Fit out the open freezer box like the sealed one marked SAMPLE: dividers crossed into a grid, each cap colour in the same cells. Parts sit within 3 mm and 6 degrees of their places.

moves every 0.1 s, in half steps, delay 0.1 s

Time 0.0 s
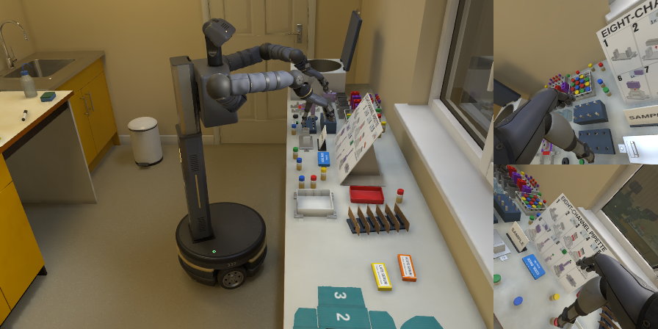C530 R566679648500600500596500527096t515488623i521606624m504606625r487607622l472604602e470625608 L581689754500600500404500472096t515512623i521394624m504394625r487393622l472396602e523652820

hold
B500500502
B500500508
B500500517
B500500525
R501500504 L501500504 B500500533
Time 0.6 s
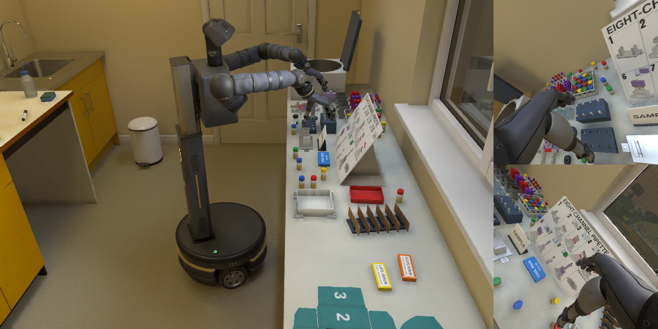C530 R569679653500600500595500532096t515488623i521606624m504606625r487607622l472604602e475625609 L580689760500600500405500468096t515512623i521394624m504394625r487393622l472396602e519652823

B500500540
L498500502 B500500547
R500498502 L498500502 B500500554
B500500560
B500500565
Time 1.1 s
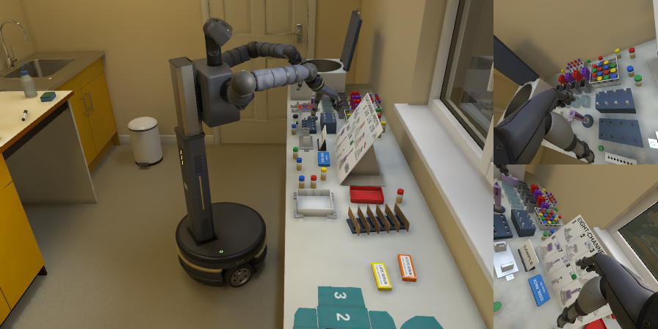C530 R582679678500600500587500549096t515488623i521606624m504606625r487607622l472604602e498625617 L572689785500600500413500451096t515512623i521394624m504394625r487393622l472396602e500652836

R500500502 B500500569
B500500574
L498500502 B500500577
B500500580
B500500582
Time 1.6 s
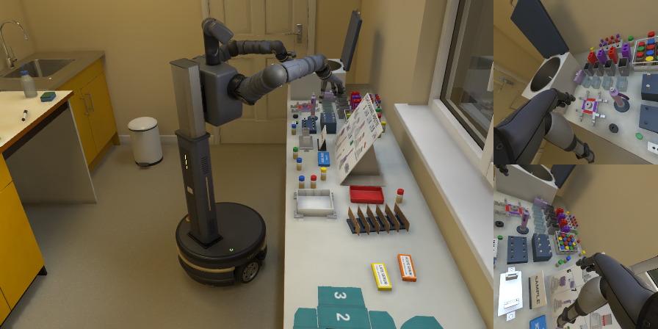C530 R591679718500600500570500571096t515488623i521606624m504606625r487607622l472604602e527625636 L552690818500600500430500429096t515512623i521394624m504394625r487393622l472396602e468652847

B500500583
B500500583
B500500582
B500500581
B500500578
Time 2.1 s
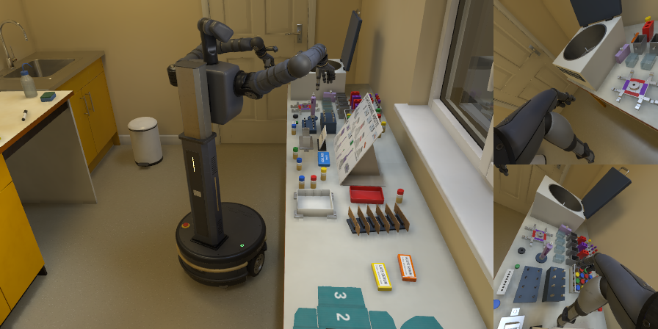C530 R587679764500600500545500589096t515488623i521606624m504606625r487607622l472604602e552625666 L519690847500600500455500411096t515512623i521394624m504394625r487393622l472396602e431652848

B500500575
B500500571
B500500567
B500500562
B500500556
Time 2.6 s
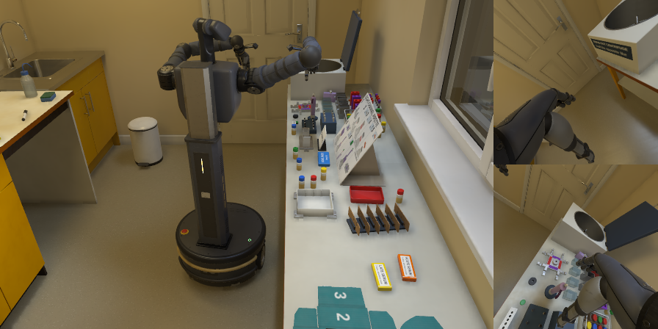C530 R573679799500600500520500598096t515488623i521606624m504606625r487607622l472604602e565625696 L486690862500600500480500402096t515512623i521394624m504394625r487393622l472396602e400652840

L502500499 B500500549
R500500497 B500500542
B500500535
L502498499 B500500528
B500500520
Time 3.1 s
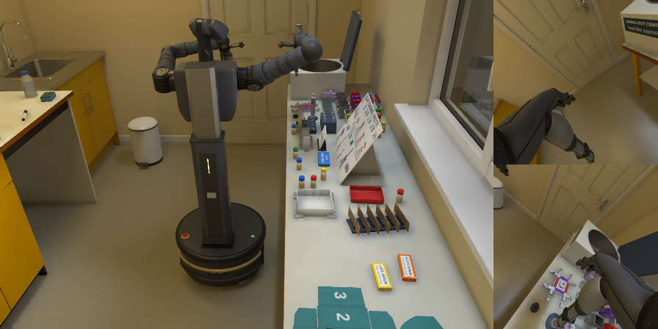C530 R561679818500600500505500600096t515488623i521606624m504606625r487607622l472604602e569625714 L466690866500600500496500400096t515512623i521394624m504394625r487393622l472396602e384652831

R502500499 B500500511
R502500496 L502500499 B499500504
B495500500
B488500499
R499498498 B480500499
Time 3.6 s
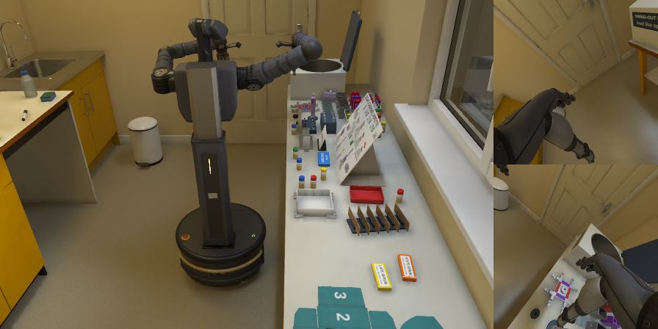C530 R560680818500600500503500600096t515488623i521606624m504606625r487607622l472604602e569625714 L463690865500600500498500400096t515512623i521394624m504394625r487393622l472396602e382652828

B472500499
B465500500
B459500500
B453500500
B447500499
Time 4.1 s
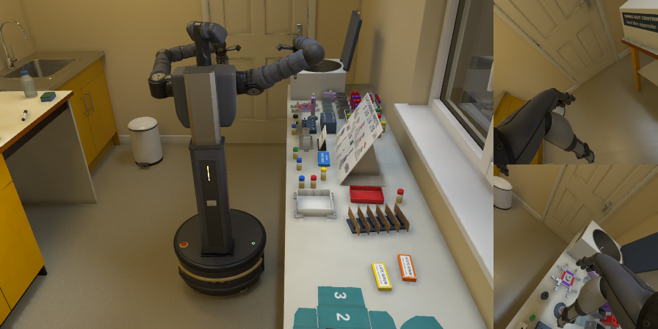C530 R559680798500600500503500600096t515488623i521606624m504606625r487607622l472604602e569625694 L463690844500600500497500400096t515512623i521394624m504394625r487393622l472396602e382652808

B442500499
B438500499
B435500499
B432500499
B430500499
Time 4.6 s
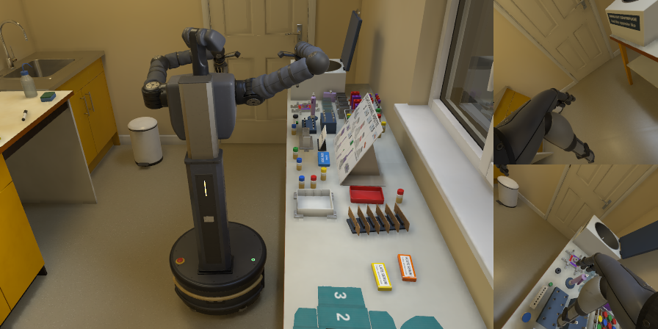C530 R559680763500600500503500600096t515488623i521606624m504606625r487607622l472604602e568625660 L462690810500600500497500400096t515512623i521394624m504394625r487393622l472396602e381652774

B429500500
B429500500
B429500499
B431500499
B433500499
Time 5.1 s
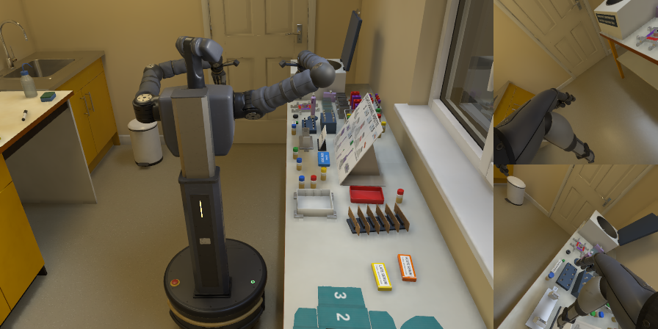C530 R558679724500600500503500600096t515488623i521606624m504606625r487607622l472604602e567625621 L461689771500600500497500400096t515512623i521394624m504394625r487393622l472396602e380652735

B436500499
B440500499
B445500500
B450500500
B456500500
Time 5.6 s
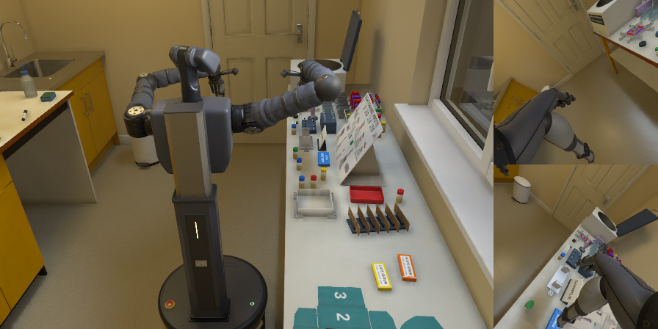C530 R557679692500600500503500600096t515488623i521606624m504606625r487607622l472604602e566625588 L460689739500600500497500400096t515512623i521394624m504394625r487393622l472396602e380652704

B462500499
B469500499
B477500500
B484500500
B491500500
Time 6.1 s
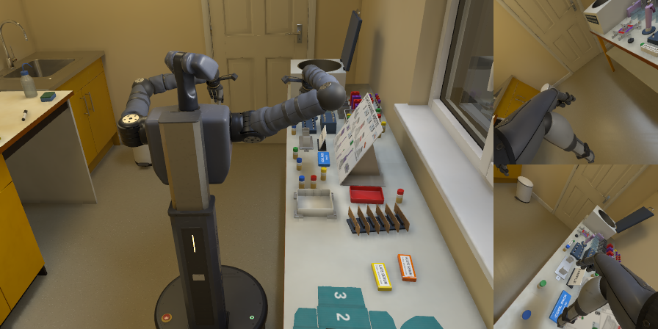C530 R556679676500600500504500600096t515488623i521606624m504606625r487607622l472604602e565625573 L460689723500600500497500400096t515512623i521394624m504394625r487393622l472396602e379652688

B498500498
B501500494
B501500487
B500500479
R501498495 L502498496 B500500471
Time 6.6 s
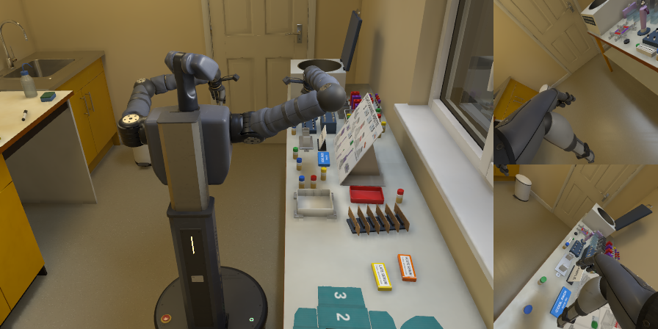C530 R559680672500600500507500600096t515488623i521606624m504606625r487607622l472604602e564625568 L465690723500600500493500400096t515512623i521394624m504394625r487393622l472396602e383652690

B501500464
B501500458
B501500453
R500500500 B501500447
R500500497 L502498499 B501500441
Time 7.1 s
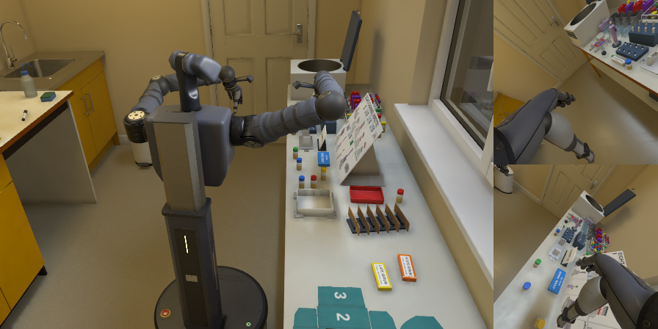C530 R572679651500600500524500597096t515488623i521606624m504606625r487607622l472604602e560625548 L487690717500600500477500403096t515512623i521394624m504394625r487393622l472396602e401652699

B501500436
B501500432
B502500428
R498498499 B502500424
L501500498 B502500421
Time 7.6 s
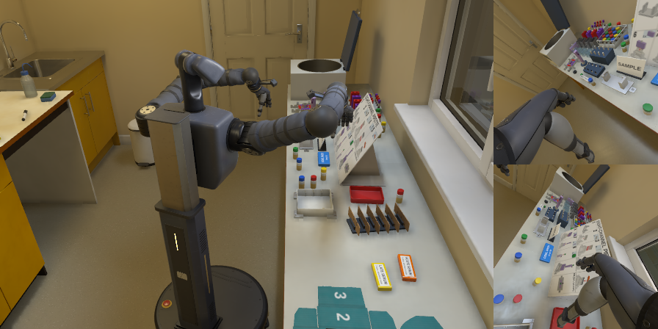C530 R584679615500600500548500588096t515488623i521606624m504606625r487607622l472604602e545625519 L520689701500600500452500412096t515512623i521394624m504394625r487393622l472396602e432652706

R499500497 B501500419
B501500417
B502500416
B502500416
B502500416
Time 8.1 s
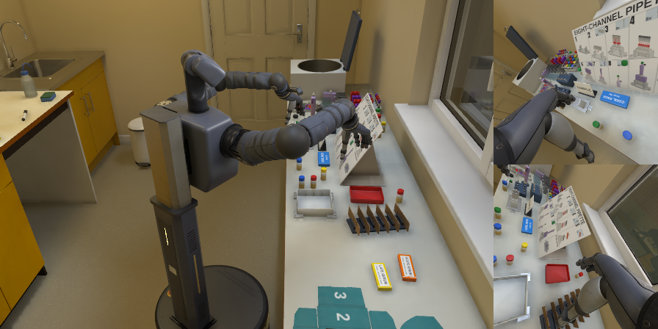C530 R586680570500600500573500568096t515488623i521606624m504606625r487607622l472604602e519625491 L552689672500600500427500431096t515512623i521394624m504394625r487393622l472396602e470652704

B502500417
B502500419
B501500421
B501500423
B501500426
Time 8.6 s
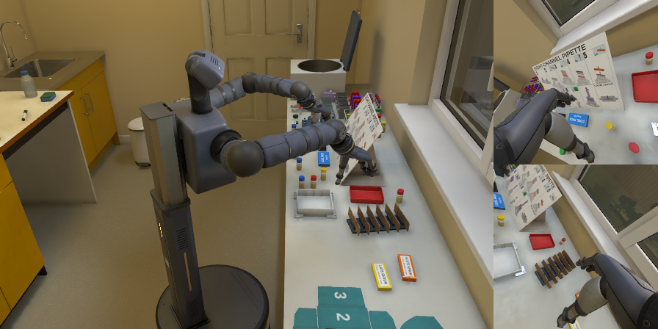C530 R575680528500600500590500543096t515488623i521606624m504606625r487607622l472604602e487625473 L573689635500600500410500457096t515512623i521394624m504394625r487393622l472396602e504652690

L498500502 B502500431
B502500436
B501500440
R500498502 B501500445
B501500452
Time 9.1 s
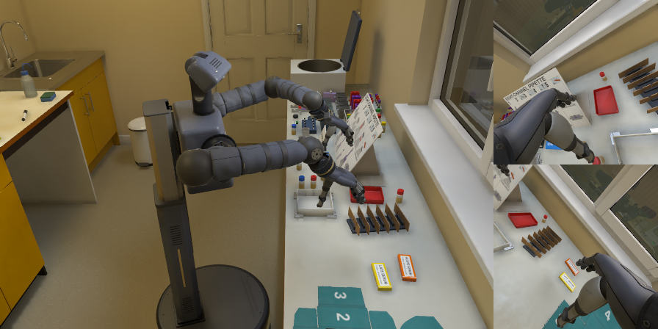C530 R557679499500600500598500520096t515488623i521606624m504606625r487607622l472604602e459625466 L581690603500600500402500480096t515512623i521394624m504394625r487393622l472396602e527652673

R501500502 B501500458
B501500464
B501500471
L499500503 B500500478
R501498502 B500500485
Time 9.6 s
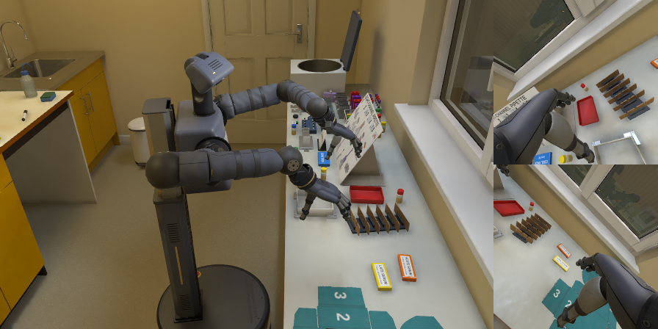C530 R545680485500600500600500508096t515488623i521606624m504606625r487607622l472604602e443625465 L582690586500600500400500492096t515512623i521394624m504394625r487393622l472396602e538652662

R502498504 L500498504 B500500492
hold
hold
hold
hold
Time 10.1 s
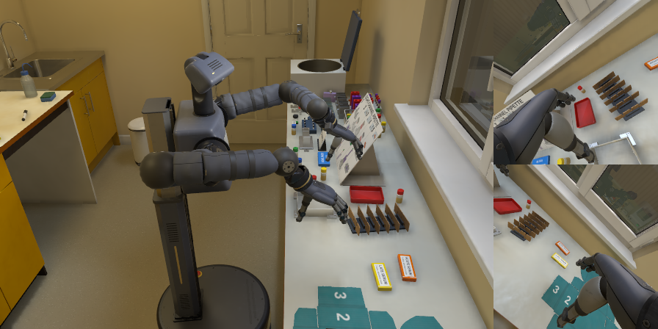C530 R544679484500600500600500506096t515488623i521606624m504606625r487607622l472604602e442625465 L582689584500600500400500494096t515512623i521394624m504394625r487393622l472396602e539652661

L494500520500502500500
L488502547
L481502574498504501500
L474502593498504501500
L469500602500504500500
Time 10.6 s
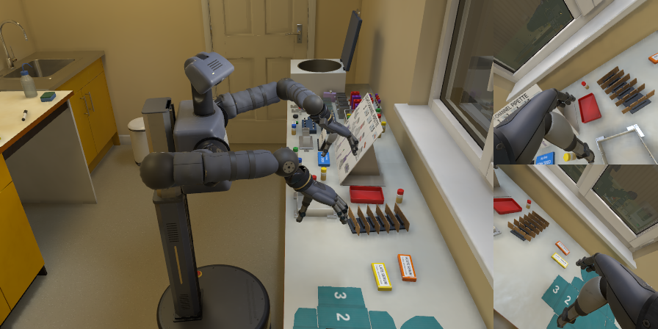C530 R544679484500600500600500506096t515488623i521606624m504606625r487607622l472604602e442625465 L578690599500600499400500496096t515512623i521394624m504394625r487393622l472396602e534653677

L468496603500502500500
L466492603500498500500
L465490602
L465488602501496502500
L463488602501494502500
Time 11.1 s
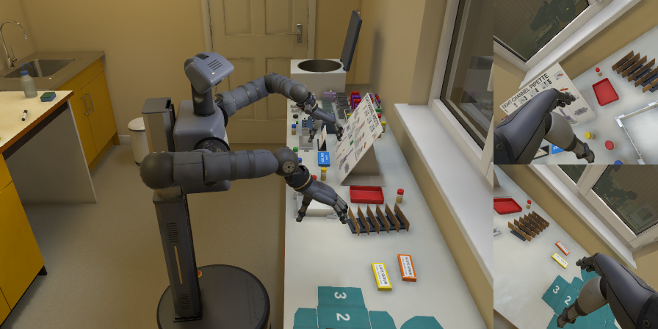C530 R544679484500600500600500506096t515488623i521606624m504606625r487607622l472604602e442625465 L569688627500600499400500495096t515512623i521394624m504394625r487393622l472396602e519655702

L463488602501494502500
L462486601500494500500
L464486600500494500500
L464486600501494502500
L462488601501494502500
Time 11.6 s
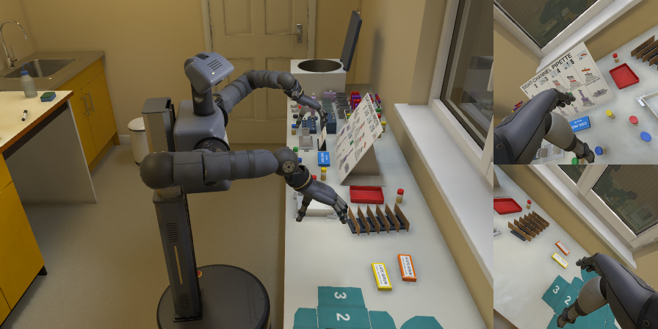C530 R544679484500600500600500506096t515488623i521606624m504606625r487607622l472604602e442625465 L559684655500600499401500489096t515512623i521394624m504394625r487393622l472396602e495657720

L462488601503492501500
L462488601
L464486600500494500500
L463486602500492500500
L463486602500494500500
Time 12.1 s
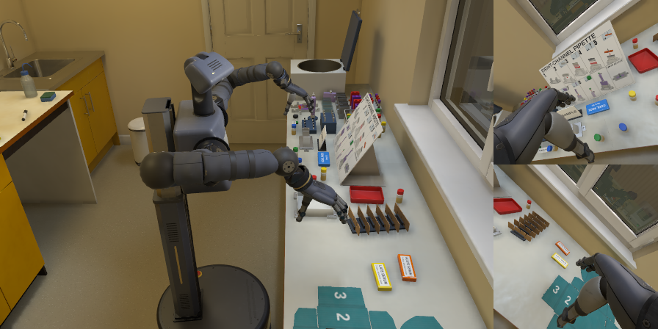C530 R544679484500600500600500506096t515488623i521606624m504606625r487607622l472604602e442625465 L548681682500600499401500483096t515512623i521394624m504394625r487393622l472396602e467660729

L462488601501494502500
L464486600500494500500
L465486597500494500500
L466488590503494501500
L474492569503496501500e465508496
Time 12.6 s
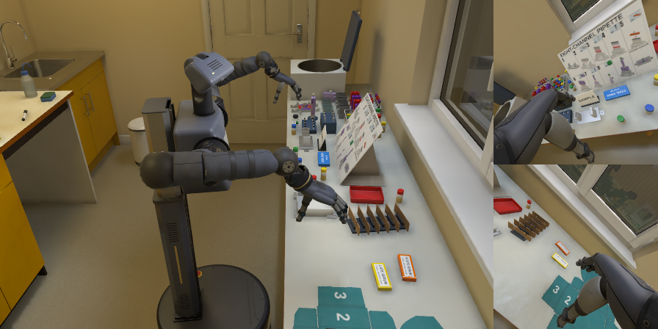C530 R544679484500600500600500506096t515488623i521606624m504606625r487607622l472604602e442625465 L539677709500600500403500478096t515512623i521394624m504394625r487393622l472396602e446663728

L484496547500496500500e477508497
L493498523e488504499
L499498507e496500502
Le501500502
hold
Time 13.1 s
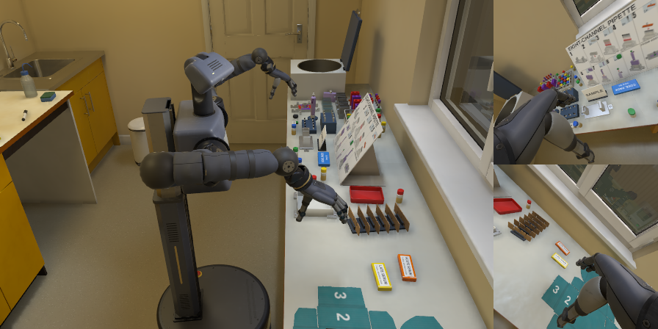C530 R544679484500600500600500506096t515488623i521606624m504606625r487607622l472604602e442625465 L536677716500600500403500476096t515512623i521394624m504394625r487393622l472396602e443664728

hold
hold
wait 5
R503502501
R505508502503500501500e507514490
R508514503504500500500e511528482 L502500499
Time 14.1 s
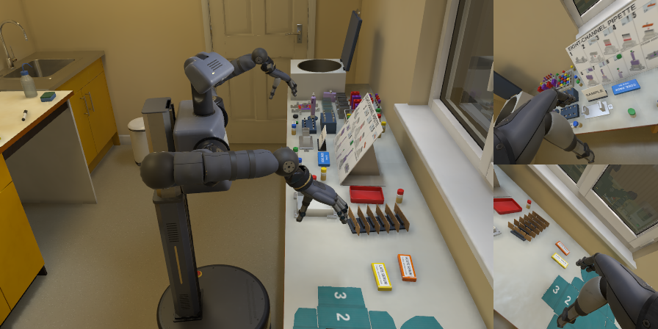C530 R545680485500600501600500506096t515488623i521606624m504606625r487607622l472604602e443626464 L536677716500600500403500476096t515512623i521394624m504394625r487393622l472396602e443664728

R512520503505498502500e518536477
R518524505505498502500e525542473
R521528508508498503500e531552471
R526532514508498503500e541560470
R531536521506498504500e550566471
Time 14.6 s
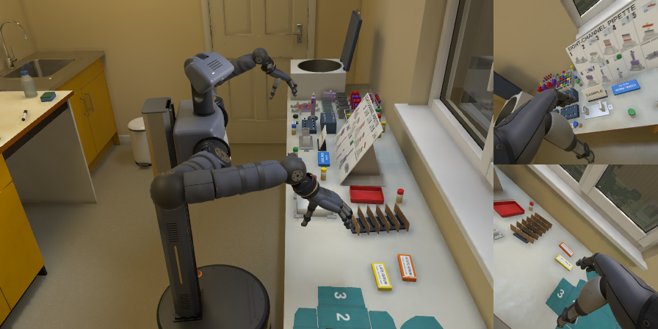C530 R550687487497600507600502508096t515488623i521606624m504606625r487607622l472604602e450639457 L537677715500600500403500476096t515512623i521394624m504394625r487393622l472396602e443664728

R538538526506496504500e561568475
R544538535506496504500e570570479
R547538545506496504500e577574485
R551536554504494505500e584576492
R552532562502494504500e591572503
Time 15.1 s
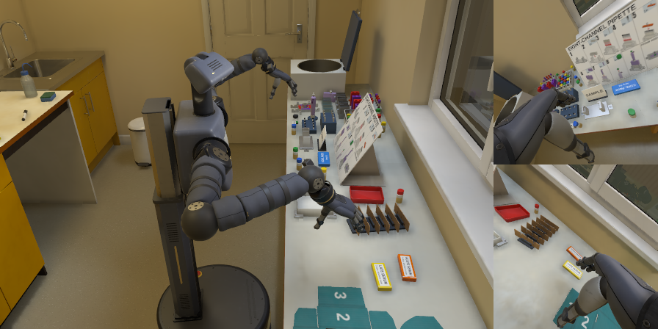C530 R562697498493599513599506513096t515488623i521606624m504606625r487607622l472604602e470659452 L537677715500600500403500476096t515512623i521394624m504394625r487393622l472396602e443664728

R556526569501494502500e595566512 Le501498502
R554518576500494500500e597554520
R553514583497494499500
R550506587495494498500 L498500501
R547502589494494496500
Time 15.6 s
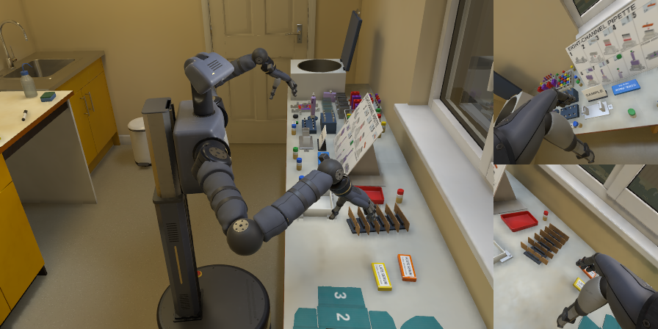C530 R576702519491599511598507518096t515488623i521606624m504606625r487607622l472604602e497674459 L537677715500600500403500476096t515512623i521394624m504394625r487393622l472396602e443665728

R542496587493494494500
R534490585493494494500e580512551
R530488581493496494500
R525486574493498494500
R519486566495498494500
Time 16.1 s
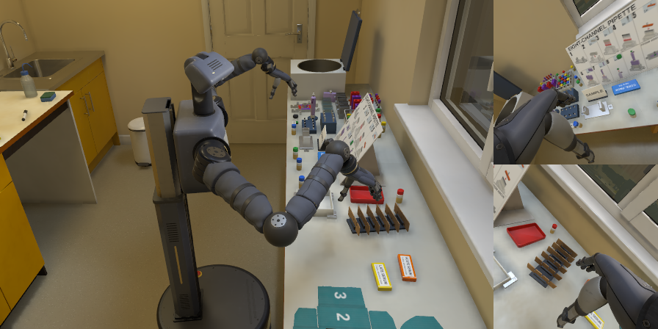C530 R586700541495600504598504522096t515488623i521606624m504606625r487607622l472604602e519678473 L536677715500600500403500476096t515512623i521394624m504394625r487393622l472396602e443664728

R514484555495498494500
R509488544496498495500
R506490532498498495500
R503494521
R500496509
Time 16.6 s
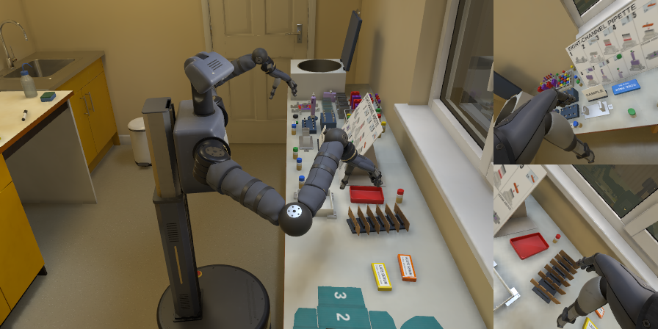C530 R589697552500600500597500523096t515488623i521606624m504606625r487607622l472604602e527678481 L537677715500600500403500476096t515512623i521394624m504394625r487393622l472396602e443664728

R501498502500500500500
hold
hold
R500504500t500501500i500499500m500499500r500499500
R497522499t500509501i500491501m500491500r500491500l500493504
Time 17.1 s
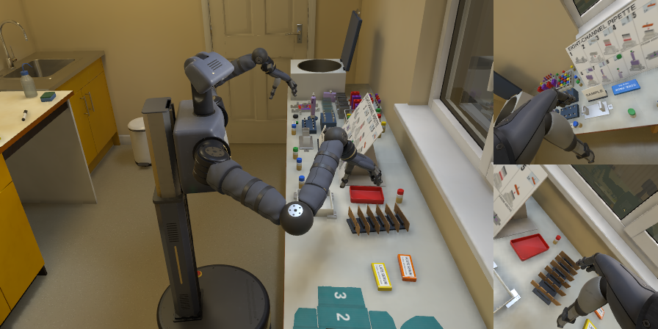C530 R589697552500600500597500523096t515488623i521605624m504606625r487606622l472604602e527678481 L536677715500600500403500476096t515512623i521394624m504394625r487393622l472396602e443664728

R497544497t500512501i500487501m500488500r500488500l500491505
R499570498t500515501i500486501m500488500r500488500l501491504
R500592500t500513500i500488500m500488500r500488500l501490504
R500600500t500512500i500489500m500488500r500488500l500492502
R499594498t500513500i500489500m500488500r500488500l500487501
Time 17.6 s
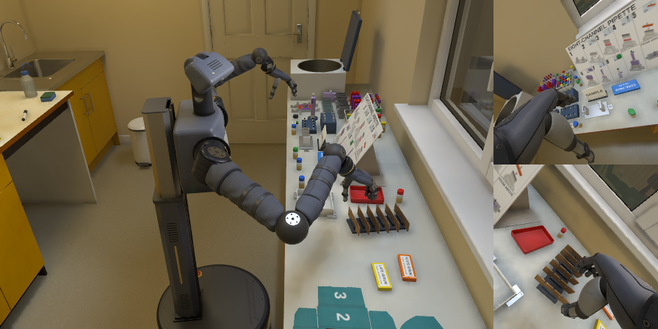C530 R589717552500600500597500523062t515508624i521585626m504587625r488587622l473589609e523687480 L537677715500600500403500476096t515512623i521394624m504394625r487393622l472396602e443664728

R499574498t500512500i500489500m500488500r500488500l500488500e485526496
R500550500t500510500i500488500m500488500r500488500l500488500e493512499
R500526500t500509500i500487500m500488500r500488500l500488500
Rt500509500i500488500m500488500r500488500l500488500
Rt500510500i500493500m500493500r500495500l500495500
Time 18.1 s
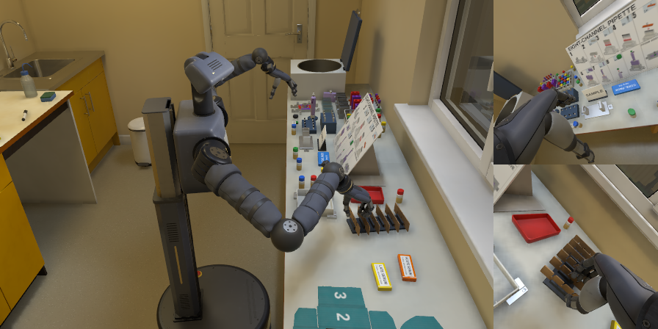C530 R588729552500600500597500523027t515525625i521566626m504568626r488568622l472569609e520691479 L537677715500600500403500476096t515512623i521394624m504394625r487393622l472396602e443664728

Rt500504500i500496500m500494500r500494500l500495500
Rt500504500
Rt500502499i500497499m500499499
R502508499t500503500i500499500m500499500
R505522496
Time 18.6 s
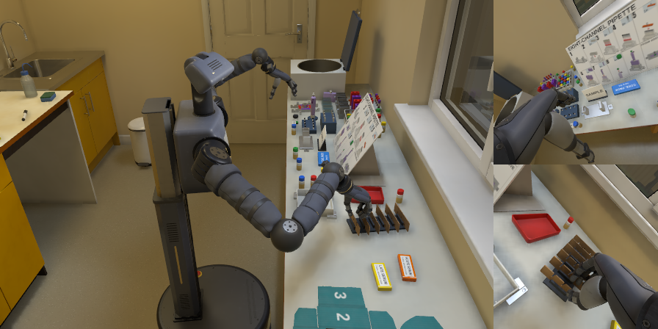C530 R589729552500600500597500523015t515531624i521560625m504562625r488562622l472564609e520691479 L536677715500600500403500476096t515512623i521394624m504394625r487393622l472396602e443664728

R505534496498500501500t500504500i500495500m500496500r500494500l500495500
R503534497t500505500i500494500m500495500
R500524500t500505500i500494500m500495500r500494500l500495500
R500512500t500504500i500494500m500495500r500494500l500495500
Rt500505500m500495500l500495500
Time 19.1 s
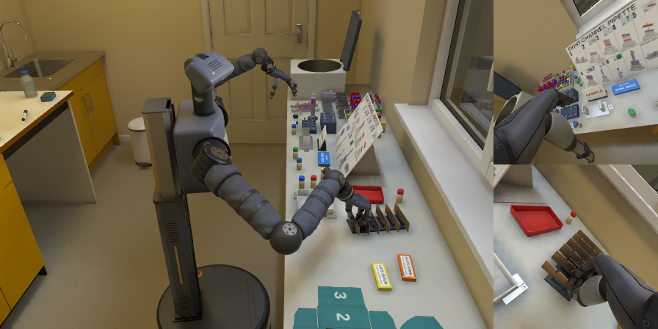C530 R589736551500600499597500523003t515537625i521554626m504556625r487554622l472558609e519694479 L536677715500600500403500476096t515512623i521394624m504394625r487393622l472396602e443664728

Rt500501500i500498499m500495500l501495500
Rt500504498i500496498m500500499r500496499l501494500
Rt500508497i499493498m500500499
Rt501512496i499492497m500500499r500497500
hold
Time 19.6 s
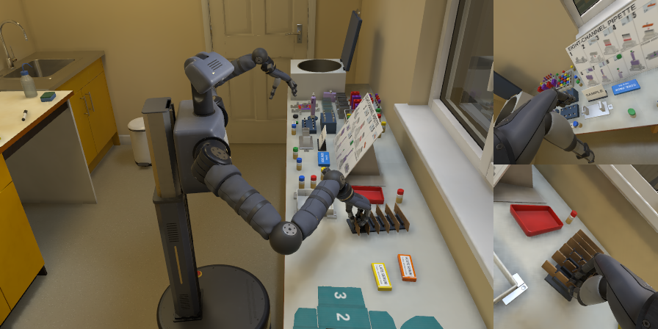C530 R589736551500600499597500523000t515539624i521553626m504553625r487549622l473550609e519694479 L537677715500600500403500476096t515512623i521394624m504394625r487393622l472396602e443664728

Ri499491496m500498499r501498499l500499500
R499500498r501497499
hold
hold
R500478500
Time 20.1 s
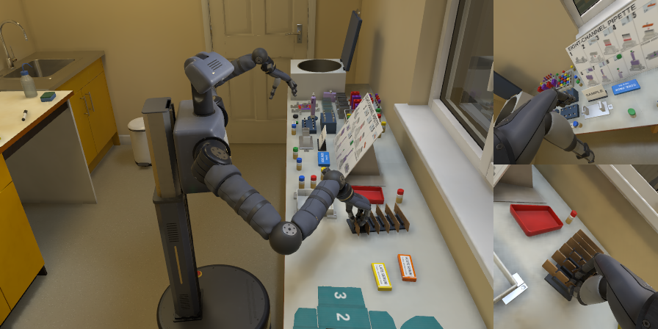C530 R589736551500600499597500523000t515539624i520553626m504552624r488548622l473549609e519694479 L536677715500600500403500476096t515512623i521394624m504394625r487393622l472396602e443664728

R500454500
R498426501
R494410505500502500500
R469424527500504500500
R441450553499506498500
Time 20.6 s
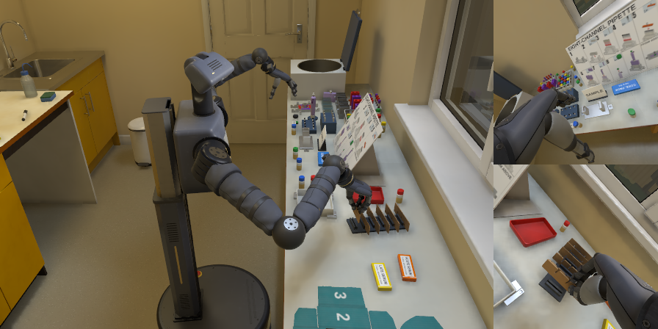C530 R586718554500600500598500522000t515539624i520553626m504552624r488548622l473549609e523688480 L537677715500600500403500476096t515512623i521394624m504394625r487393622l472396602e443664728

R425472567497510499500e530498532 L500500500
R422484571497510499500e536502545
R420494571497510499500e539508557
R419500572497510499500e541514567
R419506572498510501500e545502574
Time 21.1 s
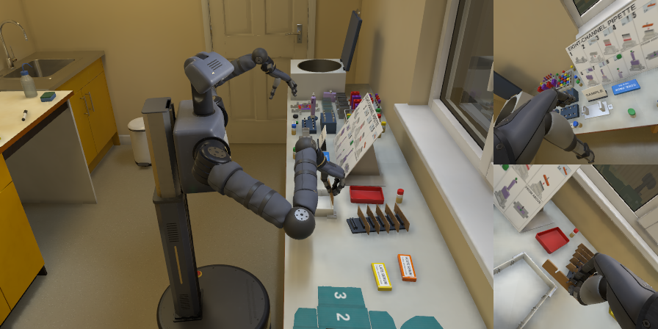C530 R565714572502600497599498513000t515539624i520553626m504552624r488548622l473549609e532689493 L537677715500600500403500476096t515512623i521394624m504394625r487393622l472396602e443664728

R422514570496510502500e547480575
R431528562496508500500e543464571
R444540550497506499500e534464559
R466546526500504500500e519476531
R488542508e503496507
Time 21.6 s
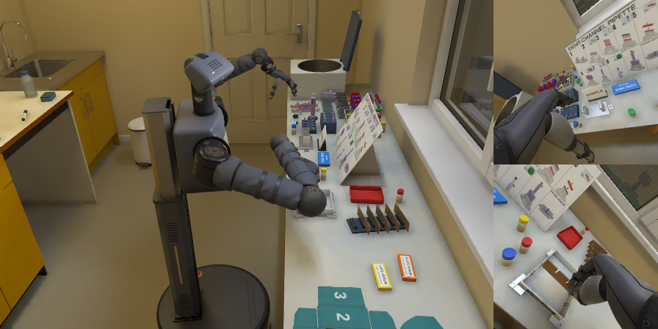C530 R549722587503600495600498506000t515539624i520553626m504552624r488548622l473549609e542682509 L536677716500600500403500476096t515512623i521394624m504394625r487393622l472396602e443664728

R500524500
R502508499
hold
hold
hold
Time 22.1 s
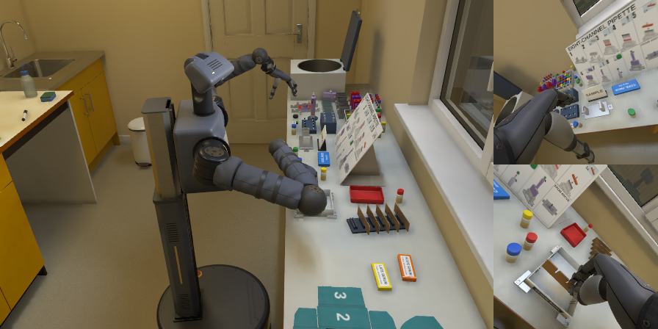C530 R549726587502600495600498506000t515539624i520553626m504552624r488548622l473549609e542683509 L537677715500600500403500476096t515512623i521394624m504394625r487393622l472396602e443664728

hold
R501500497499496503500t500510496i500491497m500500501r500497498
R503502497498494505500
R504504498497496503500m500499499
R502508499
R500510500498500501500
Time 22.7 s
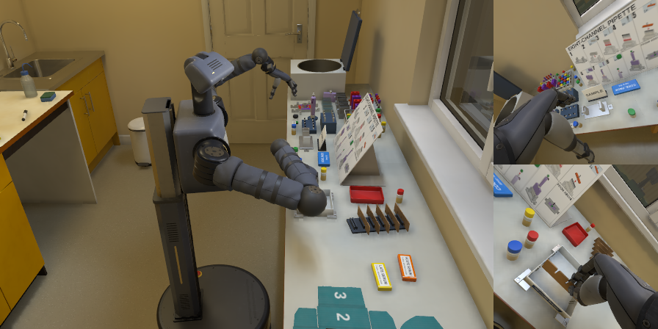C530 R549726586500600494600501509000t515539624i521553626m504551624r487547621l473549609e541683508 L537677715500600500403500476096t515512623i521394624m504394625r487393622l472396602e443664728

R500510500
R499510503
R500508504504500500500
R500508500506500499500
R500510496508500499500
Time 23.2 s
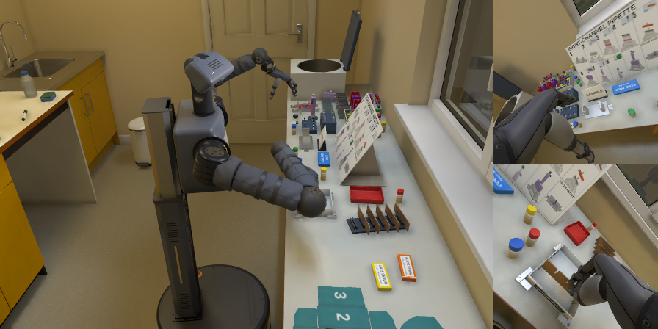C530 R549729587499600495600501509000t515539624i521553626m504551624r487547621l473549609e541685508 L537677715500600500403500476096t515512623i521394624m504394625r487393622l472396602e443664728

R500508496506500499500
R503506497
R502506499
R498510501
hold
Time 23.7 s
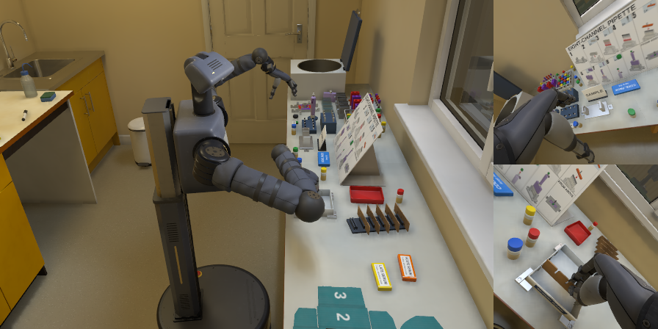C530 R550731586500600498600500509000t515539624i521553626m504551624r487547621l473549609e539686505 L537677715500600500403500476096t515512623i521394624m504394625r487393622l472396602e443664728

hold
hold
R499506498502500499500
R499514498
R499518498504500500500
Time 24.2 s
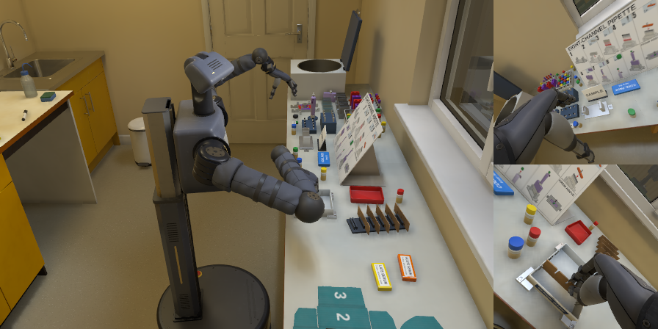C530 R549733586500600499600500509000t515539624i521553626m504551624r487547621l473549609e539688505 L537677715500600500403500476096t515512623i521394624m504394625r487393622l472396602e443664728

R501518497
R501516497504500498500
R500514500t500508498i500494498r500499499
Rt500503499i500498499r500499500
R500502500t500499500i500501500m500501500r500501500l500501500
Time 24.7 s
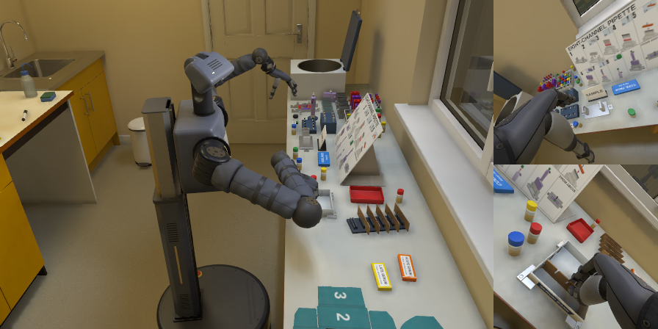C530 R549737586501600501600499509000t515539624i521553626m504551624r487547621l473549609e537690503 L537677715500600500403500476096t515512623i521394624m504394625r487393622l472396602e443664728

Rt500498500i500502500m500503500r500502500l500503500
Rt500497500i500503500m500504500r500504500l500504500
Rt500496500i500505500m500505500r500505500l500505500
Rt500496500i500506500m500505501r500510500l500509500
Rt500498500m500504501
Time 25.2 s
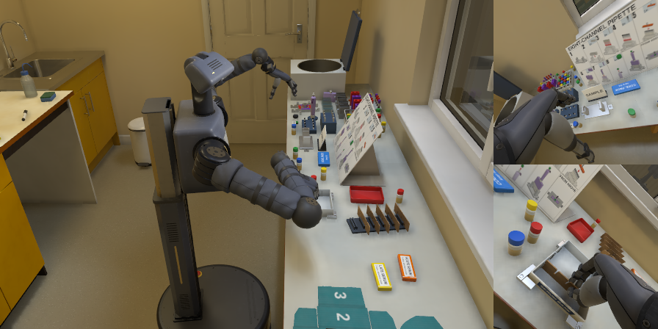C530 R549737586501600502600499509008t515534624i521558626m504556624r487552621l473554609e537690503 L537677715500600500403500476096t515512623i521394624m504394625r487393622l472396602e443664728

Ri500502499m500503501r500507500l500506500
Rl500504500
hold
hold
hold
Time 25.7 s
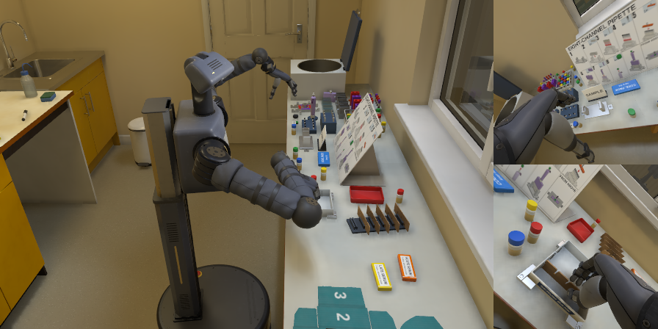C530 R549737586501600501600499509012t515533624i521561625m504560625r487561621l473563609e537690503 L537677715500600500403500476096t515512623i521394624m504394625r487393622l472396602e443664728

hold
hold
R500480500e507484501
R501458497e510472498
R513438490500498500500e506464489
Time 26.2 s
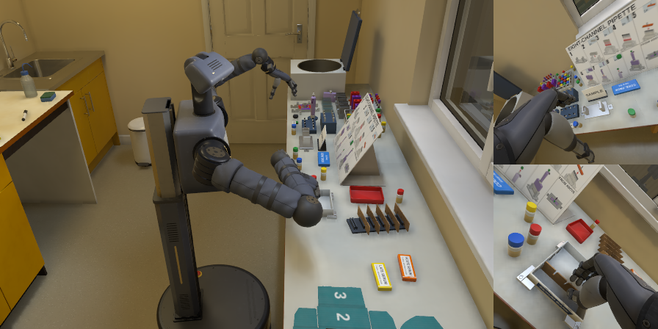C530 R549733586501600502600499509012t515533624i521561625m504560625r487561621l473563609e538687503 L537677715500600500403500476096t515512623i521394624m504394625r487393622l472396602e443664728

R528432480t500499500m500501500r500501500l500501500e501458473
R553448463501496502500e487460451
R574470449500494500500e475468439
R583484440500494500500e468476440
R585492440500492500500e467480442
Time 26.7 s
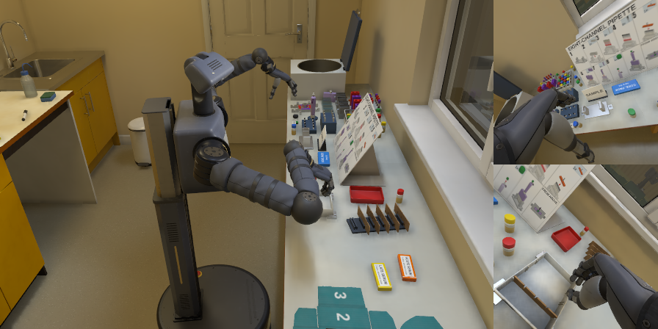C530 R565721576500600501599500513014t515532624i521561625m504561625r487562621l473564609e534678491 L537676715500600500403500476096t515512623i521394624m504394625r487393622l472396602e443664728

R583496440500492500500
R584500442498494501500
R584504442497494499500
R583510440499494498500
R578518445500494500500
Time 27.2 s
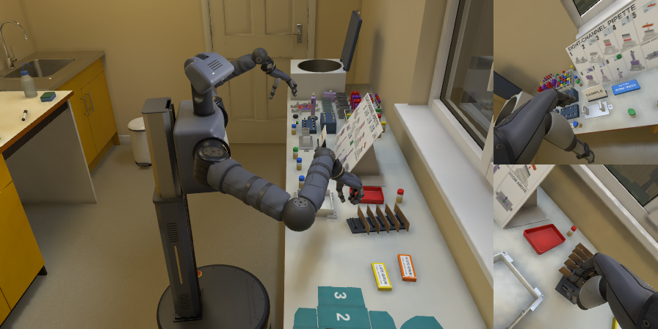C530 R588722559500600500598500520014t515532624i521561625m504561625r487562621l472564609e528676481 L537677715500600500403500476096t515512623i521394624m504394625r487393622l472396602e443664728

R568524452500494500500
R545530469
R521532484e497506499
R505520496
hold
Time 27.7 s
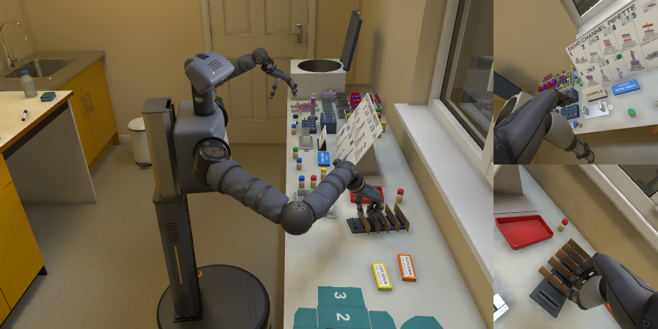C530 R598729552499600500597501522014t515532624i521561625m504561625r487562621l472564609e527677481 L537677715500600500403500476096t515512623i521394624m504394625r487393622l472396602e443664728

hold
R500500500
R500504500
R500516500500498500500
R500530500t500504500i500497500m500497500r500497500l500496500
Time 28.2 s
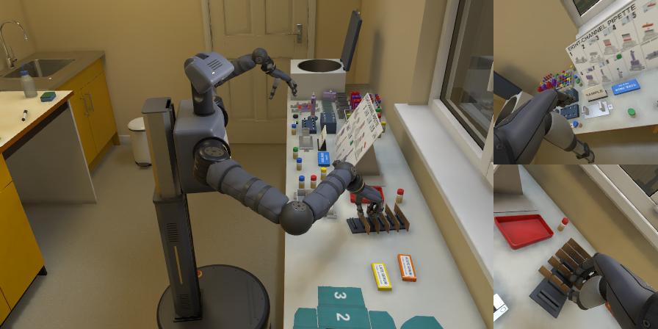C530 R598730552500600500597500523014t515532624i521561625m504561625r487562621l472564609e527678481 L537677715500600500403500476096t515512623i521394624m504394625r487393622l472396602e443664728

R500536500i500496500m500496500r500496500l500495500
R500532500t500504500i500496500m500496500r500496500l500495500
R500518500t500504500i500496500m500496500r500496500l500495500
Rt499504500i500496500m500496500r500496500l500495500
Rt499504500i500496500m500496500r501496500l500495500
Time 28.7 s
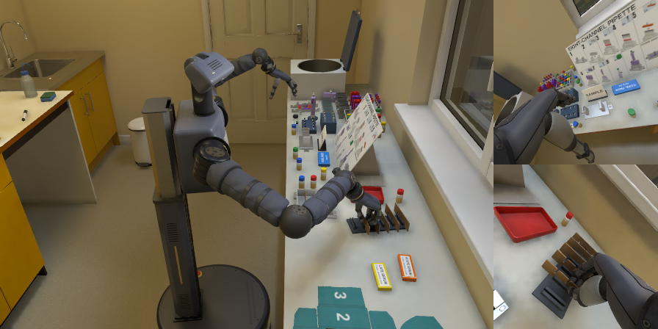C530 R598736552500600500597500523002t515538624i521555625m504555625r487556621l472556609e526681481 L537677715500600500403500476096t515512623i521394624m504394625r487393622l472396602e443664728

Ri500498500m500496500r501495500
Rt501503499i499498499m500501500r500495500l500497500
Rt501507497i499496498m500500499
R500488500t501511496i499494498m500499499
R500468500
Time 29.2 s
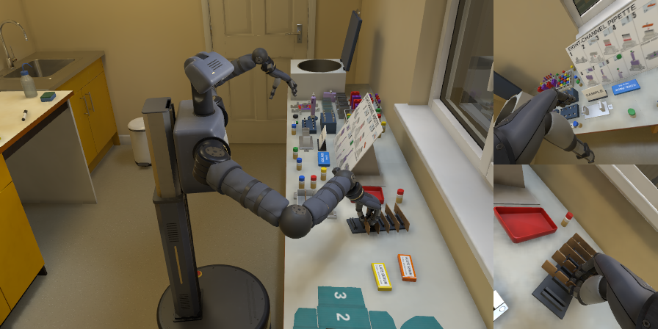C530 R598736552500600500597500523000t515540624i521555625m504553625r487550621l472551609e526680481 L537677715500600500403500476096t515512623i521394624m504394625r487393622l472396602e443664728

R500440500i500493497r501498499
R498418501i500492497m500498499l500499500
R482416513499502498500e505460498
R453436537497504499500i499493498r500499499
R432460557497508499500
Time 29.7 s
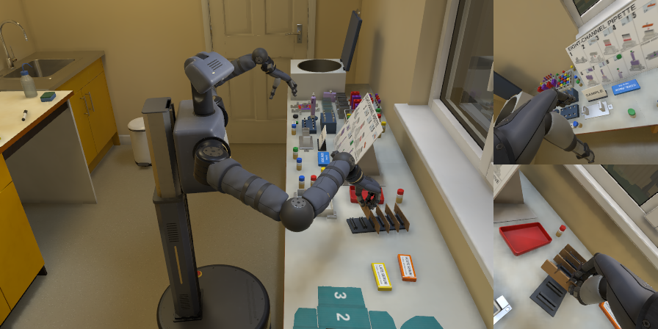C530 R594717556501600499598500522000t515540624i521554626m504553624r488550621l472551609e528672481 L537677715500600500403500476096t515512623i521394624m504394625r487393622l472396602e443664728

R421480567497510499500
R417492569497510499500
R417498569497510499500
R417504568498510501500e537502558
R417510568498510501500e540502568
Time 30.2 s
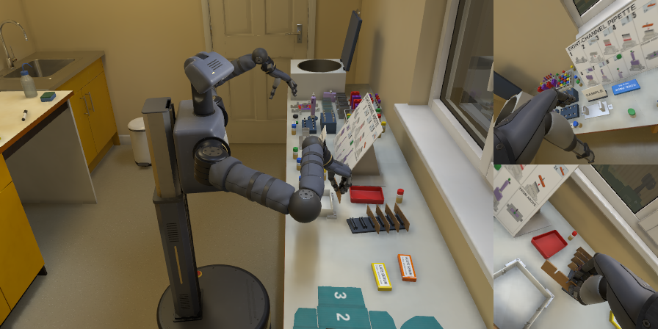C530 R571715574502600497599498512000t515540624i521554626m504553624r488550621l472550609e536673492 L537677715500600500403500476096t515512623i521394624m504394625r487393622l472396602e443664728

R425520563497508499500
R437536555497506499500
R456546538498506501500
R479546516i500493497r500500501
R496534502
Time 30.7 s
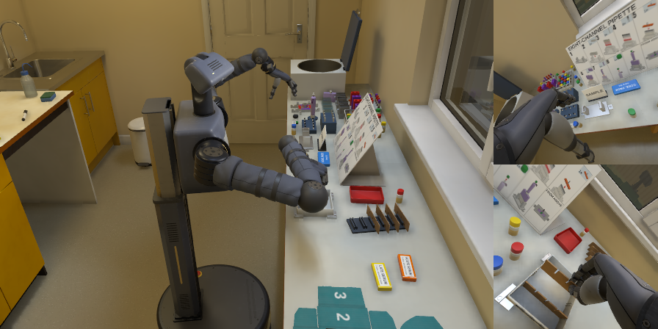C530 R557724586502600495600498506000t515540624i521554626m504553624r487551621l472550609e542679506 L537677716500600500403500476096t515512623i521394624m504394625r487393622l472396602e443665728

hold
R499504498r500497499
hold
R500500500
R500500500499500498500
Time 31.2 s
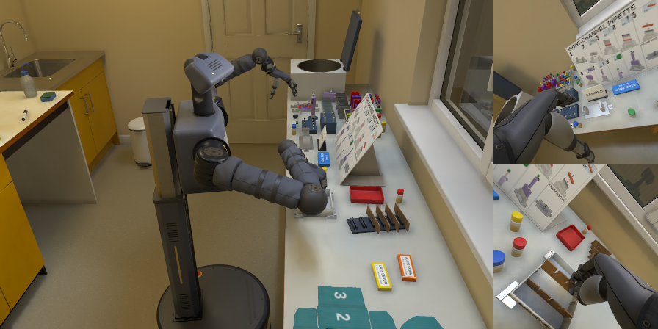C530 R557726586502600495600498506000t515540624i521554625m504553624r487550622l472550609e541680506 L537677715500600500403500476096t515512623i521394624m504394625r487393622l472396602e443665728

R497500497497504493500
R495504498496506491500
R498508501496502495500
R500510500
R500510500
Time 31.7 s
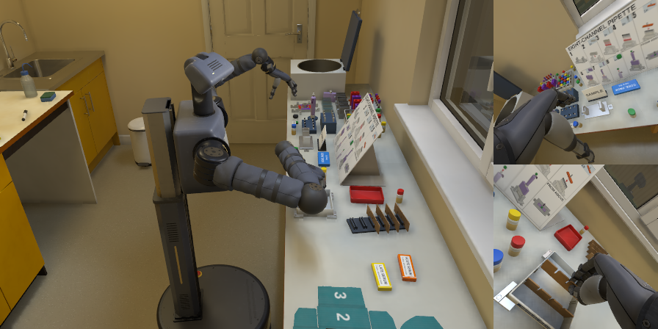C530 R557727586506599492600494504000t515540624i521554625m504553624r487550622l472550609e542681508 L537677715500600500403500476096t515512623i521394624m504394625r487393622l472396602e443665728

R501510502
R501508502502500499500
R501508502504500500500
R499510498509500500500
R500508496508500499500
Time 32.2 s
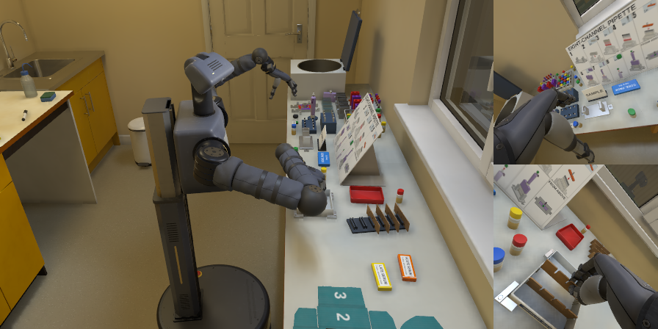C530 R557730586506600496600494504000t515540624i521554625m504553624r487550622l472550609e541683507 L537677715500600500403500476096t515512623i521394624m504394625r487393622l472396602e443665728

R502506495
R502506499
R500508500e500498500
R498508501e500500500
Rt499509497r501497499
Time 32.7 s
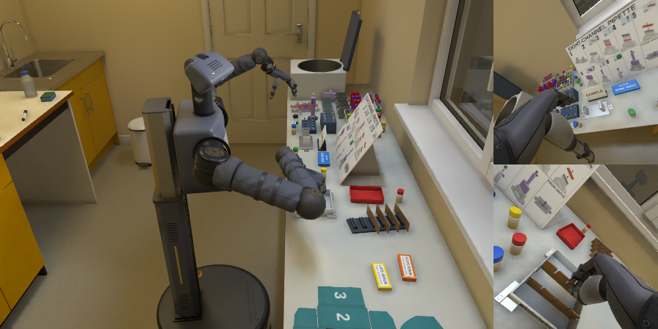C530 R557732586507600497600493504000t515540624i521554625m504553624r487550622l472550609e540684506 L537677715500600500403500476096t515512623i521394624m504394625r487393622l472396602e443664728

hold
hold
R500506500
R500514500501500502500
R500518500
R500518500501498502500
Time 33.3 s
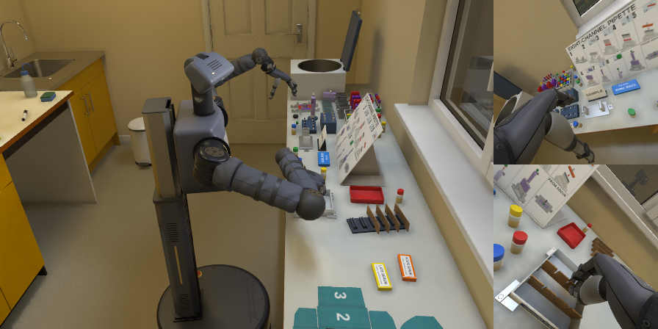C530 R557734586506600498600494504000t515540624i521554625m504553624r487550622l472550609e540685505 L537677715500600500403500476096t515512623i521394624m504394625r487393622l472396602e443664728

R500516500
R501514497t500507498i499495499
Rt500502499i500498499m500499500r500499500
R500504500t500499500i500501500m500501500r500501500l500501500
Rt500498500i500502500m500503500r500503500l500503500
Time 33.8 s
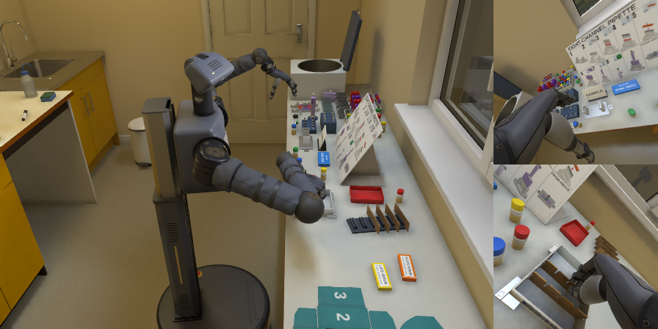C530 R557737586506600498600494505000t515539624i521554625m504552625r487549622l472550609e539687505 L537677715500600500403500476096t515512623i521394624m504394625r487393622l472396602e443664728

R498500501501500502500t500497500i500504500m500504500r500504500l500504500
Rt500496500i500504500m500505500r500505500l500505500
Ri500504500m500505501r500507499l500510500
Ri500503500r500508500
Rt500499500
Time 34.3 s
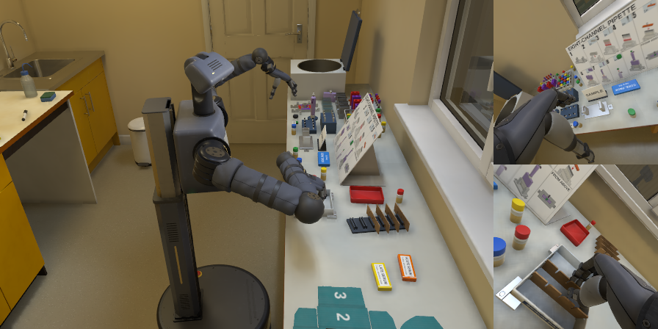C530 R557738586505600498600495505010t515534624i521559625m504559625r487557621l472560609e539687505 L537677715500600500403500476096t515512623i521394624m504394625r487393622l472396602e443664728

Rt500499500
hold
Rm500501500
hold
hold
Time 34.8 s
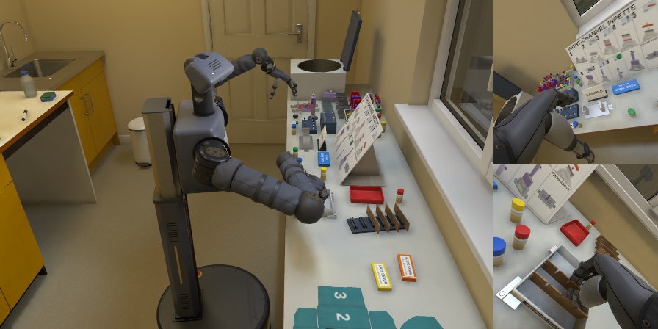C530 R557738586505600498600495505012t515533624i521561625m504560625r487561622l472563609e539687505 L537677715500600500403500476096t515512623i521394624m504394625r487393622l472396602e443664728

hold
hold
hold
hold
hold
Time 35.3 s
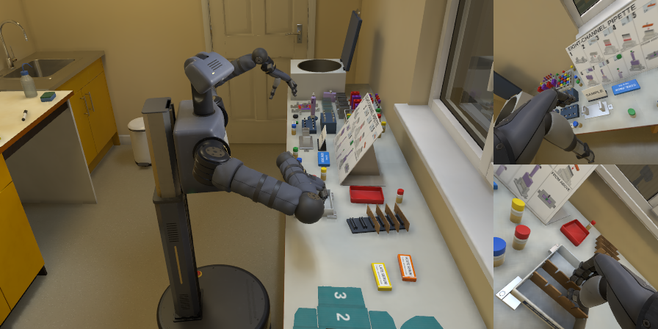C530 R557738586505600498600495505012t515533624i521561625m504561625r487561622l472563609e539687505 L537677715500600500403500476096t515512623i521394624m504394625r487393622l472396602e443664728

hold
hold
R500480500e504486500
R504456498e507472497
R514438492500498500500e505462487
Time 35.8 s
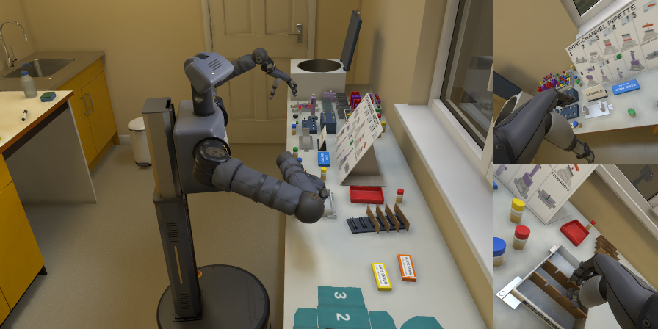C530 R557735586505600498600495505012t515533624i521561625m504561625r487561622l472563609e540684505 L537677715500600500403500476096t515512623i521394624m504394625r487393622l472396602e443664728

R528432480501496502500t500499500i500501500m500501500l501501500e498456472
R552446465501494502500
R574468451501492502500
R585484441501492502500
R587492441501492502500
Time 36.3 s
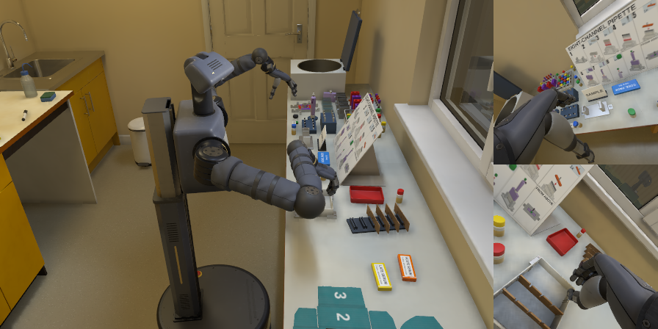C530 R570721577504600499599496510014t515533624i521561625m504562625r487561622l473564609e536675492 L536677715500600500403500476096t515512623i521394624m504394625r487393622l472396602e443664728

R586496443501492502500
R586500443501490502500e481484467
R586506443501490502500 Le501498502
R586510443501492502500
R579516447500492500500
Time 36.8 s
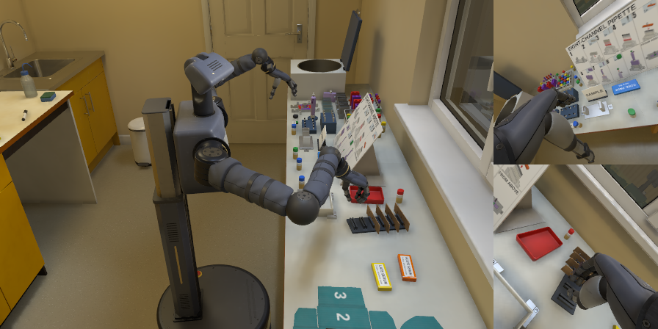C530 R594722562501600500598499518014t515532624i521561625m504562625r487561622l473564609e531672485 L537676715500600500403500476096t515512623i521394624m504394625r487393622l472396602e443664728

R569524453500492500500
R546530470
R522532486501498502500
R506520495
hold
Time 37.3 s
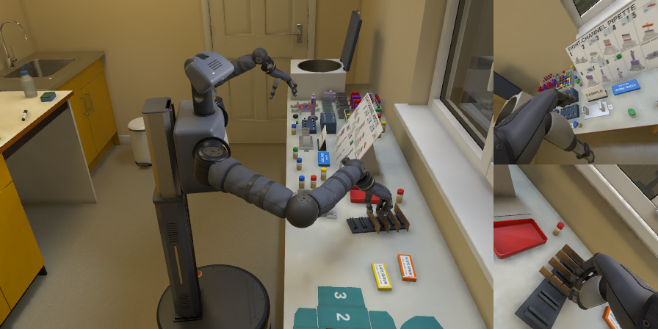C530 R607729553499600500597501523014t515532624i521561625m504562625r487561622l473564609e531675485 L537677715500600500403500476096t515512623i521394624m504394625r487393622l472396602e443664728

hold
R500500500
hold
R500508500
R500524500501502497500
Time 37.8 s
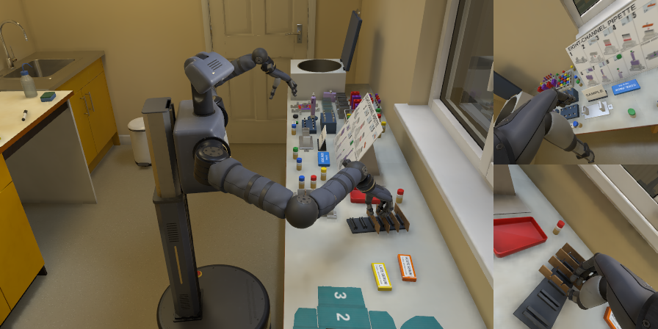C530 R607729553500600500597500523014t515532624i521561625m504562625r487561622l473564609e531676485 L537677715500600500403500476096t515512623i521394624m504394625r487393622l472396602e443664728

R500534500t500505500i500495500m500495500r500494500l500495500
R500534500500500500500
R500524500t500505500i500494500m500494500r500494500l500495500
R500510500t500504500i500494500m500494500r500494500l500495500
Rt500504500i500494500m500494500l500495500
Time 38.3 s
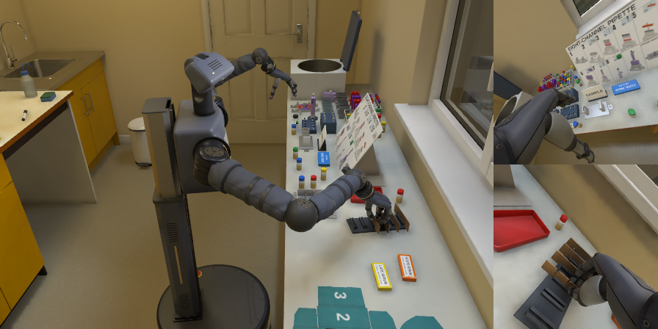C530 R607736553500600500597500522002t515538624i521555626m504555626r487554622l473557609e531679486 L537677715500600500403500476096t515512623i521394624m504394625r487393622l472396602e443664728

Ri500498500l500495500
Rt500504498i500497498m501500499r500496499l500495500
R500490500t501509496i499495497m501500498
R500468500t501511495i499493497m500499498
R500440500m500498499
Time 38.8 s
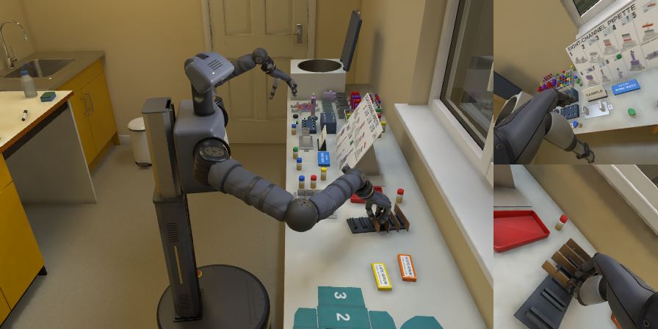C530 R607733553500600500597500522000t515540624i521554625m504553624r487549622l472551609e531678486 L537677715500600500403500476096t515512623i521394624m504394625r487393622l472396602e443664728

R500416500t501509497r501498499e505458496
R482416513500502500500
R453436537497506499500
R430460554497508499500
R419478563497508499500
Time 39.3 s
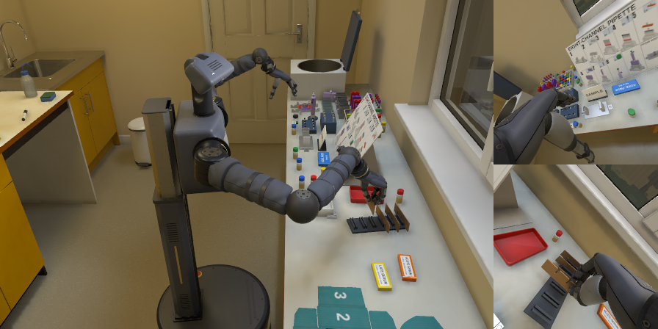C530 R598715560501600499598499519000t515540624i521554625m504552625r488549621l472551609e532670486 L537677715500600500403500476096t515512623i521394624m504394625r487393622l472396602e443664728

R416490567497510499500
R416498567497510499500
R416504567498510501500e528500547
R416510567498510501500e530500552
R423520562497508499500e530508561
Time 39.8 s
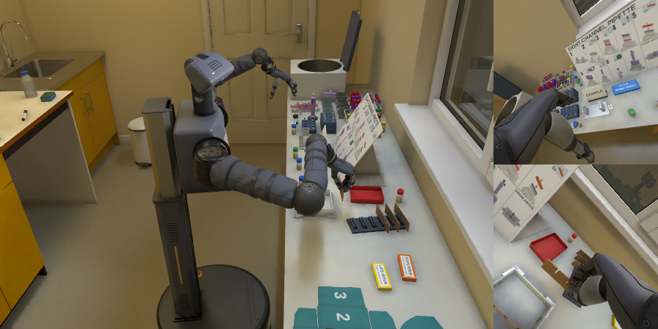C530 R576715578502600497600498510000t515540624i521554625m504552625r488549621l472551609e538670496 L537676715500600500403500476096t515512623i521394624m504394625r487393622l472396602e443664728

R434536552497508499500
R454546534
R481546515498502501500
R495534502m500499500
R499516498
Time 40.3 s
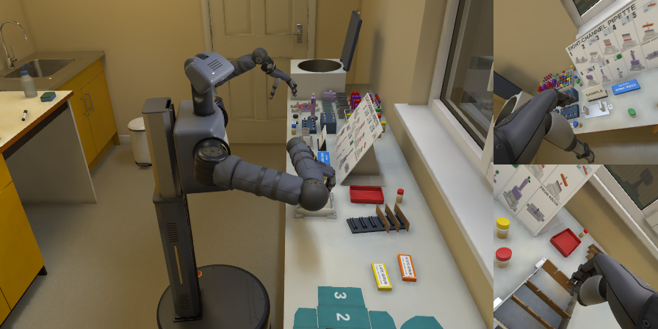C530 R565725585503600495600498506000t515540624i521554626m504552625r488549621l472551609e542676505 L537677715500600500403500476096t515512623i521394624m504394625r487393622l472396602e443664728

hold
hold
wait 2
R502498499
hold
hold
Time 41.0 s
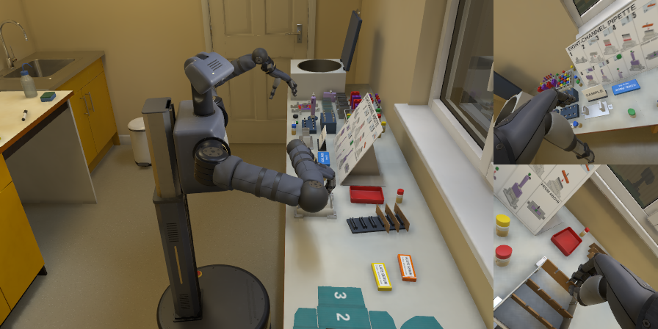C530 R566726585503600495600498506000t515540624i521554626m504552625r488549621l472551609e541677505 L537677715500600500403500476096t515512623i521394624m504394625r487393622l472396602e443664728

hold
R497506499498498496500
R497510499497496493500
R497512499498496495500
R498512501
R499510503
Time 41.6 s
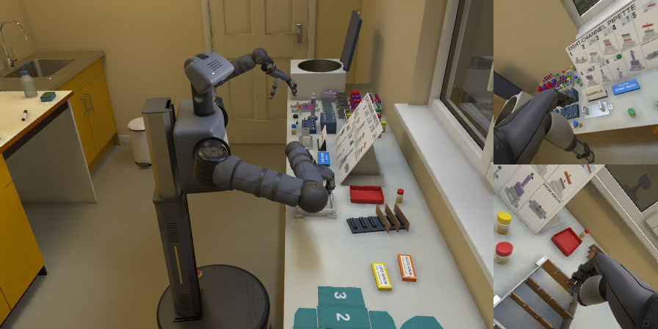C530 R565728585506600494600494508000t515540624i521554626m504552625r488549621l472551609e541678505 L537677715500600500403500476096t515512623i521394624m504394625r487393622l472396602e443664728

R499508503502500499500
R500510500506500499500
R500510496510500498500
R502506495
R503506497m500501500
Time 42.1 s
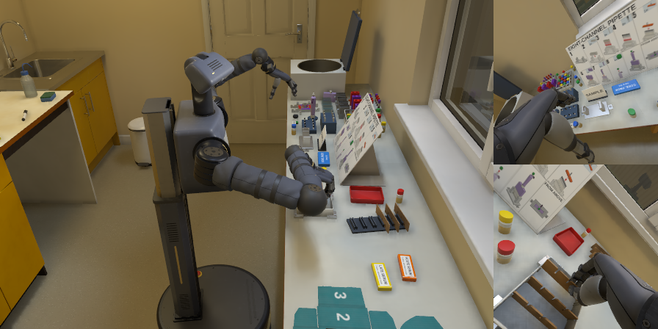C530 R565730585507600498599493508000t515540624i521554626m504552625r488549621l472551609e540680503 L537677715500600500403500476096t515512623i521394624m504394625r487393622l472396602e443664728

R502508499
R498510501
Rm500498499e501498502
hold
hold
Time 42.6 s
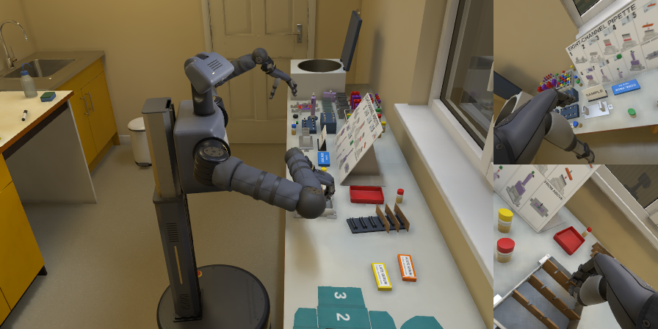C530 R565732585508600498599493508000t515540624i521554626m504552625r488549621l472551609e540680503 L537677715500600500403500476096t515512623i521394624m504394625r487393622l472396602e443664728

R500500500501500502500
hold
hold
R499510498
R499522498
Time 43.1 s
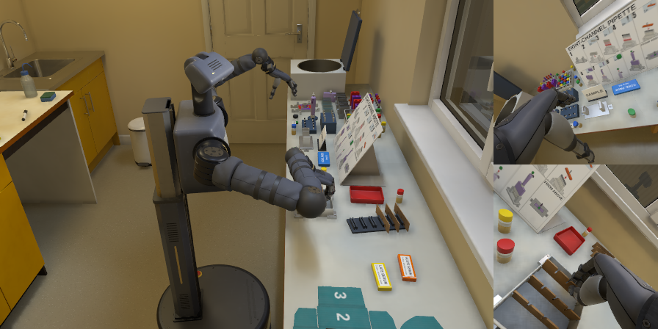C530 R565732585507600499599493508000t515540624i521554626m504552625r488549621l472551609e540681503 L537677715500600500403500476096t515512623i521394624m504394625r487393622l472396602e443664728

R500526500
R500522500t500507498i500495498
R498512501t500502500i500498500m500499500r500499500
Rt500499500i500501500m500501500r500501500l500501500
Rt500498500i500502500m500503500r500502500l500503500
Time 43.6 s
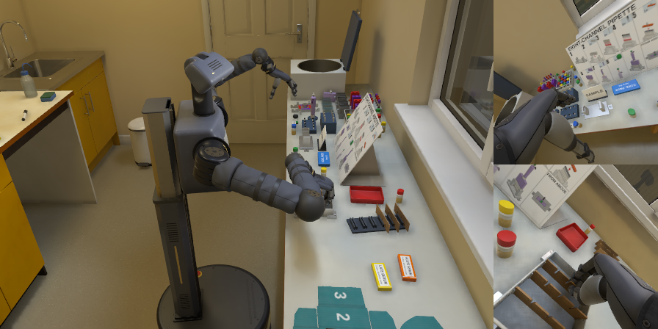C530 R565737585507600499599493508000t515539624i521554626m504552625r488549622l472551609e539683503 L537677715500600500403500476096t515512623i521394624m504394625r487393622l472396602e443664728

Rt500497500i500504500m500504500r500504500l500504500
R500500500t500496500i500504500m500505500r500505500l500505500
Rt500497500i500504500m500505500r500508500l500505500
Rr500508500l500507500
Rt500499500l500506500
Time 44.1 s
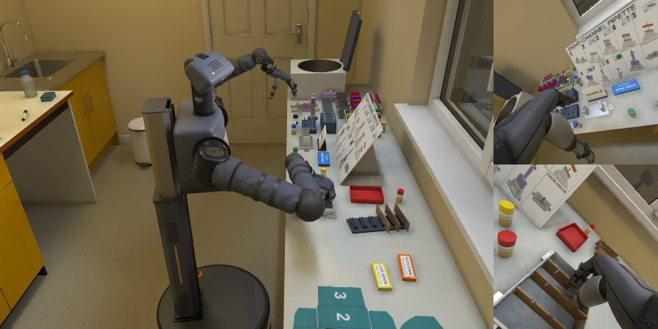C530 R565737585507600499599493508010t515534624i521559626m504559625r488557621l472557609e539683503 L537677715500600500403500476096t515512623i521394624m504394625r487393622l472396602e443664728

Rl500505500
Rm500501501
hold
Rt500499500
hold
hold
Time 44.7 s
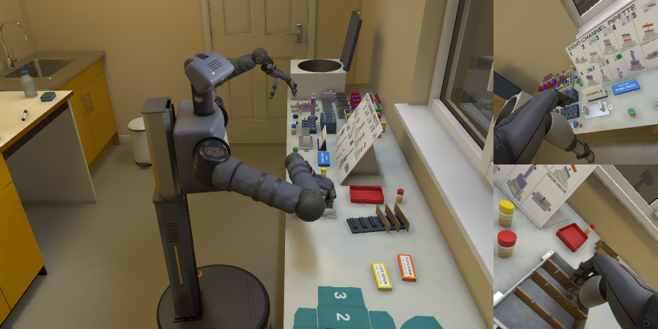C530 R565737585507600499599493508012t515533624i521560626m504561626r488561622l472563609e539683503 L537677715500600500403500476096t515512623i521394624m504394625r487393622l472396602e443664728

hold
R500480500
R502456499e505474498
R514438492e504462489
R528434480499498503500i500501500m500501500r500501500e499456478
R554448464500496504500e489460461
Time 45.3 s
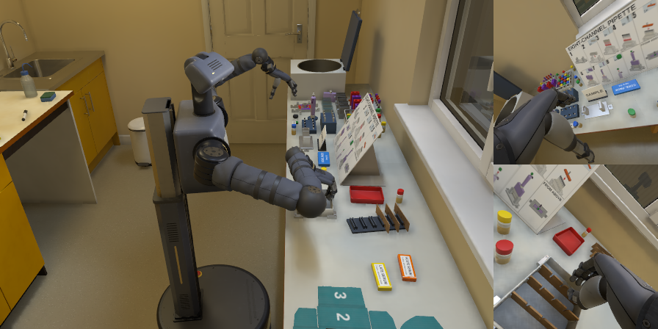C530 R567727584507600499599493508012t515533624i521560626m504561626r488561622l472563609e540676500 L537677715500600500403500476096t515512623i521394624m504394625r487393622l472396602e443664728

R577468452502494504500
R587484445502492504500
R589492444501492502500
R587496445501492502500
R585500446501492502500e490490483
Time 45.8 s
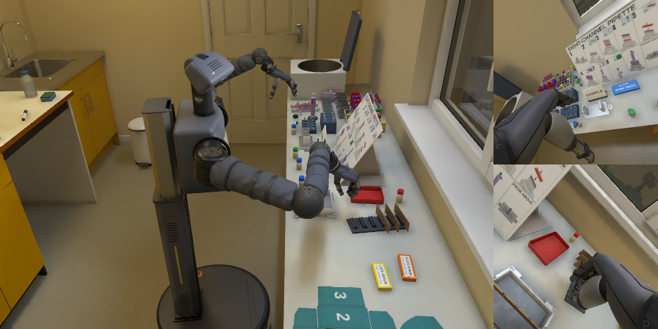C530 R589721571503600500599497514013t515533624i521561626m504562626r488562622l472563609e535672490 L537677715500600500403500476096t515512623i521394624m504394625r487393622l472396602e443664728

R587504445501492502500
R587510445501492502500
R582518449501494502500
R572524456501494502500
R546530470
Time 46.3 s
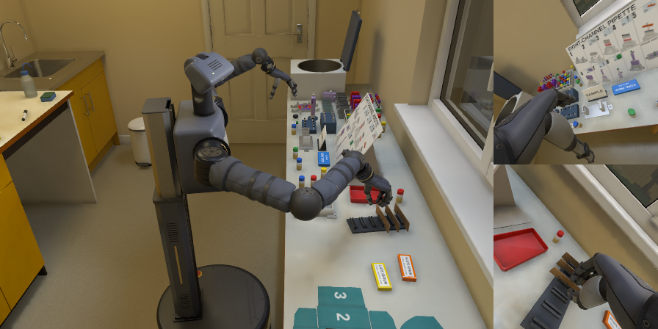C530 R612724556500600501598500521013t515533624i521561626m504562626r488562622l472563609e535672490 L537677715500600500403500476096t515512623i521394624m504394625r487393622l472396602e443664728

R520532486
R507520497
hold
hold
hold
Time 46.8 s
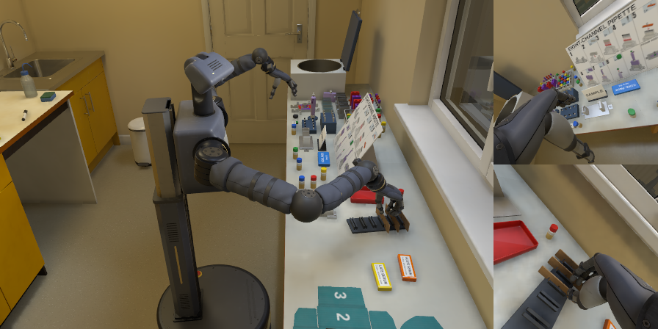C530 R616729554500600501597500522013t515533624i521561626m504562626r488562622l472563609e535675491 L537677715500600500403500476096t515512623i521394624m504394625r487393622l472396602e443664728

hold
R497500499
hold
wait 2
R500516500498498501500
R500532500t500503501i500494500m500495500r500496500l500495500e502506505
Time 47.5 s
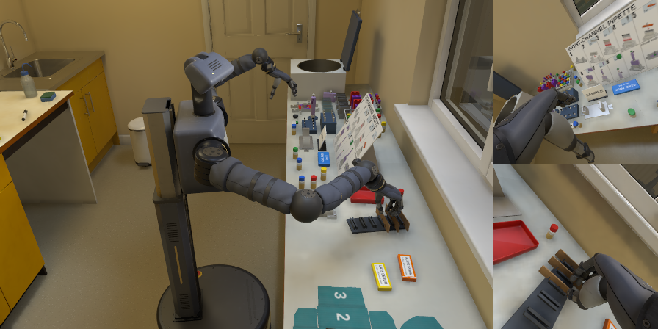C530 R616729553500600500597500522013t515533624i521561626m504562626r488562622l472563609e535675491 L537677715500600500403500476096t515512623i521394624m504394625r487393622l472396602e443664728

R500536500t500504501m500494500r500495500
R502530499t500505500i500493499m500494499r500495500l500494500
R499520498t500506499i500493499m500494499r500495500l500494500
Rt500506500m500494500r500495500l500495500
Rt500502499i500499499m500501500r500493500l500495500
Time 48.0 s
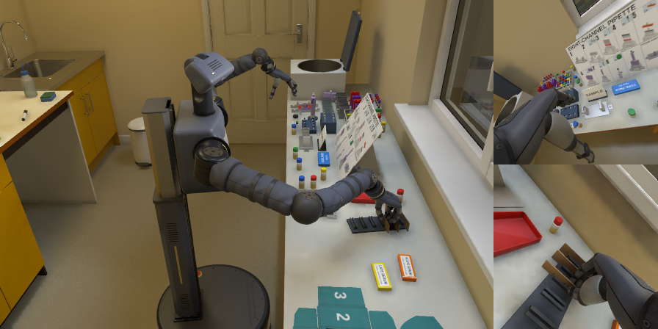C530 R616736553500600500597500523001t515538625i521554626m504553625r488555622l472555610e535677492 L537677715500600500403500476096t515512623i521394624m504394625r487393622l472396602e443664728

R500500500t500505497i499497498m500501499
R500498500t501510496i499494498m500500499
R500478500t501510496i499493497m500498499
R500452500r500498499
R498426501t501510497i499492497r500497499l501499500
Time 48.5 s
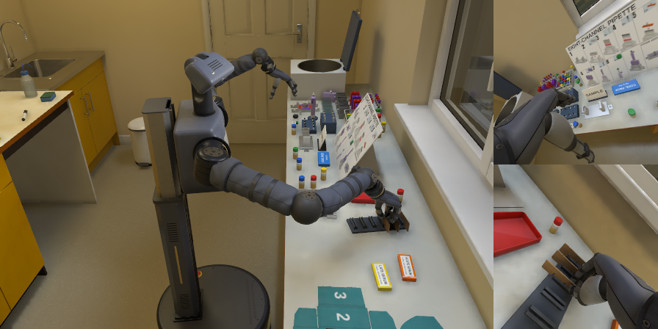C530 R616733553500600500597500523000t515540624i521554625m504553624r487550622l472551610e535675491 L537677715500600500403500476096t515512623i521394624m504394625r487393622l472396602e443664728

R495414502500496500500
R480428509500486500500
R462454517500472500500e488478479
R452474524500464500500e485484476
R448484526500464500500
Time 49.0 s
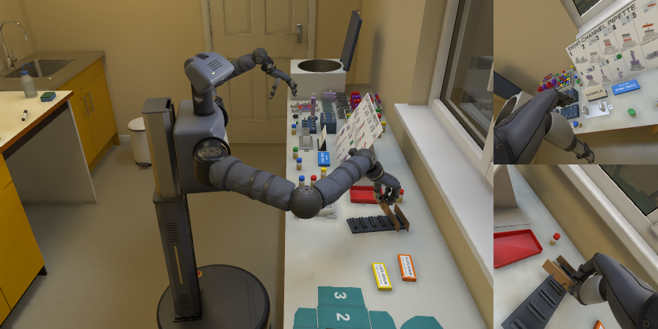C530 R611716556501600500593500537000t515540624i520554626m504552624r487548622l473550610e533668487 L537677715500600500403500476096t515512623i521394624m504394625r487393622l472396602e443664728

R446490527500464500500
R448492526499462498500
R447496524497462499500
R447496524498462501500
R446498527500462500500
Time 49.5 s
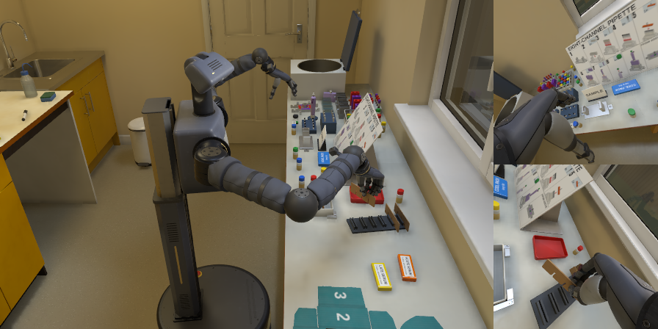C530 R596714563502600498574500567000t515540624i520554626m504552624r487548622l473550610e530669483 L537677715500600500403500476096t515512623i521394624m504394625r487393622l472396602e443664728

R448500526500464500500t500509497i500492497r501499499
R447500524500464500500
R447500524500462500500e495500494
R448502526500462500500e499498498
R448502526500462500500
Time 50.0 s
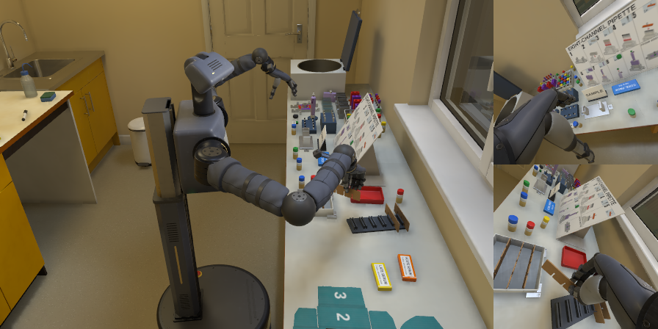C530 R582714570503600499546500589000t515540624i521554626m504553624r488549622l473550610e528669481 L537677715500600500403500476096t515512623i521394624m504394625r487393622l472396602e443664728

R446504527500462500500
R446506527502464499500
R447510524502464499500
R449514523500462500500
R450522525500464500500
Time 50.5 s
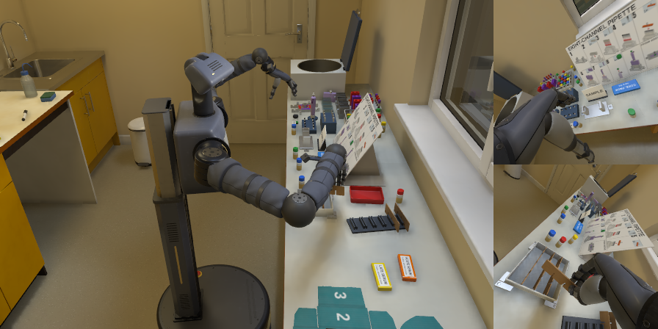C530 R567716577504600501513499599000t515540624i521554626m504553624r488549622l473550610e529672482 L536677715500600500403500476096t515512623i521394624m504394625r487393622l472396602e444665728

R455530523502468499500
R473538512500480500500
R491538504500494500500
R500526500
hold
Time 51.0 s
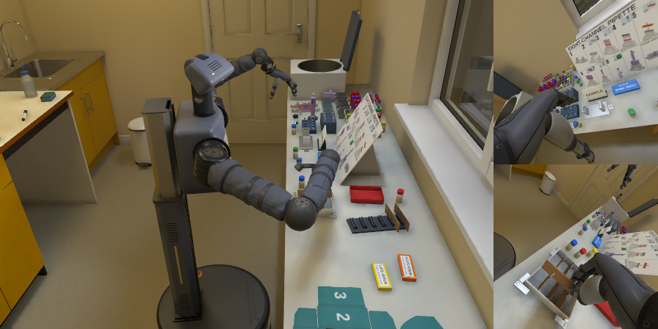C530 R559724581505600502494499600000t515540624i521554626m504553624r488549622l473550610e530677484 L537677715500600500403500476096t515512623i521394624m504394625r487393622l472396602e444665728

R499500498
hold
R500500500
R502506499502498504500
R504514498505498506500e498504501
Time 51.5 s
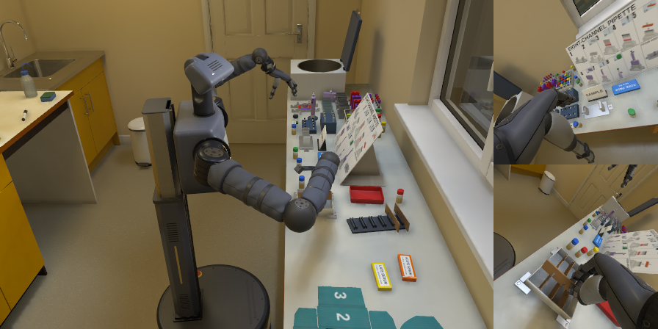C530 R560725581504600502494498600000t515540624i521554626m504553624r488549622l473550610e529678484 L536677715500600500403500476096t515512623i521394624m504394625r487393622l472396602e444665728

R504516498504498505500
R502514499
R497514499
R498512501
R500512500499500503500
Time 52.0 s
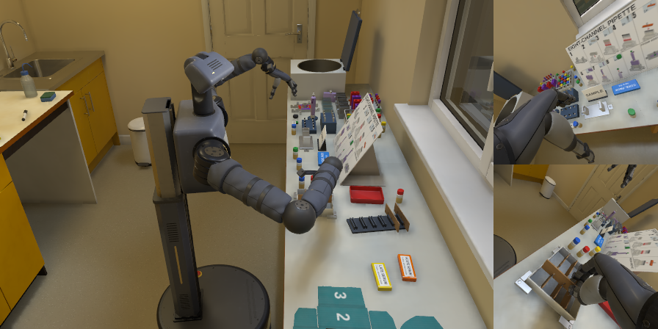C530 R560729581501600504492496600000t515540624i521554626m504553624r488549622l473550610e529679484 L537677715500600500403500476096t515512623i521394624m504394625r487393622l472396602e443664728

R502512499501500506500
R502514499
R500514500
R497512499
R497510499
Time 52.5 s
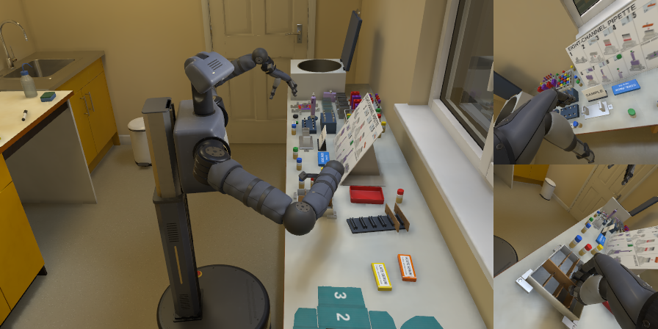C530 R560732581499600504493495600000t515540624i521554625m504552624r488549622l473550610e529681485 L537677715500600500403500476096t515512623i521394624m504394625r487393622l472396602e443664728

R497508499
hold
R498500501500500500500
hold
hold
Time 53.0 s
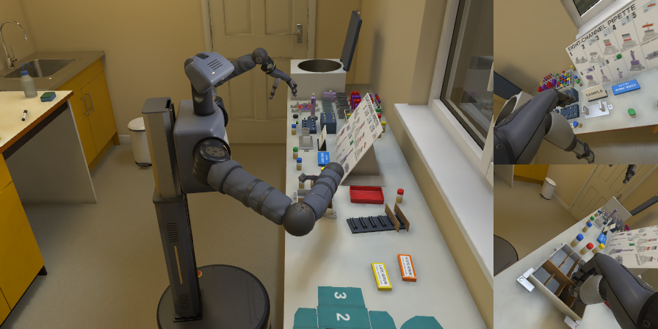C530 R560734581498600504493496600000t515540624i521554625m504552624r488549621l473550610e529682485 L537677715500600500403500476096t515512623i521394624m504394625r487393622l472396602e443664728

hold
R500492500
R500486500
R498484501499502494500
R496486500497502488500
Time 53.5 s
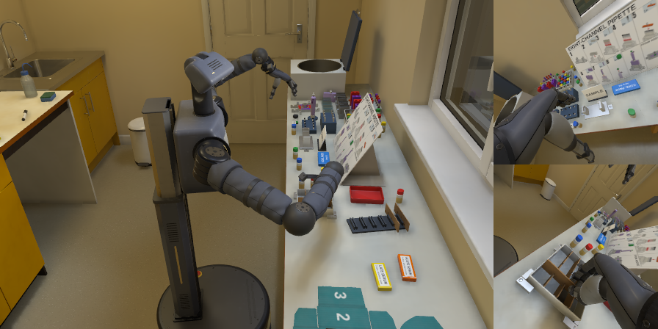C530 R560732581499600504493496600000t515540624i521554625m504552624r488549621l473550610e529681485 L537677715500600500403500476096t515512623i521394624m504394625r487393622l472396602e443664728

R496492500498502490500
hold
hold
R500502500
R501506502
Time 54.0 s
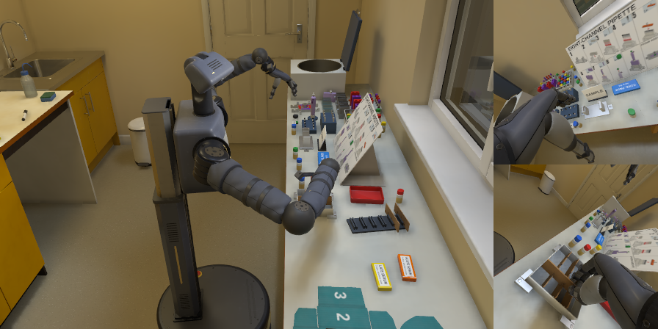C530 R560730581505600503494497600000t515540624i521554625m504552624r488549621l473550610e529680484 L537677715500600500403500476096t515512623i521394624m504394625r487393622l472396602e443664728

R501508502
R500510500
R499512498t501509497i500492497r500499500
R499512498
hold
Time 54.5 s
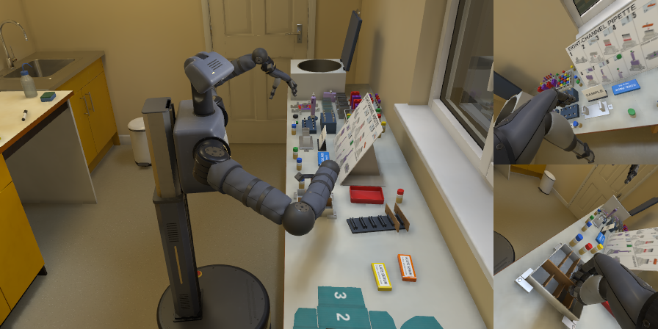C530 R560733581505600503494497600000t515540624i521553625m504552624r488549622l473550610e529681484 L537677715500600500403500476096t515512623i521394624m504394625r487393622l472396602e443664728

hold
hold
R500508500
R500516500500502500500
R500518500
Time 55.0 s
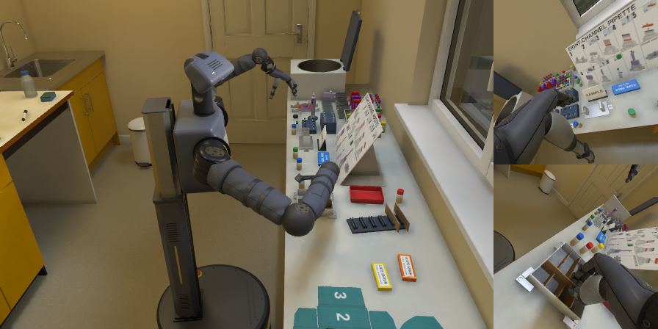C530 R560735581505600503494497600000t515539624i522553625m504552624r487549622l473550610e528682484 L537677715500600500403500476096t515512623i521394624m504394625r487393622l472396602e443664728

R498516501t501507498i499495498
R497512499t500502499i500498499r500499500
R497506499499500498500t500499500i500501500m500501500r500501500l500501500
Rt500498500i501503500m500503500r500503500l500503500
Rt500497500i500504500m500504500r500504500l500504500
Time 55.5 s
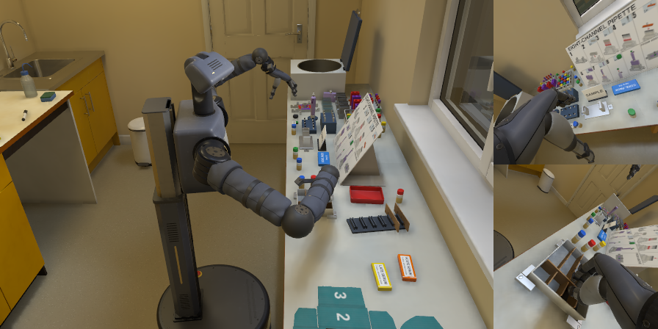C530 R560737581505600503495497600001t515537624i521553625m504553624r487550622l473551609e528683484 L537677715500600500403500476096t515512623i521394624m504394625r487393622l472396602e443664728

Rt500496499i500506500m500505500r500505500l500505500
Rt500497500i500508501m500505501r500510500l500507500
Ri500509501r500507500
Ri500509502m500502501r500505500l500506500
Ri500508502l500504500
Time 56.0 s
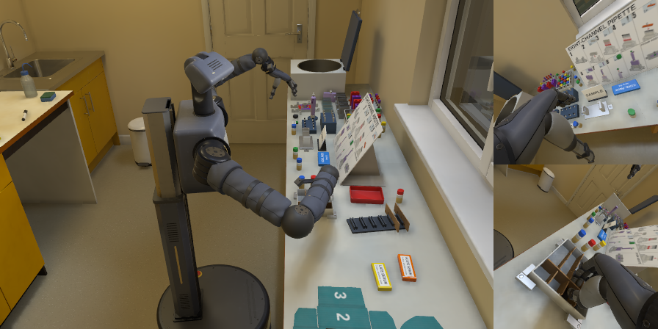C530 R560737581506600503495497600010t515533624i521558624m504559625r487560622l473559609e528683484 L537677715500600500403500476096t515512623i521394624m504394625r487393622l472396602e443664728

Ri501507502m500501500
hold
Ri501506501
hold
R496498502
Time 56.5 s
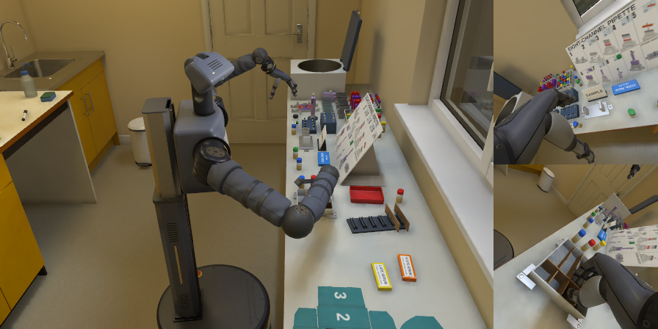C530 R560737580506600503495497600012t515533624i521560625m504561625r487561622l473563609e528683484 L537677715500600500403500476096t515512623i521394624m504394625r487393622l472396602e443664728

R497478503
R499456503500502500500e505474498
R510440498500508500500i501503501
R525436488498516501500t500499500i500498500m500501500r500501500l500501500
R543452483499526503500i500496499
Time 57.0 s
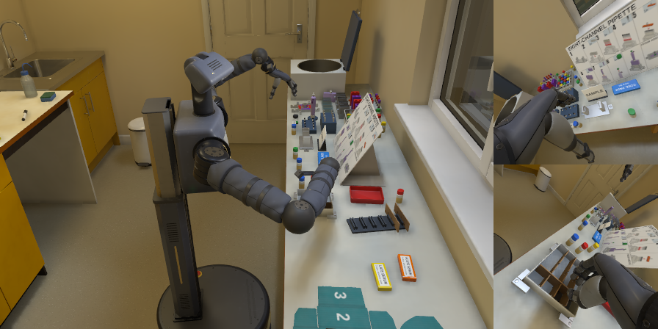C530 R562726580505600502501498600015t515533624i522565626m504561625r487561622l473563609e529677483 L536677715500600500403500476096t515512623i521394624m504394625r487393622l472396602e443664728

R557474476501534502500i499496499
R562488472500536500500 L502500499
R562490472498538501500
R561492475499538503500
R560494477501536502500e503488501
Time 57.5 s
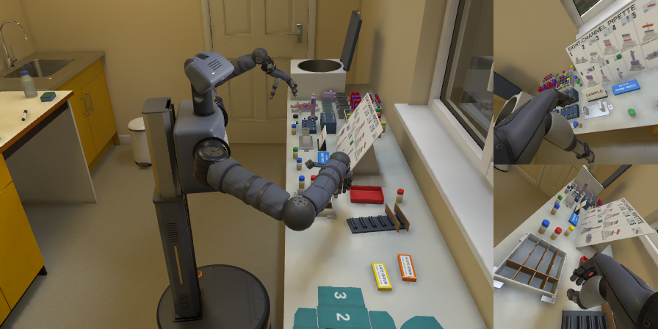C530 R579721573503600500535499594014t515532624i521562625m504561625r487562622l473564609e529674482 L537676715500600500403500476096t515512623i521394624m504394625r487393622l472396602e443664728

R560496477500536500500e507484506
R561498475500538500500
R561500475500538500500
R561500475500538500500
R562500476500536500500
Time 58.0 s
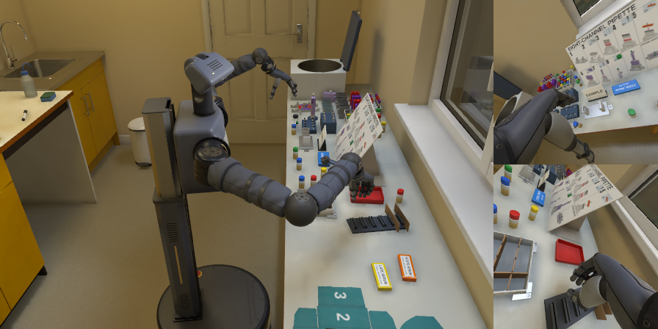C530 R595721566502600500565499576014t515532624i521562625m504561625r487562622l473564609e531672484 L537677715500600500403500476096t515512623i521394624m504394625r487393622l472396602e443664728

R562502476500536500500
R561504475500538500500 L498500501
R559506475501538502500
R558506474501538502500
R561508475500538500500
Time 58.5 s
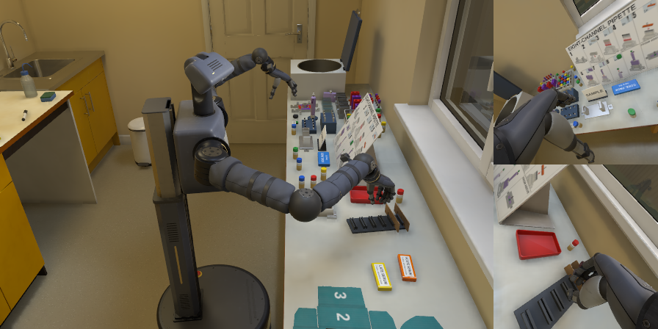C530 R612722559500600500587500548014t515532624i521562625m504561625r487562622l473564609e535672490 L536677715500600500403500476096t515512623i521394624m504394625r487393622l472396602e443664728

R561514475500536500500e518496529
R557520476500534500500
R543526483500526500500
R524532489500516500500
R509520496
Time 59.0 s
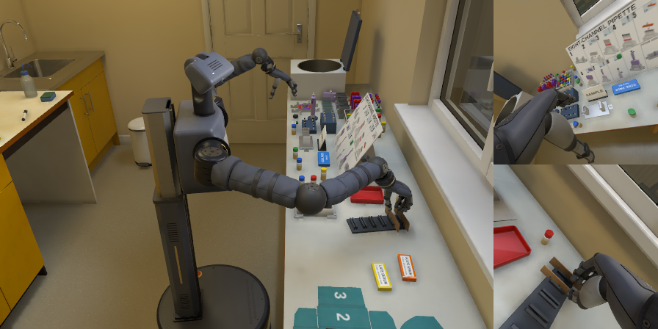C530 R625728554499600500597501523014t515532624i521562625m504561625r487562622l473564609e539674497 L537677715500600500403500476096t515512623i521394624m504394625r487393622l472396602e443664728

R502506499
hold
hold
R500514500
R501530502t500504500i500496500m500496500r500495500l500495500
R500536500t500505500i500495500m500495500r500494500
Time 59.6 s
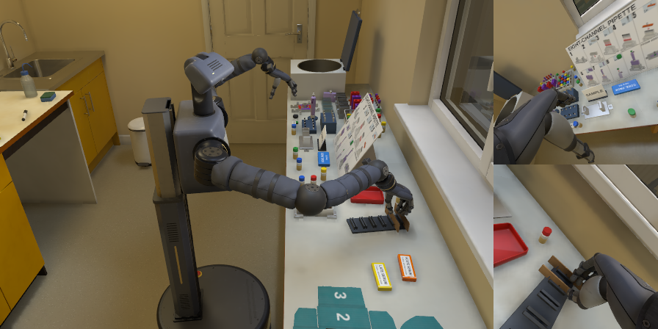C530 R625731554500600500597500523014t515532624i521561625m504561625r487562622l473563609e539676498 L536677715500600500403500476096t515512623i521394624m504394625r487393622l472396602e443664728

R500530500t500505500i500495500m500495500r500494500l500494500
R500518500t500505500i500495500m500495500r500494499l500494500
Rt500505500i500495500m500495500r500494500l500494500
Rt500505500i500495500m500495500r500496500
Rt500503499i500498499m500500499r500497500l500497500
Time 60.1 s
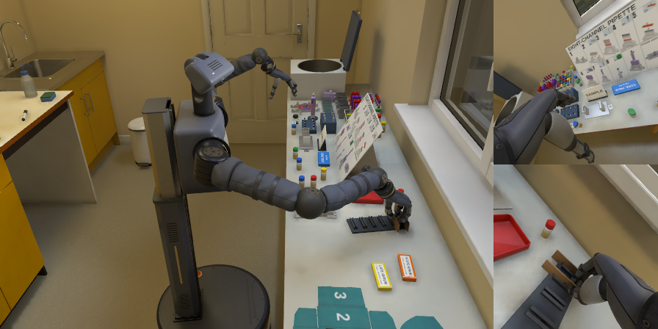C530 R625736554500600500597500523000t515539625i521555626m504553625r487552622l472554610e539678499 L536677715500600500403500476096t515512623i521394624m504394625r487393622l472396602e443664728

R500496500t500507497i500496498m500500499
R500478500t501511495i500494497m500499499
R500454500
R498426501t501511496i499493497m501497499r501497499l500499500
R495412502500498500500e500458491
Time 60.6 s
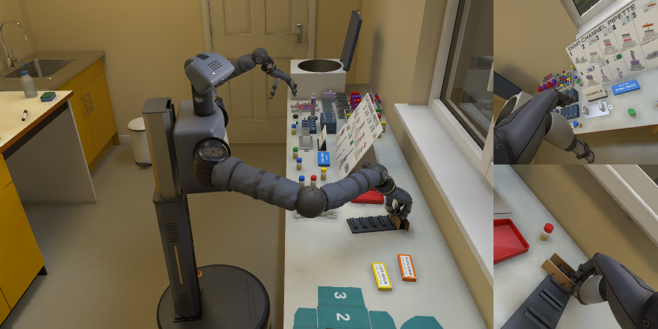C530 R625730554500600500597500523000t516540624i521554625m504553625r487550622l472551610e539674498 L537677715500600500403500476096t515512623i521394624m504394625r487393622l472396602e443664728

R475428513499484498500e493460479
R453456523499472498500e488480473
R441476529498466501500e486496474
R440484532500462500500e487498477
R441490534500462500500e485498476
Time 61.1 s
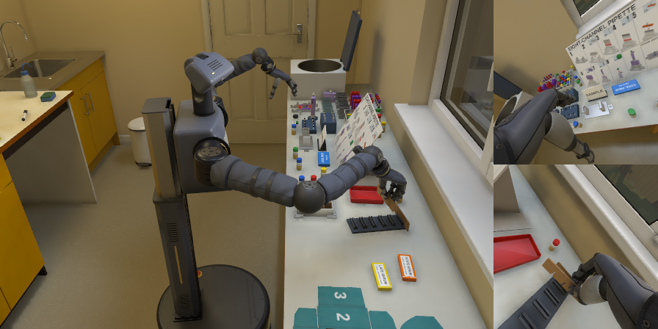C530 R615715559501600499590499543000t516540624i521554625m505552625r488549622l472551610e536669491 L536676715500600500403500476096t515512623i521394624m504394625r487393622l472396602e443664728

R441492534500462500500
R440494532500462500500 L500500500
R440498532500464500500
R440498532500464500500
R441498534500462500500
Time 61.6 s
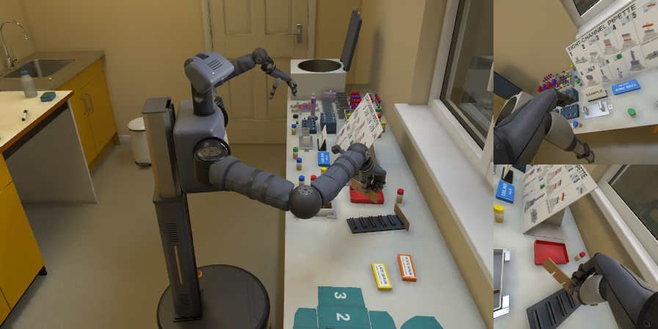C530 R599714568502600499570499572000t516540624i521554625m505552625r488549622l472551610e533669487 L537677715500600500403500476096t515512623i521394624m504394625r487393622l472396602e443664728

R440500532500462500500
R440502532500462500500
R440502532500464500500e500500500
R441504534500464500500
R441504534499462498500
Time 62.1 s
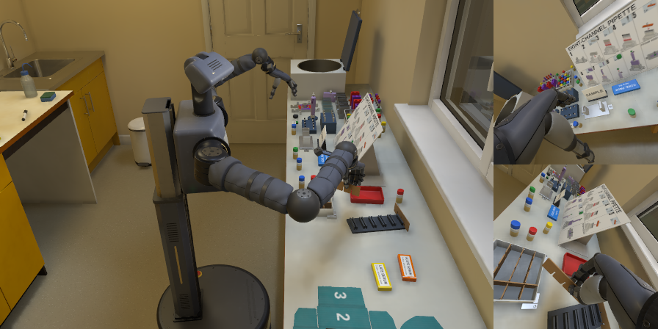C530 R582714577503600500540499591000t516540624i521554625m505552625r488549622l472551610e532671486 L537677715500600500403500476096t515512623i521394624m504394625r487393622l472396602e443664728

R440506532500462500500
R440508532500464500500
R442512531502464499500
R443522530502464499500
R449532528500468500500
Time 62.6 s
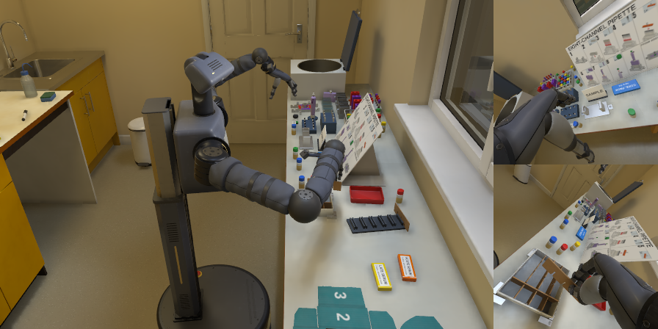C530 R566716586505600502506498600000t516540624i521554625m505552625r488549622l472551610e534675489 L537676715500600500403500476096t515512623i521394624m504394625r487393622l472396602e443664728

R468538517500480500500e504514509
R489540505
R500524500
hold
R500500500
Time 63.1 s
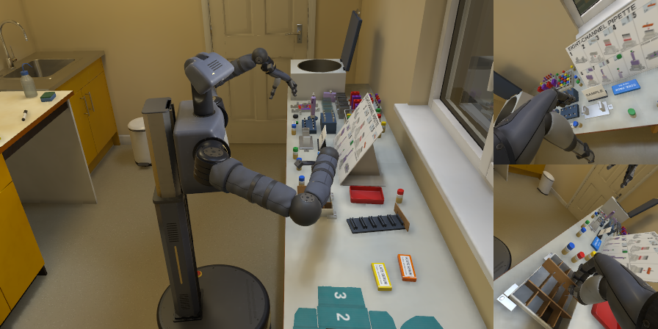C530 R560725589505600502494498600000t516540624i521554625m505552625r488549622l472551610e534678491 L537677715500600500403500476096t515512623i521394624m504394625r487393622l472396602e443664728

hold
hold
R503502497504494498500
R505506496508488499500
R503510497
R501512497
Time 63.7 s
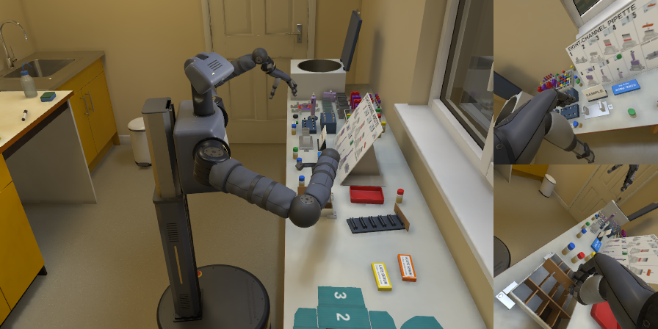C530 R561726589505600506489495599000t516540624i521554625m505552625r488549622l472551610e533680490 L537677715500600500403500476096t515512623i521394624m504394625r487393622l472396602e443664728

R500514500
R500514500
R498512501
R498512501501500502500t501510497
R500512500500500504500
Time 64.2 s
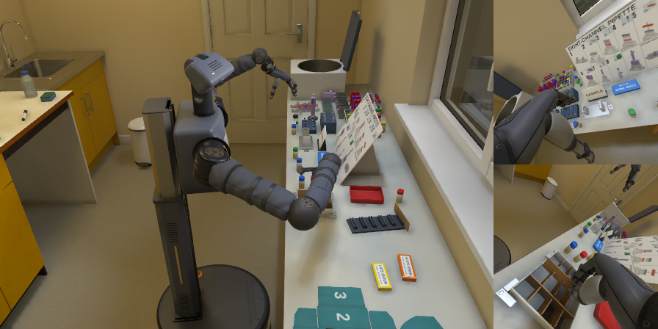C530 R561729589505600506489495599000t516540624i521554625m505552625r488549622l472551610e533681490 L537677715500600500403500476096t515512623i521394624m504394625r487393622l472396602e443664728

R504514498501500506500
R502514499
R500512500499500503500
R500510500
R500510500500500500500
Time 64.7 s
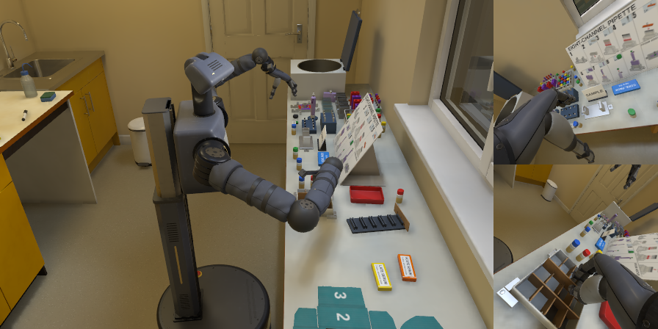C530 R561733589501600506489494599000t516540624i521555625m505552625r488549622l472551610e533683491 L537677715500600500403500476096t515512623i521394624m504394625r487393622l472396602e443664728

hold
hold
hold
R500500500
hold
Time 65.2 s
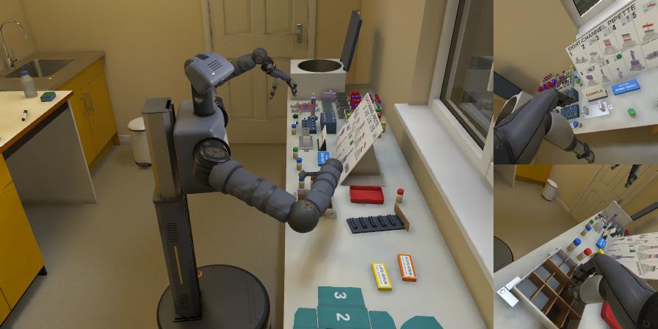C530 R561734589501600506489494599000t516540624i521555625m505552625r488549622l472551610e533684491 L537677715500600500403500476096t515512623i521394624m504394625r487393622l472396602e443664728

hold
hold
R500508500499500498500
R500516500
R498518501497502499500
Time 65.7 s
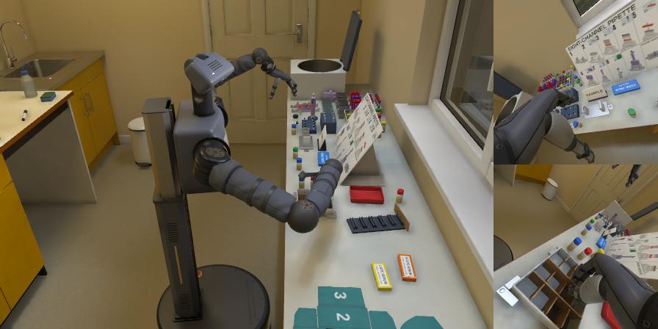C530 R561735589502600506489495599000t516540624i521555625m505552625r488549622l472551610e533685491 L537677715500600500403500476096t515512623i521394624m504394625r487393622l472396602e443664728

R498516501497502497500t500507498i500495499r500499500
Rt500502499i500498499m500499499r500499500
R500504500t500499500i500501500m500501500r500501500l500501500
Rt500498500i500503500m500503500r500503500l500503500
Rt500497500i500504500m500504500r500504500l500504500
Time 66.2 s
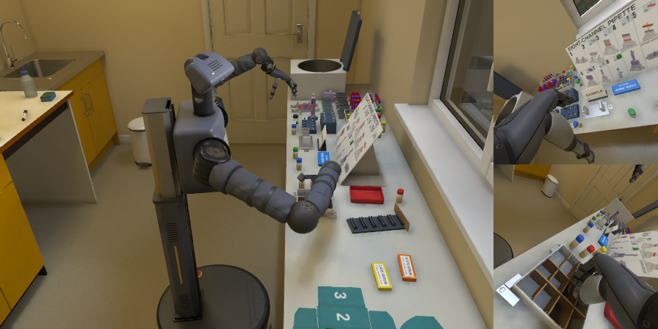C530 R561737589503600504490496599001t516538624i521555625m505553625r488550622l472552610e533685491 L536676715500600500403500476096t515512623i521394624m504394625r487393622l472396602e443664728

Rt500496500i500505500m500505500r500505500l500505500
Rt500496500i500507501m500505501r500510500l500511500
Ri501507501r500508500l500509500
Rt499498500i501507501
Ri501507501m500501500
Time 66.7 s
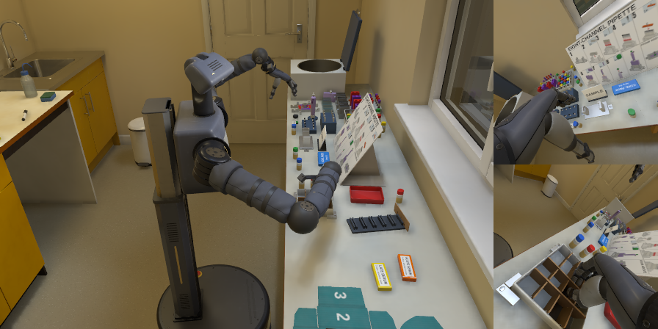C530 R561738589503600504490496599010t516534624i521559625m505560625r488560622l472563610e533685491 L537677715500600500403500476096t515512623i521394624m504394625r487393622l472396602e443664728

R496500502
Ri501506501
Ri501506501
R496500502500500500500
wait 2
R496482502i501505502
R498458501
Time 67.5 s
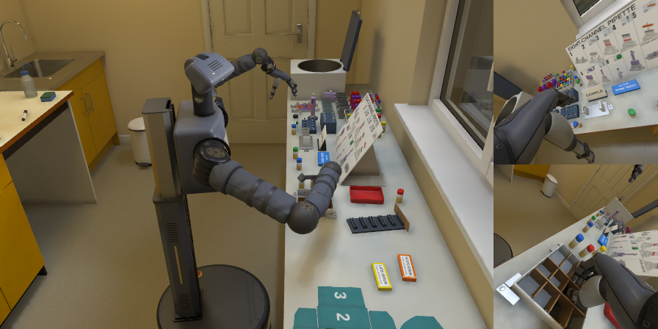C530 R561736589503600504490496599014t515533624i521564626m505560625r488561622l472564610e533685491 L537677715500600500403500476096t515512623i521394624m504394625r487393622l472396602e443664728

R507440497500506500500i501502501e507462497
R522436490498514501500t500499500i500498500m499501500r500501500e506458493
R542452481498524501500i499496499
R557472472498532501500i499496499m500501500 L502500499
R565486468498536501500
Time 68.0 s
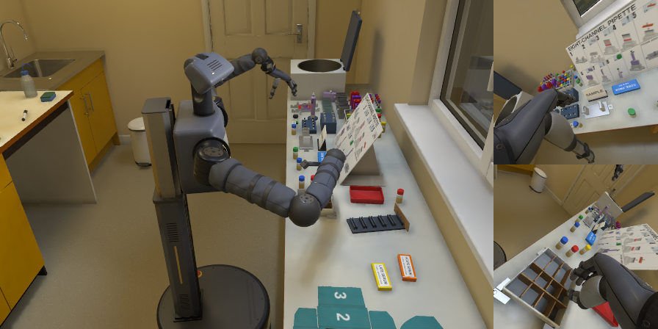C530 R569723585503600503507497600015t515532624i521563626m504561625r488562622l472564610e533677489 L537677715500600500403500476096t515512623i521394624m504394625r487393622l472396602e443664728

R563490469500536500500
R563492469500536500500 L499500498
R564494471500536500500
R563496474500534500500 L498500501
R562496472500534500500e503488503
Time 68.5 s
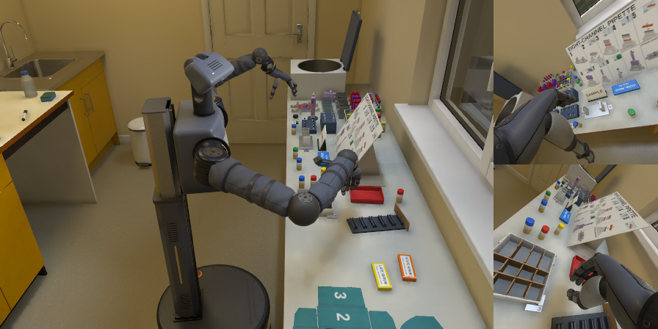C530 R587721577503600502540497592014t515532624i521562626m504561625r488562622l472564610e533675488 L537677715500600500403500476096t515512623i521394624m504394625r487393622l472396602e443664728

R562498472498536501500e504488505
R563498469498536501500e505492506
R561502470500536500500e506496508
R564502471500536500500e507492510
R564502471500534500500
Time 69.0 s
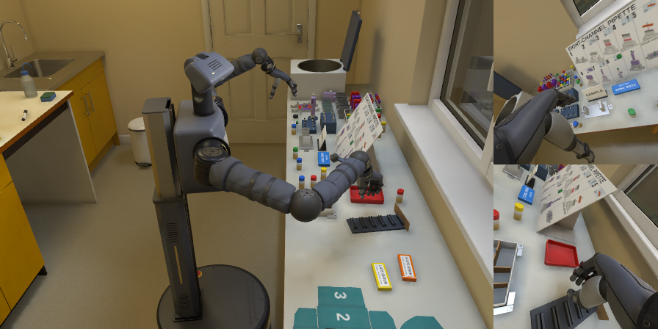C530 R604721569502600500568498573014t515532624i521562626m504561625r488562622l472564610e535672490 L536676715500600500403500476096t515512623i521394624m504394625r487393622l472396602e443664728

R562502472500534500500
R561504470500536500500 L500500500
R563504469500536500500
R563506469500536500500
R562510472500536500500
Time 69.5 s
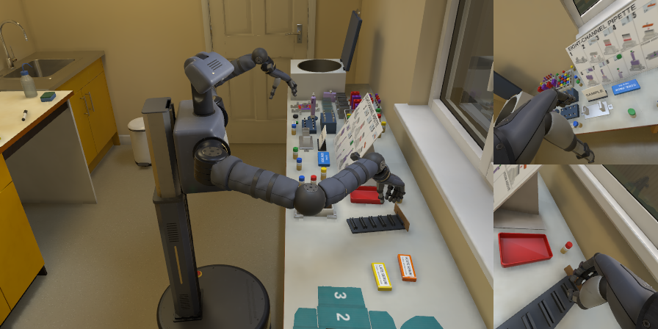C530 R621722560501600500588499547014t515532624i521562626m504561625r488562622l472564610e538672497 L536677715500600500403500476096t515512623i521394624m504394625r487393622l472396602e443664728

R562516472498534501500
R557520472498532501500
R541526479500524500500
R524528489500514500500
R509518496
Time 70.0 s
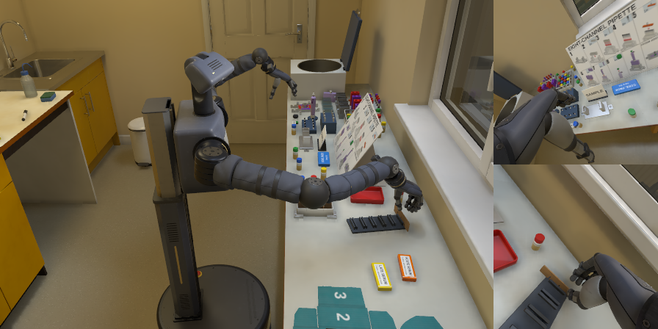C530 R634728555500600500597500523014t515532624i521562626m504561625r488562622l472564610e542674506 L537677715500600500403500476096t515512623i521394624m504394625r487393622l472396602e443664728

R502506499e501494502
hold
hold
R498514501
R498530501t500504500i500495500m500496500r500495500l500495500
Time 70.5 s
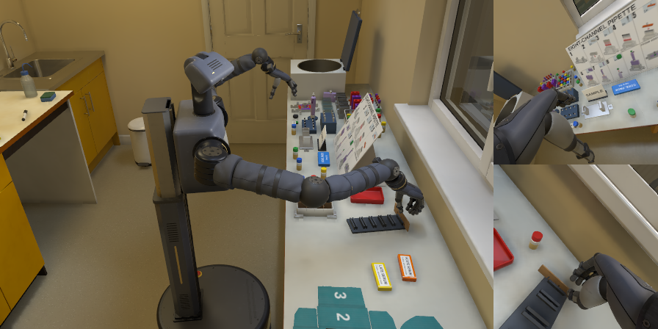C530 R634730554500600500597500523014t515532624i521562626m504561625r488562622l472564610e542674507 L536677715500600500403500476096t515512623i521394624m504394625r487393622l472396602e443664728

R499534503t500505500i500494500m500495500l500494500
R499530503t500505500i500494500m500495500r500494500l501494500
R500516500t500505500i500493500m500495500r500494500l501494500
Rt500505500i500494500m500495500r500494500l500495500
R499500498t500505500i500496499m500495500
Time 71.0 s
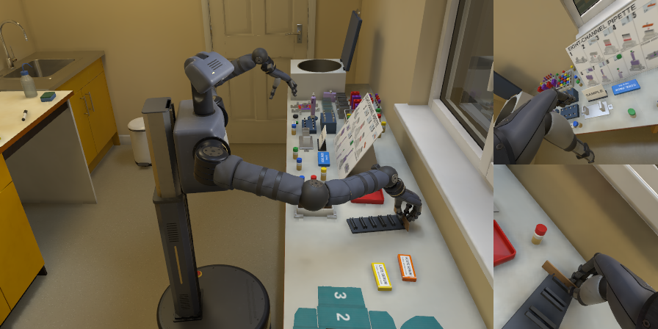C530 R634736555500600500597500523001t515538625i521554627m504554626r488553622l472554610e542677508 L537677715500600500403500476096t515512623i521394624m504394625r487393622l472396602e443664728

Rt500504498i500495498m500500499r500495500l500495499
Rt501508496i499493497m500500498
Rt501512495i499491496m500499498
Ri499492497r500498499
R500500500t501511496r500497499
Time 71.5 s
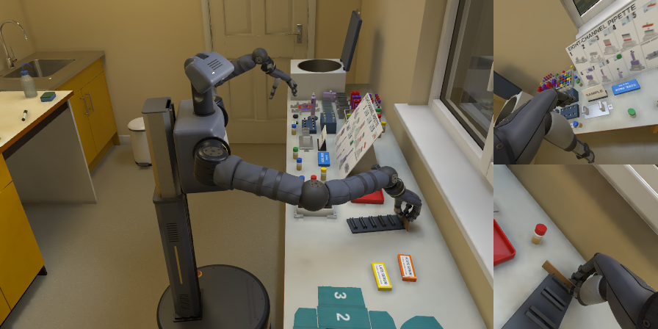C530 R634736555500600500597500523000t515539624i521553626m504552624r487549622l472550609e542677508 L537677715500600500403500476096t515512623i521394624m504394625r487393622l472396602e443664728

hold
hold
R498480501
R495458502500498500500
R477448513500486500500
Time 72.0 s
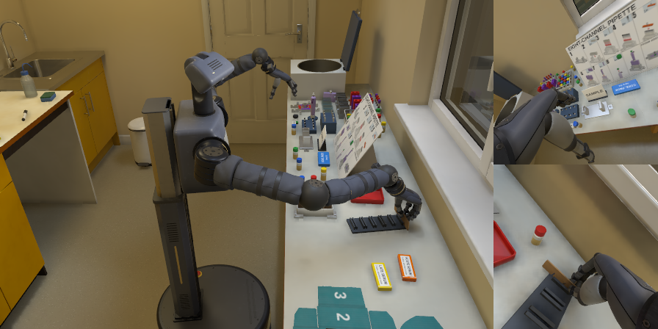C530 R634732555500600500597500524000t515539624i521553626m504552624r487548622l472549609e542676506 L537677715500600500403500476096t515512623i521394624m504394625r487393622l472396602e443664728

R456452524500470500500
R447458528499464498500
R448460530499462498500
R449462532500462500500e491480476
R447464533500464500500
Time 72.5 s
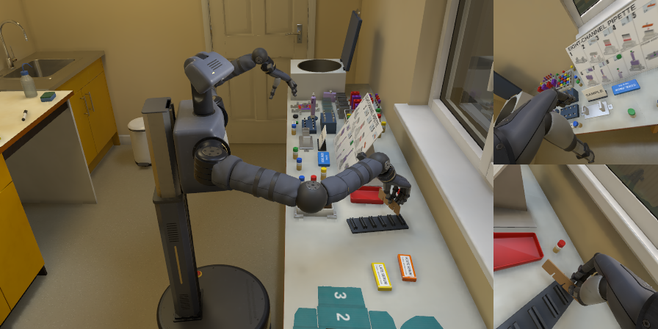C530 R621720563502600499585499553000t515540624i521554626m504552624r487548622l472549609e539671498 L537677715500600500403500476096t515512623i521394624m504394625r487393622l472396602e443664728

R441472534500464500500
R435482536500462500500t500510497i499491497
R430492539500462500500
R427498542500464500500
R427500542500464500500
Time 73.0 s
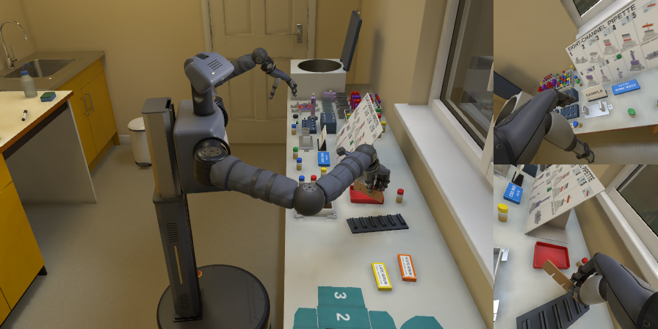C530 R603716573503600499562499579000t515539624i521553626m504552624r487548622l472549609e536671493 L537677715500600500403500476096t515512623i521394624m504394625r487393622l472396602e443664728

R428500544500464500500
R428500544500464500500e499498498
R425500543500462500500e500500500
R425500543500462500500
R425504543500464500500
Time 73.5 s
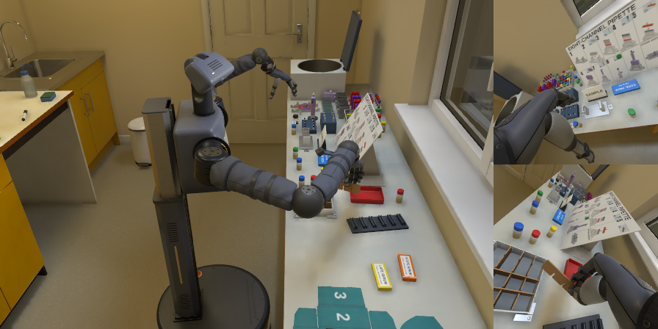C530 R583716585504600500531499595000t515539624i521553626m504552624r487548622l472549609e536672492 L536677715500600500403500476096t515512623i521394624m504394625r487393622l472396602e443664728

R428506544500464500500
R428512544500462500500
R429516541502464499500
R432520540502466499500e508510518
R458528523500480500500e505510511
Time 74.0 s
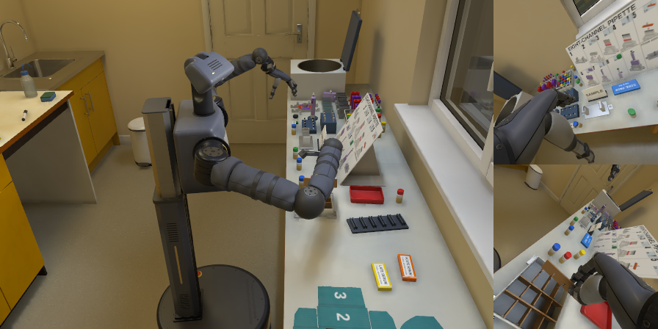C530 R563720596505600502497498600000t515539624i521553626m504552624r487548622l472549609e538676497 L537677715500600500403500476096t515512623i521394624m504394625r487393622l472396602e443664728

R486534508
R498524501501498502500
hold
hold
hold
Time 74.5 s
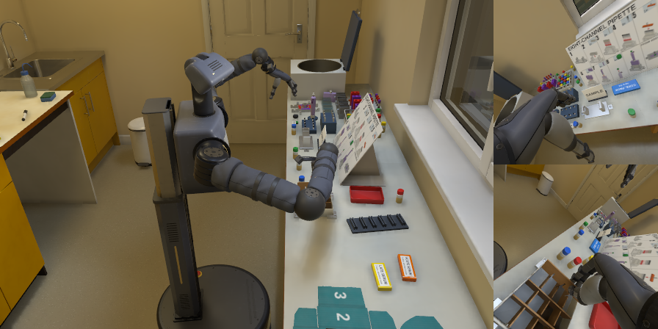C530 R561724597504600502494498600000t515539624i521553626m504552624r487548622l472549609e538678498 L537677715500600500403500476096t515512623i521394624m504394625r487393622l472396602e443665728

hold
Rt499510496i500492497r501497498
R502500499
hold
hold
hold
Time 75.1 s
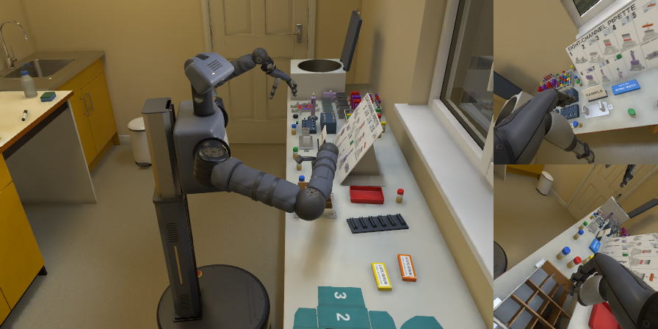C530 R561724597504600502494498600000t515539624i522553626m504552624r487547622l472549609e538678498 L536677715500600500403500476096t515512623i521394624m504394625r487393622l472396602e443665728

R501502502502498499500
R501504502504496500500
R500508500
R502514499503500501500
R500516500
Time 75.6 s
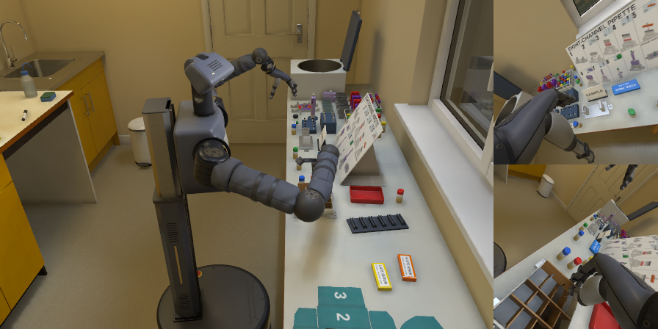C530 R562726598504600505492495600000t515539624i522553626m504552624r487547622l472549609e538680497 L536677715500600500403500476096t515512623i521394624m504394625r487393622l472396602e443665728

R500514500
R498512501
R498510501
R500512500500500504500
R502514499501500508500
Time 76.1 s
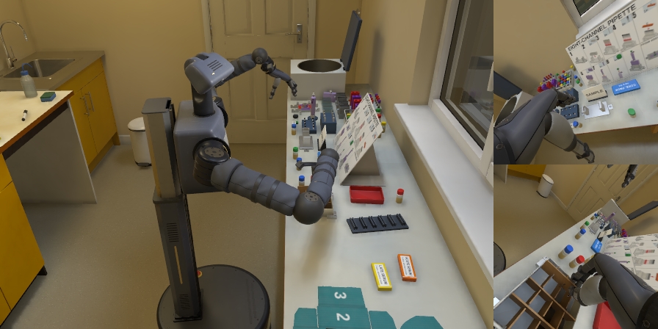C530 R561730598502600505492495600000t515539624i522553626m504552624r487547622l472549609e537682498 L536677715500600500403500476096t515512623i521394624m504394625r487393622l472396602e443665728

R502514499
R502512499
R500512500
R500510500
hold
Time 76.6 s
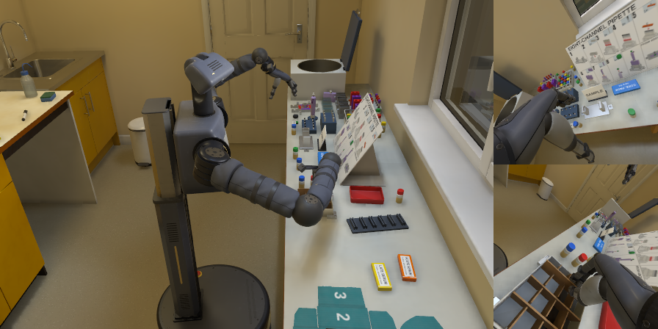C530 R562733598500600506492494600000t515539624i522552626m504552624r487547622l472549609e537684498 L536677715500600500403500476096t515512623i521394624m504394625r487393622l472396602e443665728

hold
R501510497
R499518498
R501524497499502498500
R500530496t500508497i499495498r501498499
R500532496t500503499i500499500r500499500
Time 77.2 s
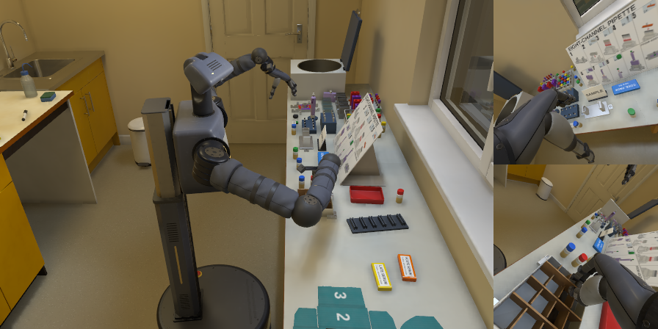C530 R562733598501600507493493600000t515538624i522551625m504551624r487548622l472549609e536685498 L536676715500600500403500476096t515512623i521394624m504394625r487393622l472396602e443664728

Rt501500500i500502500m500501500r500501500l500501500
Rt500499500i500504500m500503500r500503500l500503500
Rt500498500i500507501m500504501r500504500l500504500
Rt500497499i500507501m500505500r500505500l500505500
Rt500497500i500512502m500505501r500510500l500507500
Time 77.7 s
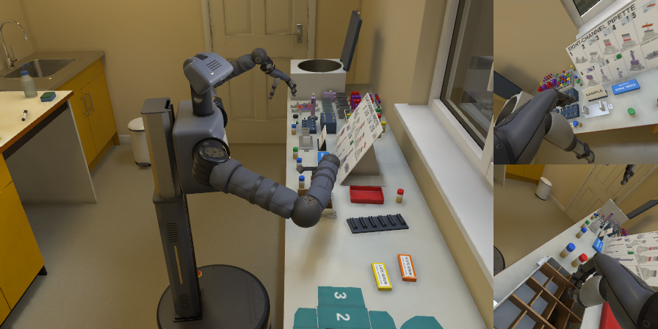C530 R561734599501600508493493599004t515534625i521551624m504555624r487551622l472553609e536685498 L536677715500600500403500476096t515512623i521394624m504394625r487393622l472396602e443665728

Ri500514502m500504501r500510500l499508500
Rt501500500i500515503m500503501r500507500l500507500
Rt500501500i500516504
Ri500509502
Rt500501500i500505502
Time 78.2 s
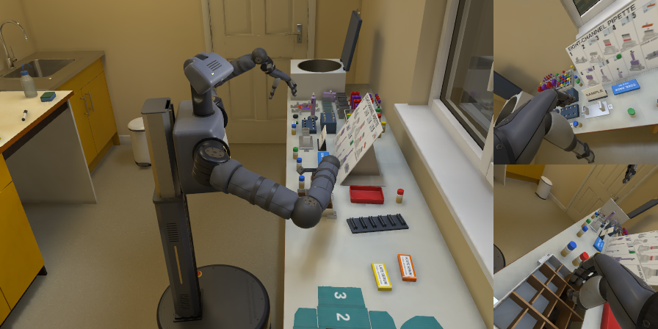C530 R562735598502600507493493600014t515532624i521563625m504560625r488559620l472562609e536686498 L536676715500600500403500476096t515512623i521394624m504394625r487393622l472396602e443665728

hold
Ri501502501
Ri501501501r499503503 Li499500500m500507500r500502500
Li497500500m500533494r500520501l501508504
Ri501500500 Li495500500m501555473r501551487l503537506
Ri501500500r499505504 Li495500500m502550457r502562457l507561486
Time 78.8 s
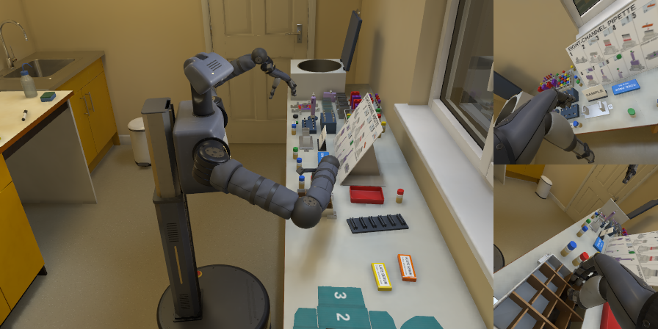C530 R562735598503600507493493600014t515533624i521563626m504560625r488559620l472563609e536686498 L536676715500600500403500476091t515512623i519394624m504418622r488407623l472402605e443664728

Ri501499500 Lm502526462r502540448l506552460
Ri501499500r498506504 Lm501507479r502514464l504525456
Rr498507504 Lm500502492r501501488l500503471
Ri501498499 Lm500501495r500500498l500500492
Rr500500499 Lm500500496r500499496l500499496
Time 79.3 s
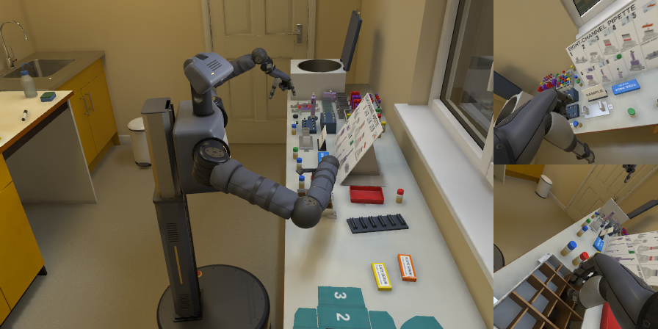C530 R562737598502600506493494600013t515533624i521562626m504560625r486564624l472563609e536686498 L536677715500600500403500476072t515512623i515395624m506457577r490461570l478461562e443665728

Rr501497498
Rr501497498 Lr500500498l500500498
Lr500500499
hold
R497500499500500500500
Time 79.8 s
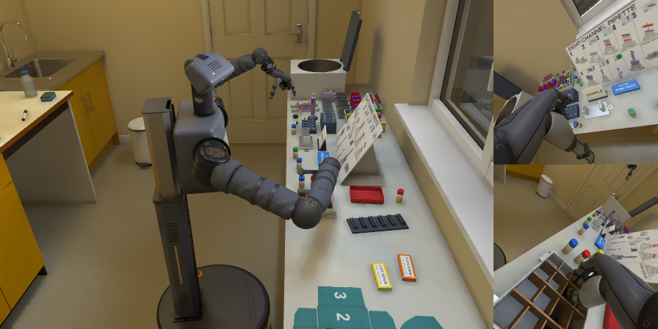C530 R562737598501600506494494600012t515533624i521561625m504560625r487562622l472563609e536686498 L537677715500600500403500476072t515512623i515395624m506456574r490460566l478461560e443665728

hold
hold
hold
hold
Ri500499500
R497496499 L500496500t500495502i500511502
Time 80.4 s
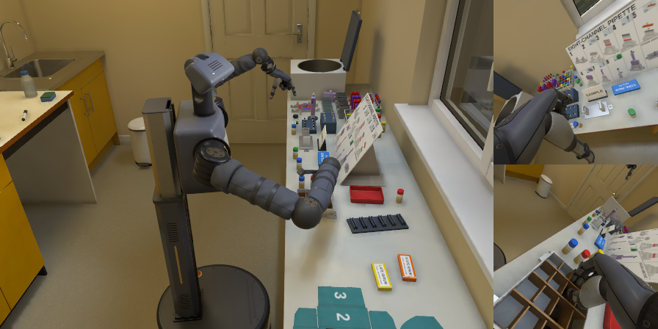C530 R562737598501600506494494600012t515533624i521561625m504560625r487562622l472563609e536686498 L537677715500600500403500476072t515512623i515395624m506456574r490460566l478461559e443665728

R497478499 L500482500t500488502i500517502
R497452497500500500500 L499462498t500489501i500515501
R498426490500504500500e502458486 L499440498t500488500i500511500
R498412477498510501500i500501500e497448475 L500426500t500491500i500511500
R496412453498520501500e484448455 L499424498t500489500i500511500
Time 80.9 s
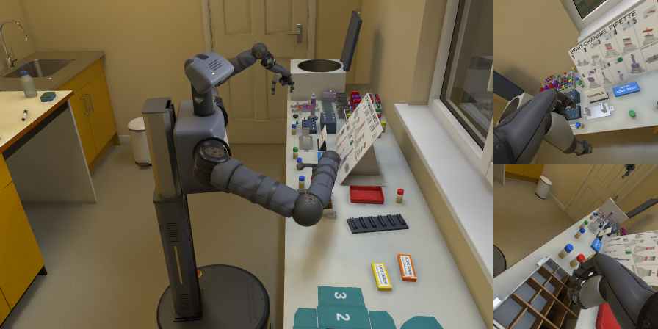C530 R562725596501600506496494600012t515533624i521560625m504560625r487562622l472563609e536678495 L537667715500600500403500476047t515497625i515415626m506456574r490460566l478461559e450662729

R494422433498528501500e468452435 L499430498t500489500i500511500
R492432420498532501500 L499446498t500490500i500505500
R492442414498534501500 L500464500t500491500i500504500
R493450411498536501500 L498484501t500499499i500505499
R493456411499536503500 L498496501t500490498i501515497m500500498r500500498l501499498
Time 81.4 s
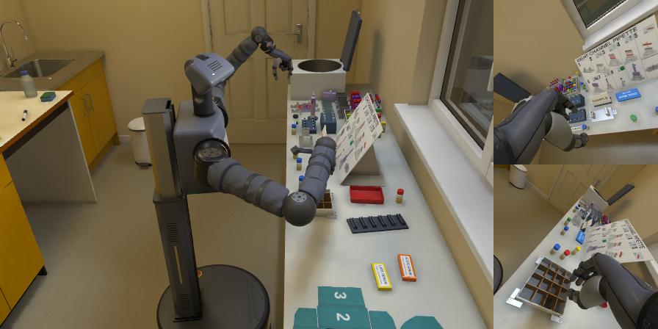C530 R560706576502600504524496597013t515533624i521561625m504560625r487562622l472563609e523668476 L537652715500600500403500476026t515482625i515426626m506456574r490460566l478461559e459660729

R493462411499536503500 Lt500499500i500501500m500500501r499500500l501500500
R493466411499536503500 Lt501491499i501506499m500500499r500500499l500500499
R493468411499536503500e424480449 Lt500501501i499493501m500500501r500500501l500500501
R493470411498536501500e423478456
R491472412498536501500
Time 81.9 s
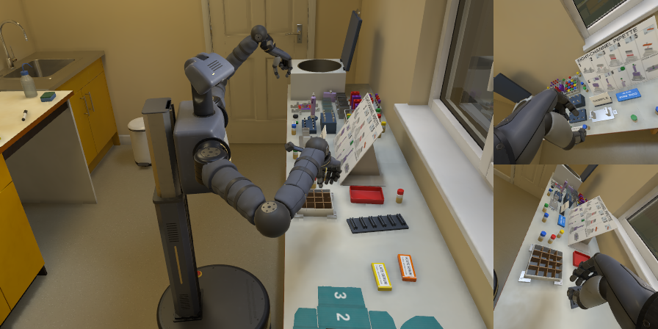C530 R558696552502600503556496583013t515533624i521561625m504560625r487562622l472563609e503663461 L537652715500600500403500476018t515477624i516432625m506457573r490460566l479461559e459659729

R493474411499538503500
R494476410499538503500
R493478411498536501500
R493478411498536501500
R493478411501536502500
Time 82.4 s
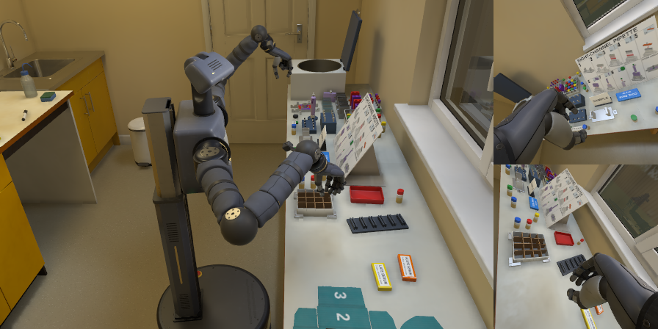C530 R556689527502600502581498558013t515533624i521561625m504560625r487562622l472563609e482662453 L536652715500600500403500476022t515479625i515428625m506457574r490460566l479461559e459659729

R493480411501536502500
R493480411498536501500
R493482411498536501500
R493482411499536503500
R493482411499536503500
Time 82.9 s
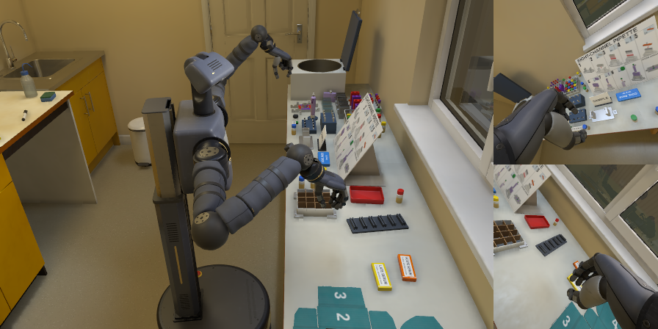C530 R554684503501600502596498527013t515533624i521561625m504560625r487562622l472563609e466662452 L536652715500600500403500476022t515479625i515428625m506457574r490460566l479461559e459659729

R493484413501536502500
R493486413501536502500e469506499
R493488417499534503500e478508499
R494490434499528503500e487506500
R497492455499518503500
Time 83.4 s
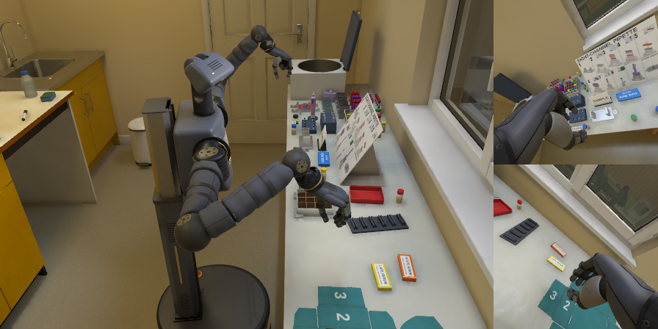C530 R552680480500600502600500495013t515533624i521561625m504560625r487562622l472563609e459663452 L536652715500600500403500476022t515479625i515428625m506457574r490460566l479461559e459659729

R499496478498510501500
hold
hold
hold
hold
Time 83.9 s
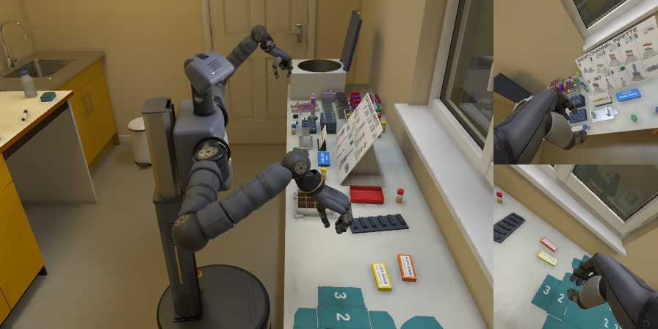C530 R551679475499600502599501488013t515533624i521561625m504560625r487562622l472563609e459663452 L536652715500600500403500476022t515479625i515428625m506457574r490460566l479461559e459659729

hold
R498502501
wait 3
B500500498
B500500494
B500500488
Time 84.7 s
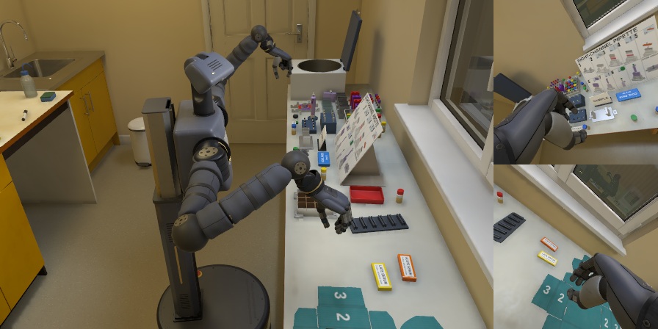C530 R551679475499600502599501488013t515533624i521561625m504560625r487562622l472563609e457663452 L537652715500600500403500476022t515479625i515428625m506457574r490460566l479461559e460659729

B500500481
B500500475
R499500498 L501500497500502500500 B500500470
B500500465
B500500459
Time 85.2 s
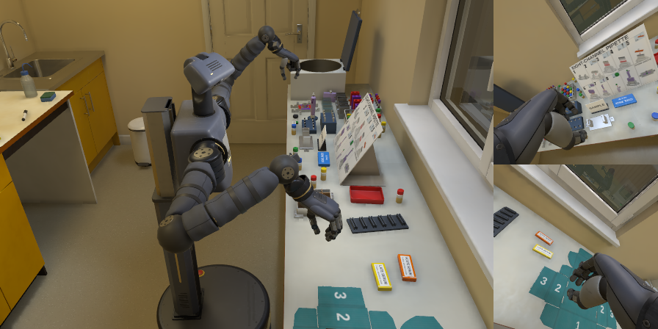C530 R540679466499600502598501479013t515533624i521561625m504560625r487562622l472563609e444663451 L547652706500600500401500486022t515479625i515428625m506457574r490460566l479461559e473659727

B500500453
R499500498 L502500499 B500500449
B500500445
B500500440
B500500435
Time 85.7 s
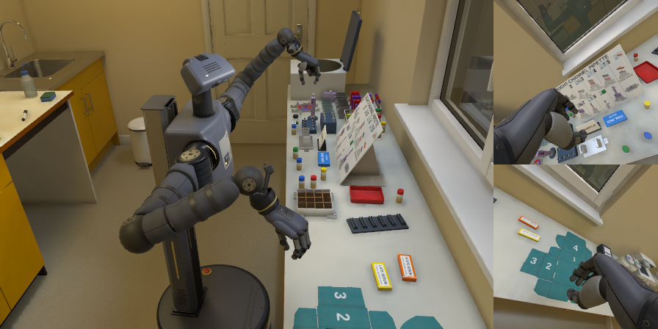C530 R515679450500600502592501461013t515533624i521561625m504560625r487562622l472563609e416663454 L568652685500600500400500505022t515479625i515428625m506457574r490460566l479461559e500659718

B500500432
R497500500 B500500429
B500500426
B500500422
L500498497 B500500420
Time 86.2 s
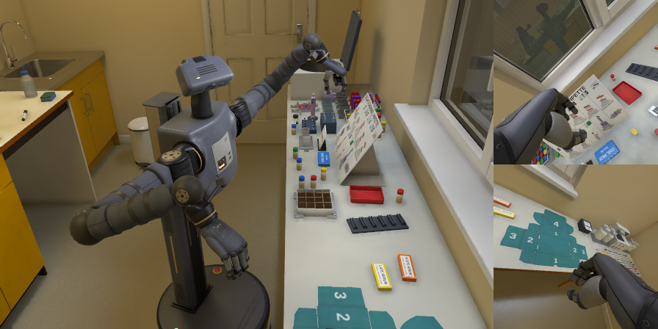C530 R475679436500600502578501438013t515533624i521561625m504560625r487562622l472563609e380663467 L589652648500600500405500531022t515479625i515428625m506457574r490460566l479461559e533659698

B500500418
L500500500 B500500417
B500500416
B500500415
B500500414
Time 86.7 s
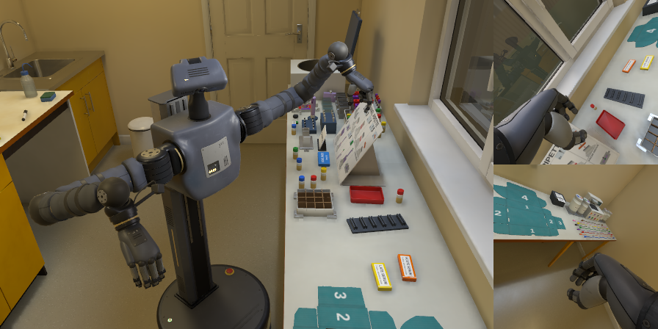C530 R426679434501600502555501417013t515533624i521561625m504560625r487562622l472563609e345663493 L600652600500600500419500559022t515479625i515428625m506457574r490460566l479461559e563659665

B500500414
B500500415
B500500417
B500500418
B500500420
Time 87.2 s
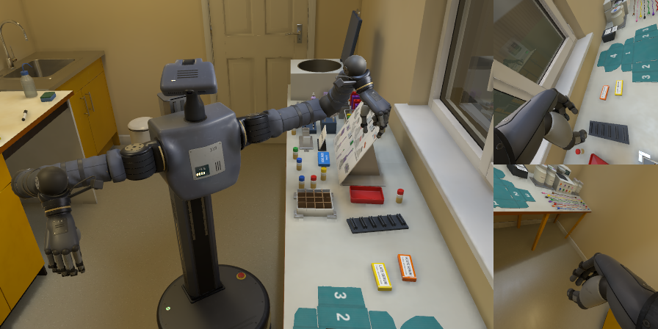C530 R378679448501600501526501403013t515533624i521561625m504560625r487562622l472563609e320663530 L595652550500600500442500582022t515479625i515428625m506457574r490460566l479461559e581659623

B500500422
B500500425
B500500427
B500500431
B500500435
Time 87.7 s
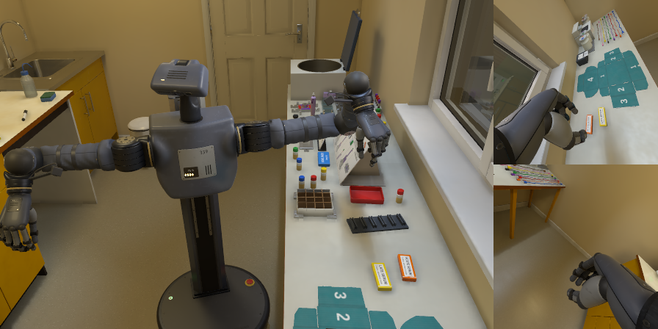C530 R340679473502600501497501400013t515533624i521561625m504560625r487562622l472563609e308663567 L578652508500600500468500595022t515479625i515428625m506457574r490460566l479461559e585659584

B500500440
L501500502 B500500444
B500500448
R502500499 B500500453
B500500458
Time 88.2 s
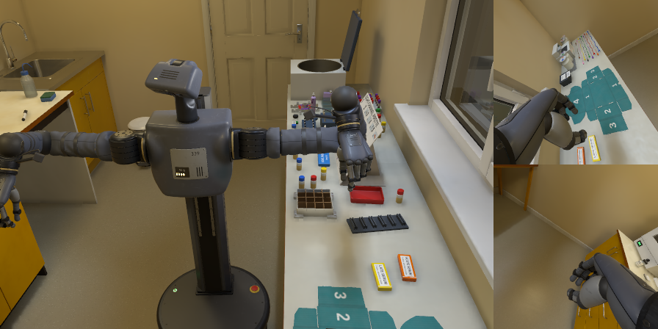C530 R318679498502600500476501403013t515533624i521561625m504560625r487562622l472563609e306663596 L557652482500600500489500599022t515479625i515428625m506457574r490460566l479461559e581659555

B500500464
L503500501 B500500469
R502498499 B500500475
B500500481
L501500502 B500500487
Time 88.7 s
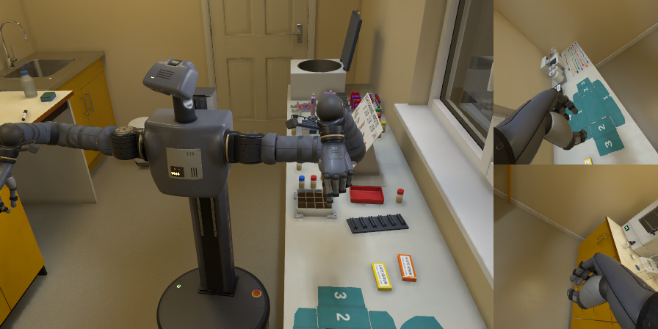C530 R308679514502600500464501407013t515533624i521561625m504560625r487562622l472563609e308663610 L544652469500600500502500600022t515479625i515428625m506457574r490460566l479461559e576659540

R500500497 B500500493
B499500498
R500500500 B495500500
B488500501
L501498504 B481500501
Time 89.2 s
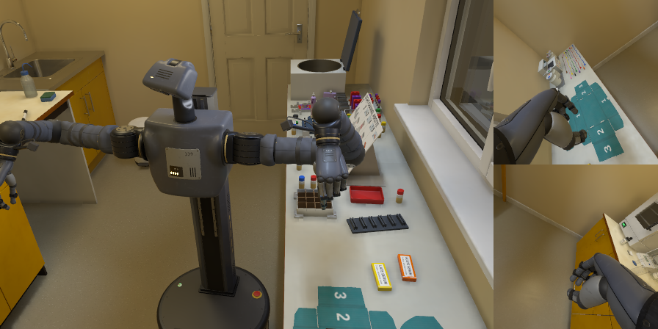C530 R307679517502600501462501407013t515533624i521561625m504560625r487562622l472563609e308663614 L542652468500600500503500600022t515479625i515428625m506457574r490460566l479461559e576659541

B474500500
B468500500
B462500500
B456500500
B451500500
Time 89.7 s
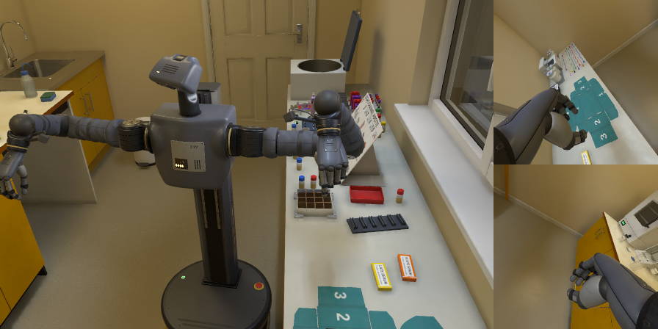C530 R310679534502600501463501407013t515533624i521561625m504560625r487562622l472563609e312663632 L545652485500600500503500600022t515479625i515428625m506457574r490460566l479461559e580659559

B446500500
B442500500
B438500500
B435500500
B432500500
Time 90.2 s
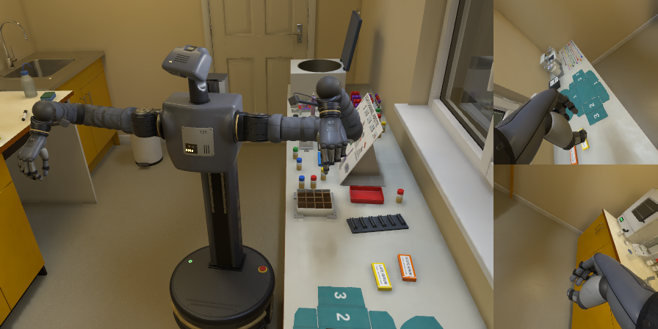C530 R316679564502600500463501407013t515533624i521561625m504560625r487562622l472563609e319663664 L552652516500600500503500600022t515479625i515428625m506457574r490460566l479461559e586659591

B430500500
B429500500
B428500499
B428500499
B428500500
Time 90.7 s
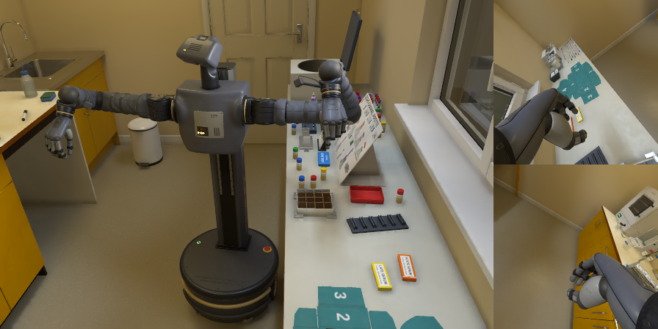C530 R324679603502600500462501407013t515533624i521561625m504560625r487562622l472563609e327663702 L559652554500600500503500600022t515479625i515428625m506457574r490460566l479461559e594659629

B429500500
B431500500
B433500500
B436500500
B440500500
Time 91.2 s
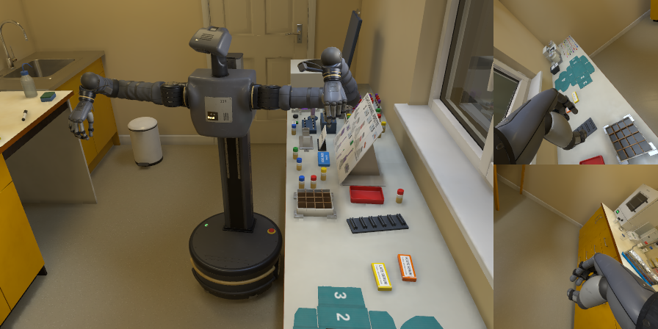C530 R332679640502600500462501407013t515533624i521561625m504560625r487562622l472563609e334663739 L567652591500600500503500600022t515479625i515428625m506457574r490460566l479461559e601659666

B444500500
B448500500
B453500500
B459500500
B465500500
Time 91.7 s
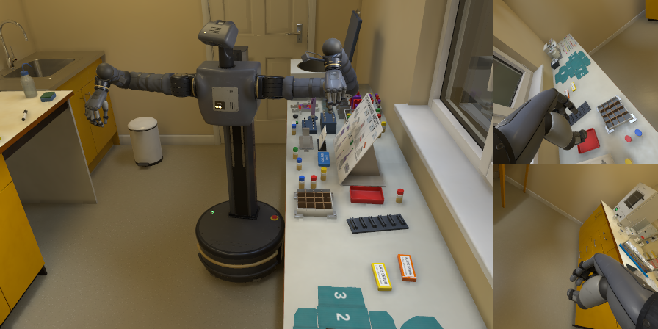C530 R338679668502600500462501407013t515533624i521561625m504560625r487562622l472563609e340663766 L573652619500600500503500600022t515479625i515428625m506457574r490460566l479461559e607659692

B471500500
B477500500
B484500500
B491500500
B496500501
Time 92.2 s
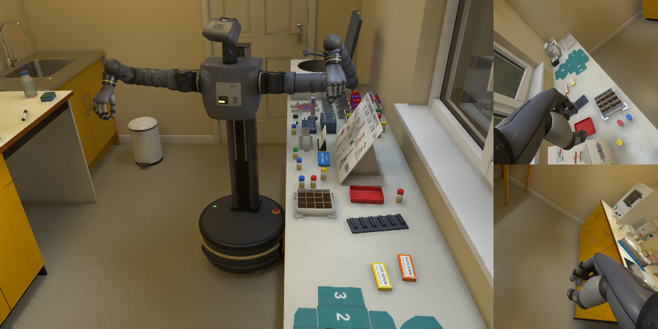C530 R340679681502600500462501407013t515533624i521561625m504560625r487562622l472563609e342663777 L575652632500600500503500600022t515479625i515428625m506457574r490460566l479461559e609659703

B499500509
B498500521
R502500499 B497500535
L505500503500498500500 B495500547
R503498500500498500500 L505500504 B494500557
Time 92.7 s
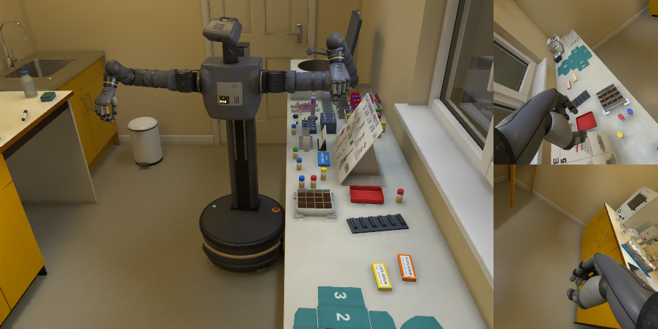C530 R346679672502600500469501405013t515533624i521561625m504560625r487562622l472563609e341663765 L584652641500600500496500600022t515479625i515428625m506457574r490460566l479461559e614659717

L502500503 B494500565
R502500499 B493500571
B493500575
B492500575
B492500574
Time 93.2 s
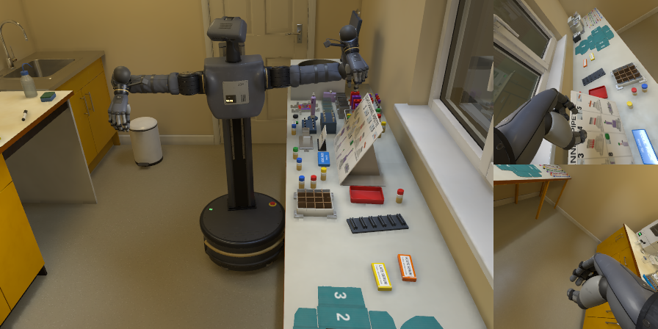C530 R372679644502600501496501400013t515533624i521561625m504560625r487562622l472563609e343663732 L611652676500600500470500595022t515479625i515428625m506457574r490460566l479461559e619659759

B493500570
B494500565
B495500556
B495500545
R498500500 B496500533
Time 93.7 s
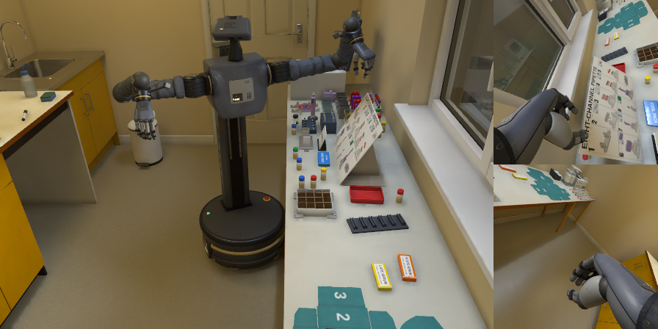C530 R402679625501600501520501402013t515533624i521561625m504560625r487562622l472563609e352663705 L626652714500600500448500585022t515479625i515428625m506457574r490460566l479461559e614659794

L498498498 B498500520
R496500500
L500500494
R498500500
hold
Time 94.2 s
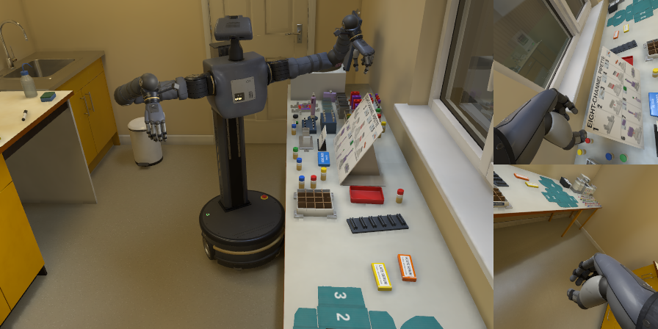C530 R409679622501600502525501403013t515533624i521561625m504560625r487562622l472563609e354663701 L628652721500600500443500582022t515479625i515428625m506457574r490460566l479461559e613659799

hold
R500500500500502500500
hold
hold
hold
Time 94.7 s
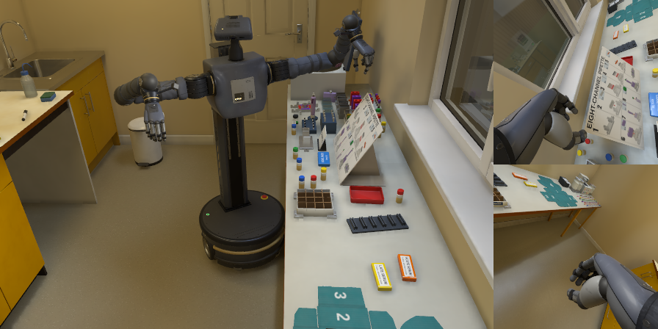C530 R408679623501600501524501403013t515533624i521561625m504560625r487562622l472563609e354663701 L628652721500600500443500582022t515479625i515428625m506457574r490460566l479461559e613659799

hold
hold
L500504500498498504500
L500508498499494508500
L500514496497490512500
L500518496495486518500
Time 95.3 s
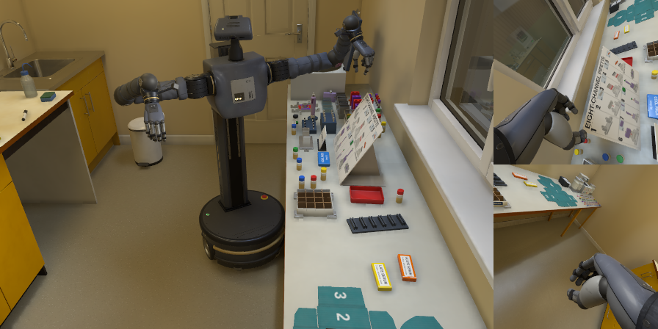C530 R408679623501600501524501403013t515533624i521561625m504560625r487562622l472563609e354663701 L627654721494600499440498580022t515479625i515428625m506457574r490460566l479461559e613660799

L500524496496482524500
L500528496494478530500
L500532496494474536500
L500534494493468541500
L500536494493462543500
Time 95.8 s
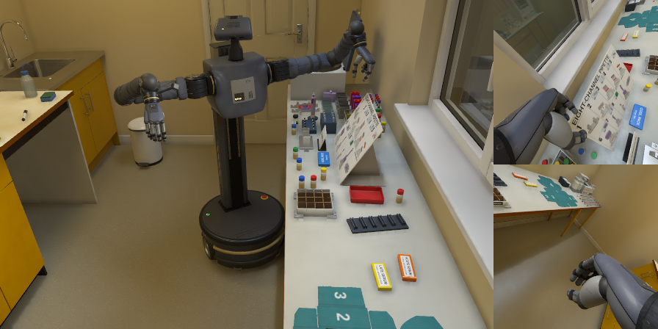C530 R408679623501600501524501403013t515533624i521561625m504560625r487562622l472563609e354663701 L626661719466593489427481565022t515479625i515428625m506457574r490460566l479461559e611661803

L502538498495458546500
L506538500495454552500
L508540499496448556500
L512540501498442558500
L516540505500436562500
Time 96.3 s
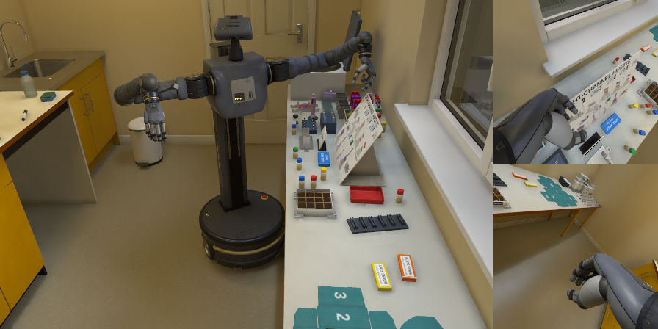C530 R408679623501600501524501403013t515533624i521561625m504560625r487562622l472563609e354663701 L627671717436567462423444530022t515479625i515428625m506457574r490460566l479461559e608663809

Re500502500 L523540511502430564500e482492531
L529540514504428566500e478488532
L533540520507424568500e482486527
L542552527513420571500i499493501e480486527
Re500498500 L550570535515418575500i497486502m500497504
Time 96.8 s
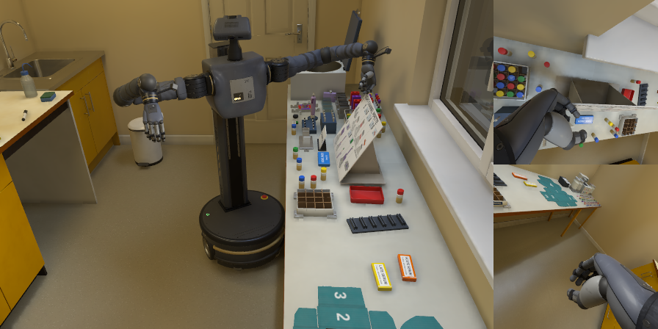C530 R406680623502600501524501403013t515533624i521561625m504560625r487562622l472563609e354664701 L634675720449531419465407487012t515479625i518445622m506460570r490460566l479461559e603659817

L559584542515416579500i496477504
L518512497500500502500t500495500i495473506m500494508
L505508478497532478500i494468506m499493510
Li494470503m499495506
Li494472501m499496504
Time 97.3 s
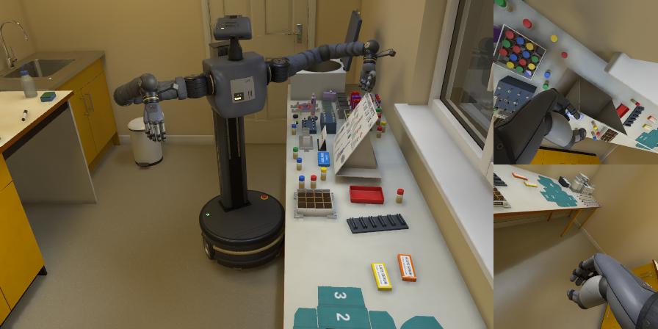C530 R408680622501600502524501403013t515533624i521561625m504560625r487562622l472563609e354664701 L639675721463528411483404477010t515475625i516442624m507458573r490460566l479461559e602658818

Li495470501m499496504
Li495470501m499496503
Li495469501m499497503
Li495468501
Li495467501
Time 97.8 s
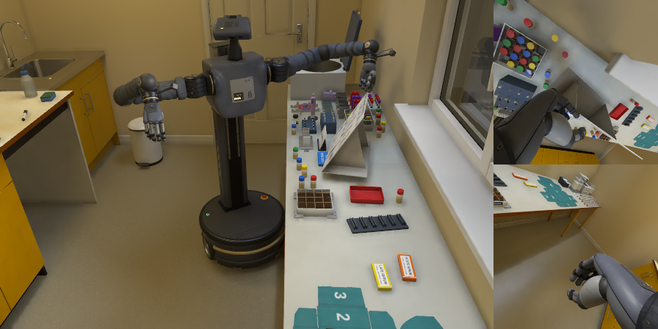C530 R407679623502600501524501403013t515533624i521561625m504560625r487562622l472563609e354664701 L639674722463527411483404478013t515474625i515438625m507455575r490460566l479461559e602658819

Li495467500m499498502
hold
L504528494500504502500
Lm498499501
L504528496t500501500i496466499
L508526505512506495500t500505500i496463498
L513524521523508488500m499500500
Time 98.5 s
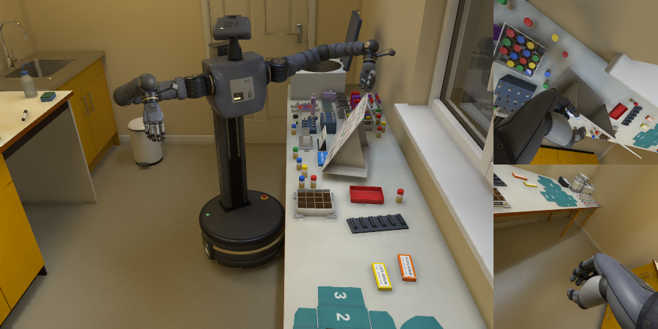C530 R407679623502600501524501403013t515533624i521561625m504560625r487562622l472563609e354664701 L638674723463529412481405476015t515475625i516436625m506455576r490460566l479461559e602657819

L521524541527508488500m499500500
L526522558525508488500i496465498
R508498501 L531518576525508488500i496463499m500501499
L532516588525506488500
L532518592525506488500i496464500
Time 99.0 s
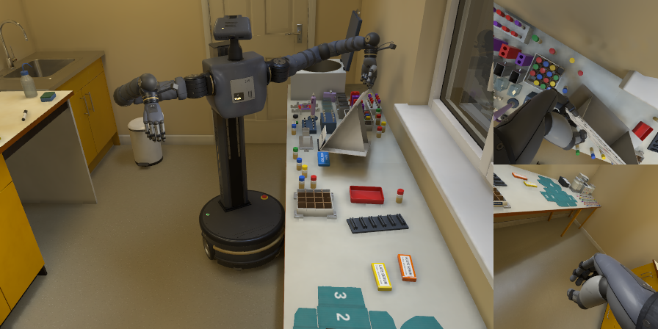C530 R408679623502600501524501403013t515533624i521561625m504560625r487562622l472563609e354664701 L645675740465552423469415457020t515479625i515432624m505455575r490460566l479461559e601655821

L532516596525508488500i497467499m501501499e481492521
L533516598523508490500e483494519
L533514598519508491500e476476524
L531506602519508491500i502518502e468452524
L529506602519506489500i502526503e471458520
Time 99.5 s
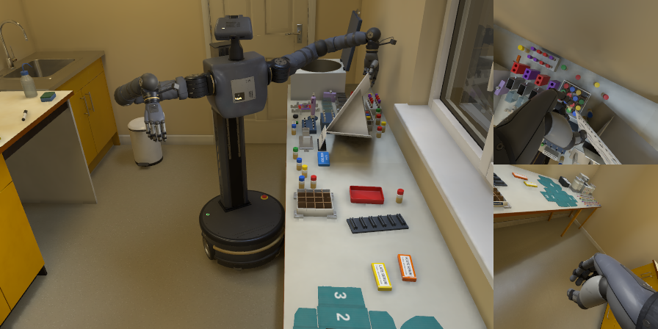C530 R409679623501600501524501403013t515533624i521561625m504560625r487562622l472563609e354663701 L654679768466570437459429443034t515479625i513404624m506456574r490460566l479461559e594649827

L529508600517506489500i502523502e479474515
L533512598517506491500i501511500
L533516598517504491500
L533518600517504489500
L531520600517504489500
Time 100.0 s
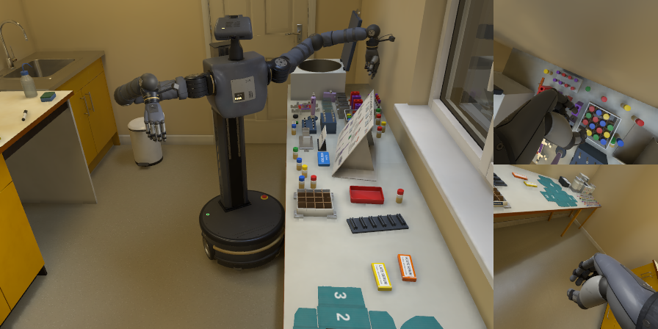C530 R408679623501600501524501403013t515533624i521561625m504560625r487562622l472563609e354663701 L663683796470582451450443435022t515479625i515427626m506456574r490460566l479461559e589644830

L529522598517504489500
L528528594519506489500
L530532594519506489500
L530536594519504489500e498514506
L528540590517504489500
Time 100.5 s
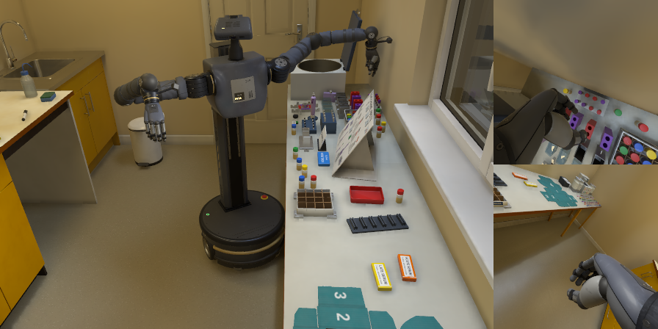C530 R408679623501600501524501403013t515533624i521561625m504560625r487562622l472563609e354663701 L671691823477591467442460430022t515479625i515427626m506456574r490460566l479461559e587645832

L526546582517506489500
L523548575517506489500
L520548563517504489500
L518550553515504489500
L515550545513504489500
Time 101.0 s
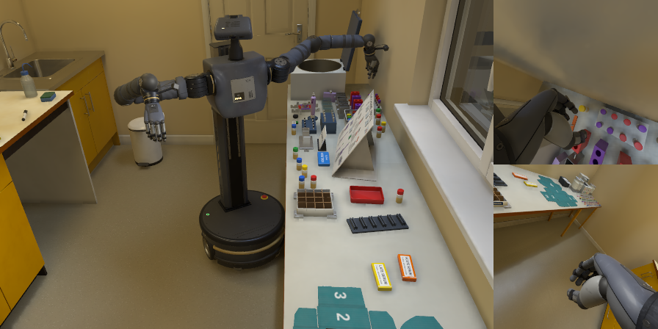C530 R408679623501600501524501403013t515533624i521561625m504560625r487562622l472563609e354663701 L677704843485597482435476428022t515479625i515427626m506456574r490460566l479461559e587649833

L513550539513502489500
L510552531513502491500
L508554524513502491500e494522506
L505556518511502491500
L503558514511502491500
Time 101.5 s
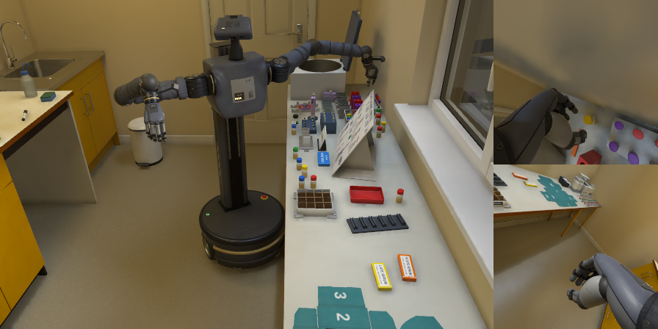C530 R408679623501600501524501403013t515533624i521561625m504560625r487562622l472563609e354663701 L680719852493600494432490428022t515479625i515427626m506456574r490460566l479461559e587654835

L503552508509502491500
L500544502508502493500
L500526500506502496500
hold
hold
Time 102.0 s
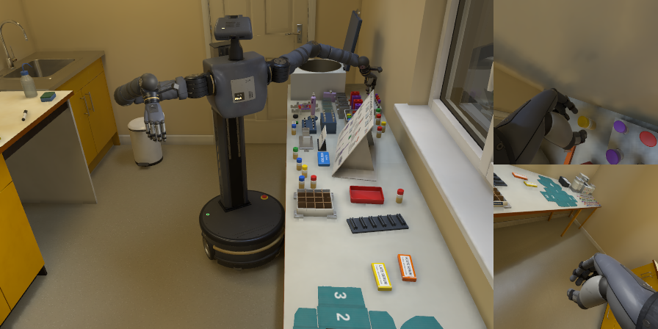C530 R408679623501600501524501403013t515533624i521561625m504560625r487562622l472563609e354663701 L681728853498600500430498428022t515479625i515427626m506456574r490460566l479461559e587656835

hold
hold
hold
L500500502
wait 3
L500510498500500498500
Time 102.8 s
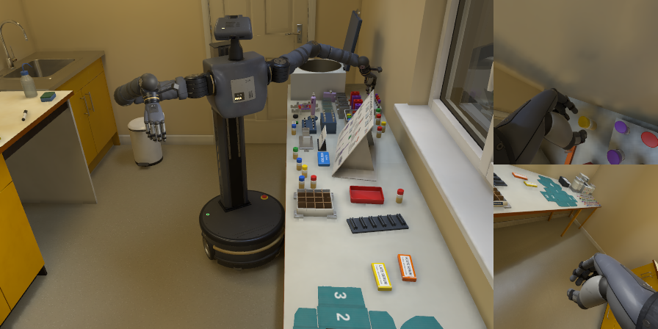C530 R408679623501600501524501403013t515533624i521561625m504560625r487562622l472563609e354663701 L681728853498600500430498428022t515479625i515427626m506456574r490460566l479461559e587656835

L502522498500500496500t500496500i500505500
L502524498t500495500i500506500
L500522498t500495500i500506500
L500512500t500495500i500506500
Lt499495500i500506500
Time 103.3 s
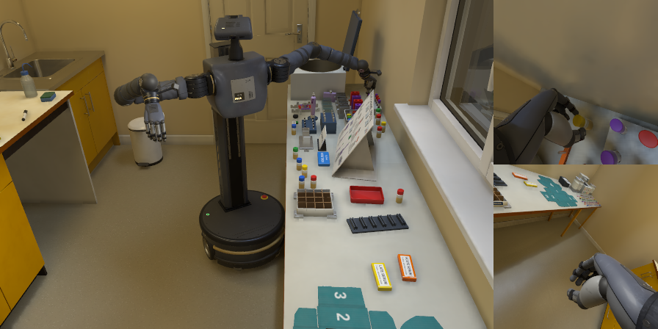C530 R408679623501600501524501403013t515533624i521561625m504560625r487562622l472563609e354663701 L681733853500600500430500428013t515473625i515434626m506456574r490460566l479461559e587657834

L500500500t500495500i501507500
Lt500498499i500504499
Lt501493498i501508498m500500499r500500499l500500499
Lt501489497i501511496m500500497r500500497l501500497
Lt501487496i502511496
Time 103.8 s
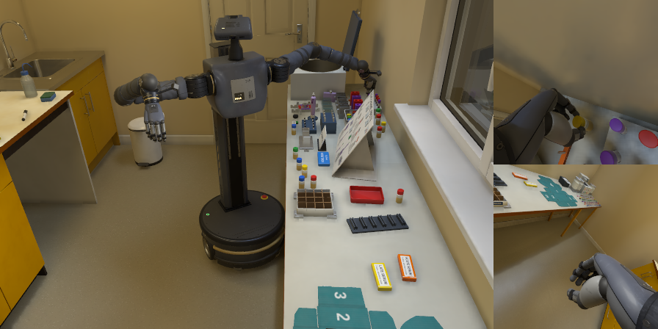C530 R408679623501600501524501403013t515533624i521561625m504560625r487562622l472563609e354663701 L681733853500600500430500428010t515472625i515437626m506456573r490460565l479461558e587657834

L500500500t501486496i502513496m500500497r500500497l501499497
Lm500500497r500500497
Lt501488497m500500497r500500497l500500498
L500500500m500500497r500500497l500500498
hold
L500488500m500500497r500499497l500499498
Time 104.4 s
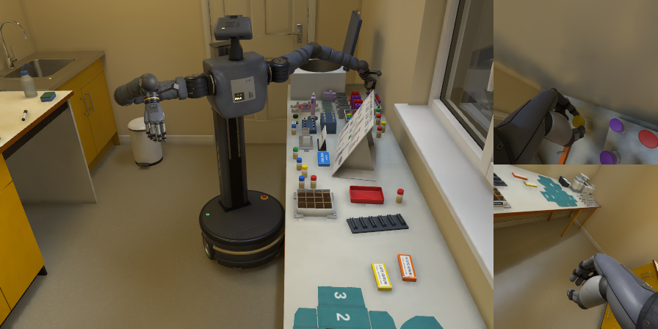C530 R408679623501600501524501403013t515533624i521561625m504560625r487562622l472563609e354663701 L681734853500600500430500428010t515471624i515437626m507456568r490460560l479460554e588657834

L500468500e490494507
L498452500m500500497r500499498l500499498
L498442500
L498438496502500502500m500499498r500499499l500499499
L497440488504502506500
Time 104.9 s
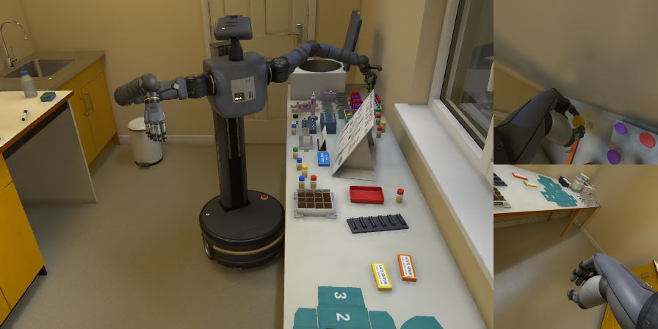C530 R408679623501600501524501403013t515533624i521561625m504560625r487562622l472563609e354664701 L681722853500600500430500428010t515471624i515437626m507456564r490459557l478459551e585653836

L492448474509504509500
L487460461513506513500m500500499r499499499e502476494
L485468449515508513500
L484470441513508511500
L482472437511510509500
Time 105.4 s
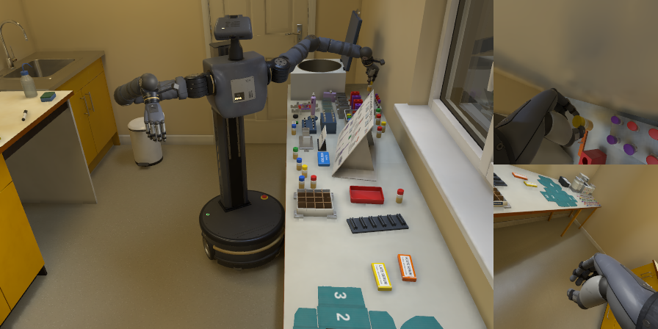C530 R408679623501600501524501403013t515533624i521561625m504560625r487562622l472563609e354663701 L678710844490599511427500432010t515471624i515437626m507455563r490458556l478458551e585645834

L480472433509510509500
L477472427509512507500e500482494
L473472420506514506500e498486496
L466470414504516506500e496486498
L462468408504520506500e494484498
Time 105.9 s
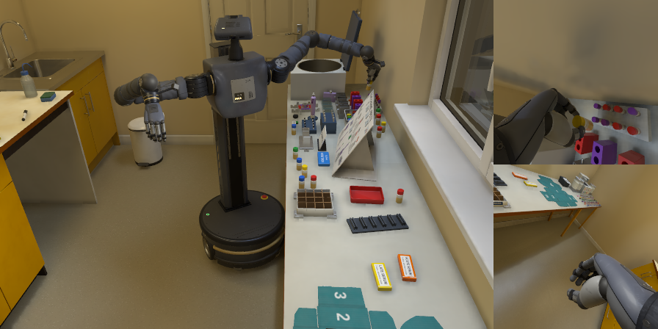C530 R408679623501600501524501403013t515533624i521561625m504560625r487562622l472563609e354664701 L671703824486597520419500441010t515471624i515437626m507455563r490458556l478458551e585640832

L456468405502522504500e492484501
L450468405502524502500e490488503
L448470407500528500500e488490505
L446474407498530500500e490494505
L442474408498530502500e494494502
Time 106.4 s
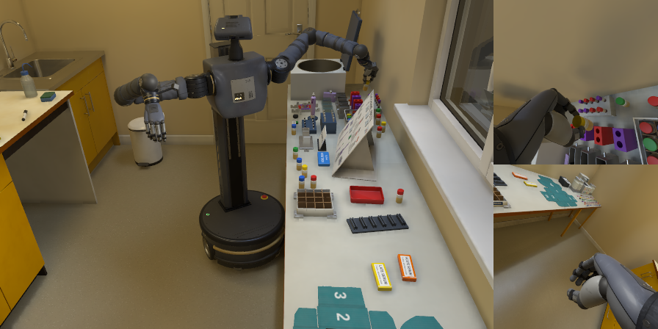C530 R408679623501600501524501403013t515533624i521561625m504560625r487562622l472563609e354664701 L658694798490596526408501461010t515471624i515437626m507455563r490458556l478458551e582637833

L440478410498532502500e498500502
L440482410496534500500e502504500
L440484408496536500500e508508497
L438486408496536502500e516510493
L438488408496536502500e523512486
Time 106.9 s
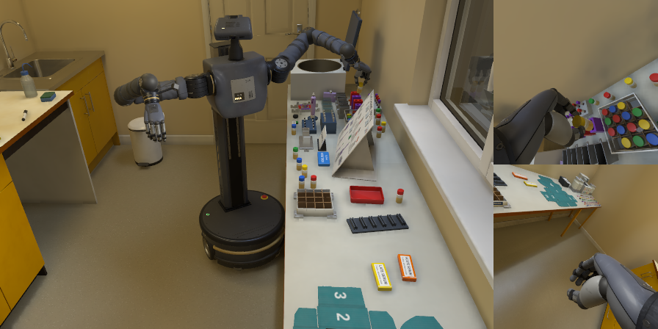C530 R408679623501600501524501403013t515533624i521561625m504560625r487562622l472563609e354664701 L642688774499597526400501492010t515471624i515437626m507455563r490458556l478458551e583638832

L440492408496536502500e533514480
L442496408496536502500e540520473
L444498408496534502500
L444500410496532502500
L448504413496530502500
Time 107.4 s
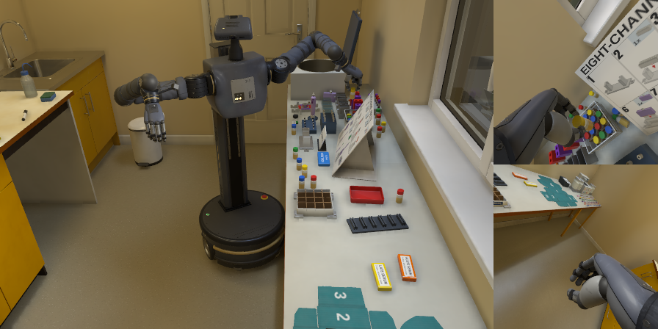C530 R408679623501600501524501403013t515533624i521561625m504560625r487562622l472563609e354664701 L626687748506597523403500525010t515471624i515437626m507455563r490458556l478458551e595643823

L454506417496526502500
L459508419496522502500
L461510418496520502500
L460514416496520502500
L462518414496518502500e548596385
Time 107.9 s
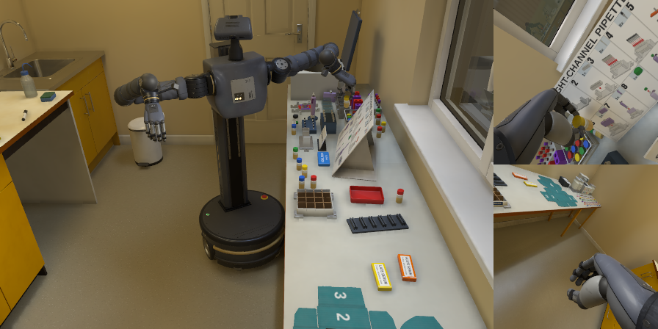C530 R408679623501600501524501403013t515533624i521561625m504560625r487562622l472563609e354664701 L614689725509598518411500546010t515471624i515437626m507455563r490458556l478458551e612661801

L462520410496516502500e532584376
L460522404496514502500e520556380
L459524400496512502500e513530393
L461524400496512500500e505510401
L461524400496510502500e500498406
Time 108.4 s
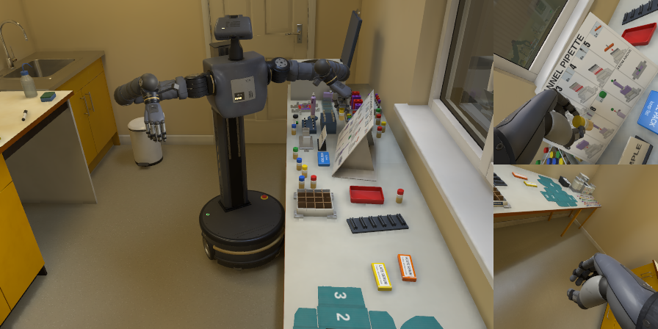C530 R408680623501600501524501403013t515533624i521561625m504560625r487562622l472563609e354663701 L603695700509599513419499558010t515471624i515437626m507455563r490458556l478458551e618674770

L459524400496508502500e496486410
L459522400496508502500e490478410
L459520400496506502500e484482411
L457518403496506502500e476498409
L455518403496506502500e470508412
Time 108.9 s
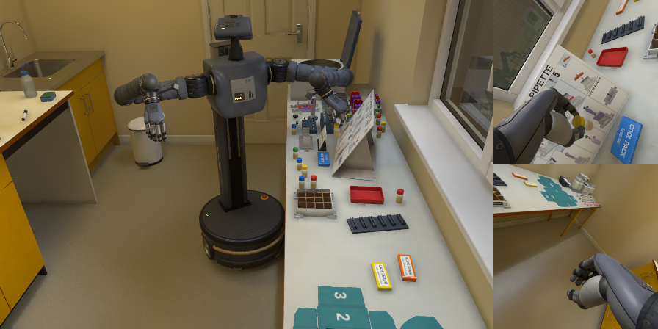C530 R408679623501600501524501403013t515533624i521561625m504560625r487562622l472563609e354663701 L592701672508599511423499564010t515471624i515437626m507455563r490458556l478458551e614671745

L455518401494506502500
L455516401494506502500
L457518403496506504500
L457520403496508504500
L459522402494508504500
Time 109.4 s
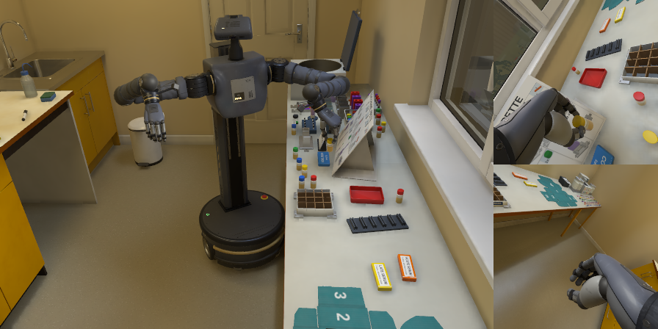C530 R408679623501600501524501403013t515533624i521561625m504560625r487562622l472563609e354663701 L580706645506600508427499568010t515471624i515437626m507455563r490458556l478458551e602673722

L461526402494508504500
L463526402494508504500
L461526400494510504500
L463526402494510504500
L466526406494508504500
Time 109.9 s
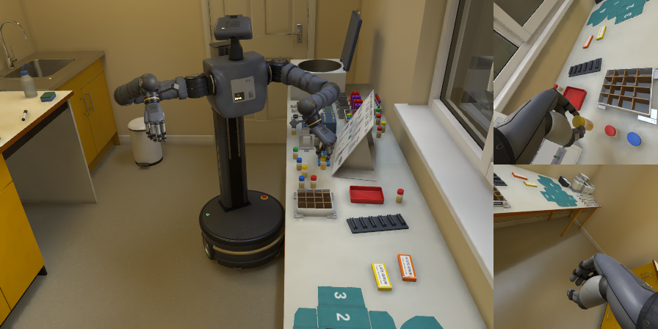C530 R408679623501600501524501403013t515533624i521561625m504560625r487562622l472563609e354663701 L569712618503600504433499574010t515471624i515437626m507455563r490458556l478458551e585674705

L471520422494506504500
L478514443494506504500
L488508467
L497504486
hold
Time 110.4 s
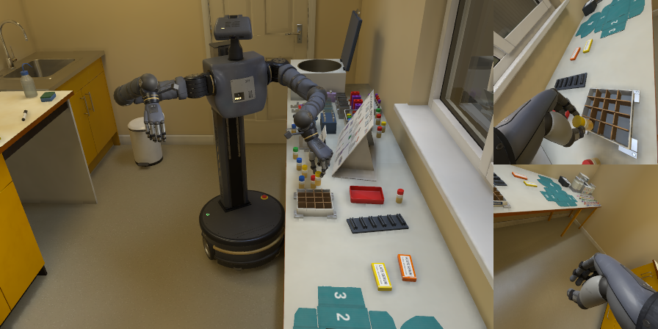C530 R408679623501600501524501403013t515533624i521561625m504560625r487562622l472563609e354663701 L562716601500600501437500577010t515471624i515437626m507455563r490458556l478458551e573673697

hold
hold
L502514502
L504528502
L504534502
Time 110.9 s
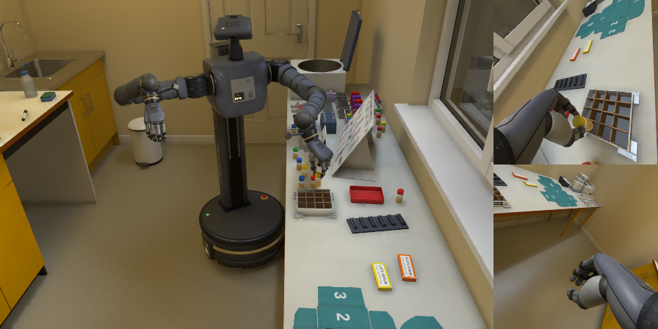C530 R408679623501600501524501403013t515533624i521561625m504560625r487562622l472563609e354663701 L563718601500600500436500577010t515471624i515437626m507455563r490458556l478458551e573675698

L502534502
L500534500e496524504
L500536500
L498534500
L500528500
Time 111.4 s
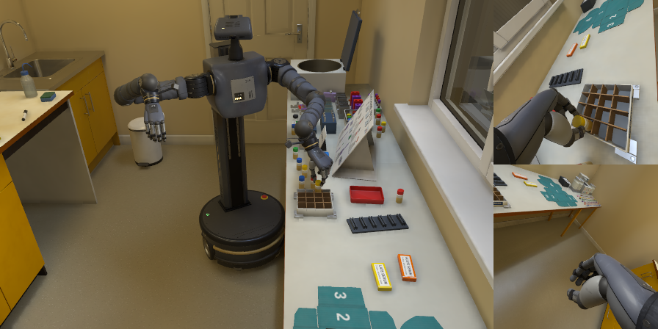C530 R408679623501600501524501403013t515533624i521561625m504560625r487562622l472563609e354663701 L563728601500600500436500577010t515471624i515437626m507455563r490458556l478458551e572680698

L500522502
L500514500t501491498i501510497
L500506500t500497499i500503499
Lt500501500i500499500
Lt500502500i500498500
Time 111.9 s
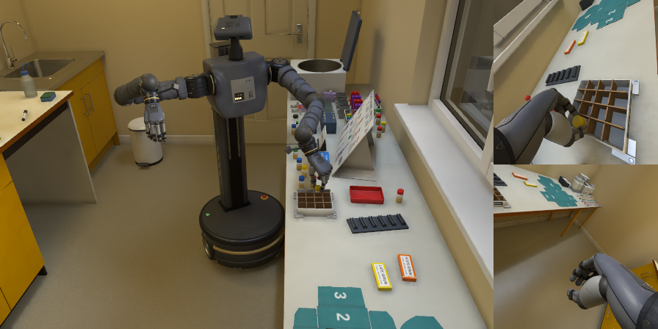C530 R408679623501600501524501403013t515533624i521561625m504560625r487562622l472563609e354663701 L563732601500600500436500577011t515472624i515436626m507455563r490458556l478458551e572682698

Lt500503500i500497500
Lt500504500i500496500
Lt500503500i500496500m500501505r500500503l501502502
Lt500501500m500501506r500501504l500501503
Lm500500506r500502507l501502506
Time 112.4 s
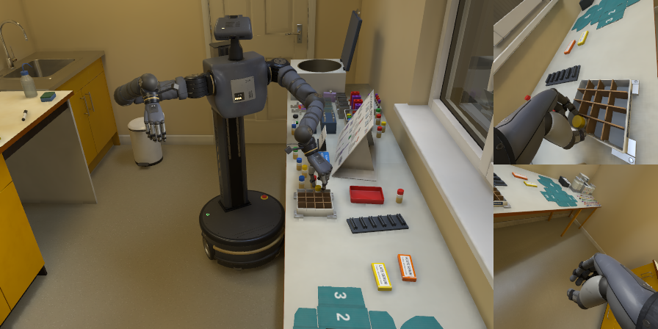C530 R408679623501600501524501403013t515533624i521561625m504560625r487562622l472563609e354663701 L563732601500600500436500577018t515476624i515431626m507456567r490458559l478459553e572682698

Lm499500506r500500504l500501504
Lm499500502r500500503
Lm500500502r500500502l500500502
Lm500500502r500500502
R500498500 Lr500500502
R500490500e500492500 L500492500m500500502l501500501e500494500
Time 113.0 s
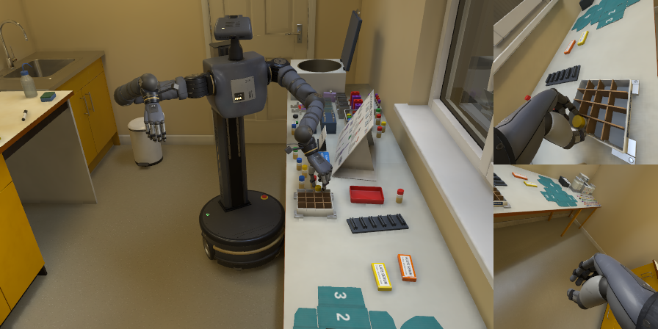C530 R408679623501600501524501403013t515533624i521561625m504560625r487562622l472563609e354663701 L563732601500600500436500577018t515476624i515430626m506457573r490459565l478461558e572682698

R500476500e500478500 L500478500r500501501e500480500
R500462502e500468498 L500460500m500500501e500464500
R500450502e502460496 L500450502l500500501e502456500
R500454502e502460496 L500454502e502458500
R502462500e500462498 L500462500e500462500
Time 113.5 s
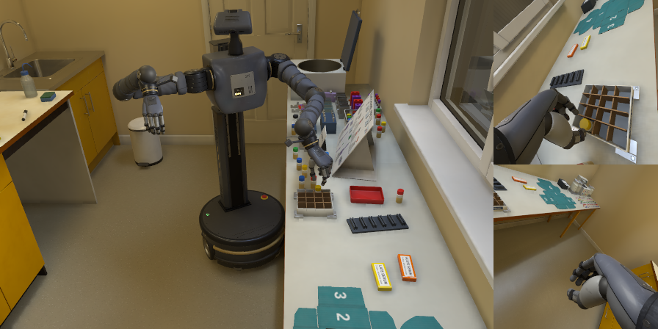C530 R408669623501600501524501403013t515533624i521561625m504560625r487562622l472563609e354655700 L563722602500600500436500577018t515476624i515430626m506457574r490460566l478461560e572673698

R502464500e500462500 L500464500e500464500
R500464500e500464500 L500462500e500462500
R500462500e500462500 L500462500e500462500
R500464500e500464500 L500466500e500464500
R502468502e500468500 L500468500e500468500
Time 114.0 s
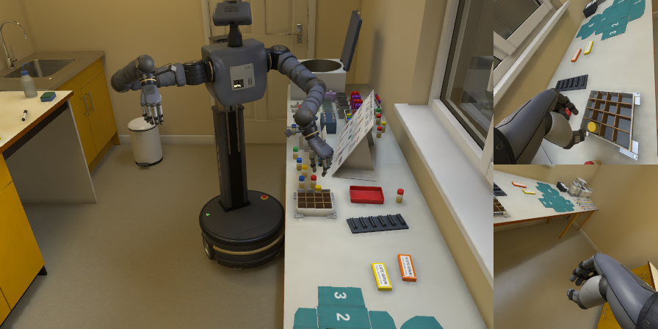C530 R408659623501600502524501403013t515533624i521561625m504560625r487562622l472563609e354645700 L563712601500600500436500577018t515476624i515430626m506457574r490460566l478461560e572663698

R502468500e500468500 L502468500e500470502
R500476500e498466506 L500476500e498472502
Re498478506 Le498482502
hold
hold
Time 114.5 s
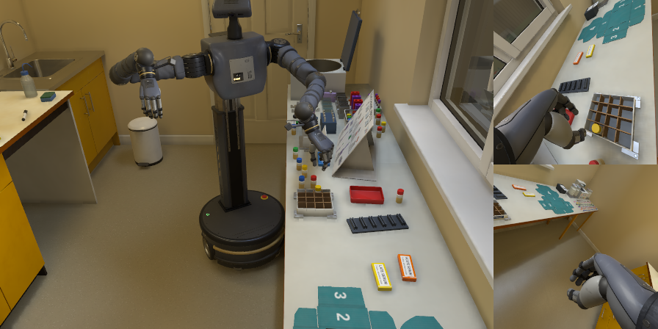C530 R408654623501600501524501403013t515533624i521561625m504560625r487562622l472563609e354638701 L563708601500600500436500577018t515476624i515430626m506457574r490460566l478461560e572657698

L500498500
hold
L498494502
L482484507
L463468512
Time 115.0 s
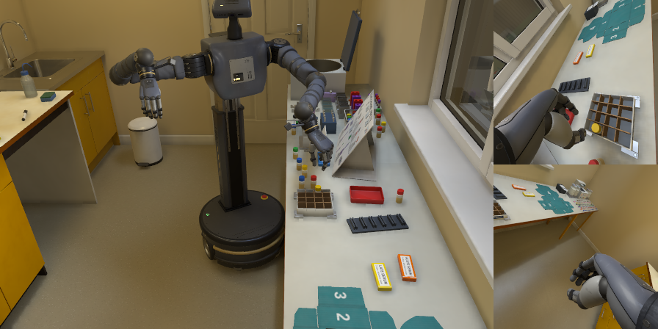C530 R408654623501600501524501403013t515533624i521561625m504560625r487562622l472563609e354639701 L561706602500600500436500577018t515476624i515430626m506457574r490460566l478461560e572657698

L443450520
L427438525
L420432527
L418430528
L418432528
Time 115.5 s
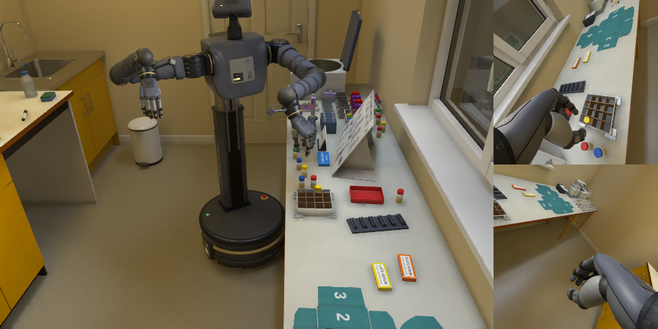C530 R408654623501600501524501403013t515533624i521561625m504560625r487562622l472563609e354639701 L542690608500600500436500577018t515476624i515430626m506457574r490460566l478461560e570650696

L418432528
L422434525500498500500e467452482
L427440525e469452486
L445452520e475458488
Re500500502 L463468512e482464493
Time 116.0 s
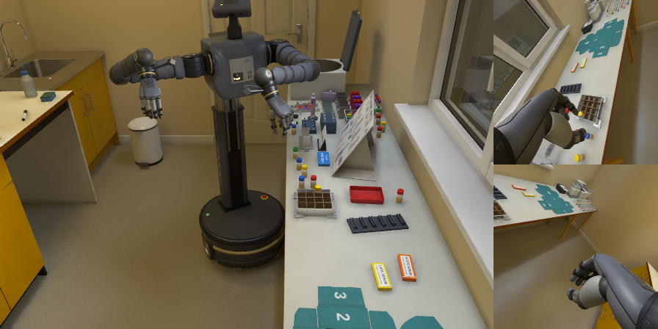C530 R408654623501600501524501403013t515533624i521561625m504560625r487562622l472563609e354638701 L522673615500600499436501577018t515476624i515430626m506457574r490460566l478461560e563639692

L484486505e490480497
Le498492500
Re500498500 L502500500
hold
hold
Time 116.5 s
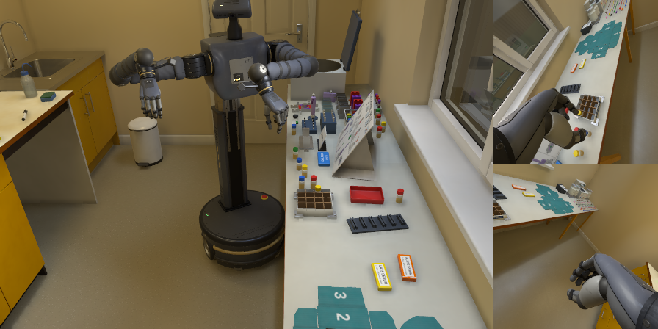C530 R408654623501600502524501403013t515533624i521561625m504560625r487562622l472563609e354638701 L520671616500600500436500577018t515476624i515430626m506457574r490460566l478461560e561635692

hold
hold
L502498498
hold
hold
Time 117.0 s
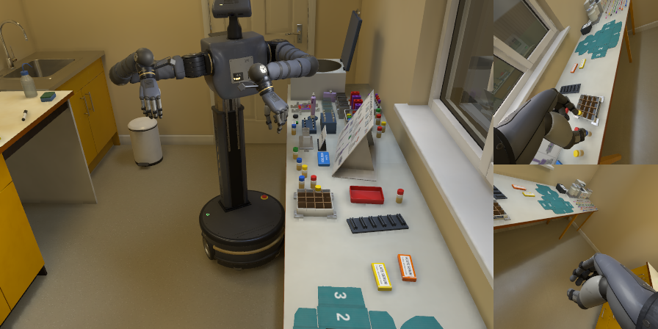C530 R408654623501600501524501403013t515533624i521561625m504560625r487562622l472563609e354638701 L520671616500600500436500577018t515476624i515430626m506457574r490460566l478461560e561635692

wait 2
L498500498500500502500
L494502496498502504500
L492504495496502506500
L489506493495500510500
L485506491493500513500e504506502
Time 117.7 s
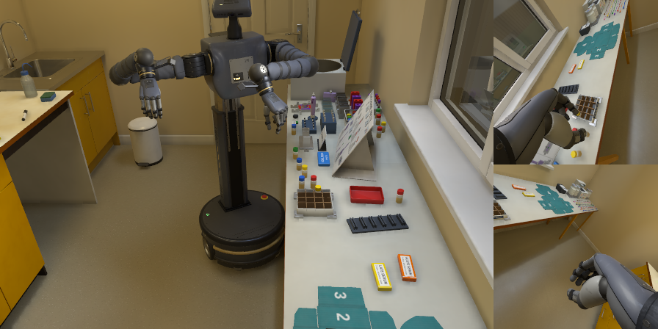C530 R408654623501600501524501403013t515533624i521561625m504560625r487562622l472563609e354638701 L519672615496600498436499577018t515476624i515430626m506457574r490460566l478461560e562636692

Re500500500 L481508487491502515500e506500502
L477508485491502519500e506498502
L473508486489502523500e510502503
L469510486490502525500e506506502
Re500500500 L465508484490502527500e508504503
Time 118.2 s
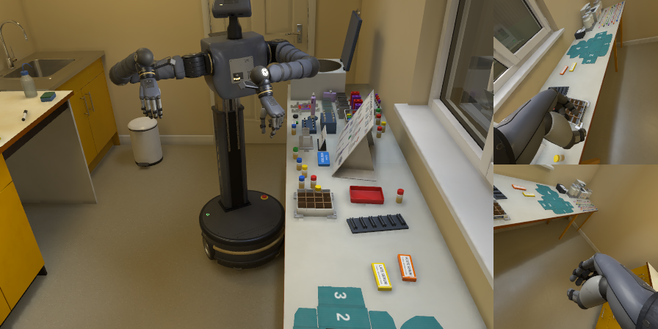C530 R408654623501600501524501403013t515533624i521561625m504560625r487562622l472563609e354639701 L512674611479597490438495578018t515476624i515430626m506457574r490460566l478461560e563637692

L463506484488502531500e508506501
L459504487488500535500e510506503
L457502489489500539500e512508505
L455498489489500543500e516506505
L455496489491500545500e514504505
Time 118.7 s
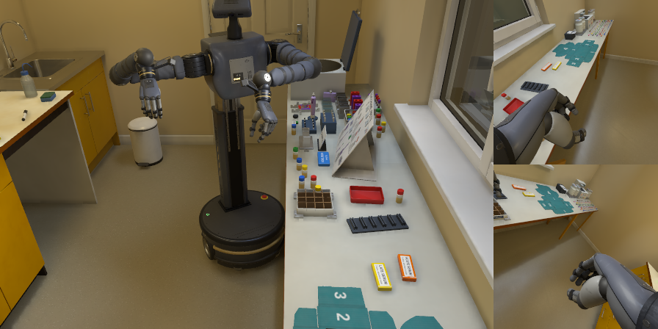C530 R408654623501600501524501403013t515533624i521561625m504560625r487562622l472563609e354639701 L499675606450584480442484580018t515476624i515430626m506457574r490460566l478461560e566638693

L453490491493500549500e512508505
L454484495493500553500e514508505
L456480499494498557500e516510507
L460474501496498558500e516508507
L464470502498498562500e517510509
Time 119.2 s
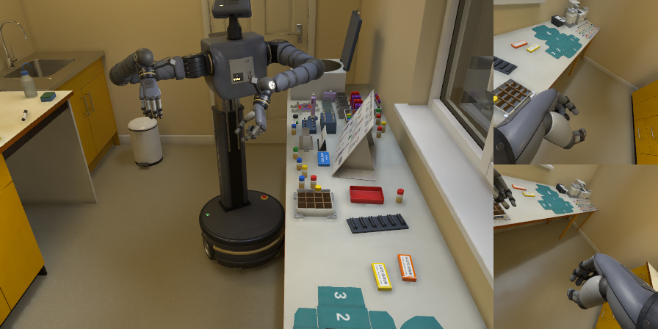C530 R408654623501600501524501403013t515533624i521561625m504560625r487562622l472563609e354639701 L485670604417549475454463581018t515476624i515430626m506457574r490460566l478461560e570640695

Re500494502 L468464506500498564500e516510507
L476458508505500568500e519508511
L485454511507500572500e519512511
Re498502498 L491448513509498576500e514508507
L499448516515500579500e514506507
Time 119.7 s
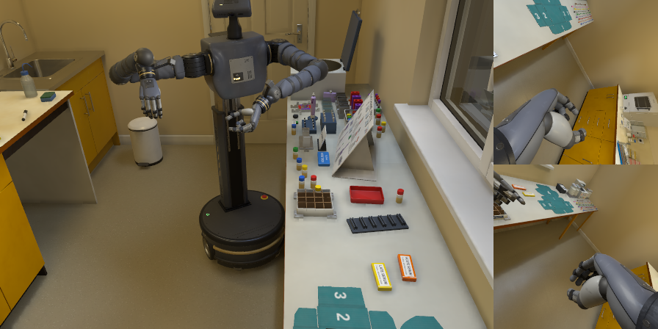C530 R408654623501600501524501403013t515533624i521561625m504560625r487562622l472563609e354638701 L478657606404491474485440578018t515476624i515430626m506457574r490460566l478461560e574643697

L507446516524500587500e514508505
L515448511534498594500e506506504
L518464505542496591500e502502502
L518482497547496581500e498494498
L513500491549494571500e494494496
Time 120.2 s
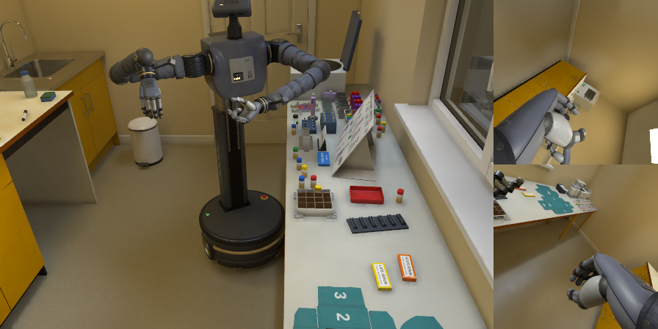C530 R408654623501600501524501403013t515533624i521561625m504560625r487562622l472563609e354638701 L482642608439433458540428557018t515476624i515430626m506457574r490460566l478461560e576643698

L511514487550492563500e487494493
L509526487552490559500e490492495
L511538489554488555500e490494495
L513542487554486553500e490490495
L519542485552480553500e483486491
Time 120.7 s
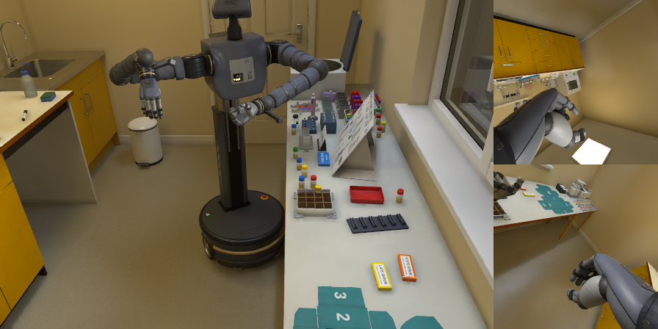C530 R408654623501600501524501403013t515533624i521561625m504560625r487562622l472563609e354638701 L488649603484440422575441530018t515476624i515430626m506457574r490460566l478461560e572641696

L527544486552476553500e487486493
L539534485550470555500e492482495
Re500498502 L551528485546462557500e490480495
Re500498500 L559518486542454557500e490478495
L569508489538448560500e488474495
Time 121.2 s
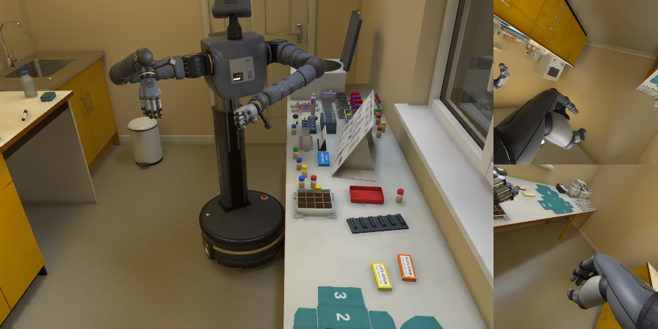C530 R408654623501600501524501403013t515533624i521561625m504560625r487562622l472563609e354638701 L500660598530484406590472533018t515476624i515430626m506457574r490460566l478461560e569637695

L578498495532442560500e490470497
L580492503528438560500e492470499
L579486515526434560500e494468500
L572484527524432559500e492464501
L563484540524430557500e490464501
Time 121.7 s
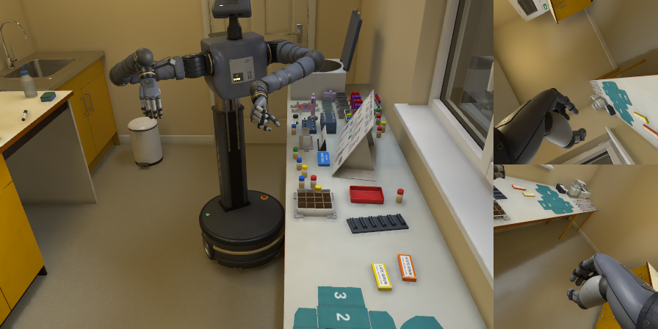C530 R408654623501600501524501403013t515533624i521561625m504560625r487562622l472563609e354639701 L522661600570538439565503576018t515476624i515430626m506457574r490460566l478461560e568628695

L549482549522430557500e492466503
L536482556520432555500e492468503
L522484561518430555500e490474501
L508488558513432551500e488482499
L497494544507438546500e488486499
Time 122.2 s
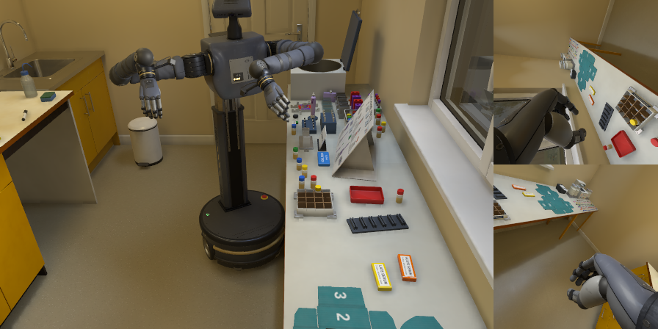C530 R408654623501600501524501403013t515533624i521561625m504560625r487562622l472563609e354639701 L532659617559581495502505600018t515476624i515430626m506457574r490460566l478461560e566621695

L492500529501444538500e488496497
L491504515496452532500e490506495
L490510505494458528500e490508495
L492512497490460525500e490508495
L491514493487464521500e489512493
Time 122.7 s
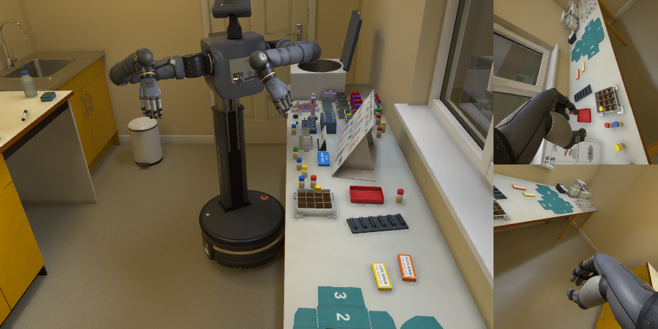C530 R408654623501600501524501403013t515533624i521561625m504560625r487562622l472563609e354639701 L528660623526596513455500589018t515476624i515430626m506457574r490460566l478461560e563621694

L493514488487468517500e492512495
L493514488489472515500e490508495
L495514488489476513500
L495512488489478513500
L497510488489482511500
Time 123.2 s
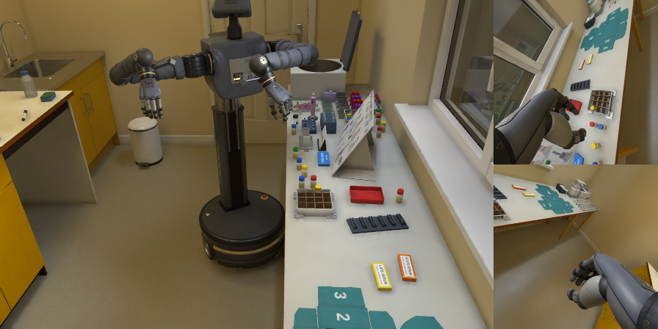C530 R408654623501600501524501403013t515533624i521561625m504560625r487562622l472563609e354639701 L526664620508599507432500574018t515476624i515430626m506457574r490460566l478461560e561625693

L499510490491484509500
L499508492494486506500
L498506494496490504500
L498504496496494502500
L500502498496496502500
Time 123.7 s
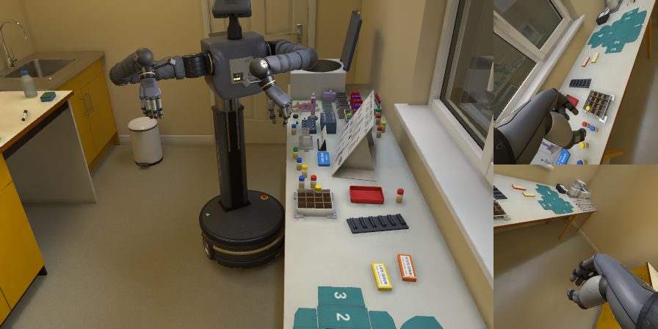C530 R408654623501600501524501403013t515533624i521561625m504560625r487562622l472563609e354639701 L525667617501600501423500564018t515476624i515430626m506457574r490460566l478461560e560627692

hold
hold
hold
hold
E510500
E532499
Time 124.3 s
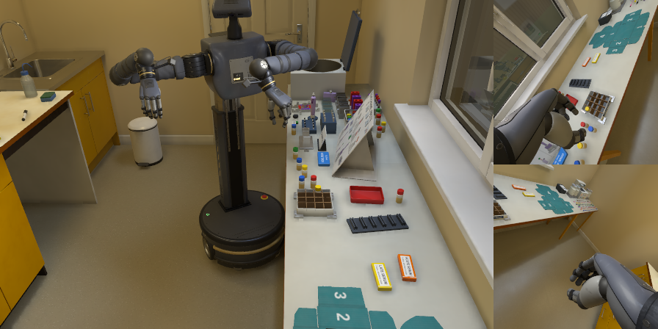C530 R408654623501600501524501403013t515533624i521561625m504560625r487562622l472563609e354639701 L525667617500600500423500563018t515476624i515430626m506457574r490460566l478461560e561627692

E564498
E596498
E623497
E641497
E648497
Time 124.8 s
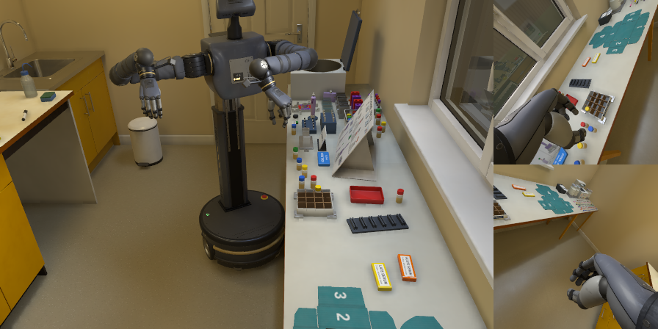C530 R408654623501600501524501403013t515533624i521561625m504560625r487562622l472563609e354639701 L525667617500600500423500563018t515476624i515430626m506457574r490460566l478461560e561627692

E644497
E628497
E602498
E569498
hold
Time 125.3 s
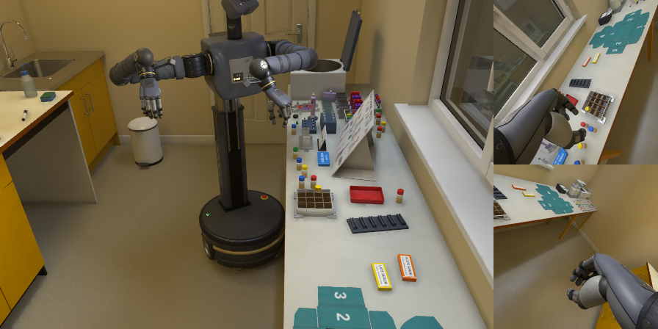C530 R408654623501600501524501403013t515533624i521561625m504560625r487562622l472563609e354639701 L525667617500600500423500563018t515476624i515430626m506457574r490460566l478461560e561627692

hold
hold
hold
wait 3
Lt500501500i500499500m500500501
Lt500508502i500490502m499501510r500500503l501501501
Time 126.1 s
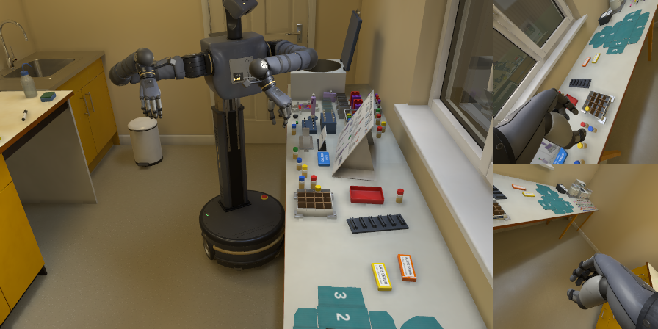C530 R408654623501600501524501403013t515533624i521561625m504560625r487562622l472563609e354639701 L525667617500600500423500563018t515476624i515430626m506457574r490460566l478461560e561627692

Lt500521502i500477501m498489532r499498527l502503513
Lt500530499i502474499m497460547r498472551l499491537
Lt500527497i503477497m498440537r496446550l493460546
Li505486497m500450516r499438525l492433525
Lm501475502l494450506
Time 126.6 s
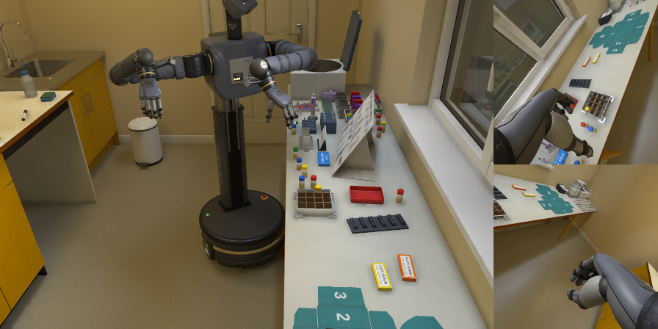C530 R408654623501600501524501403013t515533624i521561625m504560625r487562622l472563609e354639701 L525667617500600500423500563096t515510624i518397625m504402626r487411624l473423610e561627692

Lm500491499r501482498l499473493
Li501499500m500497500l500492496
hold
hold
hold
L522500510501498502500t500487501i500508501m500509500r500509500l500507503
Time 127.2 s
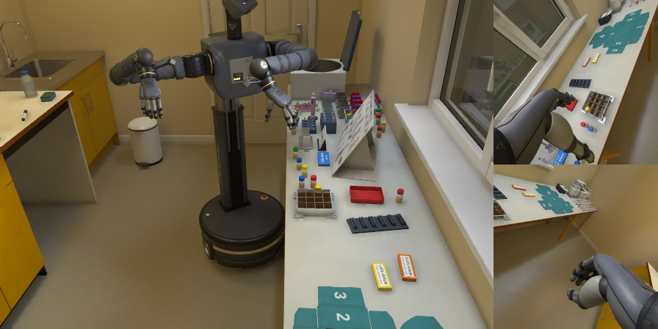C530 R408654623501600501524501403013t515533624i521561625m504560625r487562622l472563609e354639701 L525667617500600500423500563096t515512623i521394624m504394625r488393622l472397603e561627692

L546500521502496504500t500483501i500512501m500512500r500512500l500510505e547496517
L574498533502494505500t500486501i500513501m500512500r500510499l500511505e569496529
L590498541503494507500t500488500i500512500m500512500r500511500l500512502e582502538
L601498545503494507500t500487500i500512500m500512500r500511500l500512501e589506548
L603498546504494509500t500487500i500511500m500512500r500512500l500511500e588506556
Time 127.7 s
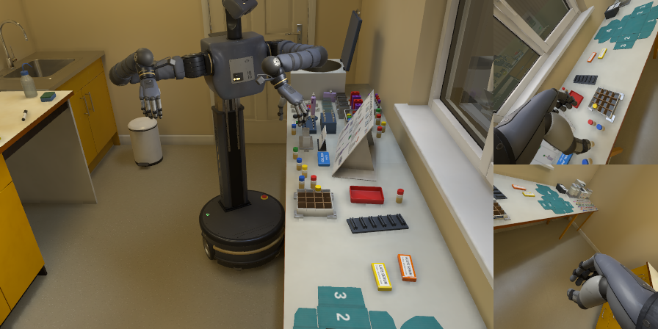C530 R408654623501600502524501403013t515533624i521561625m504560625r487562622l472563609e354639701 L542667625496600501420496560066t515492624i521412626m504411625r488409622l472415610e579627701

L601498547504492509500t500489500i500511500m500512500r500511500l500509500
L601496545505492507500t500492500i500511500m500512500r500512500l500504500
L601496545505494507500t500498500i500502500m500501500r500507500
L603498545503494507500i500503500m500502500r500502500l500501500e562504567
L603498546503492507500t500500499i500502500m500501500r500503500
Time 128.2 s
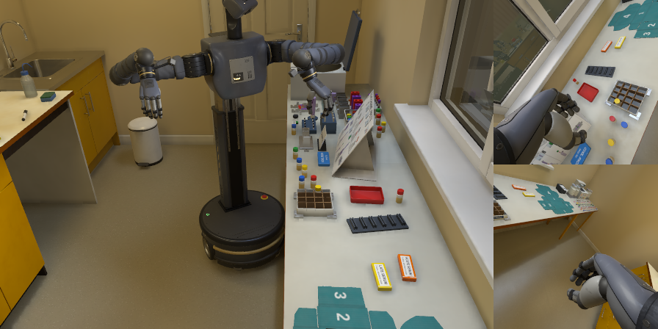C530 R408654623502600501524501403013t515533624i521561625m504560625r487562622l472563609e354639701 L569666637488599504417488554039t515479625i521425626m504425625r488425622l472425609e599630718

L603498546503492507500t500494499i500506499m500504499
L603498546503492507500t500499500i500501500m500501500
L601498545505494507500t500496500i500502500m500501500
L601498545505494507500t500501500i500499500m500501500e530502559
L603498546503492507500t500501500e527496562
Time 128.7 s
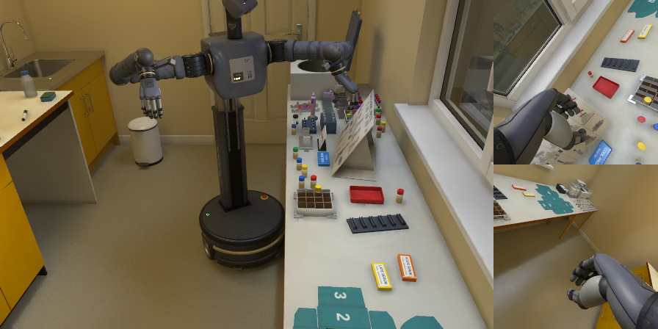C530 R408654623501600501524501403013t515533624i521561625m504560625r487562622l472563609e354639701 L597665650481598507415480548033t515476624i521430625m504427625r488428622l472426610e611632736

L603496546503492507500m500501500
L599496546503492507500
L587502538503494507500
L573506531503494507500
L555518526
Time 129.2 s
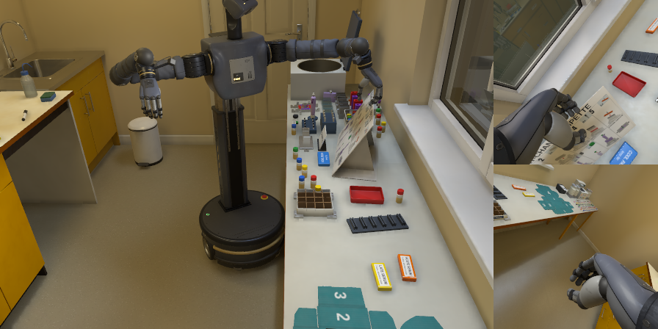C530 R408654623501600501524501403013t515533624i521561625m504560625r487562622l472563609e354639701 L623665662473596508413472541034t515477624i521429625m504429625r488428622l472426610e615633747

L540528522
L527534517
L517532510
L509520505
L501508502
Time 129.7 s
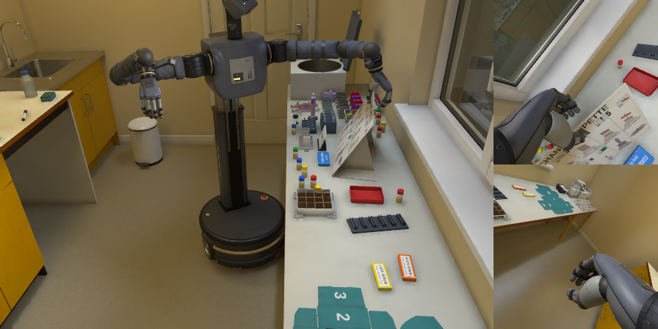C530 R408654623501600501524501403013t515533624i521561625m504560625r487562622l472563609e354639701 L632673666472596508413471540034t515477624i521429625m504429625r488428622l472426610e616636752

hold
hold
L498510501
L495522502
L493528503
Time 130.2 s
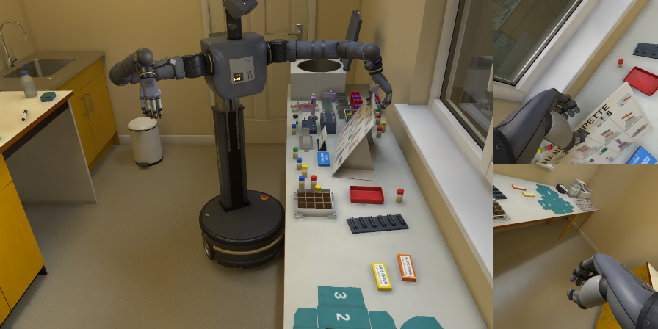C530 R408654623501600501524501403013t515533624i521561625m504560625r487562622l472563609e354639701 L631675666472596508413471540034t515477624i521429625m504429625r488428622l472426610e616637752

L492526501
L492526501
L493526503500498500500t500497500i500503500m500504500r500505500l500503500e503502507
L493526503t500496500i500504500m500505500l500504500
L494522501i500504500m500505500r500505500l500505500
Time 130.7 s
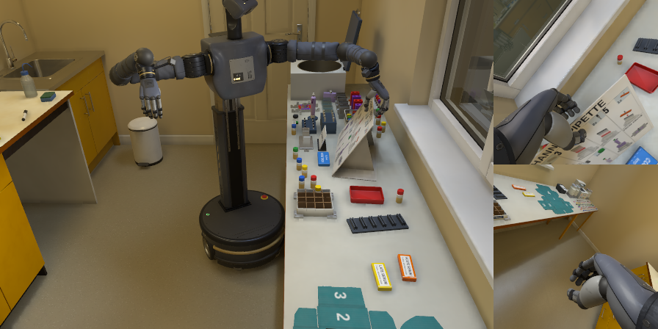C530 R408654623501600501524501403013t515533624i521561625m504560625r487562622l472563609e354639701 L629682667472596508413471540031t515476624i521430625m504431625r488431622l472428610e617639754

L496516502t500497500i500504500m500505500r500505500l500505500
Lt500497500i500504500m500505500r500505500l500505500
Lt500497500i500504500m500505500r500505500l500506500
Lt500497500i500504500m500505500r500505500l500506500
Lt500497500i500504500m500505500r500505500l501506500
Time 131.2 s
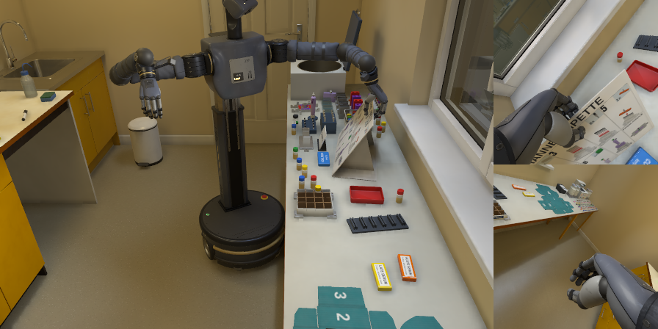C530 R408654623501600501524501403013t515533624i521561625m504560625r487562622l472563609e354639701 L628685667472596508413471539019t515471624i521437625m504439625r488439622l472436610e617639754

Lt500497500i500504500m500505500r500506500l501506500
Lt500496500i500505500m500505500r500506500l500506500
Lt500496500i500505500m500505500r500506500l500506500
Lt500496500i500505500m500505500
Lt500496500i500505500m500504500
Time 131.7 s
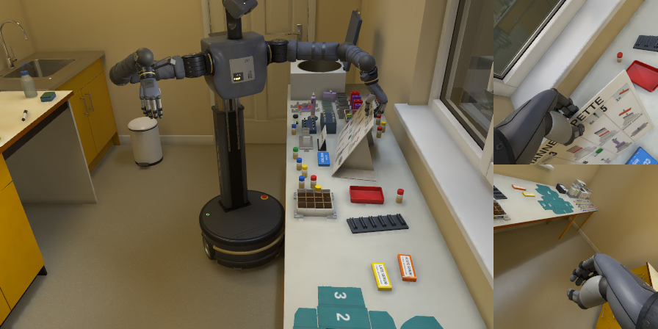C530 R408654623501600501524501403013t515533624i521561625m504560625r487562622l472563609e354639701 L628685667472596508413471540006t515466624i521444625m504446625r488448622l472445610e617639754

Lt500496500i500505500m500501500
Lt500496501i500504500
Lt500498499i500502499m500502499r500504500l500504500
Lt500491496i500506497m500504498
Lt501485494i499509496m500505498
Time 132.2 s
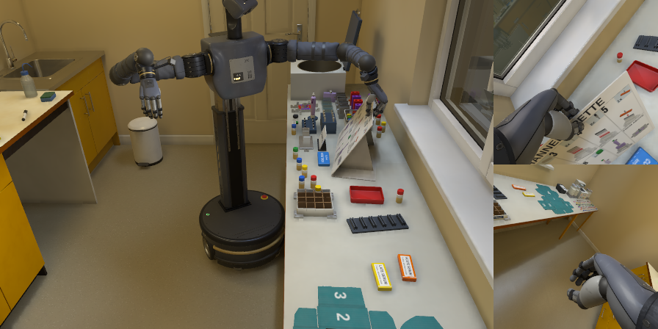C530 R408654623501600501524501403013t515533624i521561625m504560625r487562622l472563609e354639701 L628685667472596508413471540000t515463625i521447626m504449625r488450622l472449610e617639754

Lt501483494i499509496r500503498
L500498496500498500500i499509496m500504498r500504498
L501498487500494500500m501505498
L500498480500492500500
L501498478500492500500l501502499
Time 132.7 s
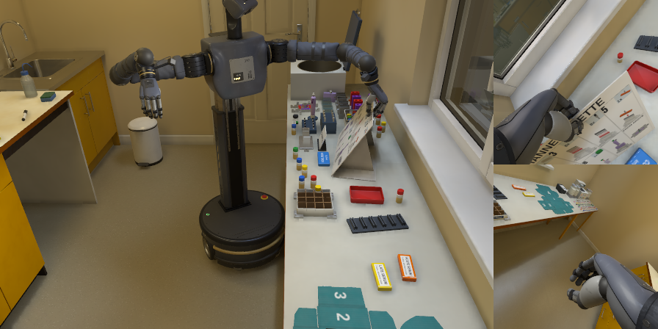C530 R408654623501600501524501403013t515533624i521561625m504560625r487562622l472563609e354639701 L628685665471596507412471537000t515462624i521448625m504450625r487451622l472450610e616639751

L502498480500492500500
L502498480499490498500
L502498480499490498500
L502500480500490500500
L502500480500492500500
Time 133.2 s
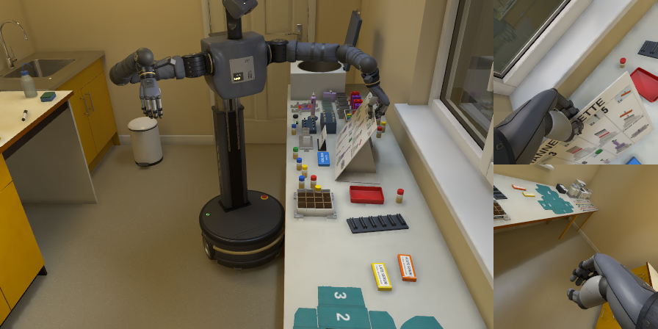C530 R408654623501600501524501403013t515533624i521561625m504560625r487562622l472563609e354639701 L629685660471596505409471530000t515462624i521448625m505450625r487452622l472451609e614639745

L502498480500492500500
L502498484500492500500
hold
hold
hold
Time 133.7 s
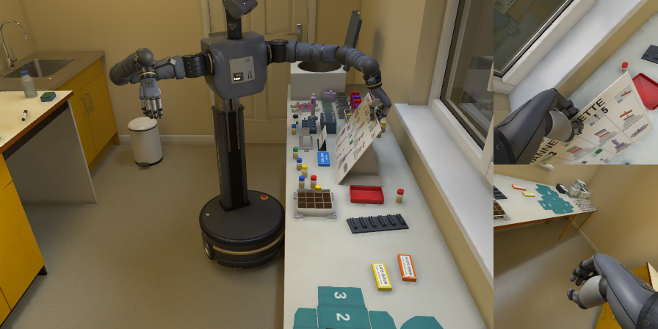C530 R408654623501600501524501403013t515533624i521561625m504560625r487562622l472563609e354639701 L629685656470595503408470526000t515462624i521448625m505450625r487452622l472451609e613639741

Lt501492497i500504499m500502499r501502499l500501500
Lt500501500i500501500m500501500r500499500l500499500
Lt500502500i500499500m500498500r500498500l500498500
Lt500502500i500497500m500497500r500497500l500497500
Lt500503500i500495500m500496500r500496500l500496500
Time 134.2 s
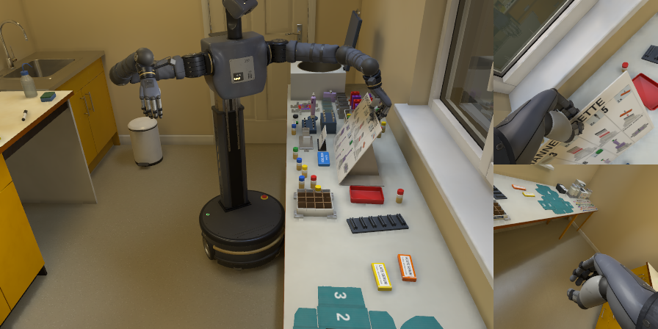C530 R408654623501600501524501403013t515533624i521561625m504560625r487562622l472563609e354639701 L629685656470595503408471525002t516464624i521447626m505449626r487450622l472450609e613639741

Lt500507500i500491500m500489500r500489500l500488500
Lt500512500i500487500m500487500r500484500l500484500
Lt500508500i500489500m500489499r501487500
Lm500492500r501492499l500492500
Lr500495500l500494500
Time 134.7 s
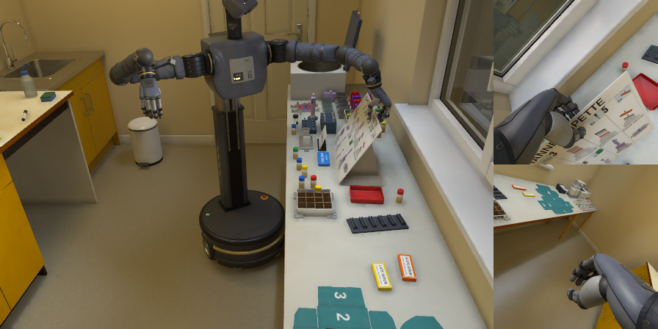C530 R408654623501600501524501403013t515533624i521561625m504560625r487562622l472563609e354639701 L629684656470595503408471525027t515475624i521432625m505434625r487434622l472433609e613639741

Lr500497500
hold
hold
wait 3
L503494501
L506482499
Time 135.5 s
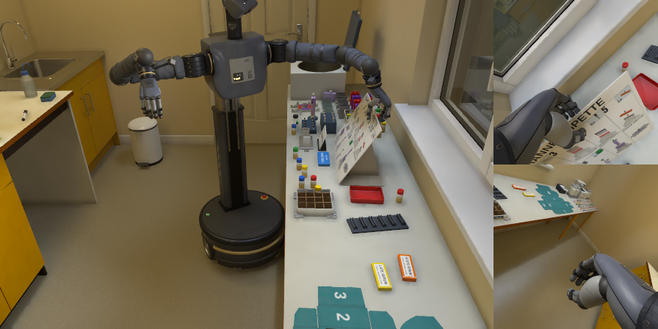C530 R408654623501600501524501403013t515533624i521561625m504560625r487562622l472563609e354639701 L629684656470595503408471525030t516475624i521431625m504431625r488430622l472428609e613639741

L508470499
L508466499
L508464499
L509458500
L509460500
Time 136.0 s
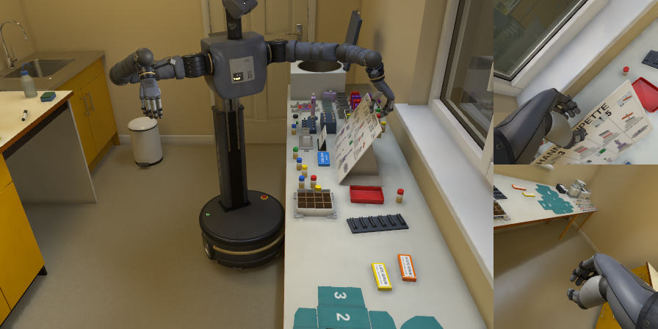C530 R408654623501600501524501403013t515533624i521561625m504560625r487562622l472563609e354639701 L632675656470595503408471525030t516475624i521431625m504431625r488430622l472428609e612636740

L508466499
L504478500
L502488499e499488503
hold
hold
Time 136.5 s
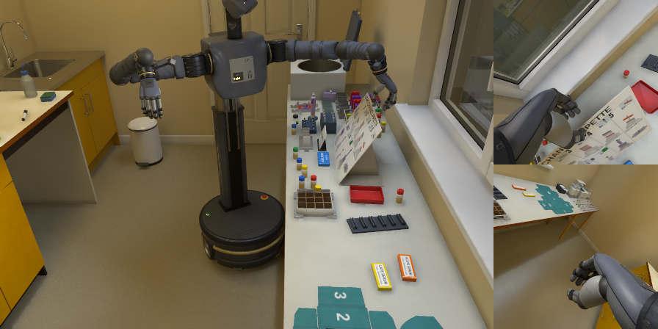C530 R408654623501600501524501403013t515533624i521561625m504560625r487562622l472563609e354638701 L633669655470595503408471525030t516475624i521431625m504431625r488430622l472428609e612632739

hold
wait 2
Lt499504501i499494501m500504498r500501499
Lt499515502i498482502m500517486r500513493l501505499
Lt500525501i496475501m501524469r501526476l504521489
Lt500528499i495472497m502520460r502528456l507533468
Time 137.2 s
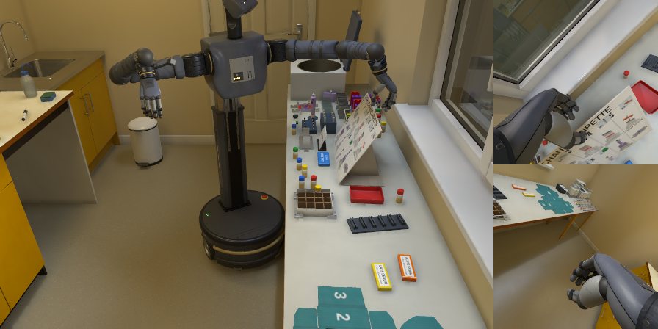C530 R408654623501600501524501403013t515533624i521561625m504560625r487562622l472563609e354638701 L633670655470595503408471525044t515490626i519413628m505449609r489445612l474437607e612633739

Lt500523497i496481496m501507470r501516459l506526459
Lm500499484r500502474l501508467
Li500497499m500501494r501499489l500500482
Lm500501495r500499496l501500495
L500500504499502498500t500492501i500504501r501500497l501500497
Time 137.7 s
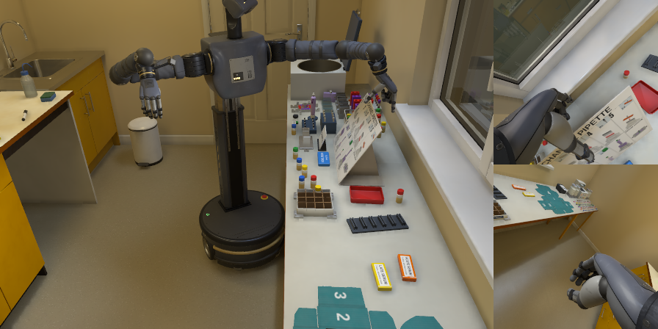C530 R408654623501600501524501403013t515533624i521561625m504560625r487562622l472563609e354638701 L633670655470595503408471525072t515512623i515394624m506457577r490460568l479461562e612633739

L505500522500508496500t501483502i500511502
L515500544500514491500t500485501i499512501
L525498572500524491500t500488500i500513500l500500499
L530500594500530491500t500490500i500511500
L532502604500534491500t500487500i500512500
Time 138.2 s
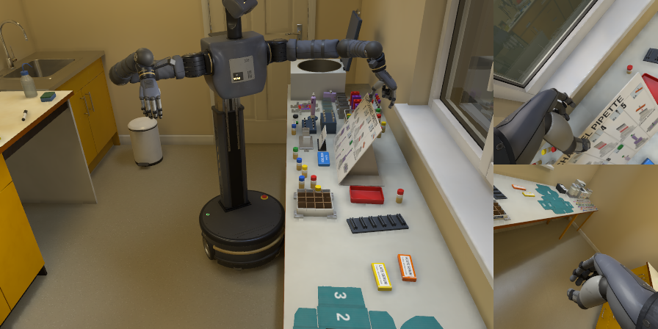C530 R408654623501600502524501403013t515533624i521561625m504560625r487562622l472563609e354638701 L638670670479597508411477541042t515492625i515413625m506457574r490460566l479461560e617634755

L532506604503536492500t500488500i500512500
L532508602503534492500t500491500i500511500
L532508597501534493500t500498500i500504500
L531510596501534493500i500503500
L531512596502532495500t500499499i500504499
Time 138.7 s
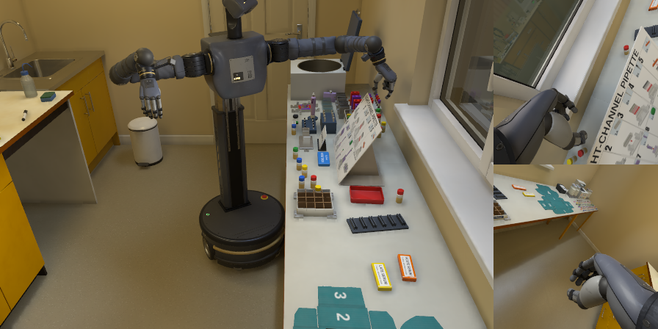C530 R408654623501600502524501403013t515533624i521561625m504560625r487562622l472563609e354638701 L647672698490598514428483567025t515481625i515425626m506457574r490460566l479461560e617637784

L531514596500532496500t501491498i501511498m500500498r500499498l500500498
L530518594499532494500t500498500i500502500m500499500r500499500l501500500
L529522596499532494500t500494499i500505499m500500499r500500499l500500499e468502586
L530524598499534494500t499503501i499496501m500500501r500500501l500500501e464504581
L531528600499534492500e461504576
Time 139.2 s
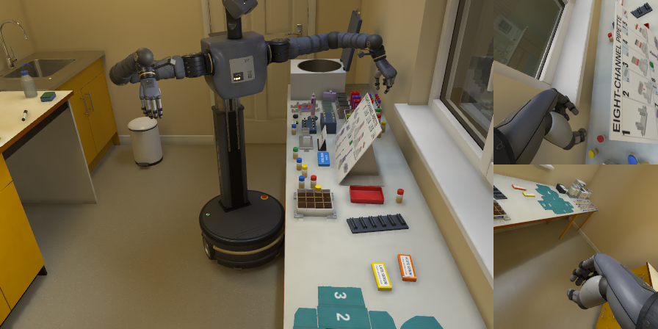C530 R408654623501600501524501403013t515533624i521561625m504560625r487562622l472563609e354639701 L656677724501599515451487586016t515475624i516431625m506457573r490460565l479461559e609637808

L533532599497534493500e461504570
L531536596498532495500e464504557
L529540590498530495500e468504547
L525542583498528495500e474506535
L524542575498526495500e476512524
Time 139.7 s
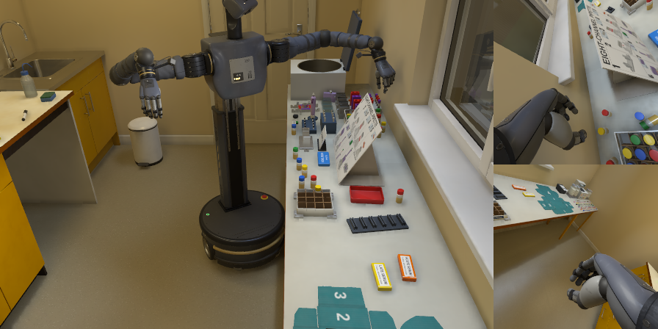C530 R408654623501600501524501403013t515533624i521561625m504560625r487562622l472563609e354639701 L664687749510599511477492597021t515479625i515428625m506457574r490459566l479461560e599639823

L523544567498524495500
L519546559497522497500
L517550554497518497500
L515550548498516496500
L513550540498514496500
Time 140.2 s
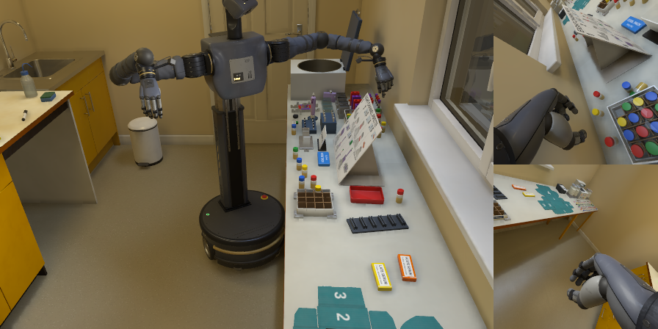C530 R408654623501600501524501403013t515533624i521561625m504560625r487562622l472563609e354639701 L669700765515599506495495600021t515479625i515428625m506457574r490459566l479461560e597642826

L511552535497514497500
L508556529497512499500
L509558525497508499500
L506558519497506499500
L505558515497506499500
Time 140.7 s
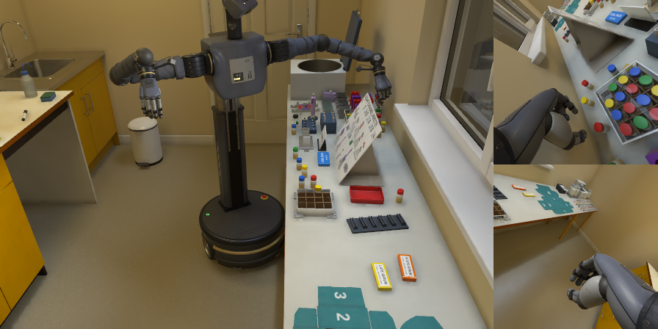C530 R408654623501600501524501403013t515533624i521561625m504560625r487562622l472563609e354639701 L672716772517599501505498600021t515479625i515428625m506457574r490459566l479461560e598646824

L501552508497504499500
L502544504497502499500
L501526502
hold
hold
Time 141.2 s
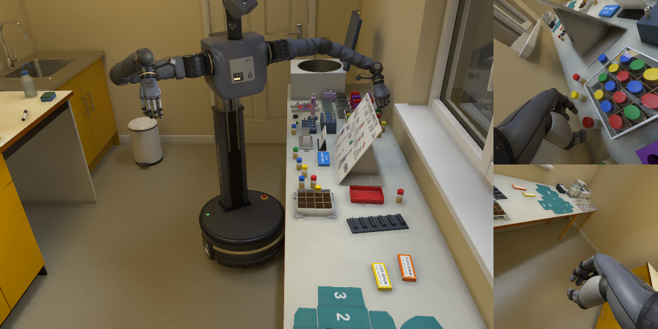C530 R408654623501600501524501403013t515533624i521561625m504560625r487562622l472563609e354639701 L672725774518598499507500600021t515479625i515428625m506457574r490459566l479461560e600648821

hold
hold
L501516502
L501534502501500502500t500495500i500504500
L500538500t500494500i500505500
L500532500t500494500i500505500
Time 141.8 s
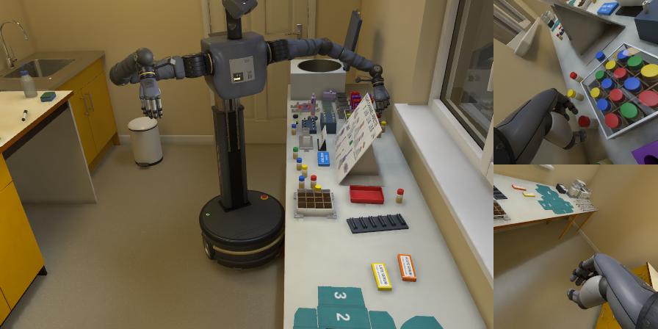C530 R408654623501600501524501403013t515533624i521561625m504560625r487562622l472563609e354639701 L672731774517599499507500600016t515475625i515430626m506457574r490459566l479461560e601650819

L500518500t500495500i500505500
L500506500t500495500i500505500
Lt500496500i500506500
Lt500498499i500503499
L500496500t501494498i501507498m500500499r500500499l500500499
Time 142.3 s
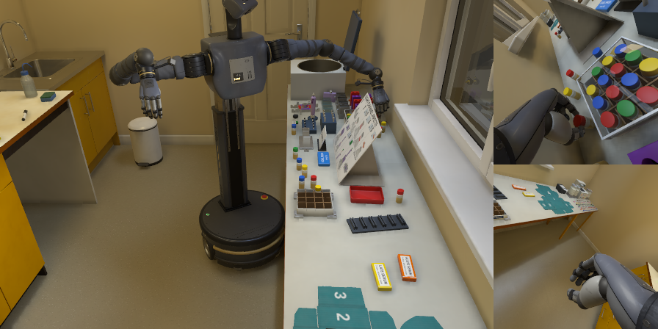C530 R408654623501600501524501403013t515533624i521561625m504560625r487562622l472563609e354639701 L672733774517599499507500600010t515471625i515435626m506457574r490459566l479461560e602650818

L500480500t501489497i501510497m500500497r500500497l501500497
L500460500t501488497i501511497
L498446501t501488497i501512497m500500497r500500497l501499497
L498440501i502512497m500500497r500500497l501500497
L500438500m500500497l500500498
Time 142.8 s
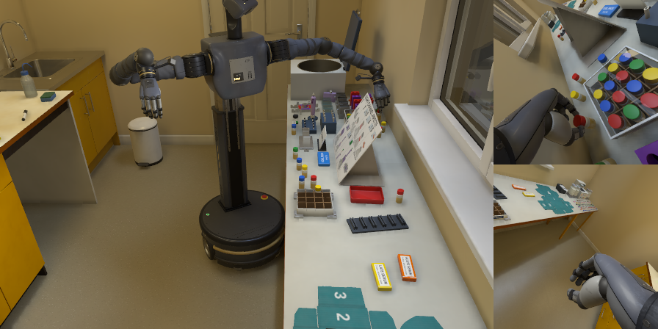C530 R408654623501600501524501403013t515533624i521561625m504560625r487562622l472563609e354639701 L672722774517599499507500600009t515470624i515436626m506457570r490460562l479460556e599647822

L499440498m500500497r500500497l500500498
L497440497
L495440493500498500500m500500497r499499497l500499498
L491438489500496500500
L486436484498494501500m500500497r500499498l500499498
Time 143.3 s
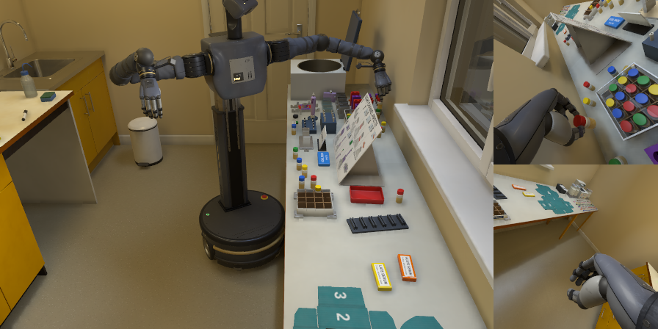C530 R408654623501600501524501403013t515533624i521561625m504560625r487562622l472563609e354639701 L671705772517599500505500600009t515470624i515436626m506456565r490459558l479460553e596644826

L481430476498492501500
L473426468500488500500
L464422459500486500500m500499499r499499499l500499499
L457422451500482500500e485486515
L451424443500480500500e490486513
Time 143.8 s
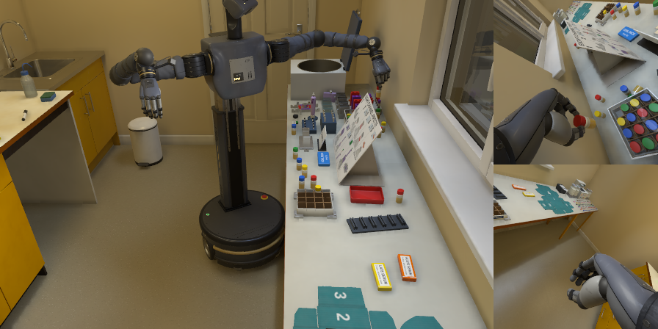C530 R408654623501600501524501403013t515533624i521561625m504560625r487562622l472563609e354639701 L663685763517598501493500600009t515470624i515436626m506456563r490458556l478458551e591640831

L449428439500478500500e492482506
L446434436499476503500e498480501
L444438433499474503500e505484496
L441442430500474500500
L440444428500474500500
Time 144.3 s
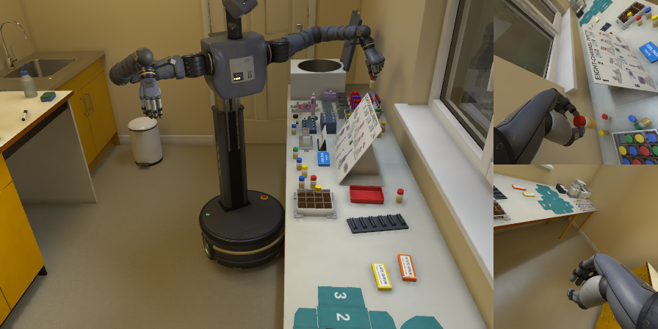C530 R408654623501600501524501403013t515533624i521561625m504560625r487562622l472563609e354638701 L648667745517598505471500596010t515470624i515436626m506456563r490458556l478458551e592635831

L440448428499474503500
L439452426498474501500
L440456428498474501500
L442462433498474501500
L455472448500480500500
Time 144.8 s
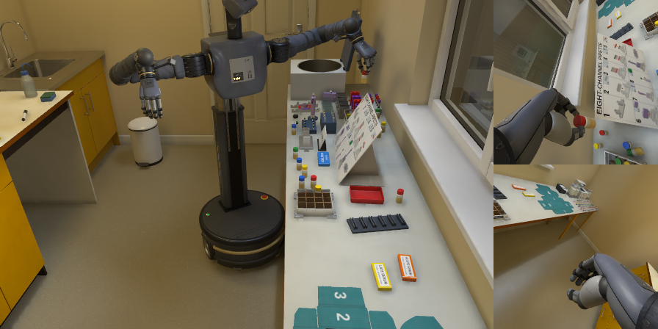C530 R408654623501600501524501403013t515533624i521561625m504560625r487562622l472563609e354639701 L631654726515599508449500586010t515470624i515436626m506456563r490458556l478458551e602633818

L471482465501486502500
L486492482
hold
hold
hold
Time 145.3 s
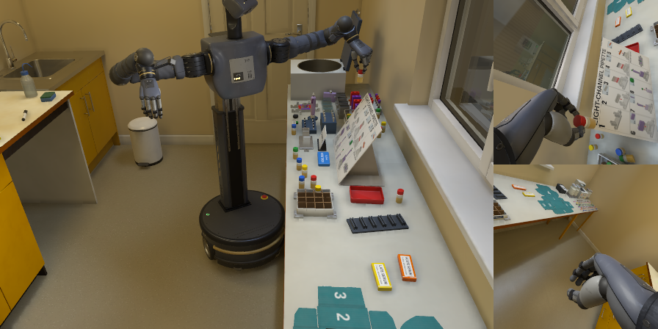C530 R408654623501600501524501403013t515533624i521561625m504560625r487562622l472563609e354639701 L627652721514599510444500583010t515470624i515436626m506456563r490458556l478458551e607634812

L500498500 B500500499
B500500493
B500500480
R498500501 L499500498 B500500465
B500500452
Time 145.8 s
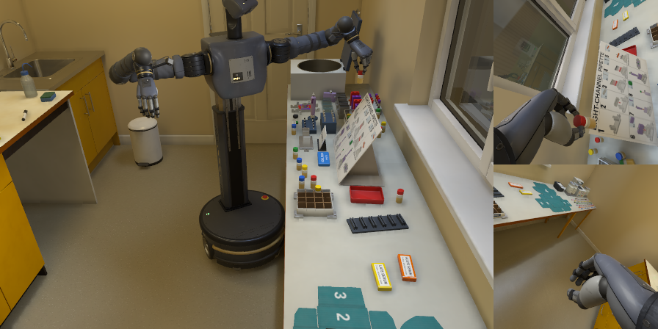C530 R401654627501600501519501402013t515533624i521561625m504560625r487562622l472563609e350639708 L625652713514599509448500586010t515470624i515436626m506456563r490458556l478458551e609634805

R496500500 L496500497 B500500443
R497500502 B500500435
B500500429
R498500501 B500500427
L500498500 B500500427
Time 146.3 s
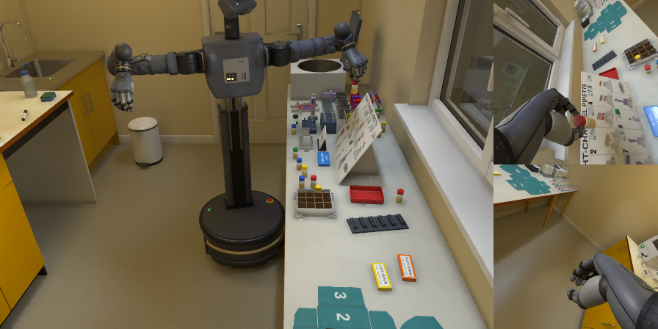C530 R369654650502600501494501400013t515533624i521561625m504560625r487562622l472563609e341639741 L608652678516599505471500596010t515470624i515436626m506456563r490458556l478458551e616634770

B500500431
B500500436
B500500445
R503500500 B500500456
L502500501 B500500470
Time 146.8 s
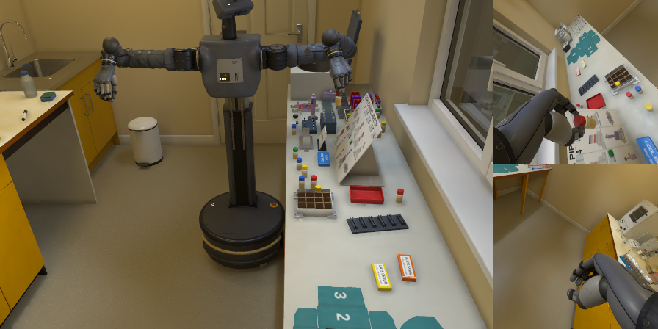C530 R346654677502600500471501404013t515533624i521561625m504560625r487562622l472563609e340639773 L585652651517599501493500600010t515470624i515436626m506456563r490458556l478458551e614634739

B500500483
R504498498 L503500502 B503500495
B511500500
R501500496 B524500501
L500504493500500500500 B537500501
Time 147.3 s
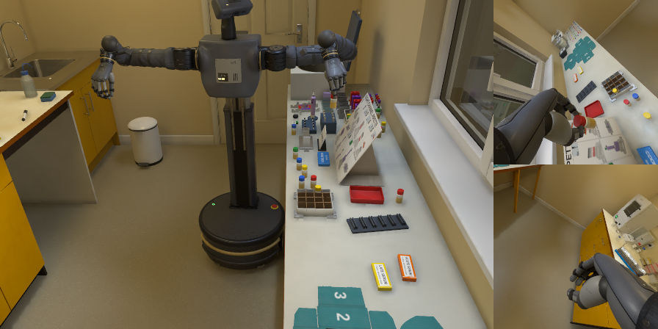C530 R344654677502600500469500405013t515533624i521561625m504560625r487562622l472563609e339639771 L582651645517599500496500600010t515470624i515436626m506456563r490458556l478458551e612634730

B548500501
B556500500
B561500500
B562500500
B559500501
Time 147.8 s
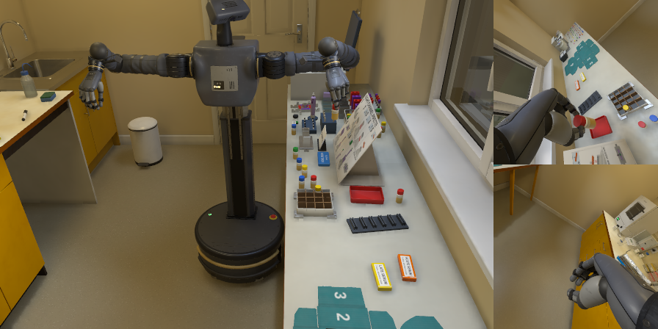C530 R340654645502600501469501405013t515533624i521561625m504560625r487562622l472563609e335638741 L578652613517599501496500600010t515470624i515436626m506456563r490458556l478458551e608634701

B554500501
B547500501
B536500500
Lt502488497m500499500r500499500 B524500500
hold
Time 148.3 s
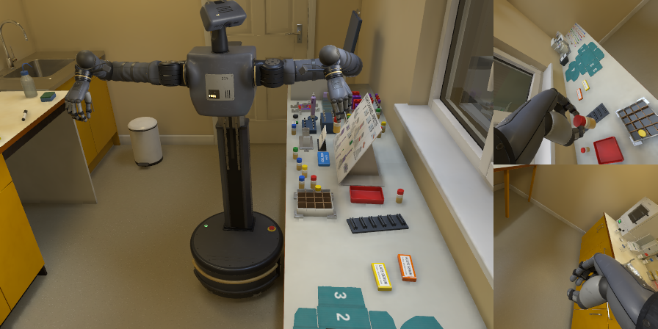C530 R337655622502600501469502405013t515533624i521561625m504560625r487562622l472563609e332638718 L575652590517599501496500600010t515470624i515436626m506455563r490458556l478458551e605634679

L500496510 B501500505
B496500515
B495500529
R502500497 L503500500 B494500541
R504500495 B493500551
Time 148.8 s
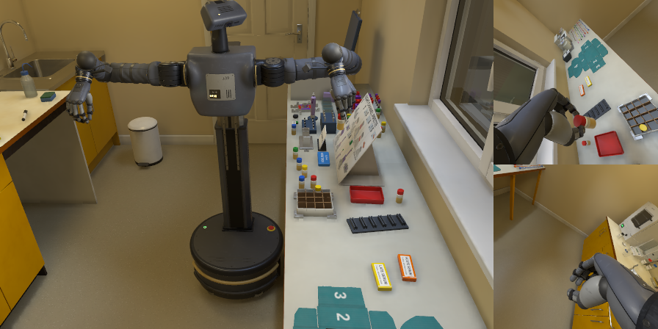C530 R344654614502600501476501403013t515533624i521561625m504560625r487562622l472563609e331638709 L584652601517599502488500599010t515470624i515436626m506455563r490457556l478458551e607634691

B491500559
R502498501 L502500504 B489499566
B488499572
R501500501 B488499575
L500500500500498500500 B488499576
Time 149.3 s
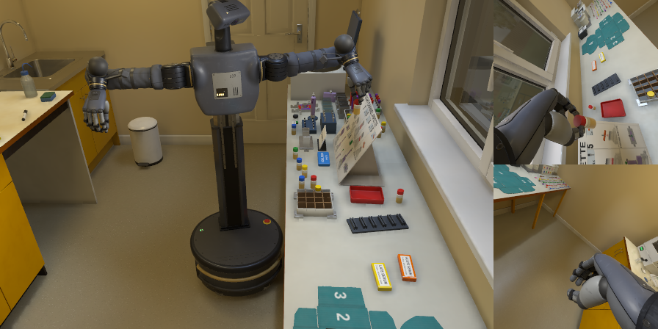C530 R371654591502600501502501400013t515533624i521561625m504560625r487562622l472563609e335638680 L607652639516599506464500593010t515470624i515436626m506455563r490457556l478458551e606634732

B487499577
B488499575
L499498503 B489499571
B490499565
B490499557
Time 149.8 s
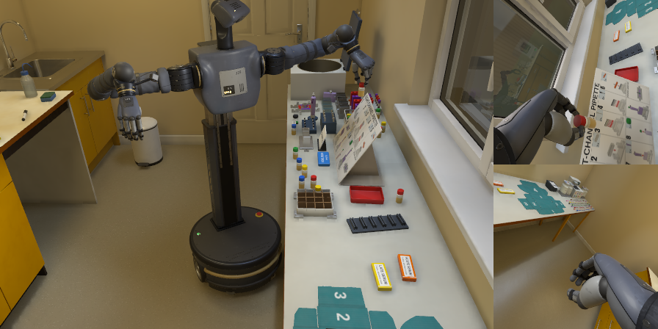C530 R406654575501600502529501404013t515533624i521561625m504560625r487562622l472563609e347638650 L620652686513599510439500579010t515470624i515436626m506455563r490457556l478458551e594634775

R497500499 B492500548
B494500537
L499498496 B496500526
R498502499 B498500515
L499500494502502500500
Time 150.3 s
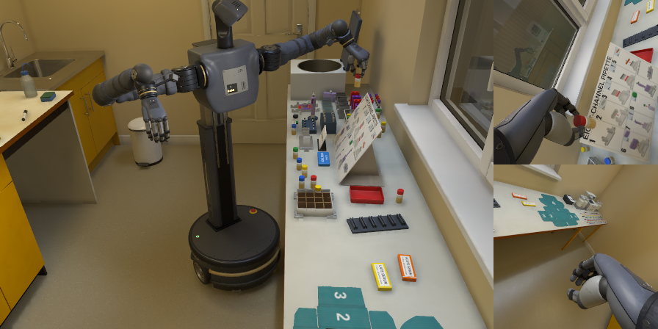C530 R423654571501600502541501409013t515533624i521561625m504560625r487562622l472563609e355638638 L621652708512599512429500571010t515470624i515436626m506455563r490457556l478458551e584634793

L499500496
R498500500 L500500498500500500500
hold
hold
hold
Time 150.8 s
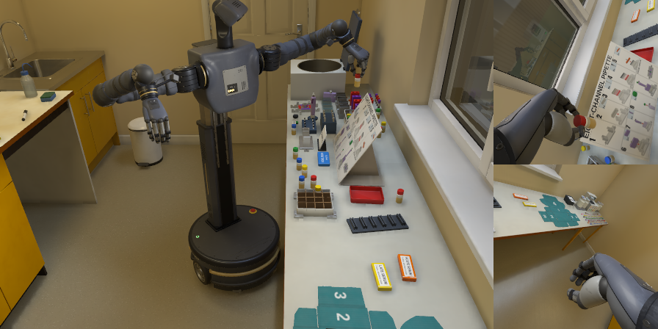C530 R423654571501600502541501409013t515533624i521561625m504560625r487562622l472563609e355638638 L621652707512599512430500571010t515470624i515436626m506455563r490457556l478458551e584634792

hold
L489504480
L478508458
L468514436500502500500
L460520417
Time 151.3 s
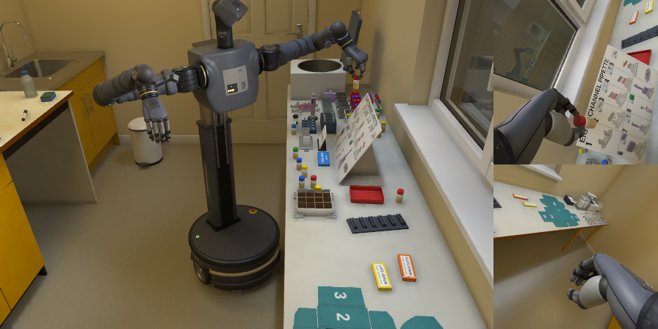C530 R423654571501600502541501409013t515533624i521561625m504560625r487562622l472563609e355638638 L617654699512599512430500571010t515470624i515436626m506455563r490457556l478458551e589635786

L454524408500502500500
L451526407500502500500
L451526407500502500500
L451526407500502500500
L452528409500502500500e526520391
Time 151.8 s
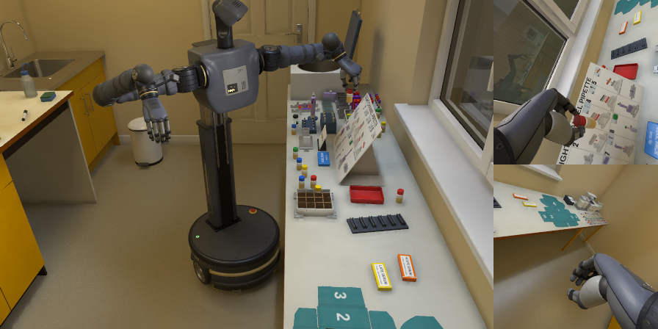C530 R423654571501600502541501409013t515533624i521561625m504560625r487562622l472563609e355638638 L604660674512599512431500573010t515470624i515436626m506455563r490457556l478458551e602641759

L452530409500502500500e516514395
L452530409500502500500
L452532409500504500500
L454534410
L454534410
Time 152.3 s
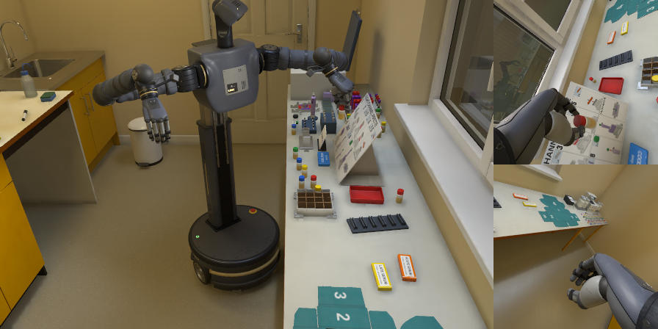C530 R423654571501600502541501409013t515533624i521561625m504560625r487562622l472563609e355638639 L591669649512598512433499574010t515470624i515436626m506455563r490457556l478458551e603646730

L452538411498502500500
L453540413e478514415
L455542414500502498500
L457542414500502498500
L455546414498502500500
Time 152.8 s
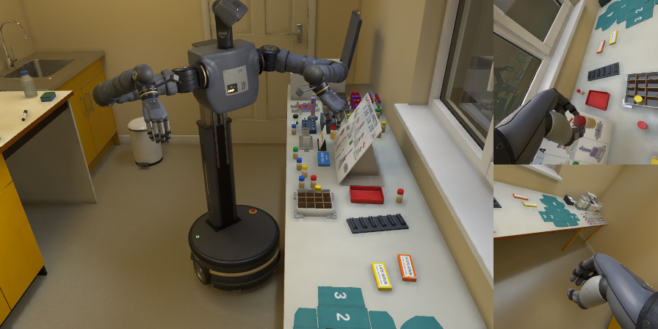C530 R423654571501600502541501409013t515533624i521561625m504560625r487562622l472563609e355639638 L578680624513598512434500575010t515470624i515436626m506455563r490457556l478458551e596651705

L456550418498502500500
L458556419
L459560423498502500500
L462568427498504500500e452522446
L466576434
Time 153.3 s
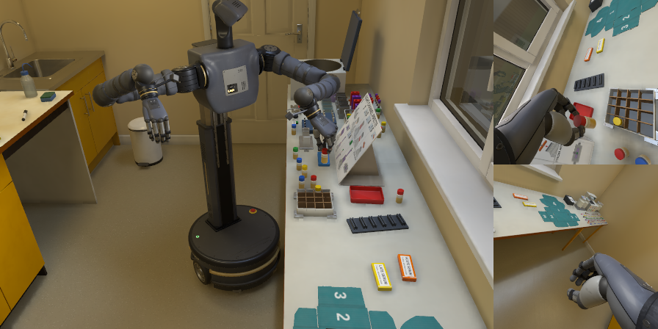C530 R423654571501600502541501409013t515533624i521561625m504560625r487562622l472563609e355638638 L567696603513599512436499577010t515470624i515436626m506455563r490457556l478458551e583658687

L473580447
L480582459
L491568478
L496548491
L500524498
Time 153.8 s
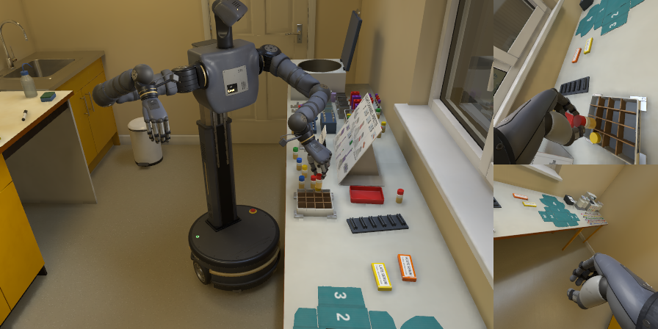C530 R423654571501600502541501409013t515533624i521561625m504560625r487562622l472563609e355638638 L562715593513599511436500577010t515470624i515436626m506455563r490457556l478458551e574666681

L502508501
hold
hold
L500512502
L500526502502500500500
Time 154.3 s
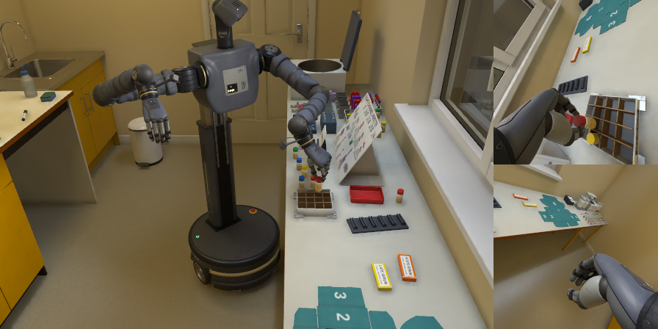C530 R423654571501600502541501409013t515533624i521561625m504560625r487562622l472563609e355638638 L562717593513599511436500577010t515470624i515436626m506455563r490457556l478458551e574667681

L500532502t500488497e496506499
L500532500
L500534500
L498536500
L500532500
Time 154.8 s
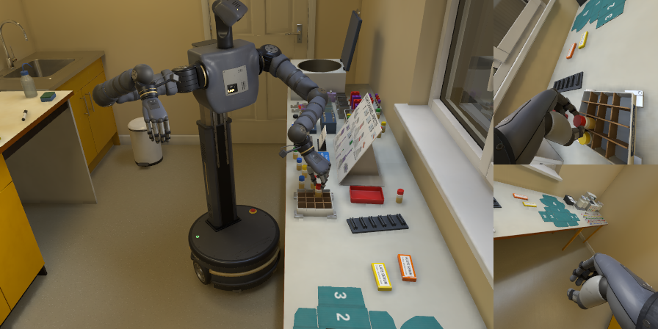C530 R423654571501600502541501409013t515533624i521561625m504560625r487562622l472563609e355639638 L562726593513598512436500577010t514470624i515436626m506455563r490457556l478458551e572670681

L500528502
L500522500
L500516500t501491498i501509498
Lt500497499i500503499
Lt500501500i500499500
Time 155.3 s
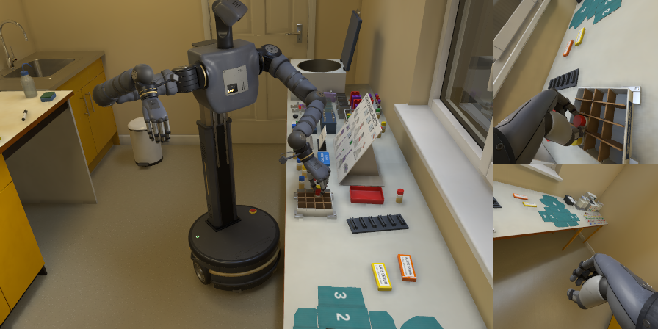C530 R423654571501600502541501409013t515533624i521561625m504560625r487562622l472563609e355639638 L562732593513598512436500577010t514470624i515435626m506455563r490457556l478458551e570673681

L500500500t500502500i500498500
Lt500503500i500497500
Lt500504500i500496500
Lm500502503r500501502l500502504
Lt501502500i500499500m500500506r500502506l500501503
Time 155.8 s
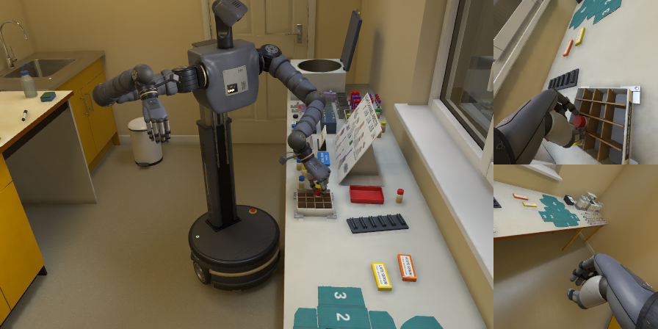C530 R423654571501600502541501409013t515533624i521561625m504560625r487562622l472563609e355639638 L562732593513598512436500577017t514475625i515431626m506455564r490457557l478459552e570673681

Lm500500506r500501504l501502506
Lm500500503l501501504
Lm500500502r500500502l500500503
Lm500500502l500500502
Lm500500502r500500502
Lm500500502r500500502
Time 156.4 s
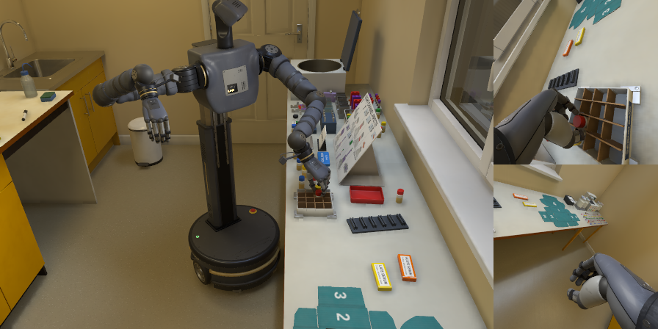C530 R423654571501600502541501409013t515533624i521561625m504560625r487562622l472563609e355639638 L562732593513598512436500577018t515476625i515430626m506456571r490459563l478461558e570673681

Lm500500502r500500502l501500501
L500496502m500500502
L503478505m500500502r500501501
L507460513t500503500i500497500r500501501
L521452536501502498500m500500501
L538450563r500500501e561476549
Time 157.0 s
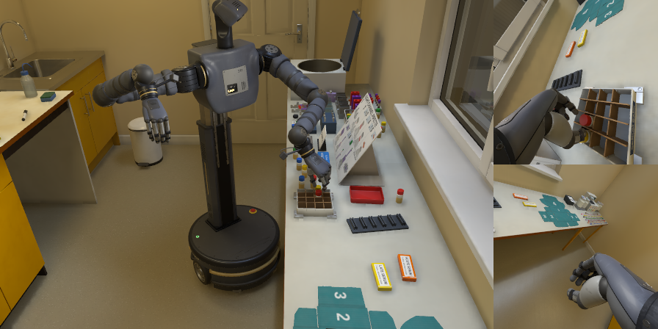C530 R423655571501600502541501409013t515533624i521561625m504560625r487562622l472563609e355639638 L564725597514598512436500577021t515478625i515428626m506456574r490460565l479461559e575670684

L548448579503502497500e568472562
L548448583503502497500e563476567
L548448581503502497500e558476571
L548448581503502497500e552474572
L548450581503502497500e549468577
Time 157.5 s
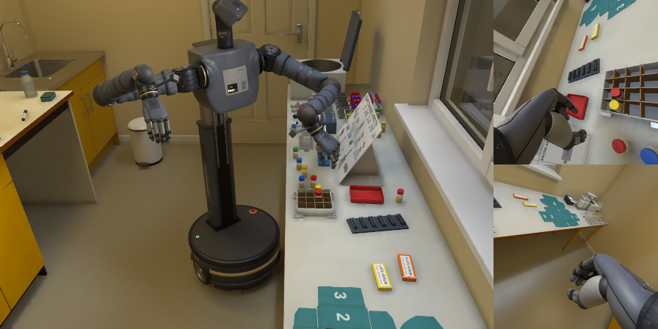C530 R423654571501600502541501409013t515533624i521561625m504560625r487562622l472563609e355638638 L577711619517598513438501578022t515478625i515427626m506456574r490460566l479461559e592663703

L548452583503502497500
L549452585505500497500
L549454585505500497500
L550454583503502497500
L550456583503502497500
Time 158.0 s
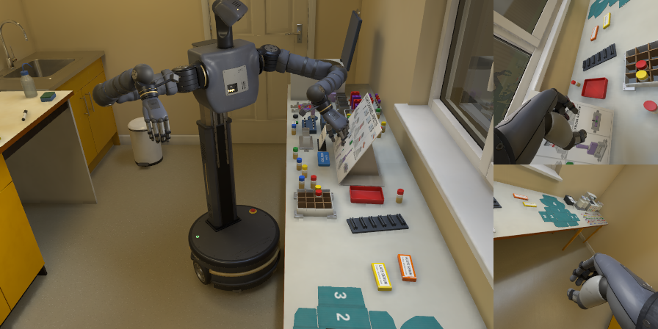C530 R423654571501600502541501409013t515533624i521561625m504560625r487562622l472563609e355638638 L590698642521597515439500579022t515478625i515427626m506456574r490460566l479461559e602655726

L549456585503502497500
L549456585503502497500
L551456585503502497500e501460598
L551458585503502497500e492460598
L549460585503500497500
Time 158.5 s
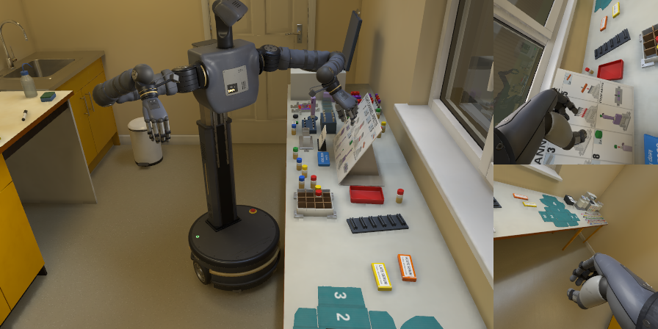C530 R423654571501600502541501409013t515533624i521561625m504560625r487562622l472563609e355638638 L604686665524595517441500580022t515478625i515427626m506456574r490460566l479461559e603646753

L549460585503500497500
L551460586503502497500
L553464586503502497500
L552468582503502497500
L551472578
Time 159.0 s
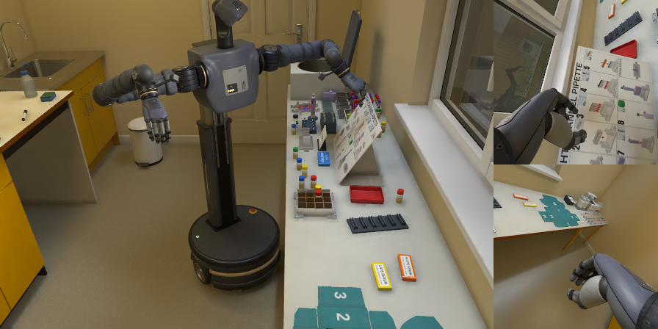C530 R423654571501600502541501409013t515533624i521561625m504560625r487562622l472563609e355638638 L618676688527594520442500581022t515478625i515427626m506456574r490460566l479461559e594638779

L551478574501500498500
L550484572503500495500
L552490574503502495500e457488553
L553494576
L553500578501500498500
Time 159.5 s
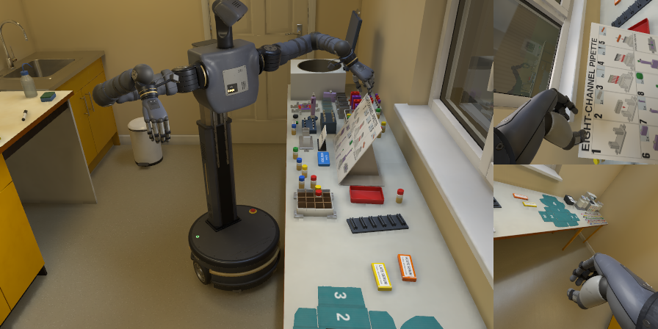C530 R423654571501600502541501409013t515533624i521561625m504560625r487562622l472563609e355639638 L632671709530593521443500582022t515478625i515427626m506456574r490460566l479461559e582633795

L551506576503500497500
L548512573503502495500
L546520573
L545530578503502497500e467498526
L546536580503502497500
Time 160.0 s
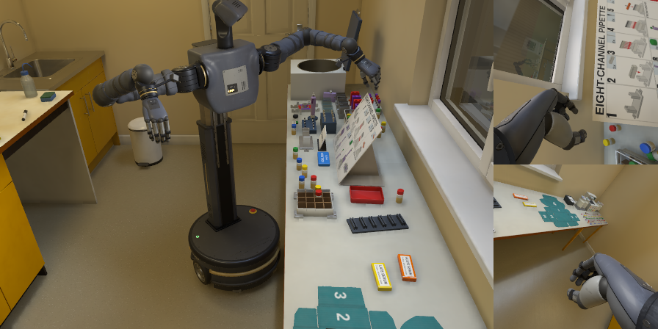C530 R423654571501600502541501409013t515533624i521561625m504560625r487562622l472563609e355638638 L646676730533592523444499583022t515478625i515427626m506456574r490460566l479461559e572631804

L544544580501502496500
L540552583501502496500
L538558583503502495500
L535562580
L535562578501502498500
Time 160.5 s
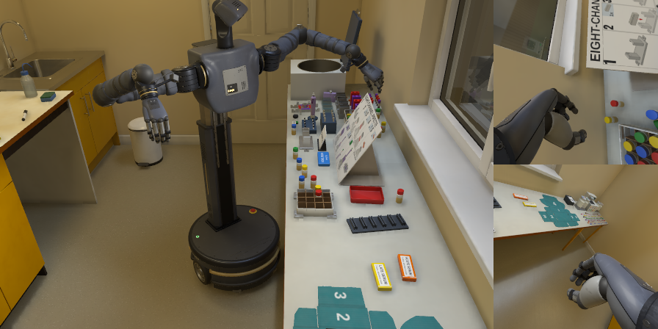C530 R423654571501600502541501409013t515533624i521561625m504560625r487562622l472563609e355638638 L657690752536590524445500584022t515478625i515427626m506456574r490460566l479461559e566629808

L535564578503502495500e500518502
L537564578503502495500
L537564578
L535562578503502497500
L534560576503504495500
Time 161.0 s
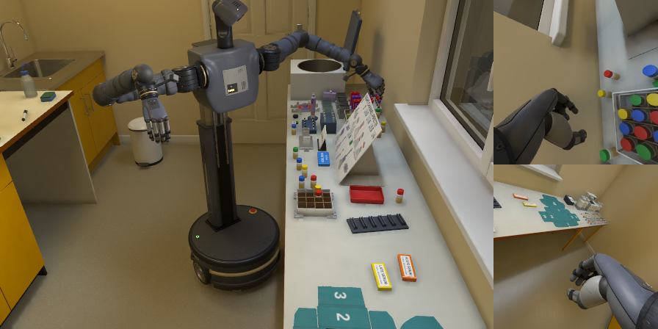C530 R423654571501600502541501409013t515533624i521561625m504560625r487562622l472563609e355638638 L667708774539588525447500585022t515478625i515427626m506456574r490460566l479461559e567636808

L533556568
L529550561503502497500
L525542552503502497500
L521538544501502498500
L519532539501502498500
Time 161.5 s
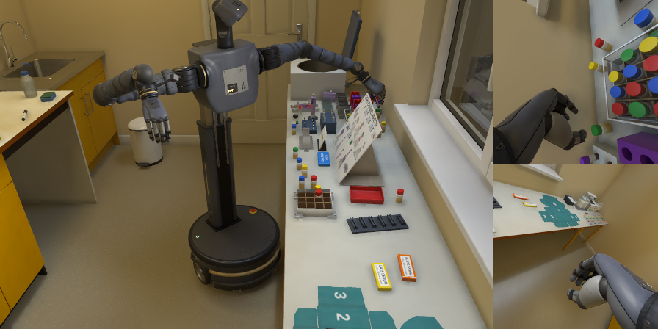C530 R423654571501600502541501409013t515533624i521561625m504560625r487562622l472563609e355638638 L675721790542587525448500586022t515478625i515427626m506456574r490460566l479461559e571650804

L516524531
L508514517
hold
hold
hold
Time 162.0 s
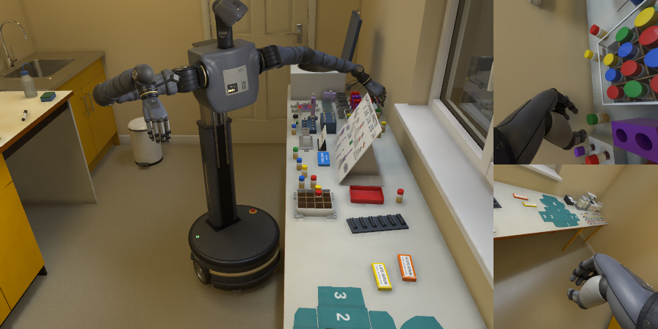C530 R423654571501600502541501409013t515533624i521561625m504560625r487562622l472563609e355638638 L677724794543587526449500586022t515478625i515427626m506456574r490460566l479461559e573654802

hold
L500518500500490498500
L498534500500482498500t500495500i500506500
L500538498500486500500t500494500i500507500
L500534498t500494500i500507500
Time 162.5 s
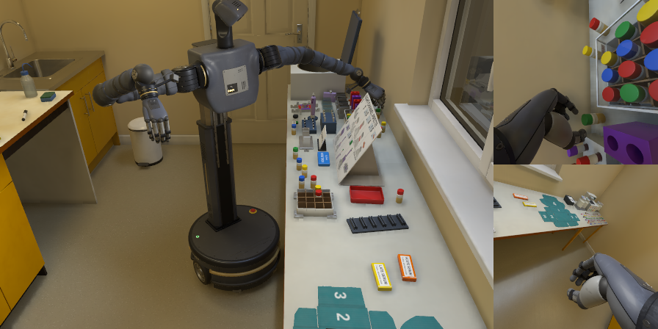C530 R423654571501600502541501409013t515533624i521561625m504560625r487562622l472563609e355638638 L677730794541586529442500581016t515475625i515432626m506456574r490460566l479461559e573655801

L500520500t500495500i500507500
Lt500495500i500507500
L500500500t500499500i500504499
Lt501495498i501507497r500500499
L500498500t501490497i502511496m500500497r500500497l500500497
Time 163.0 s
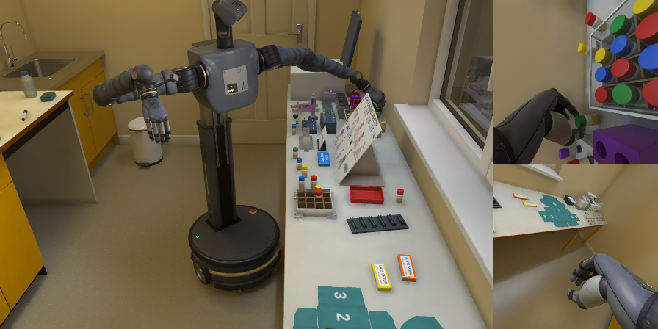C530 R423654571501600502541501409013t515533624i521561625m504560625r487562622l472563609e355638638 L677733794541586529441500581011t515473625i515437626m506456574r490460566l479461559e574657800

L500480500t502487496i502512496
L500460500m500500497r500500497l501500497
L500444500m500500497r500500497l501499498
L498438499t501488497m500500497l501499498
L494440491500502500500m500500497r500500497l500500498
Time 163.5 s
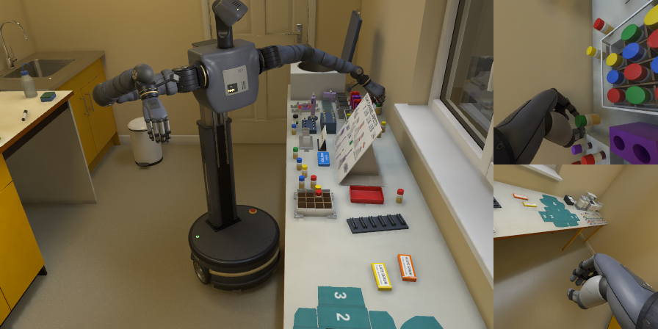C530 R423654571501600502541501409013t515533624i521561625m504560625r487562622l472563609e355638638 L676722794541586529441500581010t515472624i515438625m507456569r490460561l479460555e572649803

L490444484500504500500m500500497l500500498
L482448469500508500500m500500497r500499497l500500498
L473450455500510500500
L465444440500514500500m500500497r500499498l500499498
L459438432500516500500
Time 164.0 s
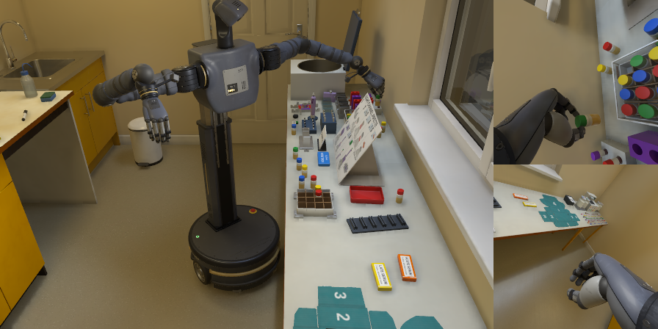C530 R423654571501600502541501409013t515533624i521561625m504560625r487562622l472563609e355638638 L671707784543586526448500586010t515472624i515438625m507456565r490459558l479460552e566640808

L456436428500518500500
L456436428500518500500m500499499r500499499l500499499
L457432430498518500500
L457430430498518500500
L459430432500518500500
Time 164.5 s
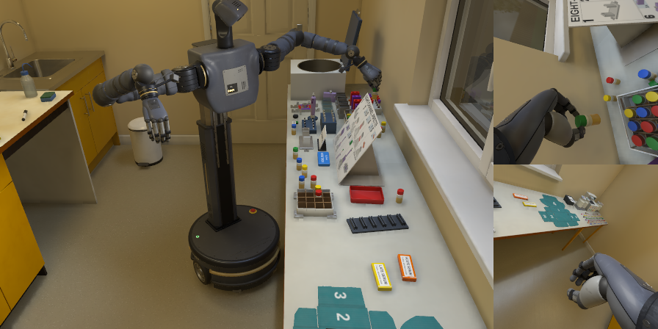C530 R423654571501600502541501409013t515533624i521561625m504560625r487562622l472563609e355638638 L659689764547586518463500593011t515472624i515438625m507455563r490458556l478458551e560632812

L459430432500518502500
L457430430499518502500
L457430430498518500500
L456436428500518500500
L455442424500518500500
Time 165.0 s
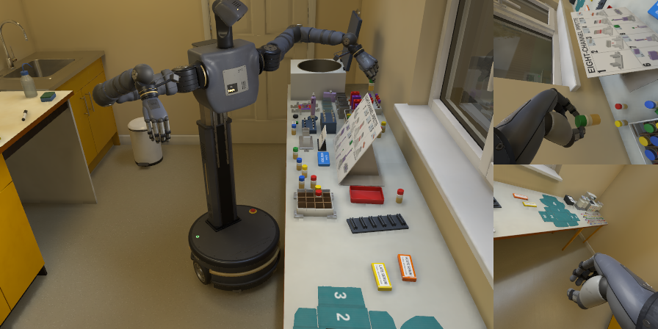C530 R423654571501600502541501409013t515533624i521561625m504560625r487562622l472563609e355638638 L647670744550586511480500598011t515472624i515438625m507455563r490458556l478458551e559628812

L454454420500518500500
L454466418499518502500
L456480420499518502500
L459490421500518500500
L459500423500518500500
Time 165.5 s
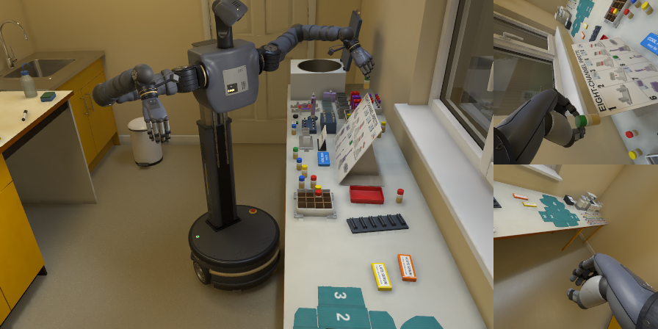C530 R423654571501600502541501409013t515533624i521561625m504560625r487562622l472563609e355638638 L635662722550586502496500600011t515472624i515438625m507455563r490458556l478458551e565627808

L459508421498518500500
L459516421498516500500
L459522421500516500500
L458528419500516500500
L457532416500518500500
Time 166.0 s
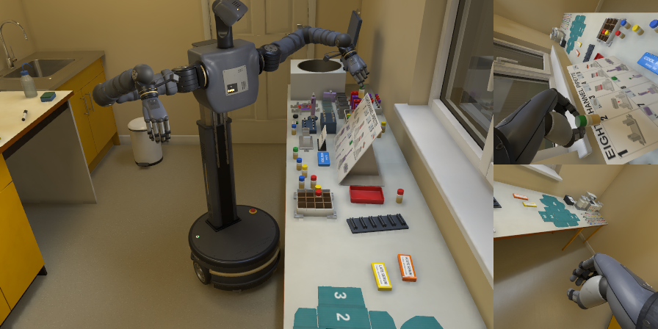C530 R423654571501600502541501409013t515533624i521561625m504560625r487562622l472563609e355638638 L624666700550586494512500599011t515472624i515438625m507455563r490458556l478458551e576629800

L456534412498518500500
L456538410498518500500
L456540412500518500500
L455540412500518500500
L455542412500518500500
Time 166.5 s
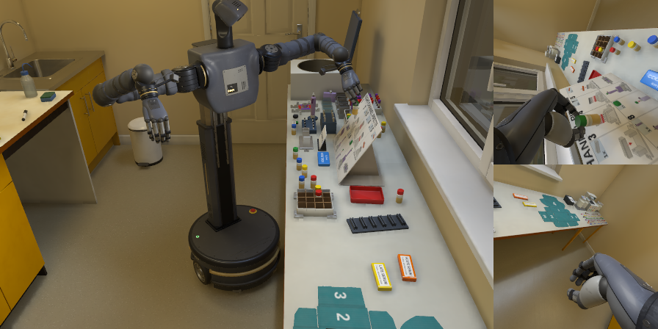C530 R423654571501600502541501409013t515533624i521561625m504560625r487562622l472563609e355638638 L611677676548587486529500596011t515472624i515438625m507455563r490458556l478458551e591636784

L457542414500518500500
L457542414500518500500
L455542412498518500500e532536416
L455540412498518499500
L456538412500518498500
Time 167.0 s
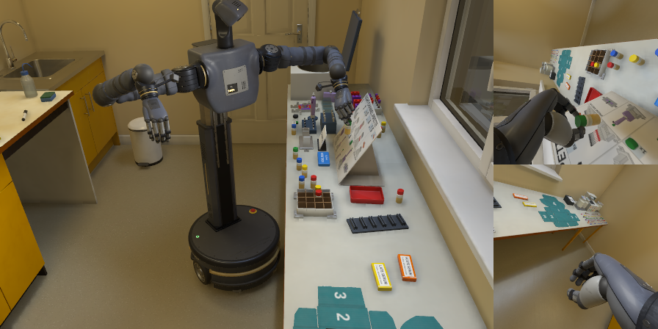C530 R423654571501600502541501409013t515533624i521561625m504560625r487562622l472563609e355638638 L599688651545586477545500589011t515472624i515438625m507455563r490458556l478458551e601647761

L455540412500518500500
L455540412500518500500
L455540414498518500500
L457540414498518500500
L457540414500518500500
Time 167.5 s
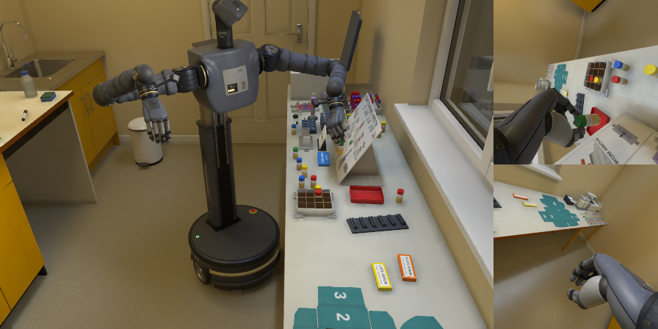C530 R423654571501600502541501409013t515533624i521561625m504560625r487562622l472563609e355638638 L587699627540587470559500581011t515472624i515438625m507455563r490458556l478458551e602658736

L455540412500518500500e485524409
L455542412498518500500t500488497i502511497r499499499e479520412
L457542414498518500500
L458540417498518500500
L461536423500516498500
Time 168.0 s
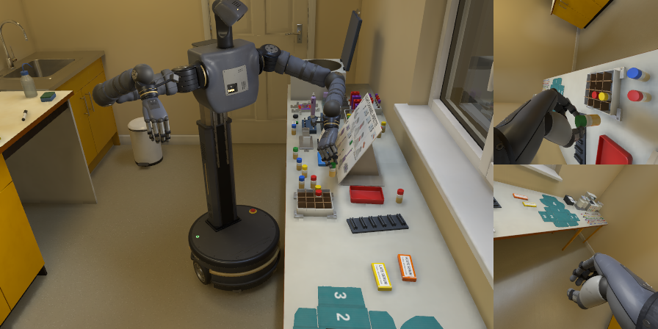C530 R423654571501600502541501409013t515533624i521561625m504560625r487562622l472563609e355638638 L575711603534587464572500569011t514471624i516437626m507455563r490457556l478458550e595665712

L469528439500512498500
L480518459498508500500
L491508481
hold
hold
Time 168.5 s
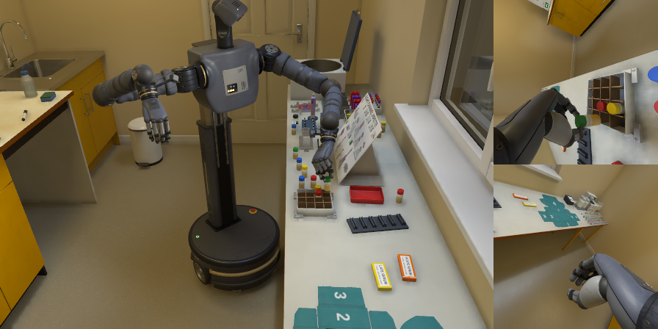C530 R423654571501600502541501409013t515533624i521561625m504560625r487562622l472563609e355638638 L570716593532587462576500565011t514471624i516437626m507455563r490457556l478458550e590667702

hold
L500514500500502500500
L500528498
L498534500
L500534502502500500500
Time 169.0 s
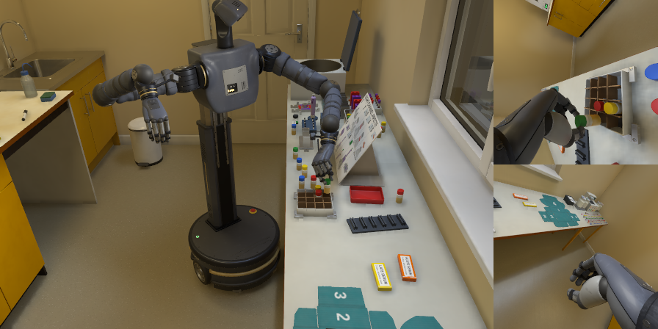C530 R423654571501600502541501409013t515533624i521561625m504560625r487562622l472563609e355638638 L570720593532587461577500564011t514471624i516437626m507455563r490457556l478458550e589669702

L500536502
L500536500
L498534500
L500528500
L500520500t502488497i501511497
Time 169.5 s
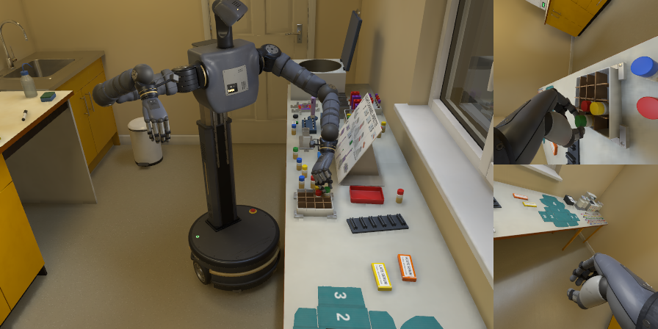C530 R423654571501600502541501409013t515533624i521561625m504560625r487562622l472563609e355638638 L570729593532587462577500564011t514471624i516437626m507455563r490457556l478458550e587673701

L500516502t502491498i501508498
L500508500t500497499i500503499
L500502500t499501500i500499500
Lt499502500i500498500
Lt500503500i500497500
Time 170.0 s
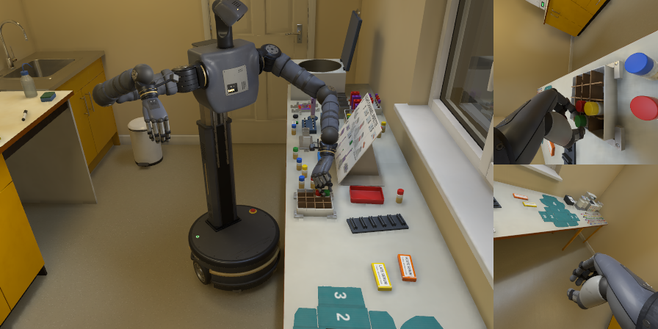C530 R423654571501600502541501409013t515533624i521561625m504560625r487562622l472563609e355638638 L570732593532587462577500564013t514473624i515435626m507455563r490457556l478458550e586674701

Lt500504500i500497500
Lt500503500i500496500m500501502r500501501l500501501
Lt500501500m500501505r500501502l501503503
Lt501500500m500500506r500500505l500501504
Lm499500506r500501504l501501503
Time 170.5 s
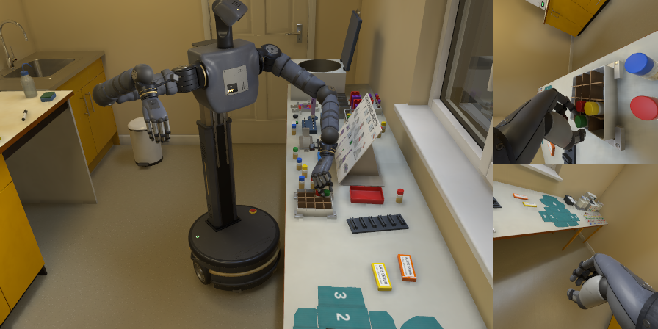C530 R423654571501600502541501409013t515533624i521561625m504560625r487562622l472563609e355638638 L570732593532587462577500564018t514476624i515430626m507456567r490458558l478460553e586674701

Lm499500505r500501507l501501506
Lm500500502l501501504
Lm500500502r500501504l500500504
L500496500m500501503
L503478503
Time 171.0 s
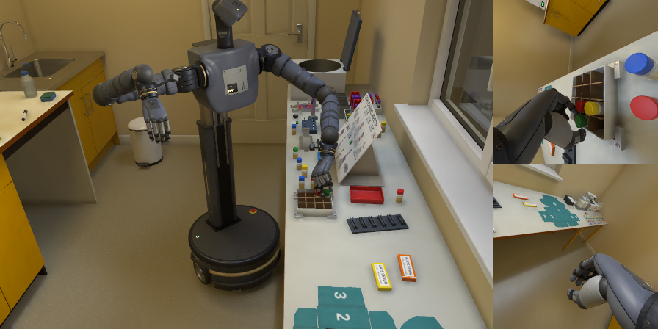C530 R423654571501600502541501409013t515533624i521561625m504560625r487562622l472563609e355638638 L570731593532587462577500564018t515476624i516430626m506456573r490460565l478461559e586674701

L509456512500498500500t500503500i499498499
L522440534500494500500e535466535
L535430553500490502500i500498500
L544424566502488501500
L545426567502488501500
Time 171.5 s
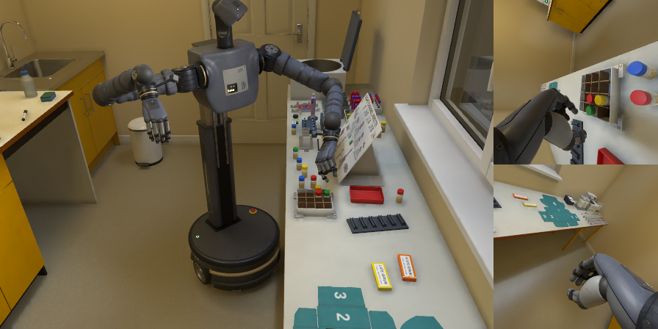C530 R423654571501600502541501409013t515533624i521561625m504560625r487562622l472563609e355638638 L577715603534587464573500569022t515479624i515428625m506457574r490460566l478461560e595666712

L547428569502486501500
L548432571503486503500
L550434572503486503500
L551438576502486501500
L554442580502486501500
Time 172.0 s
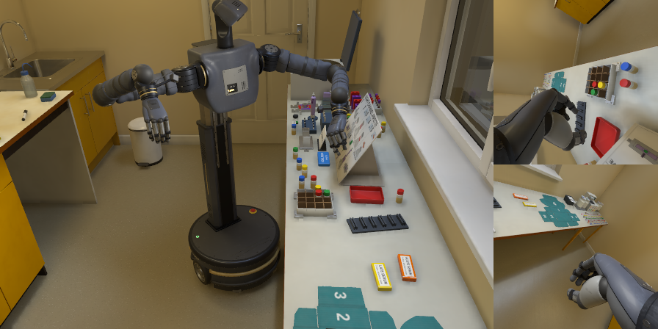C530 R423654571501600502541501409013t515533624i521561625m504560625r487562622l472563609e355638638 L590697623537588470563500578022t515479624i515428626m506457574r490460566l478461560e602656733

L554446580503486503500
L554450580503484503500
L554452582502484501500
L557456583502484501500
L559458583503484503500
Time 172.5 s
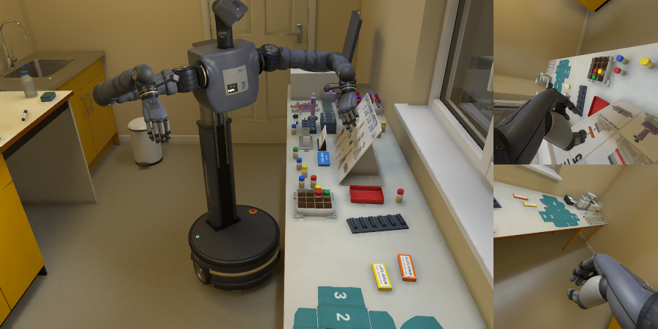C530 R423654571501600502541501409013t515533624i521561625m504560625r487562622l472563609e355638638 L605683646539589477551500586022t515479624i515428626m506457574r490460566l478461560e602648755

L559462583501484504500
L559464583500484502500
L558470581502484501500
L555476577502486501500
L555482575503486503500
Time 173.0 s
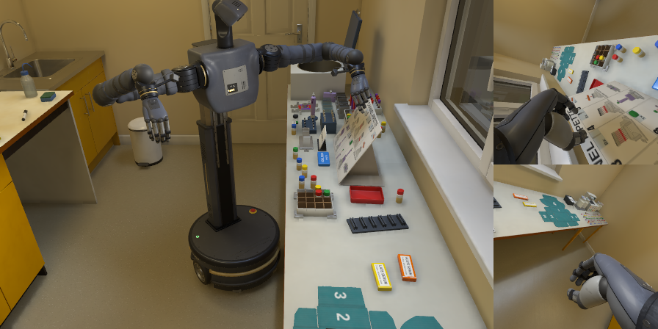C530 R423654571501600502541501409013t515533624i521561625m504560625r487562622l472563609e355638638 L621674668540590484538500593022t515479624i515428626m506457574r490460566l478461560e597640774

L554484573501486504500
L557488575500486502500
L560494578500486502500
L558500579502484501500
L553508578502486501500e478492536
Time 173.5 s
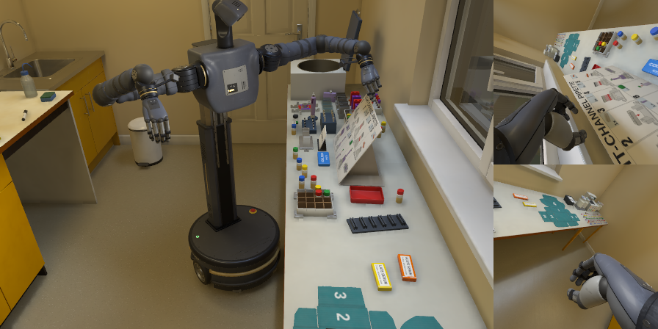C530 R423654571501600502541501409013t515533624i521561625m504560625r487562622l472563609e355638638 L637672690539591490525500597022t515479624i515428626m506457574r490460566l478461560e589635786

L551516574500486502500
L551522574500486502500
L547534575500488502500
L543540576500488502500
L540546573500488502500
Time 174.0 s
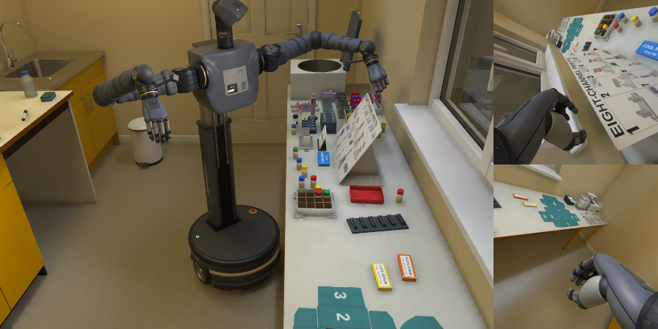C530 R423654571501600502541501409013t515533624i521561625m504560625r487562622l472563609e355639638 L650679710538592495513500599022t515479624i515428626m506457574r490460566l478461560e583632794

L537550567500488502500
L533554562500490502500
L530556559500492502500
L530558557500490502500
L532562556500490502500
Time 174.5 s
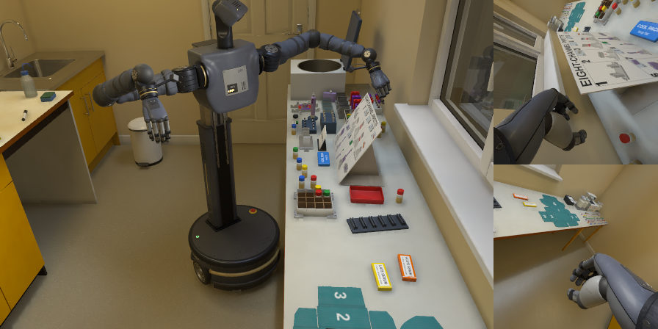C530 R423654571501600502541501409013t515533624i521561625m504560625r487562622l472563609e355639638 L659694728536593499503500600022t515479624i515428626m506457574r490460566l478461560e581632796

L534570556500490502500
L536576555500490502500
L535576551500492500500
L531570546502492500500
L526560539502492501500
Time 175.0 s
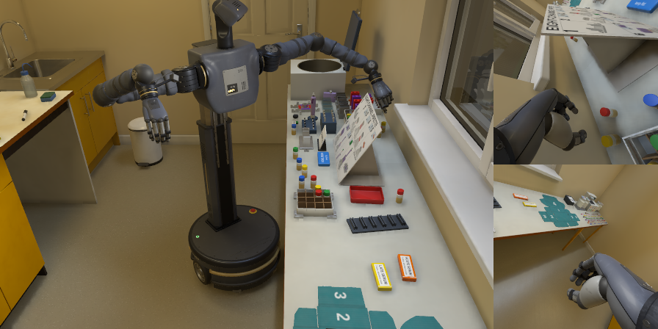C530 R423654571501600502541501409013t515533624i521561625m504560625r487562622l472563609e355639638 L668714742535594502495500600022t515479624i515428626m506457574r490460566l478461560e586636791

L522552534500494502500
L519544528500494500500
L514536523500496500500
L507520513
L503506503
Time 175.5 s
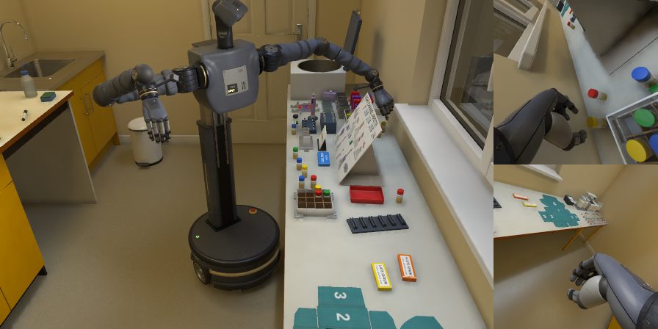C530 R423654571501600502541501409013t515533624i521561625m504560625r487562622l472563609e355639638 L672725749534594503490500600022t515479624i515428626m506457574r490460566l478461560e590640785

hold
hold
L498506500
L497514503500498500500
L497516503
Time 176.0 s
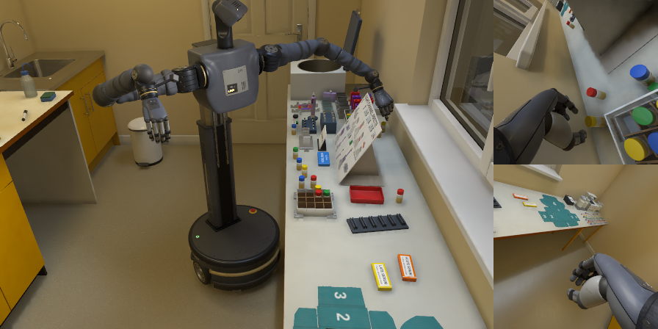C530 R423654571501600502541501409013t515533624i521561625m504560625r487562622l472563609e355639638 L672726750534594504490500599022t515479624i515428626m506457574r490460566l478461560e590640785

L499514502
Re500498500 L498514500t500499500i499501500e499508502
L496512501t500495500i499505500e500504500
L498506499i500505500e500502498
Lt500496500i500506500e501504498
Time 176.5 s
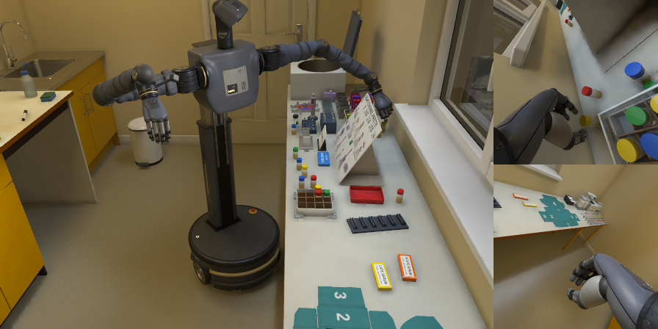C530 R423654571501600502541501409013t515533624i521561625m504560625r487562622l472563609e355638639 L671729750534594503490500599016t515475624i515431626m506457574r490460566l478461560e590642785

L500504500t500497500i500506500
Lt500497500i500506500
Lt500497500i501506500
Lt500496500i501506500
Lt500496500i501506500
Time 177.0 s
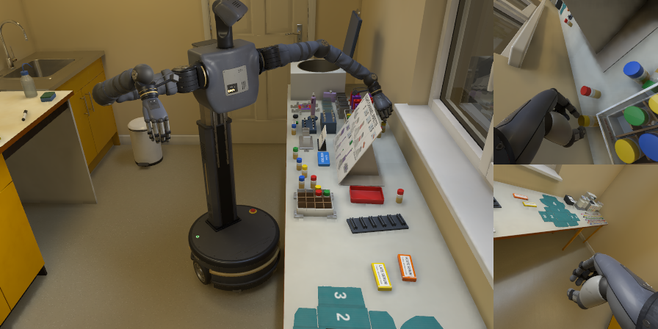C530 R423654571501600502541501409013t515533624i521561625m504560625r487562622l472563609e355638639 L671730750534594504490500599008t515471624i516440626m506457574r490460566l478461560e590642785

Lt500496500i501506500
Lt500496500i501506499
Lt500496500i501506499
Lt500496500
Lt500499500i500501500
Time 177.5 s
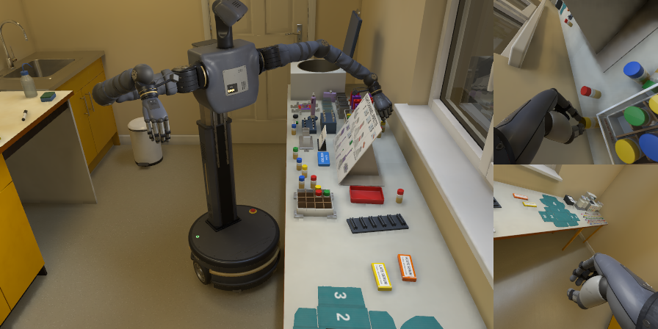C530 R423654571501600502541501409013t515533624i521561625m504560625r487562622l472563609e355638639 L671729750534594504490500599000t515466625i517447626m506457574r490460566l478461560e590642785

L500498500t500499499i500502499
L502492500t500503500i499495500
L502488500t500509500i498485501
L502486500t500512500i498482500
L502488500502498500500t500510500i499486500
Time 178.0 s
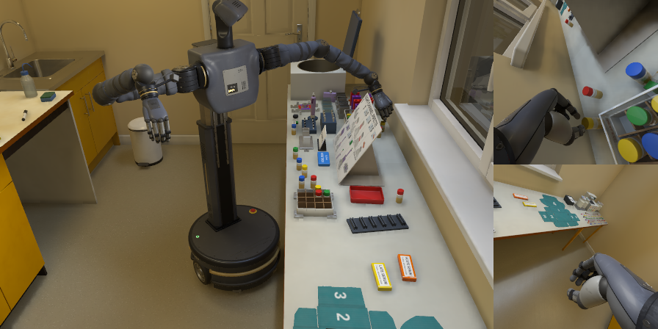C530 R423654571501600502541501409013t515533624i521561625m504560625r487562622l472563609e355638639 L672727750534594504490500599013t515473624i515435626m506457574r490460566l478461560e589642786

L502492500i500493499
L500498500500500500500
hold
hold
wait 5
R500502500e500506498 L500498500
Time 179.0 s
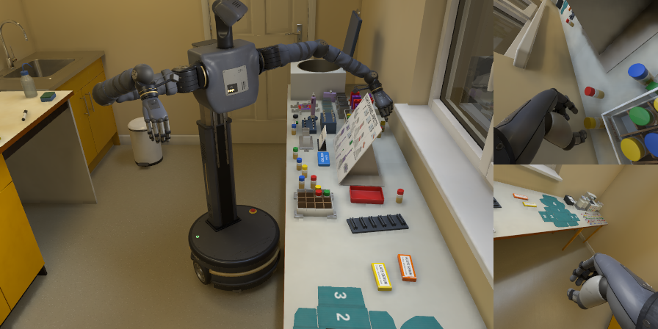C530 R423654571501600502541501409013t515533624i521561625m504560625r487562622l472563609e355638639 L672727750534594504489499599022t515479624i515428625m506457574r490460566l478461560e589643787

R500508500e501514498
R500516500e501522498 Le494516510
R500524500e500526500 Le491524512
R500528500e500530500 Le489530515
R500528500e500530500 Le491532514
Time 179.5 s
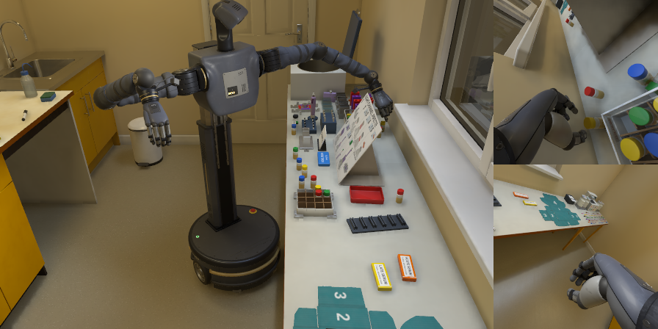C530 R423660571501600502541501409013t515533624i521561625m504560625r487562622l472563609e355643638 L672726750534594504489500599022t515479624i515428625m506457574r490460566l478461560e587648789

R500524500e500526500 L500500500e492526510
R500516500e500518500 Le494516508
hold
hold
hold
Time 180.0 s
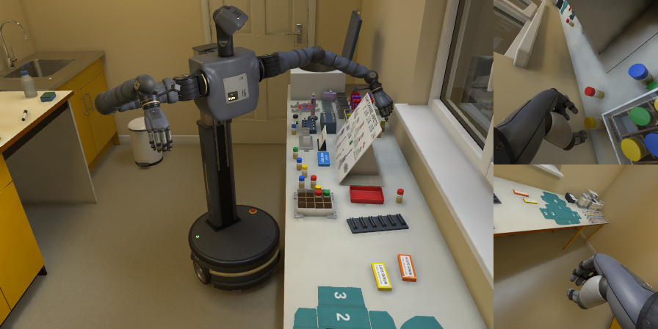C530 R423663571501600502541501409013t515533624i521561625m504560625r487562622l472563609e355647638 L672726750534594504489499599022t515479624i515428625m506457574r490460566l478461560e586652791

hold
L497514507
L495526512498502500500t500495500i500503500
L496530509t500494500i500504500
L499528504t500494500
L500518500t500495500i500504500
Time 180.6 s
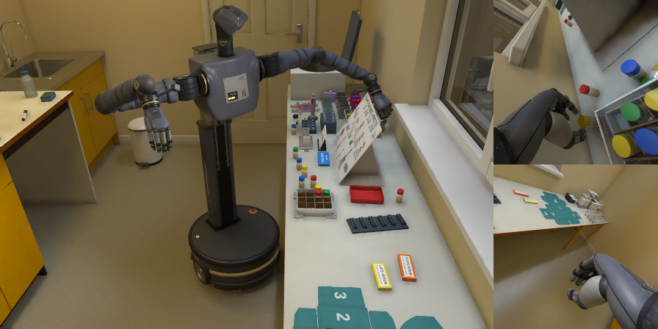C530 R423663571501600502541501409013t515533624i521561625m504560625r487562622l472563609e355647638 L671732751534594503490500599016t515474624i515430625m506457574r490460566l478461560e587652789

Lt500496500i500504500
Lt500496500i500504500
R498500500 Lt500496500i500504500
Lt500498499i500502499
Lt500494498i500506498m500500498r500500499l501500499
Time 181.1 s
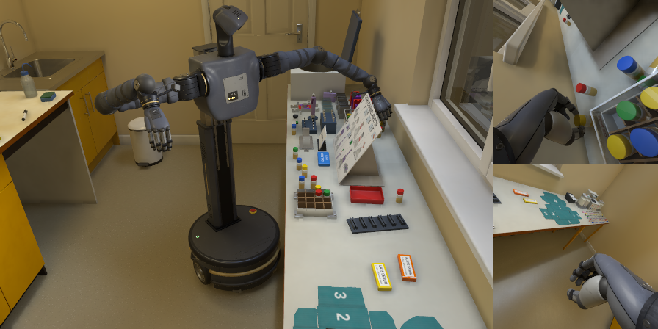C530 R423663571501600502541501409013t515533624i521561625m504560625r487562622l472563609e355647638 L671733751534594503490500599010t515470625i515434626m506457574r490460566l478461560e587652789

Lt501489497i501510497m500500497r500500497l501500497
L498502500t501489497m500500497
Li502510498m500500497r500500497l501500497
Lm500500497r500500497
Li501511497m500500497l501499498
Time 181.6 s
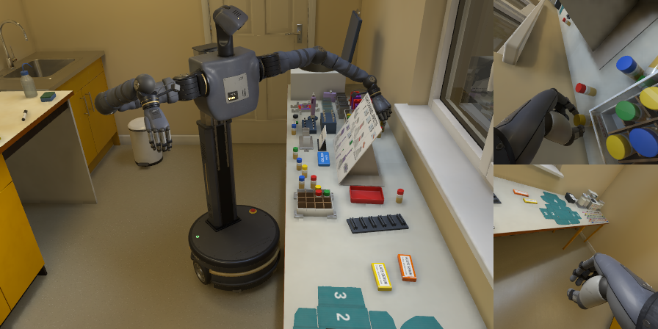C530 R423663571501600502541501409013t515533624i521561625m504560625r487562622l472563609e355647638 L671733751534594503490500599008t515469624i516434625m506457570r490460562l479461556e587652789

Lm500500497r500500497l500500498
L500490500
L500468498m500500497r500499497l500500498
L500448498
L500438500m500500497l500499498
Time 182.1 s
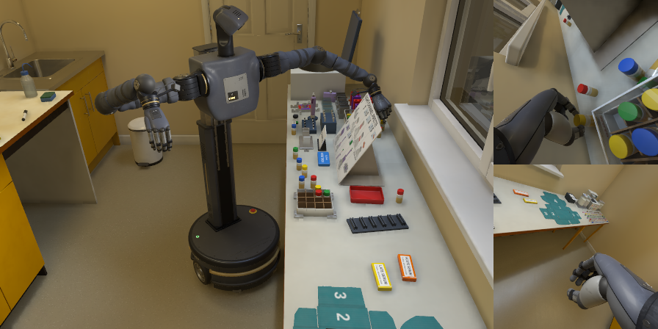C530 R423663571501600502541501409013t515533624i521561625m504560625r487562622l472563609e355647638 L671729751534594503490500599009t515469624i515435625m506456566r490460558l479460553e585652792

L497436497
L491438490m500499498r500499499l500499499
L484436475500498500500
L474434461500496500500
L467428446500496498500t500490497m500499500r499499499l500499499
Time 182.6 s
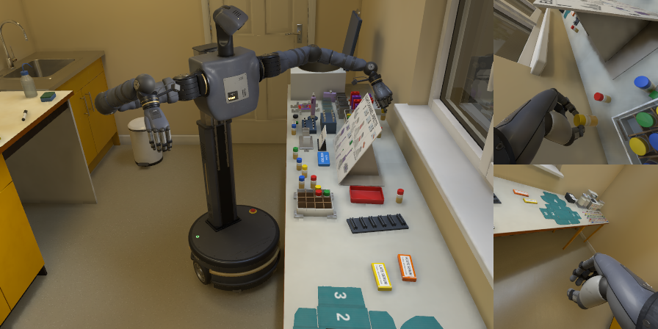C530 R423663571501600502541501409013t515533624i521561625m504560625r487562622l472563609e355647638 L669711747534594504489500599009t515469624i515435625m506456563r490459557l478459551e580650798

L463422439501494498500
L464422436500494500500e490494509
L467428440500494500500
L471432439500494498500
L471432437500494498500
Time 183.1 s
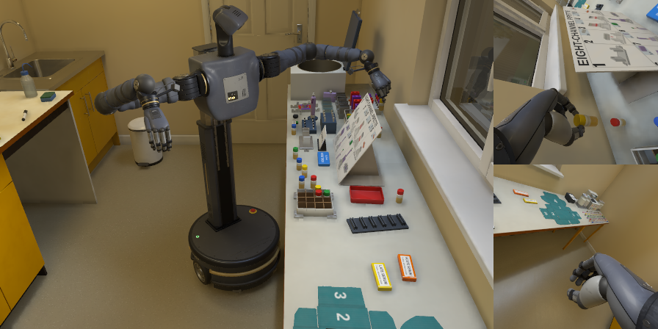C530 R423663571501600502541501409013t515533624i521561625m504560625r487562622l472563609e355647638 L659691731536593506484500599009t515469624i515435625m506455563r490458556l478458551e578648799

L470432435500494500500
L472434433500494500500
L471436429500494500500
L470438427500492500500
L466442426500492500500
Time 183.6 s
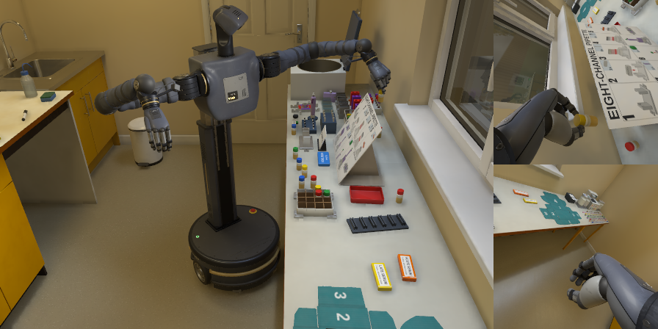C530 R423663571501600502541501409013t515533624i521561625m504560625r487562622l472563609e355647638 L651673713536593508478500597009t515469624i515435625m506455563r490458556l478458551e585646792

L462450427500492500500
L456462428500492500500
L448472428500492500500
L442480427500492500500
L436490429500492500500
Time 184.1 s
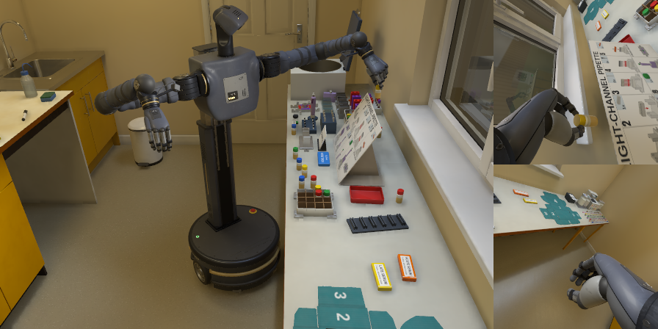C530 R423663571501600502541501409013t515533624i521561625m504560625r487562622l472563609e355647638 L639662693535593511470500595009t515469624i515435625m506455563r490458556l478458551e593645780

L434502429498492500500
L433510434499492502500e521488452
Re500500500 L431518434500494502500e521486448
L430524430500492500500
L427532427500492500500
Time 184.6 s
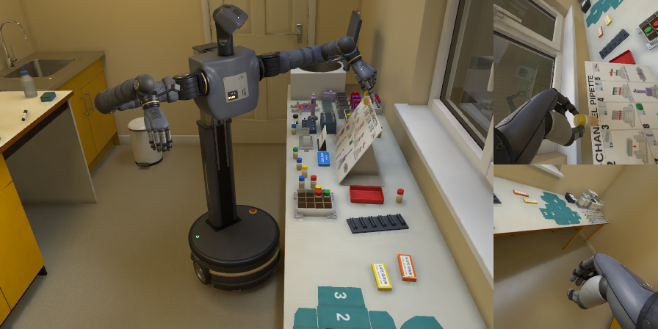C530 R423663571501600502541501409013t515533624i521561625m504560625r487562622l472563609e355647638 L621664675534593513463500593009t515469624i515435625m506455563r490458556l478458551e600642765

L428538422499492502500
L431544424499492502500
L431546426500492502500e513498407
L431548426500492500500
L433548425498492500500
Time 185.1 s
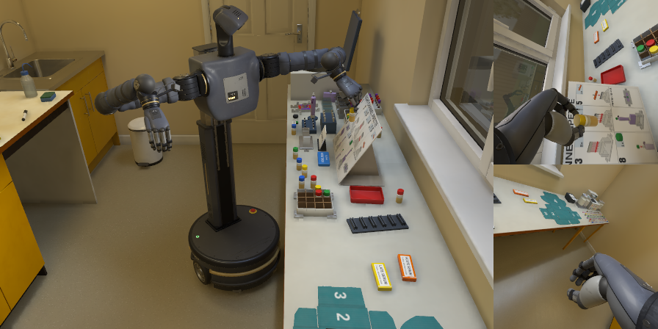C530 R423663571501600502541501409013t515533624i521561625m504560625r487562622l472563609e355648638 L602675654532593516456500590009t515469624i515435625m506455563r490458556l478458551e604642740

L433550425498492500500
L433550427500490500500
L432548428500492500500
L429548426500492500500
L429548426498492500500e461518396
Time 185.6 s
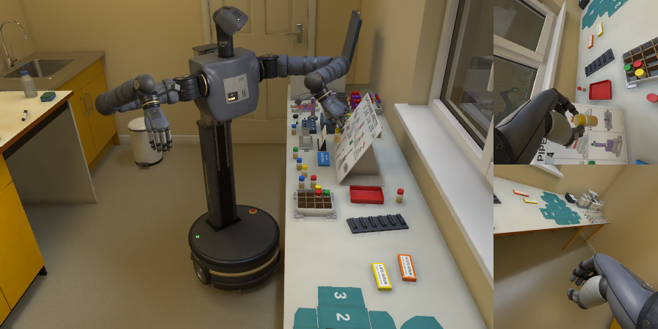C530 R423663571501600502541501409013t515533624i521561625m504560625r487562622l472563609e355648638 L583689634530594518449500586009t515469624i515435625m506455563r490458556l478458551e600648711

L432548428498492500500e457520405
L432546430498492500500e450524409
L432550430500492502500e442526411
L432550428500492500500e435526415
L432550428498492500500e427528419
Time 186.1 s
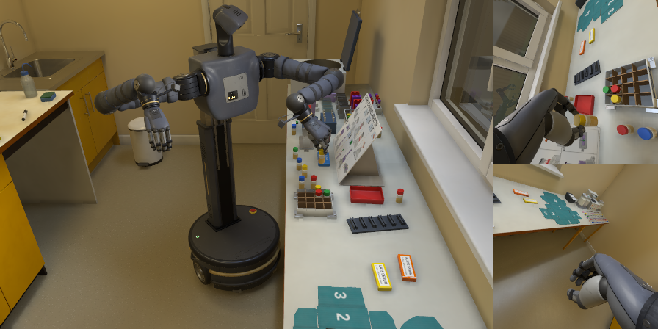C530 R423663571501600502541501409013t515533624i521561625m504560625r487562622l472563609e355647639 L564702614528594521442499581009t515469624i515435625m506455563r490458556l478458551e585654686

L432550430498492500500e426528429
L435546433498494500500
L445540443498494500500
L461530458
L478518476498498500500
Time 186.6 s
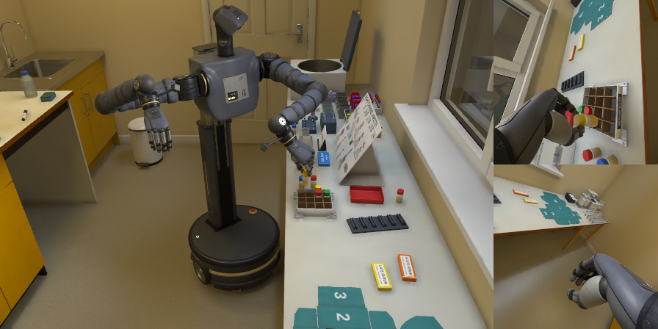C530 R423663571501600502541501409013t515533624i521561625m504560625r487562622l472563609e355647638 L547715596526594522436500577009t515469624i515435625m506455563r490458556l478458551e565661670

L492506492
hold
hold
hold
hold
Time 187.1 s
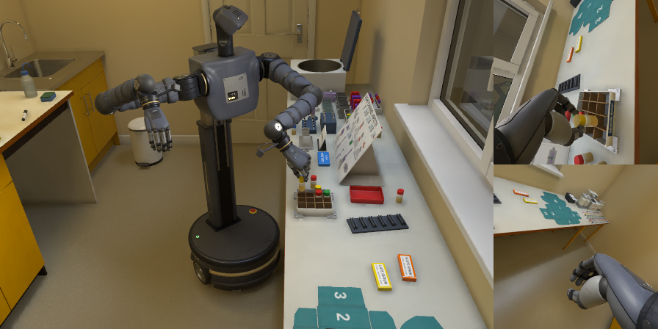C530 R423663571501600502541501409013t515533624i521561625m504560625r487562622l472563609e355647638 L545716594526594521436500577009t515469624i515435625m506455563r490458556l478458551e564661669

hold
L500498500
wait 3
L500512502502498500500
L499526502
L499534502
L500534500
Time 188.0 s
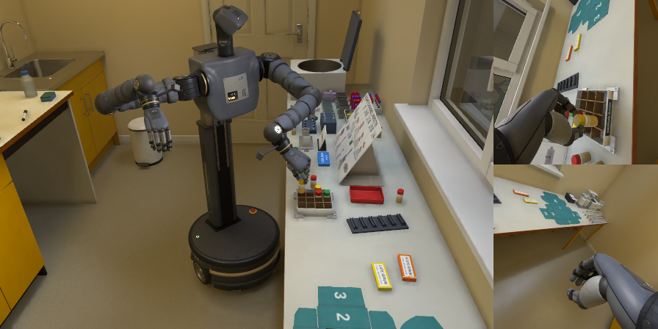C530 R423663571501600502541501409013t515533624i521561625m504560625r487562622l472563609e355647638 L545721595526594523435500576009t515469624i515435625m506455563r490458556l478458551e563664669

L500534500
L500536502
L500534502e493510497
L500528500e494508499
L500520500e494514499
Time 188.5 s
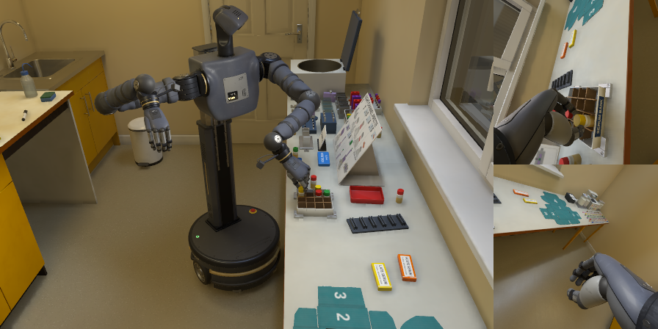C530 R423663571501600502541501409013t515533624i521561625m504560625r487562622l472563609e355647638 L545730595526594523435500576009t515469624i515435625m506455563r490458556l478458551e561668669

L498516500t500492498i501508498r500499500e497518505
L500508500t500497499i500503499
Lt500501500i500499500r500501500
Lt500502500i500498500r500501500
Lt500503500i500497500
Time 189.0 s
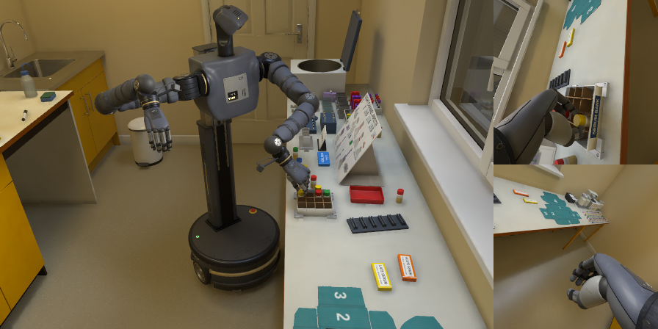C530 R423663571501600502541501409013t515533624i521561625m504560625r487562622l472563609e355647638 L545732595526594522435500576012t515471624i515433625m506455563r490458556l478458551e560670669

hold
Lt500503500i500499500m500501502r500500501l500501501
Lt500503500m500501505r500501504l500501503
Lm500500506l501503504
Lm500500506r500501507l501501505
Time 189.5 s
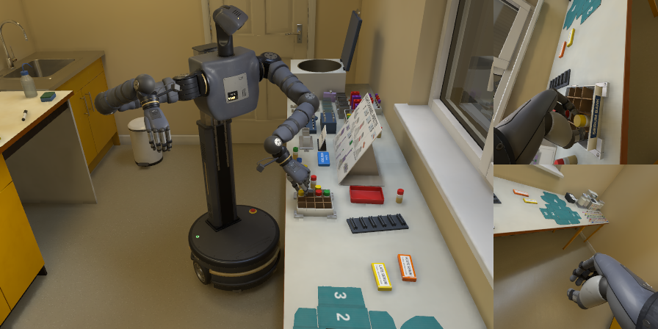C530 R423663571501600502541501409013t515533624i521561625m504560625r487562622l472563609e355647638 L545732595526594522435500576017t514475624i515431625m506456567r490459559l478460553e560670669

Lt501501500m500499504l501501503
Lm500500502r500500504
Lm500500502r500500502l500500502
L500496502r500500502
L503480503m500500502
L511460510t500503500i500497500l501500502
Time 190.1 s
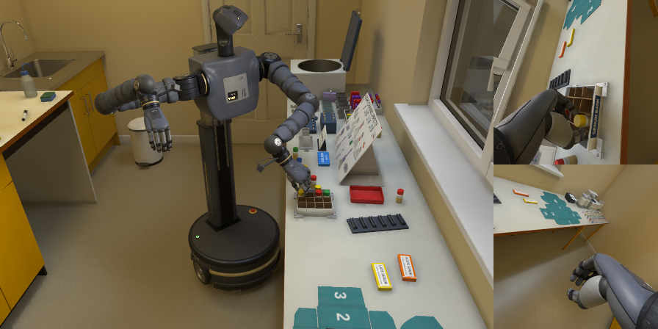C530 R423663571501600502541501409013t515533624i521561625m504560625r487562622l472563609e355647638 L545731595526594523435500576017t515476624i515431625m507456572r490460565l478461558e561669670

L531452534498504500500m500500502
L555452557497506503500
L568452570497506505500m500501501
L568450572499506504500e587468574
L567450573499506504500e580462578
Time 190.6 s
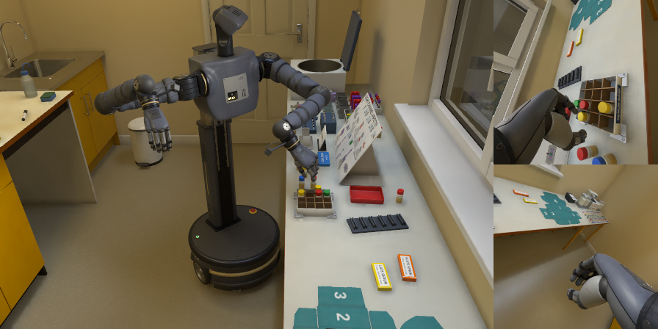C530 R423663571501600502541501409013t515533624i521561625m504560625r487562622l472563609e355647638 L557718607525595519439500579021t515478624i515428625m507456574r490460566l479461560e581663684

L566450571499508504500
L568450570499508504500
L570452572499506502500
L568454572499506504500
L568452572497508505500
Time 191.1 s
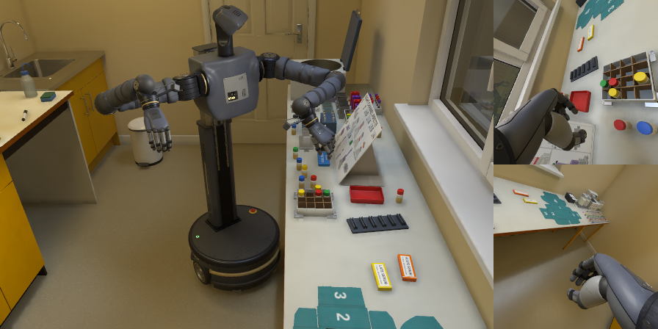C530 R423663571501600502541501409013t515533624i521561625m504560625r487562622l472563609e355647638 L575705627523596515444500583021t515478624i515428625m507457574r490460566l479461560e598656709

L568450570497508505500e534472609
L566452571499506504500e525466607
L566452571499506504500
L567450573499506504500
L565448573499508504500
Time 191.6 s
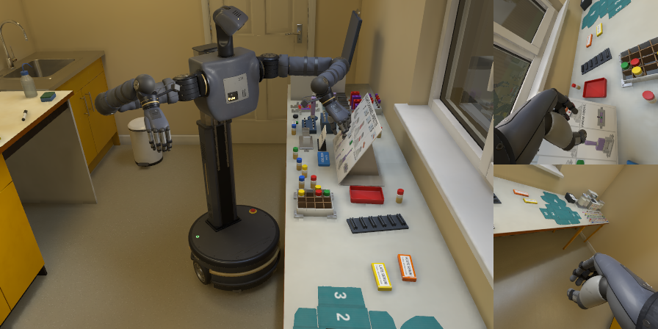C530 R423663571501600502541501409013t515533624i521561625m504560625r487562622l472563609e355648638 L594692646520597511450500587021t515478624i515428625m507457574r490460566l479461560e604649739

L565450573499508504500
L565450573499506502500
L567452573499506502500
L568458570499508504500
L570464568497506505500
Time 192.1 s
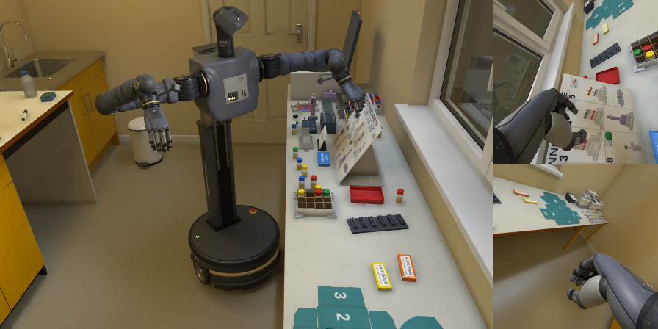C530 R423663571501600502541501409013t515533624i521561625m504560625r487562622l472563609e355648638 L611678666518598509456500590021t515478624i515428625m507457574r490460566l479461560e600646764

L569470564497506505500
L566476562499506504500
L568484562501506504500
L571488563499506504500
L571494567499506502500
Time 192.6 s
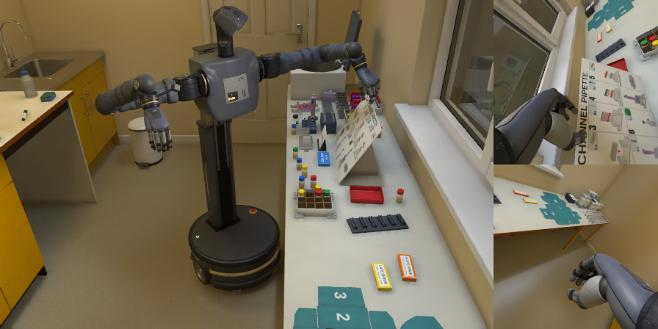C530 R423663571501600502541501409013t515533624i521561625m504560625r487562622l472563609e355648638 L630672683513599506462500592021t515478624i515428625m507457574r490460566l479461560e595646778

L571500574499506502500
L564506577499506504500
L556512579499508504500
L548522581499506502500
L537532580499504502500
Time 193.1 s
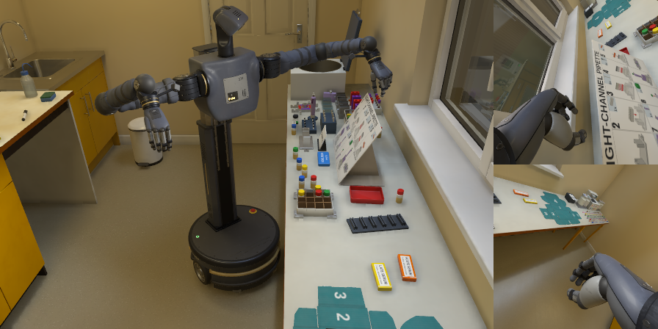C530 R423663571501600502541501409013t515533624i521561625m504560625r487562622l472563609e355648638 L647673704510599503468500595021t515478624i515428625m507457574r490460566l479461560e589646787

L528542576
L520550569501500504500
Re500498500 L512558561499496504500e478504528
L508564552499492502500
L506566542499490502500
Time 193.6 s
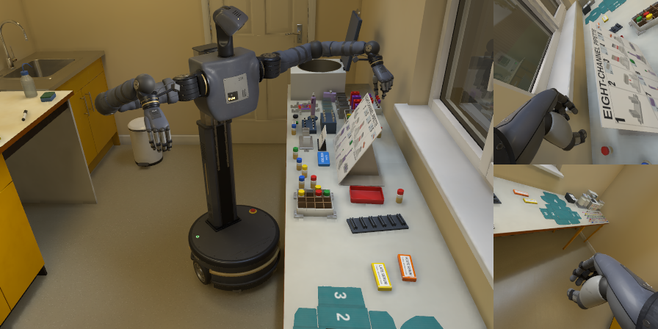C530 R423663571501600502541501409013t515533624i521561625m504560625r487562622l472563609e355648638 L653686723507600502467500594021t515478624i515428625m507457574r490460566l479461560e583646795

L502568534501488504500
L503570530499486502500
L508574525499486502500
L514578523499484504500
L521580520499480504500
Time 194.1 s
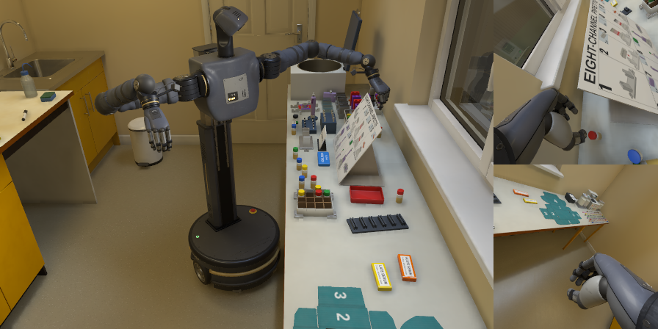C530 R423663571501600502541501409013t515533624i521561625m504560625r487562622l472563609e355648638 L655706731504600502456500590021t515478624i515428625m507457574r490460566l479461560e581645797

L526574516499480502500
L528566512499484502500
L527552508499488502500
L522538505498490500500
L513520503
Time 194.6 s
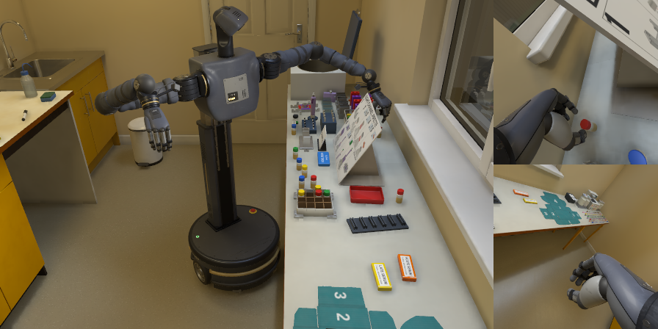C530 R423663571501600502541501409013t515533624i521561625m504560625r487562622l472563609e355648638 L662724735500600501443499582021t515478624i515428625m507457574r490460566l479461560e586647791

L504504501500498500500
hold
hold
hold
hold
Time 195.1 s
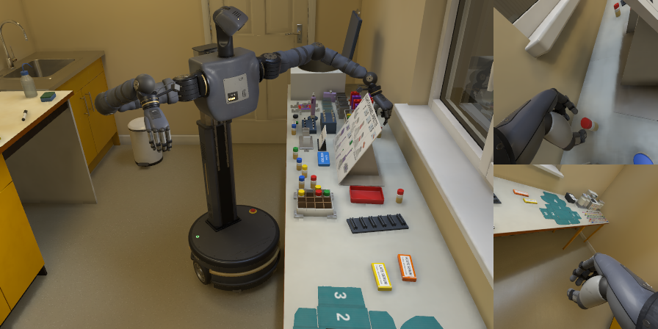C530 R423663571501600502541501409013t515533624i521561625m504560625r487562622l472563609e355648638 L663725735500600500441500581021t515478624i515428625m507457574r490460566l479461560e586647791

L500518500
L498534500t500496500i500503500
L498538499498500500500i500504500
L500534500t500496500i500504500
L500522500t500496500i500504500
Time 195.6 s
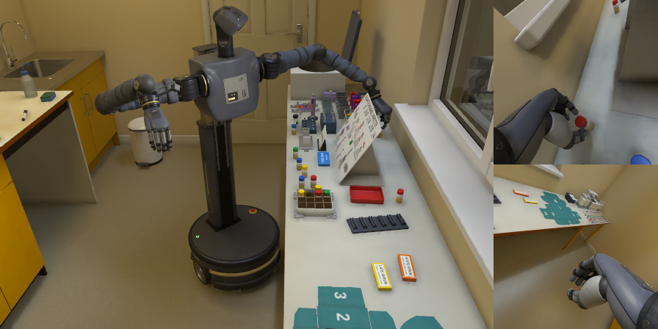C530 R423663571501600502541501409013t515533624i521561625m504560625r487562622l472563609e355648638 L663732735500600500441500581016t515475624i515431625m507457574r490460566l479461560e588648788

Li500504500
Lt500497500i500504500
Lt500497500i500504500
L500496500t500499500i500499500
L500478500t500497499i500503499
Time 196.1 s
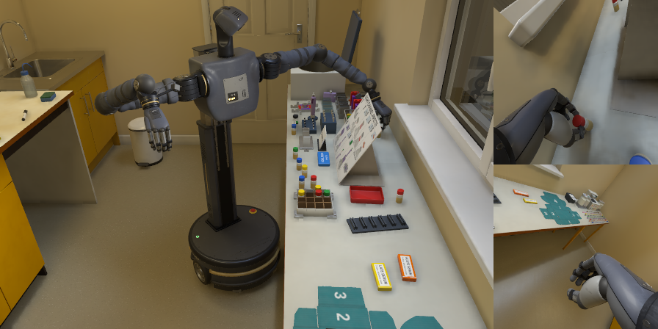C530 R423663571501600502541501409013t515533624i521561625m504560625r487562622l472563609e355648638 L662733735500600500441500581011t515472624i515435626m507457574r490460566l479461560e588648788

L500458500t500493498i501508498m500500497r500500497l500500498
L500444500t501490497i502512497
L500438502m500500497r500500497l501500497
L498436500t501490497m500500497r500500497
L498436499m500500497r500500497l501499498e486498520
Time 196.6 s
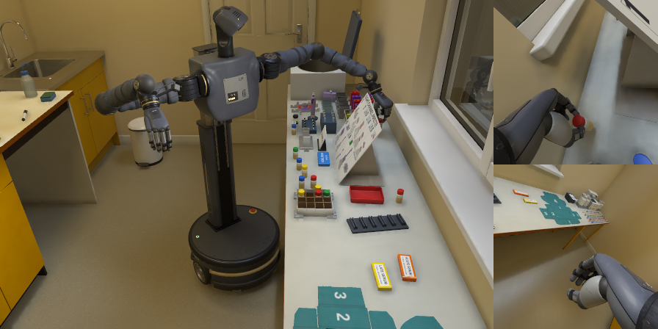C530 R423663571501600502541501409013t515533624i521561625m504560625r487562622l472563609e355648638 L662719735500600500441500581009t515471624i516437625m507457570r490460562l479461556e584646793

L493432496500498500500t501490498m500500497r500500497l500500498e484498520
L490428494500496500500m500500497r500500497l500500498e484498518
L487424489
L486424483500498502500i501510497m500500497r500499497l500499498
L484428477500498502500
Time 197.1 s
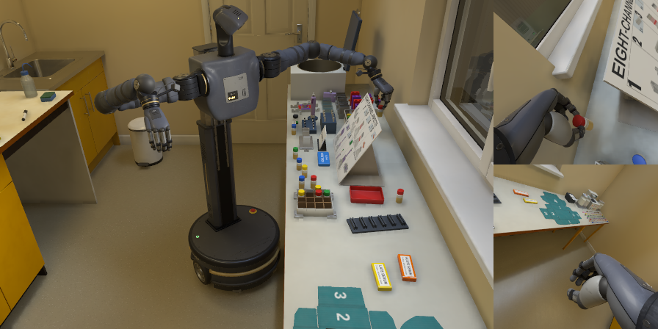C530 R423663571501600502541501409013t515533624i521561625m504560625r487562622l472563609e355647639 L660699732500600500439500579009t515471624i516436625m507456566r490460558l479460553e581646796

L485434473500496500500
L483436465m500499498r500499499l500499498
L482434457
L481432447
L479432437500498500500r499499499
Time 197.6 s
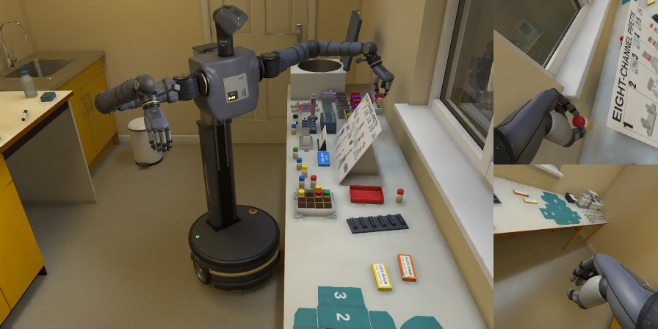C530 R423663571501600502541501409013t515533624i521561625m504560625r487562622l472563609e355647639 L655681722500600500438500578010t515471624i515437625m507455563r490458557l478459551e583645794

L475436430
L472442424
L470450425
L466456426502500500500
L462464427
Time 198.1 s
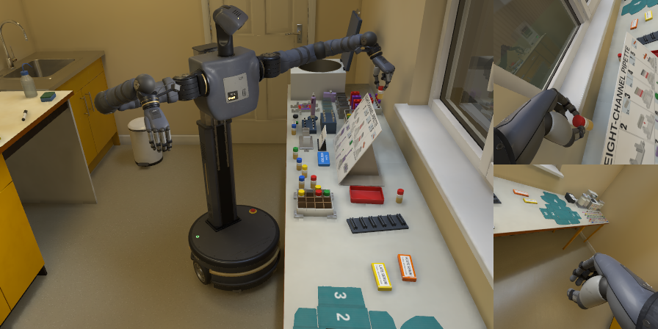C530 R423663571501600502541501409013t515533624i521561625m504560625r487562622l472563609e355647639 L647666702500600500437500578010t515471624i515437625m507455563r490458556l478459551e591645784

L456472426
L450480428
L444486429
L440496430
L439504432e516494461
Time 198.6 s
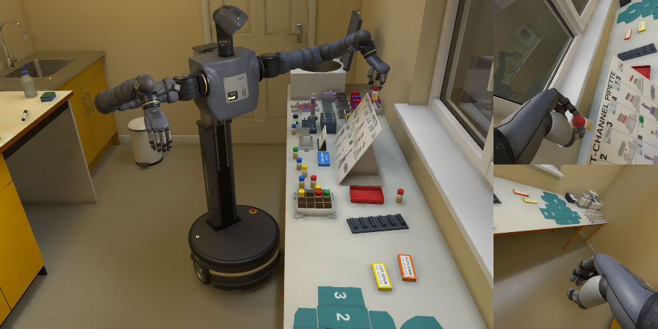C530 R423663571501600502541501409013t515533624i521561625m504560625r487562622l472563609e355647639 L633661683500600501437500577010t515471624i515437625m507455563r490458556l478459551e597645772

Re501504498 L439512432e514492464
L437518433
L436526431498500500500
L435534427
L437540425
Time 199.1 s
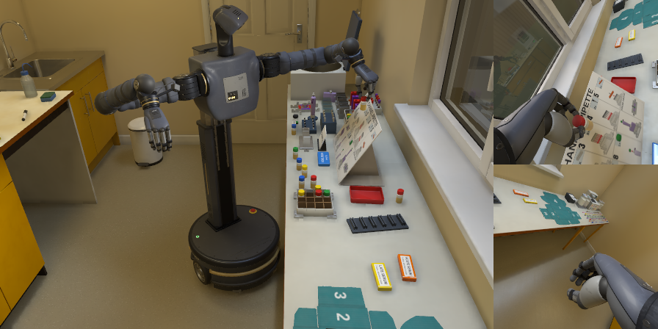C530 R423663571501600502541501409013t515533624i521561625m504560625r487562622l472563609e355647638 L616667664500600500437500577010t515471624i515437625m507455563r490458556l478459551e602644759

L437544425
L439548426
L441550426
L441550426e504510421
L441548426
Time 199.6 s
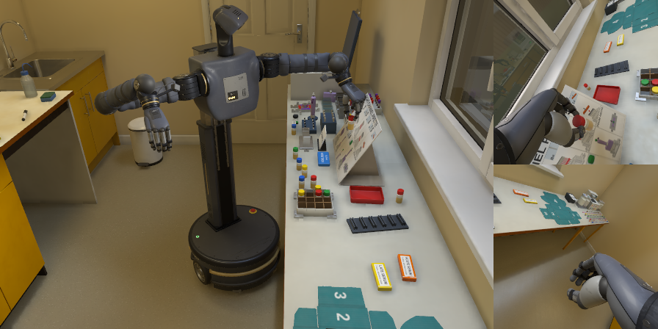C530 R423663571501600502541501409013t515533624i521561625m504560625r487562622l472563609e355647638 L599680643500600500437500577010t515471624i515437625m507455563r490458556l478459551e604648739

L439548426
L439548426
L439546426
L439548426500498500500e477520411
L437546426e471518412
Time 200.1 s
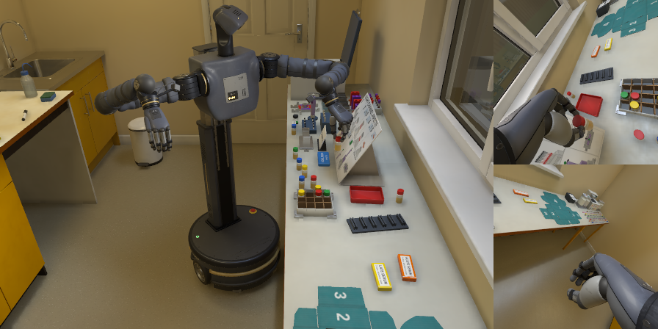C530 R423663571501600502541501409013t515533624i521561625m504560625r487562622l472563609e355647638 L583693622500600501436500577010t515471624i515437625m507455563r490458556l478459551e601653715

L437546426e465520414
L437546426498500500500e460524417
L439546426e454524418
L439546426e449522422
L439548426e443522425
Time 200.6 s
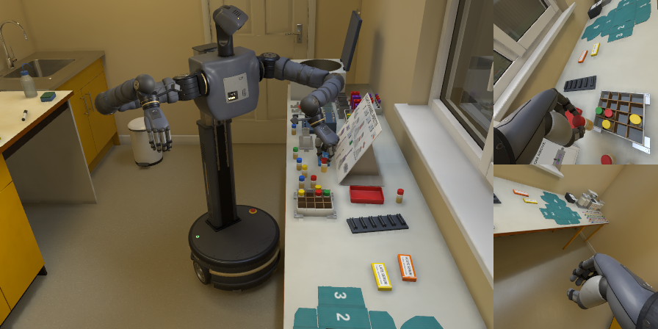C530 R423663571501600502541501409013t515533624i521561625m504560625r487562622l472563609e355647638 L566706602500600501436499577010t515471624i515437625m507455563r490458556l478459551e589659692

L442546429e441522432
L446544437t502489497r500499500e440520438
L457532450
L471520466
L488510484
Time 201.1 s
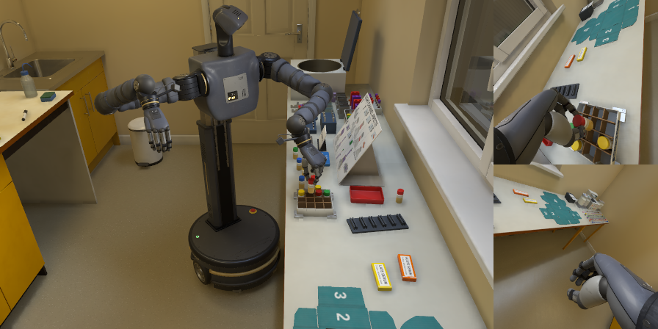C530 R423663571501600502541501409013t515533624i521561625m504560625r487562622l472563609e355647638 L553716586500600500436500577010t516471624i515436625m507455563r490457556l478459551e575664678

L497502497
hold
hold
L504514499
L506528499500498500500
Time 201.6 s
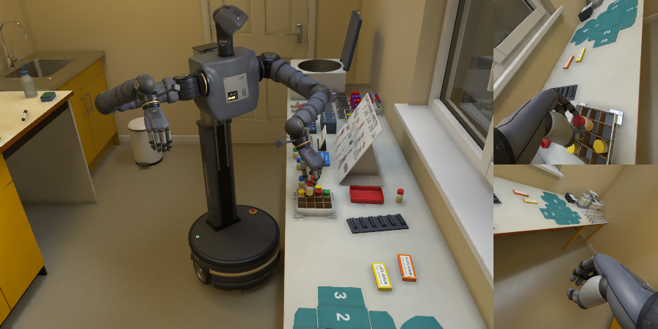C530 R423663571501600502541501409013t515533624i521561625m504560625r487562622l472563609e355647638 L553717586500600500436500577010t516471624i515436625m507455563r490457556l478459551e574665677

L504534501
L502532500
L500534500
L500536500
L500534502
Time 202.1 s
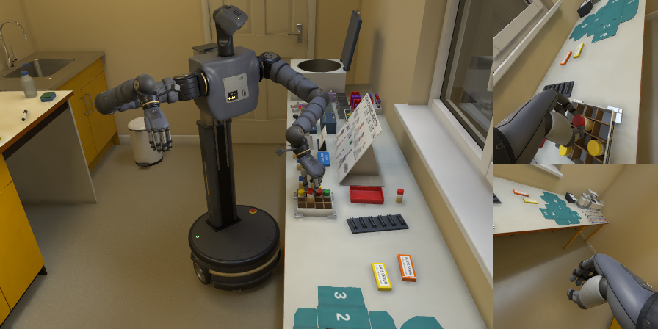C530 R423663571501600502541501409013t515533624i521561625m504560625r487562622l472563609e355647638 L553727586500600500435500576010t516471624i515436625m507455563r490457556l478459551e572670678

L500528502
L500520500
L500516500t501492498i501507498
Lt500497499i500502499
L500502500t500501500i500499500
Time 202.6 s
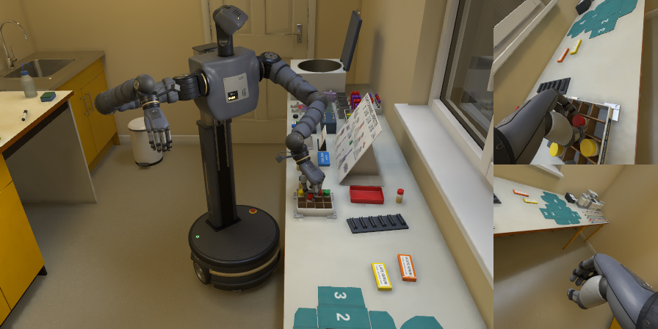C530 R423663571501600502541501409013t515533624i521561625m504560625r487562622l472563609e355647638 L553732586500600500435500576010t516471624i515436625m507455563r490457556l478459551e571673678

Lt500502500i500498500
Lt500503500i500497500
Lt500503500
Lm500500502r500501501l500501501
Li500499500m500501506r500500503
Li500499500m500502507r500501504l500501504
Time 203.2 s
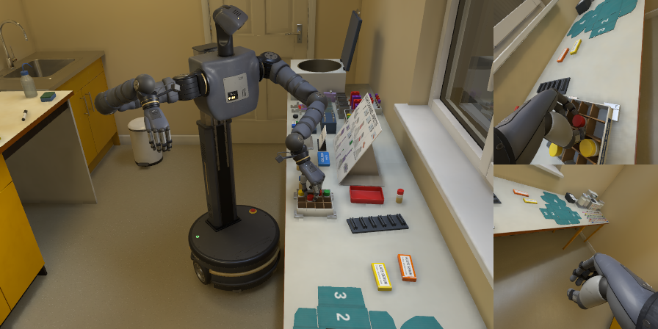C530 R423663571501600502541501409013t515533624i521561625m504560625r487562622l472563609e355647638 L553732586500600500435500576016t516475624i515432625m507456564r490458557l478459551e571673678

Lm499501507r500503504
Lm499500505r500502505l501501506
Lm500500502r500501505
Lt500501500m500499502l501501504
L500496502r500500502
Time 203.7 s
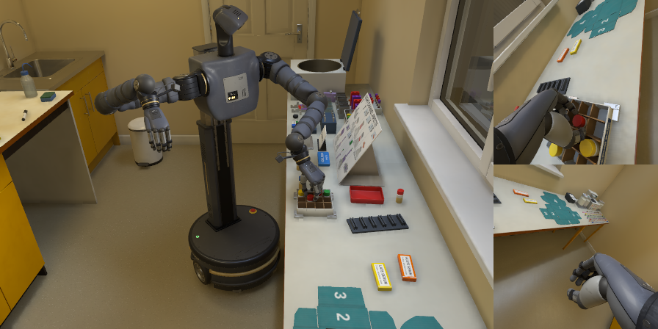C530 R423663571501600502541501409013t515533624i521561625m504560625r487562622l472563609e355647638 L553732586500600500435500576016t516475624i515431625m506457573r490460564l478461558e571673678

L500478502r500500501e508482500
L500458508t500503500i500497500
L495454540500502500500
L491462576500504500500
L491478599500506500500
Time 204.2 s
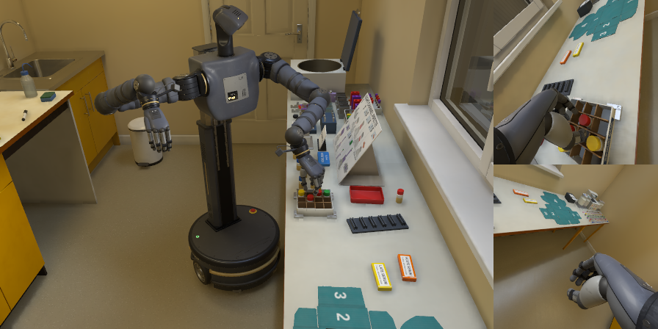C530 R423663571501600502541501409013t515533624i521561625m504560625r487562622l472563609e355647638 L552724591500600500436500577021t515478624i515428625m506456574r490460566l479461559e579668683

L489492608500506500500e556498565
L486504606502506500500e548500563
L488508597502506501500e539504559
L491514574502504501500
L493516549
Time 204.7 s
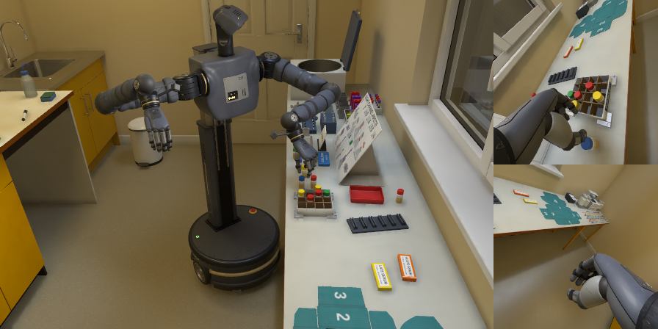C530 R423663571501600502541501409013t515533624i521561625m504560625r487562622l472563609e355647638 L549723618500600499440501580022t515478624i515428625m506456574r490460566l479461559e591669699

L495512524502502500500
hold
L500500500
hold
L500502502
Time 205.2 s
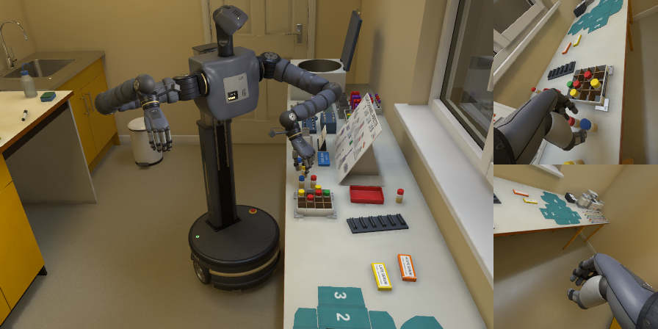C530 R423663571501600502541501409013t515533624i521561625m504560625r487562622l472563609e355647638 L549725623500600500441500581022t515478624i515428625m506456574r490460566l479461559e591670700

L500516502
L500532502500500502500t500496500i500503500
L500538502t500495500i500504500
L500534502i500504500
L500520500t500496500i500504500
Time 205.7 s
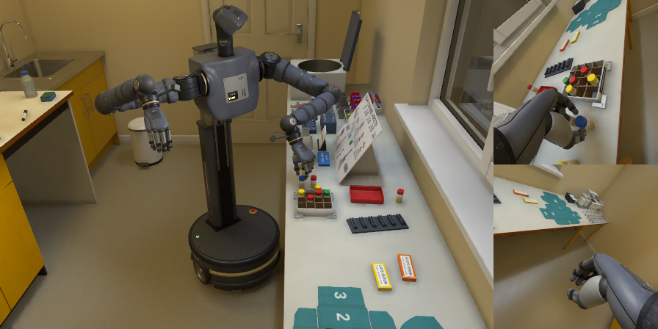C530 R423663571501600502541501409013t515533624i521561625m504560625r487562622l472563609e355647638 L549732623499600500441500581016t516474624i515431625m506456574r490460566l479461559e590674702

Li500504500
Lt500497500i500504500
Lt500497500i500504500
L500496500t500501500i500501500
L500478500t500496499i500504499l500500499e506484499
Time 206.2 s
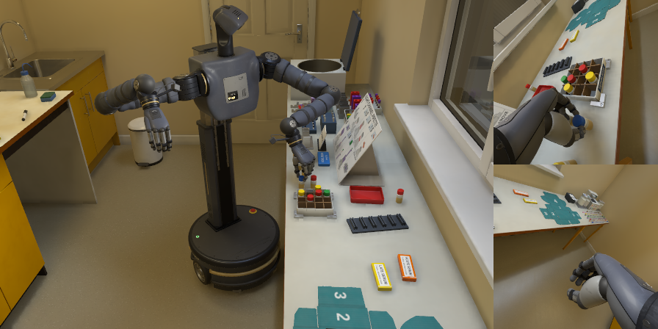C530 R423663571501600502541501409013t515533624i521561625m504560625r487562622l472563609e355647638 L549733623500600500441500581012t516472624i515435626m506456574r490460566l479461559e590675702

L500454500t500492498i501508498m500500497r500500497l500500498e509472496
L500426502t500489497i501510497l501500497e511462495
L499410494m500500497r500500497l501499497e508456490
L497424460500498500500t501489497i501511497m500500497r500500497e490464465
L492454422500496500500m500500497l501499498e469476439
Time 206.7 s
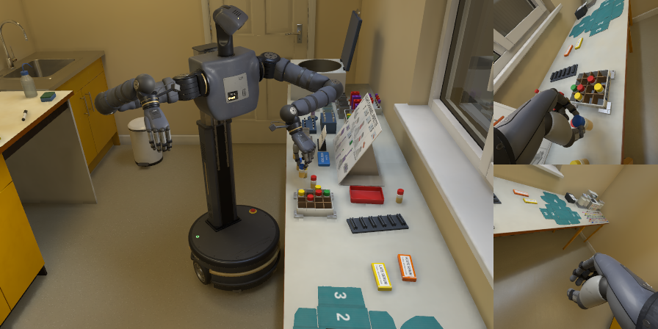C530 R423663571501600502541501409013t515533624i521561625m504560625r487562622l472563609e355647638 L549715620499600500441500580010t515470624i515436625m506456570r490460562l479460556e591665698

L487478400500496500500m500500497r500500497l500500498e454486427
L487492392500494500500m500500497l500500498e446492427
L488502396500494500500m500500497r500499497l500500498
L488510408498494499500
L492516432498496499500m500500497r500499498l500499498
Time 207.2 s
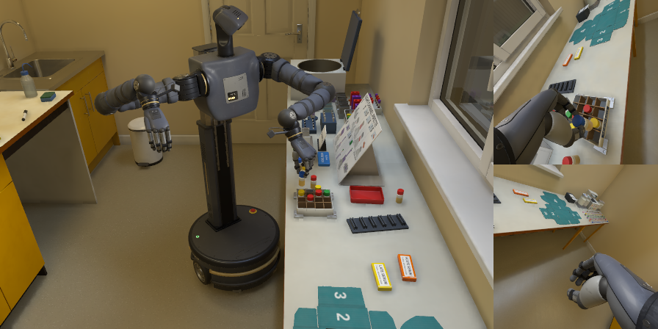C530 R423663571501600502541501409013t515533624i521561625m504560625r487562622l472563609e355647638 L545713592499600500437499577010t515470624i515436625m506456565r490459558l479460553e576663679

L496520458
L499516480
Lm500499499r500499499l500499499
hold
hold
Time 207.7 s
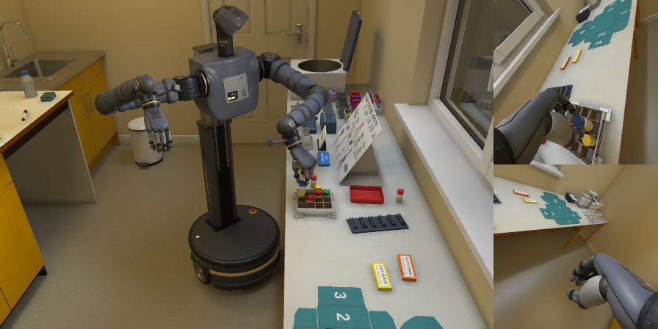C530 R423663571501600502541501409013t515533624i521561625m504560625r487562622l472563609e355647638 L544716587500600500436500577010t515470624i515436625m507455563r490458556l478459551e572665675

L502514500r499498499
L502528500
L502534500
L500532500
L500536502e496512501
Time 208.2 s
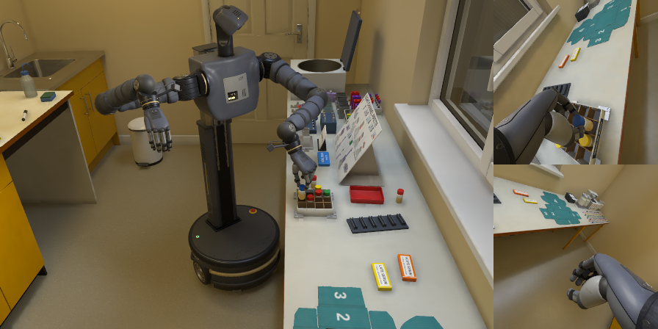C530 R423663571501600502541501409013t515533624i521561625m504560625r487562622l472563609e355647638 L545723586500600500436500577010t515470624i515436625m507455563r489457556l478458551e571668676

L500536500
L500534500
L500528500
L500522502
L500516502500498500500t500492498i501508498
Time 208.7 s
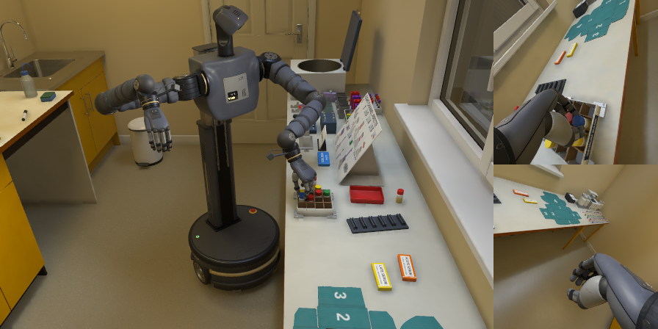C530 R423663571501600502541501409013t515533624i521561625m504560625r487562622l472563609e355647638 L545731586500600500436500577010t515470624i515436625m507455563r489457556l478458551e569672676

Lt500497499i500503499
Lt500501500i500499500
L500500500t500502500i500498500
Lt500503500i500497500
hold
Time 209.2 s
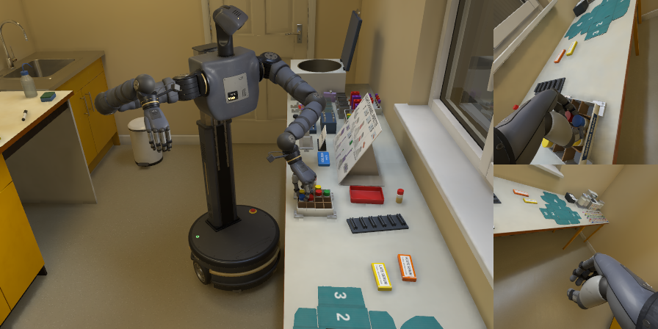C530 R423663571501600502541501409013t515533624i521561625m504560625r487562622l472563609e355647638 L545732587500600500435500576014t515473624i515433625m507455563r489457556l478458551e569672676

Li500498500m500501502r500501501l500501501
Lt500501500m500501506
Lt500501500i500499500m500502507r500502506l501502505
Lm500501507r500501504l501501504
Lt500501501m500500505r500501507l501502504
Ll501501503
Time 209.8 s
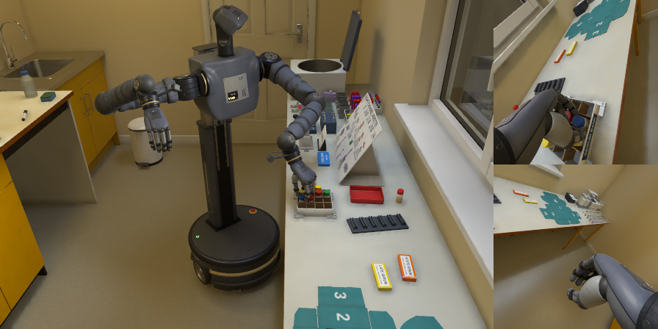C530 R423663571501600502541501409013t515533624i521561625m504560625r487562622l472563609e355647638 L545732587500600500435500576016t515475624i515431625m507457571r490459561l478460555e569672676

Lm500500502r500501504
L500496500m500500502r500500502l501500502
L500482500
L501464504r500500501l500500501
L513458528500502500500l500499501
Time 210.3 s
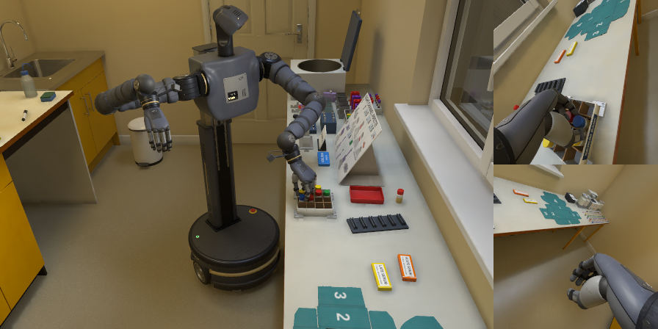C530 R423663571501600502541501409013t515533624i521561625m504560625r487562622l472563609e355647638 L545730587500600500436500576017t515475625i515431625m507457574r490459566l479462559e570671676

L525460554500504500500t500503500i500497500e554478539
L534472572500504500500e564482555
L538486583500504500500e565490565
L541496587500504500500
L539500587502504501500
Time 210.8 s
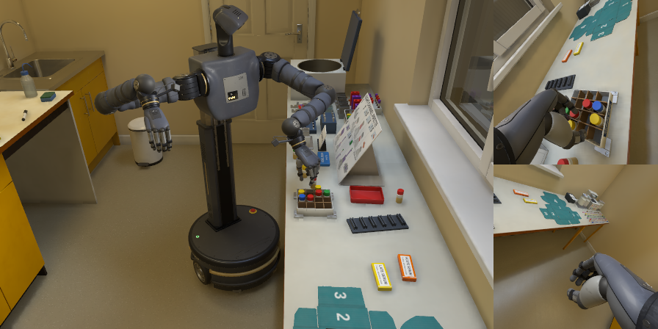C530 R423663571501600502541501409013t515533624i521561625m504560625r487562622l472563609e355647638 L552722603500600499438501579021t515478625i515428625m507457574r490460566l479461559e586667691

L536506582502504501500
L534510572500504500500
L525512554500504500500
L514514534e516496531
L506510515
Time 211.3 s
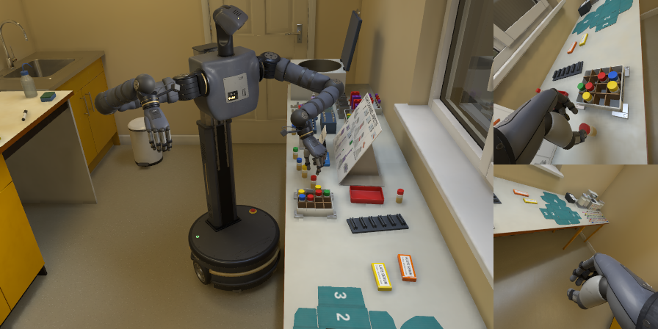C530 R423663571501600502541501409013t515533624i521561625m504560625r487562622l472563609e355647638 L561724622500600499441501581021t515478625i515428625m507457574r490460566l479461559e596668708

L503504503
hold
hold
L500516500
L500534498502502500500t500494500i500504500
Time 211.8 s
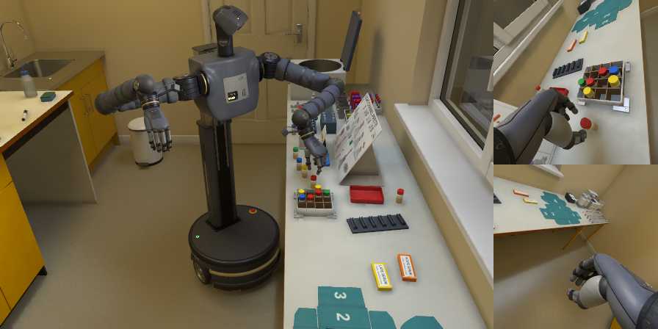C530 R423663571501600502541501409013t515533624i521561625m504560625r487562622l472563609e355647638 L561725623500600499441500581021t515478625i515428625m507457574r490460566l479461559e596668708

L500540498t500493500i500505500
L500534500t500493500i500505500
L500520502t500494500i500505500
Lt500495500i500505500
Lt500499500i500501500
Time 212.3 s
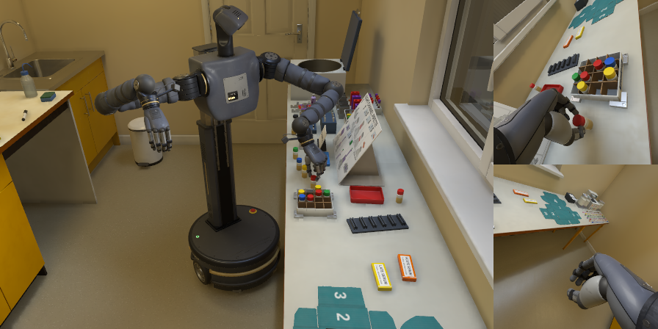C530 R423663571501600502541501409013t515533624i521561625m504560625r487562622l472563609e355647638 L561733623500600500442500581010t515470625i515433626m507457574r490460566l479461559e595672708

Lt501495498i501505498m500500499r500500499
L500496500t501490497i501509497m500500497r500500497l500500498
L500478500t501488496i501512497
L500456500m500500497r500500497l501500497
L500430500i502511497m500500497r500500497e509462496
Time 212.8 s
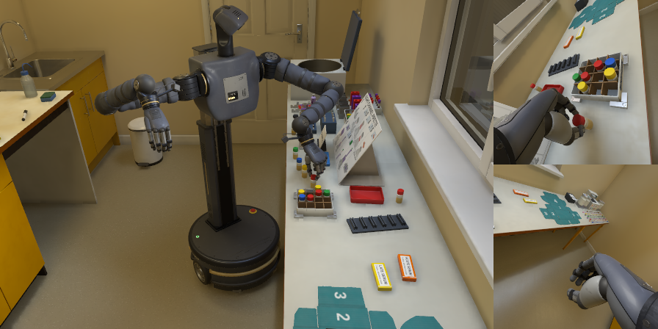C530 R423663571501600502541501409013t515533624i521561625m504560625r487562622l472563609e355647638 L561730623500600500442500581008t515469624i515435625m507457572r490460564l478461558e595670708

L499414494m500500497l501499498e508454490
L499422463500498500500m500500497r500500497l500500498e495464468
L498446431500496500500e478474442
L498470406500496500500m500500497r500499497l500500498
L498486396500496500500
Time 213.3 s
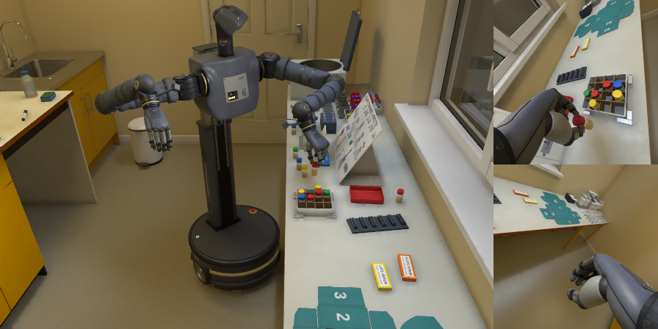C530 R423663571501600502541501409013t515533624i521561625m504560625r487562622l472563609e355648638 L561712613500600500440500580008t515469624i515435625m507457567r490460560l479460554e592661697

L497496394500496500500m500500497r500499498l500499498
L496502396500496500500
L497508402498496500500m500499498r500499498l500499498e435496427
L499514410498496499500
L500520432498496499500
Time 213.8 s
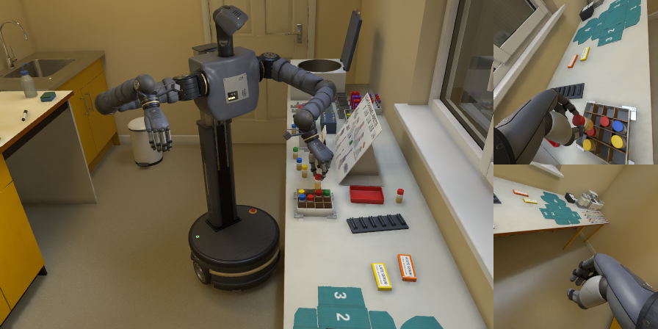C530 R423663571501600502541501409013t515533624i521561625m504560625r487562622l472563609e355647638 L560712585499600501437499578009t515469624i515435625m507456564r490458557l478459551e575660677

L499524459
L500516484
L501508498
hold
L500500500
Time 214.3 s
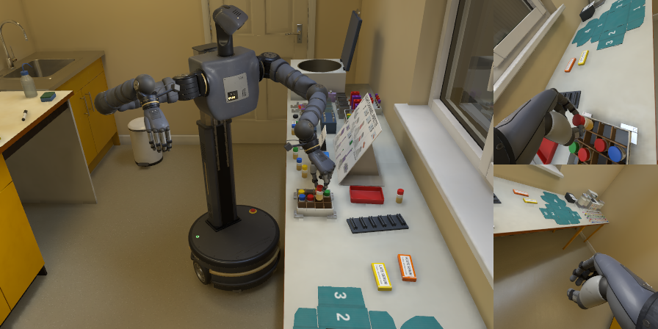C530 R423663571501600502541501409013t515533624i521561625m504560625r487562622l472563609e355647639 L560716577500600500436499577009t515469624i515435625m507456563r490458556l478459551e570662674

L500502498
L500514498
L500526498
L502532500
L502534501
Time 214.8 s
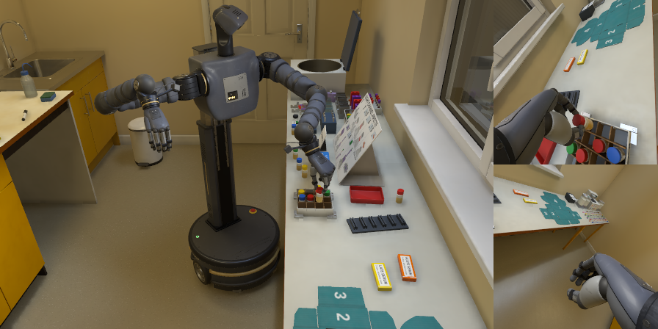C530 R423663571501600502541501409013t515533624i521561625m504560625r487562622l472563609e355647639 L560720577500600500436500577009t515469624i515435625m507456563r490458556l478459551e569665673

L500536500
L500536500
L500534502
L500526500498500499500
L500522500
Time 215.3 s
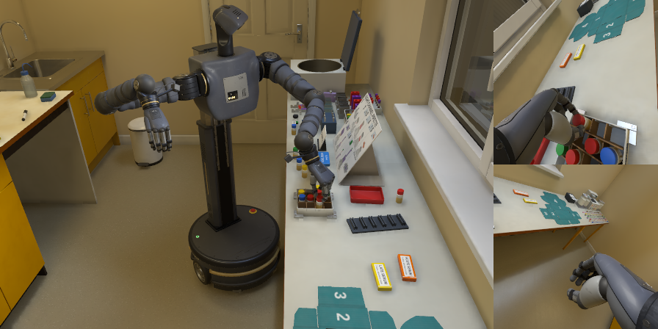C530 R423663571501600502541501409013t515533624i521561625m504560625r487562622l472563609e355647638 L560729577500600500436500577009t515469624i515435625m507456563r490458556l478459551e567670673

L498516500500500500500t500492498i501508498r500499500
Lt500497499i500503499
L500502500t500501500i500499500r500501500
Lt500502500i500498500r500501500
Lt500503500i500497500
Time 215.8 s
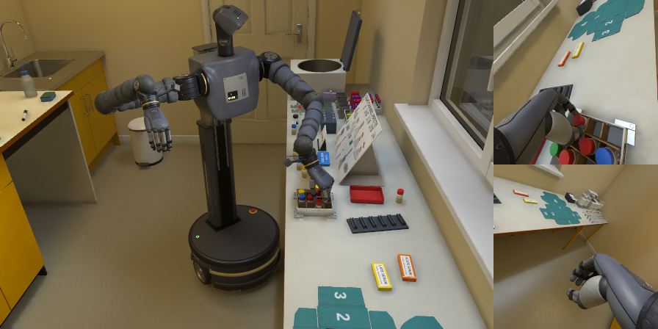C530 R423663571501600502541501409013t515533624i521561625m504560625r487562622l472563609e355647638 L560732577500600500436500577011t515470624i515433625m507456563r490458556l478459551e566671673

hold
Lt500503500i500499500m500500502r500500501l500501501
Lt500503500m500501506r500502503l501502503
Lr500501506l501501505
Lm499500506r500501504
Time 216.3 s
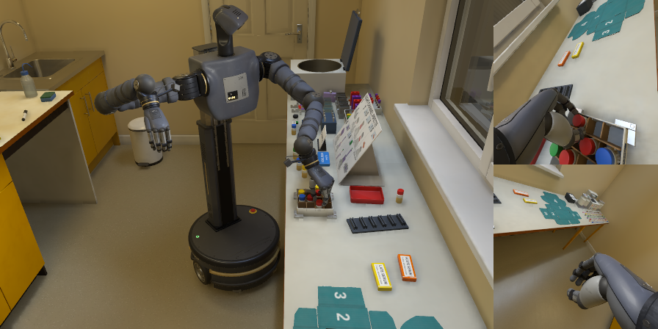C530 R423663571501600502541501409013t515533624i521561625m504560625r487562622l472563609e355647638 L560732577500600500436500577016t515474624i515431625m507457567r490460558l478460553e566671673

Lm499500502l500500502
Lm500500502r500500502l500500502
Lm500500502
L500496500r500500502l500500502
L500480500m500500502r500500502l500500502e508482500
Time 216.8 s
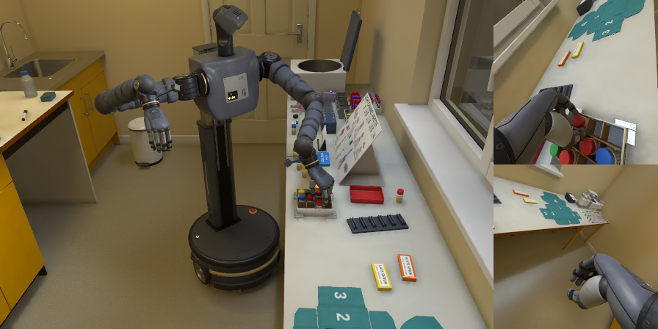C530 R423663571501600502541501409013t515533624i521561625m504560625r487562622l472563609e355647638 L560732577500600500436500577016t515475624i515431625m506457572r490460563l478460557e566671673

L501462506m500500502r500500502
L507454531r500500502
L514456558500502500500t500504500i500497500l501500501
L521466579
L522478591500502500500t500503500
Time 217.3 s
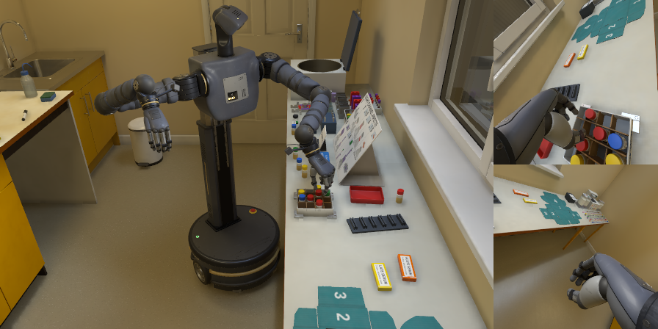C530 R423663571501600502541501409013t515533624i521561625m504560625r487562622l472563609e355647638 L563722588500600499437501577020t515478624i515429625m506457574r490460566l479461560e579666682

L523490597502504501500
L523496597502504501500e560494578
L523498597e554492582
L521500598502504500500e547496584
L522506600e541496587
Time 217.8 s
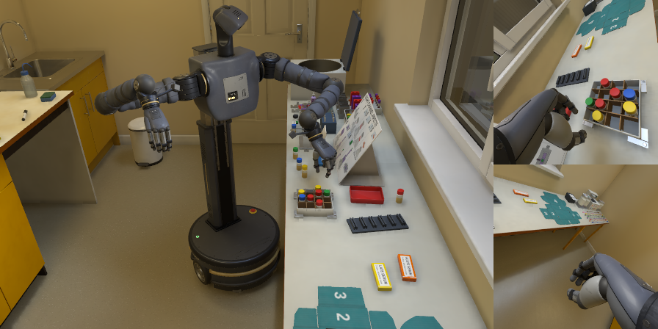C530 R423663571501600502541501409013t515533624i521561625m504560625r487562622l472563609e355647638 L569720614501600499439501579022t515479624i515428625m506457574r490460566l479461560e595664704

L523510597500504502500
L521512590
L519516580502502500500
L514520558502502500500
L508520535
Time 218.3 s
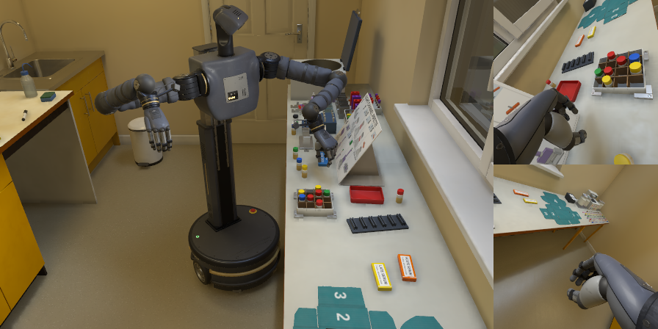C530 R423663571501600502541501409013t515533624i521561625m504560625r487562622l472563609e355647638 L574723636500600499441501581022t515479624i515428625m506457574r490460566l479461560e601665725

L504512516
L501504504
hold
hold
L487494505
L474488510
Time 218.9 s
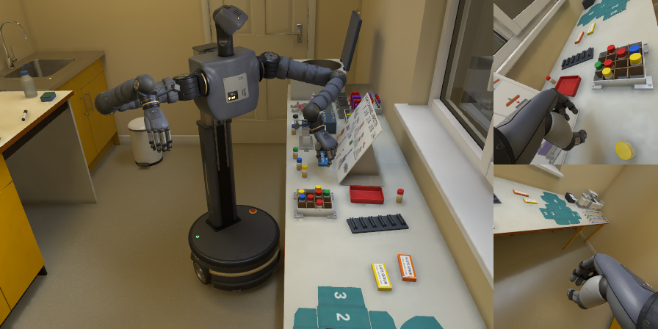C530 R423663571501600502541501409013t515533624i521561625m504560625r487562622l472563609e355647638 L574725638500600500441500581022t515479624i515428625m506457574r490460566l479461560e602665727

L454488515
L439492521e498502482
L434500524e494508477
L440504523e492514475
L455510517e491516480
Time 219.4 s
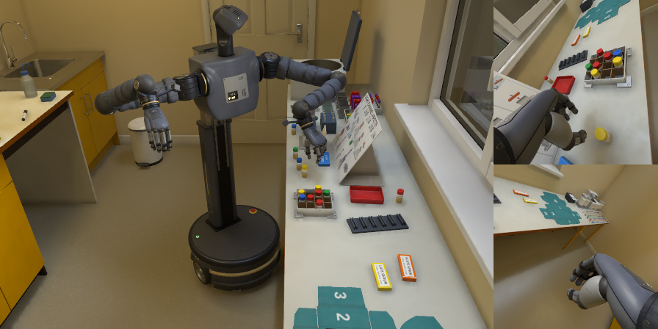C530 R423663571501600502541501409013t515533624i521561625m504560625r487562622l472563609e355647638 L560723643500600500441501581022t515479624i515428625m506457574r490460566l479461560e600667722

L472514511e492512485
L487510505
hold
hold
L500516500500502502500
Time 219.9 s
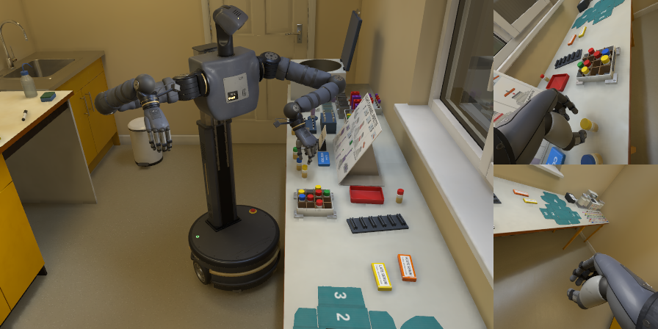C530 R423663571501600502541501409013t515533624i521561625m504560625r487562622l472563609e355647638 L555725645500600500441500581022t515479624i515428625m506457574r490460566l479461560e599669721

L498534500t501496500i500503500
L500540502t501495500i500504500
L500534502t500495500
L500518500t500496500i500504500
L500506500t500496500i500504500
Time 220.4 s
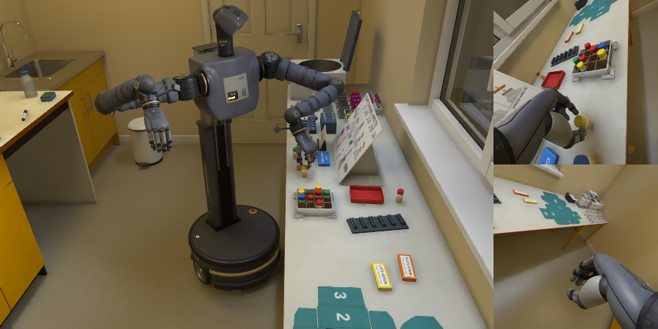C530 R423663571501600502541501409013t515533624i521561625m504560625r487562622l472563609e355647638 L555733645499600500442499581015t515474624i515431625m506457574r490460566l479461560e598673722

Li500504500
Lt500496500i500505500
L500496500t500499500i500501500
L500480500t500495499i500505499m500500499r500500499l500500499
L500460500t500491497i501509497m500500497r500500497l500500497
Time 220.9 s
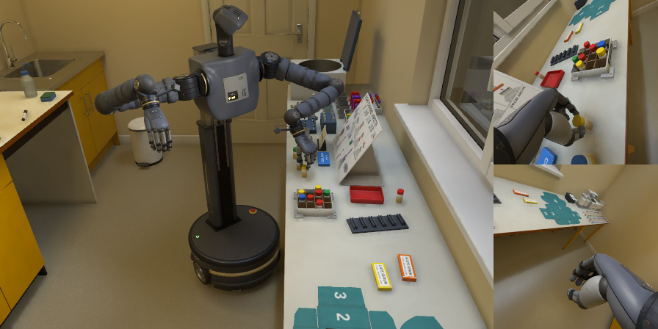C530 R423663571501600502541501409013t515533624i521561625m504560625r487562622l472563609e355647638 L555733645499600500442500581011t515471625i515434626m506457574r490460566l479461560e599672722

L500434500t501489497i502511497e509466494
L501418496t501488497i502512497m500500497r500500497l500500497e510456489
L506422472m500500497r500500497e505458476
L512438446502498500500m500500497l501499498
L518460422t501489497m500500497r500500497l501499498
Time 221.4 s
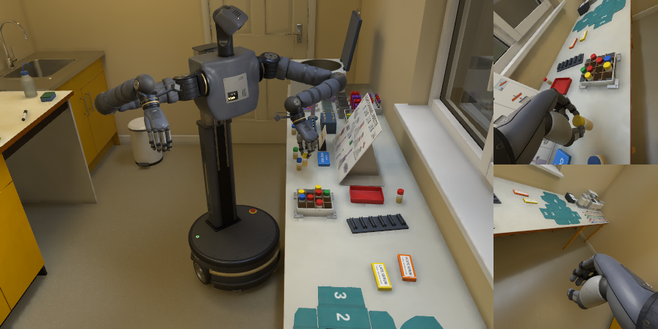C530 R423663571501600502541501409013t515533624i521561625m504560625r487562622l472563609e355647638 L556714641500600500442500581009t515470624i516436626m506457569r491460561l479460556e600663716

L521478409500496500500
L523490404m500500497r499500497l500500498
L522492402498498500500e476492440
L522498402498496500500m500500497r500499498l500500498e471492437
L524502404e467496438
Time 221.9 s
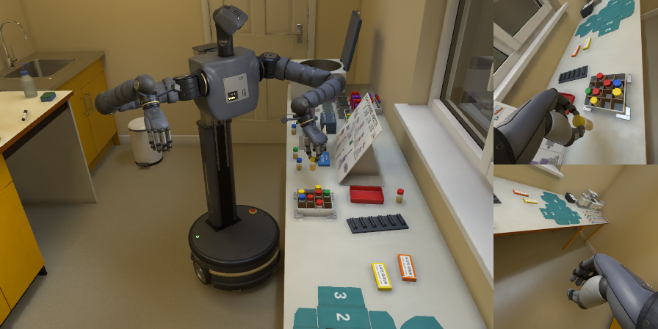C530 R423663571501600502541501409013t515533624i521561625m504560625r487562622l472563609e355647638 L561710616499600501439499579009t515470624i516436626m507457565r490460558l479460553e594661700

L523506404500496498500
L523508404m500499499r499499499l500499499
L521514409498498500500
L520520419498498500500
L513526443498498499500m500499500r500498499
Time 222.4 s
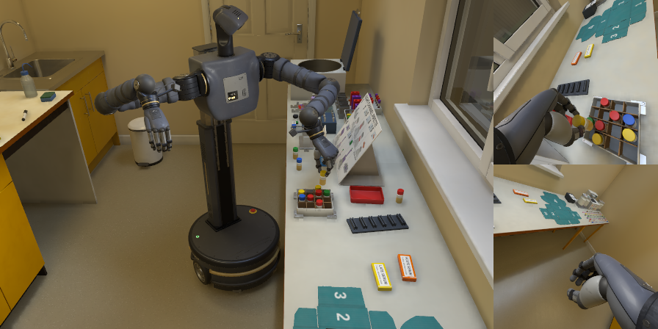C530 R423663571501600502541501409013t515533624i521561625m504560625r487562622l472563609e355647638 L567712591498600501437498578009t515470624i516436626m507456563r490459556l478459551e582662684

L509526467
L505516486
hold
hold
hold
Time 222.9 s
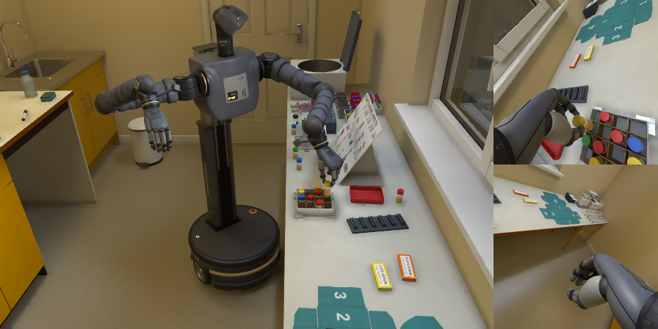C530 R423663571501600502541501409013t515533624i521561625m504560625r487562622l472563609e355647638 L569716584499600500437499577010t515470624i516436626m507455563r490457556l478459551e578663681

L502516500500498498500
L504530501e498506500
L502534501
L502532500
L498536500
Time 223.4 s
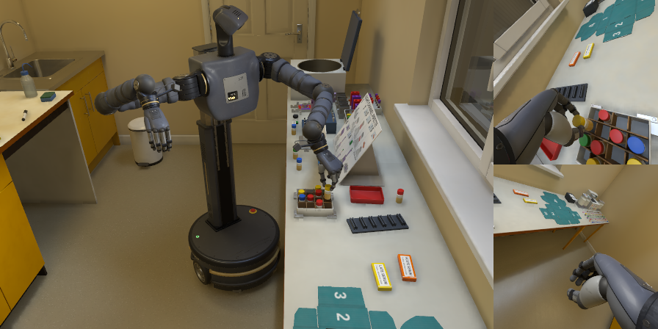C530 R423663571501600502541501409013t515533624i521561625m504560625r487562622l472563609e355647638 L569722584500600500436500577010t515470624i516436626m507455563r490457556l478459551e577666680

L500536500
L500534502
L500528500
L500522500
L500516502t502492498i501509498
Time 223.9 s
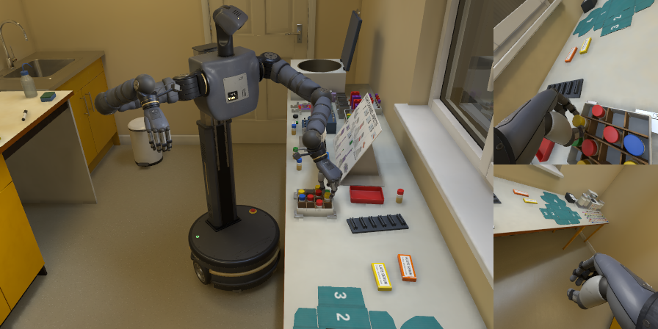C530 R423663571501600502541501409013t515533624i521561625m504560625r487562622l472563609e355647638 L569731584500600500436500577010t515470624i516436626m507455563r490457556l478459551e576670680

L500508500t500497499i500503499
Lt500501500i500499500
Lt500502500i500498500
Lt500503500i500497500
Lt500504500i500496500
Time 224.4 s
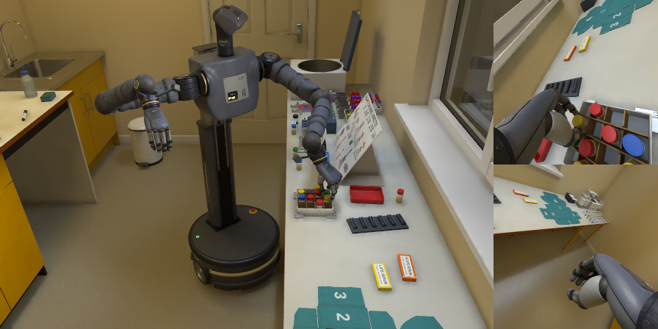C530 R423663571501600502541501409013t515533624i521561625m504560625r487562622l472563609e355647638 L569732584500600500436500577013t515472624i516434626m507455563r490457556l478459551e575671680

hold
Lm500501505r500502504l500500503
Lm500501506l500501503
Lm500500506r500502507l501502506
Lm500500506l500501504
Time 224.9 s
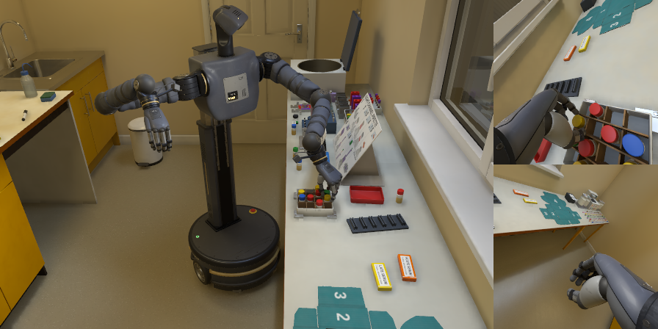C530 R423663571501600502541501409013t515533624i521561625m504560625r487562622l472563609e355647638 L569732584500600500436500577018t515475624i516430626m507456568r490459559l478459554e575671680

Lm500500502r500500504l500500503
Li499501500m500500502r500500502l500500502
L500496502m500500502r500500502
L500478502r500500502
L499460506500502500500t500503500i500497499l500500501
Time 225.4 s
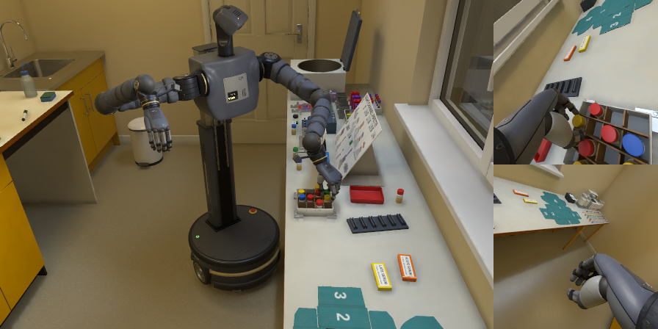C530 R423663571501600502541501409013t515533624i521561625m504560625r487562622l472563609e355647638 L569732584500600500436500577017t515476624i515431626m507456573r490460565l478460558e576670681

L494456528500514500500m499500501
L487462557500526500500i500498500e559476556
L485472574500534502500l501501501
L484480578500536502500
L481490576500536502500
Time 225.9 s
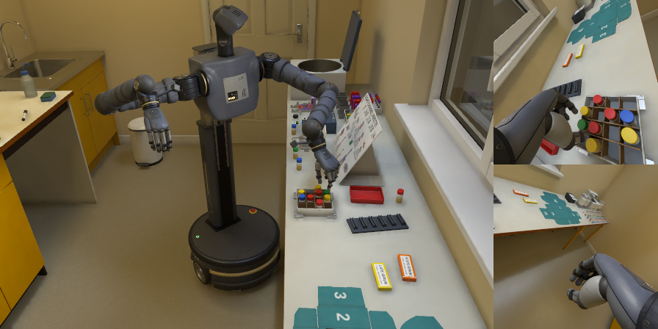C530 R423663571501600502541501409013t515533624i521561625m504560625r487562622l472563609e355647638 L566722596500600500453500588022t515478624i515428626m506456574r490460566l479461560e589665694

L479494575500536500500
L479496577502538500500
L482496578502538501500e533486568
L483498576500536502500e528486567
L483498576500536502500e524488568
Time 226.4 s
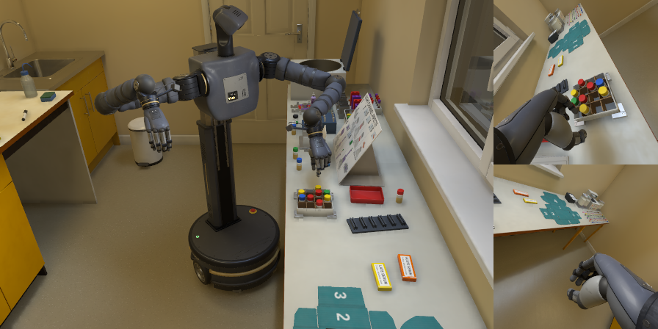C530 R423663571501600502541501409013t515533624i521561625m504560625r487562622l472563609e355647638 L561720617500600500485500599022t515478624i515428626m506456574r490460566l479461560e599663713

L481502576500536502500e520488565
L481502576500536500500
L481502576502538500500
L483504576502538501500
L483506574500536502500
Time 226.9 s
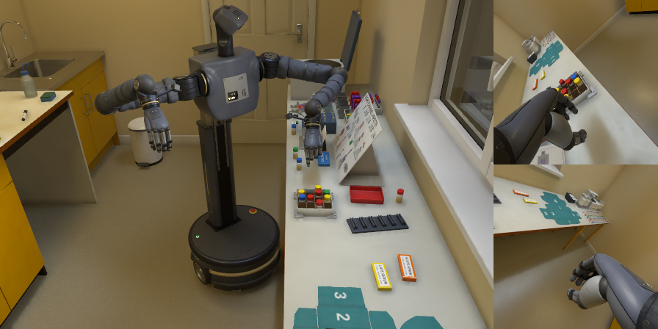C530 R423663571501600502541501409013t515533624i521561625m504560625r487562622l472563609e355647638 L556720638500600500520500598022t515478624i515428626m506456574r490460566l479461560e603660732

L481508574500536500500
L481510576502536500500
L482512572502534501500
L487518557500528502500
L491520539500518500500e500492527
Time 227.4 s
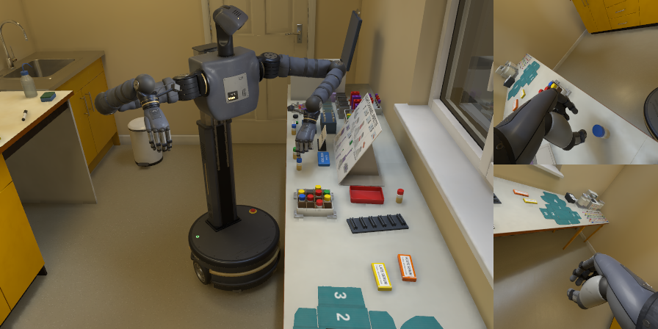C530 R423663571501600502541501409013t515533624i521561625m504560625r487562622l472563609e355647638 L551723658500600500550500586022t515478624i515428626m506456574r490460566l479461560e603658747

L496512519500510500500e500492510
Le501496504
hold
hold
L502518500502500500500
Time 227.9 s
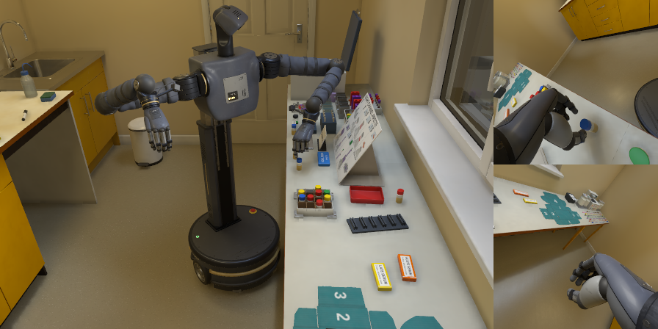C530 R423663571501600502541501409013t515533624i521561625m504560625r487562622l472563609e355647638 L550725662500600499556501583022t515478624i515428626m506456574r490460566l479461560e603657748

L502534501t500496500i500505500
L502538501t500495500i500506500
L500532500i500506500
L500520500t500496500i500506500
Lt500496500i500506500
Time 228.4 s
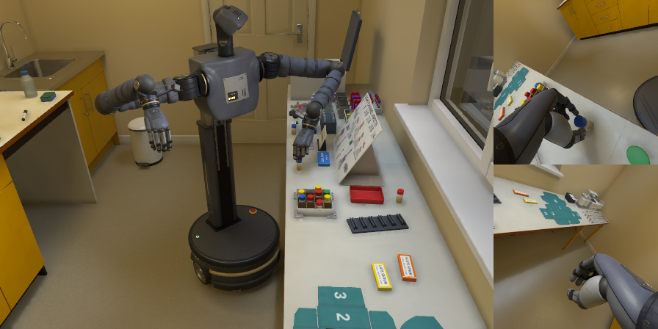C530 R423663571501600502541501409013t515533624i521561625m504560625r487562622l472563609e355647638 L551733662500600500556500583014t515474624i515433626m506456574r490460566l479461560e603660746

Li500506500
Lt500499500i500504499
L500496500t500494498i501508497m500500499r500500498l500499498
L500478500t501489497i502511496m500500497r500500497l500500497
L500456500t501487497r500500497l501500497
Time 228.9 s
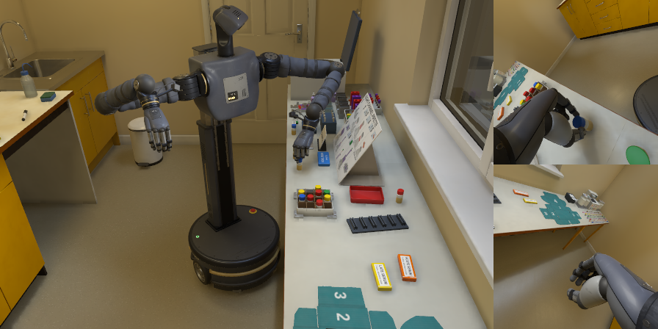C530 R423663571501600502541501409013t515533624i521561625m504560625r487562622l472563609e355647638 L551733662500600500556500583011t515473624i515438625m506456574r490460565l479461559e603660747

L500430500i501510497m500500497r500500497l501500497
L499412496500498500500m500500497r500500497
L504424472500486500500m500500497r500500497l500500498
L508448447502474500500i502511497m500500497r500500497l500500498
L510470430502466501500
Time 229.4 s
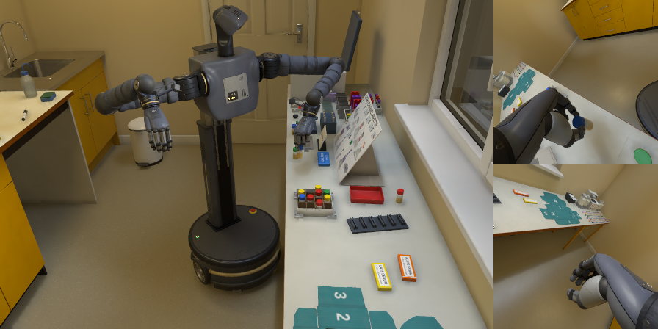C530 R423663571501600502541501409013t515533624i521561625m504560625r487562622l472563609e355647638 L551714658500600500550500587011t515472624i515438625m506456569r490460560l479461555e604654745

L511482423500464500500m500500497r500499497l500499498e500498432
L511490423500464500500e498500431
L509492424498464500500m500500497l500499498e496500433
L509494426498462500500m500500497r499499499
L511496425500462498500
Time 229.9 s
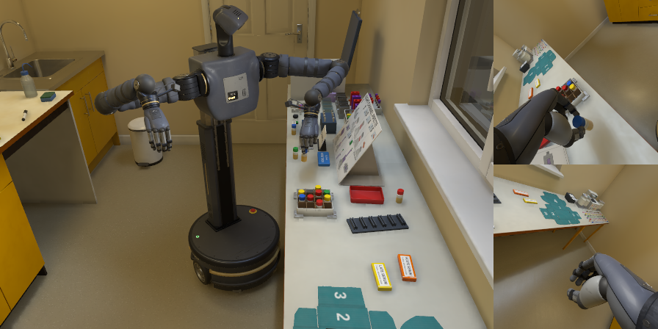C530 R423663571501600502541501409013t515533624i521561625m504560625r487562622l472563609e355648638 L554710637499600501518500598010t515472624i516437626m506456565r490459557l479459552e603654726

L511498423500462498500
L509500424500464500500t502488497m500499499r500499499l500499499
L509500426500464500500
L511500425500464498500
L511502425498464499500
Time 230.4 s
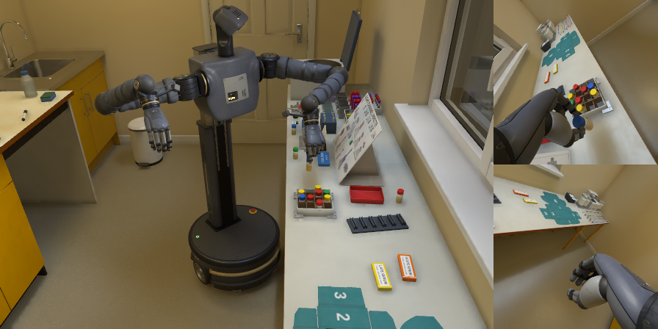C530 R423663571501600502541501409013t515533624i521561625m504560625r487562622l472563609e355648638 L557710617499600501483499599011t515472624i516437626m506455562r490458556l478458551e597657706

L509506426498464499500e465502432
L509506426500462500500
L509508424500462500500
L509512426500464498500
L510516430500466498500
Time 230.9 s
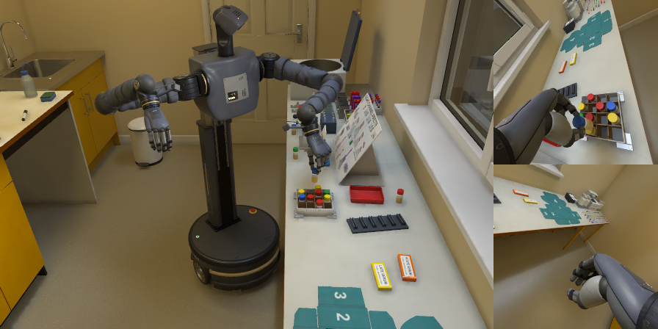C530 R423663571501600502541501409013t515533624i521561625m504560625r487562622l472563609e355647638 L559712596499600501450499587011t515472624i516437626m506455562r490458556l478458551e585658687

L507520445498474499500
L506524464498482499500
L505516485
L501504496500498500500
hold
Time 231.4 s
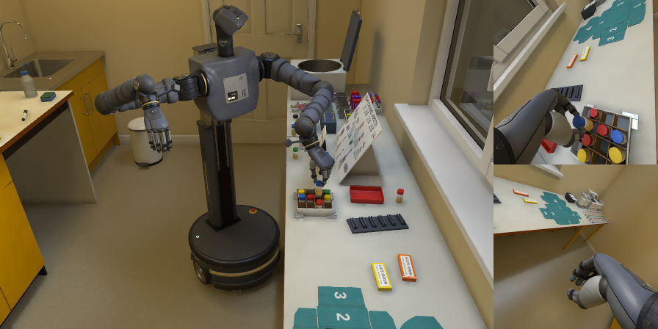C530 R423663571501600502541501409013t515533624i521561625m504560625r487562622l472563609e355647638 L561716585499600500436500577011t515472624i516437626m506455562r490458556l478458551e577661679

hold
L500512502
L500526502498500499500e500506502
L500534502
L500534500
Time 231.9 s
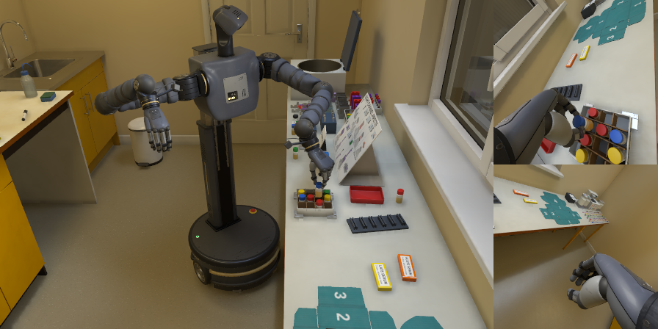C530 R423663571501600502541501409013t515533624i521561625m504560625r487562622l472563609e355647638 L561720585500600499436501577011t515472624i516437626m506455562r490458556l478458551e577662679

L500536500
L500536500
L498534500
L500528500
L502520501
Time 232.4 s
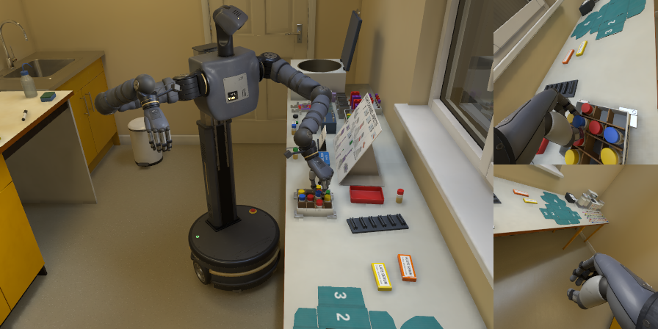C530 R423663571501600502541501409013t515533624i521561625m504560625r487562622l472563609e355647638 L561729585500600499436500577011t515472624i516437626m506455562r490458556l478458551e575667679

L500514502t502491498i501508498
L500508500t500497499i500503499
Lt500501500i500499500
Lt500502500i500498500
Lt500503500i500497500
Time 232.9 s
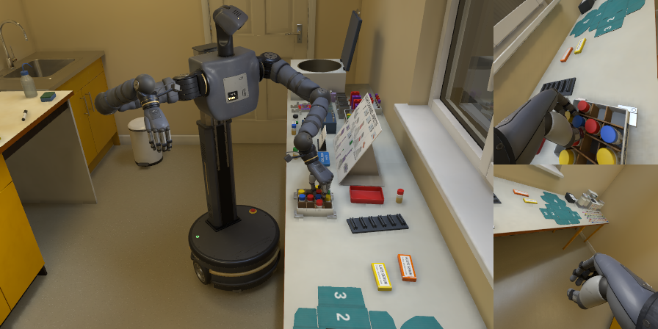C530 R423663571501600502541501409013t515533624i521561625m504560625r487562622l472563609e355647638 L561732585500600499436501577013t515473624i516436626m506455562r490458556l478458551e575669679

Lt500504500i500496500
Lt500502500i500496500m500500502r500501502l500501501
Lm500502506r500503503
Lm500502507r500501506l500501504
Lm500501508r500501504
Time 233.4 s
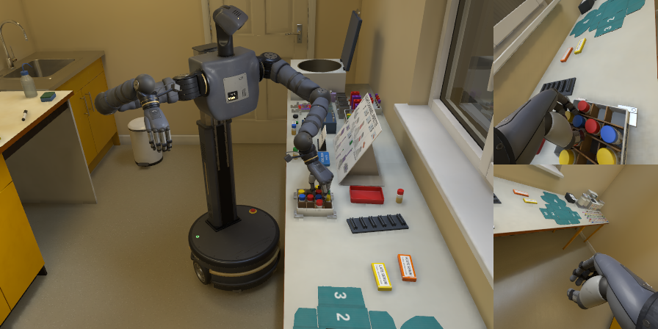C530 R423663571501600502541501409013t515533624i521561625m504560625r487562622l472563609e355647638 L561732585500600499436501577018t515476624i516431626m506456566r490460558l478459552e575669679

Lm500501504r500500503l501501506
Lm500500503r500500502l501500503
Li499500500m500500502r500500502l500500503
L500496502r500500502l500500502
L501478506m500499502r500500502
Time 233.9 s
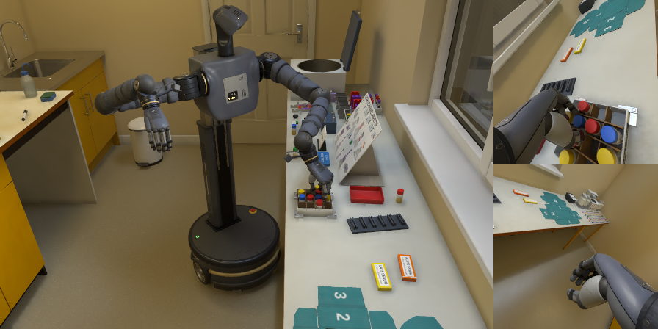C530 R423663571501600502541501409013t515533624i521561625m504560625r487562622l472563609e355647638 L561732585500600499436501577018t515476624i515430626m506457573r490460563l478460558e575668679

L506460515502498500500t500502500i500498500r500500502
L519460547502492500500l501501501e540472532
L532468581502486500500t500502500r500500501
L540470597501484498500
L540470601501484498500
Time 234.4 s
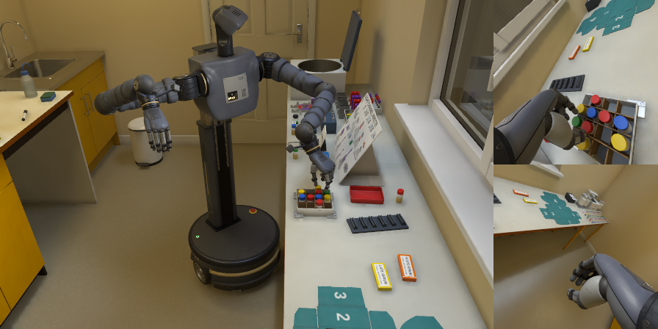C530 R423663571501600502541501409013t515533624i521561625m504560625r487562622l472563609e355647638 L566723597501600500430500572021t515478624i515428626m506456574r490460566l479461560e586663690

L540470601502484500500e552480572
L538472600504482499500e546480573
L538472600504482499500e540482575
L540472601504484499500e538480581
L542470601504484499500
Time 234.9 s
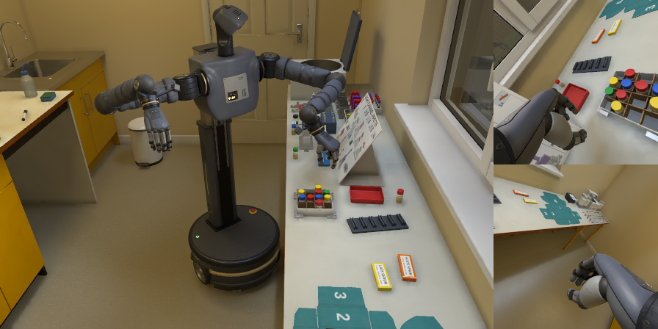C530 R423663571501600502541501409013t515533624i521561625m504560625r487562622l472563609e355647638 L577715625502600501420501560021t515478624i515428626m506456574r490460566l479461560e599658711

L540470601504484499500
L540472601504484499500
L540472601502482500500
L540472601502482500500e510480594
L540472601504484499500e505476598
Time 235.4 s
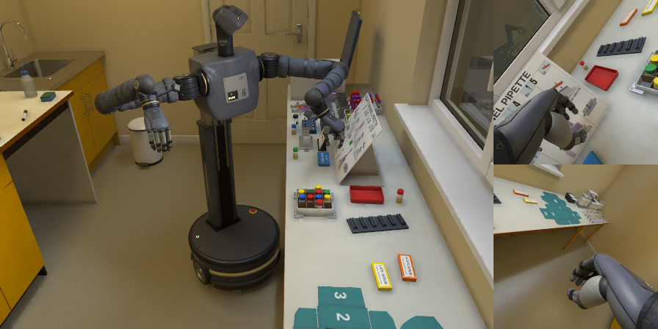C530 R423663571501600502541501409013t515533624i521561625m504560625r487562622l472563609e355647638 L588707652503600503412501547021t515478624i515428626m506456574r490460566l479461560e604654736

L540472599504484499500e496480597
Re500500500 L540472599504484499500e491478603
L540474601504484499500
L540472599504484499500
L541470597502484500500
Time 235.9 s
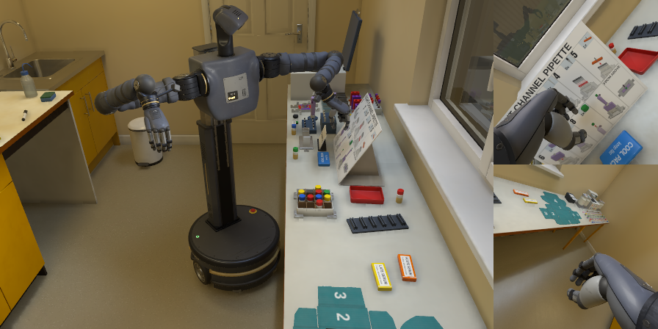C530 R423663571501600502541501409013t515533624i521561625m504560625r487562622l472563609e355647638 L599700680503600506406501533021t515478624i515428626m506456574r490460566l479461560e600648764

L543472597502486501500
L541474595504486499500
L536474592504486499500
L532476591502486500500
L528480592502486500500
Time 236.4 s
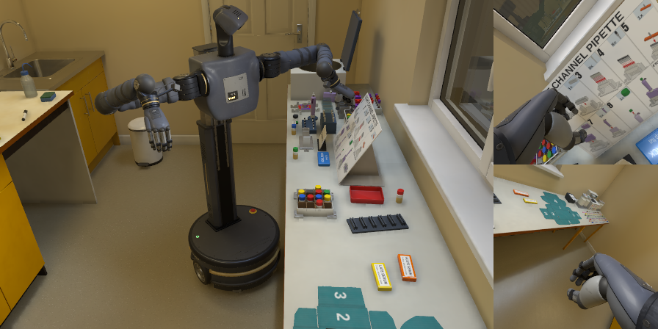C530 R423663571501600502541501409013t515533624i521561625m504560625r487562622l472563609e355647638 L610692706502600509402500520021t515478624i515428626m506456574r490460566l479461560e586646790

L525486595502488500500
L523492595502488500500e427504573
L522504593502490500500e426506561
L527520586502492500500
L535546570504494499500
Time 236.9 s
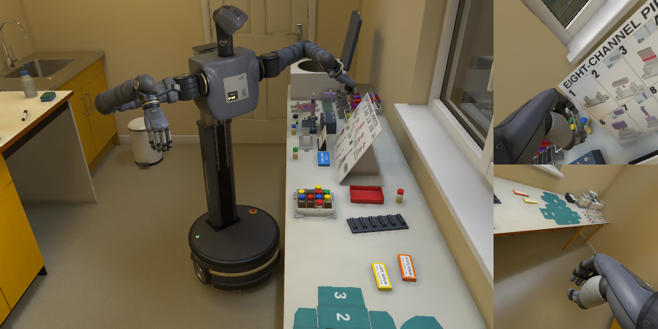C530 R423663571501600502541501409013t515533624i521561625m504560625r487562622l472563609e355647639 L616691731501599510400500509021t515478624i515428626m506456574r490460566l479461560e567646808

L543568553506494501500
L550586536506498501500
L552594521506500499500e523502486
L552592512e532508480
L549586509504502499500
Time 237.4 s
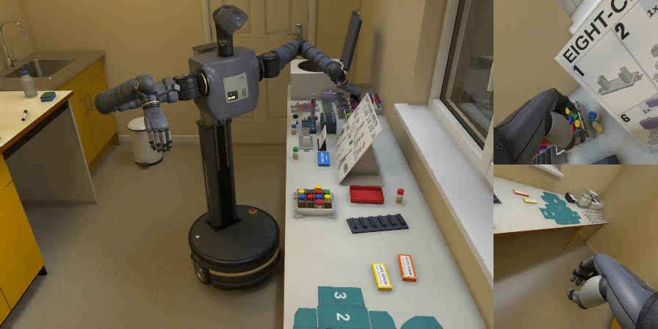C530 R423663571501600502541501409013t515533624i521561625m504560625r487562622l472563609e355647638 L629712743501599515400500506021t515478624i515428626m506456574r490460566l479461560e568645807

L537568508504502499500
L526544506
L513522503501500498500
hold
hold
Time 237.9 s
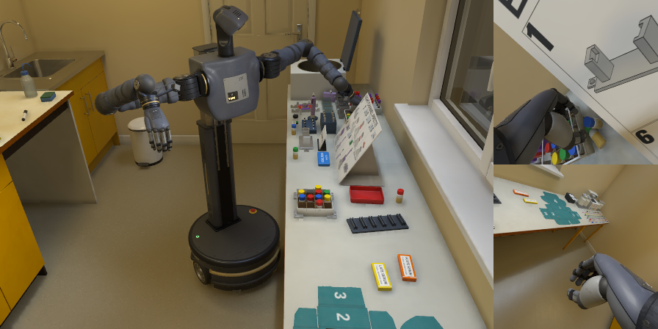C530 R423663571501600502541501409013t515533624i521561625m504560625r487562622l472563609e355647638 L636725745501598517400500507021t515478624i515428626m506456574r490460566l479461560e573646803

hold
L501516498
L501532496498500500500t500495500i500506500
L500538498i500507500
L500534500t500495500i500507500
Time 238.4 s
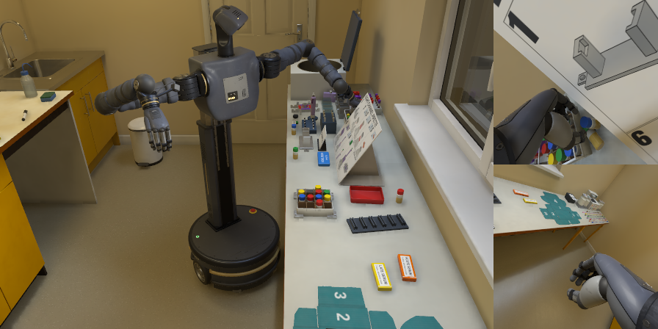C530 R423663571501600502541501409013t515533624i521561625m504560625r487562622l472563609e355647638 L636729744501599517400500507018t515476624i515431626m506456574r490460566l479461560e576646801

L500520500t500496500i500507499
Lt500496500i501507500
L498500500t500499499i500503499
Lt501495499i501506498m500500499r500500499l500500499
Lt501490497i501510496m500500497r500500497l500500497
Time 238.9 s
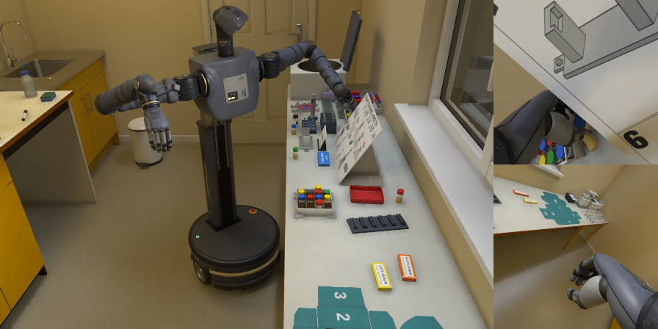C530 R423663571501600502541501409013t515533624i521561625m504560625r487562622l472563609e355647638 L636733744501599517400500507012t515473624i515437626m506456574r490460566l479461560e577646801

Lt501488497i502511497l501500497
Lt501488497m500500497r500500497
Lm500500497r500500497l501499497
L500488500m500500497
L500466500m500500497r500500497l500500498
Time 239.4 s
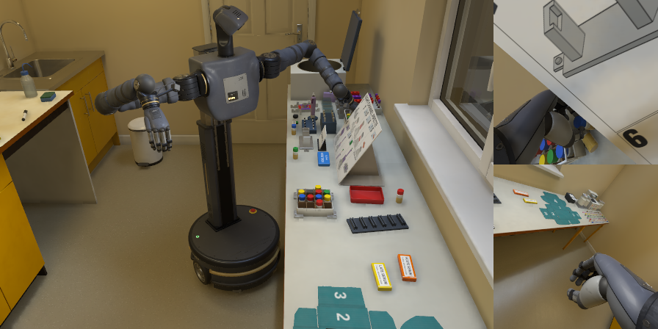C530 R423663571501600502541501409013t515533624i521561625m504560625r487562622l472563609e355647638 L636733744501599517400500507011t515472624i516438626m506456570r490460561l479461555e576646801

L498438500m500500497r500500497l500500498e477500518
L498414499e470502521
L482404494m500500497r500499498l500499498e468500522
Re498496500 L458406487e469498524
Re500498498 L442412483498500500500m500500497e470500520
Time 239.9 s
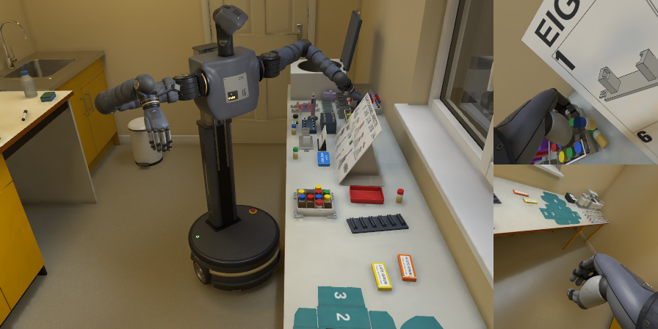C530 R423663571501600502541501409013t515533624i521561625m504560625r487562622l472563609e355647639 L633713743502599516400500507011t515472624i516438626m506456565r490460558l479460552e568645807

L438416480m500499498r499499499l500499499
L442424471499502502500
L449436457499504502500
L457452440500506502500r500498499l500499499
L467472423500508500500
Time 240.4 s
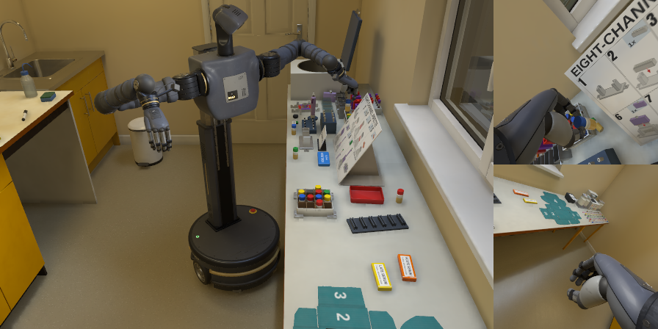C530 R423663571501600502541501409013t515533624i521561625m504560625r487562622l472563609e355647639 L618692735502599515400500509011t515472624i516438626m507455563r490459557l478459551e569646806

L474490409500510500500
L477504405500512502500
L473512402502512501500
L468516401502514500500
L462518402500516500500
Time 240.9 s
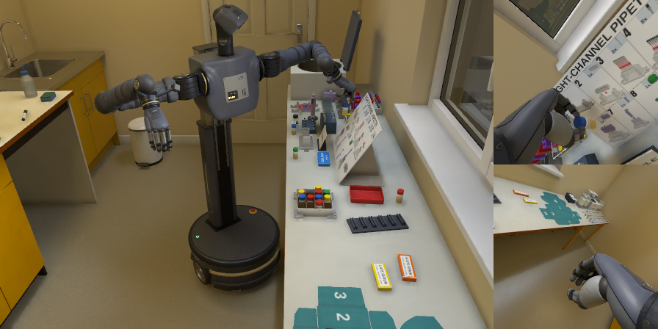C530 R423663571501600502541501409013t515533624i521561625m504560625r487562622l472563609e355647639 L610691710503599516402500520011t515472624i516438626m507455563r490457556l478458551e590646786

L457520403500516500500
L451520405500516500500
L449520405498516500500
L449520405498516500500e534508391
L451520405500516500500
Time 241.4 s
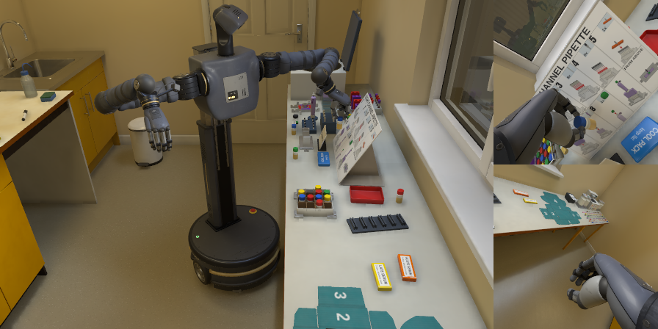C530 R423663571501600502541501409013t515533624i521561625m504560625r487562622l472563609e355647638 L598697684505599515406500534011t515472624i516438626m507455563r490457556l478458551e602649757

L452518402500516500500
L452520402500516500500
L453520404500516500500
L453520404498516500500
L453520404498516500500
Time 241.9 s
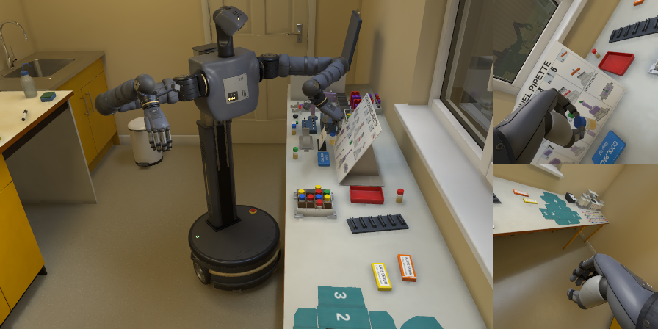C530 R423663571501600502541501409013t515533624i521561625m504560625r487562622l472563609e355648638 L585702657508599515412500548011t515472624i516438626m507455563r490457556l478458551e603653727

L453518404500518500500e477510405
L453518404500518500500e472504408
L453520404498516500500e467510413
L451520405498516500500e461510415
L451520405498516500500
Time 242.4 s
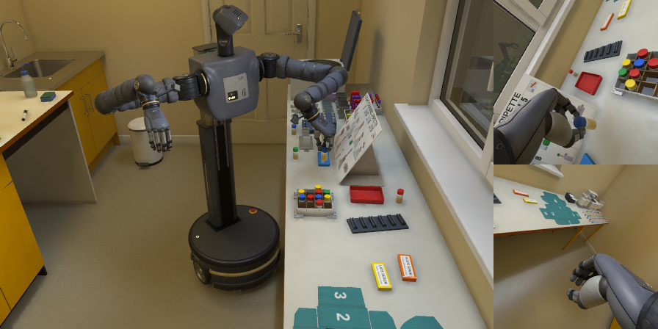C530 R423663571501600502541501409013t515533624i521561625m504560625r487562622l472563609e355647638 L572708630510599514421499561011t515472624i516438626m507455563r490457556l478458551e595655702

L453520404498516499500
L453520404500516498500
L455518406500516500500
L456518410498516500500t502489497e444504437
L464516424498514500500
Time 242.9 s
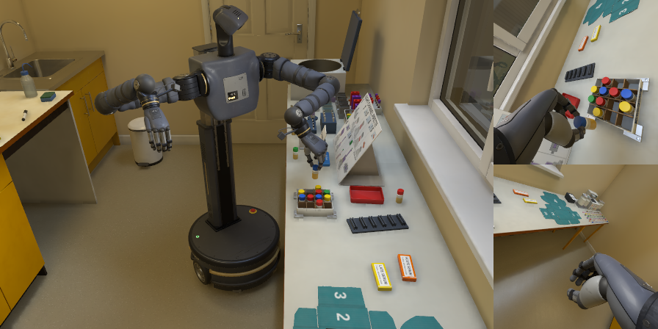C530 R423663571501600502541501409013t515533624i521561625m504560625r487562622l472563609e355647638 L559713604512598513431499572011t515472624i516438626m507455563r490457556l478458551e580658681

L474510444498510500500
L486506466498506500500
hold
L500500500
hold
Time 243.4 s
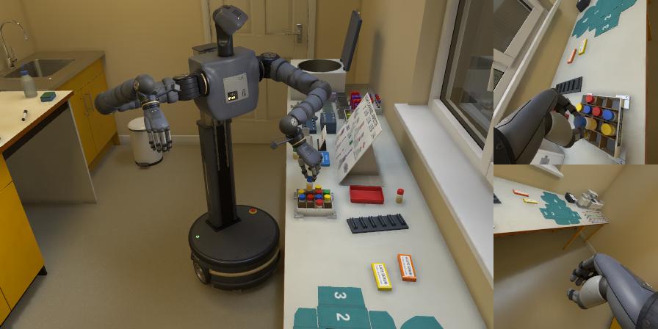C530 R423663571501600502541501409013t515533624i521561625m504560625r487562622l472563609e355647638 L553715593513599511436499577011t517472624i516438626m507455563r490457556l478458551e574659676

hold
L502514501500500498500
L504528501
L504534501
L502532500
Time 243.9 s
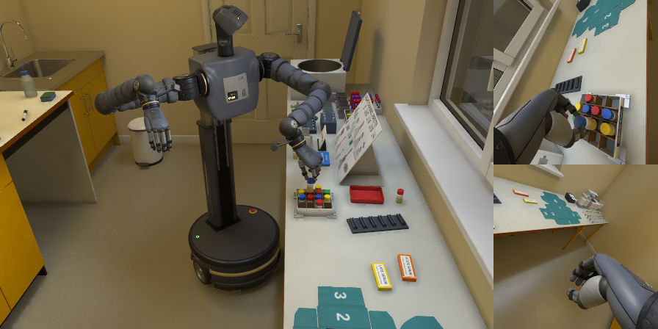C530 R423663571501600502541501409013t515533624i521561625m504560625r487562622l472563609e355647638 L554719594513599511436500577011t517472624i516438626m507455563r490457556l478458551e574662676

L500534500
L498536500
L500534502
L500530502e496508499
L500522500
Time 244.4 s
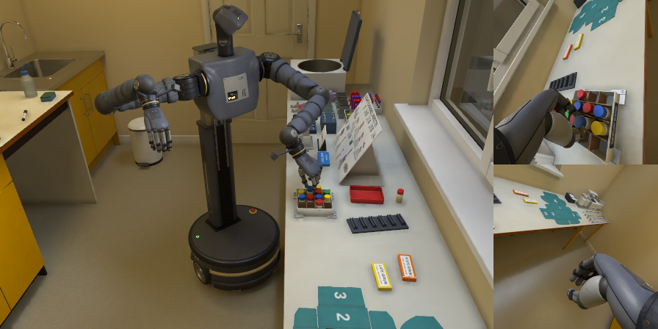C530 R423663571501600502541501409013t515533624i521561625m504560625r487562622l472563609e355647638 L554729594513598511436500577011t517472624i516438626m507455563r490457556l478458551e573666676

L500514500t500492498i501509497
L500508500t500497499i500503499
Lt500501500i500499500
Lt500502500i500498500
Lt500503500i500497500
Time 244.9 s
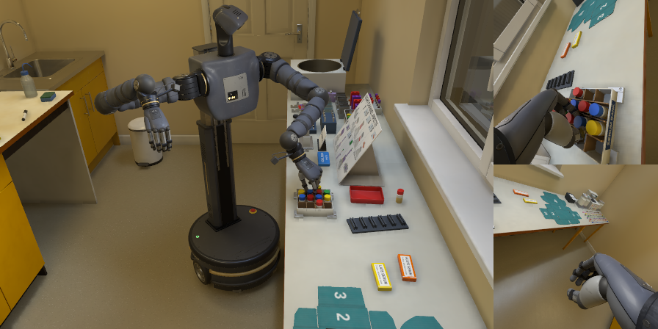C530 R423663571501600502541501409013t515533624i521561625m504560625r487562622l472563609e355647639 L554732594513599511436500577013t516473624i516436626m507455563r490457556l478458551e572667676

Lt500504500i500497500
Lt500502500i500495500m500500502r500501501l500501501
Lt499500500m500501505r500501502l501503503
Lm500502507r500502506l500501504
Lm500501507r500500504l500501503
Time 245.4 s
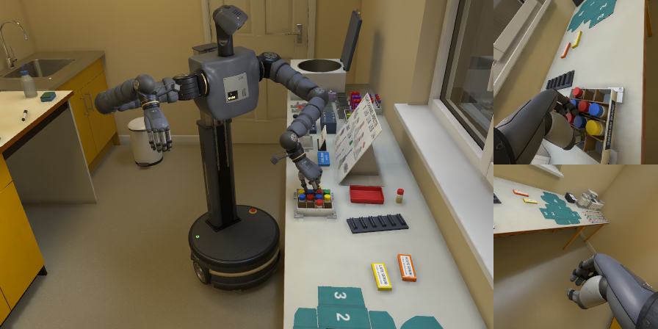C530 R423663571501600502541501409013t515533624i521561625m504560625r487562622l472563609e355647639 L554732594513599511436500577018t516476624i516431626m507456567r490458558l478460553e572667676

Lr500500504l500500502
Lr500500502l501500502
Li499500500r500501503
L500496502r500501501l500500502
L503480505r500501501
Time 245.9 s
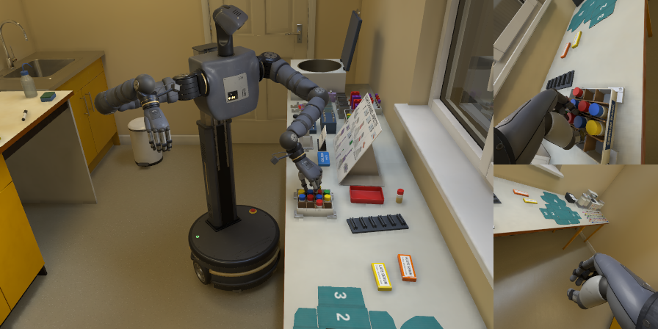C530 R423663571501600502541501409013t515533624i521561625m504560625r487562622l472563609e355647639 L554731594513599511436500577018t515476624i515430626m507456572r490459564l479460557e572667676

L508460515502502500500t500502501i500499500m500500501r500500501
L522452542503504497500r500500502l500500501
L537452569503506497500t500501500m500500502
L547452584505506497500l501500501e569468566
L547452587505506497500e563462567
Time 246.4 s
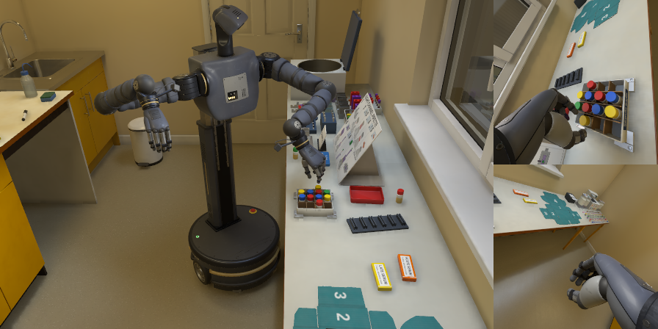C530 R423663571501600502541501409013t515533624i521561625m504560625r487562622l472563609e355647638 L561719607516598512439500579020t515477624i515429626m507456574r490460565l478460558e585660687

L545454588505506497500e558462573
L546456590505506497500l500501501
L548458591507508496500
L548462591507506496500
L549466593505506497500
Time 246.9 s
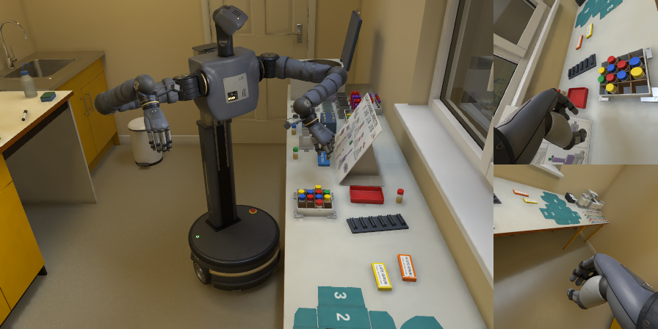C530 R423663571501600502541501409013t515533624i521561625m504560625r487562622l472563609e355647638 L574708631520597516444498583020t515477624i515429626m507456574r490460566l479461559e599652709

L549468593505506495500e533474603
L547470594505508495500e523472604
L545472594505508497500
L547476596505506497500
L547480596505506497500
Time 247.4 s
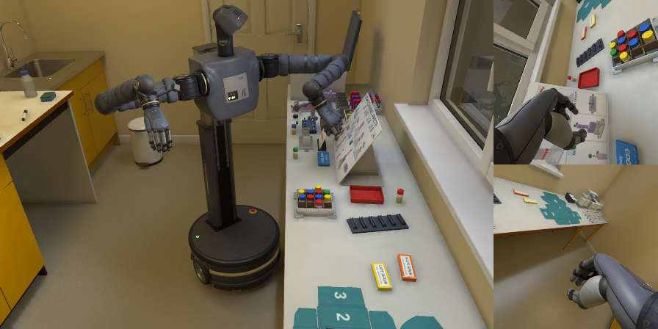C530 R423663571501600502541501409013t515533624i521561625m504560625r487562622l472563609e355647638 L587700657526595518450498586020t515477624i515429626m507456574r490460566l478461559e604647740

L548484598505506497500
L548486598505506497500
L546490598505506495500
L544494599505506495500
L544496600505506495500
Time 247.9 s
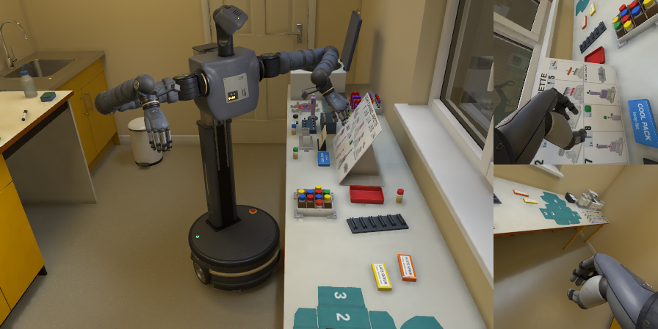C530 R423663571501600502541501409013t515533624i521561625m504560625r487562622l472563609e355647638 L600697684531593520455496589020t515477624i515429626m507456574r490460566l478461559e596647774

L542498601505506497500
L539500602505506497500e415506611
L537500602503506495500e407510600
L535502603503506495500e402512589
L535504603505506495500
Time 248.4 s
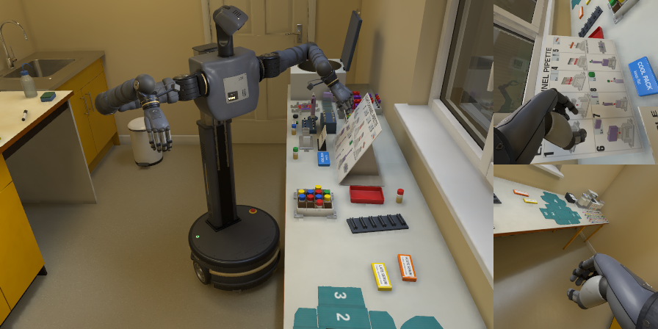C530 R423663571501600502541501409013t515533624i521561625m504560625r487562622l472563609e355647638 L611696712536591521460495591020t515477624i515429626m507456574r490460566l478461559e573649803

L531508595
L530510585503504497500
L528516574503504495500
L527522563503504495500e451498520
L526530556503504497500e464502513
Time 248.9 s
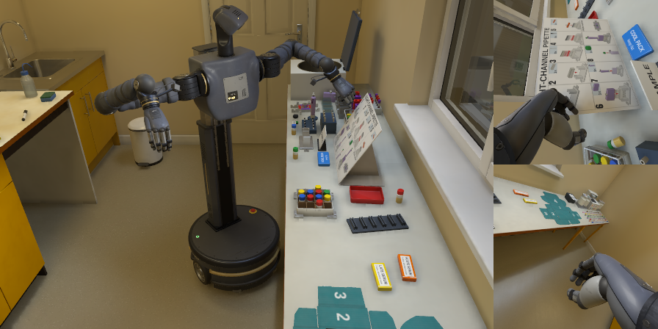C530 R423663571501600502541501409013t515533624i521561625m504560625r487562622l472563609e355647638 L619700734540589522464493593020t515477624i515429626m507456574r490460566l478461559e553647815

L526536547503504497500
L522544540503504495500
L516550533503504493500
L510556524503504493500
L504562518503504495500e496520501
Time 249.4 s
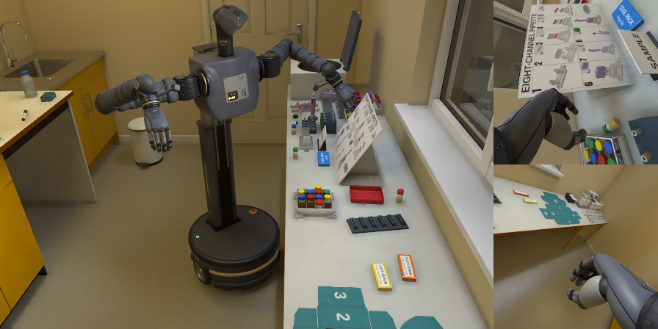C530 R423663571501600502541501409013t515533624i521561625m504560625r487562622l472563609e355647638 L624712745545586523467492594020t515477624i515429626m507456574r490460566l478461559e549647817

L501564512504504493500
L497566507504504493500
L495558505503504493500
L497544503
L498524500e498520499
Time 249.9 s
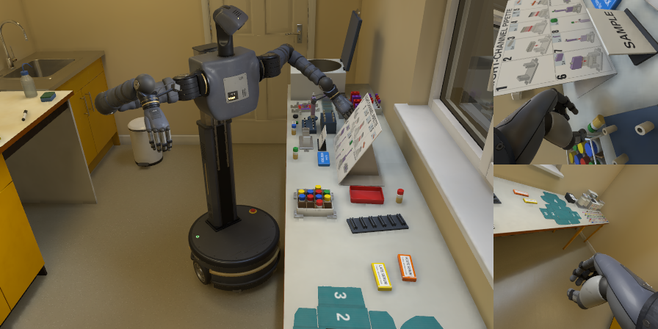C530 R423663571501600502541501409013t515533624i521561625m504560625r487562622l472563609e355647638 L624728747550583524470491595020t515477624i515429626m507456574r490460566l478461559e548655817

hold
hold
L498500500
L500502500
L502514501502502500500
L503528503
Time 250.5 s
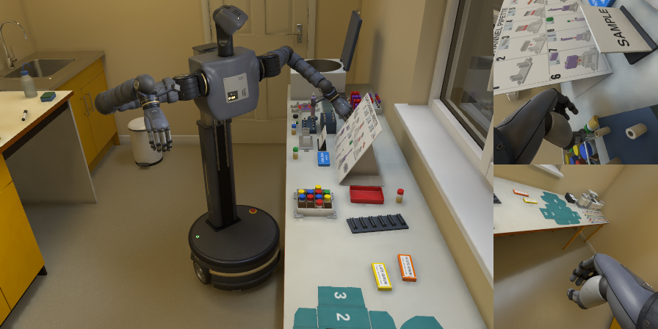C530 R423663571501600502541501409013t515533624i521561625m504560625r487562622l472563609e355647638 L624731747550583524470491595020t515477624i515429626m507456574r490460566l478461559e549657816

L505536503502500500500
L505536503504500499500
L505528503
L505522503
L504518501
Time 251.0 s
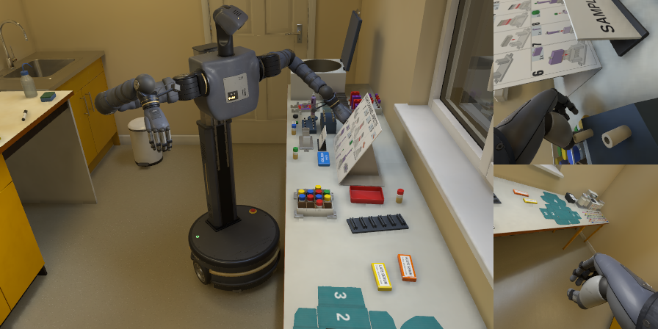C530 R423663571501600502541501409013t515533624i521561625m504560625r487562622l472563609e355647638 L625739748551582525470489595020t515477624i515429626m507456574r490460566l478461559e550661815

L507518503t500496500i500505500
L507518503i500506500
L506516501t500496500i500506500e500514498
Lt499496500i500507500
L500502500i500507500
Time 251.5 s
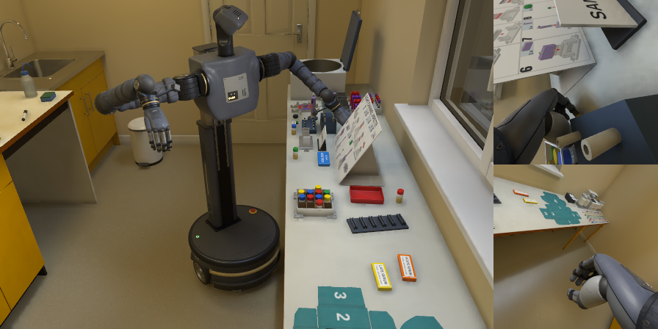C530 R423663571501600502541501409013t515533624i521561625m504560625r487562622l472563609e355647638 L627743748551582525470489595013t515473624i515435626m507456574r490460566l478461559e551664814

Lt500499500i500504499
Lt501493498i501508497m500500498r500500499l500500499
Lt502487496i502512495m500500497r500500497l501500497
Lt502484496i502513496m500500497
L500498500i502514496m500500497r500500497l501499497
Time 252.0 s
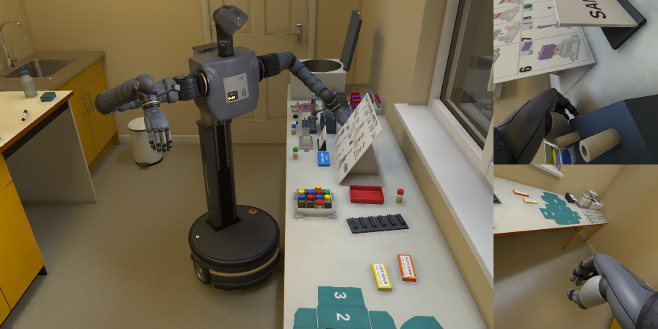C530 R423663571501600502541501409013t515533624i521561625m504560625r487562622l472563609e355647638 L627743748551582525470489595011t515473624i515438625m507456572r490460563l479461557e551664814

L499492494m500500497r500500497
L495486489m500500497l500500498
L495482489m500500497r500500497l500500498
L496478493
L497468495m500500497r500499497l500499498
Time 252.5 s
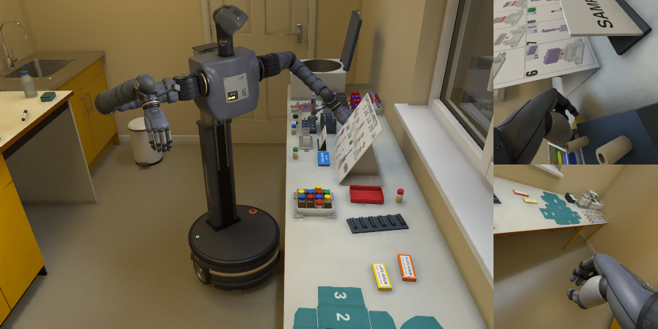C530 R423663571501600502541501409013t515533624i521561625m504560625r487562622l472563609e355647638 L626739746551582525470489595011t515472624i515438626m507456567r490460559l479460554e551663814

L495458497
L495452497m500500497l500499498
L496448499r499499499e491476506
L496454499
L496464501m500499499r500499499l500499499
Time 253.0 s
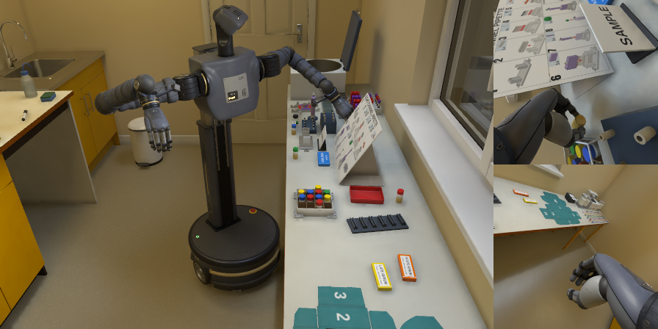C530 R423663571501600502541501409013t515533624i521561625m504560625r487562622l472563609e355647638 L625727745551582525470489595011t515472624i515438626m507456564r490458557l478459551e549656816

L498480500
hold
hold
hold
L505478503499496502500
L507454503497492505500
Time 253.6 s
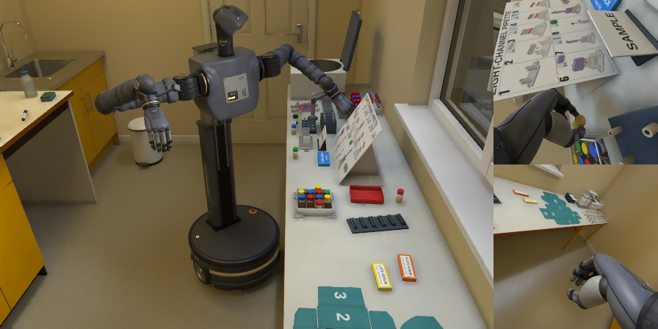C530 R423663571501600502541501409013t515533624i521561625m504560625r487562622l472563609e355647638 L624724746551582525470489595011t515472624i515438626m507455563r490458556l478458551e549653816

L503442497496490507500r499499499e499480502
L498438492496490507500e500484500
L493436487497492507500e499488502
L488436482497492505500e502490500
L481434474497492503500e504498499
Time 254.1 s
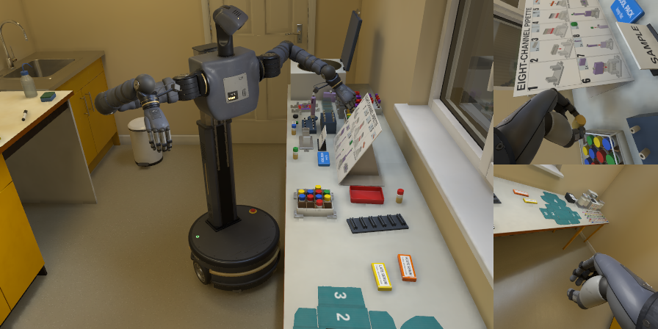C530 R423663571501600502541501409013t515533624i521561625m504560625r487562622l472563609e355647638 L624708744543586526463491592011t515472624i515438626m507455563r490457556l478458550e549649817

L477432464499492502500
L475432448498492500500
L472436435498490500500
L472444424500490500500
L477456419500492498500e587498453
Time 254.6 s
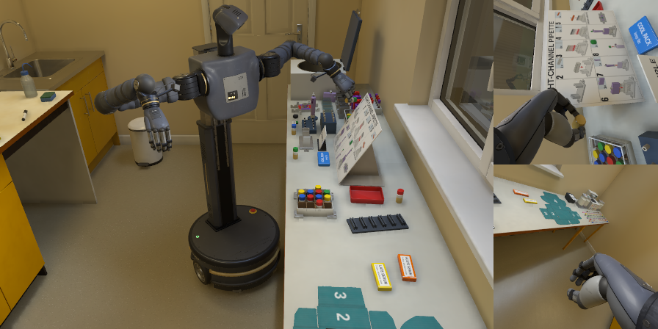C530 R423663571501600502541501409013t515533624i521561625m504560625r487562622l472563609e355647639 L617690731540587528455492589011t515472624i515438626m507455563r490457556l478458550e561648812

L479468410500492498500e600500435
L476474401500492498500e611496414
L477482394500492498500
L474492391500492498500
L466500393499492496500
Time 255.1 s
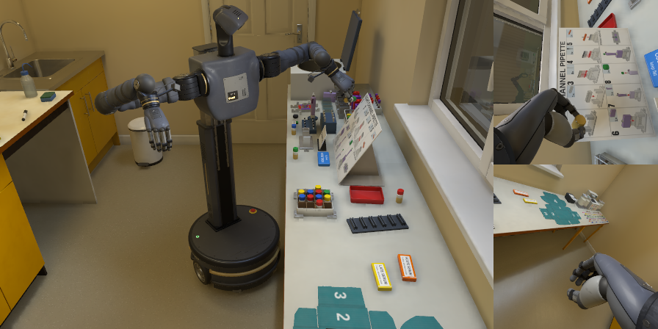C530 R423663571501600502541501409013t515533624i521561625m504560625r487562622l472563609e355647638 L610682705539587530449493585011t515472624i515438626m507455563r490457556l478458550e589646787

L457508397499492496500
L446518404499492496500
L436526412499494496500e544502358
L428534421501494496500e532506357
L425538425501496496500e515510357
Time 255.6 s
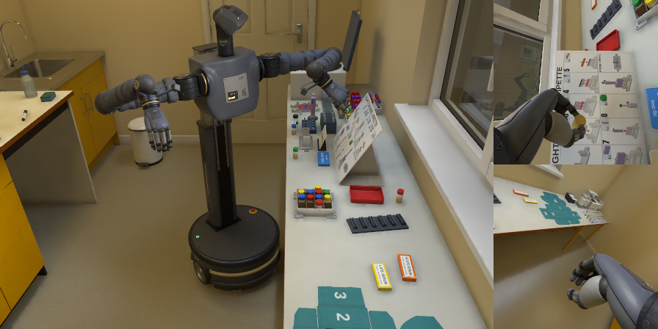C530 R423663571501600502541501409013t515533624i521561625m504560625r487562622l472563609e355647639 L596687679540586533442496581011t515472624i515438626m507455563r490457556l478458550e604647749

L424546430501496496500e502518360
L425550434499496496500e491504366
L426558437e480488373
L428562441500498498500e468484374
L431566444499496496500e456482377
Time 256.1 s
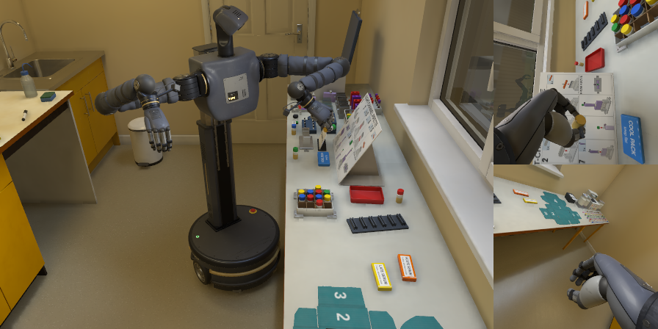C530 R423663571501600502541501409013t515533624i521561625m504560625r487562622l472563609e355647638 L576701660542584535439497579011t515472624i515438626m507455563r490457556l478458550e600647712

L434572448e448484385
L437576449498498499500e437488390
L441578450e431500399
L448578455498498500500e437522418
L455578465500496500500e447548441
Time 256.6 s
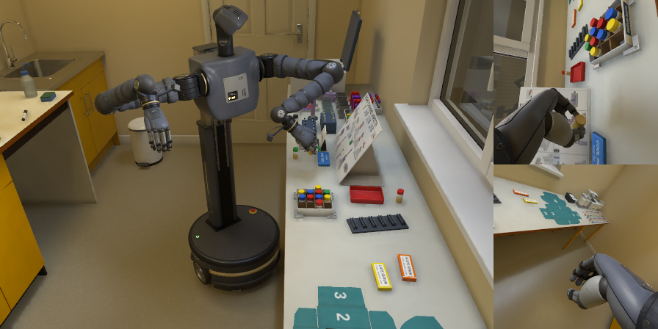C530 R423663571501600502541501409013t515533624i521561625m504560625r487562622l472563609e355647638 L559721646543583535437500578011t515472624i515438626m507455563r490457556l478458550e584646684

L473564482e468548469
L493550496498500500500
L500540502e499534502
L500534502e499530502
L502528500e499524502
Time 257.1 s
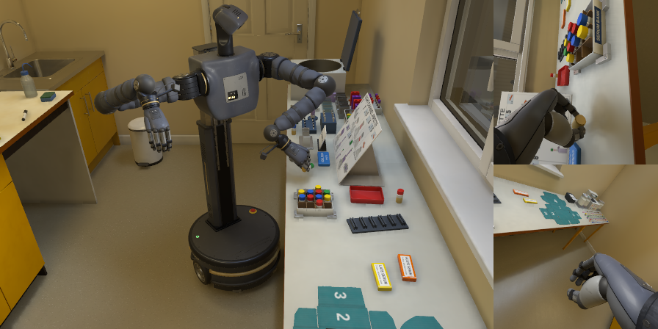C530 R423663571501600502541501409013t515533624i521561625m504560625r487562622l472563609e355647638 L554736643543583536436500577011t515472624i515438626m507455563r490457556l478458550e579657680

L500524500e496516499
L500520500e496514499
L500514500
L500510500
L500508500
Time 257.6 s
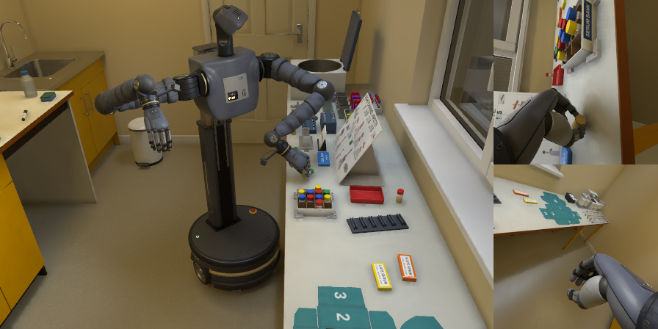C530 R423663571501600502541501409013t515533624i521561625m504560625r487562622l472563609e355647638 L555742642543583536436500577011t515472624i515438626m507455563r490457556l478458550e578661680

L500506500
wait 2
Lt502489497i502511497
Lt500496499i500504499
Lt500501500i500499500
Lt500502500i500498500
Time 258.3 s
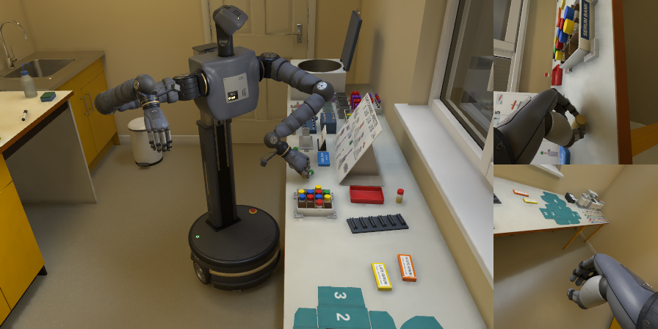C530 R423663571501600502541501409013t515533624i521561625m504560625r487562622l472563609e355647638 L555743642543583536436500577014t515474624i515436626m507455563r490457556l478458550e578661680

Lt500503500i500497500
Lt500504500i500496500
Lt500506500i500492500m500502503r500502504l500502504
Lt500503500m499500506r500501503l500501503
Li500496499m499500506r500502506l501502505
Lm500500506l501501502
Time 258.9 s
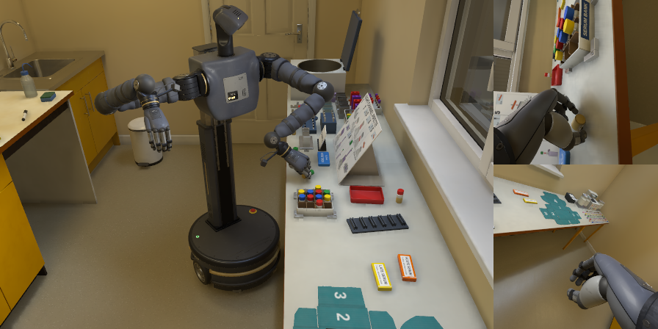C530 R423663571501600502541501409013t515533624i521561625m504560625r487562622l472563609e355647638 L555743642543583536436500577023t515479624i515427626m506456568r490459560l478460554e578661680

Lm500500502
Lm500500502r500500502l500500502
Lm500500503r500500502
Li500501500m500500502r500500502
L500496502m500500502r500500502l501500502
L500482502r500500502
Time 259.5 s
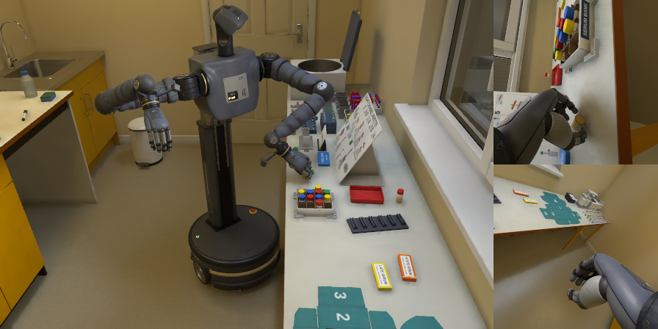C530 R423663571501600502541501409013t515533624i521561625m504560625r487562622l472563609e355647638 L555743642543583536436500577022t515479624i515427625m506456573r490460564l478461557e578661680

L500468500t500502500i500498500
L502462501499500502500l500500501
L505464505497500505500
L508476508489502515500e532478531
L510488508479502525500e547478551
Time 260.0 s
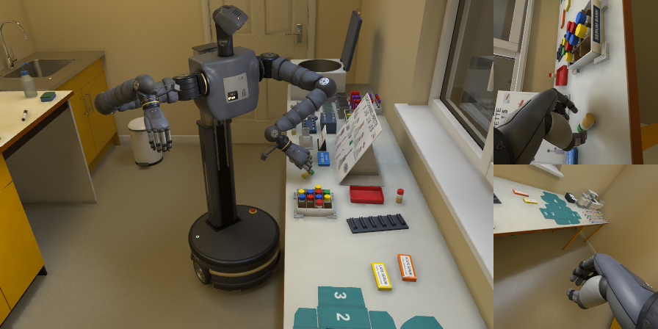C530 R423663571501600502541501409013t515533624i521561625m504560625r487562622l472563609e355647638 L555735643540585534436500577025t515481624i515426625m506456574r490460566l478461559e583655684

L512494509476502530500e553490566
L512494509476502530500e550494570
L513496511476502530500
L513496511476502530500
L513498511478502530500
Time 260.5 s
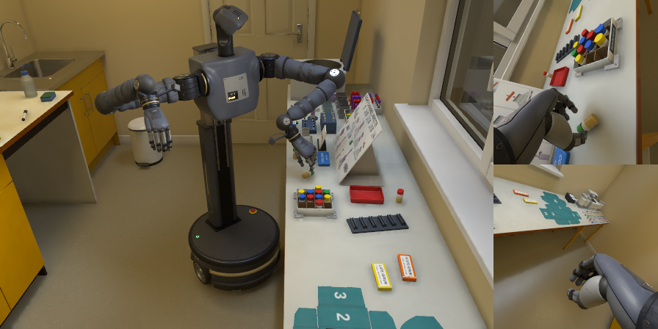C530 R423663571501600502541501409013t515533624i521561625m504560625r487562622l472563609e355647638 L557734645515598513438499578025t515481624i515426625m506456574r490460566l478461559e596654704

L513498511478502530500
L513498511476502530500
L515498511476500530500
L515498511476500530500e517502588
L513500511476502528500
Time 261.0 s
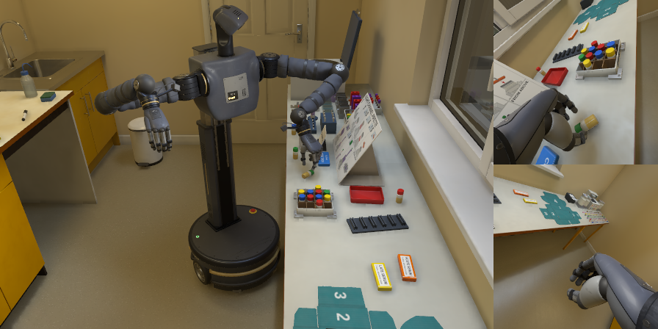C530 R423663571501600502541501409013t515533624i521561625m504560625r487562622l472563609e355647638 L560733647487599491439499579025t515481624i515426625m506456574r490460566l478461559e603655728

L513500511476502528500
L513500511476502530500
L512502509476502530500
L512502509476502530500
L512502509478502530500
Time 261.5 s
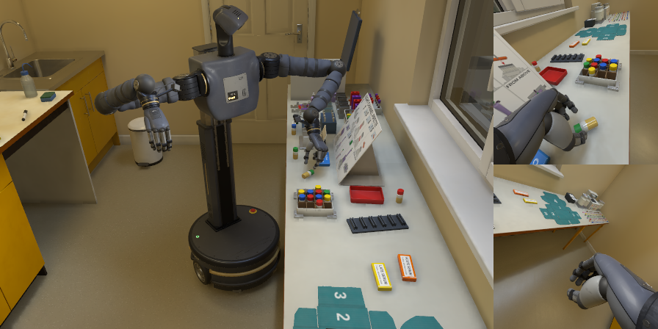C530 R423663571501600502541501409013t515533624i521561625m504560625r487562622l472563609e355647638 L562733649461587471441500581025t515481624i515426625m506456574r490460566l478461559e603659748

L512500507481502525500
L505500505489500515500
L500500502495500505500
hold
hold
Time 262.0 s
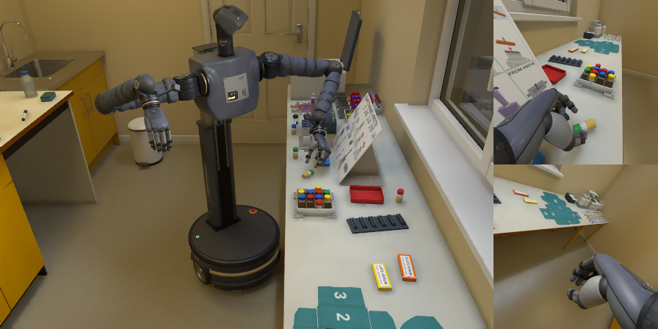C530 R423663571501600502541501409013t515533624i521561625m504560625r487562622l472563609e355647638 L564732650448576462442501581025t515481624i515426625m506456574r490460566l478461559e602661755

L500514500500494500500
L498530500502490500500
L496538501502490500500
L496536501500492500500
L496532501e496520493
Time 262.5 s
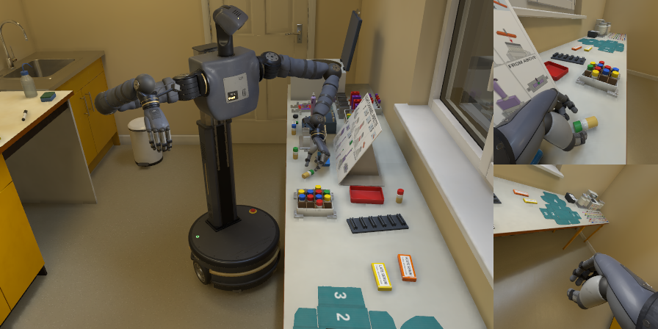C530 R423663571501600502541501409013t515533624i521561625m504560625r487562622l472563609e355647638 L563739650450577460437500577025t515481624i515426625m506456574r490460566l478461559e600668754

L500526500
L500516500
hold
hold
Lt500496500i500503500
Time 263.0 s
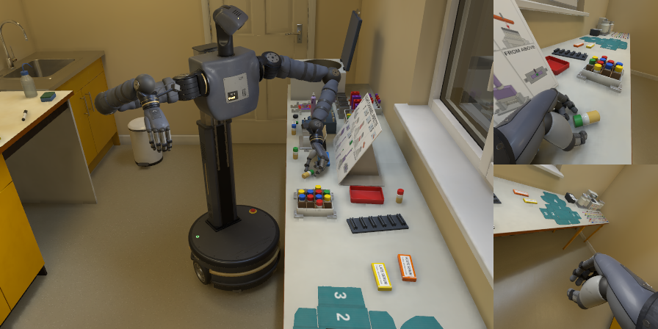C530 R423663571501600502541501409013t515533624i521561625m504560625r487562622l472563609e355647638 L563743650451577459436500577025t515481624i515426625m506456574r490460566l478461559e600670753

Lt500495500i500504500
Lt500495500
Lt500496500i500504500
Lt500496500i500504500
Lt500496500
Lt500496500i500504500
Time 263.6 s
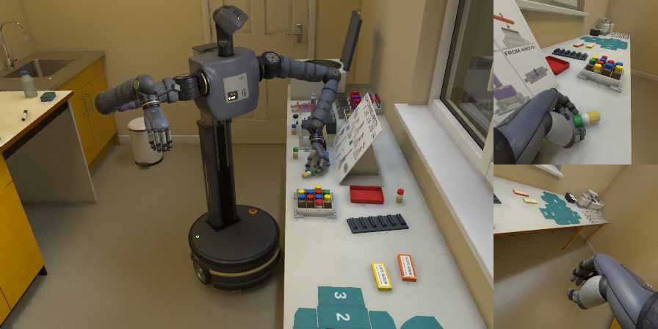C530 R423663571501600502541501409013t515533624i521561625m504560625r487562622l472563609e355647638 L563743650451577459436500577014t515473624i515432625m506456574r490460566l478461559e600669753

Lt500496500
Lt500496500i500504500
Lt500499500i500501500
Lt500496499i500505499m500500499r500500499l501500499
Lt501491497i501509497m500500497r500500497l501500497
Lt501490497i502511497
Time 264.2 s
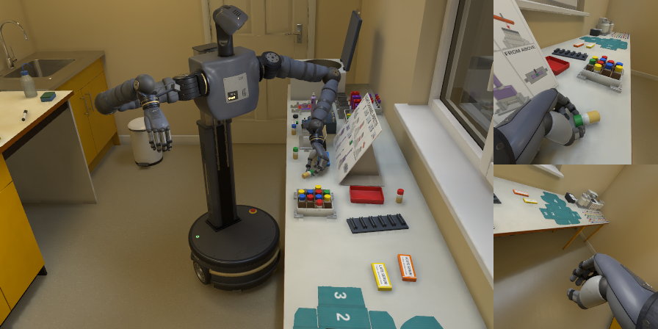C530 R423663571501600502541501409013t515533624i521561625m504560625r487562622l472563609e355647638 L563743650451577459436500577010t515470624i515434625m506456573r490460565l479461559e600669753

Lt501489497i502511497m500500497r500500497l501500497
Lm500500497r500500497
Lm500500497l500500498
Lm500500497r500500497l500500498
L500496500
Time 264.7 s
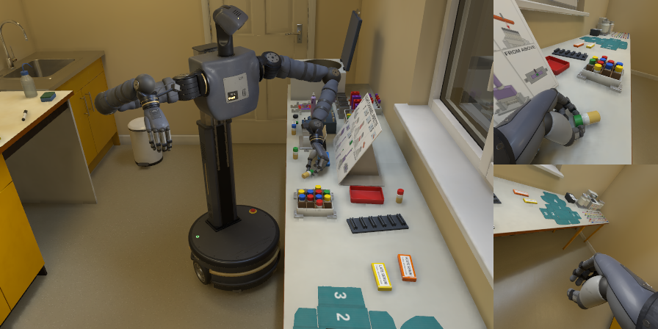C530 R423663571501600502541501409013t515533624i521561625m504560625r487562622l472563609e355647638 L563743650451577459436500577009t515470624i516435625m506456568r490460560l479461554e600669753

L500478500i501510497m500500497r500499497l500499498
L502458500
L501448494m500500497r500499498l500499498
L502448489501500498500
L501464487507502488500
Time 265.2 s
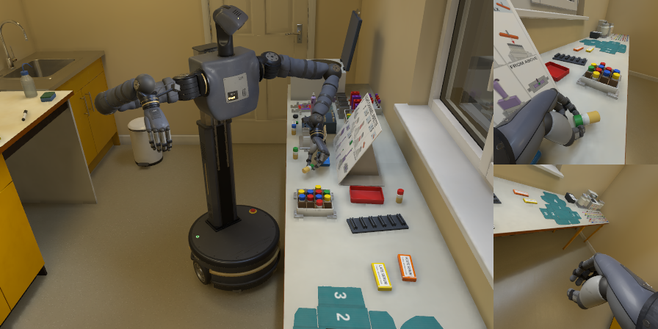C530 R423663571501600502541501409013t515533624i521561625m504560625r487562622l472563609e355647638 L563733649452577459436500577009t515470624i516435625m507456564r490459557l478459552e601664754

L500480490515504478500m500499499r500499499l500499499
L498490490518504473500e512472454
L498492492518504473500
L496492493518504473500r499498499
L496492493518504473500
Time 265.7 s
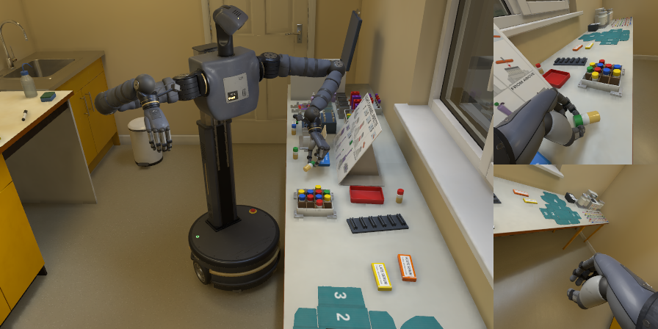C530 R423663571501600502541501409013t515533624i521561625m504560625r487562622l472563609e355647638 L564730647470592474439503579010t515470624i516435625m507455563r490458556l478458551e604657742

L498492492518504471500
L498492490518506471500
L496494491516506474500
L496494491516504474500e496482439
L498494490518504471500
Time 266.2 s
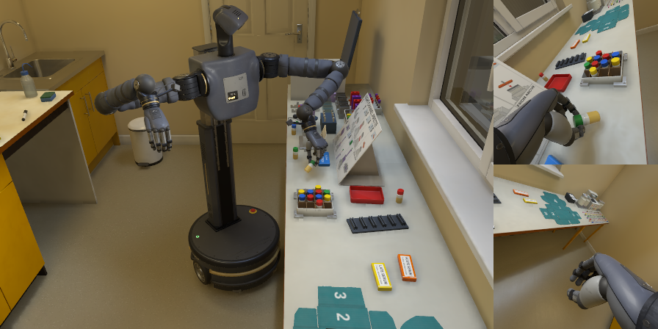C530 R423663571501600502541501409013t515533624i521561625m504560625r487562622l472563609e355647638 L564729645494599490444505582010t515470624i516435625m507455563r490457556l478458551e603654727

L497494488518504471500
L497496488518504473500
L497496488518504473500
L498496490518504473500
L498496490516504472500e477484436
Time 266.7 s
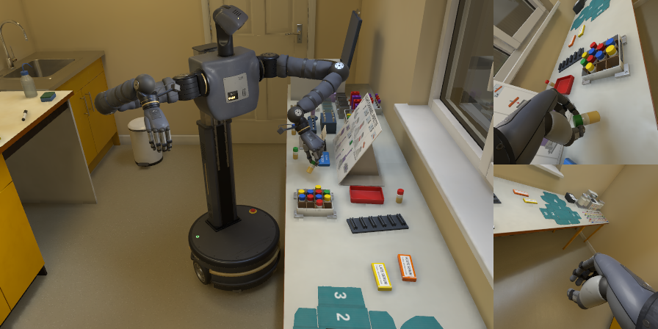C530 R423663571501600502541501409013t515533624i521561625m504560625r487562622l472563609e355647638 L564727643520598507448505585010t515470624i516435625m507455563r490457556l478458551e599651710

L498498490516504472500
L495498489518504473500
L498500490518504473500
L498500492518504473500
L496500493518504471500
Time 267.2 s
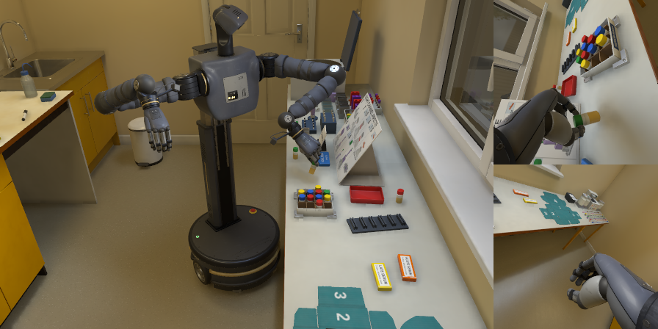C530 R423663571501600502541501409013t515533624i521561625m504560625r487562622l472563609e355647639 L565727641545587521453503588010t515470624i516435625m507455563r490457556l478458551e591649694

L496502493516504472500
L496504493516504474500e461496450
L499504494518504473500e460496452
L500506490515504476500
L499512488512504481500
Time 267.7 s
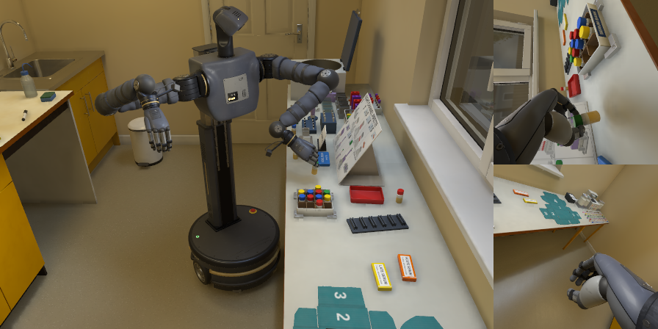C530 R423663571501600502541501409013t515533624i521561625m504560625r487562622l472563609e355648638 L565727639566568531457501590010t515470624i516435625m507455563r490457556l478458551e581649681

L500524492508502490500
L501534498
L502528500
L500520500
hold
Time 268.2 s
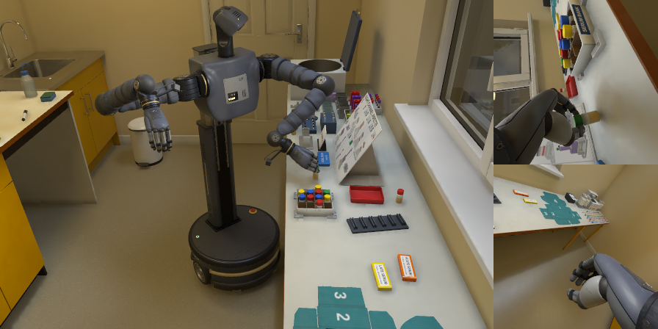C530 R423663571501600502541501409013t515533624i521561625m504560625r487562622l472563609e355648638 L565734638569564533457500591010t515470624i516435625m507455563r490457556l478458551e578655678

hold
L500500500
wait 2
L500502500
L500504500t501492498i501508498
Lt500497499i500503499
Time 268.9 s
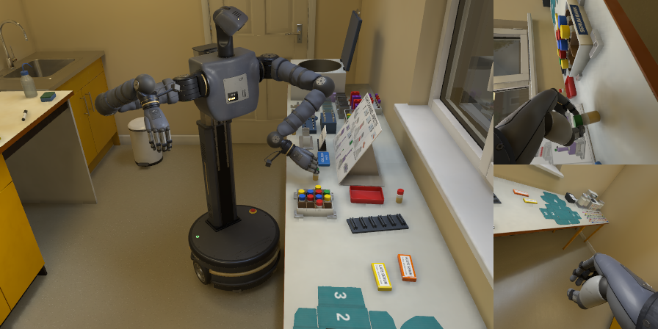C530 R423663571501600502541501409013t515533624i521561625m504560625r487562622l472563609e355648638 L565734638569564533458500591010t515470624i516435625m507455563r490457556l478458551e577655678

Lt500501500i500499500
Lt500502500i500498500
Lt500503500i500497500
Lt500504500i500496500
Lt500506500i500495500m500501505r500502504l501502504
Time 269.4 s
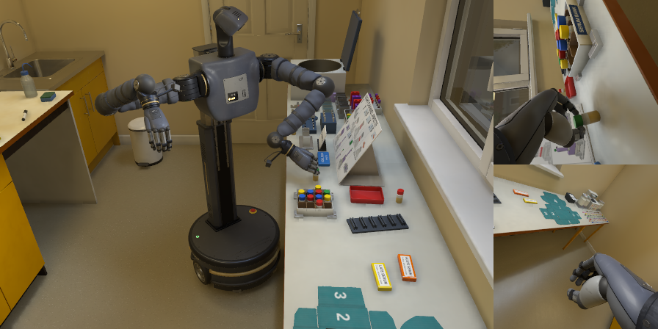C530 R423663571501600502541501409013t515533624i521561625m504560625r487562622l472563609e355648638 L565735638569564533458500591015t515473624i516431625m507455563r490457556l478458551e577655678

Lt500505500i500497500m500501506r500501504l500501503
Lm500500506r500502507l501502506
Lm500500506r500501504l500501503
Lt500501500i500499500m500501505r500499503l500500503
Lr500500502l500500502
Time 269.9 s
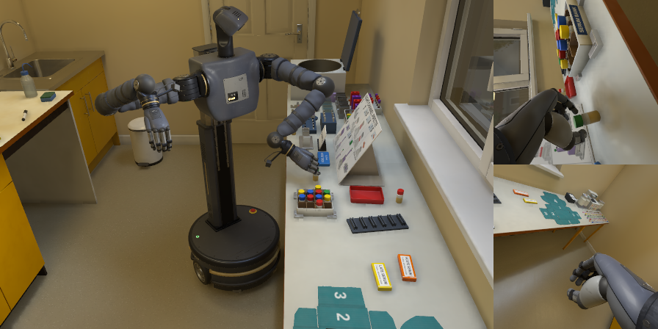C530 R423663571501600502541501409013t515533624i521561625m504560625r487562622l472563609e355648638 L565734638569564533458500591021t515478624i516428625m507456572r490459563l478461557e577655678

Lr500500502
hold
L500498502m500500501r500500501l501500501
L500484502r500501501l501500501
L500468500
L500464500496500507500r500501501
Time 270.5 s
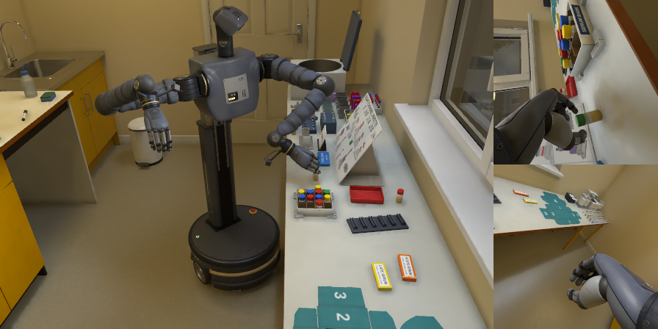C530 R423663571501600502541501409013t515533624i521561625m504560625r487562622l472563609e355648638 L565731638569564533458500591022t515479624i516428625m507457574r490460565l479461559e578653679

L502470501492500516500
L505482503489500523500e533476533
L507488503486500528500
L505492503485498532500
L505492503485498532500
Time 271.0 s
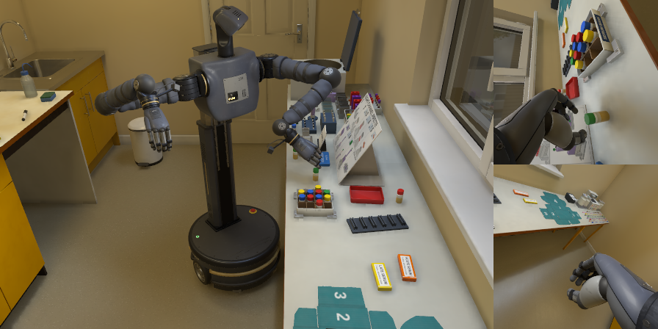C530 R423663571501600502541501409013t515533624i521561625m504560625r487562622l472563609e355648638 L565727638553581525457500590022t515479624i516428625m507457574r490460566l479461559e588648689

L507492503485500532500
L506492501483500533500
L505494503485500532500e533496562
L505496505485500532500
L507494503485498532500
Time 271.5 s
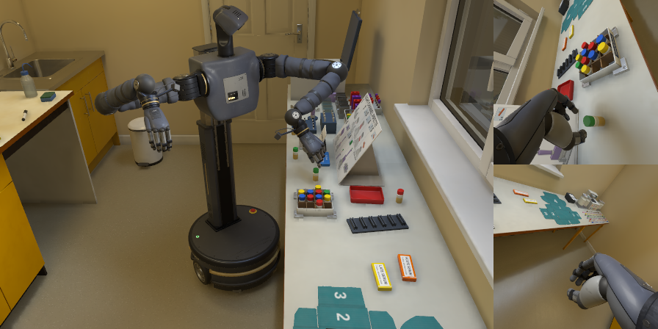C530 R423663571501600502541501409013t515533624i521561625m504560625r487562622l472563609e355647638 L566725638525596512457500590022t515479624i516428625m507457574r490460566l479461559e598647706

L507494503485498532500
L505496503485500532500
L505498503486500528500
L505498503492500516500
hold
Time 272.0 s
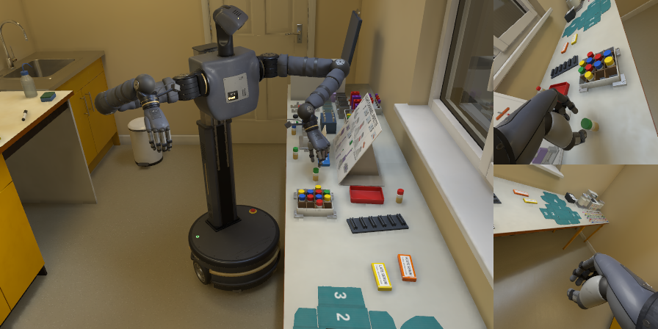C530 R423663571501600502541501409013t515533624i521561625m504560625r487562622l472563609e355647638 L566724638500600500456500590022t515479624i516428625m507457574r490460566l479461559e603650721

hold
hold
L500500500
L500502500e499494494
L498518500
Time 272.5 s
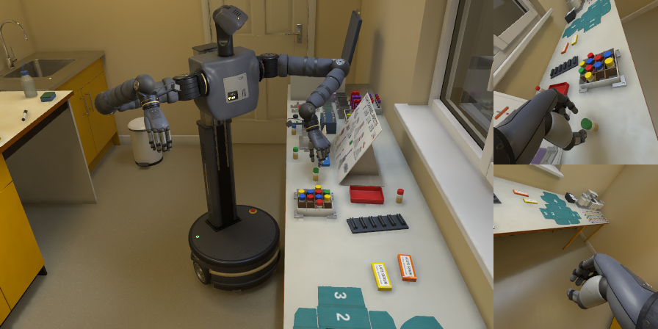C530 R423663571501600502541501409013t515533624i521561625m504560625r487562622l472563609e355647638 L566725638500600500456500590022t515479624i516428625m507457574r490460566l479461559e602649721

L498534500t500496500i500503500
L498540500t500495500
L500536500i500503500
L500522500t500496500i500503500
Lt500497500i500503500
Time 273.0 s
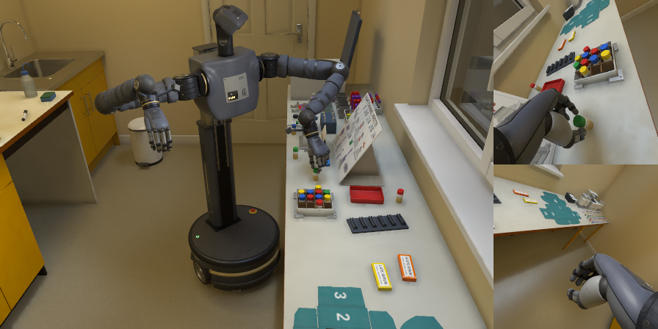C530 R423663571501600502541501409013t515533624i521561625m504560625r487562622l472563609e355647639 L566733638500600500456500590015t515473624i516431625m507457574r490460566l479461559e602654719

Lt500496500i500503500
Lt500496500i500503500
Li500503500
L502496501t500500499i500501500
L500478502t500496499i500505499m500500499r500499499l500500499
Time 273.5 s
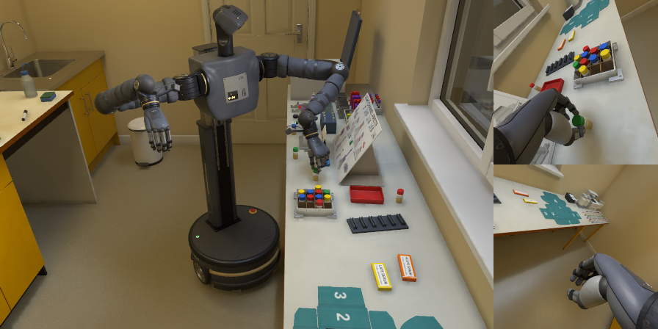C530 R423663571501600502541501409013t515533624i521561625m504560625r487562622l472563609e355647639 L566733638500600500456500590010t515470624i516433625m507457574r490460566l479461559e602654720

L500452500t501491498i501509498m500500497r500500497l500500497e503470505
L500424498t501489497i501510497l501500497e507452511
L498408492500498500500t500489497i501511497m500500497r500500497e501450506
L486426460500492500500m500500497r500500497l501499498e492464467
L474454424500484500500m500500497l501500498e476474417
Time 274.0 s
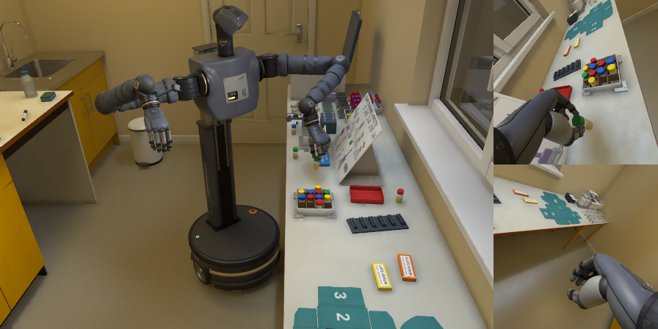C530 R423663571501600502541501409013t515533624i521561625m504560625r487562622l472563609e355647638 L565715635500600500454500589008t515469624i515435625m507457570r490460562l479460556e602644718

L466478399500480500500t501489497m500500497r500500497l500500498
L464492393500480500500
L466506399500482500500m500500497r500499497l500500498
L471510410500482500500e444514411
L478516435500486500500m500500497r500499498l500499498e453514433
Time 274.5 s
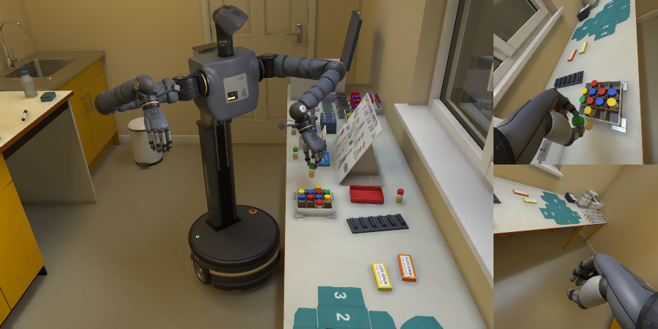C530 R423663571501600502541501409013t515533624i521561625m504560625r487562622l472563609e355648638 L556713608500600501439499579008t515469624i515435625m507457566r490460558l479460553e589645690

L486520458498492500500e470510462
L495514481498496500500e488508484
Lm500499499r500499499l500499499
hold
hold
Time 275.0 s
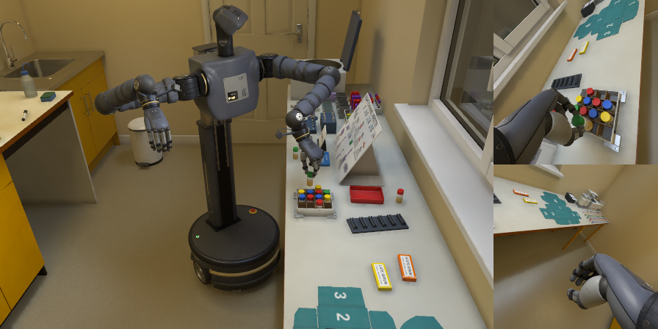C530 R423663571501600502541501409013t515533624i521561625m504560625r487562622l472563609e355647638 L554716602499600500436499576009t515469624i515435625m507456563r490458556l478459551e585647685

L500514500500500498500m500499499r499498499
L500528498
L500534500
L500534502
L500536502
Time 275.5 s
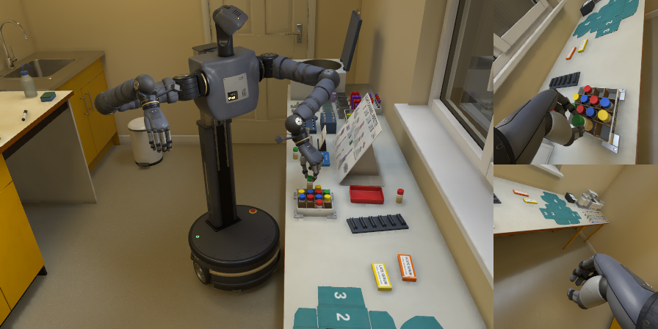C530 R423663571501600502541501409013t515533624i521561625m504560625r487562622l472563609e355647638 L554723602500600500436500576009t515469624i515435625m507455563r490457556l478459551e584651684

L500536500
L500532500
L500530500e495510495
L500522500
L500514500t501492498i502508498
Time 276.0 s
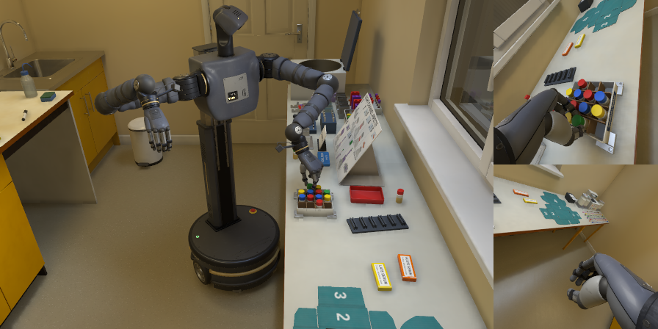C530 R423663571501600502541501409013t515533624i521561625m504560625r487562622l472563609e355647638 L554731602500600500436500576009t515469624i515435625m507455563r490457556l478459551e583655683

L500508502t500497499i500503499
Lt500501500i500499500
Lt500502500i500498500
Lt500503500i500497500
hold
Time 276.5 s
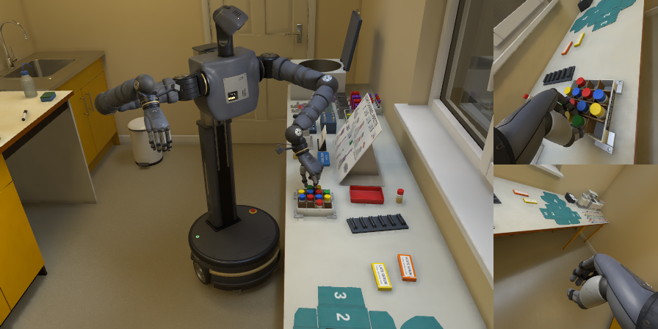C530 R423663571501600502541501409013t515533624i521561625m504560625r487562622l472563609e355647638 L554732602500600500436500577013t515471624i515432625m507455563r490457556l478459551e583656683

Lt500503500i500499500m500501502r500501501l500501501
Lt500503500m500501506r500501502
Lr500502506l501502505
Lm499500506r500501504l501501504
Lm499500506r500501507
Ll500500502
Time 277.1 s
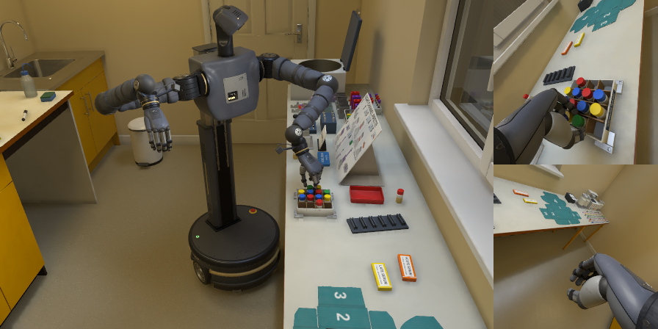C530 R423663571501600502541501409013t515533624i521561625m504560625r487562622l472563609e355647638 L554732602500600500436500576017t515475624i515431625m506456570r490459561l478461555e583656683

Lm500500503r500501503
Lr500500502l500500502
Rt500495501i499506502m500497498r500499499 Lm500500501
Rt500482503i498521503m501487486r501489492l502496498 Lr500500501l501500502
Rt500467501i496535500m501483467r502478473l506483488
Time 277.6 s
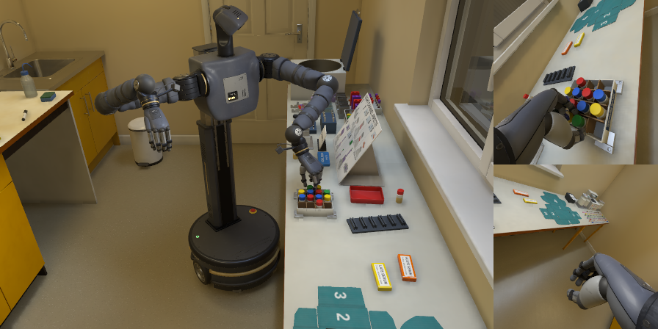C530 R423663571501600502541501409020t515526626i520569628m505555620r488558619l473562608e355647638 L554732602500600500436500576017t515475624i515431625m506456574r490460566l478461558e583656683

Rt500463498i495536496m501490459r503480458l507477471
Rt500473496m501499468r501492460l504483457 Ll500500501
Rm501501484r500500476l500494467
Rr500502489l500500485
Rm500499498r500501495l500501496
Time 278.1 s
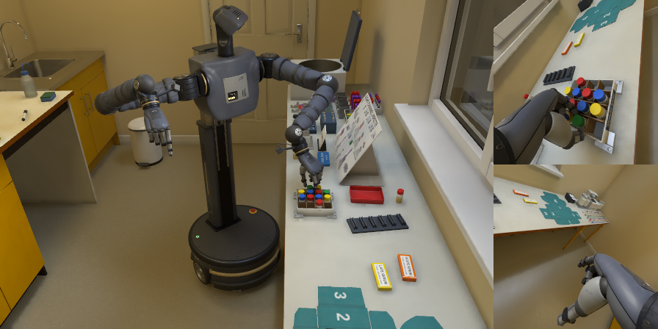C530 R423663571501600502541501409071t515489623i516605624m506544576r490540569l478538562e355647638 L554732602500600500436500576017t515475624i515431625m506456574r490460566l478461559e583656683

Rt500499500r500501497l500501497
Rm500500499l500500498
Rr500500499l500500499
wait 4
L500478500
L500454502
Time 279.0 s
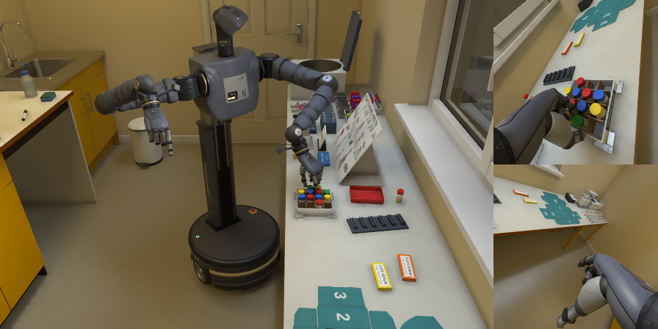C530 R423663571501600502541501409072t515488623i516605624m506544574r490540566l478539560e355647638 L554731602500600500436500576017t515475624i515431625m506456574r490460566l478461560e583655684

L506430507
L510414516e522448522
L519406528e529438536
L529410543500500500500e534446547
L533416554e537452559
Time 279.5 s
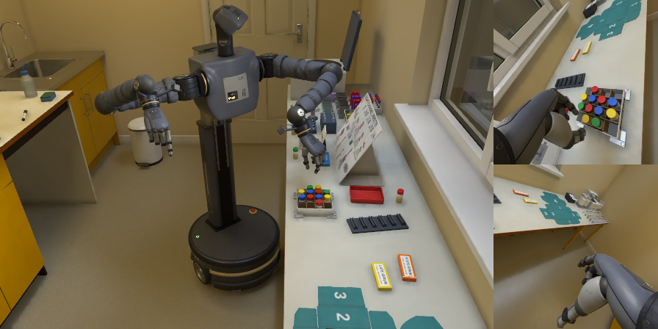C530 R423663571501600502541501409072t515488623i516605624m506544574r490540566l478539560e355647638 L558708608500600499436501576017t515475624i515431625m506456574r490460566l478461560e589642691

L539422561500498500500e537456567
L542430566e536464576
L543436570e534468582
L546440573502498500500e528470584
L549444575
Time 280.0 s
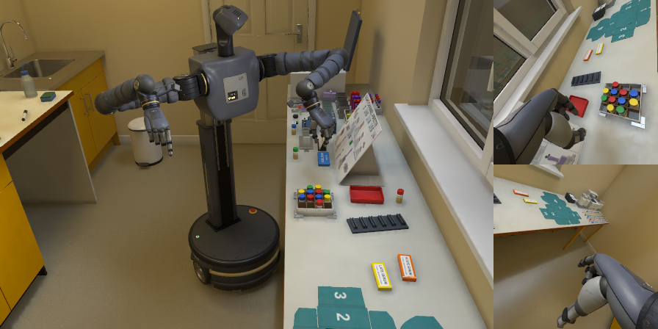C530 R423663571501600502541501409072t515488623i516605624m506544574r490540566l478539560e355647638 L570689626501600499434501576017t515475624i515431625m506456574r490460566l478461560e599632713

L549446575
L549450577500498502500
L549452579
L550454581502498500500
L552458580e499502599
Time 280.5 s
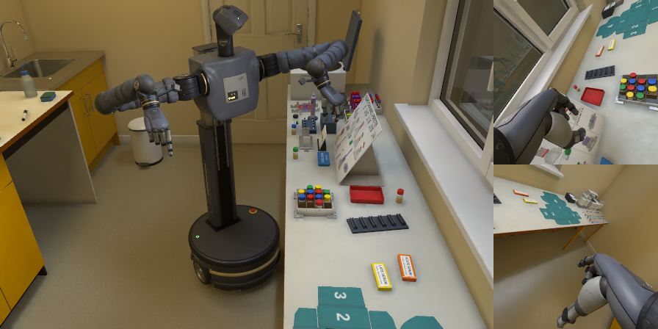C530 R423663571501600502541501409072t515488623i516605624m506544574r490540566l478539560e355647638 L583676648500600499433501574017t515475624i515431625m506456574r490460566l478461560e603631740

L552458580500498500500e492508598
L552460582500498500500e488518597
L553462584502498500500e484524590
L553464584e479526585
L552466582500498500500e476530580
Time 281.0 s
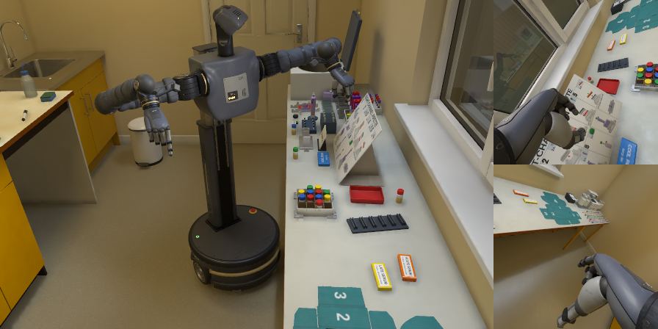C530 R423663571501600502541501409072t515488623i516605624m506544574r490540566l478539560e355647638 L597665670500600499432501573017t515475624i515431625m506456574r490460566l478461560e599636766

L552466582500498500500e473532570
L555468584502498500500e472530564
L555470584502498500500
L555470584
L552472582500498500500
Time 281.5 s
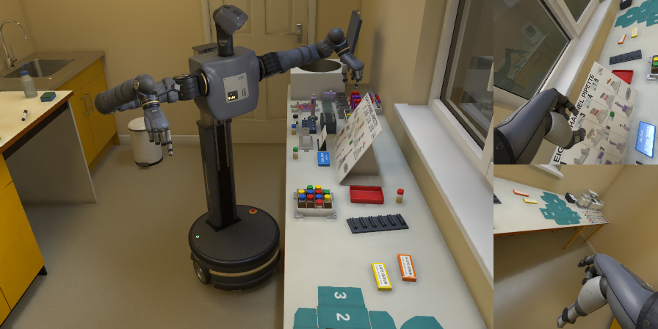C530 R423663571501600502541501409072t515488623i516605624m506544574r490540566l478539560e355647639 L612656693500600499431501572017t515475624i515431625m506456574r490460566l478461560e591645783

L547474575500498500500
L536482557
L525488537502498500500
L512494518
L503498505
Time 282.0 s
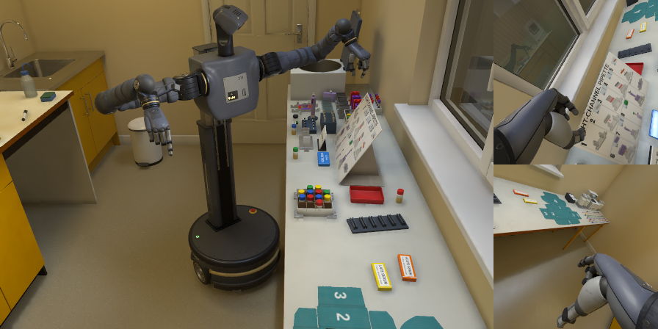C530 R423663571501600502541501409072t515488623i516605624m506544574r490540566l478539560e355647639 L621652707500600500430501571017t515475624i515431625m506456574r490460566l478461560e587649789

hold
hold
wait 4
B500500502
B500500509
B500500519
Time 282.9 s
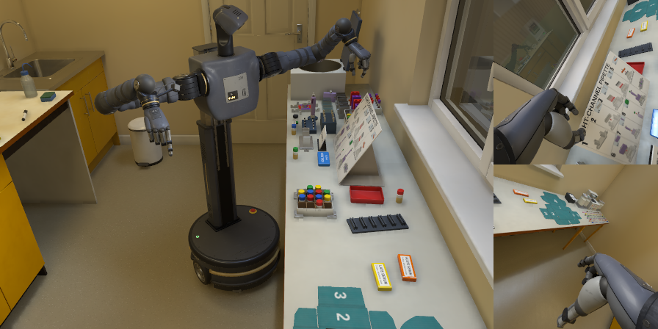C530 R423663571501600502541501409072t515488623i516605624m506544574r490540566l478539560e356647638 L621652708501600500430500571017t515475624i515431625m506456574r490460566l478461560e587649790

R502500500 B500500530
B500500539
L501500504 B500500548
R502498502 L501500504 B500500555
B500500562
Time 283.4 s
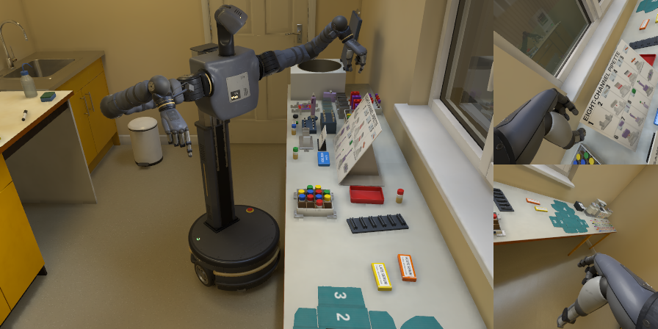C530 R445663566501600502554501416072t515488623i516605624m506544574r490540566l478539560e370647621 L621652730501600500420500560017t515475624i515431625m506456574r490460566l478461560e574649808

R502500500 B500500568
R502500500 L500500502 B500500573
B500500577
B500500579
B500500580
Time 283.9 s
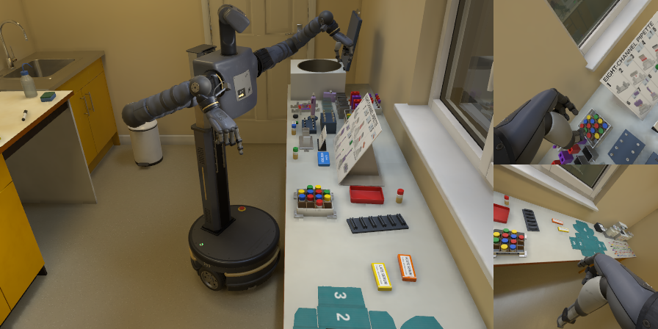C530 R488663567500600502574501433072t515488623i516605624m506544574r490540566l478539560e402647598 L613652771500600500407500537017t515475624i515431625m506456574r490460566l478461560e546649835

B500500580
R500500500 B500500579
B500500576
B500500572
B500500567
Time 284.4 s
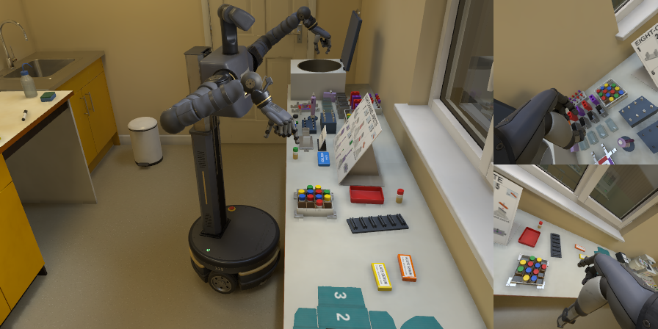C530 R532663580500600502591501458072t515488623i516605624m506544574r490540566l478539560e440647585 L592652813500600500400500508017t515475624i515431625m506456574r490460566l478461560e510649853

R498500499 B500500560
B500500553
L501500498 B500500545
R498500499 B500500536
B500500527
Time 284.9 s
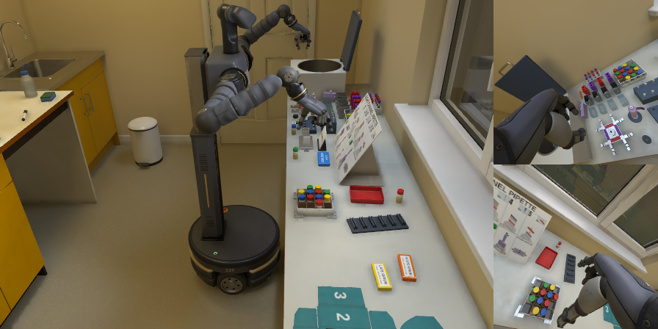C530 R560663597499600502597501477072t515488623i516605624m506544574r490540566l478539560e466647583 L571652837501600500401501487017t515475624i515431625m506456574r490460566l478461560e484649859

R498500499 L500500497 B500500517
R497500497 L501500496 B500500507
hold
hold
hold
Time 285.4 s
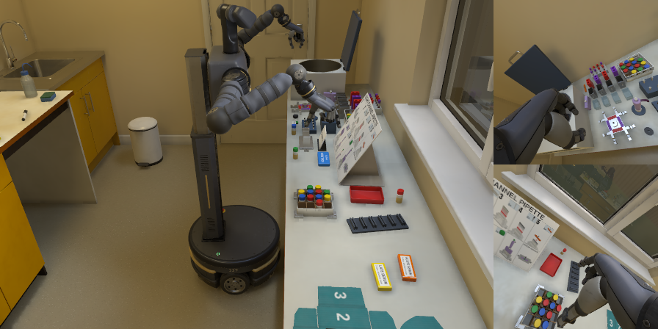C530 R564663600499600502598501482072t515488623i516605624m506544574r490540566l478539560e470647583 L566652840500600500401501483017t515475624i515431625m506456574r490460566l478461560e480649860

hold
hold
hold
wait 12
E493501
E471501
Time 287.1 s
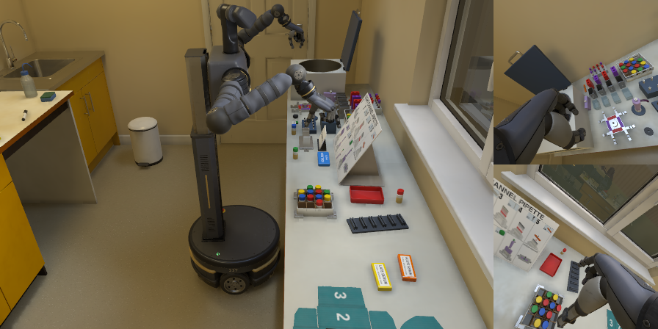C530 R564663600499600502598501481072t515488623i516605624m506544574r490540566l478539560e470647583 L566652840500600500401500483017t515475624i515431625m506456574r490460566l478461560e480649860

E440502
E407503
E379504
E361504
E355504
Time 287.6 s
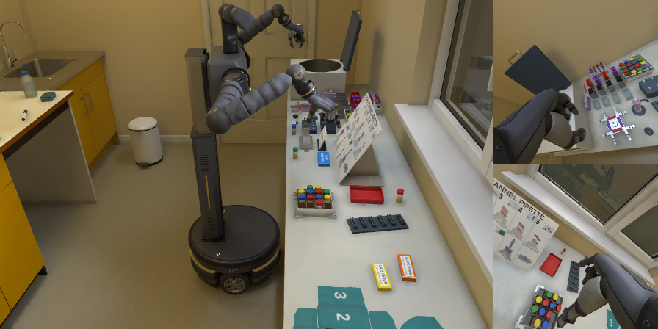C530 R564663600499600502598501481072t515488623i516605624m506544574r490540566l478539560e470647583 L566652840500600500401500483017t515475624i515431625m506456574r490460566l478461560e480649860

E363504
E383504
E414503
E450502
hold
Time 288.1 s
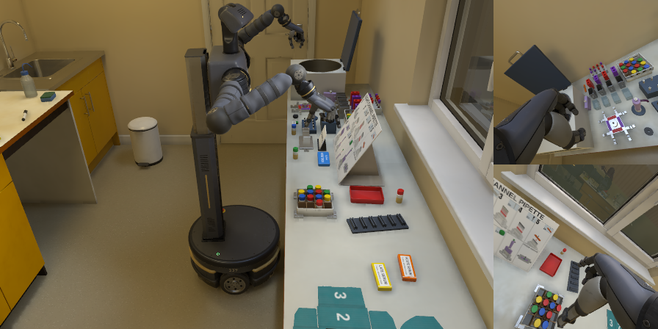C530 R564663600499600502598501481072t515488623i516605624m506544574r490540566l478539560e470647583 L566652840500600500401500483017t515475624i515431625m506456574r490460566l478461560e480649860

hold
hold
hold
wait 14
R506504521500498500500t500503501i499493502
R516506545500496500500t500511502i499482502
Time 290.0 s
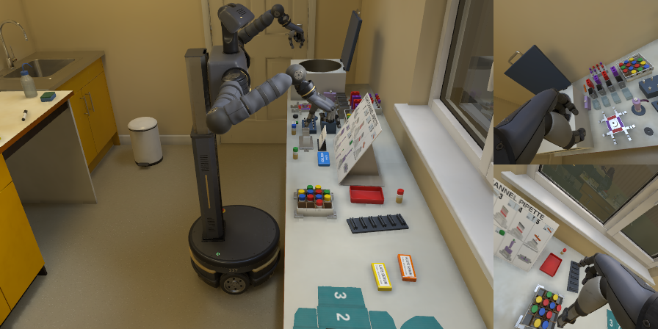C530 R564663601499600502598501481071t515488623i515605624m506544574r490540566l478539560e471647583 L566652840500600500401500483017t515475624i515431625m506456574r490460566l478461560e480649860

R525510572500494500500t500511501
R530514589500492500500t500512500i500489500
R530518600500492500500t500509499i500491499
R527518603500492500500t500511500i500490500
R523520605500490500500t500513500i500489500
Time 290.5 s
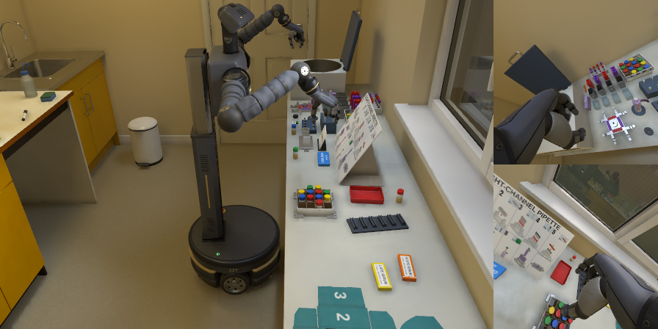C530 R571667623499600501599501488043t515505624i515583625m506544574r490540566l478539560e486645582 L566652840500600500401500483017t515475624i515431625m506456574r490460566l478461560e480649860

R520520606500490500500t500512500i500495500
R517522605500492500500t500510500i500495500
R515522606500492500500t501500500i500495500l501500499e588488520
R511524606500490500500t500503500i501490499m500500497r500500498l501500498e591488528
R506524605499490498500t500499500i500499500m500499500r501500500l501500500
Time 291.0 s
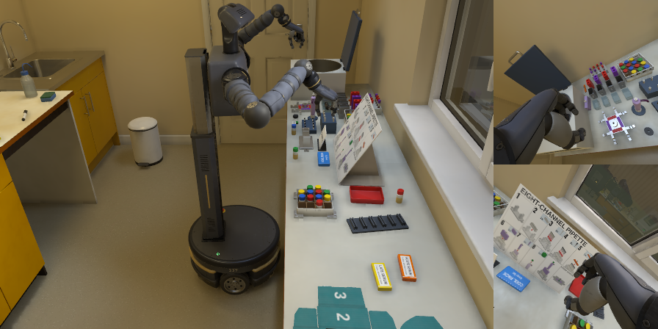C530 R576673652499600501600501496025t515517624i515572626m506544574r490540566l479539559e511642587 L566652840500600500401500483017t515475624i515431625m506456574r490460566l478461560e480649860

R503526607502490499500t500505499i500497499m500500501r500500499
R500526606502490499500t500503500i500503500r500500501l500500501
R495528606500492500500
R491530605500492500500e591500571
R488530604500490500500e584502574
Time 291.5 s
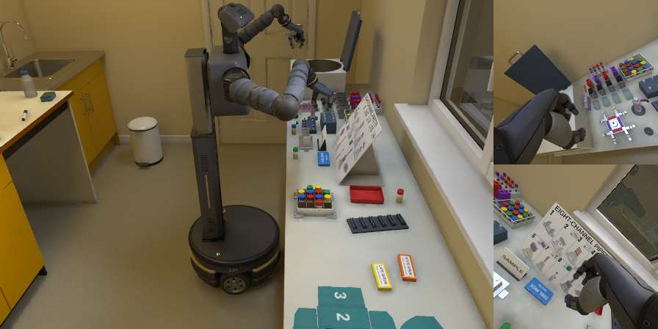C530 R576680681499600501600501505021t515521624i515571625m506544574r490540566l479539560e537643602 L566652840500600500401500483017t515475624i515431625m506456574r490460566l478461560e480649860

R485530601500490500500e578508580
R481532601500490500500e573510589
R478536600500492500500e567514589
R476538600500492500500e561518596
R473540597501490497500e549520599 Le498502501
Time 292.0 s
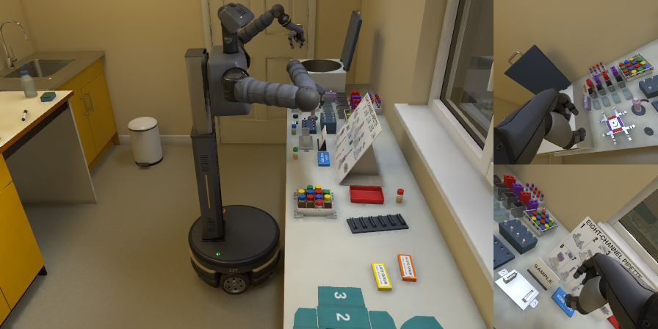C530 R572689709499600500599501514021t515521624i515572625m506544574r490540566l479539560e557646627 L566652840500600500401500483017t515475624i515431625m506456574r490460566l478461560e480649860

R469542595501490497500
R467542593500492500500
R465548590500492500500
R465552588500492500500
R462560582500492500500e507534592
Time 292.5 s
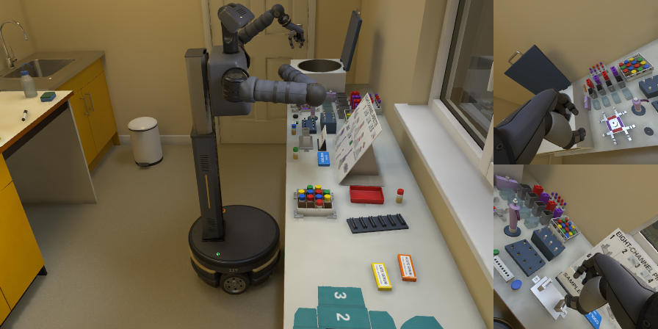C530 R563702734500600500598500522021t515521624i515572625m506544574r490540566l479539560e565655655 L566652840500600500401500483017t515475624i515431625m506456574r490460566l478461560e480649860

R464566575502494499500e500536584
R469572562502494499500e494542569
R475574549
R484564530502496499500e486554529
R493548514e484556509
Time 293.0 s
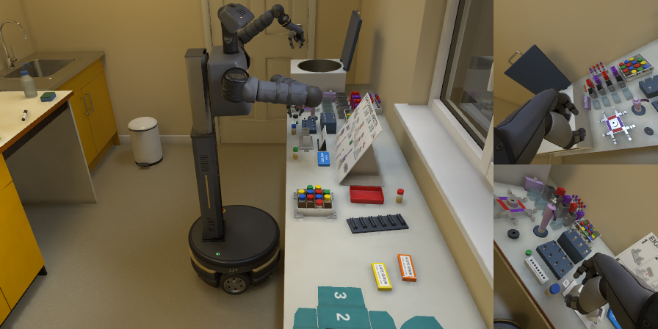C530 R555721752500600500596500527021t515521624i515572625m506544574r490540566l479539560e563667672 L566652840500600500401500483017t515475624i515431625m506456574r490460566l478461560e480649860

R496526502e490534497
R497506499500500500500e497510499
hold
R500500500
R502502499
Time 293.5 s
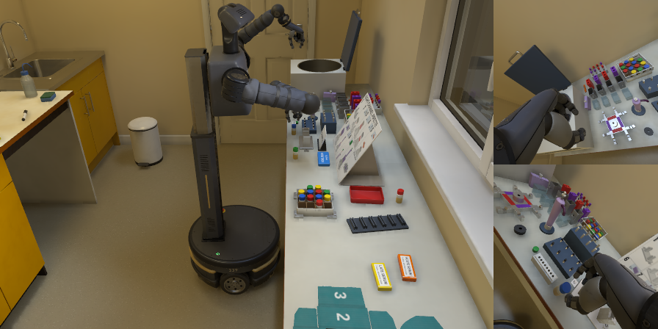C530 R554725753500600500596500528021t515521624i515572625m506544574r490540566l479539560e562671672 L566652840500600500401500483017t515475624i515431625m506456574r490460566l478461560e480649860

R502518499
R500532500t500504500i500497500
R500536500t500505500
R500534500t500505500i500496500
R500520500t499504500i499496500
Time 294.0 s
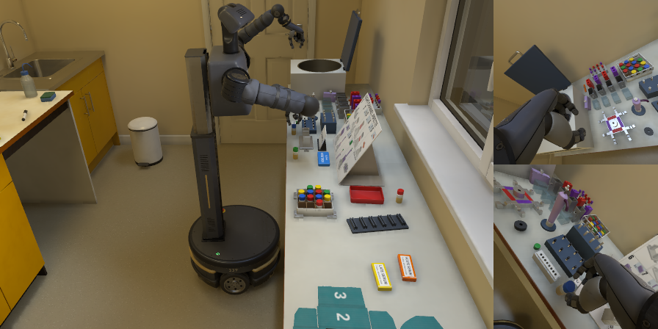C530 R554732753500600500596500528016t515525624i516569625m506544574r490540566l479539560e560675671 L566652840500600500401500483017t515475624i515431625m506456574r490460566l478461560e480649860

Rt499504500
Rt500504500i500496500
R500500500t500504500i500496500
R500498500t500501500i500499500
R500478500t501505499i501496499m500500499r500500499l500500499
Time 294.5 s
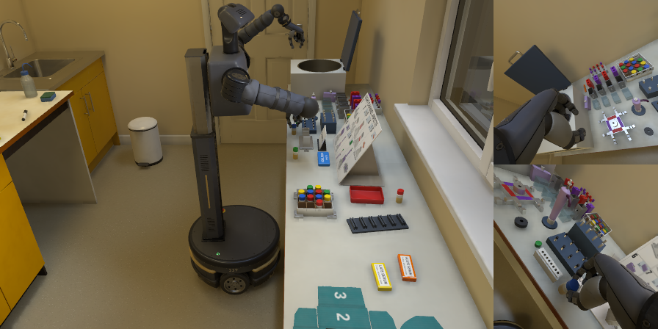C530 R554733753500600500596500528010t515529625i515566626m506544574r490540566l479539560e560675671 L566652840500600500401500483017t515475624i515431625m506456574r490460566l478461560e480649860

R500454500t501509497i501491497m500500497r500500497l500500497e509474501
R500426500t501511497i501489497l501500497e512460504
R501412493m500500497r500500497e514454497
R514428460500498500500t501511497i502489497m500500497r500500497l501501497e513458458
R527454424500494500500m500500497
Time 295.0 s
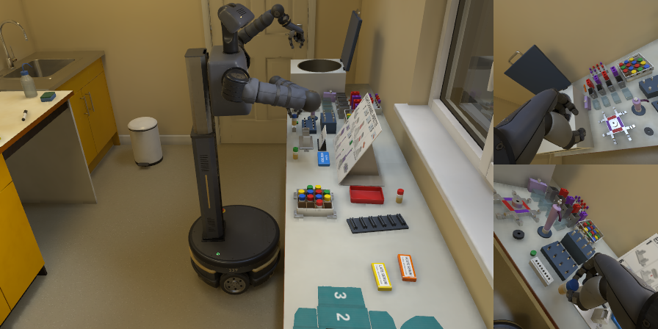C530 R555716750500600500596500528009t515530624i515564625m506544570r490540562l479539556e563666668 L566652841500600500401500483017t515475624i515431625m506456574r490460566l478461560e479649860

R534474402500492500500m500500497r500500497l500500498
R533484396500492500500m500500497r500500497l500500498
R531490397500492500500e477476369
R529492397500492500500m500500497r500501498l500501498e464472370
R527494396498492501500e451478373
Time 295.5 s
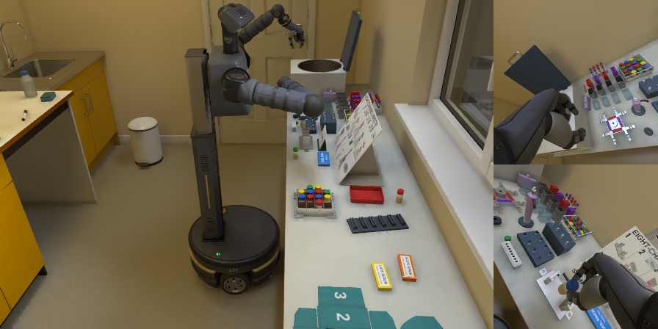C530 R564711723500600500594499535009t515530624i516564625m507544566r491540558l479540553e559659634 L566652840500600500401500483017t515475624i515431625m506456574r490460566l478461560e480649860

R526496394498492501500m500500497r499501499e438480379
R523496393500492500500e425474379
R522496394500492500500m500501498r499501499l500501499
R520496395500492500500
R519498393500492500500
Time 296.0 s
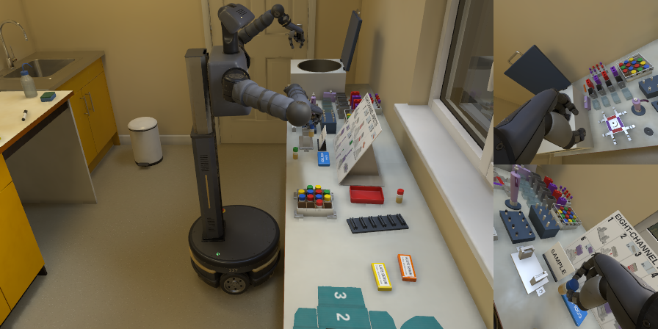C530 R570710694500600500590500543009t515530624i516564625m507545562r490542557l478541551e537654603 L566652840500600500401500483017t515475624i515431625m506456574r490460566l478461560e480649860

R516500392500492500500r500502499
R514500391498492501500
R512500391498492501500
R508500393500492500500
R506502394500490500500
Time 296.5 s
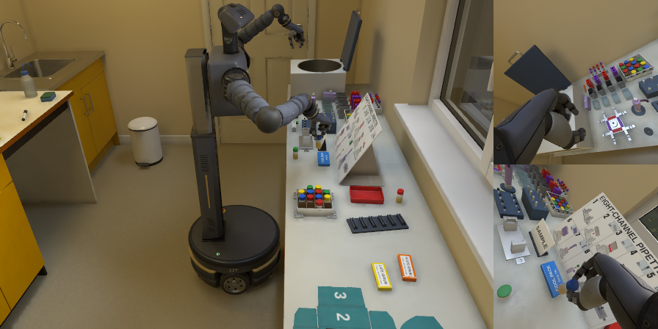C530 R574710664500600500587500549009t515530624i516564625m507545562r490543556l478542551e508650586 L566652840500600500401500483017t515475624i515431625m506456574r490460566l478461560e480649860

R506502392500490500500
R503502391500492500500
R499504392498492501500
R497506393498490501500
R497506393500490500500
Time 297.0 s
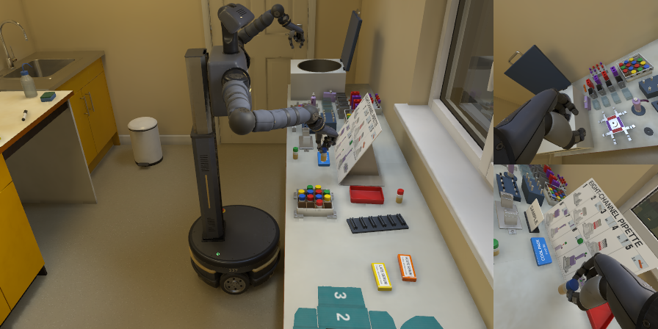C530 R574711635500600500583500556009t515530624i516564625m507545562r490543556l478542551e487648582 L566652840500600500401500483017t515475624i515431625m506456574r490460566l478461560e480649860

R495508392500492500500
R491510393498492501500
R491512398498490501500
R490514407500490500500
R491516430
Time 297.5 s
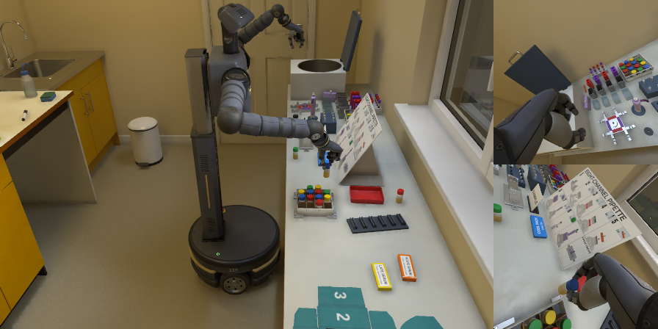C530 R572714607500600500578500563009t515530624i516564625m507545562r490543556l478542551e479647582 L566652840500600500401500483017t515475624i515431625m506456574r490460566l478461560e480649860

R493518455497496499500
R498512479
R500504494
hold
hold
hold
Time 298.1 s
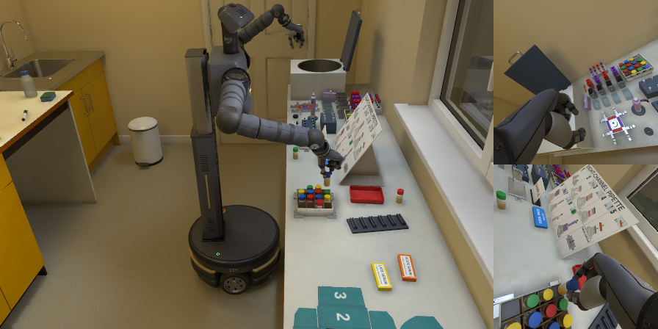C530 R571716600500600499577500564009t515530624i516564625m507545562r490543556l478542551e479647582 L566652840500600500401500483017t515475624i515431625m506456574r490460566l478461560e480649860

hold
R501498502
hold
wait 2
R500514500503500501500
R497528499
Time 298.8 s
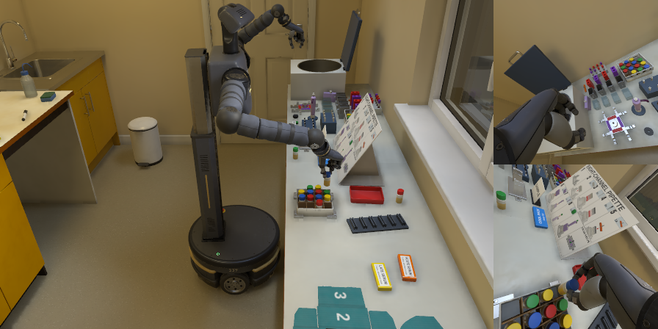C530 R571717601500600500577500564009t515530624i516565625m507545562r490543556l478542551e479647582 L566652840500600500401500483017t515475624i515431625m506456574r490460566l478461560e480649860

R497534499
R500534500
R500536500
R500536500
R500534500
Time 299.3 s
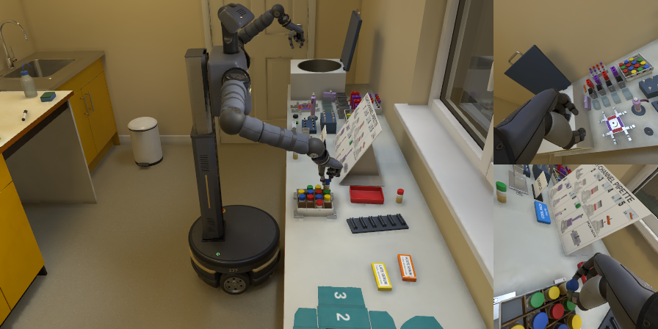C530 R571727601499600501577500564009t515530624i516564625m507545562r490543556l478542551e482648582 L566652840500600500401500483017t515475624i515431625m506456574r490460566l478461560e480649860

R500528500
R498522501
R497516499t502509498i501492498
R500508500t500503499i500497499
Rt500499500i500501500
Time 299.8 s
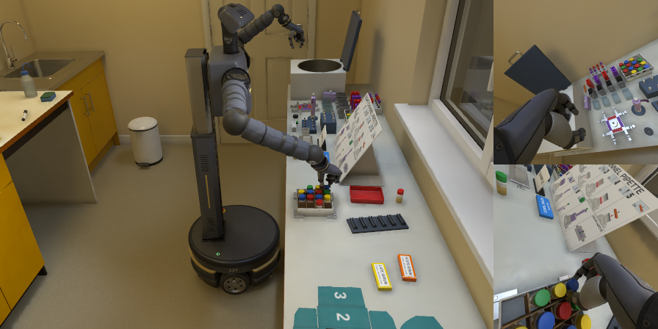C530 R571732601500600500577500564010t516530624i515565625m507545562r490543556l478542551e485648582 L566652840500600500401500483017t515475624i515431625m506456574r490460566l478461560e480649860

Rt499498500i500502500
Rt500497500i500503500
hold
Rt500497500m500499502r500499501l500499501
Rm500499506r500500503l501498503
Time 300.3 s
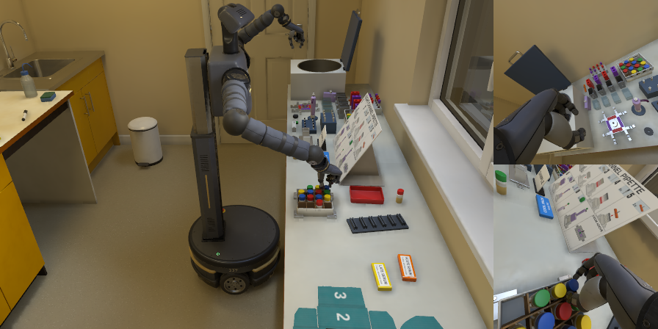C530 R571732601500600500577500564015t515526624i515568625m507545563r490543556l478541551e485648582 L566652840500600500401500483017t515475624i515431625m506456574r490460566l478461560e480649860

Rt500498500m500498507r500499504l501498505
Rm500499507r500497505
Rm500500505r500498505
Rm500501504r500499505l500500502
Rm500500502
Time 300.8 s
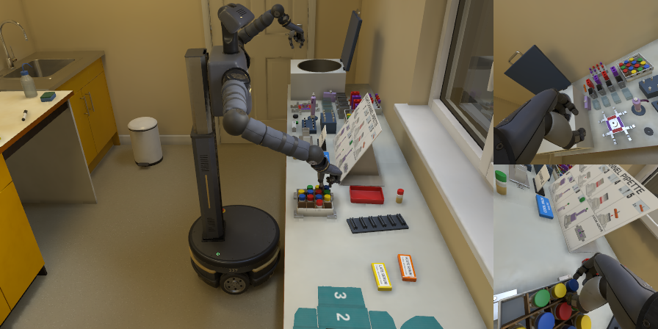C530 R571732601500600500577500564016t515525624i515569625m507543572r490540564l479539556e485648582 L566652840500600500401500483017t515475624i515431625m506456574r490460566l478461560e480649860

R500496500m500500502l500500502
R500480500r500500501
R498462505500498500500t500497500i500503500l500500502
R490454534500488500500
R484458567502478499500i500503500l501500501
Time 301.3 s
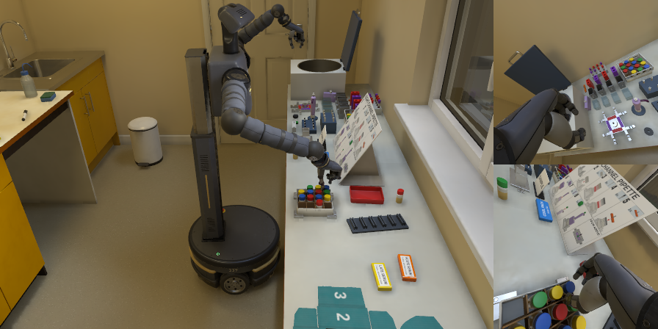C530 R570726604500600500574500567019t515523624i515571625m507543574r490540566l478539559e482647582 L566652840500600500401500483017t515475624i515431625m506456574r490460566l478461560e480649860

R480470588500472500500
R476482596500470500500
R475490599500468500500
R474494601501468502500
R476494600501468502500
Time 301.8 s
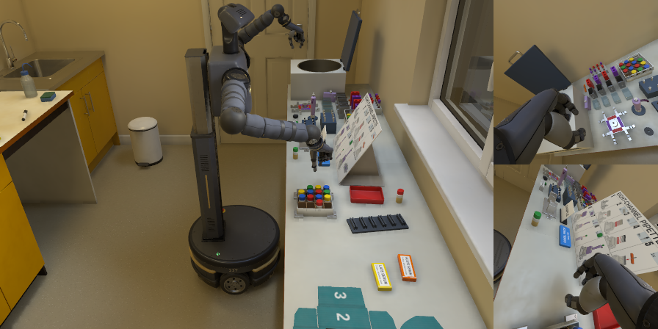C530 R564721629500600500553500585021t515522624i515572625m507543574r490540566l479539559e484647582 L566652840500600500401500483017t515475624i515431625m506456574r490460566l478461560e480649860

R476496600502468499500
R476498600502468499500
R476500600501468502500
R476502600501468502500e566512508
R476504600500468500500e573510514
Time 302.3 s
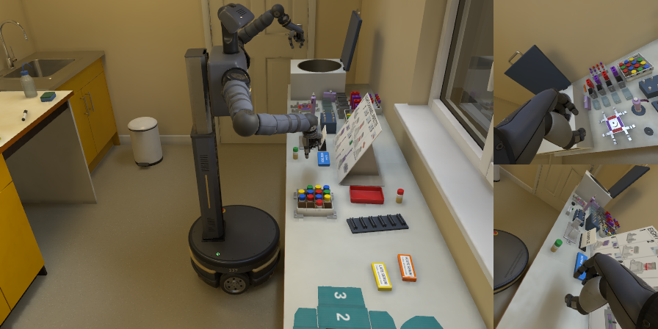C530 R557720657499600500524500597021t515522624i515572625m507543574r490540566l479539559e497651583 L566652840500600500401500483017t515475624i515431625m506456574r490460566l478461560e480649860

R475504599502468499500
R475508599502468499500
R476510594500470500500
R478514584500472500500
R485516564502480499500
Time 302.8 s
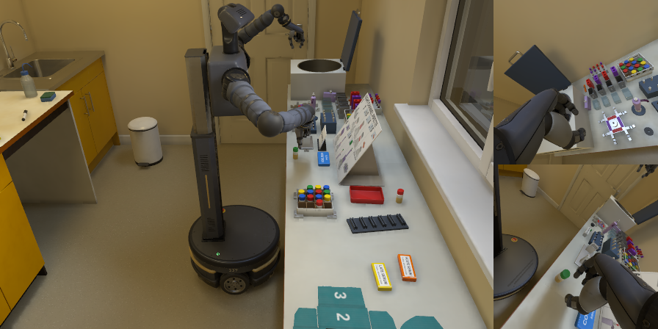C530 R551723683499600500495500600021t515522624i515572625m507543574r490540566l479539559e519656591 L566652840500600500401500483017t515475624i515431625m506456574r490460566l478461560e480649860

R491516541502488499500
R494510517500494500500
R497504503
hold
R500500500
R500502500
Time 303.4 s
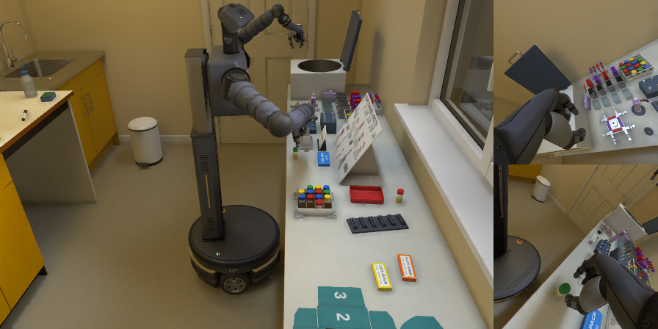C530 R550725688499600500490500599021t515522624i515572625m507543574r490540566l479539559e524658594 L566652840500600500401500483017t515475624i515431625m506456574r490460566l478461560e480649860

R499518498e499502498
R496534495502500499500t500505500i500497500e497506499
R497538497i500496500
R499534498t500505500i500496500
R500520500t500504500i500496500
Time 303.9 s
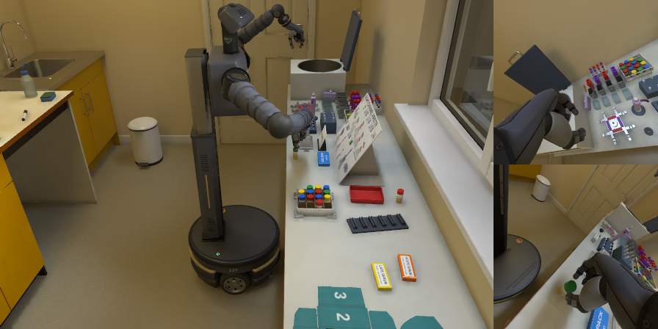C530 R549733688500600501490499599015t515526624i515569625m507543574r490540566l479539559e525661595 L566652840500600500401500483017t515475624i515431625m506456574r490460566l478461560e480649860

Rt500504500i500496500
Rt500504500i500496500
Rt500504500i500495500
R500496500t500502499i500497499
R500478500t501507498i501493498m500500498r500500498l500500498
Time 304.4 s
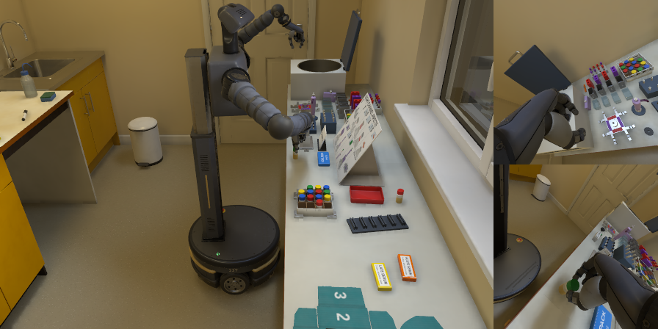C530 R549733688500600501490499599010t515529625i515566626m507543574r490540566l479539559e525661595 L566652840500600500401500483017t515475624i515431625m506456574r490460566l478461560e480649860

R500452500t501511497i501489497m500500497r500500497
R500424500t501511497i501490497m500500497r500500497l501500497
R501410491500502500500t501512497i501489497m500500497r500500497
R502426456500512500500m500500497r500500497l501501498
R501452418498522501500m500500497r500500497l500500498
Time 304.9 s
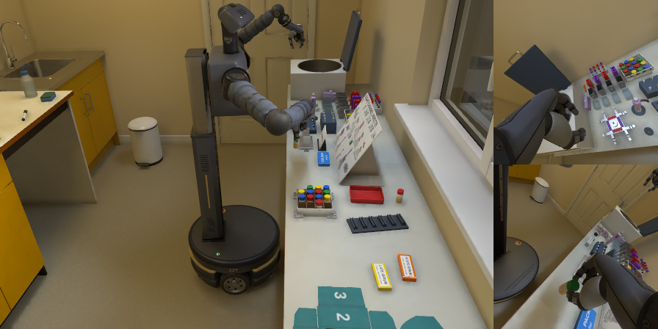C530 R550715684500600501493499600009t515530624i515564625m507543570r490540562l479539556e518654590 L566652841500600500401500483017t515475624i515431625m506456574r490460566l478461560e480649860

R500474394498526501500
R500484390500526500500m500500497r500501497l500500498
R503492391501528502500
R505494390501528502500m500500497r500501497l500501498
R503496391498528501500
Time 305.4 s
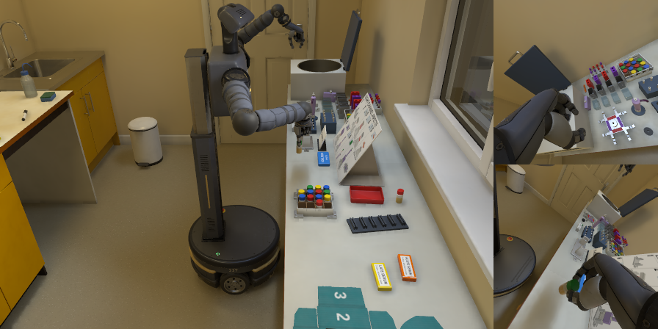C530 R550710654500600501519499598009t515530624i515565625m507543566r490541558l479540553e488648582 L566652840500600500401500483017t515475624i515431625m506456574r490460566l478461560e480649860

R503496391498528501500m500501498r500501498l500501498
R502498389500528500500e426494504
R502500389500528500500e435498505
R503500391498528501500m500501499r499502500l500501500e447498507
R503502391498528501500e460496508
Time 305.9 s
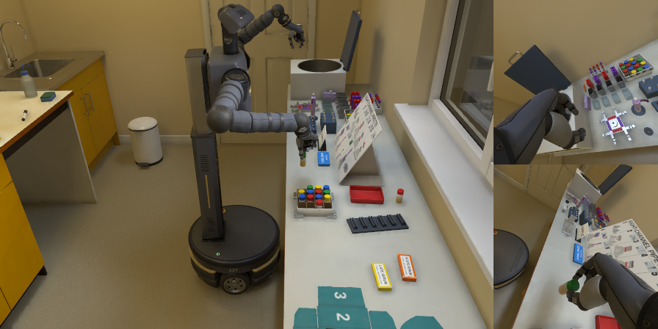C530 R551710624500600501545499590009t515530624i515565625m507545563r490542556l478541551e468646583 L566652840500600500401501483017t515475624i515431625m506456574r490460566l478461560e480649860

R503506391498530501500e468498507
R503506391498528501500e478500505
R503506391500528500500
R503510391499528498500
R503514395498528501500
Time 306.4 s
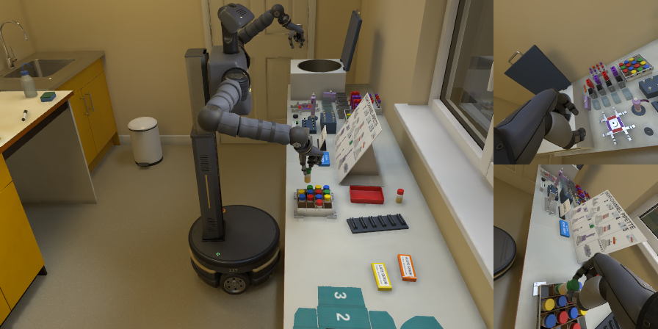C530 R552712594500600501567499574010t515530624i515565625m507545563r490543556l478542551e462645585 L566652840500600500401500483017t515475624i515431625m506456574r490460566l478461560e480649860

R503516406498524501500
R504520429500518500500
R503520454499512498500
R501512480497506499500
R500504496
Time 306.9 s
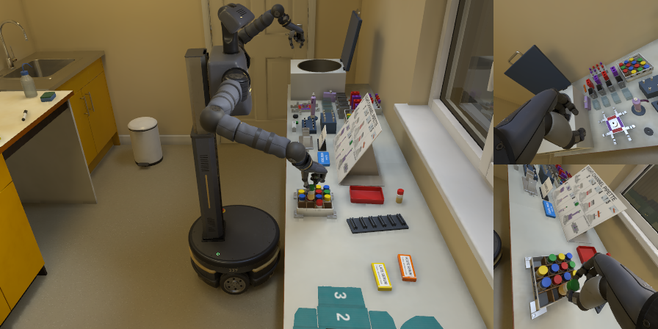C530 R552716577500600501577499563010t515530624i515565625m507545563r490543556l478542551e464646584 L566652840500600500401500483017t515475624i515431625m506456574r490460566l478461560e480649860

hold
hold
R501514502
R498528501
R498532501501500502500
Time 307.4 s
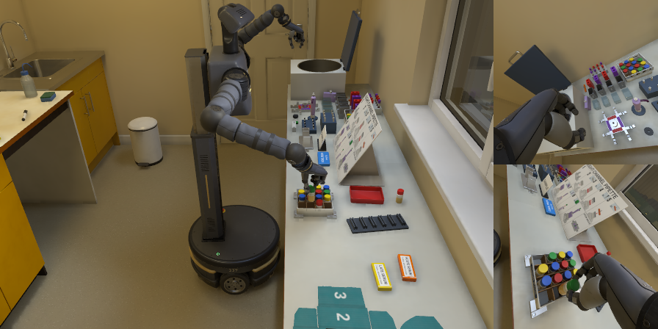C530 R552720578500600500577500563010t515530624i515565625m507545563r490543556l478542551e465646584 L566652840500600500401500483017t515475624i515431625m506456574r490460566l478461560e480649860

R500532500
R500536500
R500536500
R500532500
R500528500
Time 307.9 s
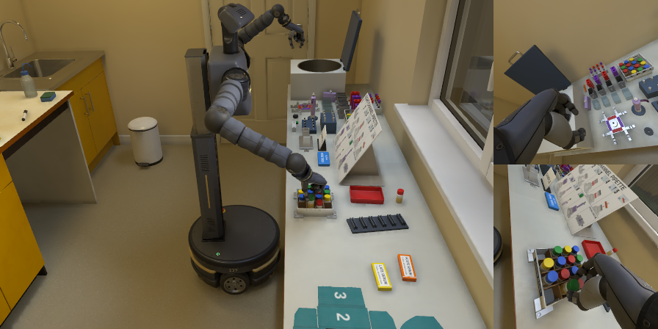C530 R552729578500600501578500563010t515530624i515565625m507545563r490543556l478542551e469647583 L566652840500600500401500483017t515475624i515431625m506456574r490460566l478461560e480649860

R498522501t500512497
R500516500t500509498i502492498
Rt500503499i500497499
Rt501499500i500501500
Rt501498500i500502500
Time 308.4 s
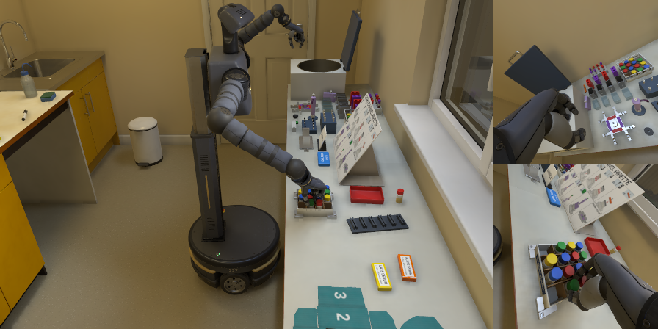C530 R552733578500600500578500563011t514529624i515566625m507545563r490543556l478542551e471647583 L566652840500600500401500483017t515475624i515431625m506456574r490460566l478461560e480649860

Rt501497500i500503500
Rt500497500i500503500
Rt500497500i500501500m500499502r500499501l500499501
Rm500499505r500500503l500500503
Rm500498507r500498505l501498505
Rt500499500i500501500m499499507r500499503l501499503
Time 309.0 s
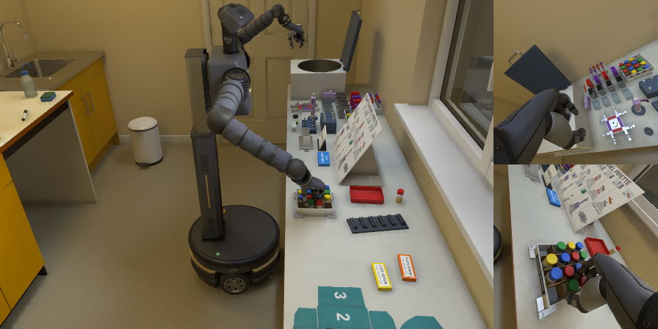C530 R552732578500600500577500563016t515525624i515568625m507544568r490543559l478541554e471647583 L566652840500600500401500483017t515475624i515431625m506456574r490460566l478461560e480649860

Rm499500502r500497504l501498503
Rm500500502r500499504l501499503
Rm500500502r500499504
R500498500l500500502
R503480501m500500502r500500502
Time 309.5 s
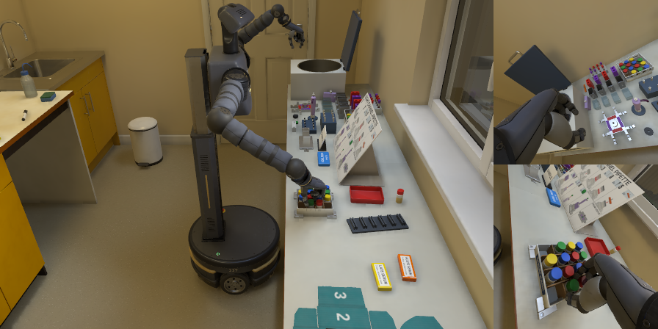C530 R552732578500600500578500563017t515525624i515570625m506543572r490540565l479539559e471647583 L566652840500600500401500483017t515475624i515431625m506456574r490460566l478461560e480649860

R512464502500504500500m500501502l500500501
R539464501500516500500
R570472502501528502500t500497500i500502500
R587482501501534502500
R591488502503536501500i500502500
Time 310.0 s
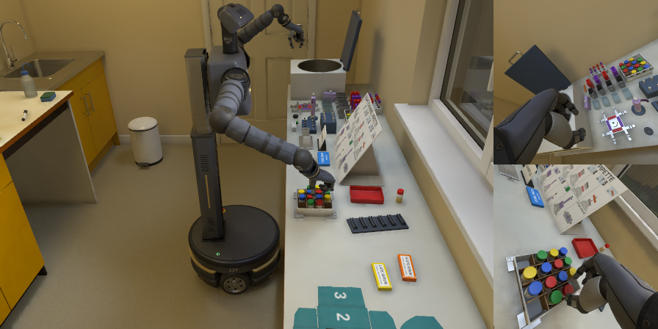C530 R565724578499600501588501548020t515522624i515571625m506544574r490540566l478539559e476647582 L566652840500600500401501483017t515475624i515431625m506456574r490460566l478461560e480649860

R591492502502536499500
R590494502502536499500
R590498502500536500500
R590498502500536500500
R590498502502536499500
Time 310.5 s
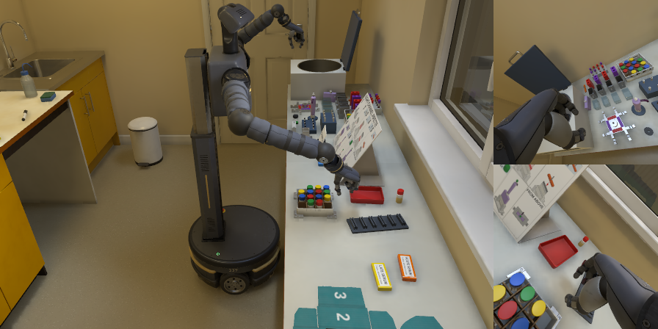C530 R590723578499600503599501517021t515522624i515572625m506544574r490540566l478539559e493650583 L566652840500600500401501483017t515475624i515431625m506456574r490460566l478461560e480649860

R588498503502536499500e574502511
R584500505500536500500
R584498505499536498500
R582502505500536500500
R584502505500538500500
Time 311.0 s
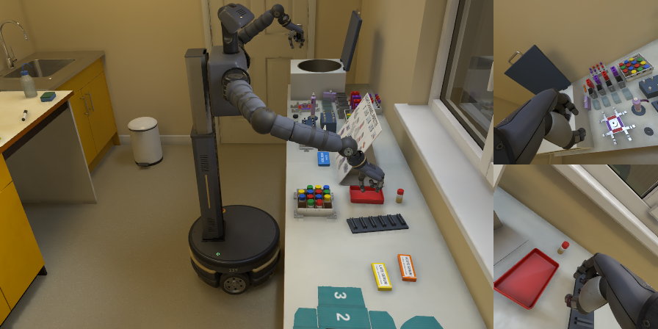C530 R613723580500600505599500483021t515522624i515572625m506544574r490540566l478539559e514651588 L566652840500600500401501483017t515475624i515431625m506456574r490460566l478461560e480649860

R584502505500538500500
R584502505500536500500e588504551
R579504509499534498500e585506556
R571504516497534499500e579504561
R557508529496528502500
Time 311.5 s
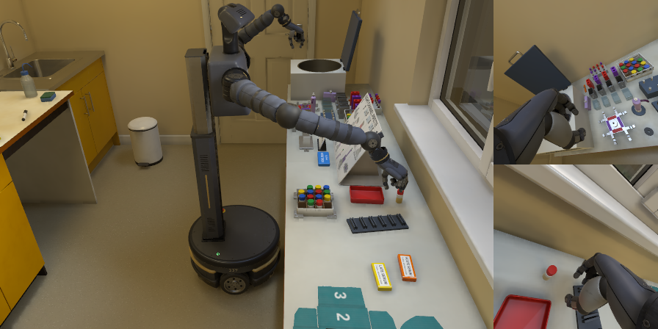C530 R635724582502600505588500452021t515522624i515572625m506544574r490540566l478539559e537652602 L566652840500600500401501483017t515475624i515431625m506456574r490460566l478461560e480649860

R544506538494520502500
R524506542495510504500
R511504537494502502500
R503502523496500502500
hold
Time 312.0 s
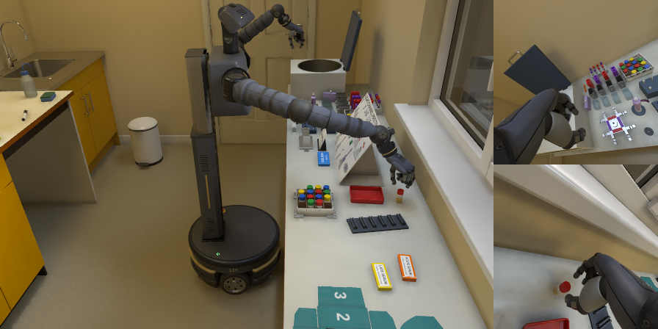C530 R642725591500600500583500444021t515522624i515572625m506544574r490540566l478539559e545652610 L566652840500600500401500483017t515475624i515431625m506456574r490460566l478461560e480649860

hold
hold
R503518497
R504536494t501505500i500496500
R502542495i500495500
R501536497t500505500
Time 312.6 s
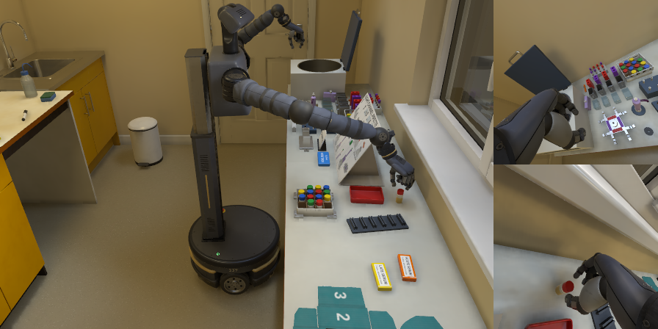C530 R642730591500600500583500444018t515524624i515570625m506544574r490540566l478539559e546657613 L566652840500600500401500483017t515475624i515431625m506456574r490460566l478461560e480649860

R500520500t500504500i500495500
R500506500t500504500i500495500
Rt500504500i500495500
Rt500501500i500499500
R500496500t500505498i500495498m500500499r500500499l500500499
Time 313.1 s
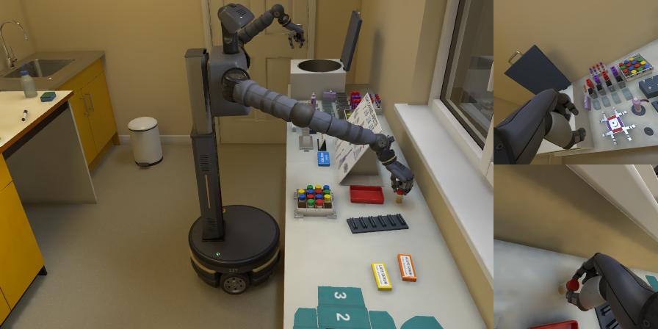C530 R643734591500600501583500444011t515529625i515565626m506544574r490540566l478539559e547659614 L566652840500600500401500483017t515475624i515431625m506456574r490460566l478461560e480649860

R500480500t500509497i501490497m500500497r500500497l501500497
R498460494t501511497i502489497
R489454479504498498500m500500497r500500497l501501497
R477458464507496495500m500500497r500500497l501501497
R461462462509490494500t501511497m500500497
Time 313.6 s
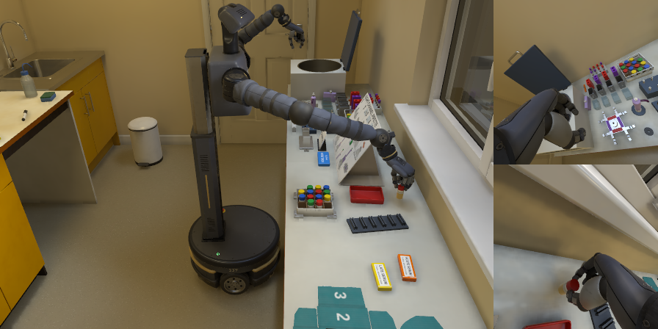C530 R641726588501600502583500445009t515530624i516564625m506544571r490540563l479540556e542654608 L566652841500600500401500483017t515475624i515431625m506456574r490460566l478461560e480649860

R447462470507482497500m500500497r500500497l500500498e434468438
R429458479504474498500
R416456491502468499500i501489497m500500497r500501497l500500498
R408460497500464500500
R406466497498462501500m500500497r500501498l500501498
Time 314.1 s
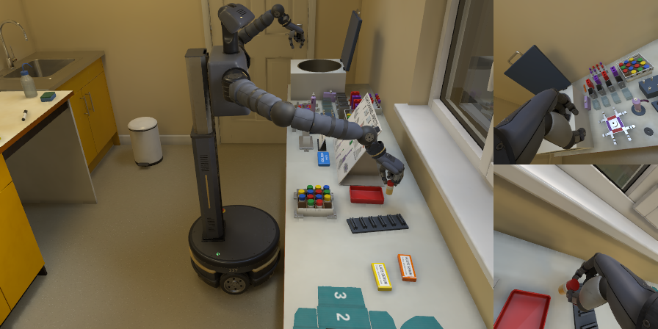C530 R623715582503600506593500464009t515530624i516564625m507544566r490541558l479540553e519647590 L566652840500600500401500483017t515475624i515431625m506456574r490460566l478461560e480649860

R403480496499460503500
R402494497499460503500m500501498r500501499l500501499
R399502496498462501500
R396506495498462501500
R396504495498462501500m500500499r499501499l500501500
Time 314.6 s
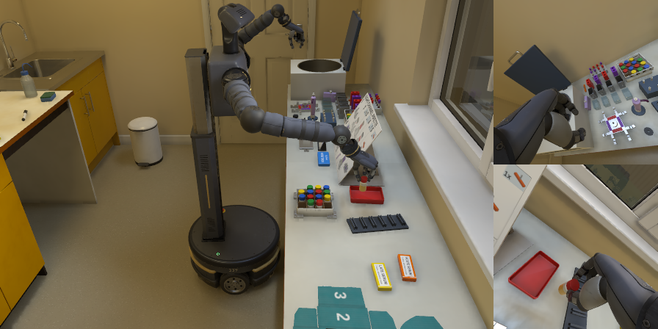C530 R597712581501600504600499499010t515530624i516564625m507545563r490542557l478541551e492648583 L566652840500600500401500483017t515475624i515431625m506456574r490460566l478461560e480649860

R398502494498462501500
R398502494499462503500e419504503
R398502494499462503500e422510506
R399504496500462500500e425512511
R401508495500462500500e434514512
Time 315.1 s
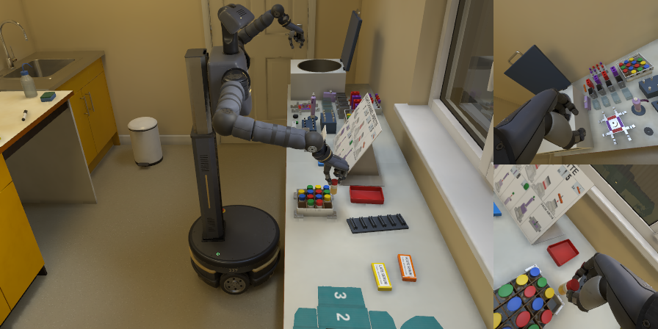C530 R569713580499600501594500534009t515530624i515564625m507545562r489543556l478542551e469649583 L566652840500600500401500483017t515475624i515431625m506456574r490460566l478461560e480649860

R403516494498462501500e441512513
R409520494498464501500
R429516495500470500500
R451512496500480500500
R476506499501490502500
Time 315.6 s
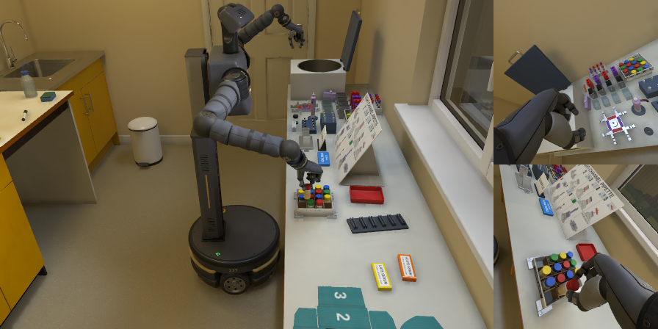C530 R546716578500600500579500561009t515530624i515564625m507545562r489543556l478542551e456652587 L566652840500600500401500483017t515475624i515431625m506456574r490460566l478461560e480649860

hold
R500500500
hold
hold
hold
R499500498
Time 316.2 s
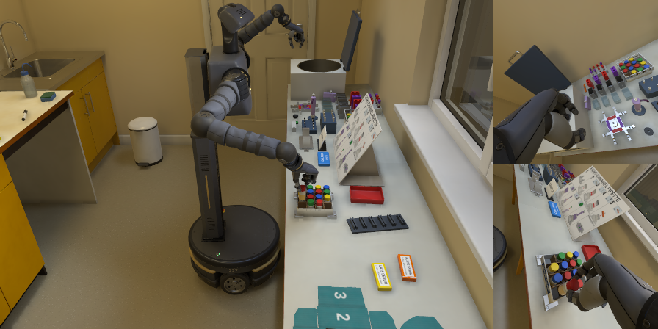C530 R544717578500600500577500563009t515530624i515564625m507545562r489543556l478542551e456652587 L566652840500600500401500483017t515475624i515431625m506456574r490460566l478461560e480649860

hold
hold
hold
R502512499497500499500
R502526499
R500534500
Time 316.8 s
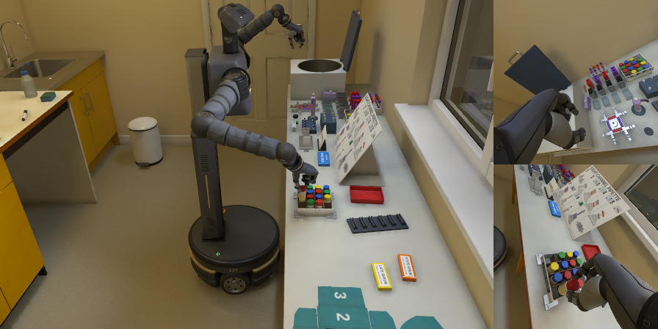C530 R544719578500600499577500563009t515530624i515564625m507545562r489543556l478542551e456652587 L566652840500600500401500483017t515475624i515431625m506456574r490460566l478461560e480649860

R500534500
R500534500
R500536500
R500534500
R500528500
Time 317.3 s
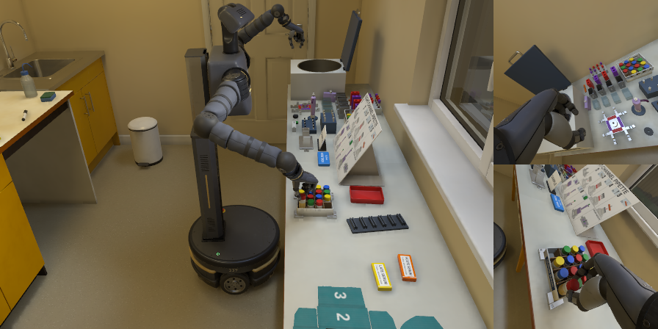C530 R544728578500600499577500563009t515530624i515564625m507545562r489543556l478542551e459652586 L566652840500600500401500483017t515475624i515431625m506456574r490460566l478461560e480649860

R500520500
R500514500t501508498i501492498
R500508500t500503499i500497499
Rt500499500i500501500
Rt500498500i500502500
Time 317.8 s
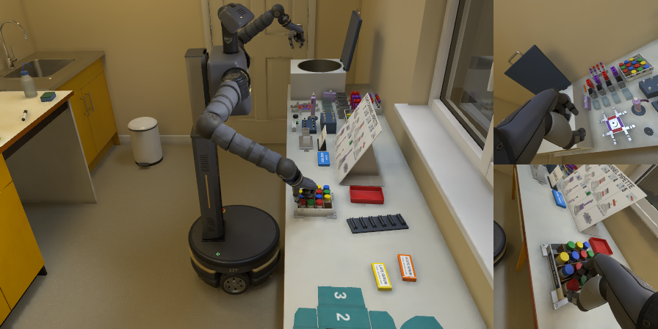C530 R544733578500600499577500563011t515529624i515565625m507545562r489543556l478542551e461653585 L566652840500600500401500483017t515475624i515431625m506456574r490460566l478461560e480649860

Rt500497500i500503500
Rt500497500
Ri500502500m500500501r500500501
hold
hold
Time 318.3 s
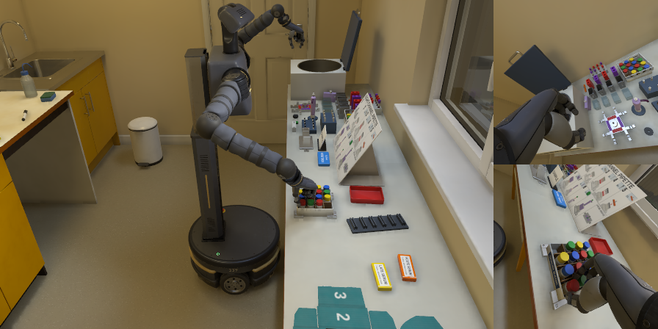C530 R544733578500600499577500563016t515526624i515568625m507545563r490542557l478542551e460653585 L566652840500600500401500483017t515475624i515431625m506456574r490460566l478461560e480649860

hold
R500478500
R502452499
R508426493m500499504r500498503l501498503
R518412480t500495500i500504500m500500506r500499504l500499503
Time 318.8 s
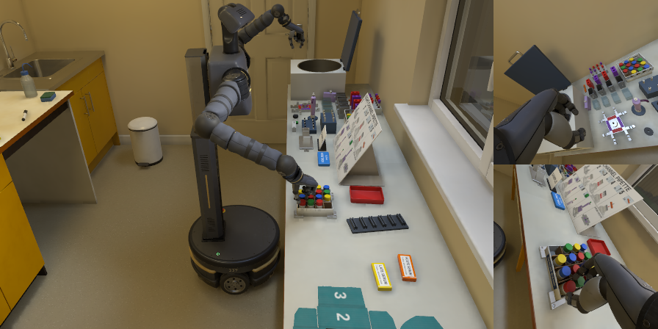C530 R545726578500600499577500563016t515525624i515569625m507545564r490542557l478542551e458652586 L566652840500600500401500483017t515475624i515431625m506456574r490460566l478461560e480649860

R530412462t500487500i500513500m500500506l500499504
R543420448t500479500i500520500m500500506r500500502
R551432440t500476501i500524500m500499505r500500502
R550444438500498500500t500475499i500521499r500500502l500500502
R541460451t500483498i500513499r500500502
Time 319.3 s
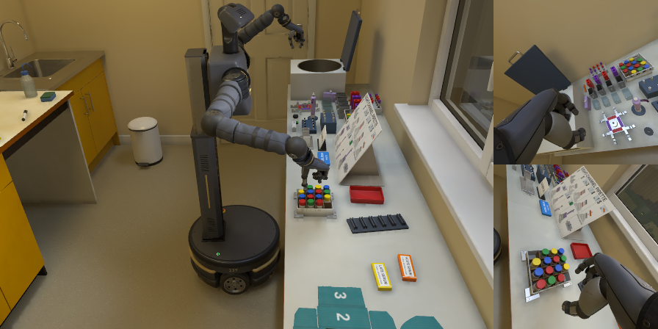C530 R555704565500600500577500564053t515500625i515594626m507544573r490541562l478540556e471649583 L566652840500600500401500483017t515475624i515431625m506456574r490460566l478461560e480649860

R530476466i500508498r500500502
R515488483i500504499r500500502l501500501
R504496494
hold
Rr500499501l500499501
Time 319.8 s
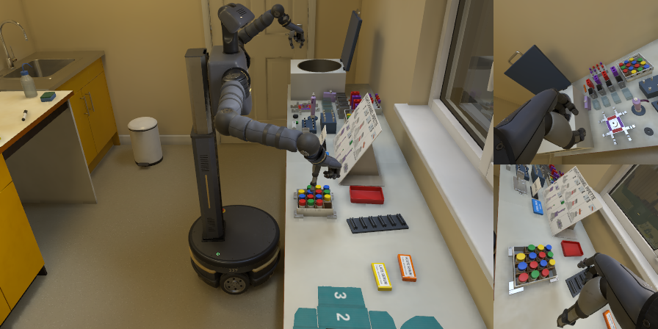C530 R560699559500600499577500564071t515488623i515605624m507544574r490541565l478540558e477648582 L566652840500600500401500483017t515475624i515431625m506456574r490460566l478461560e480649860

hold
hold
Rl501500501
hold
hold
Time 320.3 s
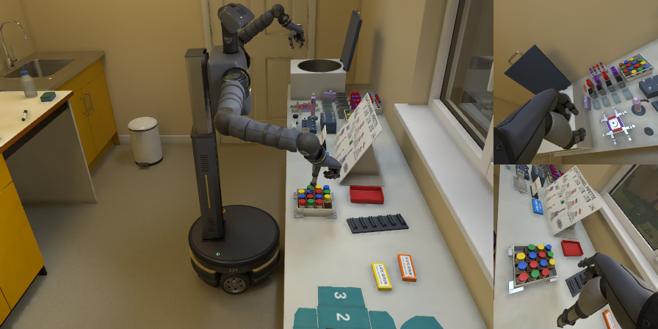C530 R560700559500600499577500564072t515488623i515605624m507544574r490540566l478539559e477648582 L566652840500600500401500483017t515475624i515431625m506456574r490460566l478461560e480649860

hold
hold
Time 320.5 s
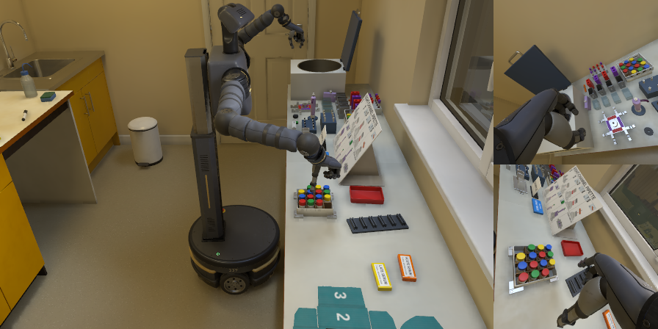C530 R560700559500600499577500564072t515488623i515605624m507544574r490540566l479540560e477648582 L566652840500600500401500483017t515475624i515431625m506456574r490460566l478461560e480649860

hold
hold
hold
hold
hold
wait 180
done
